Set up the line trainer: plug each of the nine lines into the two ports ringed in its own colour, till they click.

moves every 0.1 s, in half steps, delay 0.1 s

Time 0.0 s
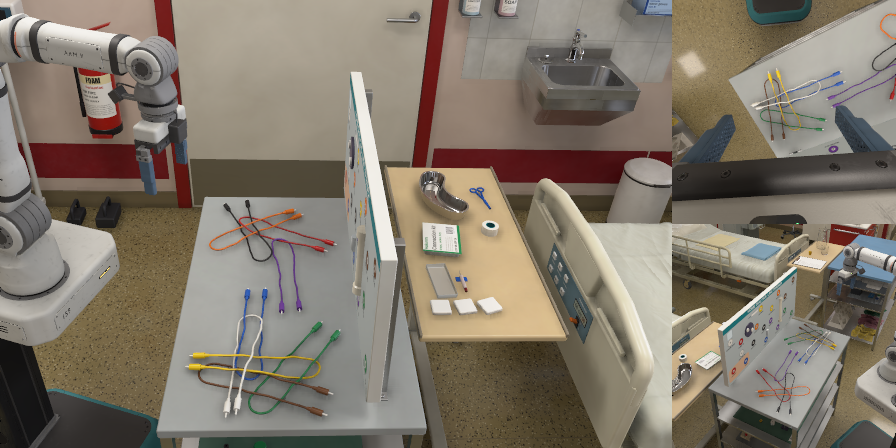C535 R425668525500600500530500595110e336616552

hold
B503500506
B511500521
B519501542
R506502501 B525501558
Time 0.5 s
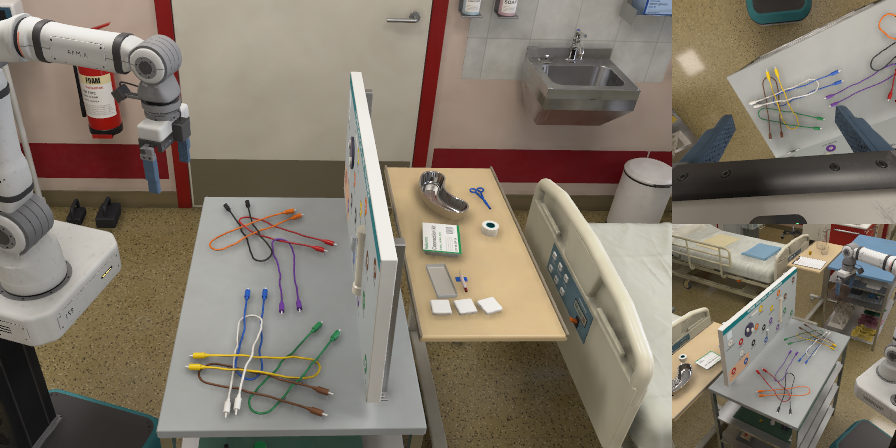C535 R429667527500600500528500596110e338616551

R502500502 B525501565
R498500502 B521501560
B513502544
hold
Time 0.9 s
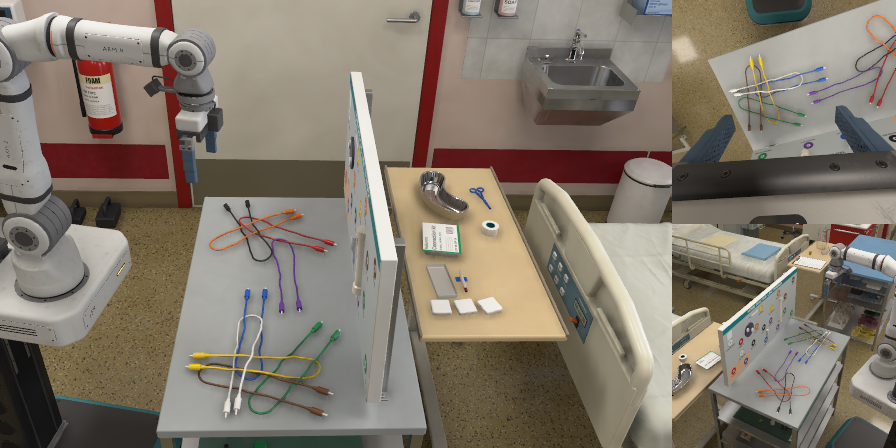C535 R441668539500600500516500599110e348616551

R496498498
R496498496
hold
R500500500
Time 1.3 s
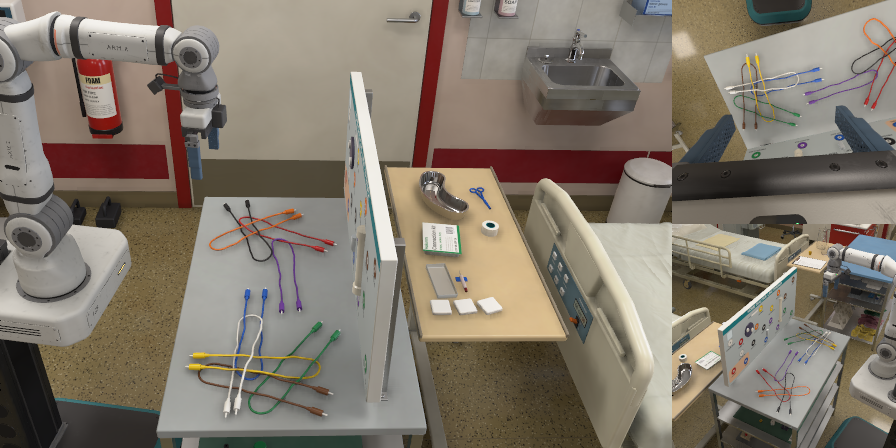C535 R442668540500600500514500599110e349616551

hold
hold
hold
B500500500
R500506500
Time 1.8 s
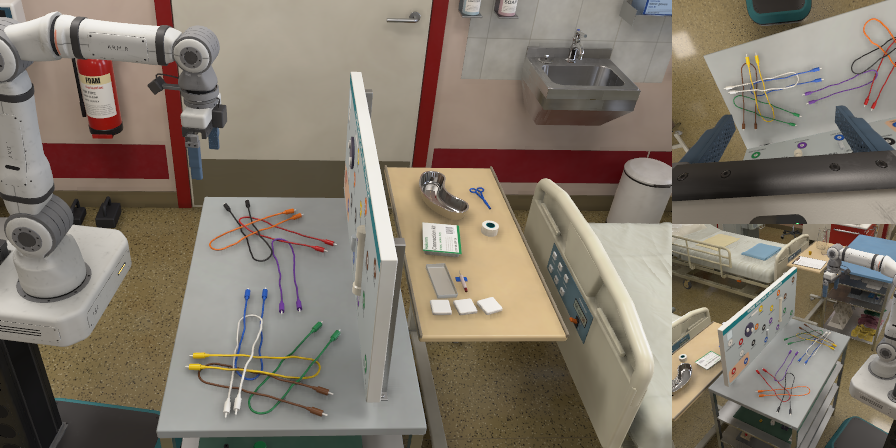C535 R442668541500600500513500599110e349616551

R500520500e500518500
R500534500e500536500
R500542500e500544500
R500540500e500542500
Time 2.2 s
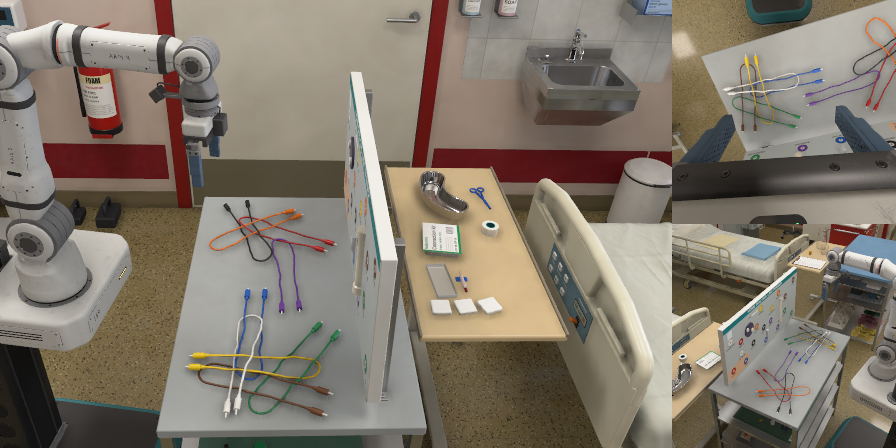C535 R442673541500600500513500599110e349620551

R500532500e500538500
hold
hold
hold
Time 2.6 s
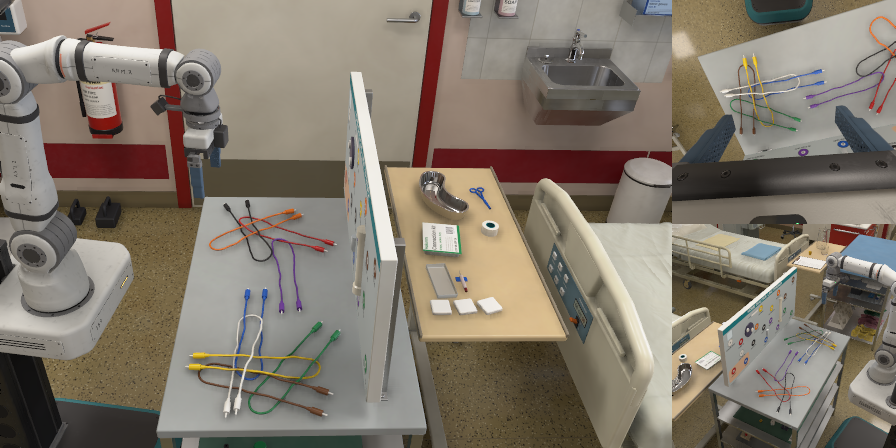C535 R442678541500600500513500599110e349627551

hold
hold
R504526504500500500460
R512552506500500498460
R518574510500498498460
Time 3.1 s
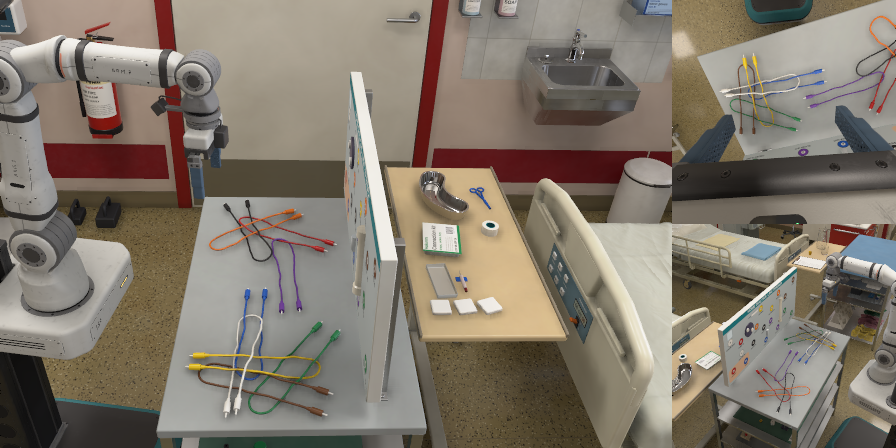C535 R442680541500600500513500599110e349627551

R522586513500498496460
R524600515498498494460
R528612517498498492460
R530620517500498494460
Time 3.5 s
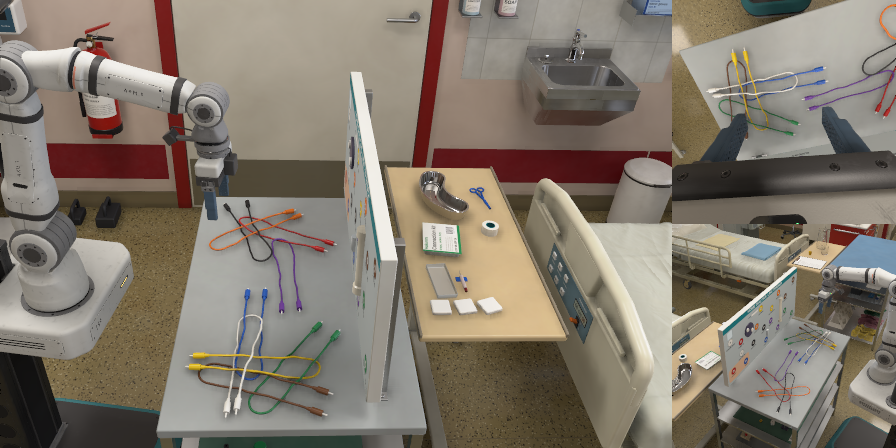C535 R447699543502600500512500599077e353627551

R530622517500498494460
R528622515500498492460
R528622517498498492468
R526620517498498492500
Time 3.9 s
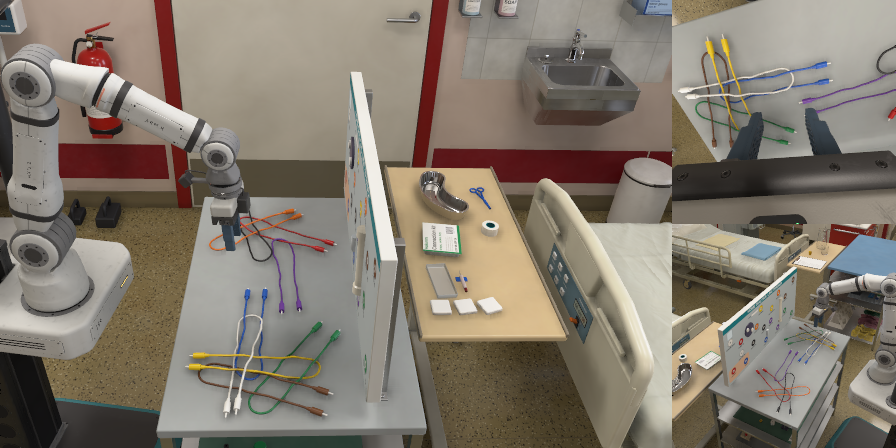C535 R453725547507600499511500599041e363629551

R526618515500498492500
R522606511500498494500
R518594510500498494500
R512578508500498496500
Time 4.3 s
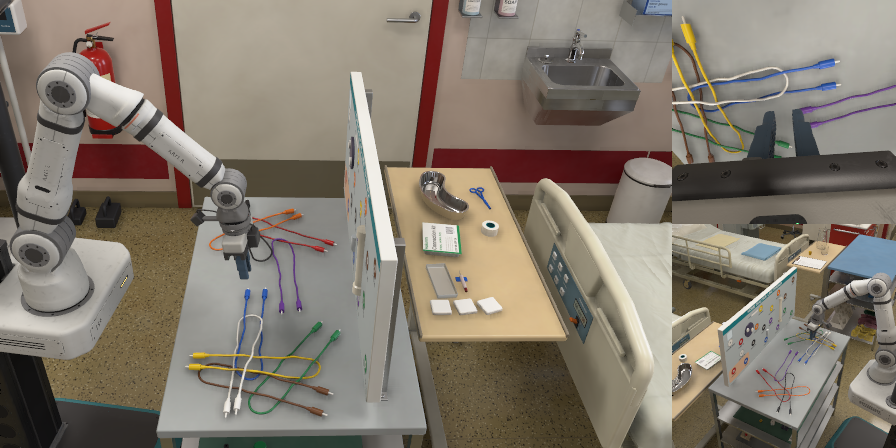C535 R458751550512599499510500600018e379633551

R506562504
R504534500500500498500
hold
hold
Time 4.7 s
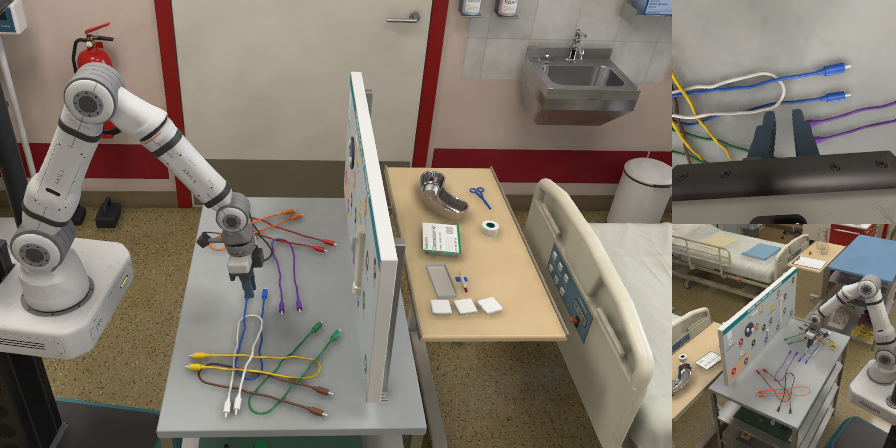C535 R460764551514599499509500600018e388637552

hold
R502530500500508500500
R504558500500518500500
R506566500500520500500
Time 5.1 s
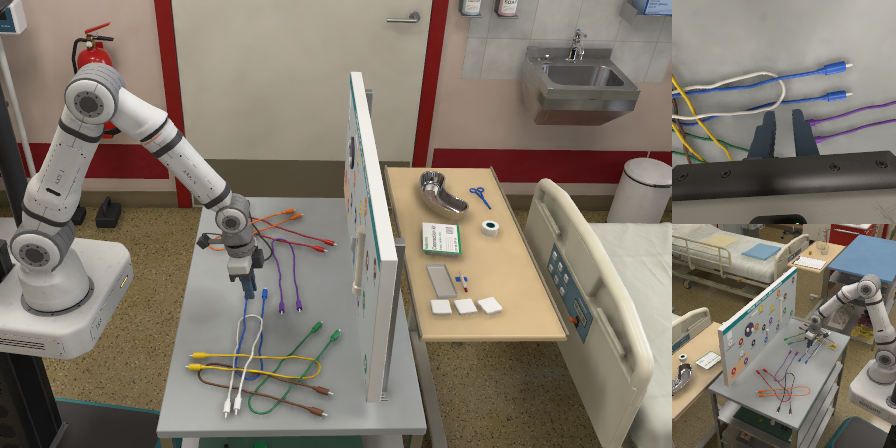C535 R460766551514599498511500599018e390638552

R504558500500518500500
R500548500500512500500
R500538500500506500500
R500524500
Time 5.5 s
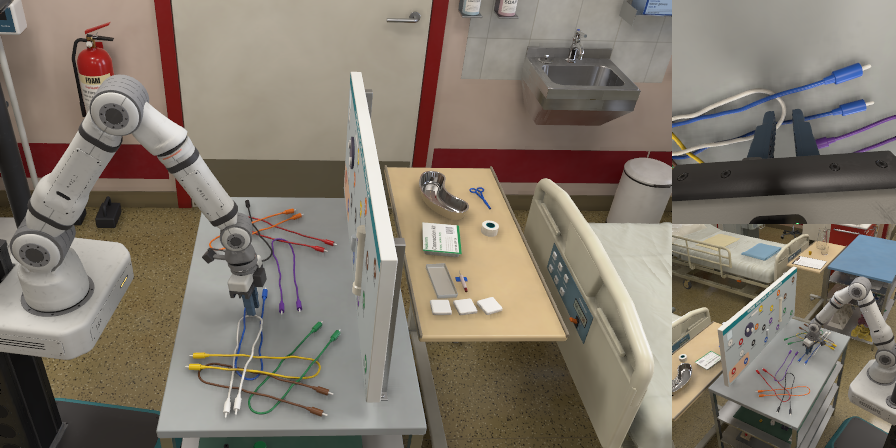C535 R461779551513599497524500597018e400644553

R500510500
R500504500
hold
hold
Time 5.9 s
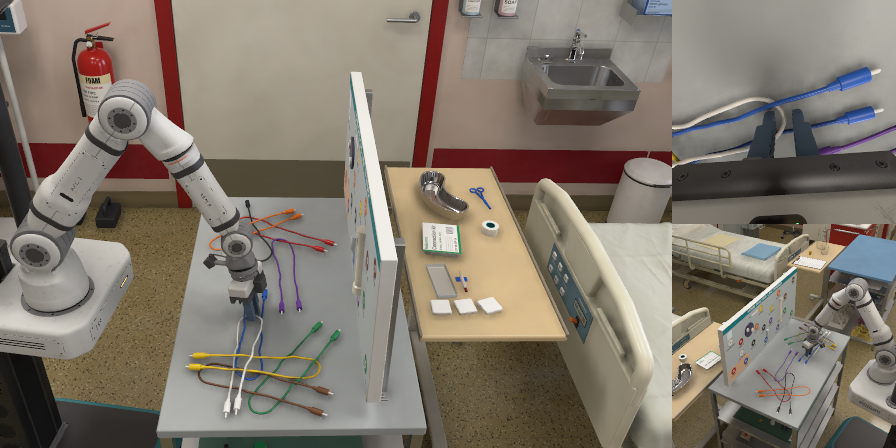C535 R461783551513599497525500597018e403645553

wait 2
R500502500
hold
R500502500
R500504500
R500500500
hold
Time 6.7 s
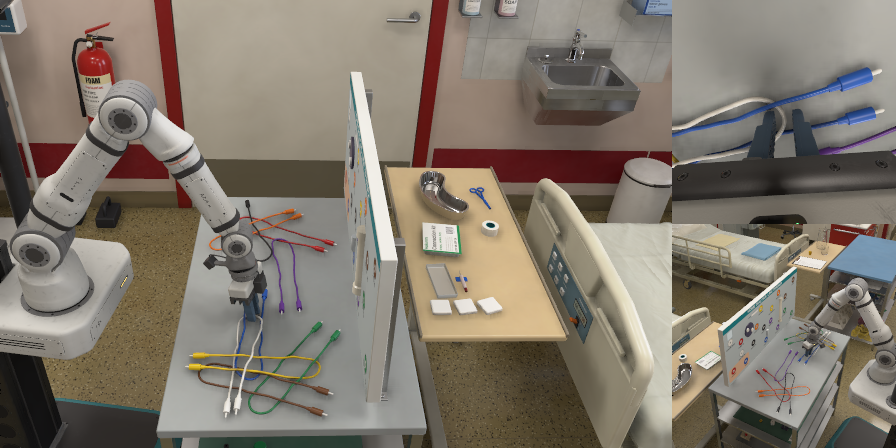C535 R461783551513599497524500597018e403646553

hold
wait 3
R498500500500500500482
hold
hold
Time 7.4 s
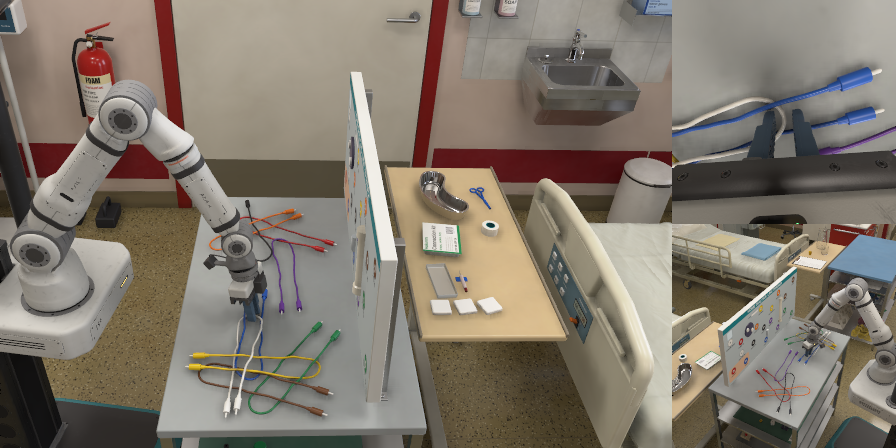C535 R461783551513599497524500597015e403646553

hold
hold
R500488500
R500470500
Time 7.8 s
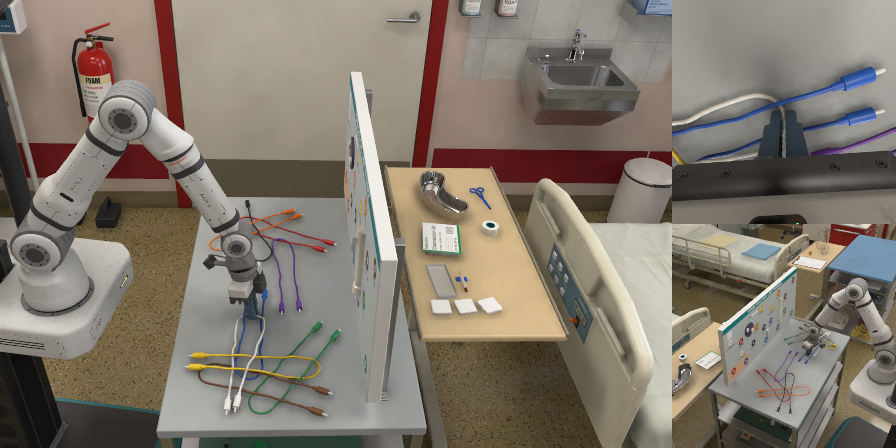C535 R461783551513599497524500597004e403646553

R500452500
R500442498
R500432498
R500424496
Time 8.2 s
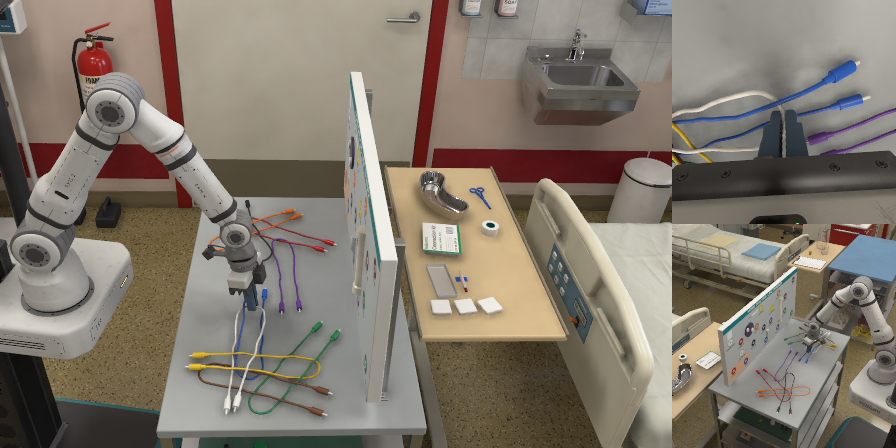C535 R461774551514599497524500597004e396641552

R500412494
R500404490
R500400486
R502398484
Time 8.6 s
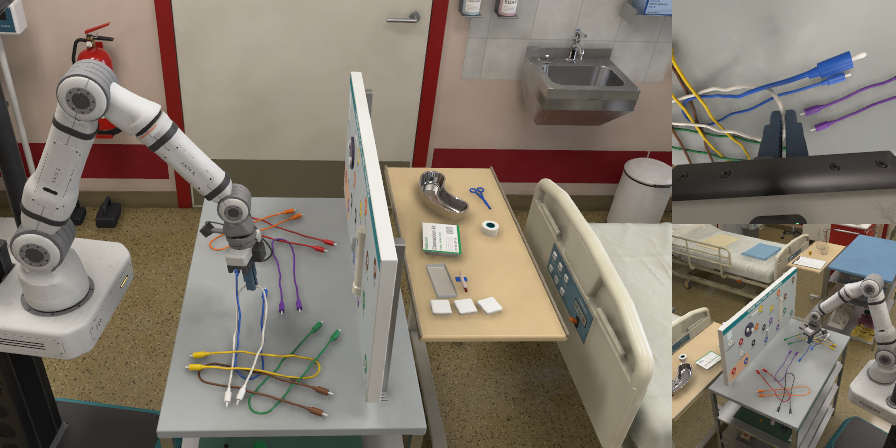C535 R461755550514599497524500597004e383635552

R502398482500498504500
R503398478500498506500
R503398474502498508500
R503400472502496508500
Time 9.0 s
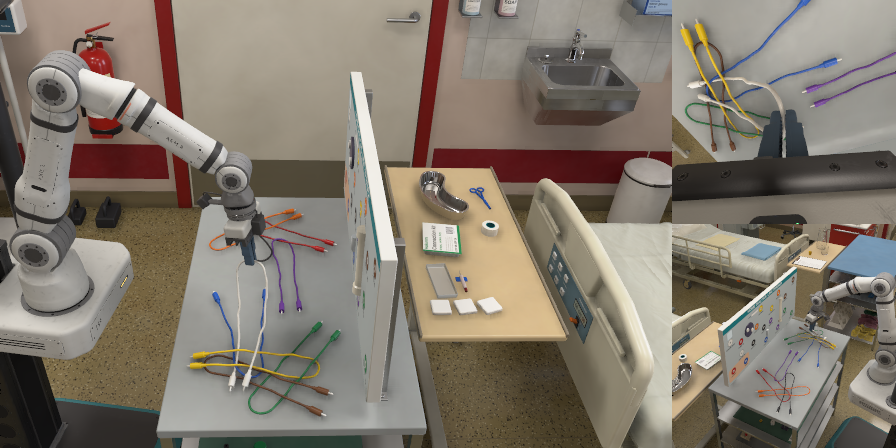C535 R461733546511599497524500597004e372631551

R505402468502496508500
R505402464502496508500
R507402460502496508500
R507404458502498508500
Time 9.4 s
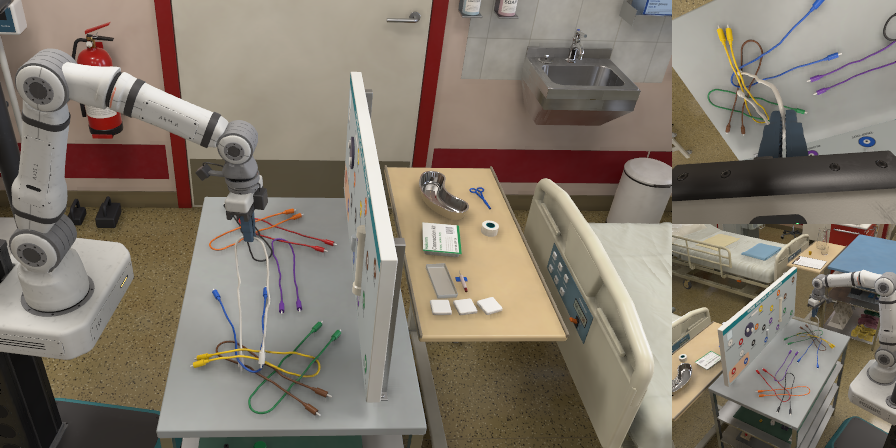C535 R462712539506600499521500598004e368630549

R507406456500498508500
R505408454500496508500
R505412456502496508500
R505414460502498508500
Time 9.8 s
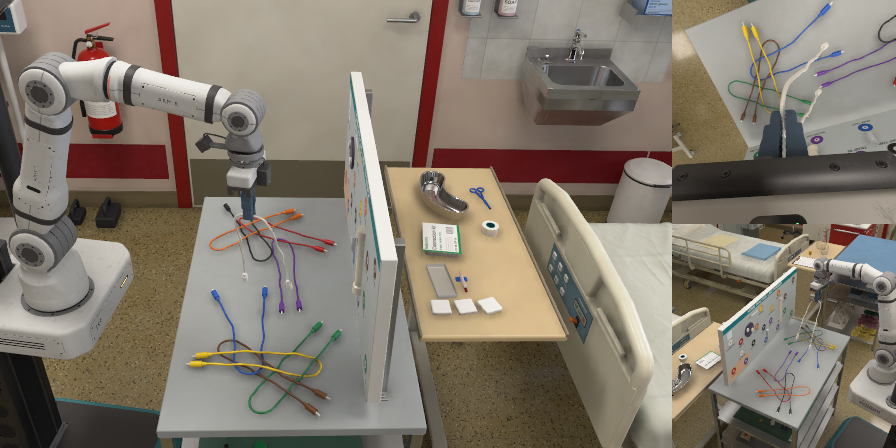C535 R464691529500600500518500598004e371631547

R505420468500498508500
R503426476500498506500
R502436484500498504500
R502444490
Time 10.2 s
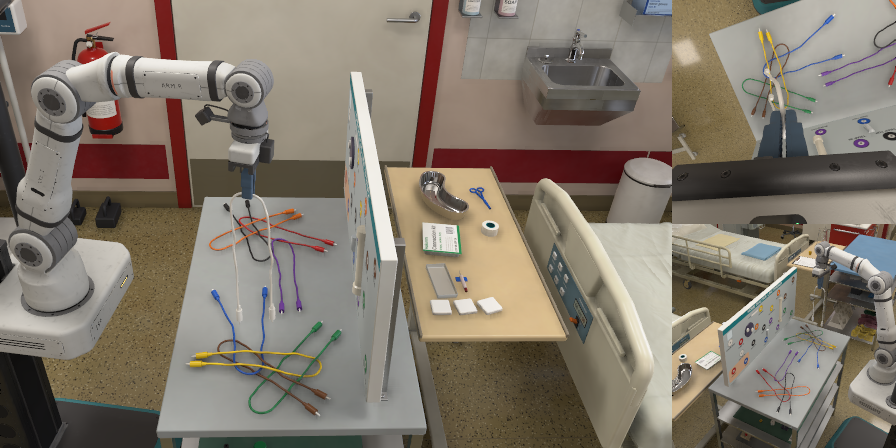C535 R464673522495600501517500599004e378633543

R500464496500500502500
hold
hold
R500500500
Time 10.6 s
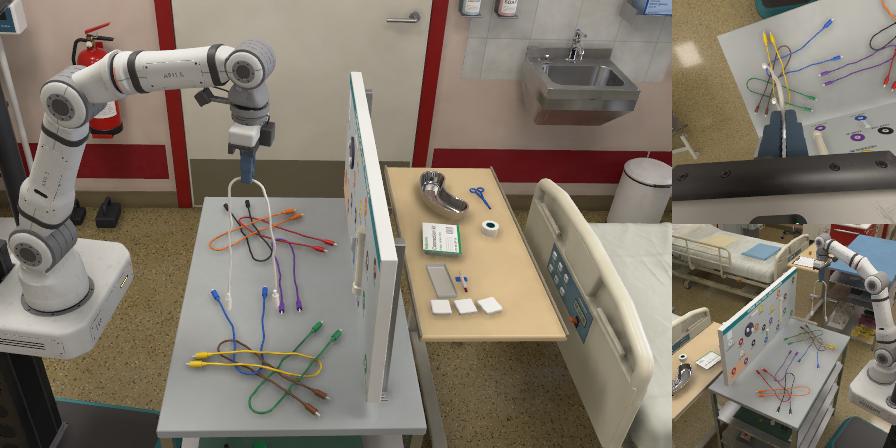C535 R464665521493600501516500599004e382634542

hold
hold
hold
hold
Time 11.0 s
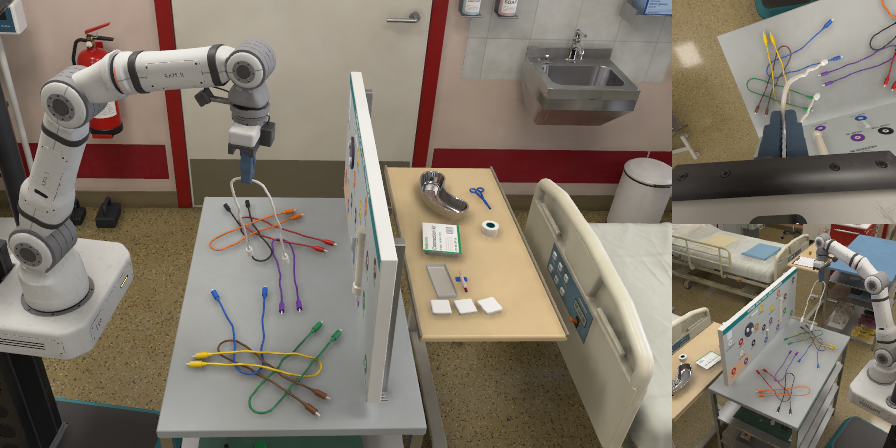C535 R465665521493600501516500599004e382635542

hold
hold
hold
hold
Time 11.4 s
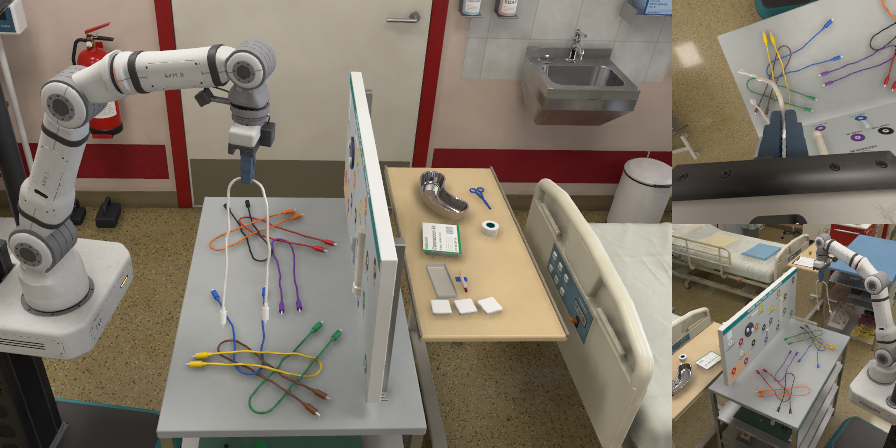C535 R465665521493600501516500599004e382635542

hold
hold
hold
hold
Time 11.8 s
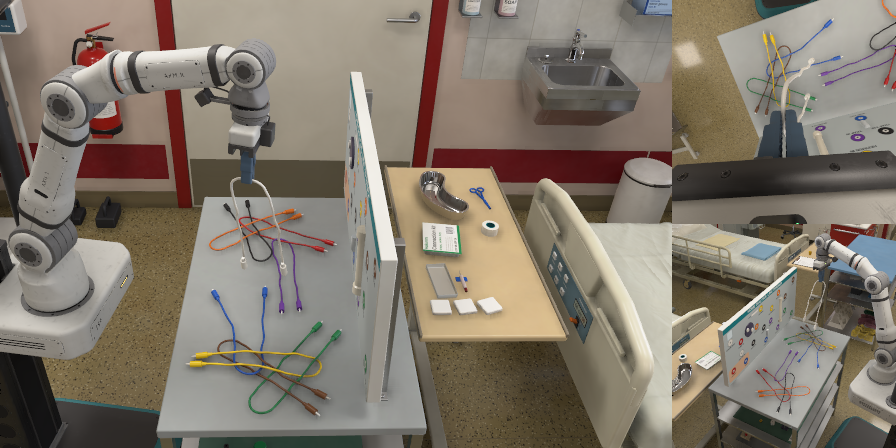C535 R465665521493600501516500599004e382635542

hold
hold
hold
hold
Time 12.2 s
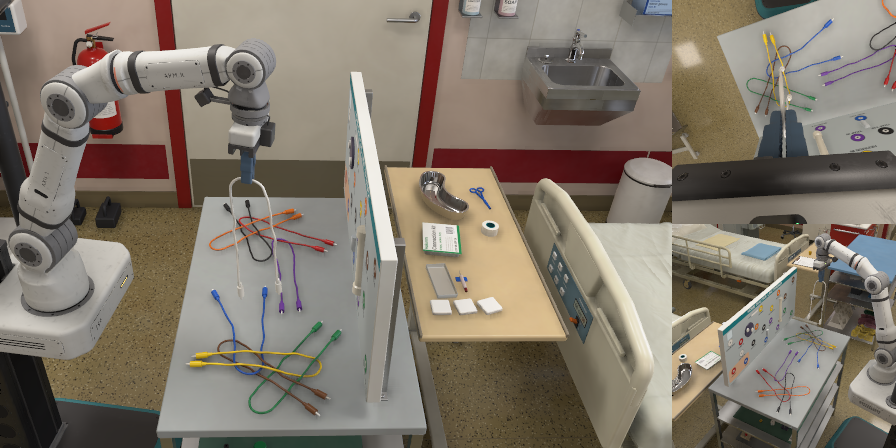C535 R465665521493600501516500599004e382635542

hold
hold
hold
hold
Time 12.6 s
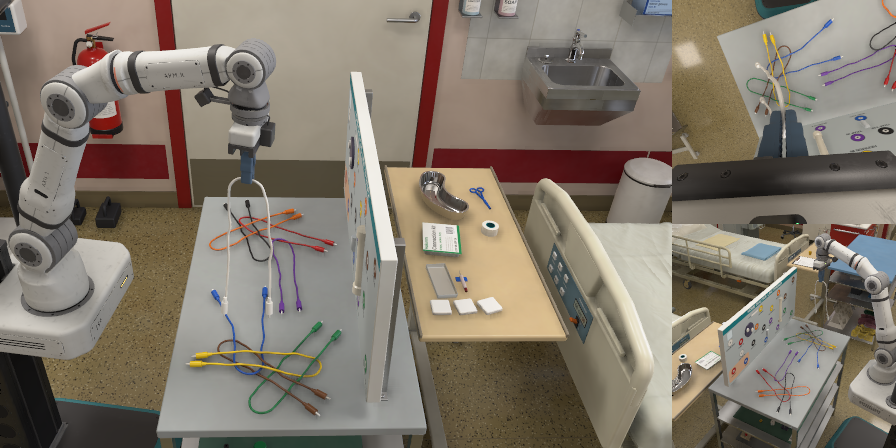C535 R465665521493600501516500599004e382635542

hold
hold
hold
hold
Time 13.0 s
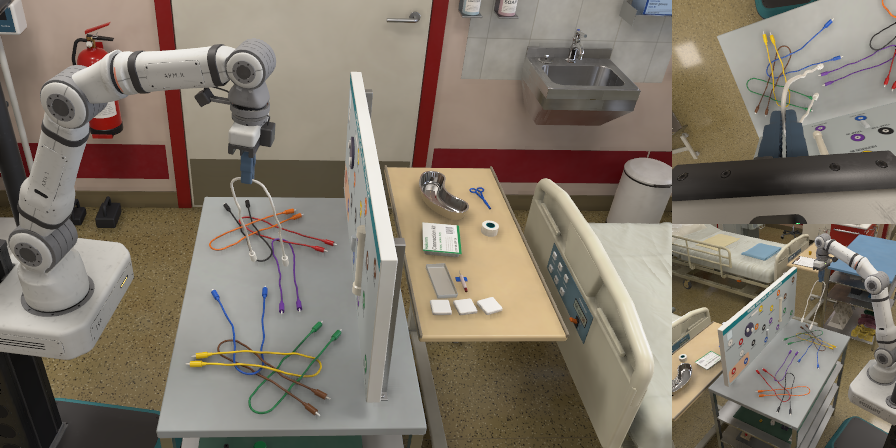C535 R465665521493600501516500599004e382635542

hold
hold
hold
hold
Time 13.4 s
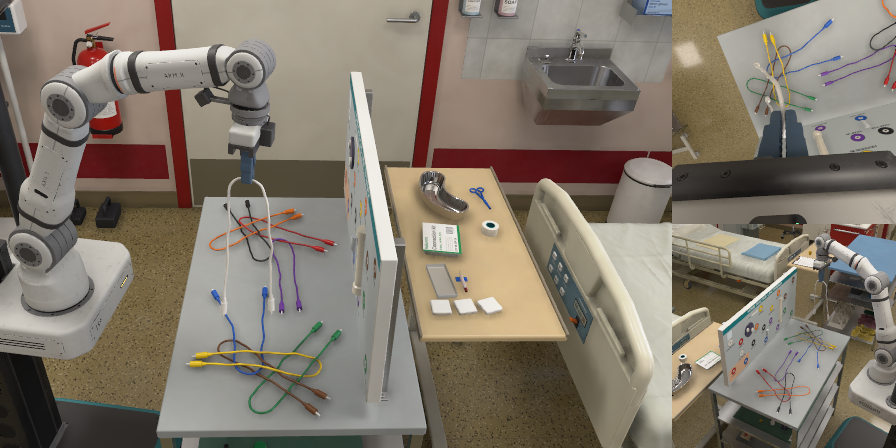C535 R465665521493600501516500599004e382635542

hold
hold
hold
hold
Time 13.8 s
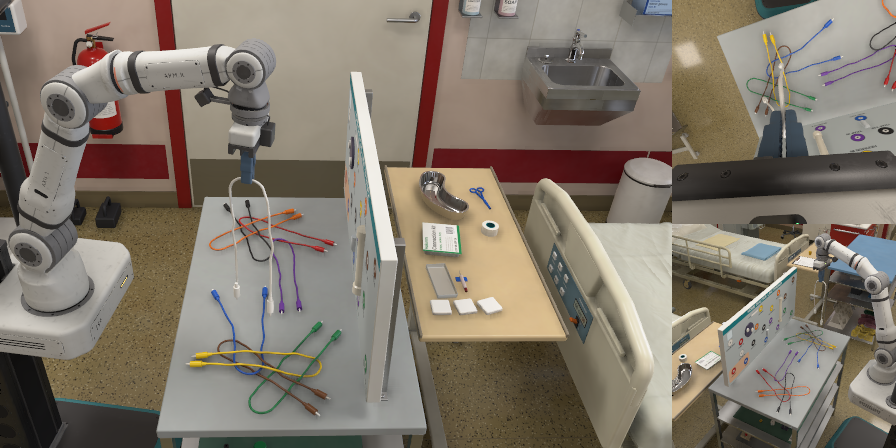C535 R465665521493600501516500599004e382635542

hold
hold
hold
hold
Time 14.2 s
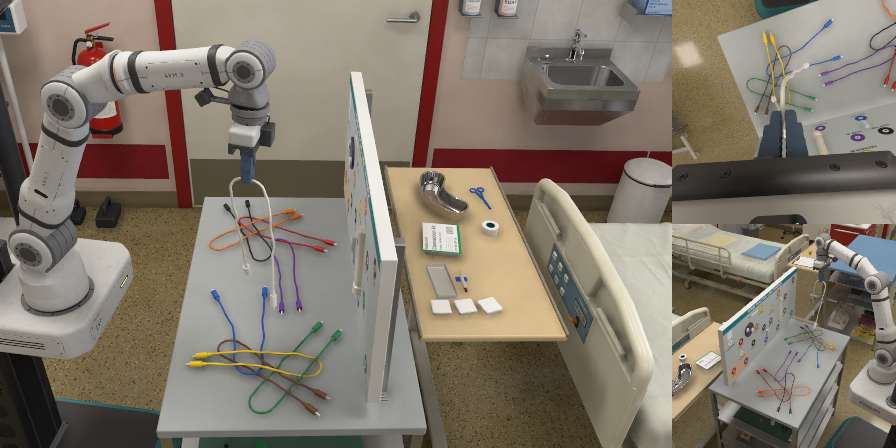C535 R465665521493600501516500599004e382635542

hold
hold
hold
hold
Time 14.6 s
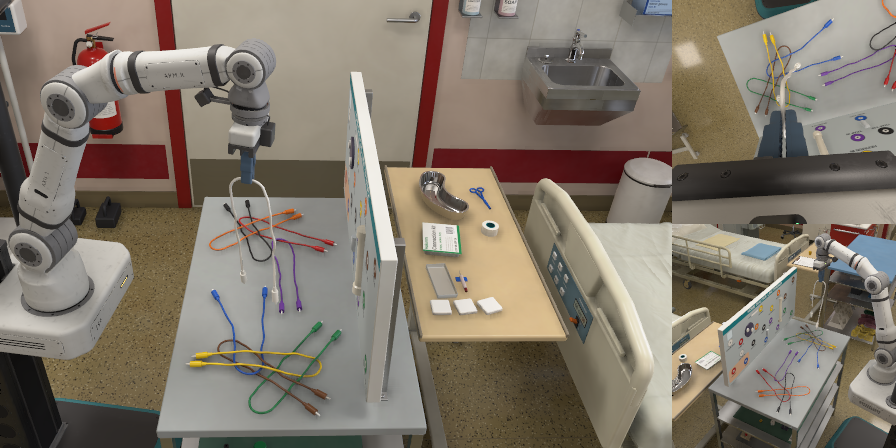C535 R465665521493600501516500599004e382635542

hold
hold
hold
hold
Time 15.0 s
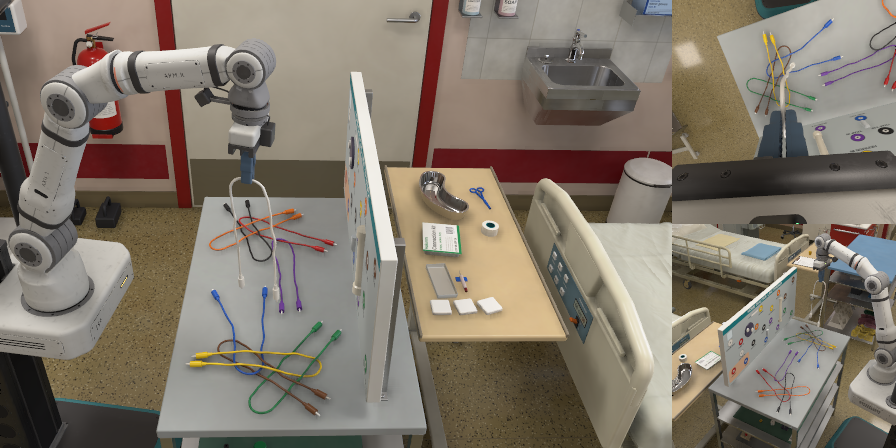C535 R465665521493600501516500599004e382635542

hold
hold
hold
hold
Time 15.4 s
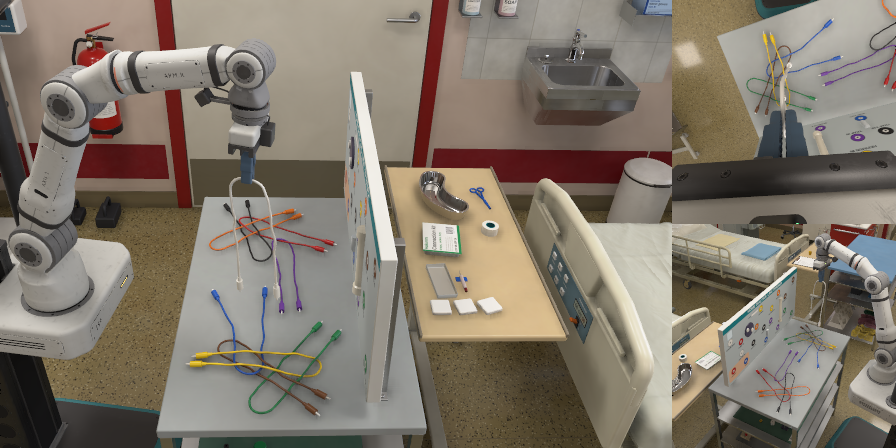C535 R465665521493600501516500599004e382635542

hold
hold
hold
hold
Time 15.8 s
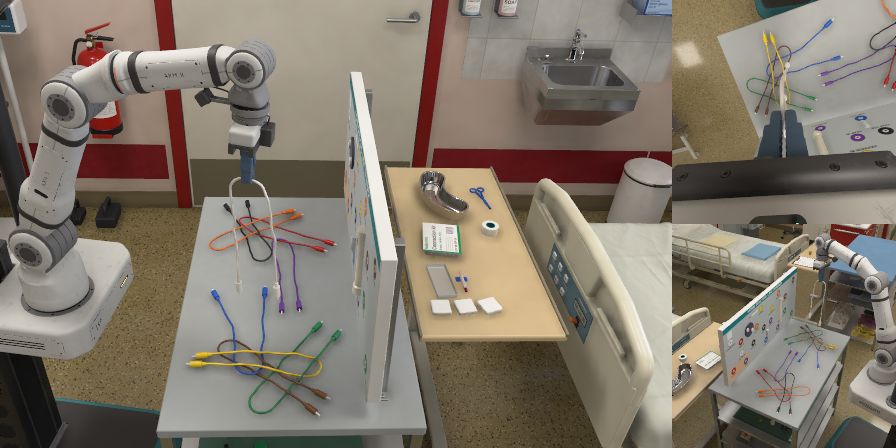C535 R465665521493600501516500599004e382635542

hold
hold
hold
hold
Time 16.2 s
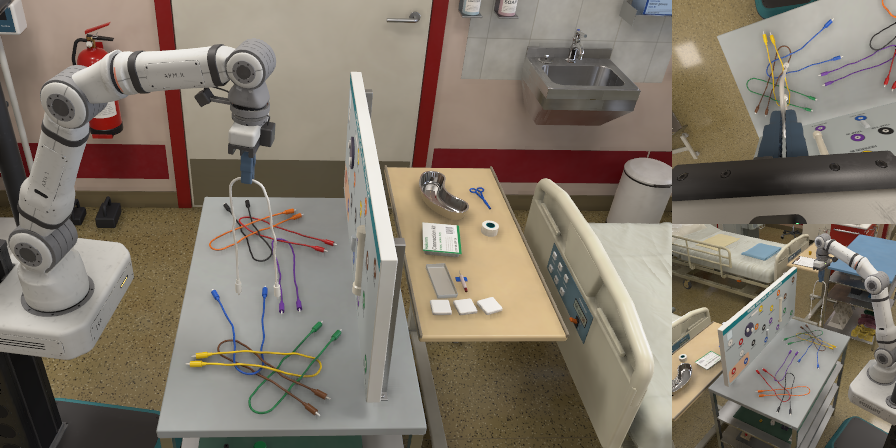C535 R465665521493600501516500599004e382635542

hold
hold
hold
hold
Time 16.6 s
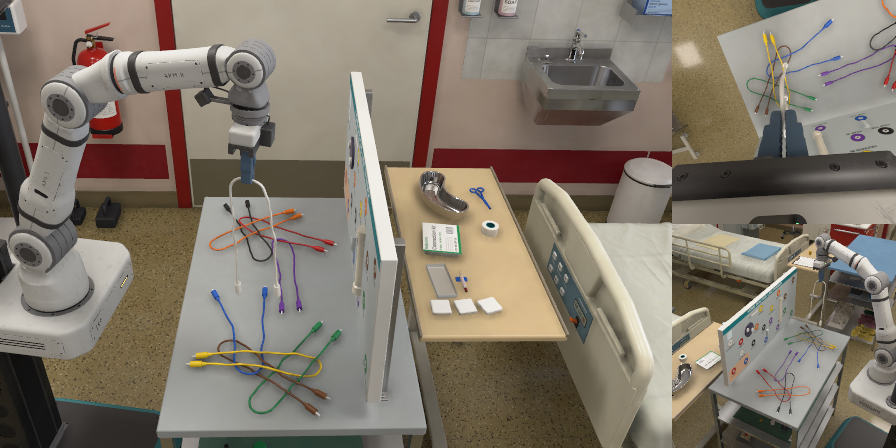C535 R465665521493600501516500599004e382635542

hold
R500518504500500498500
R500540506500500496500
R500556510498500494500
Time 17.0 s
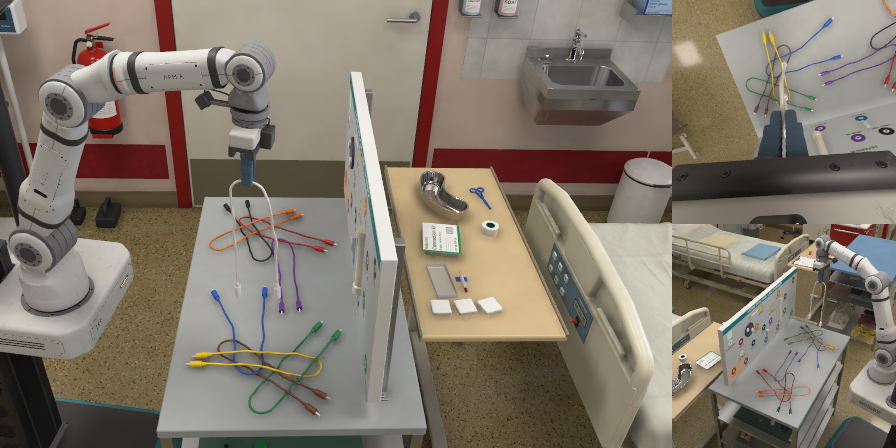C535 R465668521494600501516500599004e381634543

R502566512498500492500
R502578516498500490500
R501586522498500488500
R499592528498498486500
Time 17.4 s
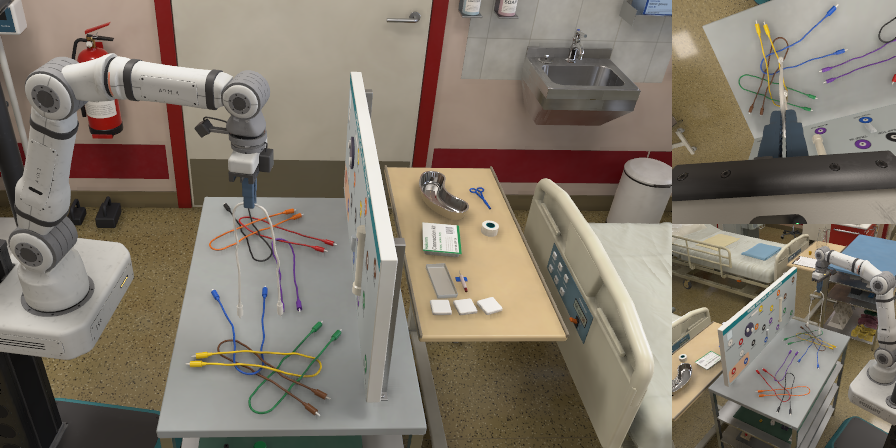C535 R465684524500600500516500599004e375632545

R499598534498498484500
R499598538498500484500
R499596544498500486500
R499594550
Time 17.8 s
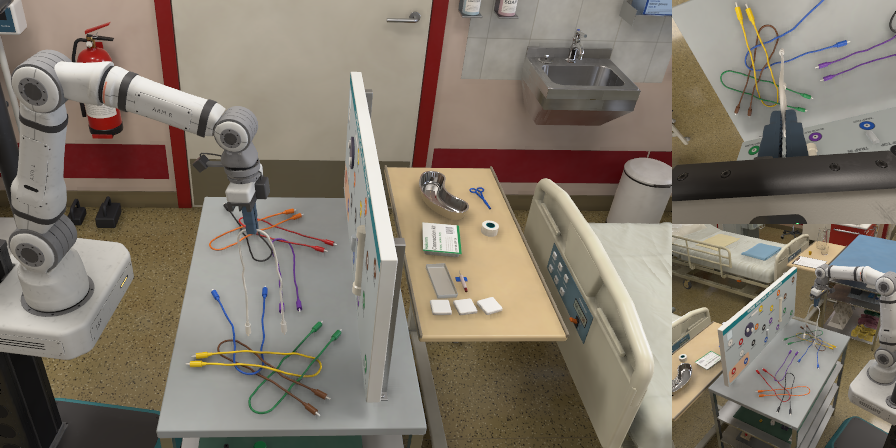C535 R465705532511599498516500599004e368630548

R497592554500500496500
R497590558
R492588562
R492584566
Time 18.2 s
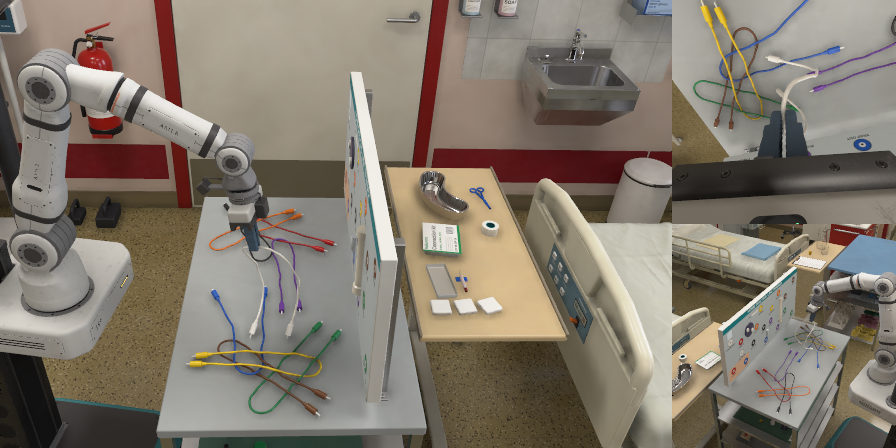C535 R464725544514599498516500599004e369630550

R492582568
R494580570
R492580572
R492578574
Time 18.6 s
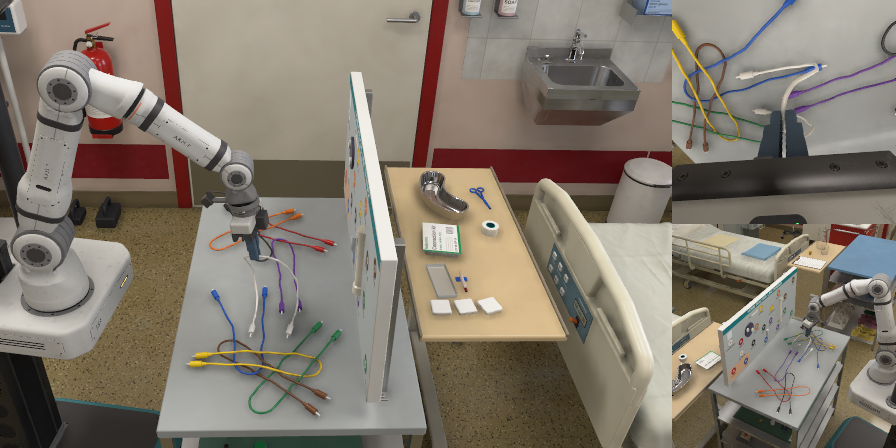C535 R463743559514599497516500599004e376632554

R492576574
R492576574
R494576574
R494572570
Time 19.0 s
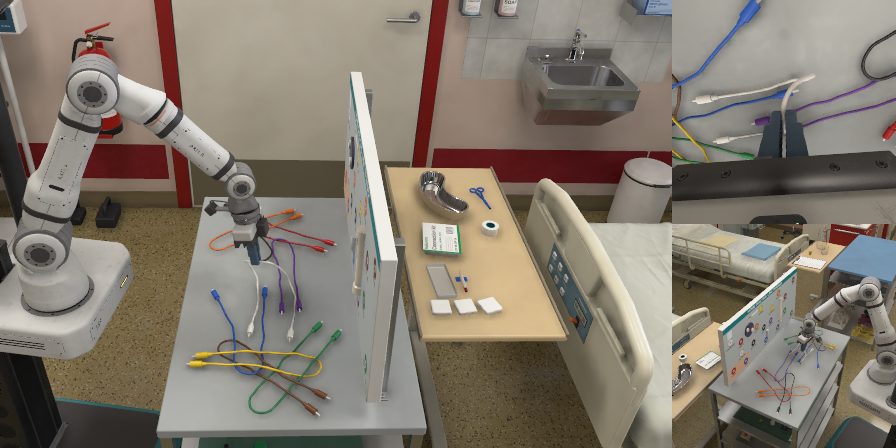C535 R461760575514599497516500599004e385636560

R494566564
R493558556
R495550548
R497542540
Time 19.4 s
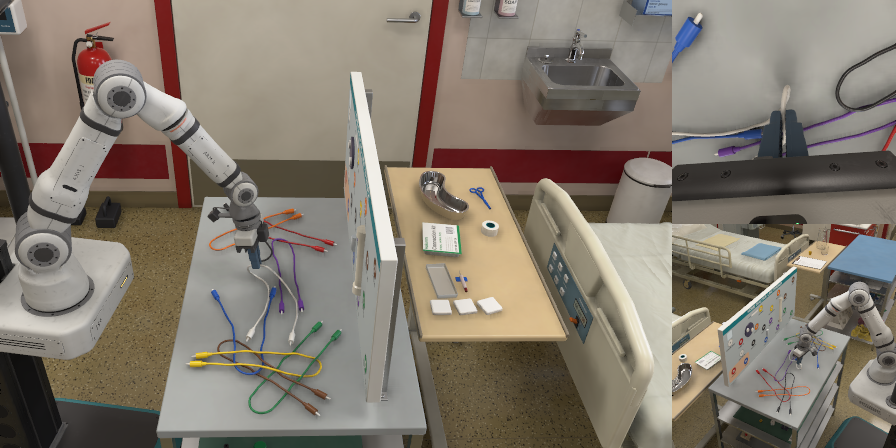C535 R460774588514599497516500599004e395642569

R497534532
R498520518
hold
hold
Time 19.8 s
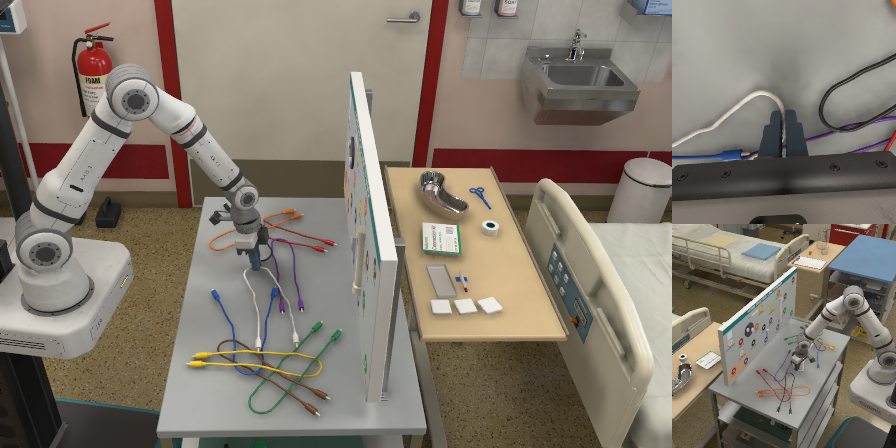C535 R459780594514599497516500599004e399646574

hold
R500498500500500500521
hold
hold
hold
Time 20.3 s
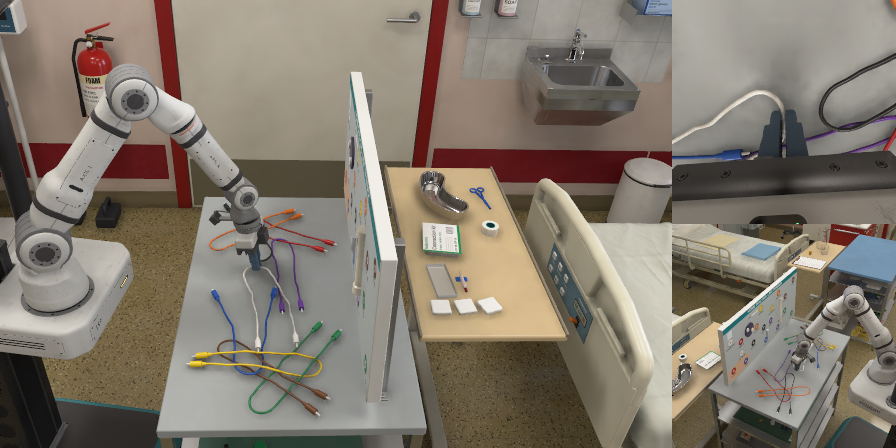C535 R459779594514599498516500599006e399646574

hold
R500500500
hold
R502482498
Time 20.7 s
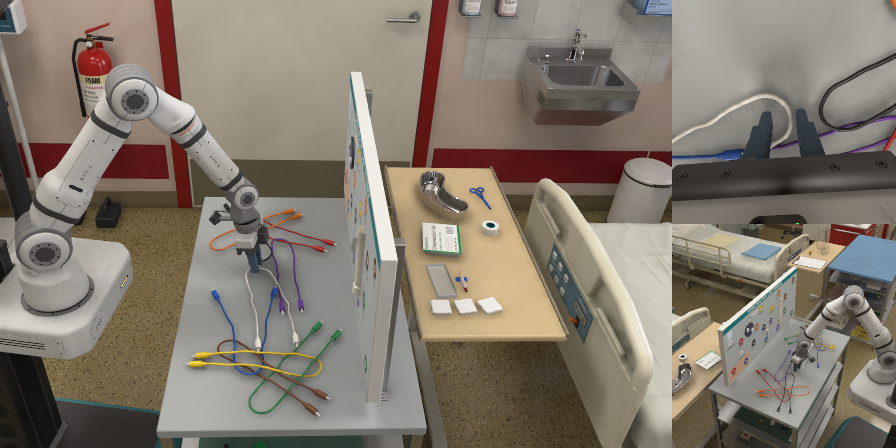C535 R459779594514599498516500599025e399646574

R502458492
R509438476
R517432458
R528440439500514498500
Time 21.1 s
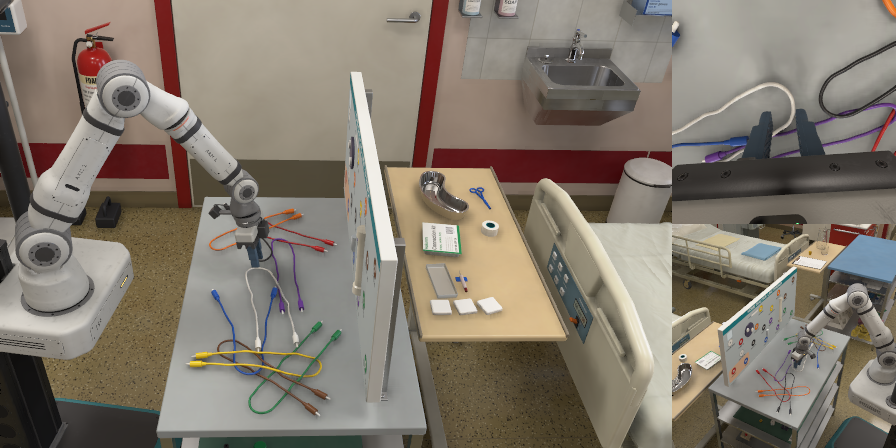C535 R460772591514599498516500599025e395642571

R534454419498530494500
R538470407496544492500
R540484405496552492500
R542494405494556490500
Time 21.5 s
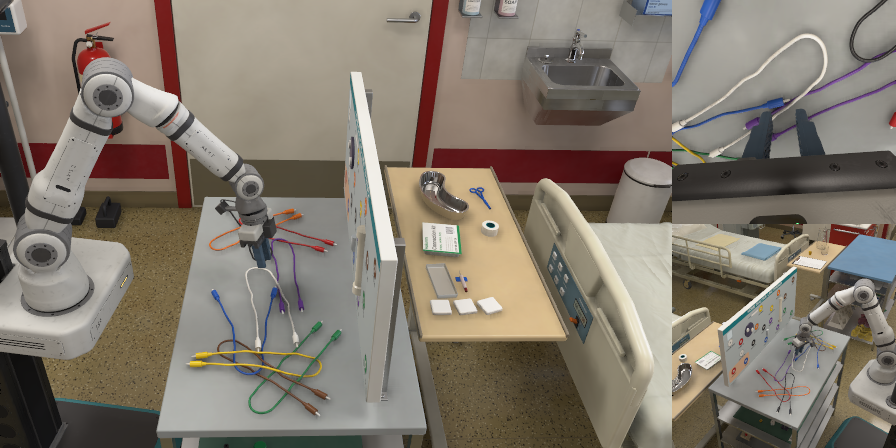C535 R467761575517598494535500594025e391639563

R540502405492556490500
R538506405492556492500
R538512405492556492500
R538514407490556492500
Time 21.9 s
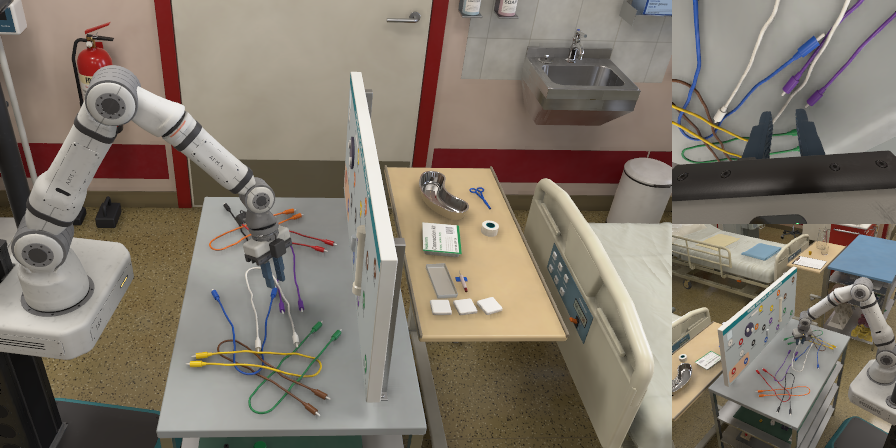C535 R475761554518597482570500572025e396641557

R536516411490552494500
R530516423492542496500
R524516437494530496500
R515510460496518498500
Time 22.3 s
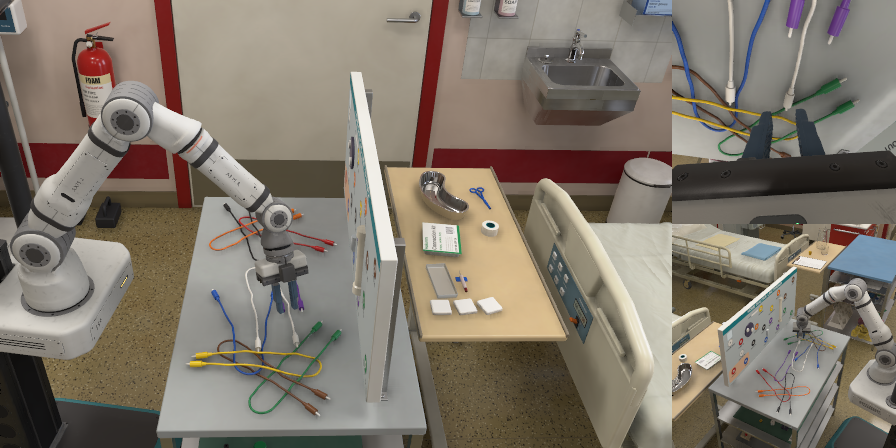C535 R483765536513595471591500541025e405647552

R506504484
hold
hold
hold
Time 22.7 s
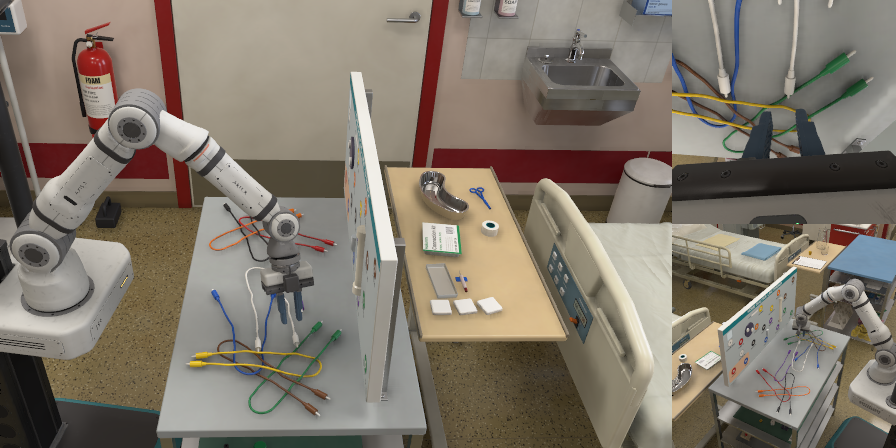C535 R485766530511594468594500534025e407649551

R506522502486508496500
R512542504472518491500
R514550506468520491500
R508544502470518491500
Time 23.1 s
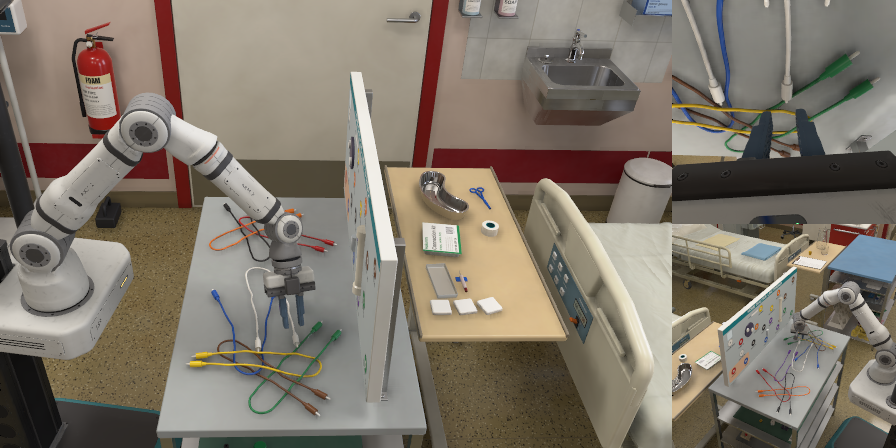C535 R487772531512589455597500526025e411653554

R502536498482512494500
R502530500
R500520500
R498512500500500500500
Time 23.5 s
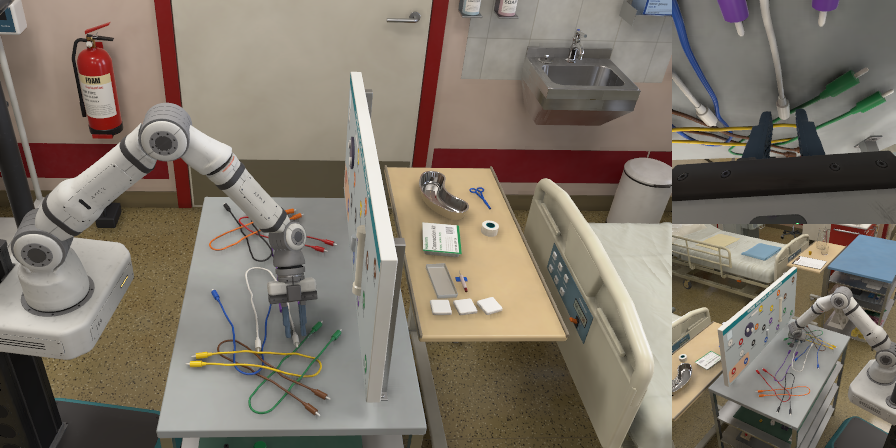C535 R487779531511583445598500519025e419660558

R490504500500504500500
R482500498500508500500
R480498495500510500500
R480500495500510500500
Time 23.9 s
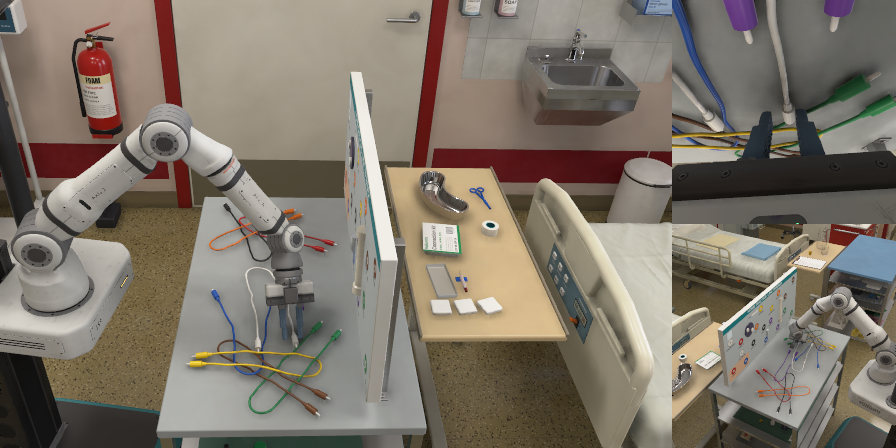C535 R485780531509583445599500515025e419660558

R488504498500508500500
R496506500
R500506500
R500506500
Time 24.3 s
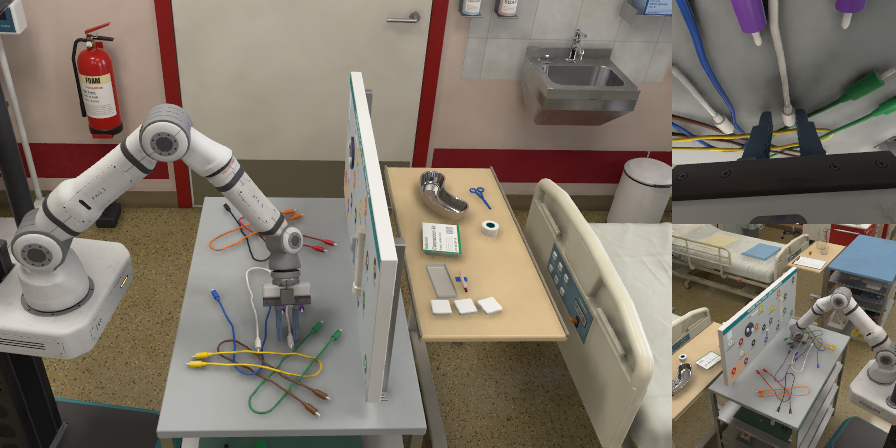C535 R483781530506583444599500511025e419660558

hold
hold
hold
R500498502
R498500504
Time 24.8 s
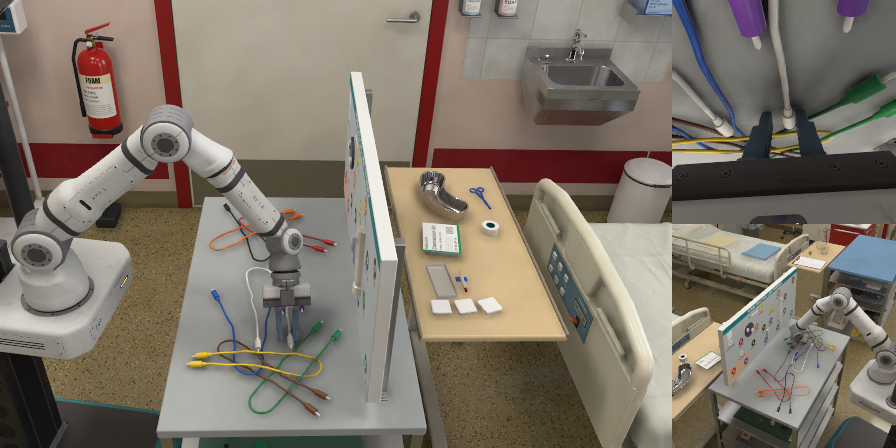C535 R483782530506583444599500511025e419661558

R498500504
hold
hold
R500498500500500500475
hold
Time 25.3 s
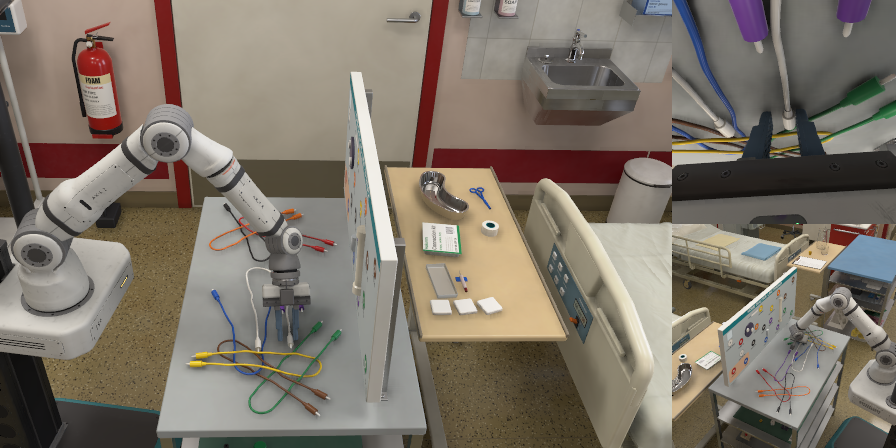C535 R483782531506583444599500511025e419661559

R500500500
hold
hold
hold
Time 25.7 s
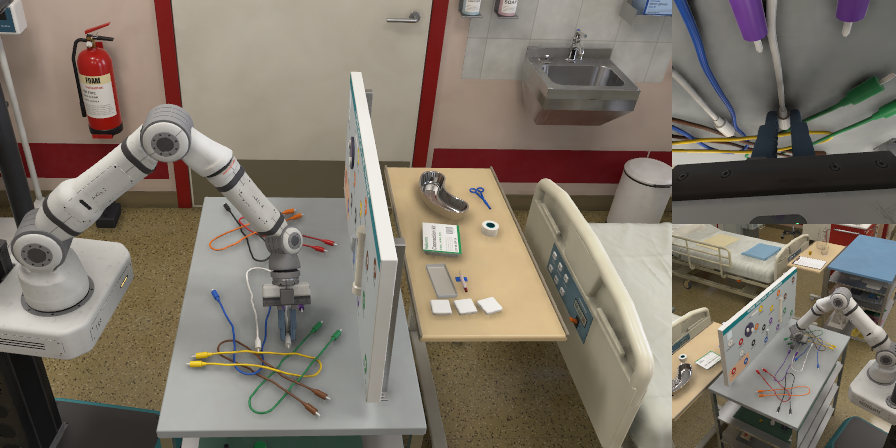C535 R483782531506583444599500511012e419661559

R500496502
R500476506
R500452514500498500500
R497434532500490500500
R499428554500480500500
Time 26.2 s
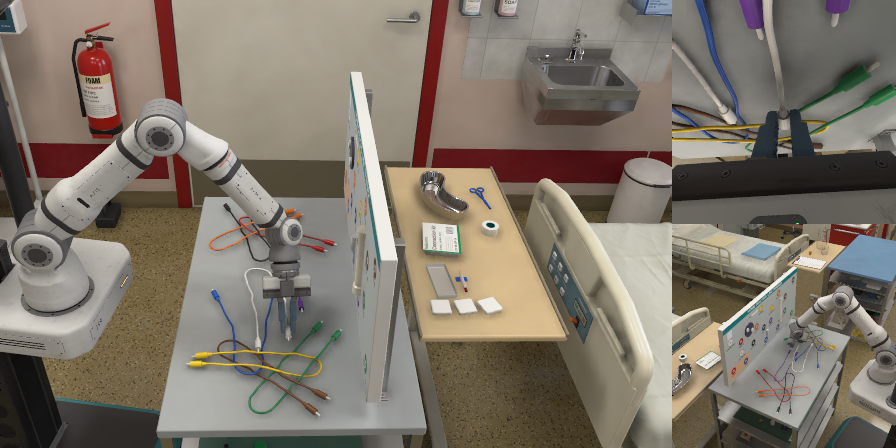C535 R483775533507583444599500512012e417658559

R502428578500466500500
R503432598500458502500
R503440612500454502500
R505448618500452500500
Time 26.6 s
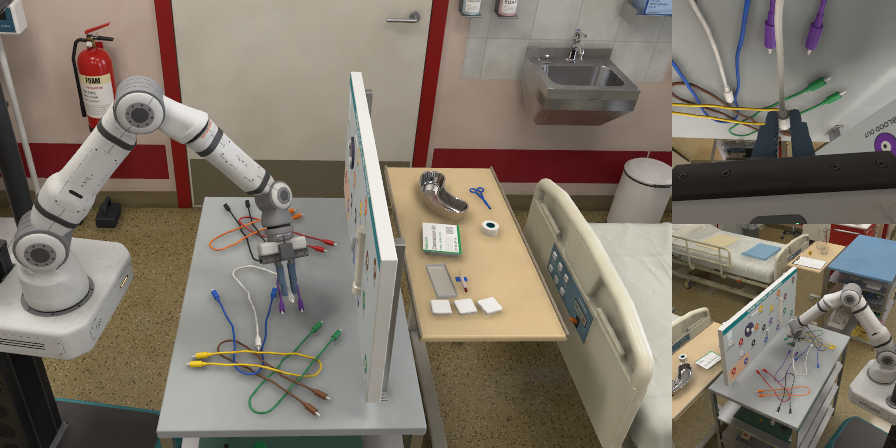C535 R483760551521583448593500538012e405649565

R505454622500450500500
R505458624500450500500
R507464628500452500500
R509466628500452500500
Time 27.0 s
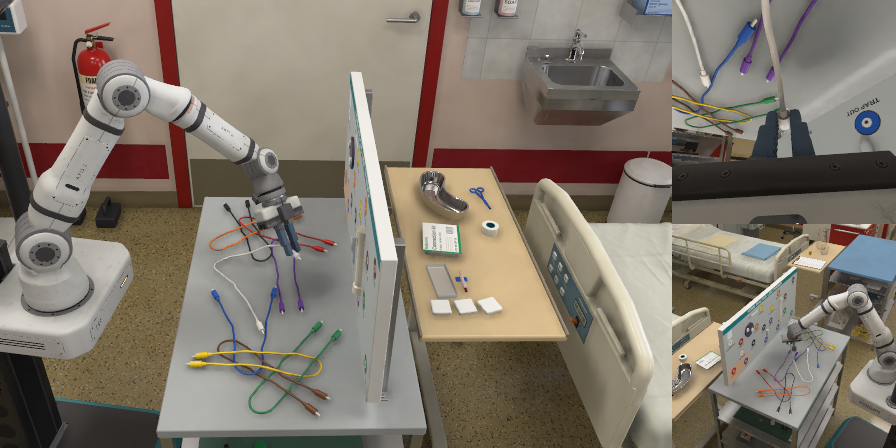C535 R484750578538583459573500569012e395643573

R511470630502450500500
R513472630502450500500
R515474630502452500500
R517476632500452500500
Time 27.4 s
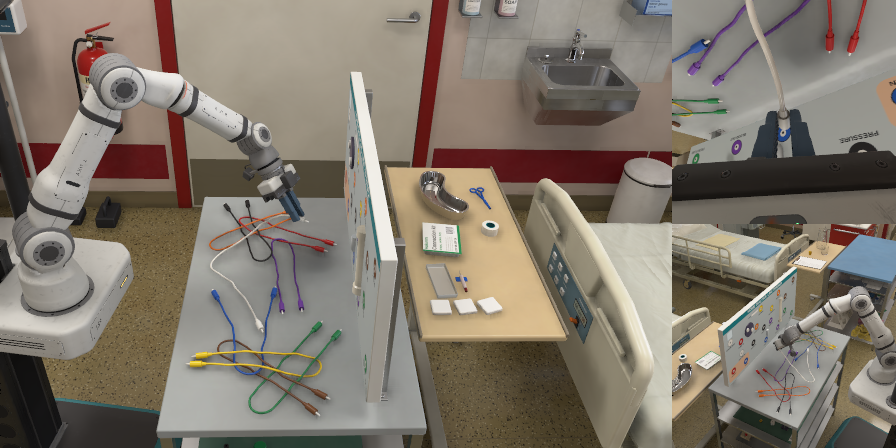C535 R487744606550583475543501590012e391643579

R521478631500452500500
R525482625500452500500
R531484611502458500500
R538488593502466500500
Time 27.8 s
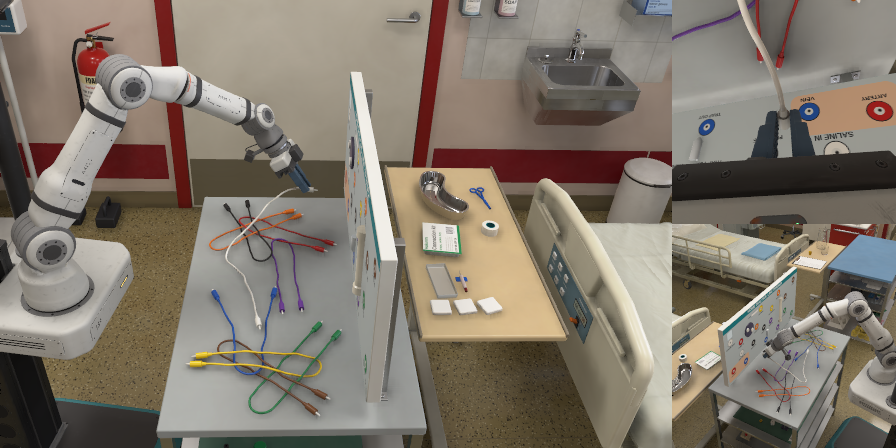C535 R492740634556583494509501600012e392646587

R544492567502478500500
R545496541500490500500
R530498519
hold
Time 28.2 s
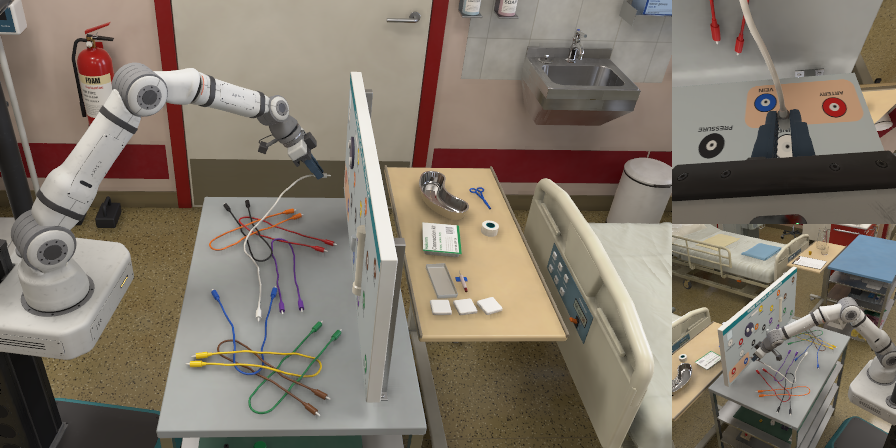C535 R501738646556583502496501600012e398653593

hold
hold
R518496498
R534492497
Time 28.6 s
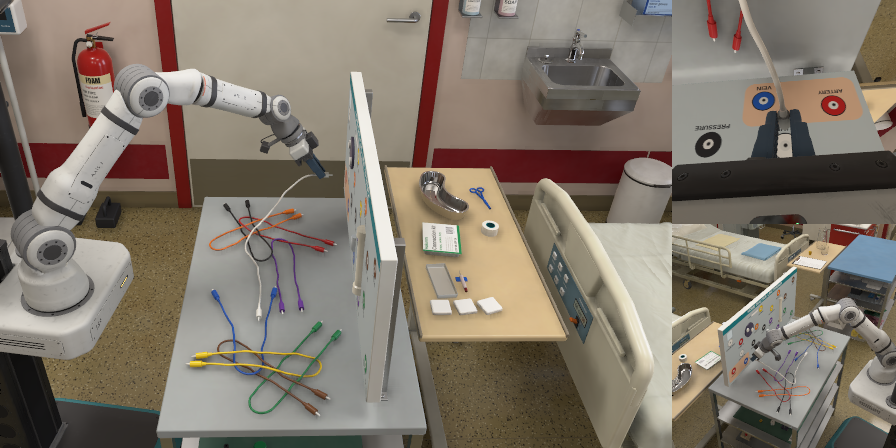C535 R501738647556583502496501600012e399654593

R542494497
R540496497502500500500
R534496499
R528498501
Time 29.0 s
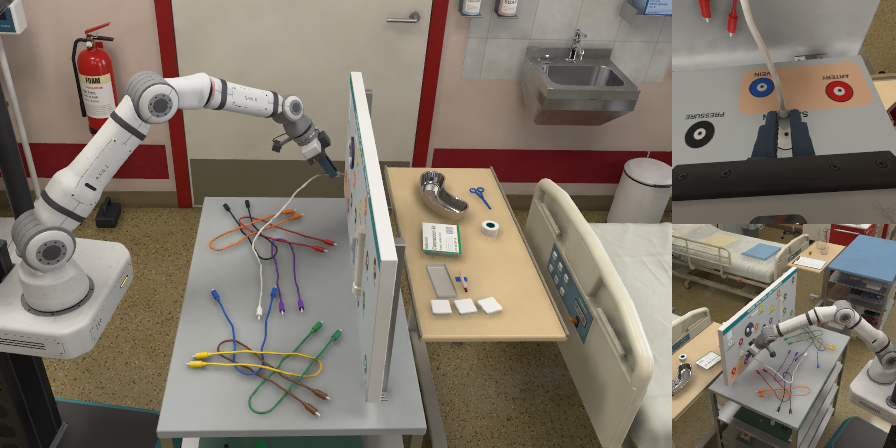C535 R510737646556583502496500600012e403658594

R522498501
R518500500
R522500499500500498500
R524502497500500496500
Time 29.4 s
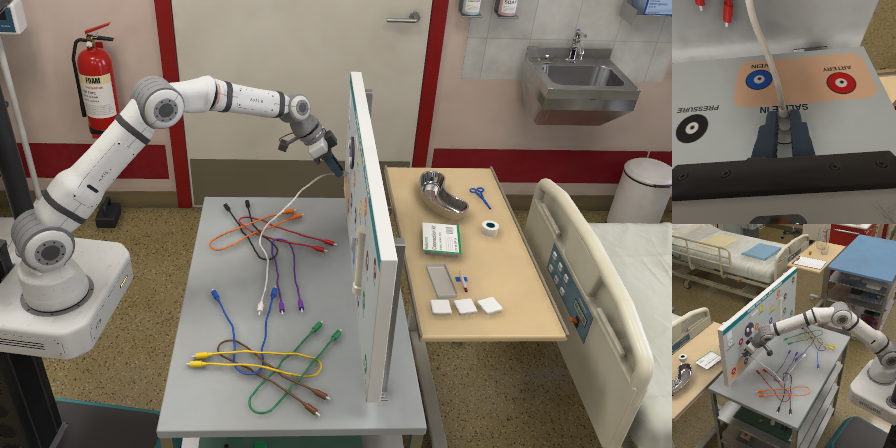C535 R513736646555583502496500600012e407661595

R528502497500500494500
R534502497
R540502495500502492500
R540502495
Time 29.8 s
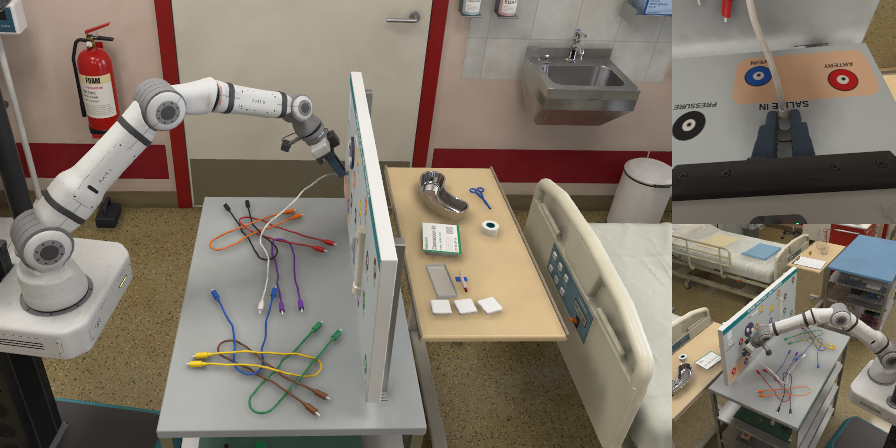C535 R515736646555583502495500600013e408663595

R540502495
R534504495
R522504497500500494500
R512502496500500496500
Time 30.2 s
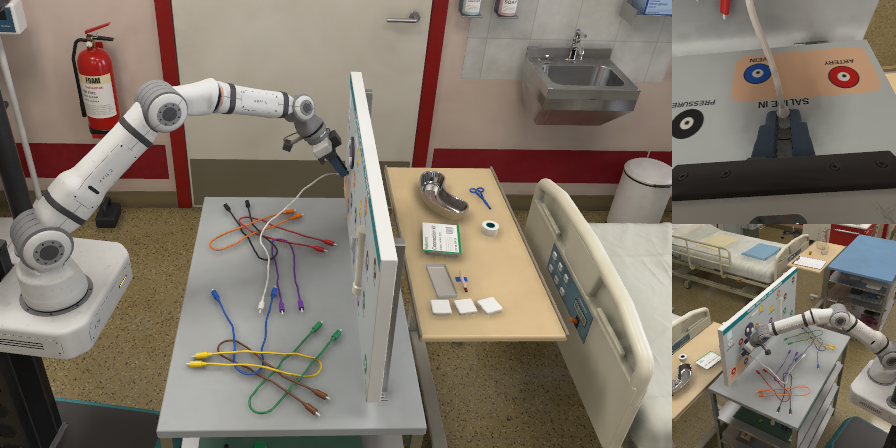C535 R516736646555583502496500600012e409664595

R510502496
hold
hold
R502502500500500500500
hold
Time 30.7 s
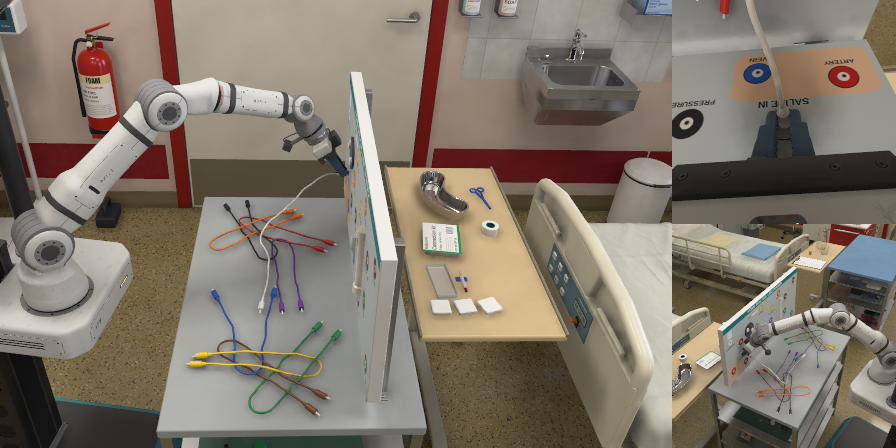C535 R516736646556583503496500600012e408663595

hold
hold
R500500500
hold
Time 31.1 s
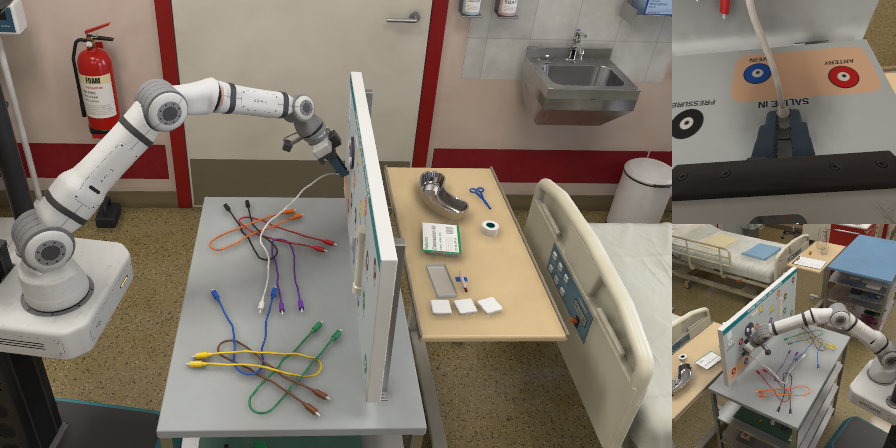C535 R516736646556583503496500600012e408663595

hold
hold
R500500500500500500513
hold
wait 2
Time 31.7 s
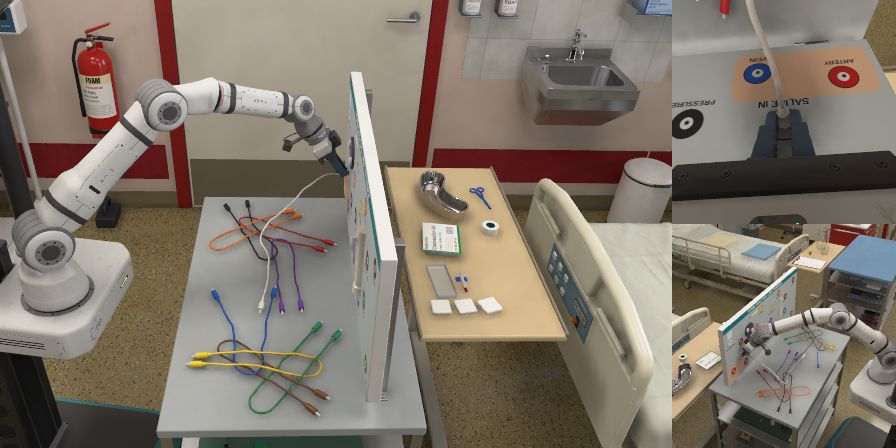C535 R516736646556583502496500600017e408663595

R496494500
R484476500500500498500
R470460495500502498500
R455460479500508500500
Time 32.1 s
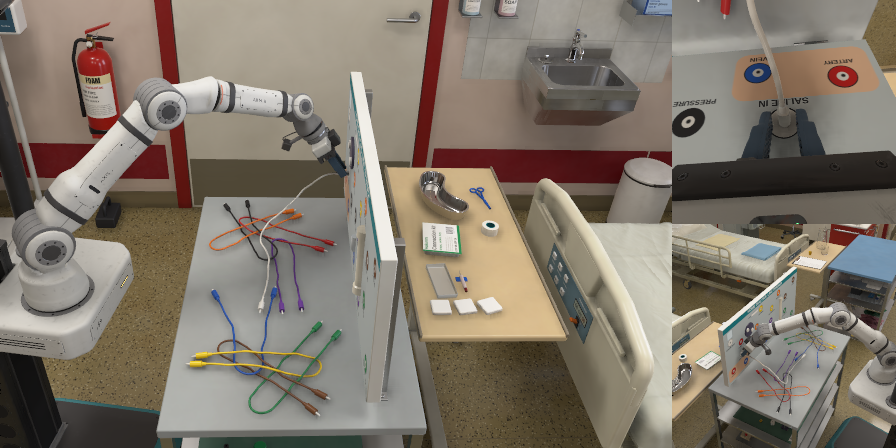C535 R515734646556583503496500600025e407661594

R447472459500518502500
R444490437500536506500
R440504422502550508500
R440516416502558508500
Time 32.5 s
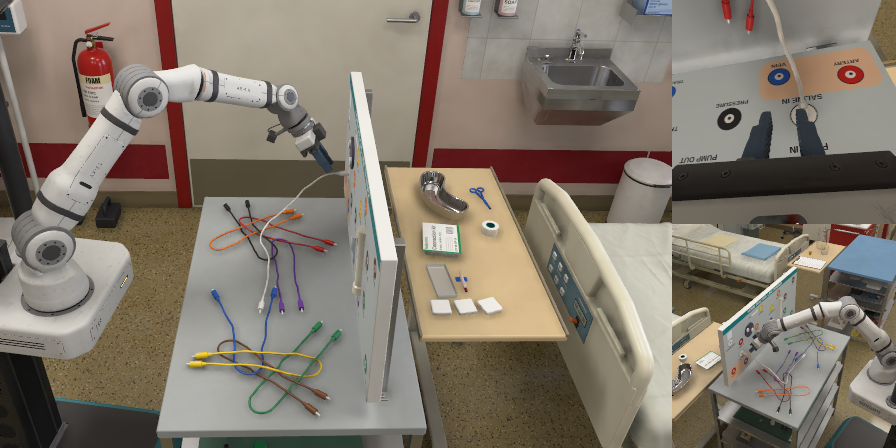C535 R504728638555583495510500599025e398652590

R442522413502560508500
R444528413502560508500
R446532415504560508500
R446534415504560506500
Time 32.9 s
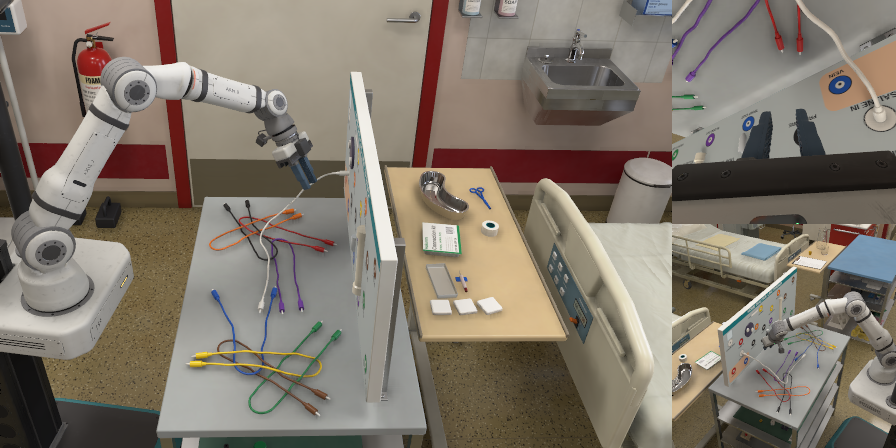C535 R492733620544586475550499586025e394647586

R446536417504560506500
R448538419506558506500
R450540421506558506500
R450542423506558504500
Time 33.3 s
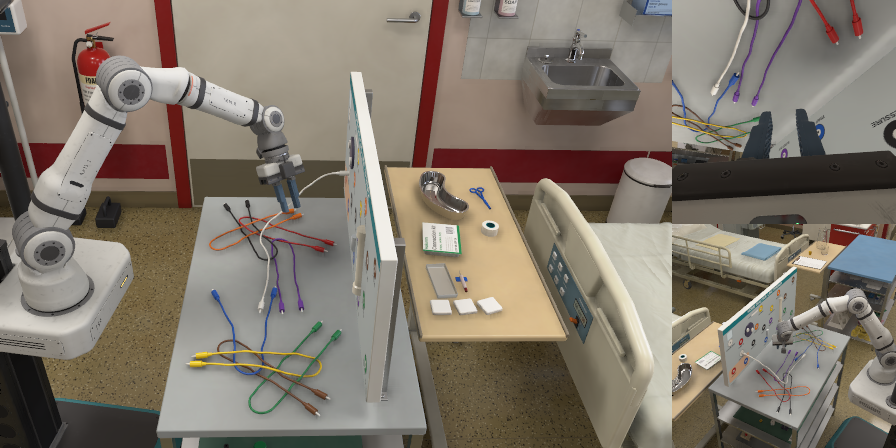C535 R480740602526589463583499556025e393645581

R452544425508558502500
R456546427508558502500
R460548433508554502500
R469550447504540502500
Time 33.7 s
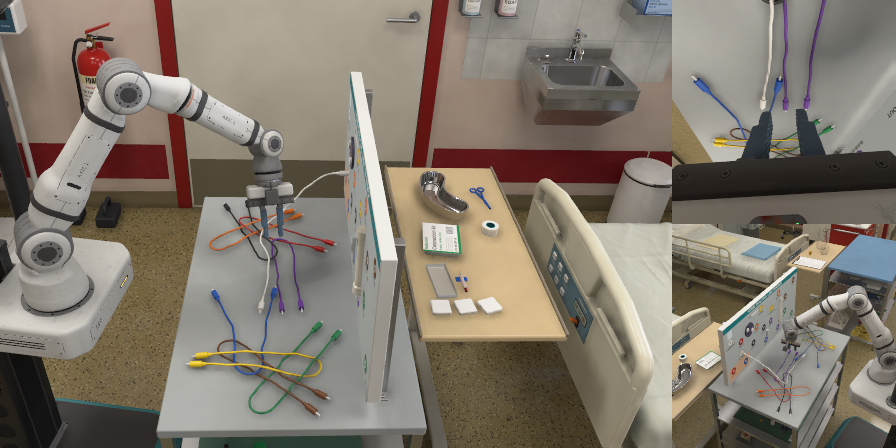C535 R470750586507592461599499516025e395644576

R479544461502524500500
R490526482
R498508494500502500500
hold
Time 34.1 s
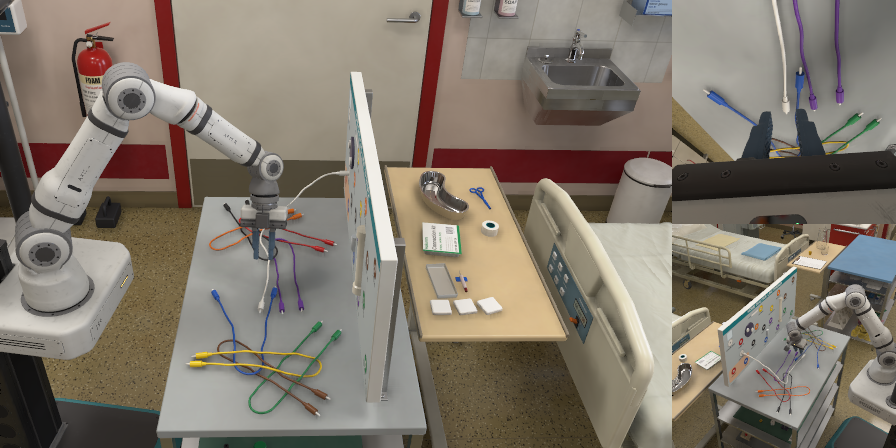C535 R465759577499593462600499495025e398645573

hold
R499514480496500502500
R497530458492500502500
R499544448490500500500
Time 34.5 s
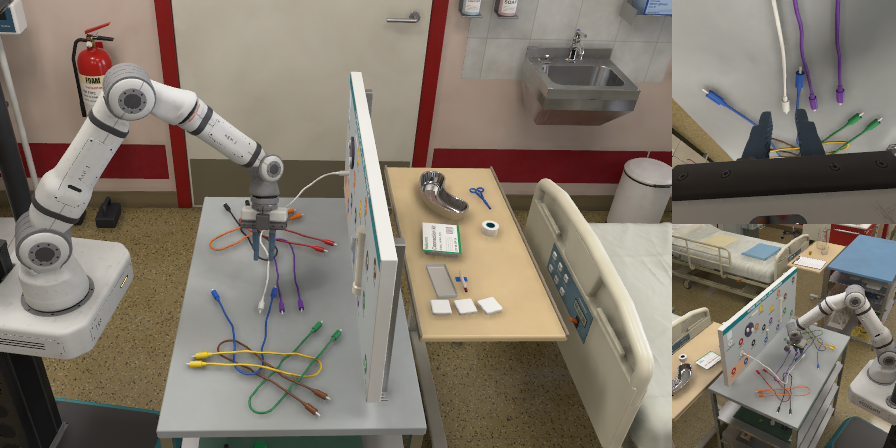C535 R465760576498592461600500495025e399646573

R499548446488500500500
R497550452488500502500
R497548460488500500500
R497546470490500500500
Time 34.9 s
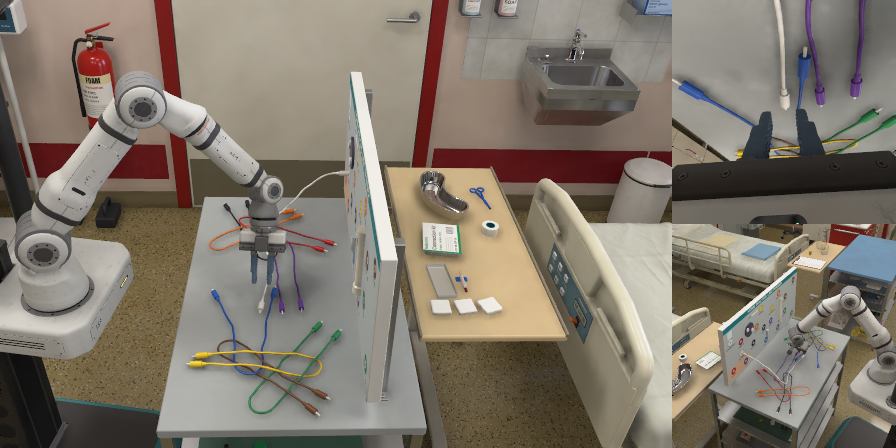C535 R465770565497589454600500495025e405650572

R499542480492500500500
R500536488
R500530494
R500518498
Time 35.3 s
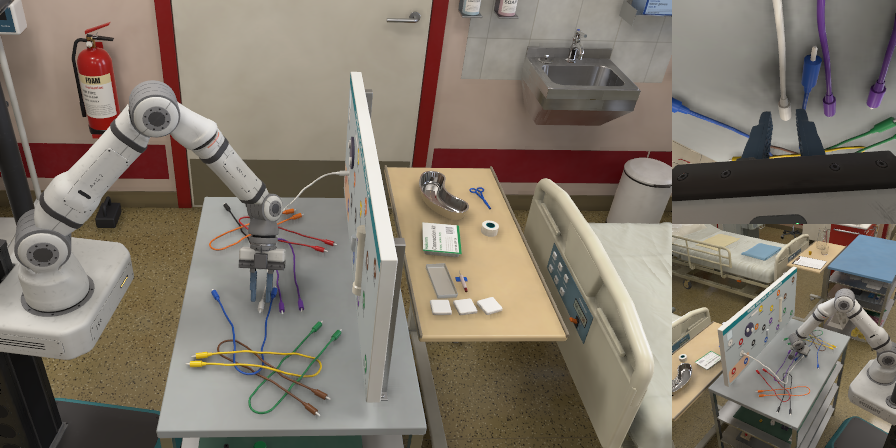C535 R464779560497586449600500495025e410655573

R500510500
hold
R500506500
hold
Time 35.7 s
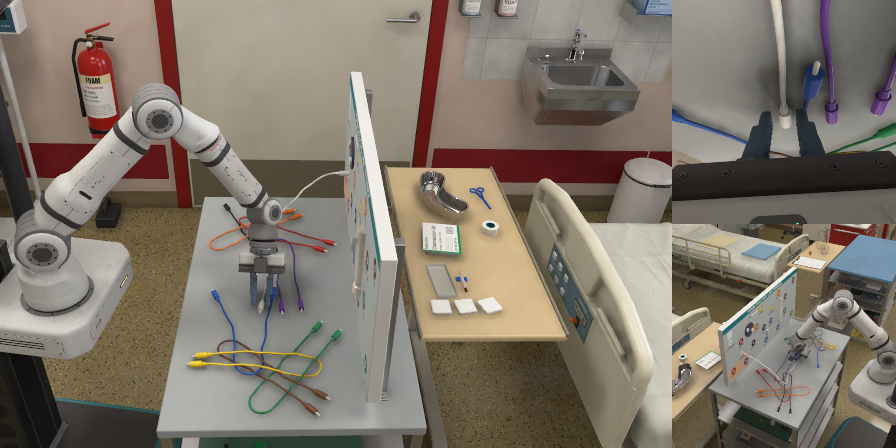C535 R464781559498586449600499495025e412656573

hold
R500506500500500502475
hold
hold
hold
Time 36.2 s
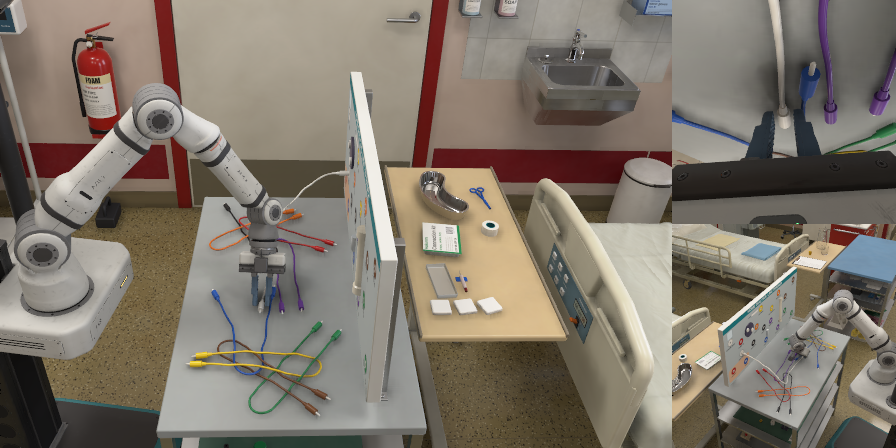C535 R465781559498586448600499495016e412656573

hold
hold
R496494502
R496470506
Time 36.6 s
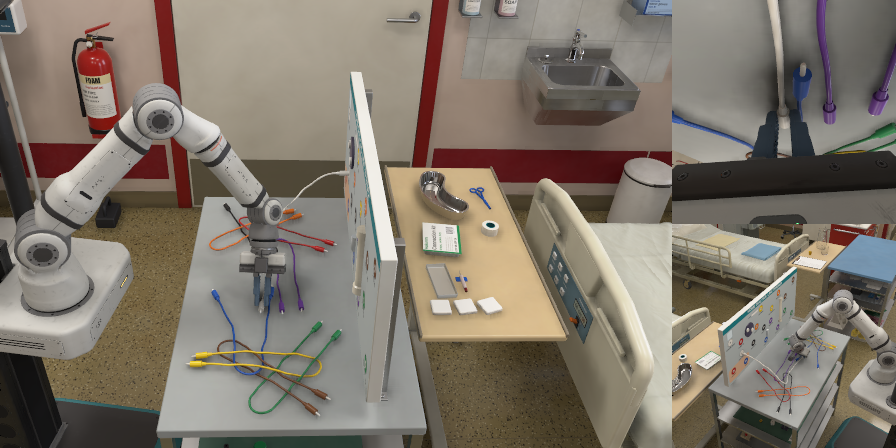C535 R465781559498586448600499495012e412656573

R500442518502494500500
R505424532500486498500
R509416548500476496500
R516414566500464492500
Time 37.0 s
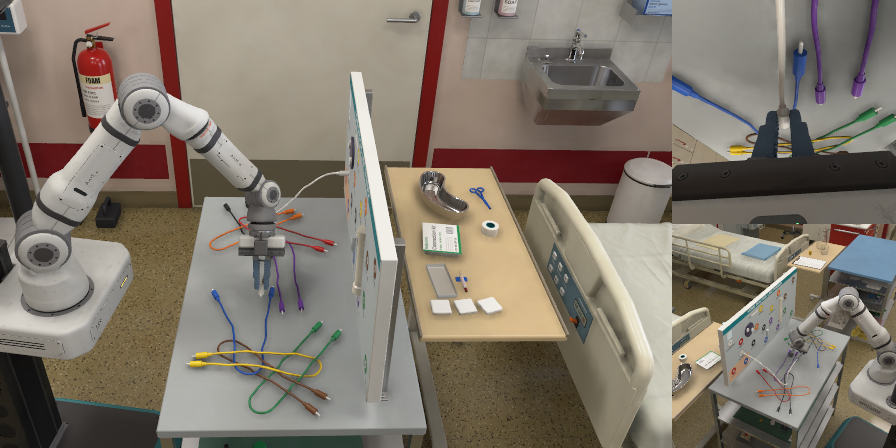C535 R465769564502586449600499502012e405650573

R518412580502454490500
R520414593502452490500
R522418599504452490500
R523422603504452490500
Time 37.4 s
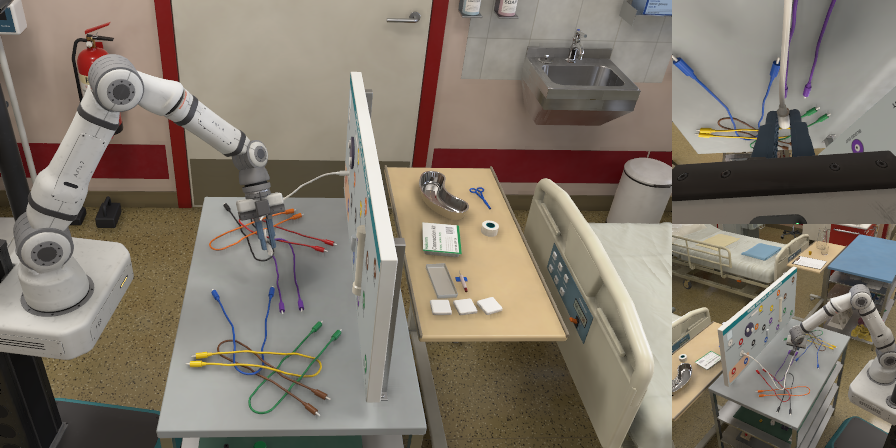C535 R469750583524586455593492535012e391642575

R523424605506450492500
R525428607506450492500
R525432611508452492500
R527434613508452492500
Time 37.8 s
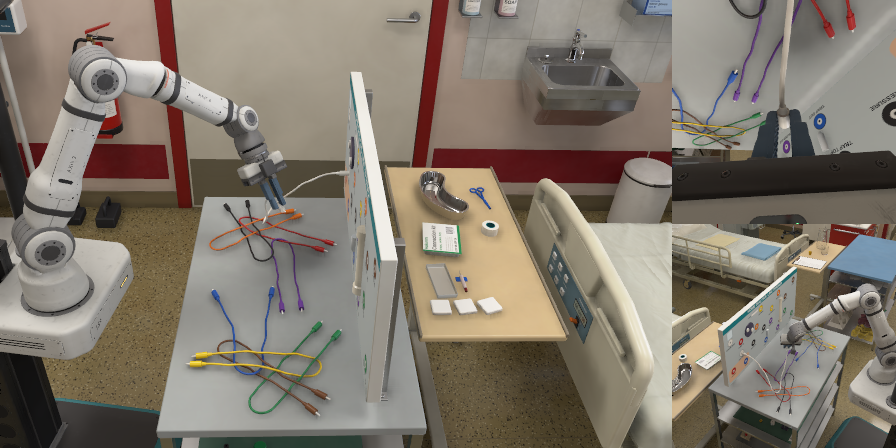C535 R475734605544585471574484565012e382638577

R527434613508452492500
R527436615510450494500
R529440615510450496500
R533440615510452496500
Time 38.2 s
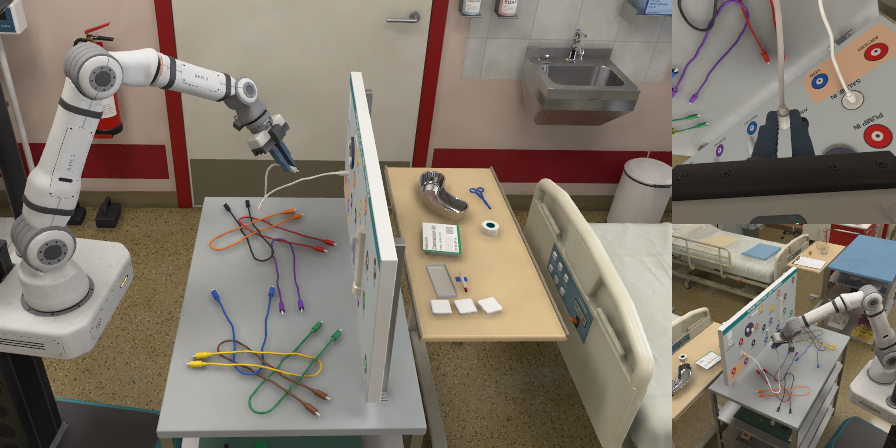C535 R480720630554584494545477586012e379637579

R535442615510452496500
R537446613512452498500
R541452603510456498500
R546460589508462498500
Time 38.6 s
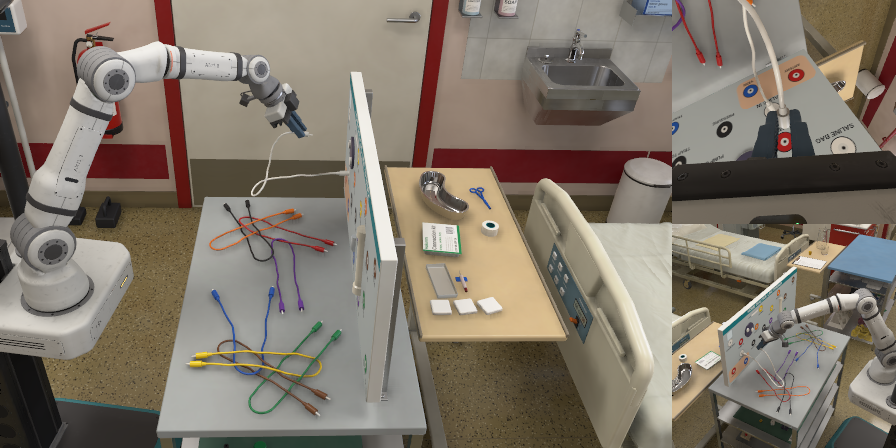C535 R488708655553582519512470594012e384641584

R548470569508474500500
R549480545506486500500
R539490523502494500500
R520496509
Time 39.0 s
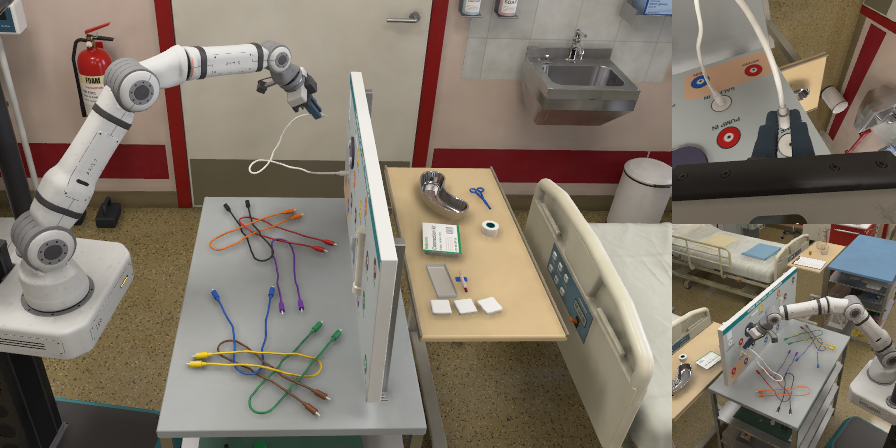C535 R498702668549581531497466594012e394650591

hold
hold
hold
hold
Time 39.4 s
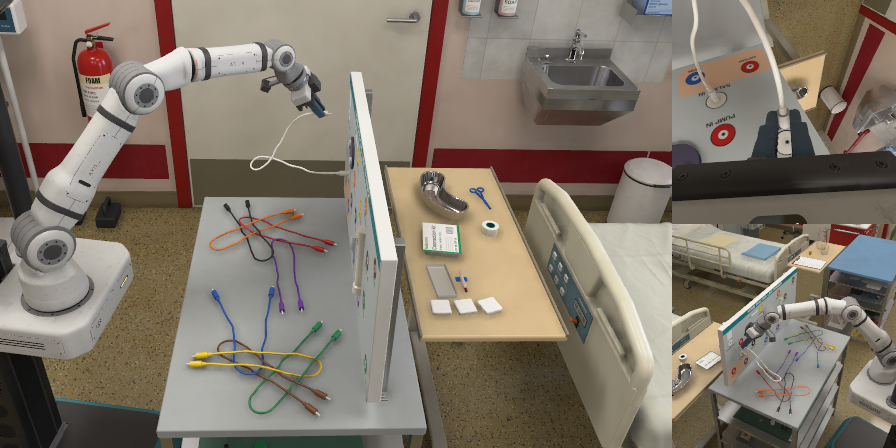C535 R499702668549581531496466594012e397652593

R518500500
R534500501500500502500
R542506501500498504500
R538504503
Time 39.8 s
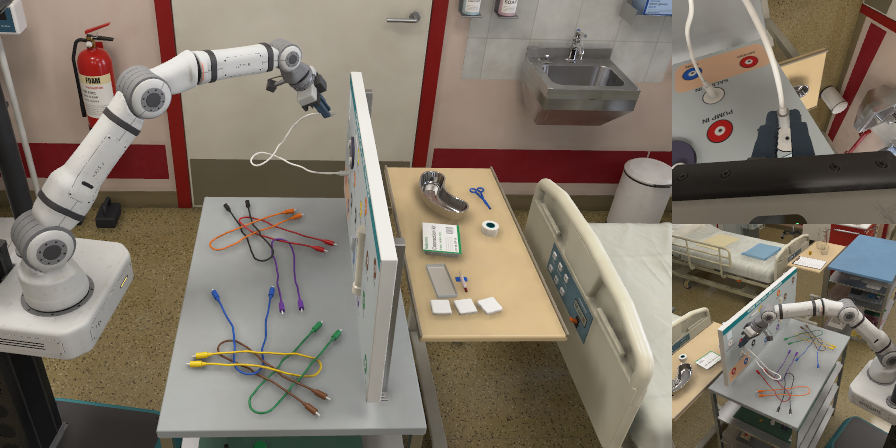C535 R504702668548582531497466594012e400655594

R532498501
R528498501
R524502501
R520502501
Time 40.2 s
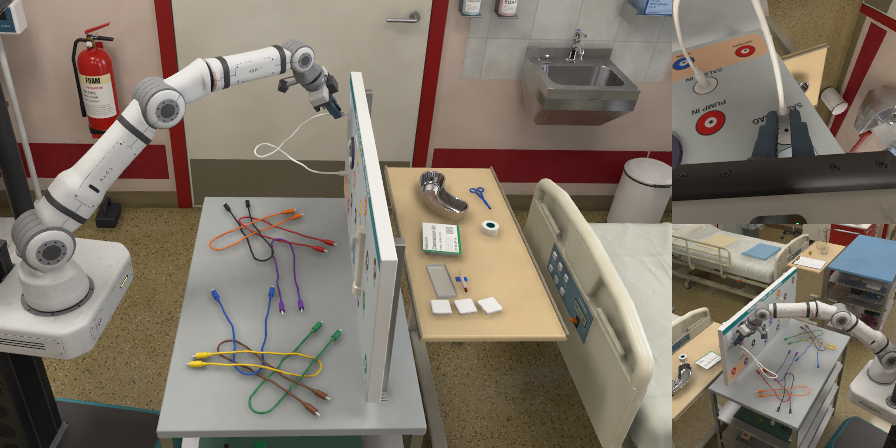C535 R511702668547582532496466594012e406662596

R518500500500502498500
R522500499500502496500
R526502497500502494500
R530502497
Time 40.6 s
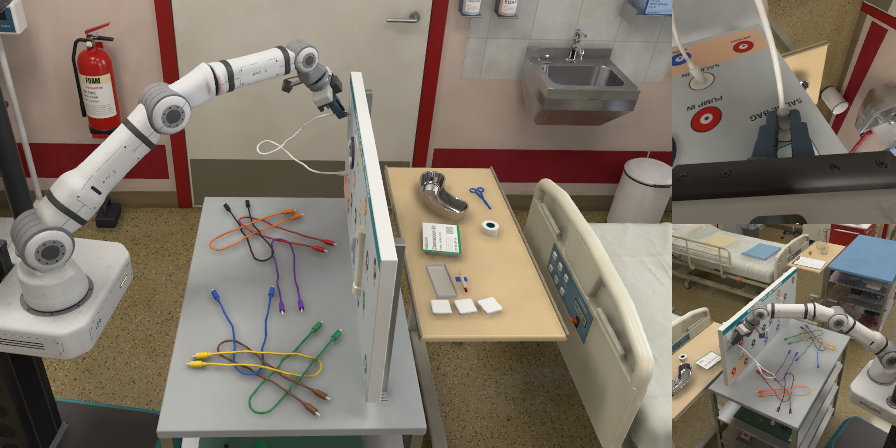C535 R513702669547582532496466594012e410666598

R536502495502504492500
R542504495
hold
hold
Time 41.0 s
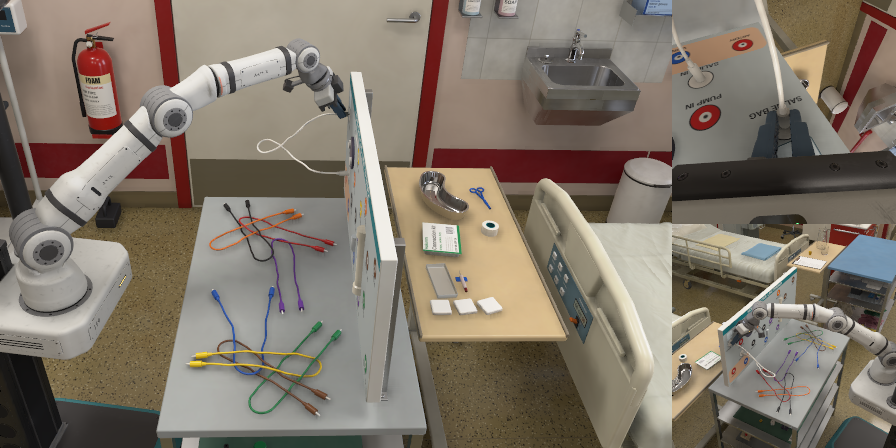C535 R514702669547582532496466594012e411669598

R524504497500502494500
R512504498500502498500
R510502498500502498500
hold
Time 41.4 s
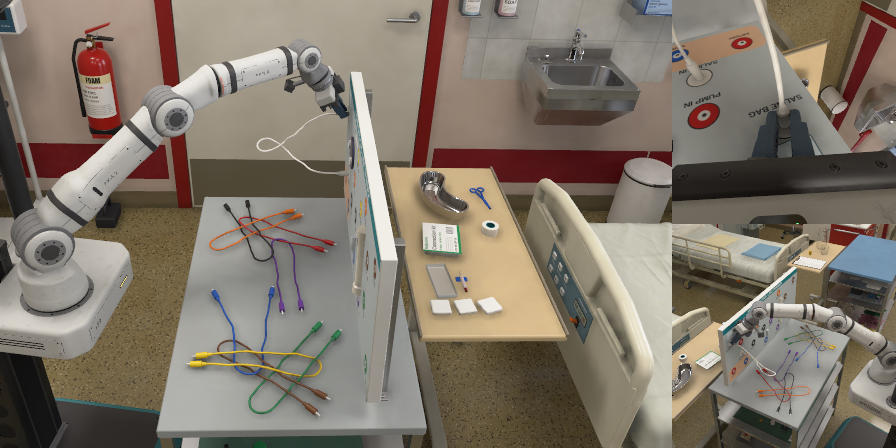C535 R515702669547582532496466594012e411668598

hold
R502502500500500500500
hold
hold
hold
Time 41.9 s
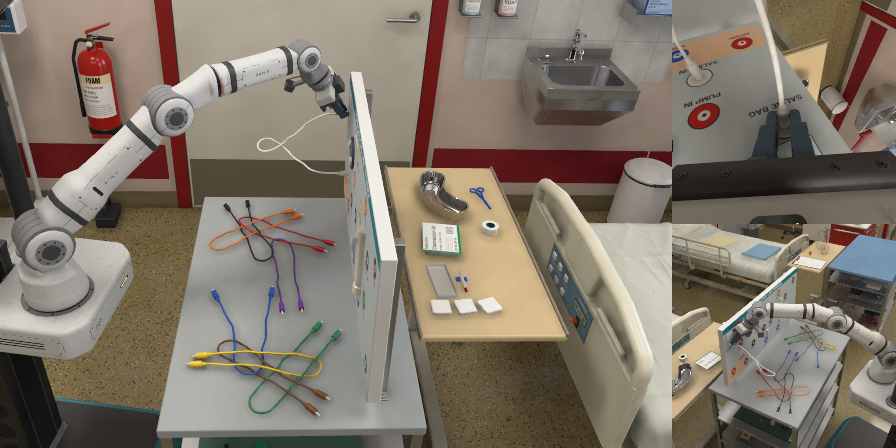C535 R515702669547582532496466594012e411668598

R500500500
hold
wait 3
R500500500500500500513
hold
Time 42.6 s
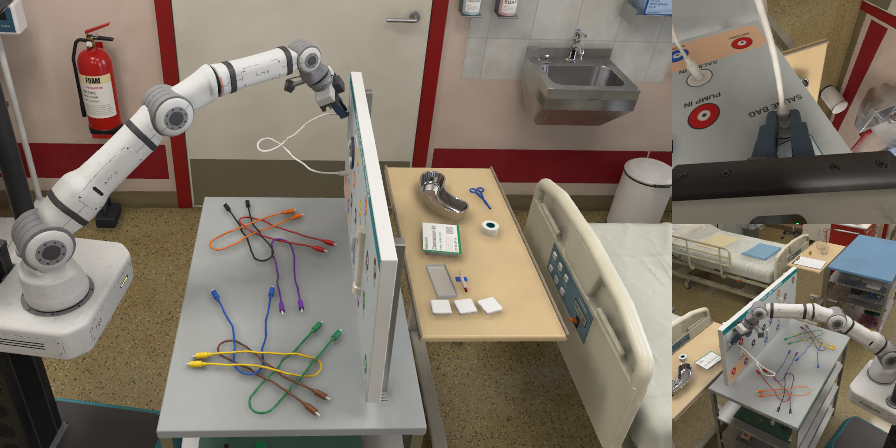C535 R515702669548582532496466594012e410667598

hold
hold
hold
hold
R494488496
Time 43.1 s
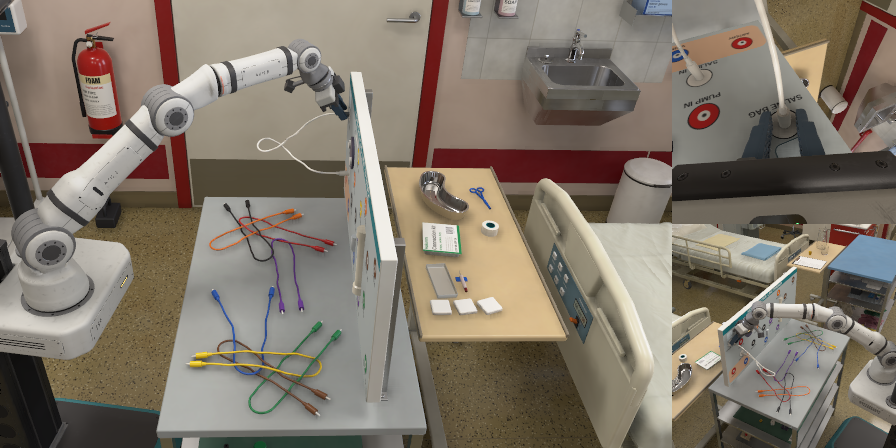C535 R515702669548582532496466594025e410668598

R482470488500502498500
R464464481500500498500
R447476479498496500500
R434504480496492504500
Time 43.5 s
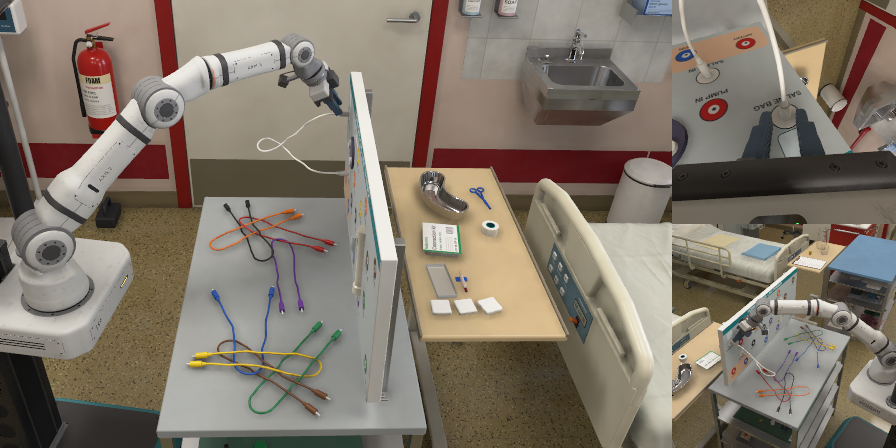C535 R509697666548582532496466594025e406661595

R422532482492484508500
R414554484488478510500
R408570484484474512500
R406580486484472514500
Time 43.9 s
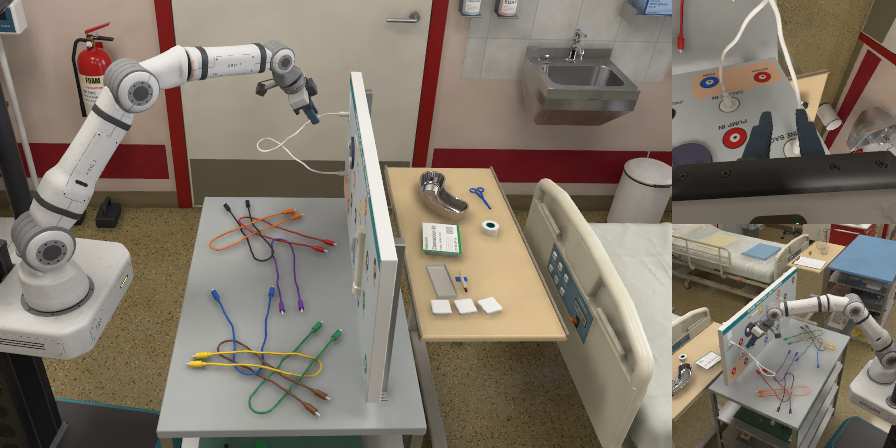C535 R493705662540586532485472595025e395649589

R408586486484472514500
R412588486482472512500
R414590488482472510500
R416590488482472510500
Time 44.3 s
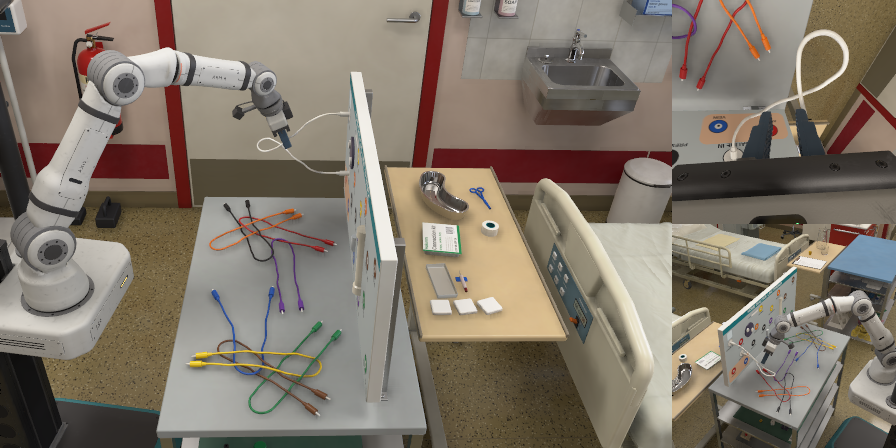C535 R473723659526593527467482593025e388644587

R418592486480472509500
R422594488480474507500
R426594490482476508500
R436588490482478506500
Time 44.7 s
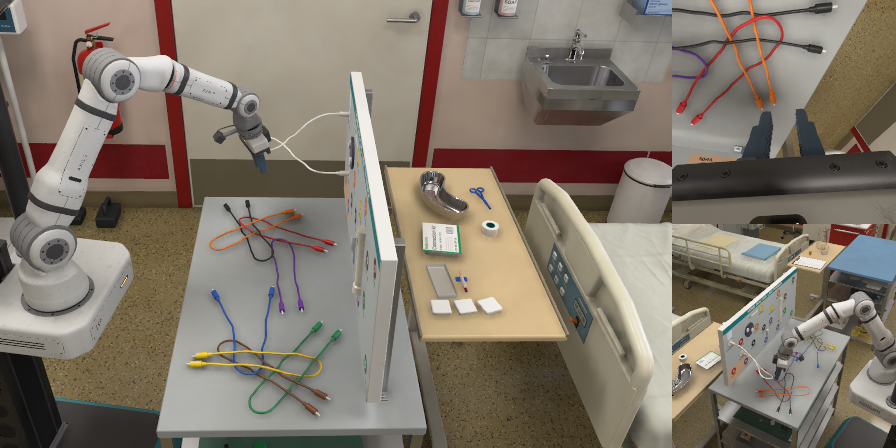C535 R456743657516597518450492586025e385643589

R448580491484480504500
R460570493488484504500
R472560495492490502500
R484542498
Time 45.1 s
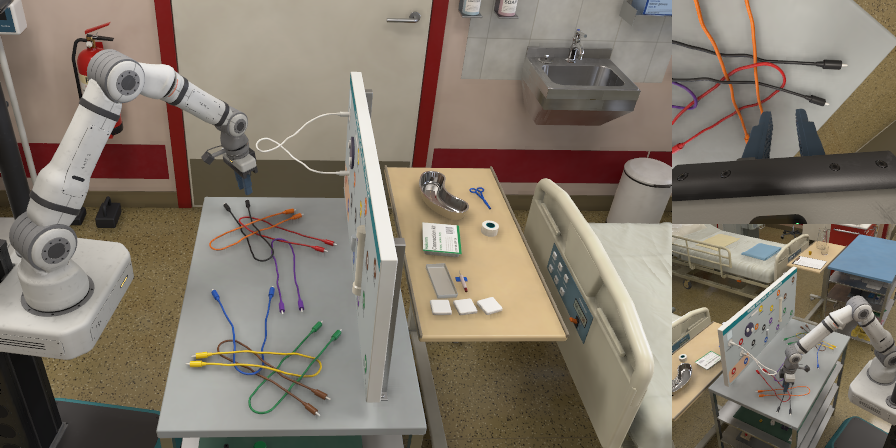C535 R445760655511599510439499579025e386646594

R492520498
hold
hold
hold
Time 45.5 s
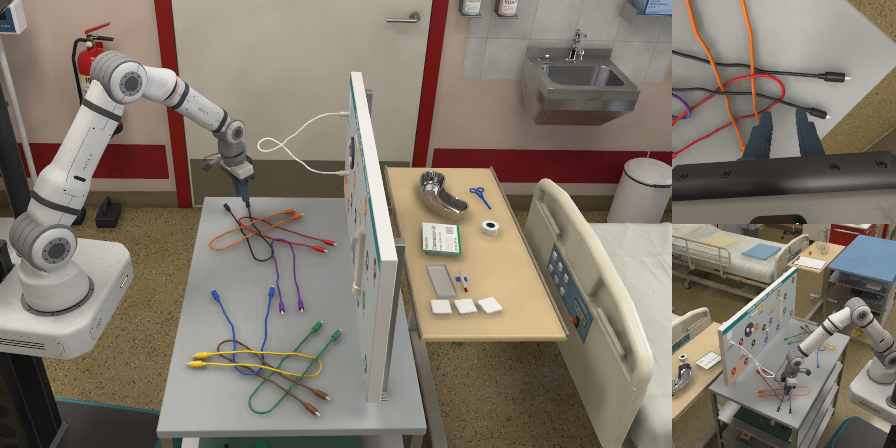C535 R444764655511599509438500579025e386648596

hold
hold
R500528500500498502493
R498556498500496502500
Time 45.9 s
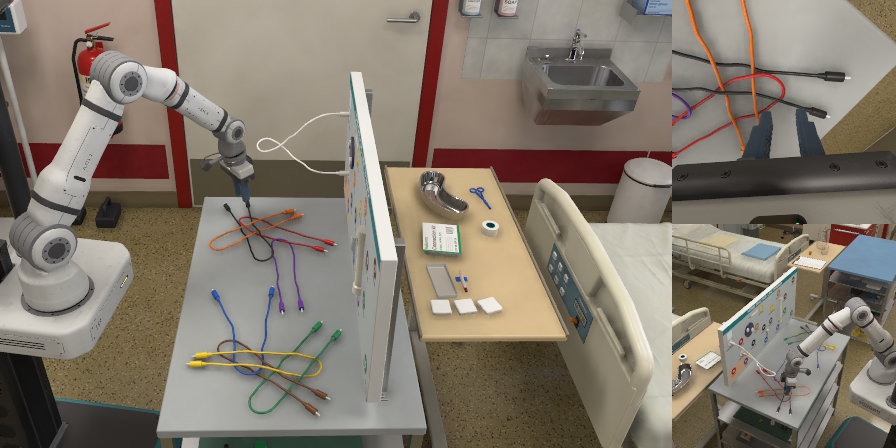C535 R444764655511599509438500579025e386648596

R500568498500496500500
R500560500
R498548500500498500500
R498538500
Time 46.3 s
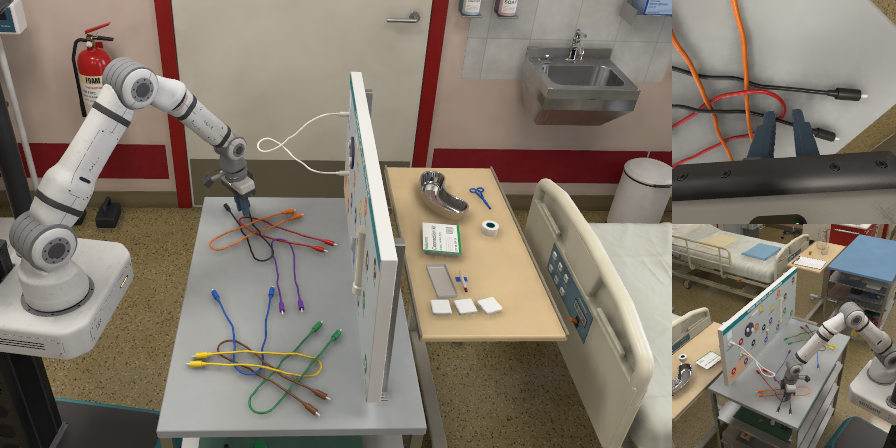C535 R444778654511599509436500577018e391653601

R500524500
R498512498
hold
R500500500
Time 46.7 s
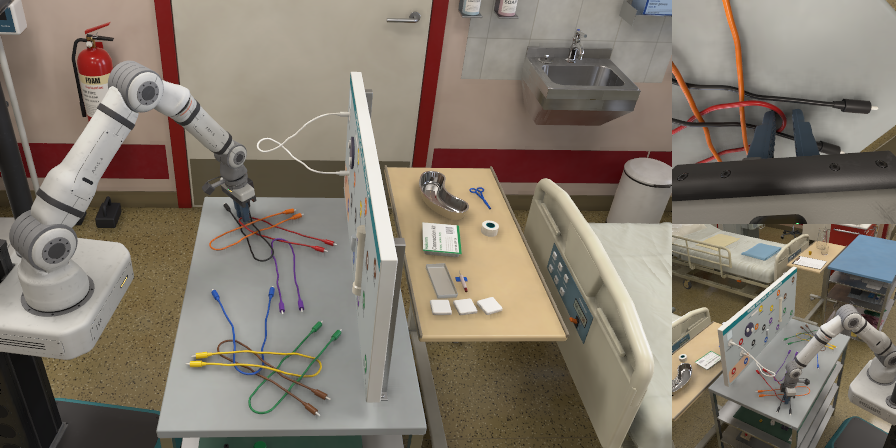C535 R443783654510599509436500577018e393656603

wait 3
R500500500
R500502500
R500504500
hold
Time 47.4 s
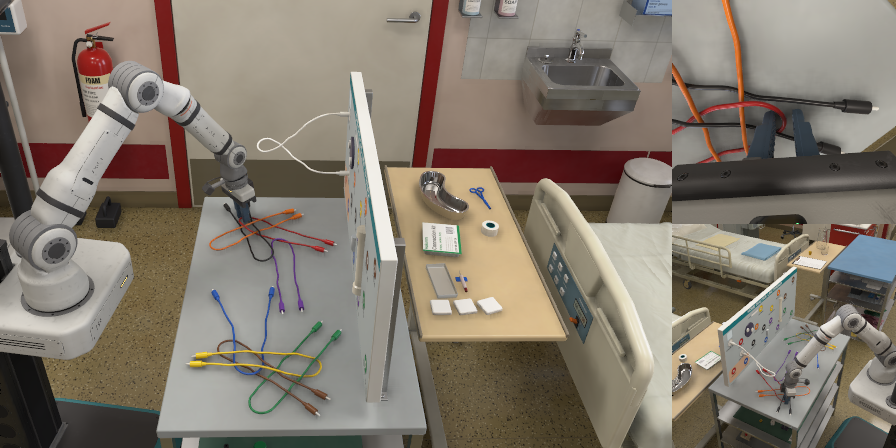C535 R444783654510599509436500577018e393656603

R500504500
hold
R500500500
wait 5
R500500500500500500482
hold
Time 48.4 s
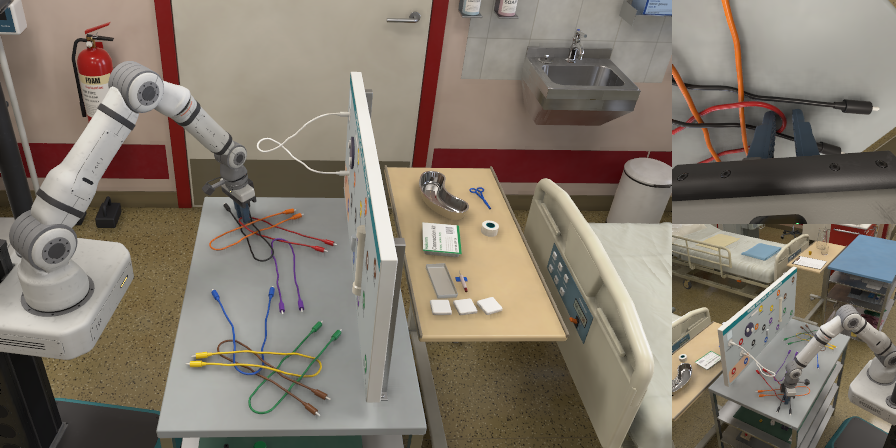C535 R444783654510599509436500577018e393656603

hold
hold
hold
hold
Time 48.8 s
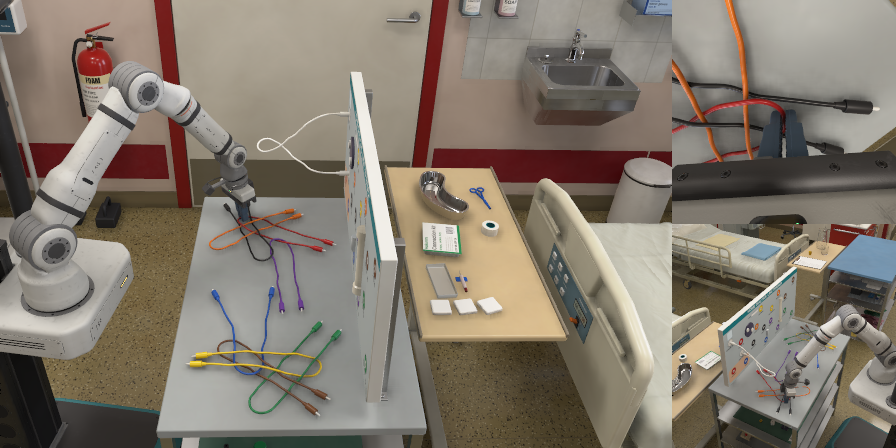C535 R444783654510599509436500577004e393656603

R500494500
R498478500
R498458498
R498442498
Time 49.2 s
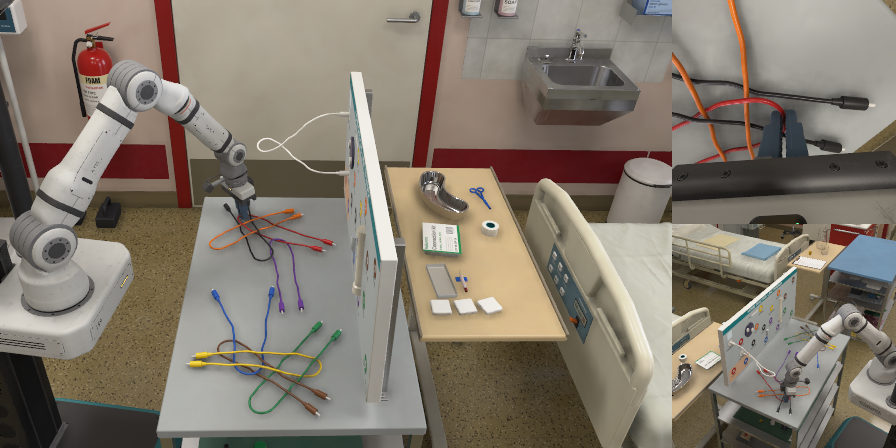C535 R444780654510599509436500577004e392655602

R498432496
R498422496
R496412494
R494402490
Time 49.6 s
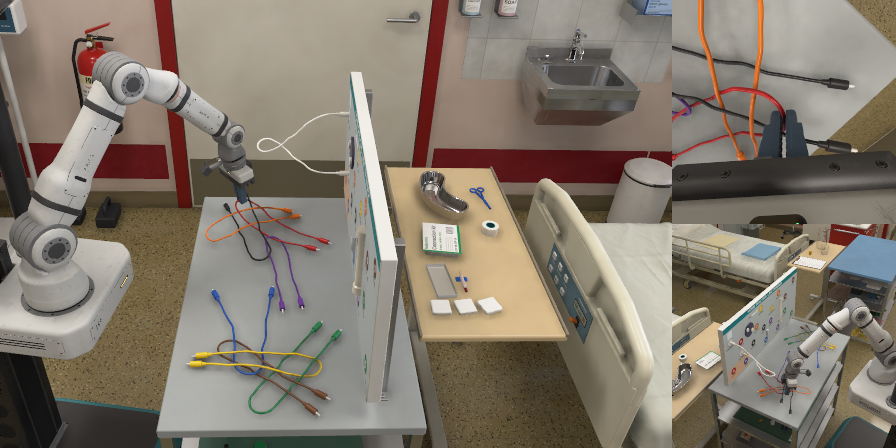C535 R443765654510599509436500577004e387648597

R494394488498502500500
R494392488498506502500
R492392488496512504500
R492392484496518506500
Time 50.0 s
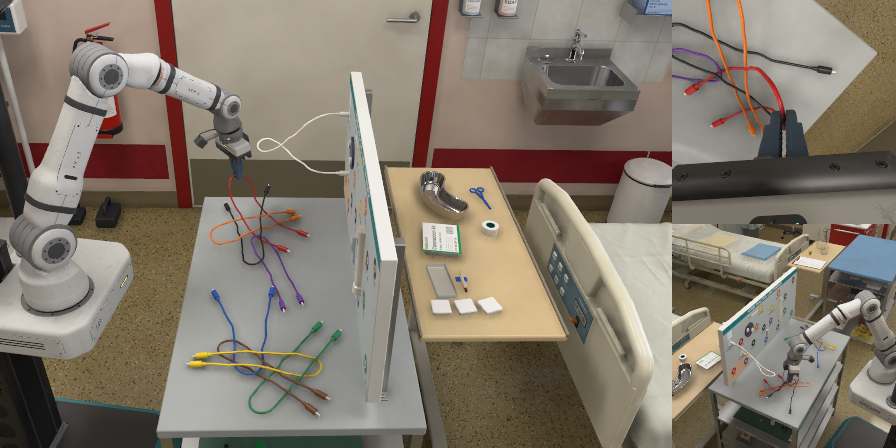C535 R442742651510599508438500579004e379640588

R490390484496520508500
R490390484496522508500
R490392484494522508500
R490392482494522508500
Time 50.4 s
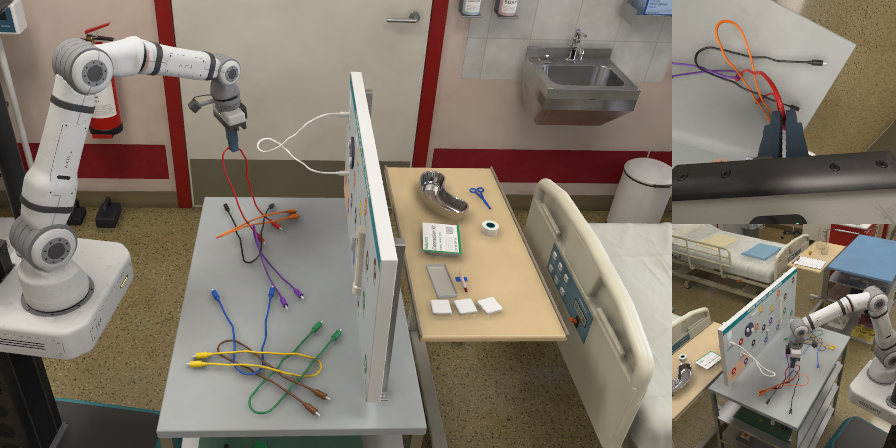C535 R440718648506600504451500587004e373636582

R490392482496522508500
R490390484498524508500
R490392486496522508500
R490398488496522508500
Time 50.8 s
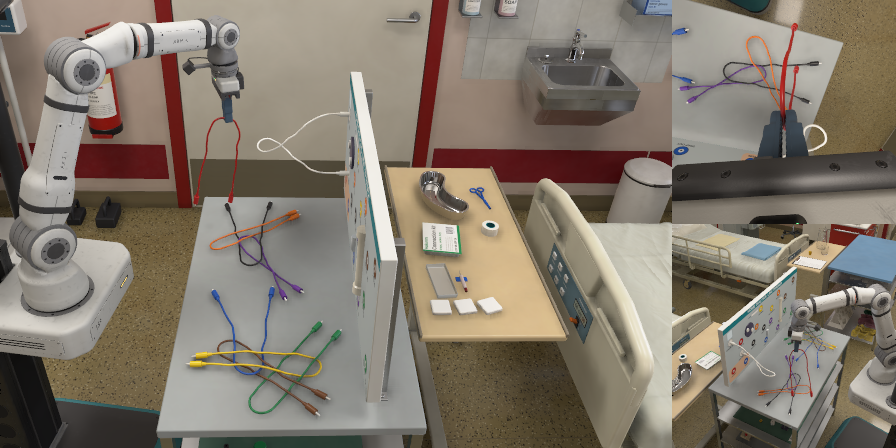C535 R438694644501600500467500594004e371634578

R492404490498520508500
R494412490498518508500
R496422492498514506500
R496436496500510504500
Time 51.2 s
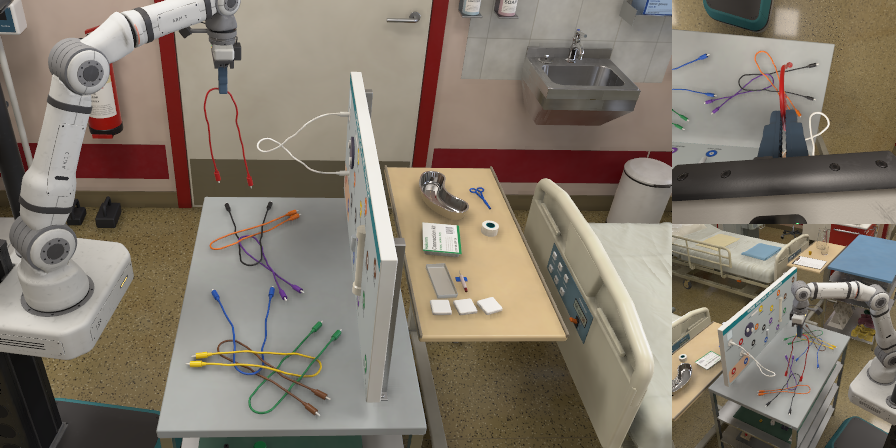C535 R436674642495600499481500598004e373635579

R496450498500506502500
R498472500500504502500
hold
hold
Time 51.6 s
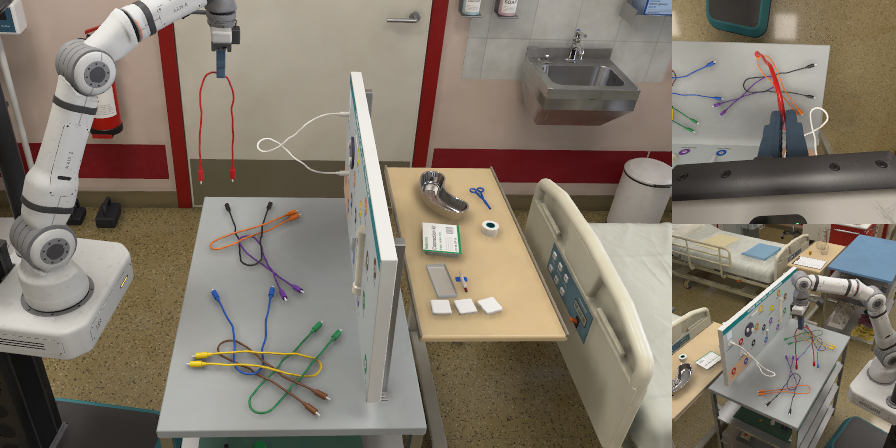C535 R436665642493600499485500599004e375636581

hold
hold
hold
hold
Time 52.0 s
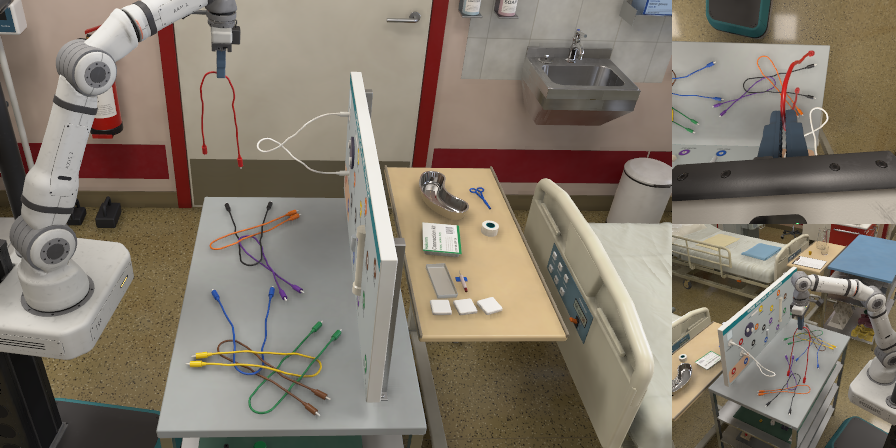C535 R436665642493600499485500599004e375636581

hold
hold
hold
hold
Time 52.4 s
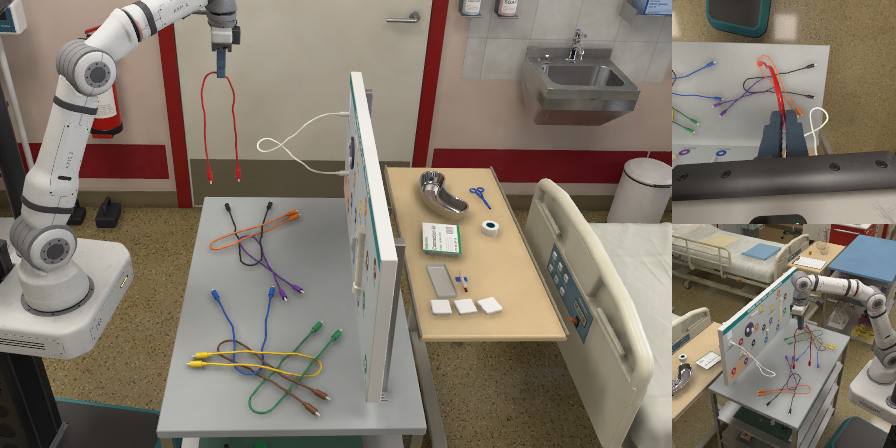C535 R436665642493600499485500599004e375636581

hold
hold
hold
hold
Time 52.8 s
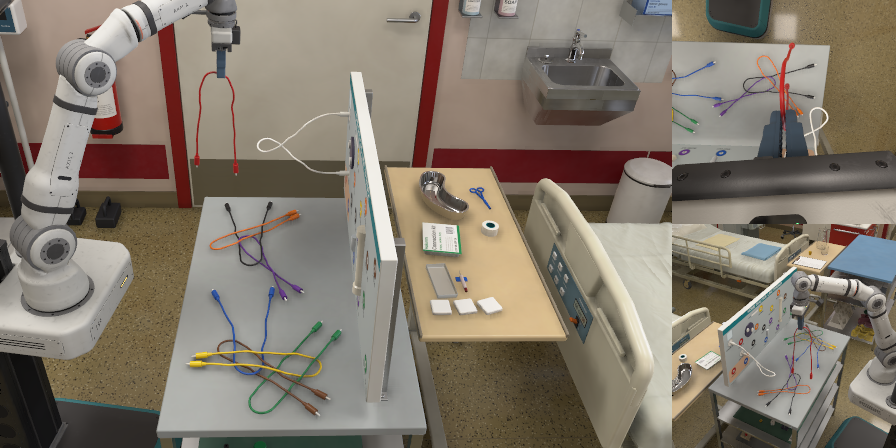C535 R436665642493600499485500599004e375636581

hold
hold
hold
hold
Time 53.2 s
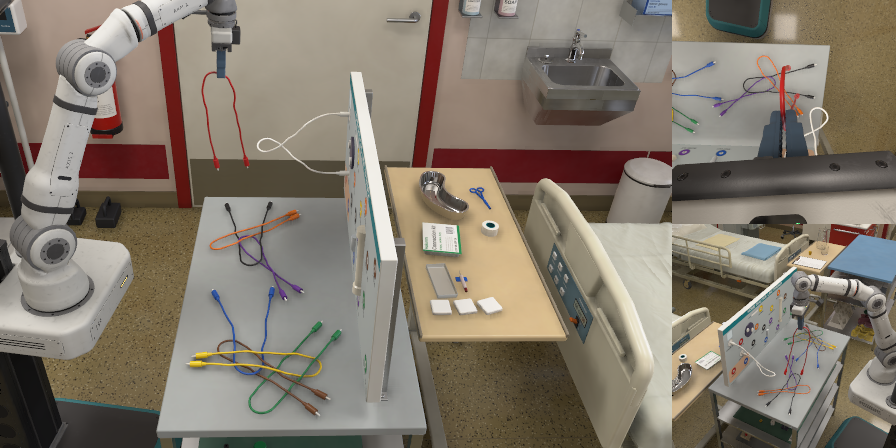C535 R436665642493600499485500599004e375636581

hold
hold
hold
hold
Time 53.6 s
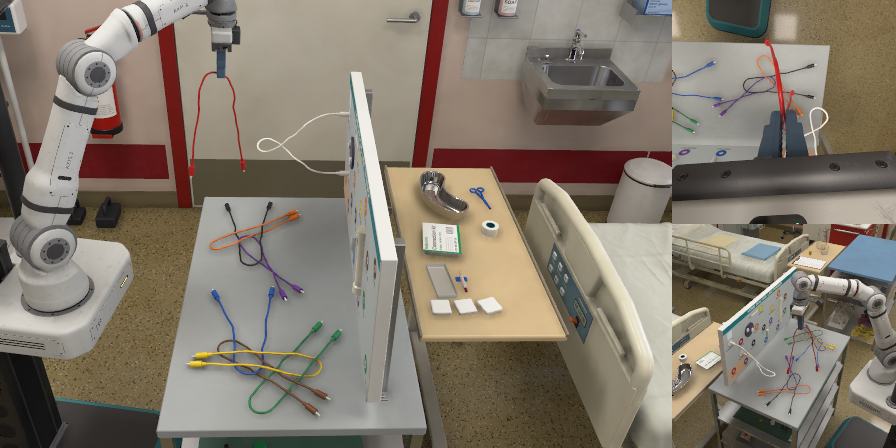C535 R436665642493600499485500599004e375636581

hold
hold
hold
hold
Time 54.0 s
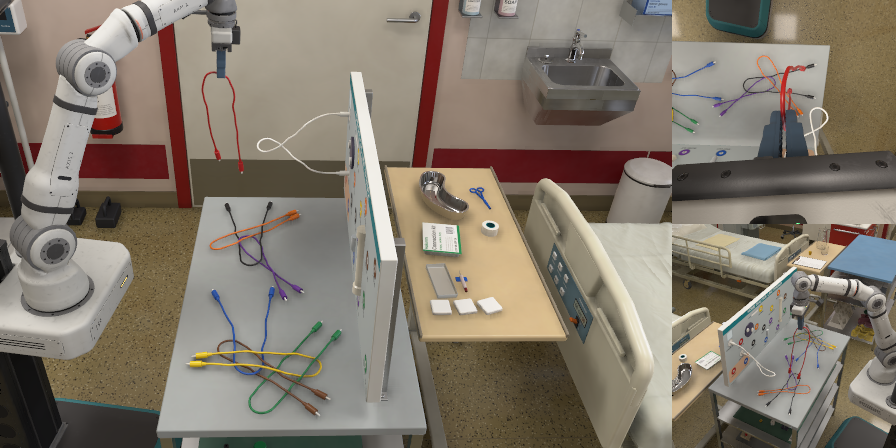C535 R436665642493600499485500599004e375636581

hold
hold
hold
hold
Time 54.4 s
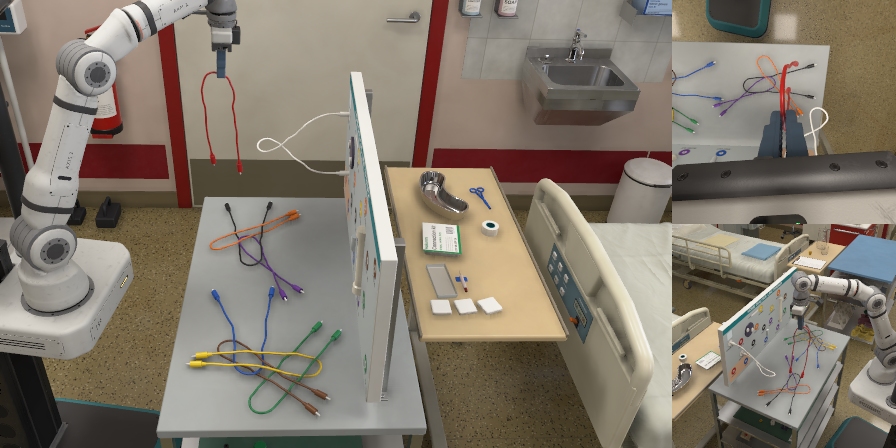C535 R436665642493600499485500599004e375636581

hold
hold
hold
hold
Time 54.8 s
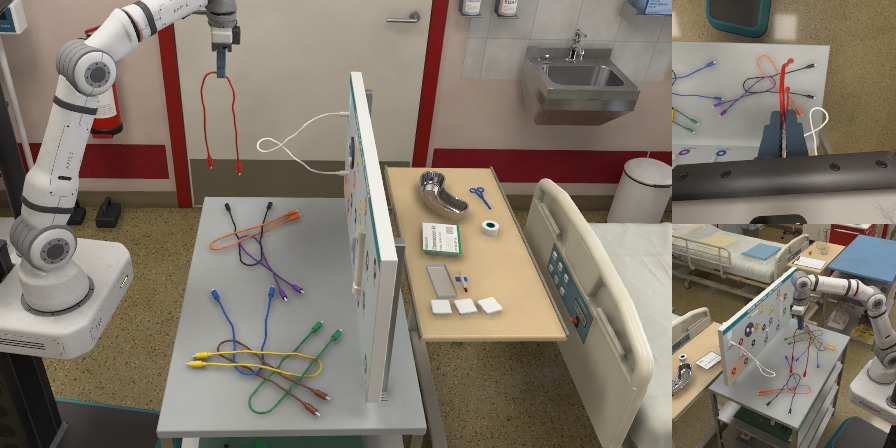C535 R436665642493600499485500599004e375636581

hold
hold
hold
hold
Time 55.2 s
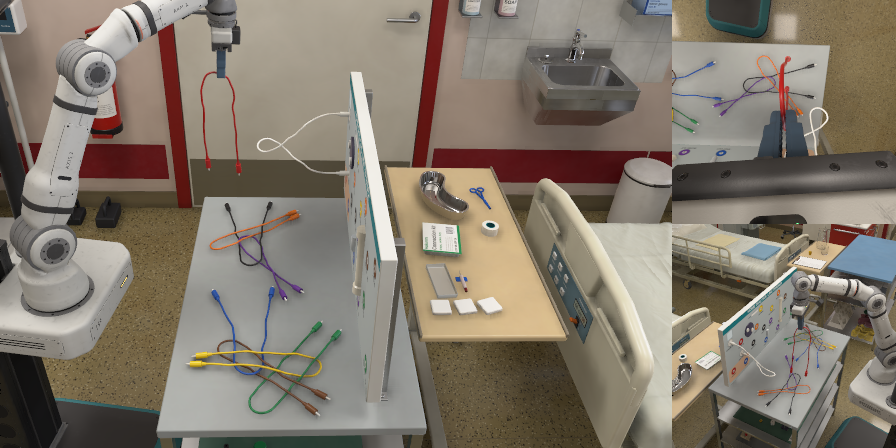C535 R436665642493600499485500599004e375636581

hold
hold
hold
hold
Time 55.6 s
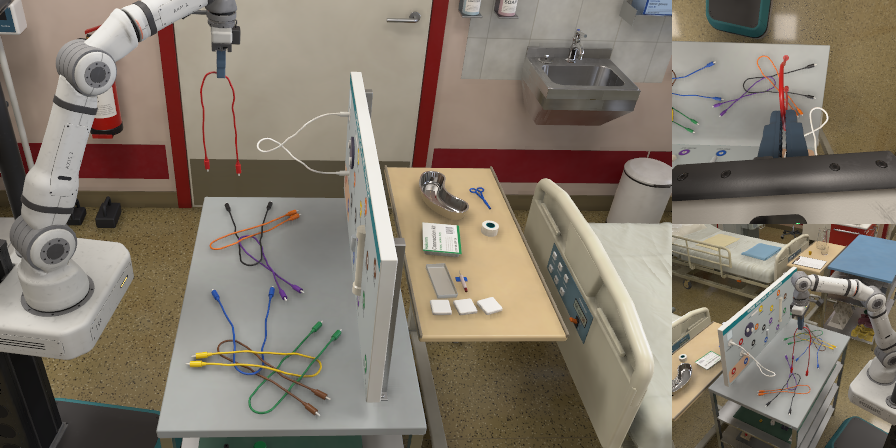C535 R436665642493600499485500599004e375636581

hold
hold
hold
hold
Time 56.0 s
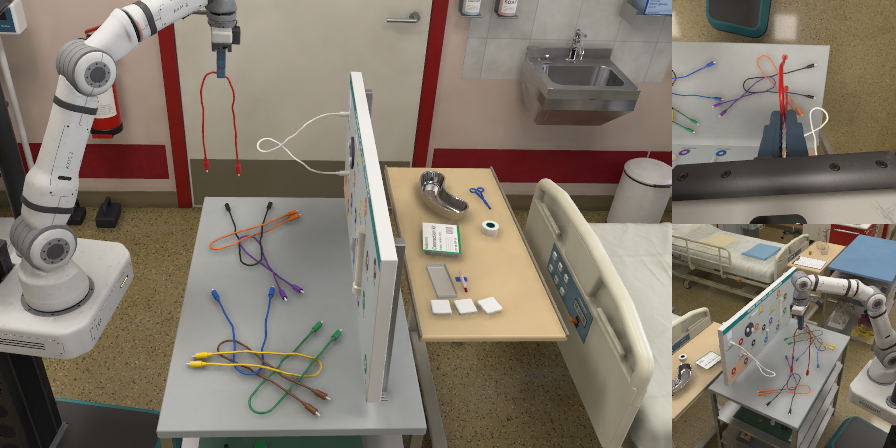C535 R436665642493600499485500599004e375636581

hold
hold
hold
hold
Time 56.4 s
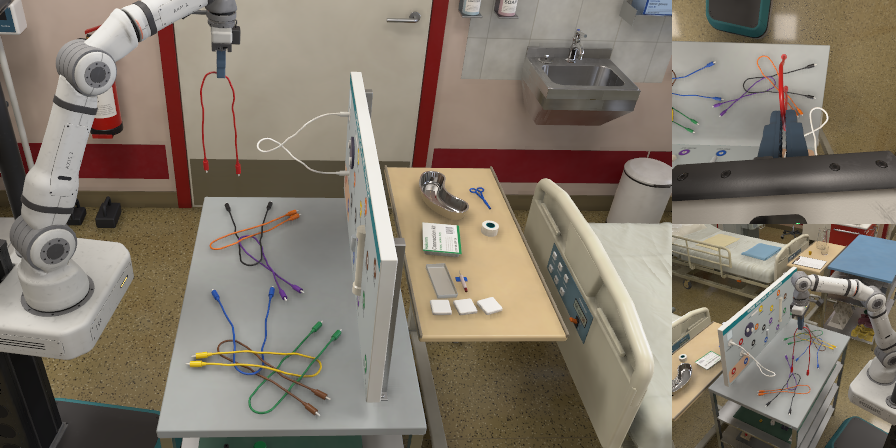C535 R436665642493600499485500599004e375636581

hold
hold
R508502484500502498500
R515506466500506498500
R521510447500510498500
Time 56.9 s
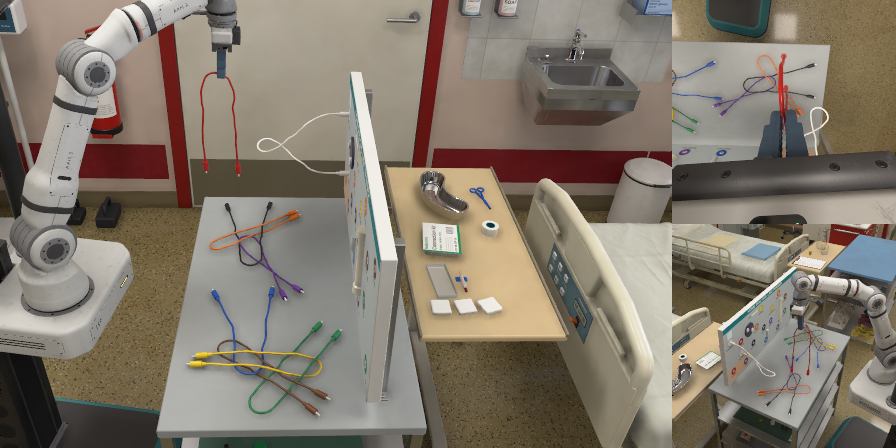C535 R436666641494600499485500599004e375636580

R530514433500512496500
R538518413500516494500
R543522397500520492500
R545522389500522492500
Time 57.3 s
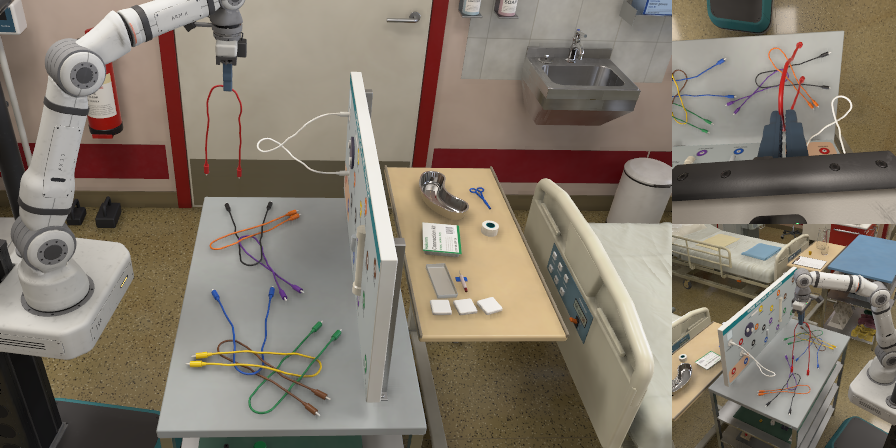C535 R443669626496600500495500600004e372633572

R547522389498520492500
R549522391498520492500
R547522391498520492500
R547522389498520494500
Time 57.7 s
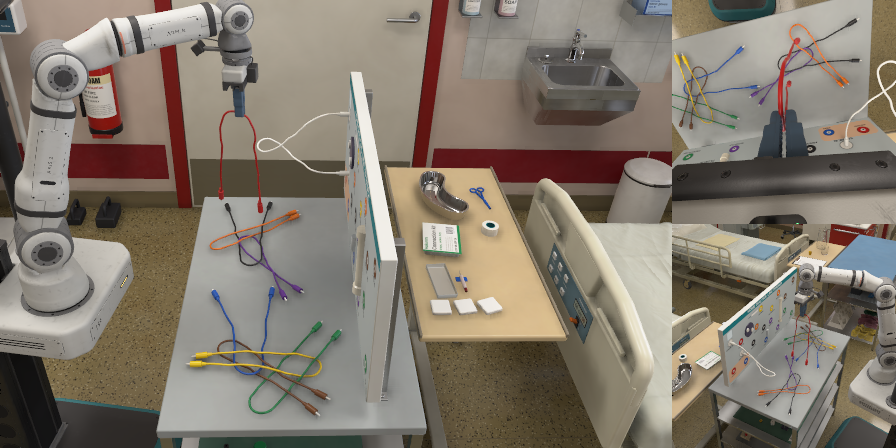C535 R453674602502600500510499599004e368630563

R547522389496522494500
R549522391496522492500
R547522391496520492500
R547520389498520492500
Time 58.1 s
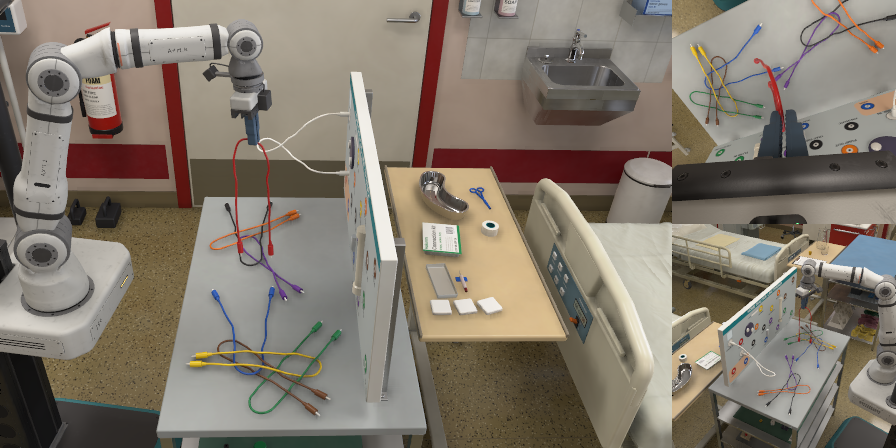C535 R463679578507600498526500597004e368630558

R547520391496520494500
R540520405496518494500
R534516423496516494500
R523510443498512496500
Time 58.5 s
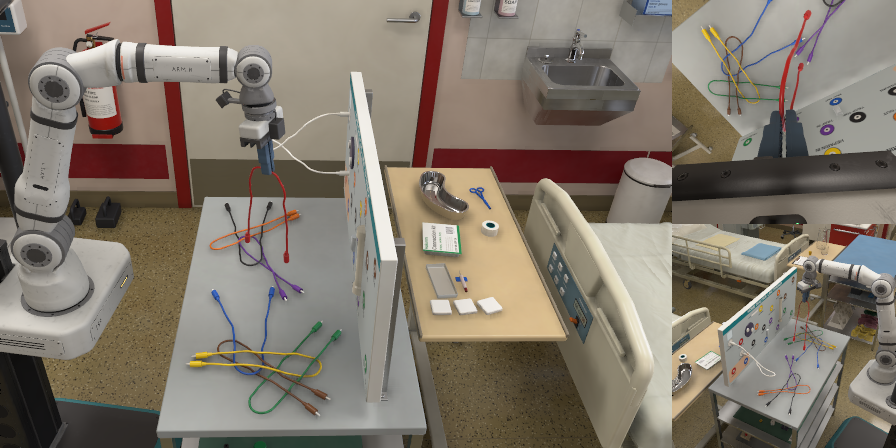C535 R472683556511599496539500592004e372631553

R517508458498508498500
R511504478
hold
hold
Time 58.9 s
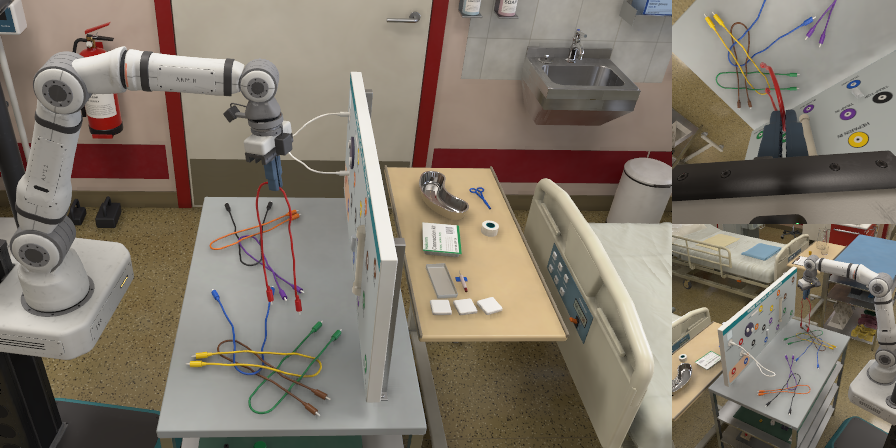C535 R476685546512599494545500589004e375632551

hold
hold
hold
hold
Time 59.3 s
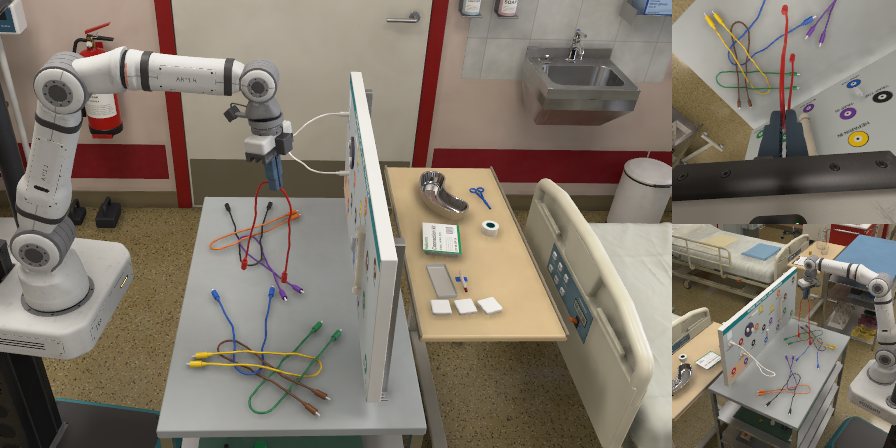C535 R476685546512599493545500589004e375632551

hold
hold
hold
hold
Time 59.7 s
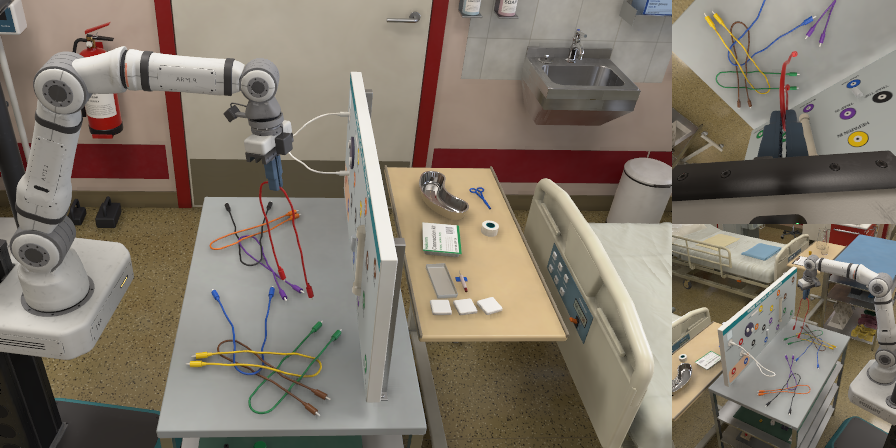C535 R476685546512599493545500589004e375632551

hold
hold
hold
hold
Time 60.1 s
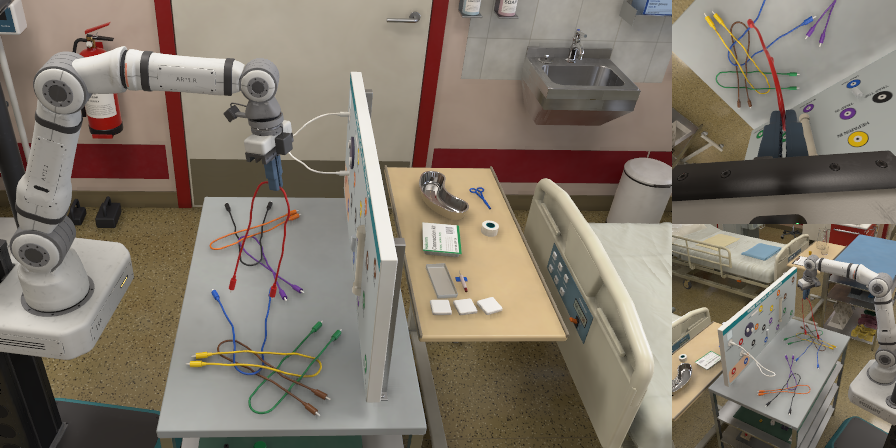C535 R476685546512599493545500589004e375632551

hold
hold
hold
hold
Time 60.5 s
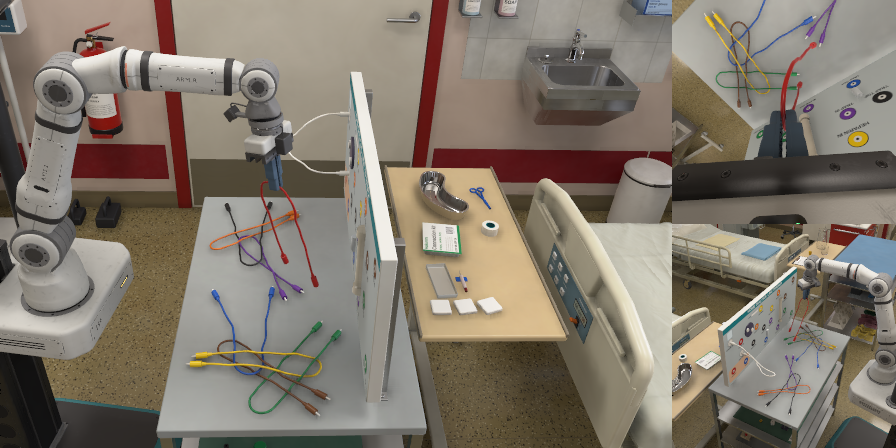C535 R476685546512599493545500589004e375632551

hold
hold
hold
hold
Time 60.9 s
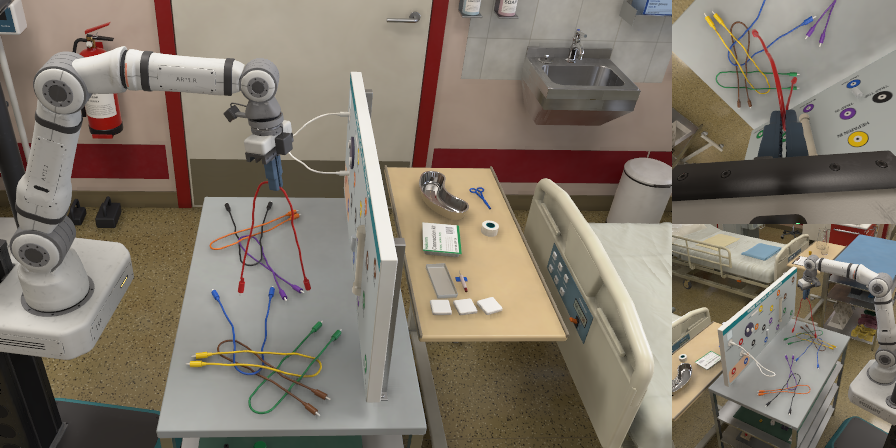C535 R476685546512599493545500589004e375632551

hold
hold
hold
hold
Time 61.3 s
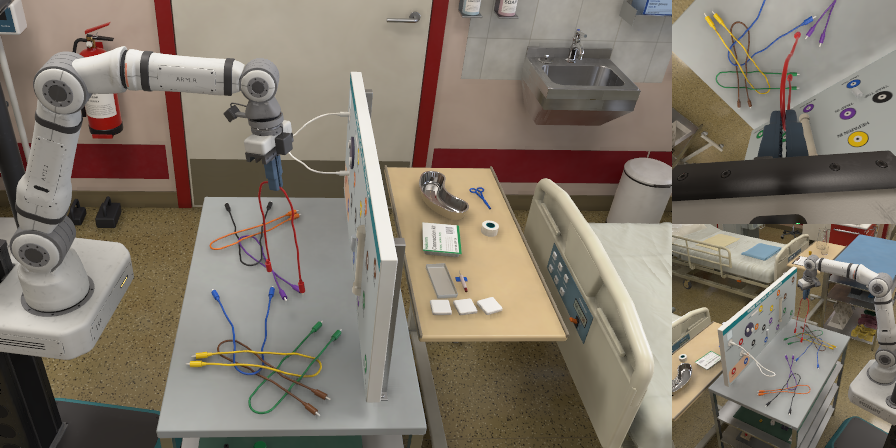C535 R476685546512599493545500589004e375632551

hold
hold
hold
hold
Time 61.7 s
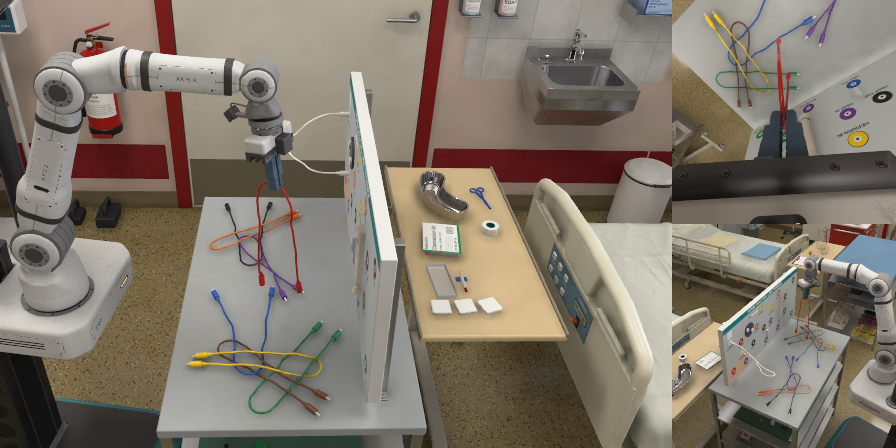C535 R476685546512599493545500589004e375632551

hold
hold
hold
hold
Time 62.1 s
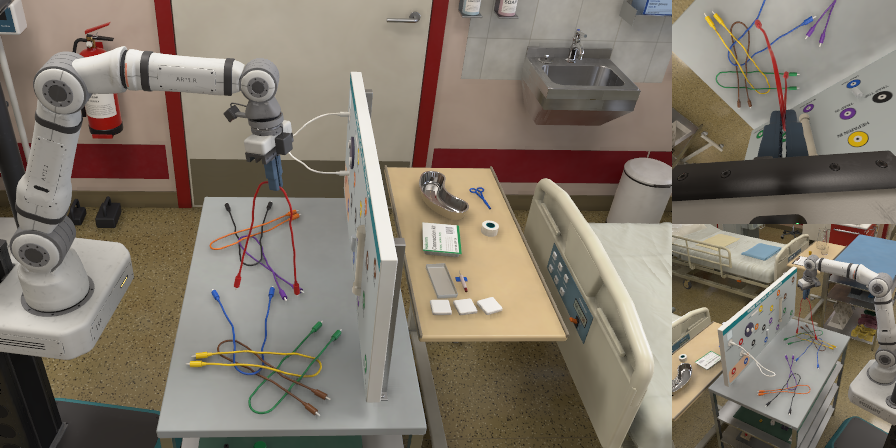C535 R476685546512599493545500589004e375632551

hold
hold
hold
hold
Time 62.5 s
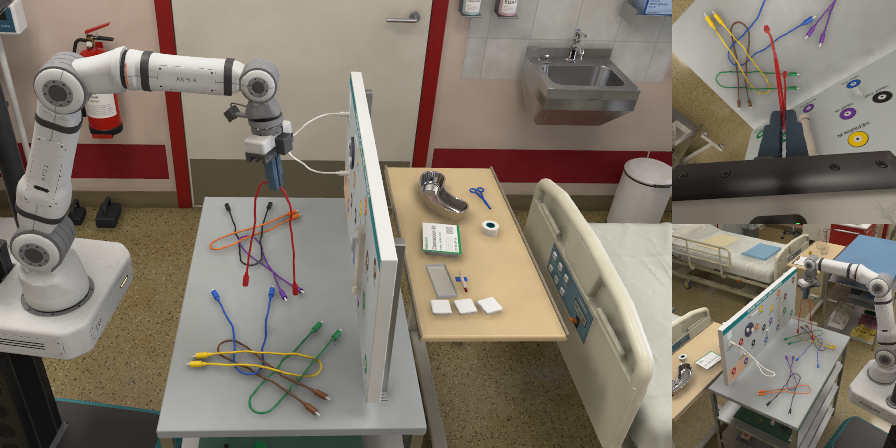C535 R476685546512599493545500589004e375632551

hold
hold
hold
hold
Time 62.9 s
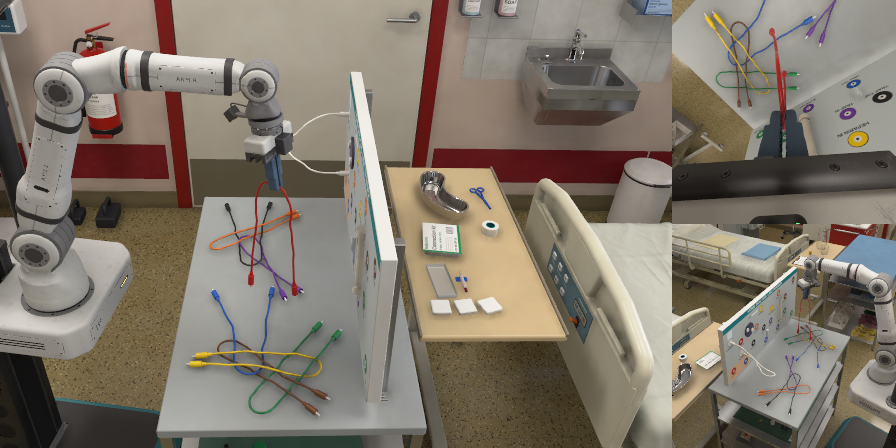C535 R476685546512599493545500589004e375632551

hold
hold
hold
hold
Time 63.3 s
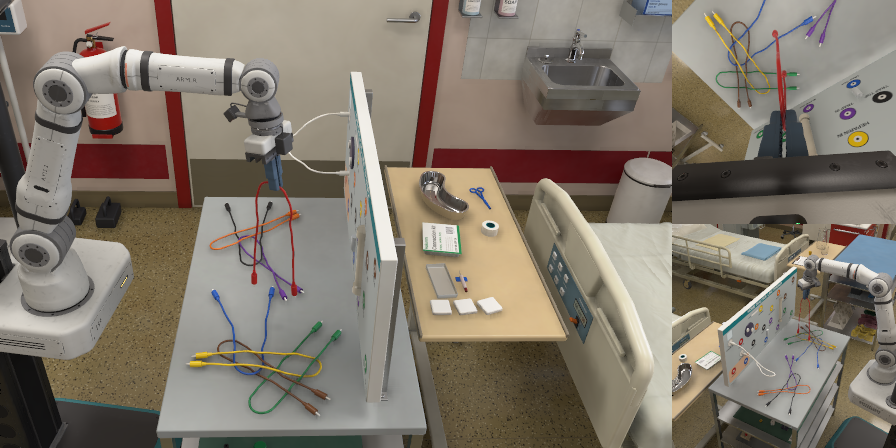C535 R476685546512599493545500589004e375632551

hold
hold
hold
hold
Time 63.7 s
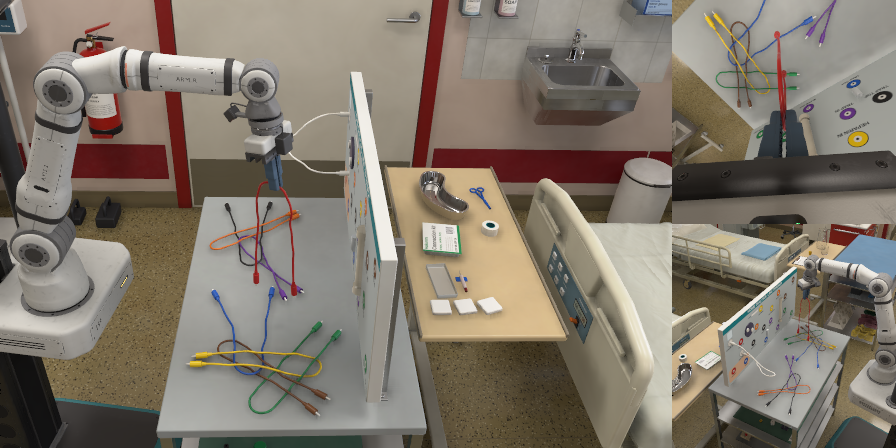C535 R476685546512599493545500589004e375632551

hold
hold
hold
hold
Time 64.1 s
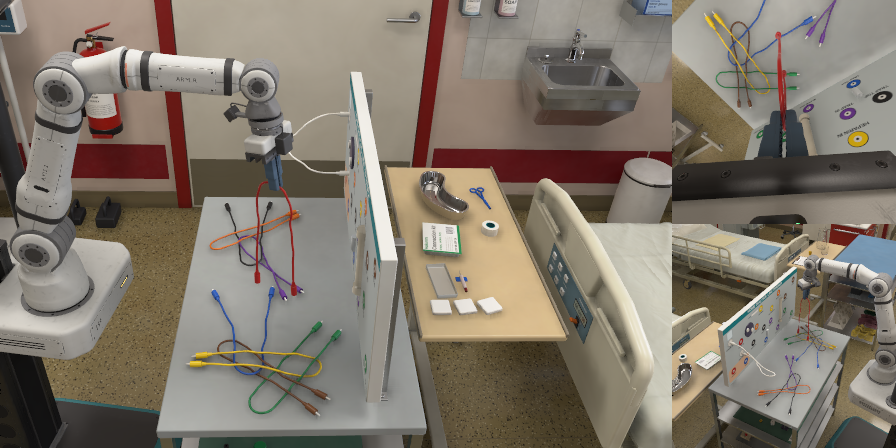C535 R476685546512599493545500589004e375632551

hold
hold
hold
R500502500
R500520504
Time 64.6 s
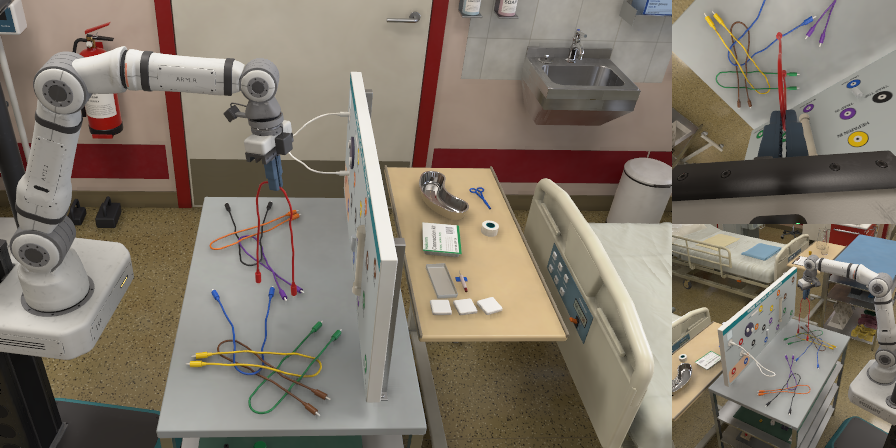C535 R476685546512599493545500589004e375632551

R502540510
R502556518
R503566524
R503578534
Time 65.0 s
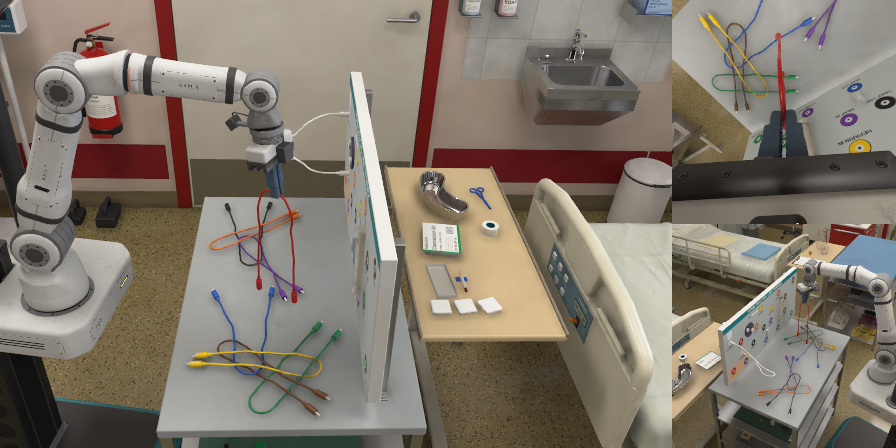C535 R477693548512599493545500589004e376632552

R505586542
R507590552
R506590560
R506588566
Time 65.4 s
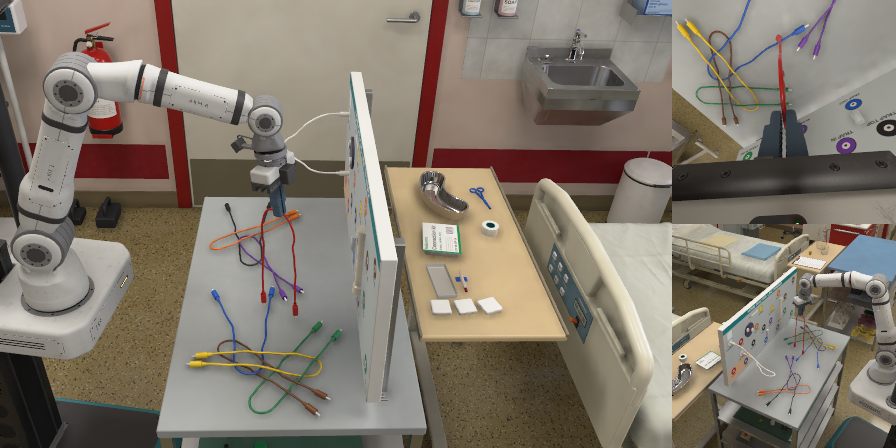C535 R478711557512599493545501589004e379633554

R508588570
R508586574
R508582576
R508580576
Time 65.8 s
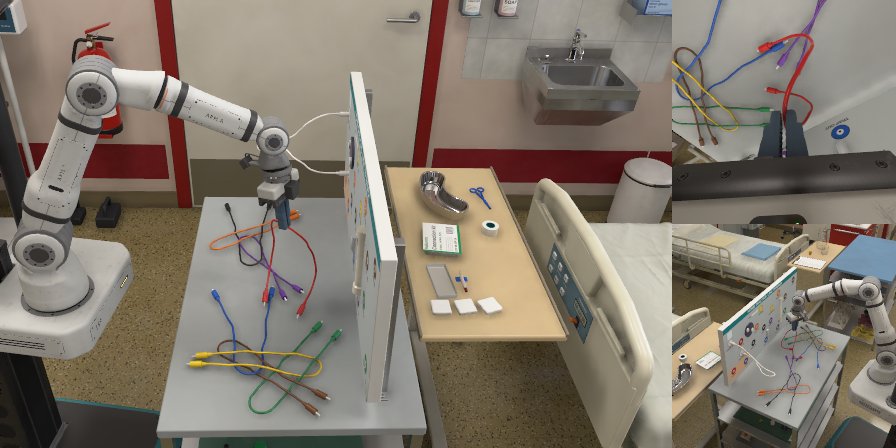C535 R479730572512599493545501589004e387637560

R510580578
R510580578
R510578580
R508578578
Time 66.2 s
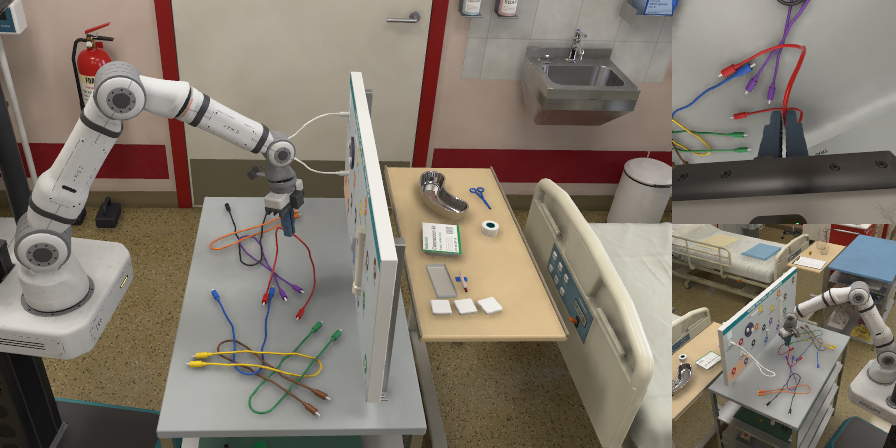C535 R481748589512599493545501589004e397643568

R508578578
R508574574
R508570568
R508562560
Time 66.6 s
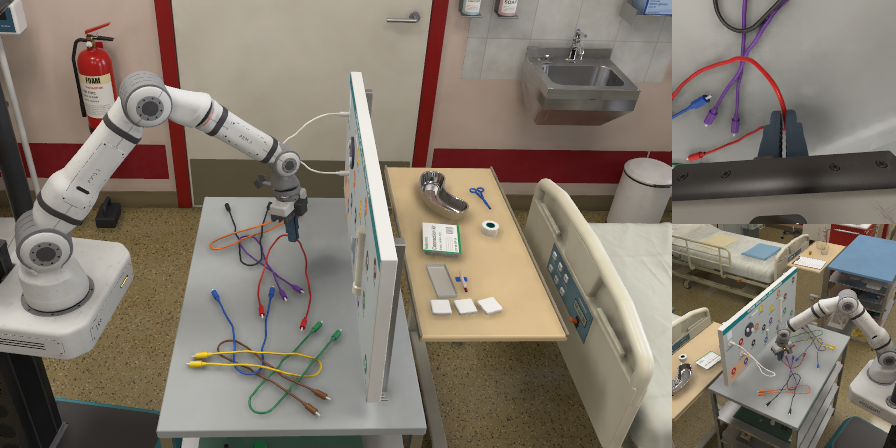C535 R483765606512599493545501589004e406653579

R507554552
R505544542
R503534532
R502518518
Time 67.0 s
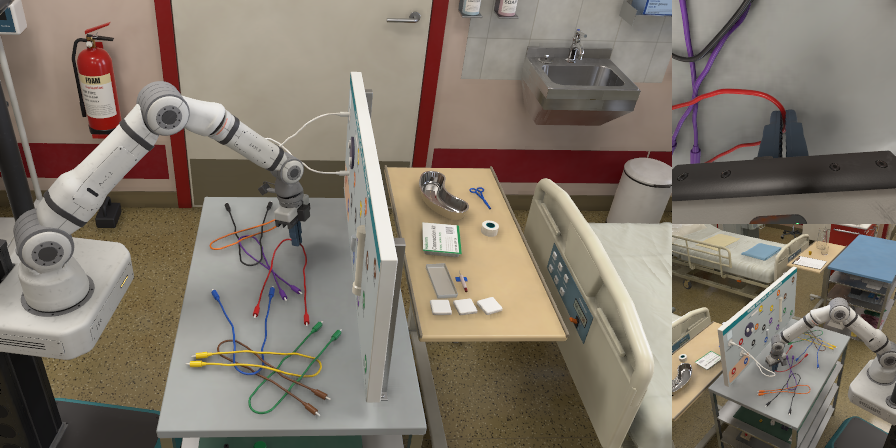C535 R485777617512599493545501589004e411662587

hold
hold
R500498500
R500500500500500500521
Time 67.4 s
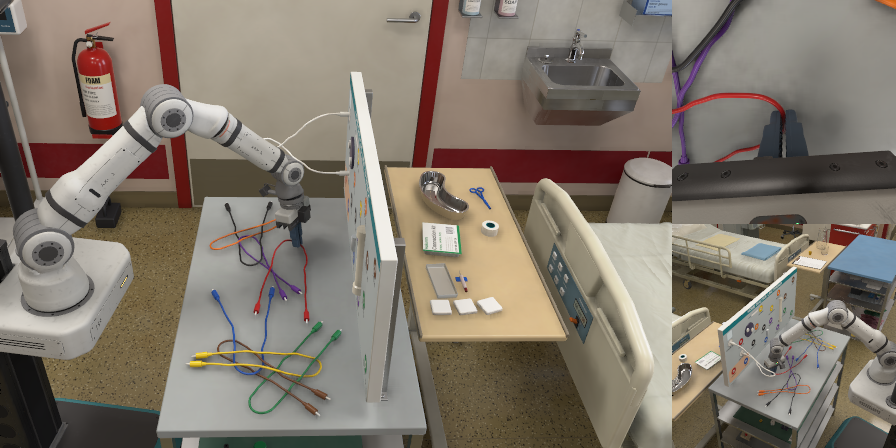C535 R485779619512599493545500589004e412663589

hold
hold
hold
hold
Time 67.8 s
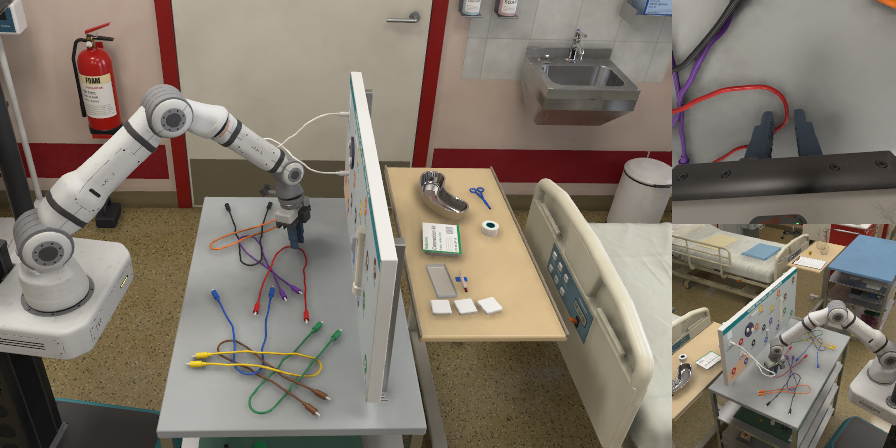C535 R485779619512599493545500589025e412663589

hold
R500496500
R500474498
R496450494
R492430488
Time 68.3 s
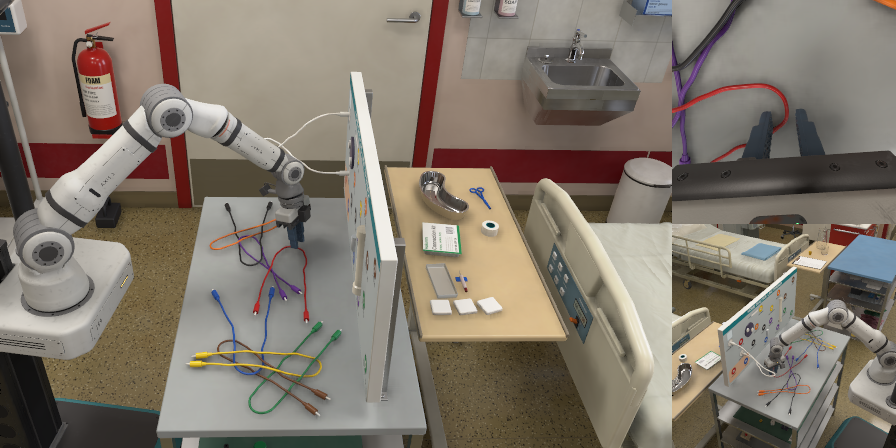C535 R485777619512599493545500589025e412662588

R489418480
R481406470502494502500
R475398457502488504500
R469396449502482506500
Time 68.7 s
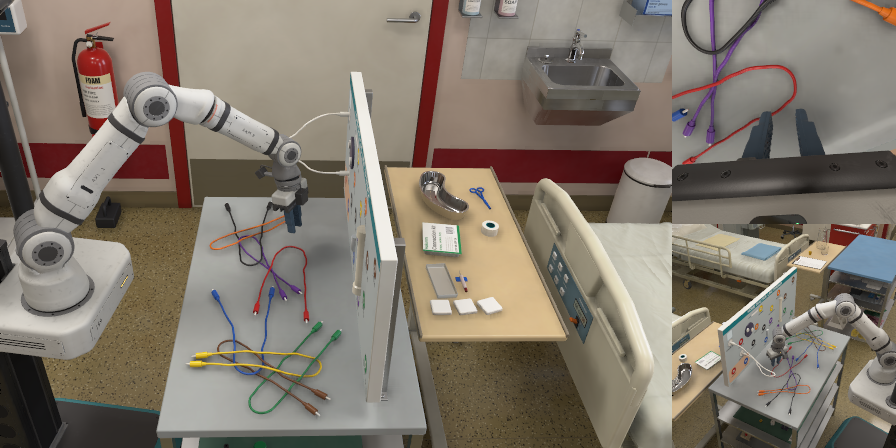C535 R483760615512599494544500590025e404653582

R467396445504478508500
R464400439502476510500
R462402435502476510500
R460404433502476510500
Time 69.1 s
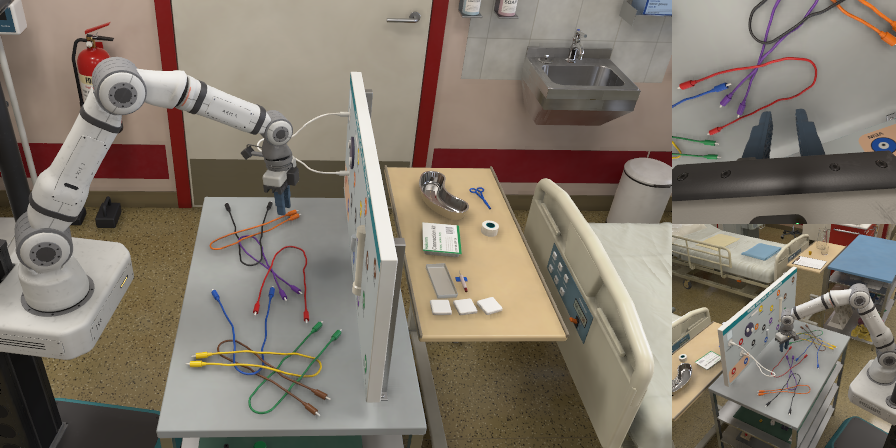C535 R476738603508600498529500596025e392641572

R460406429502476510500
R460410429500476510500
R460416429500476510500
R462424435500478510500
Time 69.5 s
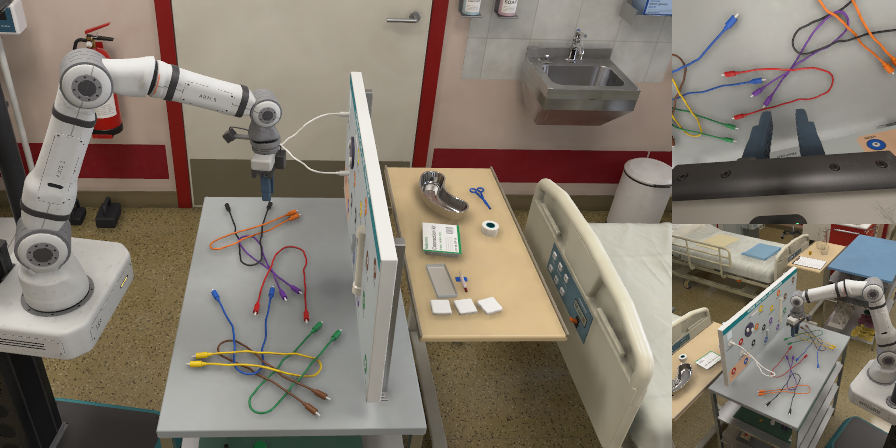C535 R467718589501600500512499599025e380634562

R467434441498482508500
R473448451498488506500
R479460461500492504500
R489476478
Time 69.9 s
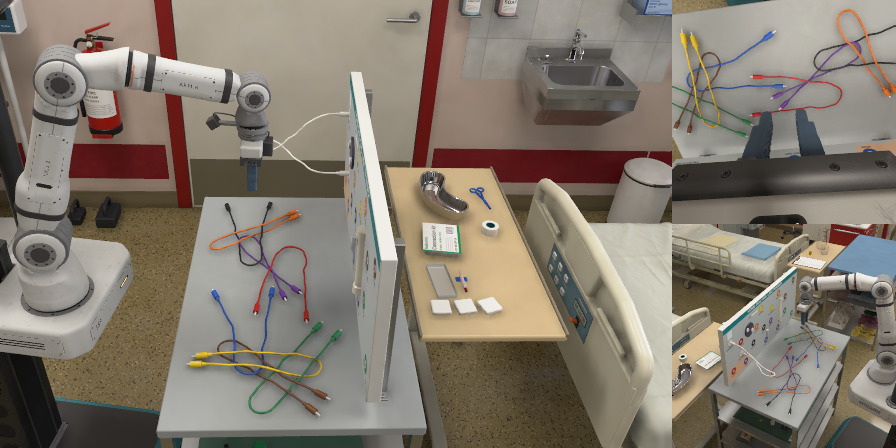C535 R460703576496600500498500600025e371631557

R496492492
hold
hold
R502524494498512498500
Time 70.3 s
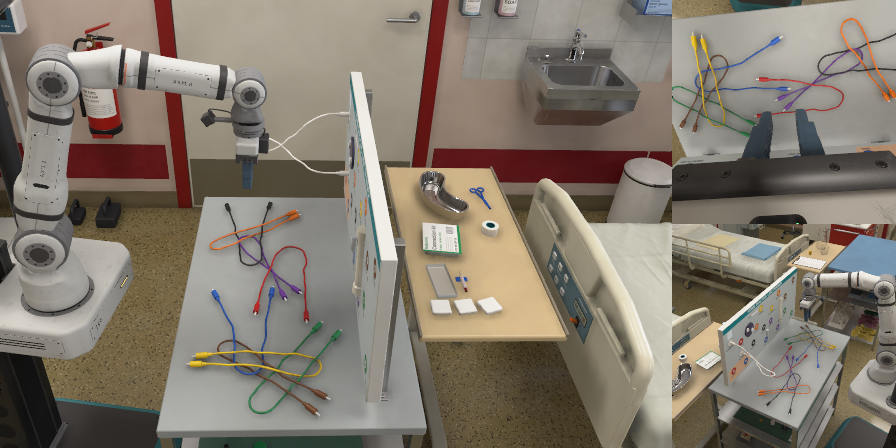C535 R458700573495600500497499600025e369630556

R504550490498526496500
R506566488500540494500
R508568486500550490500
R506568486498554490500
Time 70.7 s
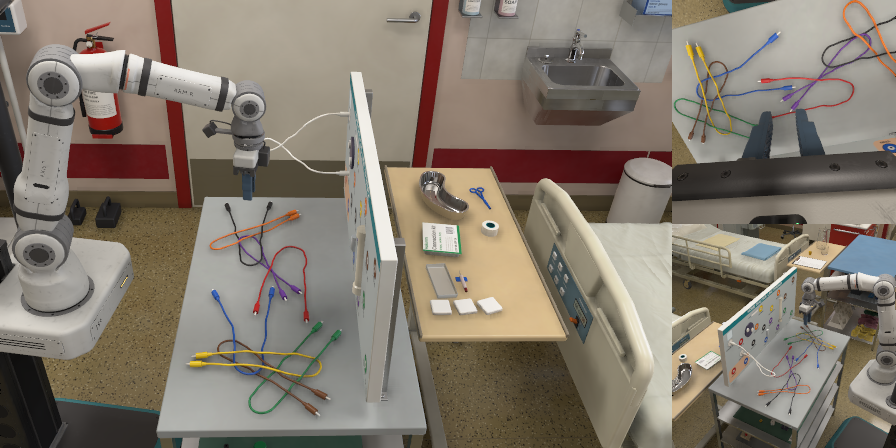C535 R459709571498600500514500599025e370630556

R506566486496556490500
R508568484494556490500
R506568484494556492500
R506568484494556492500
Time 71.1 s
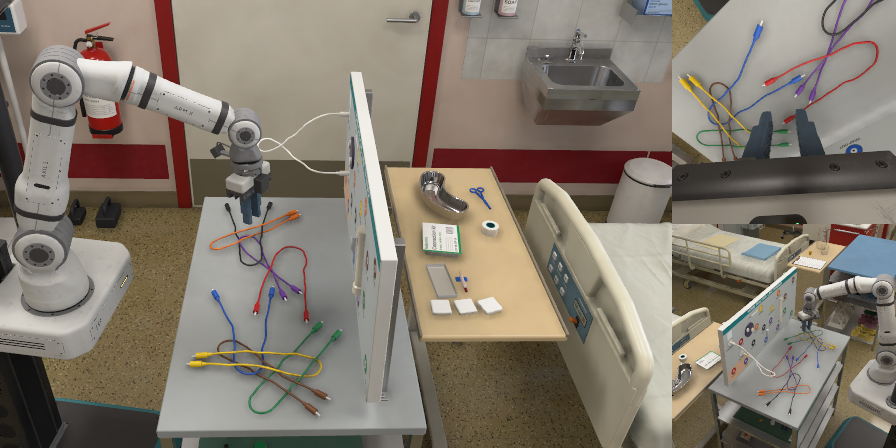C535 R460724568505600497553500585025e372631556

R506566484494556492500
R504566482492554494500
R504568482492554494500
R504568482492556494500
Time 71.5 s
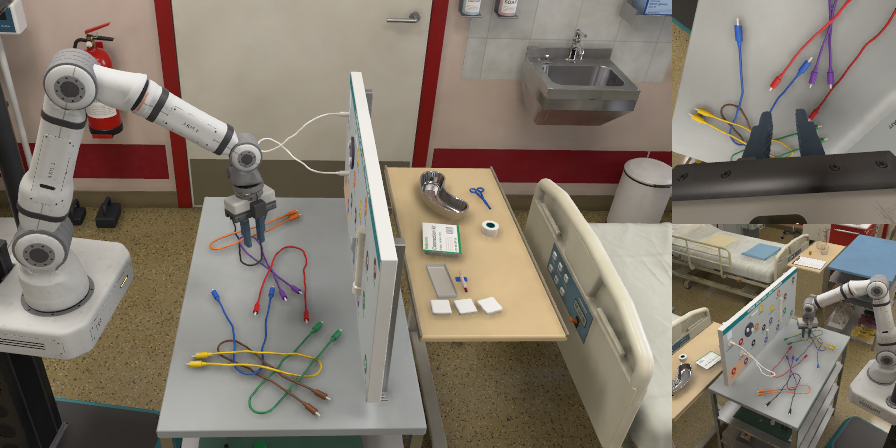C535 R462739565507599489582500557025e378633557

R502568482490556496500
R500566482490556498500
R500566484490554498500
R500562484492544498500
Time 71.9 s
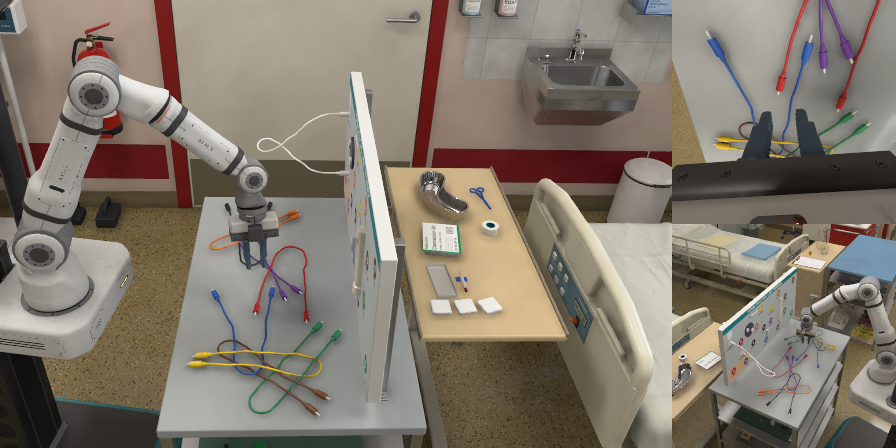C535 R462753561503598480598500518025e388637560

R500554486494532500500
R498532490498518500500
hold
R498500500
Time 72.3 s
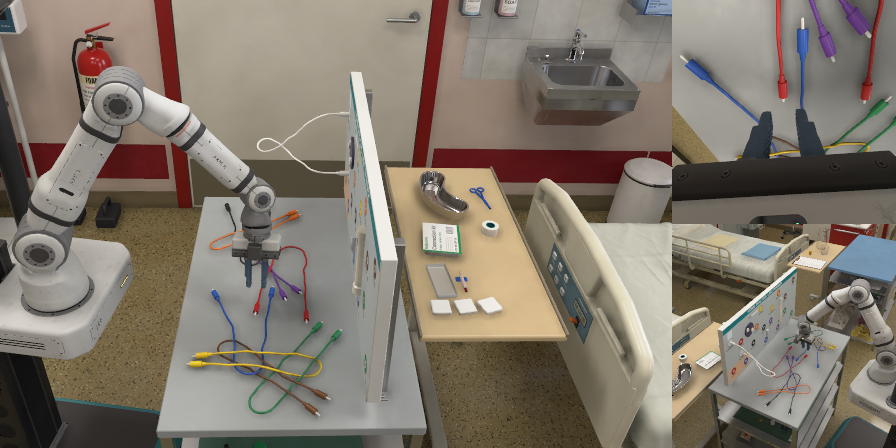C535 R462765558498597476600500493025e397642561

hold
R500504500496500500500
R500526498484500502500
R500550498472502503500
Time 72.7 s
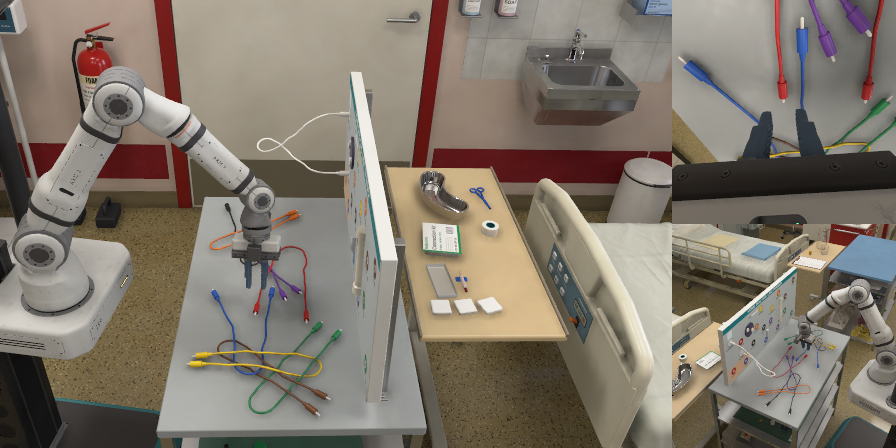C535 R462765558498597475600500493025e397642561

R502560498466502503500
R500554496468502501500
R498544496480500499500
R500536498490500500500
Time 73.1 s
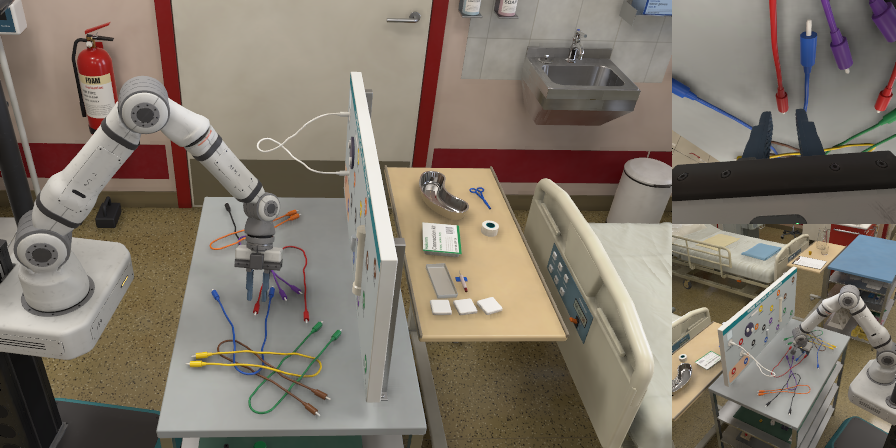C535 R462776557496589454600500492025e407651569

R500522500
R500512500
hold
hold
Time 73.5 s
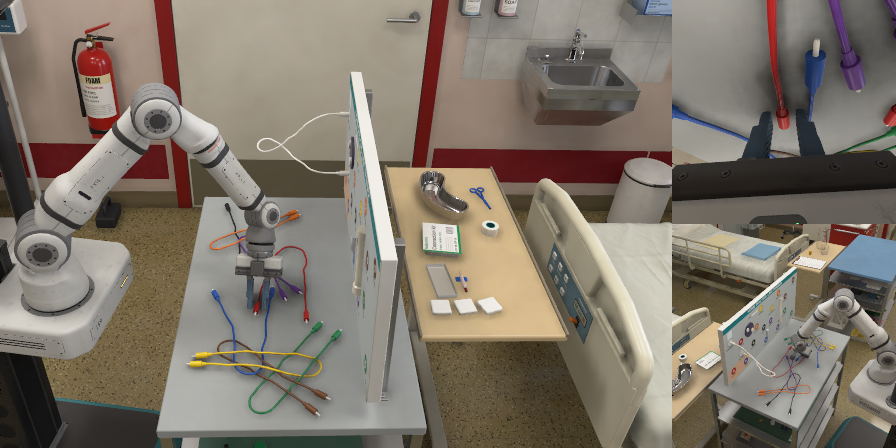C535 R462782557496587450600500492025e411655571

hold
hold
R500500500500500500475
hold
hold
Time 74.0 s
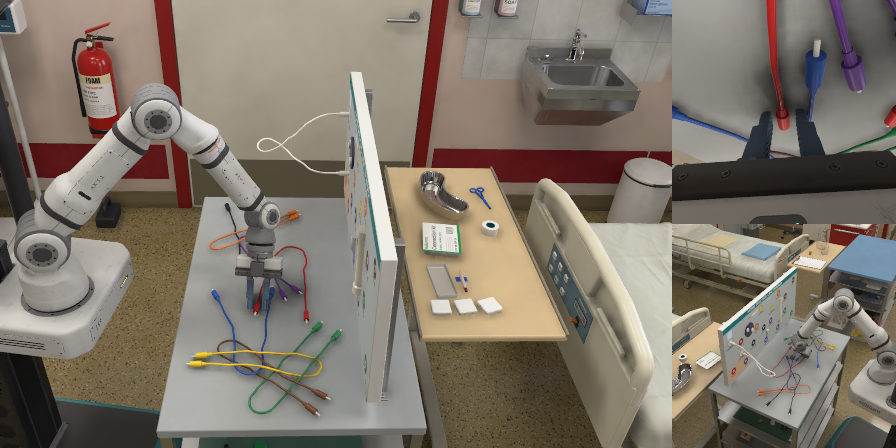C535 R462782557496587450600500492021e411655571

hold
hold
hold
R498486504
R496462510
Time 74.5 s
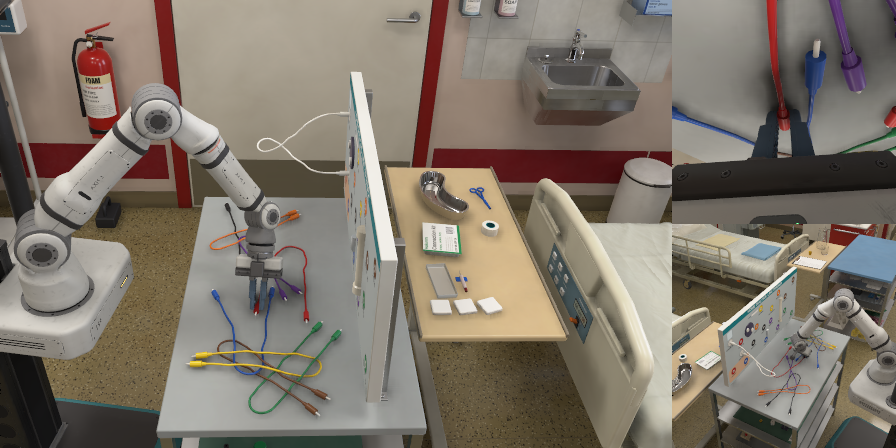C535 R462782557496587450600500492012e411655571

R491442524500492500500
R487434544500480500500
R484434568500466500500
R482440592500454500500
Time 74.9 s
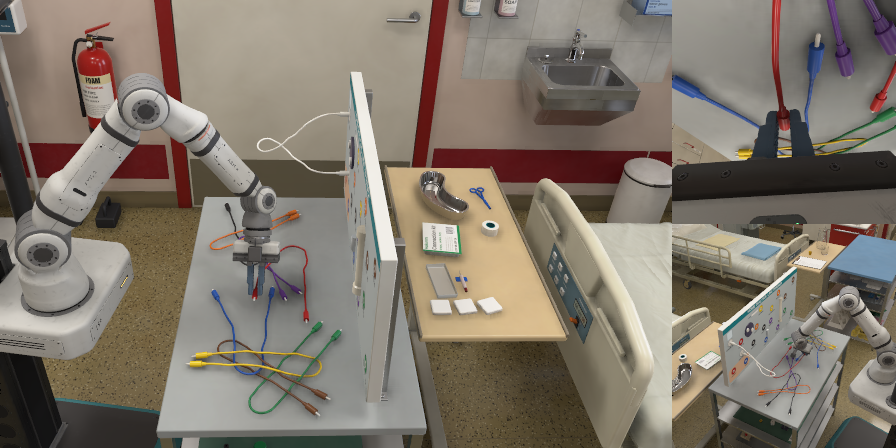C535 R461772562500587450600500499012e403649572

R481448608500446502500
R483458616498444502500
R487468622500444500500
R491474626500442500500
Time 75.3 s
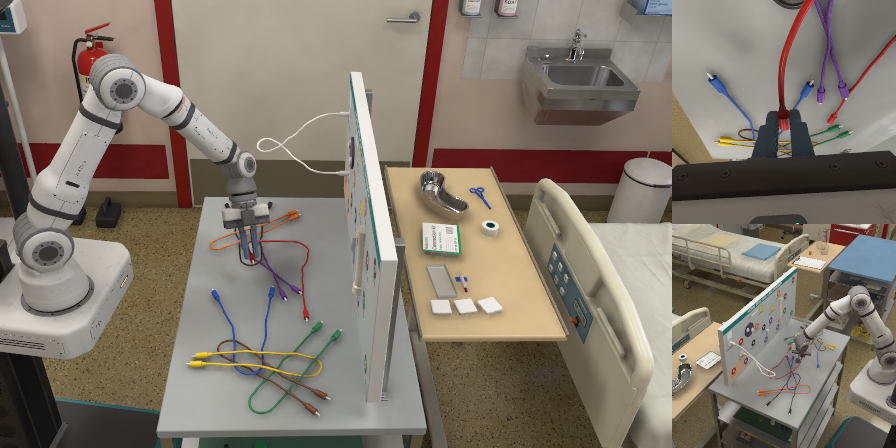C535 R457760584518586453593501536012e390642579

R495478626500442500500
R501482628500442500500
R509486630502442500500
R517490630502442500500
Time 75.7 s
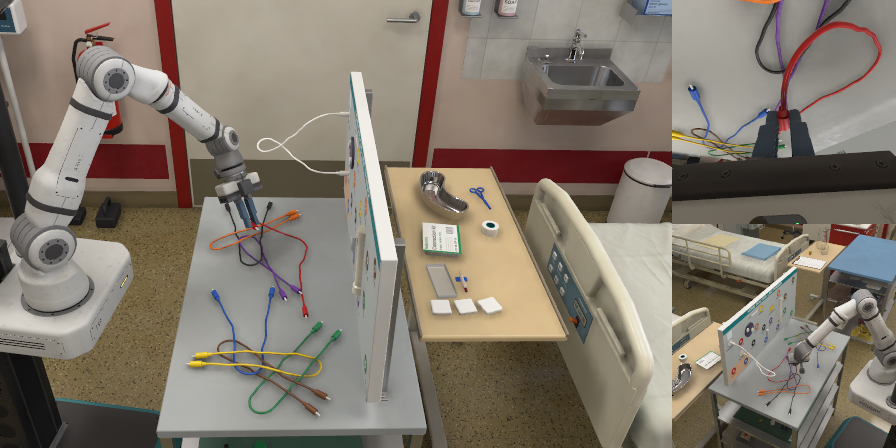C535 R456755611536586464570501572012e383641587

R527492629500442500500
R537494627500442498500
R551496621502442498500
R567498614502442500500
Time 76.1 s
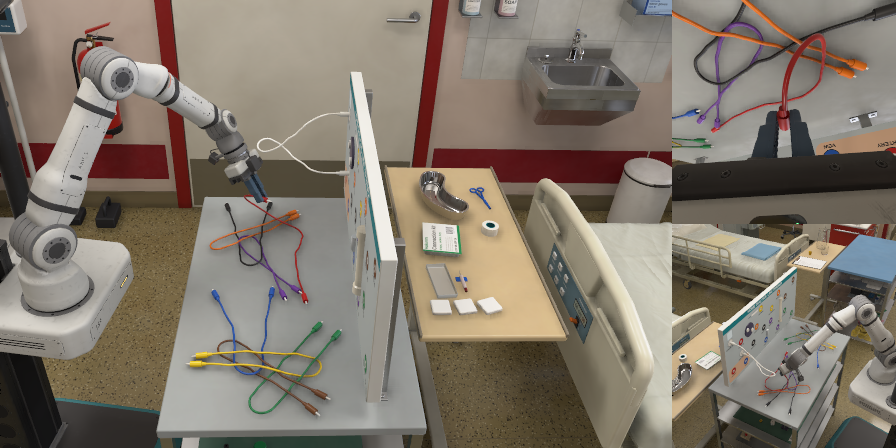C535 R461753639548586482533501594012e383645595

R586498598502452500500
R600500581500468498500
R604500561500482498500
R603502539
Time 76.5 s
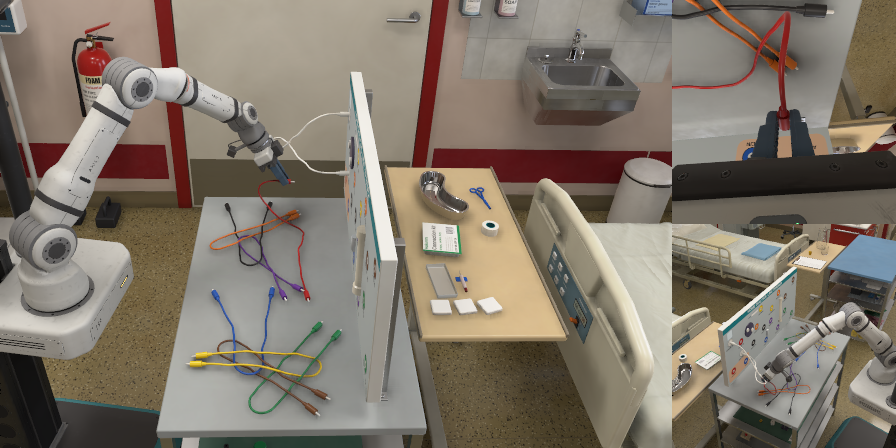C535 R478753661551586500499501600012e392655603

R592500520
R578500508
R554500501
R526500499
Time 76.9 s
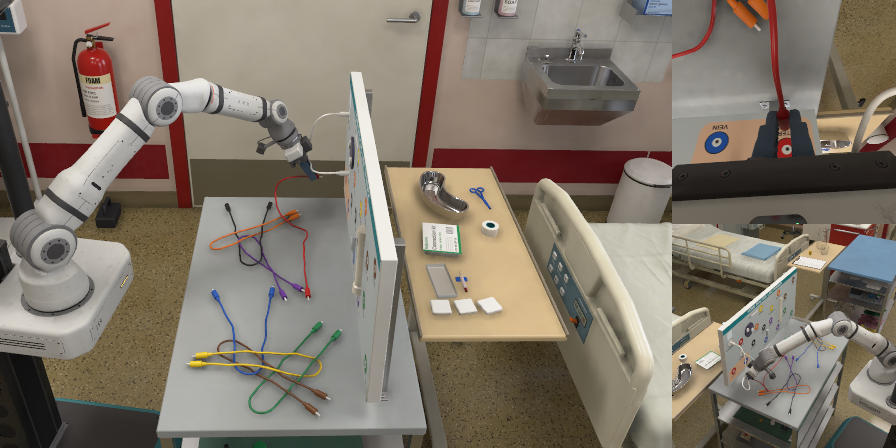C535 R497753667551586501496501600012e403668607

hold
hold
hold
hold
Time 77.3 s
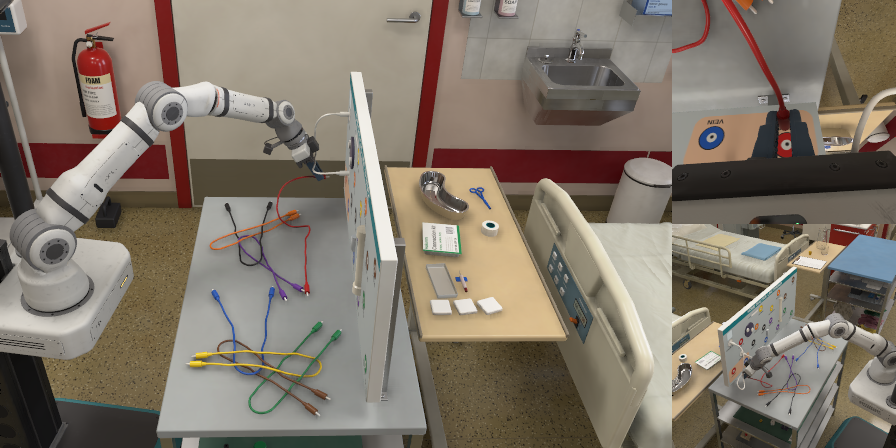C535 R500753667552586501496501600012e405670607

R518498500502500500500
R534498501502500498500
R542500499
R538500499500500498500
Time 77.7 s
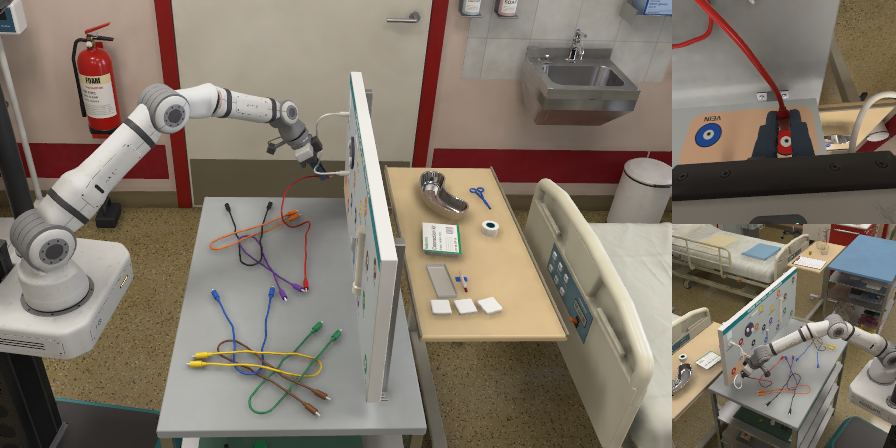C535 R504753667552585502496500600012e407672608

R532498499
R526500501
R522500501502500498500
R518500500
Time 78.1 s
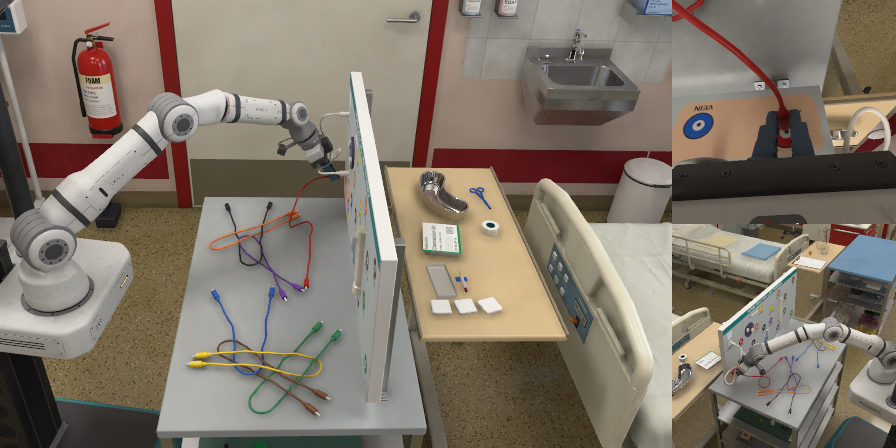C535 R511753667553585502496500600012e411678608

R518498498500500498500
R520498499500500496500
R524498497
R528498495500500494500
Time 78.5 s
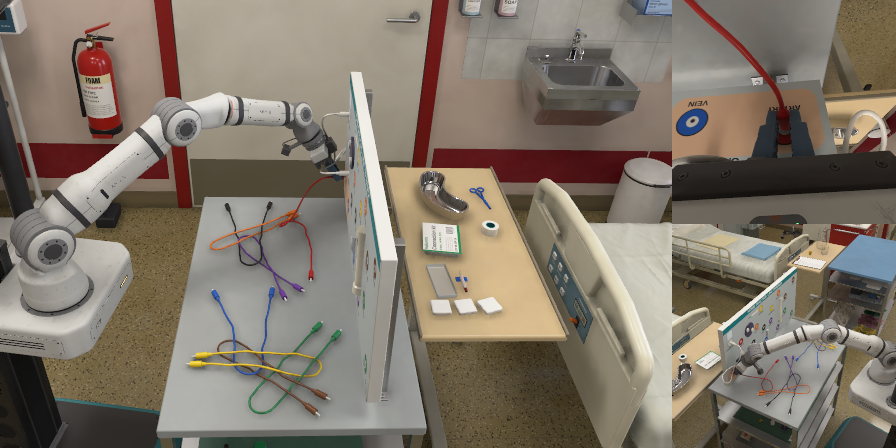C535 R513753668553585502496500600012e412681609

R534498495
R538498495500502492500
R538498495
hold
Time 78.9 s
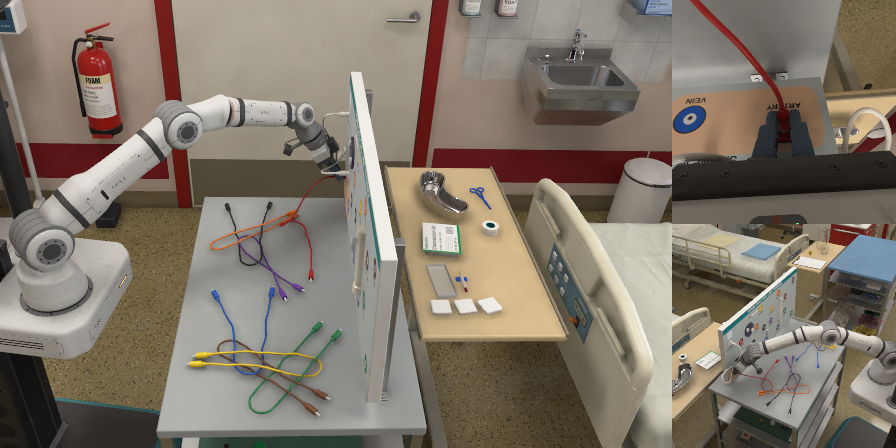C535 R515753668553585502496500600012e414683609

R520498497502500494500
R510498496502500496500
R508498496
R508498496500500498500
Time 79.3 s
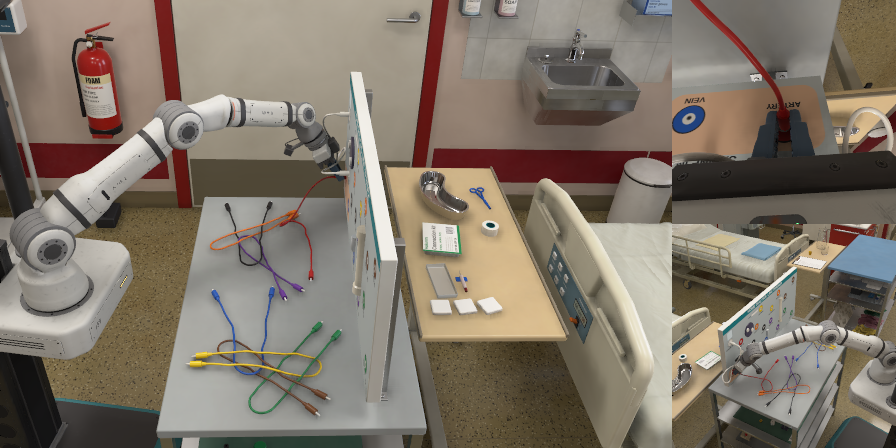C535 R515753668553585502496500600012e413682609

hold
hold
R502500500500500500500
hold
hold
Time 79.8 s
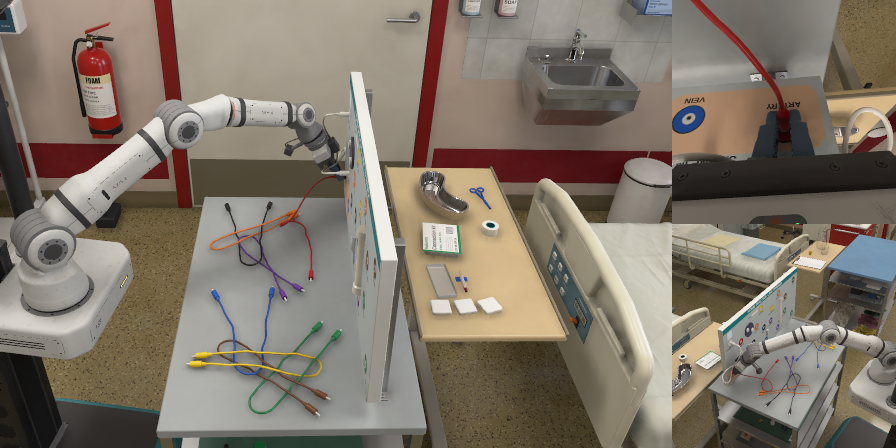C535 R515753668553585502496500600012e413682609

hold
R500500500
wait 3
R500500500500500500516
hold
hold
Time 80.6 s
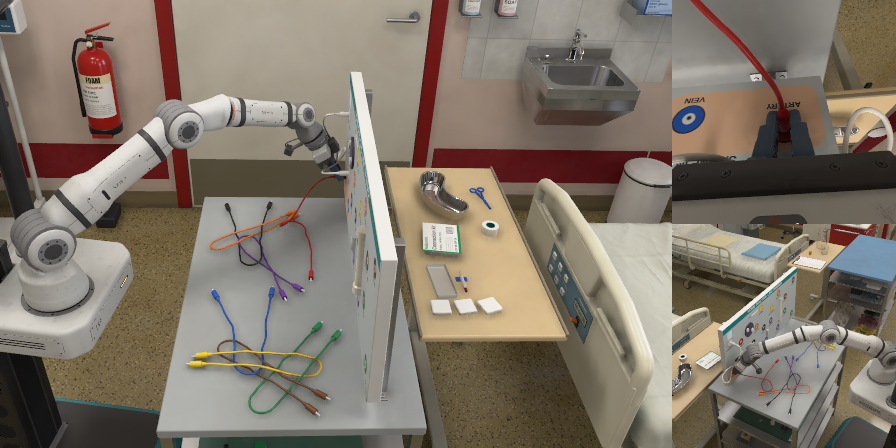C535 R515753668553585502496500600014e413682609

hold
hold
R492486500500500498500
R478466497
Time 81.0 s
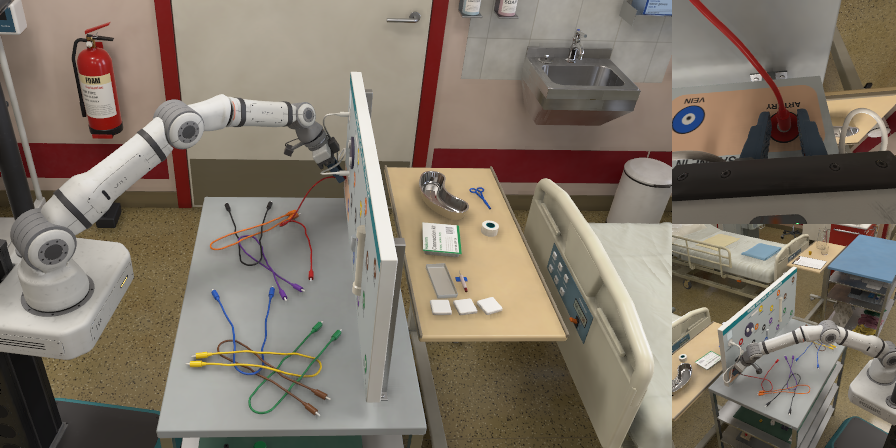C535 R515753668553585502496500600028e413682609

R456462497
R436482494
R418498494
R400500491
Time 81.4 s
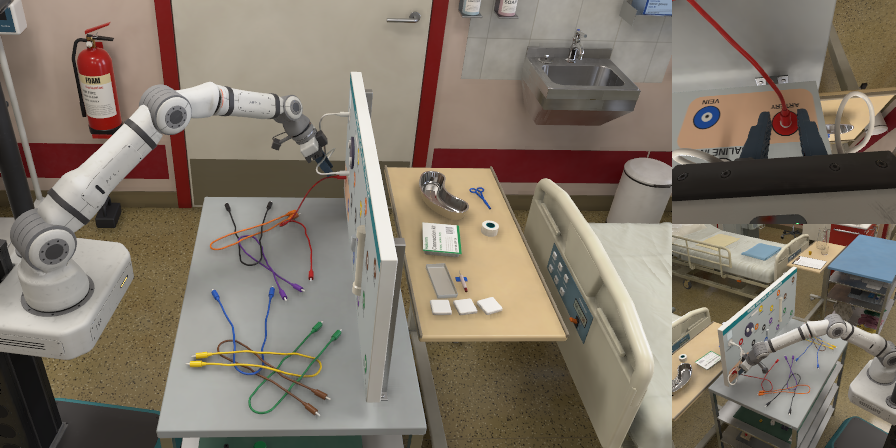C535 R504748667554584502496500600028e407672607

R386498485
R376498479
R377500471500510504500
R379502459500526508500
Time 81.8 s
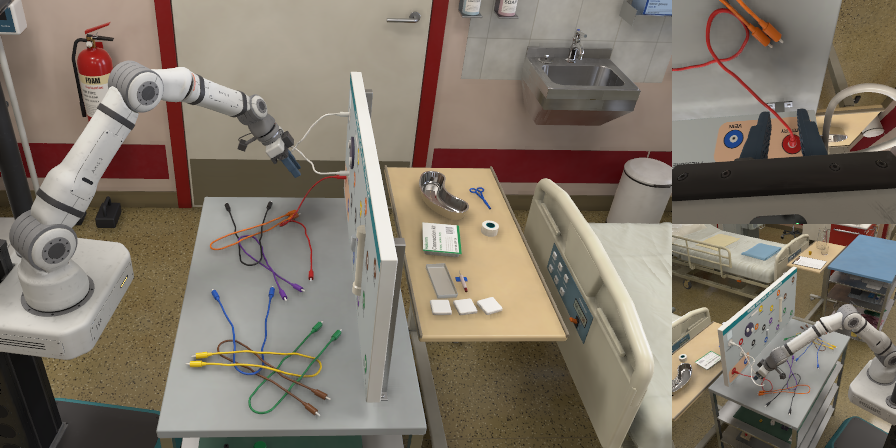C535 R480748663554584502496500600028e393656603

R393504441500540512500
R410504422502552516500
R444506407504556518500
R483508396506558516500
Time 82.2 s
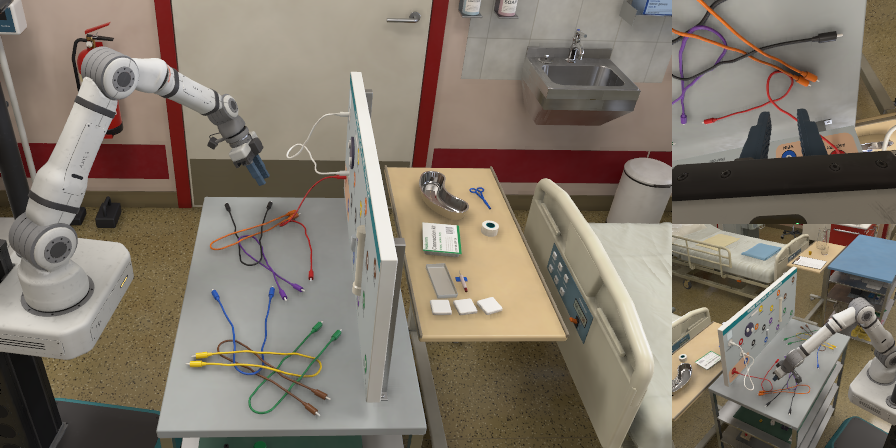C535 R458748650545588488527499596028e382646597

R519510392506558516500
R543508399508558516500
R558510407510558514500
R568512416510556512500
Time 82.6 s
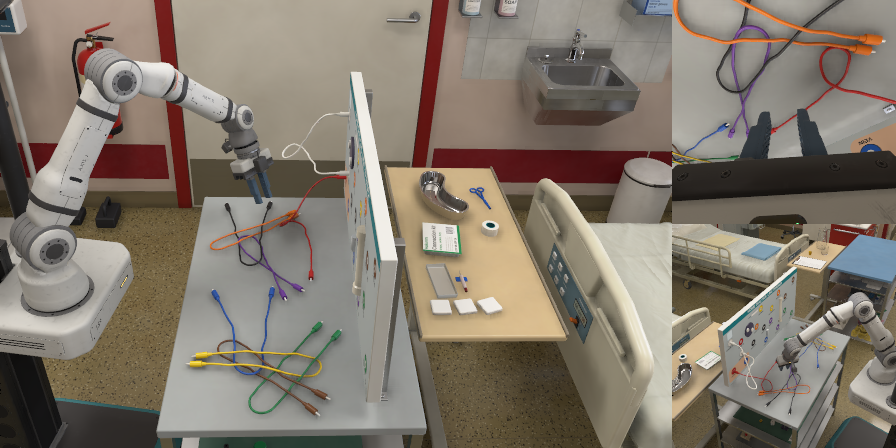C535 R463750628527594478565499576028e386644590

R574514422510556510500
R578514428512556508500
R578516434512554506500
R574520440512550504500
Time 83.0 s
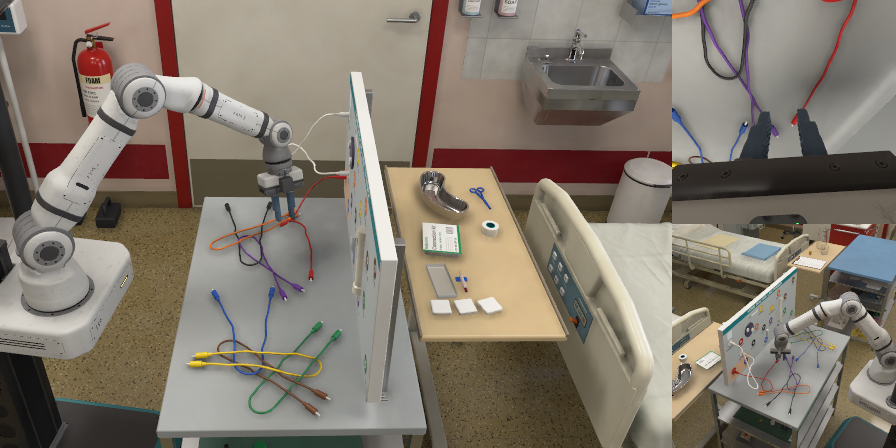C535 R479753611510597478590500543028e399650585

R561526450510540502500
R547530461508526500500
R529524477504512500500
R512510490
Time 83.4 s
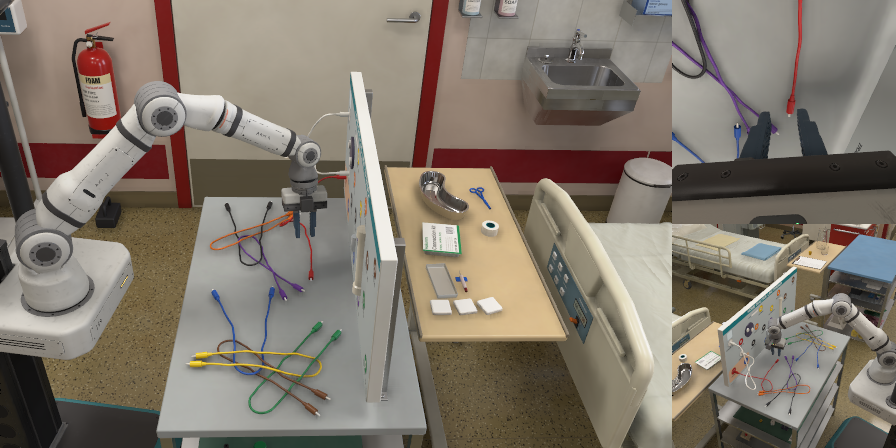C535 R491759601503599483598500518028e411658580

hold
hold
R500504498498502500497
R506524484488508498500
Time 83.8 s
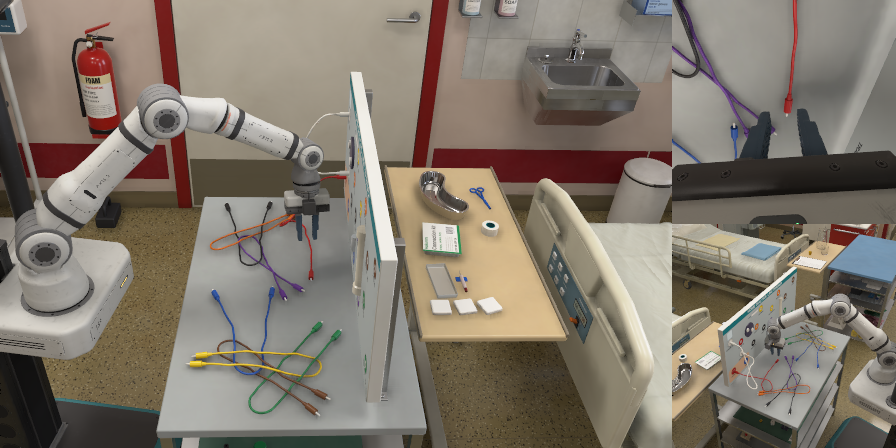C535 R492759600503598483598500518028e413659579

R511546468476512495500
R511560462468516495500
R509562466464518497500
R507558474466516497500
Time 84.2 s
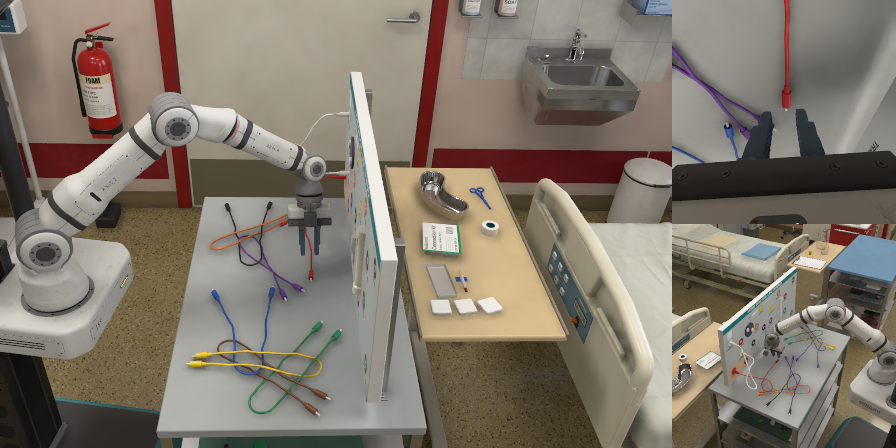C535 R494770594502594465600500508025e417665582

R505552480472512497500
R502542488484508500500
R502534494
R502522498
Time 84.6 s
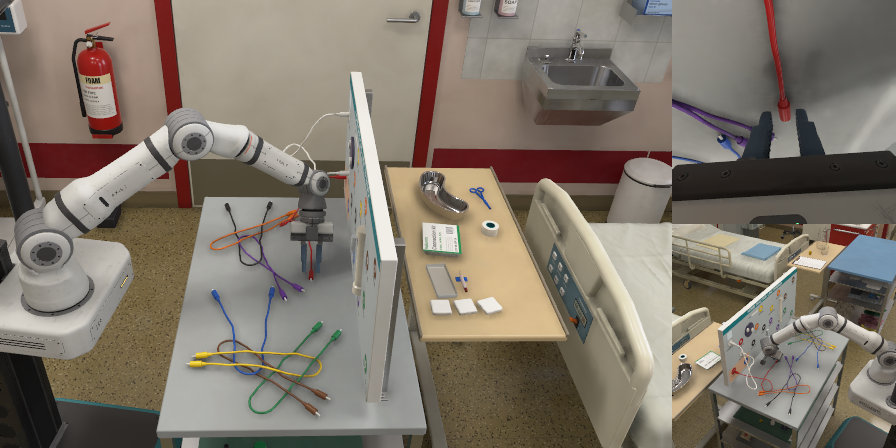C535 R495780590499587450600500499025e423677588

R500512500
hold
hold
R498502502500500500475
hold
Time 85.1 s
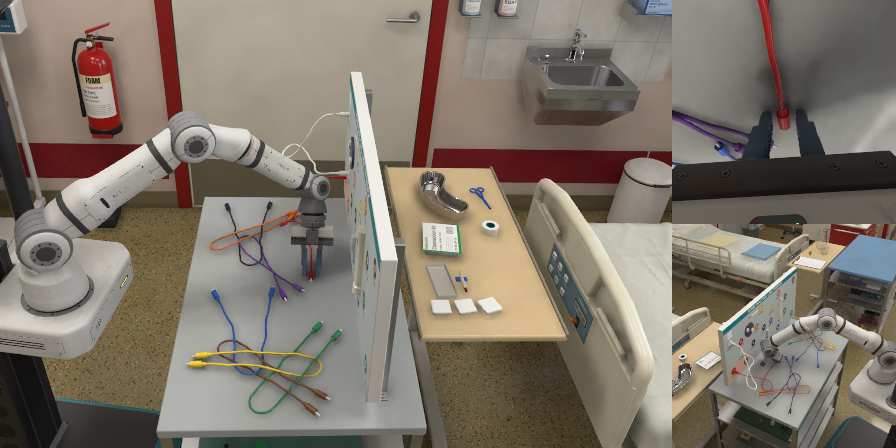C535 R495782590500586450600500500025e424679588

hold
hold
hold
hold
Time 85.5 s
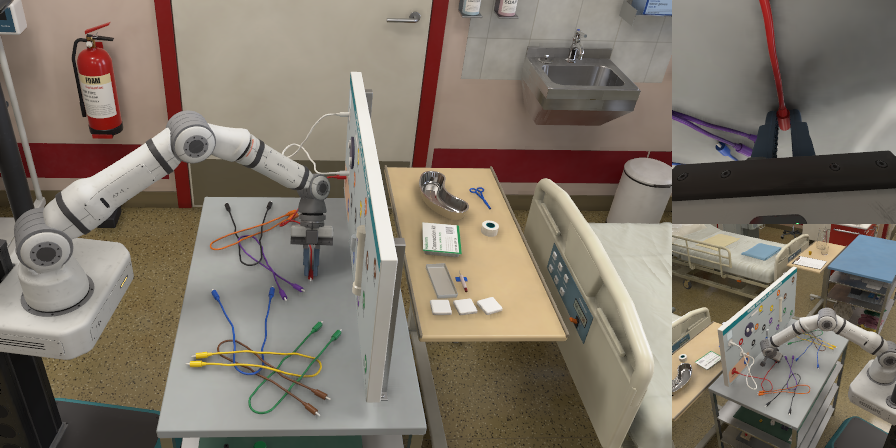C535 R495782590500586450600500500012e424679588

R500488500
R498466502
R498440510500490500500
R496424518500474500500
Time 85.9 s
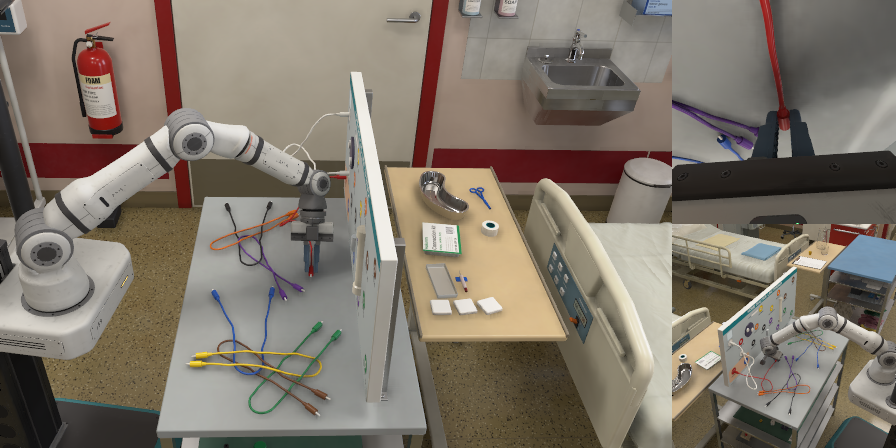C535 R495778591500587450600500500012e423677588

R495418528500462500500
R493416536500452500500
R493418546500446500500
R493422552500446500500
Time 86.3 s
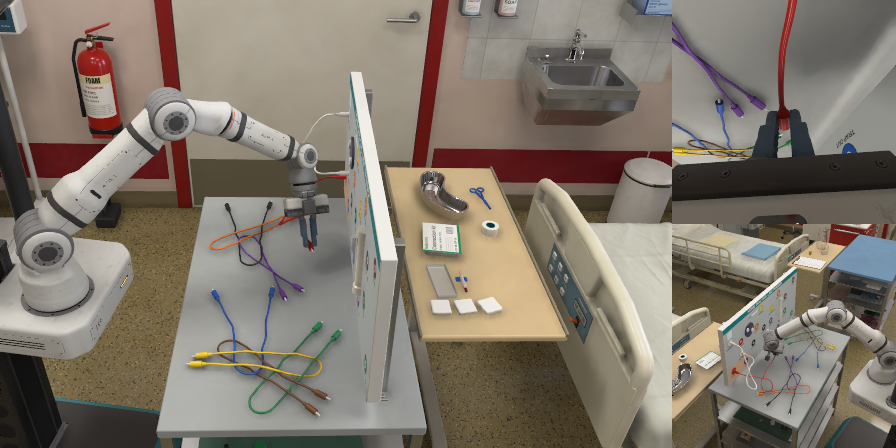C535 R494760598515587452595500531012e414665588

R493426556500446500500
R492428560500446500500
R492430566500446500500
R492432570500446500500
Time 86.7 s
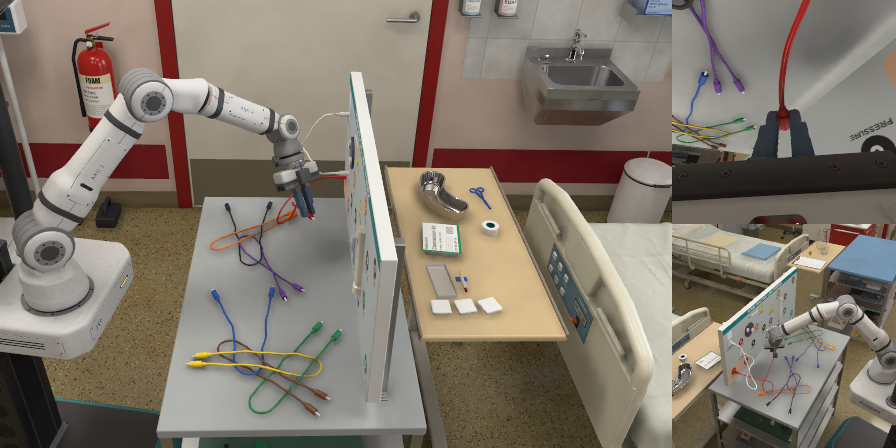C535 R492744610533586462575500566012e402654588

R494436572500444500500
R496438572500444500500
R500440574500446500500
R504440578500446502500
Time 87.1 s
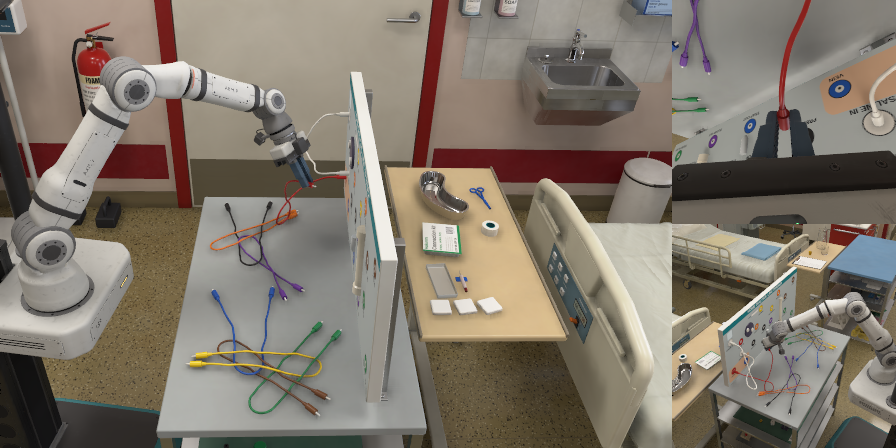C535 R491730626546586479542500591012e394647587

R512444578500446502500
R522448573502448500500
R535460559502458500500
R545476539500474500500
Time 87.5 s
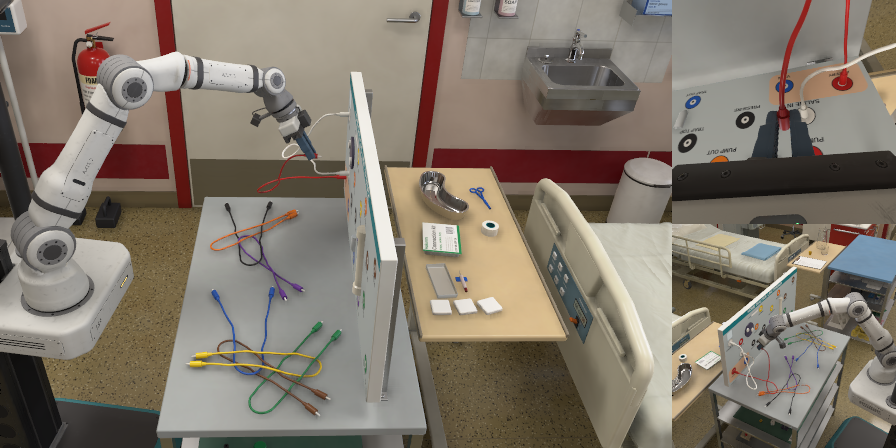C535 R495719642550587498505500600012e392647588

R539490521500488500500
R520496509
hold
hold
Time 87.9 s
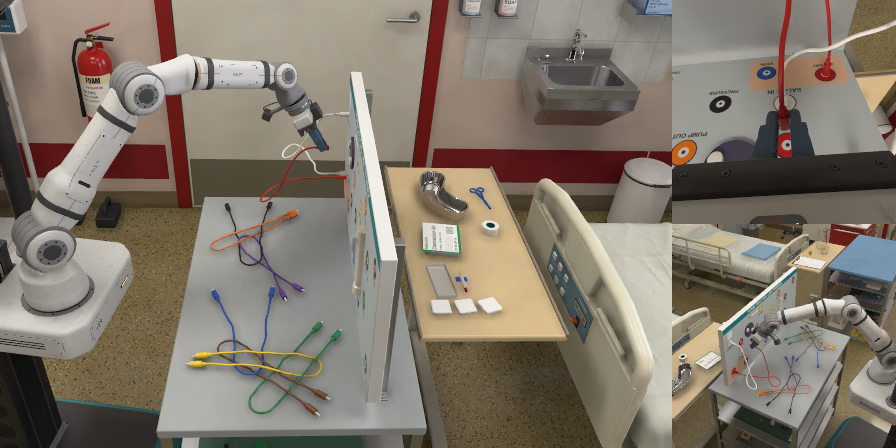C535 R501716646549587502496500600012e397651591

hold
hold
R518500498500500498500
R534500501
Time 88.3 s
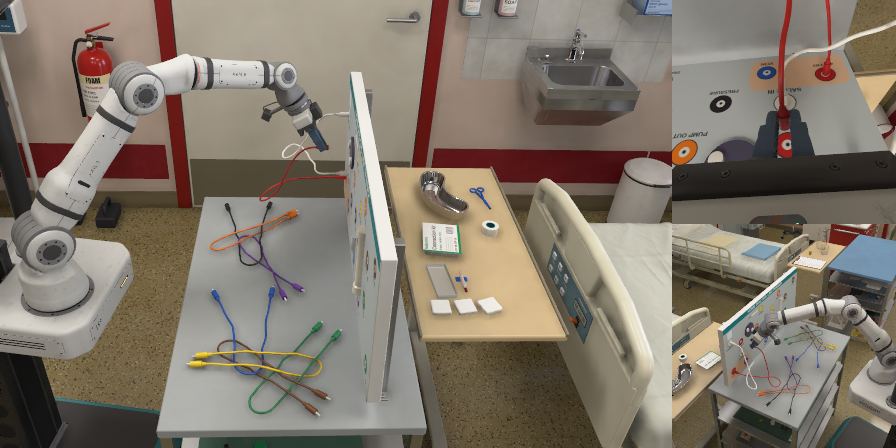C535 R501716646550587502497500600012e397651591

R542502501500500498500
R538500503
R532498501
R528500501
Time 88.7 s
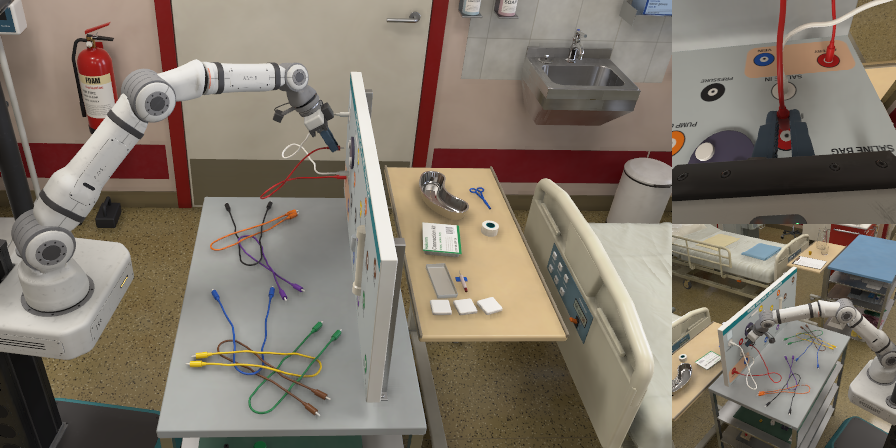C535 R510717646551586502496500600012e402656592

R524500501
R520500501500500498500
R516500498
R522500499500500496500
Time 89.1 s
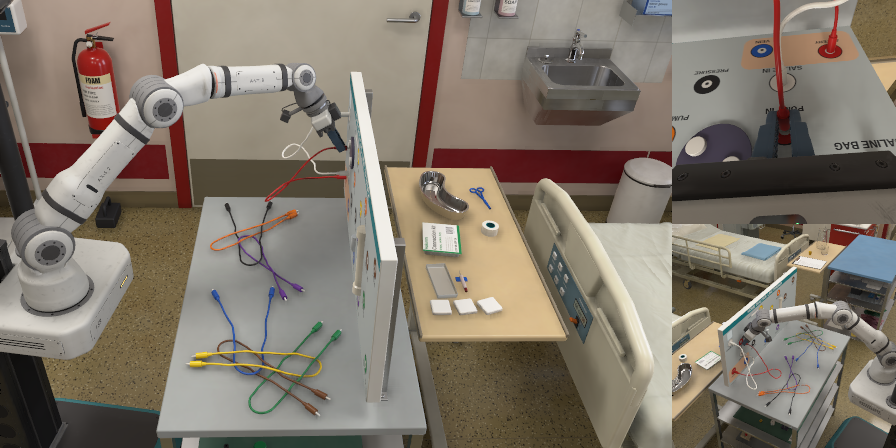C535 R514717646551586502496500600012e406660594

R526502497500500494500
R528502495
R536502495500500492500
R540502495
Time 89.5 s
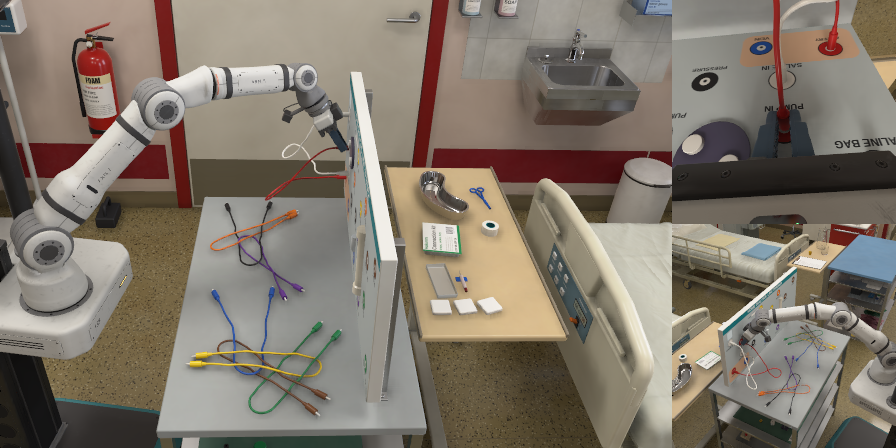C535 R515717646551586502496500600012e408662594

R534502495
R532502495
R522502497500500494500
R512500496500500496500
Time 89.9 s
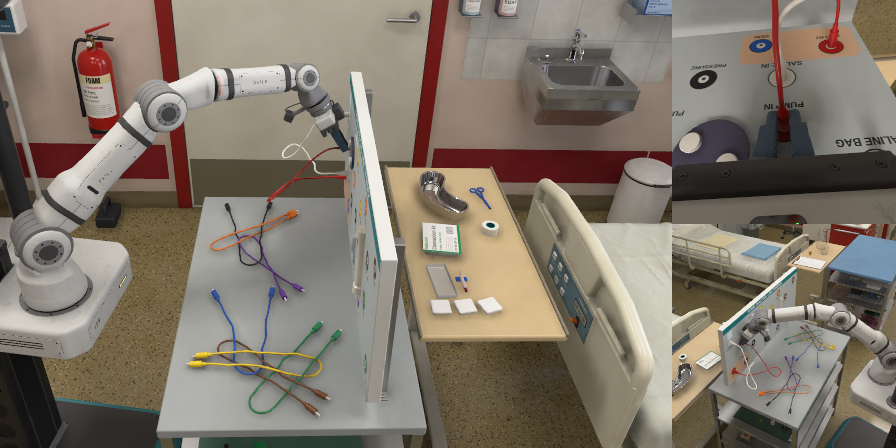C535 R516717646551586502496500600012e409664594

hold
R510500496
hold
hold
R502502500500500500500
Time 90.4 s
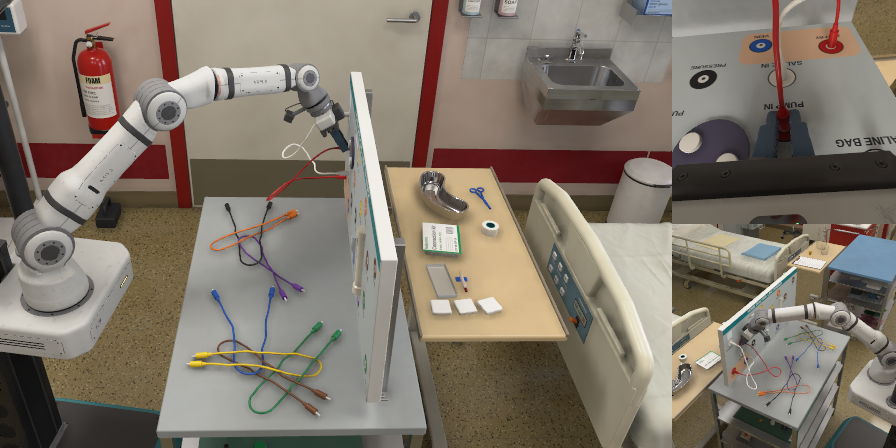C535 R516717646551586502495500600012e408662594

hold
hold
hold
R500500500
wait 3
R500500500500500500513
hold
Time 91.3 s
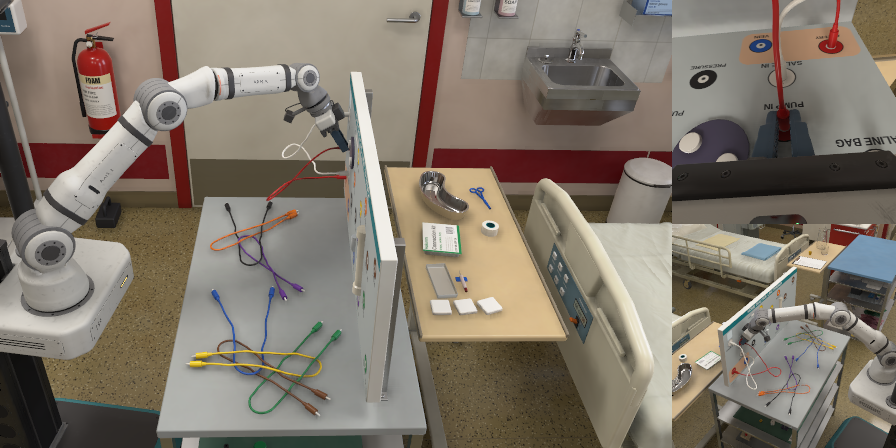C535 R516717646551586502496500600012e408662594

hold
hold
hold
hold
R496494500
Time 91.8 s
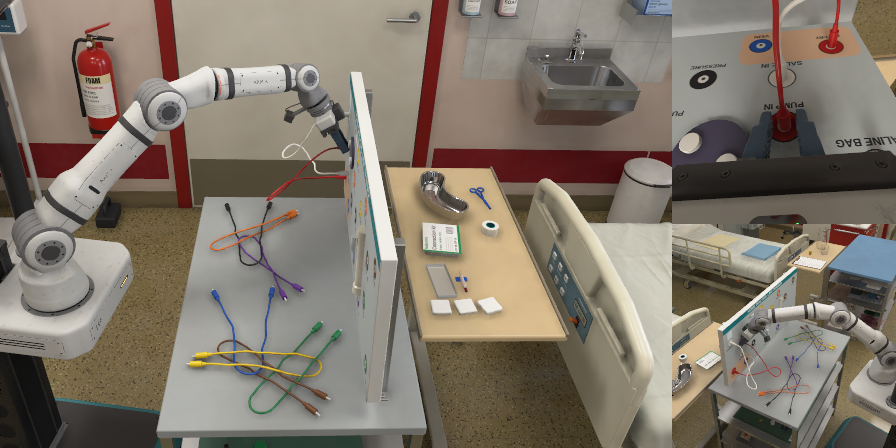C535 R516717646551586502495500600025e408662594

R486476500500502498500
R474460493
R463462471
R459478445
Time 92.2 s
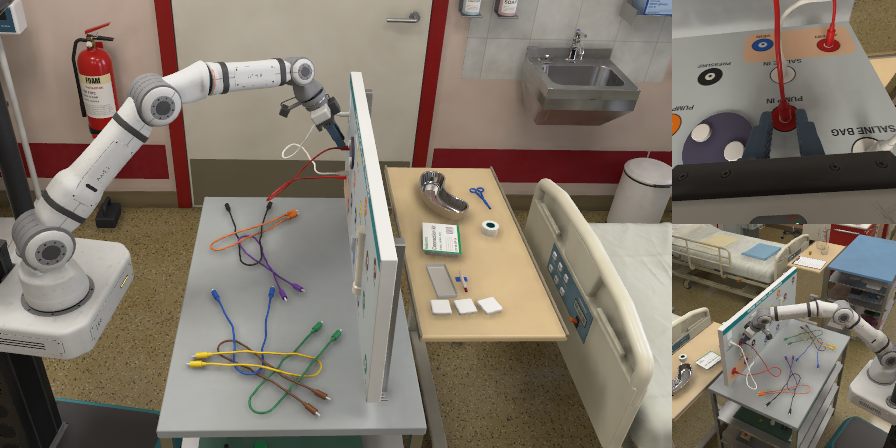C535 R512711646552586502496500600025e405659593

R458496421500504504500
R456512403500506508500
R455524389500508510500
R453530381500510510500
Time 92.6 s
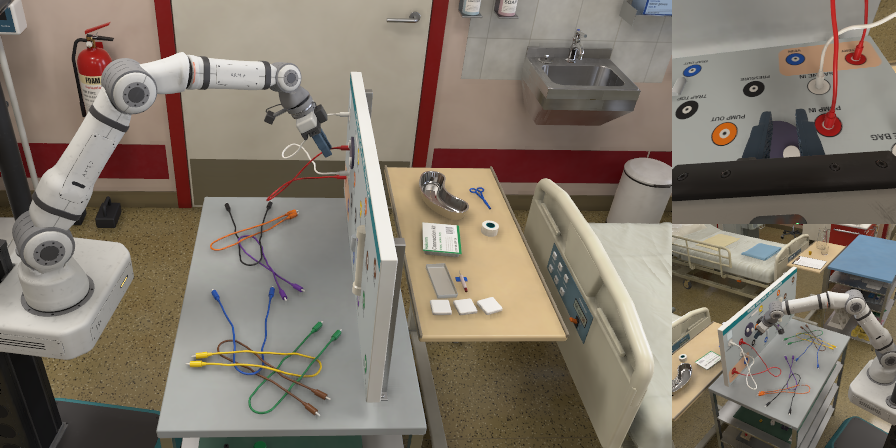C535 R503712628549587500499500600025e395647583

R453532381500510510500
R455536381500510510500
R457538381500510512500
R459540381500510512500
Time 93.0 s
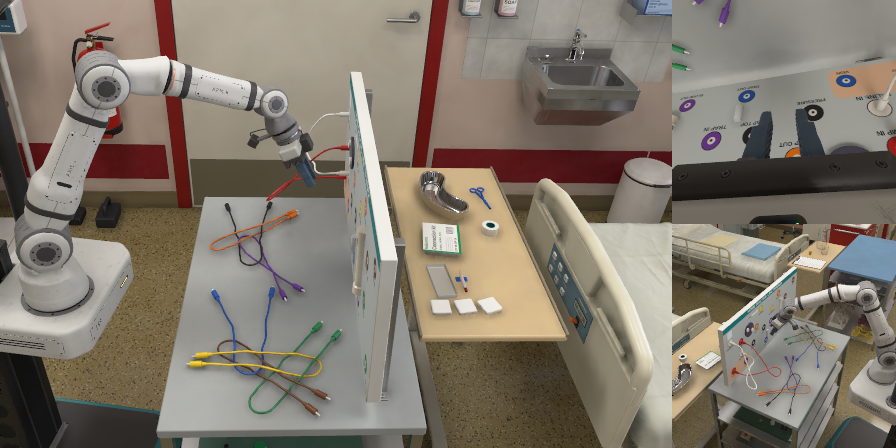C535 R493719602543590497506500600025e386638570

R459540381500510512500
R459542381500510510500
R459542381502510510500
R461544383502510510500
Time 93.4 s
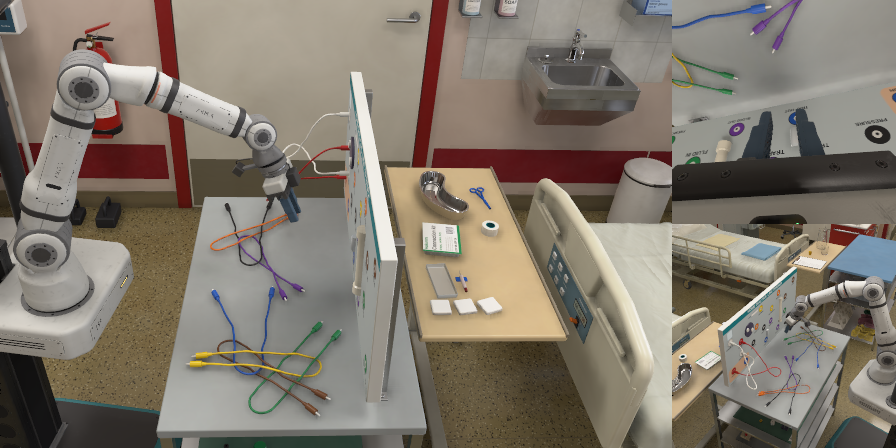C535 R484728576535594495514500599025e381634561

R461544383500510510500
R461546383500510512500
R463548383502510512500
R463550385502510510500
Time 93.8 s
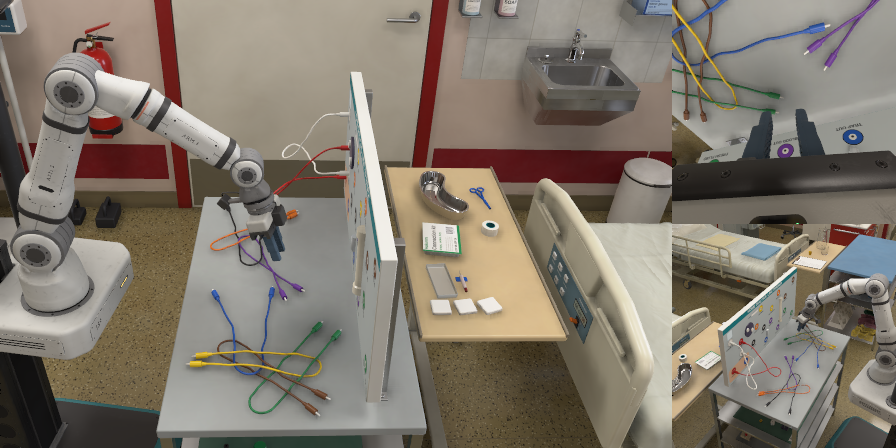C535 R476738551527596495521500598025e379633553

R461550385502510510500
R463550387502510510500
R465554387502510510500
R467554393500508510500
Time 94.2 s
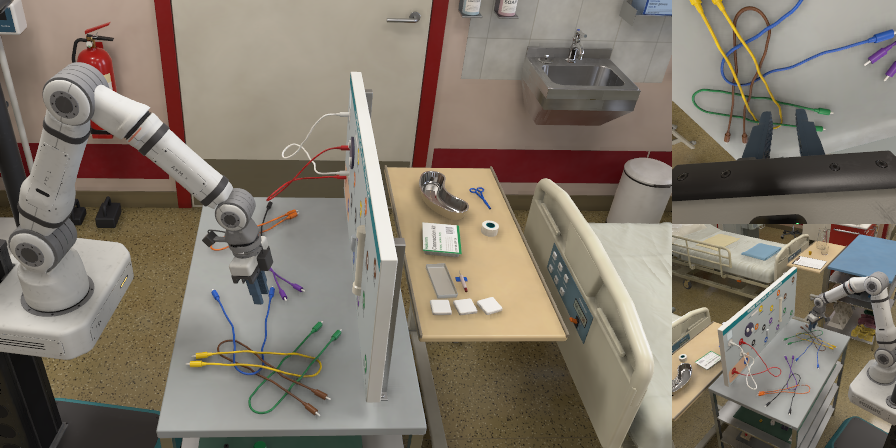C535 R468749526520598495528499596025e382634545

R468552405500508508500
R474550419500506506500
R482548440500504504500
R489540458500502502500
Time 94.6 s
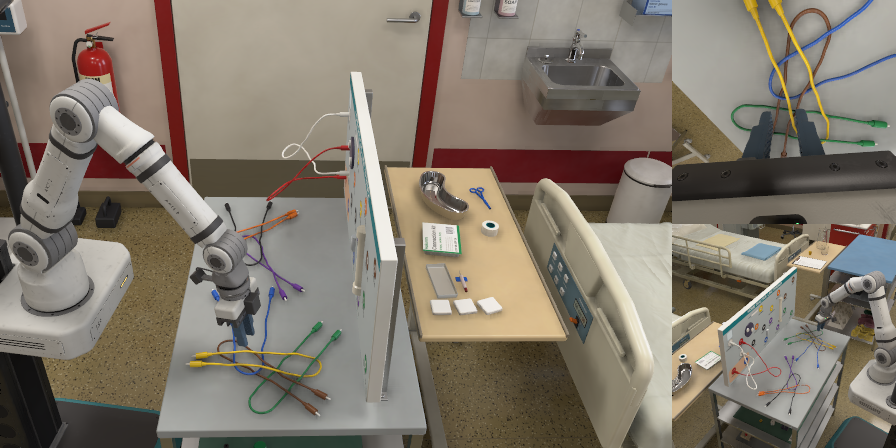C535 R461760506514599495533500595025e388638535

R495524480
R498508494
hold
hold
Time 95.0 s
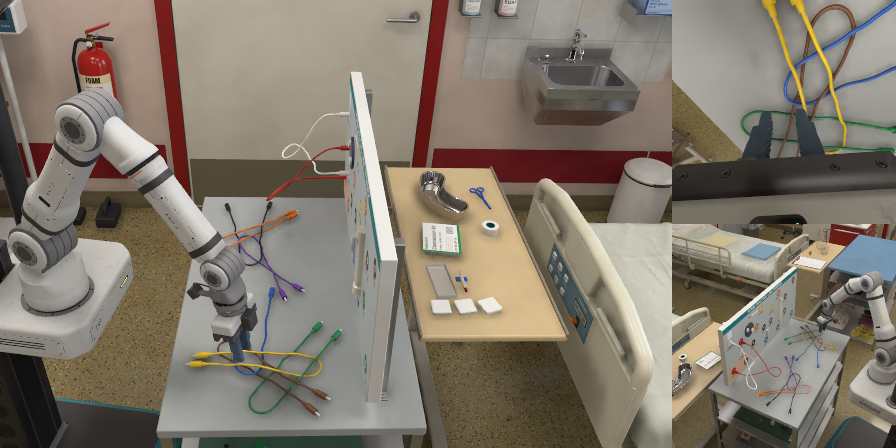C535 R460765502514599495533500594025e391641532

hold
R500504500500500500493
R500528502500502500500
R500554502500504502500
R500564502500506502500
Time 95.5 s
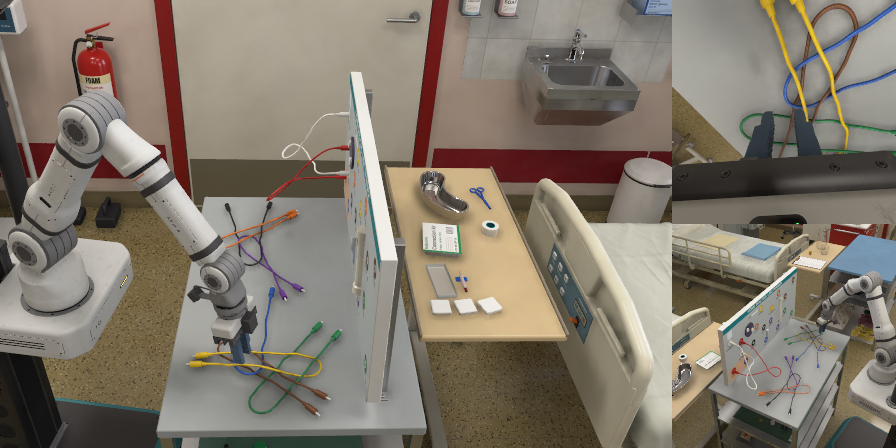C535 R460769503513599495534500594018e392641531

R500558500500506500500
R500548500
R500538500
R500524500
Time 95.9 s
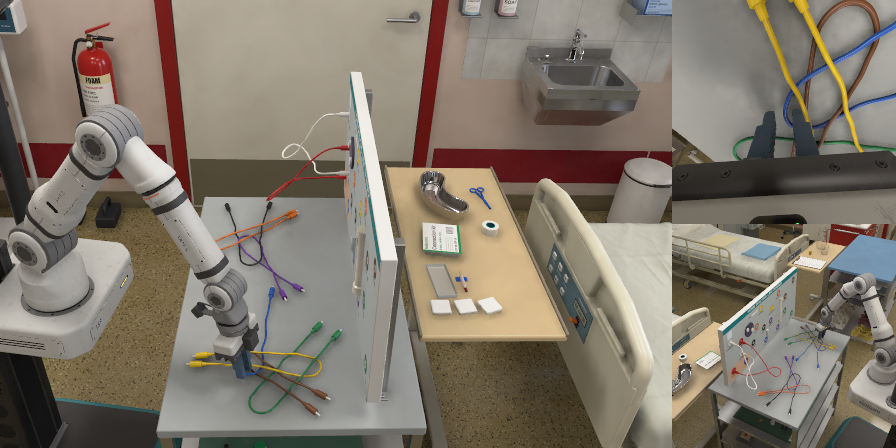C535 R460781503513599495537500593018e400647528

R500510500
R500504500
hold
hold
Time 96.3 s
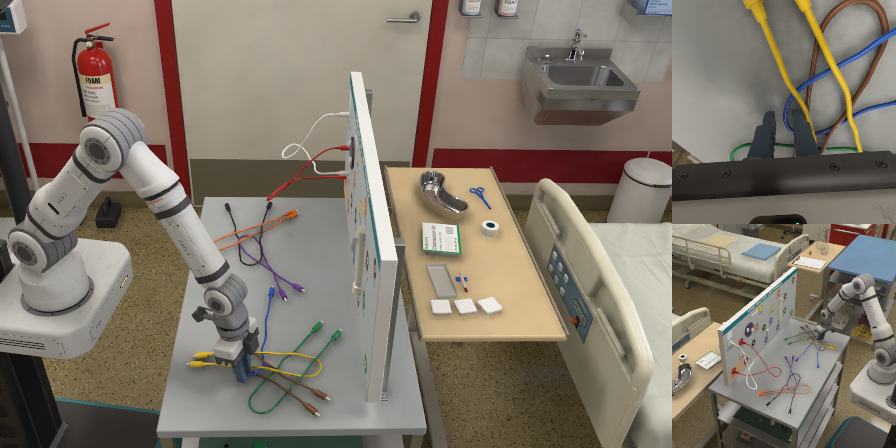C535 R460783503513599495537500593018e402649527

R500502500500500500482
hold
hold
hold
hold
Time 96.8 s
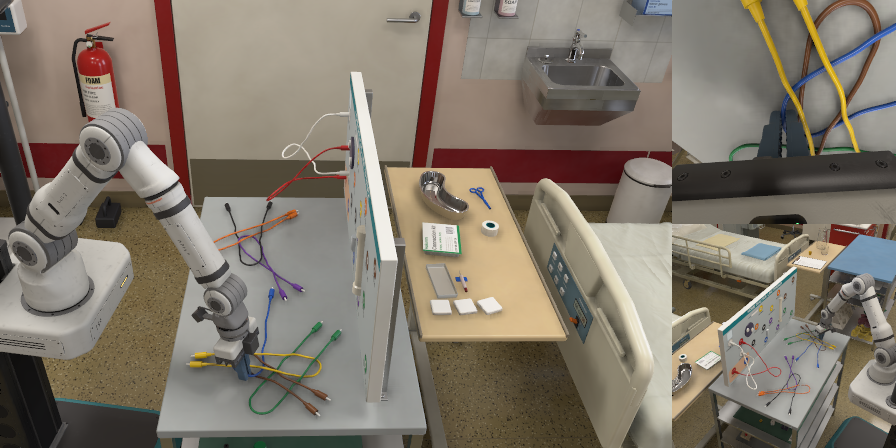C535 R460783503513599495537500593004e402649527

hold
R498492500
R498472500
R500450500
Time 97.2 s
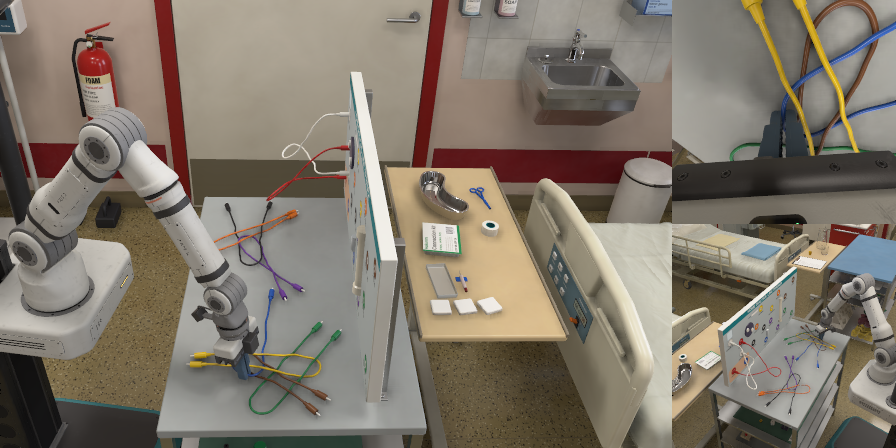C535 R460782503513599495537500593004e401648528

R500436502
R500428506
R500418510
R500406514
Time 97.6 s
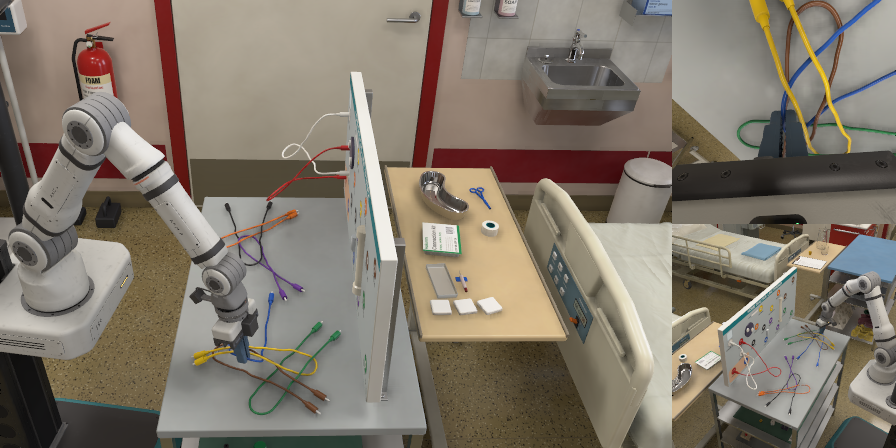C535 R460767504513599495537500593004e394642531

R500398518
R501394526
R501394532500500502500
R501396538502500504500
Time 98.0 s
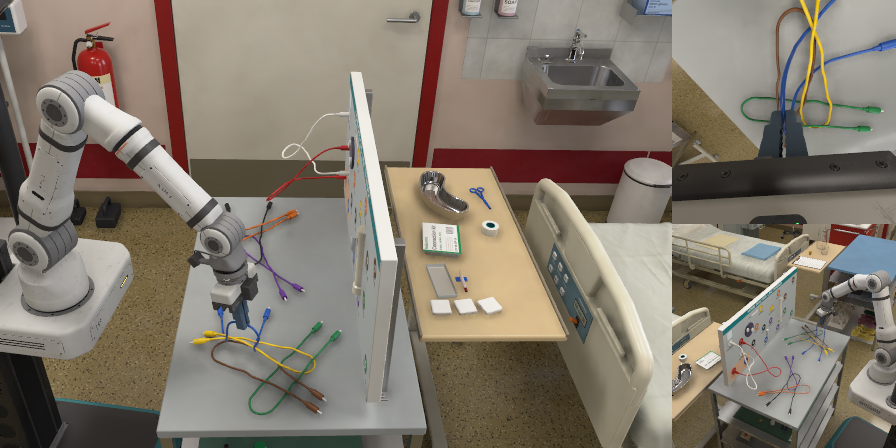C535 R461745508513599495537500593003e382635538

R501396542502500506500
R501400548504500508500
R503404554504500508500
R503406558504500508500
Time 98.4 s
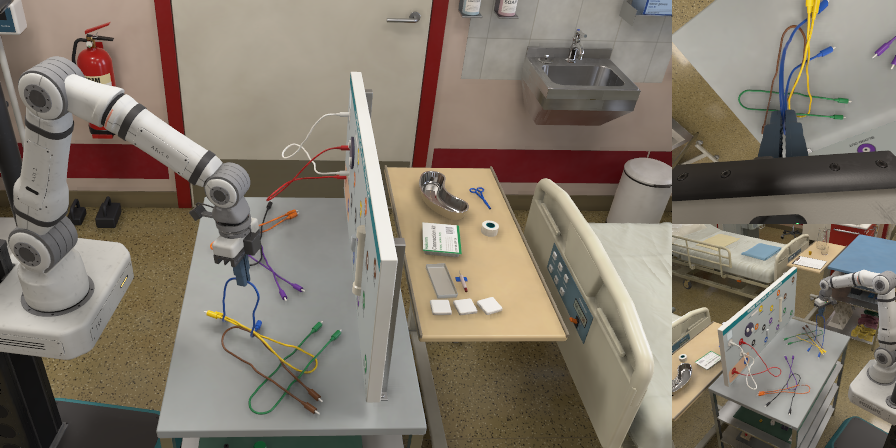C535 R461723518509600496537500593003e372631543

R502408564504500508500
R502412568504500508500
R504414570504500508500
R504416572504500506500
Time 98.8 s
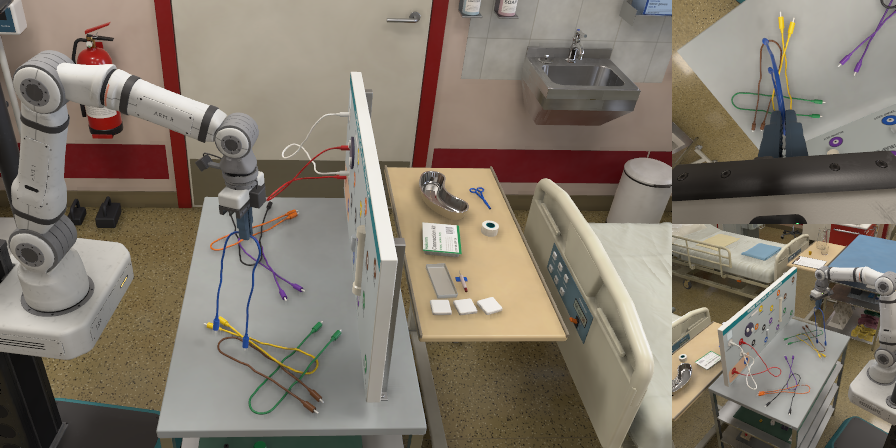C535 R462703532503600498537501593003e369630547

R502418574504500506500
R502418574504500508500
R502420568504500508500
R503424558504500506500
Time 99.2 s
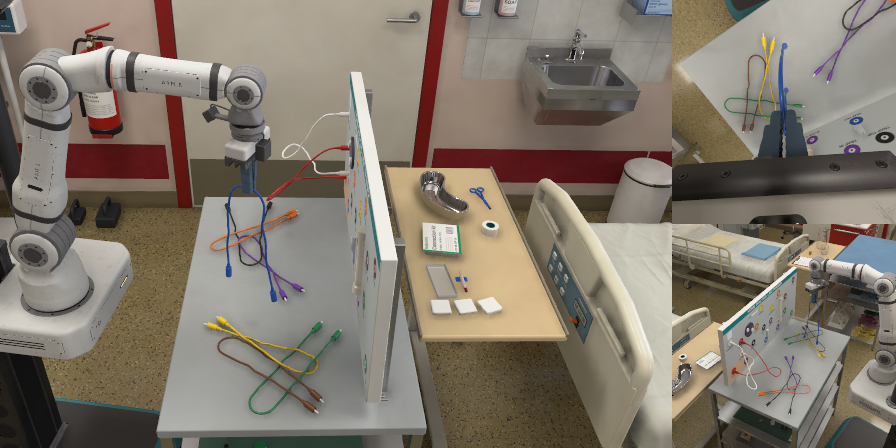C535 R462685548498600500537500593003e369630550

R501426546504500506500
R501432534
R501440520502500504500
R500456510
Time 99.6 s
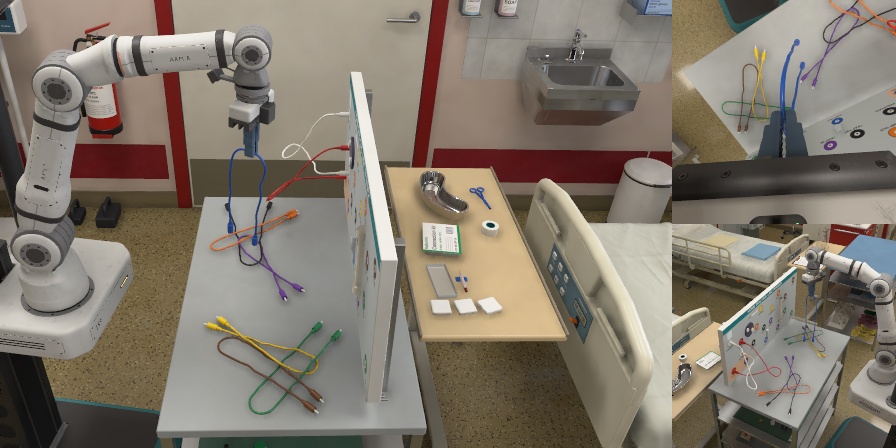C535 R463670557494600502537500593003e374631553

R500480502
hold
hold
hold
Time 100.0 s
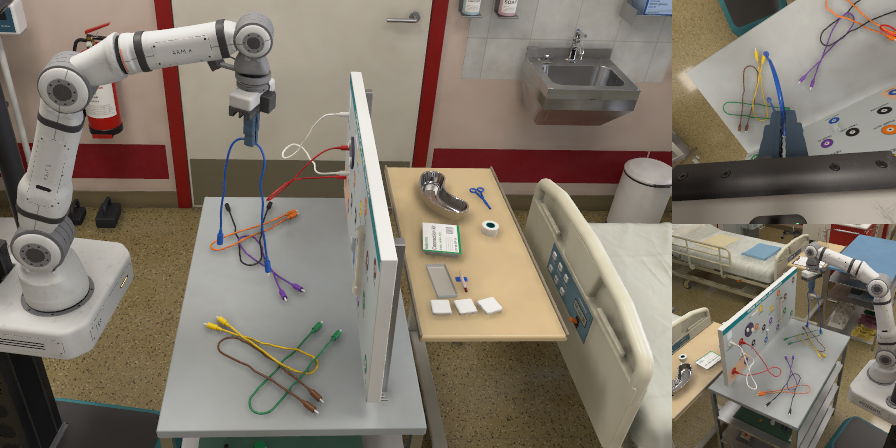C535 R463666558493600503537500593003e376632553

hold
hold
hold
hold
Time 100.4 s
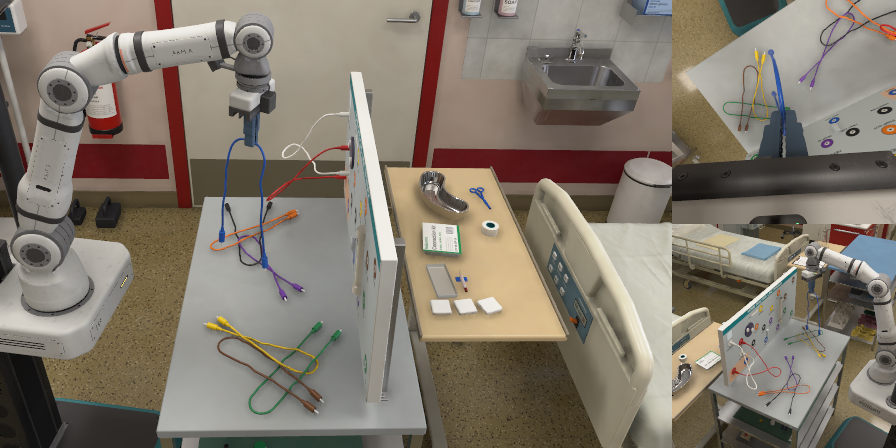C535 R463666558493600503537500593003e376632553

hold
hold
hold
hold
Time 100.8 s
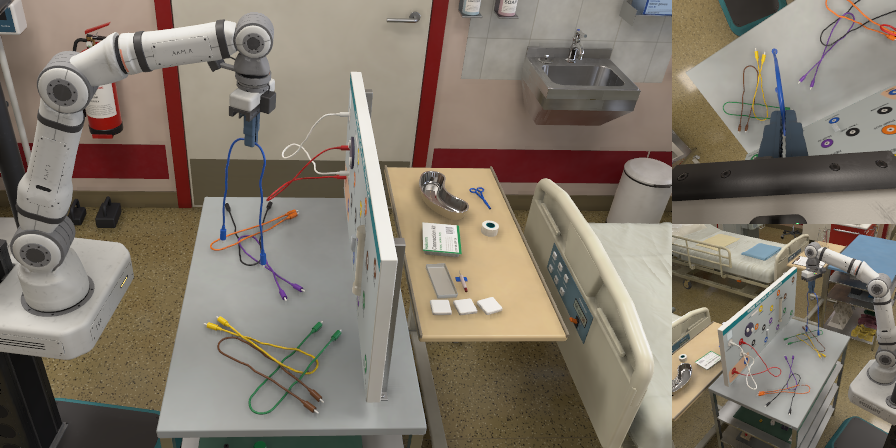C535 R463666558493600503537500593003e376632553

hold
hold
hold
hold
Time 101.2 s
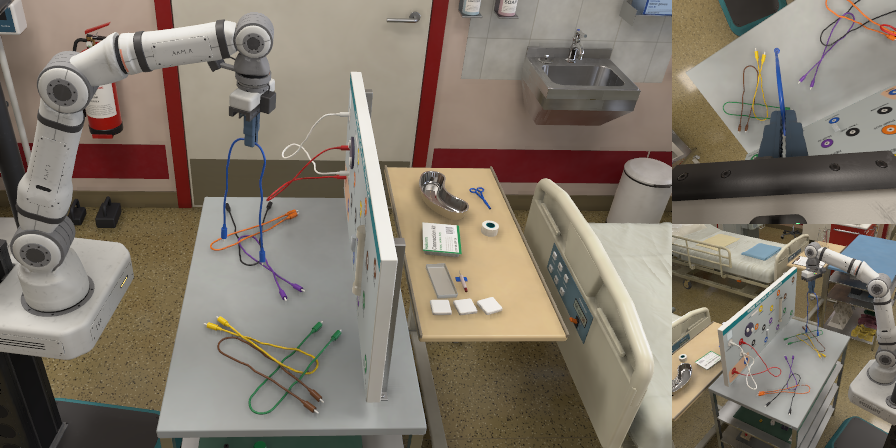C535 R463666558493600503537500593003e376632553

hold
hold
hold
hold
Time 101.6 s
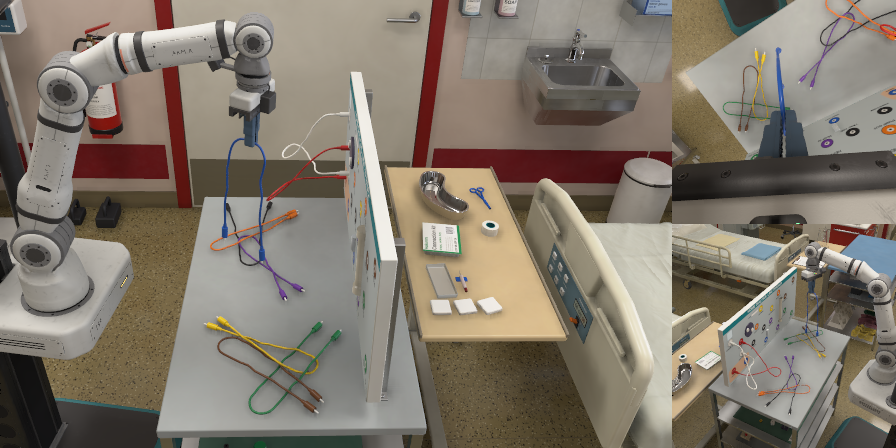C535 R463666558493600503537500593003e376632553

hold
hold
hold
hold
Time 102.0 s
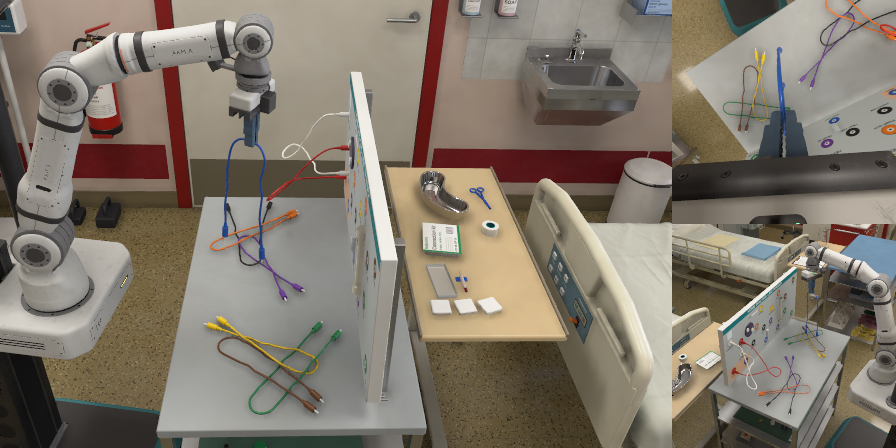C535 R463666558493600503537500593003e376632553

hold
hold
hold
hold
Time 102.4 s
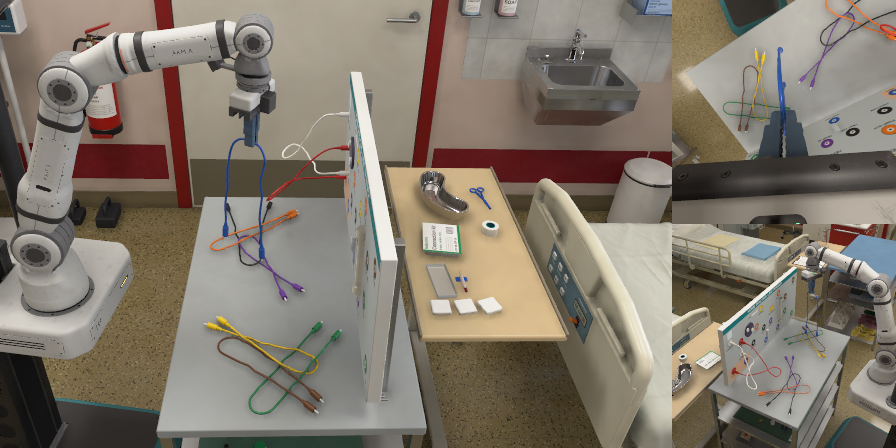C535 R463666558493600503537500593003e376632553

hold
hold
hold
R506506502498506498500
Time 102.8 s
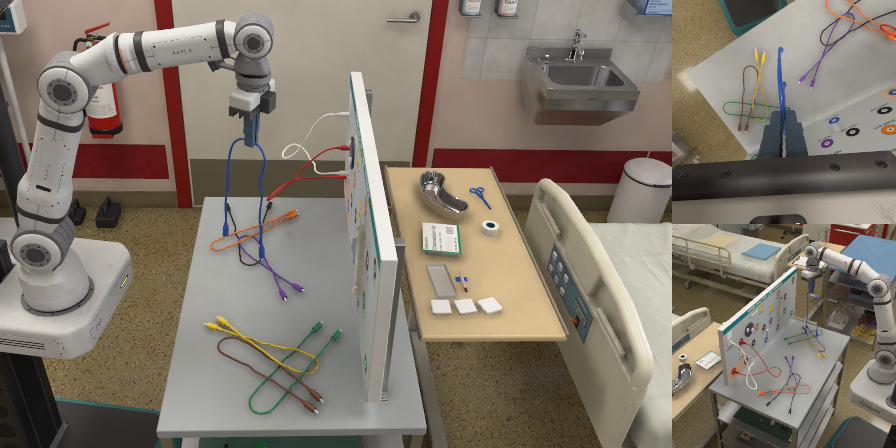C535 R463666558493600503537500593003e376632553

R516516504498512496500
R526526507496518492500
R532532507496522490500
R534536509494524490500
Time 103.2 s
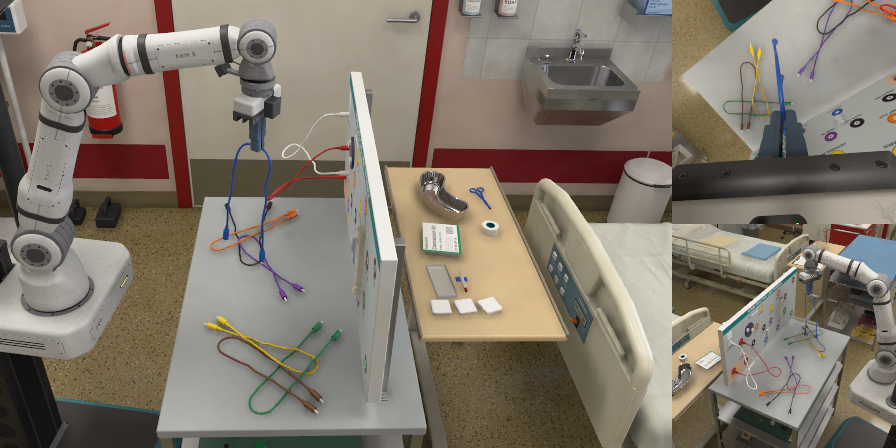C535 R467670559498600501546500589003e377632553

R536536509494524490500
R536536509494524490500
R534536507494524490500
R532536509492524490500
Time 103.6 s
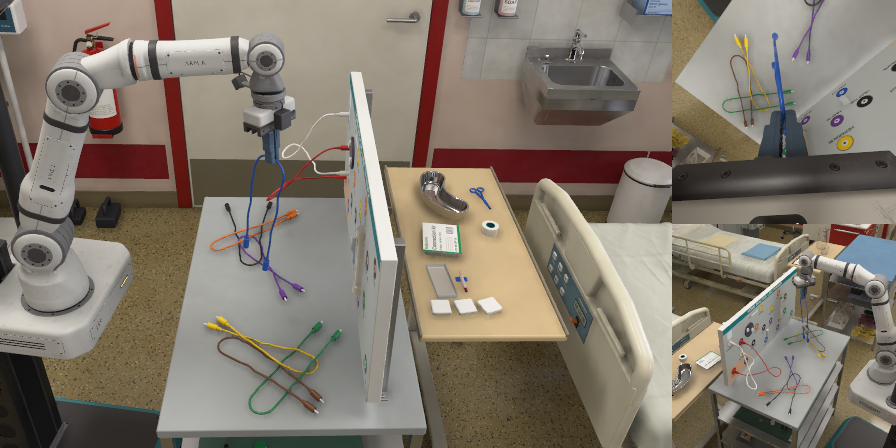C535 R474678560504600496562500579003e379633555

R532534509492524492500
R526528507494520494500
R520520503496514494500
R510510502498508496500
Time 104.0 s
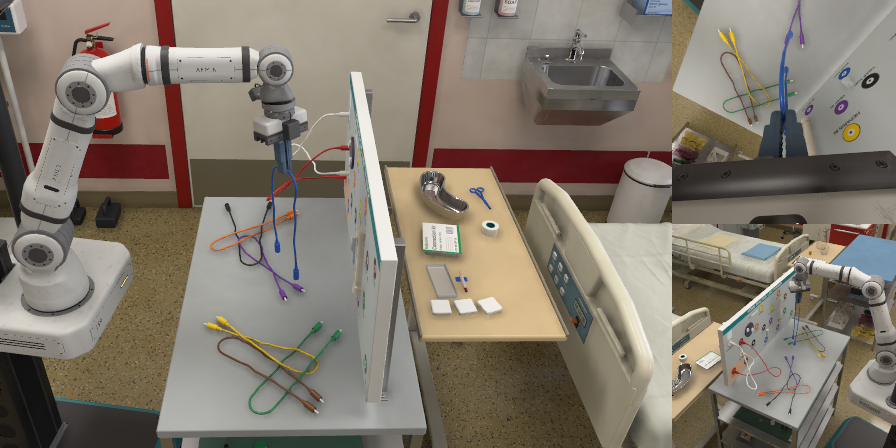C535 R480685562509599490574500568003e382634556

hold
hold
hold
hold
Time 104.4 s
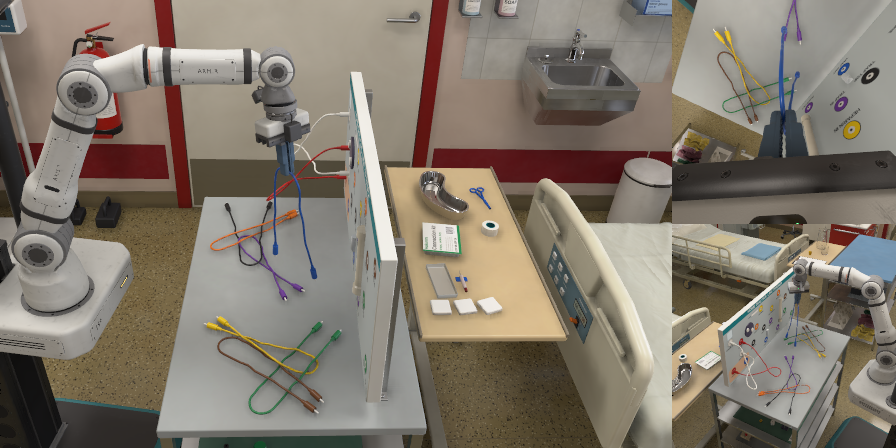C535 R481686562510599490575500566003e383635557

hold
hold
hold
hold
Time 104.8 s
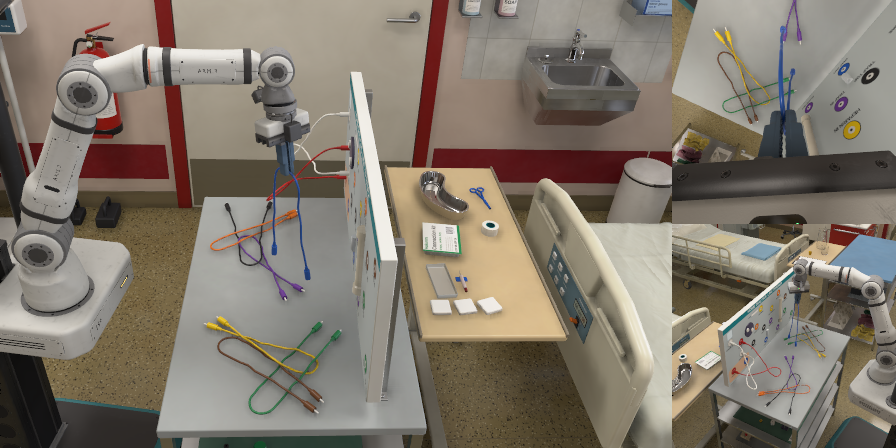C535 R481686562510599490575500566003e383635557

hold
hold
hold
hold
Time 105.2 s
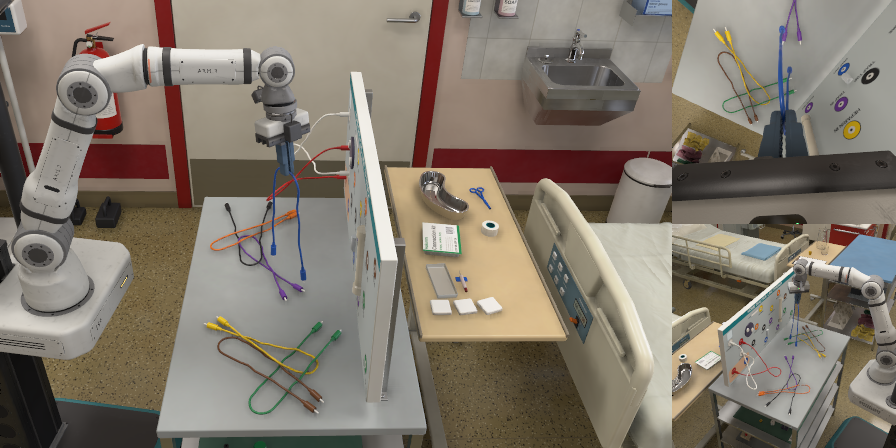C535 R481686562510599490575500566003e383635557

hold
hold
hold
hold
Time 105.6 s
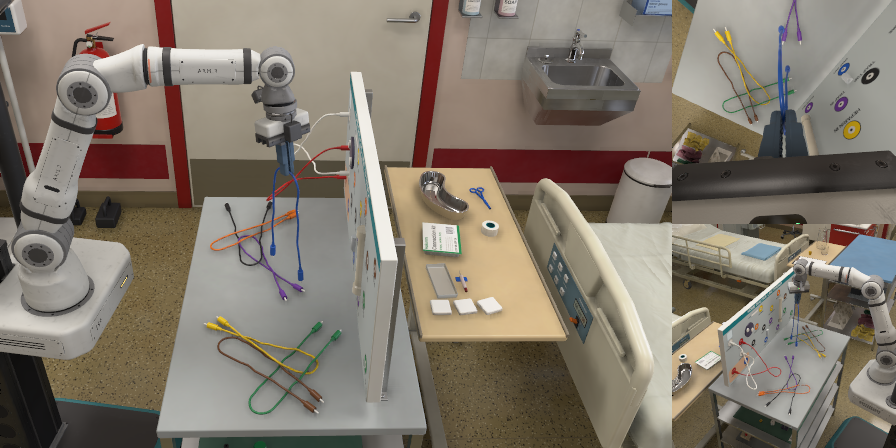C535 R481686562510599490575500566003e383635557

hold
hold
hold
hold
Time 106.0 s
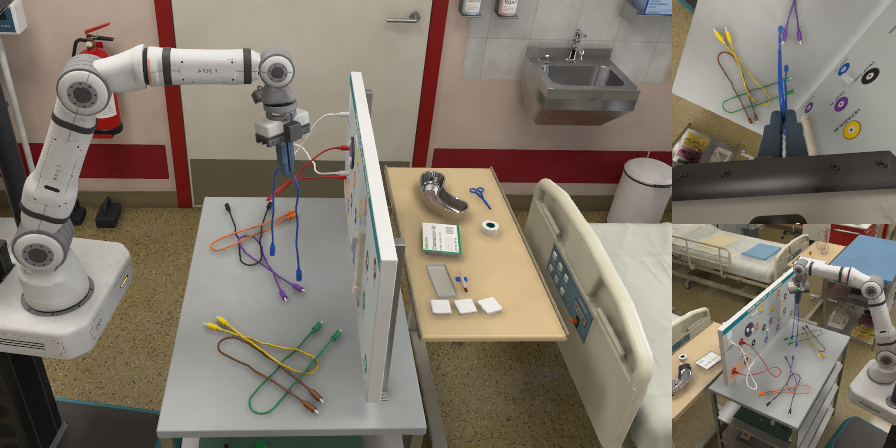C535 R481686562510599490575500566003e383635557

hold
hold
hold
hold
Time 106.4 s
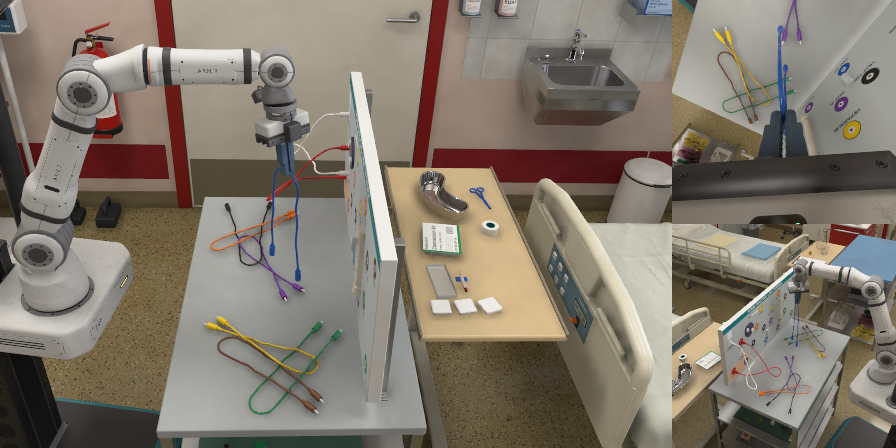C535 R481686562510599490575500566003e383635557

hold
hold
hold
R498520496
R494540490
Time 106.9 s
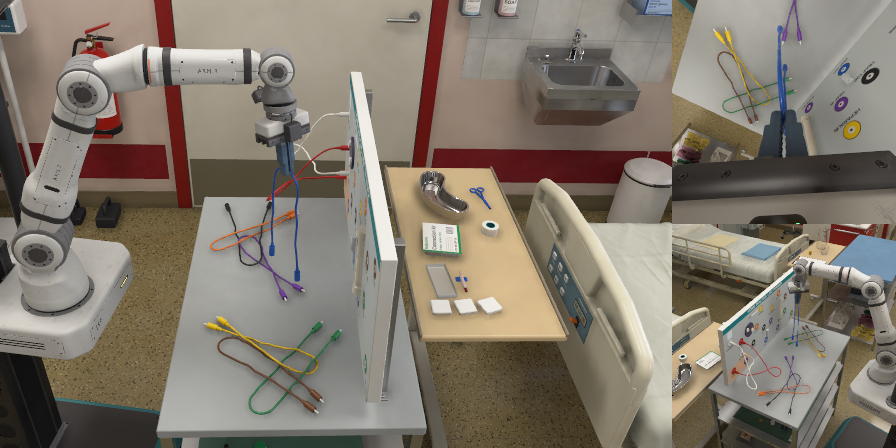C535 R481686562510599490575500566003e383635557

R492556484
R491564480
R487576472
R483584464
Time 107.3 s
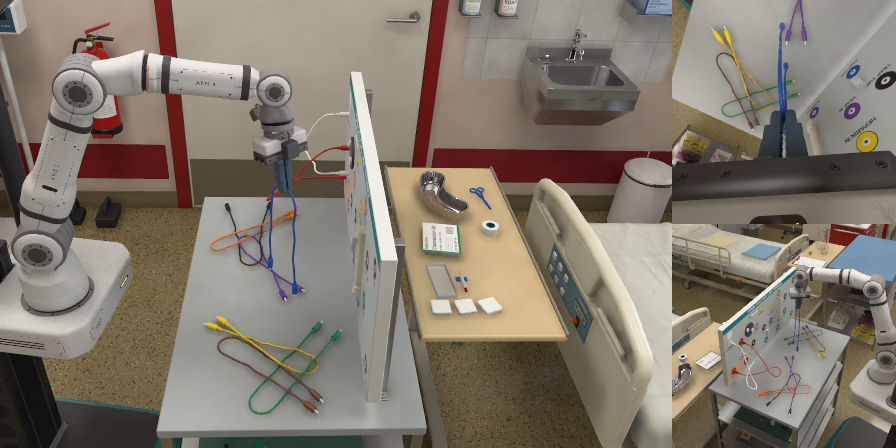C535 R480697559510599490575500566003e381634556

R479588453
R475590447
R473590441
R472586437
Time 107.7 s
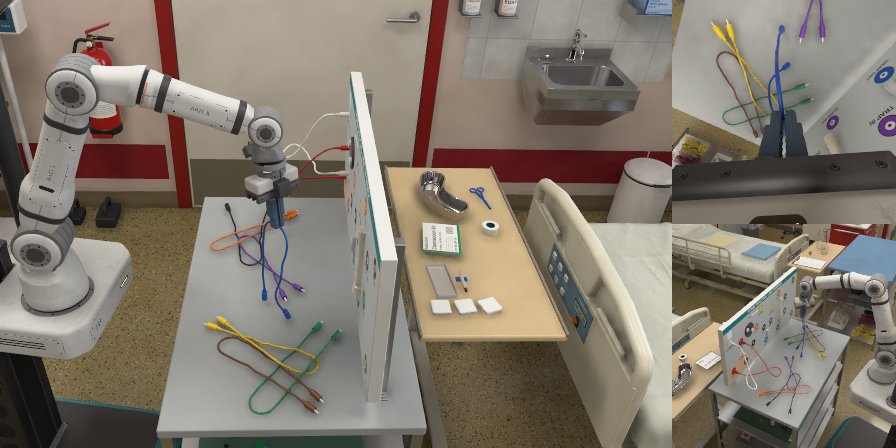C535 R475716550510599490575500566003e379633553

R470584435498500502500
R470582433
R470582433
R468580431
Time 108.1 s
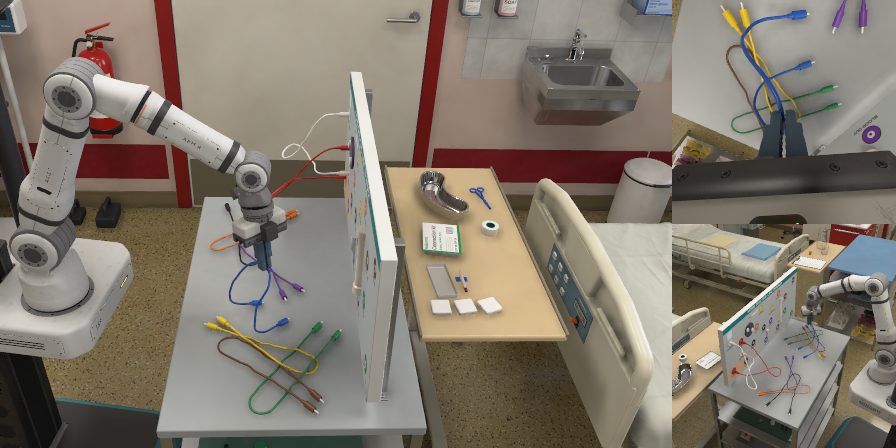C535 R469735536509599489575501566003e381634549

R468578431
R468580431
R468580429
R468578431
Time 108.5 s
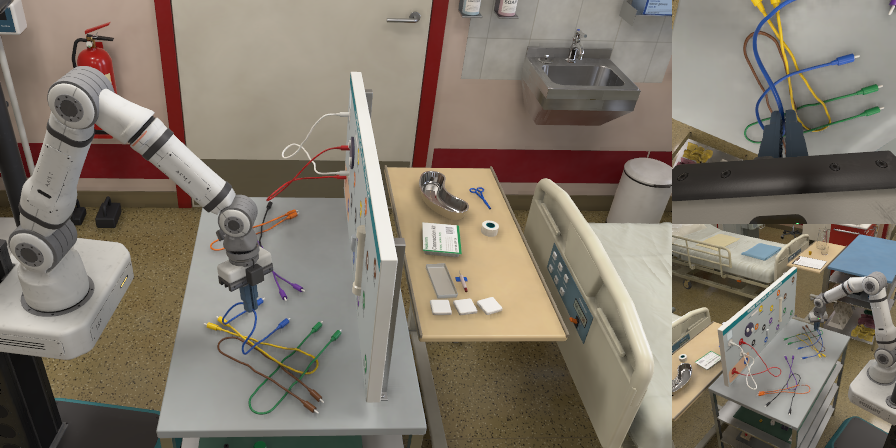C535 R462752521509599489575500566003e385636543

R472574435
R474570439
R475562447
R477554455
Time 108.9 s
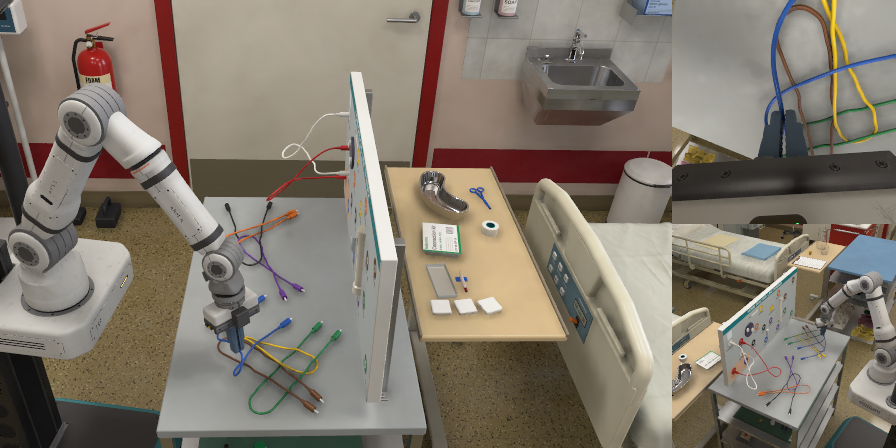C535 R456769506509599489575500566003e392641534

R483544464
R489534470
R492520484
hold
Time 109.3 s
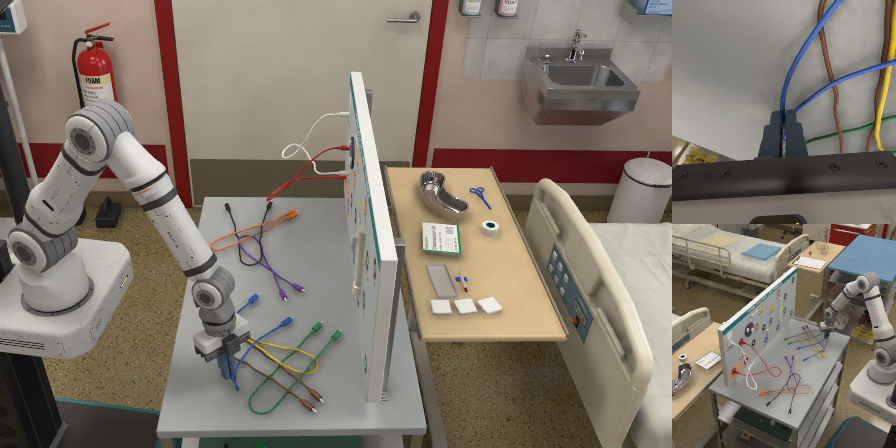C535 R452779498509599489575500566003e396645528

R500500500
hold
hold
hold
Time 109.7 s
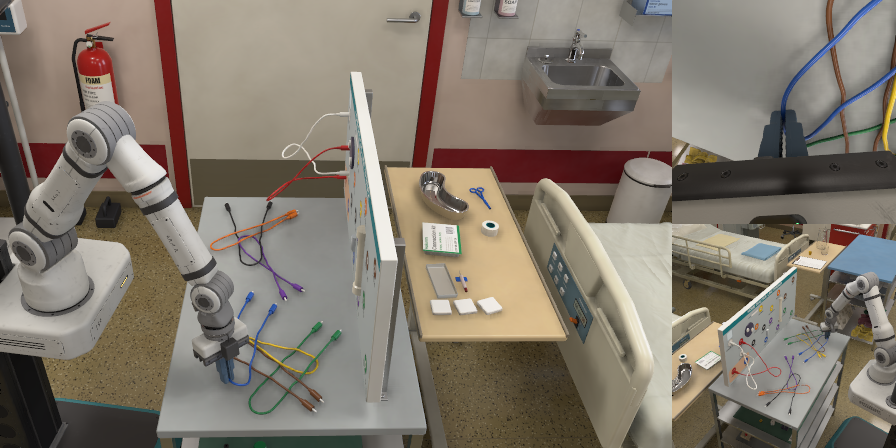C535 R451780497509599489575501566004e397645527

hold
R500500500500500500522
hold
hold
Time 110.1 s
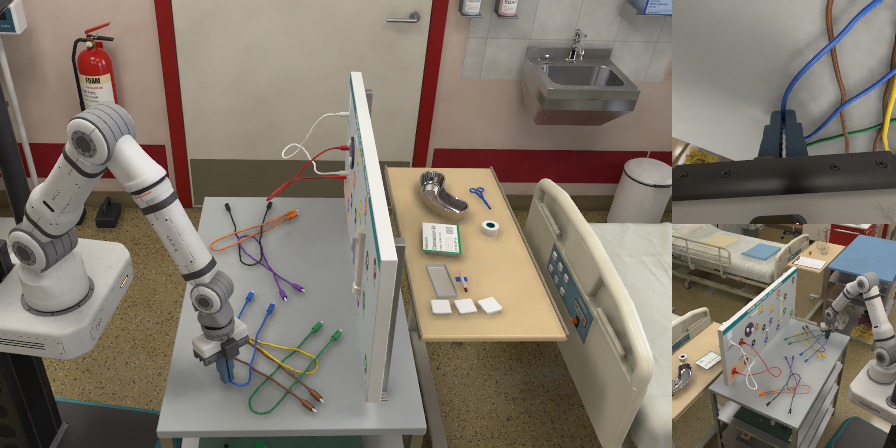C535 R451780497509599489575501566007e397645527

hold
hold
hold
R500492502
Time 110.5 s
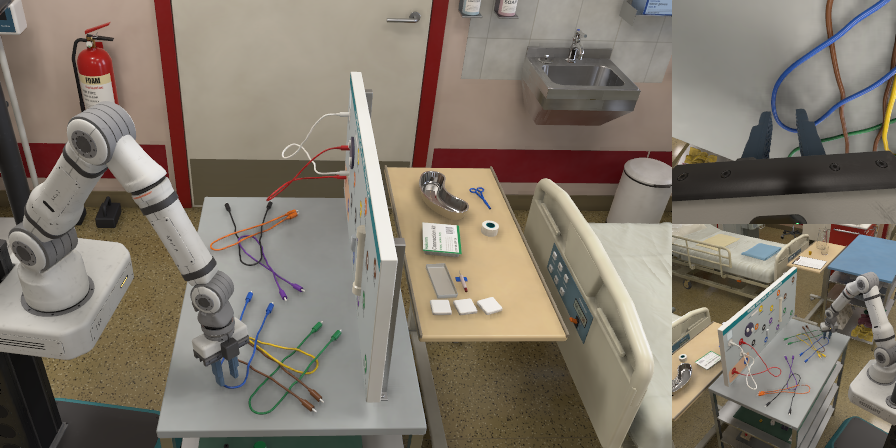C535 R451780497509599489575501566026e397645527

R500470504
R500446512
R501430530
R503430546500494500500
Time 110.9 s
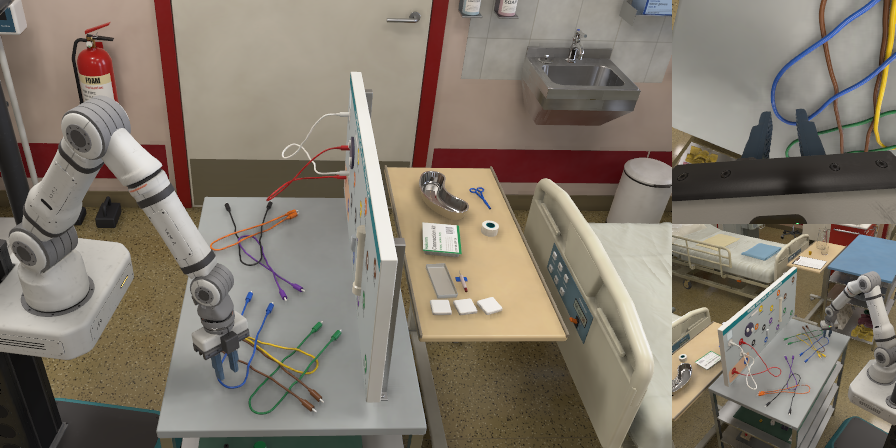C535 R452774499509599489575501566026e393642530

R505442558500476500500
R504456560500460500500
R505470558500450500500
R505480554500444500500
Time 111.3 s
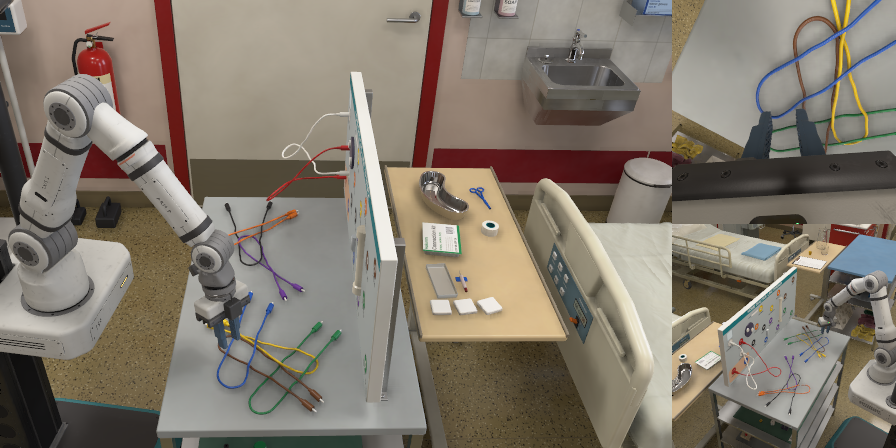C535 R452761510511599490564501577026e384636538

R505486552500444500500
R505488552502444500500
R505490552502444500500
R505492554500442498500
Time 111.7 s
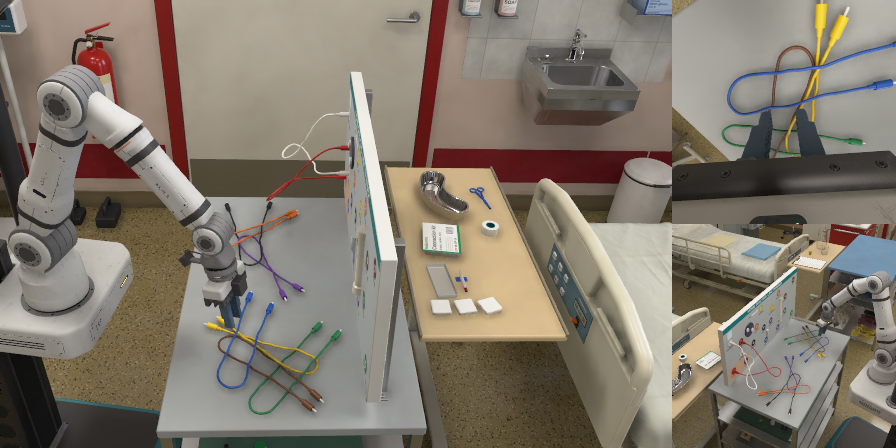C535 R454757522514599495527501596026e380634542

R505494554500442498500
R503496554500444500500
R503500554500444500500
R503500556502444500500
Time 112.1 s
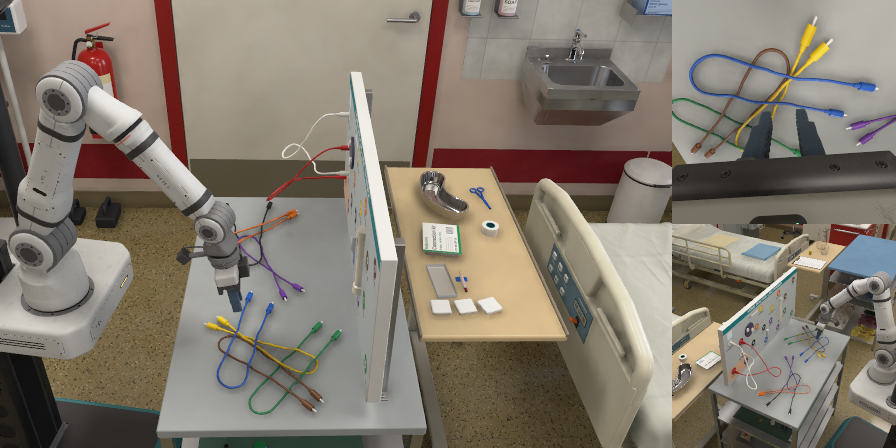C535 R455756533515599502485501599026e379633545

R503502556502444500500
R503504554502444500500
R503506554500442498500
R503508552500442498500
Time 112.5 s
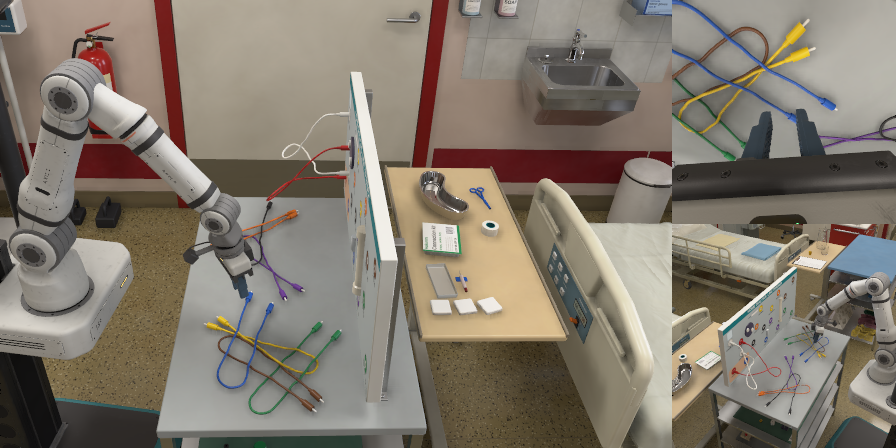C535 R455756545513599508446500584026e380634548

R503510552502444500500
R503514552502444500500
R503518550502444500500
R501520548502446500500
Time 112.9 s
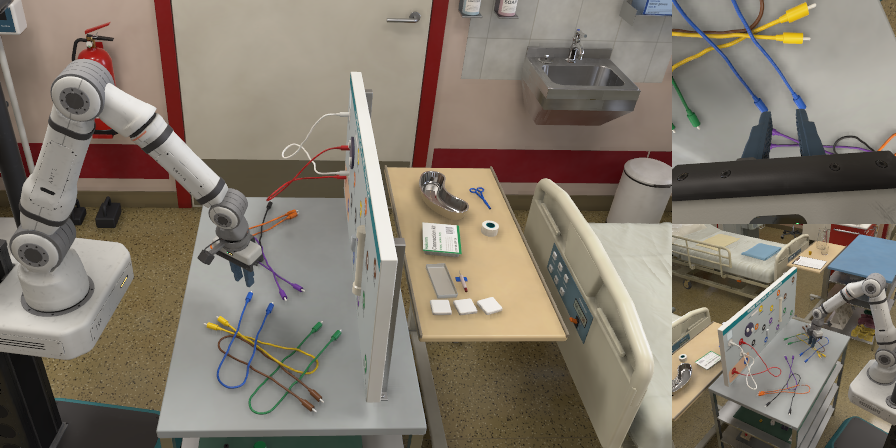C535 R456759557509599514416500554026e384635551

R501528544502454500500
R503530536500468500500
R501520520500484500500
hold
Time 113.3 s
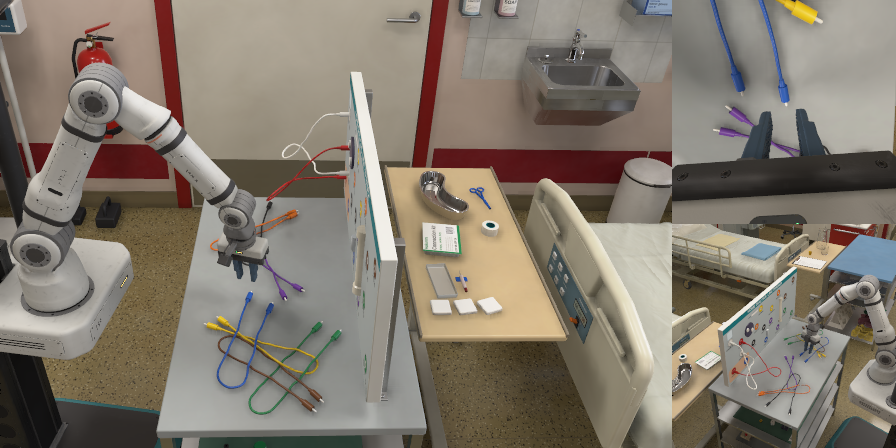C535 R456765566503599516403500523026e390638554

hold
hold
R500526500516496496500
R498552500534494493500
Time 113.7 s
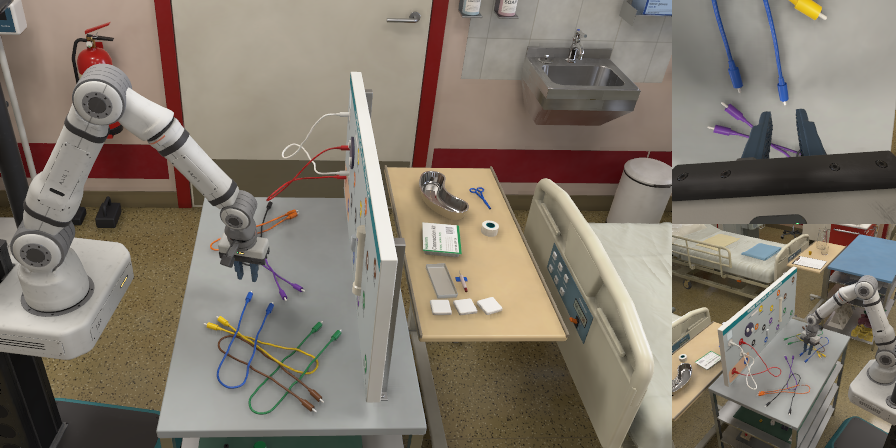C535 R456765567503599517402500521026e391638554

R500562498538494493500
R502554502534494493500
R502544502522496495500
R502534500
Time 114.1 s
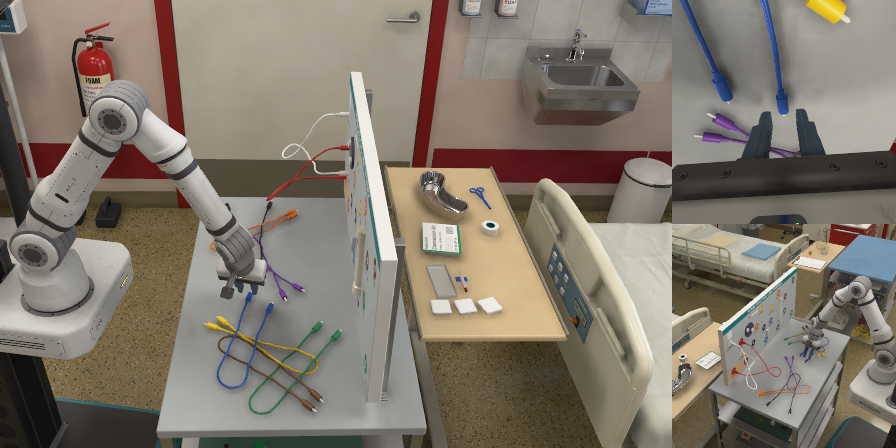C535 R456777567506591541401500516026e401645547

R500522500502500498500
R500512502
hold
R500502500
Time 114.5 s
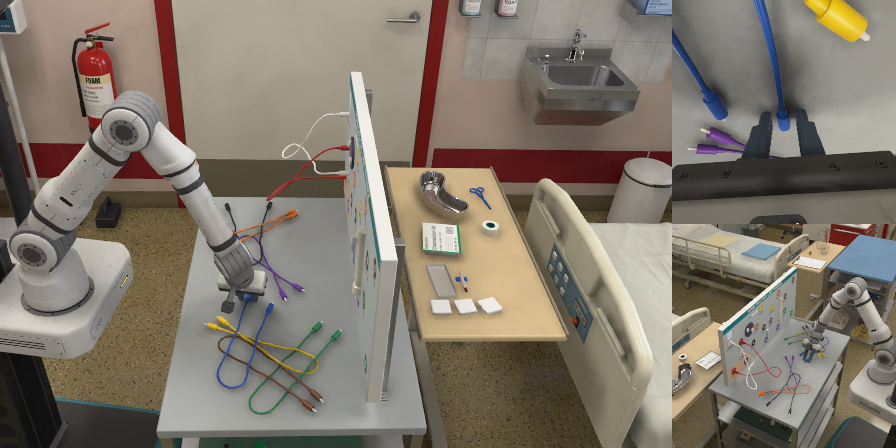C535 R456782567507589545401500516026e406648546

hold
hold
R500502500500500500475
hold
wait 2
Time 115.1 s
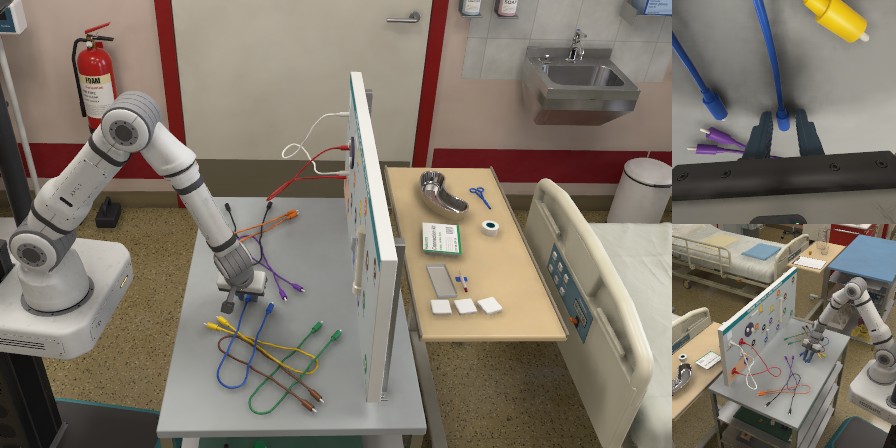C535 R456782567507589545401500516020e406648546

hold
hold
R502488502
R504464506
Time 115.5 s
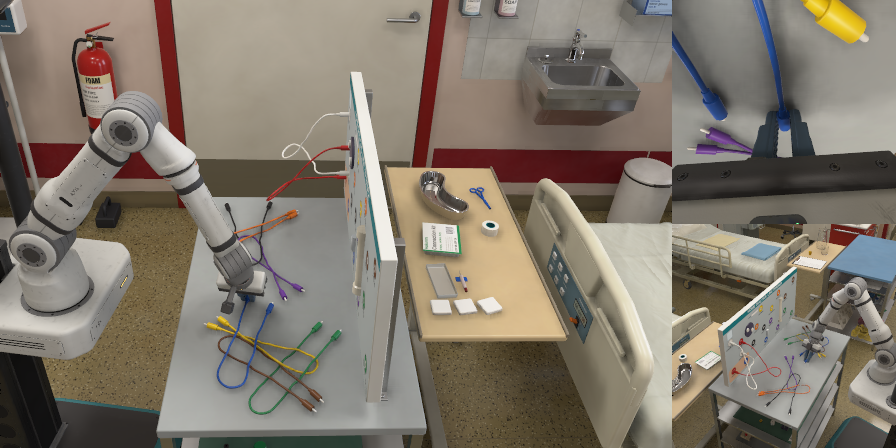C535 R456782567507589545401500516012e406648546

R505440520500510504500
R511428538504524510500
R520430563506538514500
R530438581508548516500
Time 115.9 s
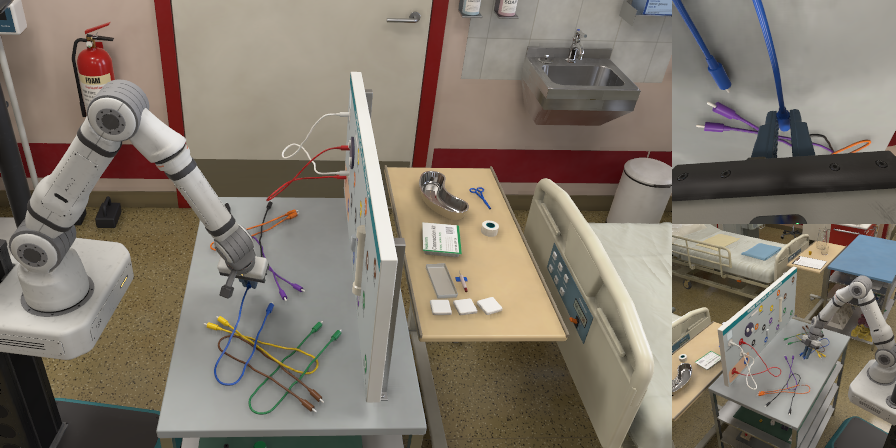C535 R458771571508589545403497524012e398643549

R538450595512552516500
R541462601514554516500
R545474603516556516500
R547482603518556514500
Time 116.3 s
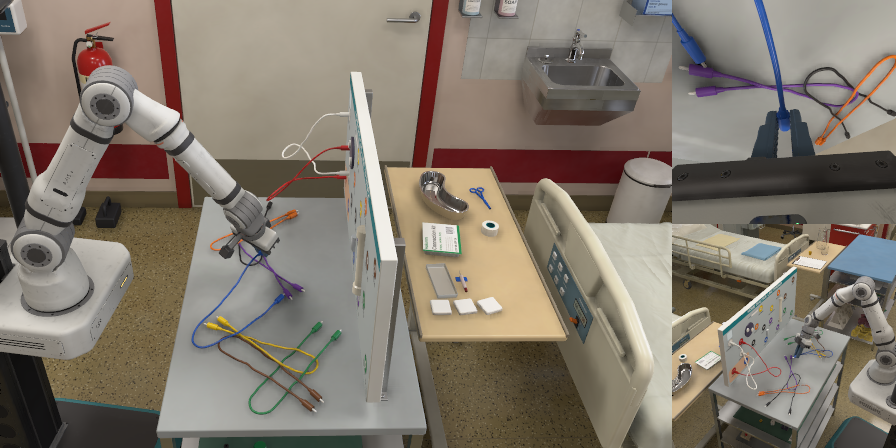C535 R465760591515587546420483557012e394640557

R551488601520556513500
R555490601520556511500
R559496600520556509500
R566498596520556505500
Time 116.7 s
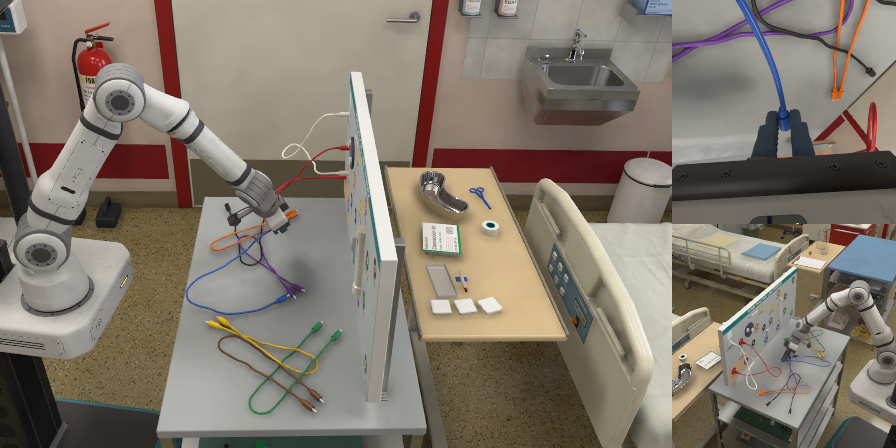C535 R476757613526583549451467581012e396643566

R570500586520554503500
R572502574520550503500
R573502558516540500500
R567502538510524500500
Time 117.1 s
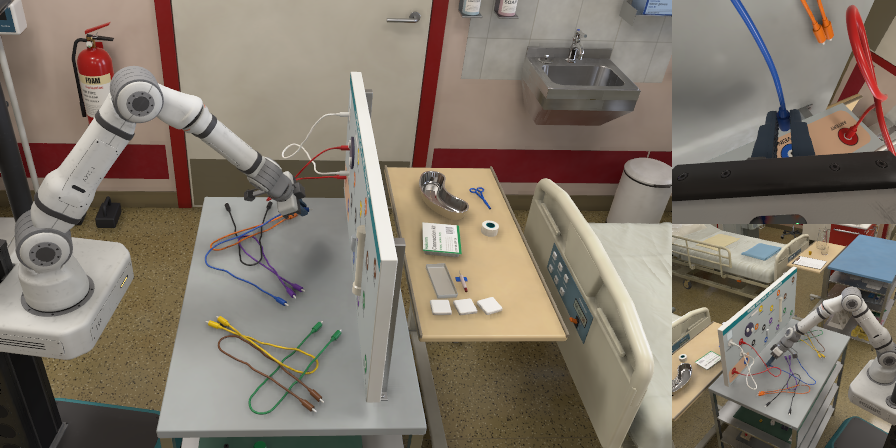C535 R491757632542577547487454588012e402649577

R550500517504512500500
R524500505
hold
R500498500500500498500
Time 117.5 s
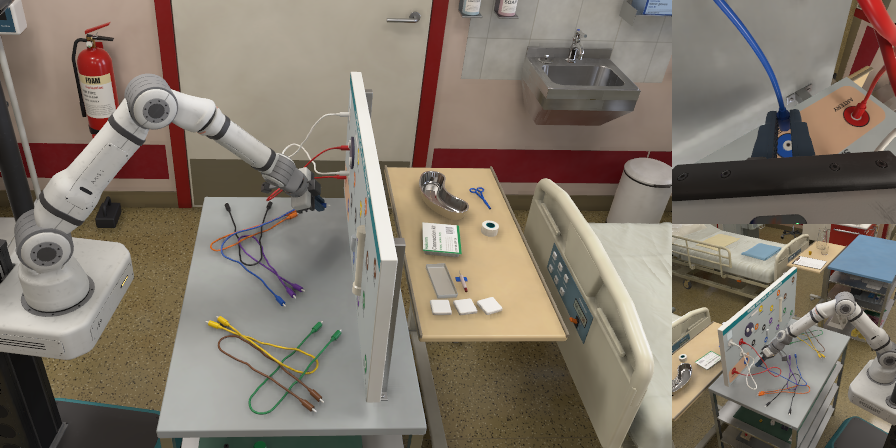C535 R501758637548576545497450587012e407654581

hold
hold
hold
R518500500500500498500
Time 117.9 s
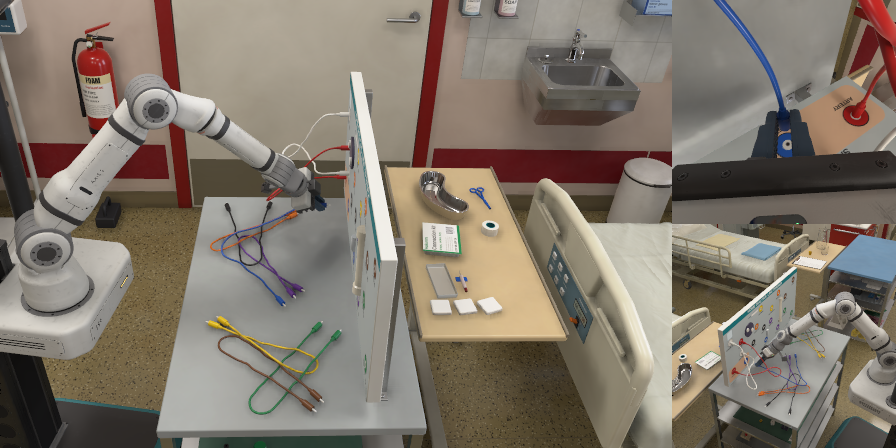C535 R501758637548575545497450587012e407654581

R536500501500502496500
R542500501
R538500503500502498500
R534498503500502498500
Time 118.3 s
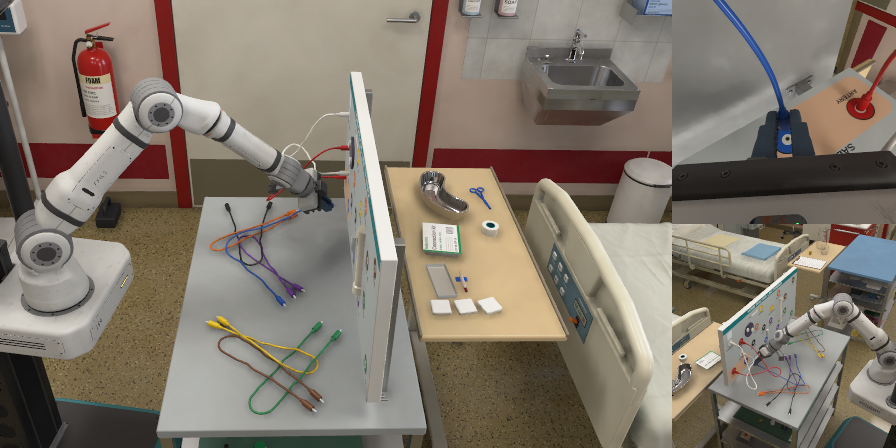C535 R507758637550574545497450587012e410657581

R528500501
R524500501
R518500500
R518500500500502498500
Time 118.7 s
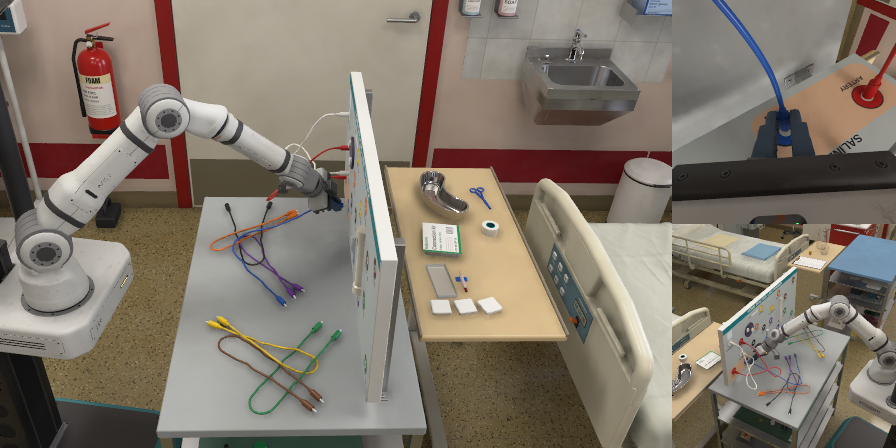C535 R513758638551574544497450587012e413660582

R520496499500502496500
R524496497502502494500
R528496497502504494500
R534496497500506494500
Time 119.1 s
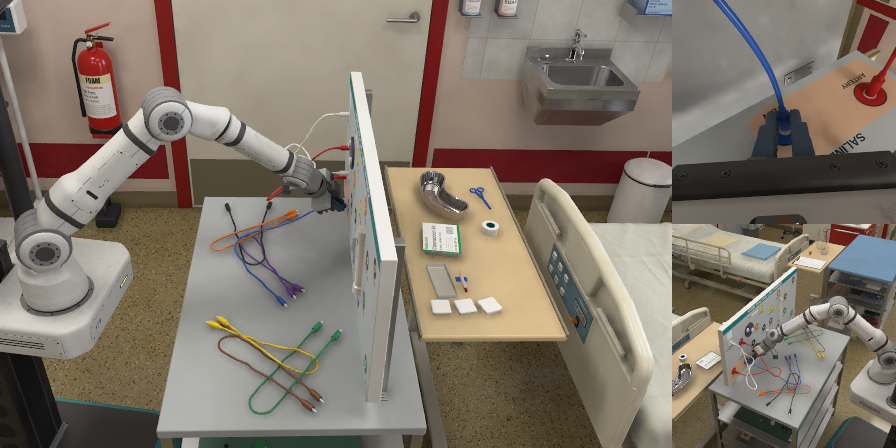C535 R515758638551574545496450586012e414662582

R538496497500506492500
R532496495
R530496497
R520496497500504494500
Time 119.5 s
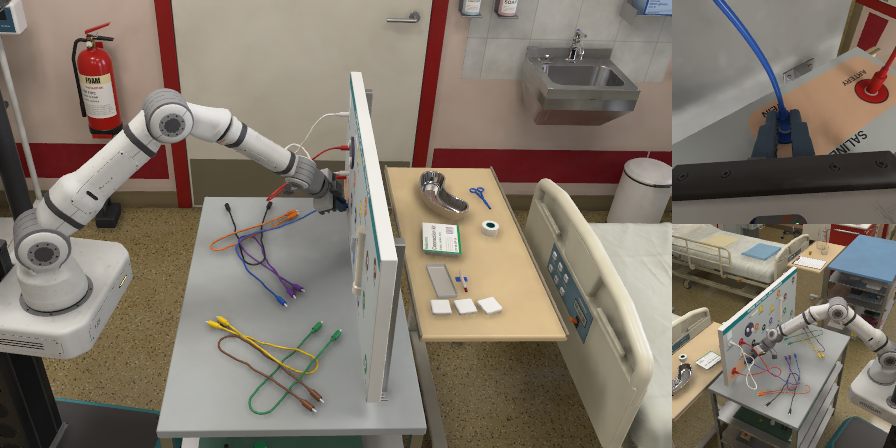C535 R516758638551573545496450586012e415663582

R512496496500504498500
R510496496
hold
R510496496500502496500
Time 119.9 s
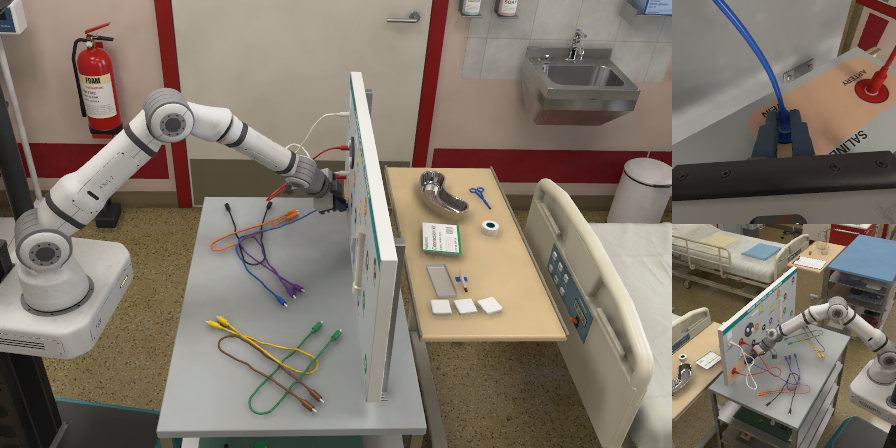C535 R516758638550574545497450586012e415663582

hold
hold
R502500500500500500500
hold
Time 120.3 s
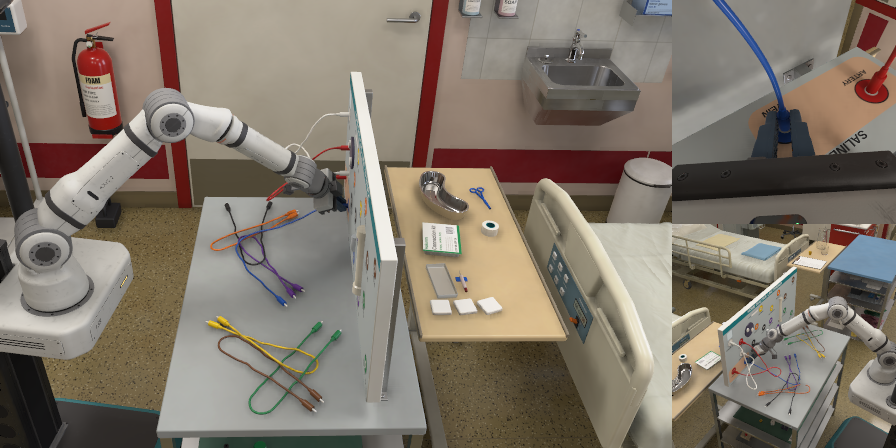C535 R516758638550574545497450586012e415663582

hold
hold
R500500500
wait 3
R500500500500500500513
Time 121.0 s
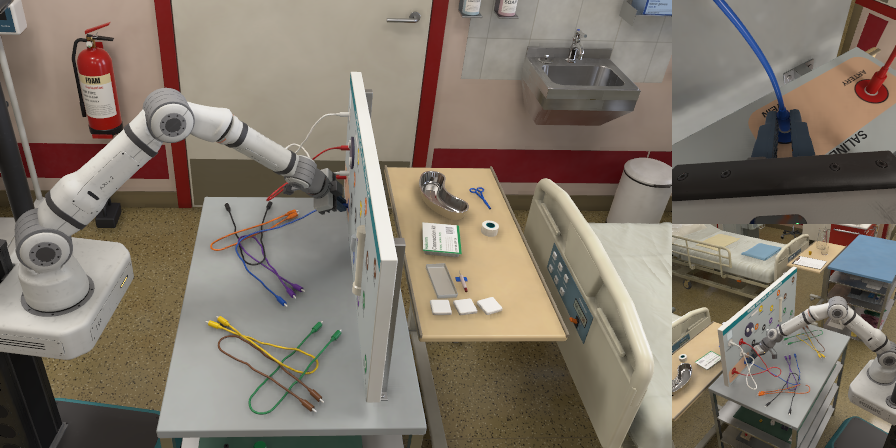C535 R516758638550574545497450586012e415662582

hold
hold
hold
hold
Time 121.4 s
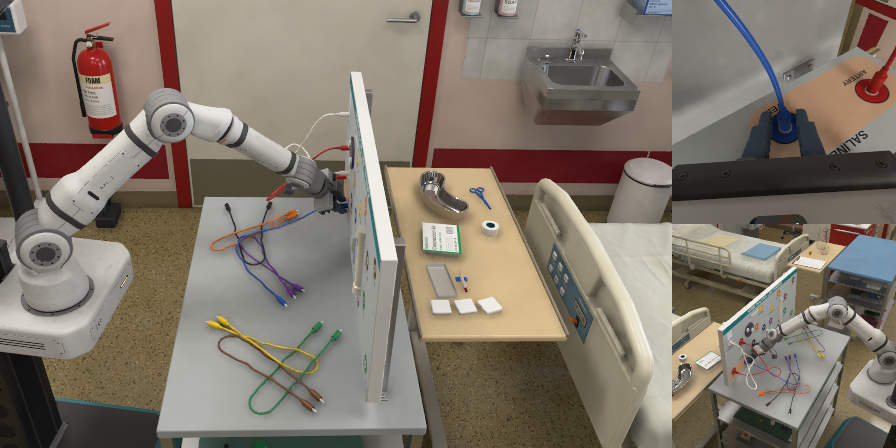C535 R516758638550574545497450586025e415662582

R492488492500502498500
R478468481
R469458469498504498500
R463464457496504502500
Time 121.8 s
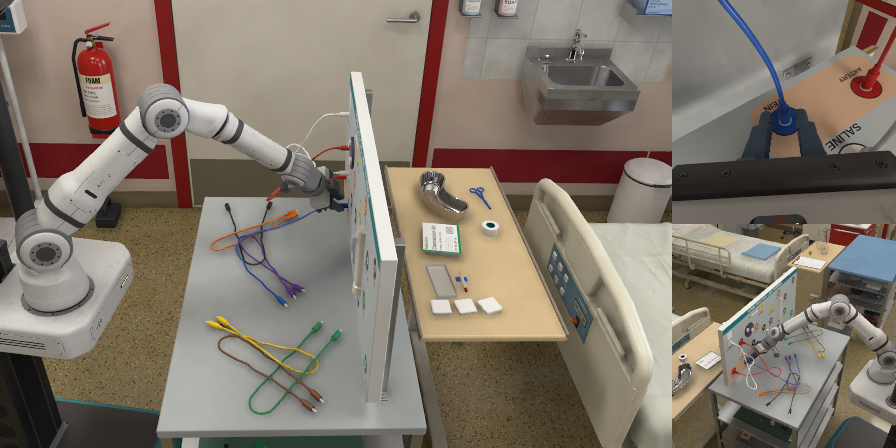C535 R513754635552573545497450586025e412659580

R461478447492508508500
R458486435488516516500
R454492425485522522500
R450500417483524528500
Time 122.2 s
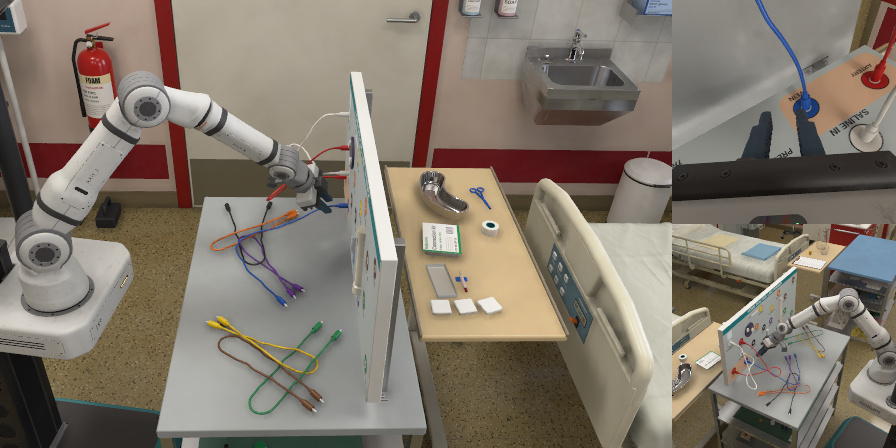C535 R505749623549580535508456589025e404650576

R448506411483526532500
R446512405485530534500
R445514399485534530500
R445518393483538526500
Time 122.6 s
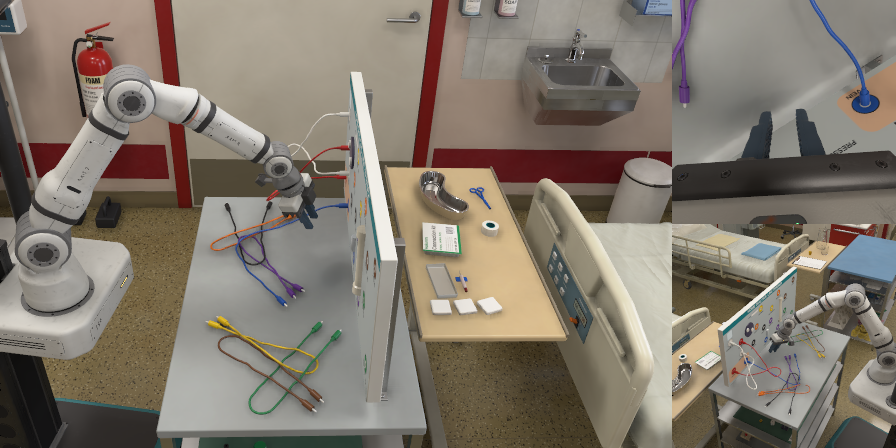C535 R493751604535592517535470589025e399645570

R445522391481542520500
R449528393478544513500
R453532399478544511500
R460534411480540511500
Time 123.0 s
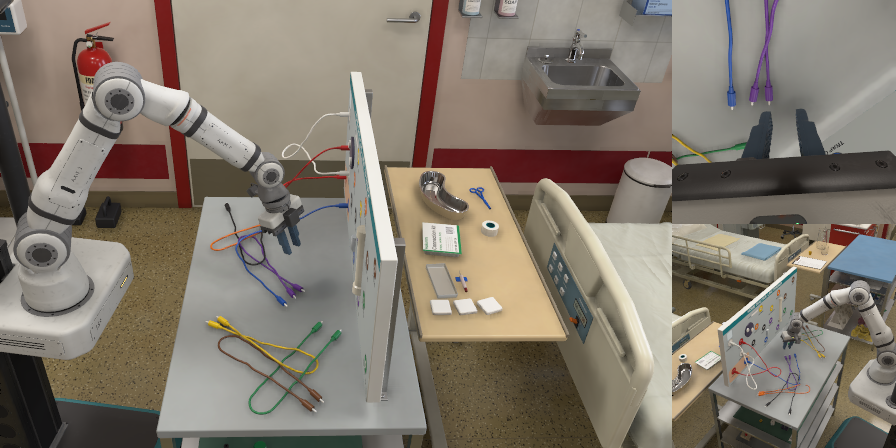C535 R482756581525597495563488577025e395642566

R468536425486532512500
R479540445492520510500
R489534466494512506500
R496520486
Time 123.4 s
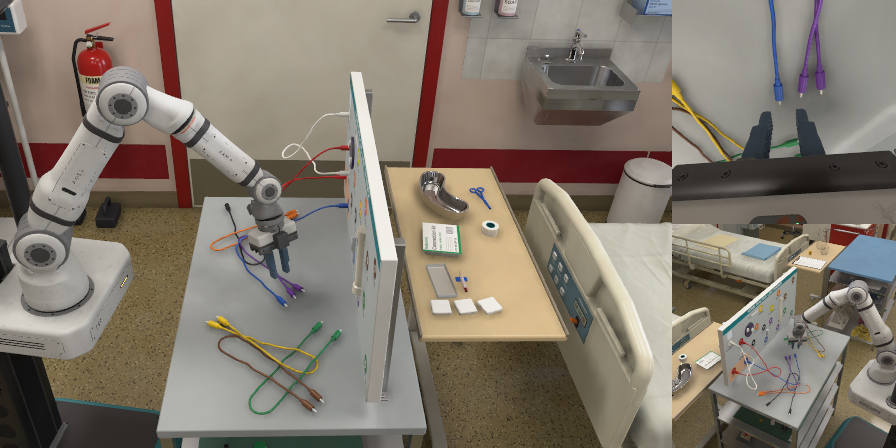C535 R476764567516597482578499563025e398643563

hold
hold
R502526494486500488500
R504552492473500477500
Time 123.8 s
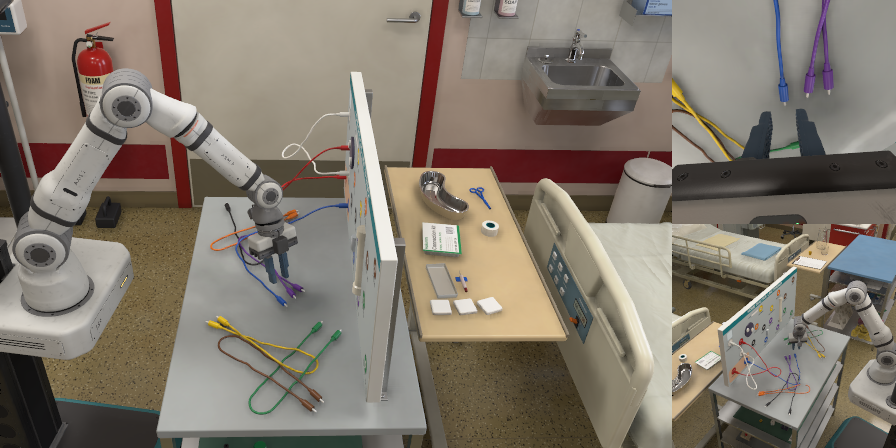C535 R476765565516597480579500561025e400644563

R504562494467500475500
R506554496469498475500
R504544498480498483500
R502534500492500492500
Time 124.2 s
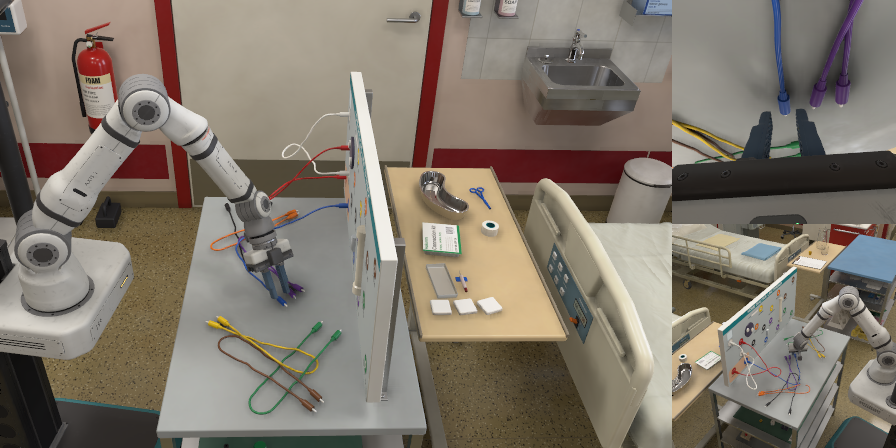C535 R477778564532586459578501562025e406650571

R500522498
R500512498
R500504500
hold
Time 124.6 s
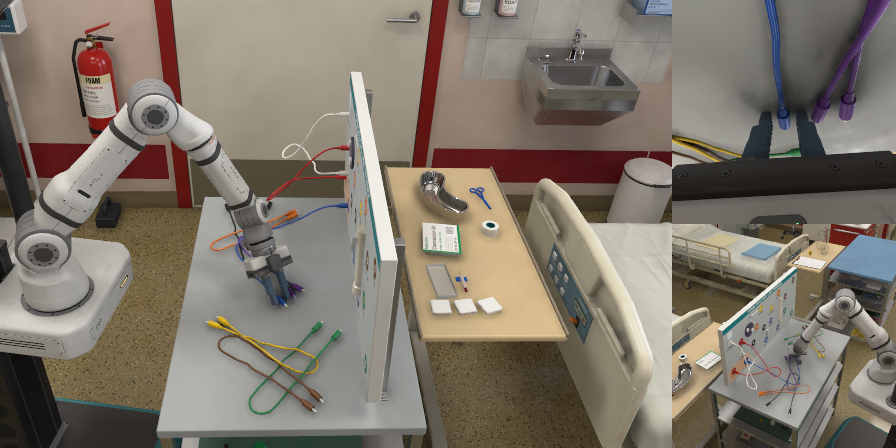C535 R477782564533584457579500562025e409654573

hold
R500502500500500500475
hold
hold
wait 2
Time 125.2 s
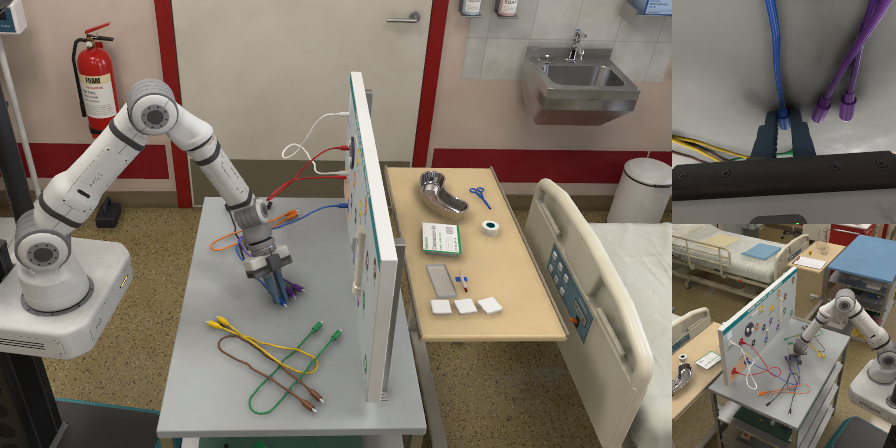C535 R477782564533584457579500562013e409654574

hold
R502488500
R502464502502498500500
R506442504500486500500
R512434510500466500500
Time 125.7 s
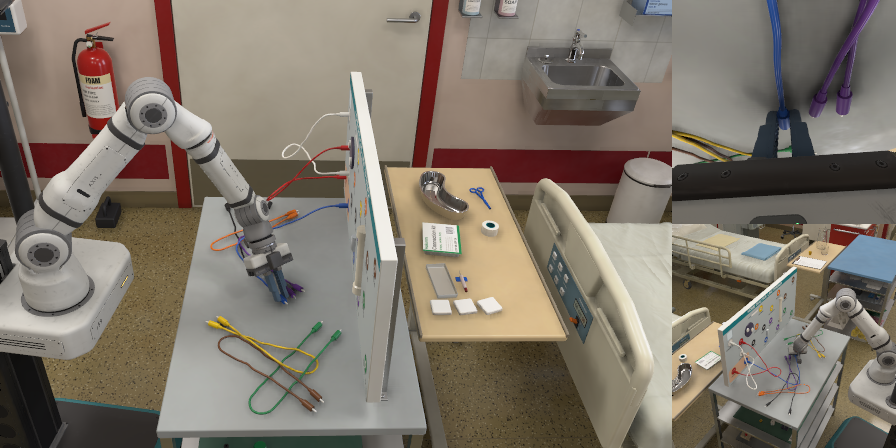C535 R477779564534584458578500562012e407652573

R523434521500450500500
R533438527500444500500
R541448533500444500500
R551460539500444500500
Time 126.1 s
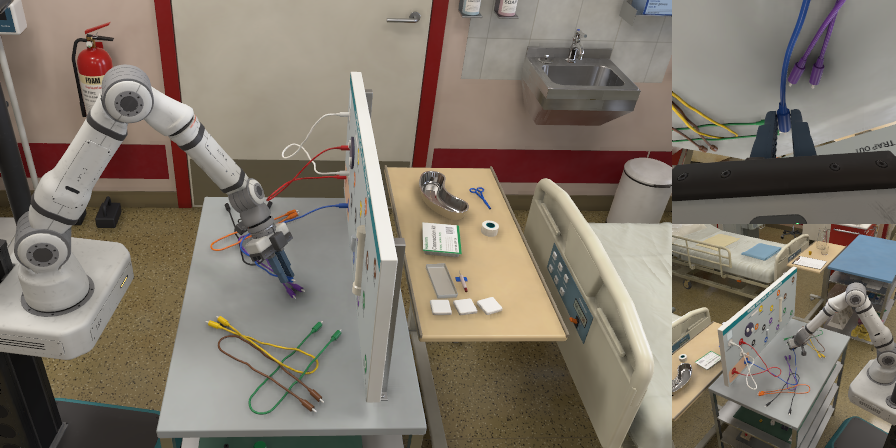C535 R482765568545584471554500584014e398644568

R555474537500446500500
R557484535500448500500
R557490529500452500500
R557494521500462500500
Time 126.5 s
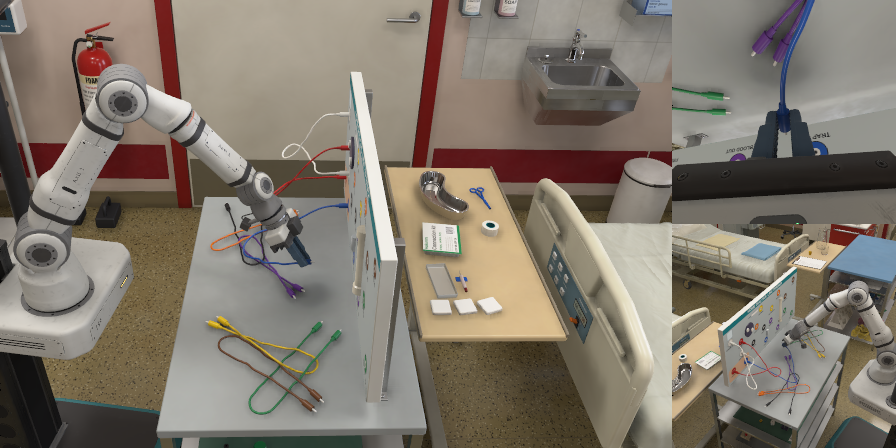C535 R493759576553584491517500598012e398643565

R552496515500472498500
R530498507
hold
R498500500500498500500
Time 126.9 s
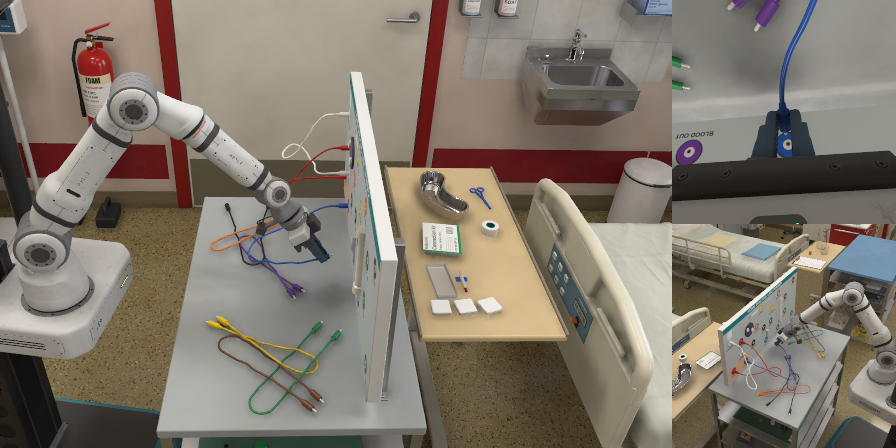C535 R503758580554584502497500600012e403647564

hold
hold
hold
R478486497
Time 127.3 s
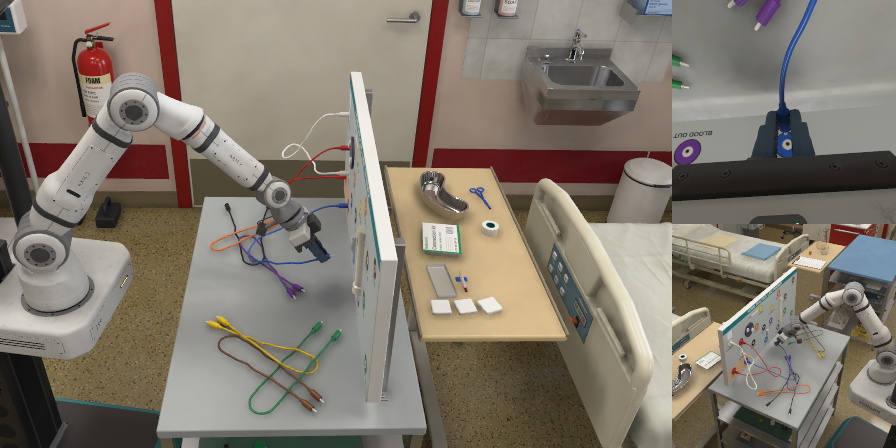C535 R503758579554584503496500600012e403647564

R458470493500504500500
R444450483500520500500
R441444474500536500500
R433458460498548500500
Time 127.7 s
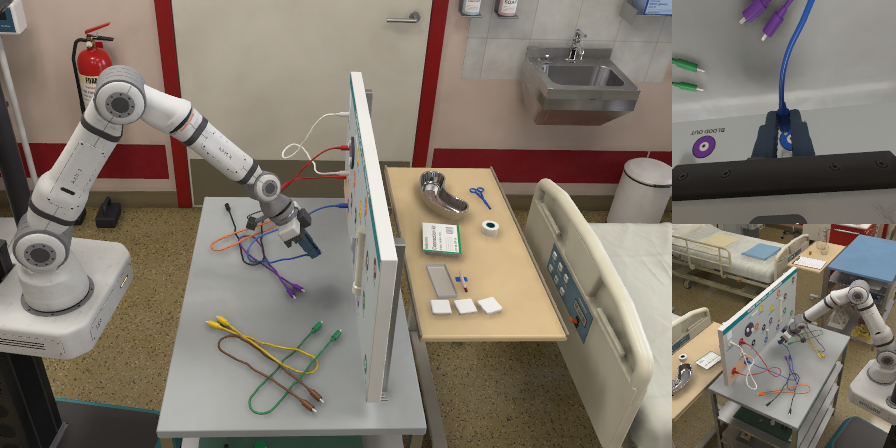C535 R496752578554584499502499600012e395641563

R427484450498554500500
R435530450500556498500
R451572459500556498500
R469594469498556500500
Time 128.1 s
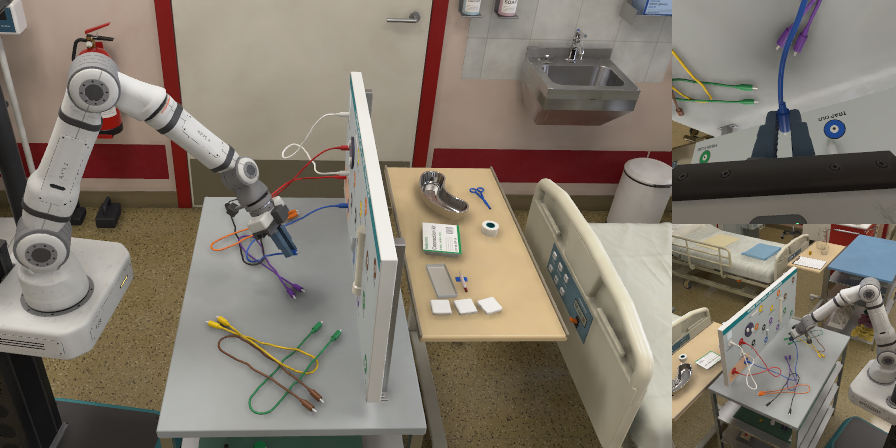C535 R481749568551584479539500592012e386636563

R479596477498554500500
R482584484500546498500
R488572490500534498500
R492556496500520500500
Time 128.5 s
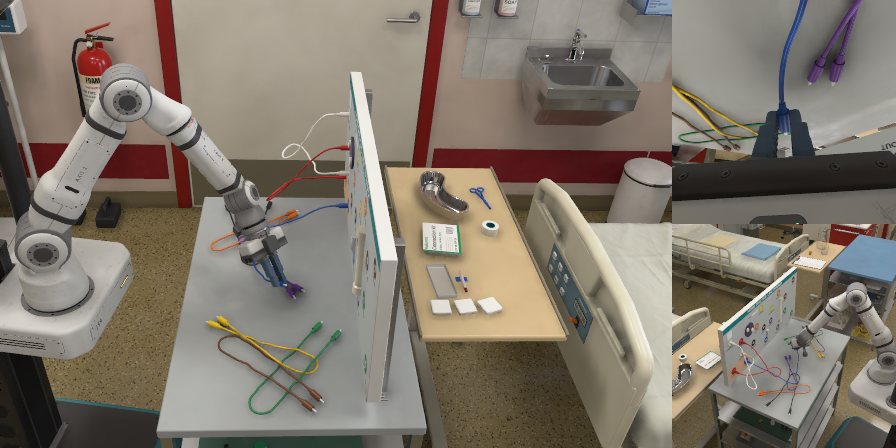C535 R476769563540583461570500571012e399645569

R496542498
R498520498
hold
hold
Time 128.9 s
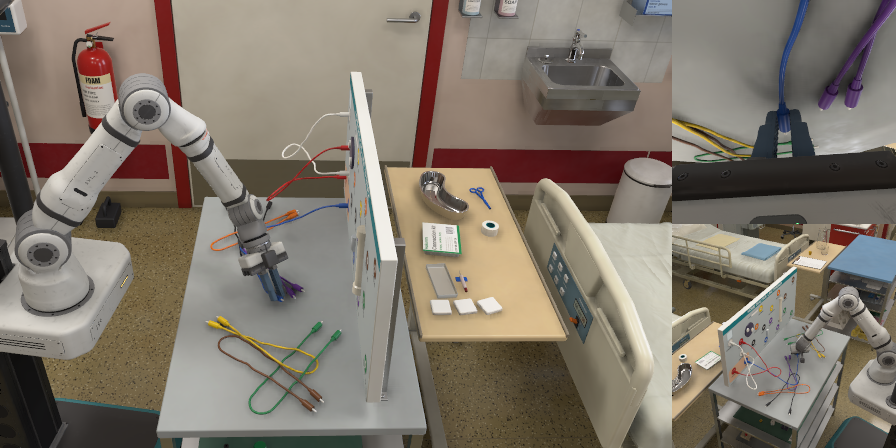C535 R475778562536583457576500565012e406650572

hold
R500500500500500500513
hold
hold
hold
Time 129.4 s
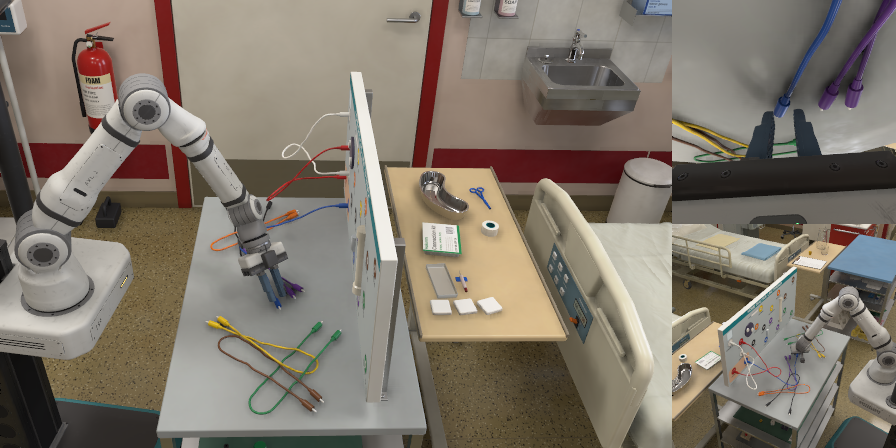C535 R475778562536583457576500565025e406650572

R500496500
R500472500
R500446502502500502500
R496424504510500508500
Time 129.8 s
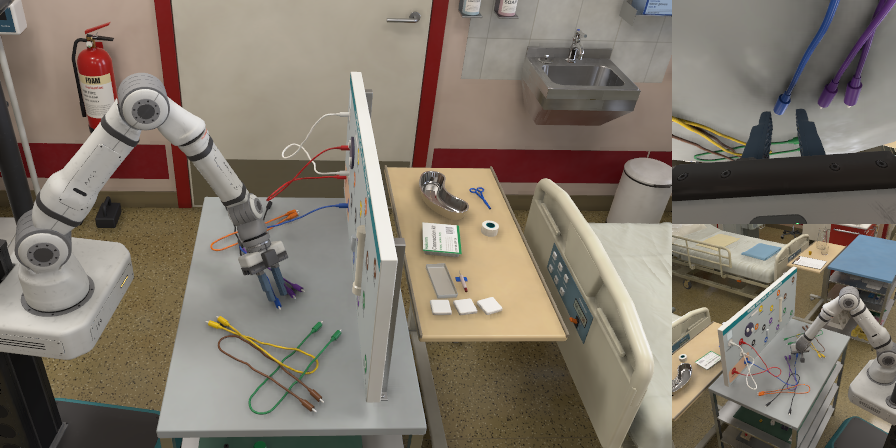C535 R475776562536583457576500565025e404649572

R492414506520502517500
R488414510527502525500
R484426518533500529500
R490476516533498527500
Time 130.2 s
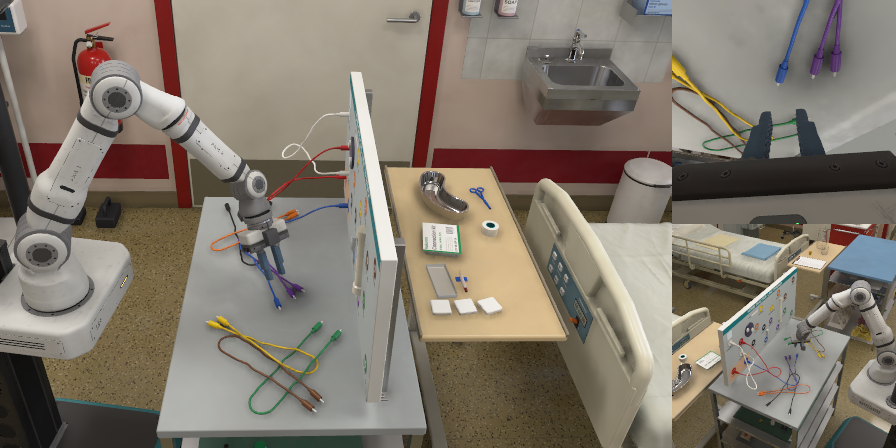C535 R473758564526591468577500564025e393640565

R498528506527498523500
R502540500516500514500
hold
hold
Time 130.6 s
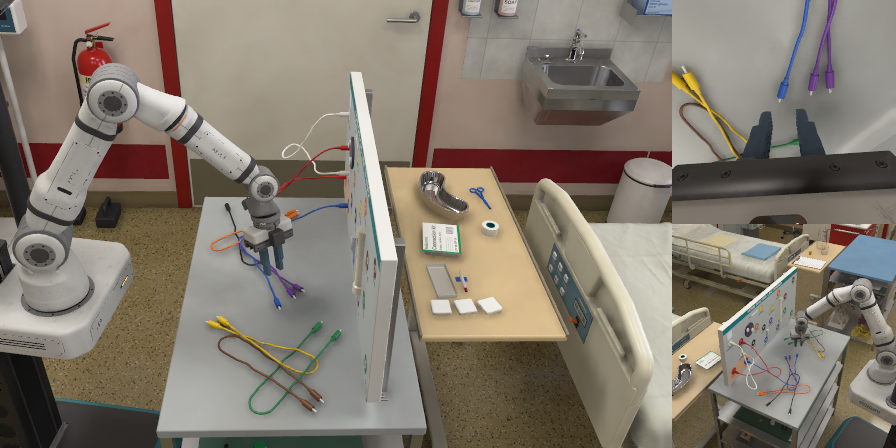C535 R473759565511598486576500564025e395641561

hold
R504526494488512492500
R508552490478526485500
R508562490472532481500
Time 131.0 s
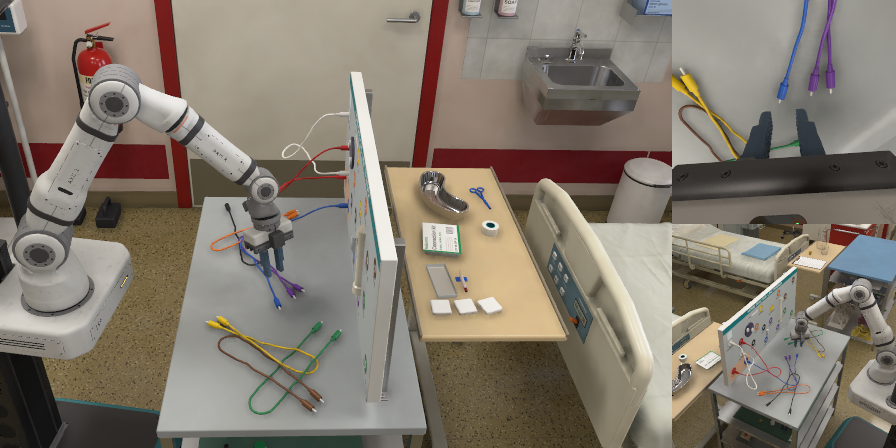C535 R473761565513598483579500562025e396642562

R508558488468534481500
R506554490468532483500
R504552492472530485500
R502546494482520492500
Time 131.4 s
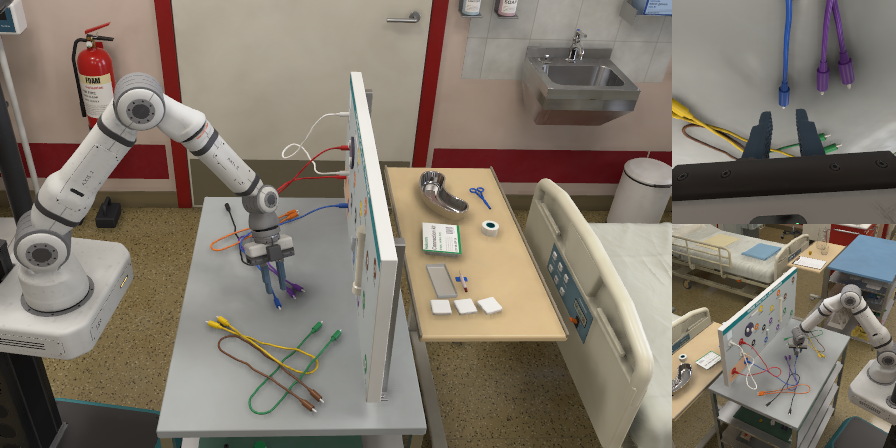C535 R474774563518589459591501541025e406650570

R500534496492508496500
R500522498
R498512500
R500504500
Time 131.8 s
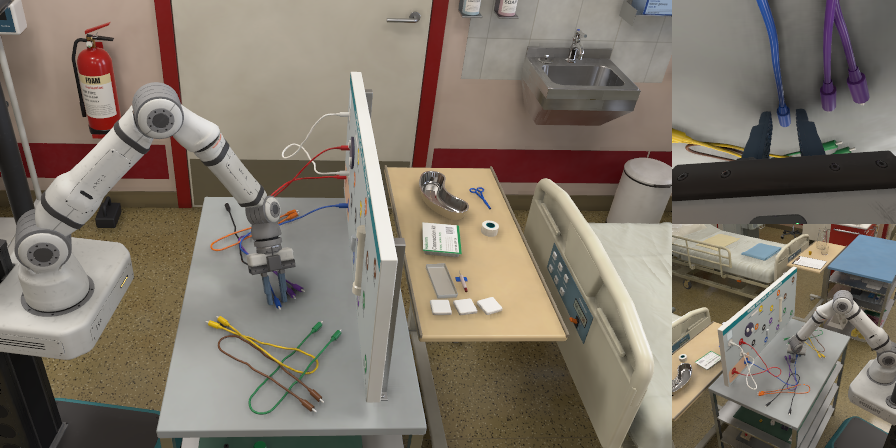C535 R474782562517585450594500533025e412656574

hold
hold
R500502500500500500475
hold
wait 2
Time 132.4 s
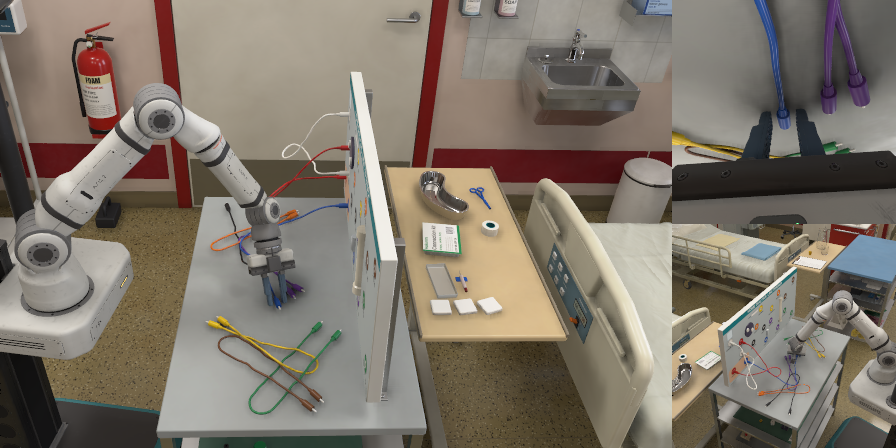C535 R475782562518584449594500533021e412657574

hold
hold
R500490500
R502468500
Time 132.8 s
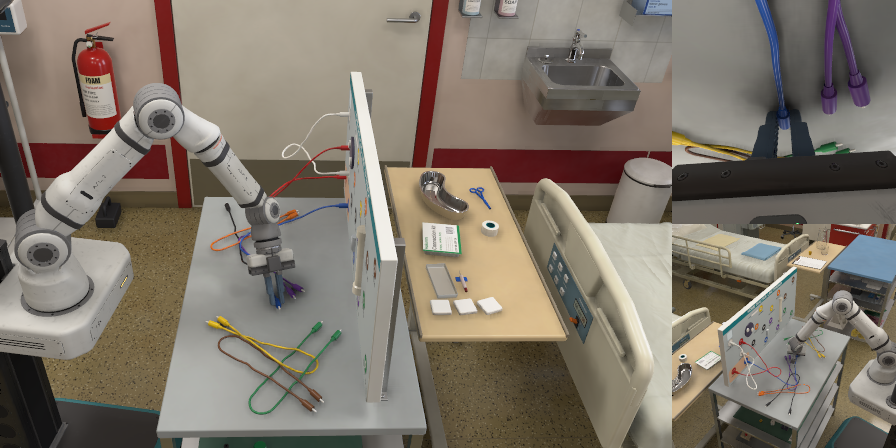C535 R474782562518585450594500533012e412657574

R506448504500488500500
R510444508500468500500
R516448514500454500500
R522452517500450500500
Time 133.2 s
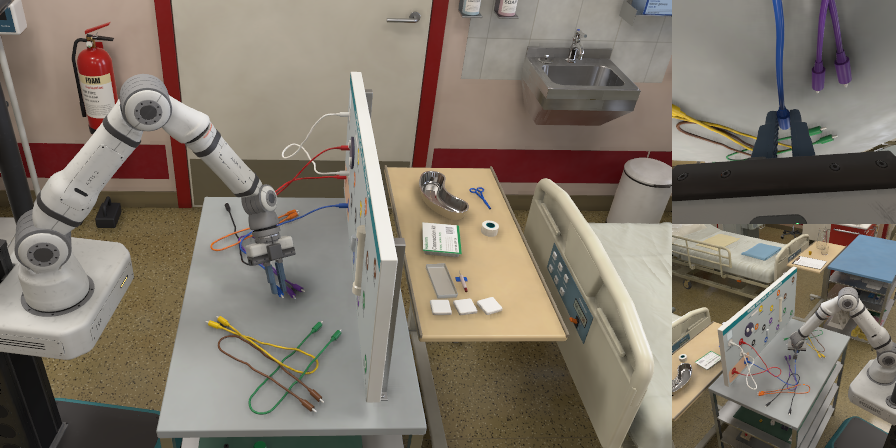C535 R476772563525585453588500547012e406651573

R527456521500448500500
R531460525500448498500
R535468529498448498500
R539474531498448500500
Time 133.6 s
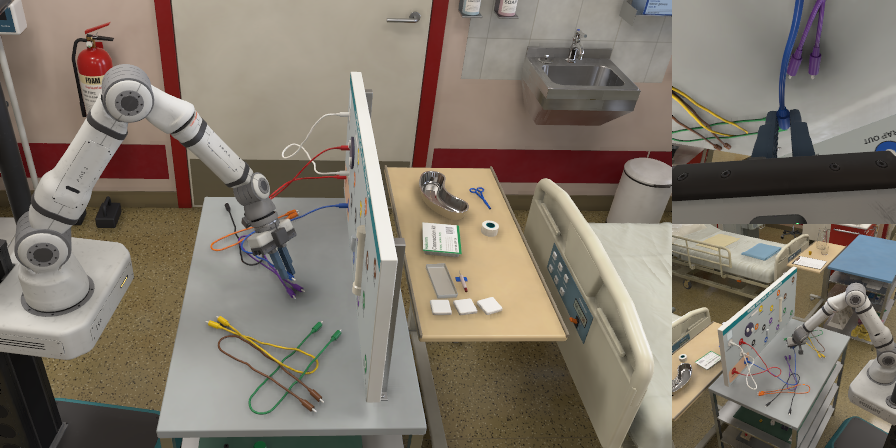C535 R482763568541584466564500577012e398644569

R545480533500446500500
R545486531500446498500
R545490529500448498500
R547494527500448500500
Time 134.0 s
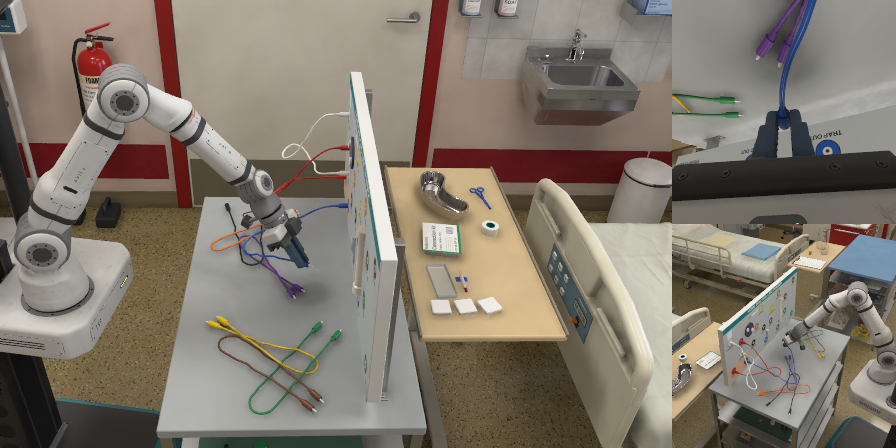C535 R492759575552584484529501596012e397643567

R549498523500454500500
R550498517500464498500
R540498511500476498500
hold
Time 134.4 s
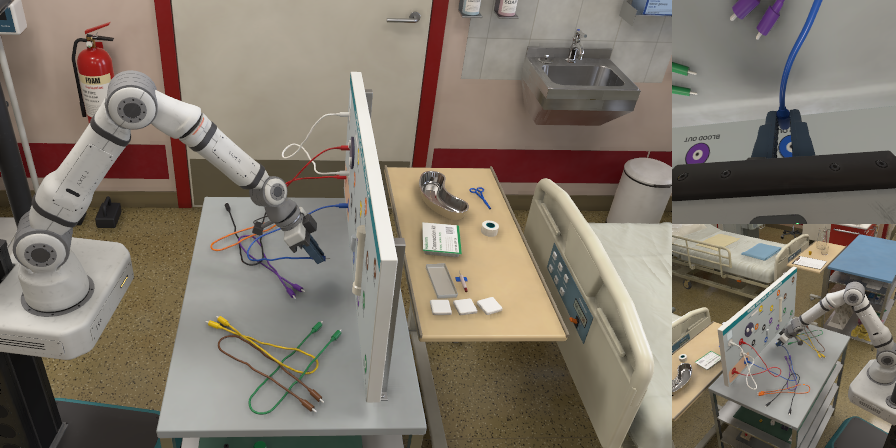C535 R502759579555584500499500600012e402646565

hold
hold
hold
R518498502500498500500
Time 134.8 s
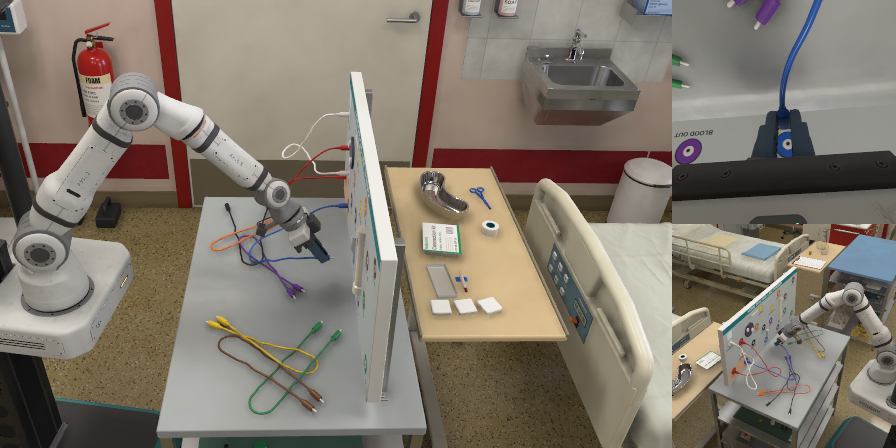C535 R504758579555583502497500600012e403647564

R536494503
R542496503
R540496503500500498500
R534496501
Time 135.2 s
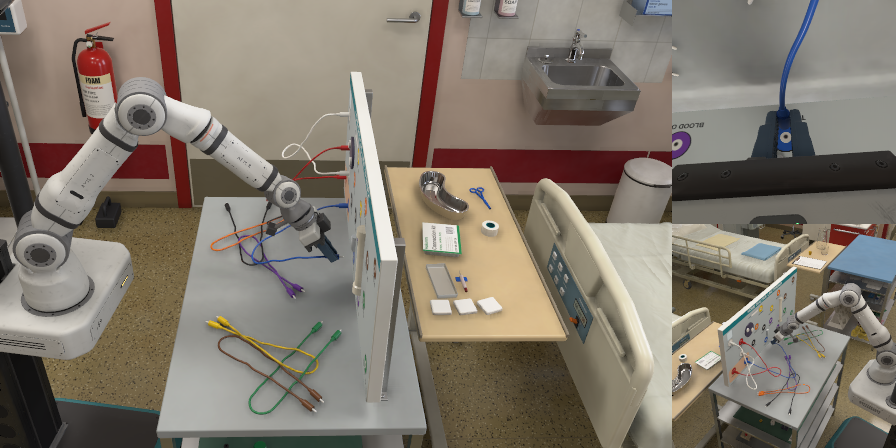C535 R511758580555583502496500600012e406649564

R528496501
R522500501500500498500
R518500500
R518498500500500498500
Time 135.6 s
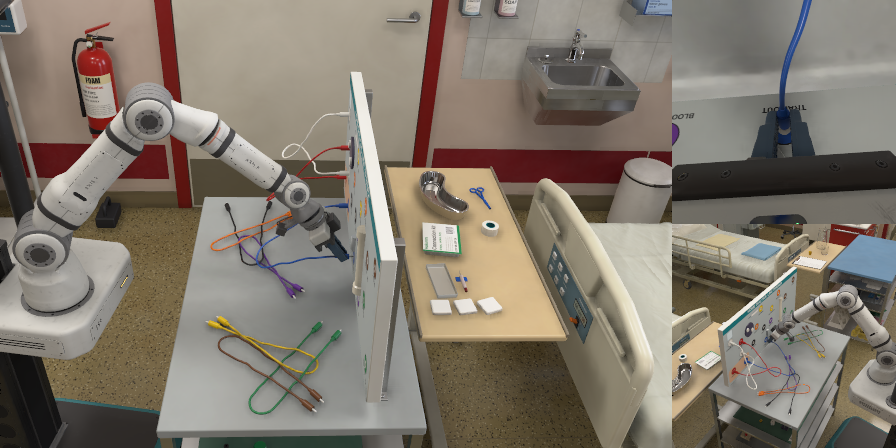C535 R516758580556583502496500600012e410652565

R520498501500500496500
R524498501
R528496501500498494500
R534498501502498492500
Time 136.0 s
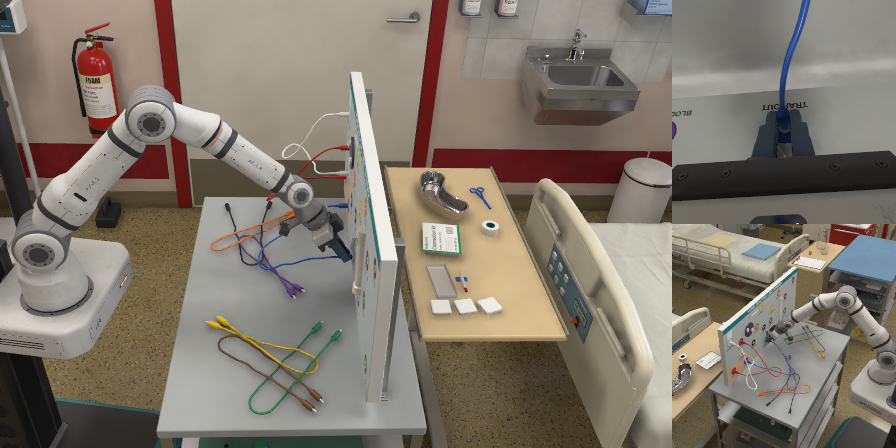C535 R518758580556583502496501600012e411654565

R534498503502500492500
hold
hold
R522498503500500494500
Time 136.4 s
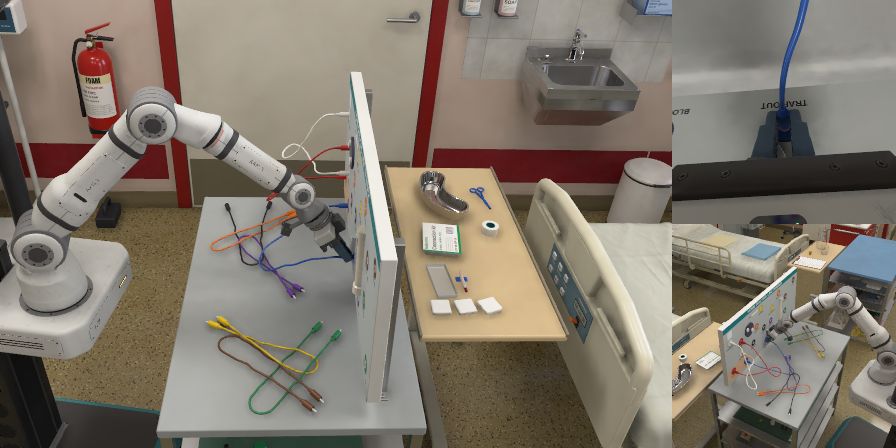C535 R519758580556583502496500600012e412655565

R512496502500500496500
R510498502
hold
hold
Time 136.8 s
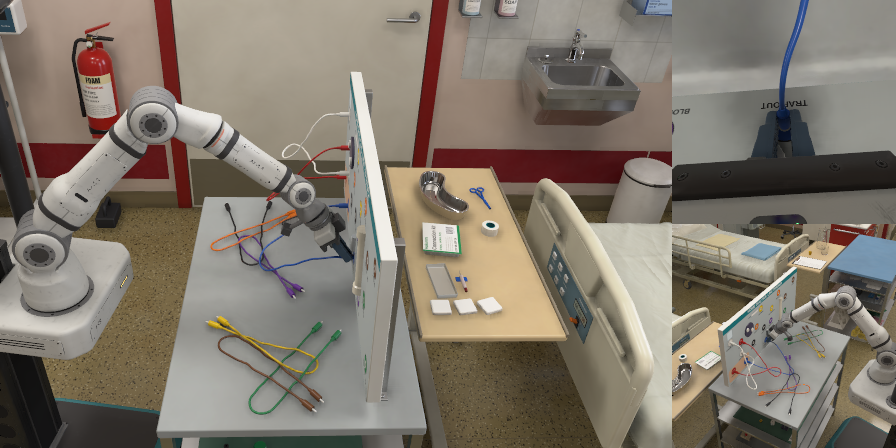C535 R519758580556583501496501600012e412654565

R502500500500500500500
hold
hold
hold
R500500500
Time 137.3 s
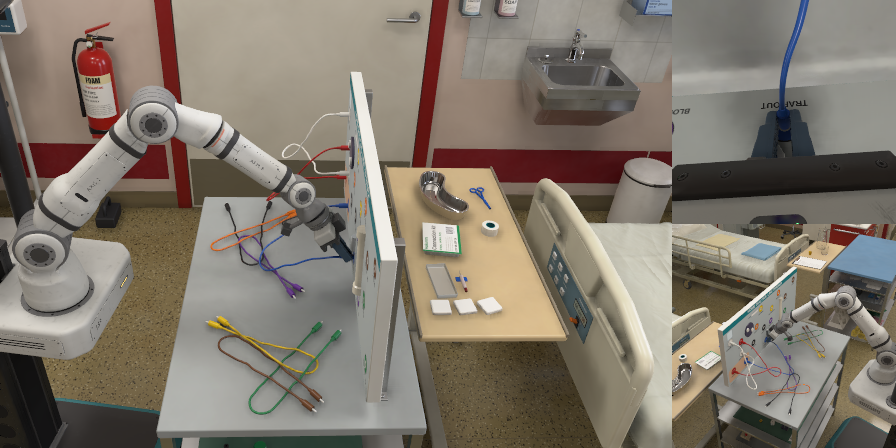C535 R519758580556583501496501600012e412654565

hold
hold
hold
R500500500500500500513
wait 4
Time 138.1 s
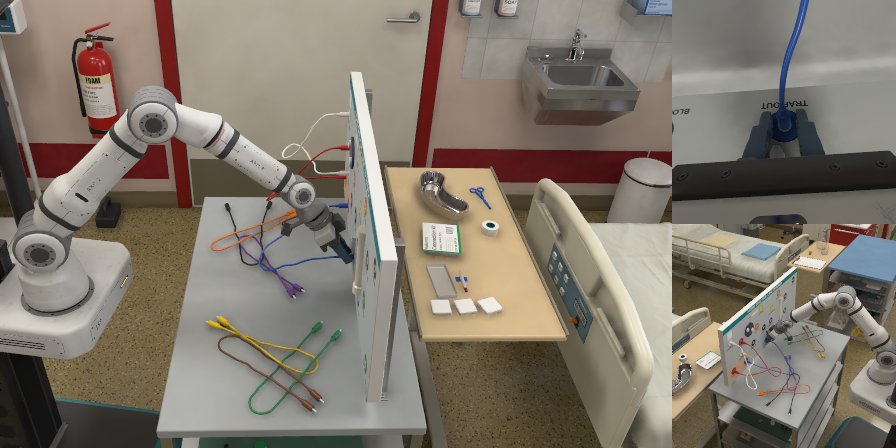C535 R519758580556583501496501600025e412654565

hold
R496494500
R484476500502500498500
R470460495
R463456479
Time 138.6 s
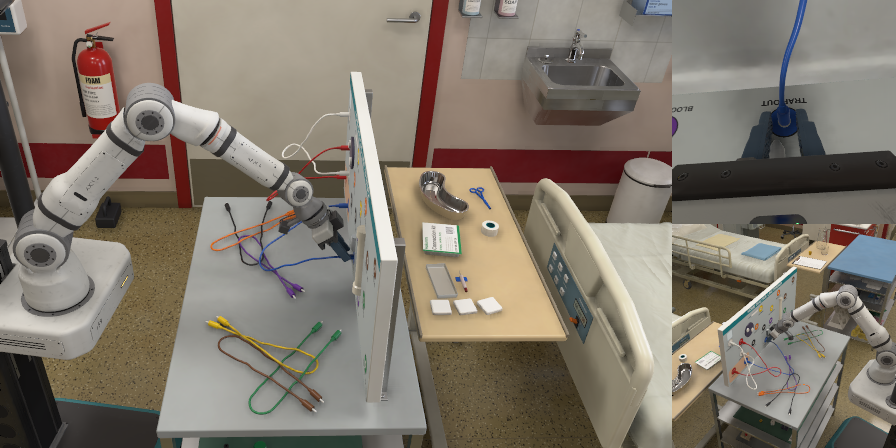C535 R517755580556583502496500600025e410652565

R459466461500504502500
R454478435500510508500
R448486415500516512500
R447492399500522514500
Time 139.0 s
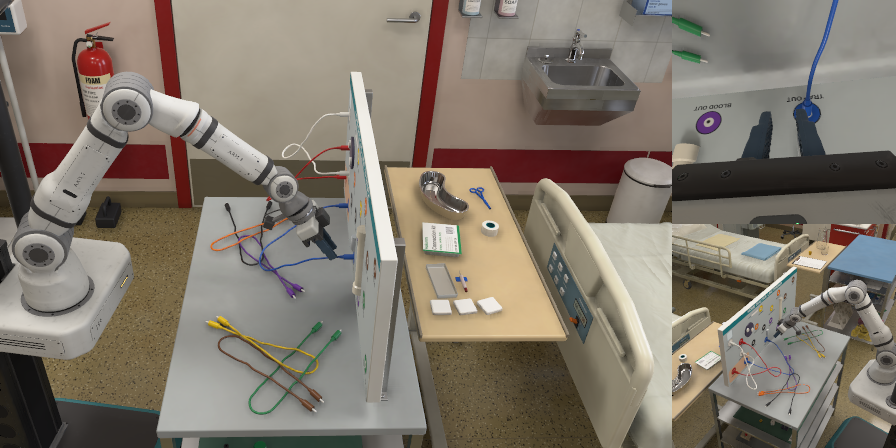C535 R507748569554584499501500600025e401645560

R445498389500524516500
R445502385502524516500
R447506385504524516500
R449508385504524516500
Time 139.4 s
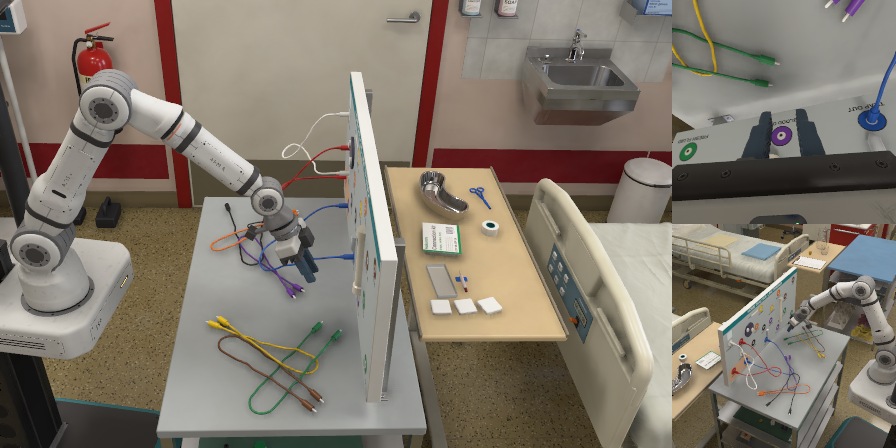C535 R495748546543590492518500598025e395640552

R449512385504526516500
R449514385504526516500
R451516385504524516500
R453518385506524516500
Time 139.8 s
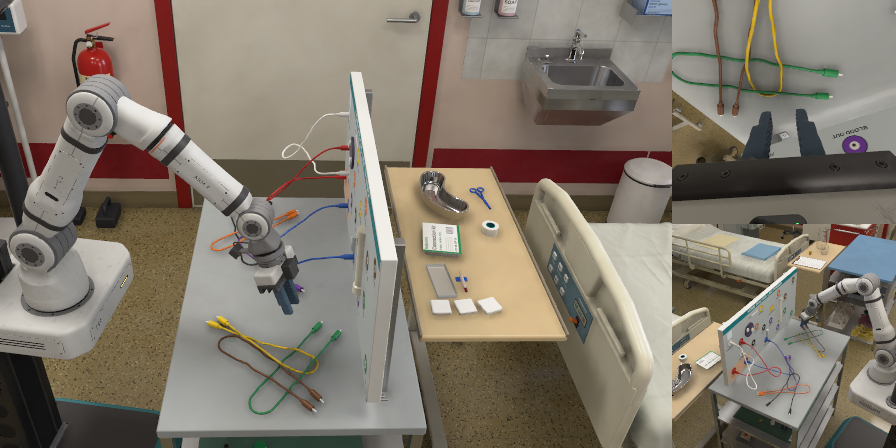C535 R484750521531594489536499593025e392639544

R453522387506524516500
R453524389506524514500
R457526395506522512500
R462528407506520512500
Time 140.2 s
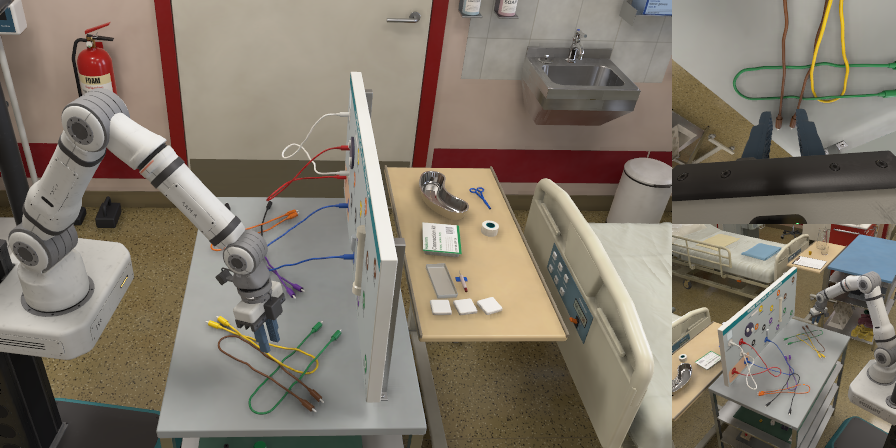C535 R474755497518598489552500586025e393641533

R468532421506518510500
R475536441504512506500
R485534460
R492520482500502502500
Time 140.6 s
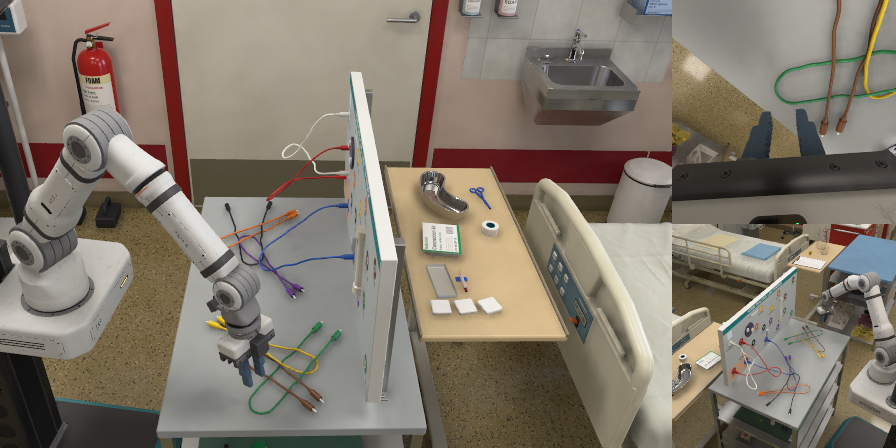C535 R468763481511599492561500580025e396646523

R498506496
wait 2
R500500500
R500500500500500500493
R500514500500496500500
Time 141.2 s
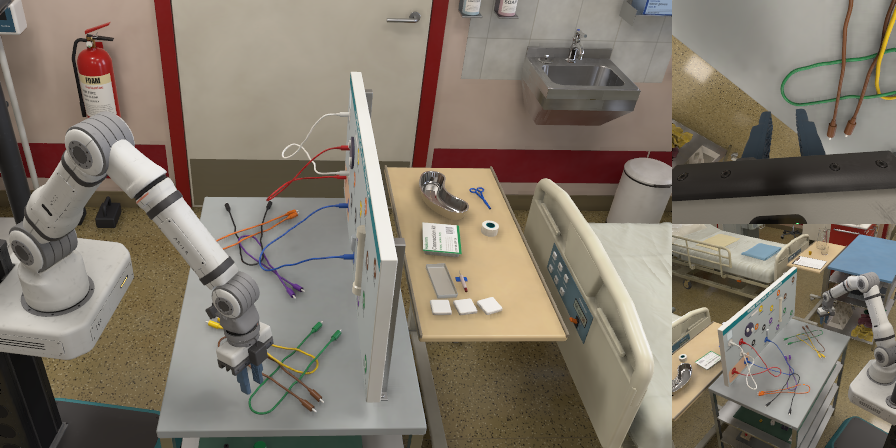C535 R467764480511599492561500579025e397647521

R502534498500490500500
R504550496500486500500
R504554496498484500500
R502548498498486500500
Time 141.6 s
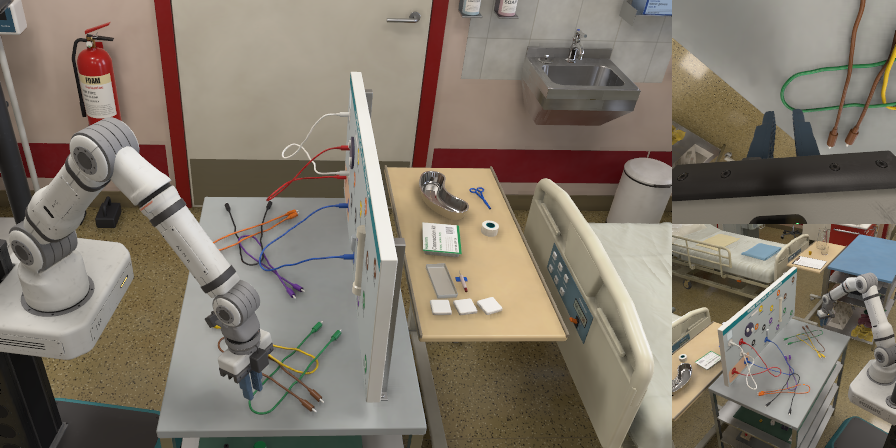C535 R468771480511599492556500583018e400650519

R500542500500488500500
R500536500
R500528500
R500520500
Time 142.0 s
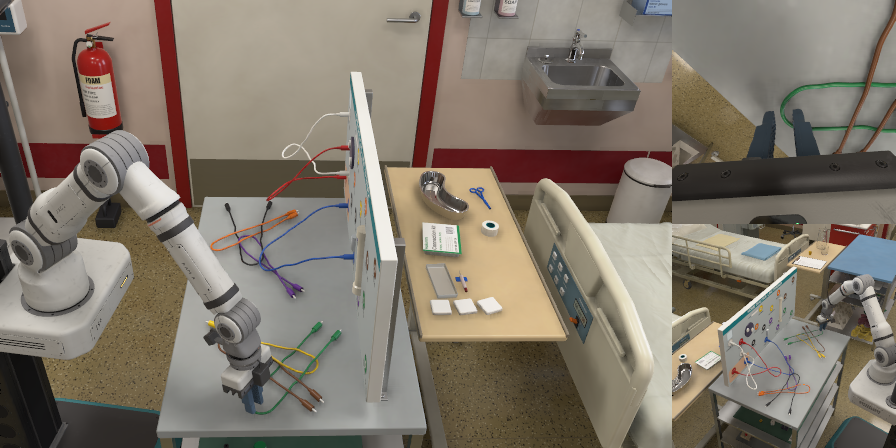C535 R468780479512599493549501587018e405655517

R500512500
R500506500
hold
hold
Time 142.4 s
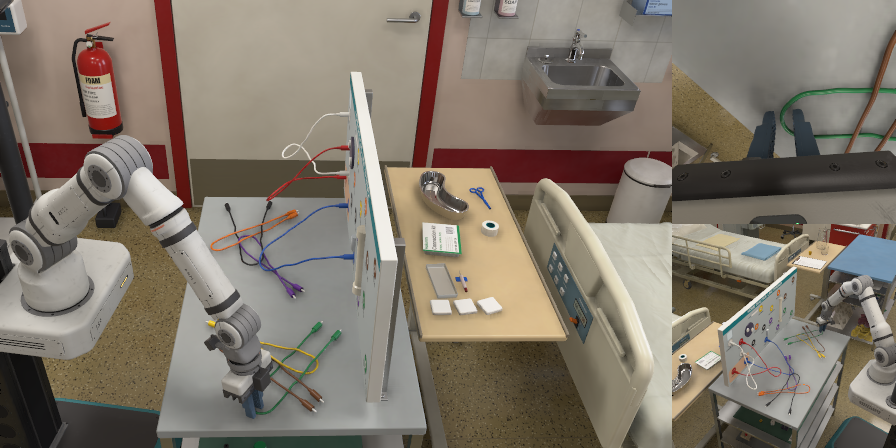C535 R468783479512599493549500587018e406656516

R500502500500500500482
hold
hold
hold
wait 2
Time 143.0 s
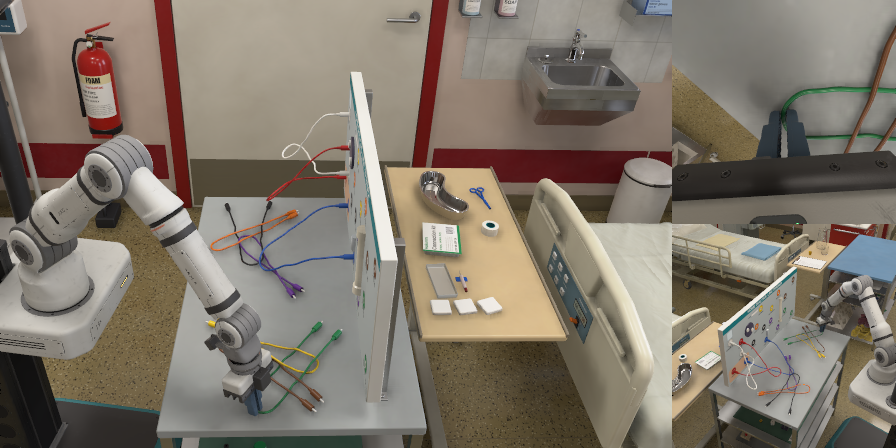C535 R468783480512599493549500587005e406656516

R500498498
R500480498
R498460502
R496444506
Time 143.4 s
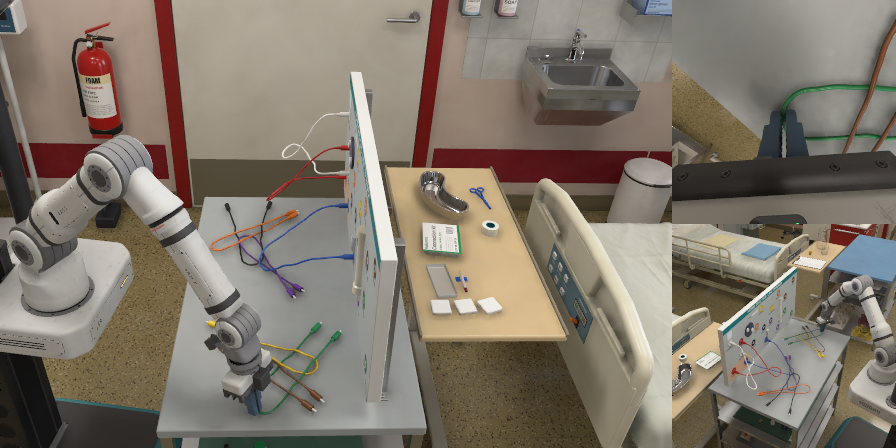C535 R468782479512599493549500587004e405656516

R494438508
R492428510
R488418516
R483410522
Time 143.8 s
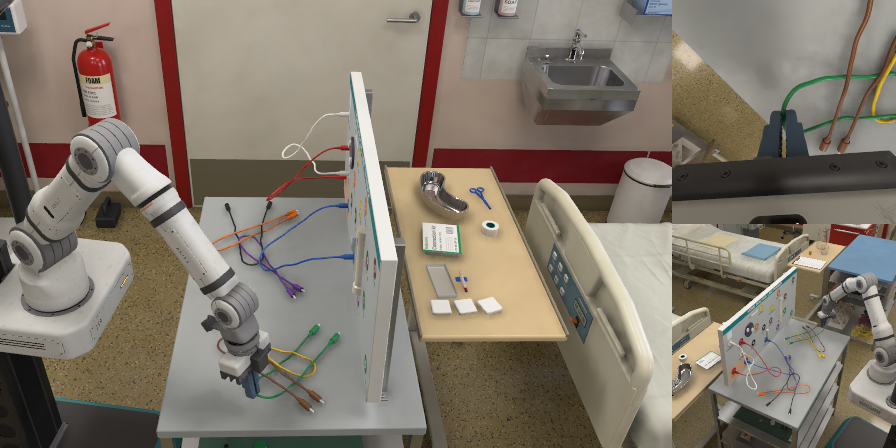C535 R467769481512599493549500587004e399649521

R479404523
R477402527500502500500
R475402531502506502500
R471402533506516508500
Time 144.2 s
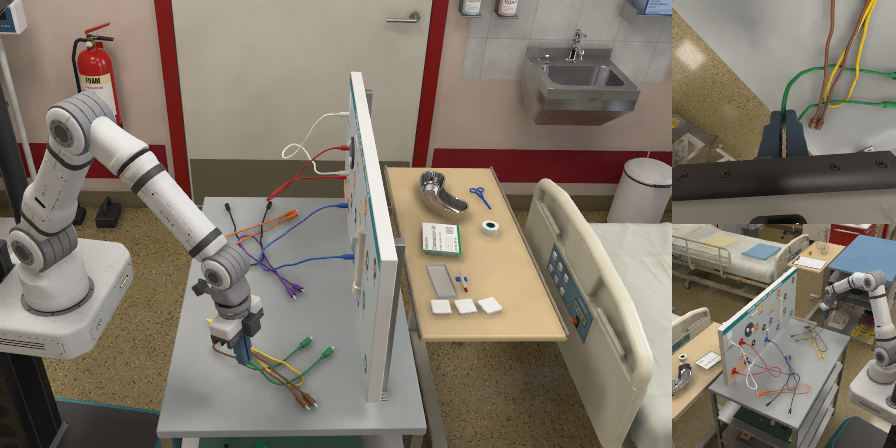C535 R463748486512599493549500587004e387639528

R469402535508526512500
R469404537510530512500
R469404539510530512500
R469404537512530512500
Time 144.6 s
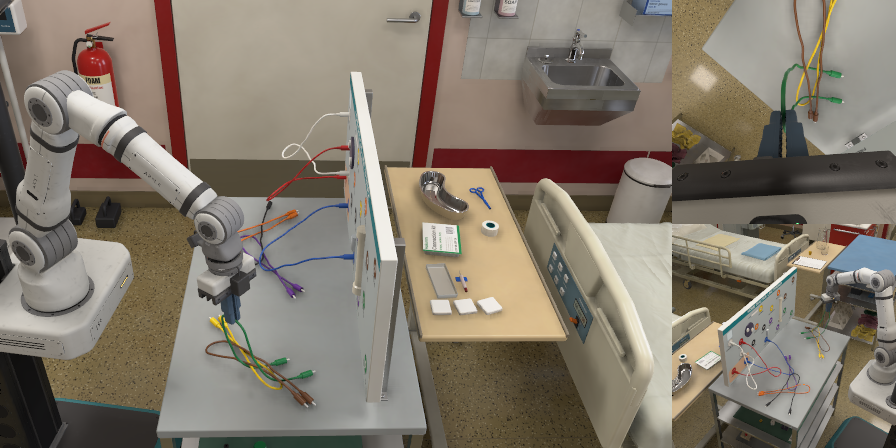C535 R457727494505600496563500578004e376633535

R469404539512530510500
R469404539512530510500
R469404541512530510500
R471404539514530508500
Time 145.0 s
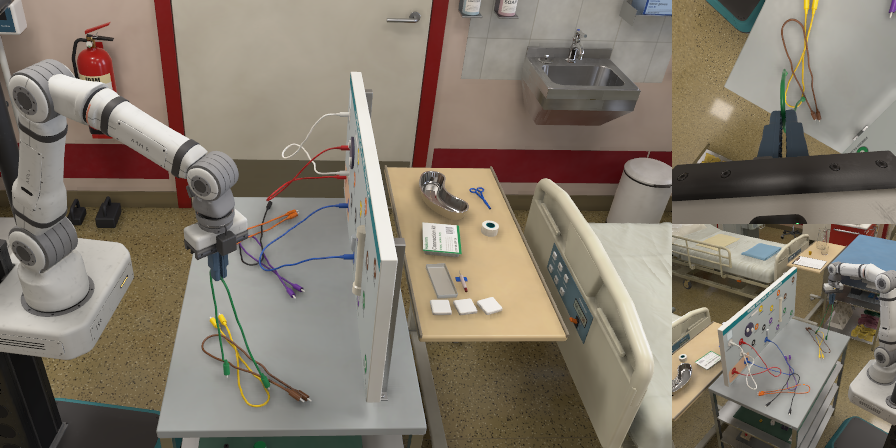C535 R450706502497600504579500562004e369630540

R473404537514530508500
R473406533512528506500
R477412531512526506500
R483418526512524504500
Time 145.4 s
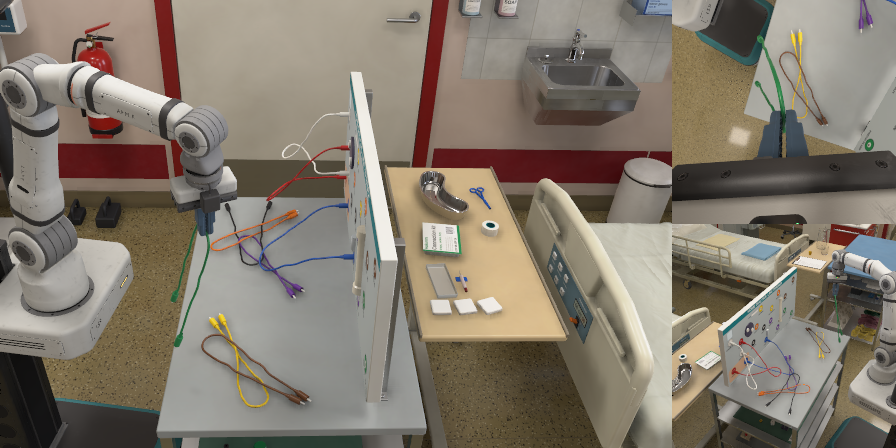C535 R444685510493599514590500543004e363629542

R490426518510520504500
R494438512508514502500
R496450508506508502500
R496472502
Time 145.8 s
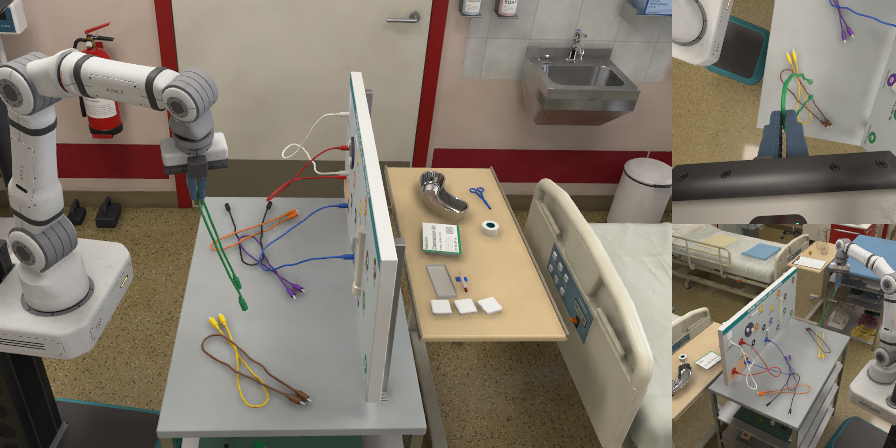C535 R441669514494597522596500529004e362629543

R500492500
R500500500
hold
hold
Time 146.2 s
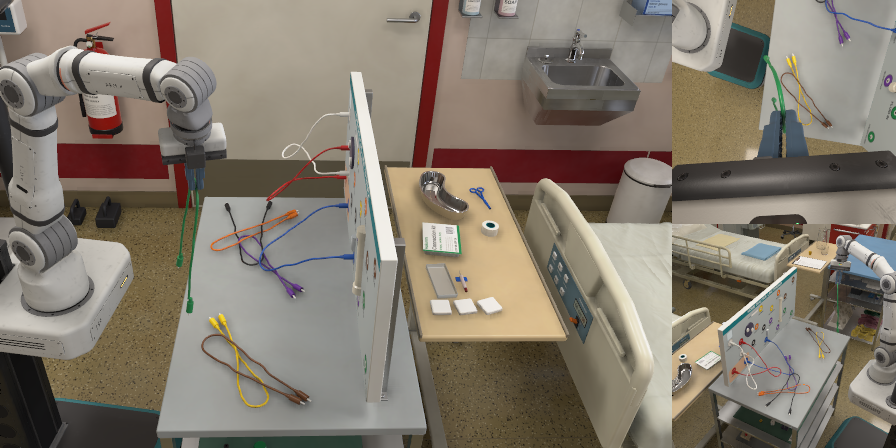C535 R441666515493597523596500528004e363629542

hold
hold
hold
hold
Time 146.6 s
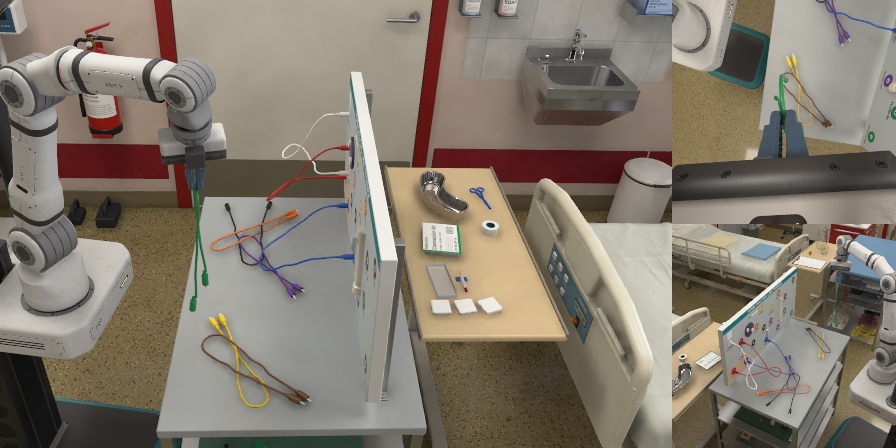C535 R441666515493597523596500528004e363629542

hold
hold
hold
hold
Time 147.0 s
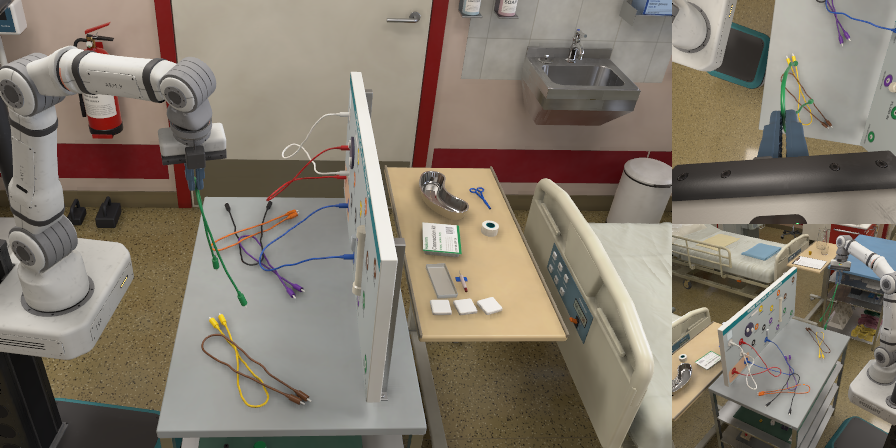C535 R441666515493597523596500528004e363629542

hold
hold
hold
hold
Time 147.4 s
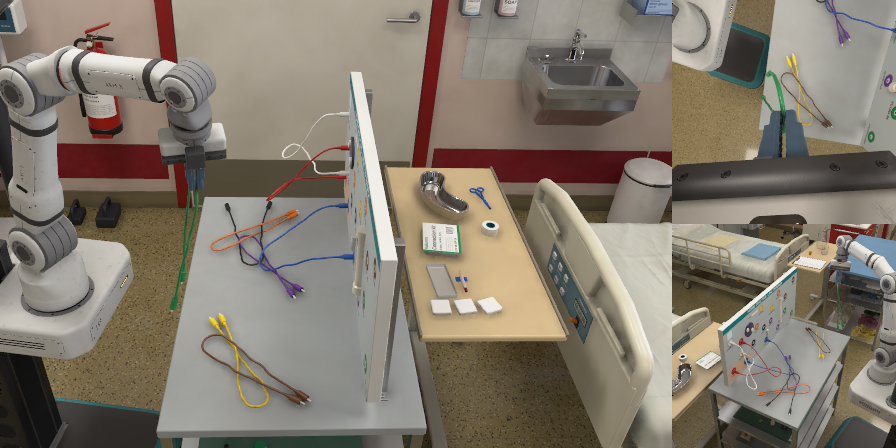C535 R441666515493597523596500528004e363629542

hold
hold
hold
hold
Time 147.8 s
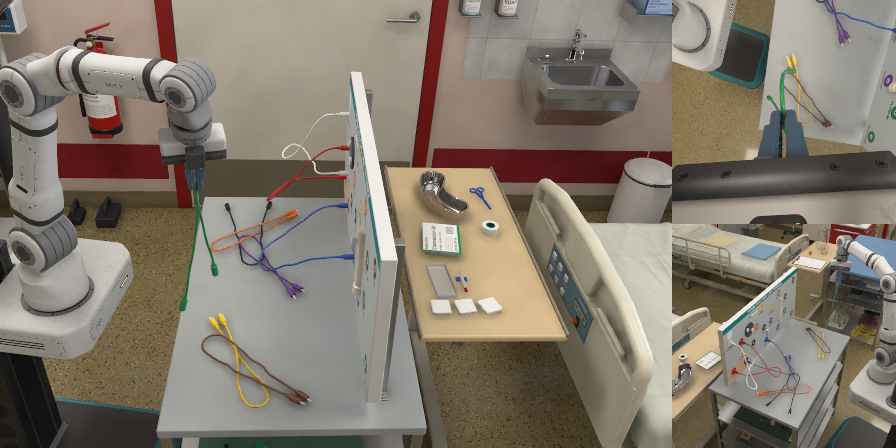C535 R441666515493597523596500528004e363629542

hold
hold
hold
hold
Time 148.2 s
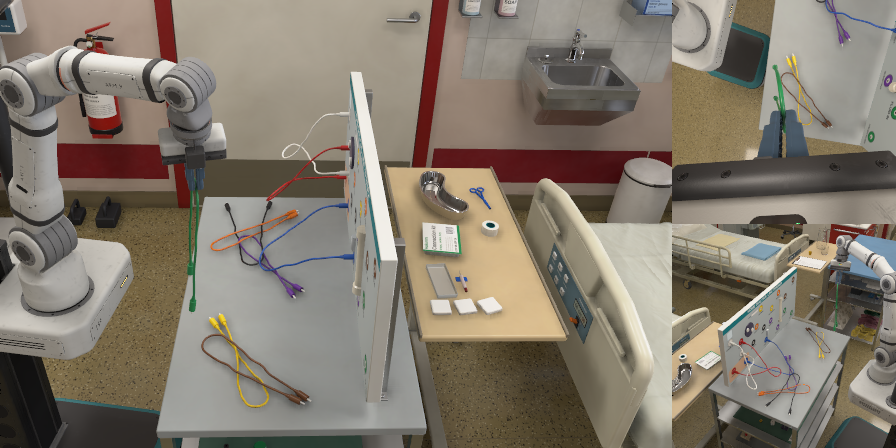C535 R441666515493597523596500528004e363629542

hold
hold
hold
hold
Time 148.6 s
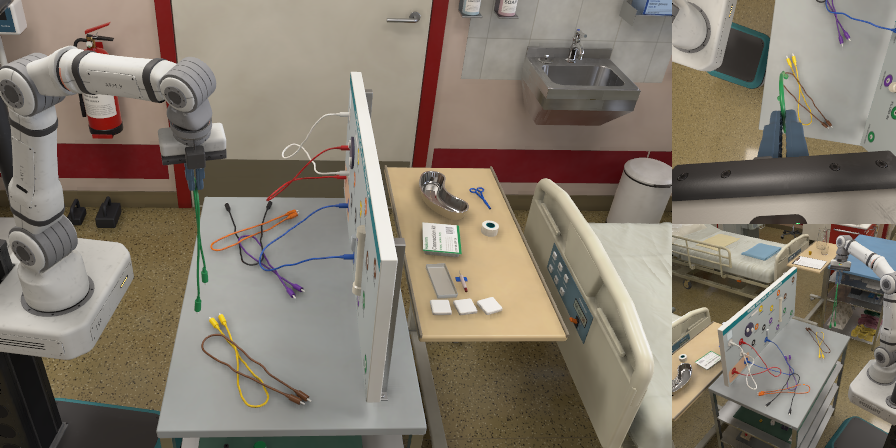C535 R441666515493597523596500528004e363629542

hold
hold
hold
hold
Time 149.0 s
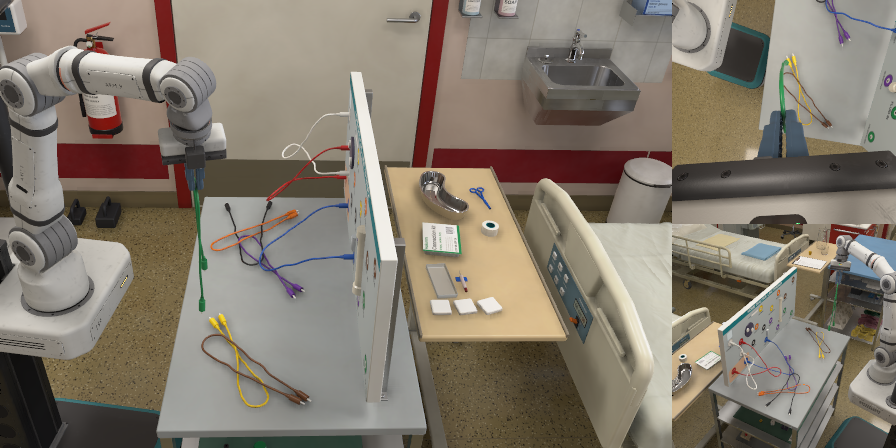C535 R441666515493597523596500528004e363629542

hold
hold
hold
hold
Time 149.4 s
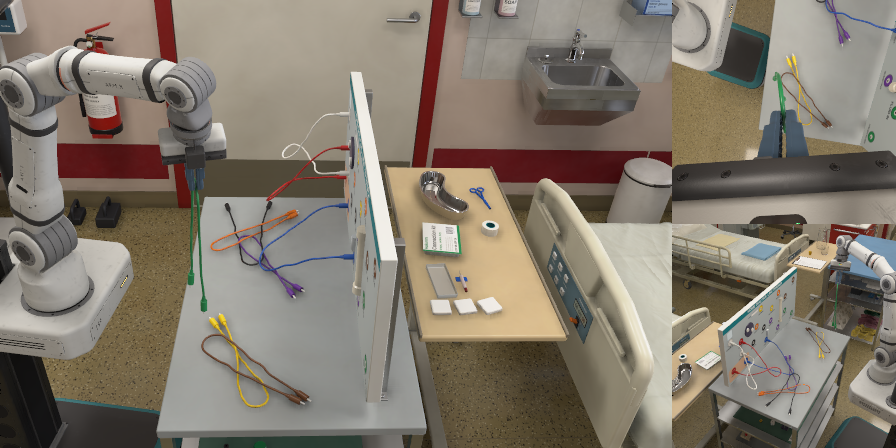C535 R441666515493597523596500528004e363629542

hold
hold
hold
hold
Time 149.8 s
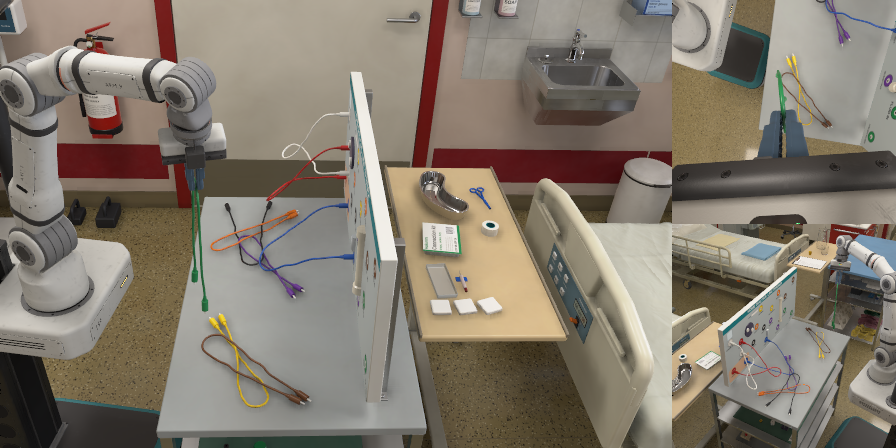C535 R441666515493597523596500528004e363629542

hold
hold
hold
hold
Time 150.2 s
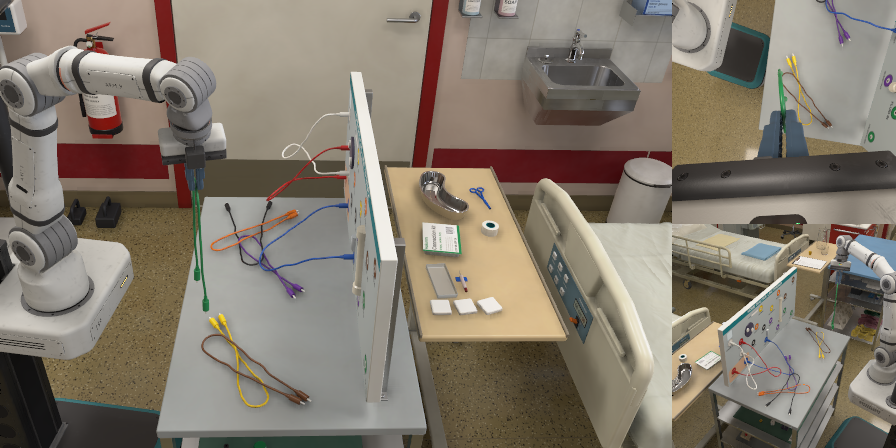C535 R441666515493597523596500528004e363629542

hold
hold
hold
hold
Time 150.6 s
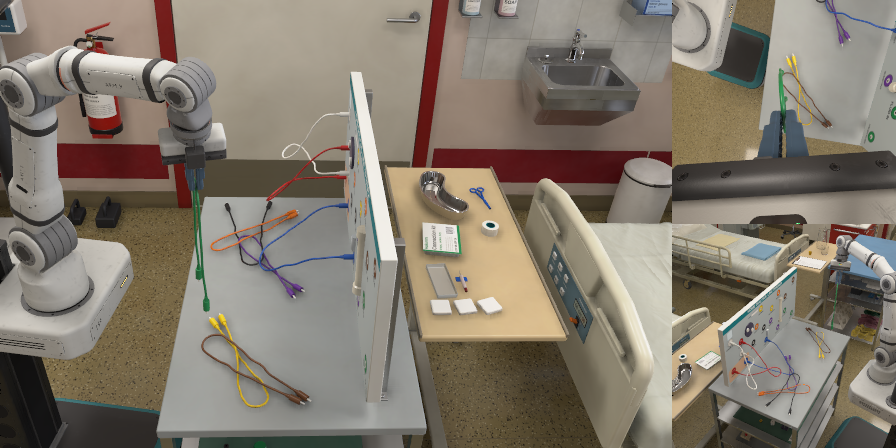C535 R441666515493597523596500528004e363629542

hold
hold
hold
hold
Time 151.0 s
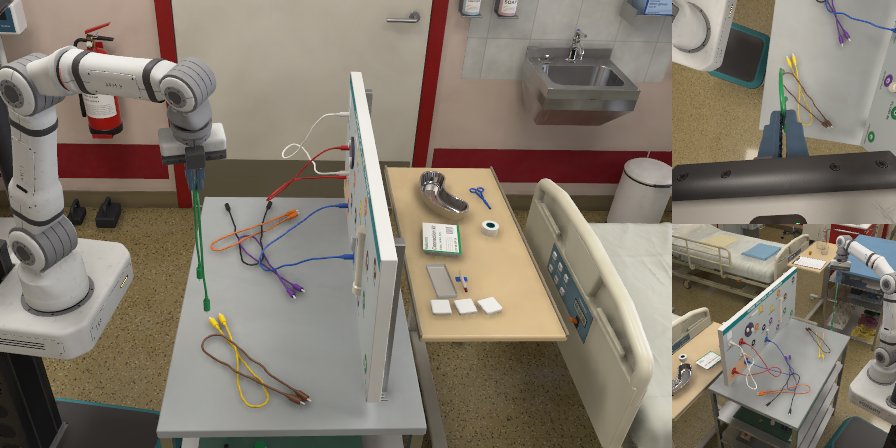C535 R441666515493597523596500528004e363629542

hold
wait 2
R516506516496492498500
R535516533490484498500
R557528553486472496500
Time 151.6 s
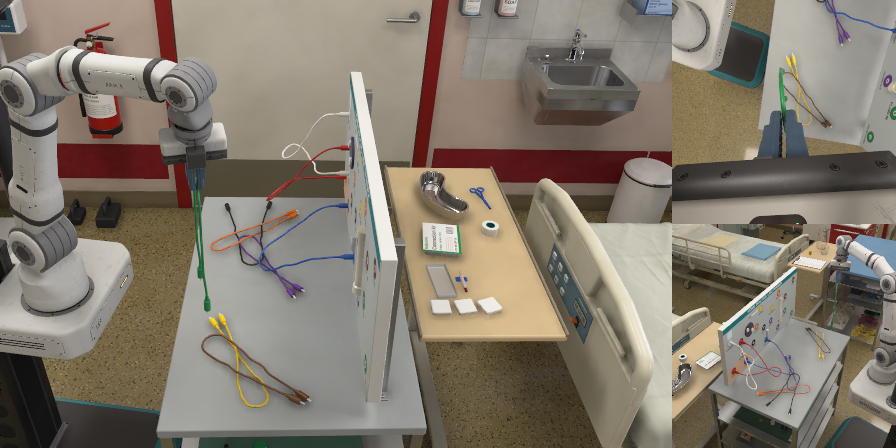C535 R442666516493597522595500530004e364629542

R572534568484464492500
R578538574482462490500
R580536576482460488500
R580536576484460486500
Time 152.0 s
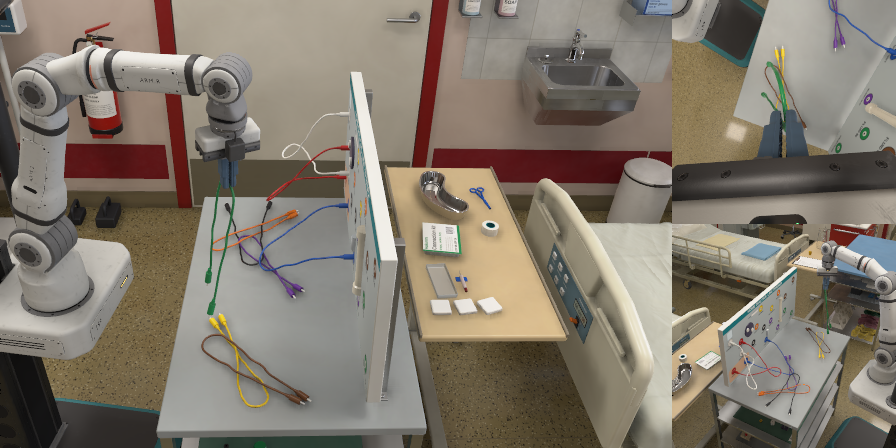C535 R456673529494599508586501552004e370630546

R580536576486460486500
R580536576486462486500
R580534574488462484500
R566528562490468486500
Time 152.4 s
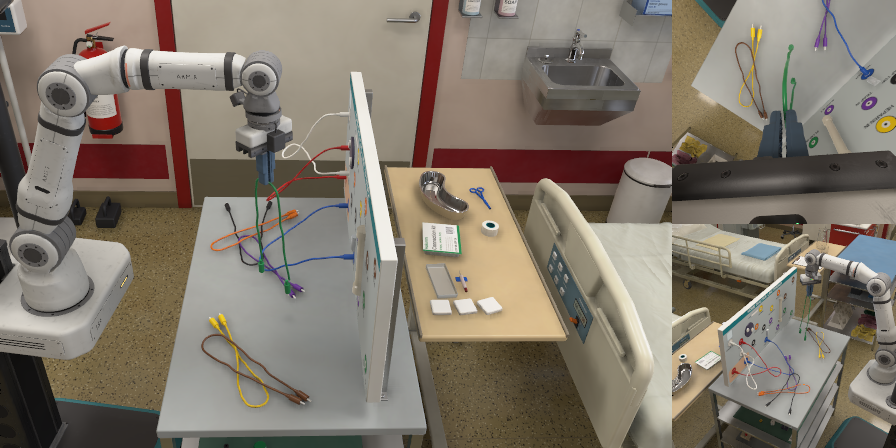C535 R474681546503600496567501575004e379633551

R547520543494478490500
R523510523498488494500
hold
hold
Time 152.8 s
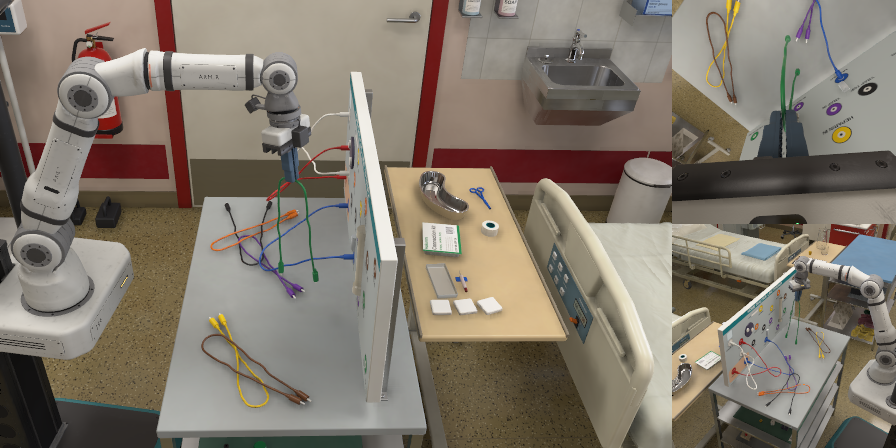C535 R485686556511599492552500585004e384635554

hold
hold
hold
hold
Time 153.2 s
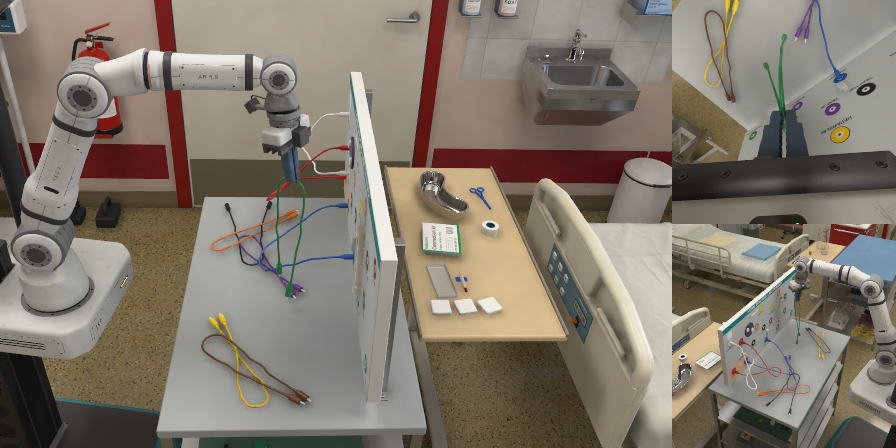C535 R484686556512599493552500585004e384635554

hold
hold
hold
hold
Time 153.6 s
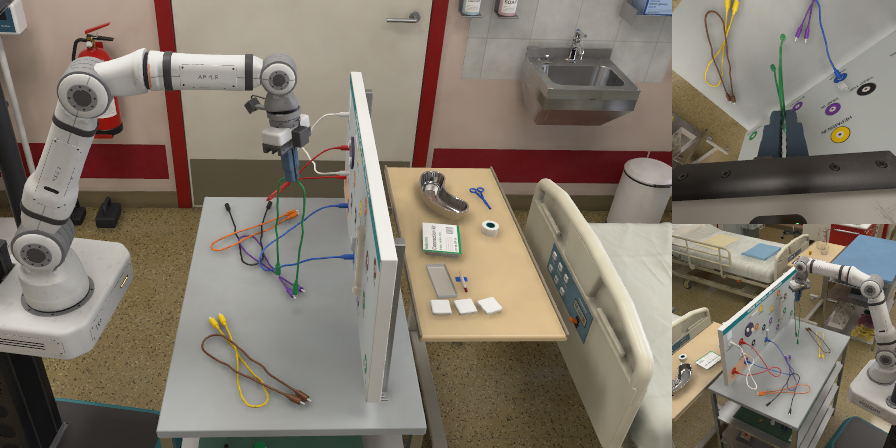C535 R484686556512599493552500585004e384635554

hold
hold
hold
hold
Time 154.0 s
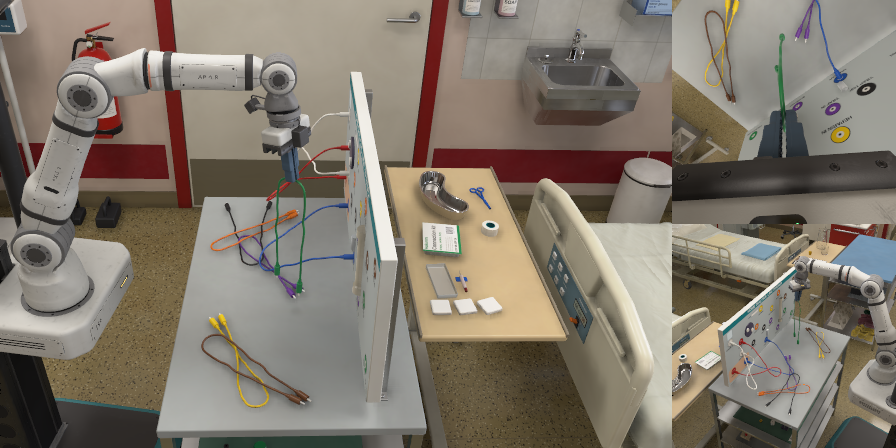C535 R484686556512599493552500585004e384635554

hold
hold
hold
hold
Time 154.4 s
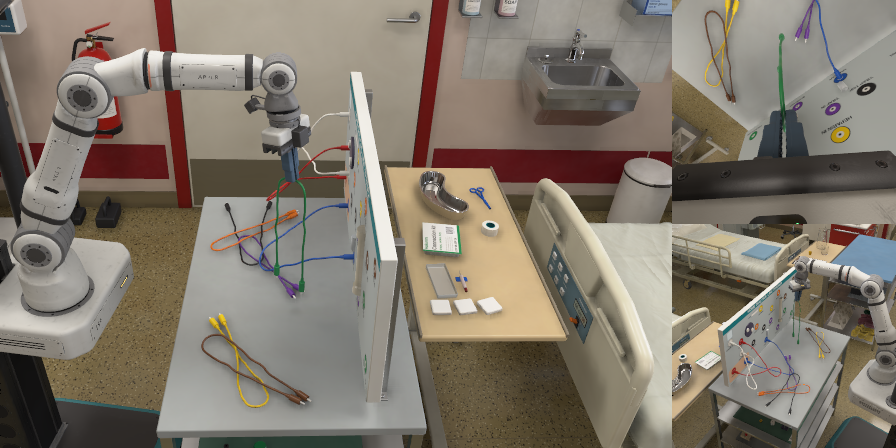C535 R484686556512599493552500585004e384635554

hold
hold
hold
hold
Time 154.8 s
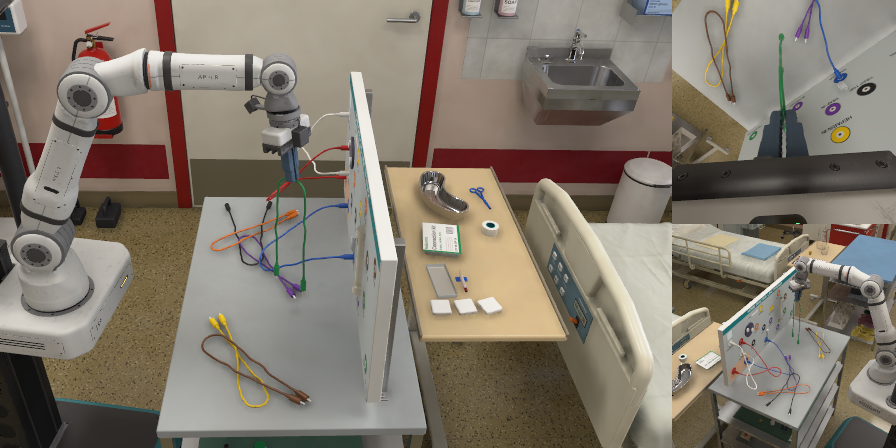C535 R484686556512599493552500585004e384635554

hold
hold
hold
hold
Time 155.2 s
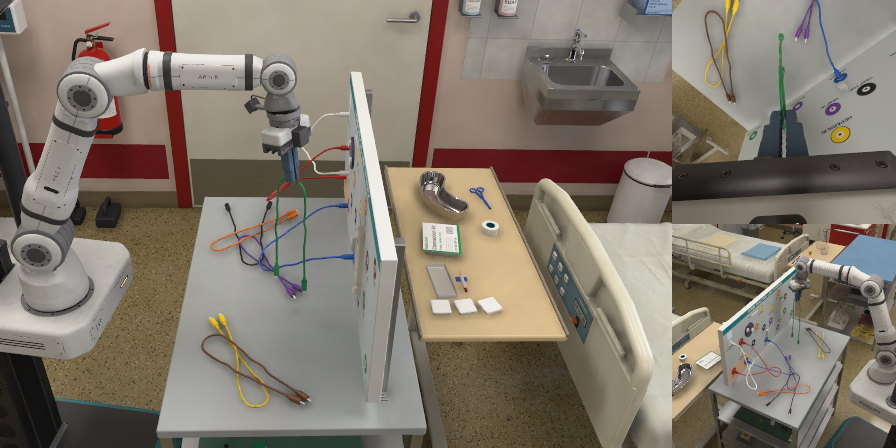C535 R484686556512599493552500585004e384635554

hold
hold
R498520496
R494542492
R490556486
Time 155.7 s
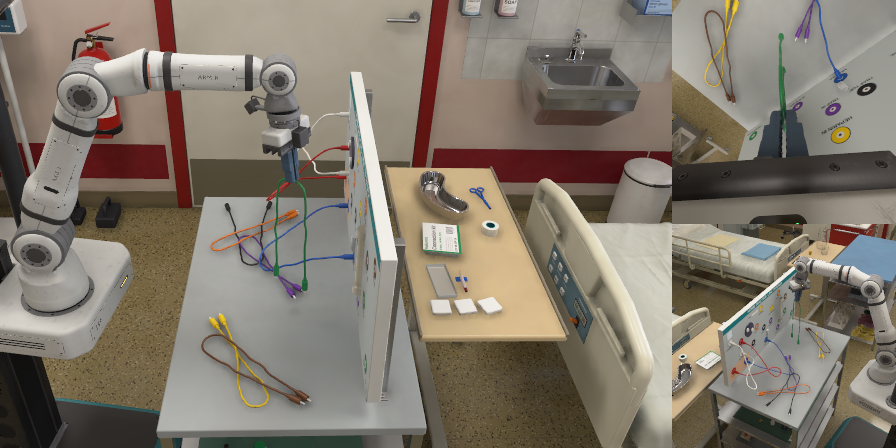C535 R484688556512599493552500585004e384635554

R487564480
R481576473
R475586467
R467590457
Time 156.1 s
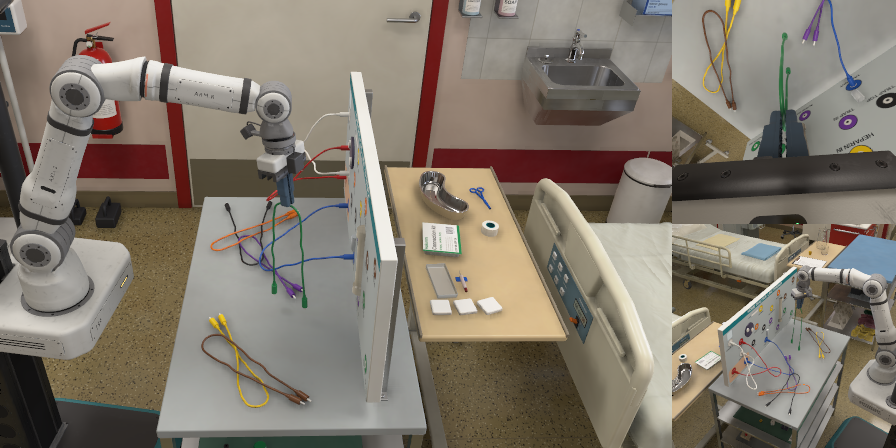C535 R481702551512599493552500585004e381634553

R463590451
R459588447
R457586445
R455584441
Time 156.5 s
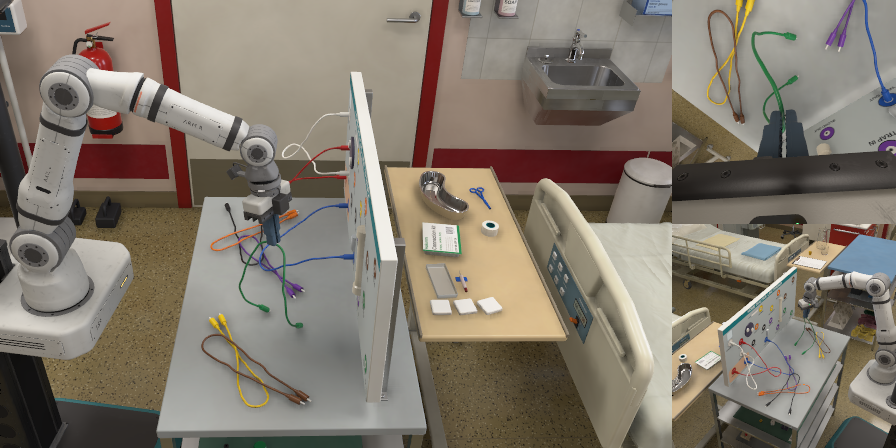C535 R474721541512599493552500585004e378633550

R456582439
R456580439
R454580439
R452580437
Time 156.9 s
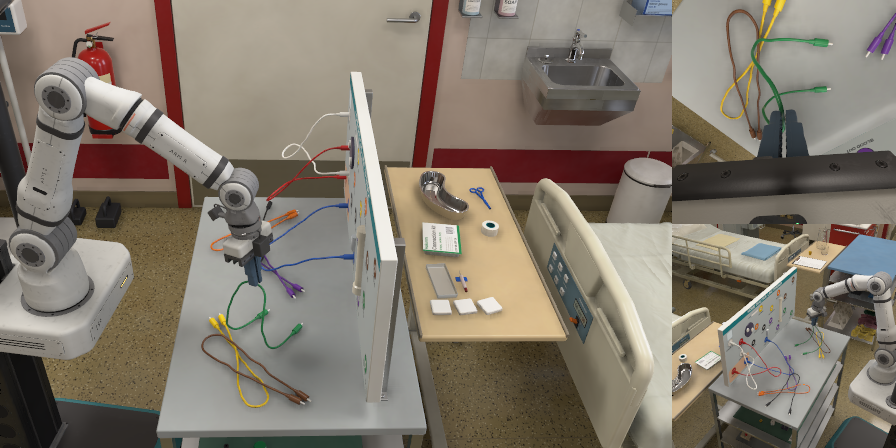C535 R464739528512599493552500585004e378633546

R454580437
R454578437
R454578439
R455574441
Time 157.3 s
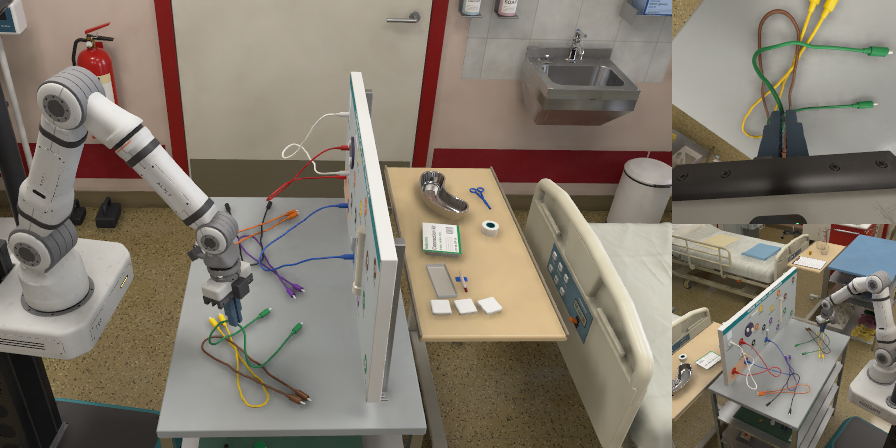C535 R454757515512599493552500585004e381635540

R459570445
R465562453
R469554459
R473544467
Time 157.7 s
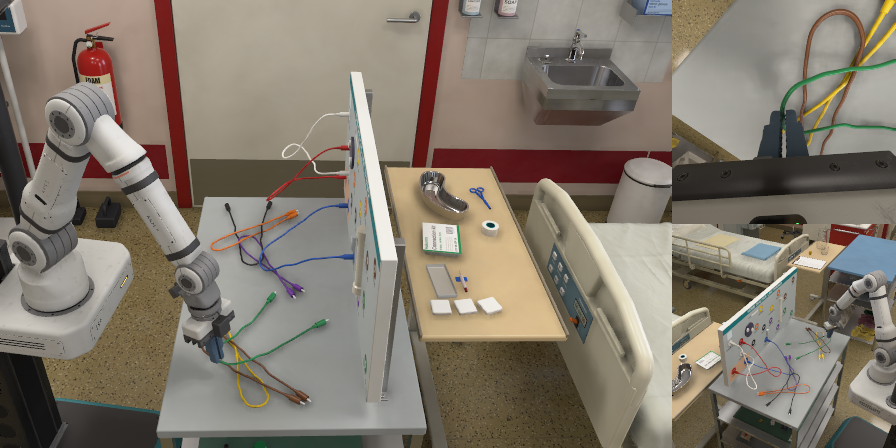C535 R445772503512599493552500585004e387639531

R479534473
R490518484
hold
hold
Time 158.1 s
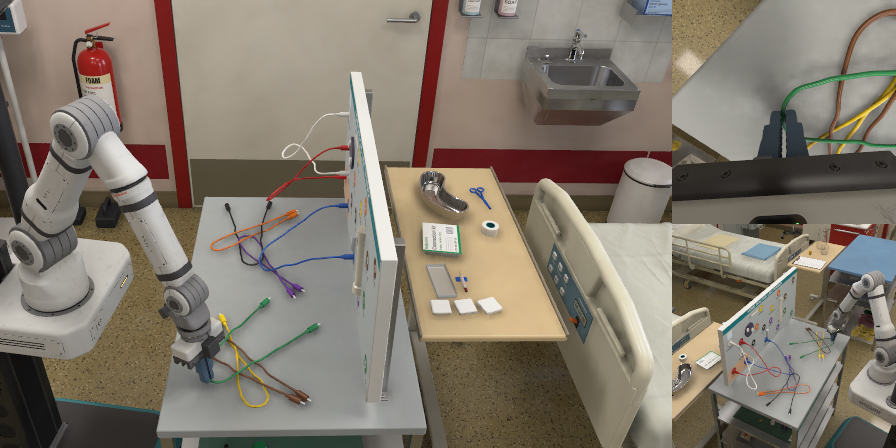C535 R441780497512599493552500585004e391642526

hold
hold
R498500500500500500521
hold
hold
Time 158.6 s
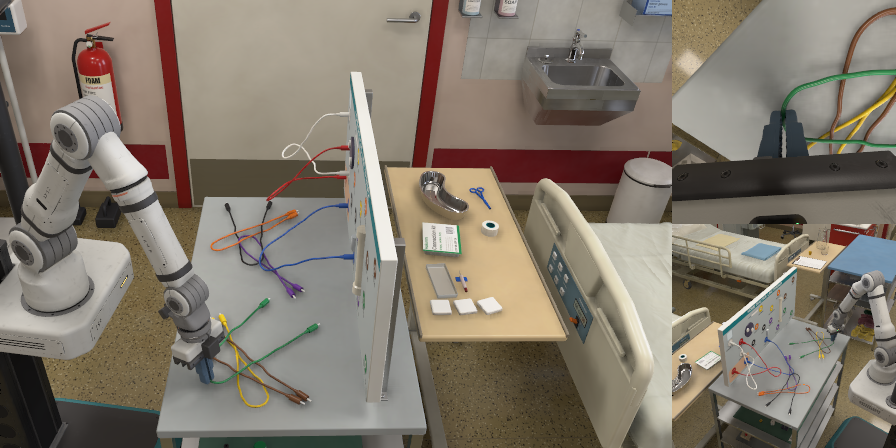C535 R441780497512599493552500585004e391642526

hold
hold
hold
R502494502
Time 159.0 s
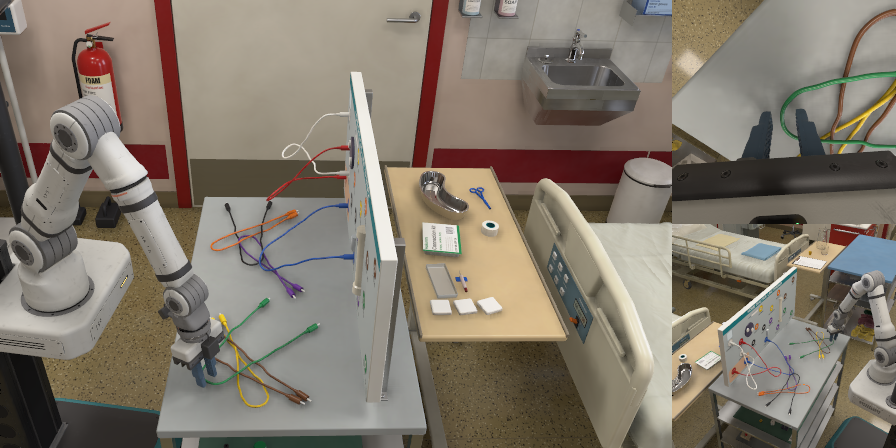C535 R440780497512599493552500585025e390642526

R504474504
R508452506
R520436515
R535430527500498500500
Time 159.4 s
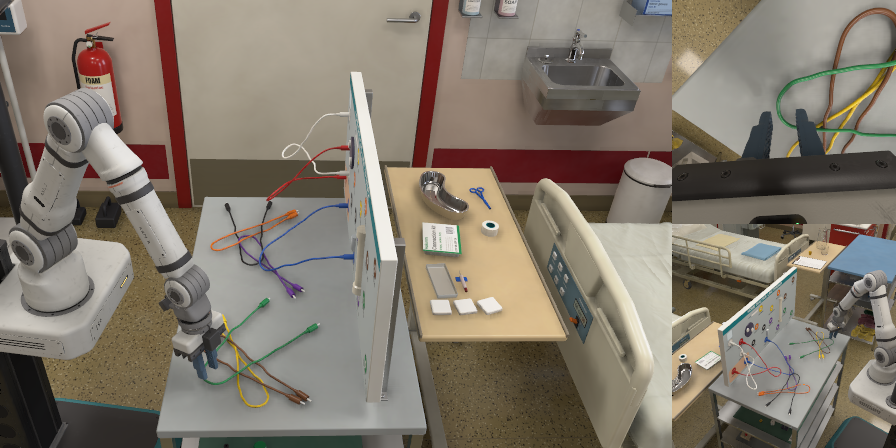C535 R442773498512599493552500585025e387639528

R553434539498484498500
R565444550498468498500
R573460554500454498500
R575472556500446496500
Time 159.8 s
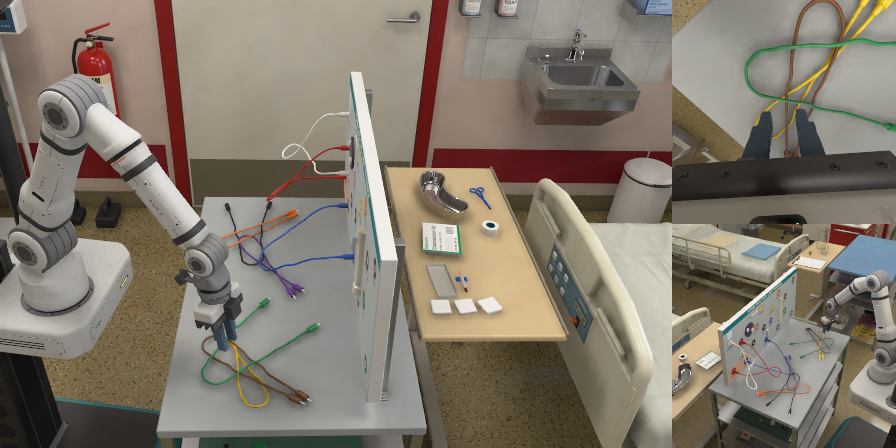C535 R454759507514599494538501592025e383636535

R577482556500444494500
R577488558500444494500
R577496558500444496500
R576502560500444496500
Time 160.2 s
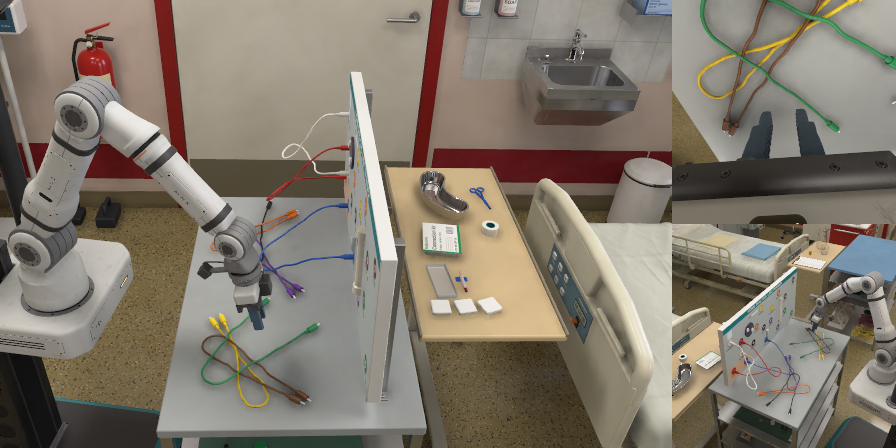C535 R470756520518598500497500600025e389638539

R574508560502444494500
R573512558502446494500
R571518556502446494500
R565526554502448496500
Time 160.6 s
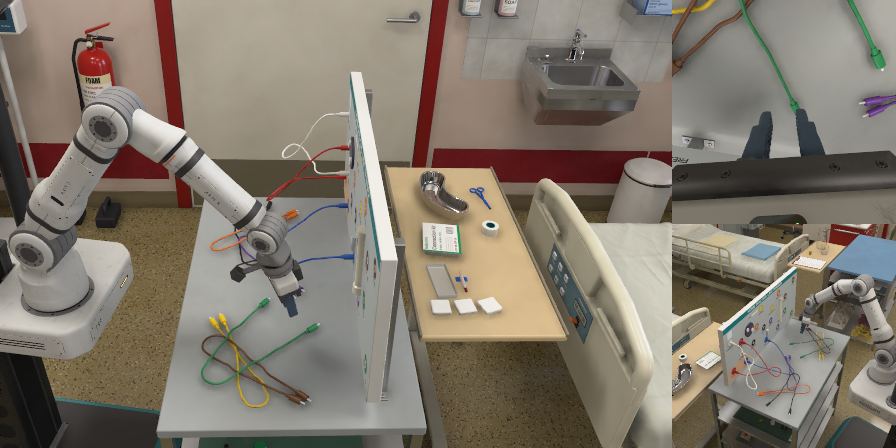C535 R486758532520598509457500590025e399644541

R553534541502460496500
R537534529502474498500
R518522514
hold
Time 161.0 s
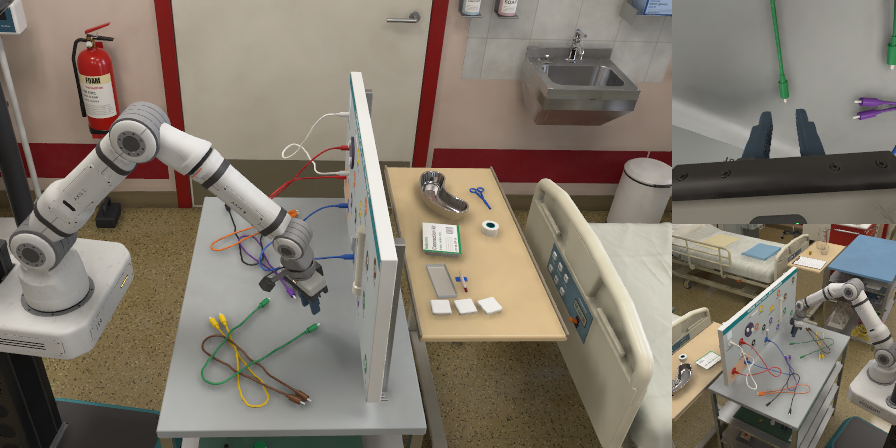C535 R497765540518597515435500576025e410652542

R500498500500500498500
R500498500
hold
R500504500502500498500
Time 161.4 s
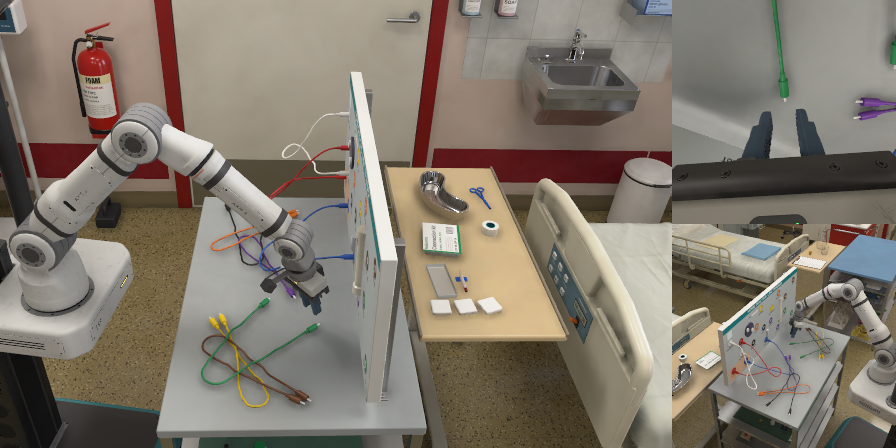C535 R497765541519597515435500576025e411653542

R498526502512498486500
R498550502525498475500
R500560498529498471500
R502554498525498471500
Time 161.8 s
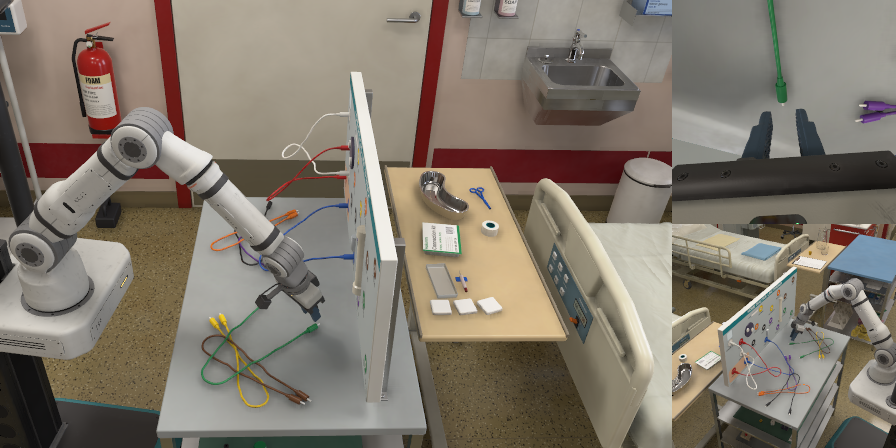C535 R497772541530592527434499575025e412654540

R502544500515500480500
R500534500
R500524500502500498500
R500512500
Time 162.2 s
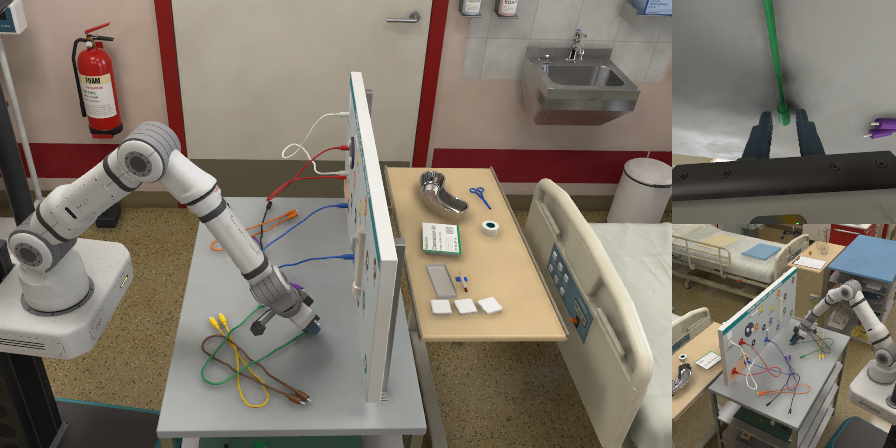C535 R497782541540585535434500575025e416659535

hold
hold
R500502502500500500475
hold
hold
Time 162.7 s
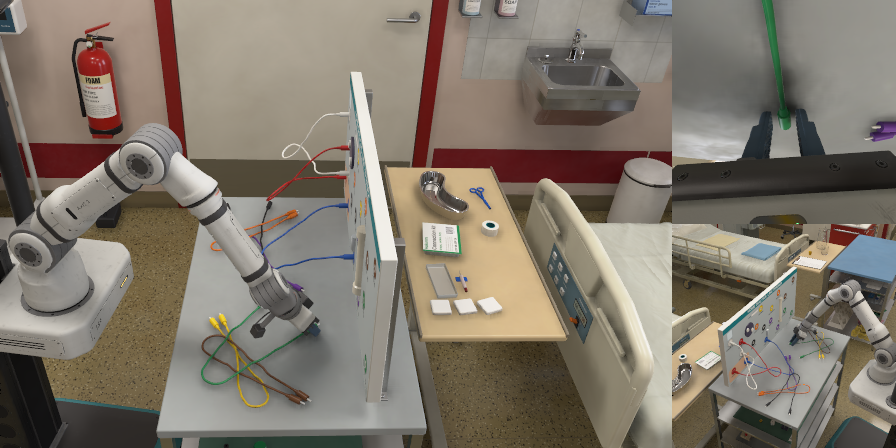C535 R497782541540584535434500575025e416659534

hold
hold
hold
R500498498
R500480496
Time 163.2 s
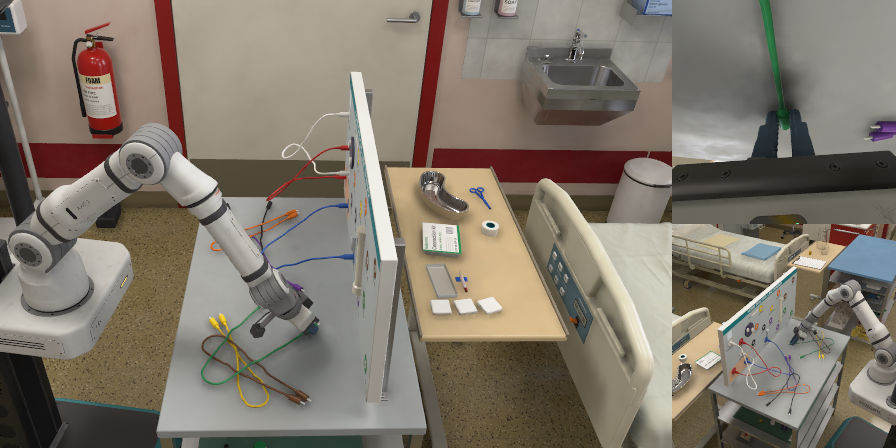C535 R497782541540584536434500575012e416659534

R498456492500502500500
R497436478500510500500
R497430460500520500500
R498434436500530500500
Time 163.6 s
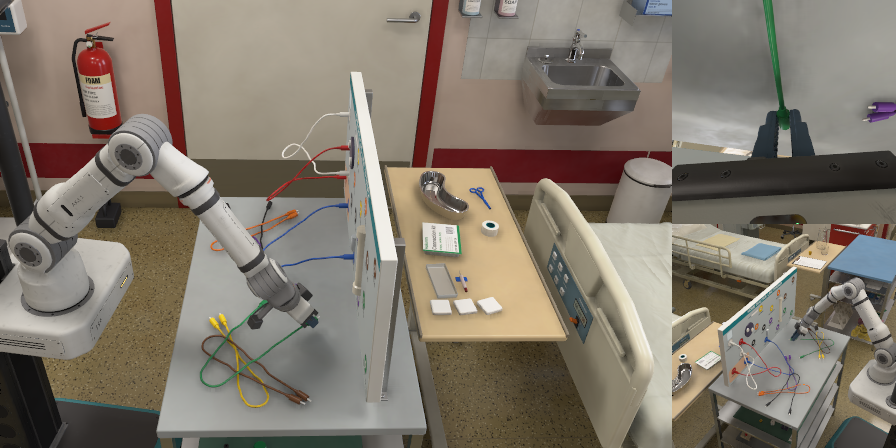C535 R497772537542584533438500578012e412655534

R496440416498536502500
R497450396498540502500
R501462386500542500500
R507476384500542500500
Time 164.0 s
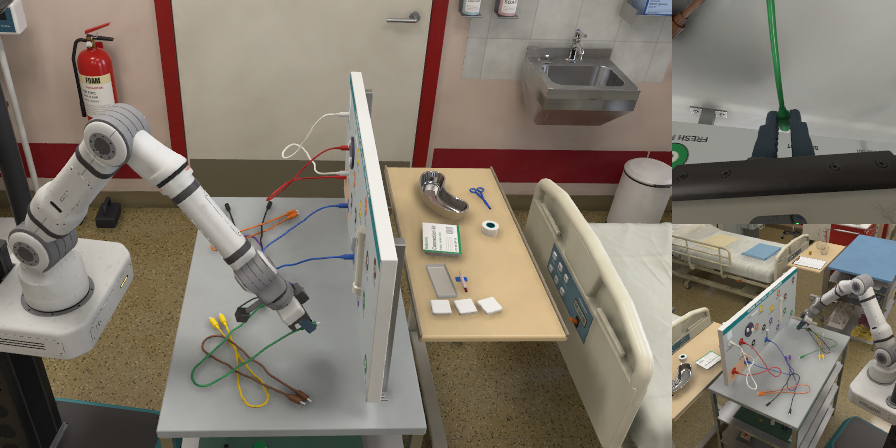C535 R496760518549585521461500592012e403648531

R515484388498540502500
R522492403498534502500
R532496419500530500500
R541500445500522500500
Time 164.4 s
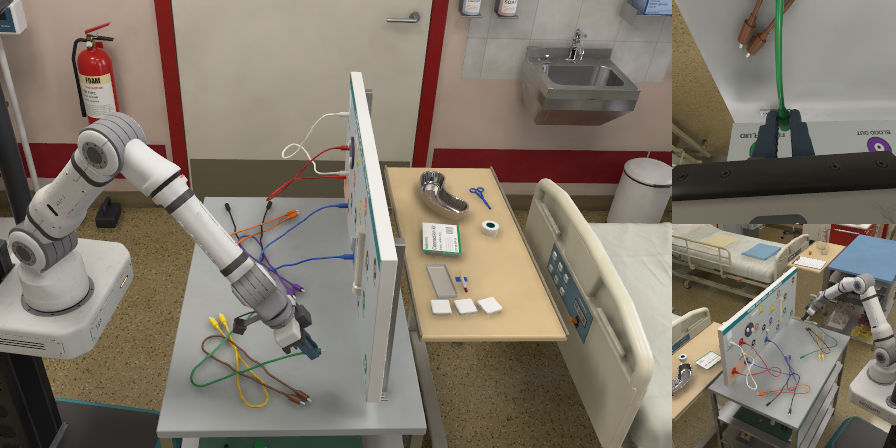C535 R499757495551585506488500599012e402649525

R543500469498512500500
R528500489
hold
R500498500
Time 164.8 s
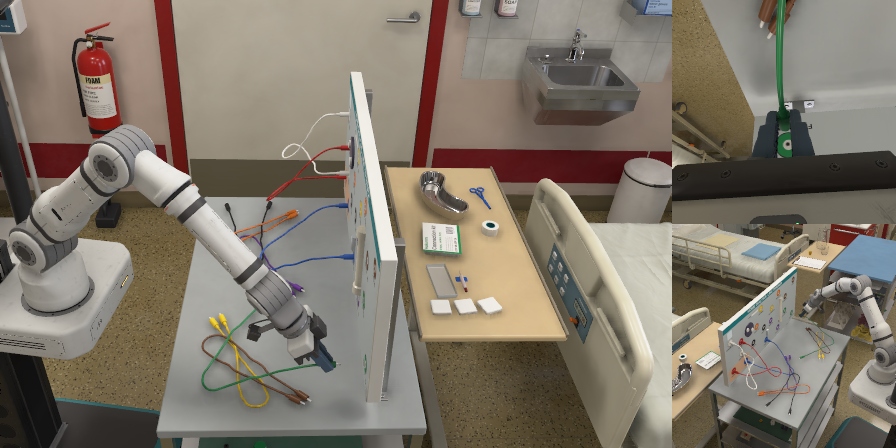C535 R507758489552586502496500600012e406654522

hold
R502500500
R516498502
R532498503
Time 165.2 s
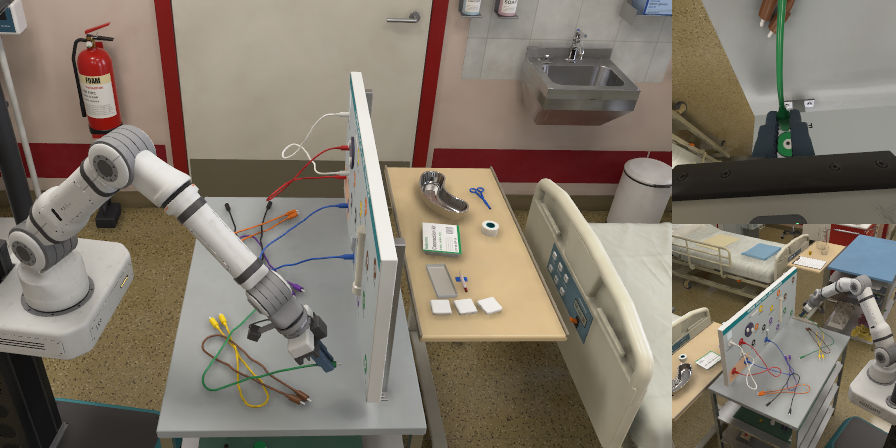C535 R507757489552585502496500600012e407654522

R540500503500500502500
R538500501
R530498501
R526498503
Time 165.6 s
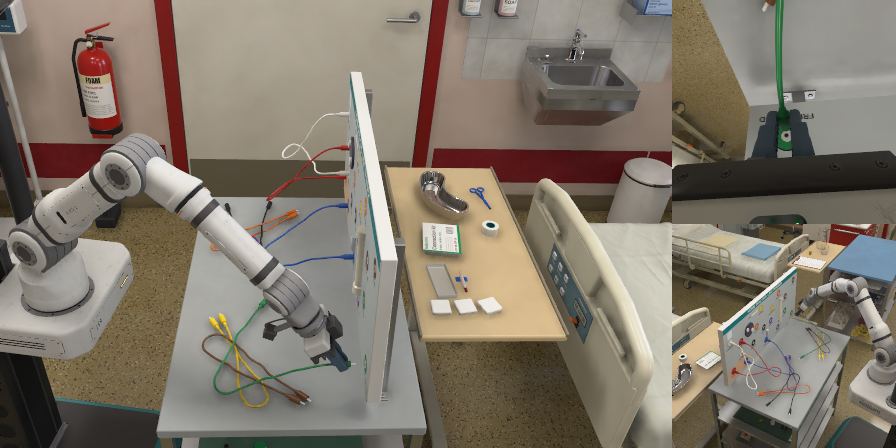C535 R515757490551586502496500600012e411658522

R522498503500500498500
R518500500
R518498500
R518498502500500496500
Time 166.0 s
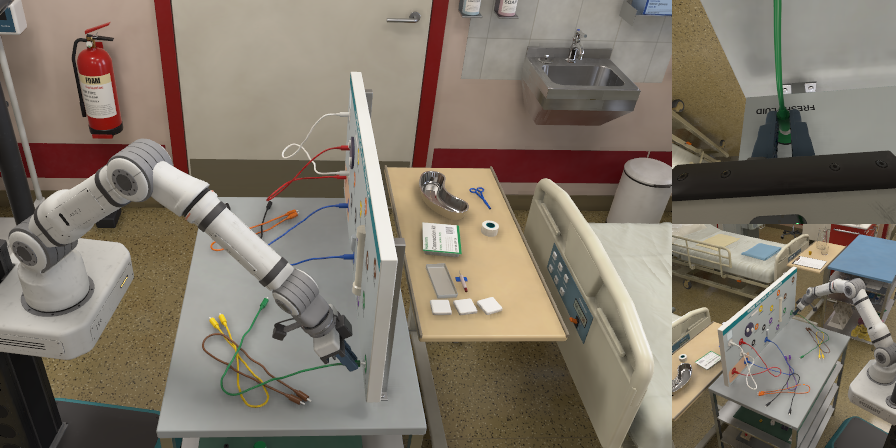C535 R519757490552586502496500600012e414661522

R524498503
R532498505500500494500
R538498505500500492500
R544500505500500488500
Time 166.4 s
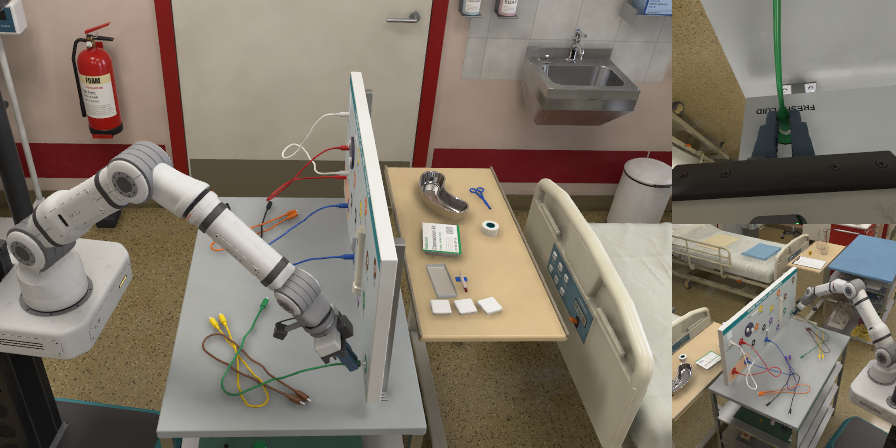C535 R519757490551586502496500600012e415662522

R546500505
R544498505
R534498503498500492500
R526498503498500494500
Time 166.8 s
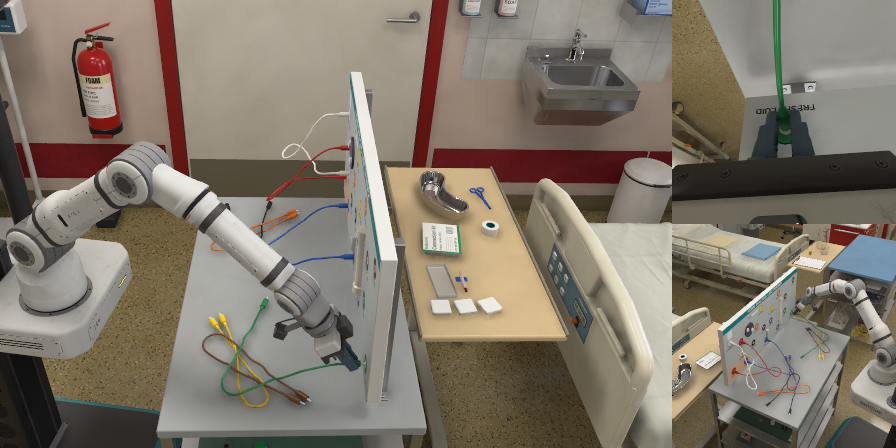C535 R519757490551586502496499600012e415663521

R524498501500500494500
R524500501500500494500
hold
hold
R504500500
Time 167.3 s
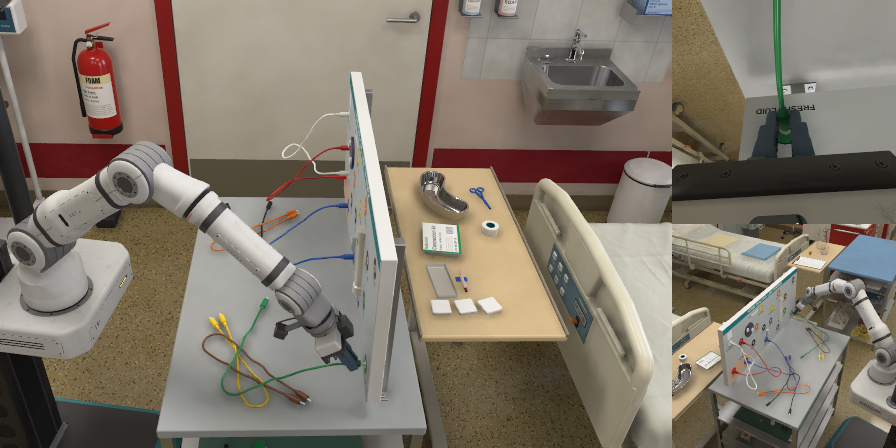C535 R519757490550586502496499600012e415663522

R484500500
R460500499
R440498496500500502500
R442500497
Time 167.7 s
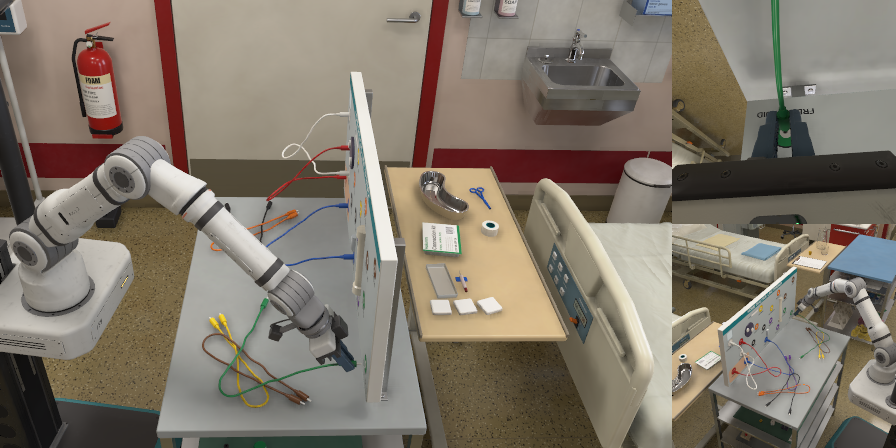C535 R516758490553585502497500600012e412659522

R454502499
R472502499
hold
hold
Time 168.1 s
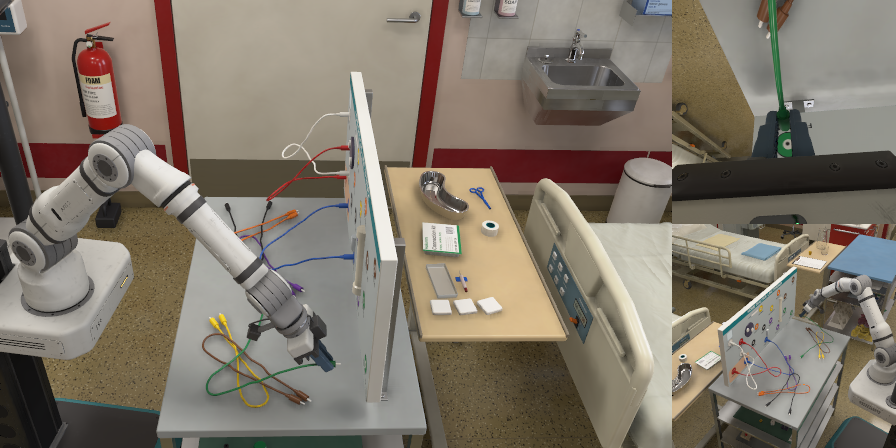C535 R506758489552586502497500600012e406654522

hold
R518498500
R538498501500500502500
R546502501
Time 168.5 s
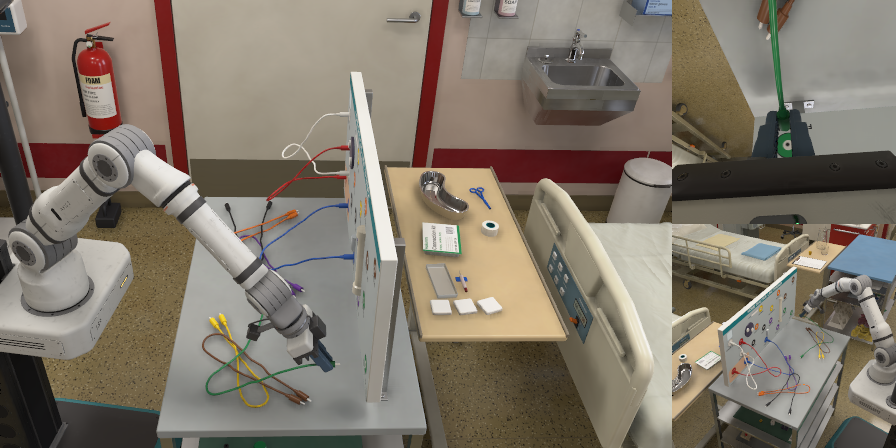C535 R507757489552586502496500600012e407655522

R542500501
R536498501500500500500
R530498501
R524500503
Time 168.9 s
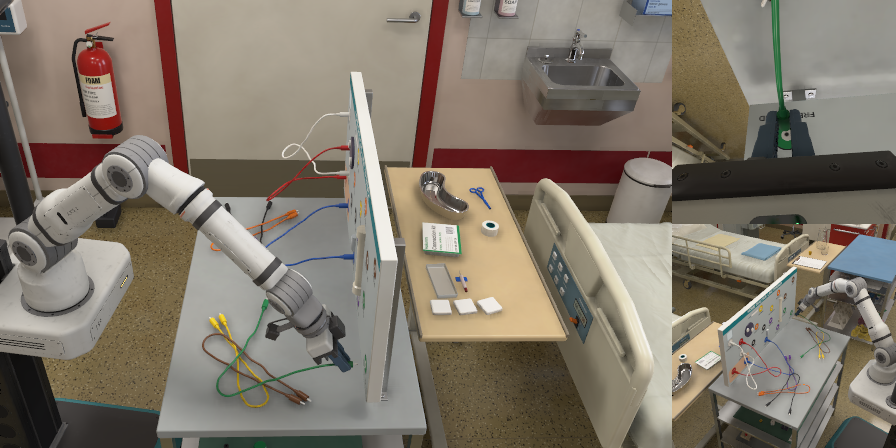C535 R516758490550586502496500600012e413660522

R518498502500500498500
R514500500
R514498500
R514498500500500496500
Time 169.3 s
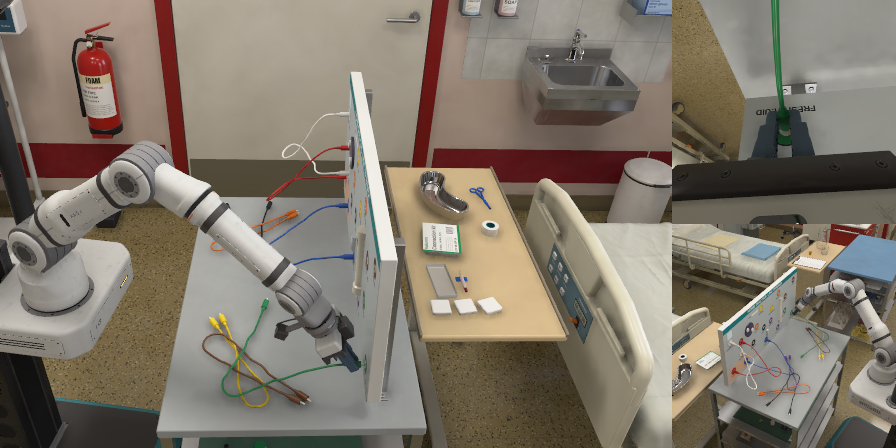C535 R520758490550587502496500600012e415663522

hold
hold
R516496502500500496500
R524496503
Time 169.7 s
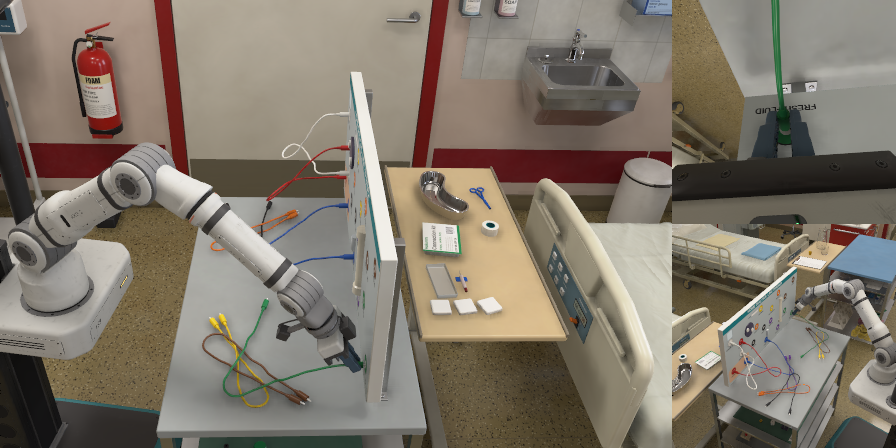C535 R521758490551586502496500600012e415663521

R532496505500500494500
R534496505498500492500
R532496505
R530496505
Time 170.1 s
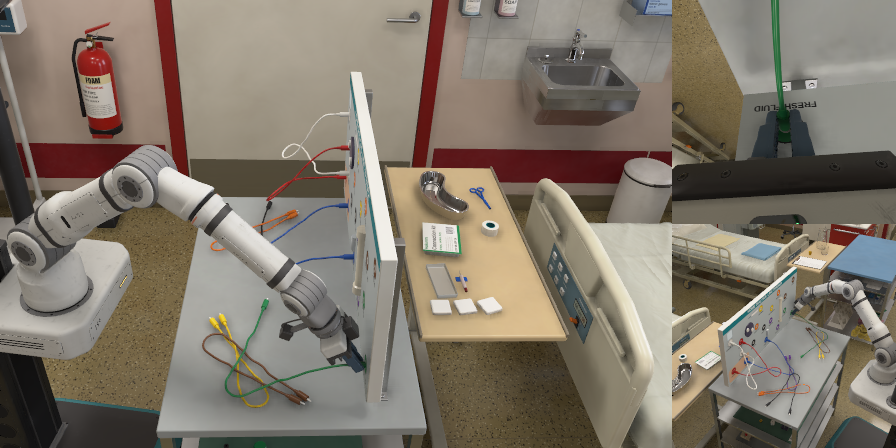C535 R522758490550586502497500600012e417665522

R520496503500498494500
R510496502500498496500
R508496502
R508496500500500496500
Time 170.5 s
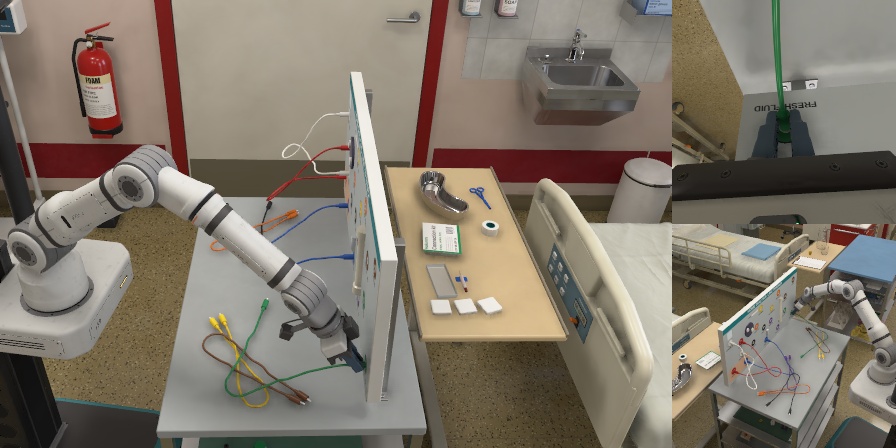C535 R522758490550587502497500600012e416664522

hold
hold
R502500500500500500500
hold
hold
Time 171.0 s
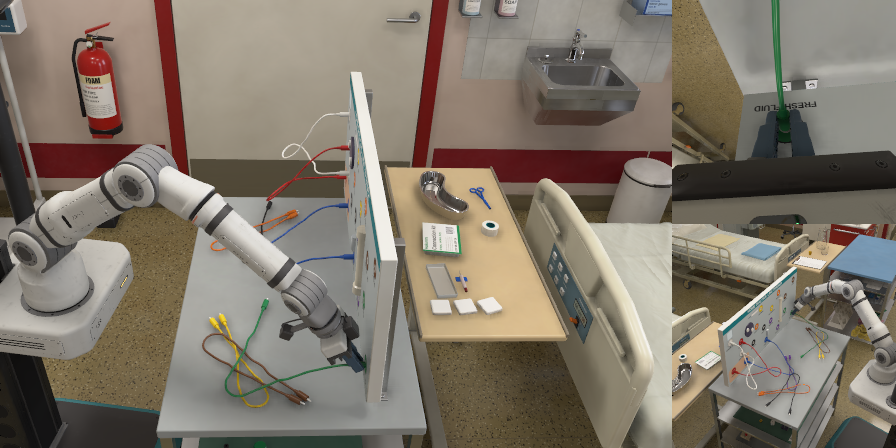C535 R522758490550587502497500600012e416664522

hold
R500500500
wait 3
R500500500500500500516
hold
hold
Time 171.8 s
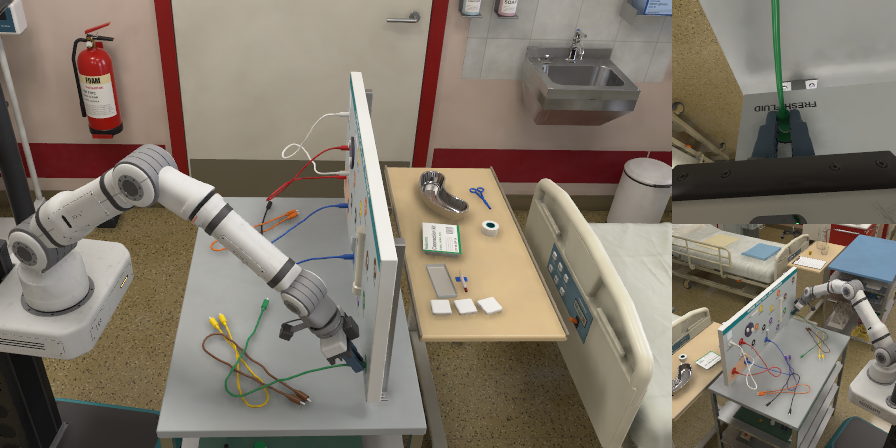C535 R522758490550586502497500600016e416664522

hold
hold
R492486500500500498500
R480464499
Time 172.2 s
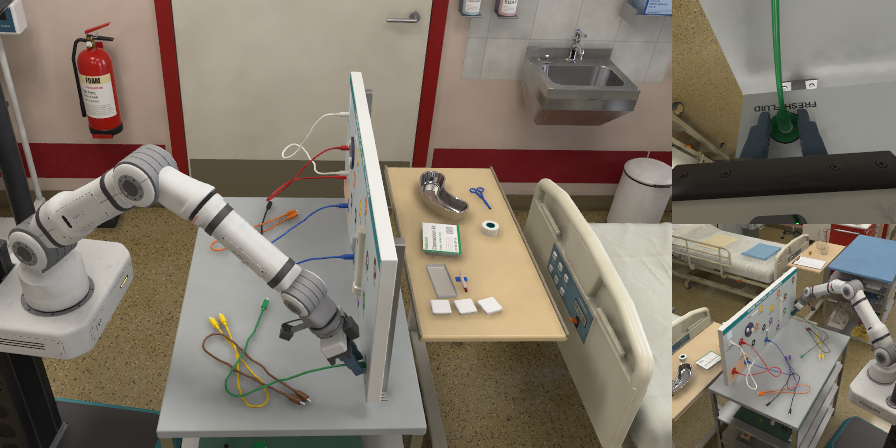C535 R522758490550586502497500600028e416664522

R464452507500496498500
R453456523500492500500
R445468547500480504500
R434480570498466510500
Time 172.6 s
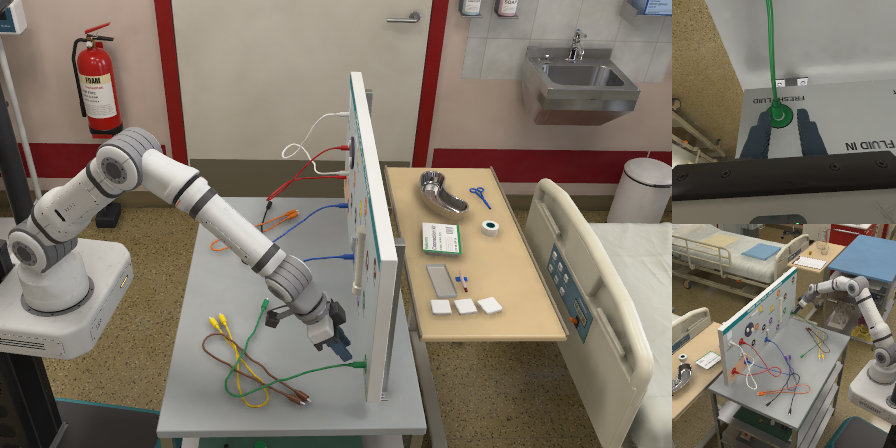C535 R514749493551586504492500600028e409656524

R426492588498454512500
R421502600496446512500
R419510606496444514500
R419516606494444514500
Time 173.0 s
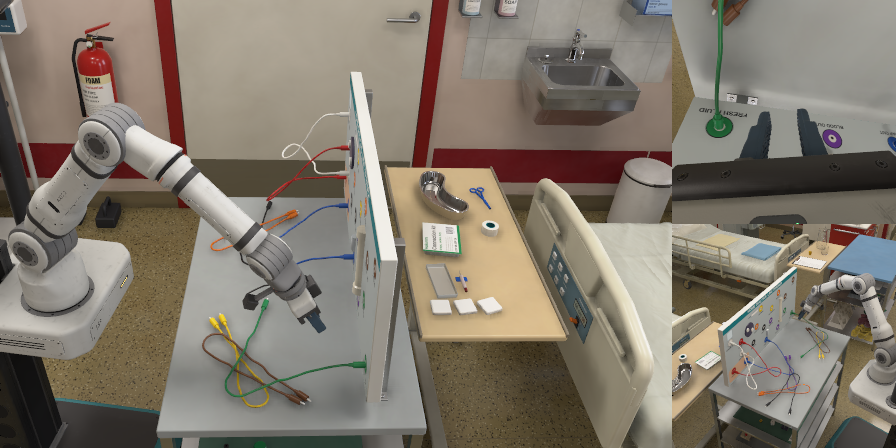C535 R498748513540590517459501591028e401647530

R421520606494442512500
R423524606492442512500
R425528604490444510500
R429532600490444510500
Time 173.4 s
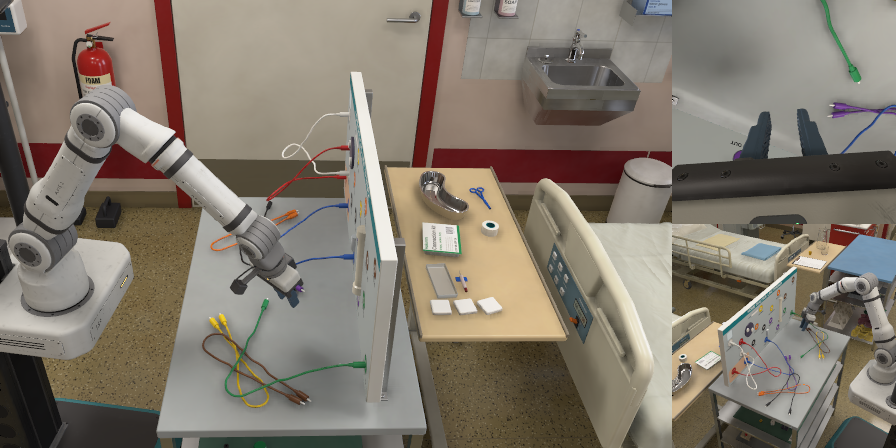C535 R482752535523594525425501566028e395642538

R436534592492448508500
R446536581492454506500
R458538565492464504500
R471540549496478502500
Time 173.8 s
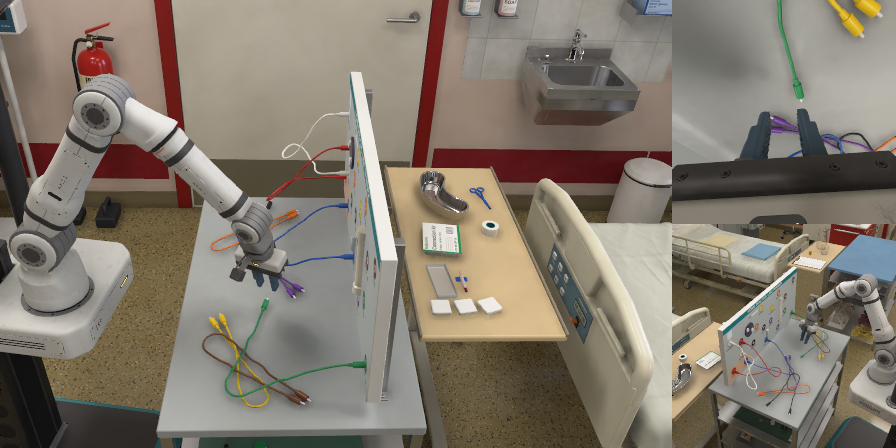C535 R469760554509597524406500535028e394640546

R483530530498488502500
R494512512
R498502502
hold
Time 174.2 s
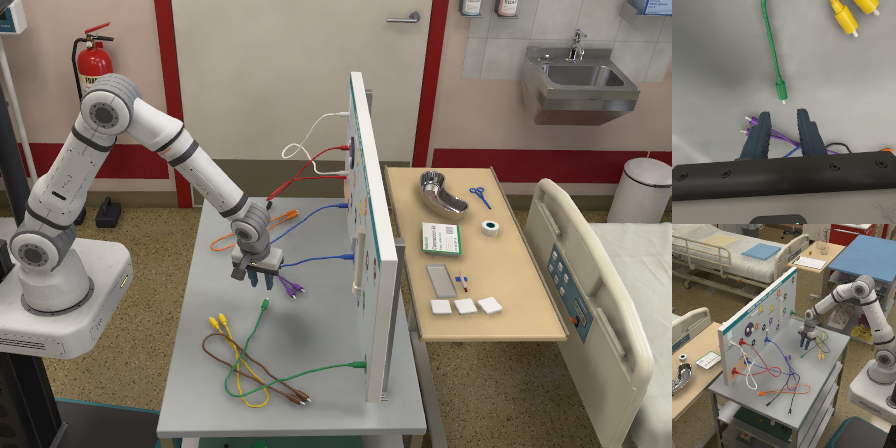C535 R466765560507597523404500528028e396641549

R500500500500500500497
R502516502512498498500
R504542504528492493500
R506558502536490491500
R506558504538490491500
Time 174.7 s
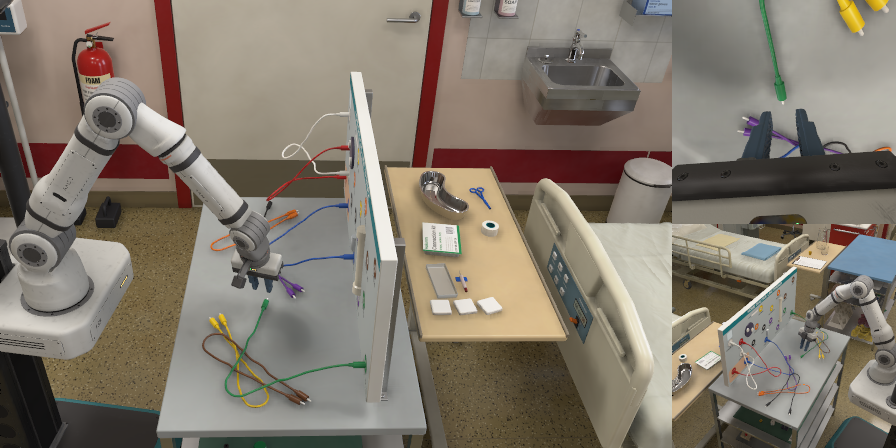C535 R466769560508594532403499525025e400644547

R504548504530492493500
R502538502
R500526502504498498500
R498516502
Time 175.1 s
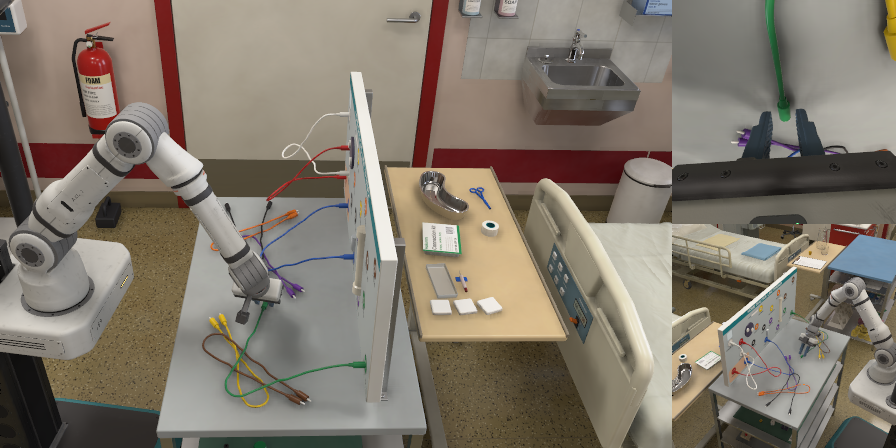C535 R467780561510585551402499520025e410652540

hold
R500502498
hold
hold
R500502498500500500475
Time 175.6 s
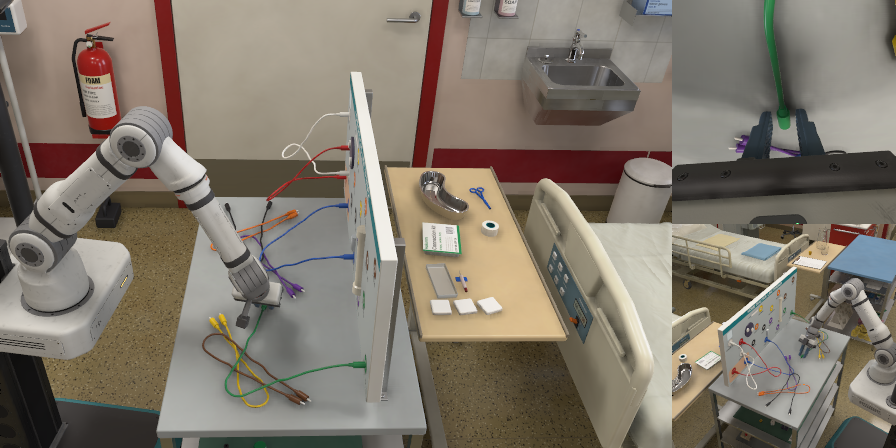C535 R467782561510585552402500519025e411653540

hold
hold
hold
hold
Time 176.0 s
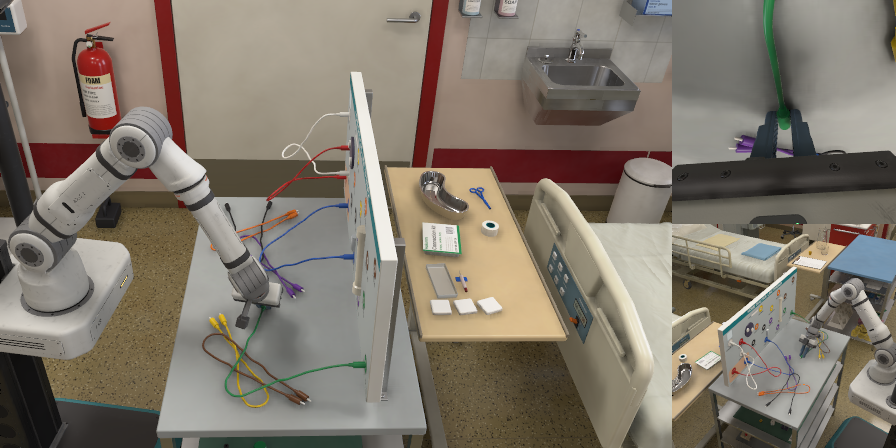C535 R467782561510585552402500519013e411653539

hold
R502496500
R502476498
R502452494498504500500
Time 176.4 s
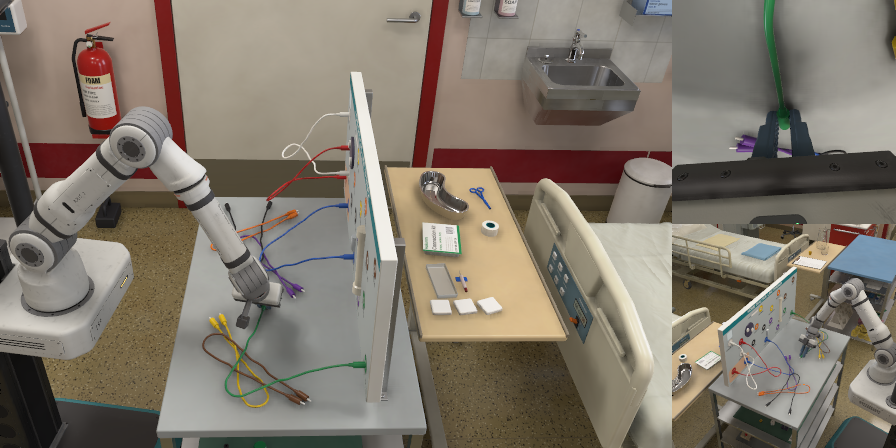C535 R467781561510585552402500519012e411653539

R504434486500518502500
R513426476502532504500
R521422465502544506500
R525424455502550506500
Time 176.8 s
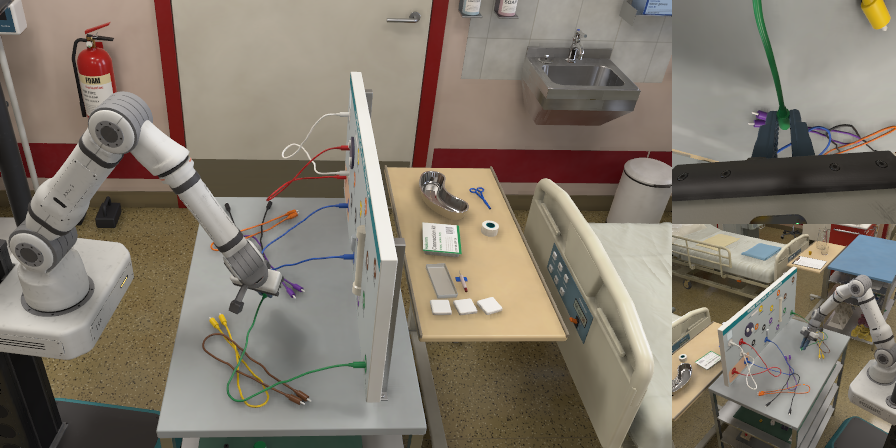C535 R469767557517585550407498535012e402646540

R529430445502552506500
R536436439504552506500
R542444435504552506500
R544450433504552506500
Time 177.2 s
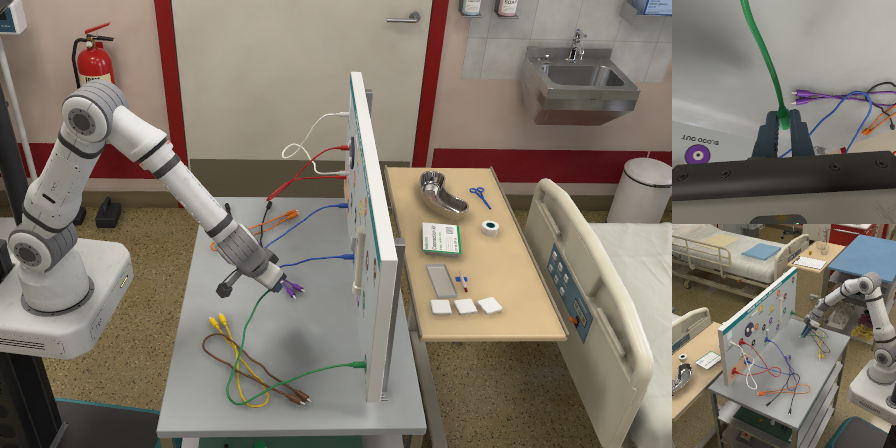C535 R476752544531585543427492568012e392640539

R548454431504552504500
R552458429506552504500
R556464429506552504500
R562470434506552502500
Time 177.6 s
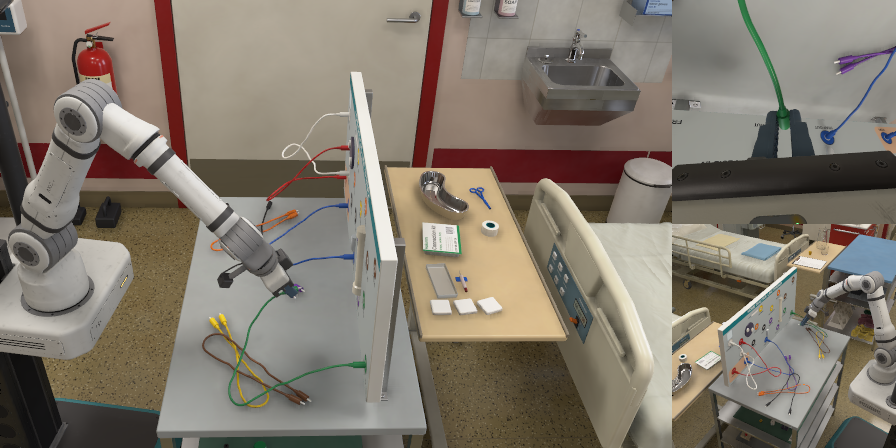C535 R487743529542585532459487590012e389639536

R567474444506552500500
R567480454506546500500
R563488470504530502500
R552494483500516500500
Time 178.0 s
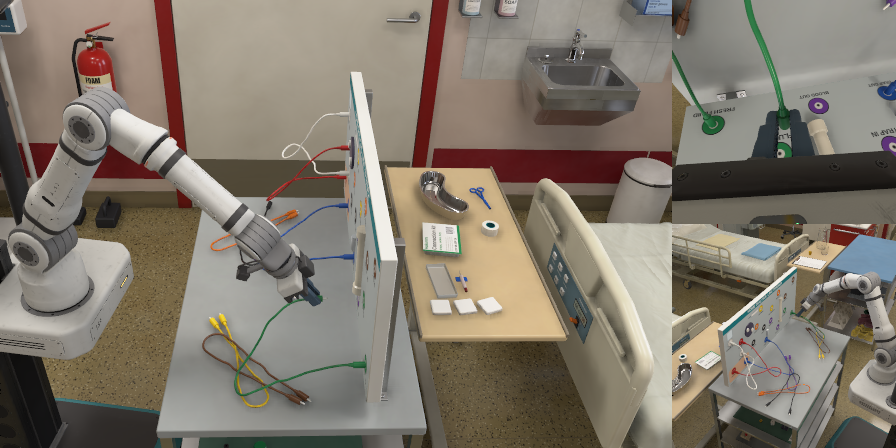C535 R501738518550585519492483598012e394641534

R530498495
R508498500500502500500
hold
hold
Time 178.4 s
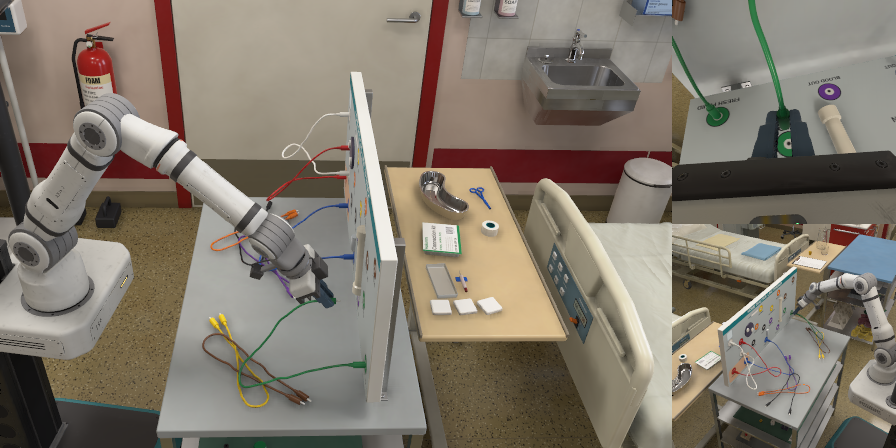C535 R506737517550585517497483598012e398644534

R518500502
R534498505
R542500505
R538500503
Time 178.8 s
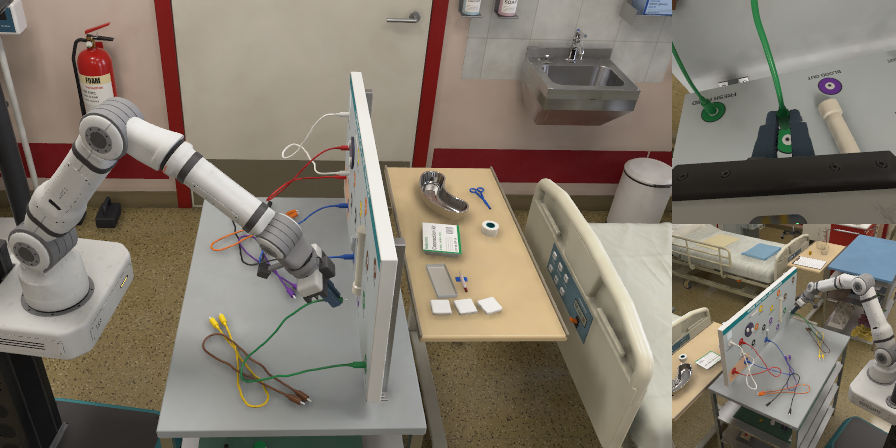C535 R511737517550585517496482598012e400646533

R532500503500500500500
R528498503
R522500503
R518500500500500498500
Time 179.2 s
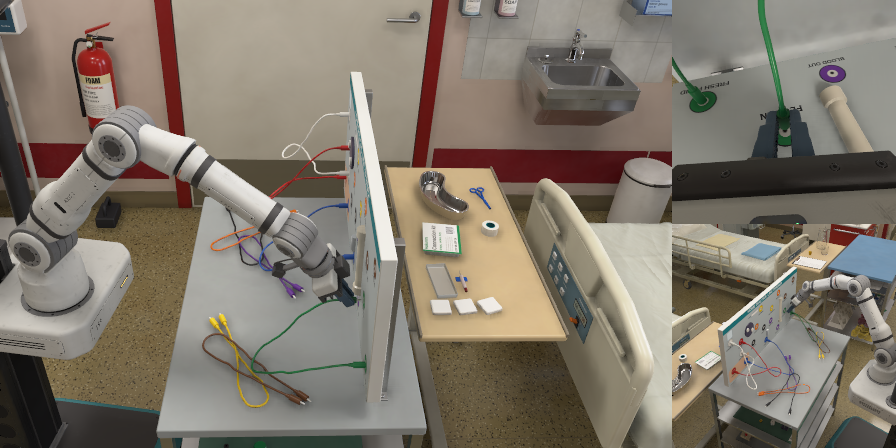C535 R518737518550585517497482598012e406650533

R514500500
R514498502
hold
R512498502500500496500
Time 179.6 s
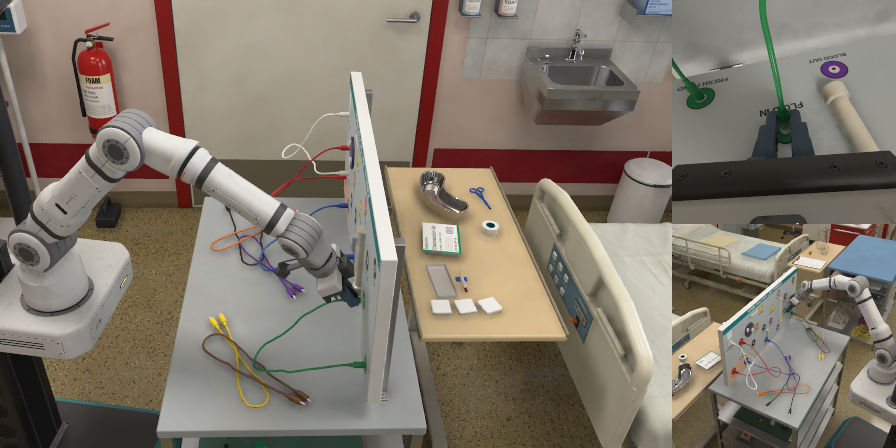C535 R519737517550585517497483598012e408652533

hold
hold
R518500504500500496500
R526500505500500494500
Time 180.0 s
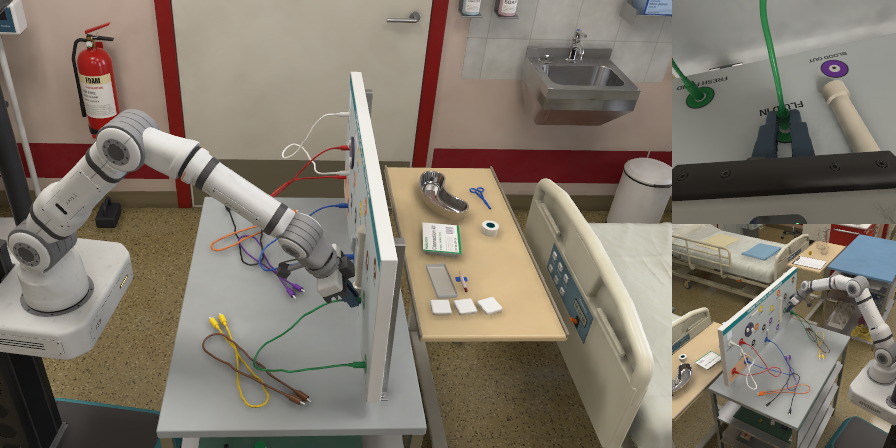C535 R520738517550585517497483598012e408652533

R534500505
R540500507500502492500
R538500507500502490500
hold
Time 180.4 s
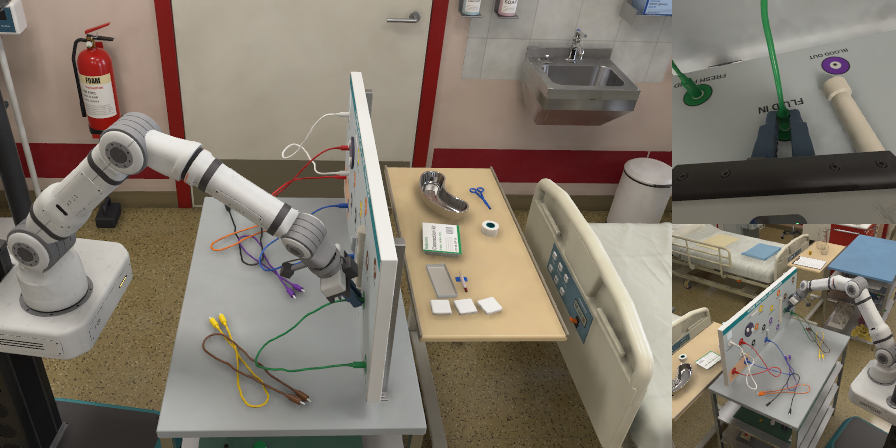C535 R521738518550585516497483598012e409653533

R520498505500500494500
R510498502500500496500
R508498502
R508498502502500498500
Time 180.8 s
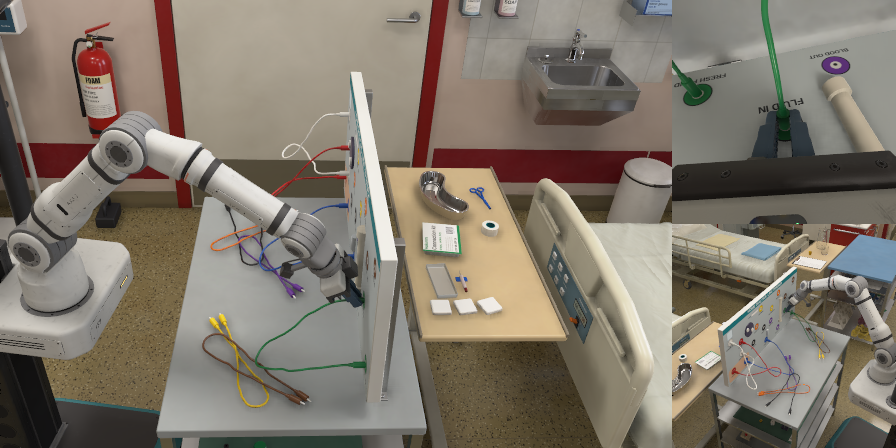C535 R521738518550585516497483598012e409653533

hold
hold
R502500500500500500500
hold
hold
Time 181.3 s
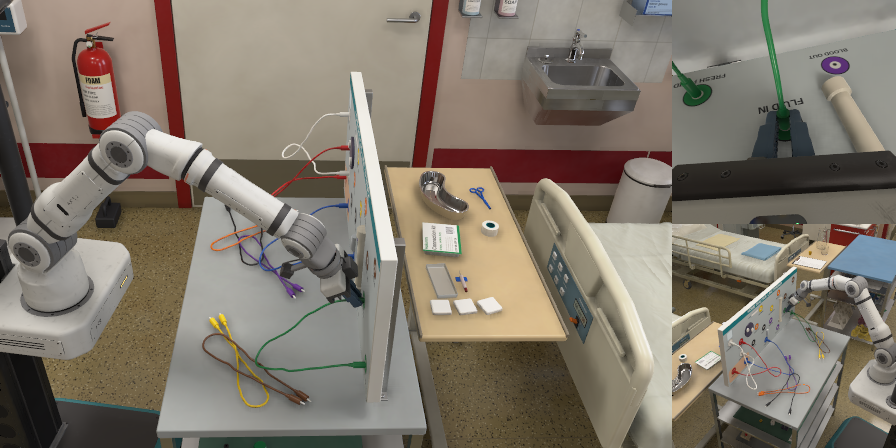C535 R521738518550585517497482598012e409653533

hold
hold
R500500500
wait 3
R500500500500500500513
hold
hold
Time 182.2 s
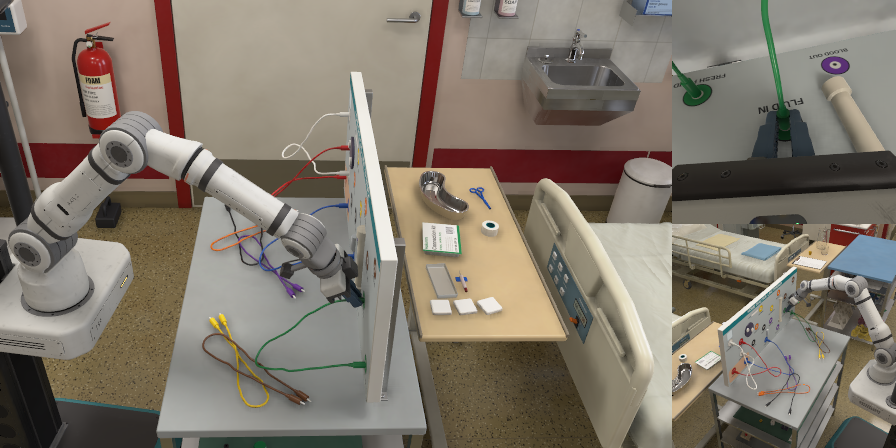C535 R521738518550585517497482598016e409653533

hold
R496492498500500498500
R484472494
R466458493500502498500
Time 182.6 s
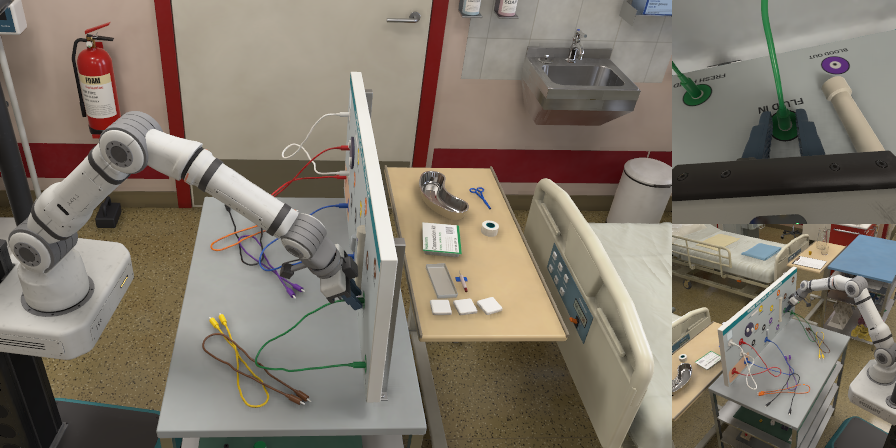C535 R521737517550585517497482598025e408652533

R446460495498510500500
R434474498498522504500
R430490500498538508500
R430504502498550510500
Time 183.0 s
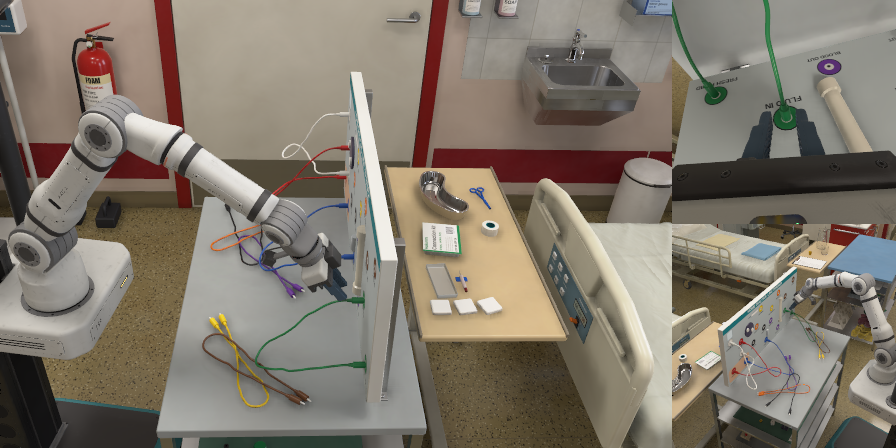C535 R511730516551585512505483598025e398644535

R430512504498556512500
R430516504500556512500
R430518506502556512500
R428520508504558512500
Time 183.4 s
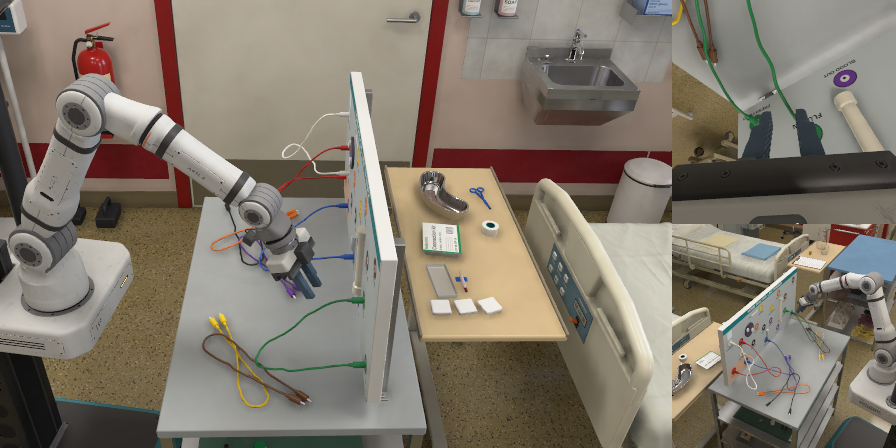C535 R496732517545589492543486589025e388637541

R428522508504558510500
R430524508504558510500
R430526508506558510500
R432526512506556510500
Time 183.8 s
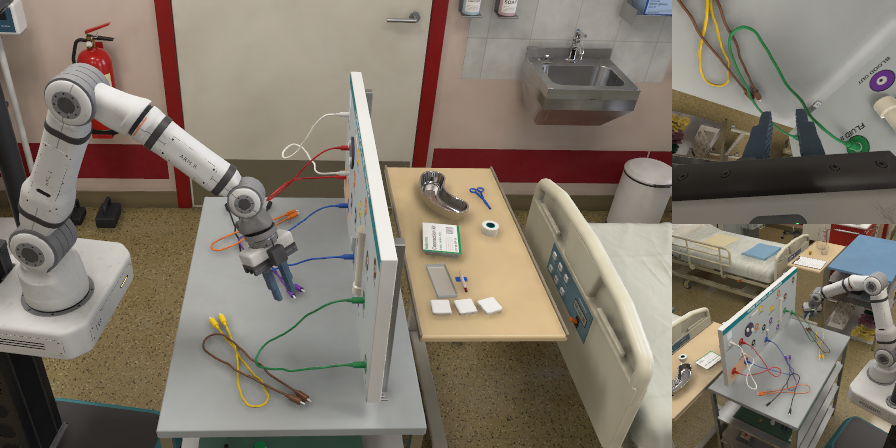C535 R480736519532592478577489563025e382634545

R430528512508556510500
R430528514508558508500
R432530514510558506500
R434532514510556506500
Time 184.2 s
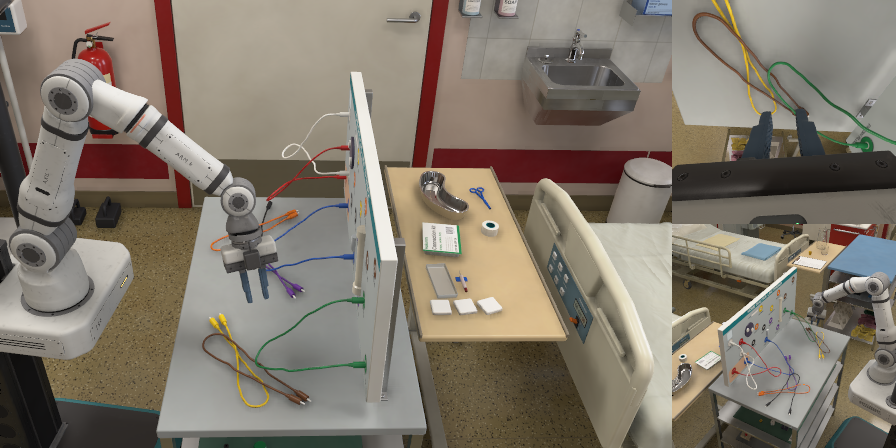C535 R465742522515595473596492526025e380633547

R434534514510556506500
R436534516512556504500
R438536516512558502500
R440538516512558502500
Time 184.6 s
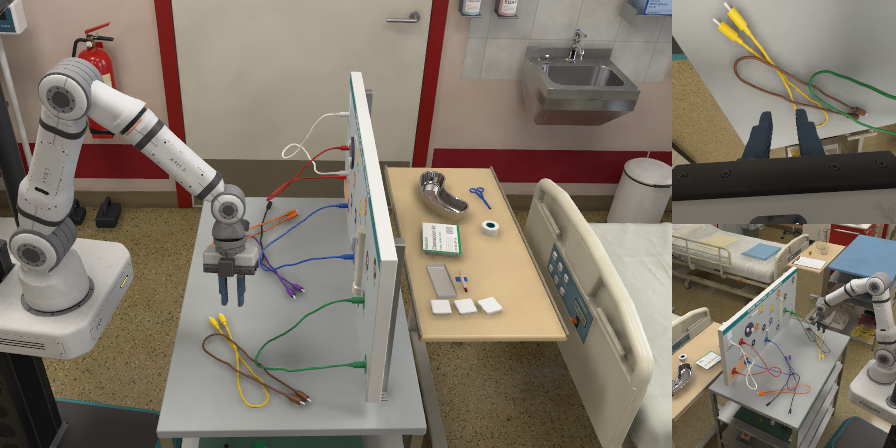C535 R451750525500597477599496484025e379633548

R442542519512556500500
R448544517510550500500
R458548513508538500500
R472544509504524500500
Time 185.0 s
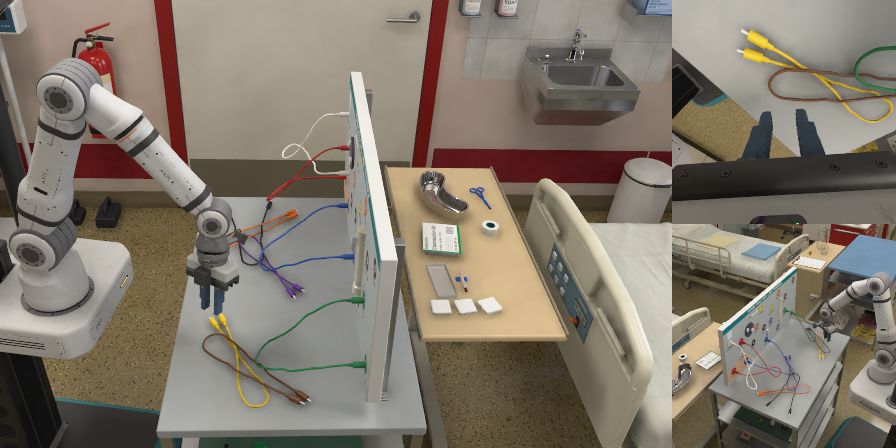C535 R439758529492599486584499445025e379633547

R486524504502512500500
hold
hold
hold
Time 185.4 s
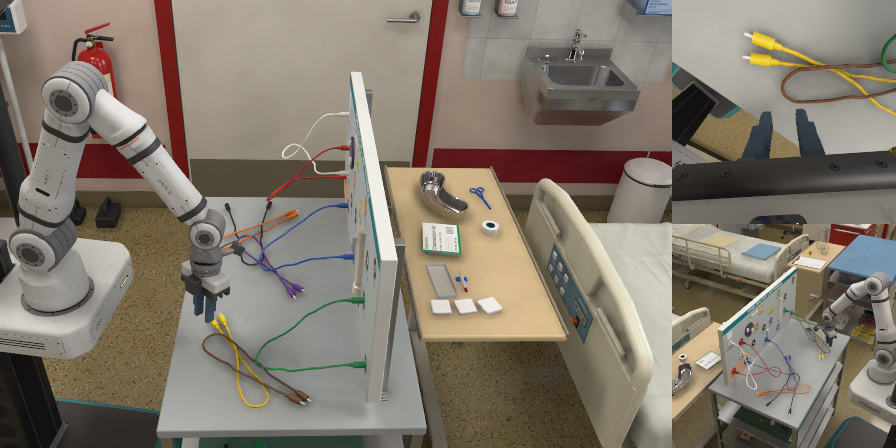C535 R435764530491599490577500436025e381634546

R502522500500500500493
R502544502
R502554502
R502550500
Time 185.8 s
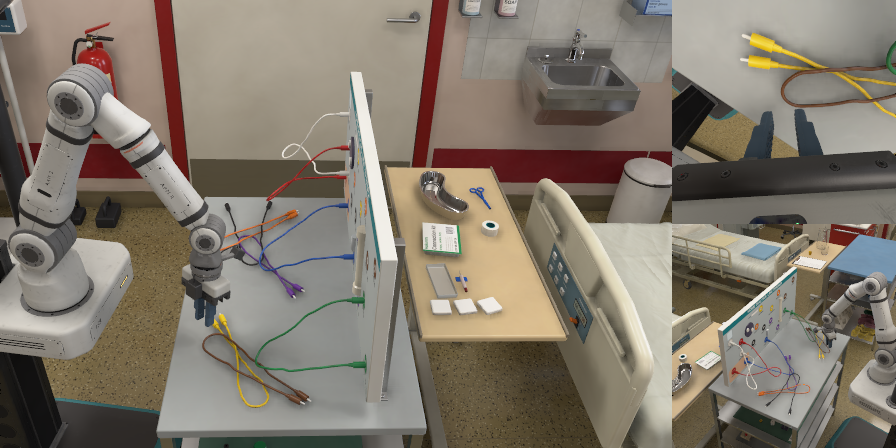C535 R435769530491599490577500436018e385636545

R500544500
R500540500
R500532500
R500526500
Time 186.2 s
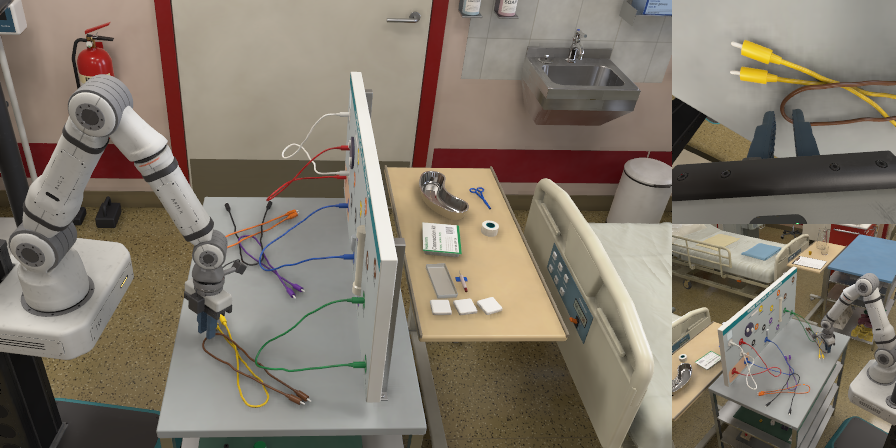C535 R435779530491599490577500436018e394640544

R500516500
R500510500
R500504500
hold
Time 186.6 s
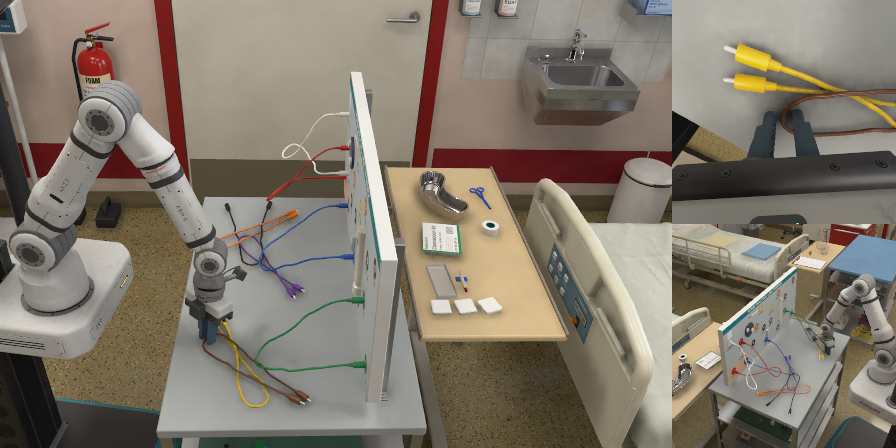C535 R435783530491599490577500436018e397642543

hold
R500502500500500500482
hold
hold
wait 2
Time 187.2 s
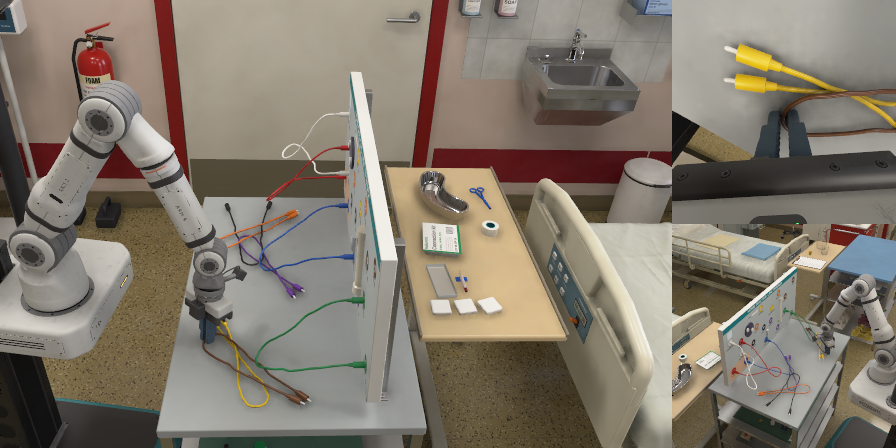C535 R435783530491599490577500436006e397642543

hold
R500492500
R500474500
R500452498
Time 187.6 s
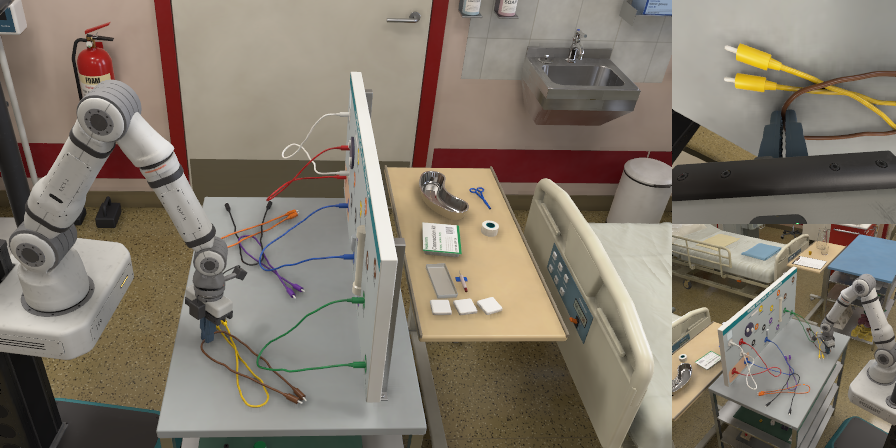C535 R435782530491599490577500436003e396642543

R500438498
R504428498
R506420498
R506410496
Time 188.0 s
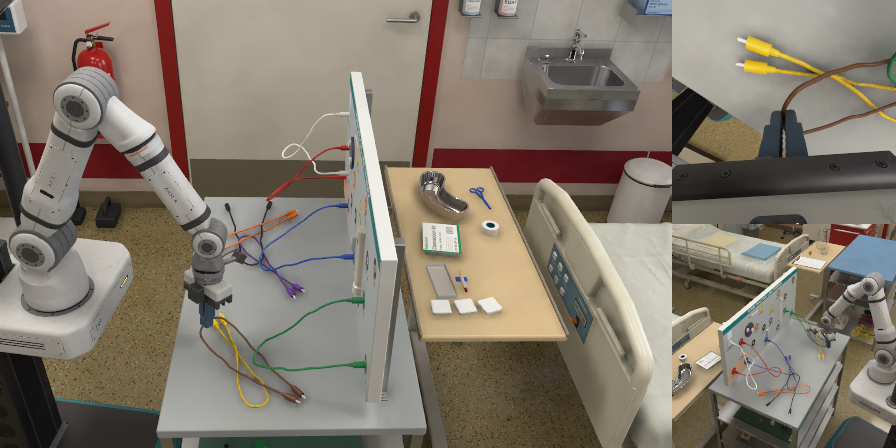C535 R436768530491599490577500436003e386636545

R508400492
R512394492
R514392492504500498500
R516392494508500494500
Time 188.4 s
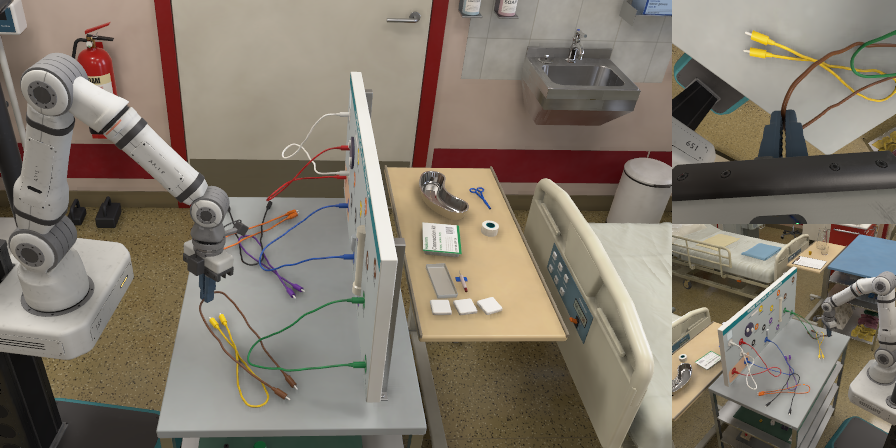C535 R438746528492599490577500436003e372631547

R516392492510500490500
R518394492510500490500
R518394494512500490500
R520392495512500490500
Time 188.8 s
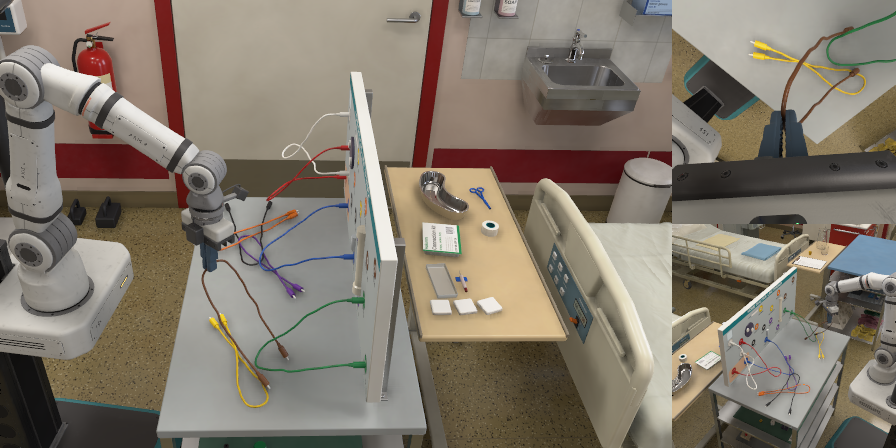C535 R442723527498600498577500436003e360628548

R518392492512500490500
R518392492512500490500
R520392493512500490500
R518394494512500490500
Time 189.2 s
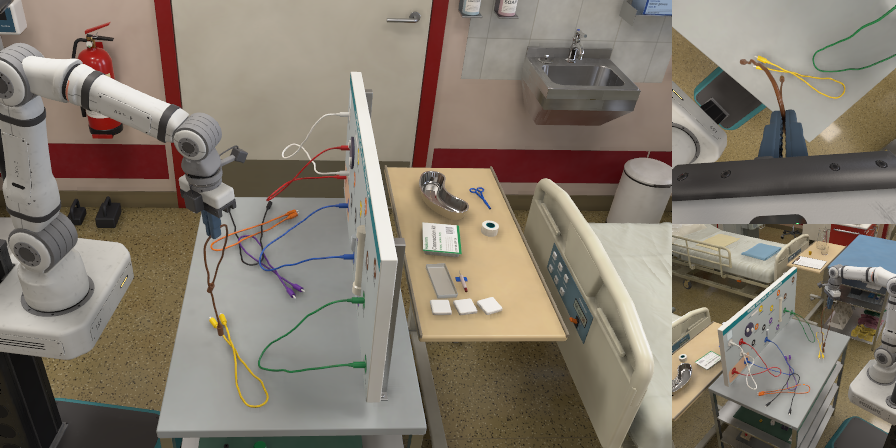C535 R446699526506600507577500436003e354627549

R516398496512500490500
R514404496510500490500
R510414496510500492500
R508426498508500494500
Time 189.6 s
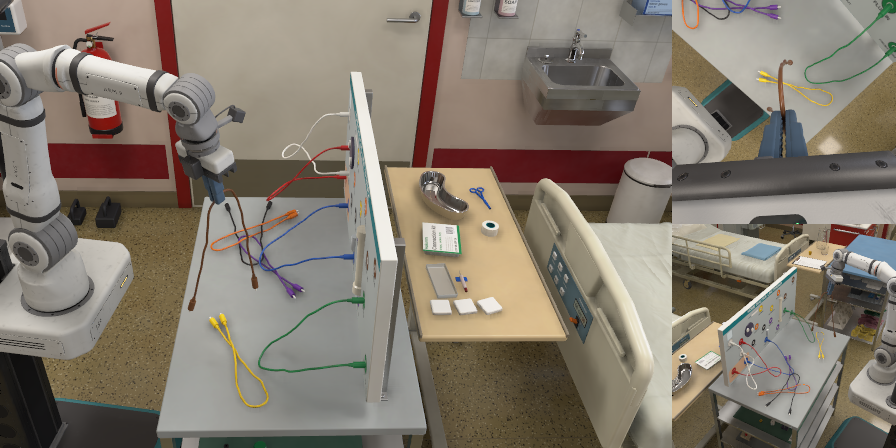C535 R449677525513598515577500436003e354627548

R506438500
R502456500502500498500
R500480500
hold
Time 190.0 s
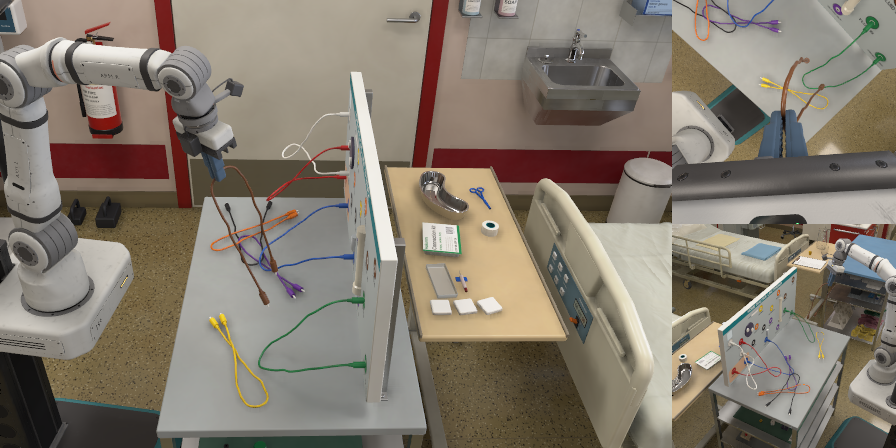C535 R450666524515597518577500436003e356627547

hold
hold
hold
hold
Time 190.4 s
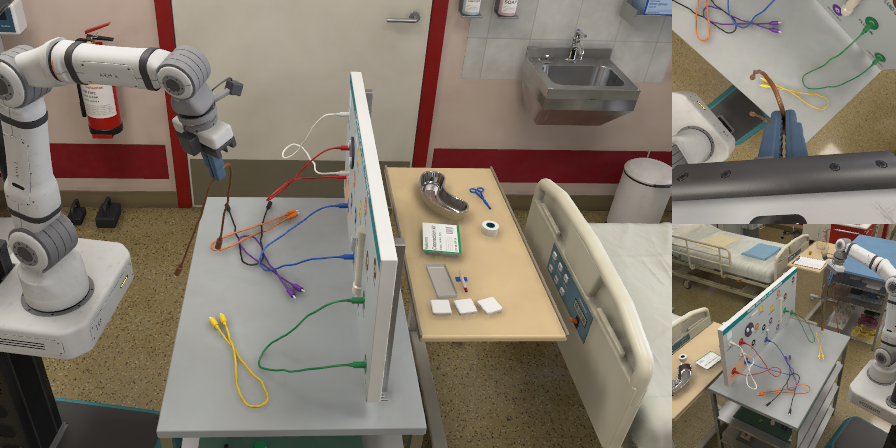C535 R450666524515597518577500436003e356627547

hold
hold
hold
hold
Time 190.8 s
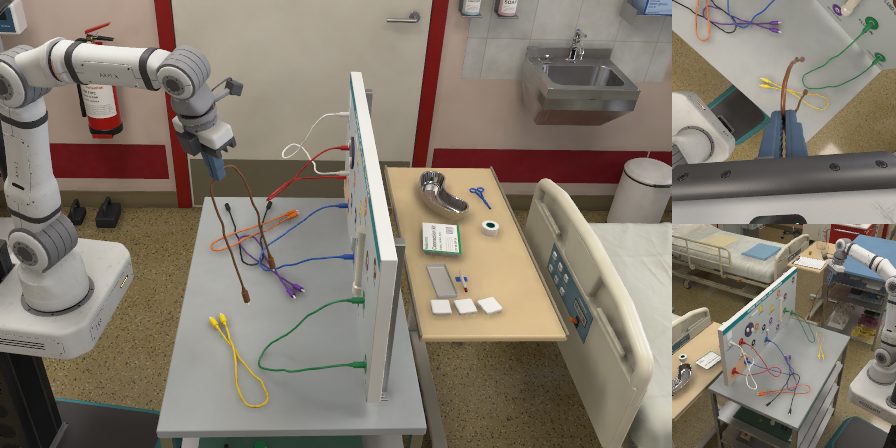C535 R450666524515597518577500436003e356627547

hold
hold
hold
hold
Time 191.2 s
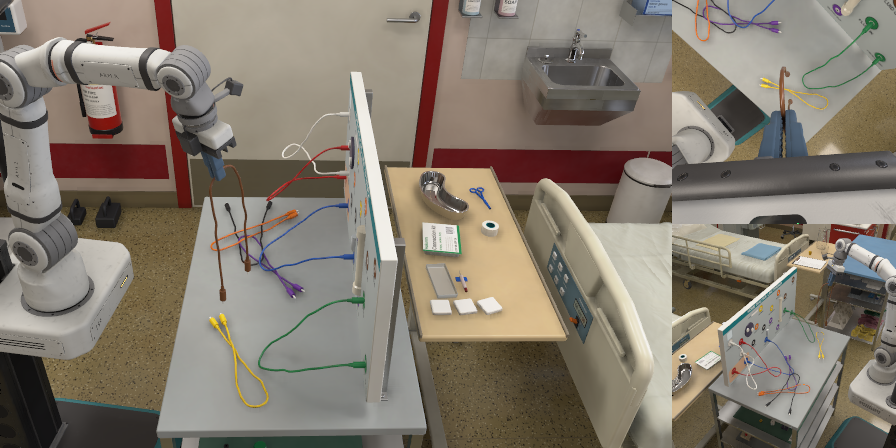C535 R450666524515597518577500436003e356627547

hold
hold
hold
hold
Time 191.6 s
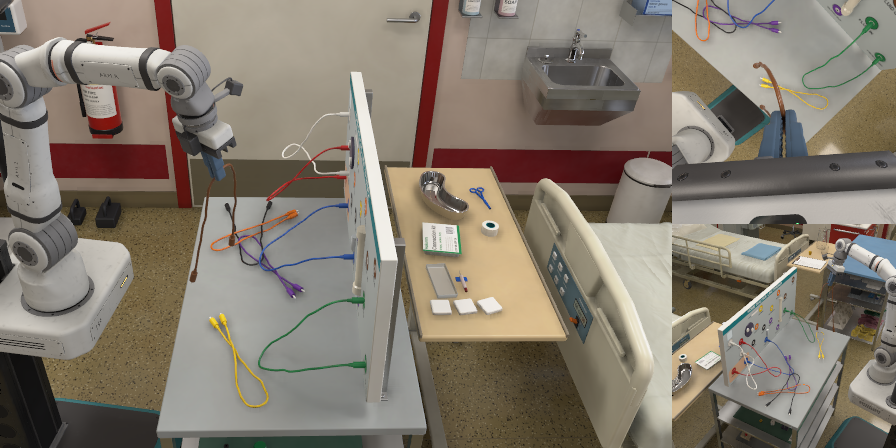C535 R450666524515597518577500436003e356627547

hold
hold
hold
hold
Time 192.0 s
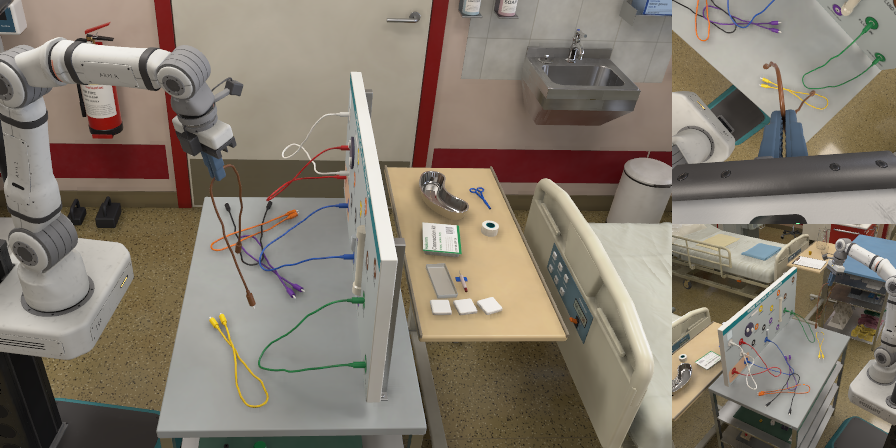C535 R450666524516597518577500436003e356627547

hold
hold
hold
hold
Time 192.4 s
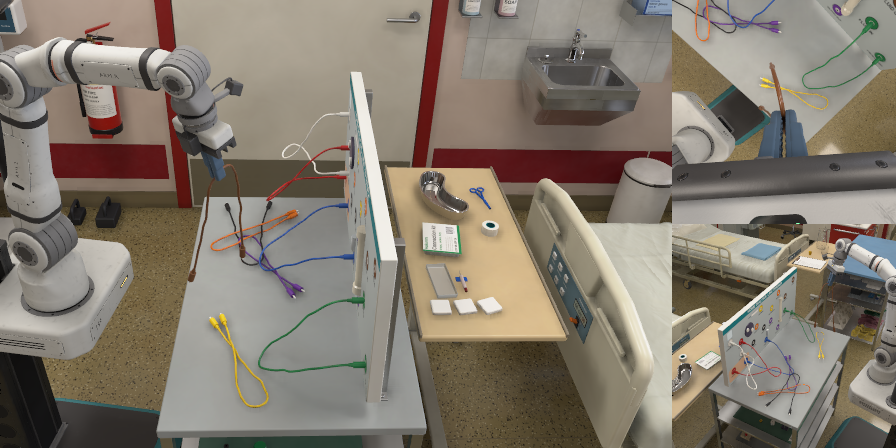C535 R450666524515597518577500436003e356627547

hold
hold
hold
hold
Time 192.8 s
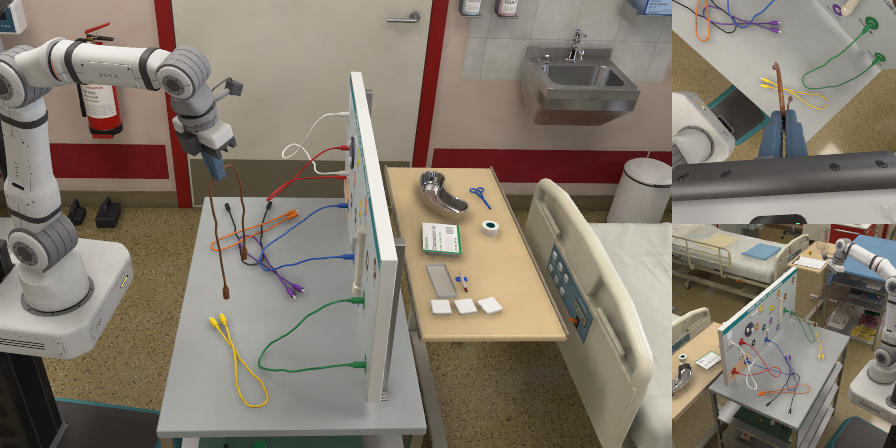C535 R450666524515597518577500436003e356627547

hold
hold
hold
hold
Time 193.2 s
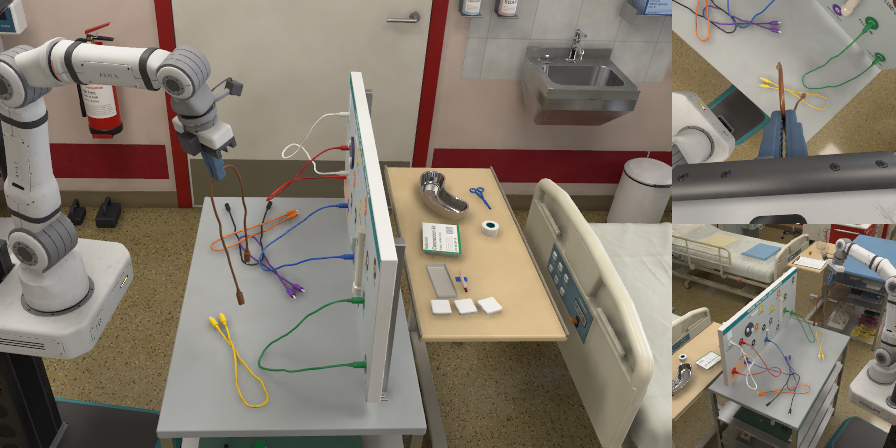C535 R450666524516597518577500436003e356627547

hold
R500500500500498500500
R504502506500492500500
R510506514498484502500
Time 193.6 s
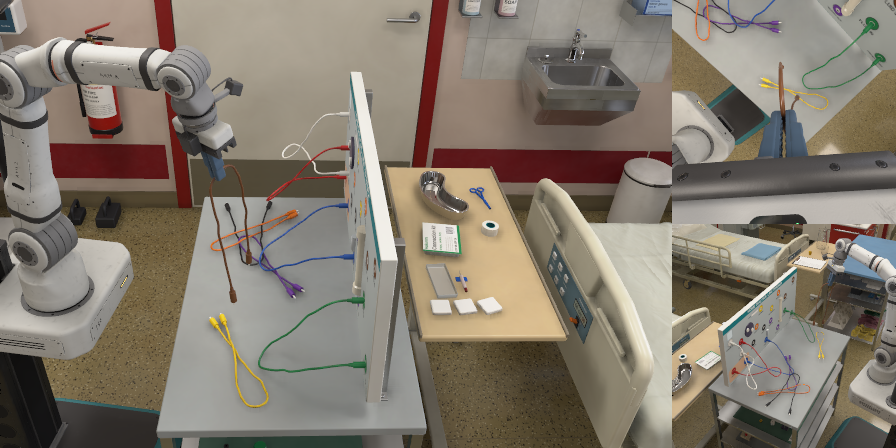C535 R450666524515597518577500437003e356627547

R515510524496474504500
R521516533494466504500
R525520539490456504500
R529522543488448504500
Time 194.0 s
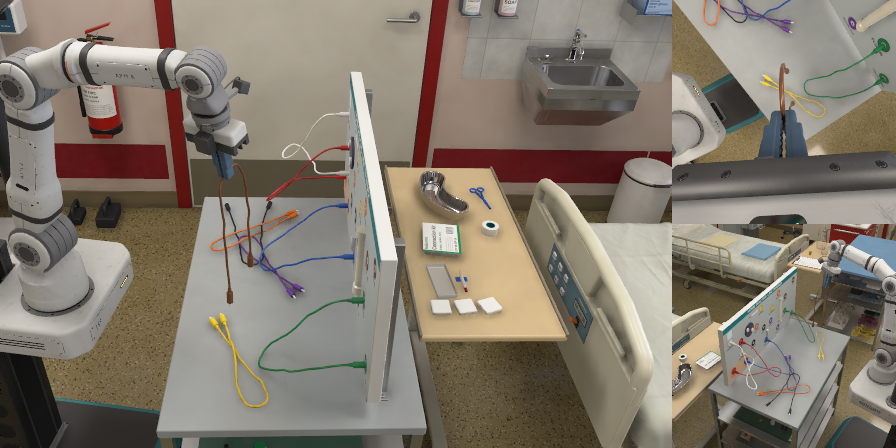C535 R454669530509598517589500455003e360628547

R533522547488444504500
R533522547488444504500
R533522547488446502500
R533524547488446500500
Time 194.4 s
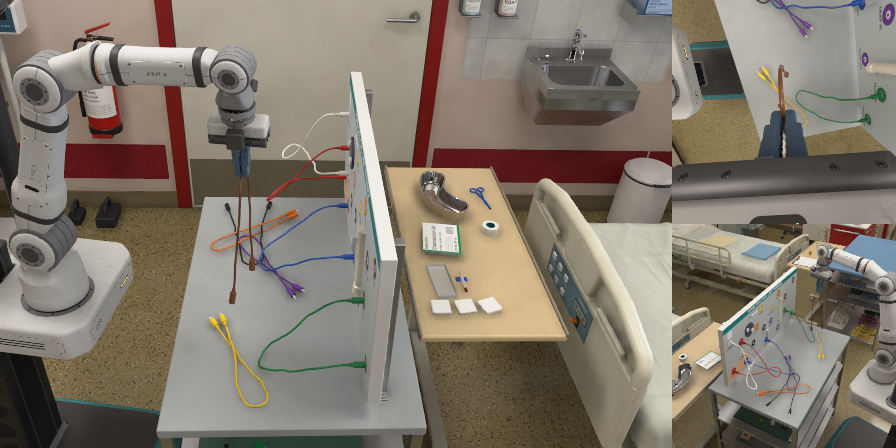C535 R461673540500600510600500495003e368630548

R535522547488444498500
R535522547488444496500
R535522547488446496500
R535522547490446494500
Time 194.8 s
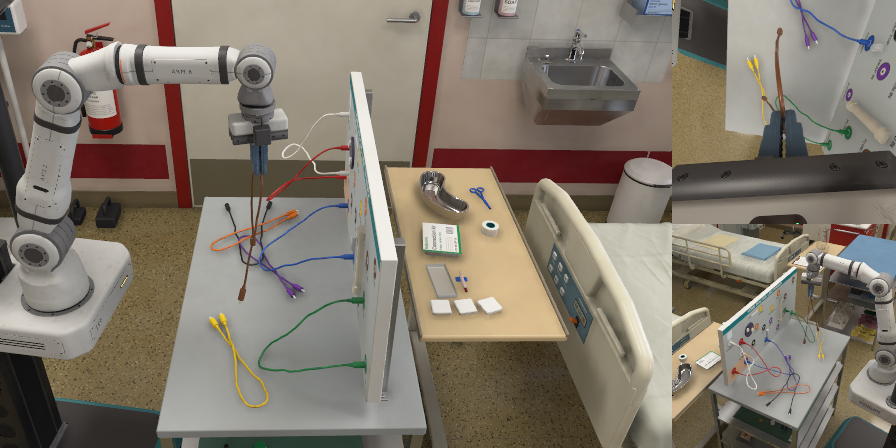C535 R468679550500600500594500535003e375631551

R537522547490444494500
R537522545490446492500
R533518541492452492500
R525516535494460492500
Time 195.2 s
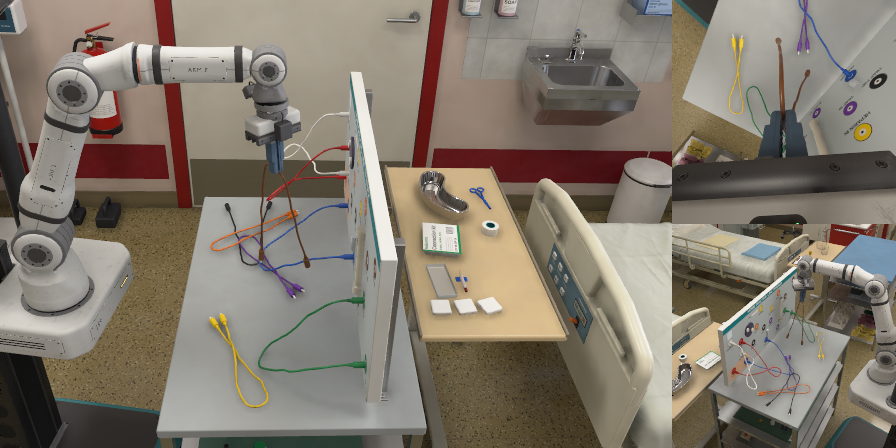C535 R476683560506600494572500569003e379633555

R519512525496472494500
R514508518496480496500
R508502510
R502500504500496500500
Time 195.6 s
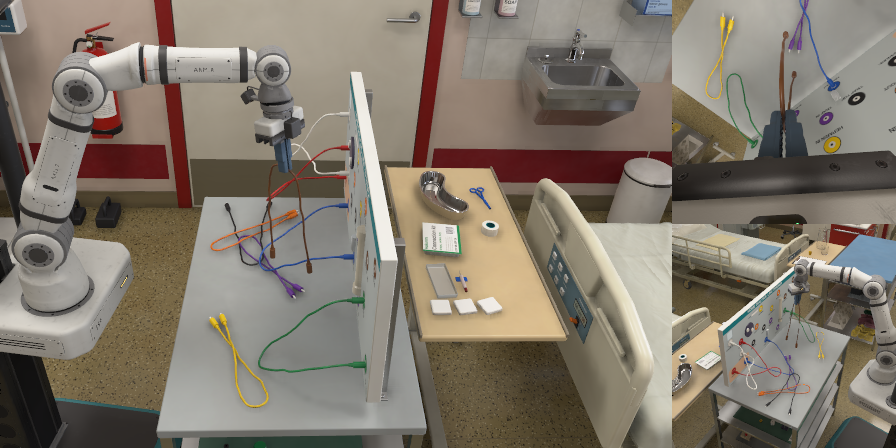C535 R480686565511599492557500582003e381634557

hold
hold
hold
hold
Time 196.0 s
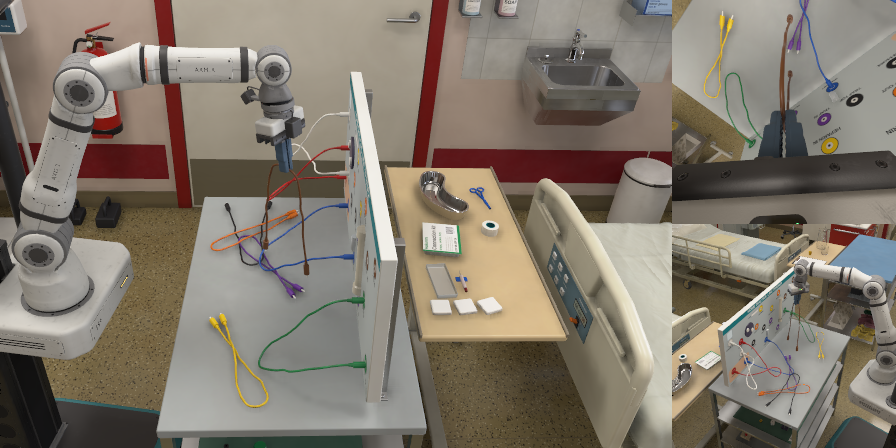C535 R480686566511599492556500583003e381634557

hold
hold
hold
hold
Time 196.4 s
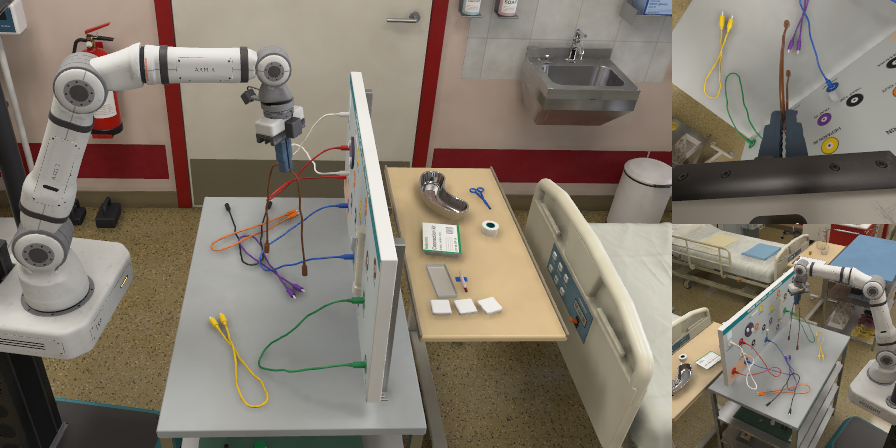C535 R480686566511599492556500583003e381634557

hold
hold
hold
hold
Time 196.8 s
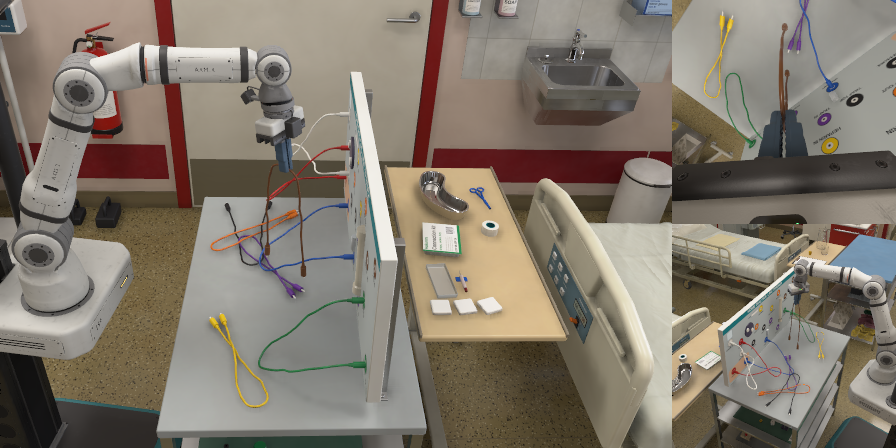C535 R480686566511599492556500583003e381634557

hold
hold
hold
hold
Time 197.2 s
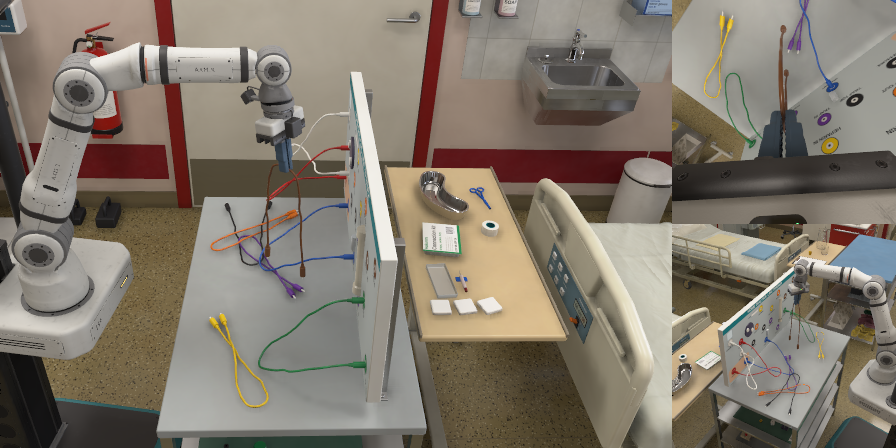C535 R480686566511599492556500583003e381634557

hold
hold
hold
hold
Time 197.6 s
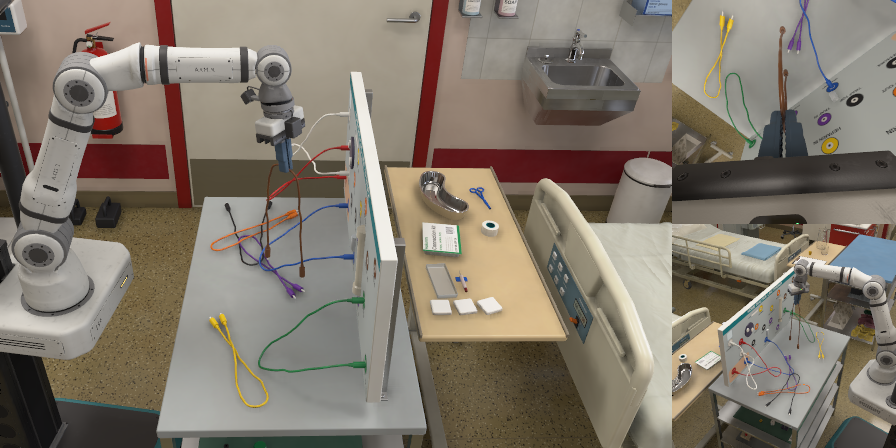C535 R480686566511599492556500583003e381634557

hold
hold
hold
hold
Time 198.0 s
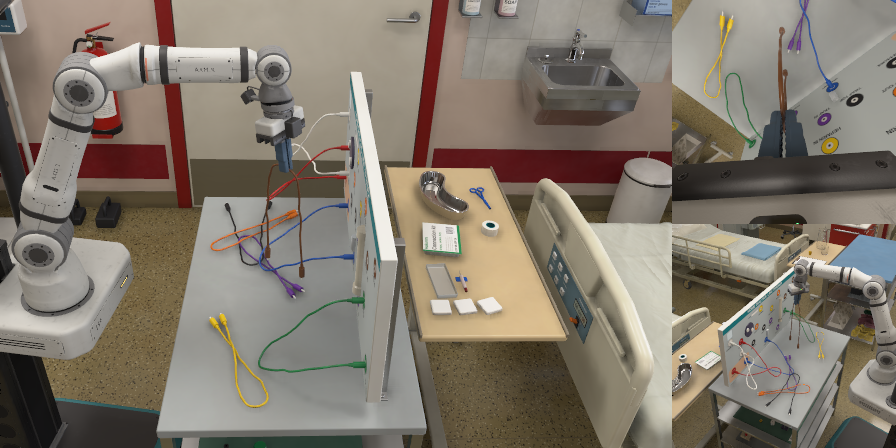C535 R480686566511599492556500583003e381634557

R496520496
R494540492
R490556486
R487566480
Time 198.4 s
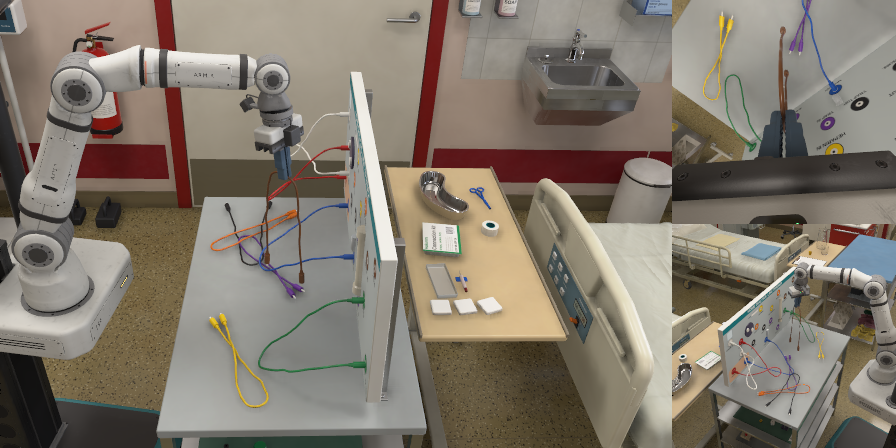C535 R480692564511599492556500583003e380634557

R479578473
R473584467
R469588459
R463590451
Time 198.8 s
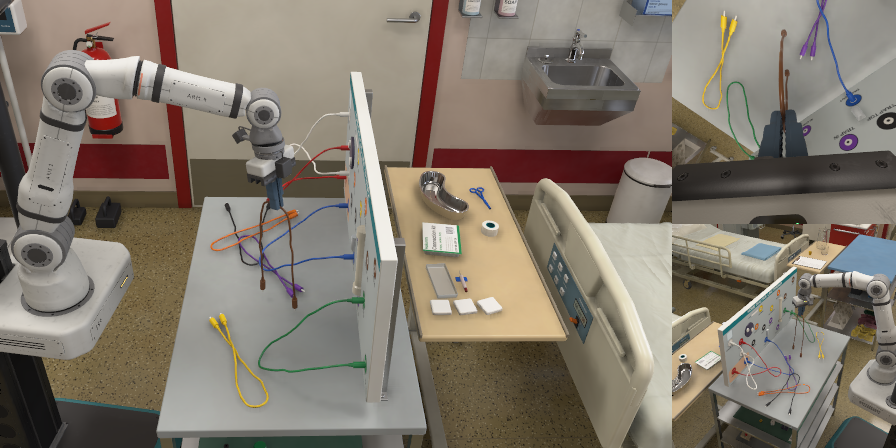C535 R475709558511599493556500583003e377632555

R459590447
R457586443
R455584441
R455582441
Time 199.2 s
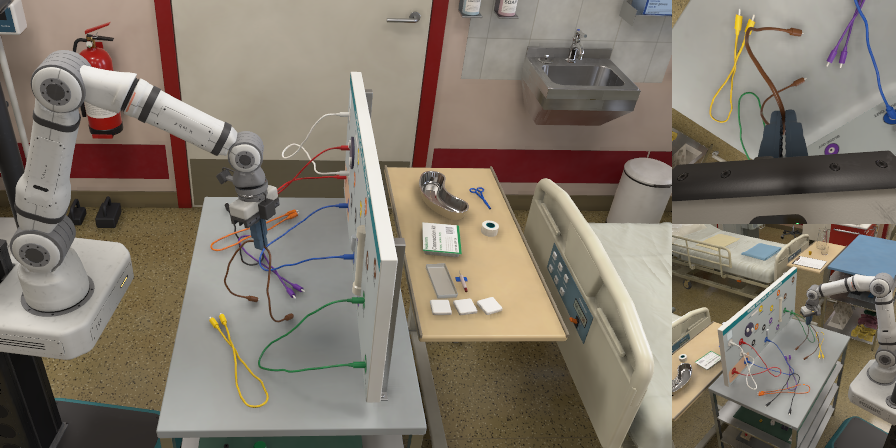C535 R466728546511599493556500583003e374631552

R453582441
R454580439
R454580437
R454578437
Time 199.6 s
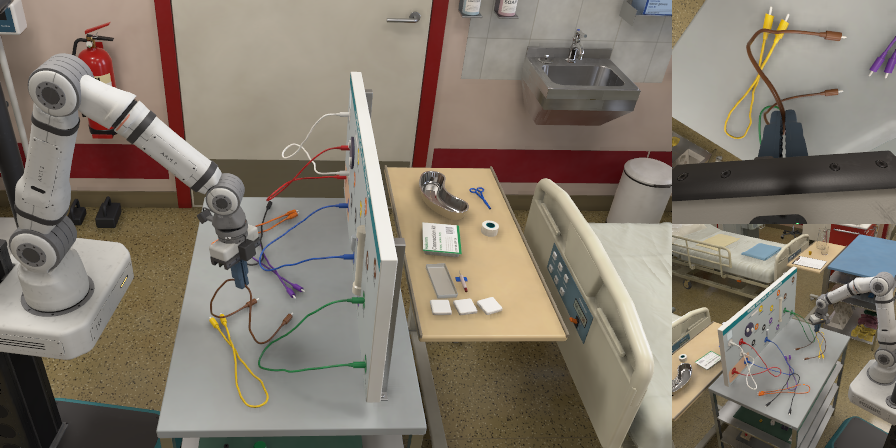C535 R456746533511599493556499583003e374631548

R452578439
R454578439
R457576441
R459570445
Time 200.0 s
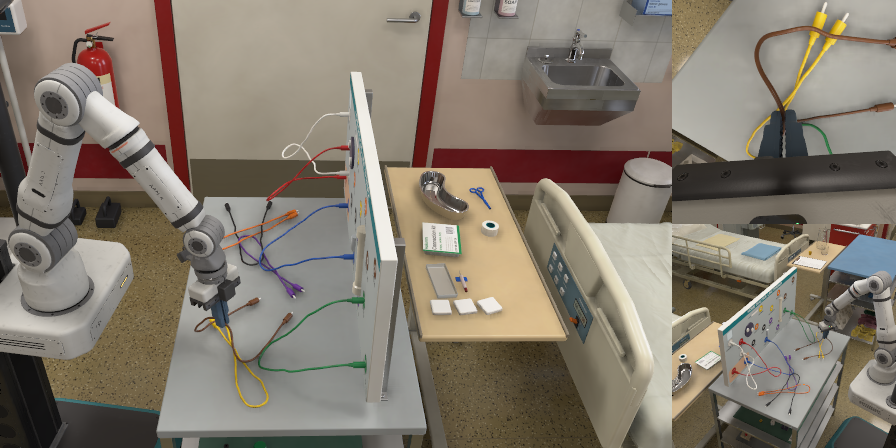C535 R446763520511599493556499583003e379634542

R463562453
R469554459
R475544467
R481534473
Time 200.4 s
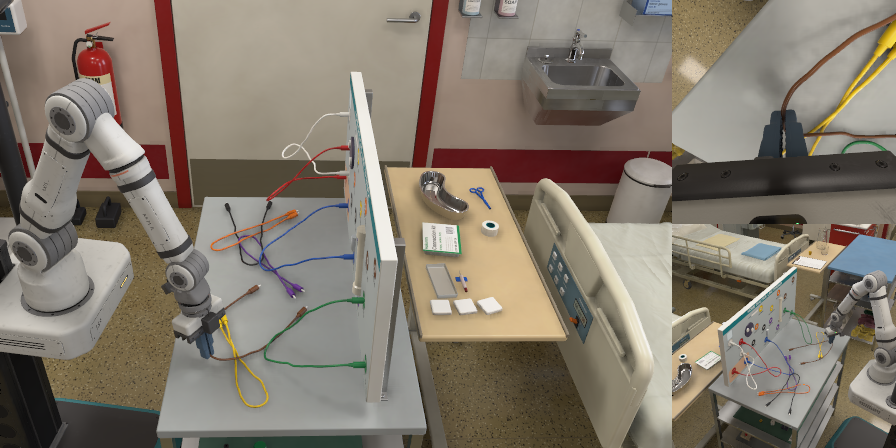C535 R438776510511599493556500583003e386638534

R488518486
R496506496
hold
hold
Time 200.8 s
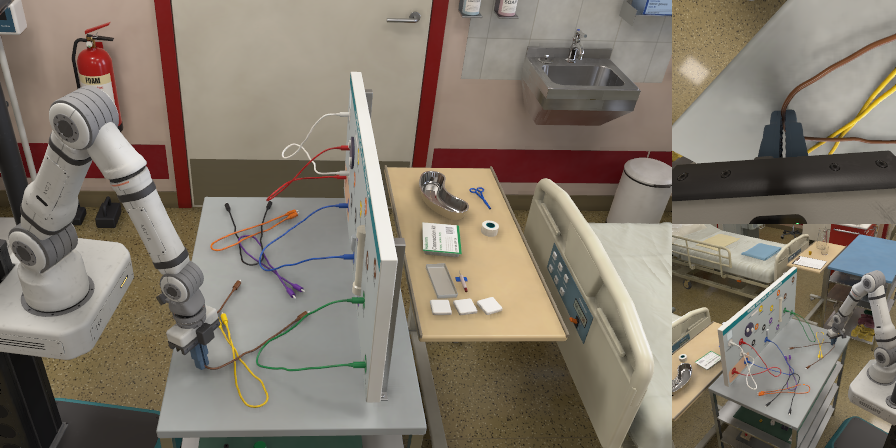C535 R436780507511599493556500583003e389639531

hold
hold
R500500500500500500525
hold
hold
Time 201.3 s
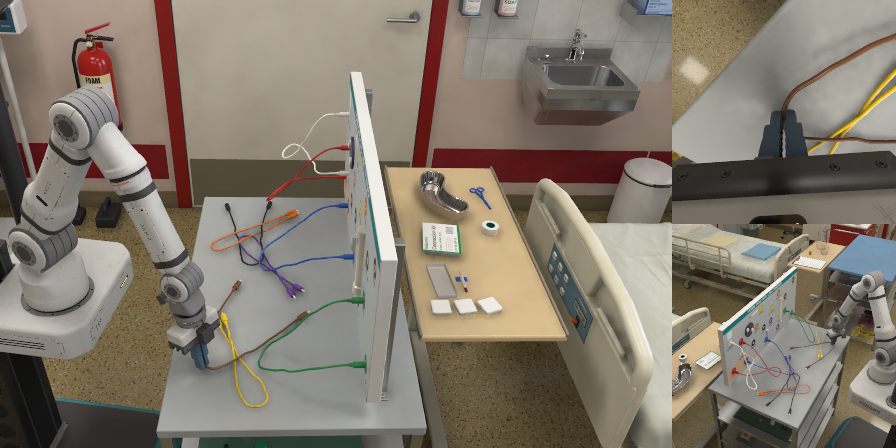C535 R436780507511599493556500583003e389640531

hold
hold
hold
R500498500
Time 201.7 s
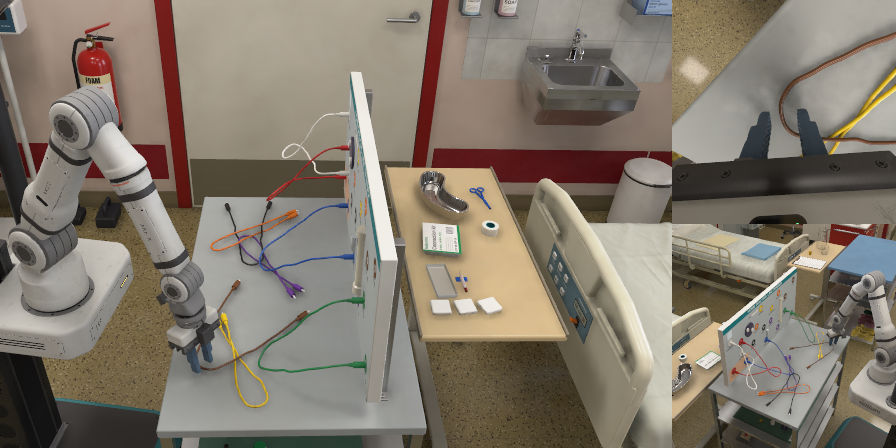C535 R436780507511599493556500583028e389640531

R502478502
R506454504
R516436514
R531428525
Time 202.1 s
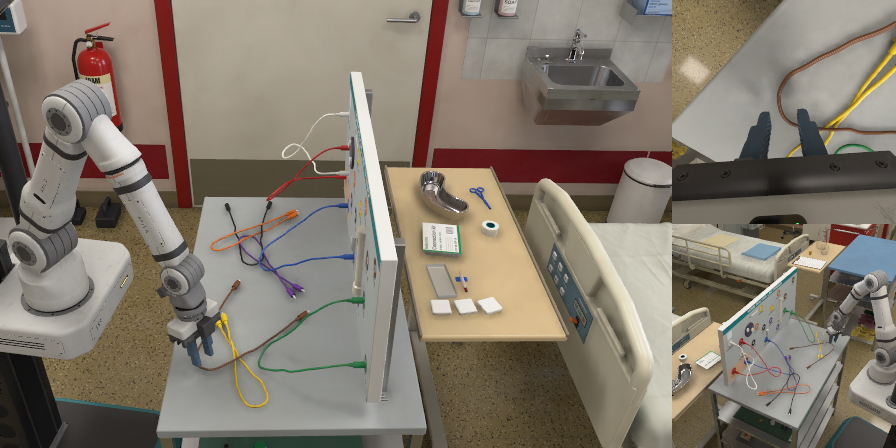C535 R437773508511599492556500583028e385637533

R549432539498486498500
R563444550498468498500
R569458556498454498500
R571470556500448496500
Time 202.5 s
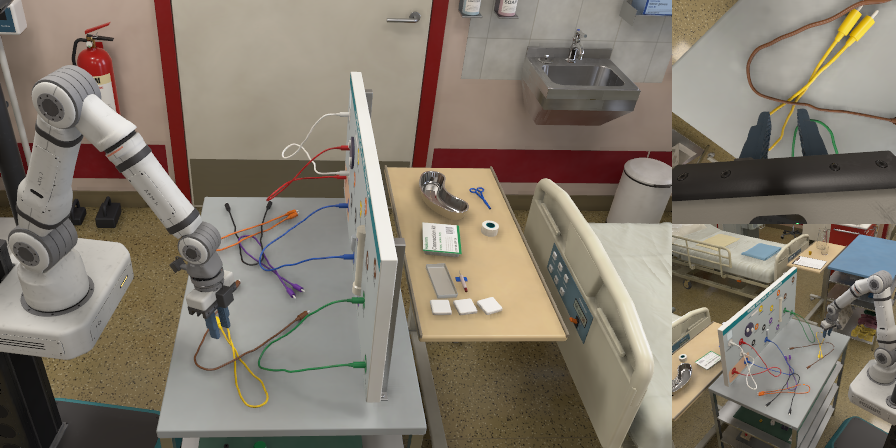C535 R449760517514599493543500590028e379634540

R571480556500444494500
R571488558500442494500
R572496560500444496500
R572500560500444496500
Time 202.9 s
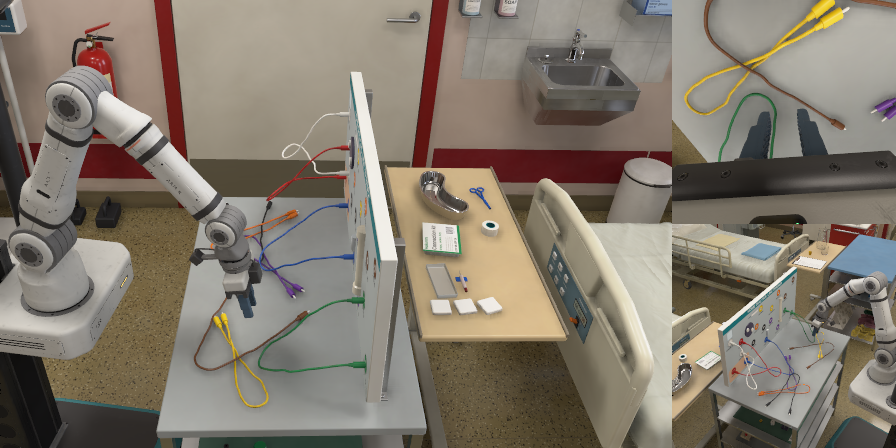C535 R464756529518598499502500600028e384635543

R571506558502444494500
R571510558502444494500
R569518558502444496500
R565524556502446496500
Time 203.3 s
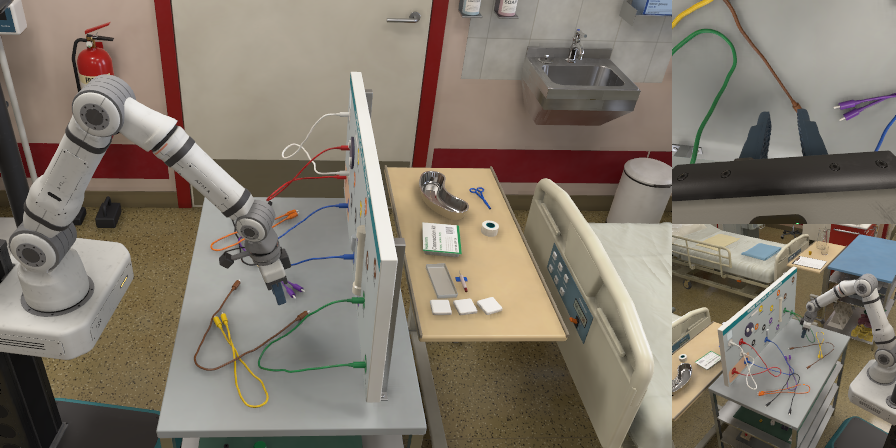C535 R479758542520598508461500592028e394640546

R553532545502456496500
R537536535502468496500
R521526521502484498500
hold
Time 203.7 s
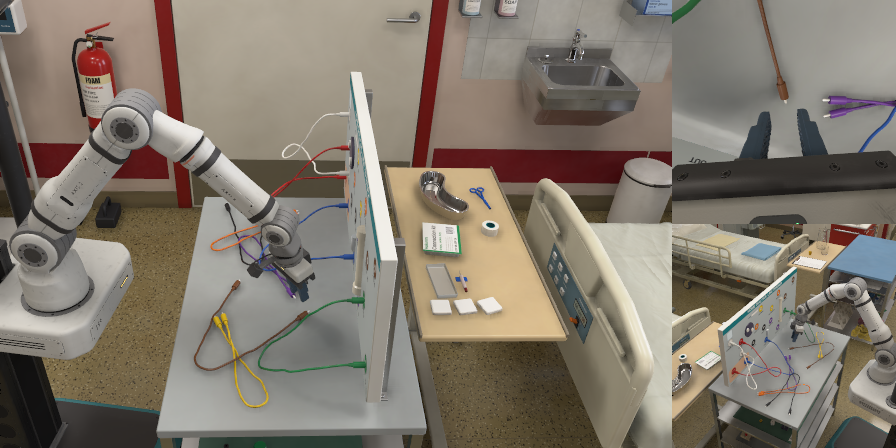C535 R490765551518597515436500577028e406648547

hold
R498498500500500498500
R500500500
hold
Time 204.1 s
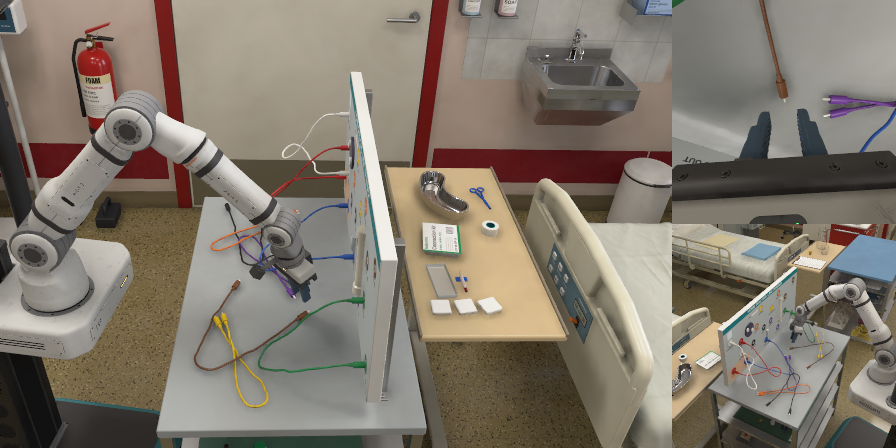C535 R490765552519597516436500577028e407649548

R500502500
R500522500508500492500
R502548500519502480500
R502558498521504475500
R504552498519504476500
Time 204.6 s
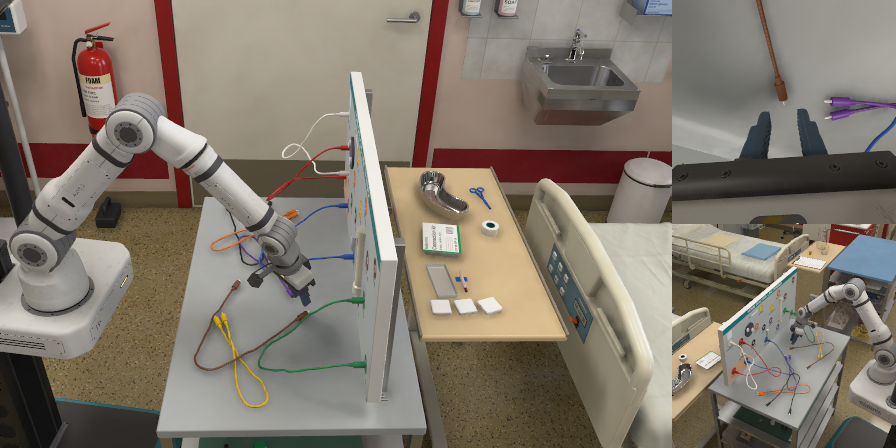C535 R490770552525594522436499577028e408650546

R502544498512504482500
R502538498506502490500
R500526500
R500514502
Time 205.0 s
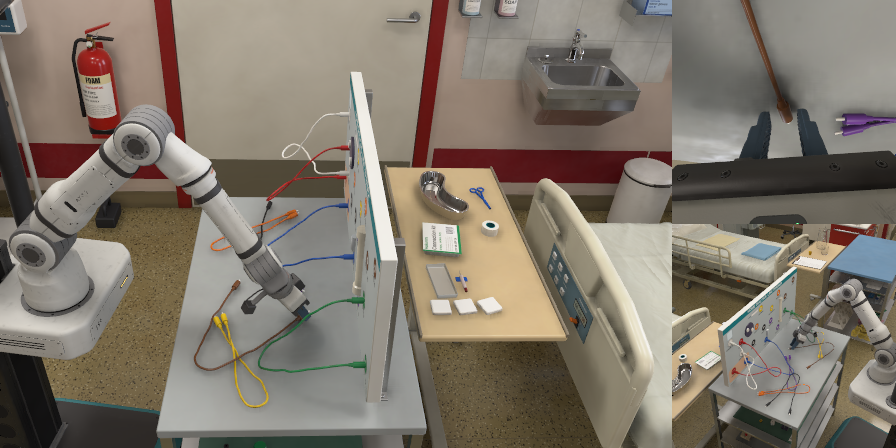C535 R491781551538588529438500579028e413654542

R500506500
hold
hold
R500502500500500500472
hold
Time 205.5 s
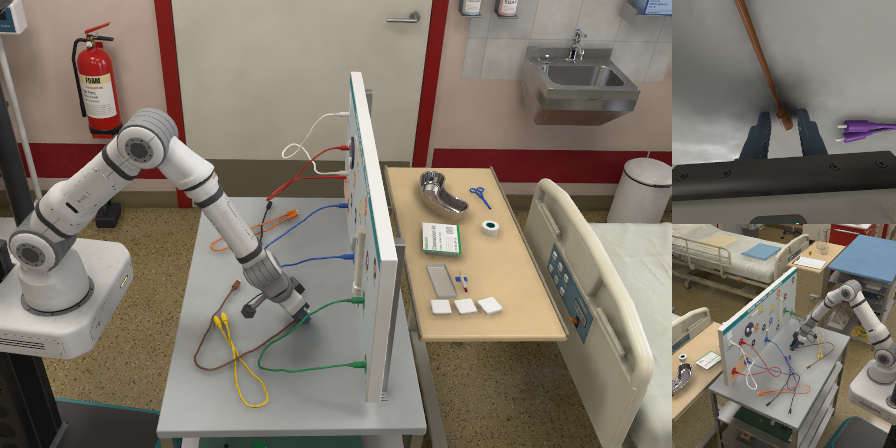C535 R491782551538588530438500578028e414655542

hold
hold
hold
hold
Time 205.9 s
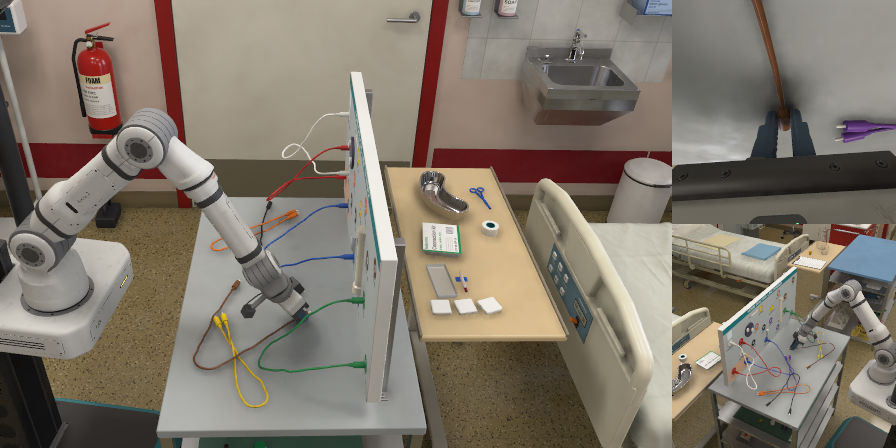C535 R491782551538587530438500578013e414655542

R500496500
R500472498
R500444494500502500500
R498420488500510500500
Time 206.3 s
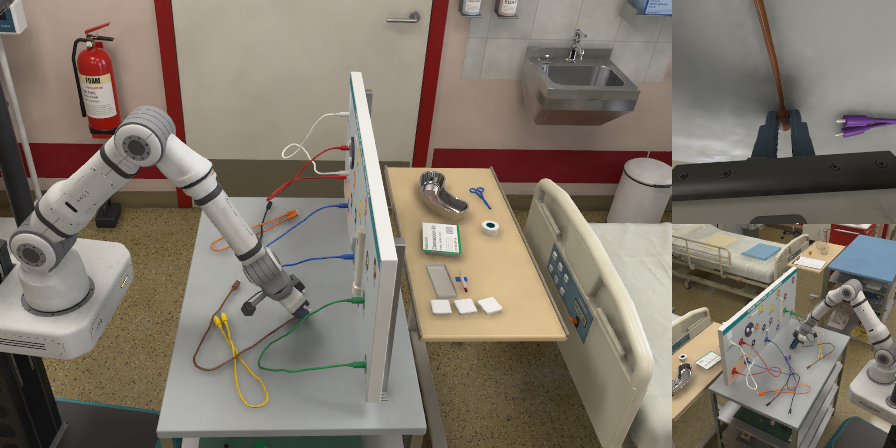C535 R491779551538588530438500579012e412654542

R499408480500518502500
R499394468500524502500
R499386458500528502500
R499382450500530502500
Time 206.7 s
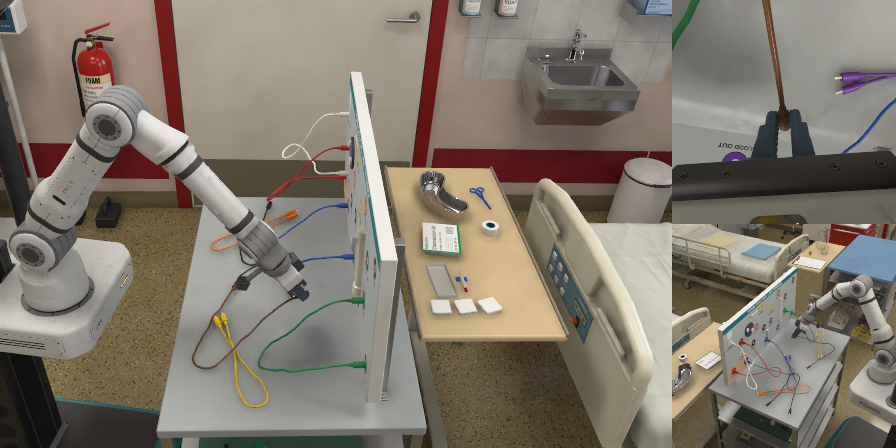C535 R491758546541588524450500587012e400644543

R501384444498530502500
R506388438498532502500
R510390434500532502500
R518394432500530502500
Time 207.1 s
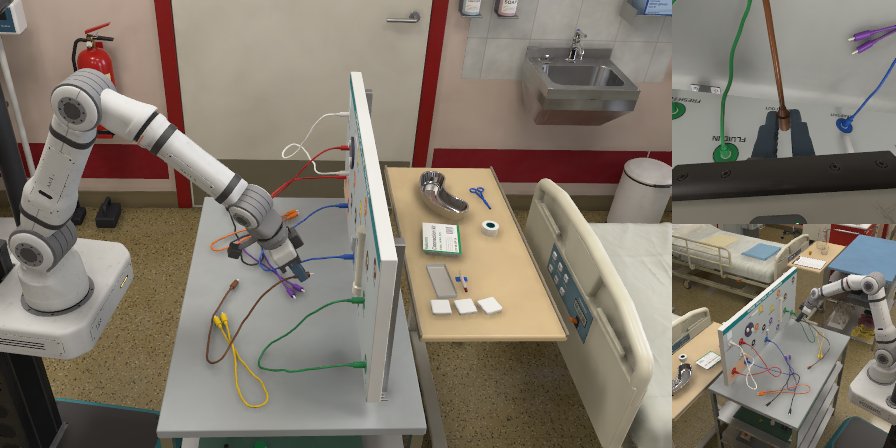C535 R491733533544589514471500596012e386636543

R526402433500530502500
R538416441500528500500
R547436453500522500500
R555460473500514500500
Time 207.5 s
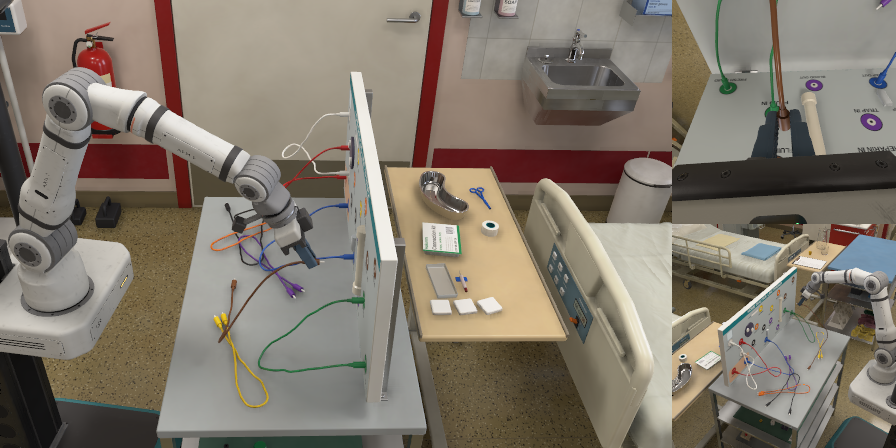C535 R498713520546589504491500600012e383635541

R550480487
R530494497498502500500
hold
R498498500
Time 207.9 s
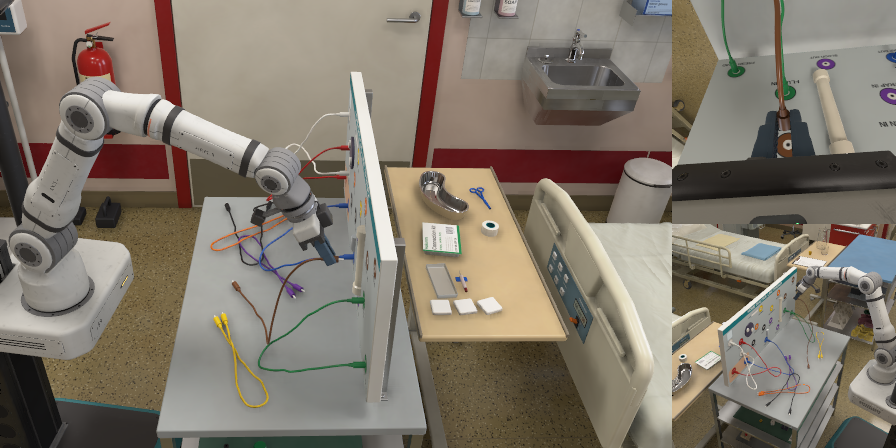C535 R506709517545589502496500600012e390639540

hold
R500500500
hold
hold
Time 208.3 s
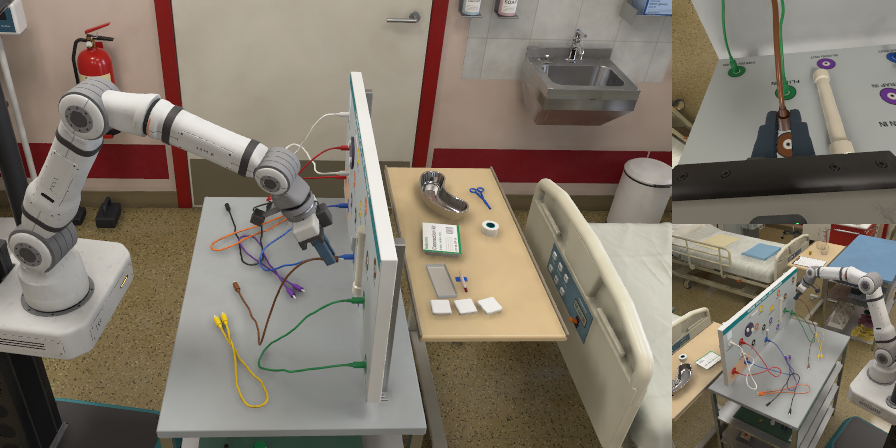C535 R506709517545589502496500600012e390639540

R518502500500500498500
R536504503502500496500
R542506503502500496500
R538504503500500496500
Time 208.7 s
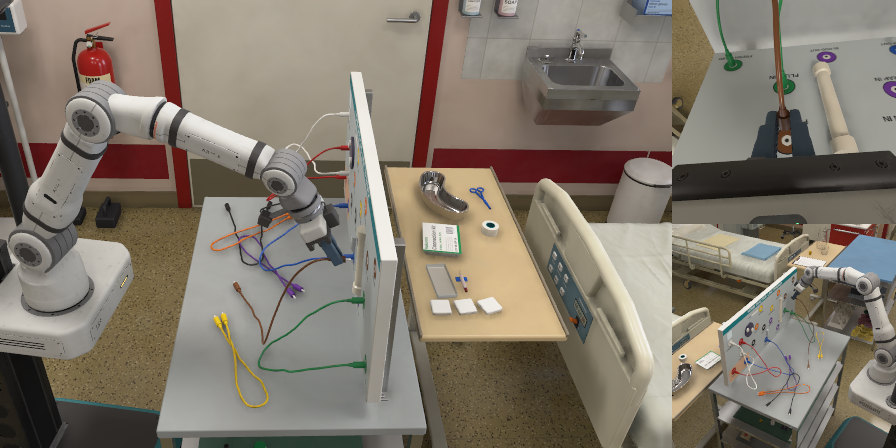C535 R511710517547588502496500600012e393640539

R532500503
R528500501
R522502501
R518500500
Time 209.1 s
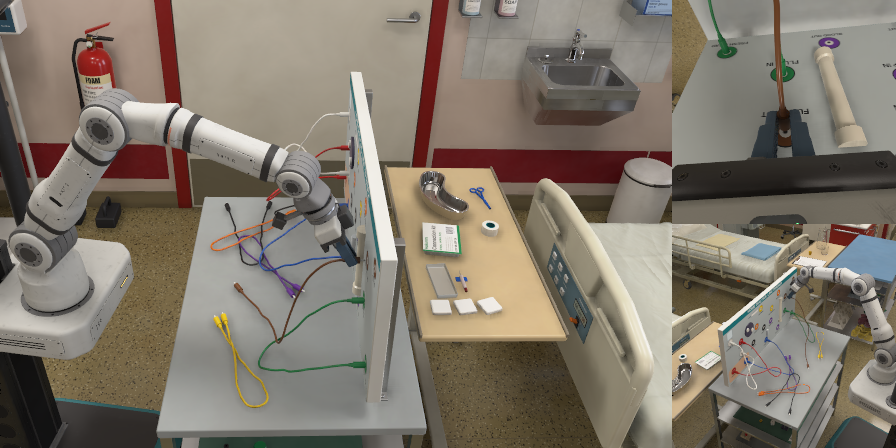C535 R518710517548588502496500600012e399644538

R516498502500500498500
R520500503500500496500
R524500503500500494500
R528500505500500494500
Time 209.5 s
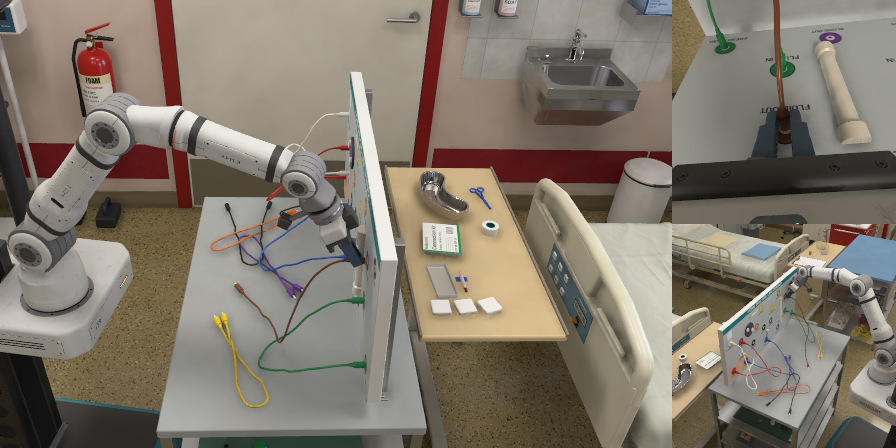C535 R520710518548588502496500600012e402646538

R534502505500500492500
R536502505
R532502505
R530502505
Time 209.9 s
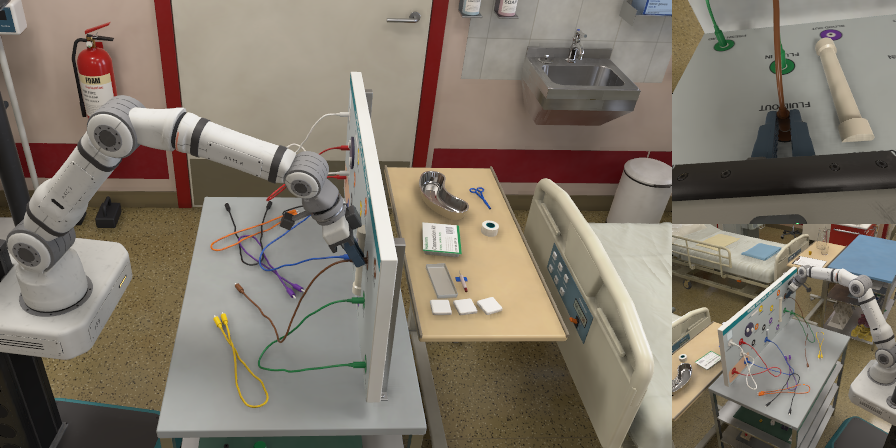C535 R521710518548588502496500600012e404647538

R522500505500500494500
R512500502500500496500
R510500502
hold
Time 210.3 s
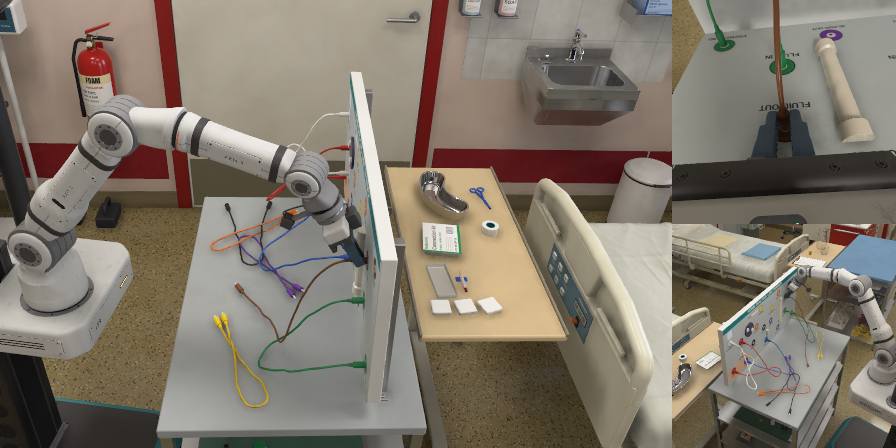C535 R521710518548588502496500600012e403647538

hold
R502502500500500500500
hold
hold
hold
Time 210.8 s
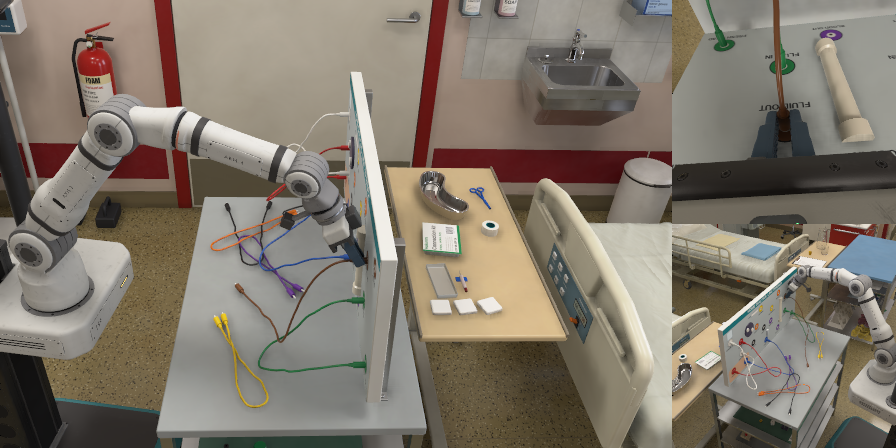C535 R521710518548588502496500600012e402646538

R500500500
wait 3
R500500500500500500513
hold
hold
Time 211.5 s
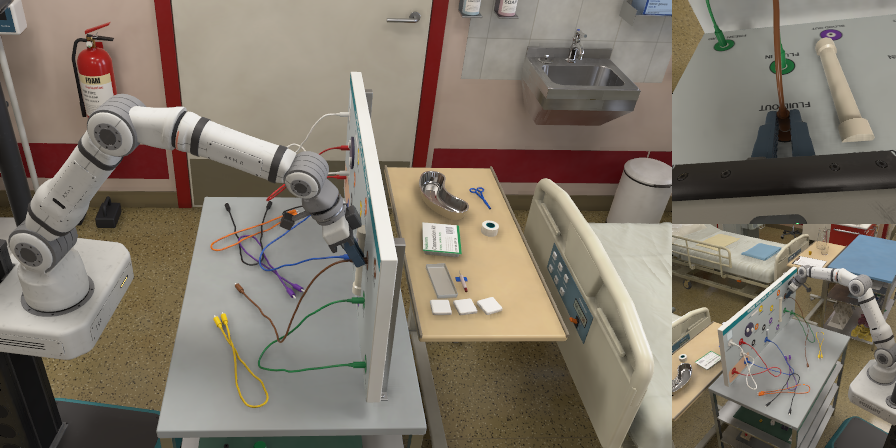C535 R521710518548588502496500600015e402646538

hold
R496494500
R486474500500500498500
R472458503500498498500
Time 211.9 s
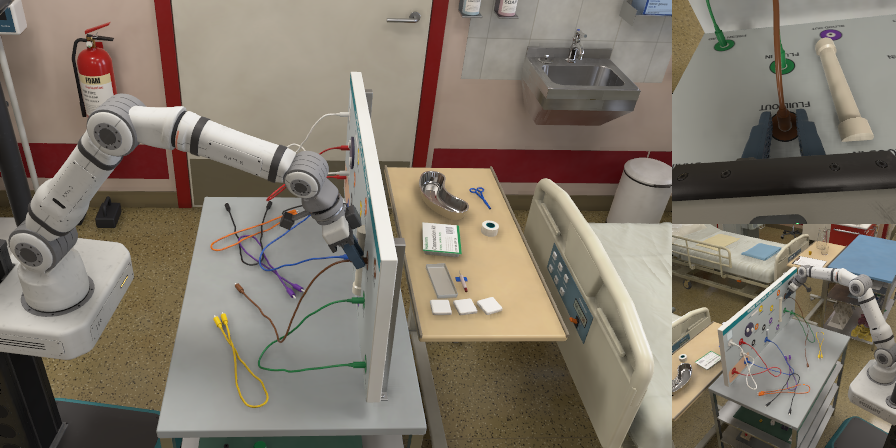C535 R521710518548588502496500600025e402646538

R456464515500494500500
R445486529500486502500
R439512542500468504500
R435528550498452506500
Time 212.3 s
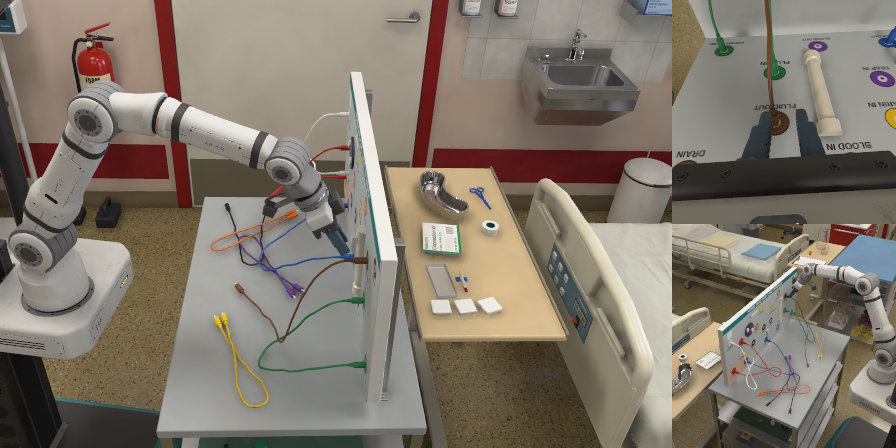C535 R511704522548588506488500599025e394641540

R435538552498446508500
R437544554498444508500
R441546555496444508500
R441548553496444508500
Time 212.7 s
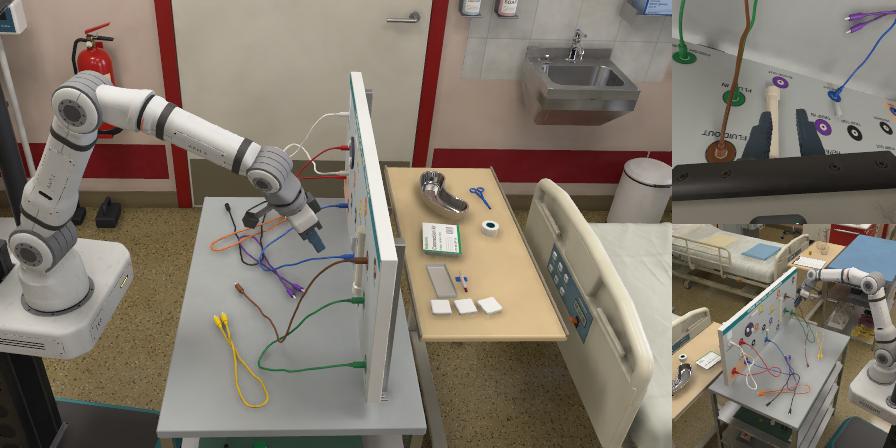C535 R497713533538590521450500587025e387637542

R443548551496444508500
R443550549494444506500
R443552549494444506500
R443552549494444506500
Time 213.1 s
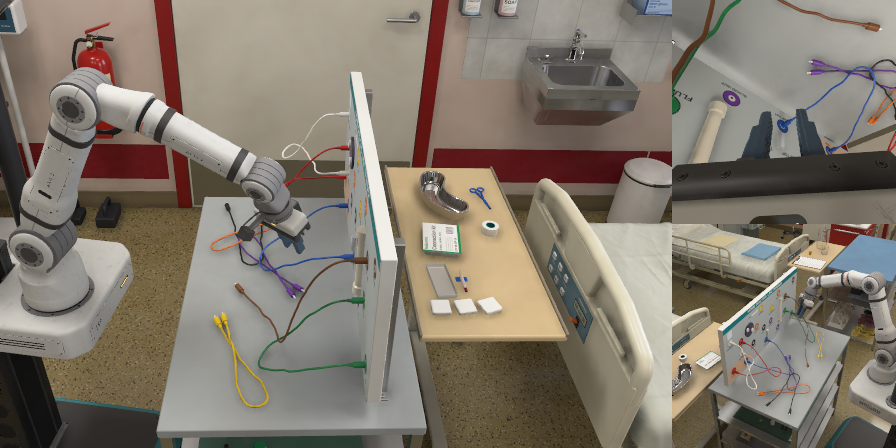C535 R485723544523593530419500559025e385636543

R445554547494444504500
R445554545492444502500
R445554545492444502500
R447554545492444502500
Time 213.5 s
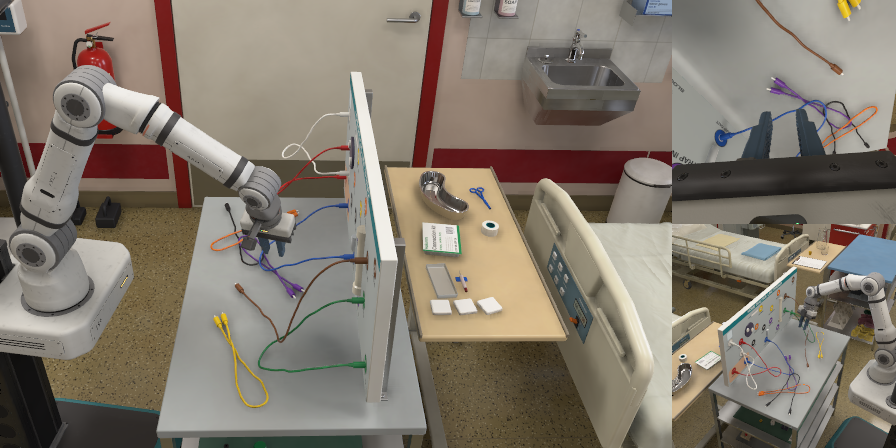C535 R473735554507595531402501521025e386636546

R449556543492444502500
R451556543492444500500
R451556543492444498500
R453558541492446498500
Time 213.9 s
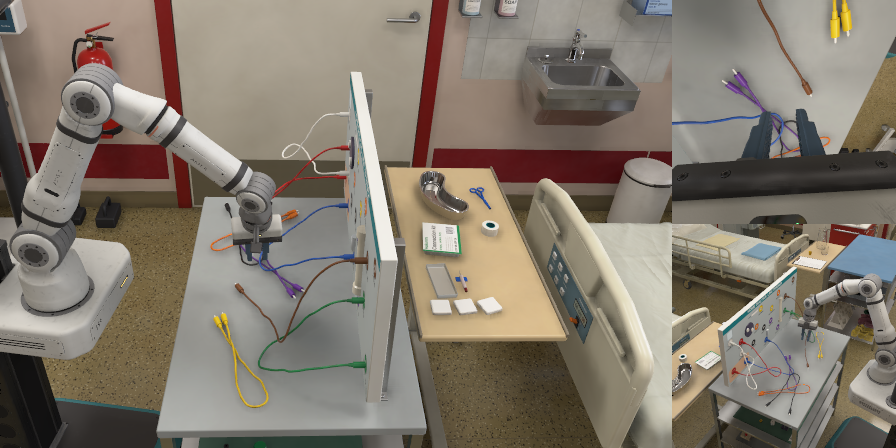C535 R462747564495596526402500479025e388637550

R455560539494446498500
R459560535494450498500
R467556529496466498500
R475548523498480498500
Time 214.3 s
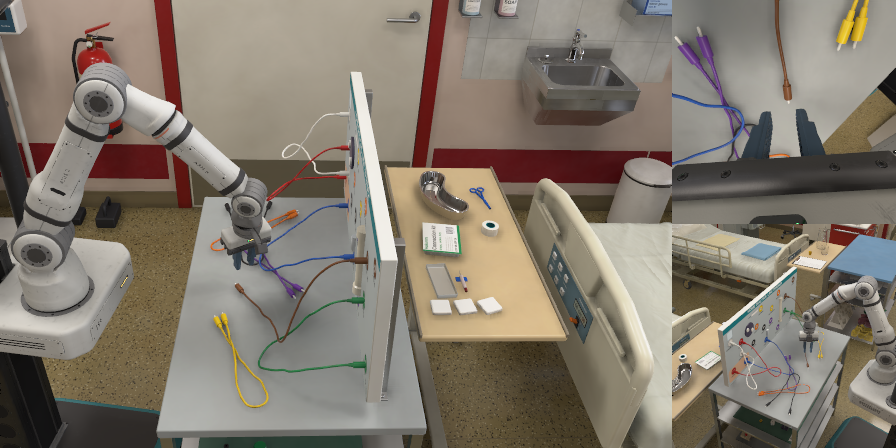C535 R452760572488598518417500444025e391638555

R488526512
hold
R500498500
R500500500500500500500
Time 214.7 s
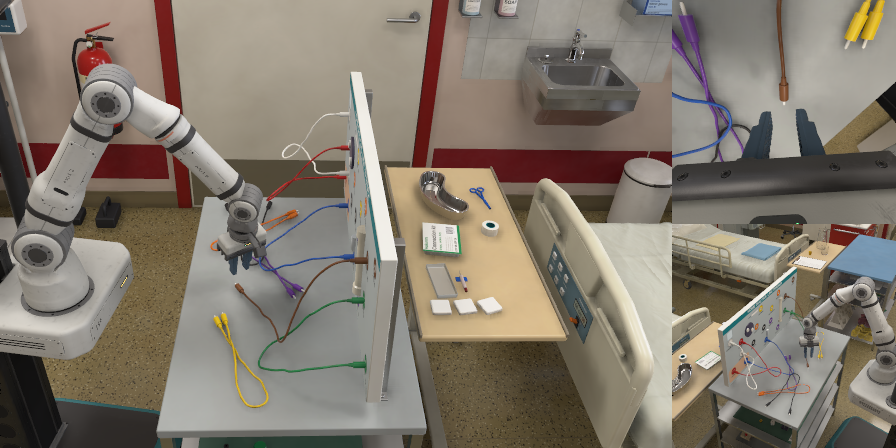C535 R450765574488598517420500440025e393640557

R500506500504500502500
R498528502516504512500
R498550502529506523500
R500560504535508525500
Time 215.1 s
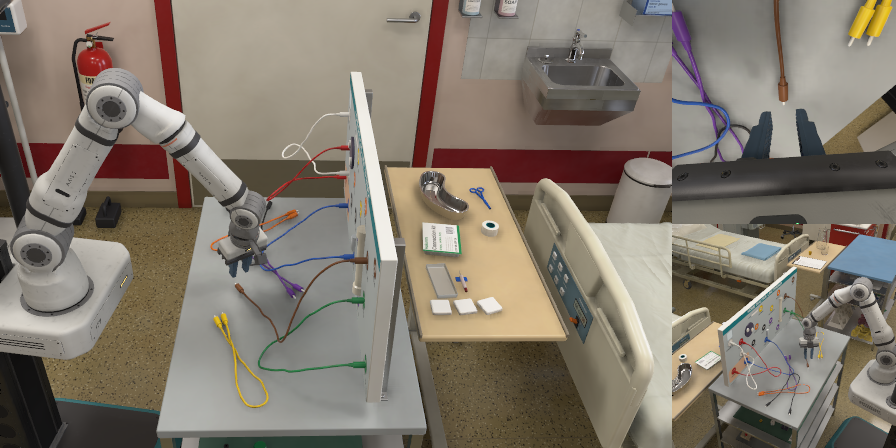C535 R450769575482595524419500441025e396642556

R498554504533508523500
R496544504520504515500
R498534502508502506500
R498522502
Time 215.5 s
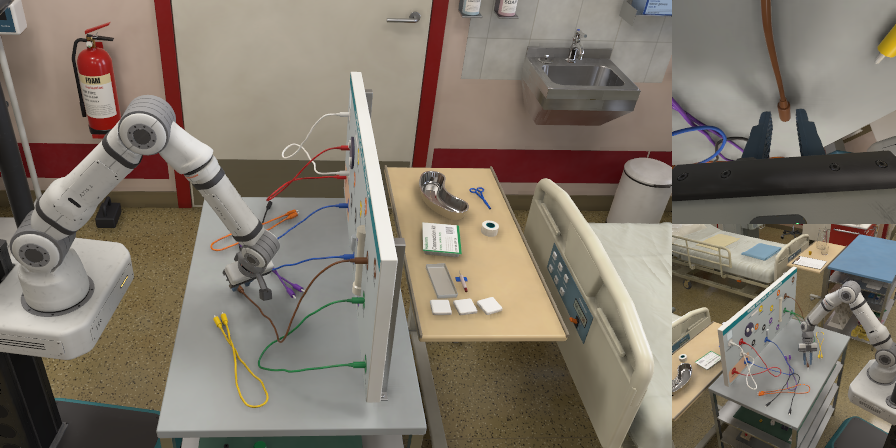C535 R449780575471585543417500444025e411653551

R500510500
hold
hold
R500502500500500500475
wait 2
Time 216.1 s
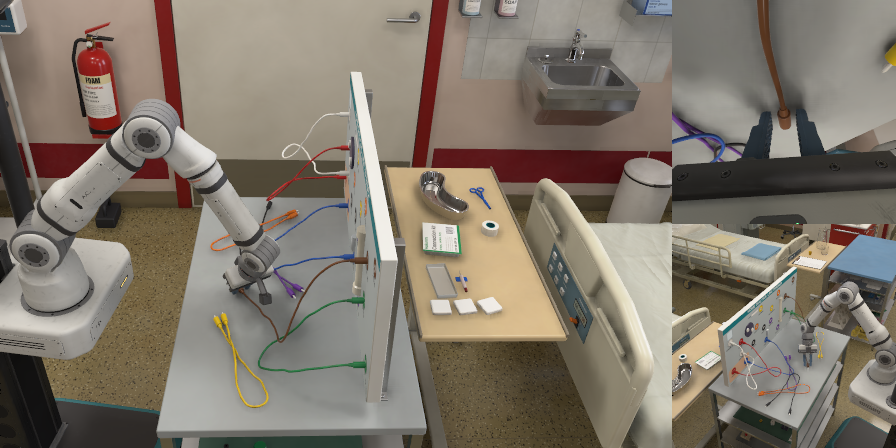C535 R449782576471585544417500445025e414655551

hold
hold
hold
R500498500
R500476496
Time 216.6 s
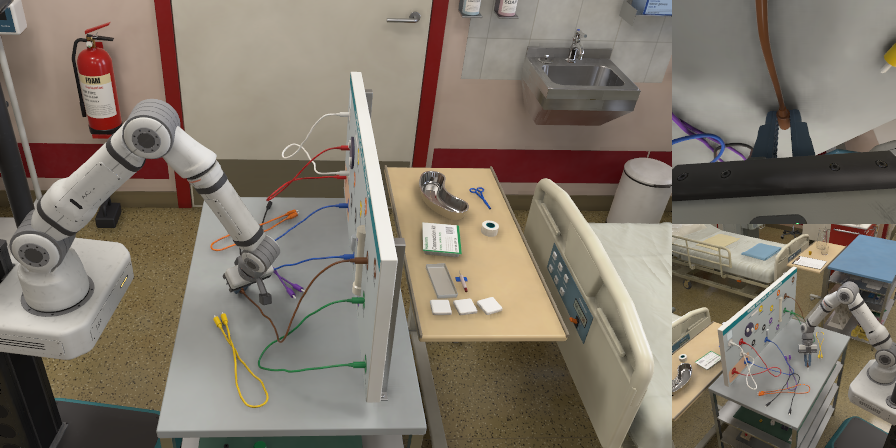C535 R449782575471585544417500445012e414655551

R500450490500502498500
R501428480500510498500
R503418470500522500500
R507410458500538502500
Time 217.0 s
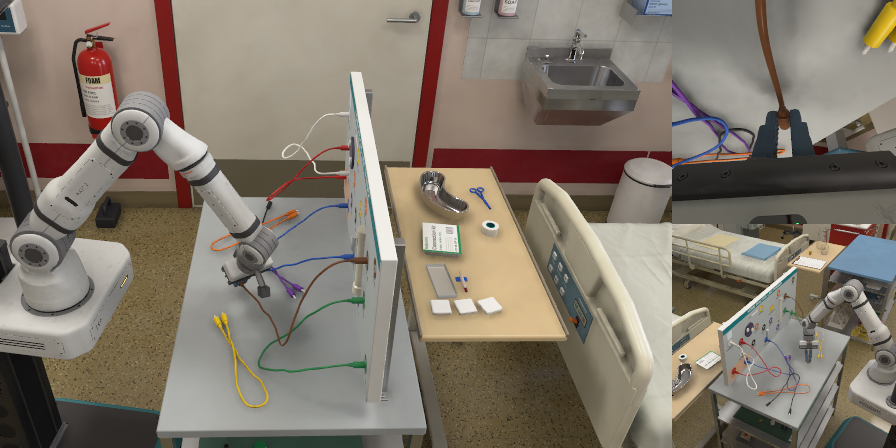C535 R449773573473585545415501447012e407649549

R511406448502550502500
R516406440502554500500
R520410432500556500500
R524414429500556502500
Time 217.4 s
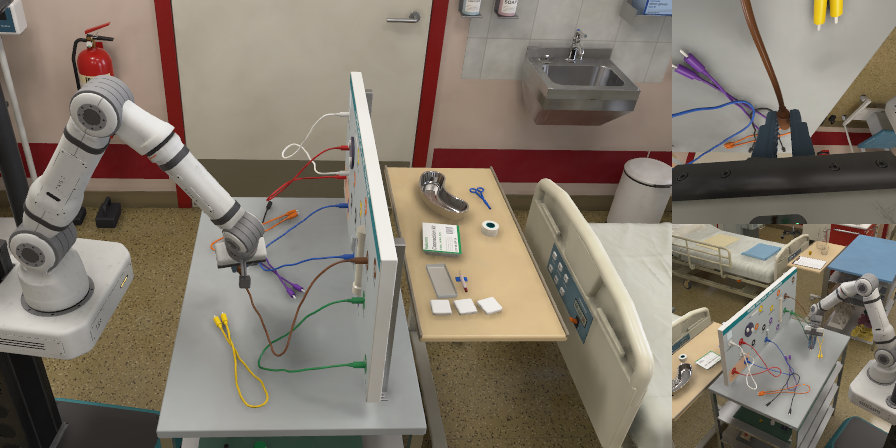C535 R452753562489585552402500479012e391639544

R530418427500554500500
R534420425500554500500
R536424421500556500500
R542426419500556500500
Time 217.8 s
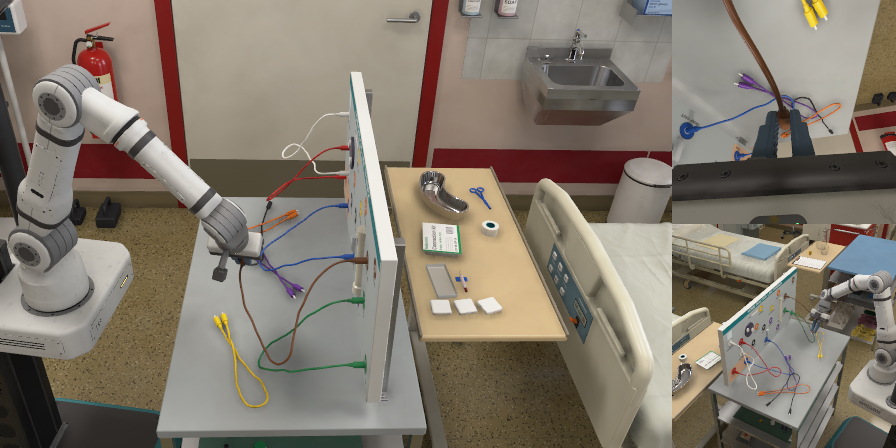C535 R458735547510585552402500520012e378633541

R546428417500554500500
R550432417500554500500
R552434415500556498500
R556436415500556498500
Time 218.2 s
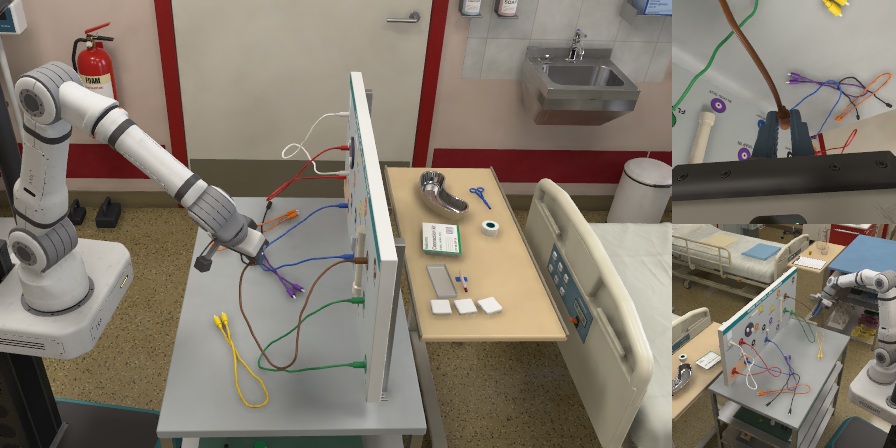C535 R468719529530585544418499558012e372631539

R560438416500556498500
R566442418500556500500
R570446420500556500500
R576450420500556498500
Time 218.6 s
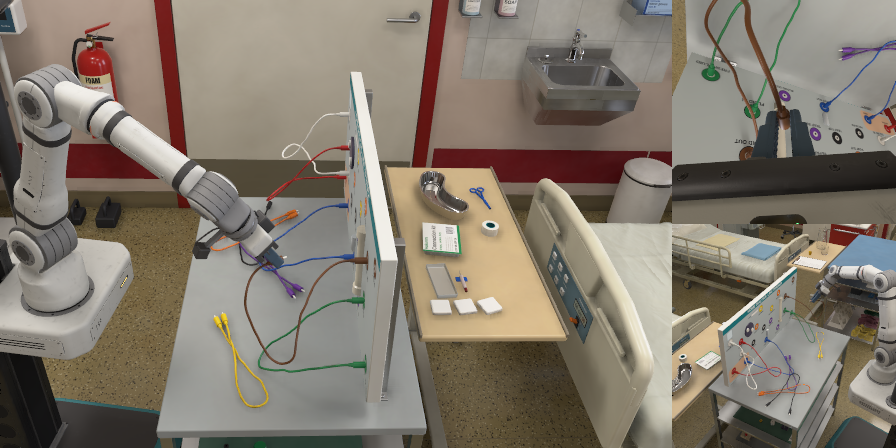C535 R480706510546584528449500586012e373632536

R578456424500554498500
R578464436500548498500
R573472452500538498500
R565480468498522500500
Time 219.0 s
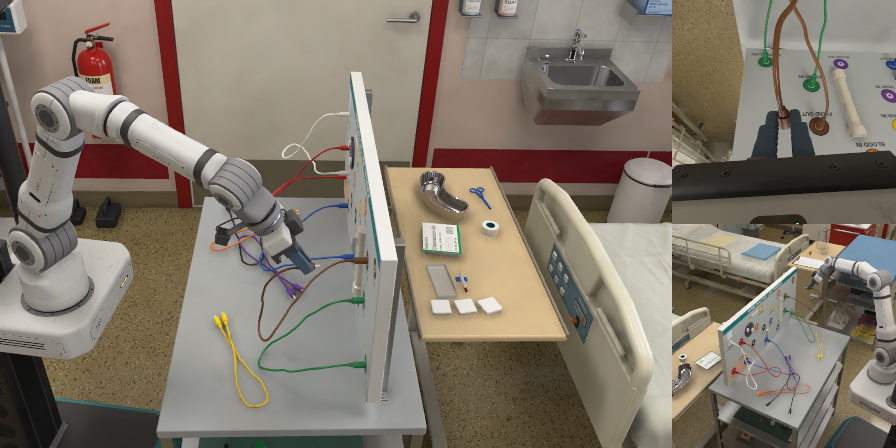C535 R497696494553584509485499599012e383636532

R554488481500510500500
R530496493
hold
R498498502
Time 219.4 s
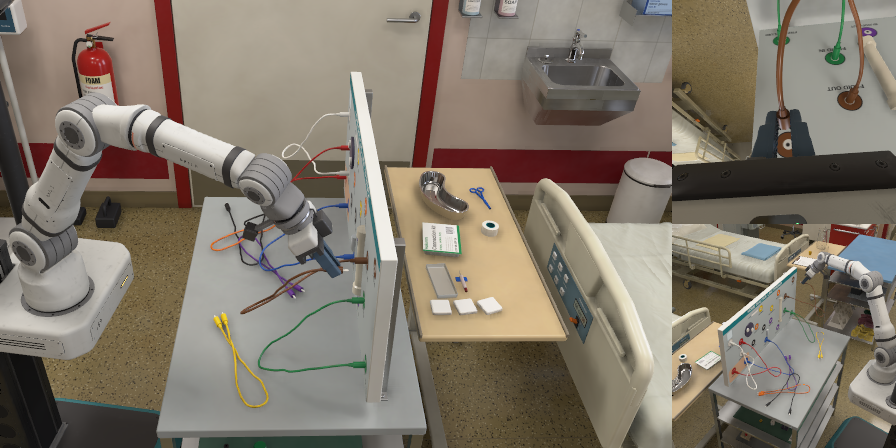C535 R508694489554584503496499600012e392642529

hold
hold
R516498500498500498500
R534494503
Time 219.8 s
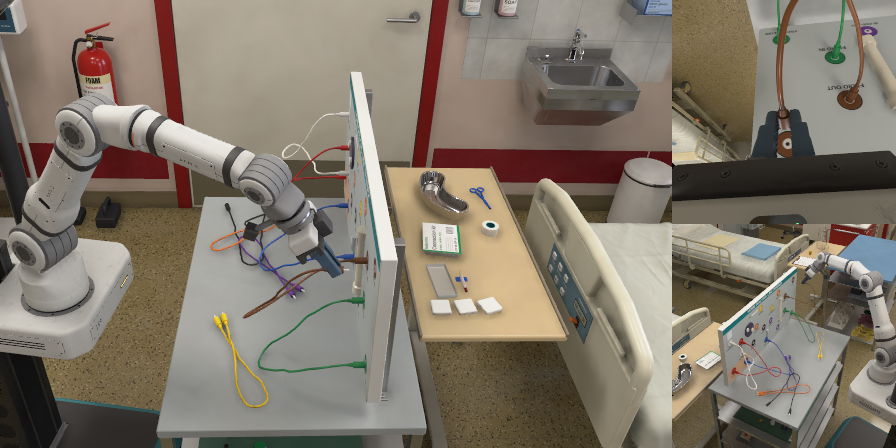C535 R508694489554584503496499600012e392642529

R542496503500500496500
R538498503
R530496501
R526498503
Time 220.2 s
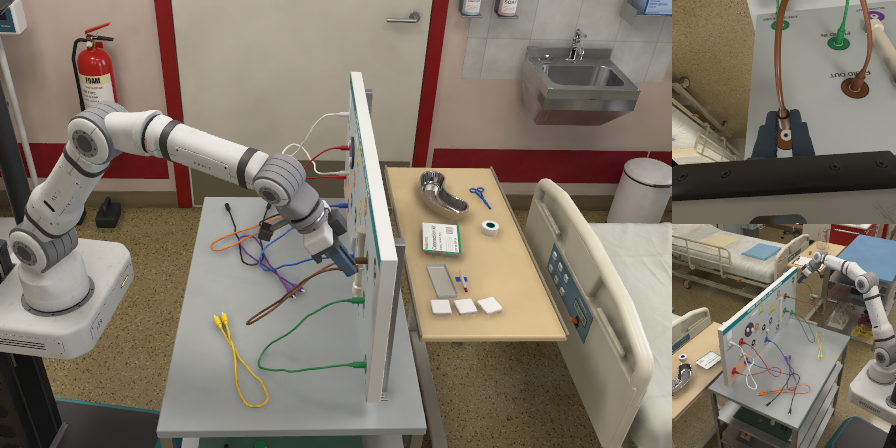C535 R516693490556583502496500600012e398646528

R524500503
R518500500500500498500
R516500500
R520500503500500496500
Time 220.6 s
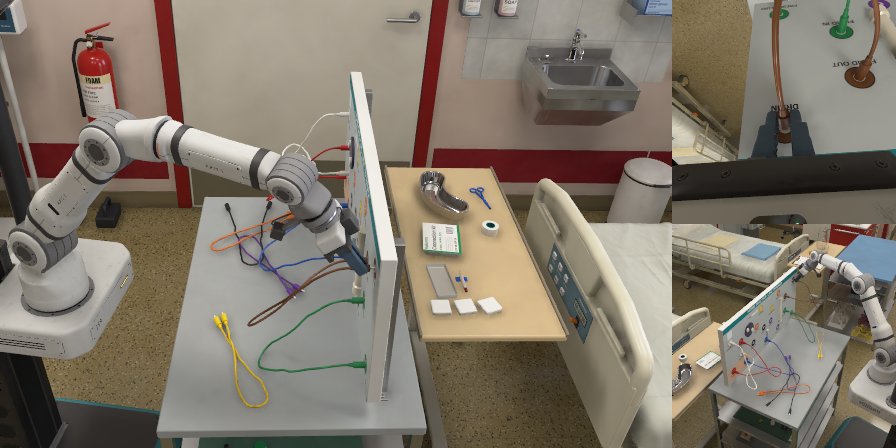C535 R520693490556583502496500600012e402649527

R524500505500500494500
R526502505
R532502507500500494500
R536502507500500492500
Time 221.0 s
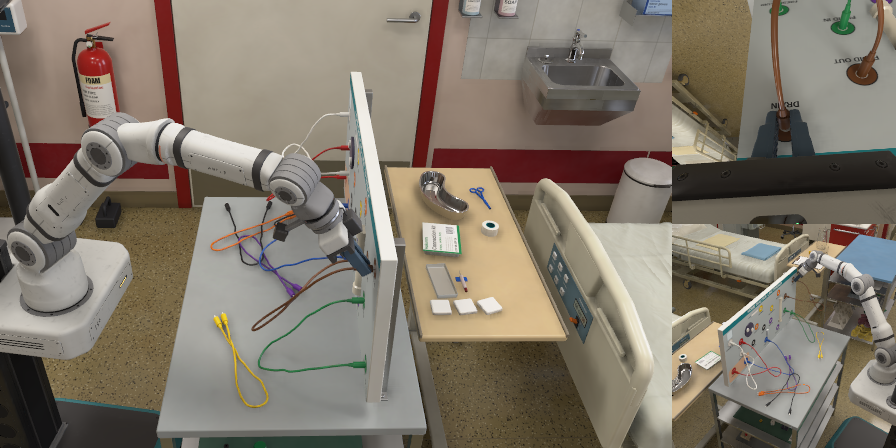C535 R522693490556583502496500600012e404651526

R532502507
R530502507
R520500505500500494500
R512500502500500496500
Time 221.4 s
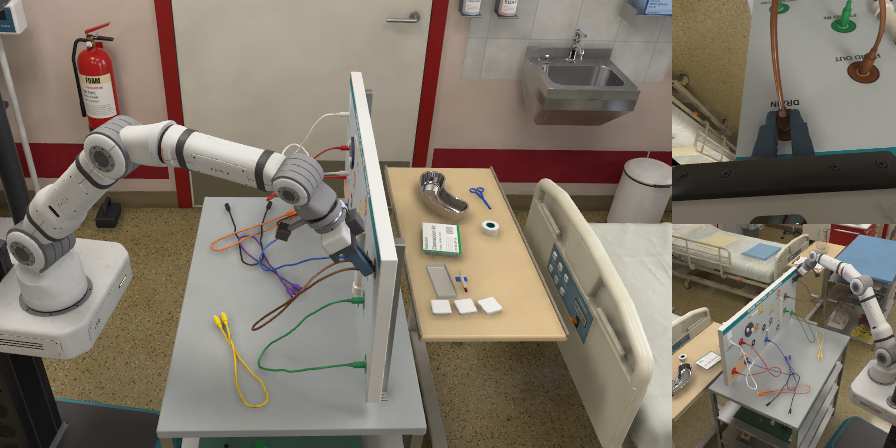C535 R523693490556583502496500600012e405652526

R508500502
hold
R510500502500500498500
hold
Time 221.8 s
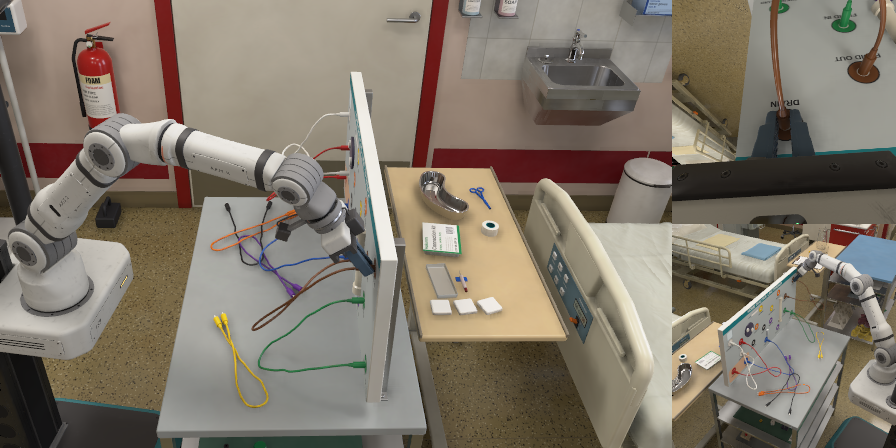C535 R523693490556583502496500600012e404651526

hold
R502502500500500500500
hold
hold
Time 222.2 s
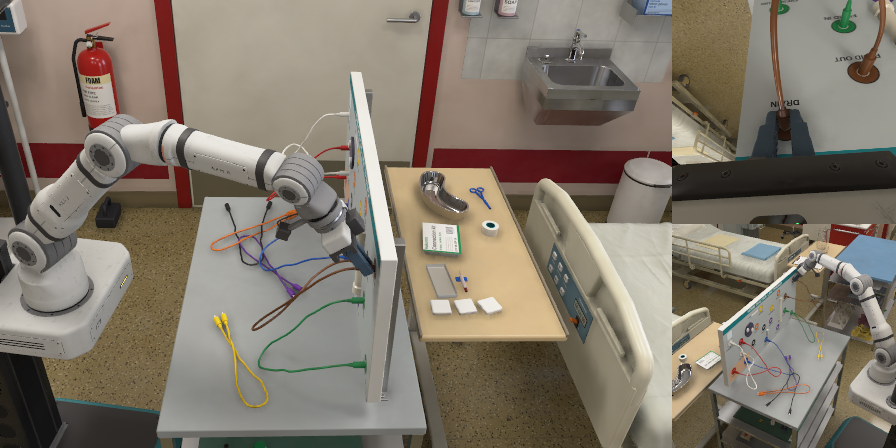C535 R523693490556583502497500600012e404651526

hold
R500500500
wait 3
R500500500500500500513
hold
hold
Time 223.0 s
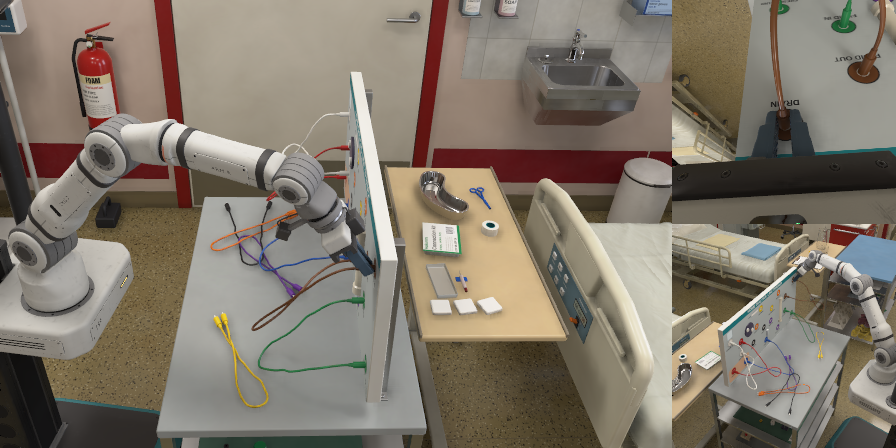C535 R523693490556583502497500600012e404651526

hold
hold
R492486500500500498500
R478466499500500496500
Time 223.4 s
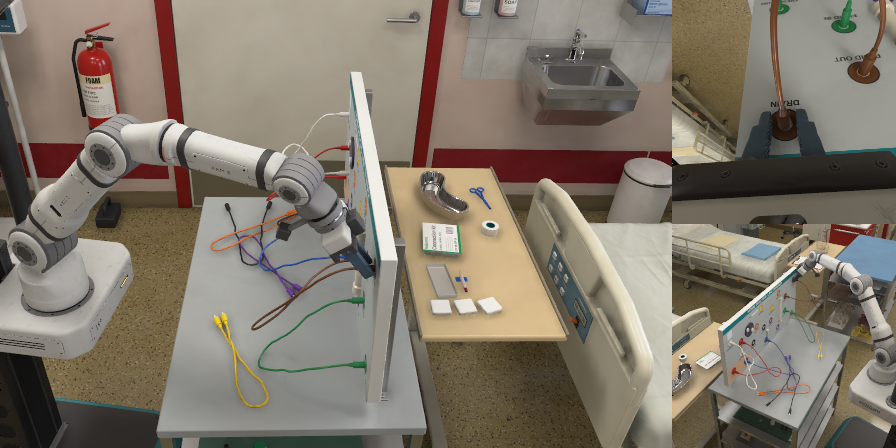C535 R523693490556583502497500600025e404651526

R460460507
R445472521500502500500
R433494538500510504500
R425514554502520508500
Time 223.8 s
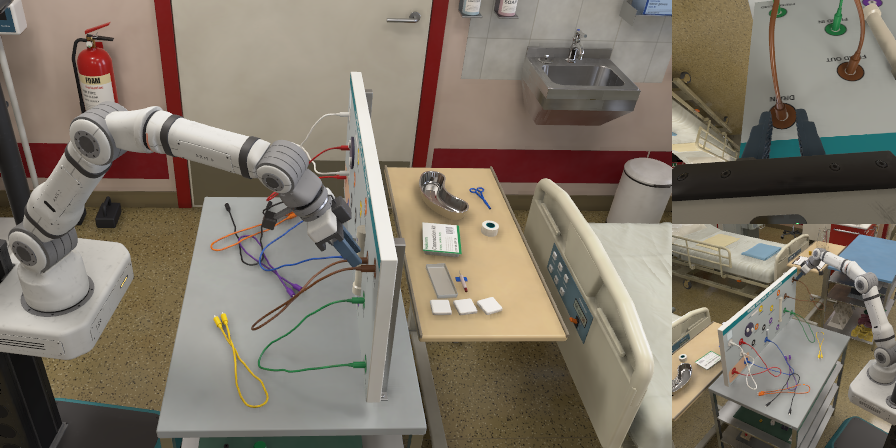C535 R515687492557582501497500600025e396644529

R418530568502526512500
R418546576502530514500
R424558582502534514500
R432564586504534514500
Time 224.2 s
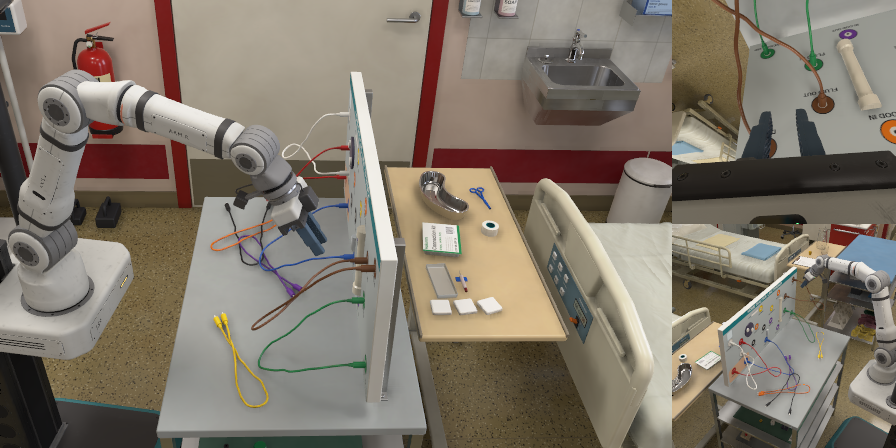C535 R499693505551586492515500599025e380634540

R440570588504534514500
R448576587506534514500
R456580589508534512500
R464584589508536512500
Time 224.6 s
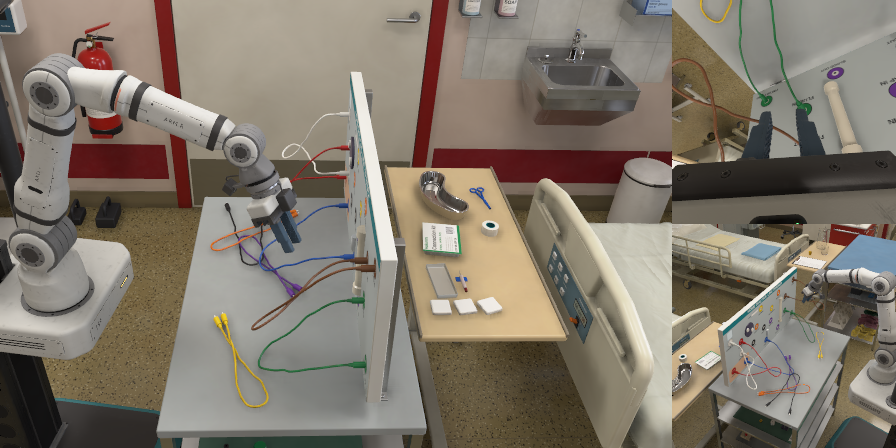C535 R485707524539591483540500592025e373631548

R472588589508536512500
R478590589510534512500
R486592588510534510500
R494594586510534510500
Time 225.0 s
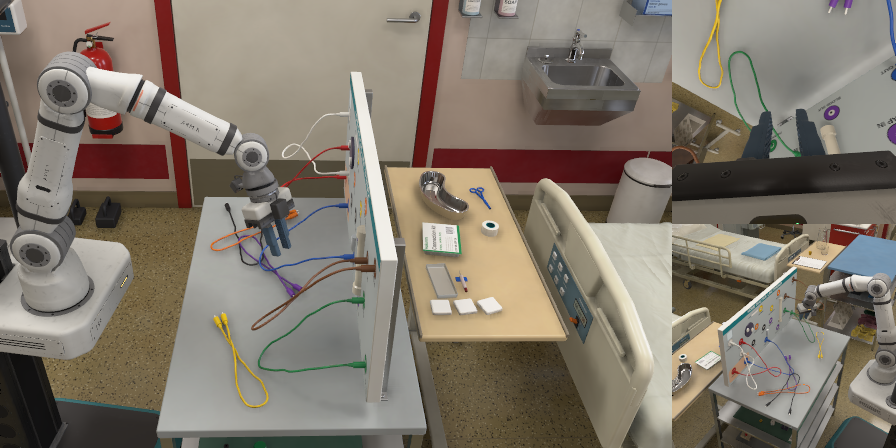C535 R479726544526594480562500579025e378633553

R502596582512534510500
R508596578512534508500
R512592568510532506500
R515584558510526506500
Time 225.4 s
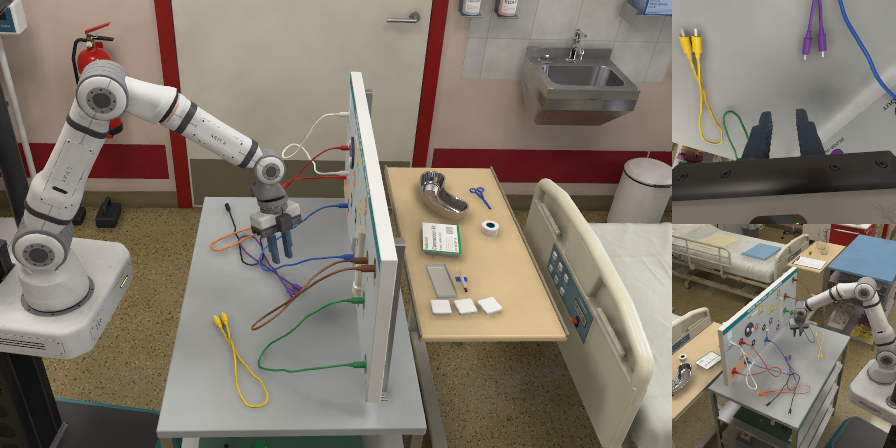C535 R479747562514597481580500560025e392639560

R517572542508518504500
R517562526504510502500
R512540516502506500500
R504516506
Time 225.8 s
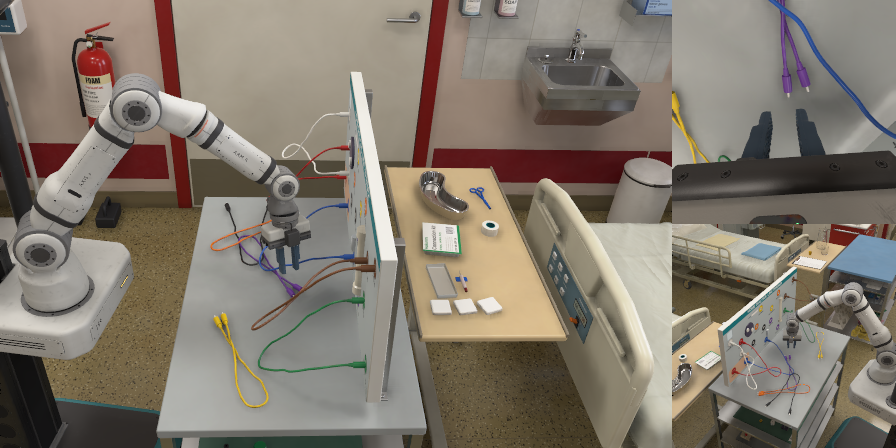C535 R482763571508598484588501548025e405648565

hold
hold
R500500500
hold
R500506500496498498496
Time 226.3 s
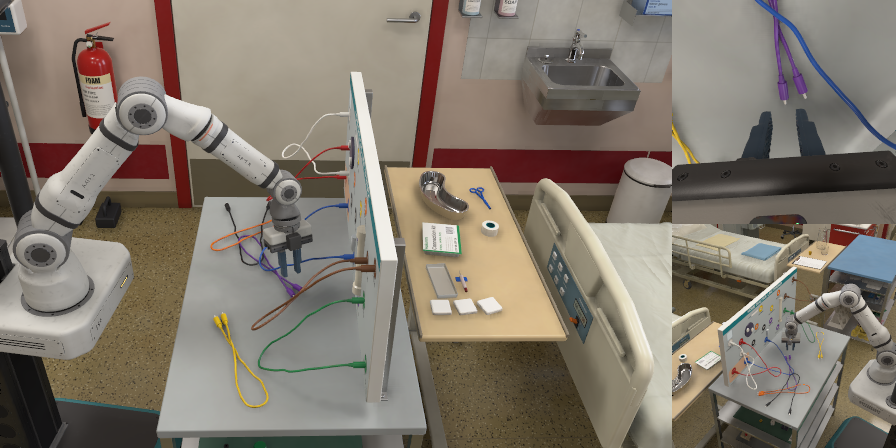C535 R483766572508598484588500547025e406649566

R498528500482496490500
R496550502468494483500
R498558502465494479500
R500552500469494479500
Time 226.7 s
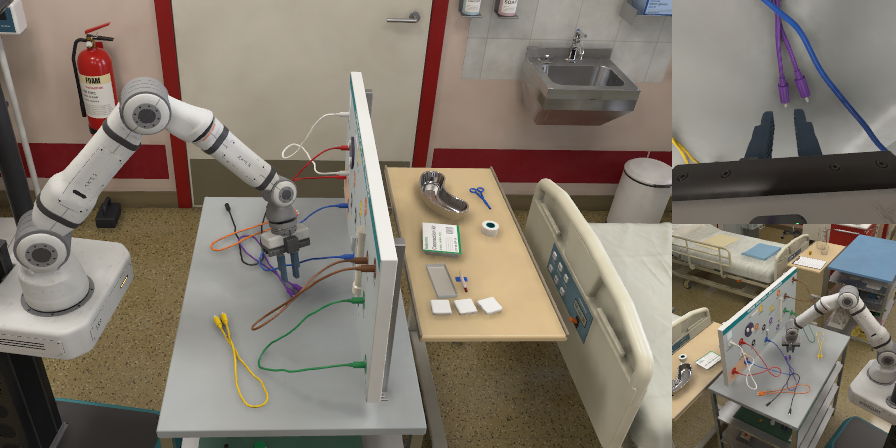C535 R482771572515595473587501549021e408651570

R500542500480496487500
R500534500492498494500
R500522500
R500512500
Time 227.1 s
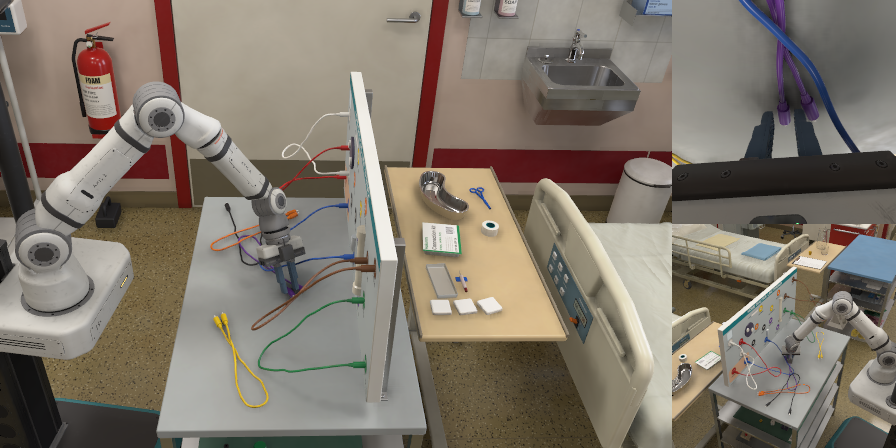C535 R482781572525588459586500552021e412657576

hold
hold
hold
R500504500500500500479
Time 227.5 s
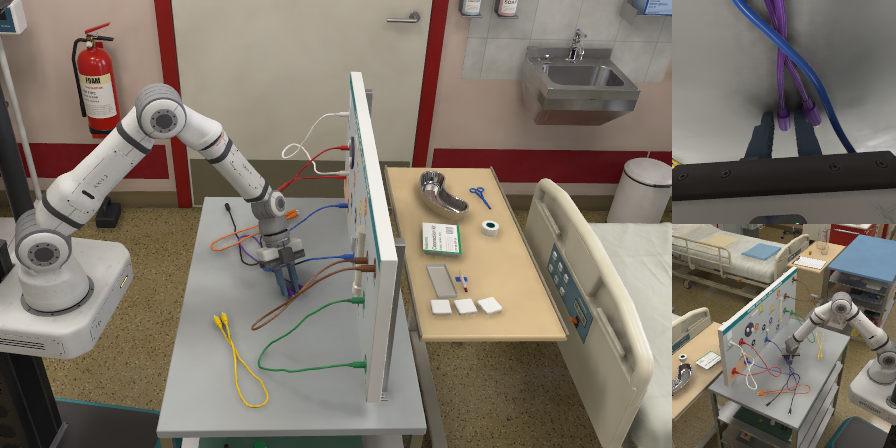C535 R482782572525588459586500552022e412658577

hold
hold
hold
hold
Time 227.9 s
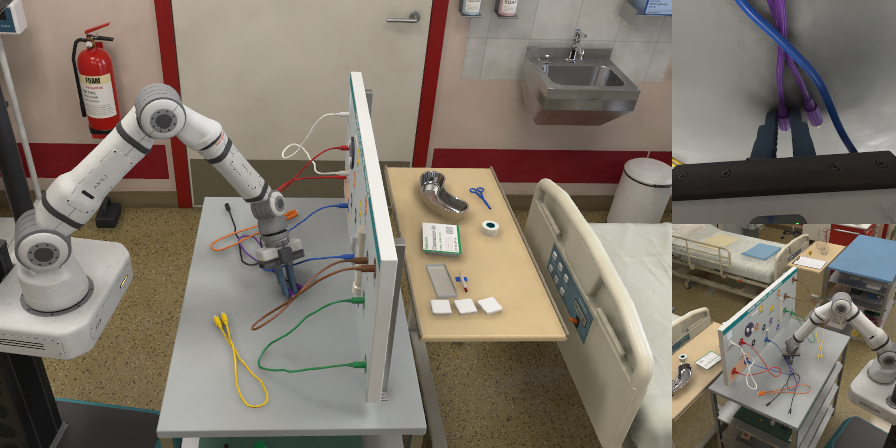C535 R482782572525587458586500552013e412658577

hold
R502496498
R502476496
R502452492498494504500
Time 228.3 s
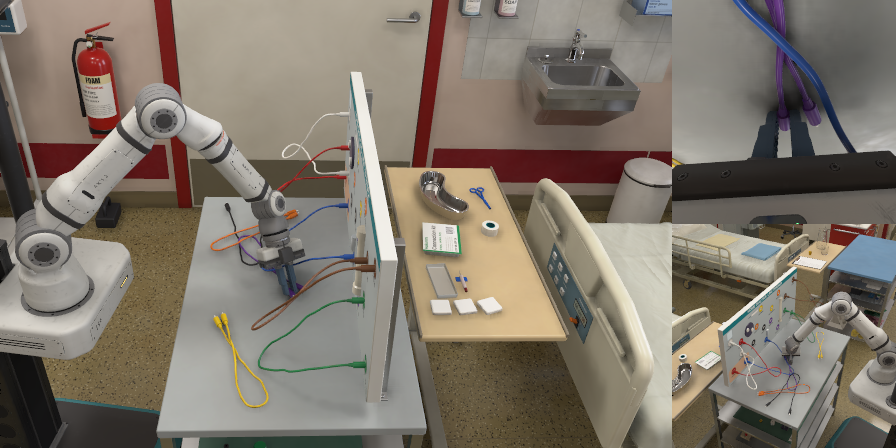C535 R482782572525587459585500552012e412658577

R500438484492478512500
R505440476485466520500
R509446466479458523500
R513454460477456521500
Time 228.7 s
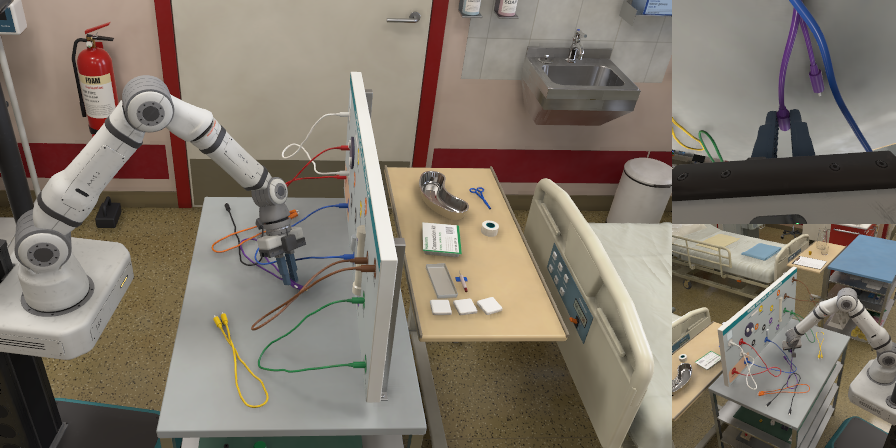C535 R483769568524587457574512566012e407652573

R517460452475456519500
R519466448474456517500
R523472447474456515500
R527478445472456513500
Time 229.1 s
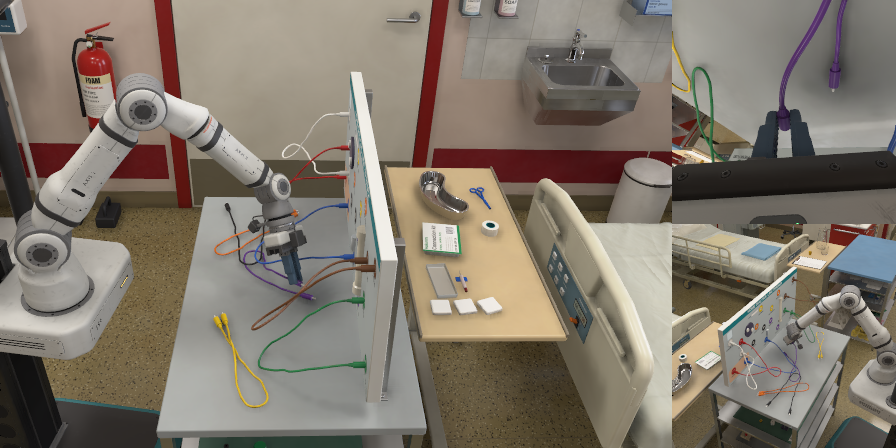C535 R487761558528582450546535582012e405649569

R533484447470456511500
R537488449470456509500
R543490453470456505500
R549492459472460503500
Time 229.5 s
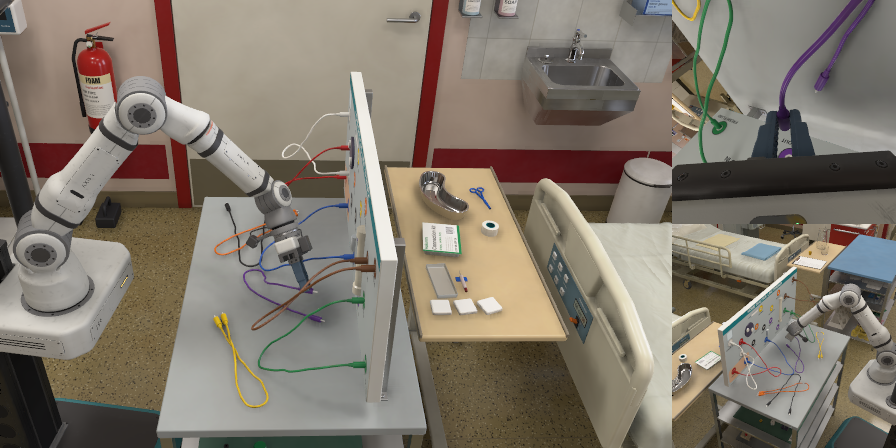C535 R494758546539573444514555582012e406649566

R553496473478470501500
R548498485486480500500
R526498493492490500500
hold
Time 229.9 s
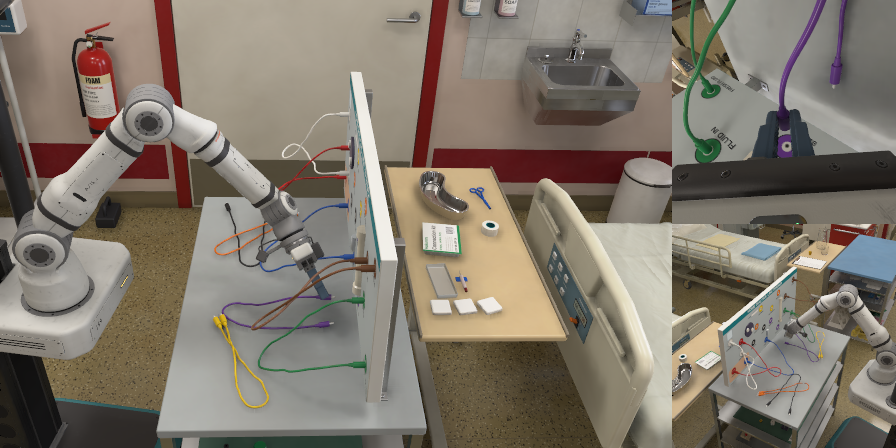C535 R505757541549566443497567575012e410652563

R500498500
hold
hold
hold
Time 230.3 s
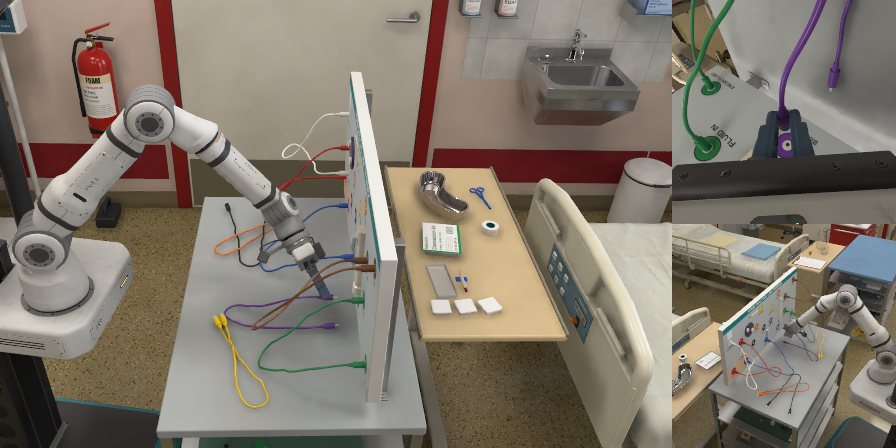C535 R505757541550565443497567574012e410653563

R486482502
R474462501
R464448503502498500500
R464442505504500500500
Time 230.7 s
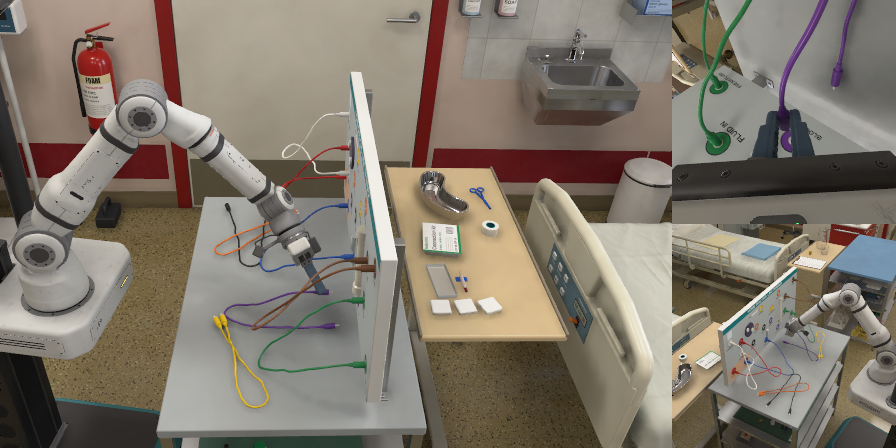C535 R501752541550565443497567574012e407650563

R462436507506500500500
R460428511508500500500
R458420517508500500500
R457414521510502500500
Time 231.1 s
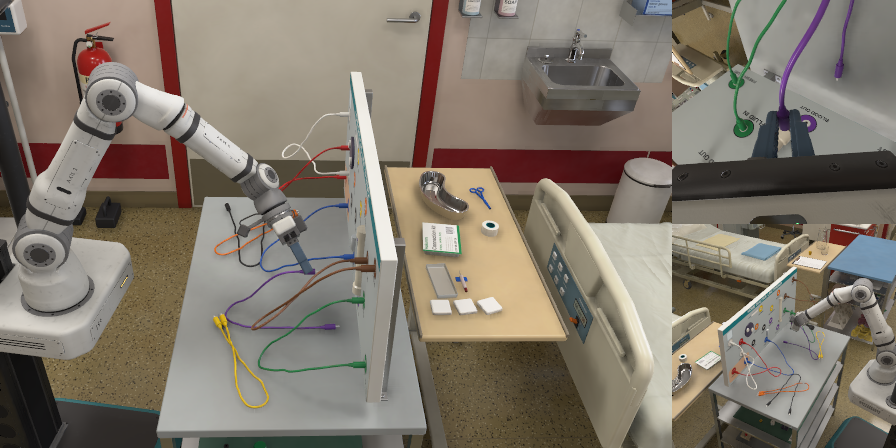C535 R493737543550568447497563577012e394640561

R459406527510502502500
R457398533512500502500
R459394539512500500500
R461390541512500500500
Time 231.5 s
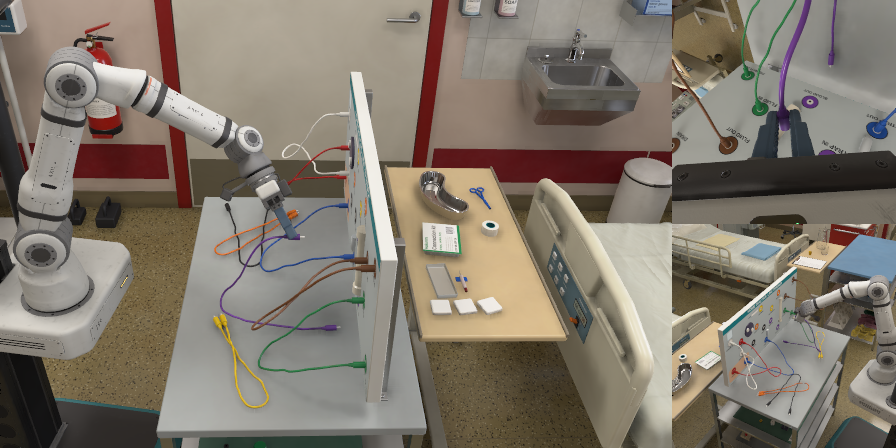C535 R484717550550572452497557582012e376632559

R463392547512500500500
R465392551512500500500
R469394555512500502500
R473398557512500502500
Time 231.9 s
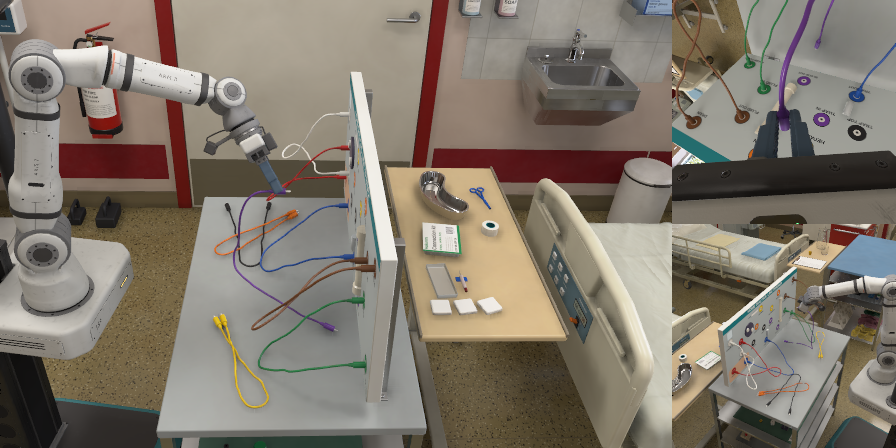C535 R476693560550576459497549587012e361628557

R476404559512500500500
R476410561510500500500
R480420560510500500500
R485428558510500500500
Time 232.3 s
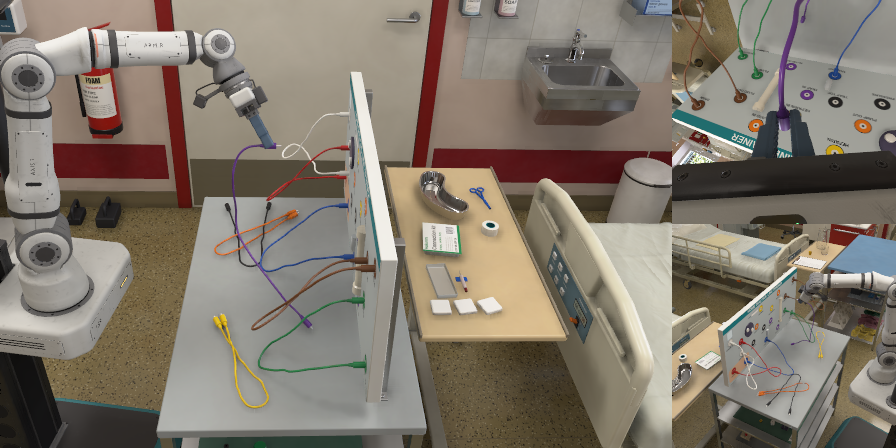C535 R471673573549580465496542591012e356628556

R487438556508500500500
R489446556508500500500
R493456552506500500500
R495464548506500500500
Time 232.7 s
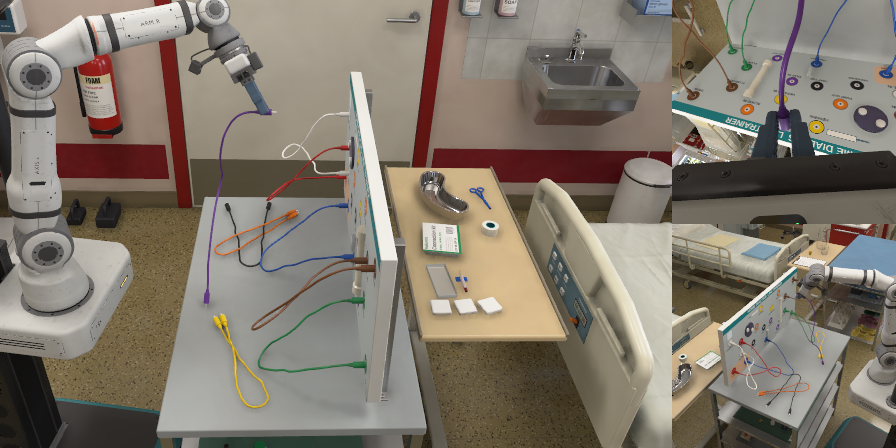C535 R468660586549582470496536593012e357628559

R497472542
R497476538
R497482530
R497488524
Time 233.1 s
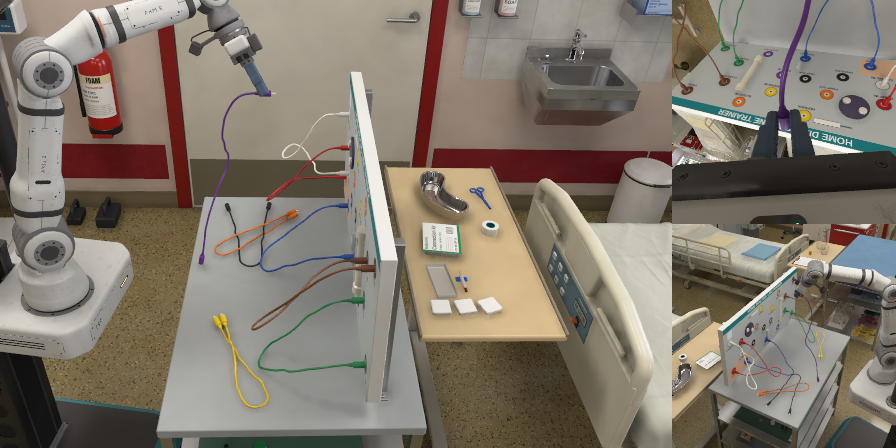C535 R467654595549582472496534594012e361629562

R500494514
hold
R500500500
hold
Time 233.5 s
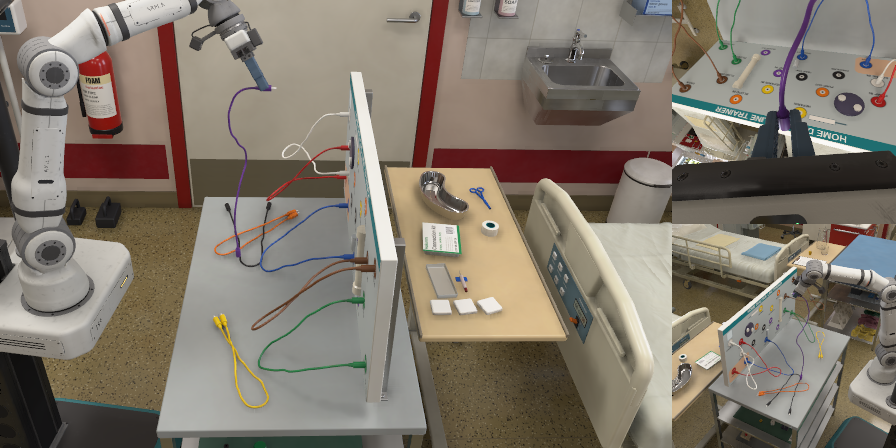C535 R467653597549582472496534594012e363629564

hold
hold
hold
hold
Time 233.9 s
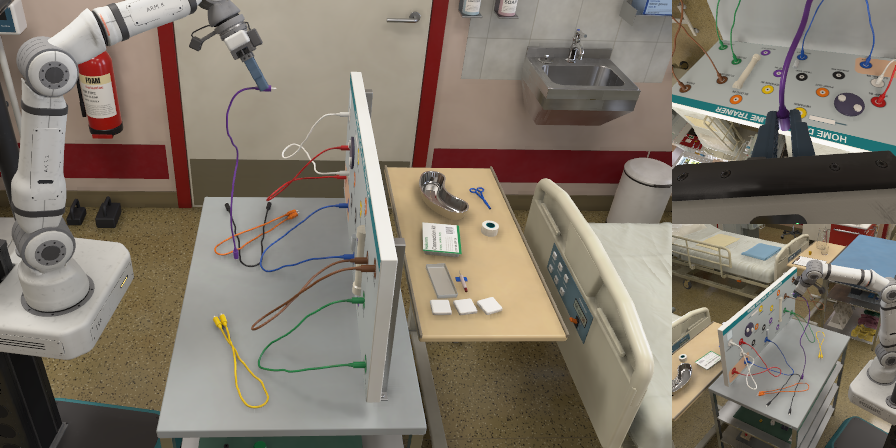C535 R467653597549582472496534594012e363629564

hold
hold
hold
hold
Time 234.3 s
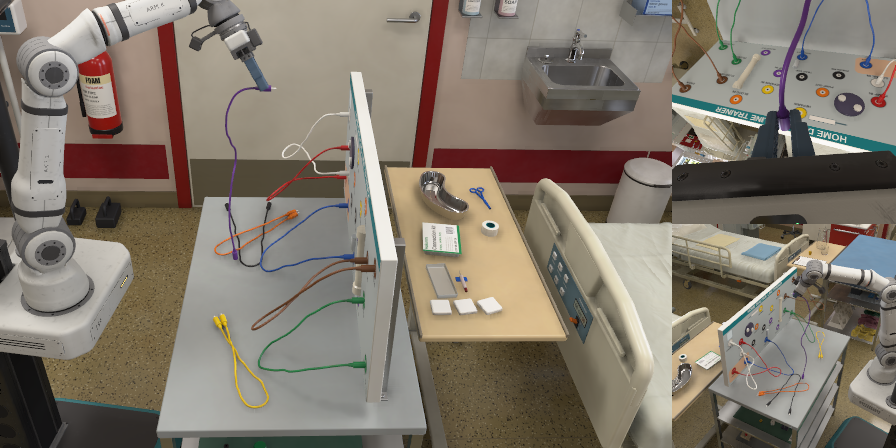C535 R467653597549582472496534594012e363629564

hold
hold
hold
hold
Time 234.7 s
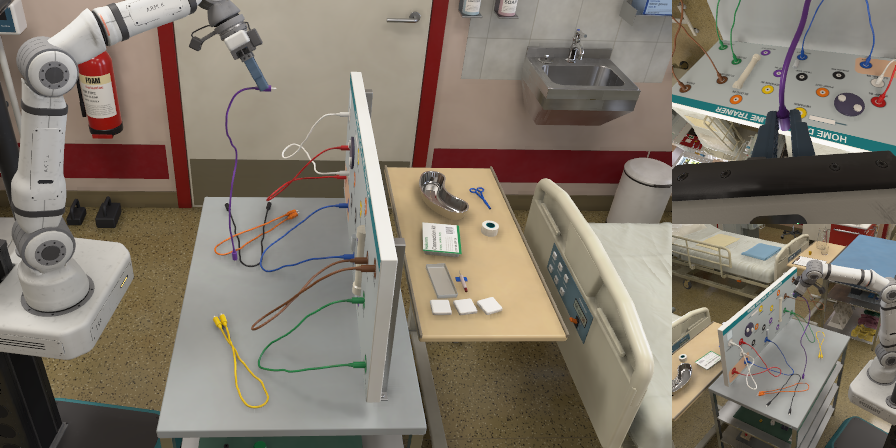C535 R467653597549582472496534594012e363629564

hold
hold
R496500484
R493504468
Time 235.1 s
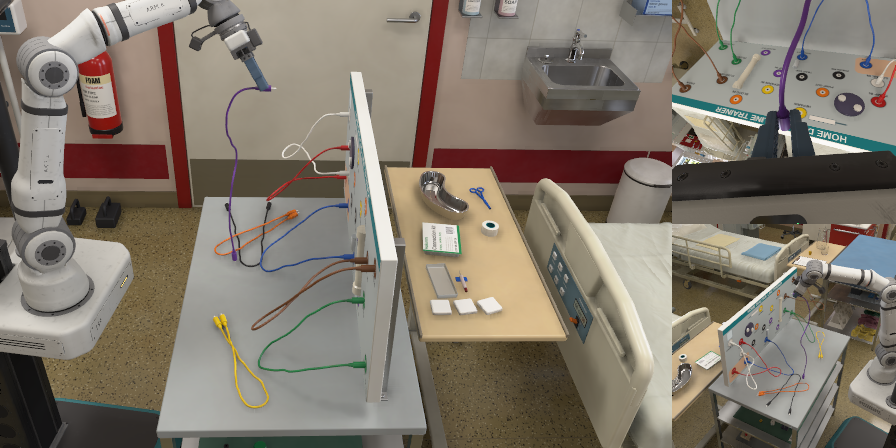C535 R467653597549582472496534594012e363629564

R489506454
R489510448
R492514438498500502500
R492520428494502502500
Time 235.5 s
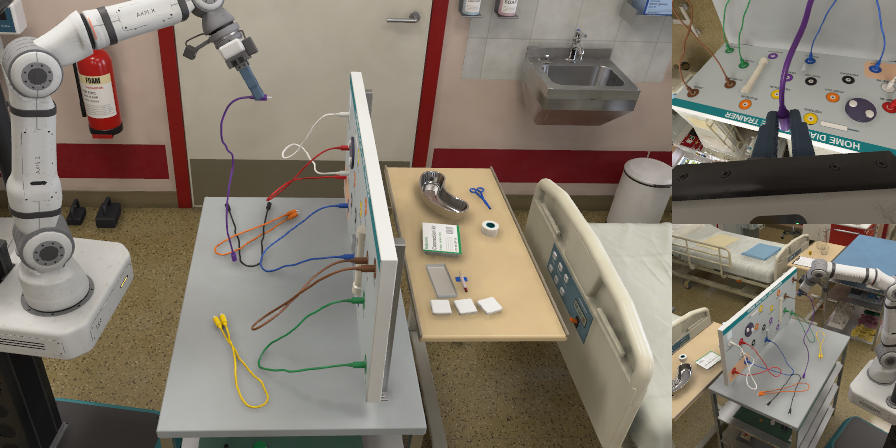C535 R465655587549582472496534594012e357628559

R494528418492500500500
R496538414492500498500
R502552408490500500500
R508566408488500500500
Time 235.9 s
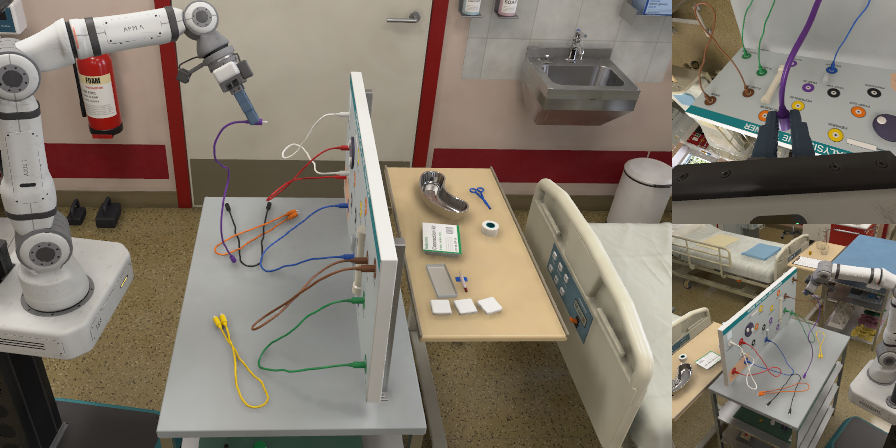C535 R464662569549581468496539592012e350627554

R518578414488500500500
R524586421490502500500
R532596431490502500500
R540602441488500500500
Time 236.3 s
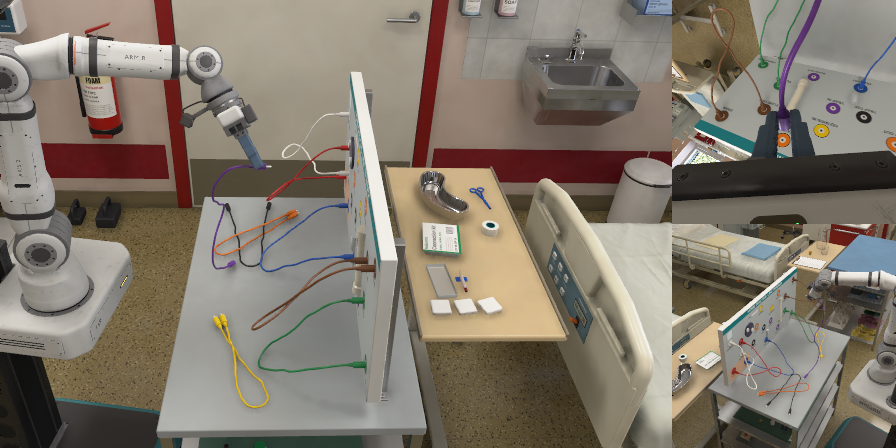C535 R468679550549578461497546589012e348627552

R543606453488500500500
R545606463488500500500
R549608471488500500500
R553610477490500498500
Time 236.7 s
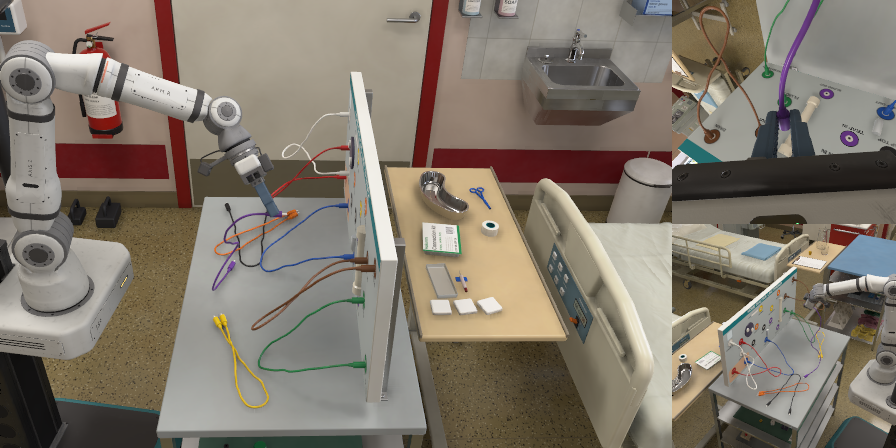C535 R477702540549574455497554584012e358628554

R554610485490500498500
R554608493490500500500
R552606499490500500500
R552602503490498500500
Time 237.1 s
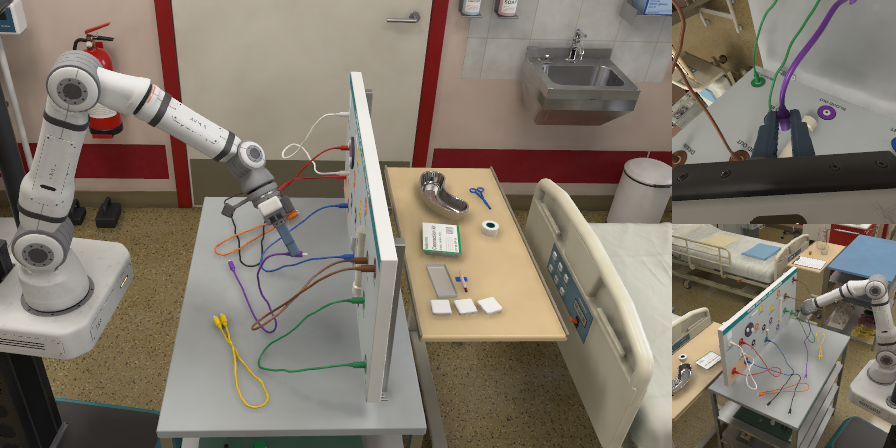C535 R489726537549571449497560580012e379633556

R548592505490498498500
R544584509492500498500
R538574511494500500500
R536564511494500500500
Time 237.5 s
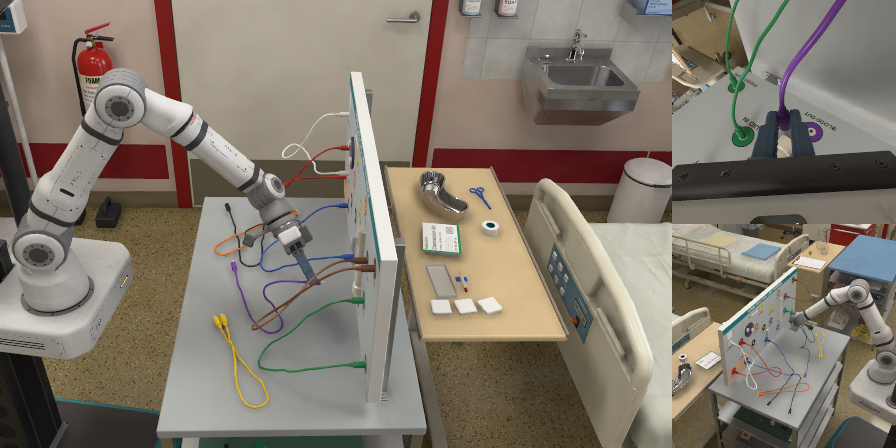C535 R499746539550567444497565576012e398643560

R530556511
R524546511
R514526506
hold
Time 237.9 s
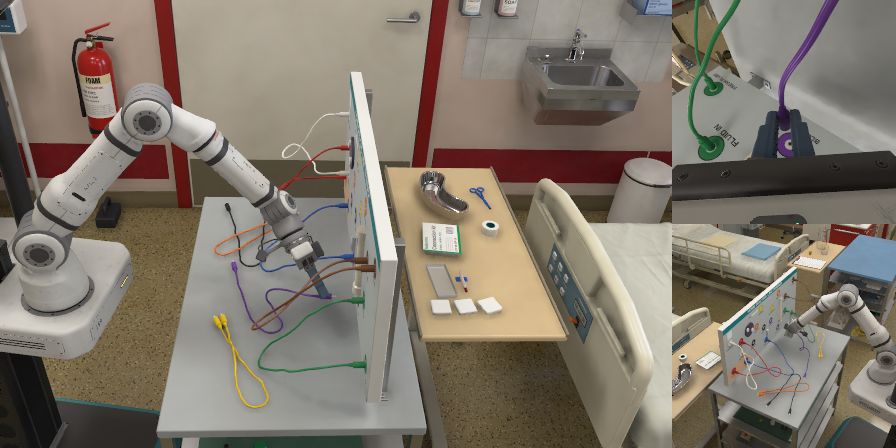C535 R505757541550566443497567574012e409652563

hold
hold
R518500500
R534500501
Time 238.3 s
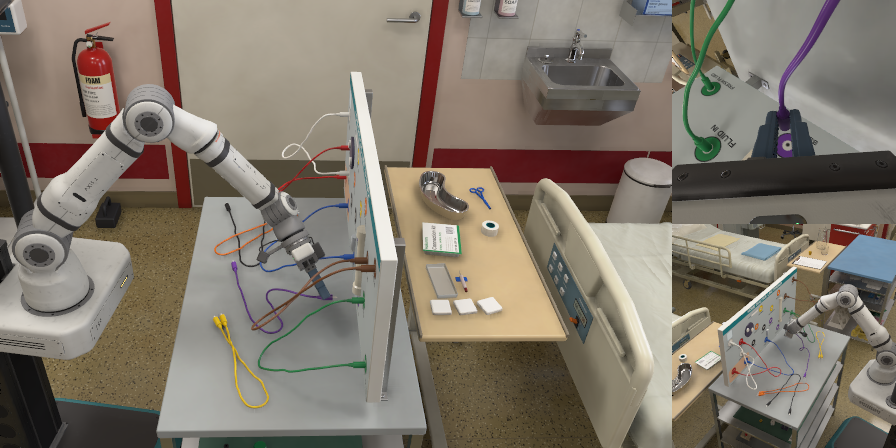C535 R505757541550566443497567574012e410652563

R542502501
R538500501
R532500501500500500500
R528498501
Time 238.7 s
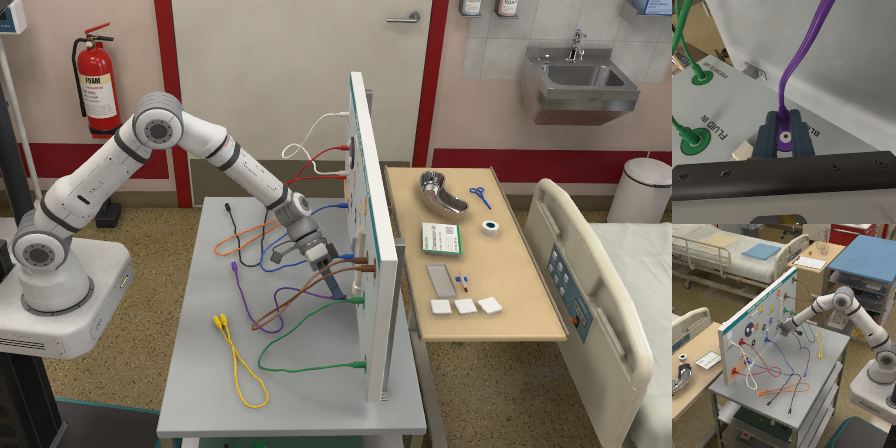C535 R513758541549566443497567574012e414656563

R524500501
R520500501
R516498500500498498500
R520498503
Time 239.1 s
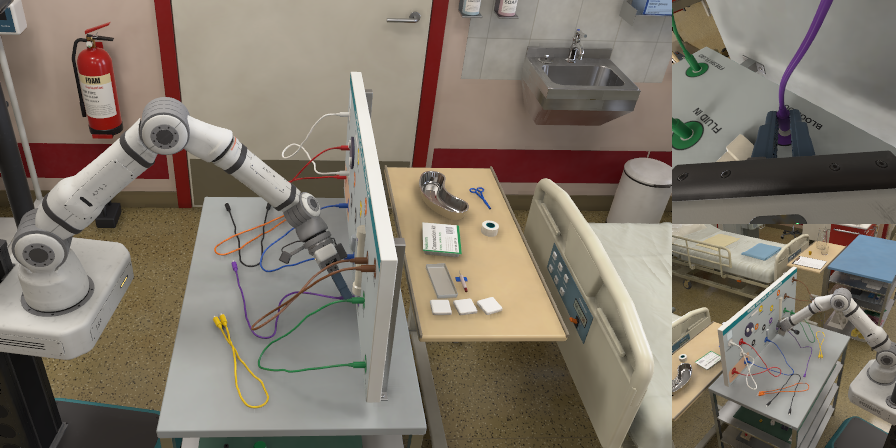C535 R518758541549566443497567574012e417659564

R524498503500496496500
R528498503
R534498503500494494500
R538498503500494492500
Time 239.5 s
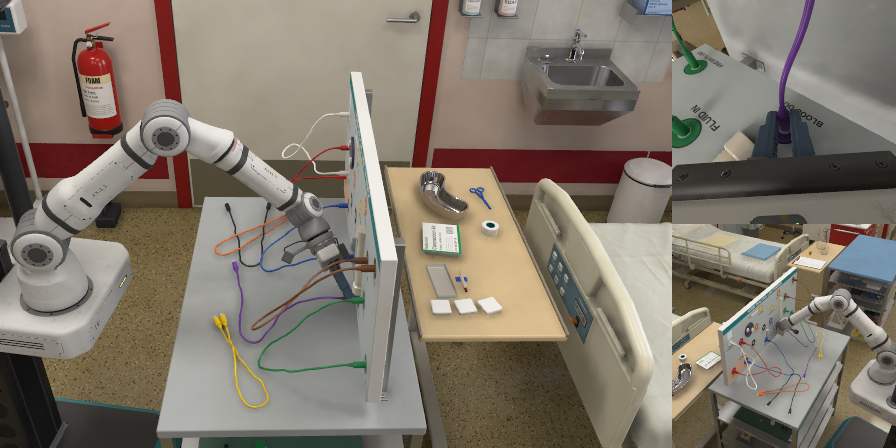C535 R520758541549566443497567574012e419661564

hold
hold
R520498503500496496500
R512498502500498498500
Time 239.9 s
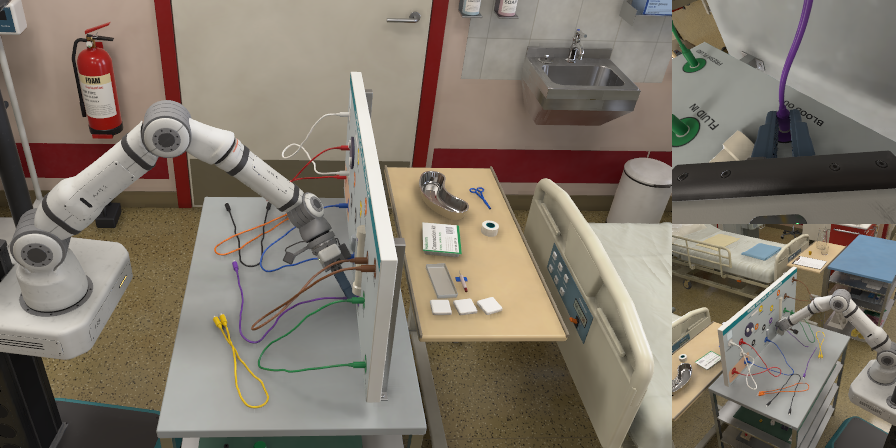C535 R520758541549566443497567574012e419661564

R510498502
hold
R510498502
hold
R502502500500500500500
hold
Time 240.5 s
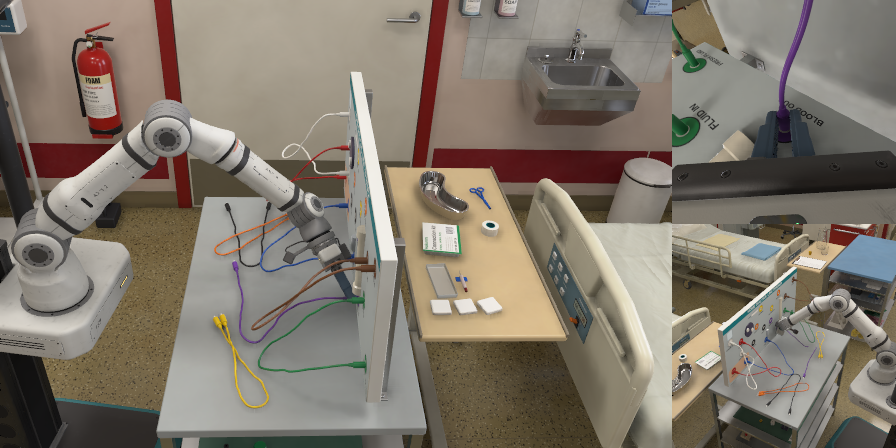C535 R520758541549566443497567574012e419661564

hold
hold
R500500500
hold
hold
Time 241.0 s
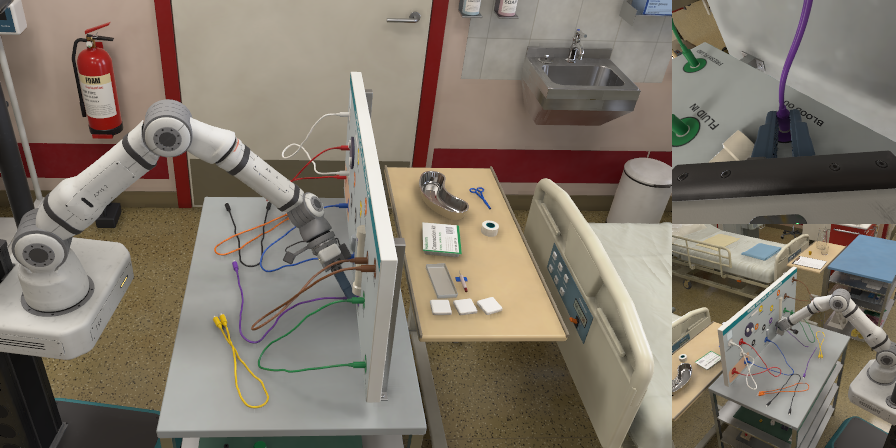C535 R520758541549565443497567574012e419661564

hold
R500500500500500500513
hold
hold
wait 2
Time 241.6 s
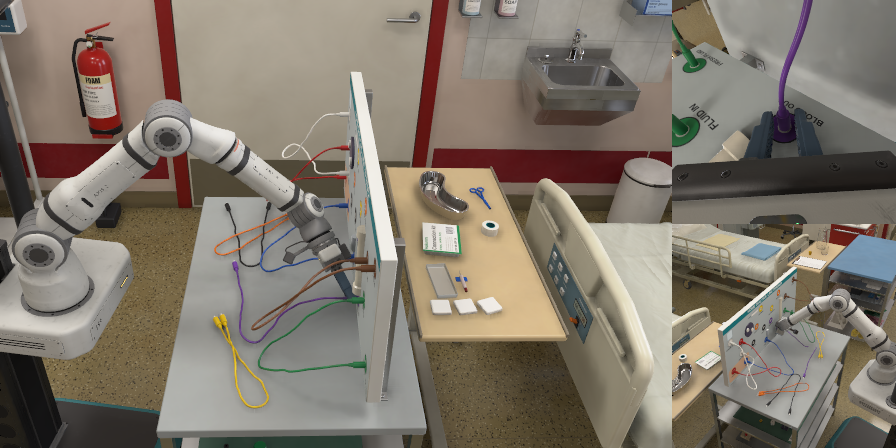C535 R520758541549565443497567574025e419661564

R492488510500498498500
R479472523
R465464535502496500500
R455470543506492502500
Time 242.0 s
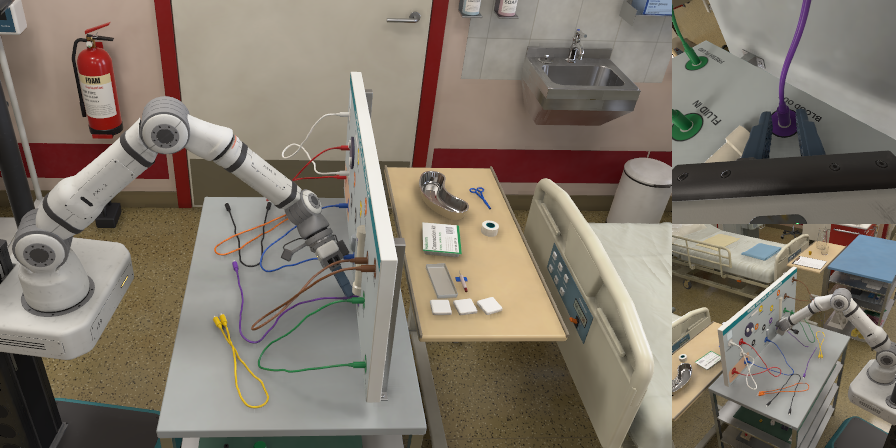C535 R518755543550565443497567574025e416658564

R449480547510482508500
R443486549514470514500
R441494549514464518500
R439498546513464520500
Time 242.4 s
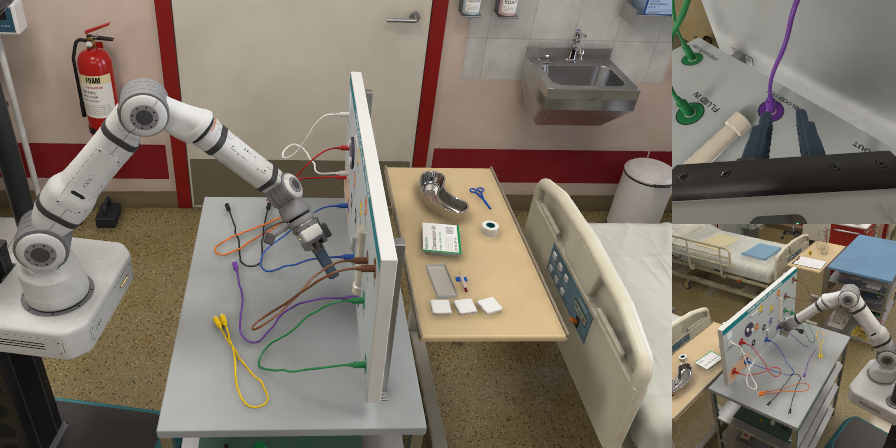C535 R507750553553571454483562577025e405649565

R439504546511464524500
R439504544509464526500
R437506544507462526500
R435508544505460526500
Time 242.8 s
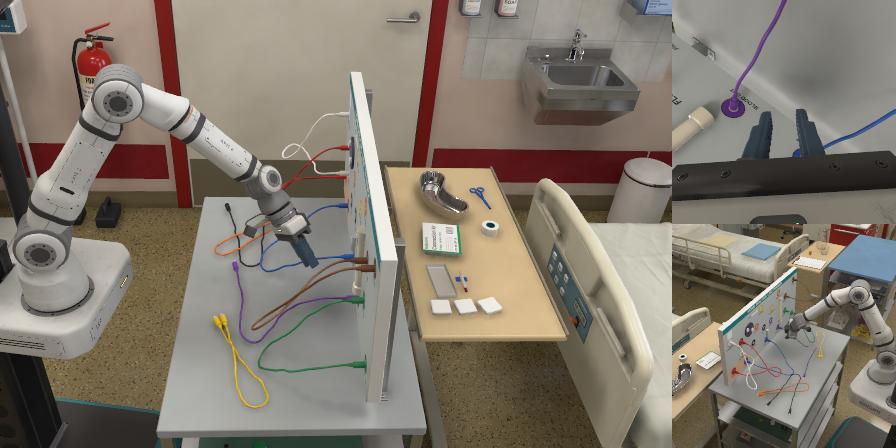C535 R494750563550583475454550573025e395641563

R433508546503458524500
R433510546505454524500
R433512546505452524500
R433512546505450522500
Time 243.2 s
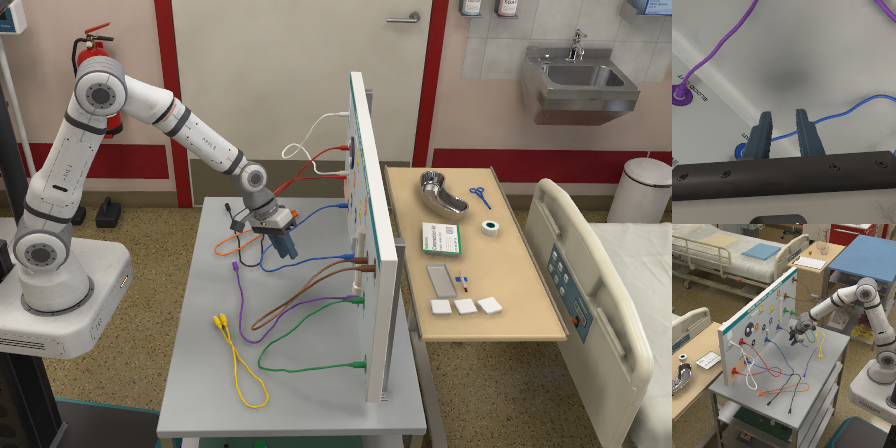C535 R480752573539592492425537555025e388637562

R431514546507448520500
R429514546509446520500
R429516544509446520500
R429520544507446522500
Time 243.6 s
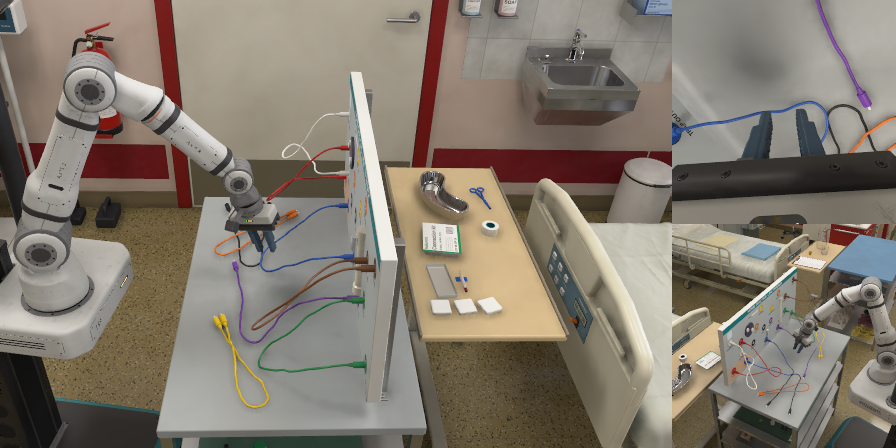C535 R465755583525596509406522524025e383635561

R431522544503448522500
R433526542501448522500
R441532537500456518500
R455538529498470512500
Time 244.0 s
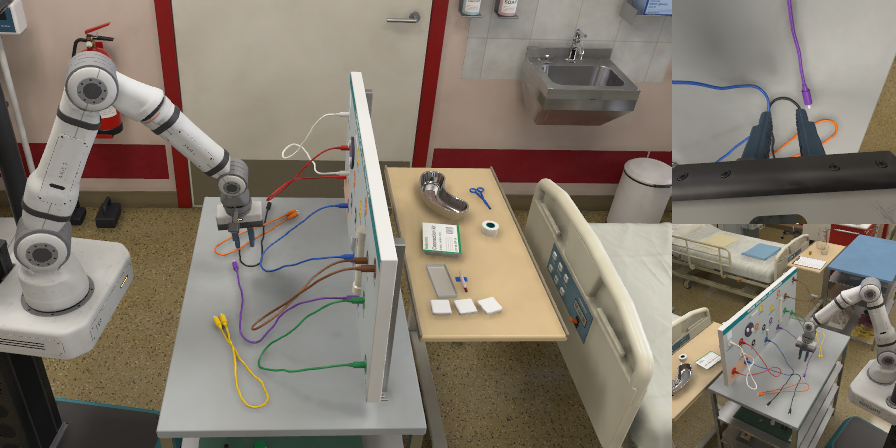C535 R450760593504598518401506487025e384636563

R471528519498484506500
R488512508
hold
hold
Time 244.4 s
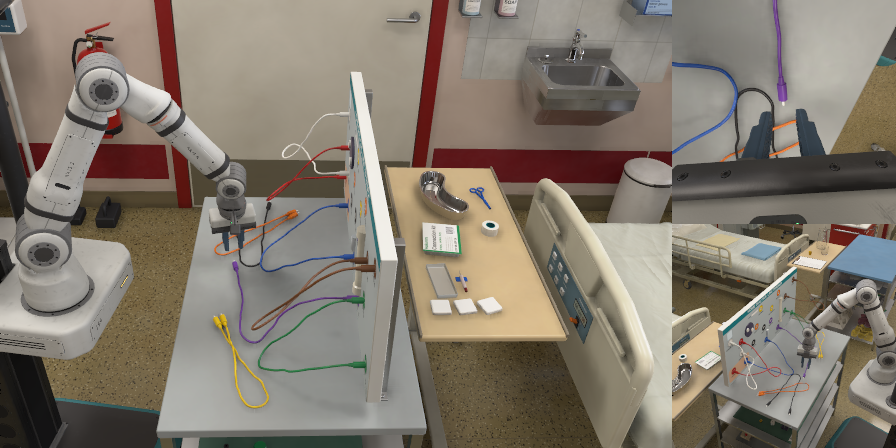C535 R444765597495598517404500472025e387638567

R502504500502500502500
R502528500518500506500
R502550500534500511500
R504558500540500511500
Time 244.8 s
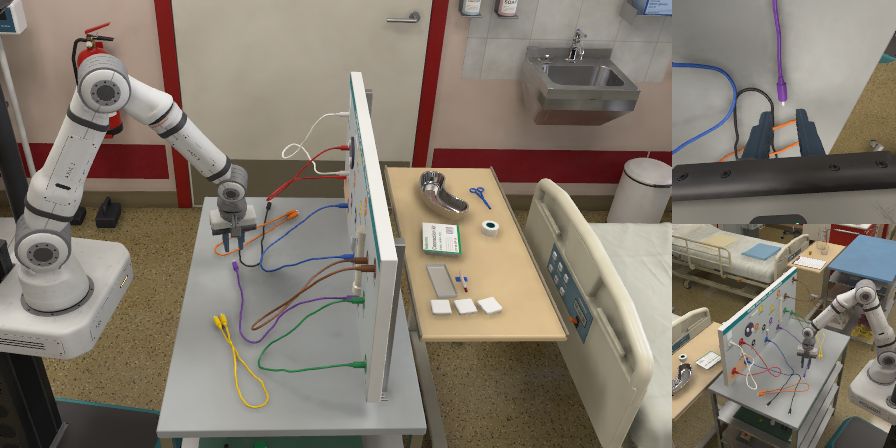C535 R444767597493597522404500472025e390639566

R502554504536500509500
R500544504524500507500
R500534502
R500522502
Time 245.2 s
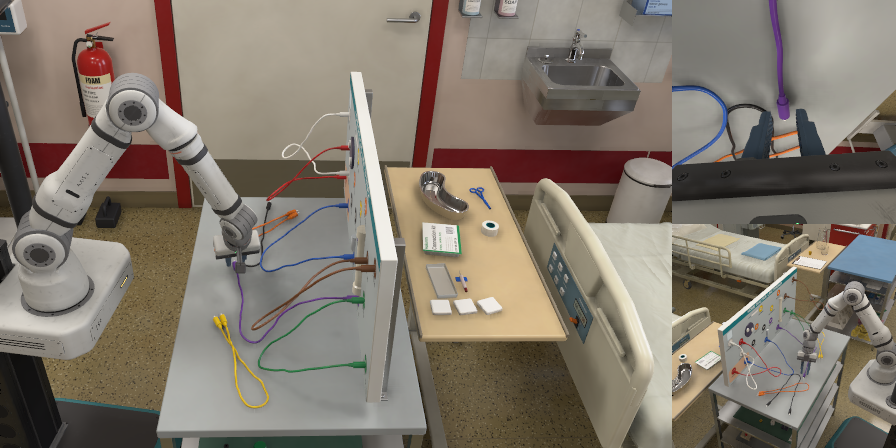C535 R444779597487588545404500472025e404647563

R500512502
hold
R500502498
hold
hold
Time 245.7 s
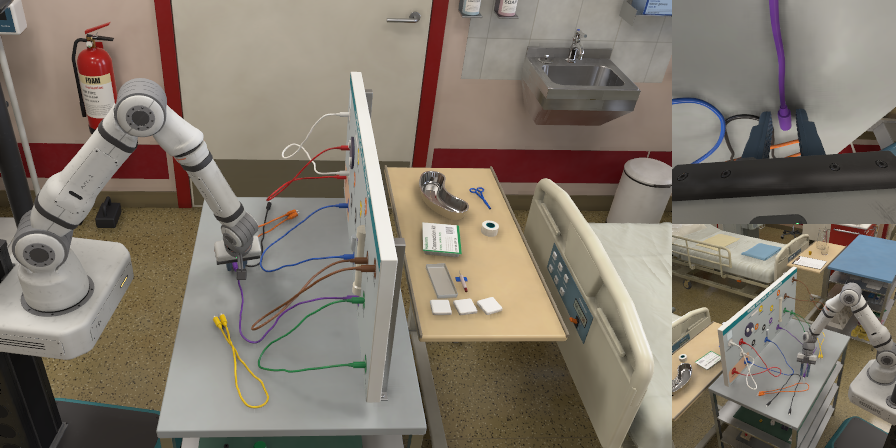C535 R444782598487588546404500472025e406649563

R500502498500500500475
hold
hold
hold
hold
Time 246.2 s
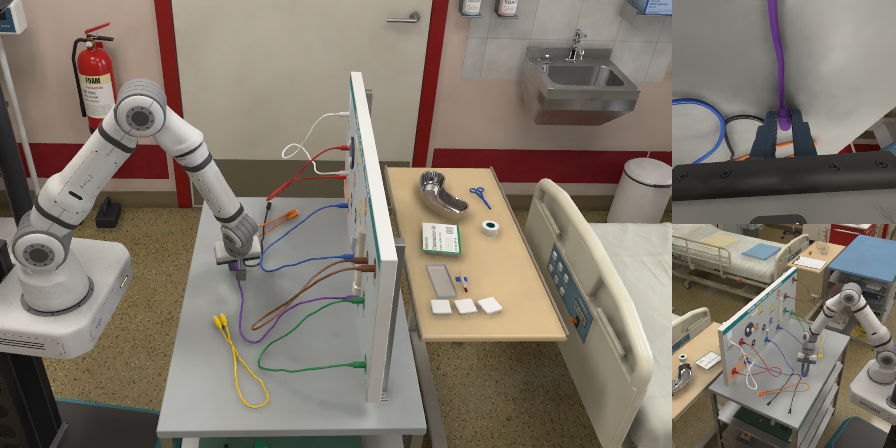C535 R444782597486588546404500472013e406649563

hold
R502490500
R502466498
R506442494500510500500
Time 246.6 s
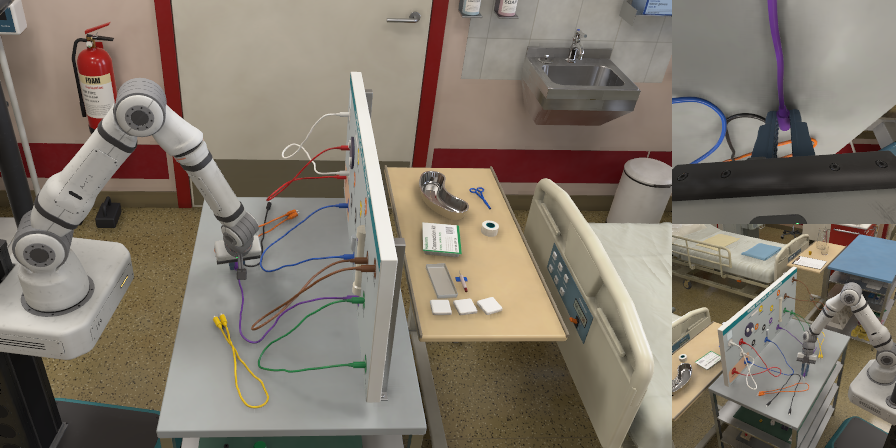C535 R445781597486588546404500472012e406649563

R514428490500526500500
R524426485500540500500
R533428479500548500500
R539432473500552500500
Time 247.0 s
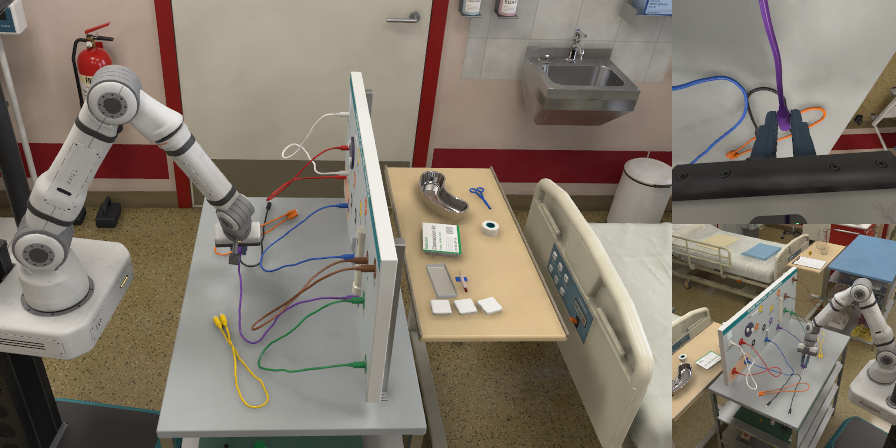C535 R448766595497588548400500494014e395641559

R545436471498554500500
R549440467498554500500
R553444465500554500500
R555446463500554500500
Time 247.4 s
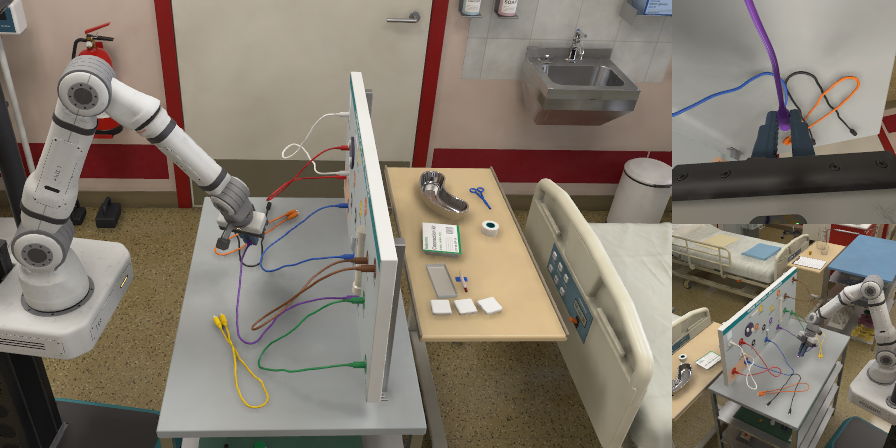C535 R458752588515588544406500533012e384635556

R557450461500554500500
R561454462498554500500
R561458460498554500500
R565460460500554500500
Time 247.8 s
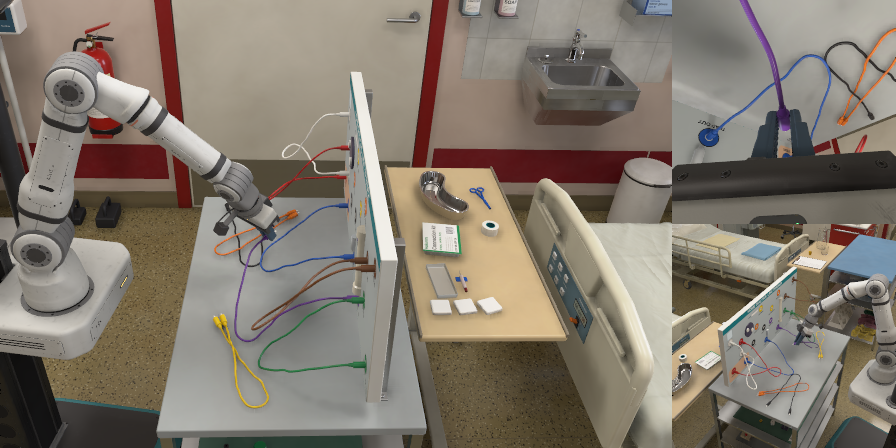C535 R471742580531589534426500568012e378633554

R565462460500556500500
R567466460500556500500
R571468462500556500500
R571474464500554500500
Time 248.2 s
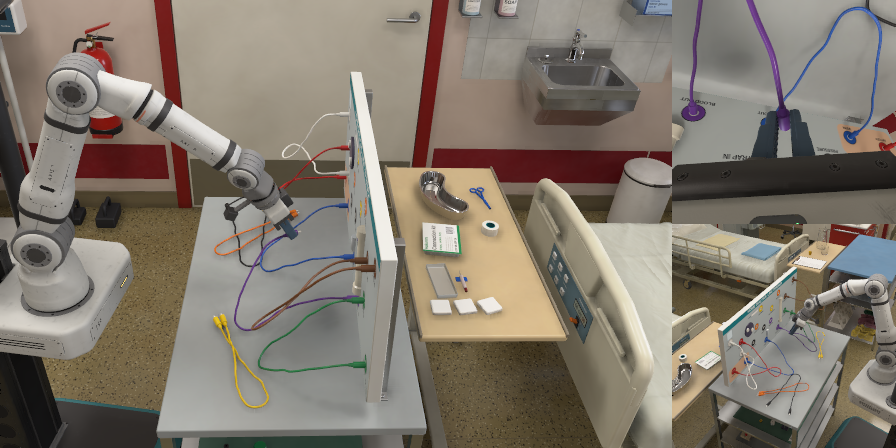C535 R485734571542589519459500591012e380633554

R573478468500554500500
R571482478500544500500
R562488488500528500500
R544496493500514500500
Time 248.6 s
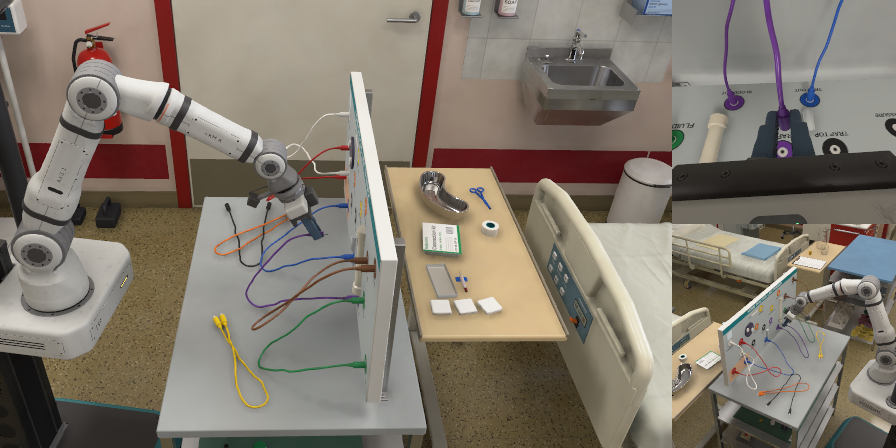C535 R501729565545589504492500600012e388637555

R520498497
hold
hold
hold
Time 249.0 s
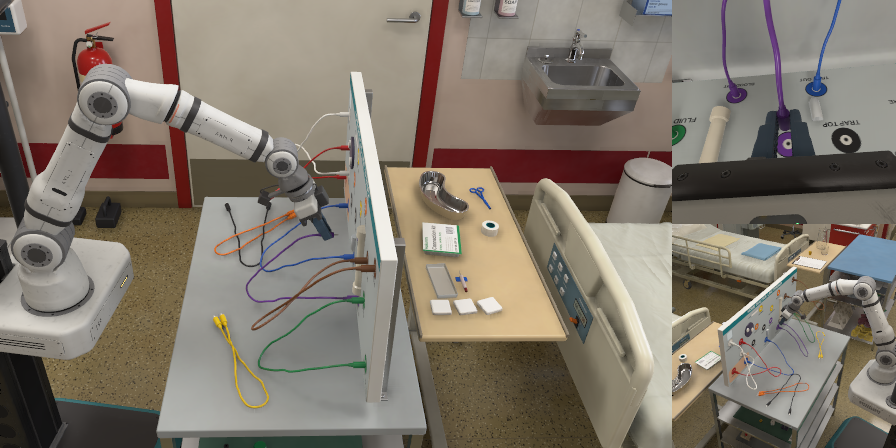C535 R505729564546589502496500600012e392639556

hold
R516502502
R534504503
R542506503500500498500
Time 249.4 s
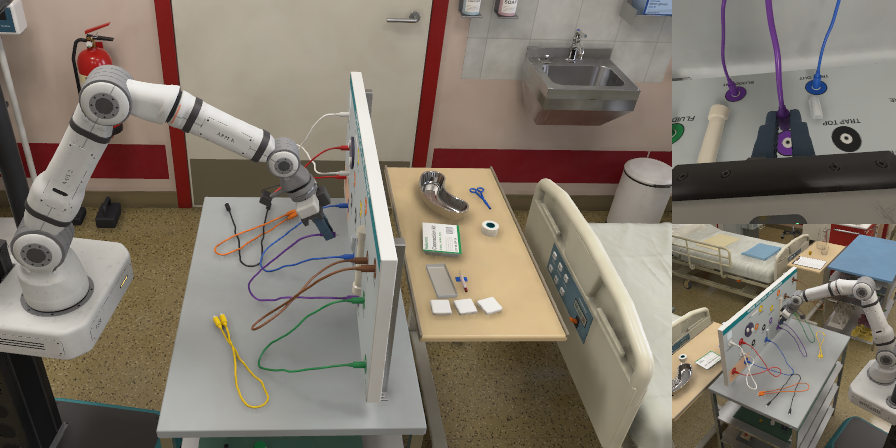C535 R507729565546589502496500600012e393640556

R538504503
R530500503
R526500503
R522500501
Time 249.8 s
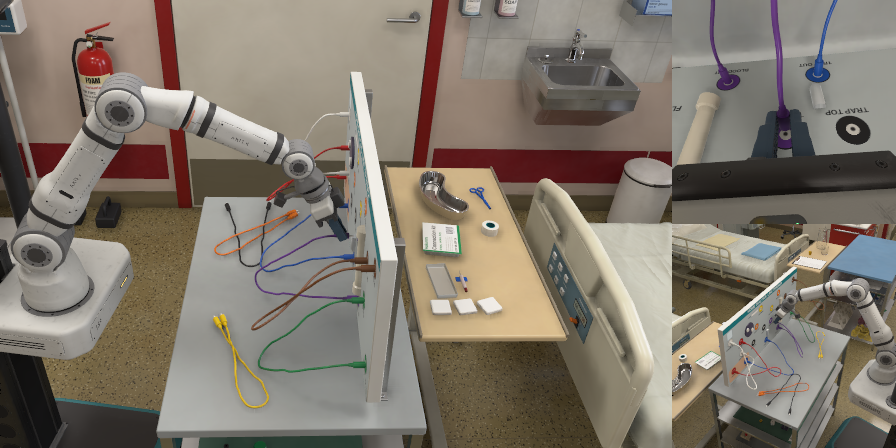C535 R515730565546589502496500600012e400644557

R518500500500500498500
R516500500
R520500503500500496500
R524500503
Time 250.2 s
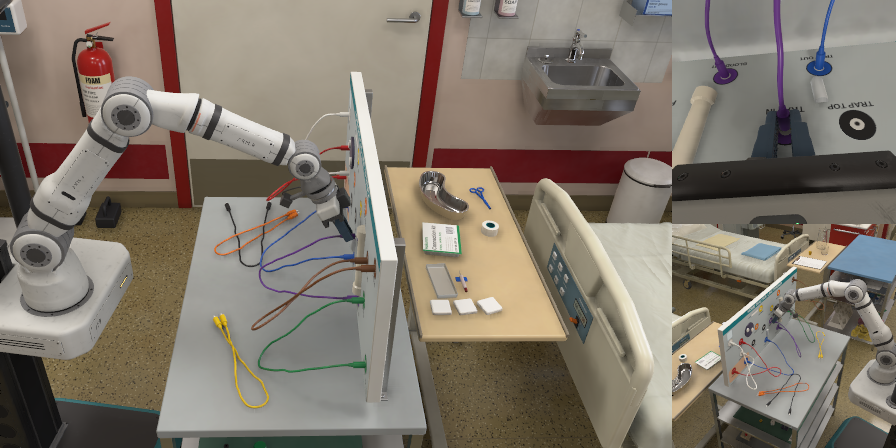C535 R518730565546589502496500600012e403646557

R528500503500500494500
R534500503500500492500
R536500503
R532500503
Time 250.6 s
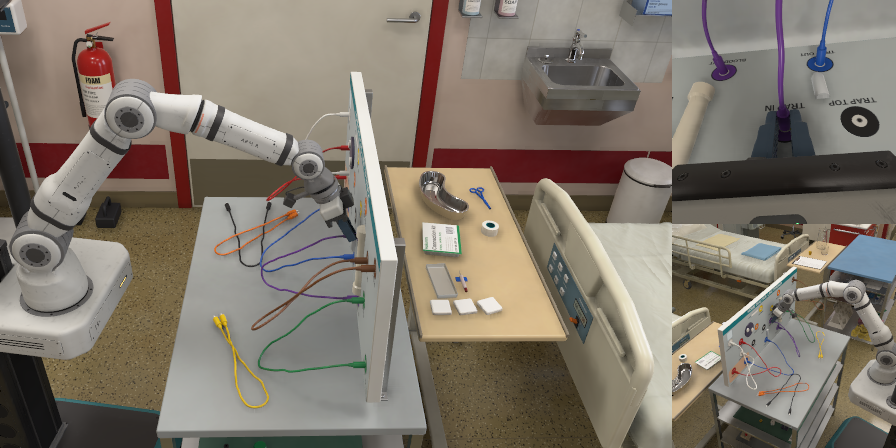C535 R519730565546589501496500600012e405647557

hold
R522500501
R512500500500500496500
R510498500
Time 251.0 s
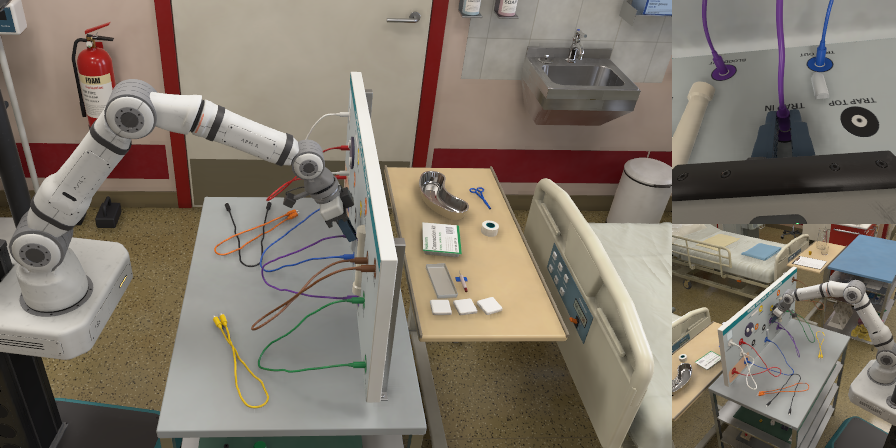C535 R519730565546589502496500600012e405647557

hold
hold
R502502500500500500500
hold
hold
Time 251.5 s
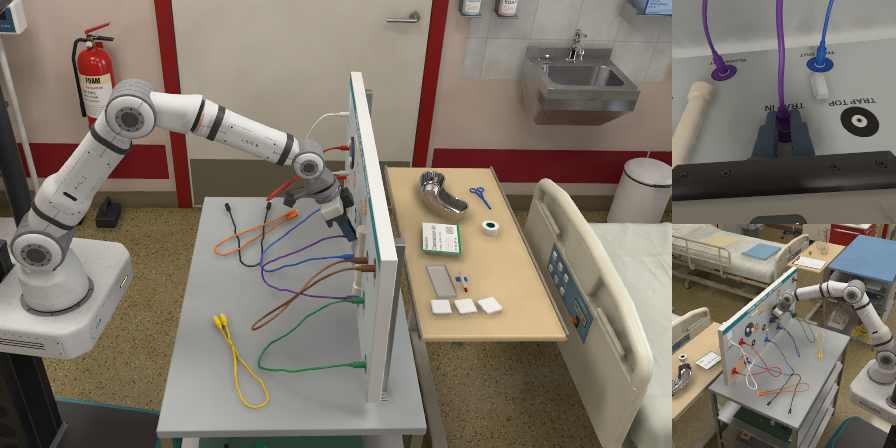C535 R519730565546589502496500600012e404647557

hold
R500500500
hold
hold
hold
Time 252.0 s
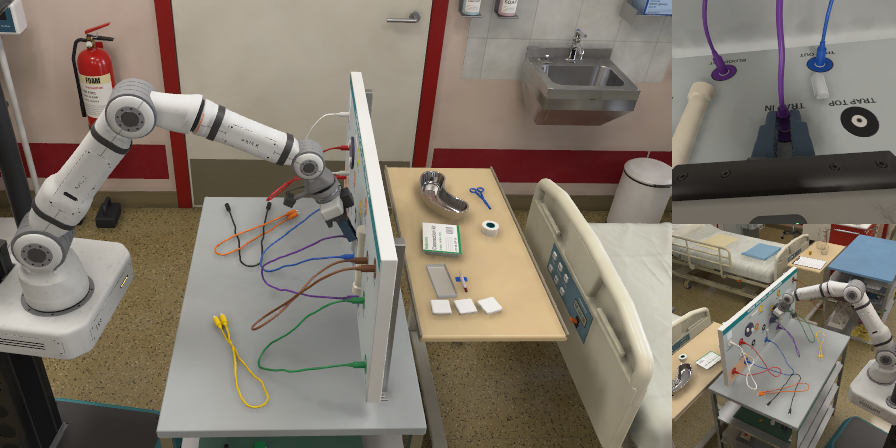C535 R519730565546589502496500600012e404647557

R500500500500500500513
hold
hold
hold
R498494500
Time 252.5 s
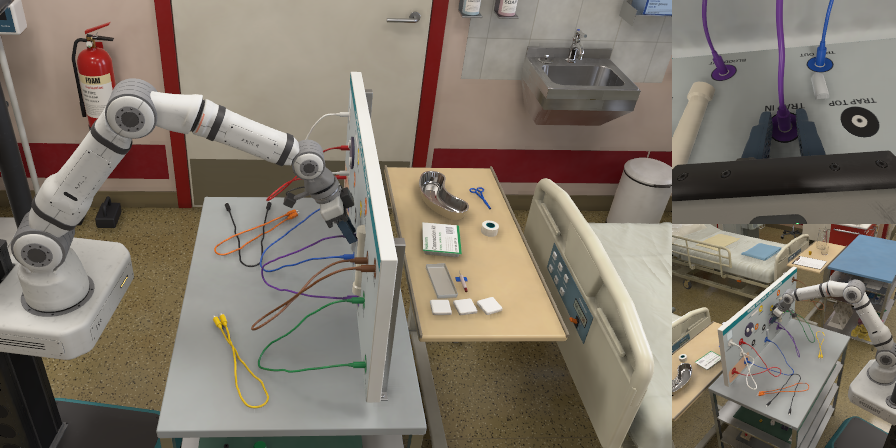C535 R519730565546589502496500600025e404647557

R488476500500500496500
R474458501
R454458511500494500500
R441472521500486504500
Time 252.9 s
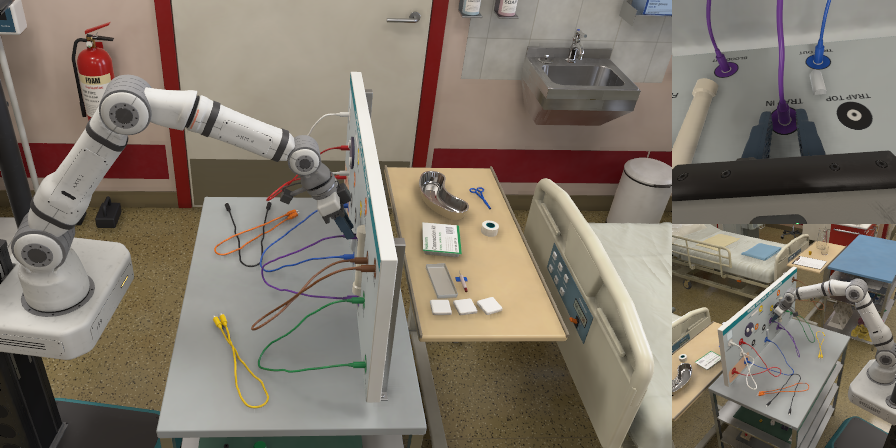C535 R517726565548588502496500600025e400644557

R431492532500470506500
R423506540500456508500
R419516544498448508500
R419522546496446510500
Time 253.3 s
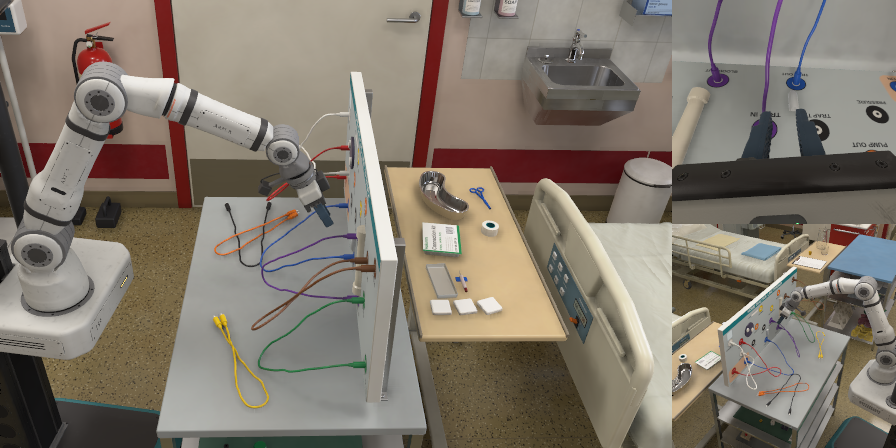C535 R502723572543590511476500597025e390638556

R421526546496446510500
R423528546496446508500
R423530544496444508500
R423530542494444508500
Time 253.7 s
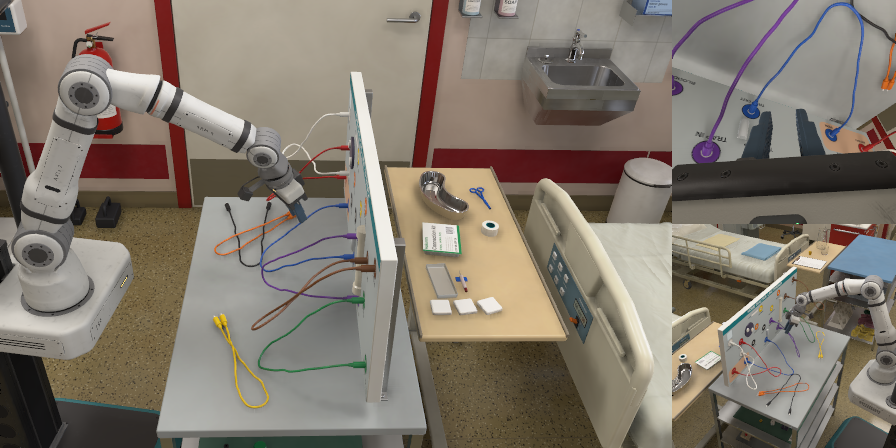C535 R485728582531592523440500580025e383635557

R423532542492446508500
R423532542492446506500
R425534542492446504500
R427536540492446504500
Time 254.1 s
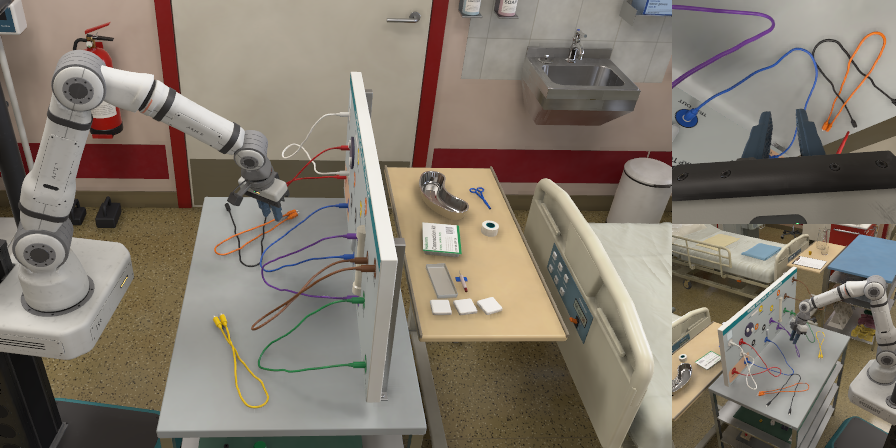C535 R469735591516595527413500549025e379633559

R427538538492446504500
R427538538492446504500
R429540538490444502500
R431542538490444500500
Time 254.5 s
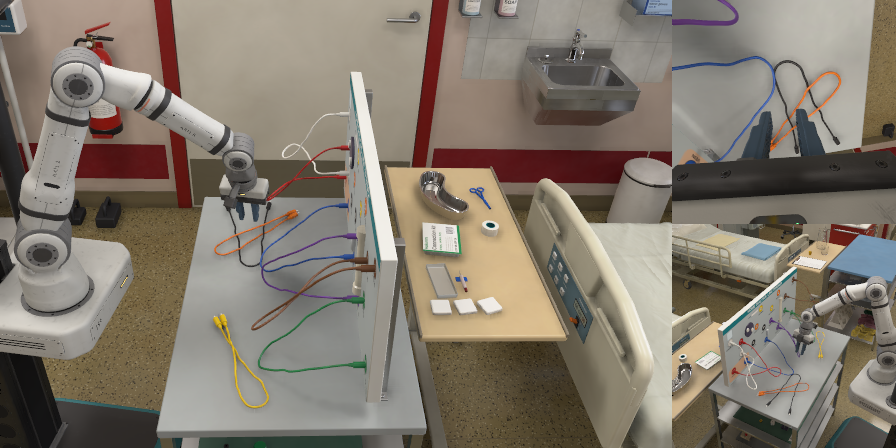C535 R453743600503597525401500511025e378633562

R433544536492446500500
R433546534492448498500
R437548532492448498500
R443548531492452498500
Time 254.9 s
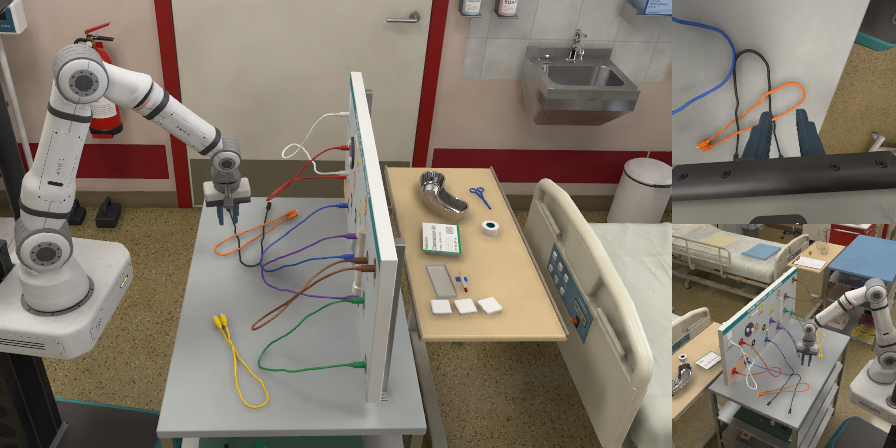C535 R438753608495598518405500470025e377634567

R457548525496468498500
R472544517498482498500
R486526508
R496508502500498500500
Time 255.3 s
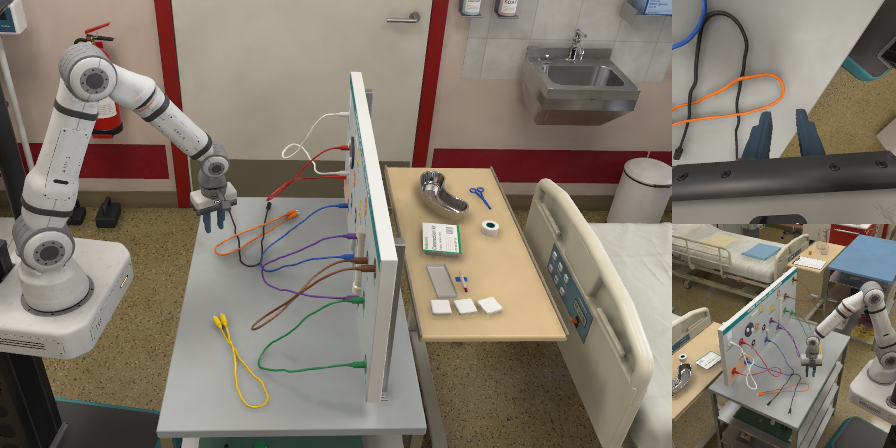C535 R429763613493599512416500446025e379636573

hold
hold
R500500500
R500500500500500500493
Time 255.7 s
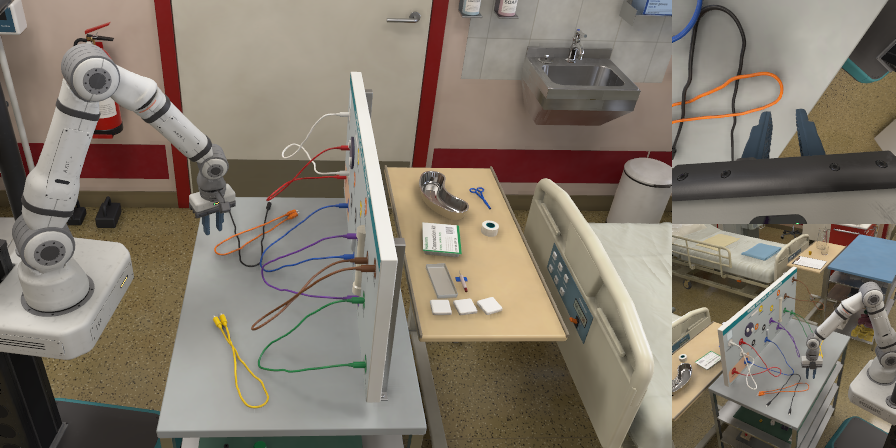C535 R428764613493599512416500446025e380636574

R502512498500498500500
R504534496500494500500
R506550496500492500500
R506552498500492500500
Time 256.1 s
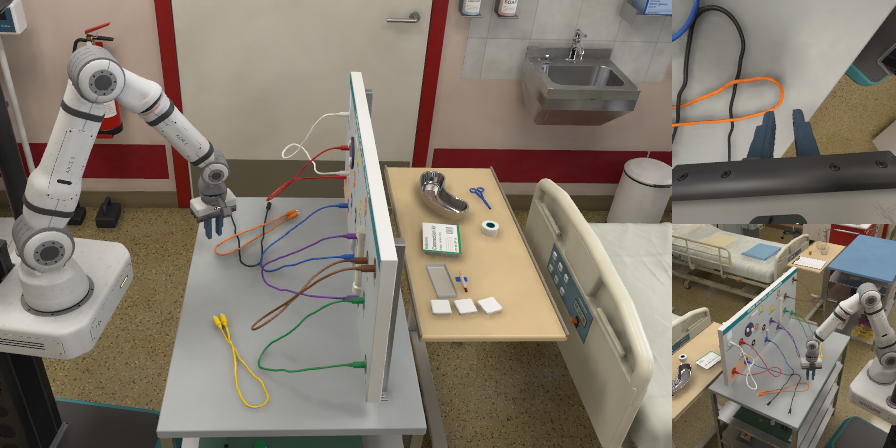C535 R429769613492599512418500443018e382637575

R504548498500492500500
R502542498500494500500
R502536498500496500500
R500528500
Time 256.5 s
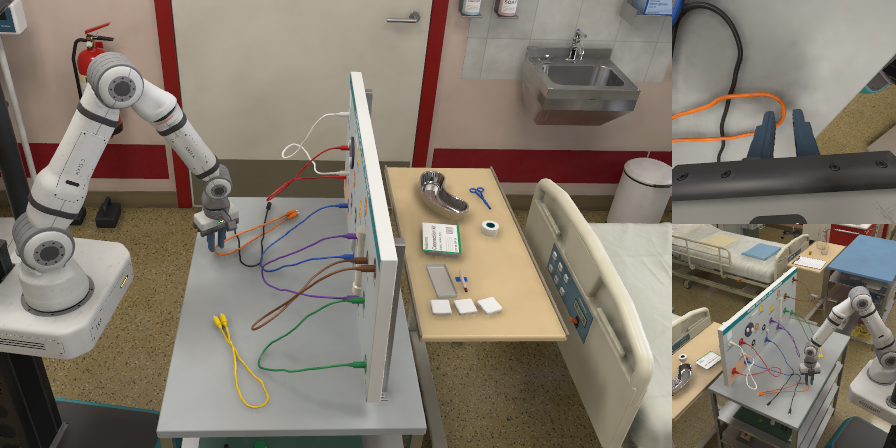C535 R429779612491599511421500439018e390642579

R500520500
R500512500
R500506500
hold
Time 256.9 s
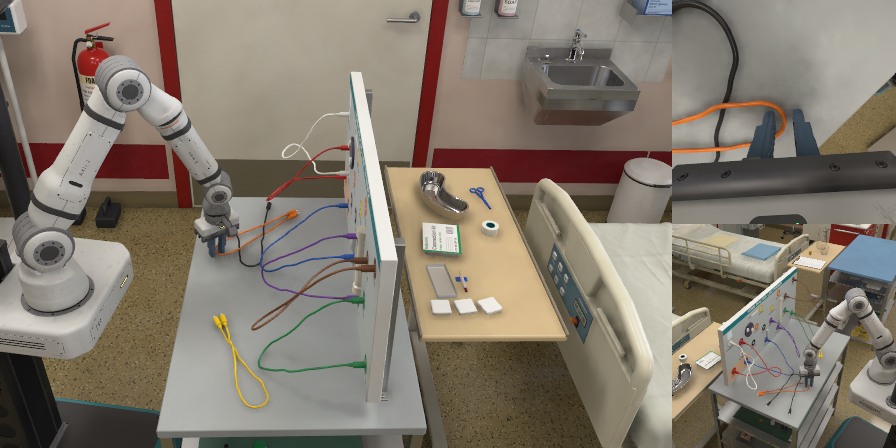C535 R429783612491599511421500439018e393644581

hold
R500504500500500500482
hold
hold
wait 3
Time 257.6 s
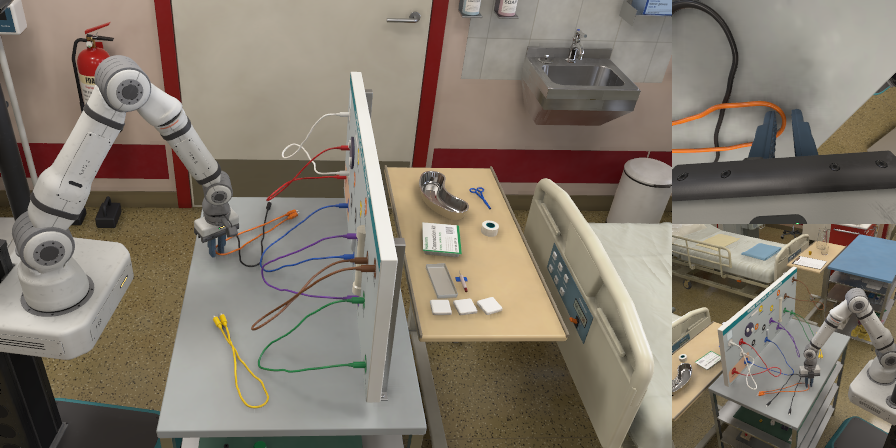C535 R429783612491599511421500439012e393645581

hold
hold
R502498502
R500480502
R500460500
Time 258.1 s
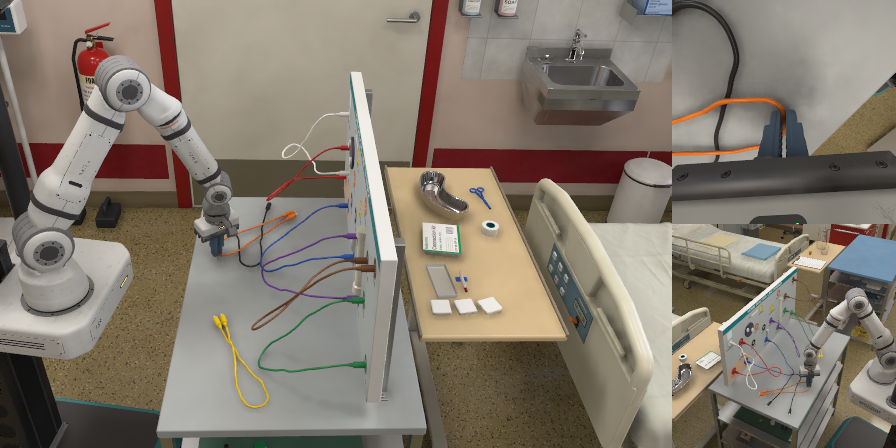C535 R429783612491599511421500439004e393645581

R500442500
R502432502
R506422502
R508412504
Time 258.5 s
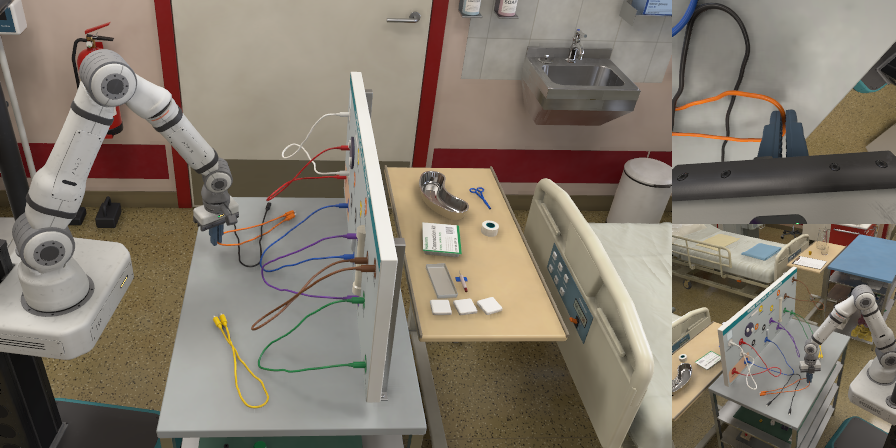C535 R430772613492599511421500439004e386639577

R510402506
R512396508500502500500
R514392508498514500500
R518392508496530498500
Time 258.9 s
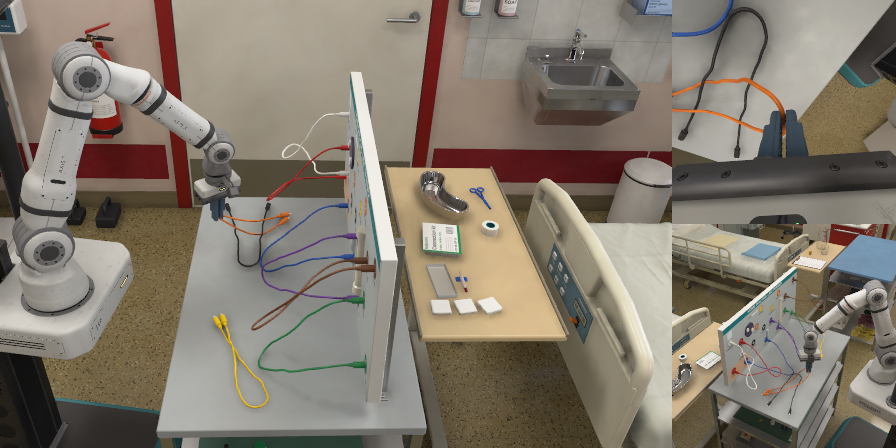C535 R432751614492599511421500439004e375633570

R520392511494544498500
R520392511492554498500
R520394511492558498500
R520394511492558498500
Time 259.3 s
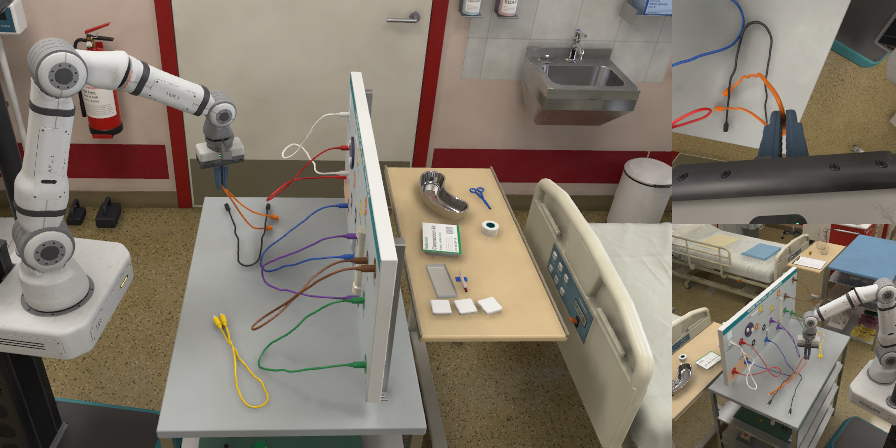C535 R436727616496600509406500466004e366630565

R522394509492558498500
R520394509490558500500
R520394511490556502500
R518396510492556502500
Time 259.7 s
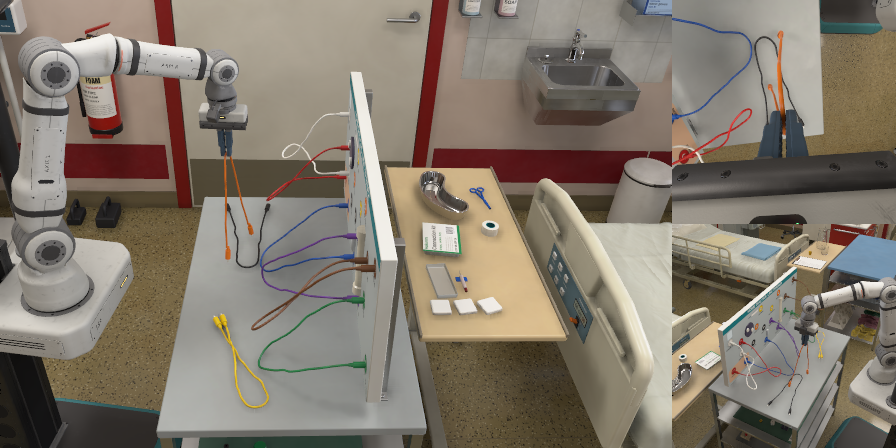C535 R440704618500600503400500508004e363629565

R516398508494556504500
R514402506494554504500
R512412506494548504500
R508422504494542504500
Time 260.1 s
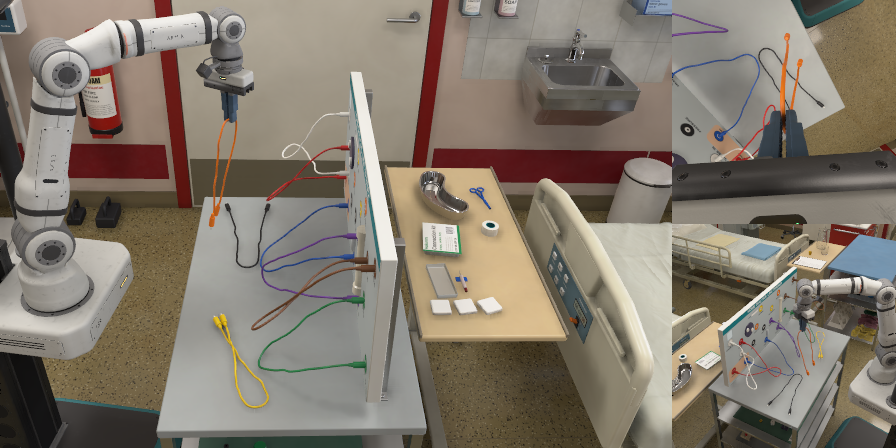C535 R444682620498600498412500547004e368631568

R504432502496530504500
R502446502498516502500
R502470500
R500492500500502500500
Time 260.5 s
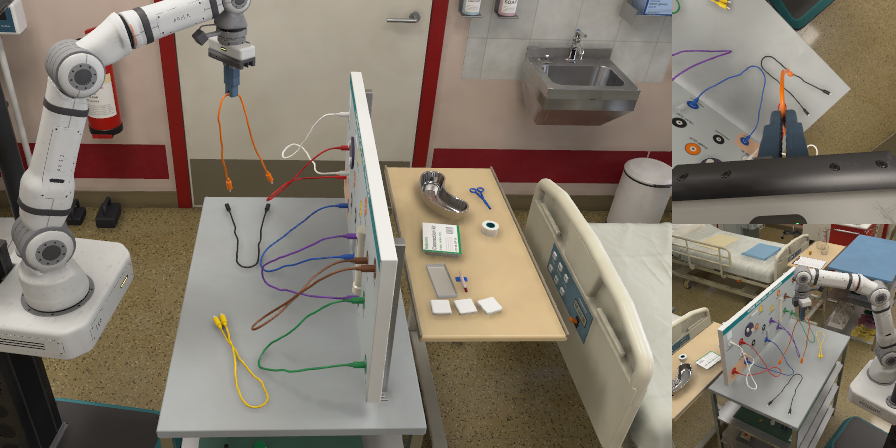C535 R445667621495600495425500566004e373633572

hold
hold
hold
hold
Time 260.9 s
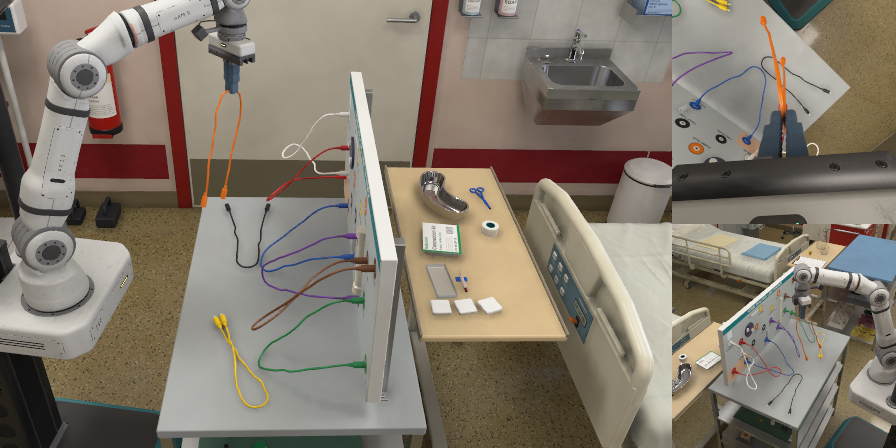C535 R445666621495600495426500567004e374633572

hold
hold
hold
hold
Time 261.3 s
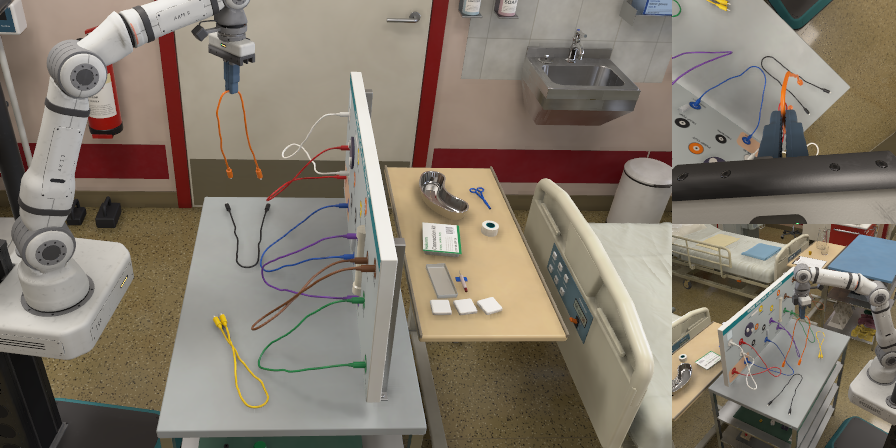C535 R445666621495600495426500567004e374633572

hold
hold
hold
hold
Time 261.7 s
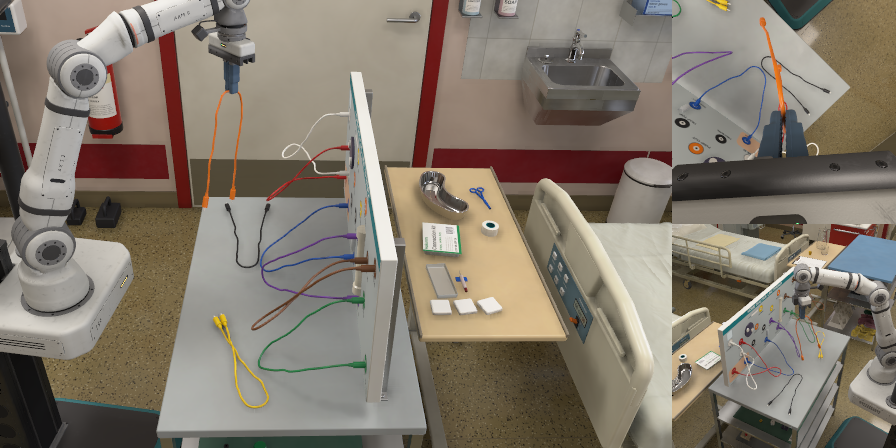C535 R445666621495600495426500567004e374633572

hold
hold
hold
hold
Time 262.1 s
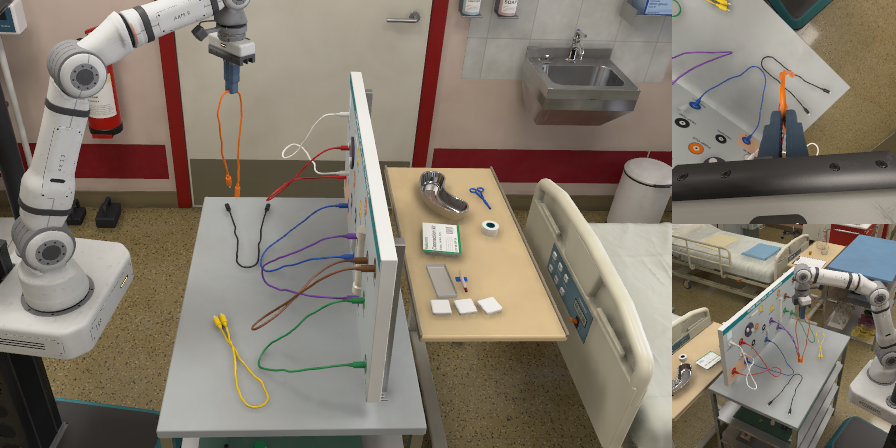C535 R445666621495600495426500567004e374633572

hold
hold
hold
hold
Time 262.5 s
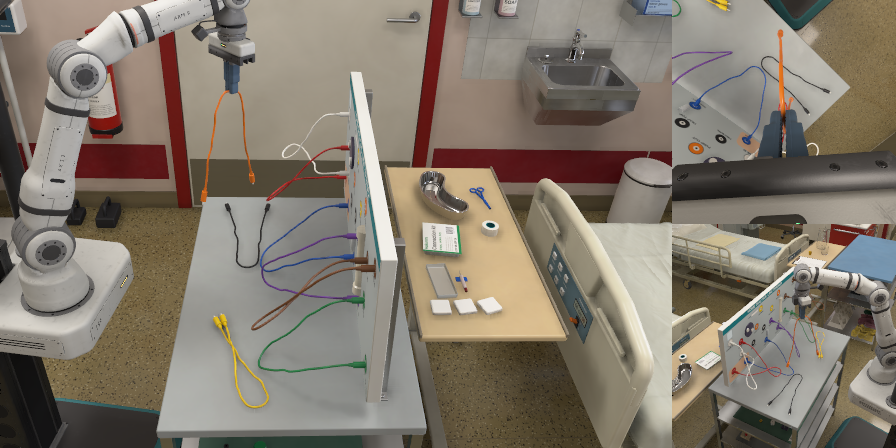C535 R445666621495600495426500567004e374633572

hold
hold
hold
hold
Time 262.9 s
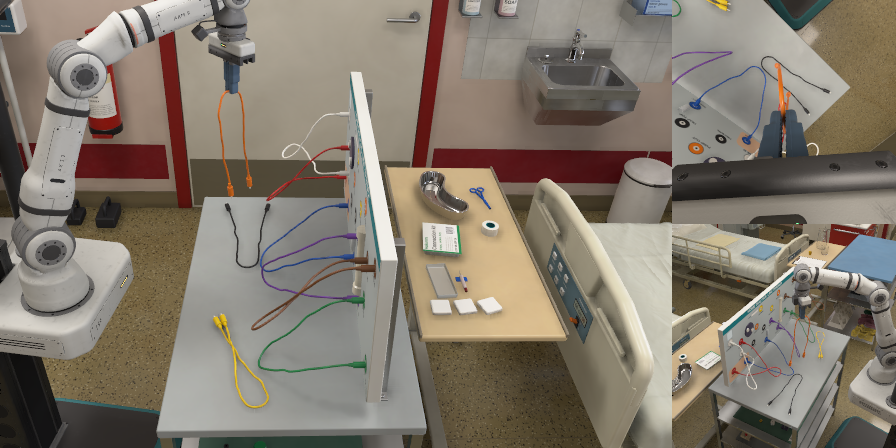C535 R445666621495600495426500567004e374633572

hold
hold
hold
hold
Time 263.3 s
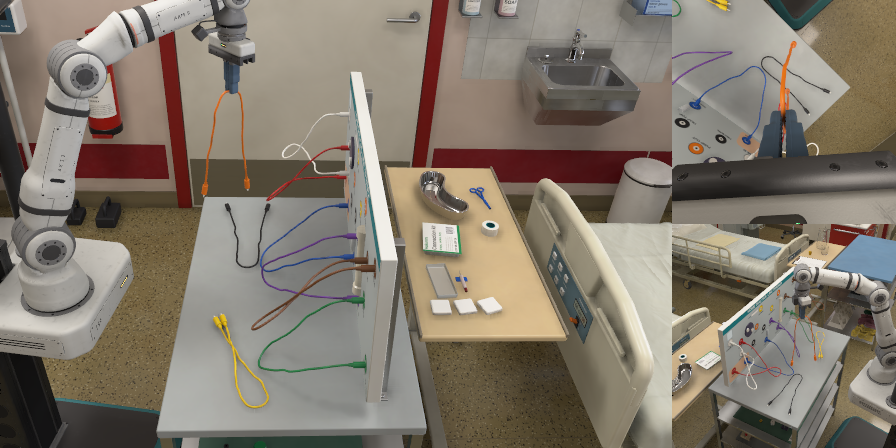C535 R445666621495600495426500567004e374633572

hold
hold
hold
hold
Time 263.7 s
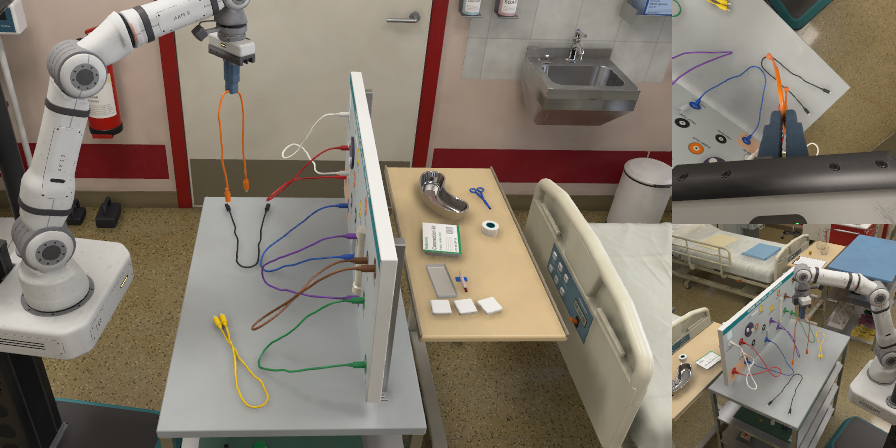C535 R445666621495600495426500567004e374633572

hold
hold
R502506482500510498500
R507516460502522496500
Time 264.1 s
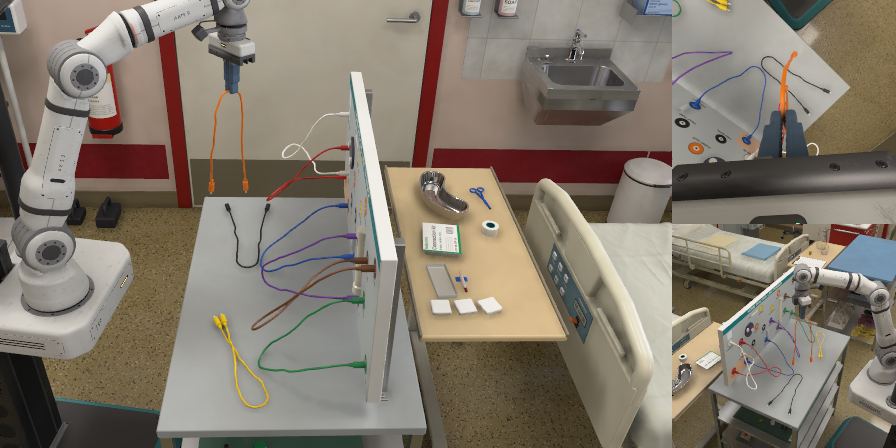C535 R445666621495600495426500567004e374633572

R512526434506534494500
R514532416506542492500
R514536410506548490500
R514536410506548490500
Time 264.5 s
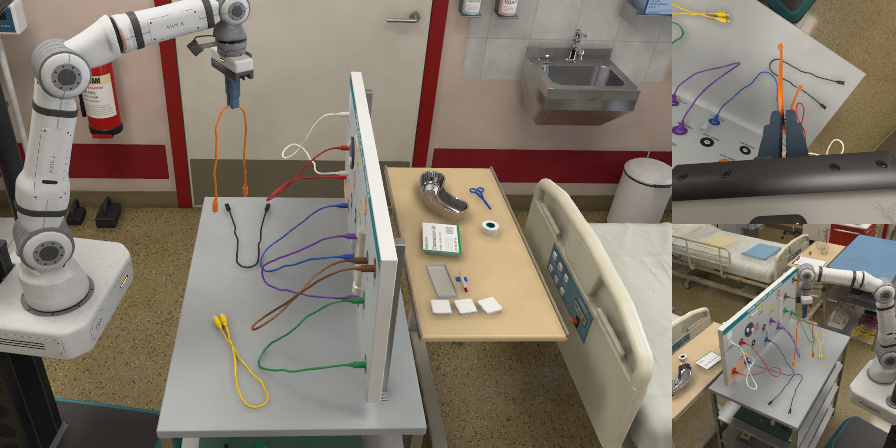C535 R447671608499600499443500582004e367630564

R514536410504548490500
R516536408502548490500
R516534408500548488500
R514532410500546488500
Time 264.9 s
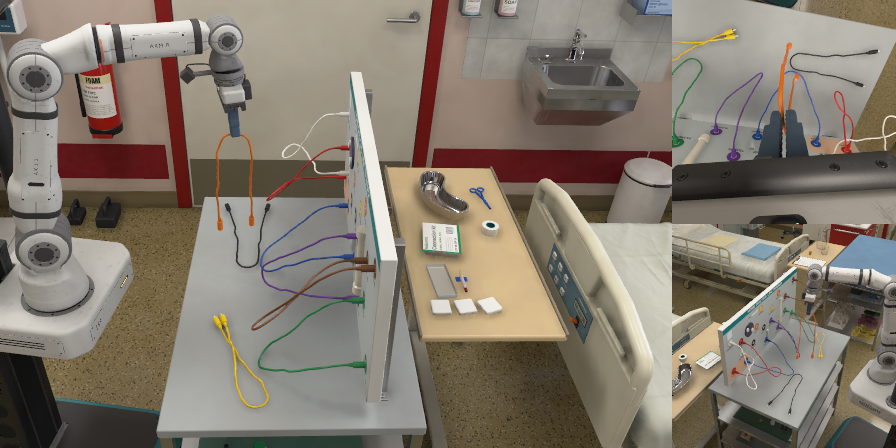C535 R451679588506600502476499597004e359628557

R512528426500536492500
R509520448498526494500
R507510474498514496500
R500502492
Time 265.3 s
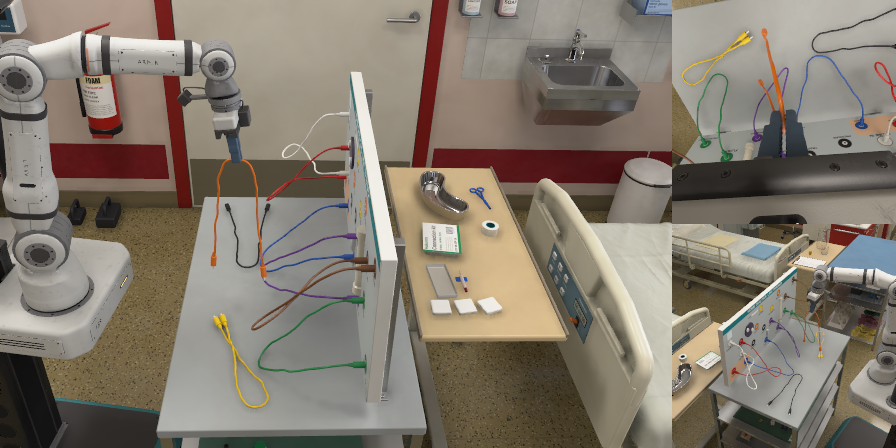C535 R453685572513599500504500600004e354627554

hold
R500500500500500500500
hold
hold
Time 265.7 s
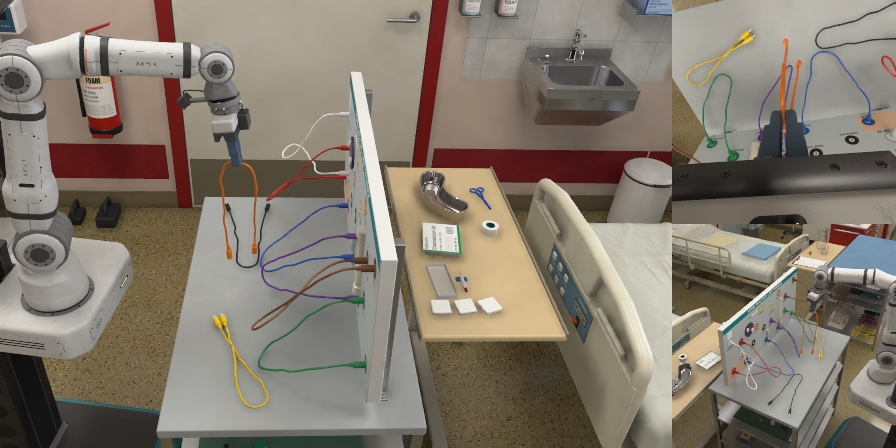C535 R453686571514599499506500600004e353627553

hold
hold
hold
hold
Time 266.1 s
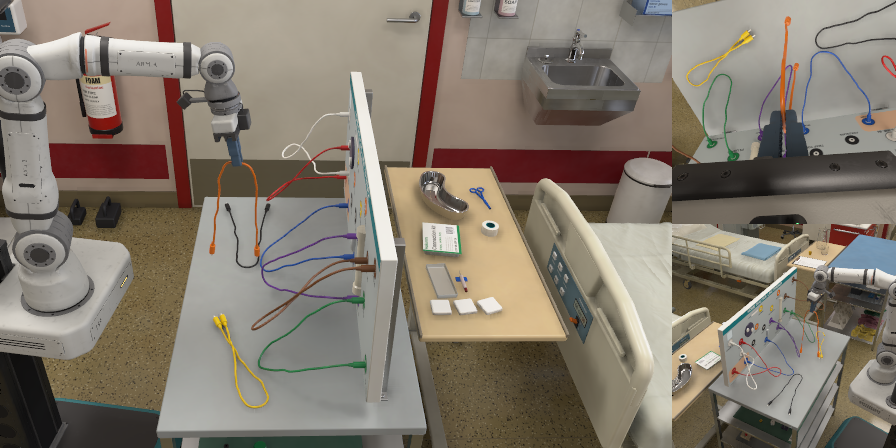C535 R453686571514599499506500600004e353627553

hold
hold
hold
hold
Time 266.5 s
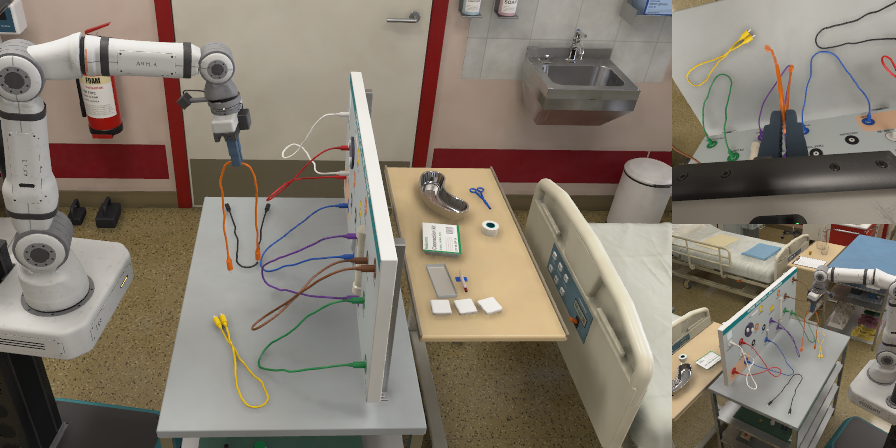C535 R453686571514599499506500600004e353627553

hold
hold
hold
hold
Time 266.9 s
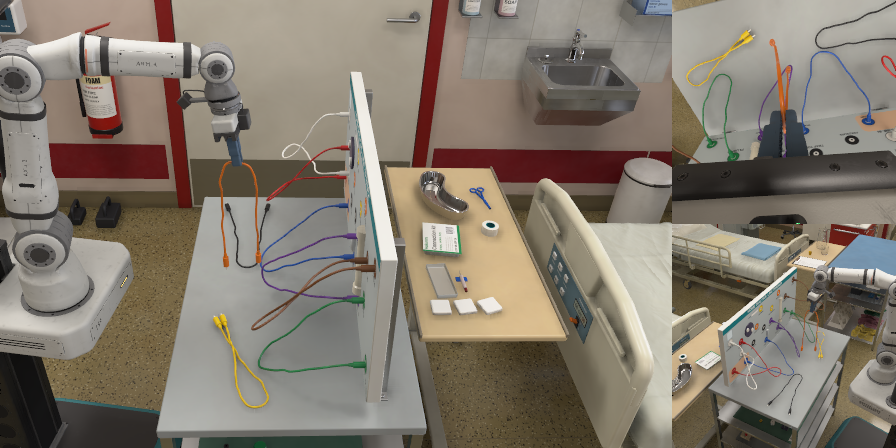C535 R453686571514599499506500600004e353627553

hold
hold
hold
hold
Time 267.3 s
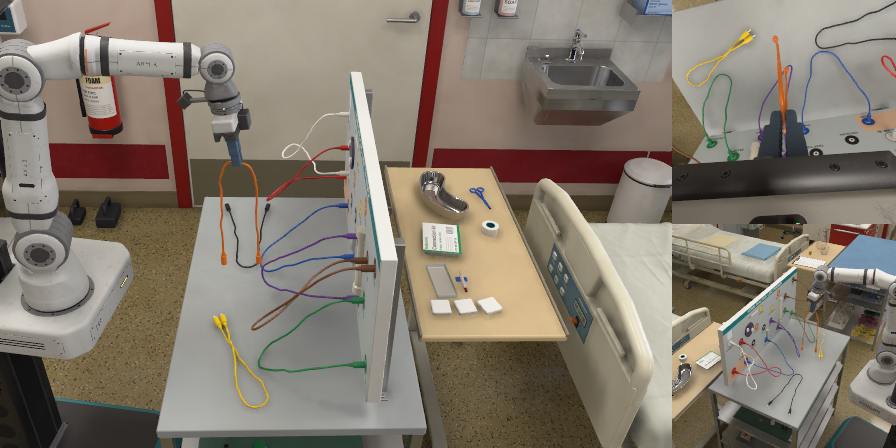C535 R453686571514599499506500600004e353627553

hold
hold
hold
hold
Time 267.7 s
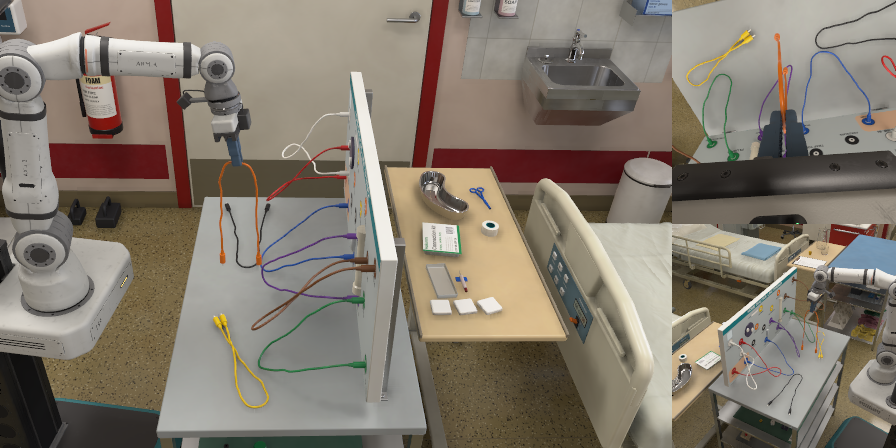C535 R453686571514599499506500600004e353627553

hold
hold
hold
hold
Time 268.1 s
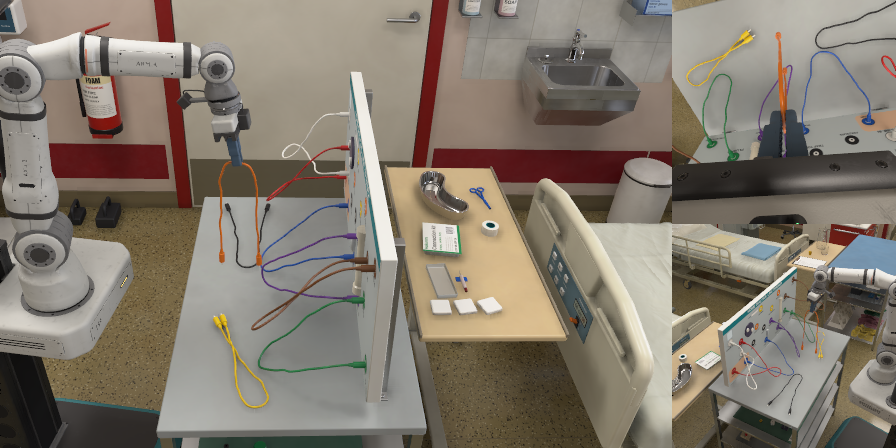C535 R453686571514599499506500600004e353627553

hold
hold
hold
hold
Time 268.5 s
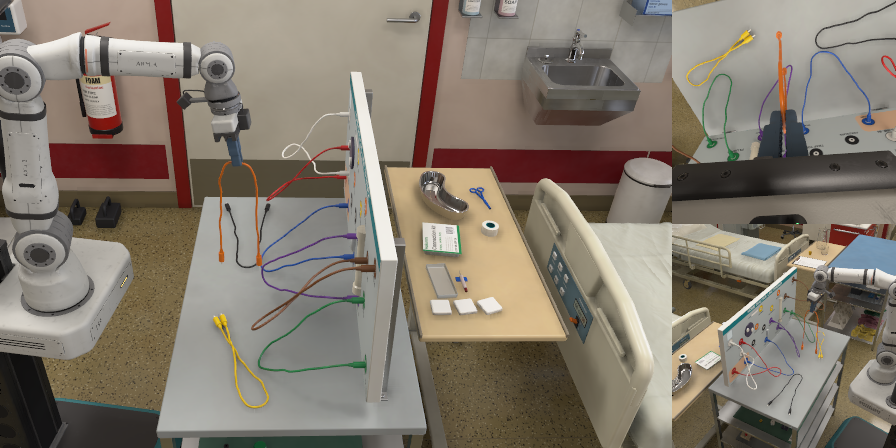C535 R453686571514599499506500600004e353627553

R498502502
R490520506
R480540509
R474556515
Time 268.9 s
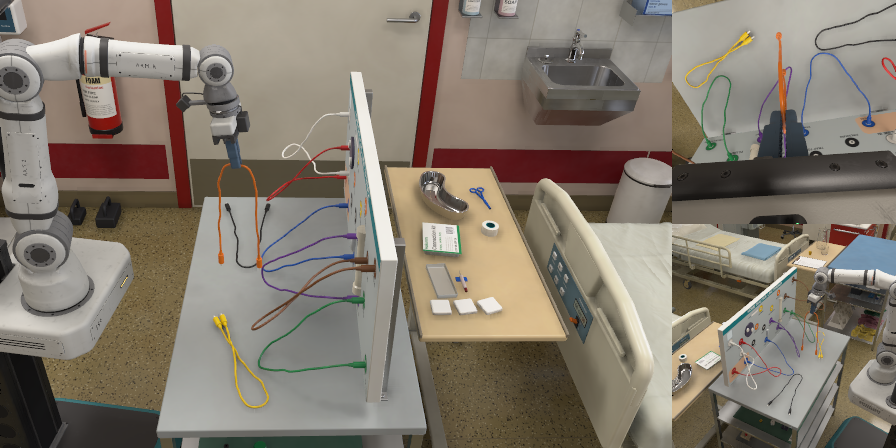C535 R452689572514599499506500600004e353627553

R475566521
R483576532
R491584542
R495590552
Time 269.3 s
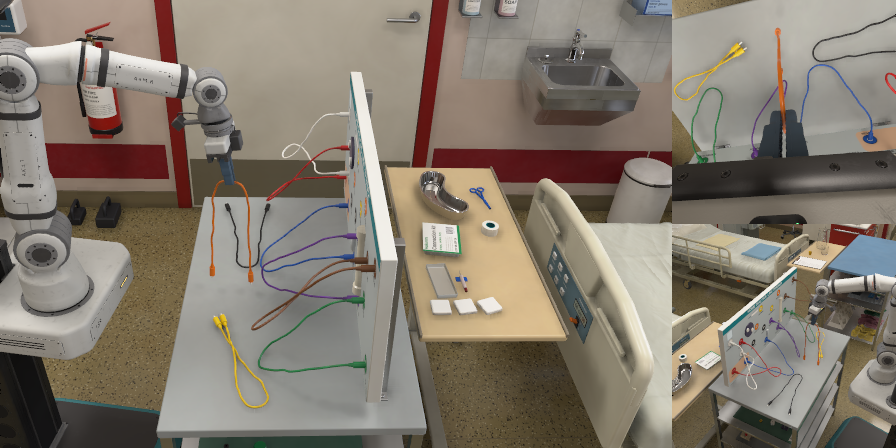C535 R448704578514599499506500600004e350627553

R494592560
R492588568
R490586572
R490584572
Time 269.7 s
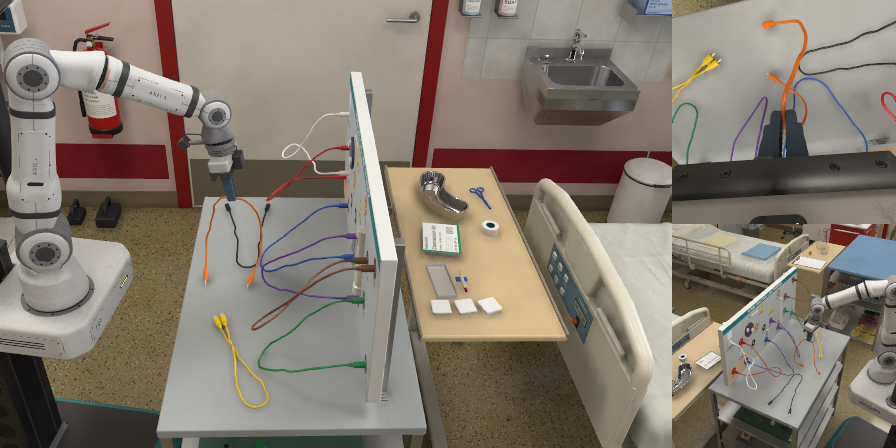C535 R446724591514599499506501600004e358628557

R492582574
R492580576
R490580578
R490580578
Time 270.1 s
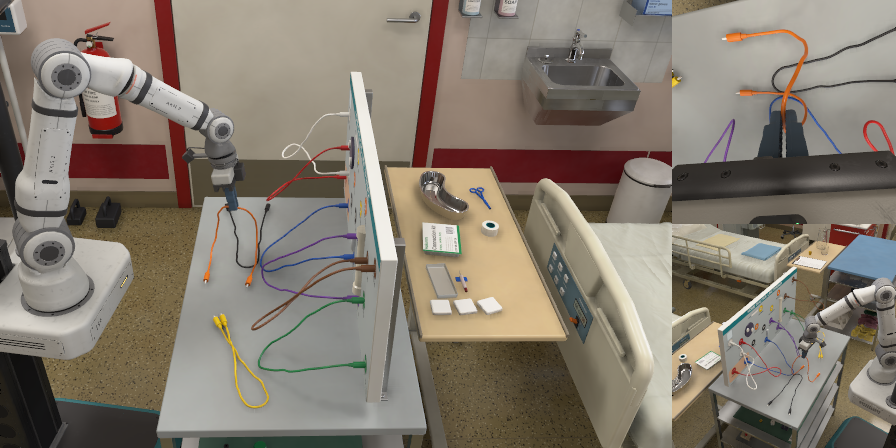C535 R444742607514599499506501600004e368631566

R492580580
R492580580
R492578578
R492574574
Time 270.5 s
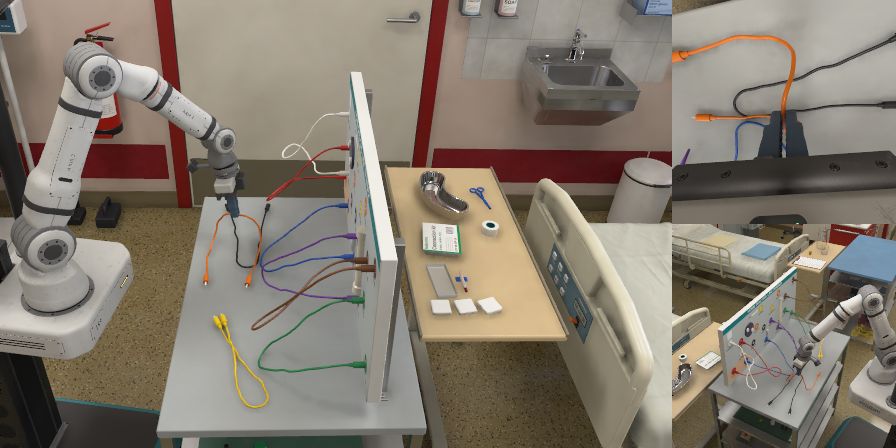C535 R442759624514599498506501600004e379637579

R492570568
R492562560
R495552550
R495542542
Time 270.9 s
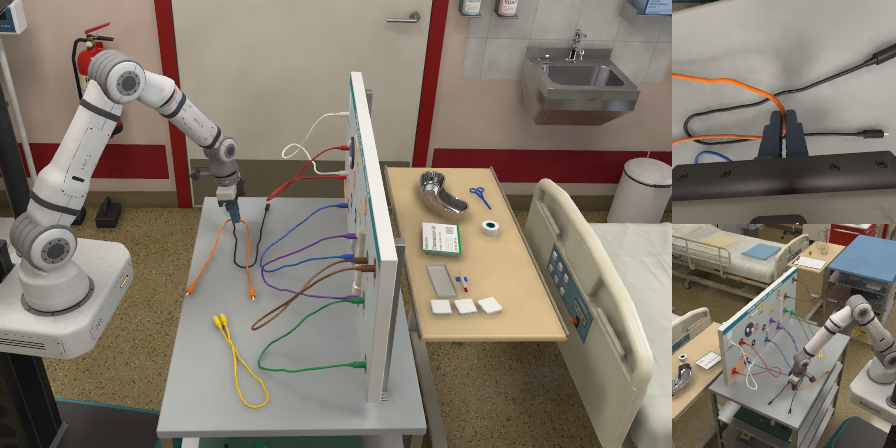C535 R441774638514599499506501600004e386646593

R497534532
R498520518
hold
hold
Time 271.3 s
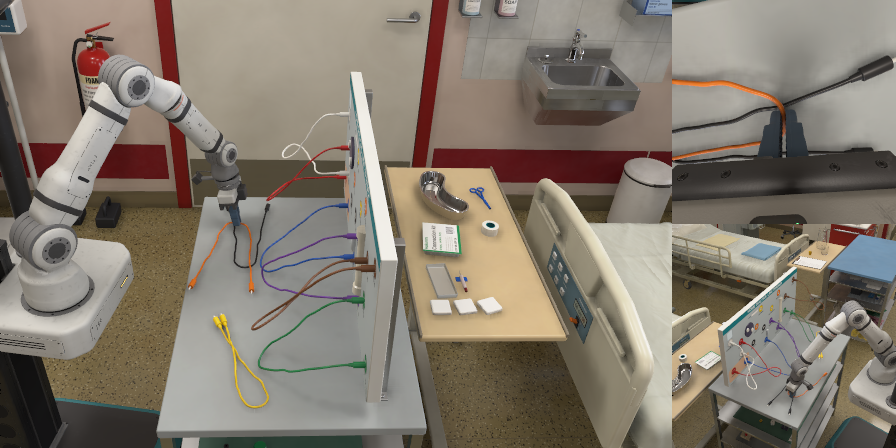C535 R440780644514599499506500600004e389651600

hold
hold
hold
R500500500500500500521
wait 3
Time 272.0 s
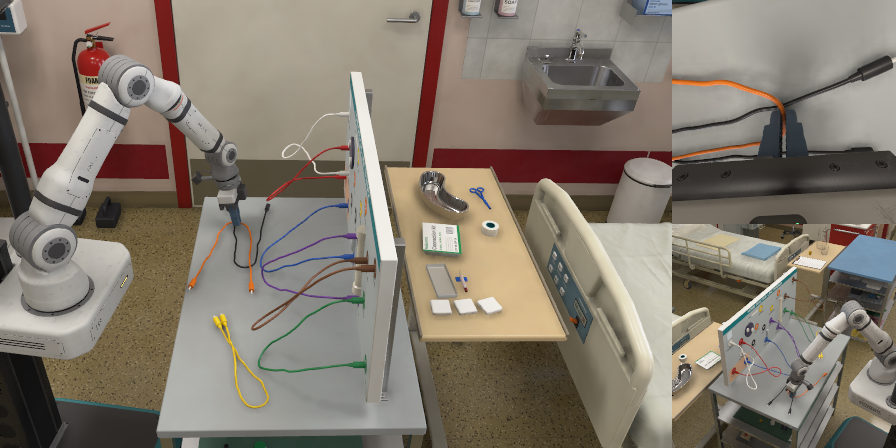C535 R440780644514599499506500600006e389651600

hold
hold
R500486498
R502464496
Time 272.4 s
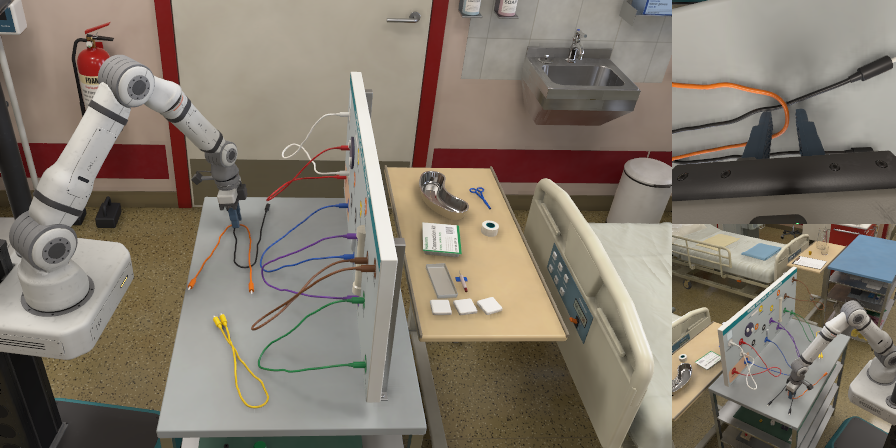C535 R440780644514599499506500600025e389651600

R504444486
R507432474
R511430458500508500500
R517434444500522496500
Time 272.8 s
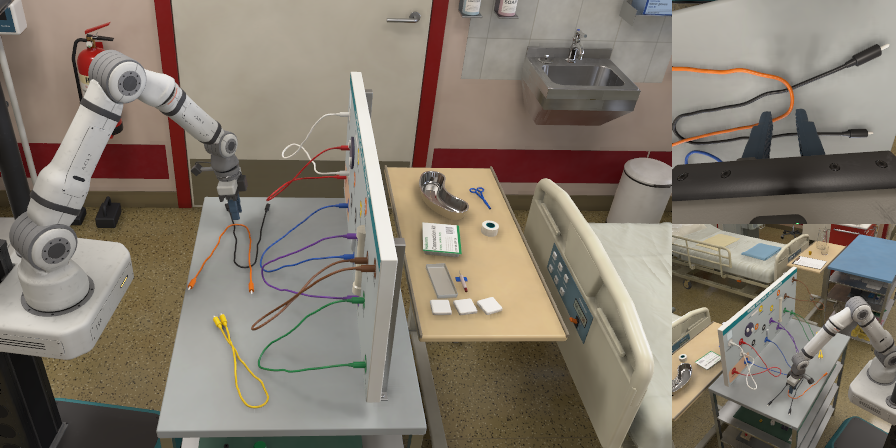C535 R441769641514599499506500600025e385646594

R520446436498536494500
R520458434498546492500
R520468434496552492500
R520476430494554492500
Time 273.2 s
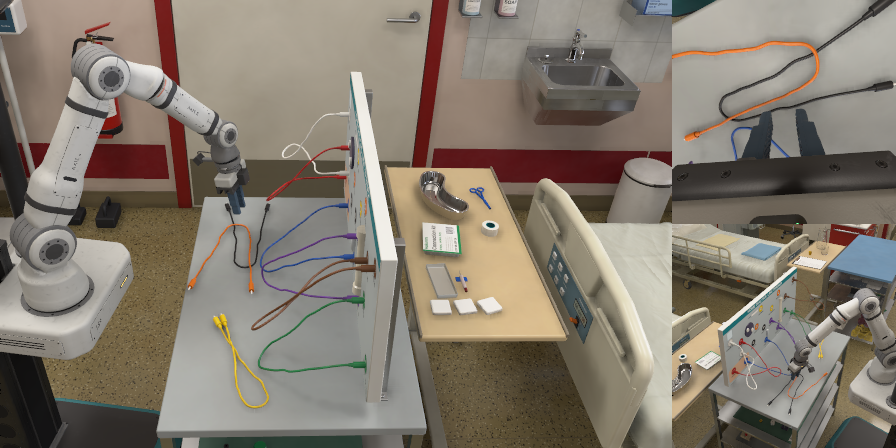C535 R445757628517598495530499596025e381639584

R520482430494552492500
R520486430494552492500
R520488428494554494500
R520494428492554494500
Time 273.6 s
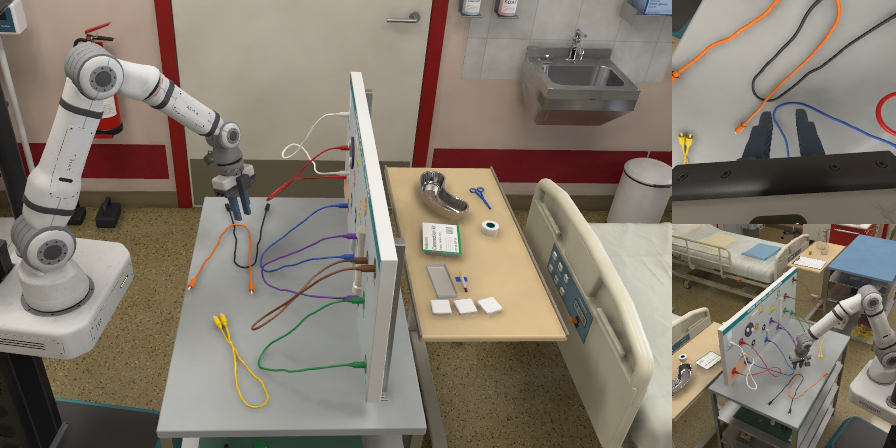C535 R449753613519597484564500577025e380637579

R518498428492552494500
R516502428492552496500
R516508428492552496500
R518514430490552496500
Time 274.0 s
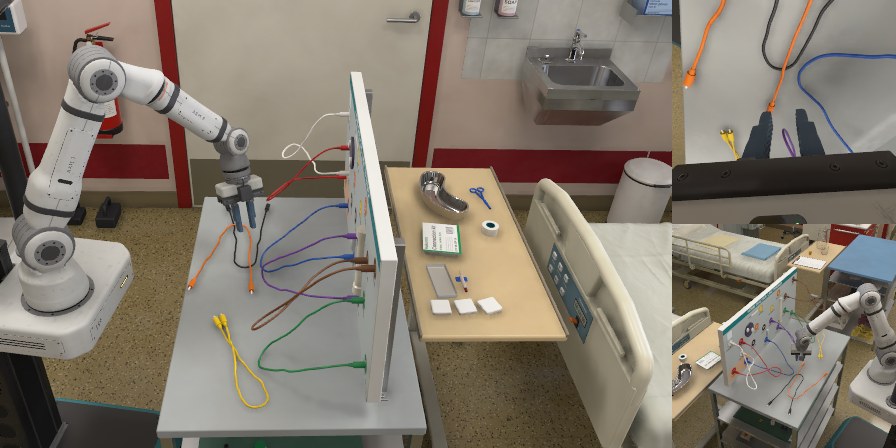C535 R453752598514595473589500546025e383638575

R514522438490546498500
R509530448492536500500
R505528466496522500500
R502514486
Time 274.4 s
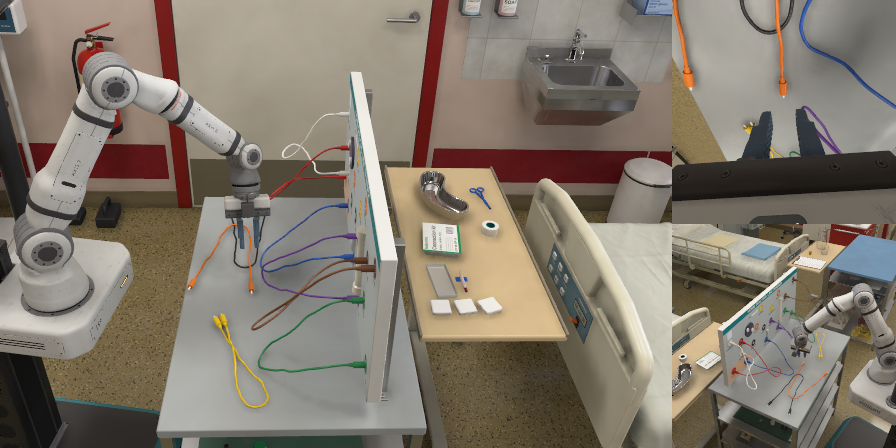C535 R456757584504593464599501513025e390641574

hold
hold
hold
R478514485492506498500
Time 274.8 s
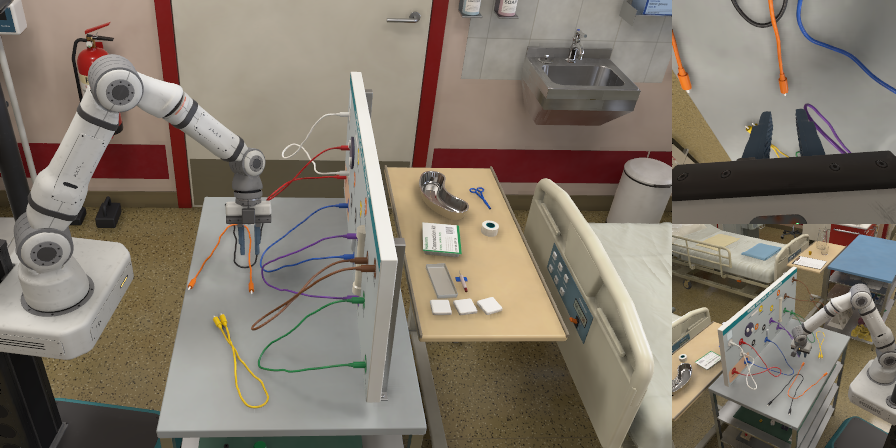C535 R456759582503593463600501510025e391641574

R459532473484514498500
R455550471480518499500
R463560475478518499500
R474560483484514500500
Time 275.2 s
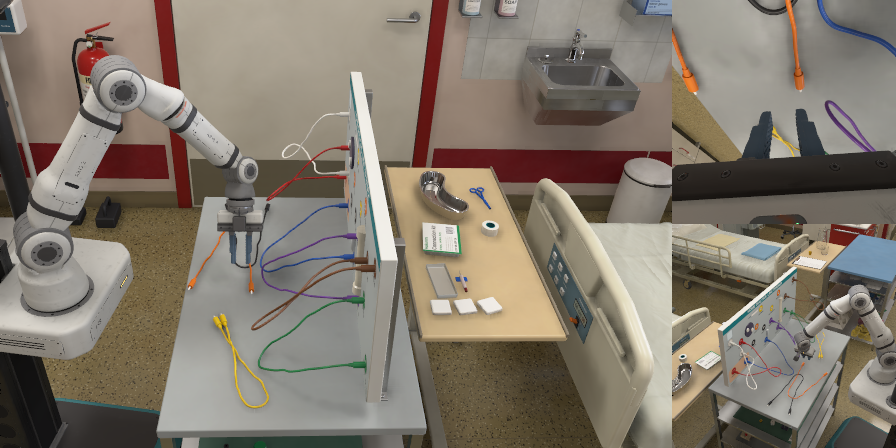C535 R450765578501589454600500501025e393643577

R488550492490506500500
R514532496496494500500
R540516501500480500500
R552508503500474500500
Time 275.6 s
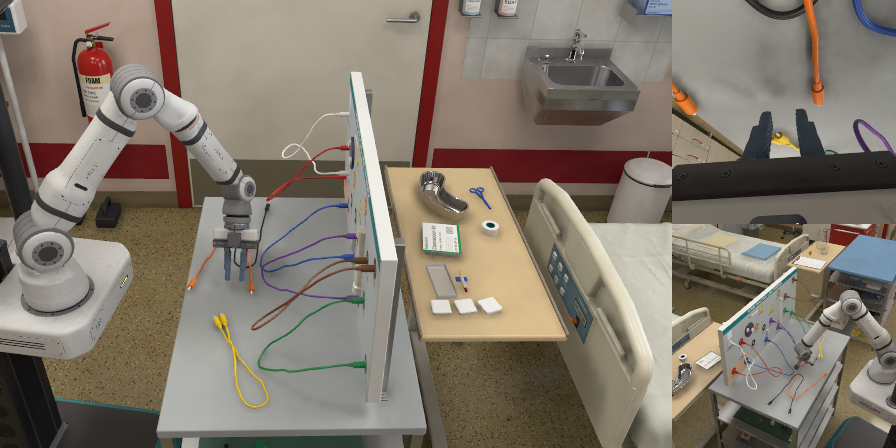C535 R447776575499584446600500497025e400650582

R548508501500476500500
R530514501500486500500
R510518500500494500500
R500518500
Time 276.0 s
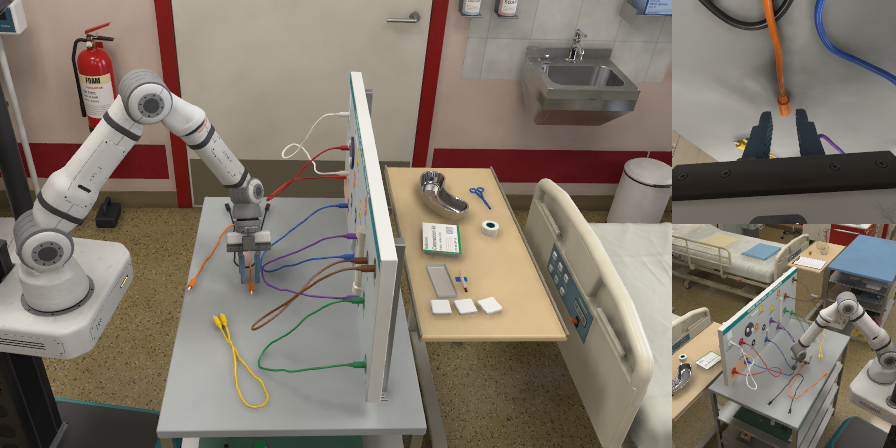C535 R457778576507585447599500513025e404652582

R500516500
R500512500
R500508500
hold
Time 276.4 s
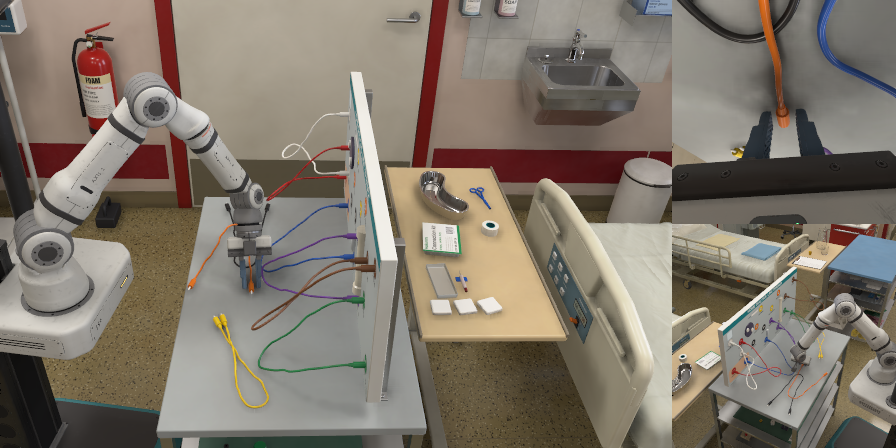C535 R457782576507584447599500513025e406654583

R500502500
hold
hold
R500502500500500500475
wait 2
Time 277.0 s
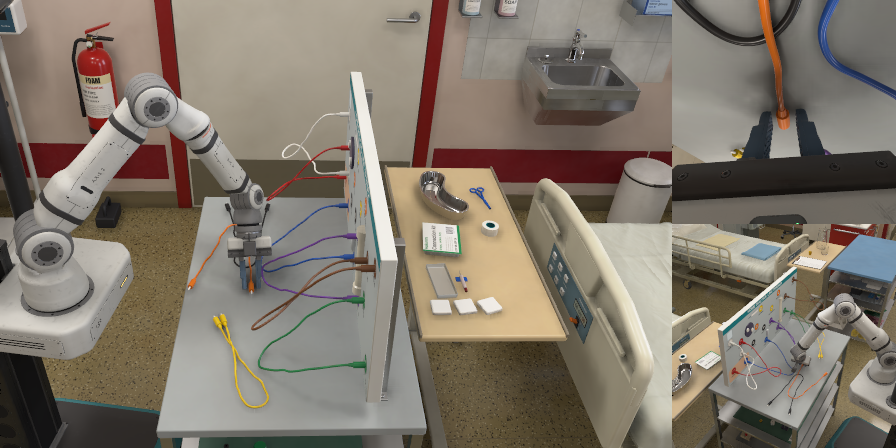C535 R457782576507584447599500513021e406655584

hold
hold
hold
R498488500
R494464500
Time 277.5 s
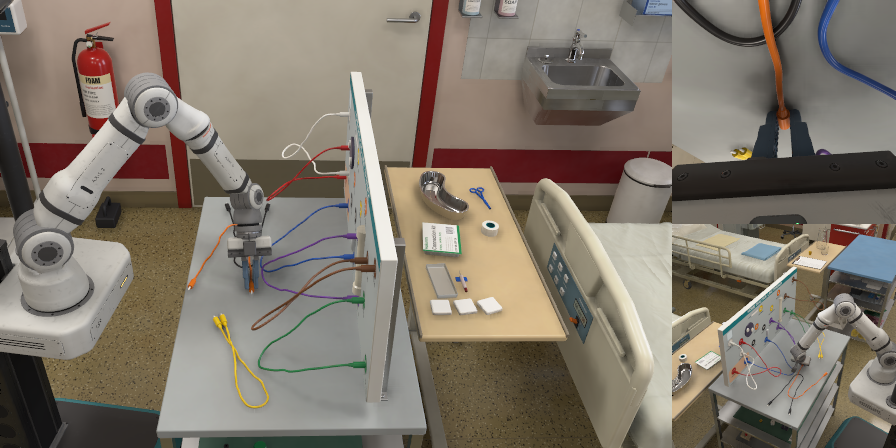C535 R457782576507584447599500513012e406655584

R484438504500494500500
R474422507500482500500
R468410511500470500500
R462398517498458500500
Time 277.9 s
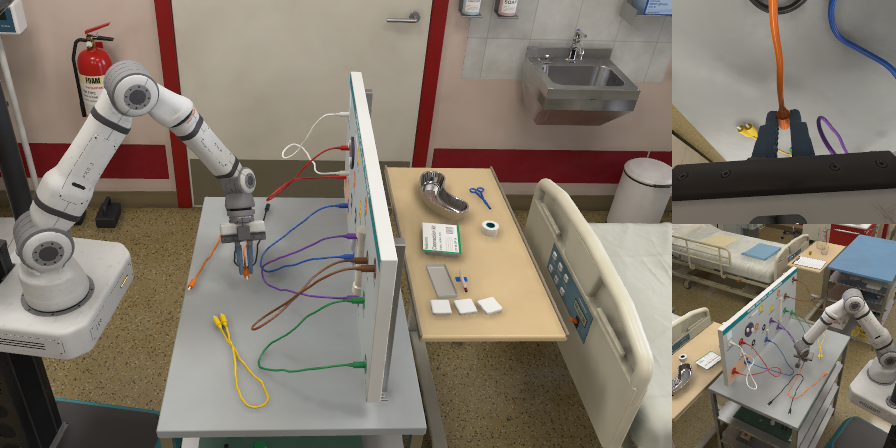C535 R453768577512584448597500523012e397647580

R461388523498450500500
R465384531498446500500
R485384538498446500500
R511388546498448500500
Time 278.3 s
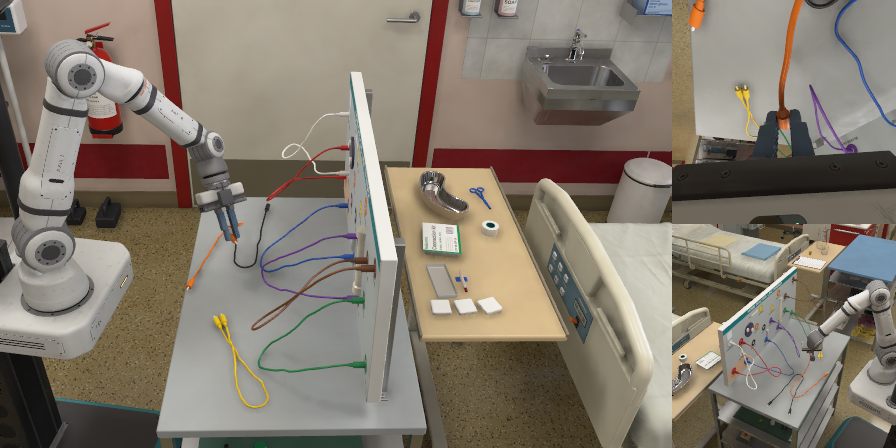C535 R446744583531584455582500557012e373633571

R545400551498448500500
R579416552498446498500
R603438549500446498500
R617456547500446498500
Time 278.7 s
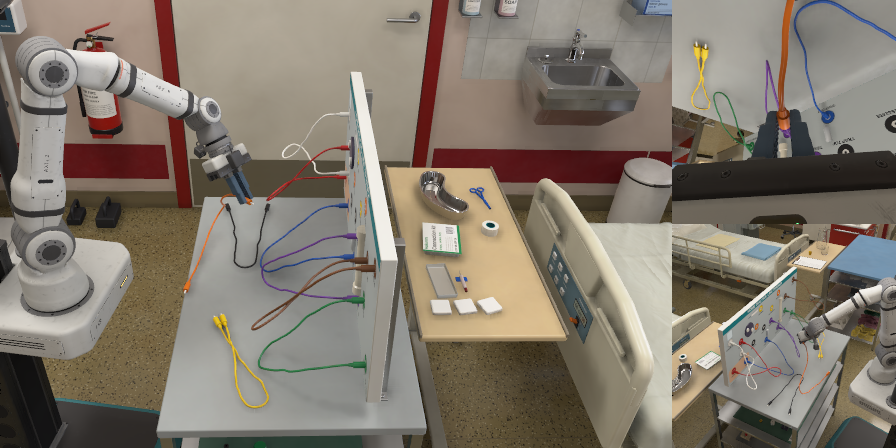C535 R457724594547583470554500584012e362629565

R623472541498446498500
R625482537498446496500
R617490531500450496500
R605496525502456498500
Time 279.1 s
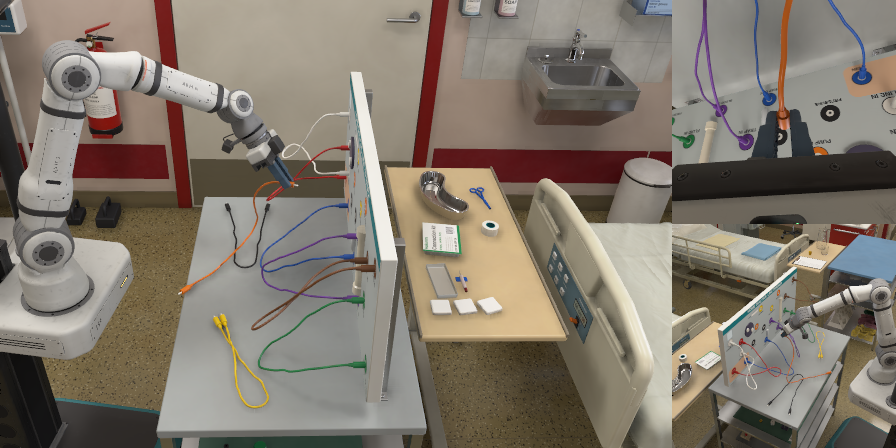C535 R483718602555583490517501599012e373632567

R590498518500468498500
R576500512500482498500
R552502507500492500500
hold
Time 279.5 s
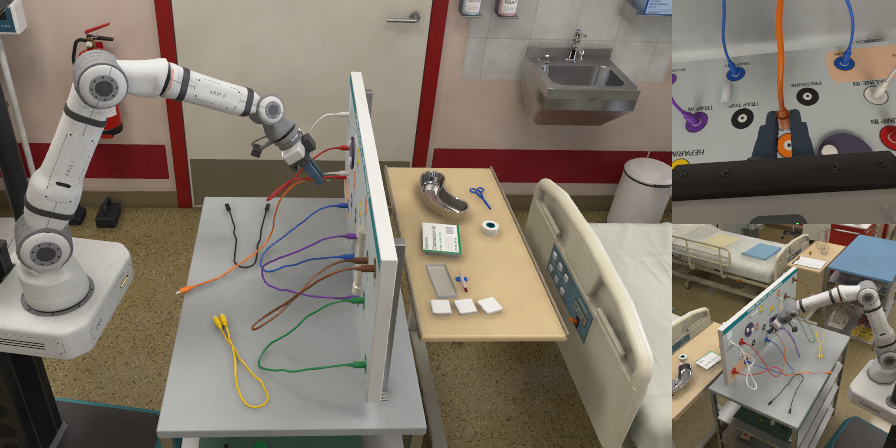C535 R501717606557582501497500600012e385637570

R504500500
R498500500
hold
hold
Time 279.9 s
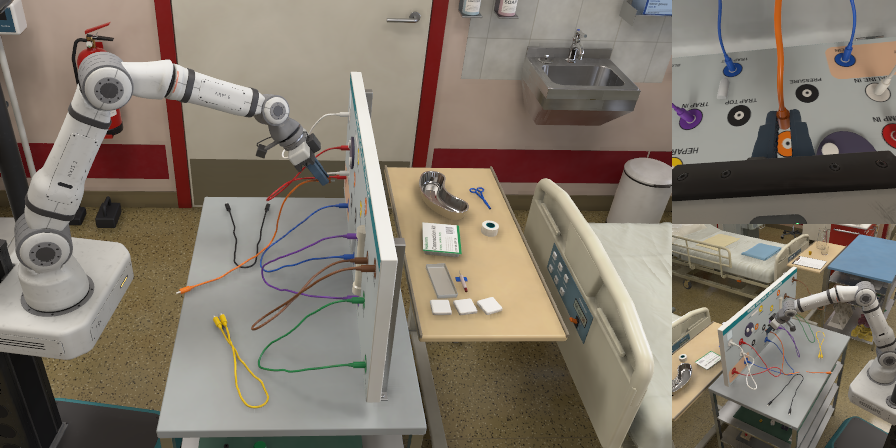C535 R503718606557582502497500600012e388639570

hold
R502498500
R516496500
R532494501502498498500
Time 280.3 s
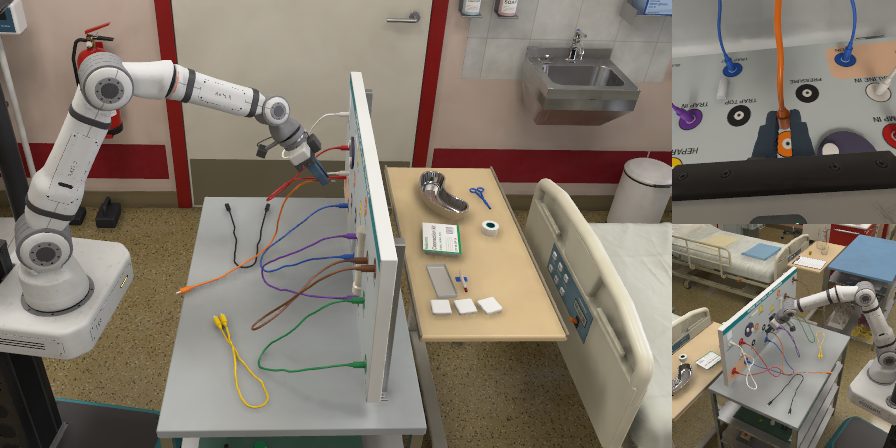C535 R503718606557582501497500600012e388639570

R540494503
R538494503
R532496501
R528498501
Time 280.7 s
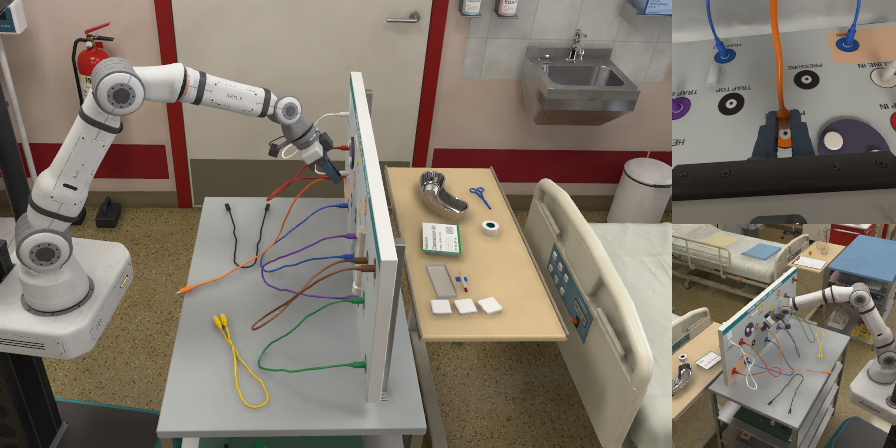C535 R511716606557582503496500600012e393642571

R522498501
R518500500500500498500
R518500500
R518498500500500496500
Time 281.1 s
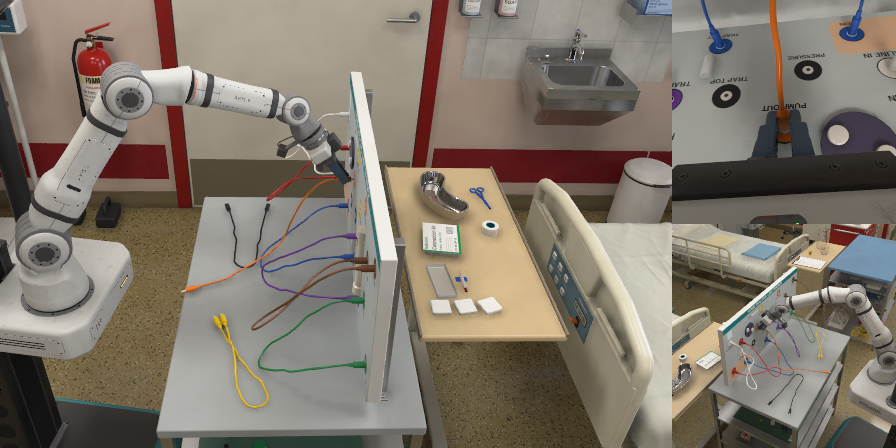C535 R516717606558582503496500600012e397644572

R522500501
R526500499500500494500
R532500499
R534500499
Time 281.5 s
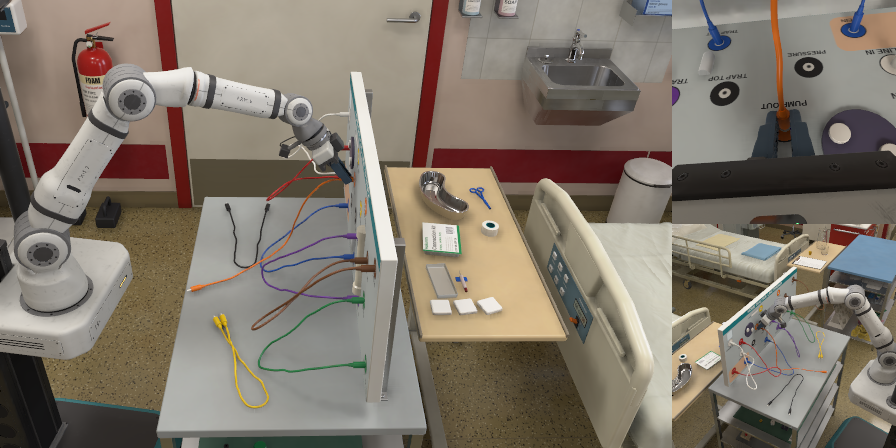C535 R518717606558581503496500600012e399646573

R530500499500500494500
R528500499
R518500498500500494500
R510498500500500496500
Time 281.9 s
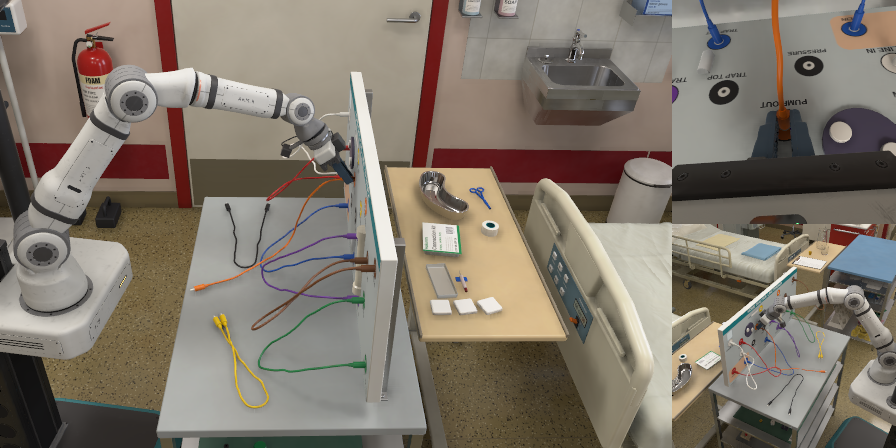C535 R518717606557582502496500600012e400647573

R508498500
hold
hold
R502500500500500500500
hold
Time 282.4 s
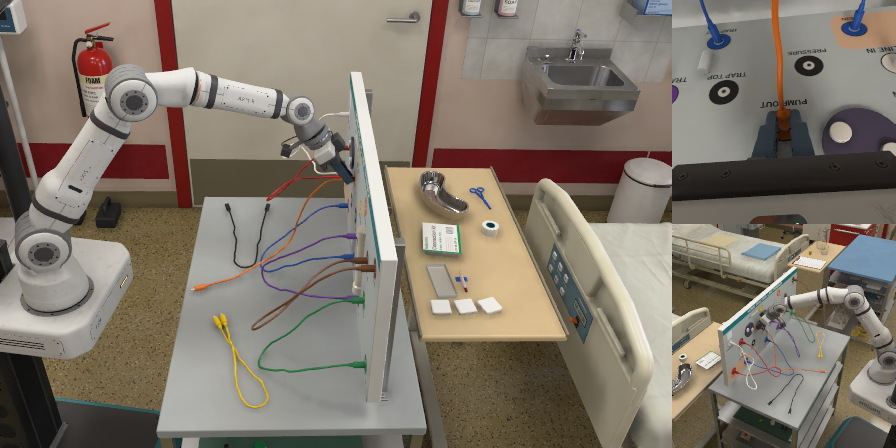C535 R518717606558582502496500600012e399646573

hold
hold
R500500500
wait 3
R500500500500500500516
hold
hold
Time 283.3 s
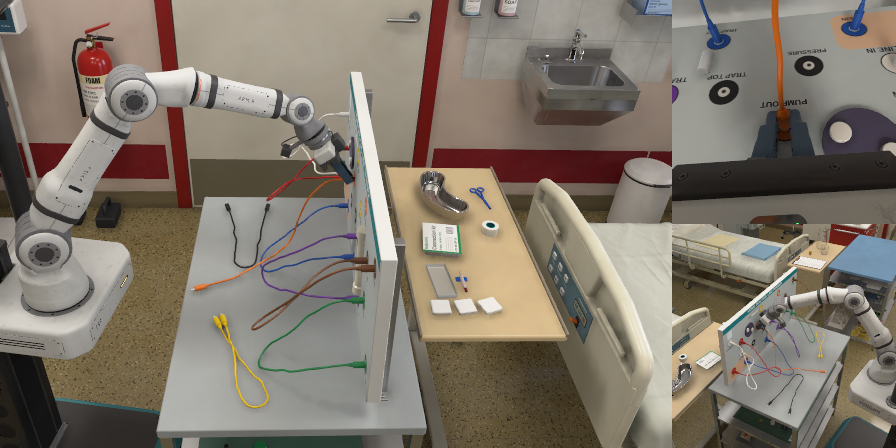C535 R518717606558582502496500600012e399646573

hold
R496494500
R484476500500500498500
R466460497
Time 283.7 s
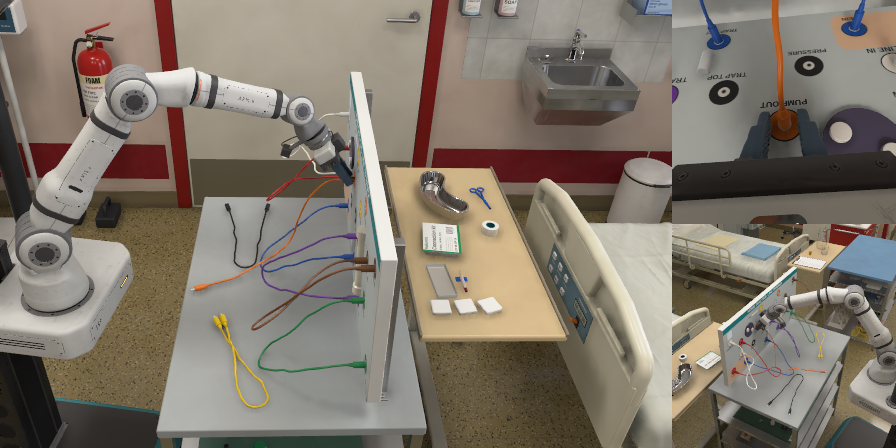C535 R518716606558582502496500600028e399646573

R448466491500506500500
R438482484500516502500
R435502476500534506500
R431516470498548508500
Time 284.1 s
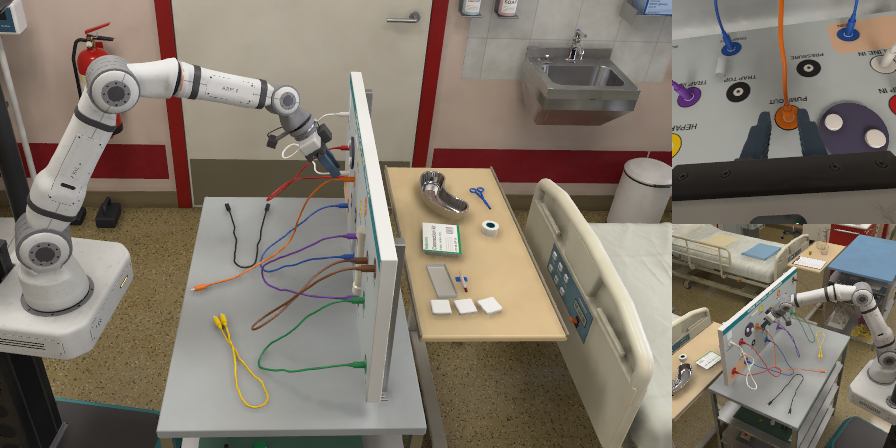C535 R508710605558581499501500600028e390640571

R433526470498554508500
R435530470500556508500
R435530470502556510500
R435532472504556510500
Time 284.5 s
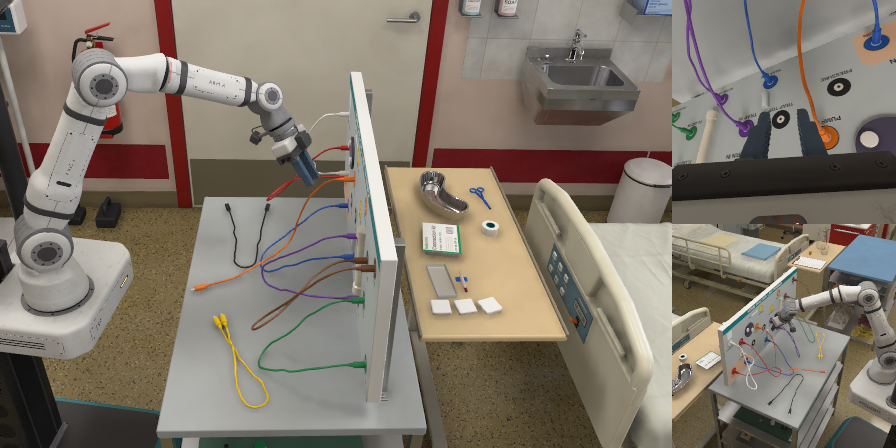C535 R493715599549584478538501592028e384637572

R437534474504556508500
R437536474504556508500
R437538476504554508500
R437538476504554508500
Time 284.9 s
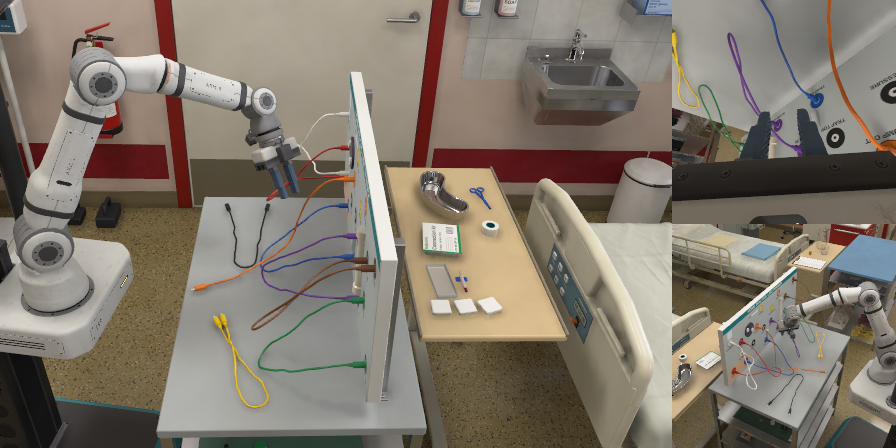C535 R480722593532588464572503569028e384637573

R437538476506556508500
R437538478508556506500
R439538478508556504500
R438538480508554504500
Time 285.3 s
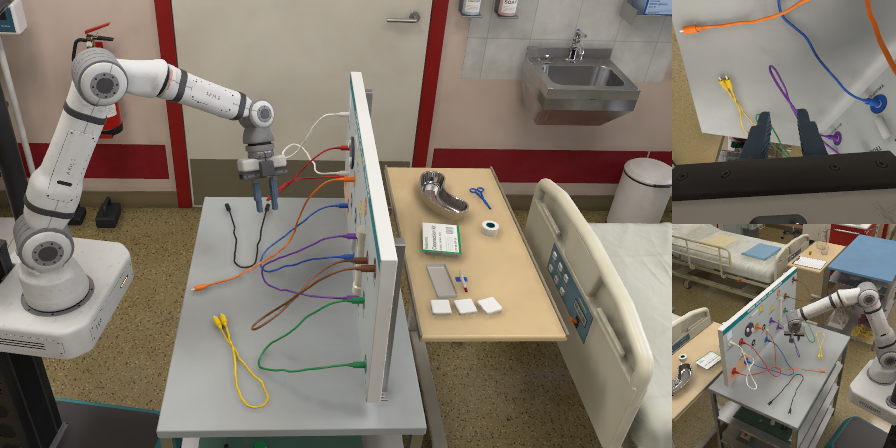C535 R466730588511590459594505535028e384637573

R440540480508554504500
R440542480508556504500
R442542483508556502500
R442542483510554502500
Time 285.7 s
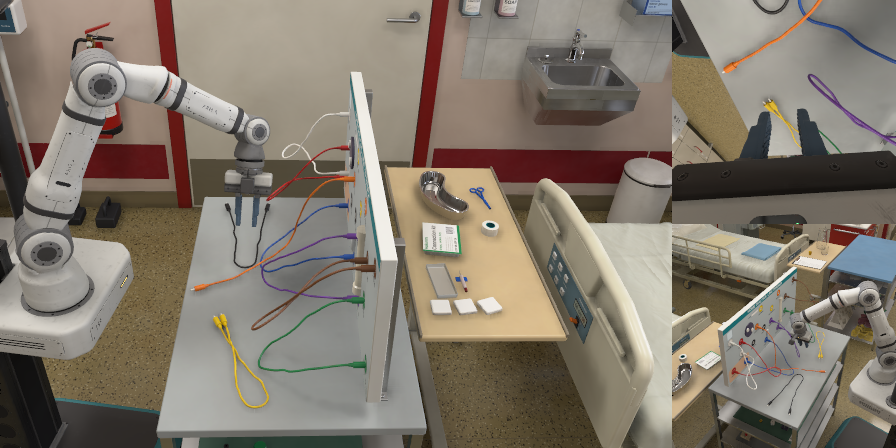C535 R453739584492593463600506494028e384637571

R442542485510554500500
R444544485508556500500
R448544485508556498500
R450546485508554498500
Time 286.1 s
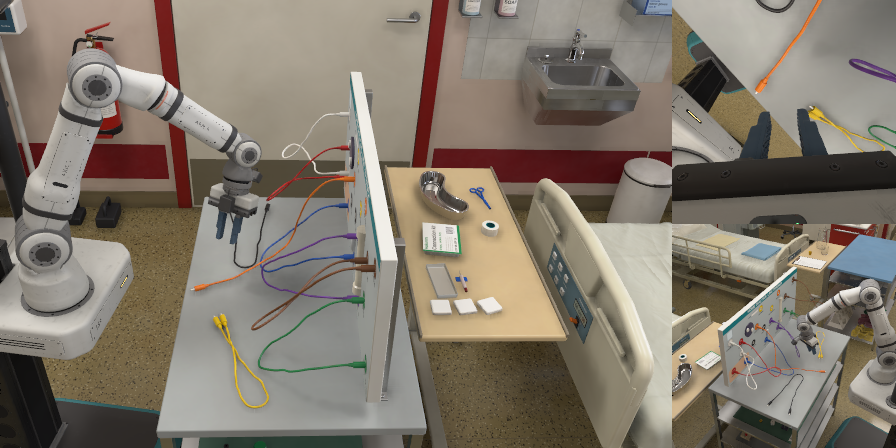C535 R440748580479595476589508455028e383636567

R450548487508554496500
R452548487508552496500
R460548487506538498500
R470542489504522498500
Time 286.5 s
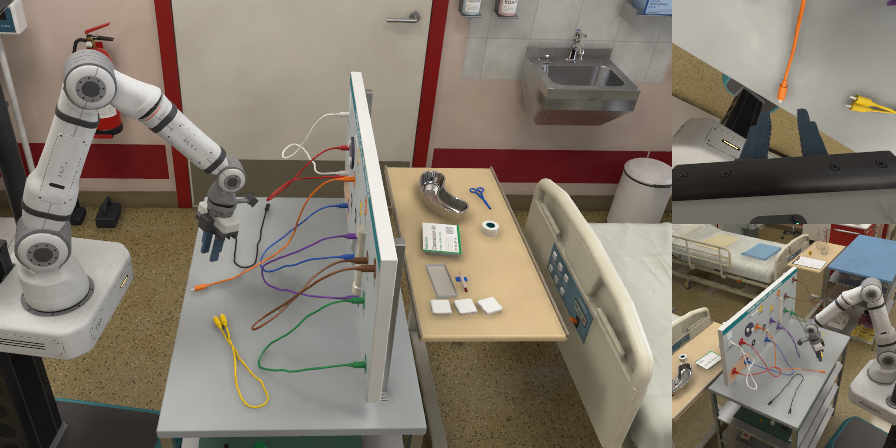C535 R430759577474596491564510424028e382635563

R484526496
R494508498500502500500
hold
hold
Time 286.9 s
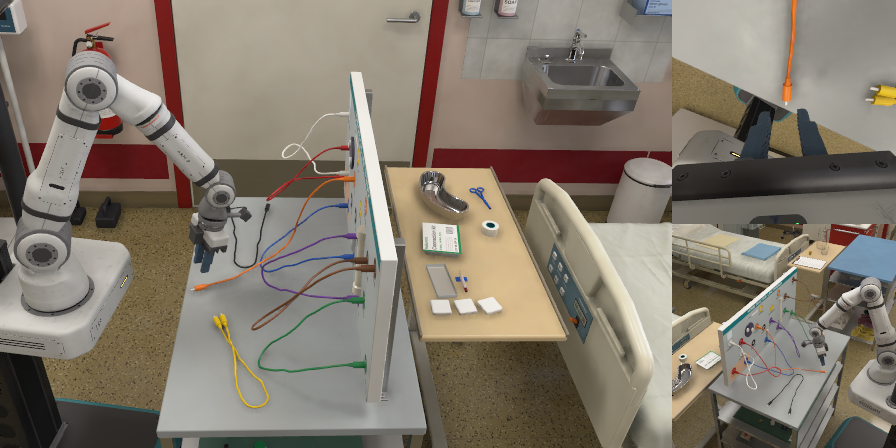C535 R426765576474597495556511418028e384635563

R496526498490498514500
R492552496481496528500
R496562496477494531500
R494554496479494527500
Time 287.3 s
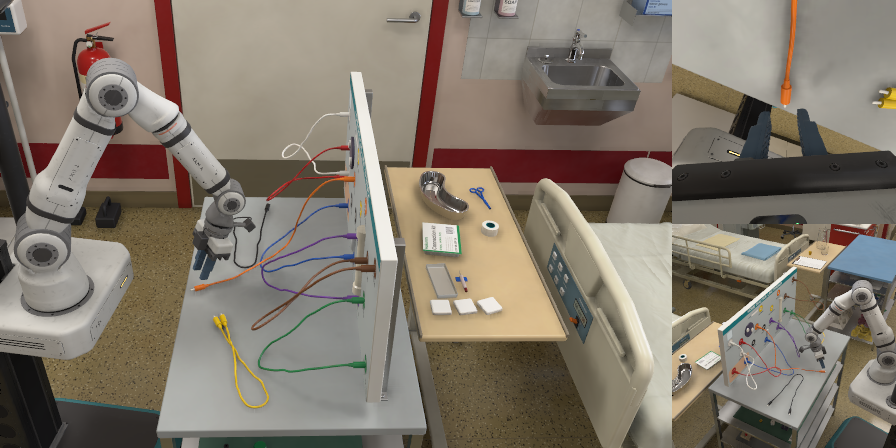C535 R425772575462592486556511418028e392640566

R494542498488496518500
R500534498
R500522498
R500510500
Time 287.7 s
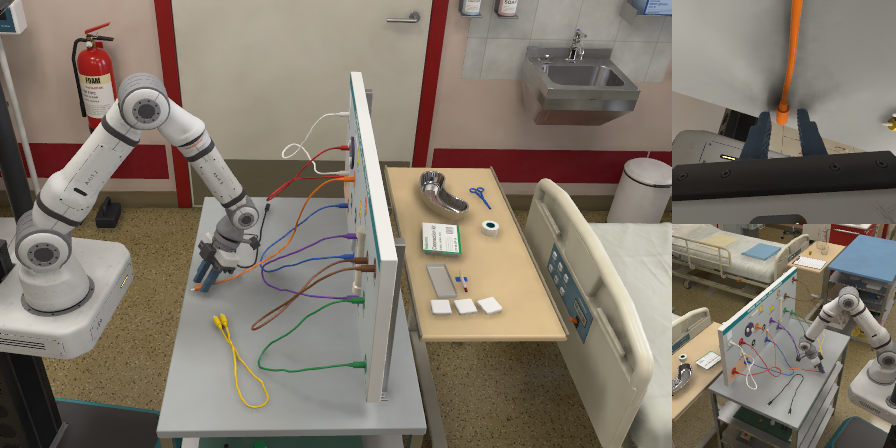C535 R424781574453585478557511418028e405650572

R500504502500500500500
R500502500
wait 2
R500502500500500500472
hold
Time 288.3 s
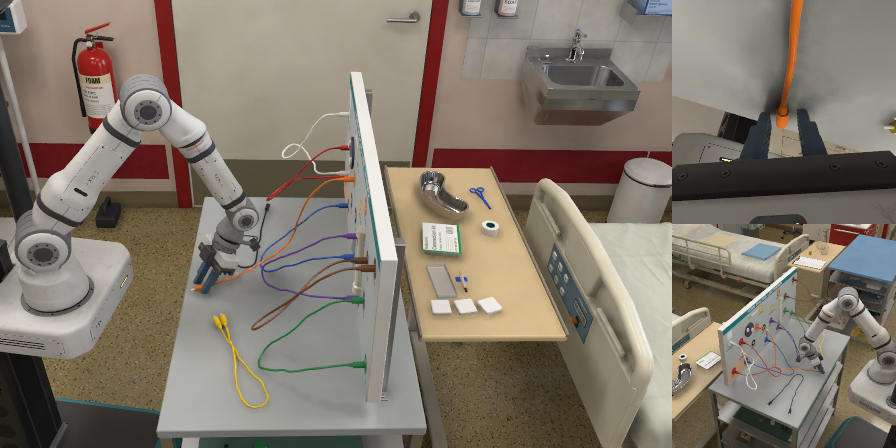C535 R424782575453585478557510418028e406651573

hold
hold
hold
hold
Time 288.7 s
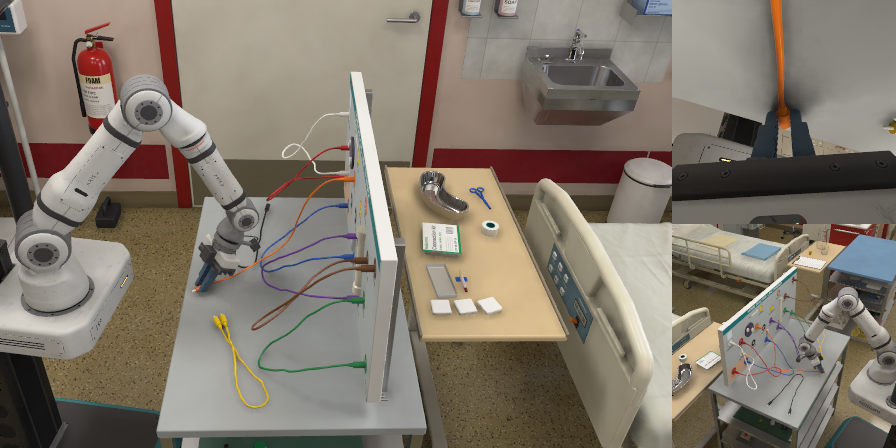C535 R424782575453585478557510418013e406651573

R500486500
R504462498
R510438492500490498500
R518422484500474498500
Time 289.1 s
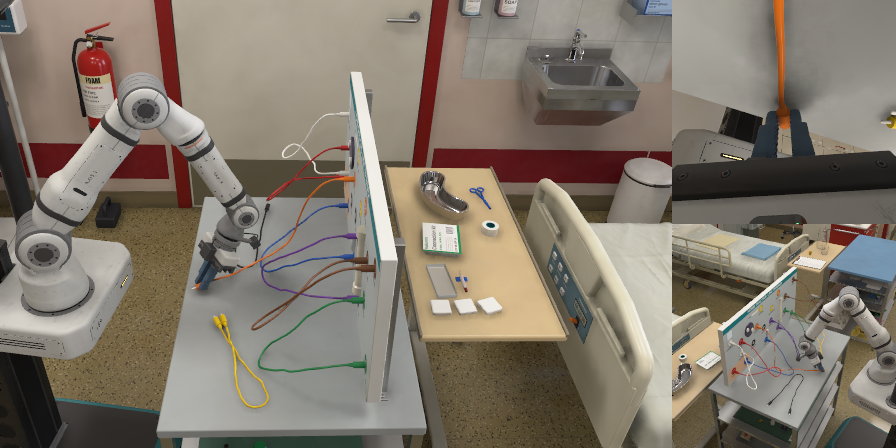C535 R424778574453585478557510418012e404649572

R527416479498460500500
R535418473498448500500
R541424471498442498500
R543426471498442498500
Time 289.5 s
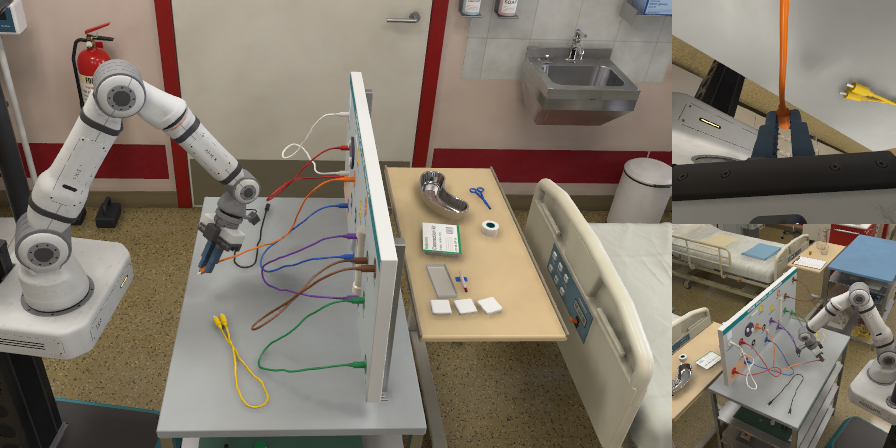C535 R430761570462586466577510437012e393641569

R547426471498442498500
R551428469498442498500
R553430469498442498500
R555432469498442498500
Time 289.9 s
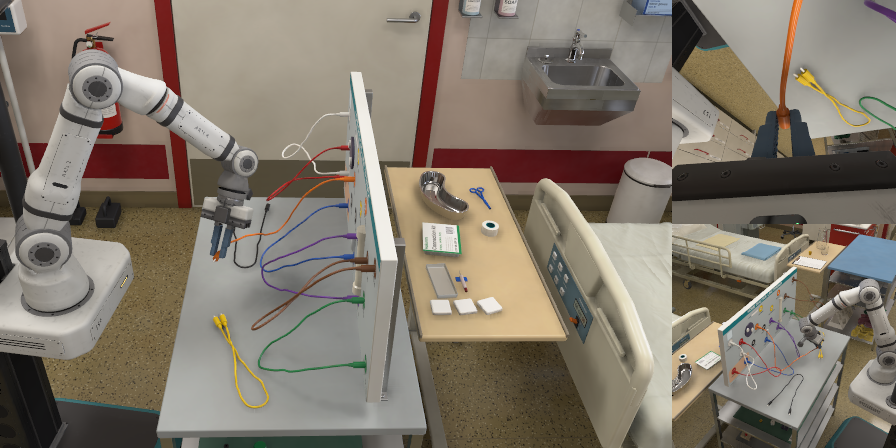C535 R440745564481586453597508476012e383636566

R557434471498442496500
R557436471500442496500
R559436471500442498500
R561436472500442498500
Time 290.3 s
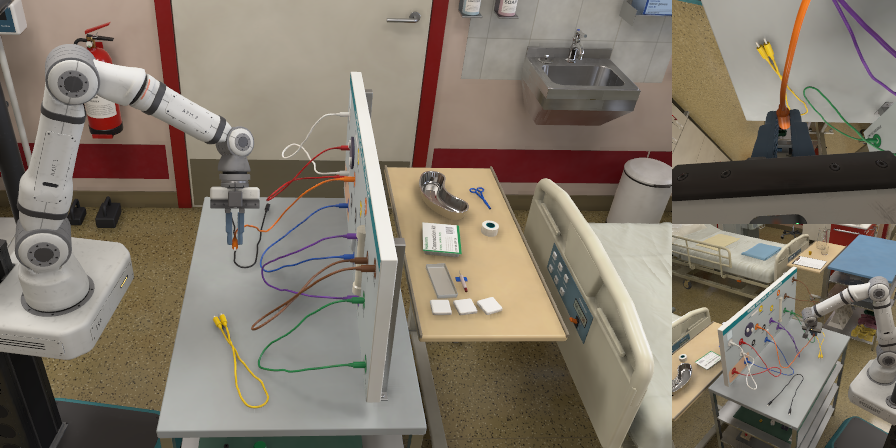C535 R452731557505586449598506519012e374632562

R563438474500442498500
R563440474500442496500
R563442476502442496500
R565442478502440498500
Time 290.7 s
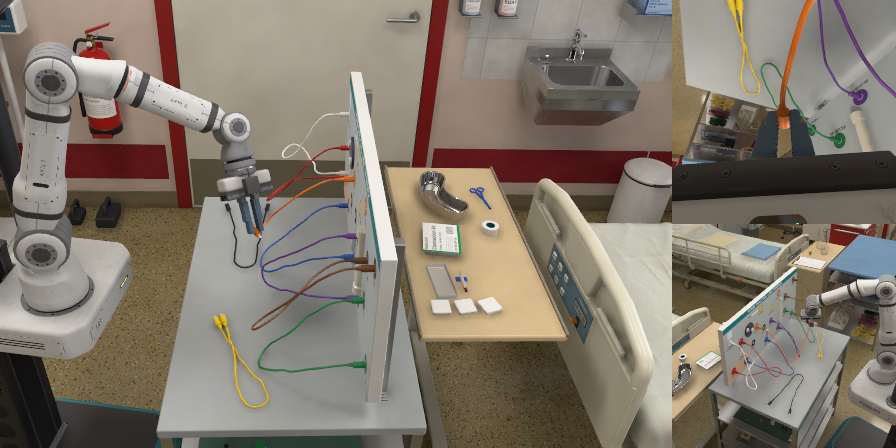C535 R466717551527586456581504558012e366629557

R567442478500440498500
R567446478500442498500
R567448478502442498500
R569450480502440500500
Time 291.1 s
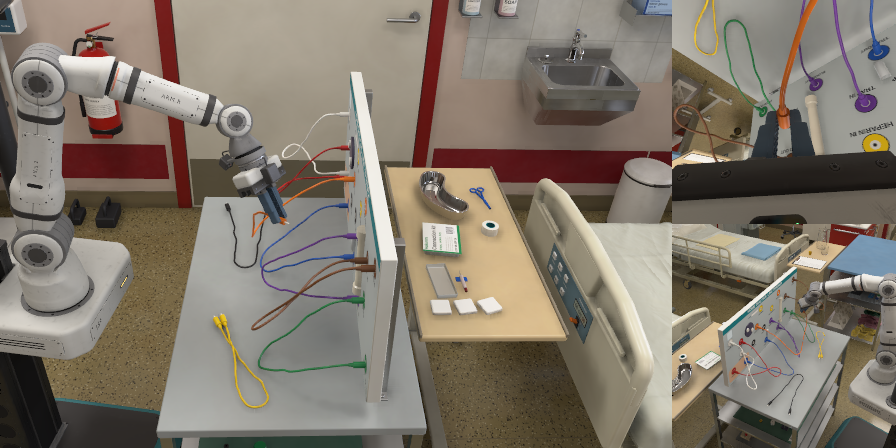C535 R480705546543586473549502587012e365629554

R572452482502442500500
R574456486502444498500
R572466488500456498500
R566476492500472498500
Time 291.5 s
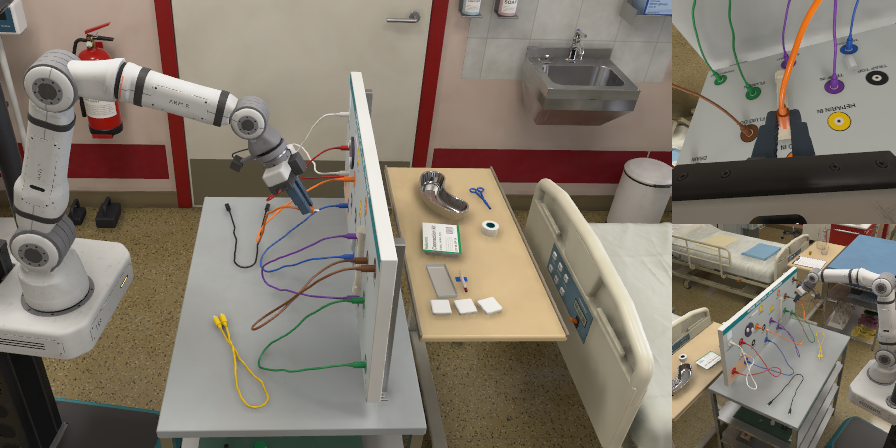C535 R495695542550586496509500600012e373631550

R548488497500486500500
hold
R502498500
hold
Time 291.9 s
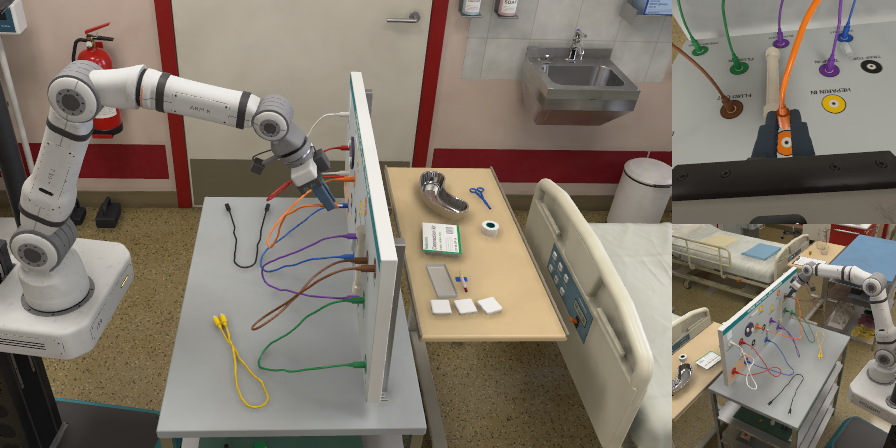C535 R506692541551586502496500600012e382634548

R500500500
hold
R504498500
R520500501
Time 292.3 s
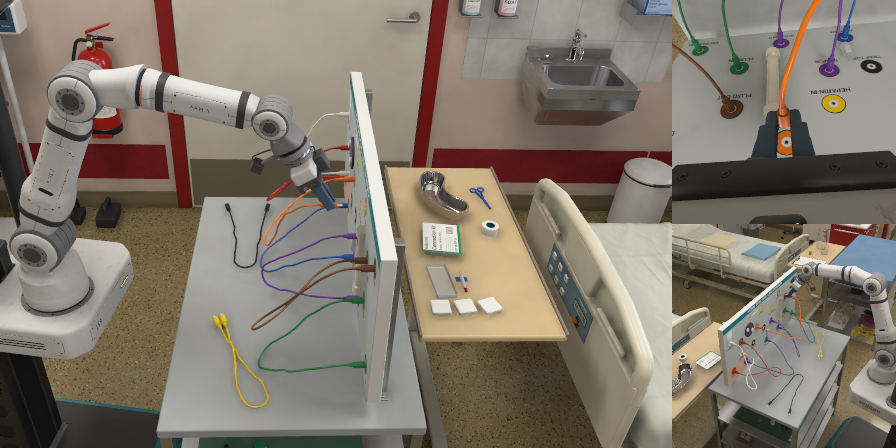C535 R505692541551586502496500600012e382634548

R536502501
R540502501
R536500501
R530498501
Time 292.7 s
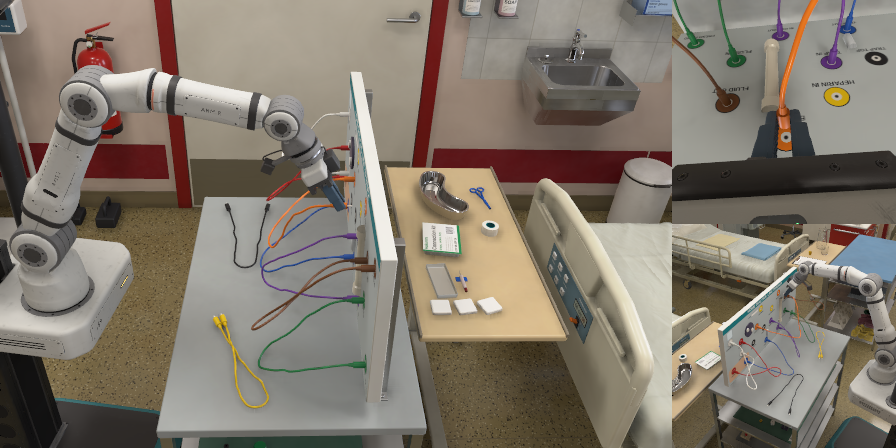C535 R512692541550586502496500600012e389637548

R526500501
R522502501
R518500500
R518500502500500498500
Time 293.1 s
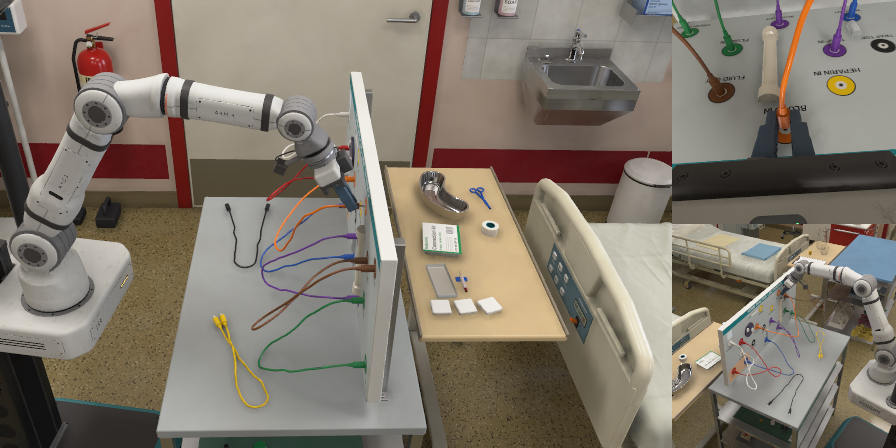C535 R518692541551586502496500600012e394640548

R518498502
R522500503500500496500
R528502503500500492500
R532502503
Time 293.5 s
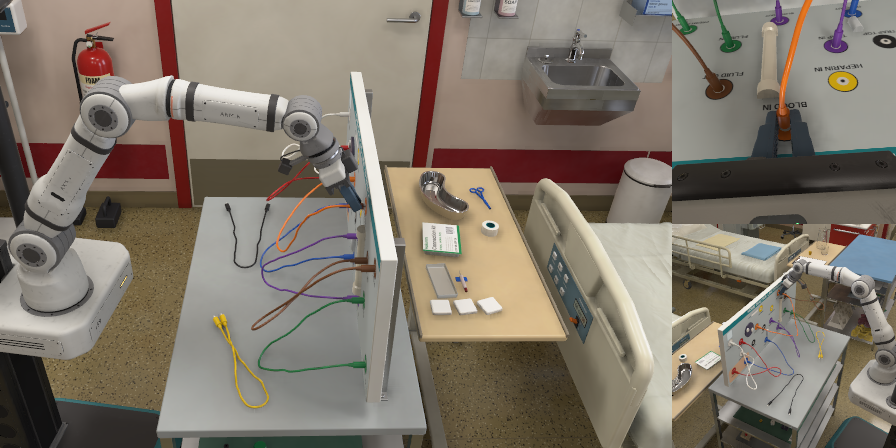C535 R519692541550587502496500600012e397642548

R534502503500500492500
R530502503
R526502503
R516500502500500496500
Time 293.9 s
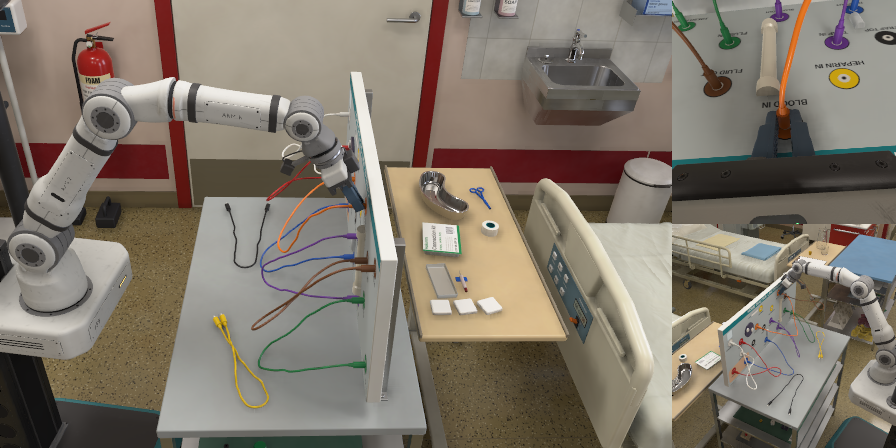C535 R521692541551586502496500600012e399643548

R508500502500500498500
hold
R508498502
hold
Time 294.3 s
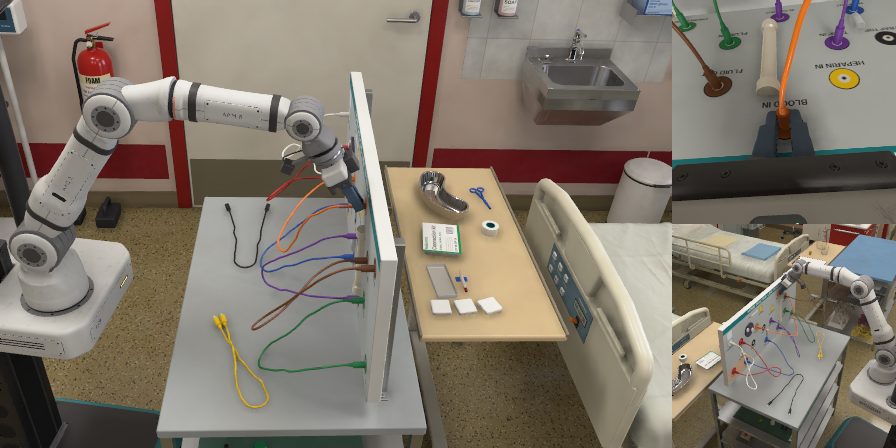C535 R521692541550586502496500600012e398642548

hold
R502502500500500500500
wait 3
R500500500
hold
hold
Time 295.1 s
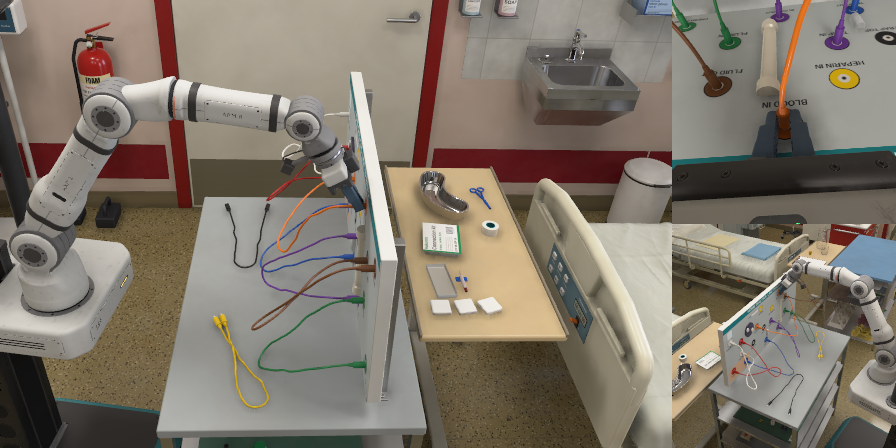C535 R521692541550586502496500600012e398642548

hold
R500500500500500500513
hold
hold
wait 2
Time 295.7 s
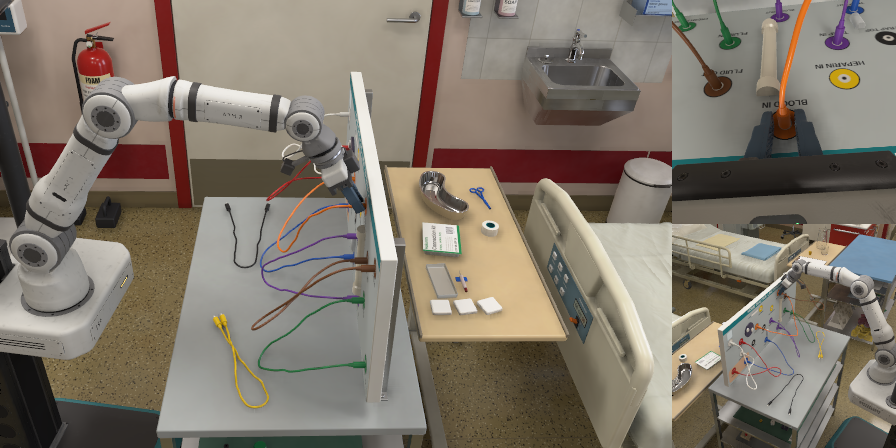C535 R521692541550586502496500600025e398642548

hold
R500498500
R490482500500500498500
R476462499
R458458511500498498500
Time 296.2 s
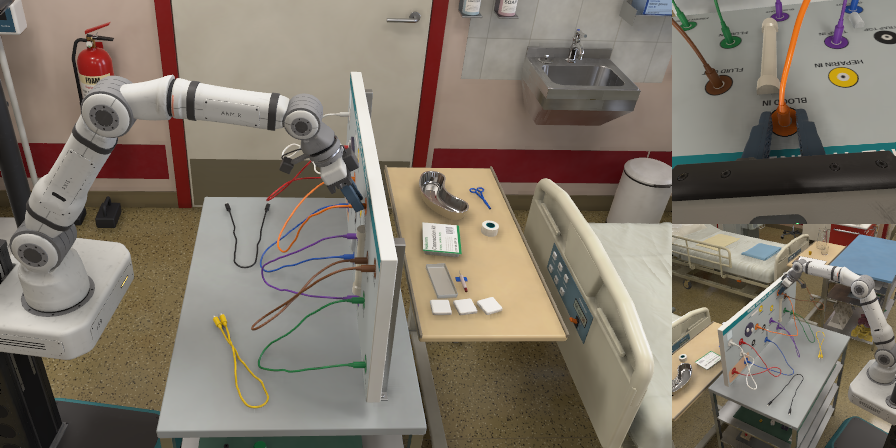C535 R519690541551586502496500600025e397642548

R443472527500496500500
R429492546500488504500
R416508562500476504500
R410520576500466506500
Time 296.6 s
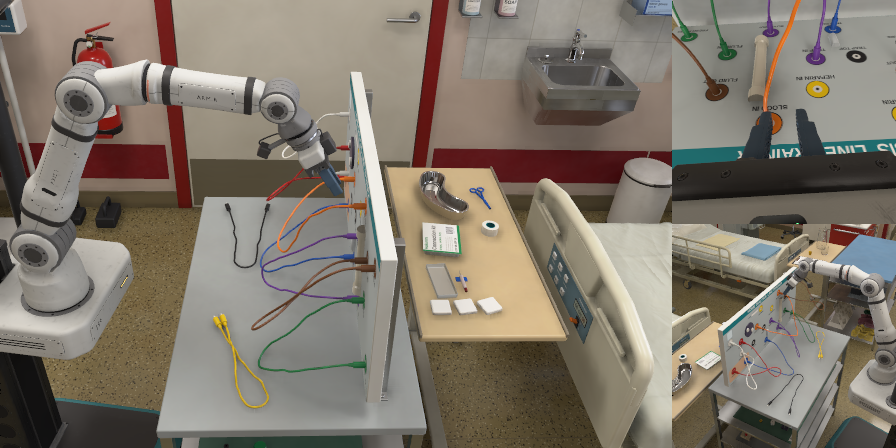C535 R506686549550586505490500599025e385636550

R404528586500460508500
R406534590498458508500
R408540592498456508500
R412544594498456508500
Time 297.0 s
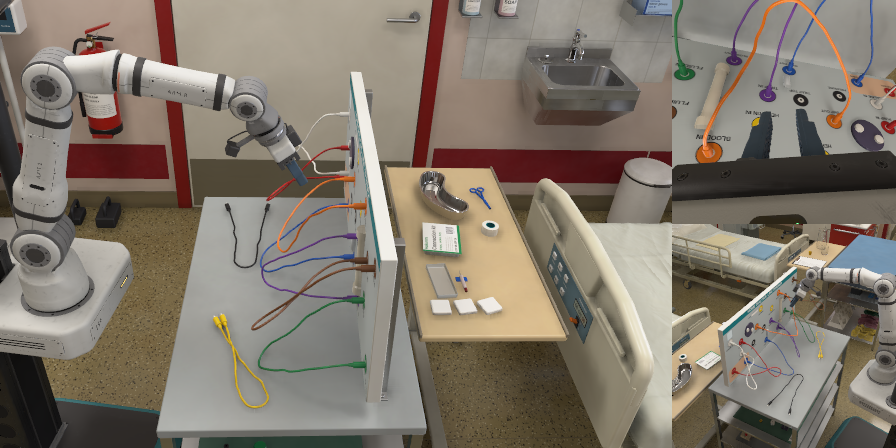C535 R486692567543588518461501592025e369630552

R416548596496456508500
R420552596496456506500
R421554598496454506500
R425556598496456506500
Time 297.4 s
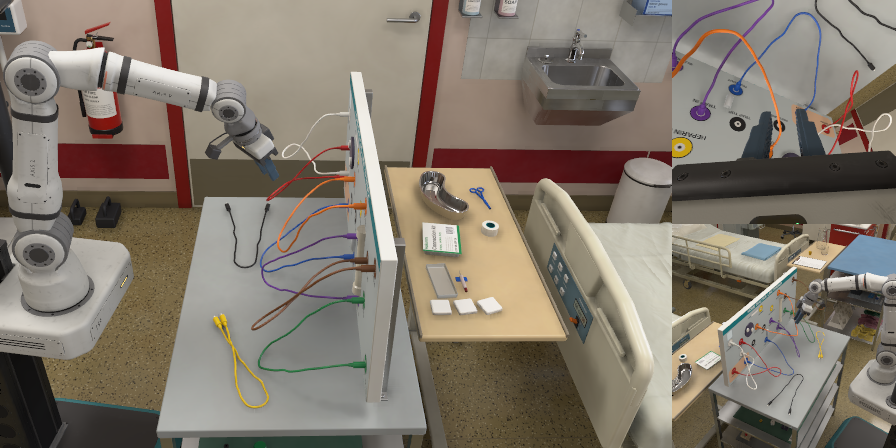C535 R468702587532591527434501575025e360628554

R429558598496456506500
R431562598496456506500
R435564598496456506500
R441566599494456504500
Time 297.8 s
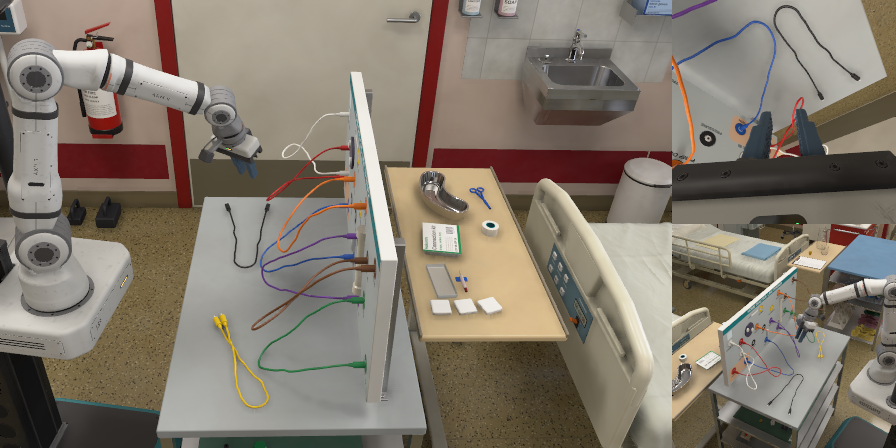C535 R453715609519593532413500550025e360628557

R445570599494456502500
R449572599494456502500
R453574599494456504500
R457576599494456502500
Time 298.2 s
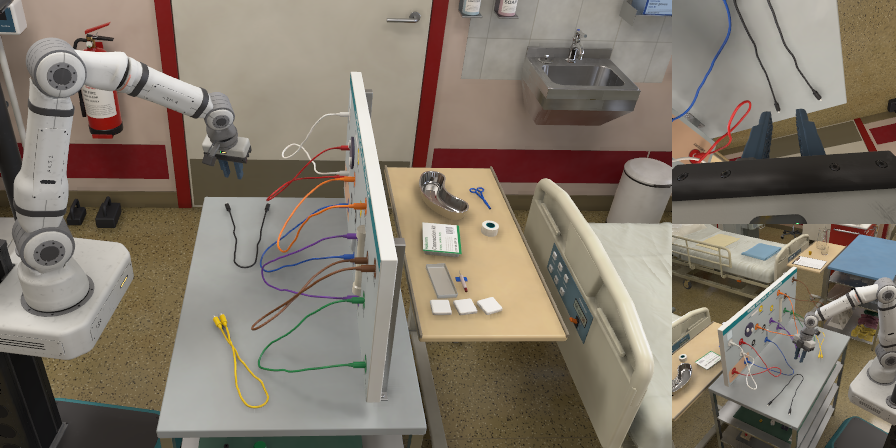C535 R441730630507595531402501519025e366630565

R463578599494456500500
R468580595494456500500
R474582593494458500500
R482578584496464500500
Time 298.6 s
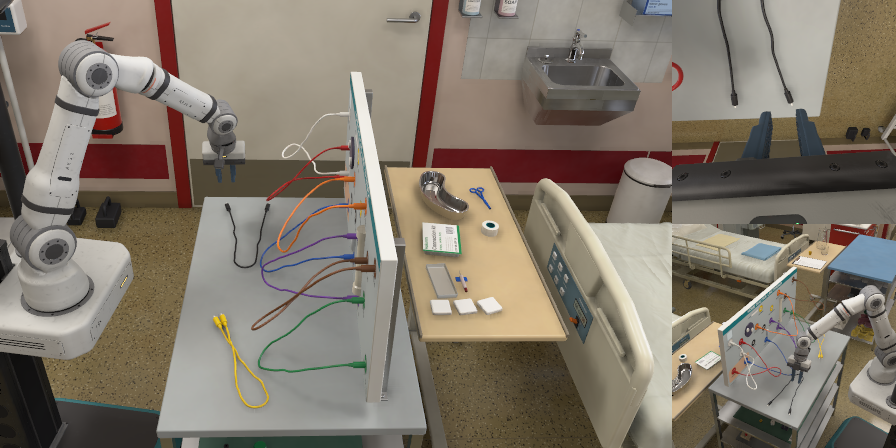C535 R433747650497596526401500487025e377637580

R486572574496470500500
R493564558498480500500
R495554544500490500500
R499532524
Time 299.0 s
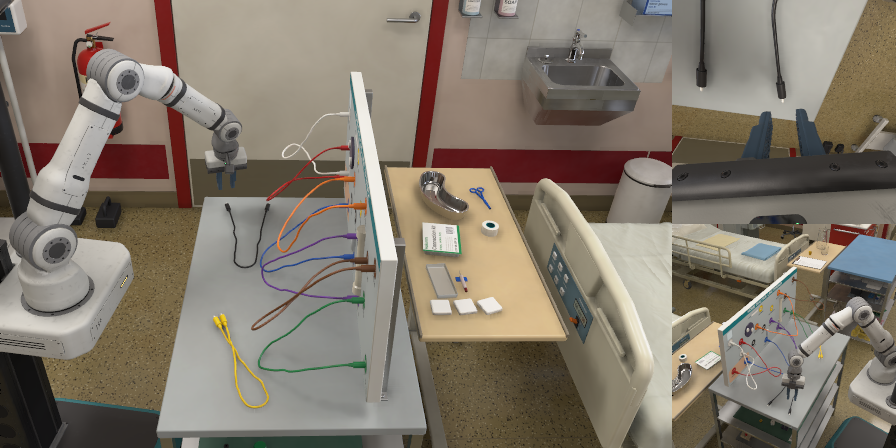C535 R431763665492597522405499468025e385647596

R500512508
hold
hold
R498526500518498504500
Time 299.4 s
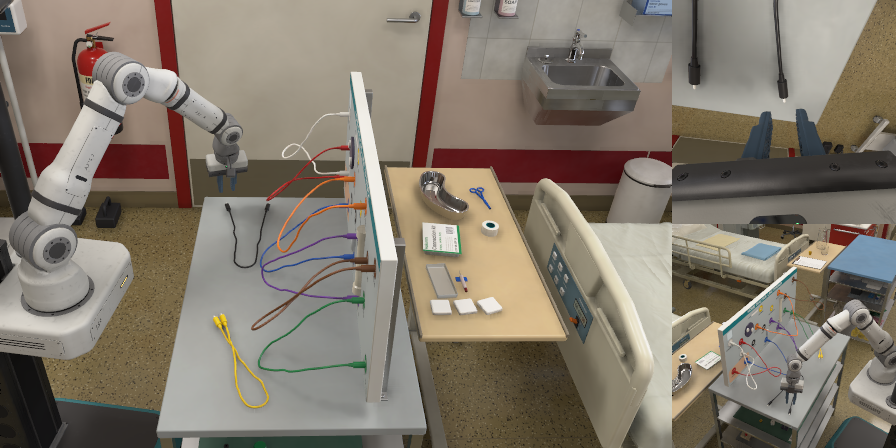C535 R430766667492597523405499468025e386650599

R498552500534496511500
R502560498538498513500
R502554502534500513500
R500544502522500507500
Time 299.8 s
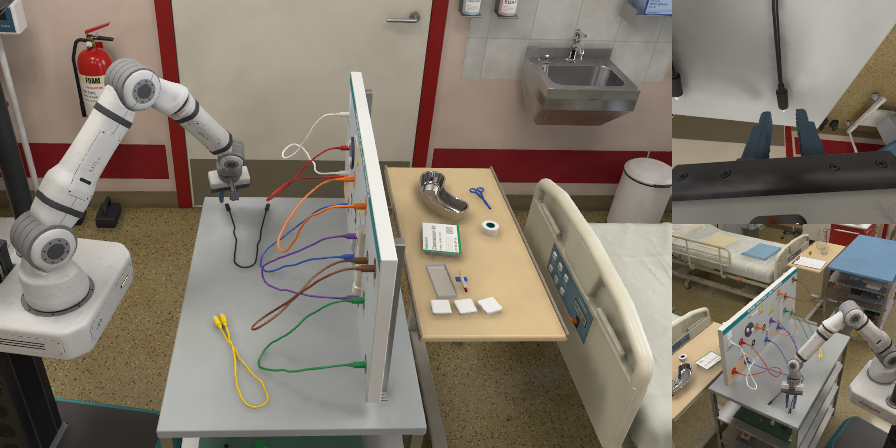C535 R430776667484589543406500466025e392653599

R500534500510500502500
R500522500
R500512500
hold
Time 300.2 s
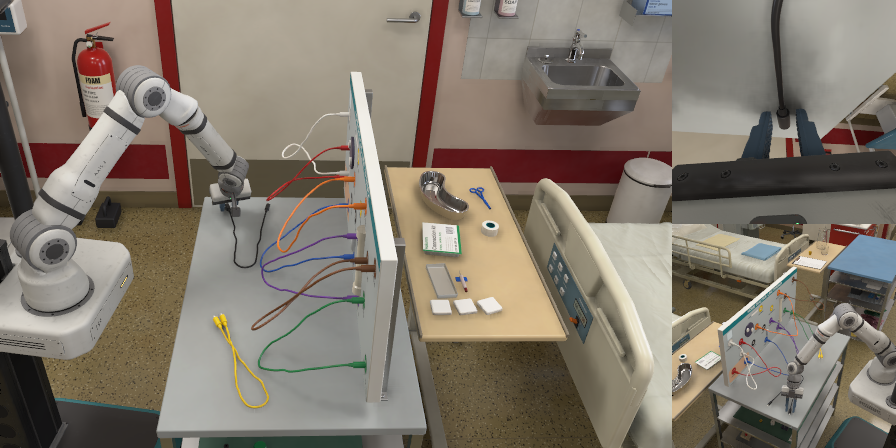C535 R430782667482585549406500466026e398657600

hold
R500502500500500500475
hold
hold
hold
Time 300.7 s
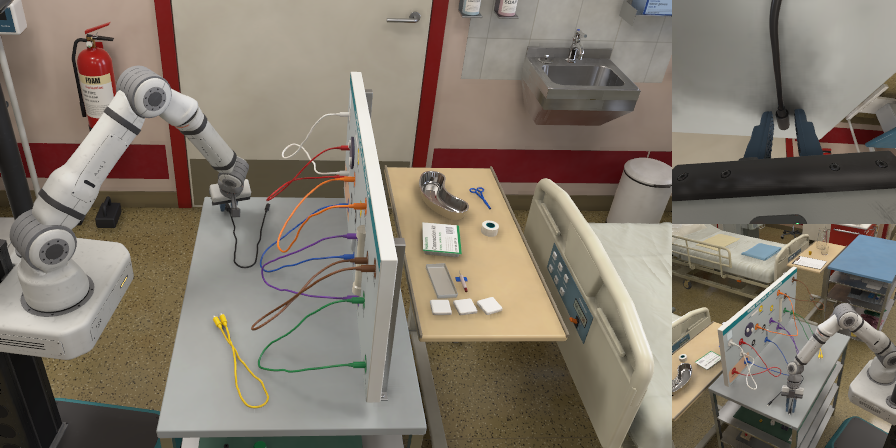C535 R430782667482585550406500466018e398658600

hold
hold
R500490502
R500470500
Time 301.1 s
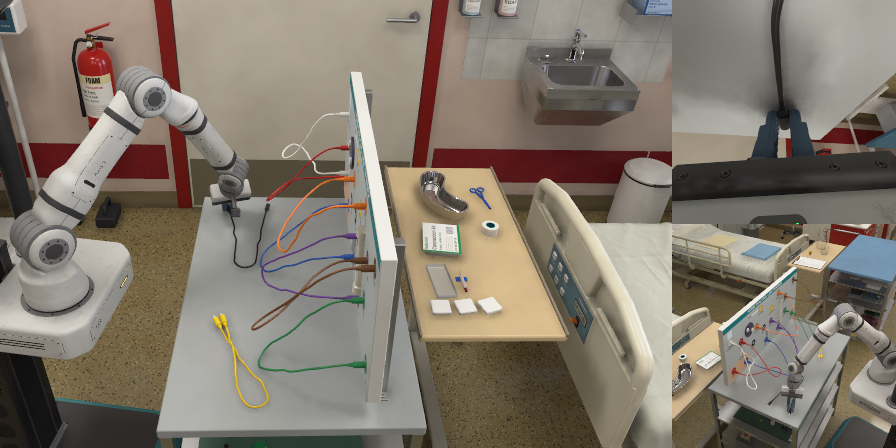C535 R430782667482585549406500466012e398658600

R500446498
R500432498500506500500
R500424498498512500500
R498414496498518500500
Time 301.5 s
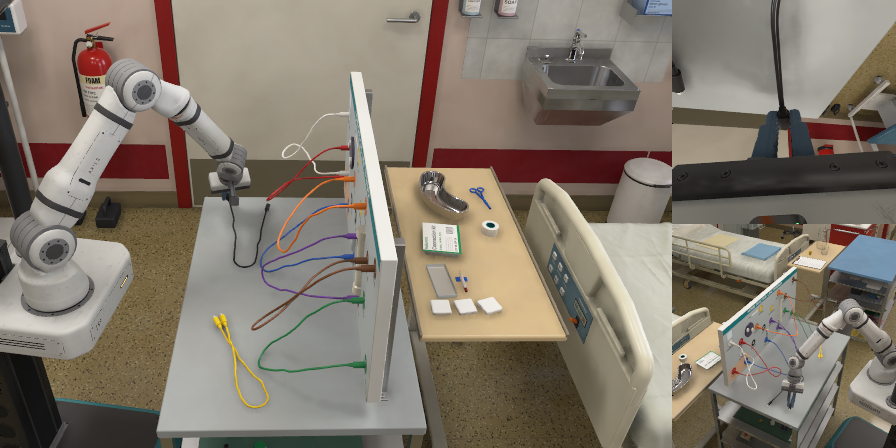C535 R430770667484585550405500469012e394652596

R498404492498524500500
R500394492498528500500
R502386492498530500500
R502382488498532500500
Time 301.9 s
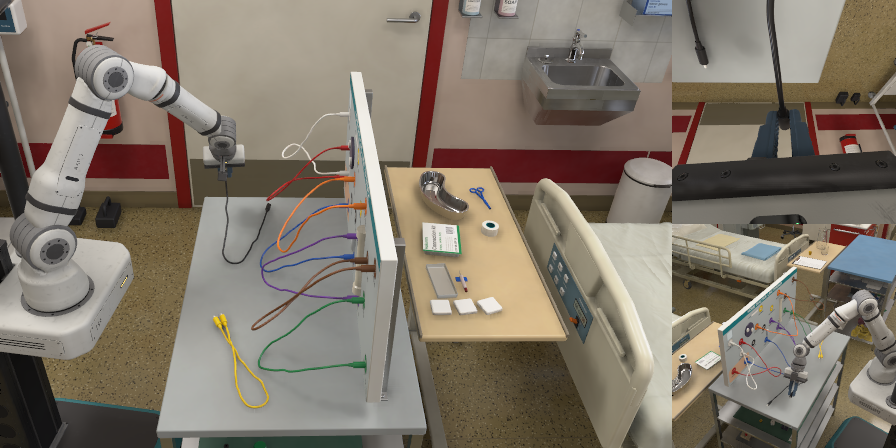C535 R431749665494586551401500487012e382641587

R502380486498532500500
R502378486498532500500
R504378486498532500500
R504378486498532502500
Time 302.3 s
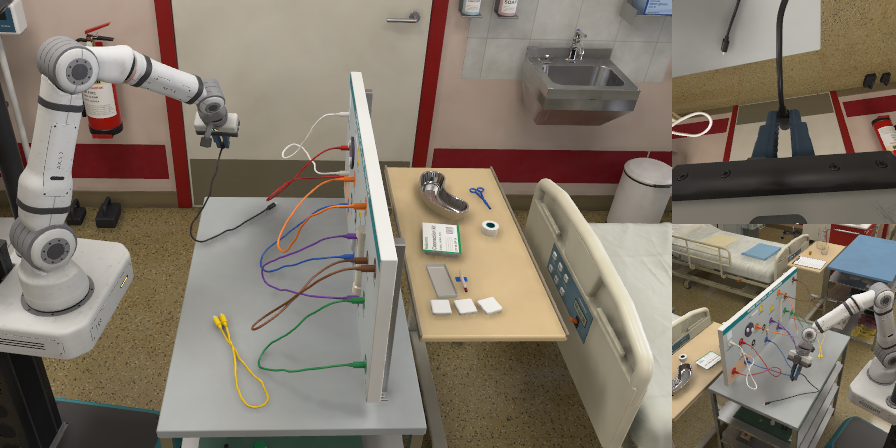C535 R431723662506587549401501511012e368633575

R506378484500534502500
R508380484498534502500
R510382484498532500500
R512388486498530500500
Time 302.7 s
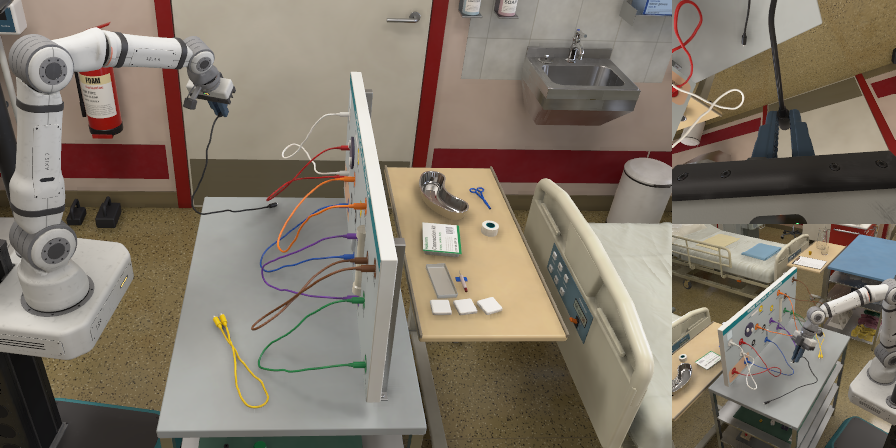C535 R433696659517587546406500535012e359629567

R514398488500528502500
R516408488500526502500
R516418490498522500500
R518428492498518500500
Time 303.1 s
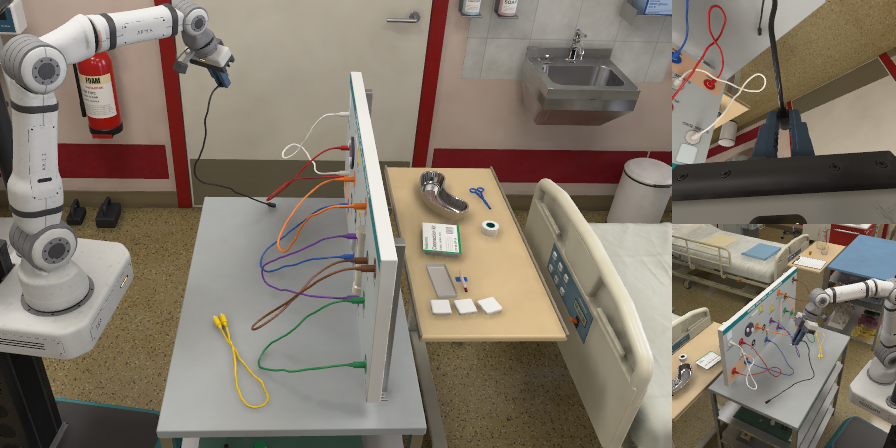C535 R436675656525588541415500553012e356628564

R518440496500514500500
R520450497500510500500
R516460498500506500500
R514468500
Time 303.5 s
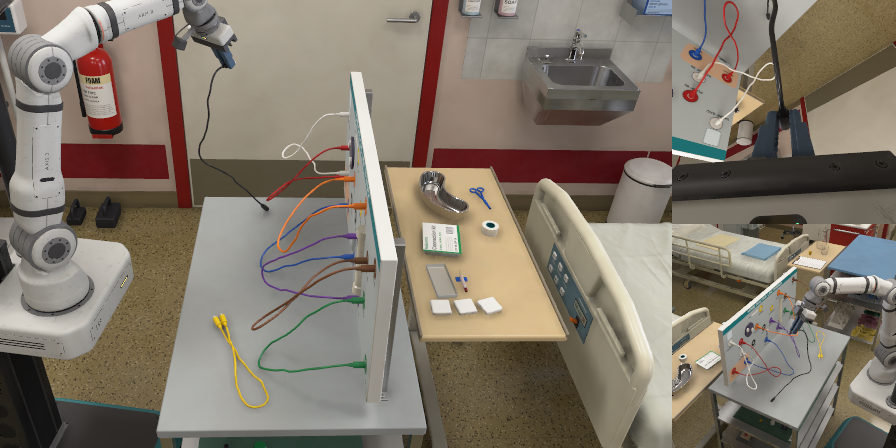C535 R440662655529588538421500561012e358629567

R510480500
R506490500
hold
R500500500
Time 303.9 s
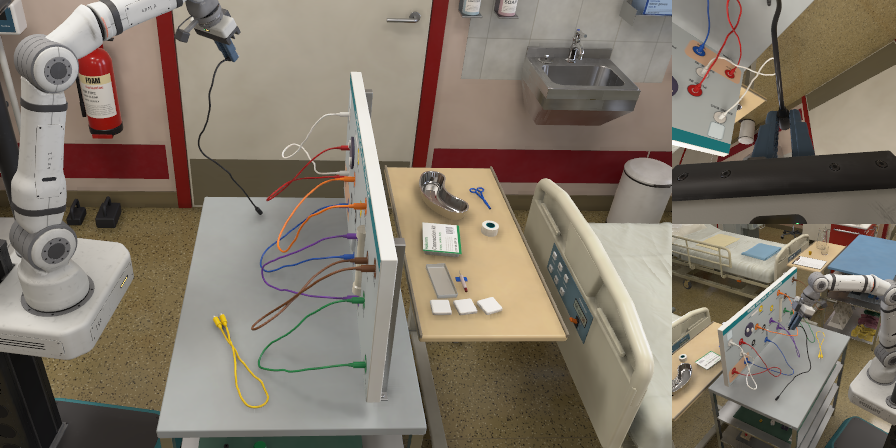C535 R442659655529588538421500561012e361630568

hold
hold
hold
hold
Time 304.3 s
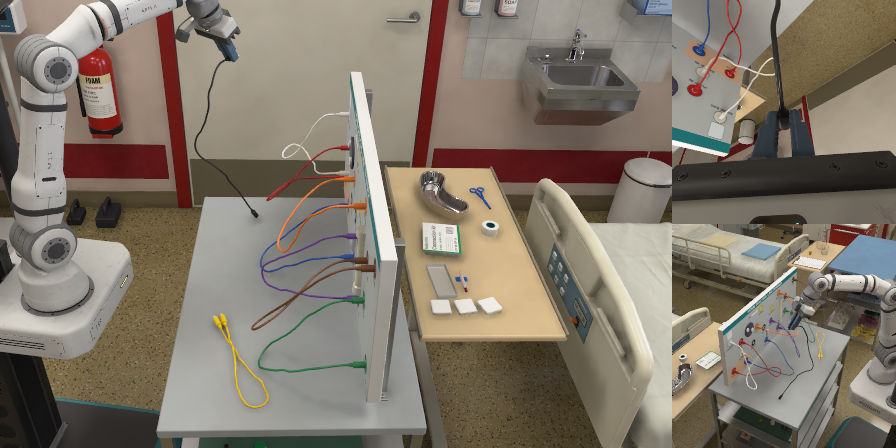C535 R442659655529588538421500561012e361630568

hold
hold
hold
hold
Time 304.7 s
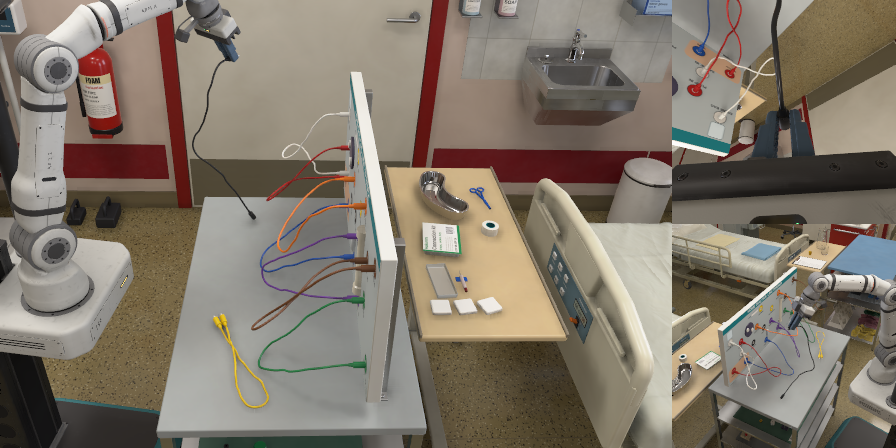C535 R442659655529588538421500561012e361630568

hold
hold
hold
hold
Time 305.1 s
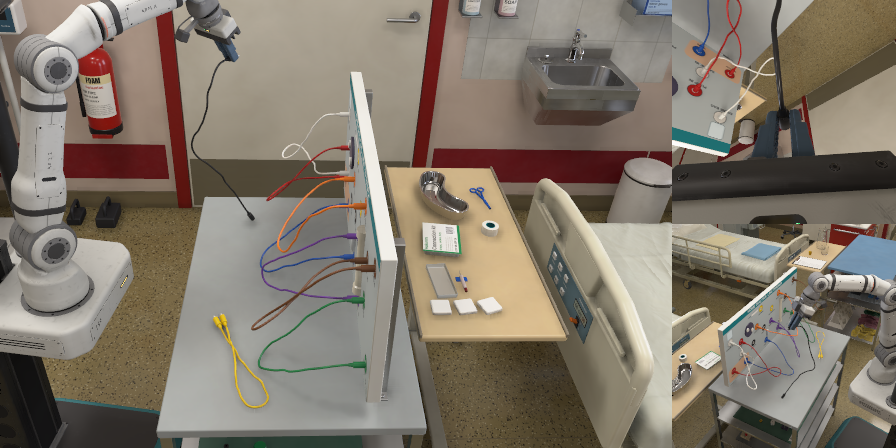C535 R442659655529588538421500561012e361630568

hold
R492500488
R485500476
R479500467
R479500465
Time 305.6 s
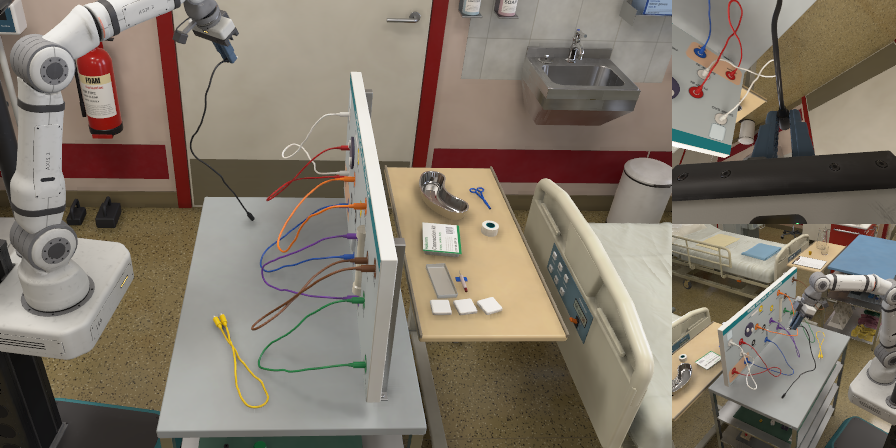C535 R440659653529588538421500561012e358629566

R479502463
R477504459
R477506451
R479508445
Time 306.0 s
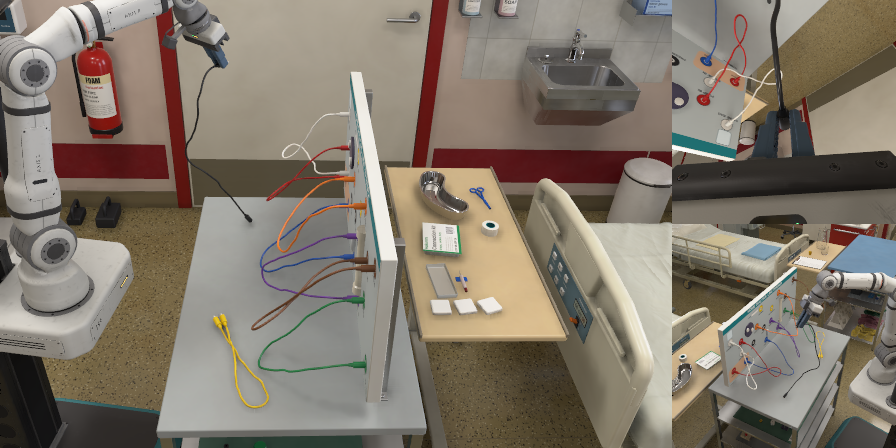C535 R435659645529588538421500561012e352627559

R482510440498502502500
R482514436498504500500
R488520432500508500500
R496524426500514500500
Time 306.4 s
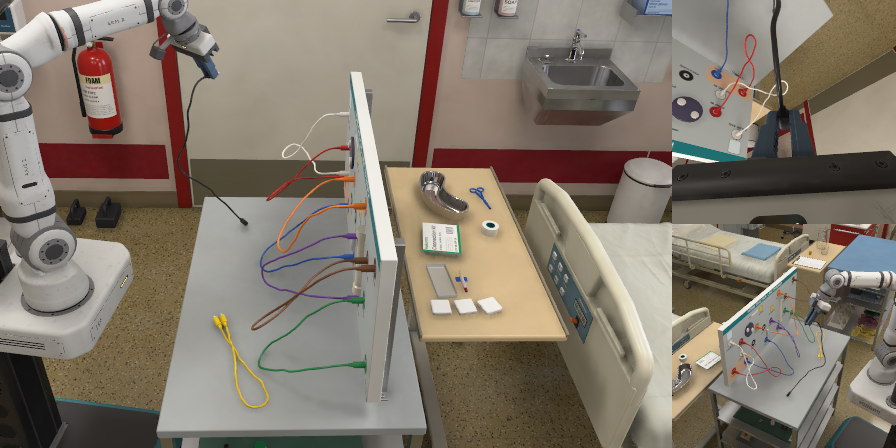C535 R431662632529588537422500562012e343627551

R506530420500518500500
R516538418500520500500
R526544421500522500500
R536550423498524500500
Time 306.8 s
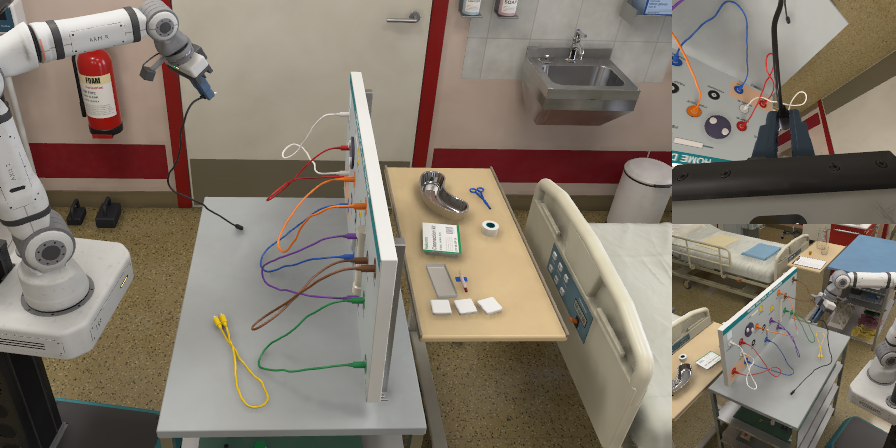C535 R432668615534588534430499571012e334627545

R548554429498524498500
R556556435500524498500
R561556444500524500500
R565558450500524500500
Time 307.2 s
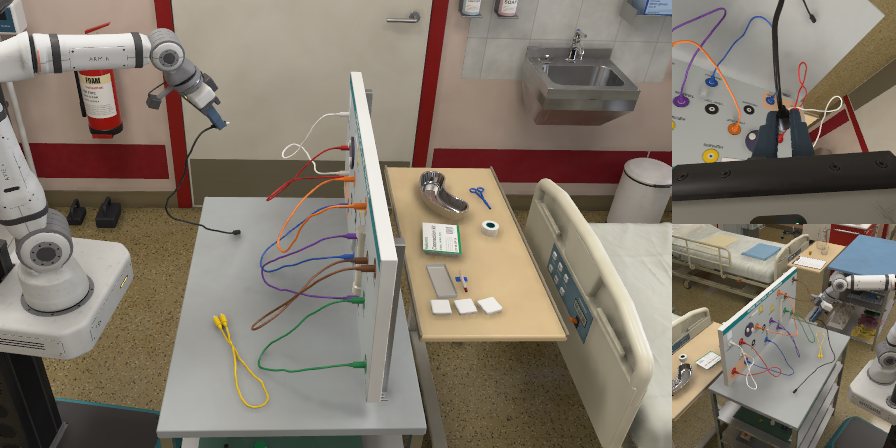C535 R441680600540587528443500582012e332628546

R569560456500524498500
R571560462500524498500
R575560468498522498500
R577560472498522498500
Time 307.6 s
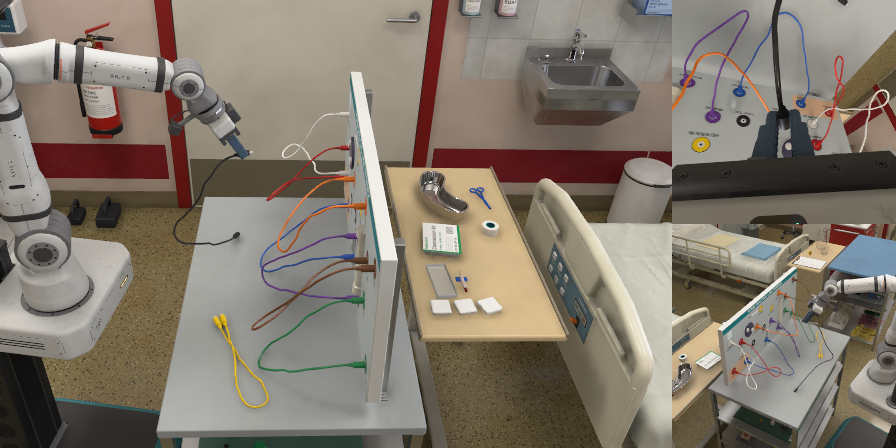C535 R456693590544587521458499591012e341627551

R579560476500524498500
R578558482500524498500
R578560488500524498500
R578560492500524498500
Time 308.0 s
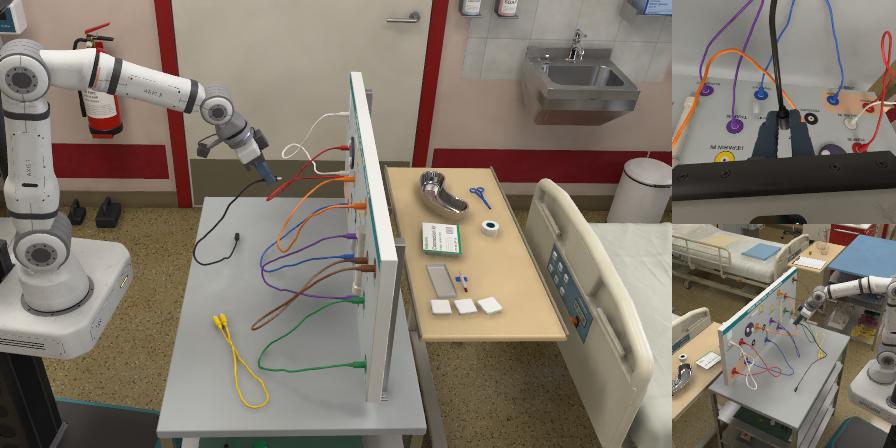C535 R473706584548587513475500597012e358628555

R580560496500522498500
R580560500500522498500
R574558506500516498500
R568552510500510498500
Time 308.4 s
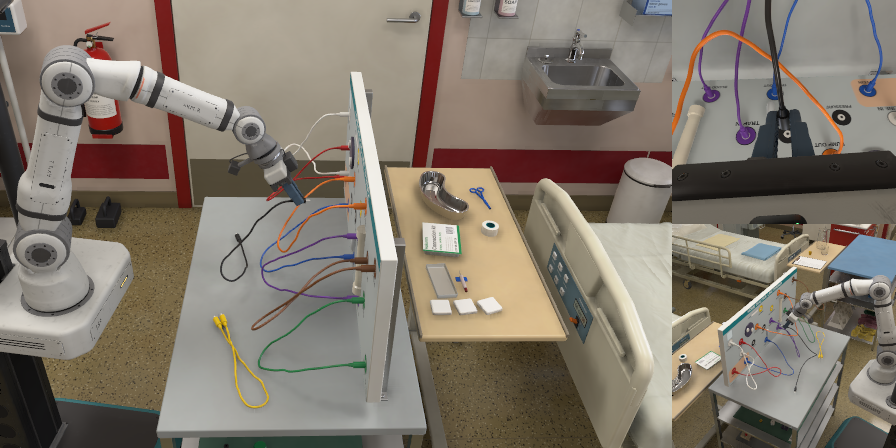C535 R490719583550587504492500600012e376632560

R556542511
R544534511
R524520507
hold
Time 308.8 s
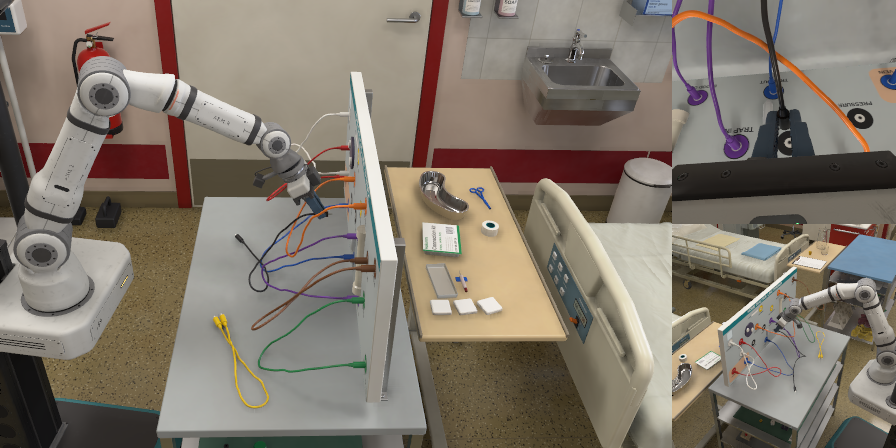C535 R502729585550586502496500600012e390639563

hold
hold
hold
hold
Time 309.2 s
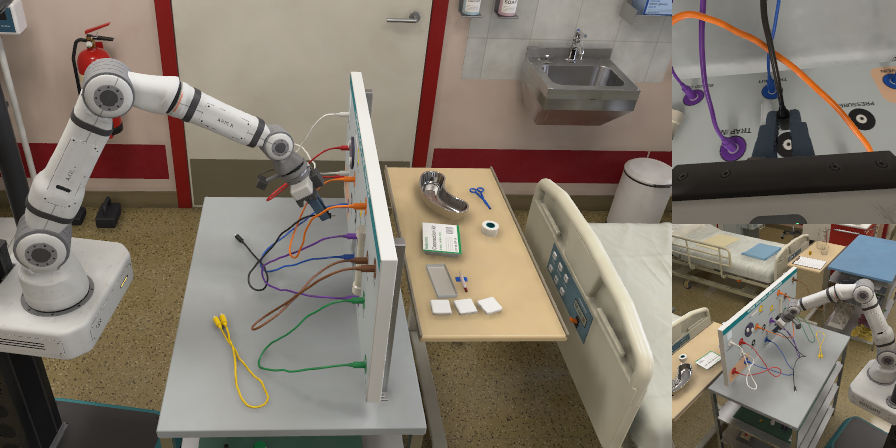C535 R503730585551586502496500600012e391639564

hold
hold
hold
hold
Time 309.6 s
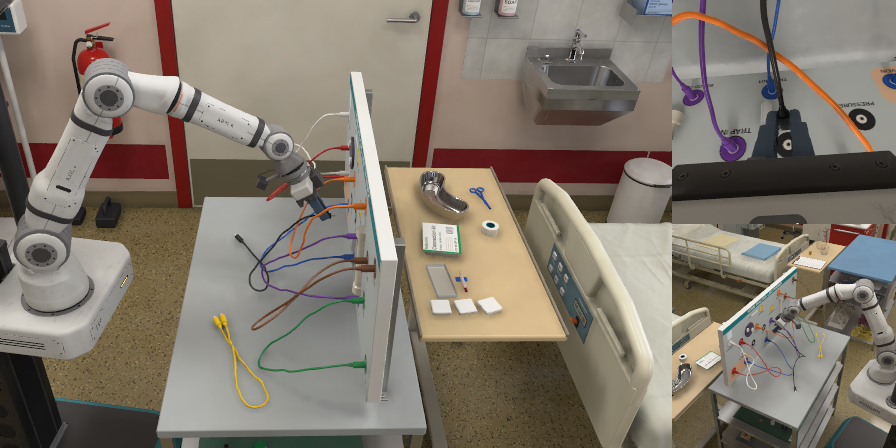C535 R503730585551586502496500600012e391639564

R518498502500500498500
R536498503
R544500503500500496500
R540500503
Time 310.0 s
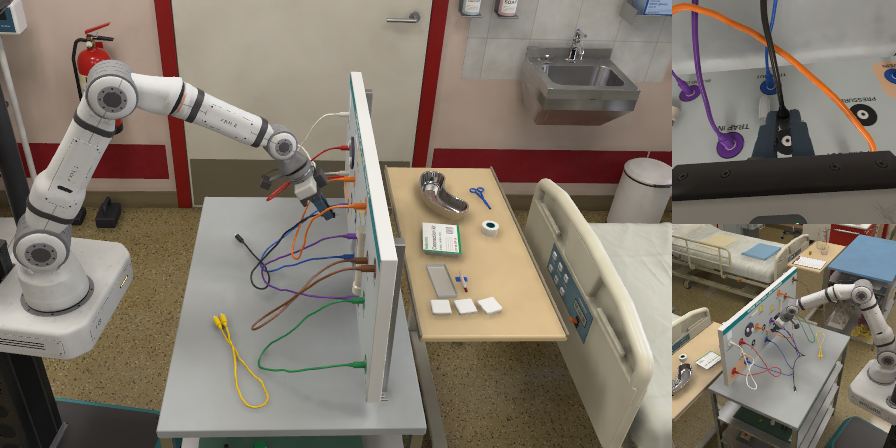C535 R507730586551586502496500600012e394641564

R532498503
R526498501
R522500501500500498500
R518498500
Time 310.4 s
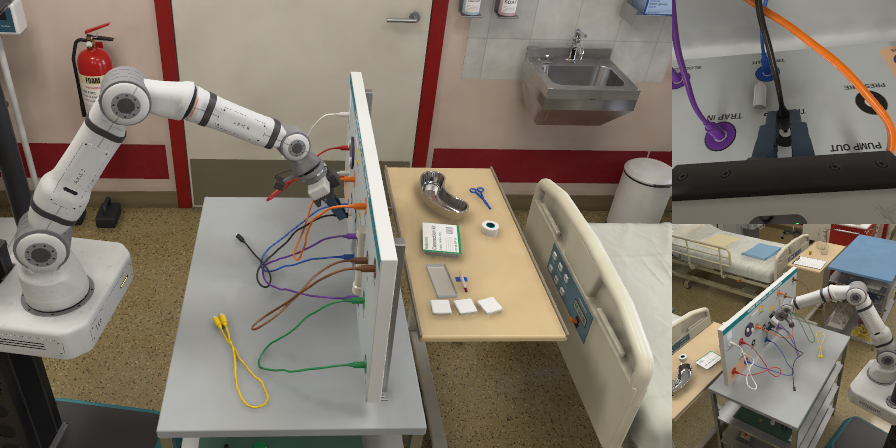C535 R514730586552585502496500600012e399644565

R514500500
R516500500
R516500500500500496500
hold
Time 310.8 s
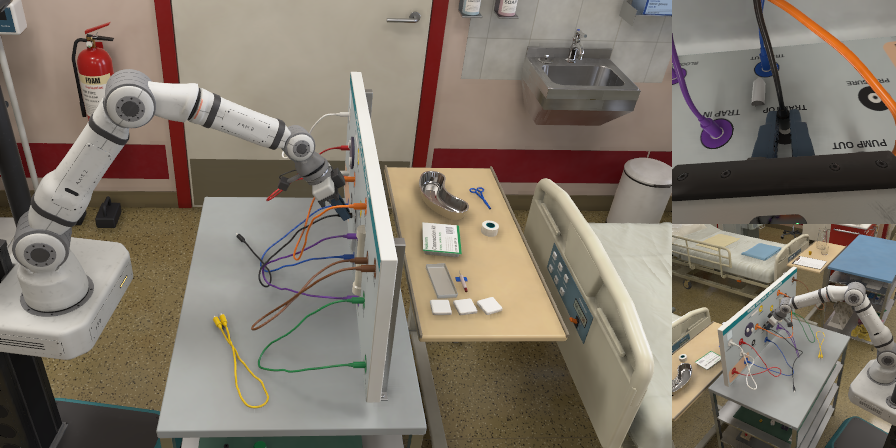C535 R517730586552585502496500600012e401646565

hold
R518498500502500496500
R526498501502500494500
R536500501500500492500
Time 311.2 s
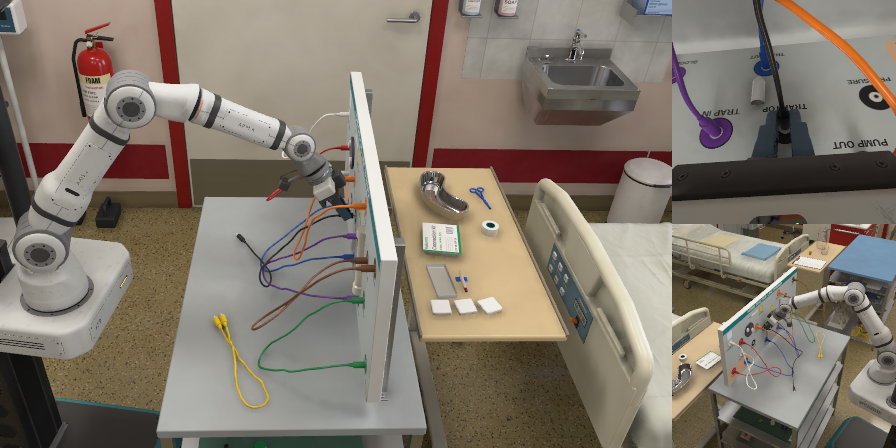C535 R517730586552585502496500600012e402646565

R542500501500500490500
hold
hold
R520498501500500494500
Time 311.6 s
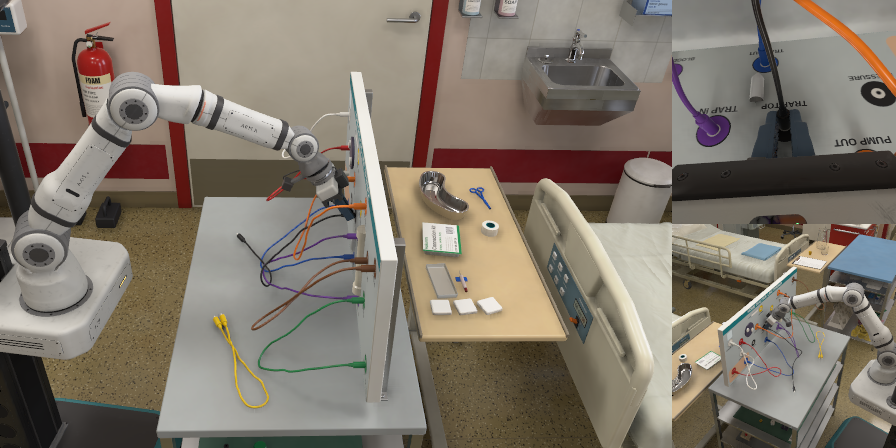C535 R519730586553585502496500600012e403647566

R510498500500500496500
R508498500
hold
hold
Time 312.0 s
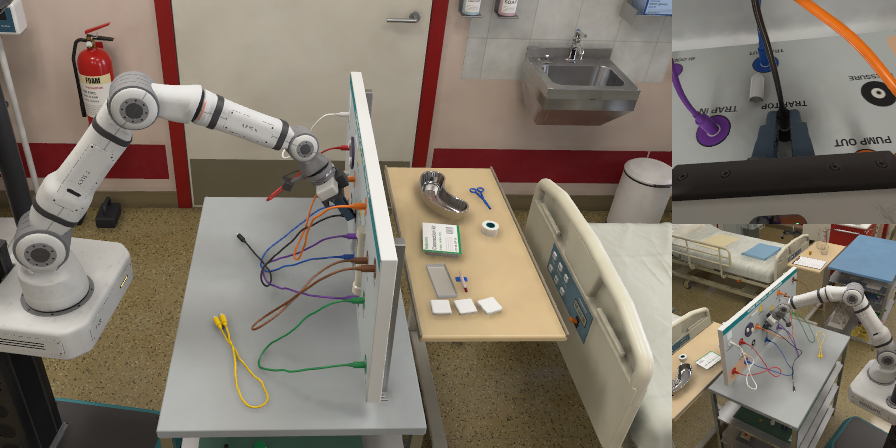C535 R519730586553585502496500600012e403647565

R502500500500500500500
hold
hold
hold
R500500500
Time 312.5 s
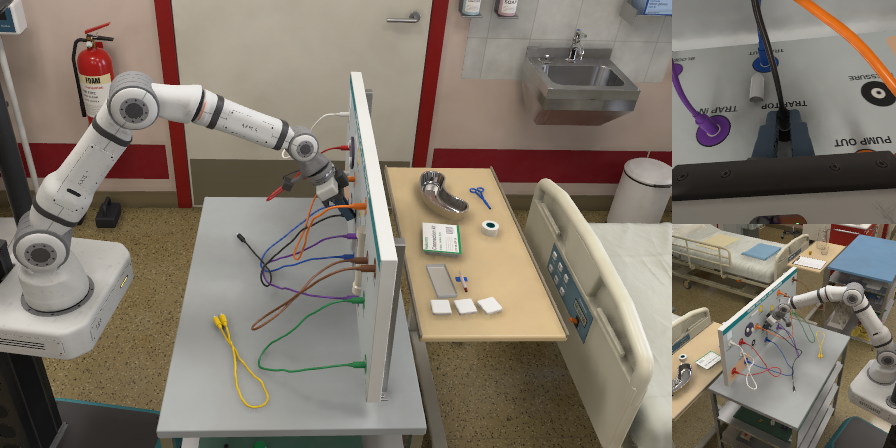C535 R519730586553585502496500600012e402647565

hold
hold
hold
R500500500500500500513
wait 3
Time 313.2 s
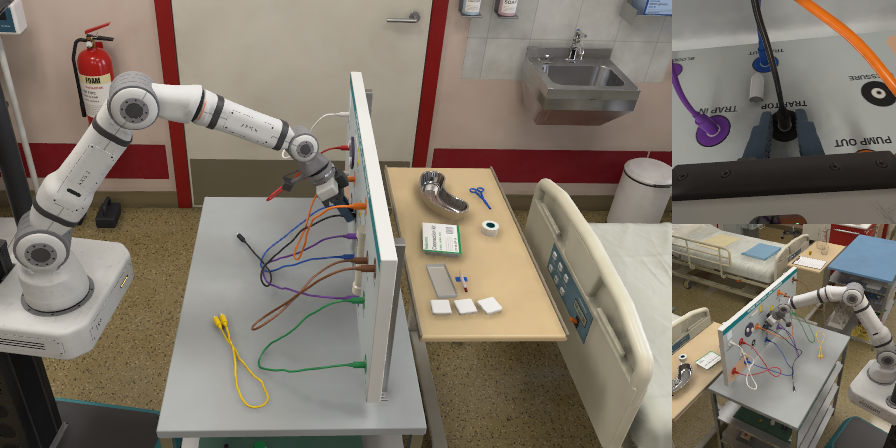C535 R519730586553585502496500600025e402646565

R496494500
R486476500500500498500
R470460499
R448460501500496500500
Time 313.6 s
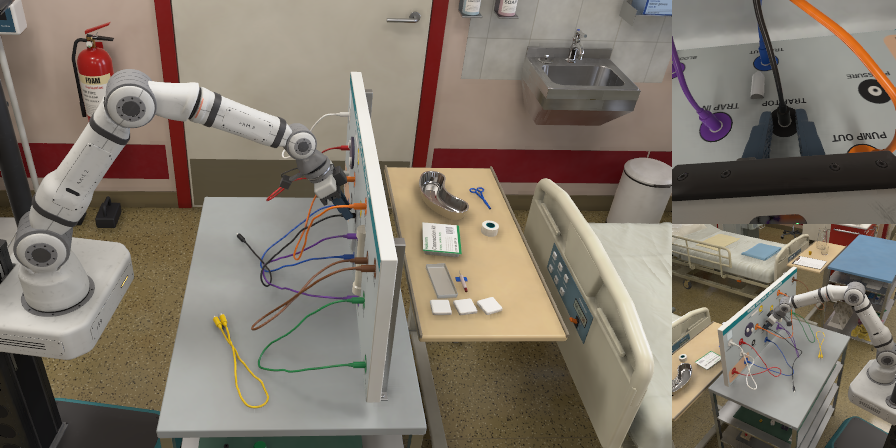C535 R517727586554584502496500600025e401645565

R430472506500490502500
R410482512500474504500
R392488515500458506500
R382494517498448508500
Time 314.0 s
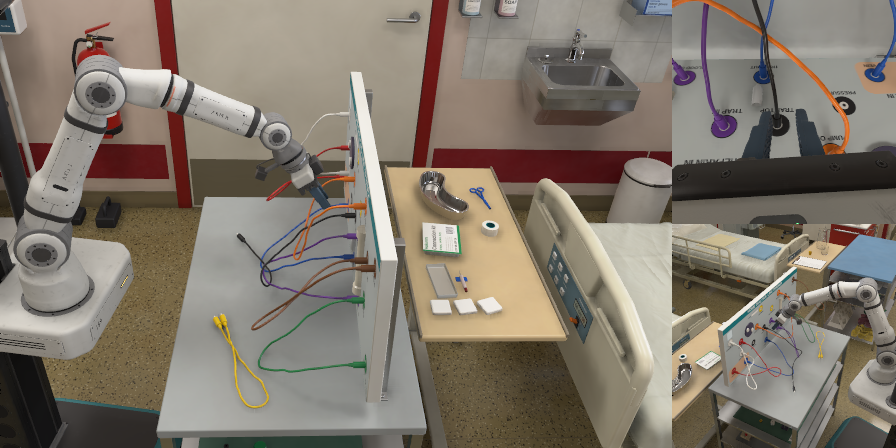C535 R500722588551585509483500598025e388637563

R377500521496444510500
R375504525496440510500
R375506525496440508500
R375510525496440508500
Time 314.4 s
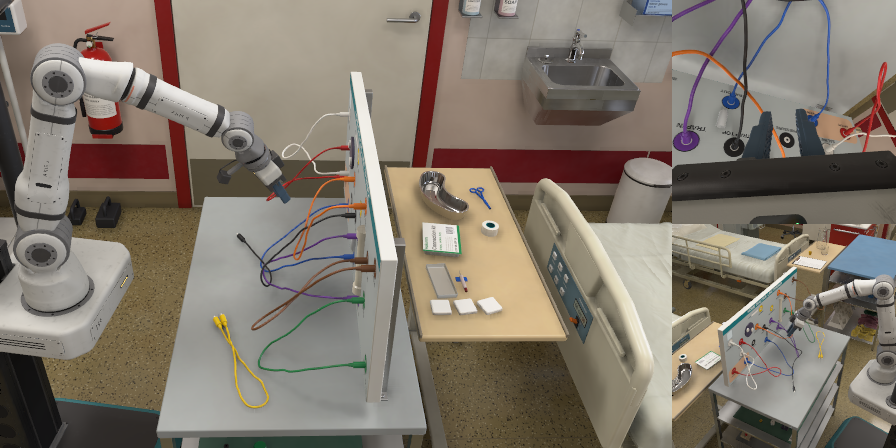C535 R474721593539588526444501583025e370630558

R375514527494440508500
R375518529492440508500
R377522531492442506500
R381530537492442506500
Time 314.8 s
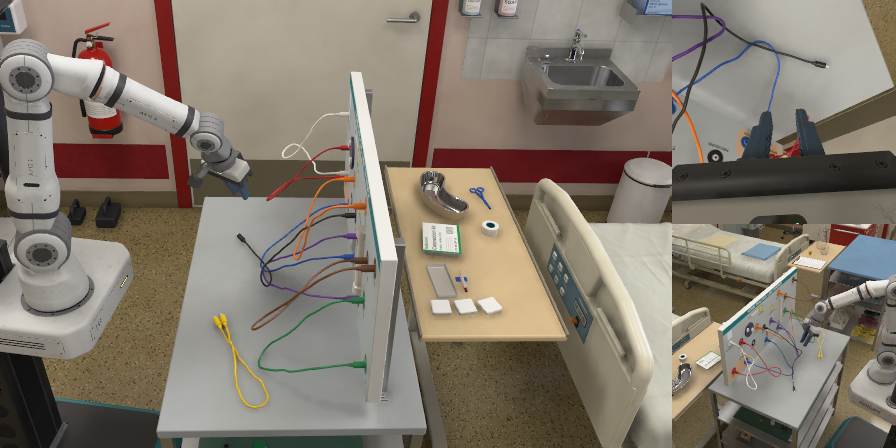C535 R447725599522591535414501552025e356628555

R389538543492440506500
R405552552492440504500
R426566560492440502500
R470578565492440502500
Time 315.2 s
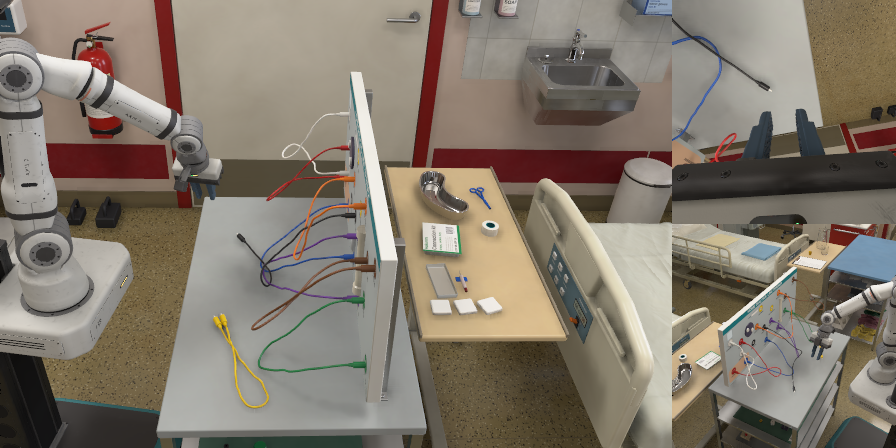C535 R425734609505594534401501511025e351627555

R516584564490442502500
R553582559490442500500
R571574550492444498500
R575564538494448498500
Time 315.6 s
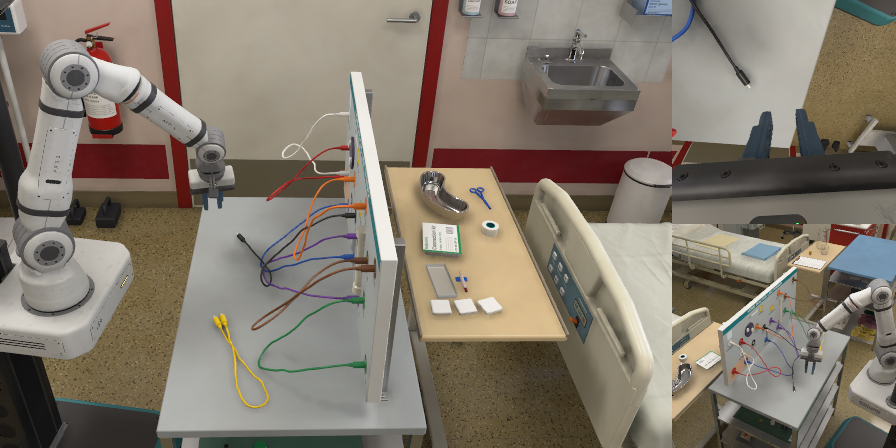C535 R430751622491596526405500468025e371632568

R573556530496458496500
R559548524498472496500
R542540517498486498500
R522522509
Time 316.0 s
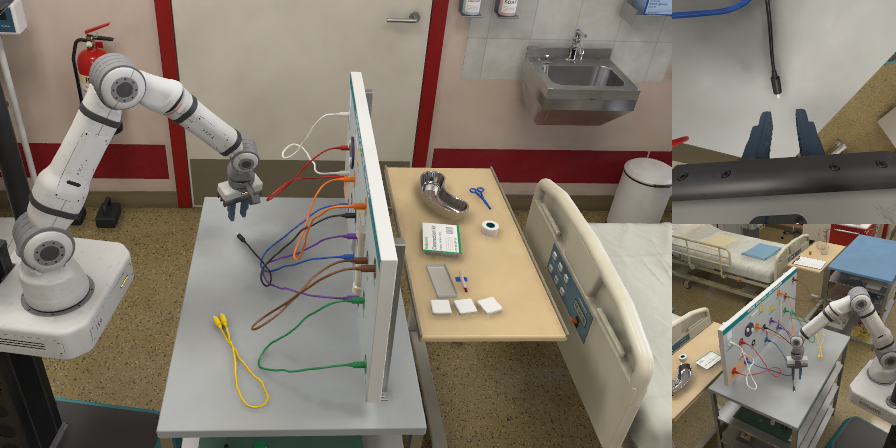C535 R444763628486597520418500443025e391643580

hold
hold
hold
R498528502516500510500
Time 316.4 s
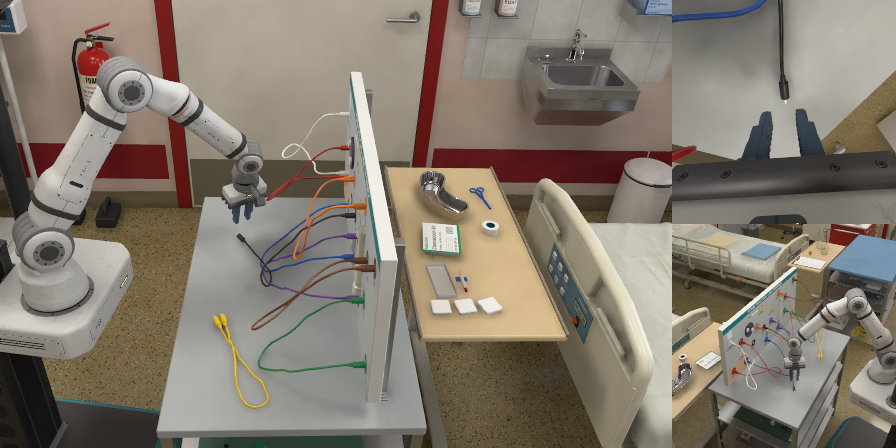C535 R445765628486597520418500443025e394645581

R496554502529498521500
R498562502533498525500
R496552504531498521500
R494542504522498513500
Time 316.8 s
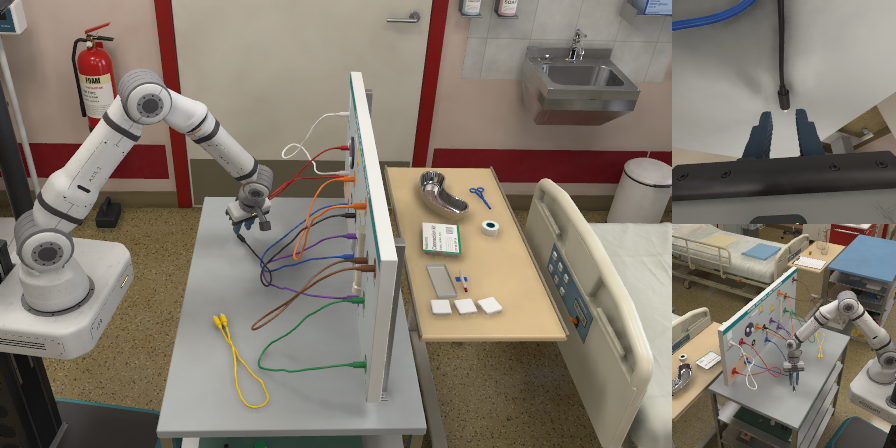C535 R445775629472588538419500442025e403651581

R498536500508500506500
R500524500
R500512500500500500500
hold
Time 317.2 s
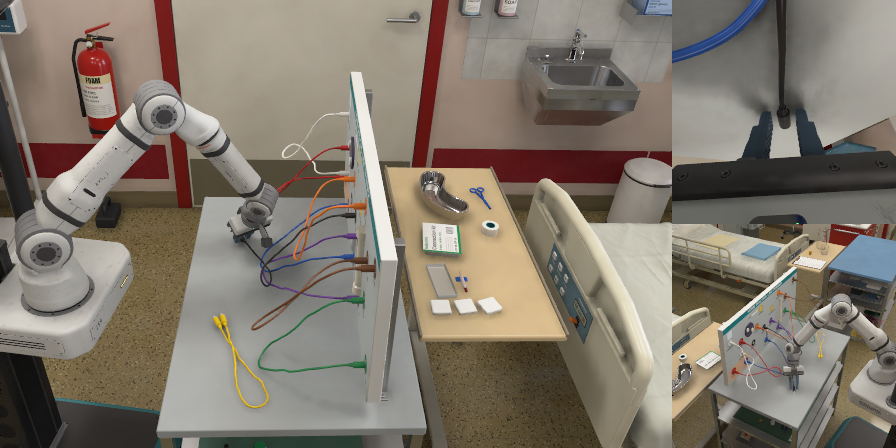C535 R444782629469585543419500441025e410658581

hold
R500502500500500500475
hold
hold
hold
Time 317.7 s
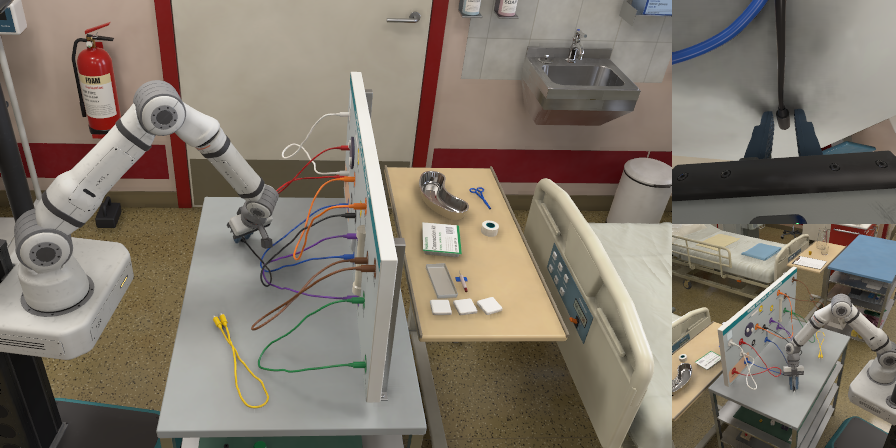C535 R444782629468584543419500441018e411658581

hold
hold
R500498500
R498476500
R496450500500506498500
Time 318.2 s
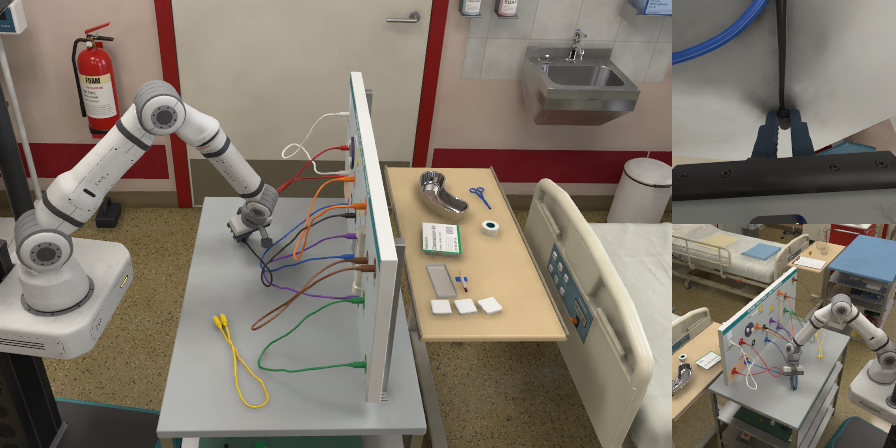C535 R444782629469584543419500441012e411658581

R496432498498522494500
R498428496496540492500
R502428494494550490500
R506432492492556488500
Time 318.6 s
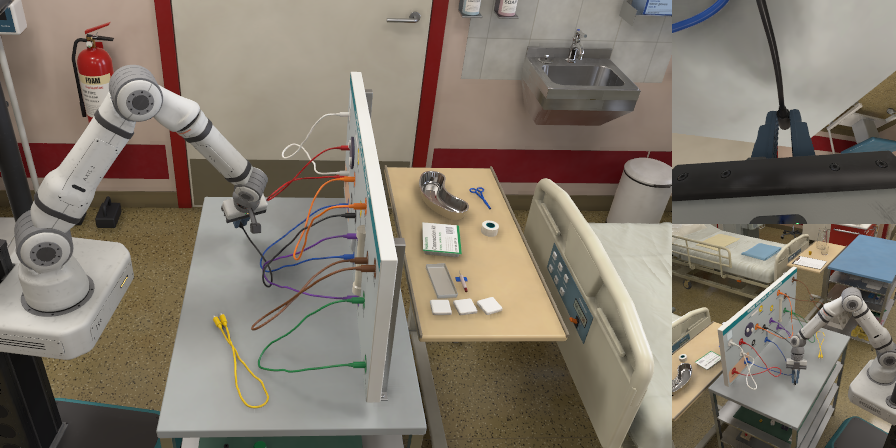C535 R444767629482586547409503459012e400648577

R510434488488556488500
R516436486486556490500
R528440485484556490500
R538444483486558492500
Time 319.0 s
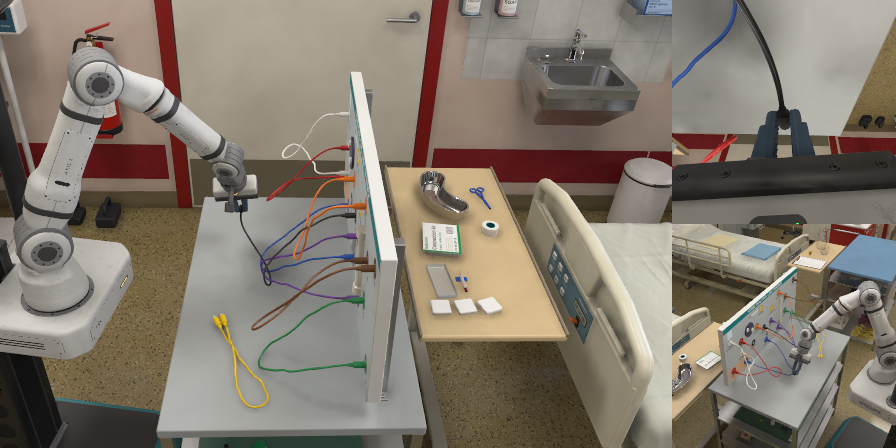C535 R447753626509591541400510499012e383637571

R548450481488560494500
R556460481490560494500
R566468484492558492500
R570476486496558492500
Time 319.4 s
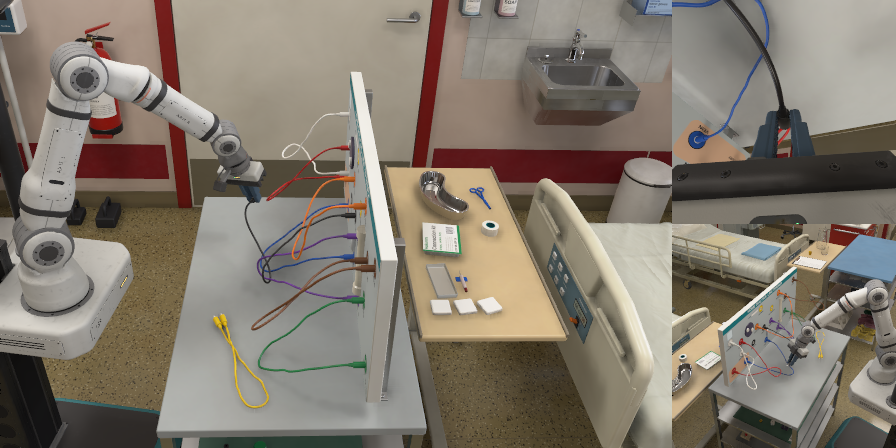C535 R458743622528593525410517540012e376634570

R570482486500558490500
R570486486500556488500
R572488488500554484500
R572492488500554482500
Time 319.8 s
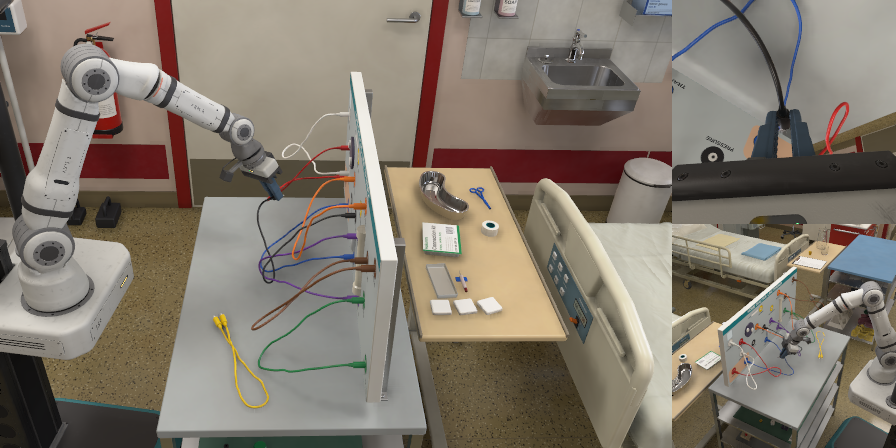C535 R473739619542590509435523572012e380636573

R570496488500554482500
R570496488498554484500
R570498488496554486500
R568500490494552488500
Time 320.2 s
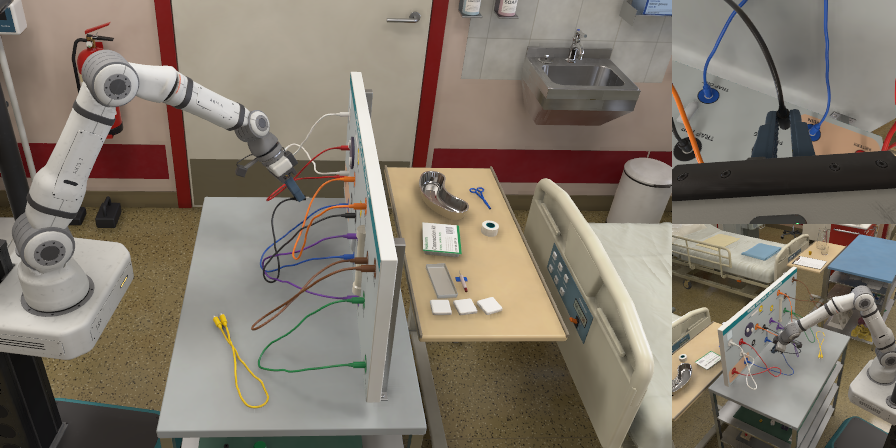C535 R489739617553584489471530591013e388641579

R566500492494538492500
R560500496496524494500
R536500497
hold
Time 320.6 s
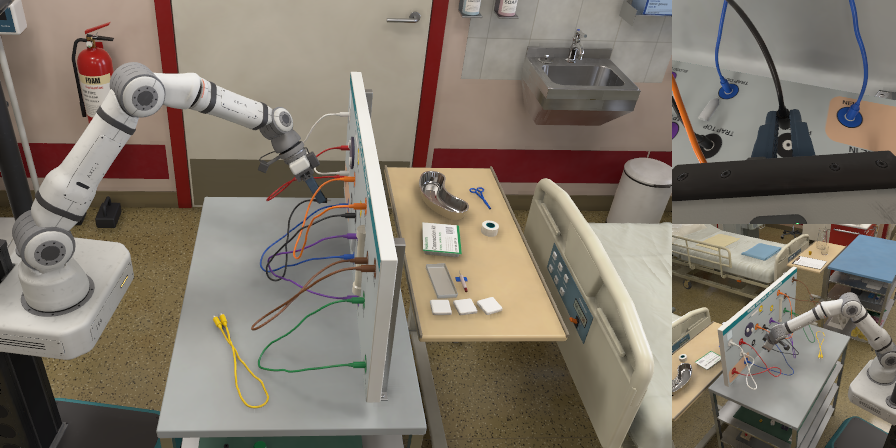C535 R502739615553581473496534594012e399650586

R498498500500500500500
hold
hold
R518500502500500498500
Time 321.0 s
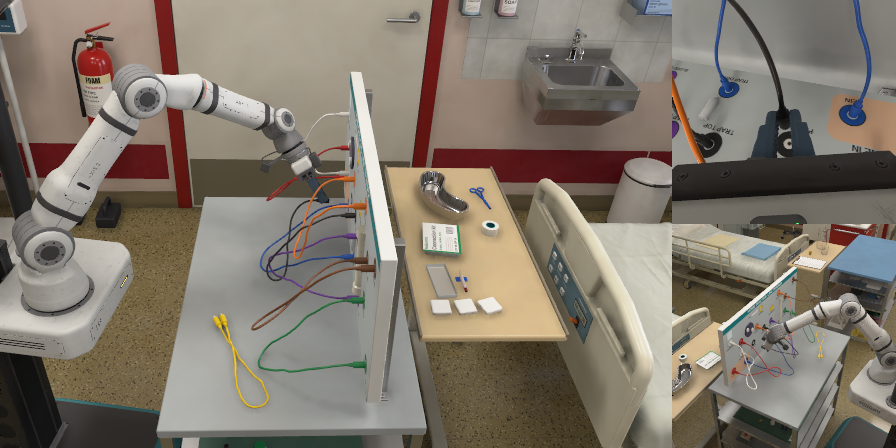C535 R502739615553581473496534594012e400651586

R534498505500498494500
R542500505500498494500
R538498505500498494500
R532498503
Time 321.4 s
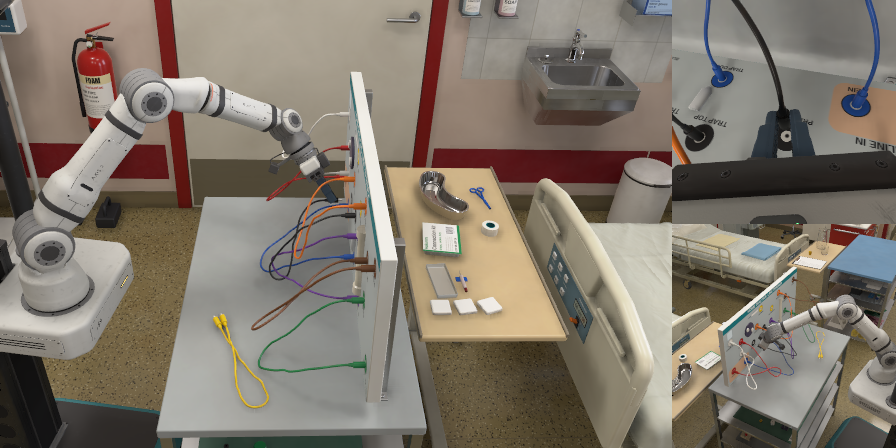C535 R509739616555579473497534594012e403654587

R526500501
R522500501
R518498500
R514500500500500498500
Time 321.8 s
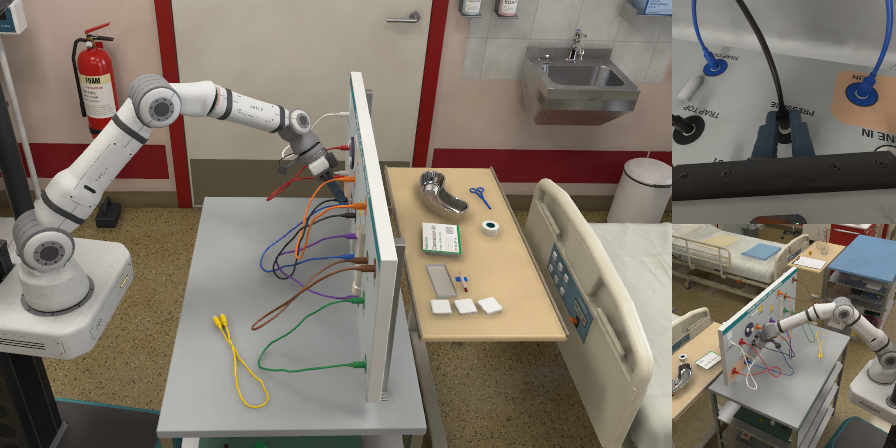C535 R515739616556578474497534594012e406657588

R516500500
hold
R510498500
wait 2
R518498498500498496500
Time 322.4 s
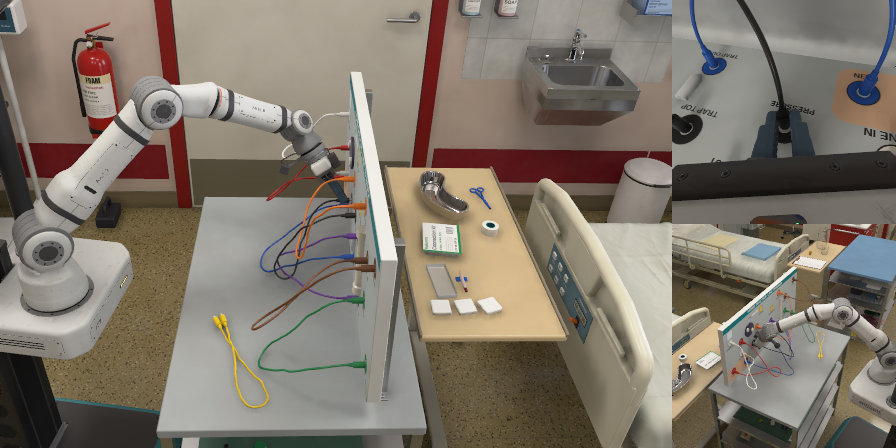C535 R516739616556579473497534594012e408659589

R528498499500498494500
R534498499500498492500
R540500499
R538500497502496492500
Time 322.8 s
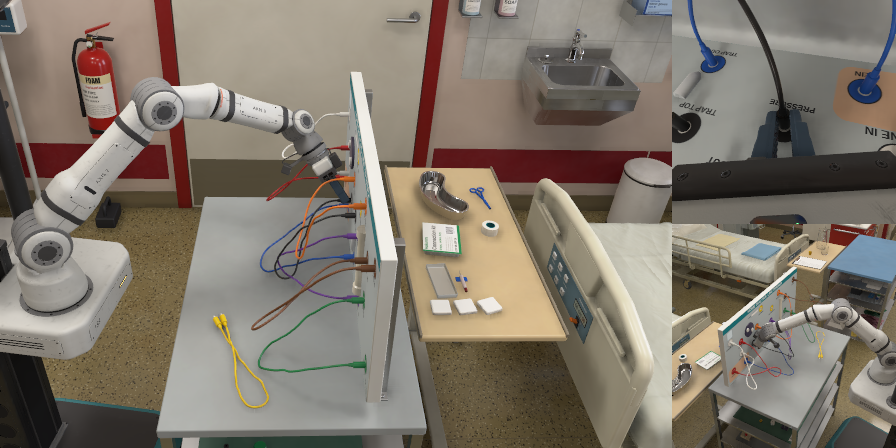C535 R517739616556578473497534594013e409660589

R532500497
R522498499500498494500
R512498500500500496500
R510498500
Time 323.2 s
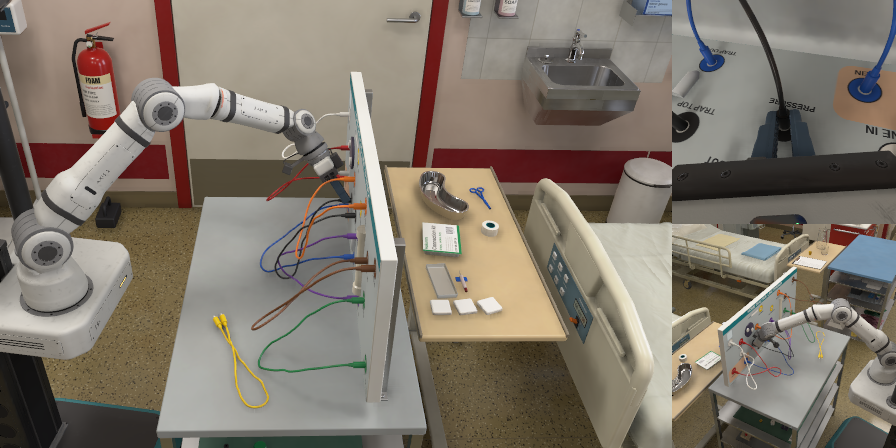C535 R517739616556579474496534594012e409660589

hold
hold
R502502500500500500500
hold
hold
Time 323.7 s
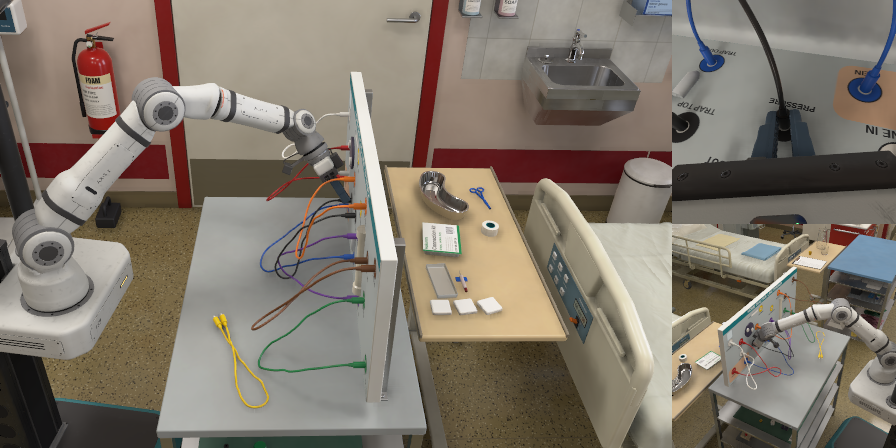C535 R517739616555579474496534594012e409660589

hold
R500500500
hold
hold
hold
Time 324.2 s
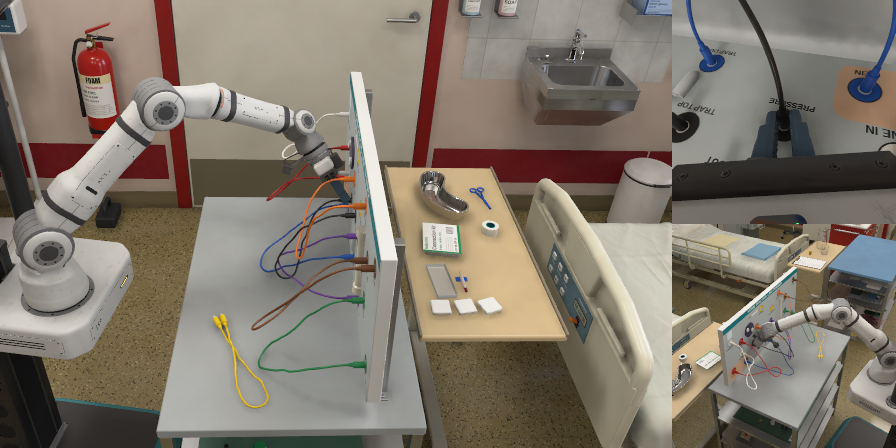C535 R517739616556579474496534594012e408659589

R500500500500500500513
hold
hold
hold
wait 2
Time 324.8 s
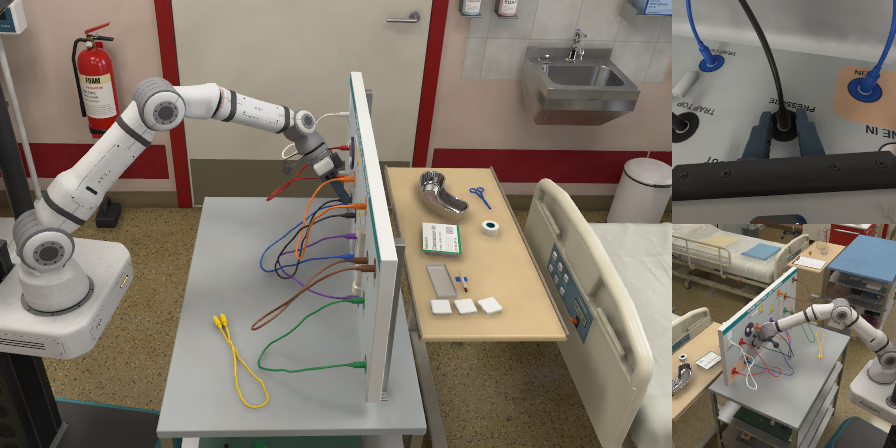C535 R517739616556579474496534594025e408659589

R496494502
R486478508500500496500
R470462511500498496500
R450460503498494502500
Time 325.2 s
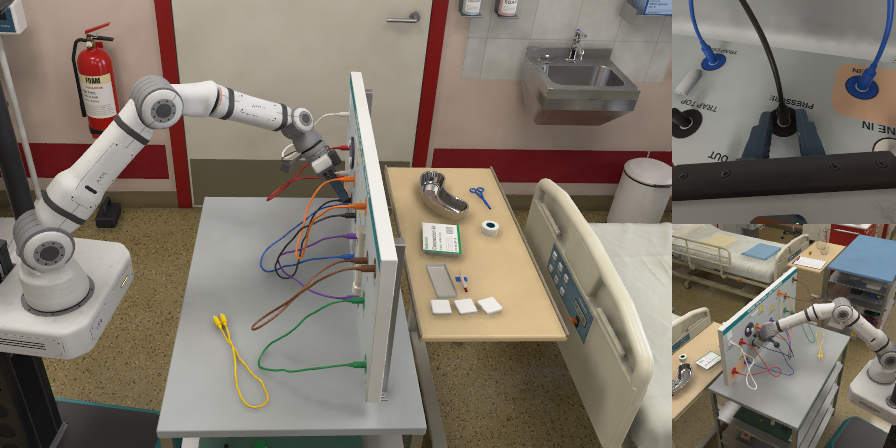C535 R515736617557578474497534594025e407658589

R438470488494488510500
R435482478488478518500
R435490474483470522500
R437494470483466524500
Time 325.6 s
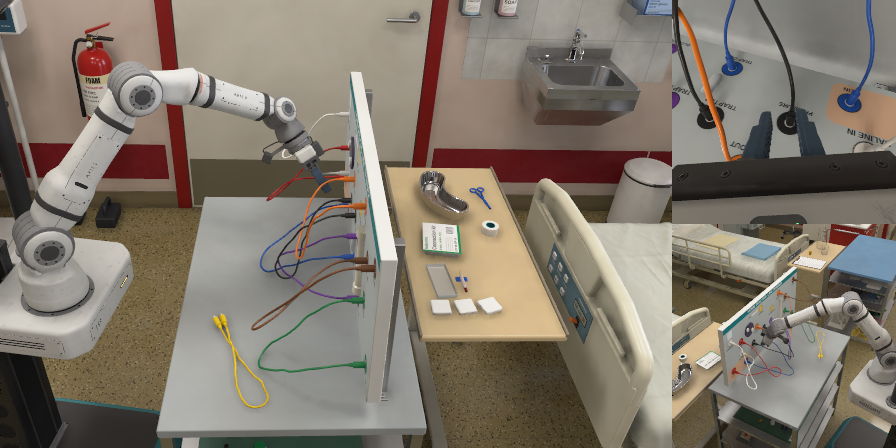C535 R502731615553581476482539590025e398649585

R439496468485466526500
R439500466487466526500
R439502466487464524500
R439502464487462524500
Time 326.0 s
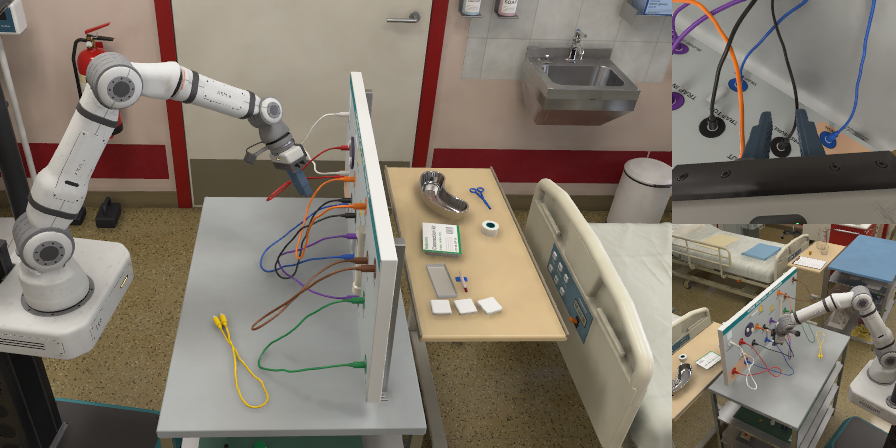C535 R489730608544587480453542577025e390642578

R439504462489462524500
R439508458489462524500
R435508452491460524500
R431510448493456524500
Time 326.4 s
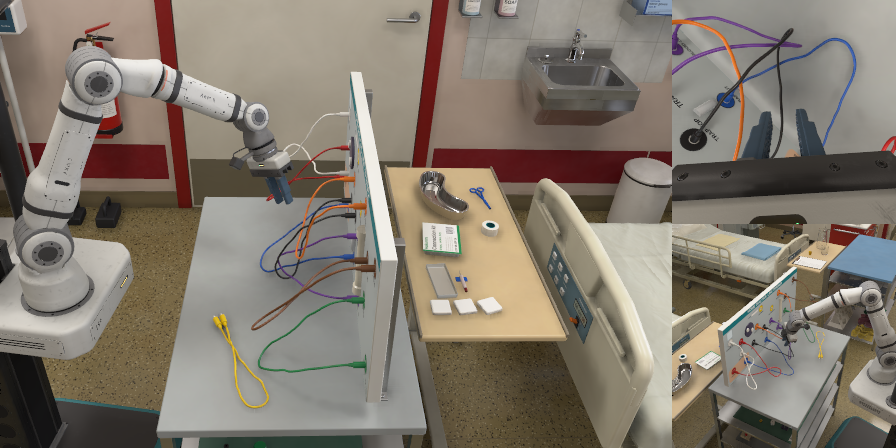C535 R476731600534593484426537556025e382636572

R431514444495454524500
R430520438495454526500
R430524432497452526500
R428530422503450526500
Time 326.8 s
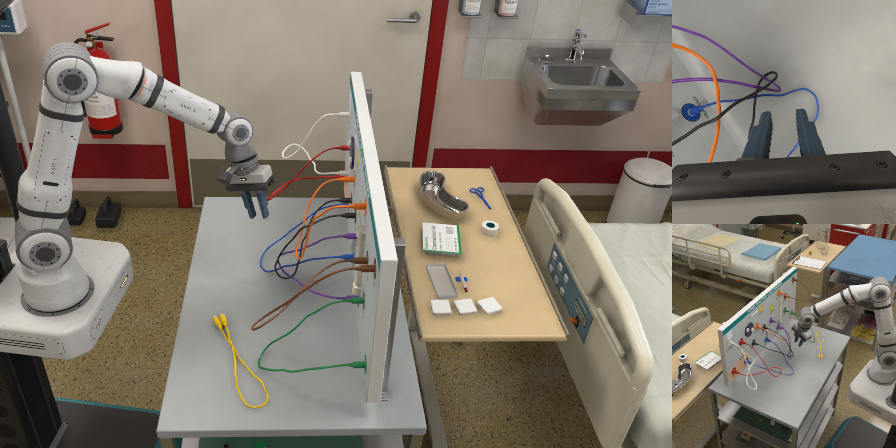C535 R461735587521597490406523527025e373632564

R430536414507450524500
R436544408511450522500
R446552405513452520500
R460558405518458516500
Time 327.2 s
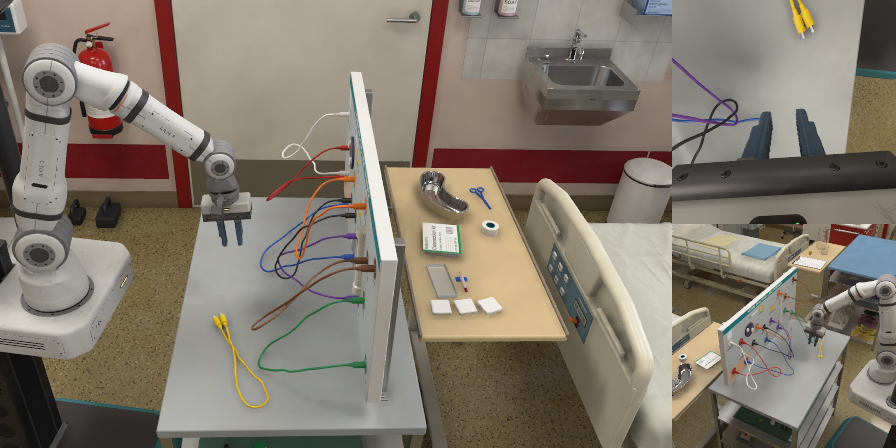C535 R446743568506600503401506492025e368630556

R476564409520462513500
R492564422520466509500
R502562438518472504500
R505558458514482504500
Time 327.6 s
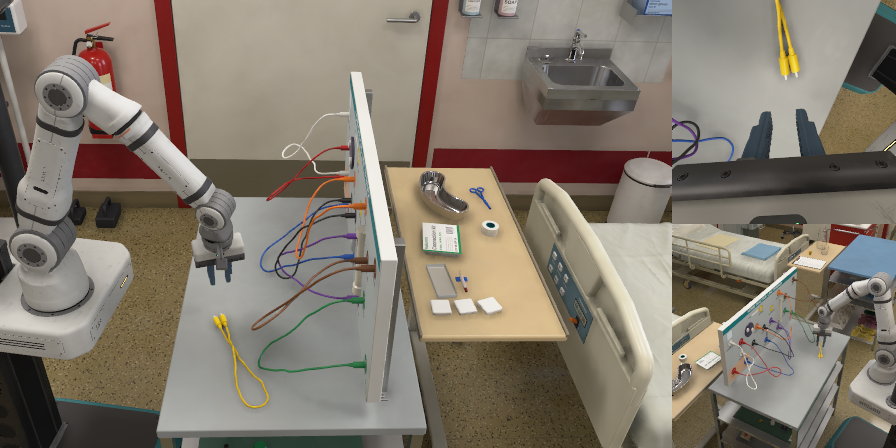C535 R442757550495598518406501466025e377632549

R505550476508492506500
R504528490
hold
hold
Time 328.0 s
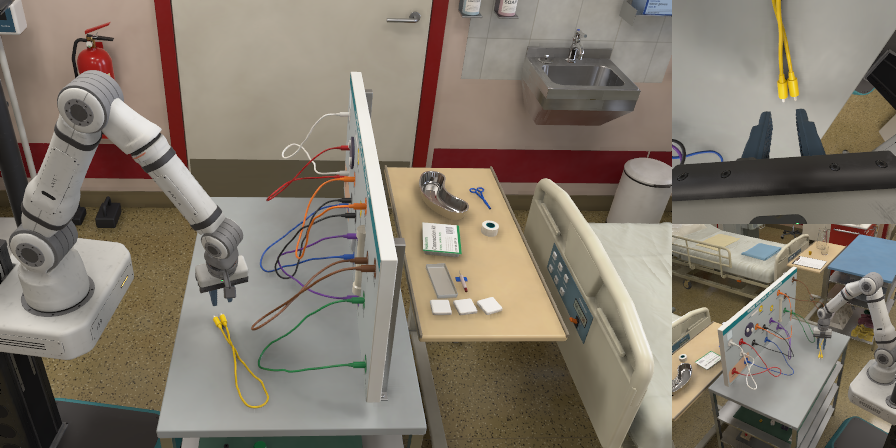C535 R443765545491597523408500461025e388637543

hold
R498500498500502500493
R484500486502512502500
R471500469504526502500
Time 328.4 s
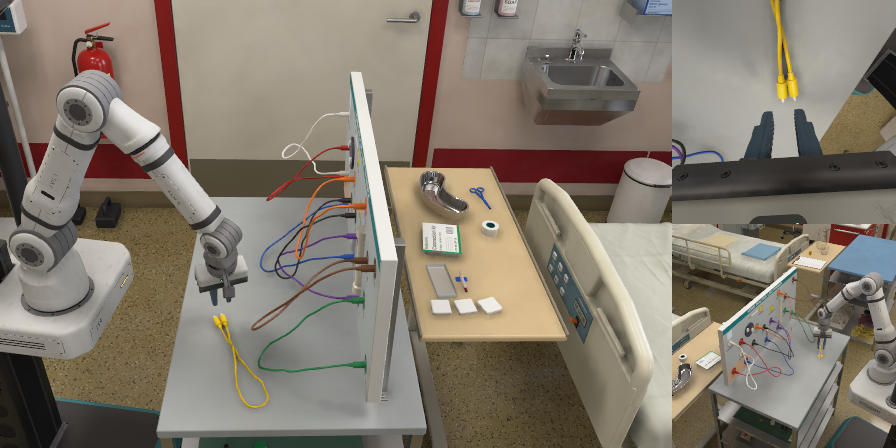C535 R442765545491597523407500463019e388637543

R467498461508540502500
R471498457510550502500
R477498455510554500500
R481500452510554500500
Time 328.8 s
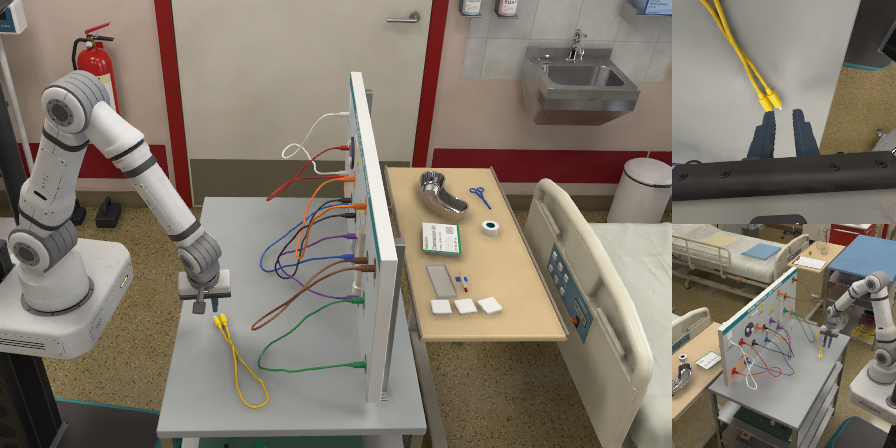C535 R436765536498595531400500493018e383636539

R487500450508554500500
R491498448508554498500
R493498448510554496500
R495500446510554496500
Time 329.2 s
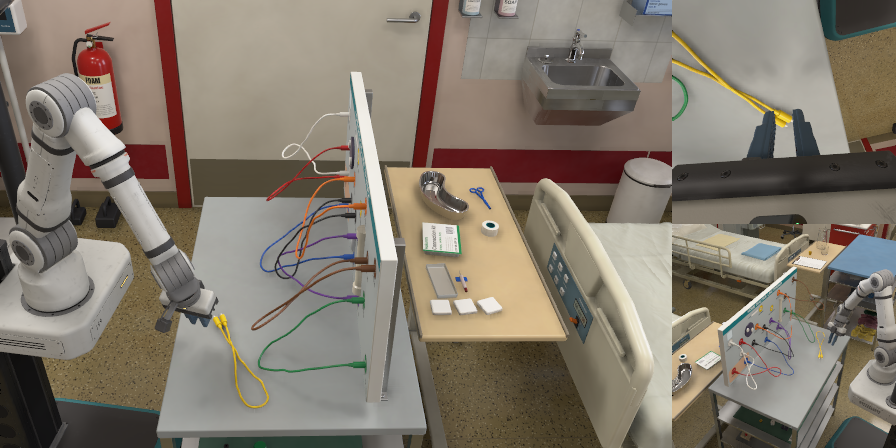C535 R433765525513593535406500534018e379635533

R501500444508554496500
R507500444506554496500
R509500444506554494500
R513500442506554492500
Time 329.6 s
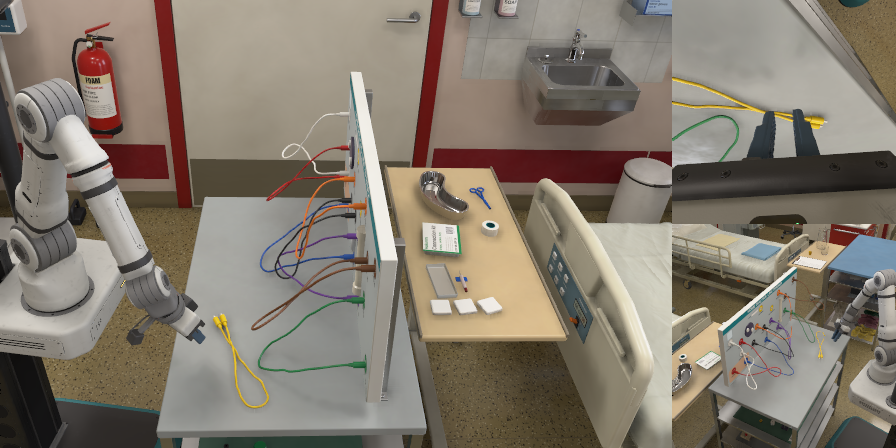C535 R434765513530590532427500568018e375635528

R517500442506554492500
R521500443504554492500
R525502445504554490500
R531502443502550490500
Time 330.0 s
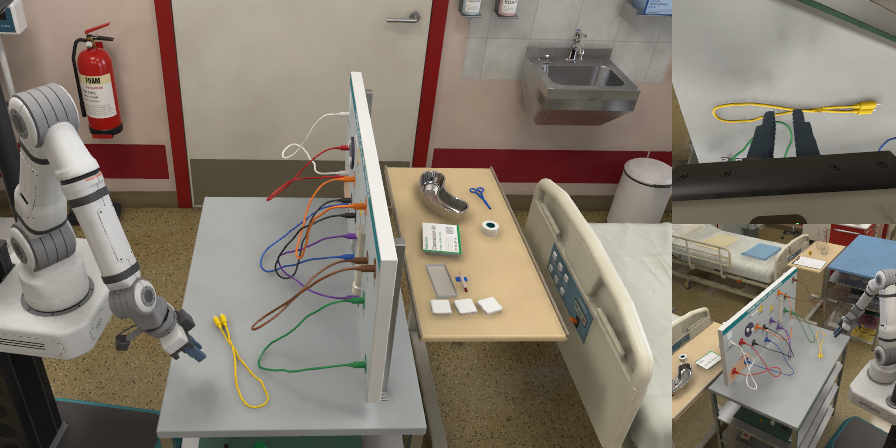C535 R438765501546586521460500592018e374635524

R552504433502536494500
R572506430500520496500
R584510442
R581510462
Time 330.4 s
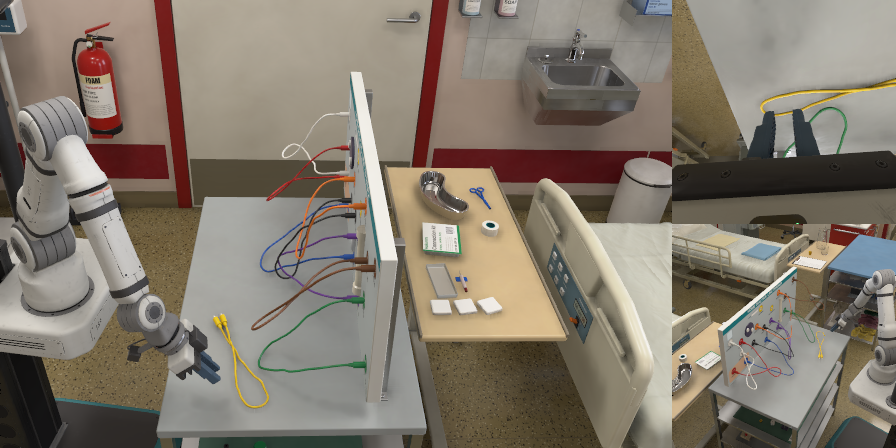C535 R450767487553584510482499598018e379639519

R573508480
R558508491
R534504499
hold
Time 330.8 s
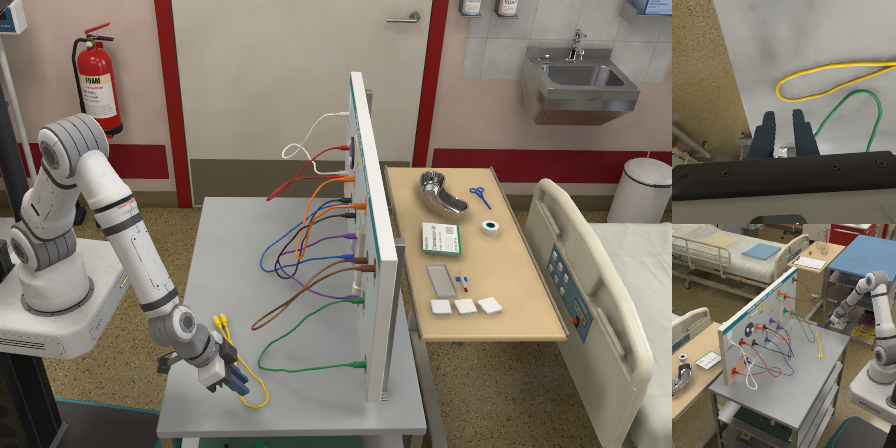C535 R464769483553584510482500598018e388645514

R500498500
hold
R502502500
R516518498500492500500
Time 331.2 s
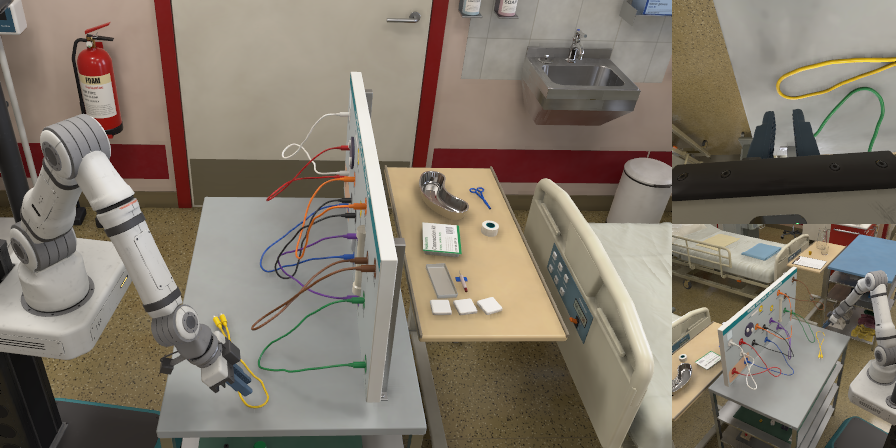C535 R465769483553584510482500598018e389645514

R532536499500482500500
R534546499500480500500
R522546499500482500500
R510538500500488500500
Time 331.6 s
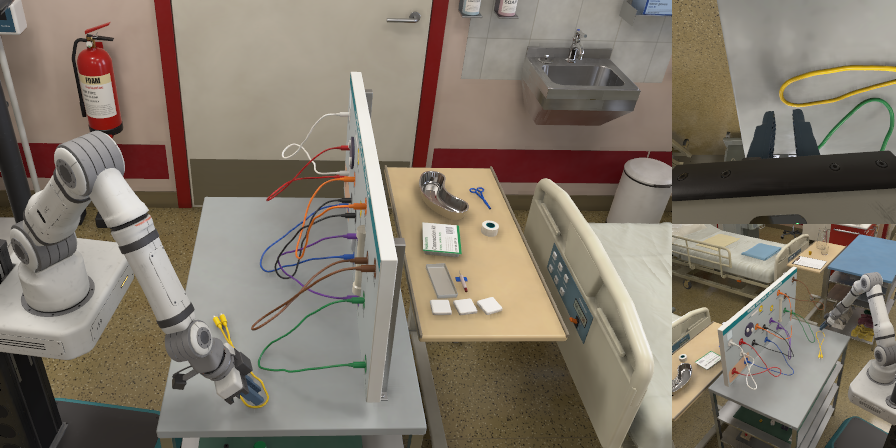C535 R470776483552584516471500596018e395651510

R504532500
R502520500
R500510500
R500504498
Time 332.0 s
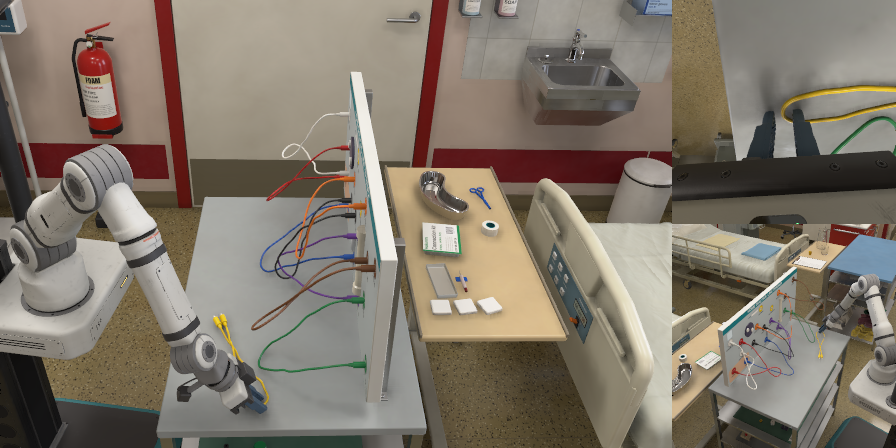C535 R471782483551584518467500594019e399656507

hold
hold
R500504498500500500481
hold
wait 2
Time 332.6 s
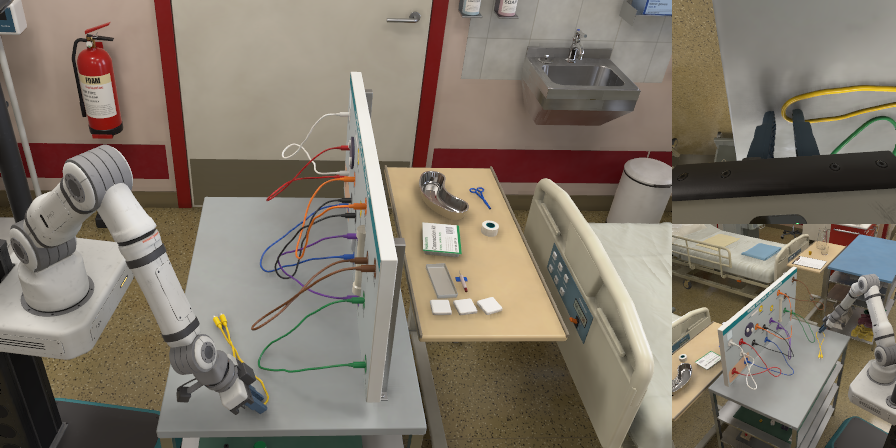C535 R471782483552584518467500594015e399656506

hold
hold
R494496500
R482482500
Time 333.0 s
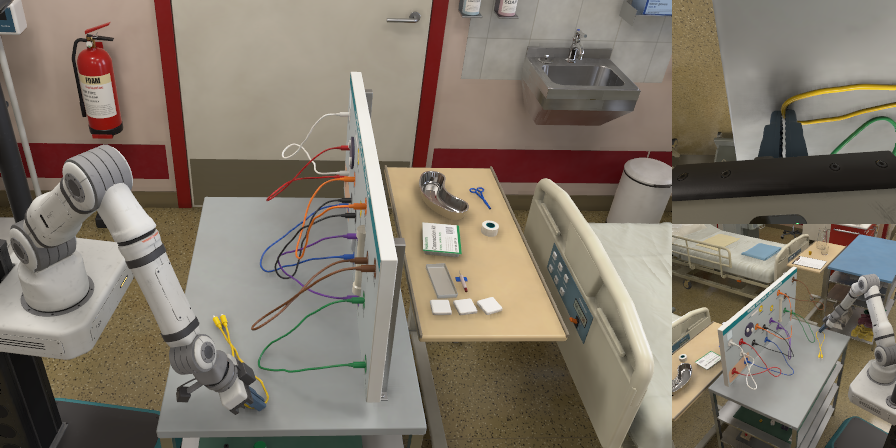C535 R471782483551584518467500594003e399656506

R472466501
R462456503
R458450505
R454442509
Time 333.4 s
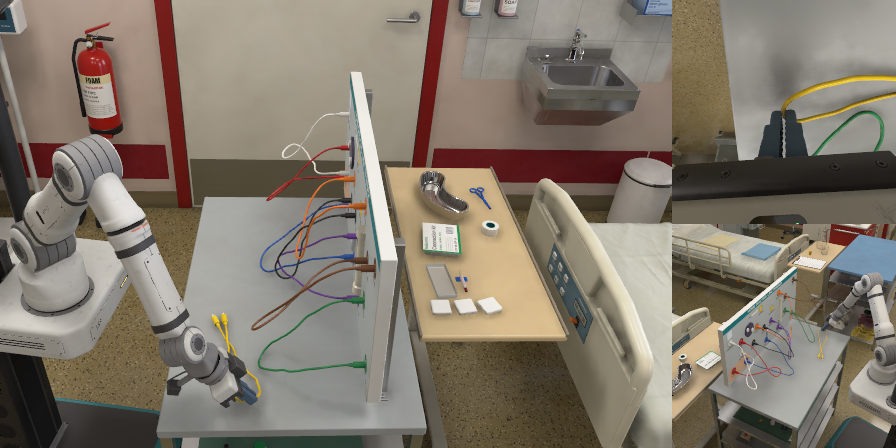C535 R466776483552584518467500594003e394651509

R452432515
R452424519500502500500
R451418523500506502500
R455414527500510502500
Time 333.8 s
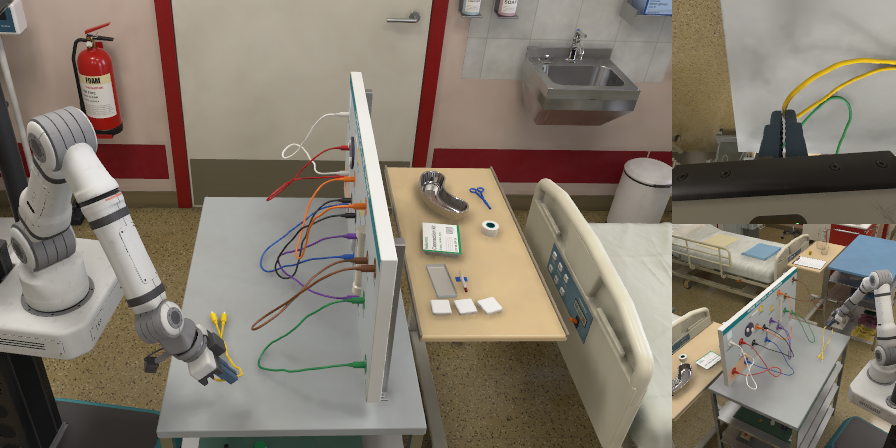C535 R456762486552584518468500595003e381641517

R461410531500512502500
R467410533500514502500
R471408535500514502500
R475408535500514502500
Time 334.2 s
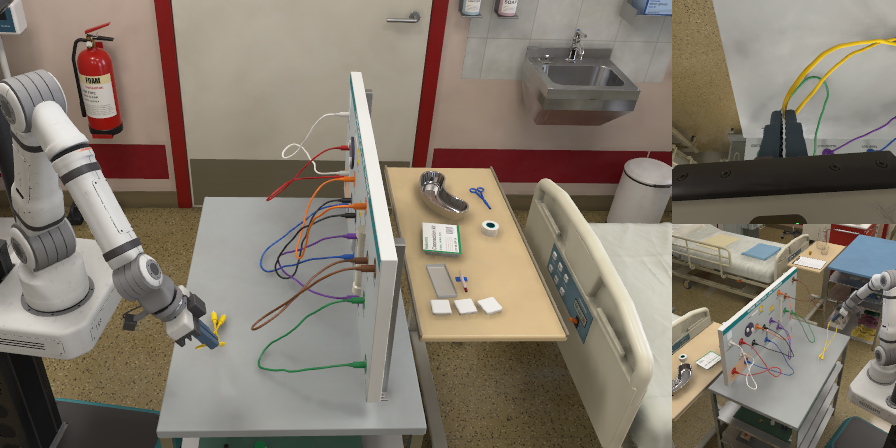C535 R447743492552584512477500597003e365631532

R481406536500514502500
R487406536500514502500
R491404536500514502500
R495404534502516502500
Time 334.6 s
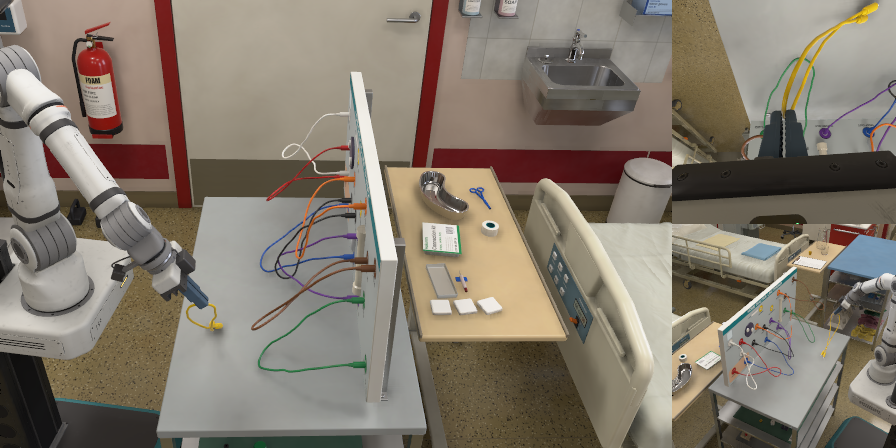C535 R443722500552585506487501599003e349627548

R501406530502514502500
R505410526502514502500
R509416520500512502500
R510422514500512502500
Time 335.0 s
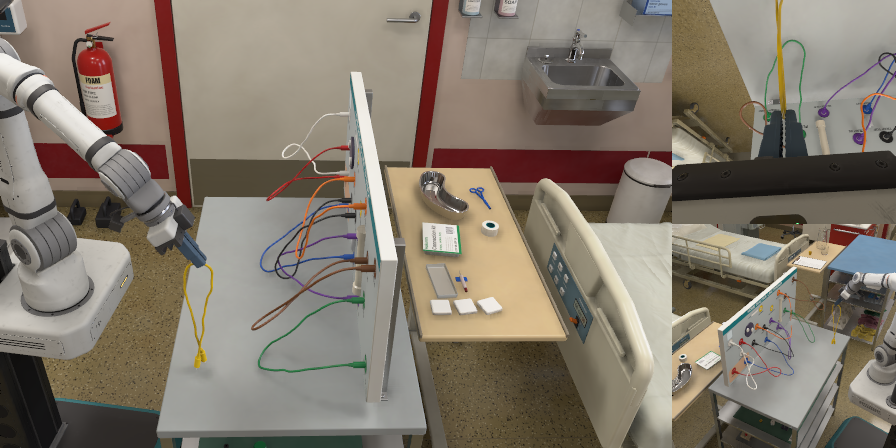C535 R443702506551586501498500600003e337627556

R512432508
R512444506502506500500
R510460502
hold
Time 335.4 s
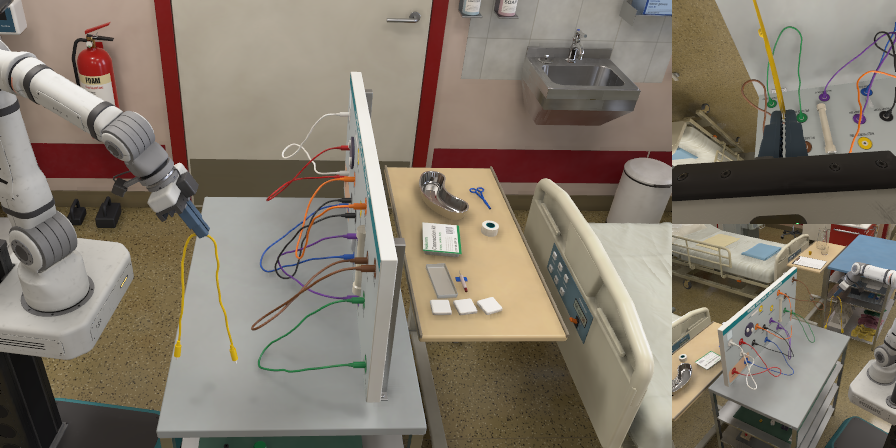C535 R445687509550587498504500600003e335627557

R502496500
hold
R500500500
hold
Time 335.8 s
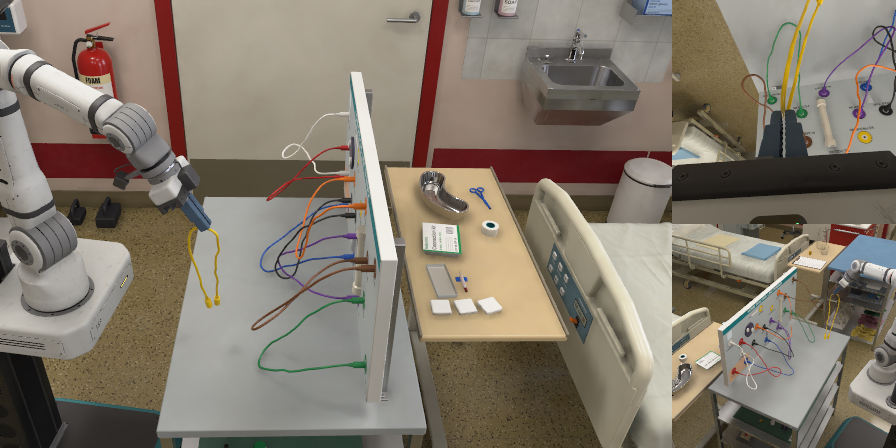C535 R445685509550587498505499600003e335627557

hold
hold
hold
hold
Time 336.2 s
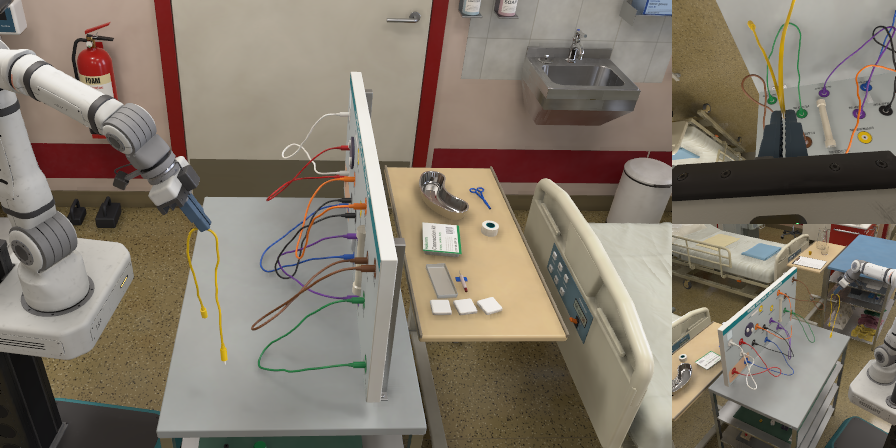C535 R445685509550587498505499600003e335627557

hold
hold
hold
hold
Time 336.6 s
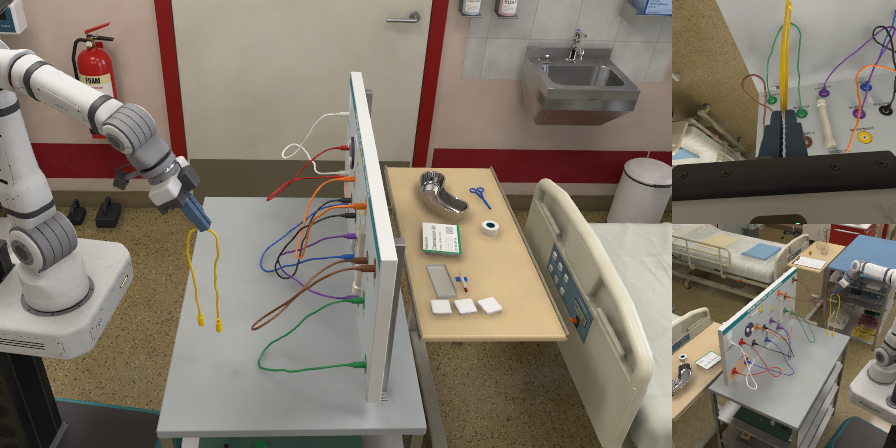C535 R445685509550587498505499600003e335627557

hold
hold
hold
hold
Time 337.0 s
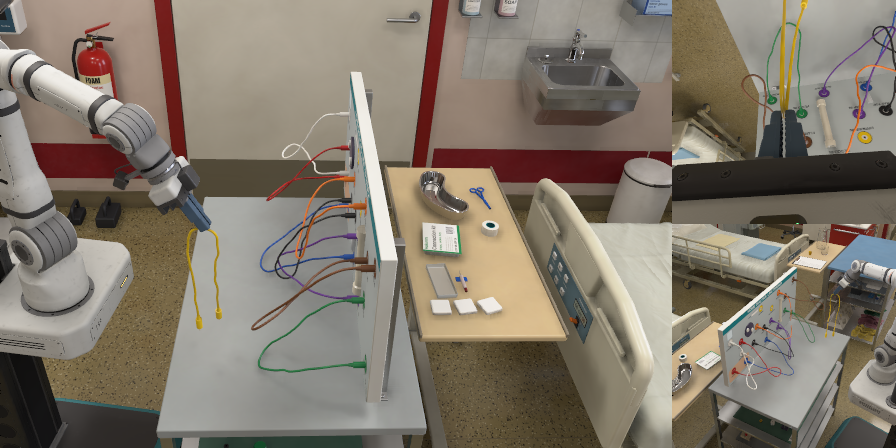C535 R445685509550587498505499600003e335627557

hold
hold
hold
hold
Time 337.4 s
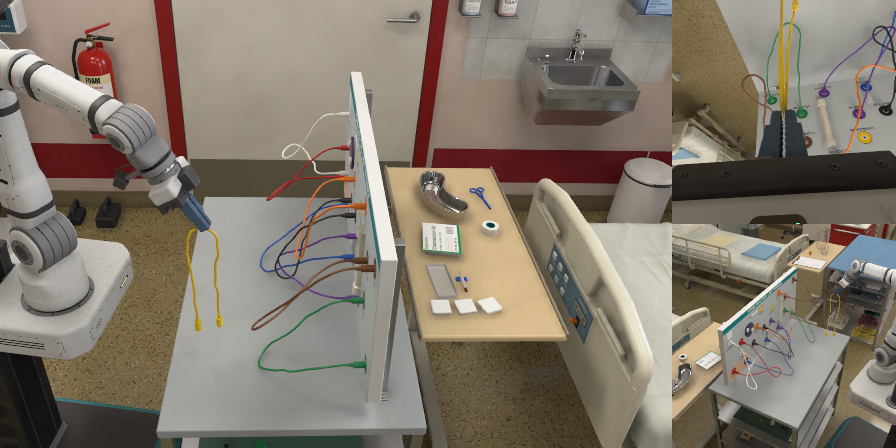C535 R445685509550587498505499600003e335627557

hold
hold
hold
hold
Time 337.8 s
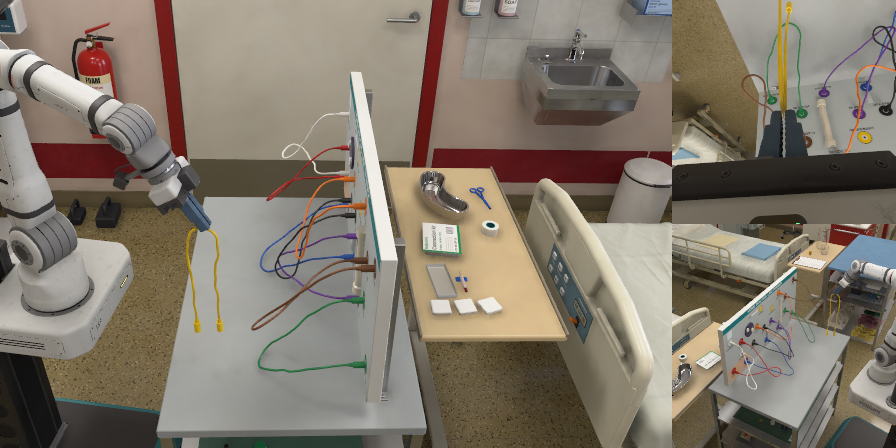C535 R445685509550587498505499600003e335627557

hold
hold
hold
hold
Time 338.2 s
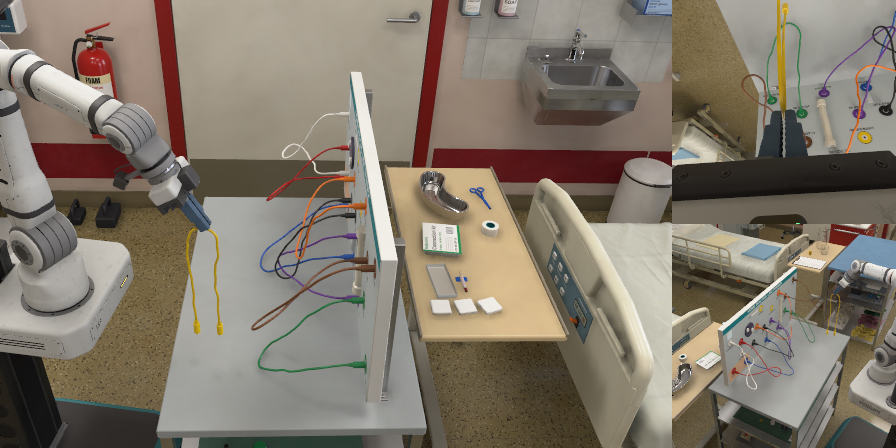C535 R445685509550587498505499600003e335627557

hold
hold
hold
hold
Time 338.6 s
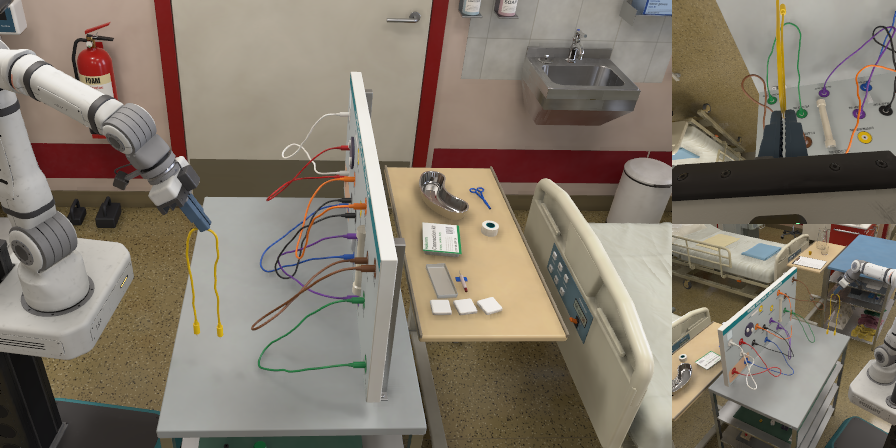C535 R445685509550587498505499600003e335627557

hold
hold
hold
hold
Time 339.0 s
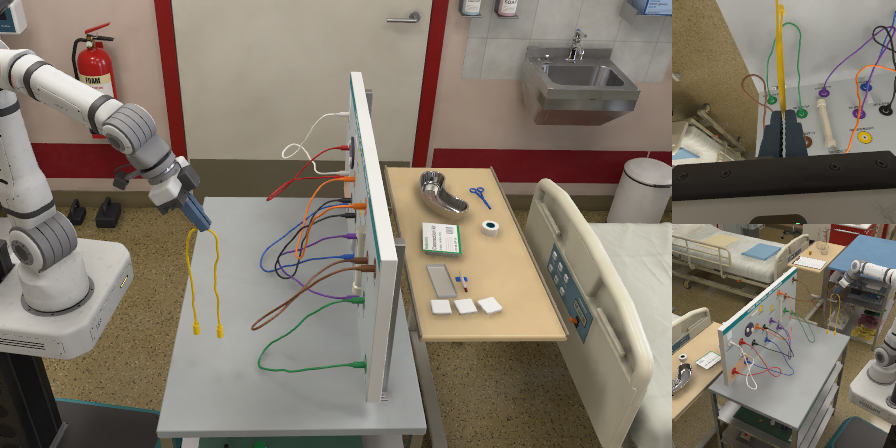C535 R445685509550587498505499600003e335627557

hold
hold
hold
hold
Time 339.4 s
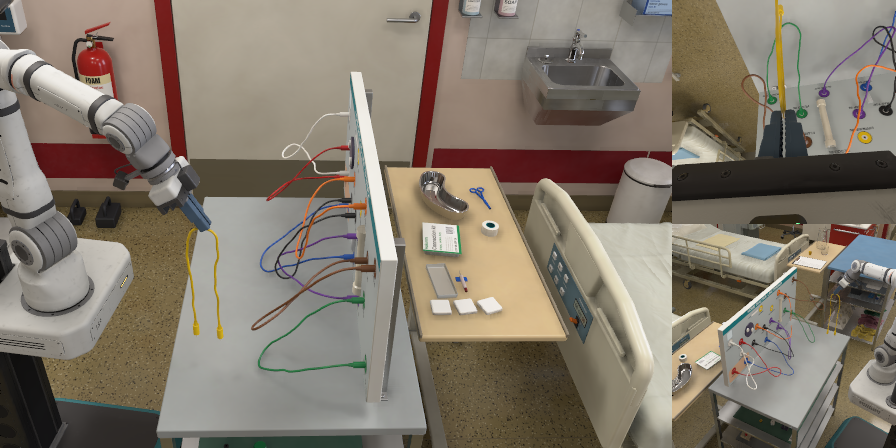C535 R445685509550587498505499600003e335627557

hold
R500520506
R502540514
R501556522
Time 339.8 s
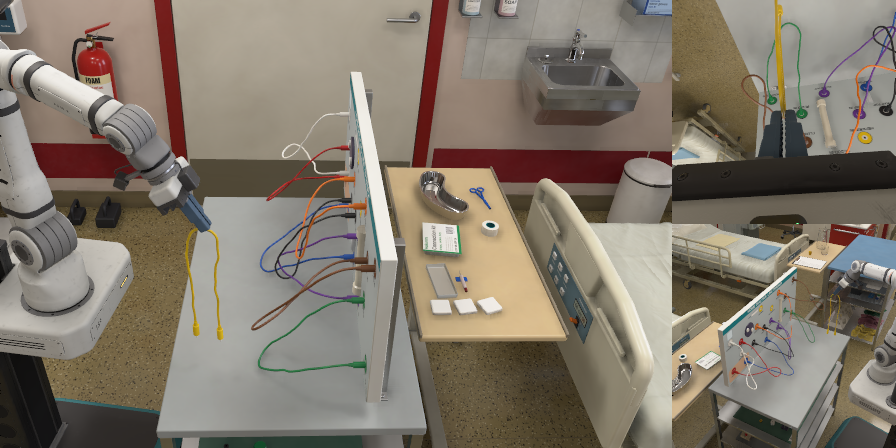C535 R445686509550587498505500600003e335627557

R499566528
R499576536
R499582546
R499588554
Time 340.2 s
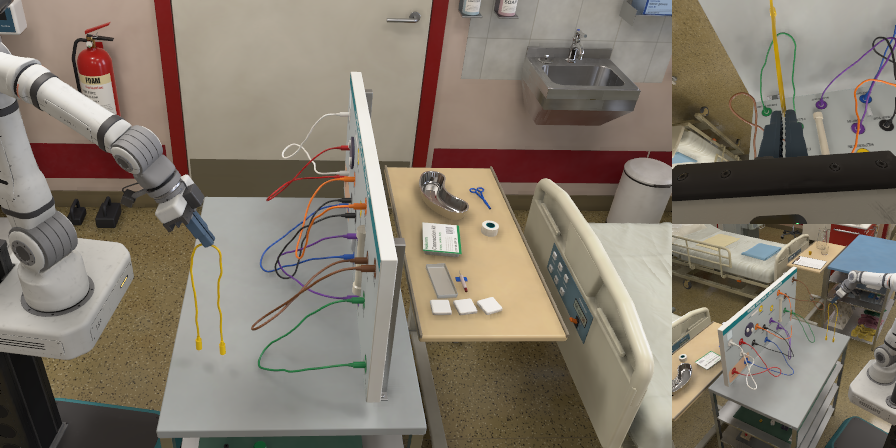C535 R446700515550587498505500600003e334627556

R496590560
R496590566500500502500
R496588570500500504500
R496586572500502506500
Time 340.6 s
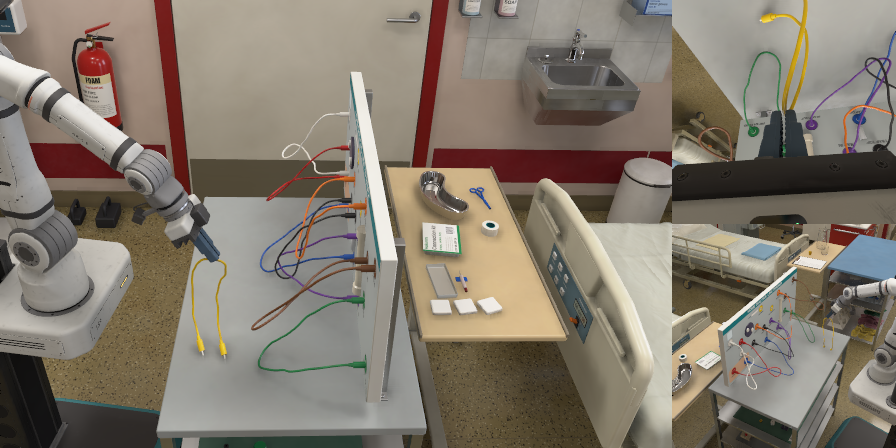C535 R445720528550587497505500600003e336627554

R494584574502502506500
R494582576502502506500
R496582576502502506500
R496578574
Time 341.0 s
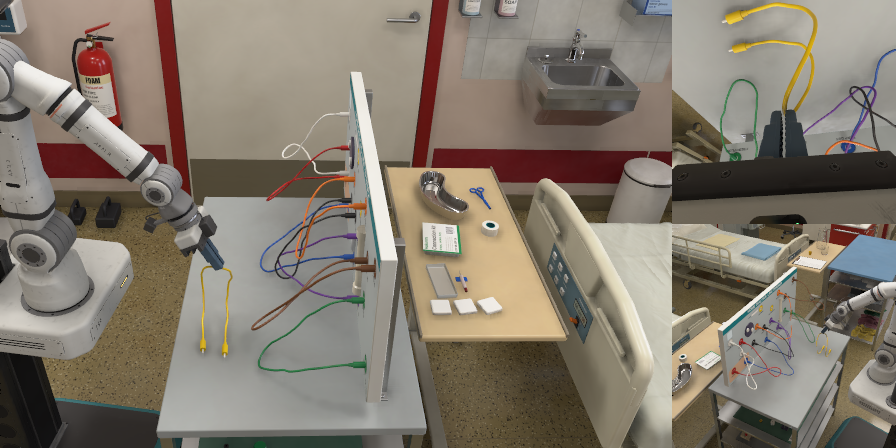C535 R444738544546589497507500600003e345627551

R496576572502502504500
R494568568502502506500
R496564564502502506500
R496562560502502504500
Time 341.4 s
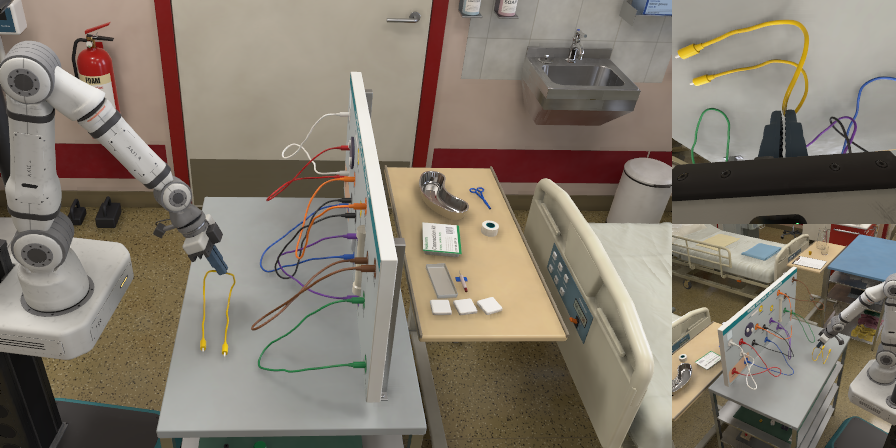C535 R443754559542591496508500600003e360628554

R497562558500502504500
R497560556500502504500
R499558554502502504500
R497554550
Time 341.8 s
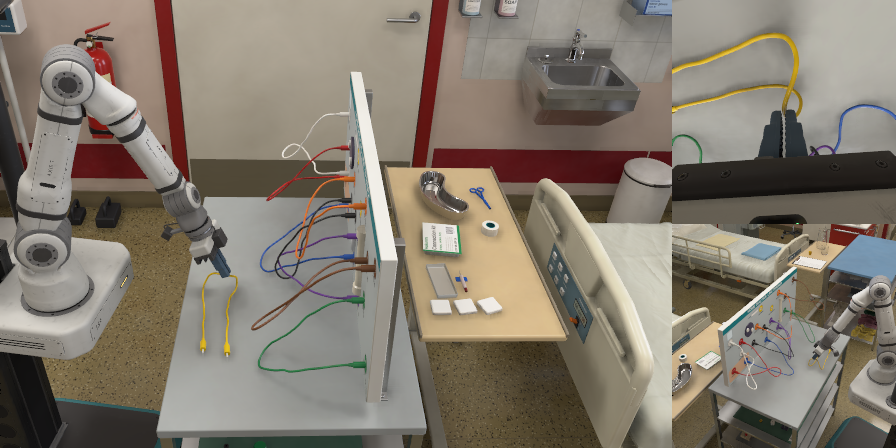C535 R443768572539592496509501600003e375632561

R497546544502502502500
R499536536
R499522520
R500508508
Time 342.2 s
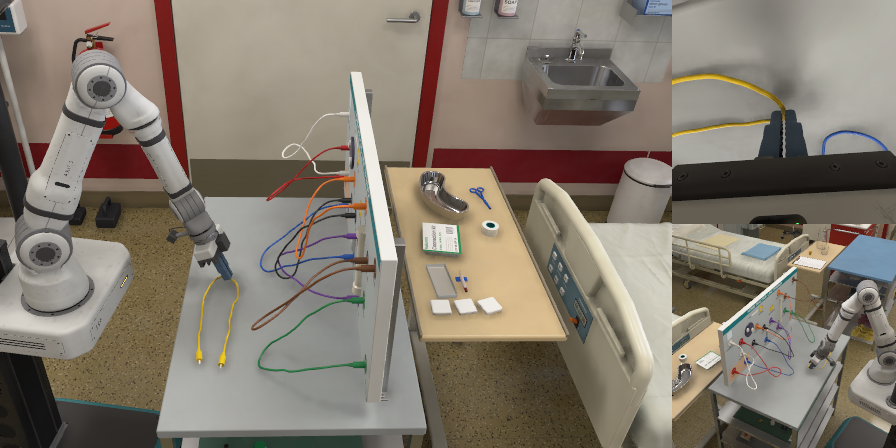C535 R442778582537593496510500600003e386638570

hold
hold
R500500500500500500522
hold
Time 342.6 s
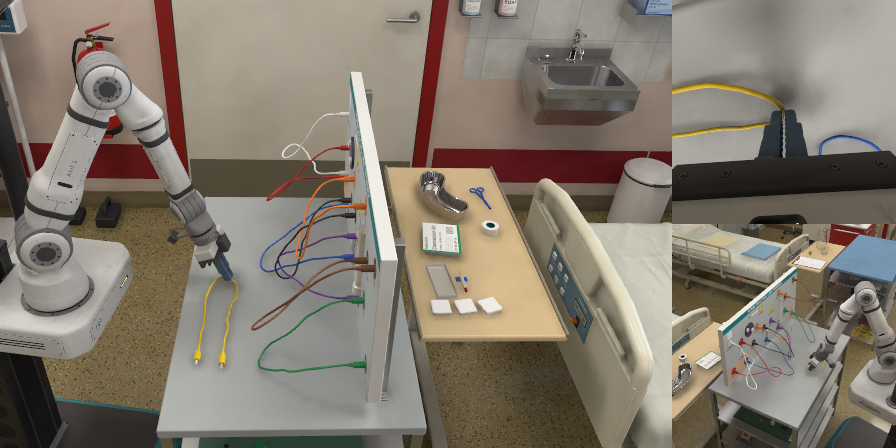C535 R442779583538593496510500600003e387638571

hold
hold
hold
hold
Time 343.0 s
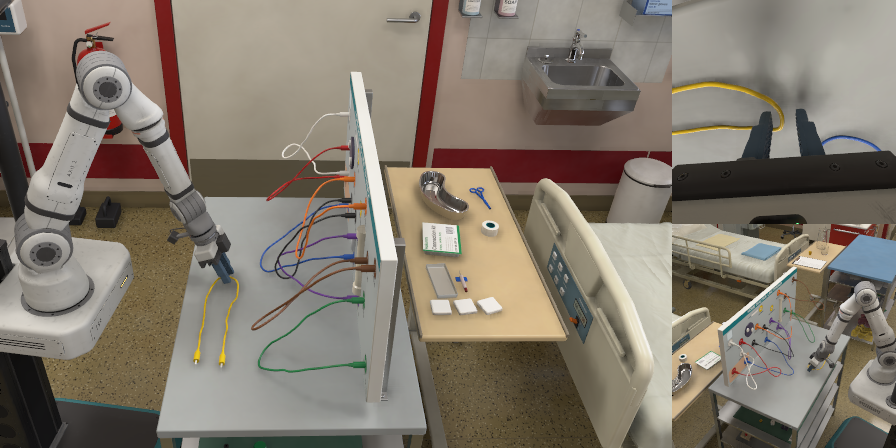C535 R442779583538593496510500600025e387638571

R500498498
R500480496
R500456492
R500438482
R503432470
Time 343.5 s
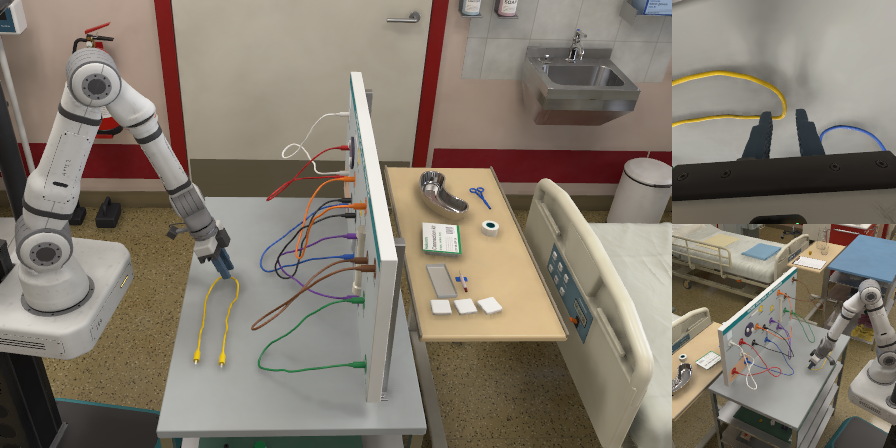C535 R442773581538593496510500600025e383636568

R507434452500512500500
R510438436502528496500
R508448426504542494500
R506460422506552496500
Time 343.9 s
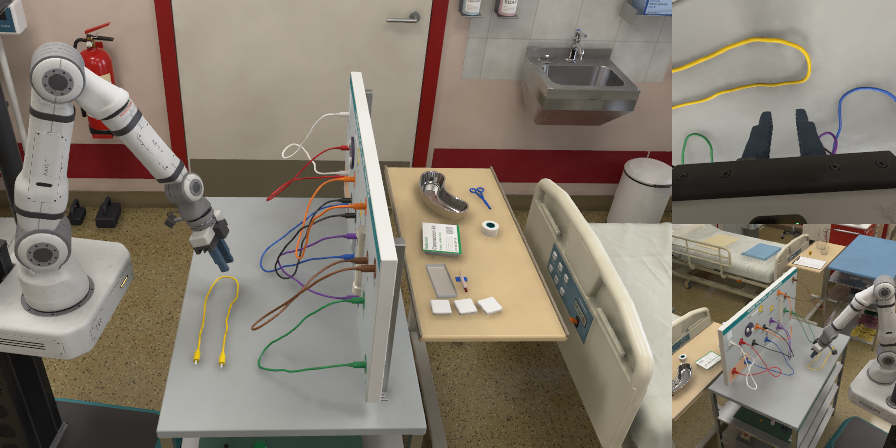C535 R444759570539592493523498597025e369630560

R508470424506556498500
R508478424506554500500
R506484424504554502500
R506488424504556502500
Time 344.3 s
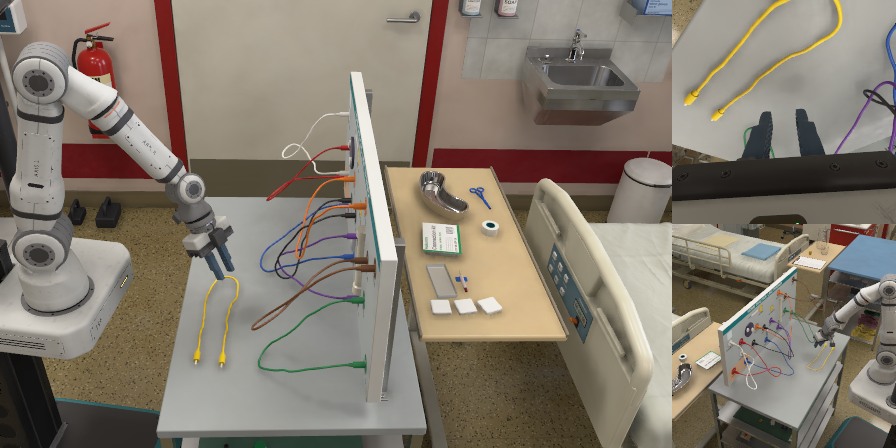C535 R445753553534592482560493580025e364629555

R506492426506554504500
R504496426506554504500
R504500426506554504500
R504506428506554504500
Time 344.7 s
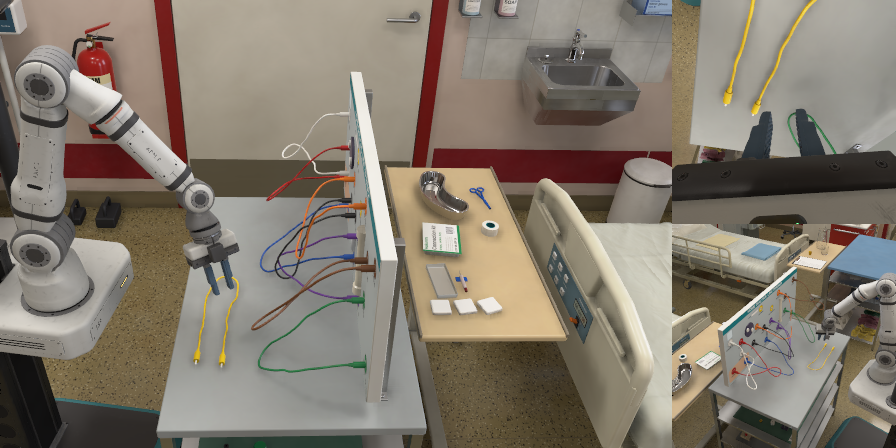C535 R446752537523594475587492549025e367629552

R504512428506554506500
R504516430508552508500
R502524438508546510500
R499532450506536510500
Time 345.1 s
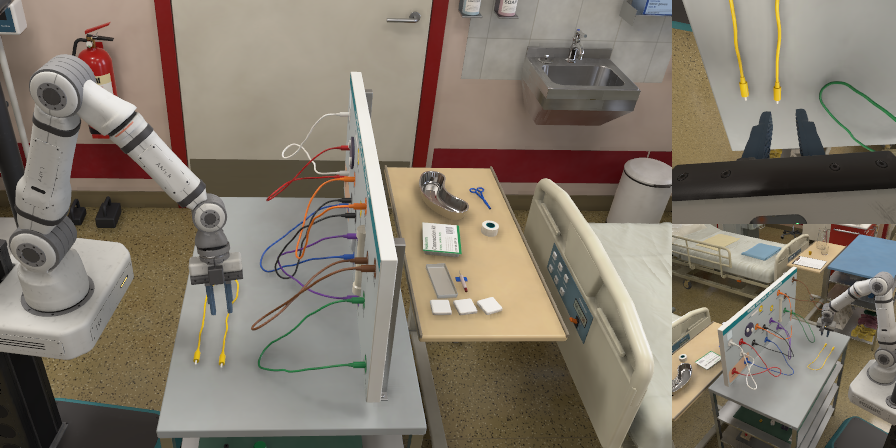C535 R447755522507596474599496511025e375632548

R499526468502522508500
hold
hold
R500498502
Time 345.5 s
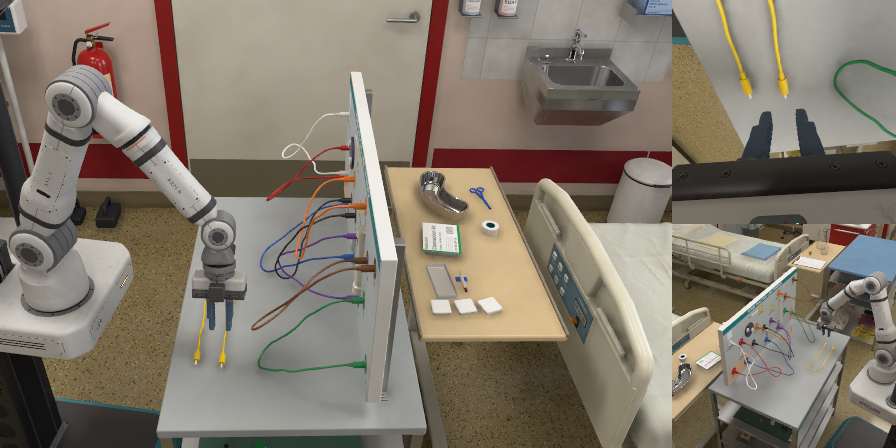C535 R446759516499597476600501498025e383635544

hold
hold
R500526496490498500500
R500552490480496499500
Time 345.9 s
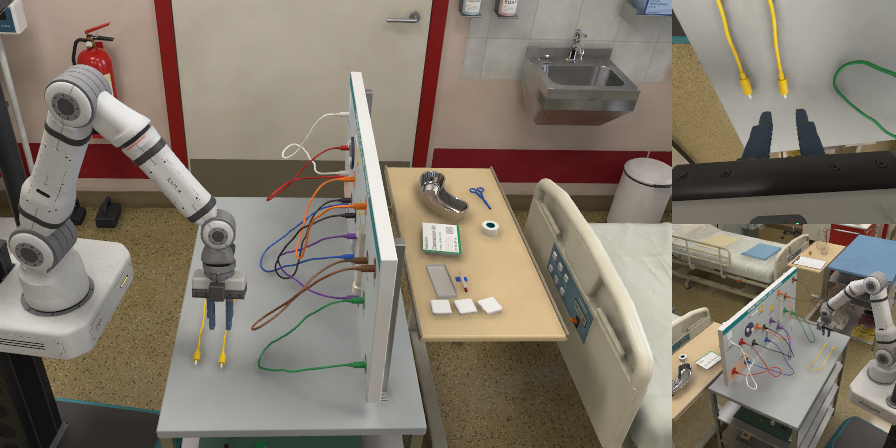C535 R447759516499597475600500498025e383635544

R500566490472494499500
R500564490470492499500
R498558492474492499500
R500550494480494499500
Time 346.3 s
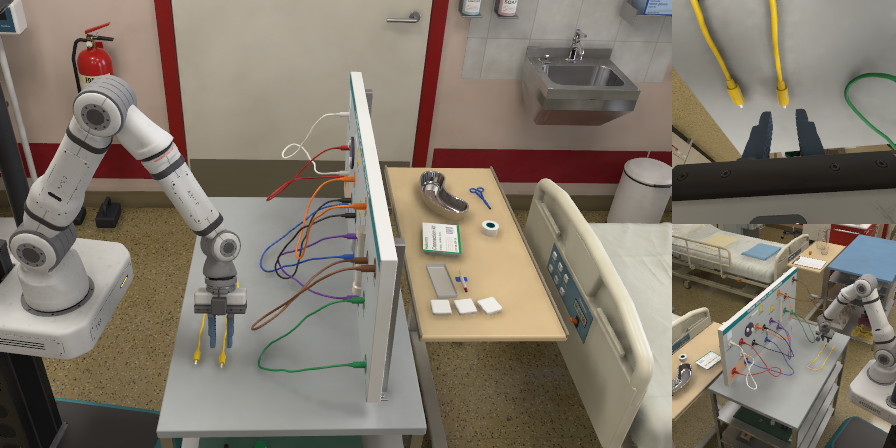C535 R446773514501590456600500503025e394640546

R500540496488498498500
R500530498
R500520498
R500510500500500500500
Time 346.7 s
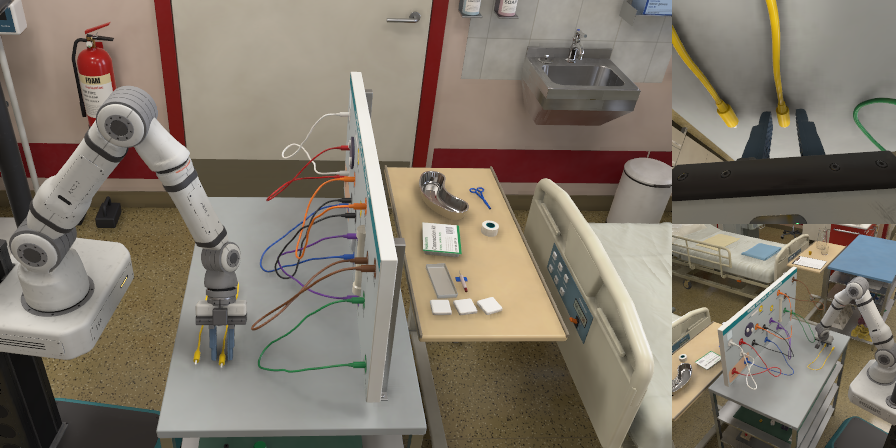C535 R446782514502586450600500504025e403646547

R500504500
hold
hold
R500504500500500500475
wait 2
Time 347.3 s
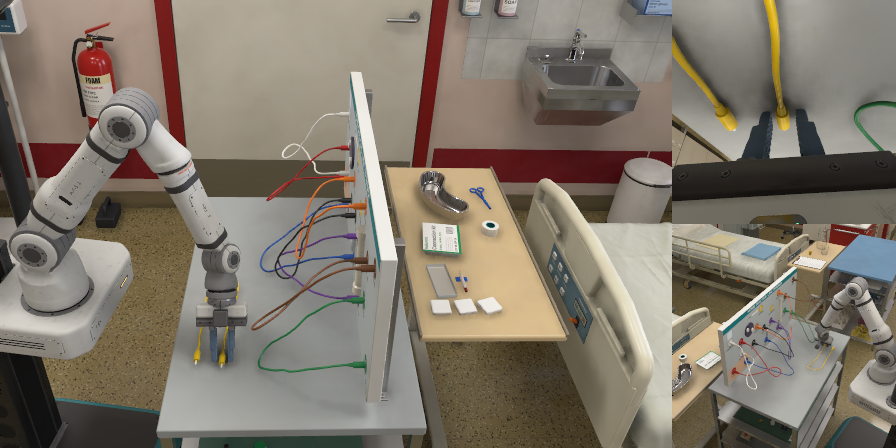C535 R446782514502586449600500504025e405647547

hold
hold
hold
R502490502
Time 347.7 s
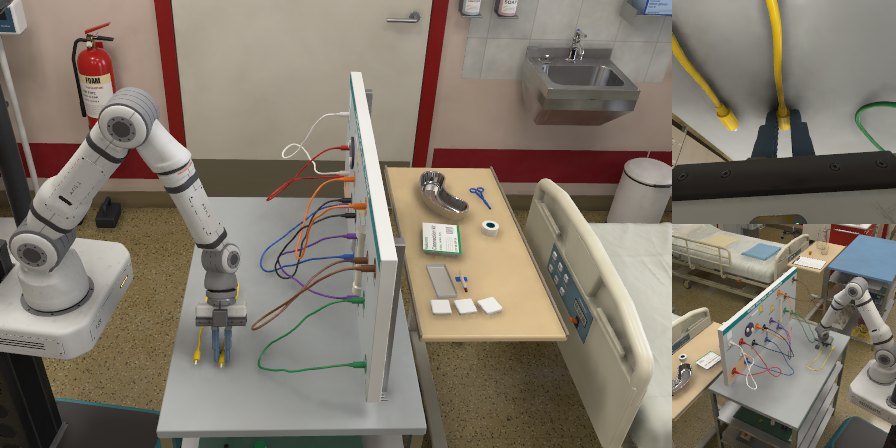C535 R446782514502586449600500504012e405647547

R502464504
R498434508500490500500
R496414518500474500500
R497404530502460500500
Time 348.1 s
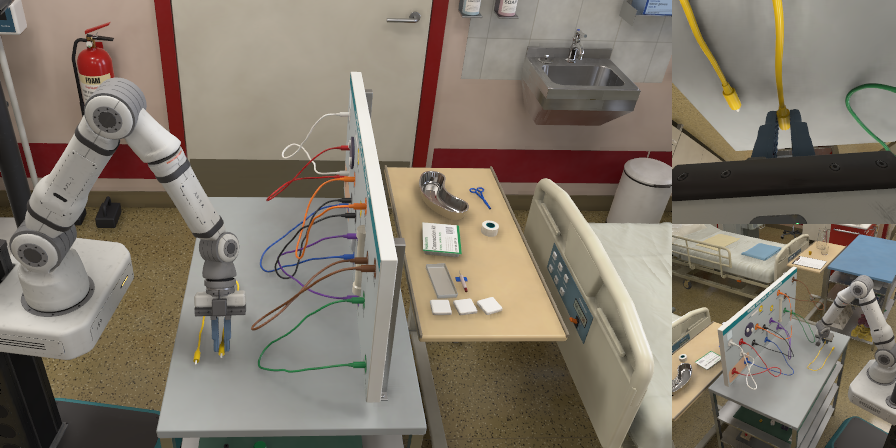C535 R446772515505586449599500510012e398643548

R501400540502450500500
R503398548500444502500
R507398556500440502500
R512402562500440502500
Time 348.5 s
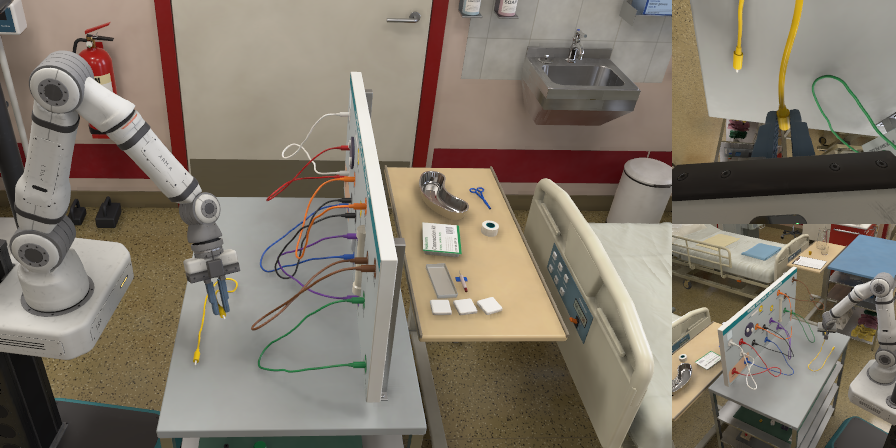C535 R447751524523587455589500546012e374631551

R520404567502442500500
R530410569502442500500
R540414571500440502500
R554420571500440502500
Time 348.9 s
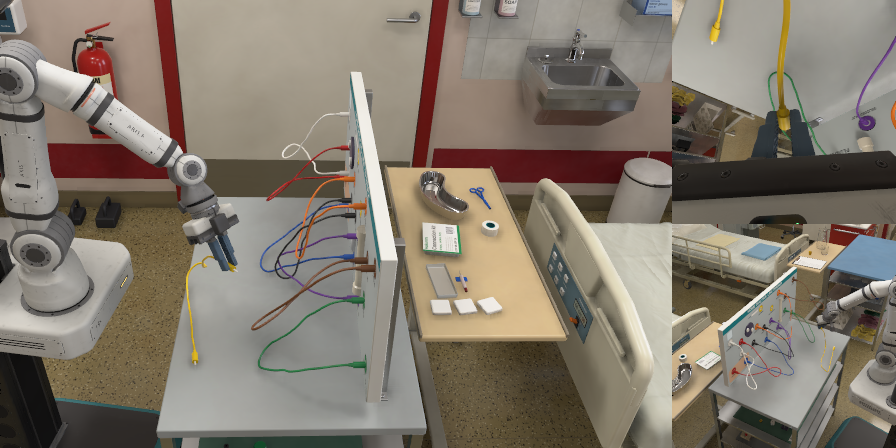C535 R452730539540587470561500580012e352627552

R566428570500440502500
R580438564500440500500
R593448556500440500500
R603460547500448500500
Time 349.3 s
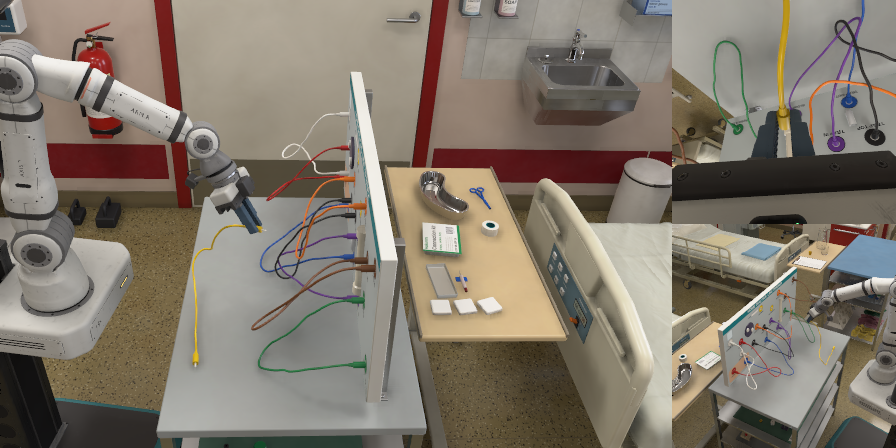C535 R467715553548587490521500598012e352627552

R613468539500462500500
R613478529500478500500
R606486521500490500500
R592492512
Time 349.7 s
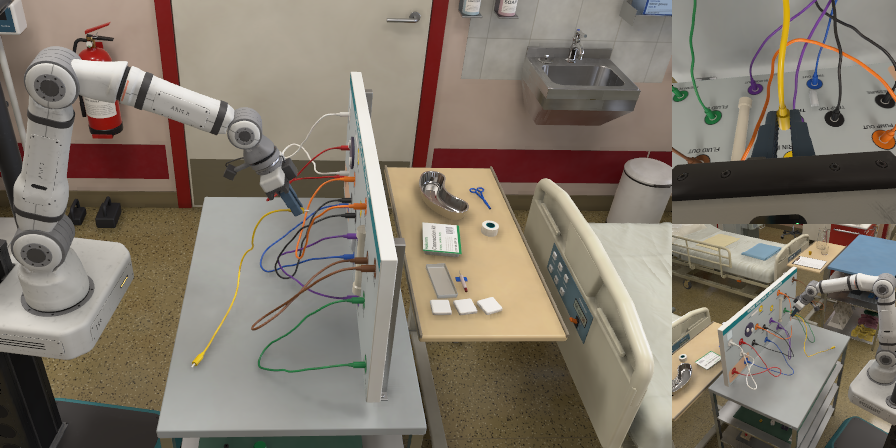C535 R491709561548588501497500600012e370630554

R576496506
R550498503
R522498501
hold
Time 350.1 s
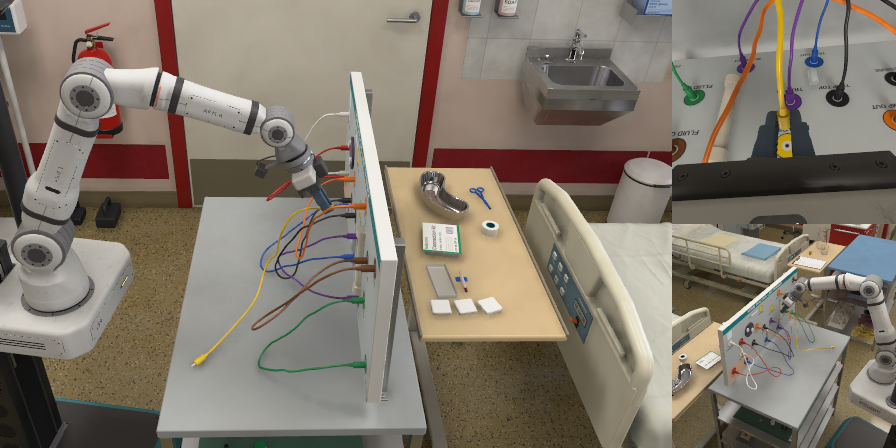C535 R505709562548588502496500600012e385635555

hold
hold
hold
hold
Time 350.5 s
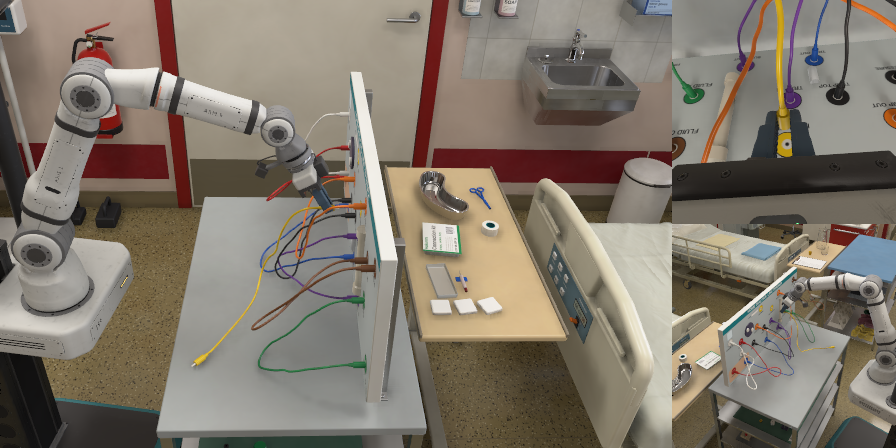C535 R505709562548588502496500600012e385636555

hold
hold
hold
R518500500
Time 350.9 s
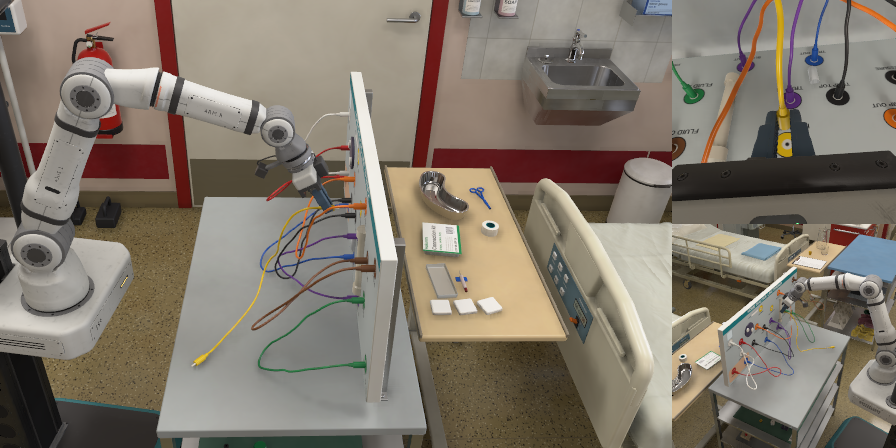C535 R505708562548588502496500600012e385636555

R536502501
R542504501
R538502501
R532496501500500498500
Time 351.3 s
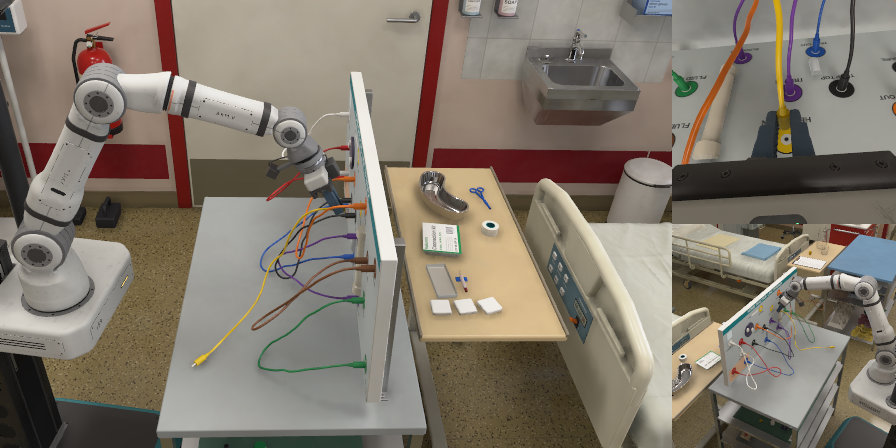C535 R512709562548588502496500600012e391638555

R528498501
R522500501
R518500500500500498500
R516500500
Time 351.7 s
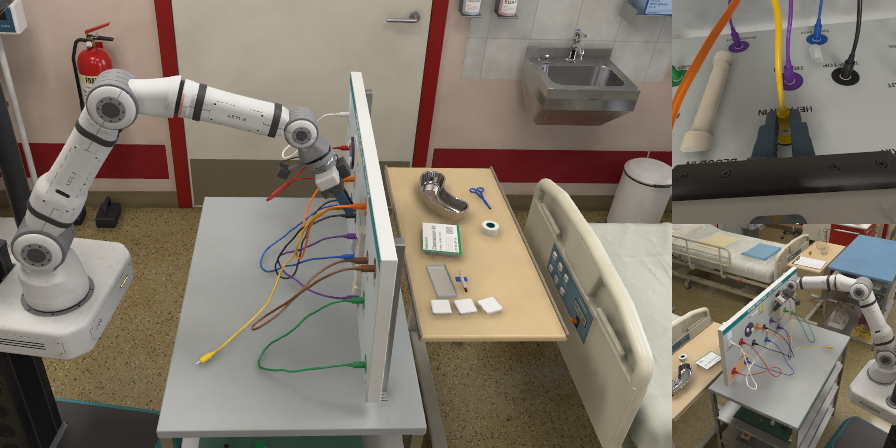C535 R517709563548587502496500600012e396641555

R520500501500500496500
R526500501500500494500
R528502501
R534502501500500492500
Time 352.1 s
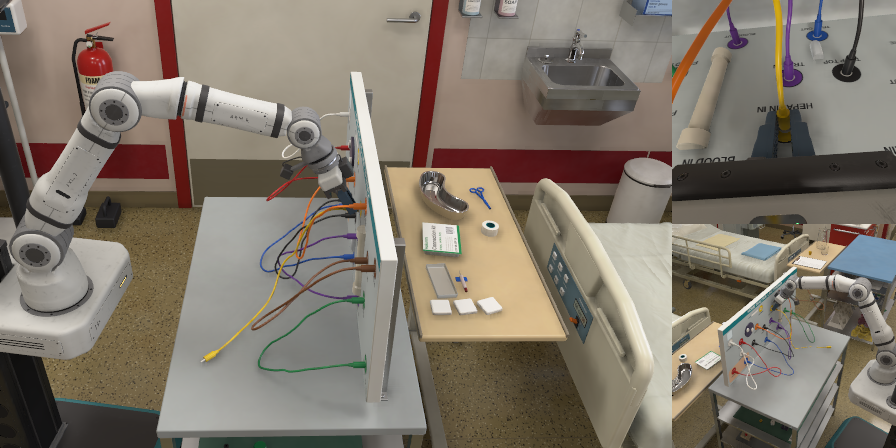C535 R519709563549587502496500600012e398643556

R538502501
R532502501
R530502503
R522502501500500494500
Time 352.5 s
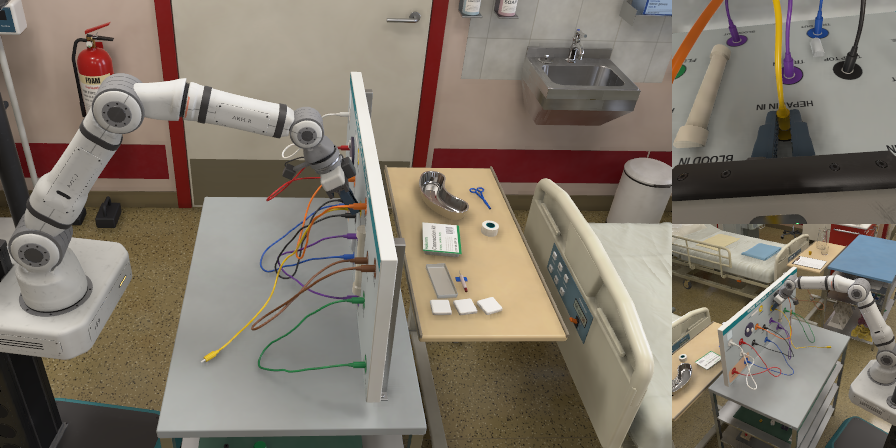C535 R520709563549587502496500600012e400644556

R512500500500500496500
R510500500
hold
hold
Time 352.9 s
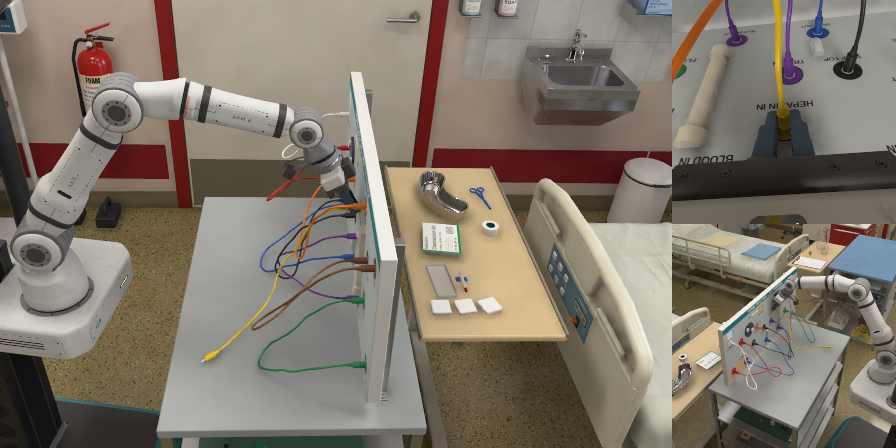C535 R520709563549587502496500600012e399643556

R502502500500500500500
hold
hold
hold
R500500500
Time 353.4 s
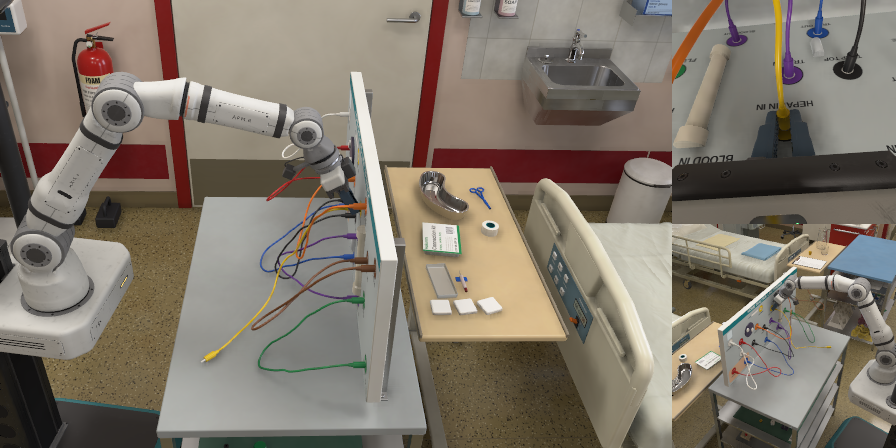C535 R520709563549587502496500600012e399643556

hold
hold
hold
R500500500500500500513
hold
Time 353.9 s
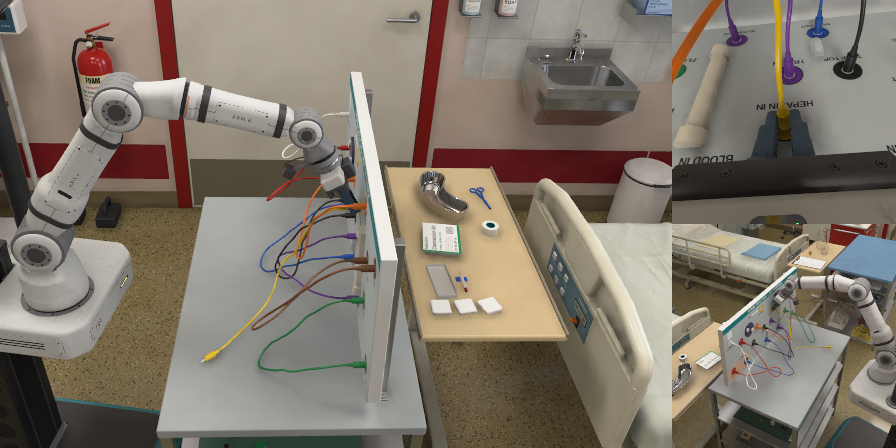C535 R520709563549587502496500600012e399643556

hold
hold
R496494500
R486476500500500498500
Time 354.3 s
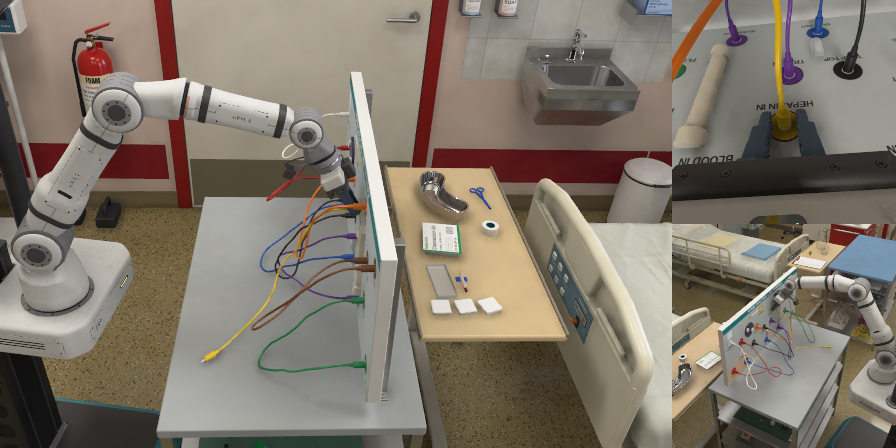C535 R520709563549587502496500600025e399643556

R472462499
R448470497
R430490496
R412498492
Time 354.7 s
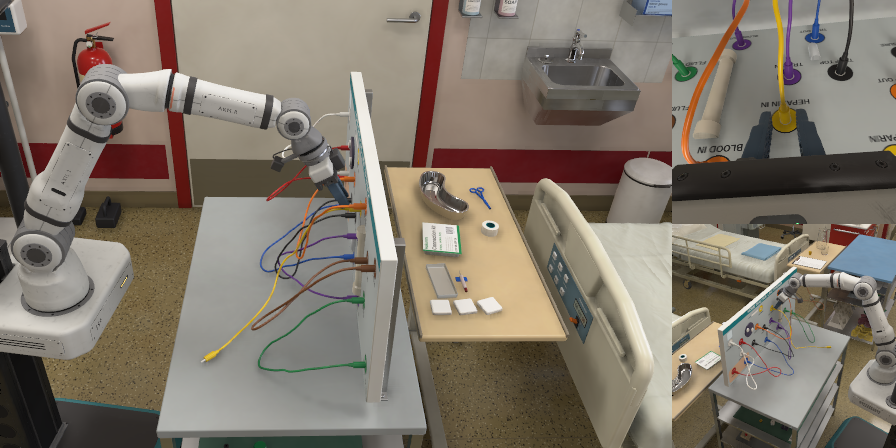C535 R512704562550587502496500600025e392639555

R400498487500502500500
R392500479502514502500
R393502473502528504500
R407504470500542508500
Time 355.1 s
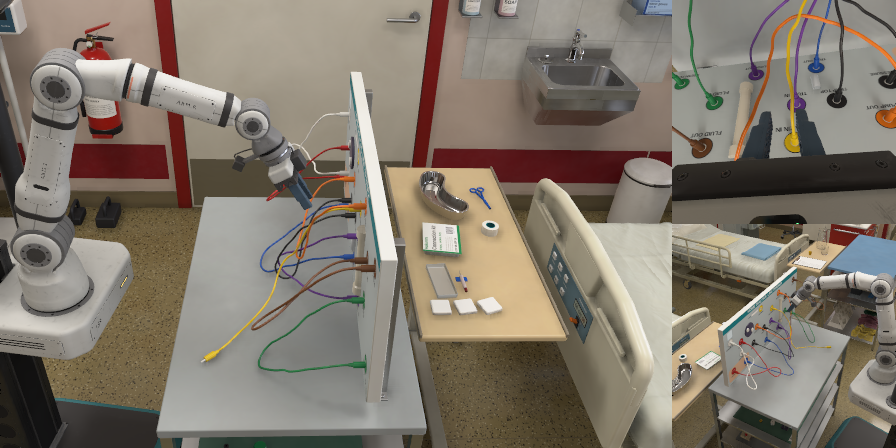C535 R490703559550587499503500600025e373631554

R421506468500552508500
R431512466502556508500
R433514464504556508500
R433518462504556508500
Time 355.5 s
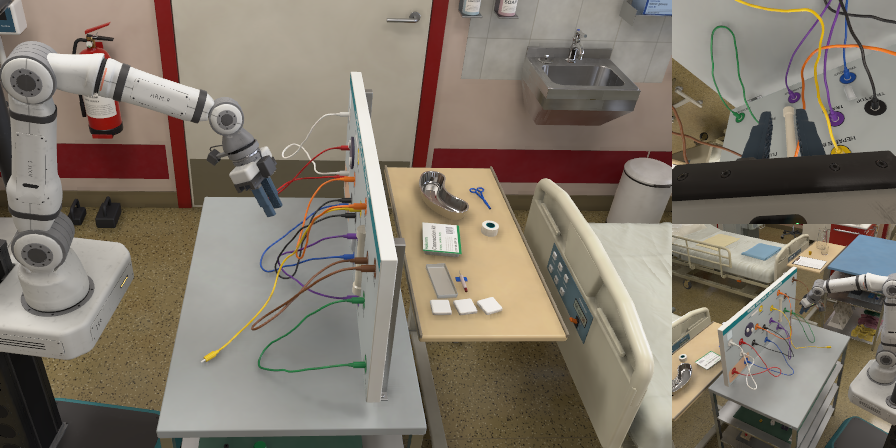C535 R473705552541589483540499592025e360628553

R435524460504556508500
R441530458504556506500
R447536459506556506500
R451542459506556506500
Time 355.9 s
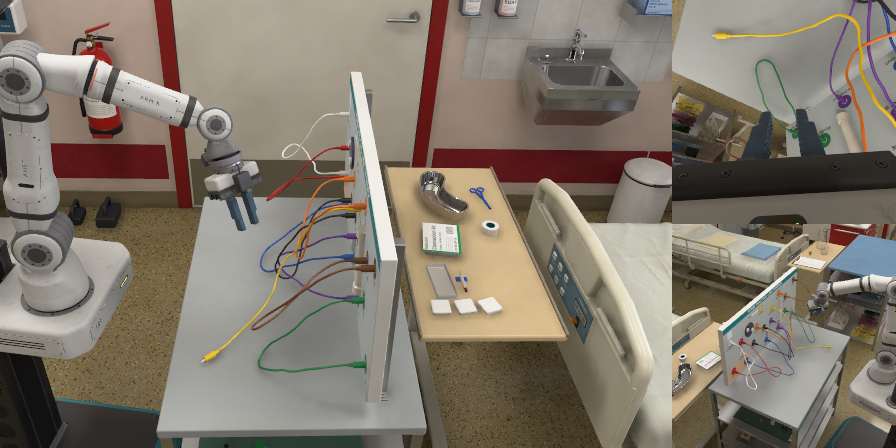C535 R460711543527592471573499568025e355627553

R455548459506556506500
R461552459506556504500
R465554461506556502500
R469556463506556502500
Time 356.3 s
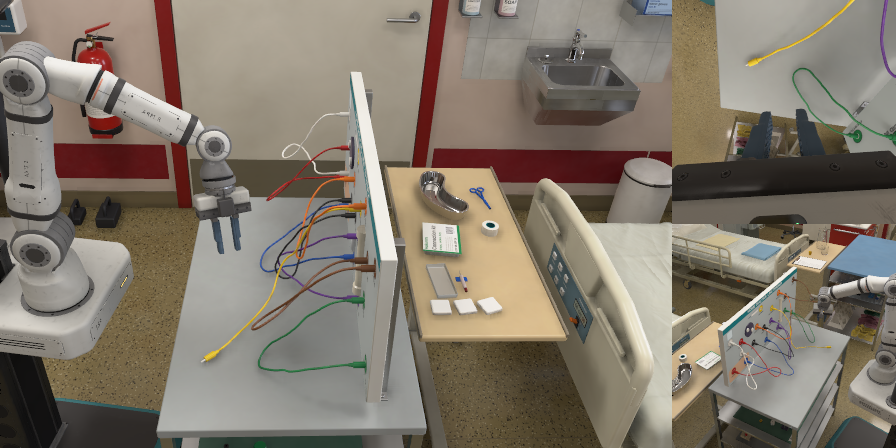C535 R450721535511594467595500532025e358628552

R473560465508556502500
R477560467508556500500
R479562467508556498500
R483564472506556498500
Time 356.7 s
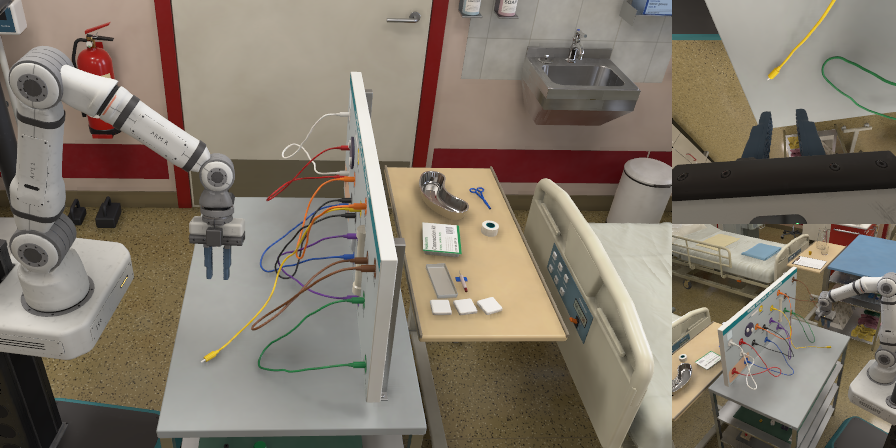C535 R445734527497596471600500490025e365629550

R487564472506554498500
R489566474506554498500
R489566476506556496500
R491568478506556496500
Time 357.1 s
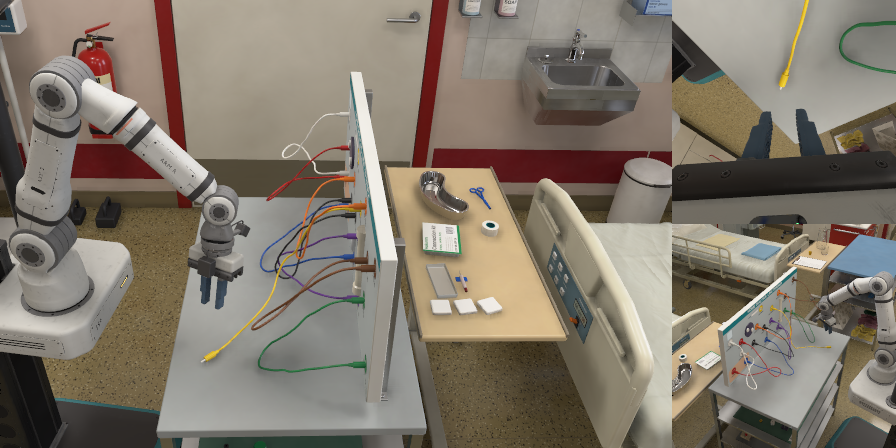C535 R442749521488597479587500451025e376632547

R493568480506550496500
R492562482504536496500
R492552486502522496500
R496530492500510498500
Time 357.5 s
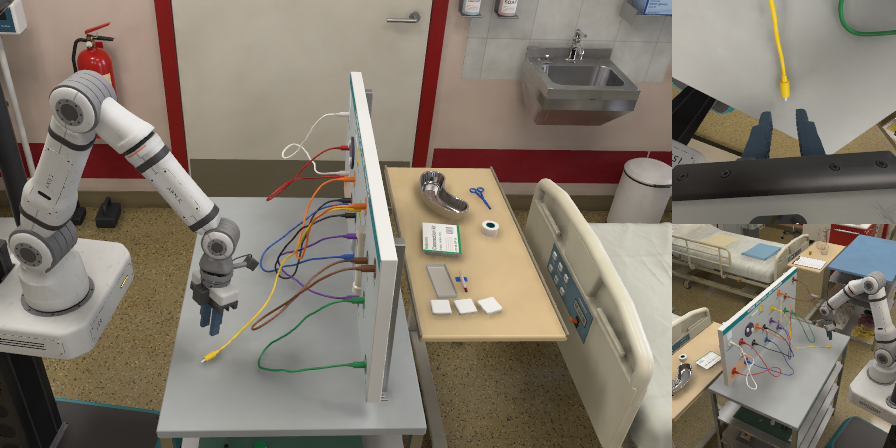C535 R440763517485598487567500425025e386636541

hold
hold
hold
hold
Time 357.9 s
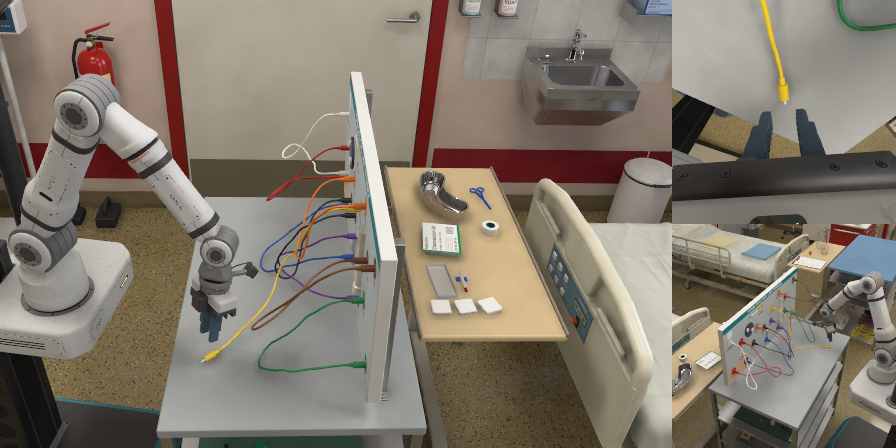C535 R439765516485598487564500424025e388638540

R500526500490498512500
R498552498481498522500
R500562498477496525500
R498554496477496523500
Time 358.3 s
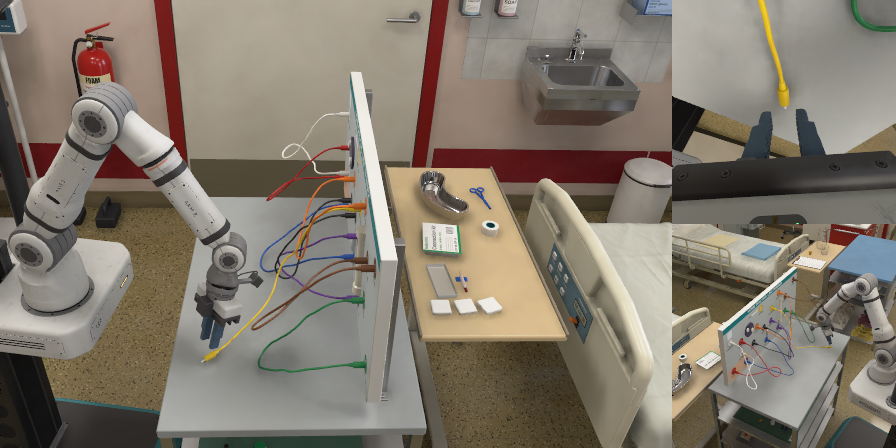C535 R439772516475595479565500424025e395641540

R498542498486498516500
R500534500
R500522500
R498512500500500500500
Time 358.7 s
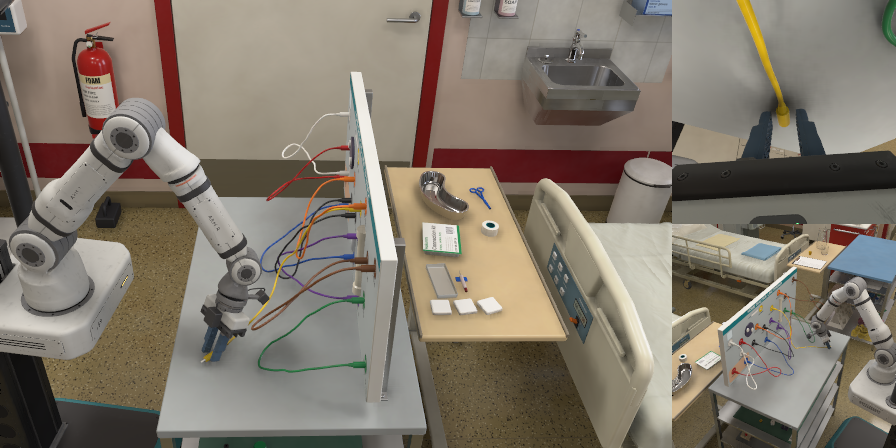C535 R439781516467590470566500425025e407650542

hold
hold
R500500500500500500475
hold
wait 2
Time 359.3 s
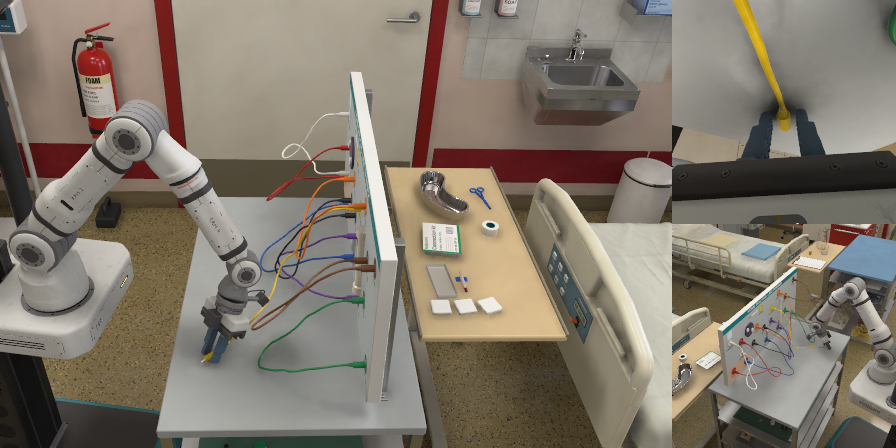C535 R439782516466589470566500425025e409651542

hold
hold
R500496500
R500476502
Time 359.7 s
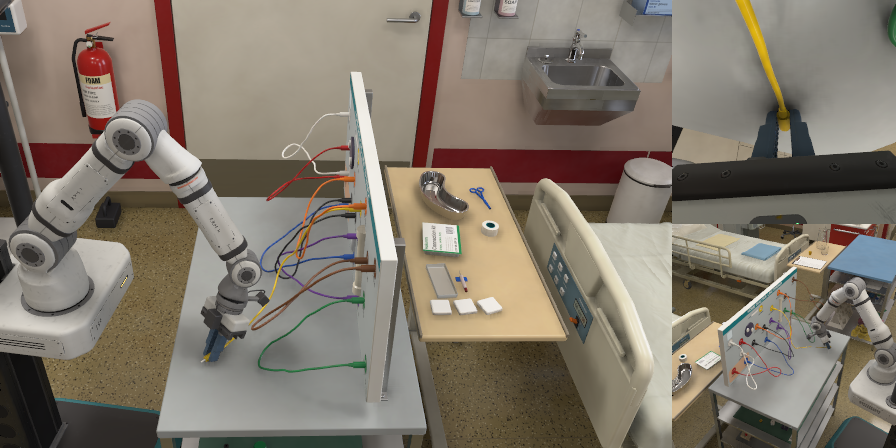C535 R439782516466589470566500425012e409651542

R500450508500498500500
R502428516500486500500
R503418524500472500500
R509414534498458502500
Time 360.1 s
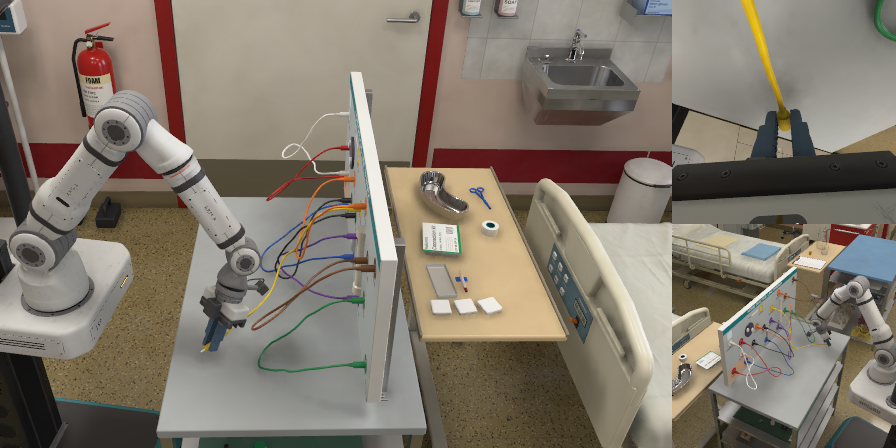C535 R439773517468589469570500428013e402645544

R511412540498450502500
R517414546498444502500
R521418551498444502500
R525422555498444502500
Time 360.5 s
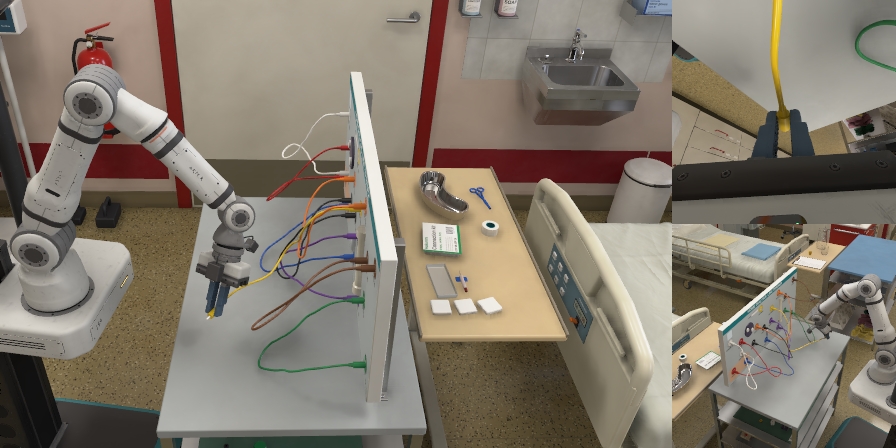C535 R442754526481589458590500457012e387636551

R529424557498444500500
R533426559498444500500
R536428561498444500500
R540432563498444500500
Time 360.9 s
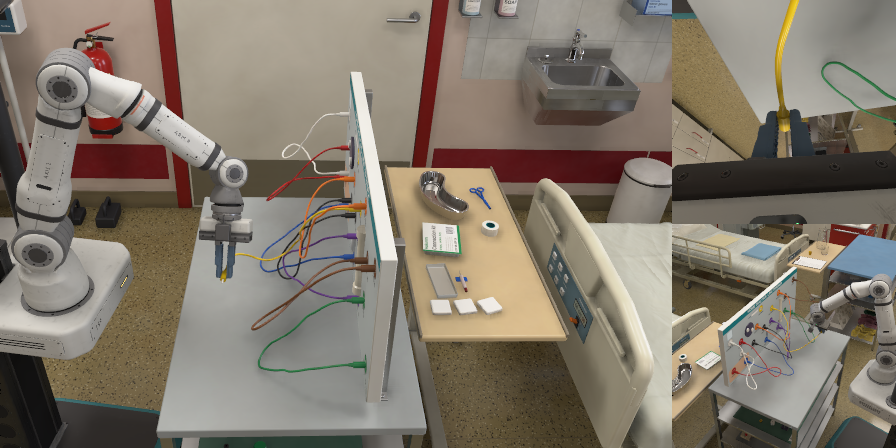C535 R448737538499588452600500498012e373631556

R542434563498444500500
R546436565498442498500
R548438567500442498500
R552440567500444500500
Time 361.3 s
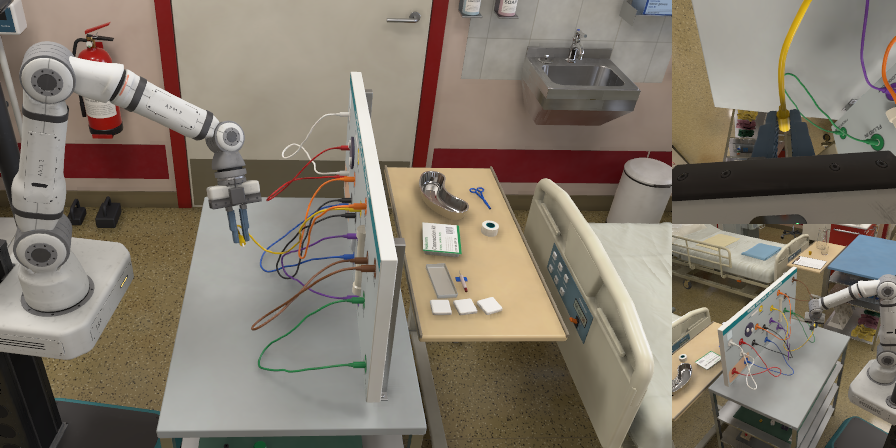C535 R457723552520587455592500540012e365629557

R556442567498444500500
R560448570498442498500
R560448570500442498500
R562450568500444498500
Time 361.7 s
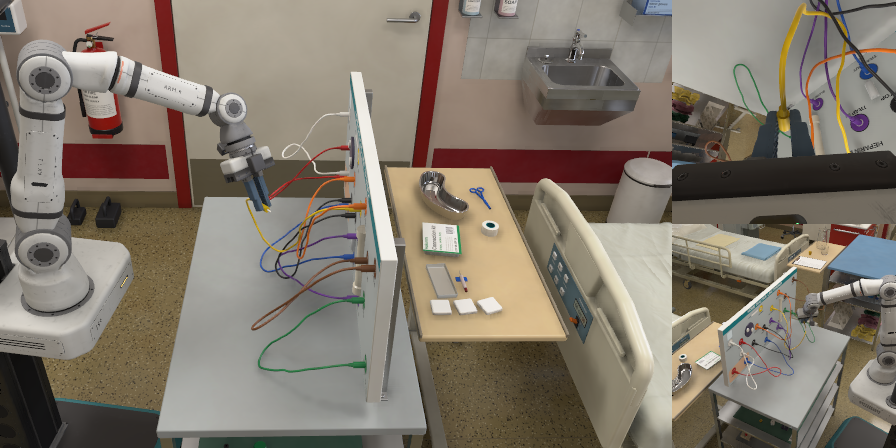C535 R469711567537587466567501574012e364629558

R566454566500444498500
R570458566500442496500
R574460564500442496500
R575464558500448498500
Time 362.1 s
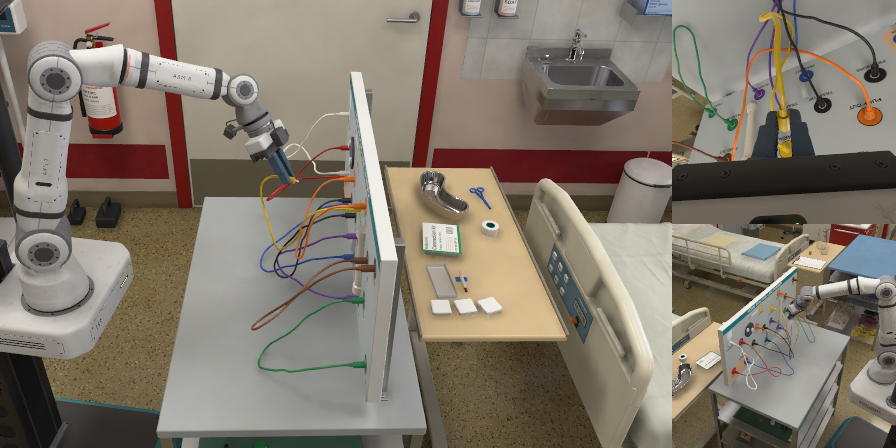C535 R484701582549586485530500595012e368630560

R575472550500454498500
R569480536500470498500
R557486521500486498500
R532494511
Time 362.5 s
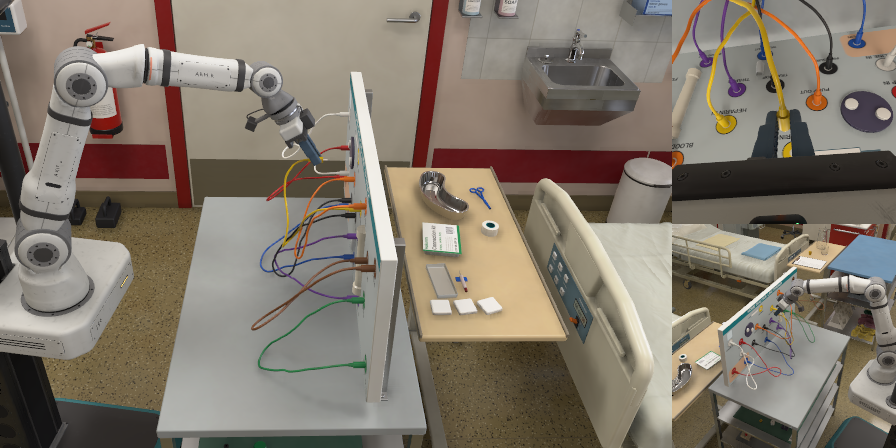C535 R499694592552585501499500600012e380634563

R510498504
hold
hold
R518500500500498504500
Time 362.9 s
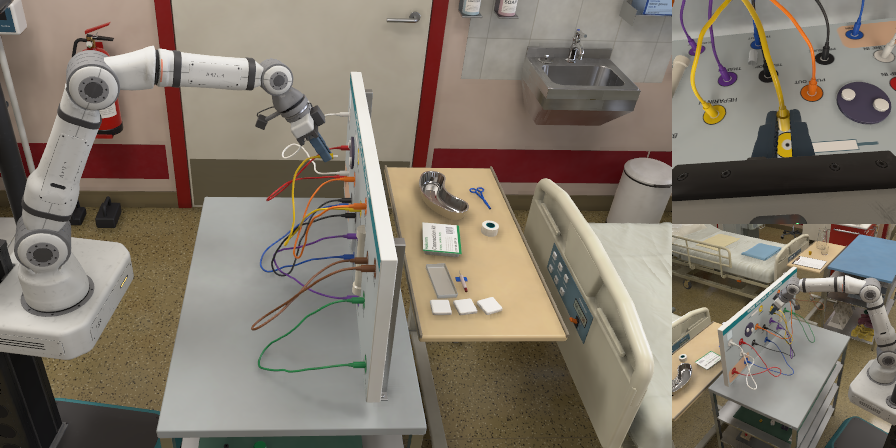C535 R504693594553585502497500600012e384636564

R534498501500498508500
R542498501500500510500
R538498501500500508500
R530498501
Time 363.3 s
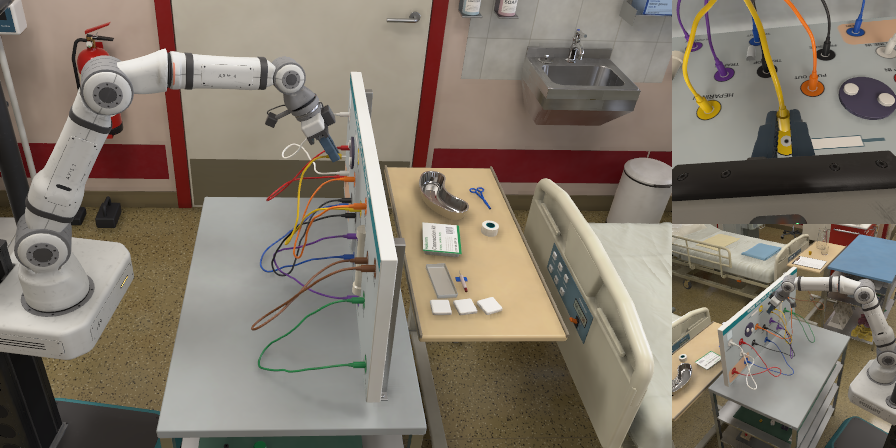C535 R509693594548588502496500600012e391640566

R526500499
R522500501
R520498501500500498500
R518500500
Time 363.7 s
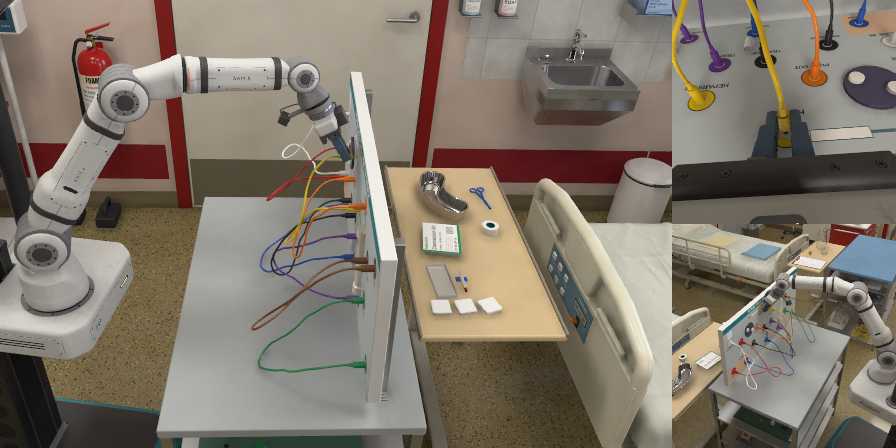C535 R515693594547588502496500600012e398644567

R520500501500500496500
R524502501
R528502501500500494500
R536504501
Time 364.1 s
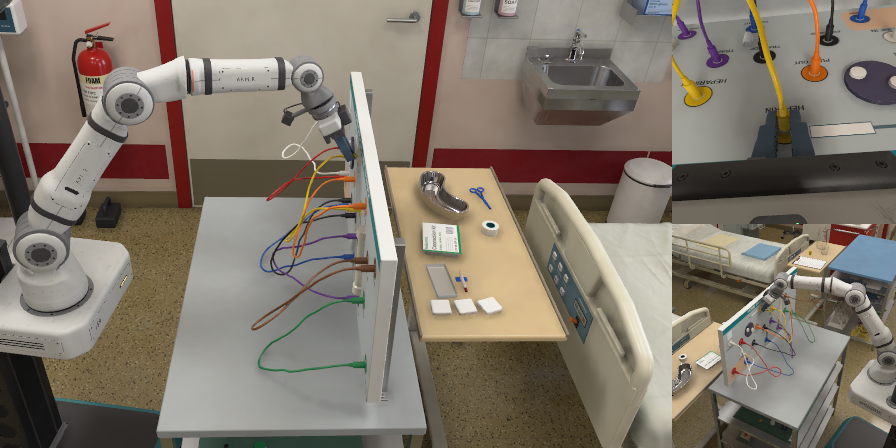C535 R517693594547588502496500600012e400645568

R540504499500500492500
hold
hold
R522502501500500494500
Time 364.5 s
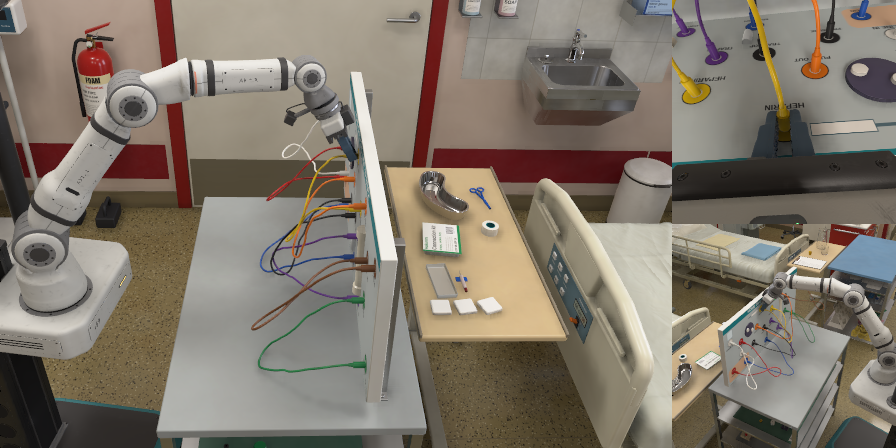C535 R518693594547588502496500600012e402647568

R512502500500500496500
R510500500
hold
hold
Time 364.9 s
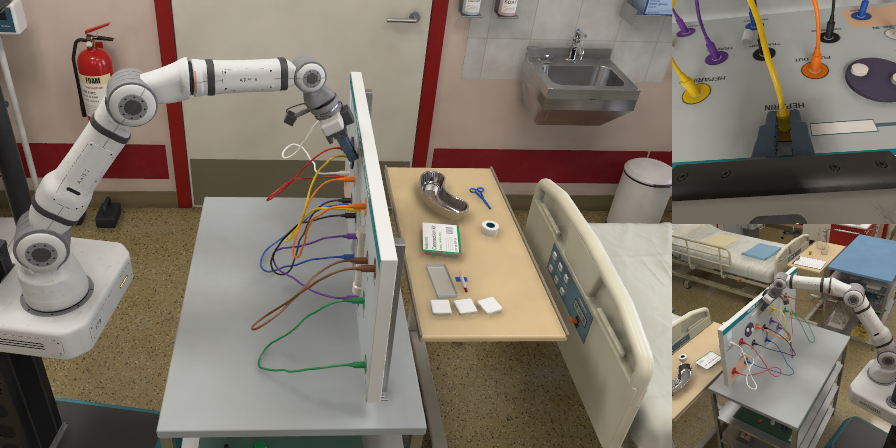C535 R518693594547588502496500600012e401646568

R504502500500500500500
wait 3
R502500500
hold
hold
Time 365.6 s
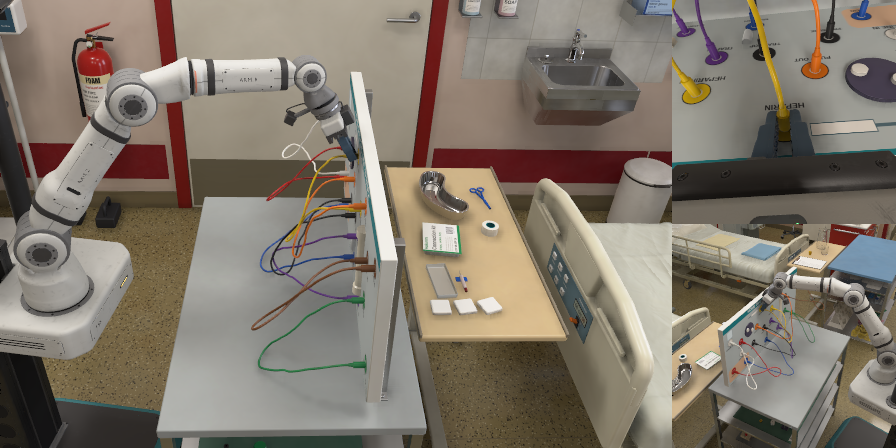C535 R518693594547588502496500600012e401646568

hold
R500500500
hold
hold
hold
R500500500500500500523
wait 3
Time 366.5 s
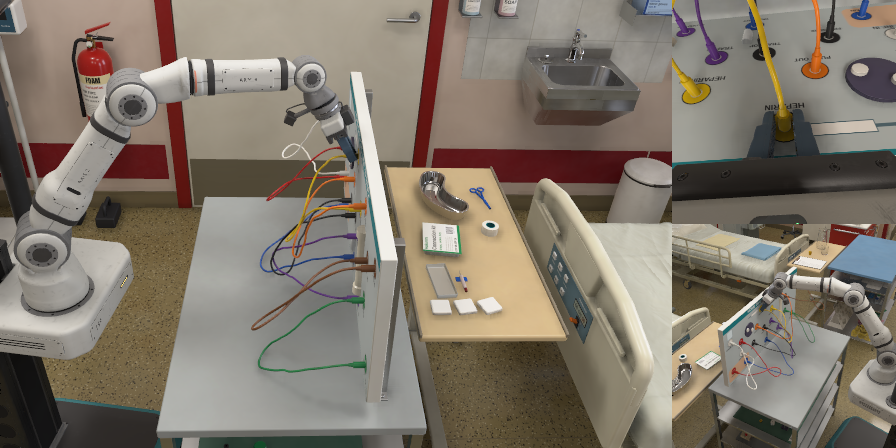C535 R518693594547588502496500600023e401646568

hold
hold
R498496500
R490480500500500498500
R478460499
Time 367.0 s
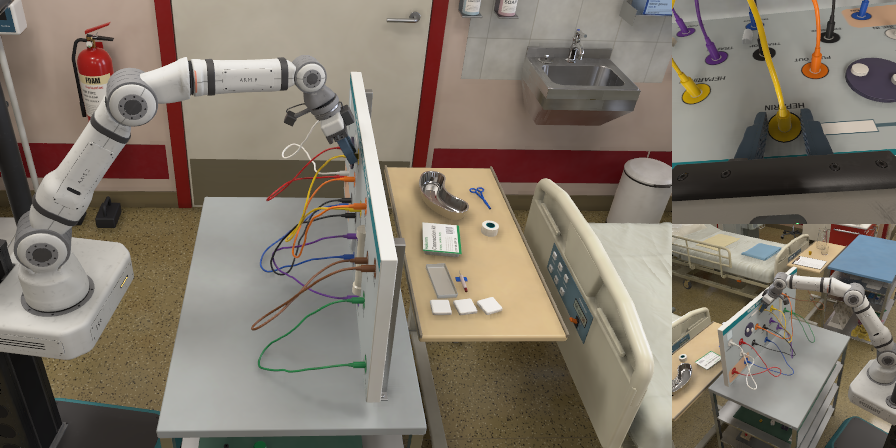C535 R518693594547588502496500600035e401646568

R462452497
R450458497
R432470496500500504500
R414478496500500506500
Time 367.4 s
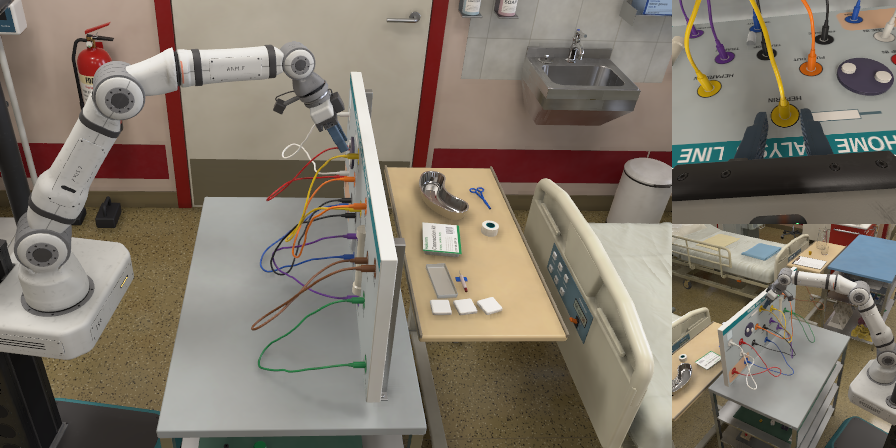C535 R511684594548588502496500600035e393641566

R398486495500500508500
R388494495500500508500
R384502495500500510500
R384506493500500510500
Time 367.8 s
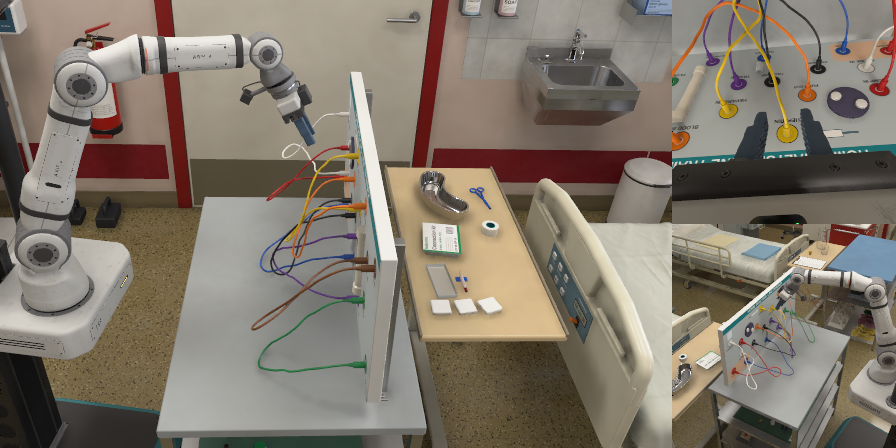C535 R490681593544590502496500600035e376632562

R386510495500500510500
R390512495500500510500
R402512495500500508500
R416512496500500508500
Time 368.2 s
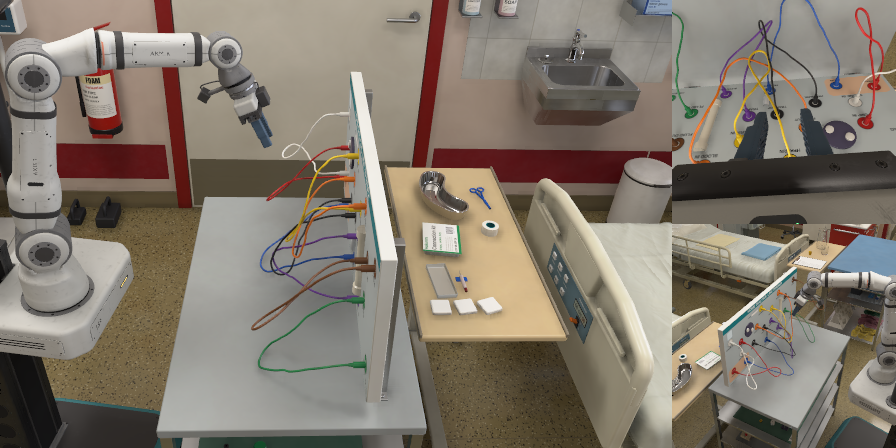C535 R466683592538592502495500600035e356628556

R430510496
R444510497498500504500
R466506497
R488502500500500502500
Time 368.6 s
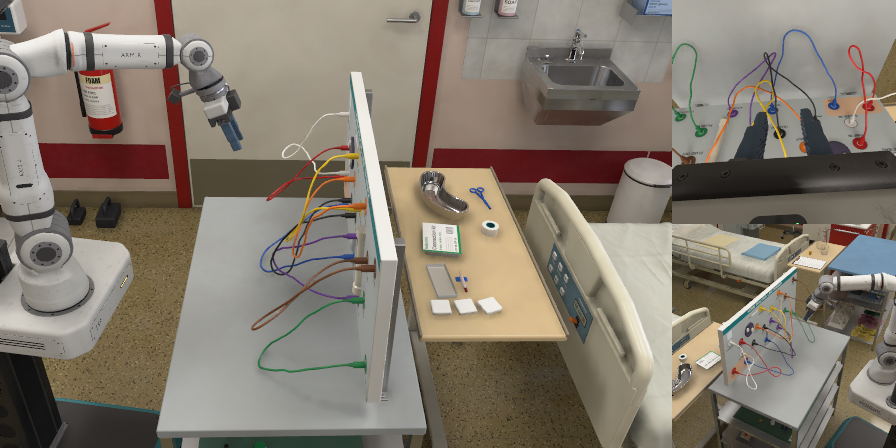C535 R450685591535594501496500600035e344627552

hold
hold
hold
hold
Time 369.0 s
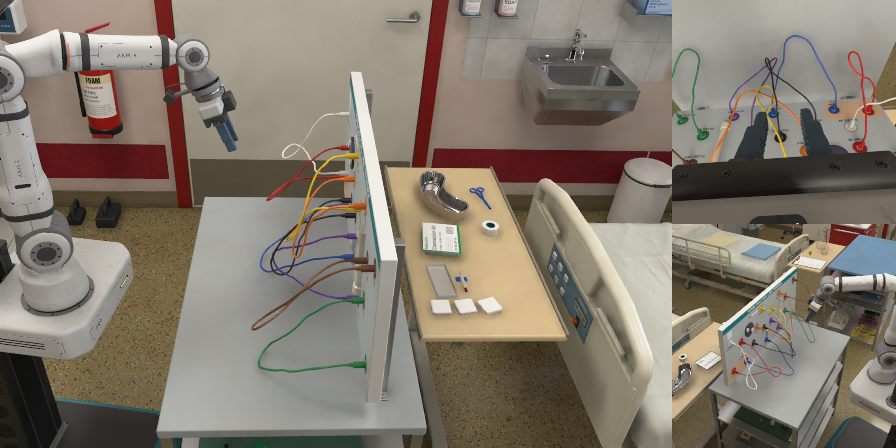C535 R449685591534594501496500600035e343627551

hold
hold
hold
hold
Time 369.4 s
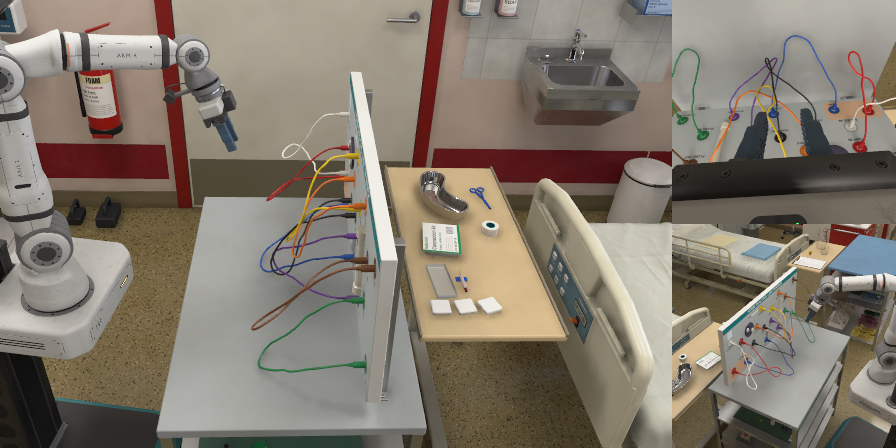C535 R449685591534594501496500600035e343627551

hold
hold
hold
hold
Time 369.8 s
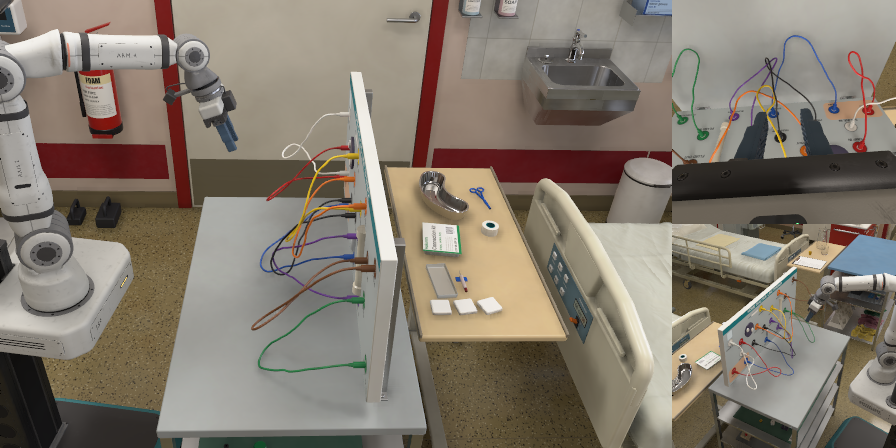C535 R449685591534594501496500600035e343627551

done
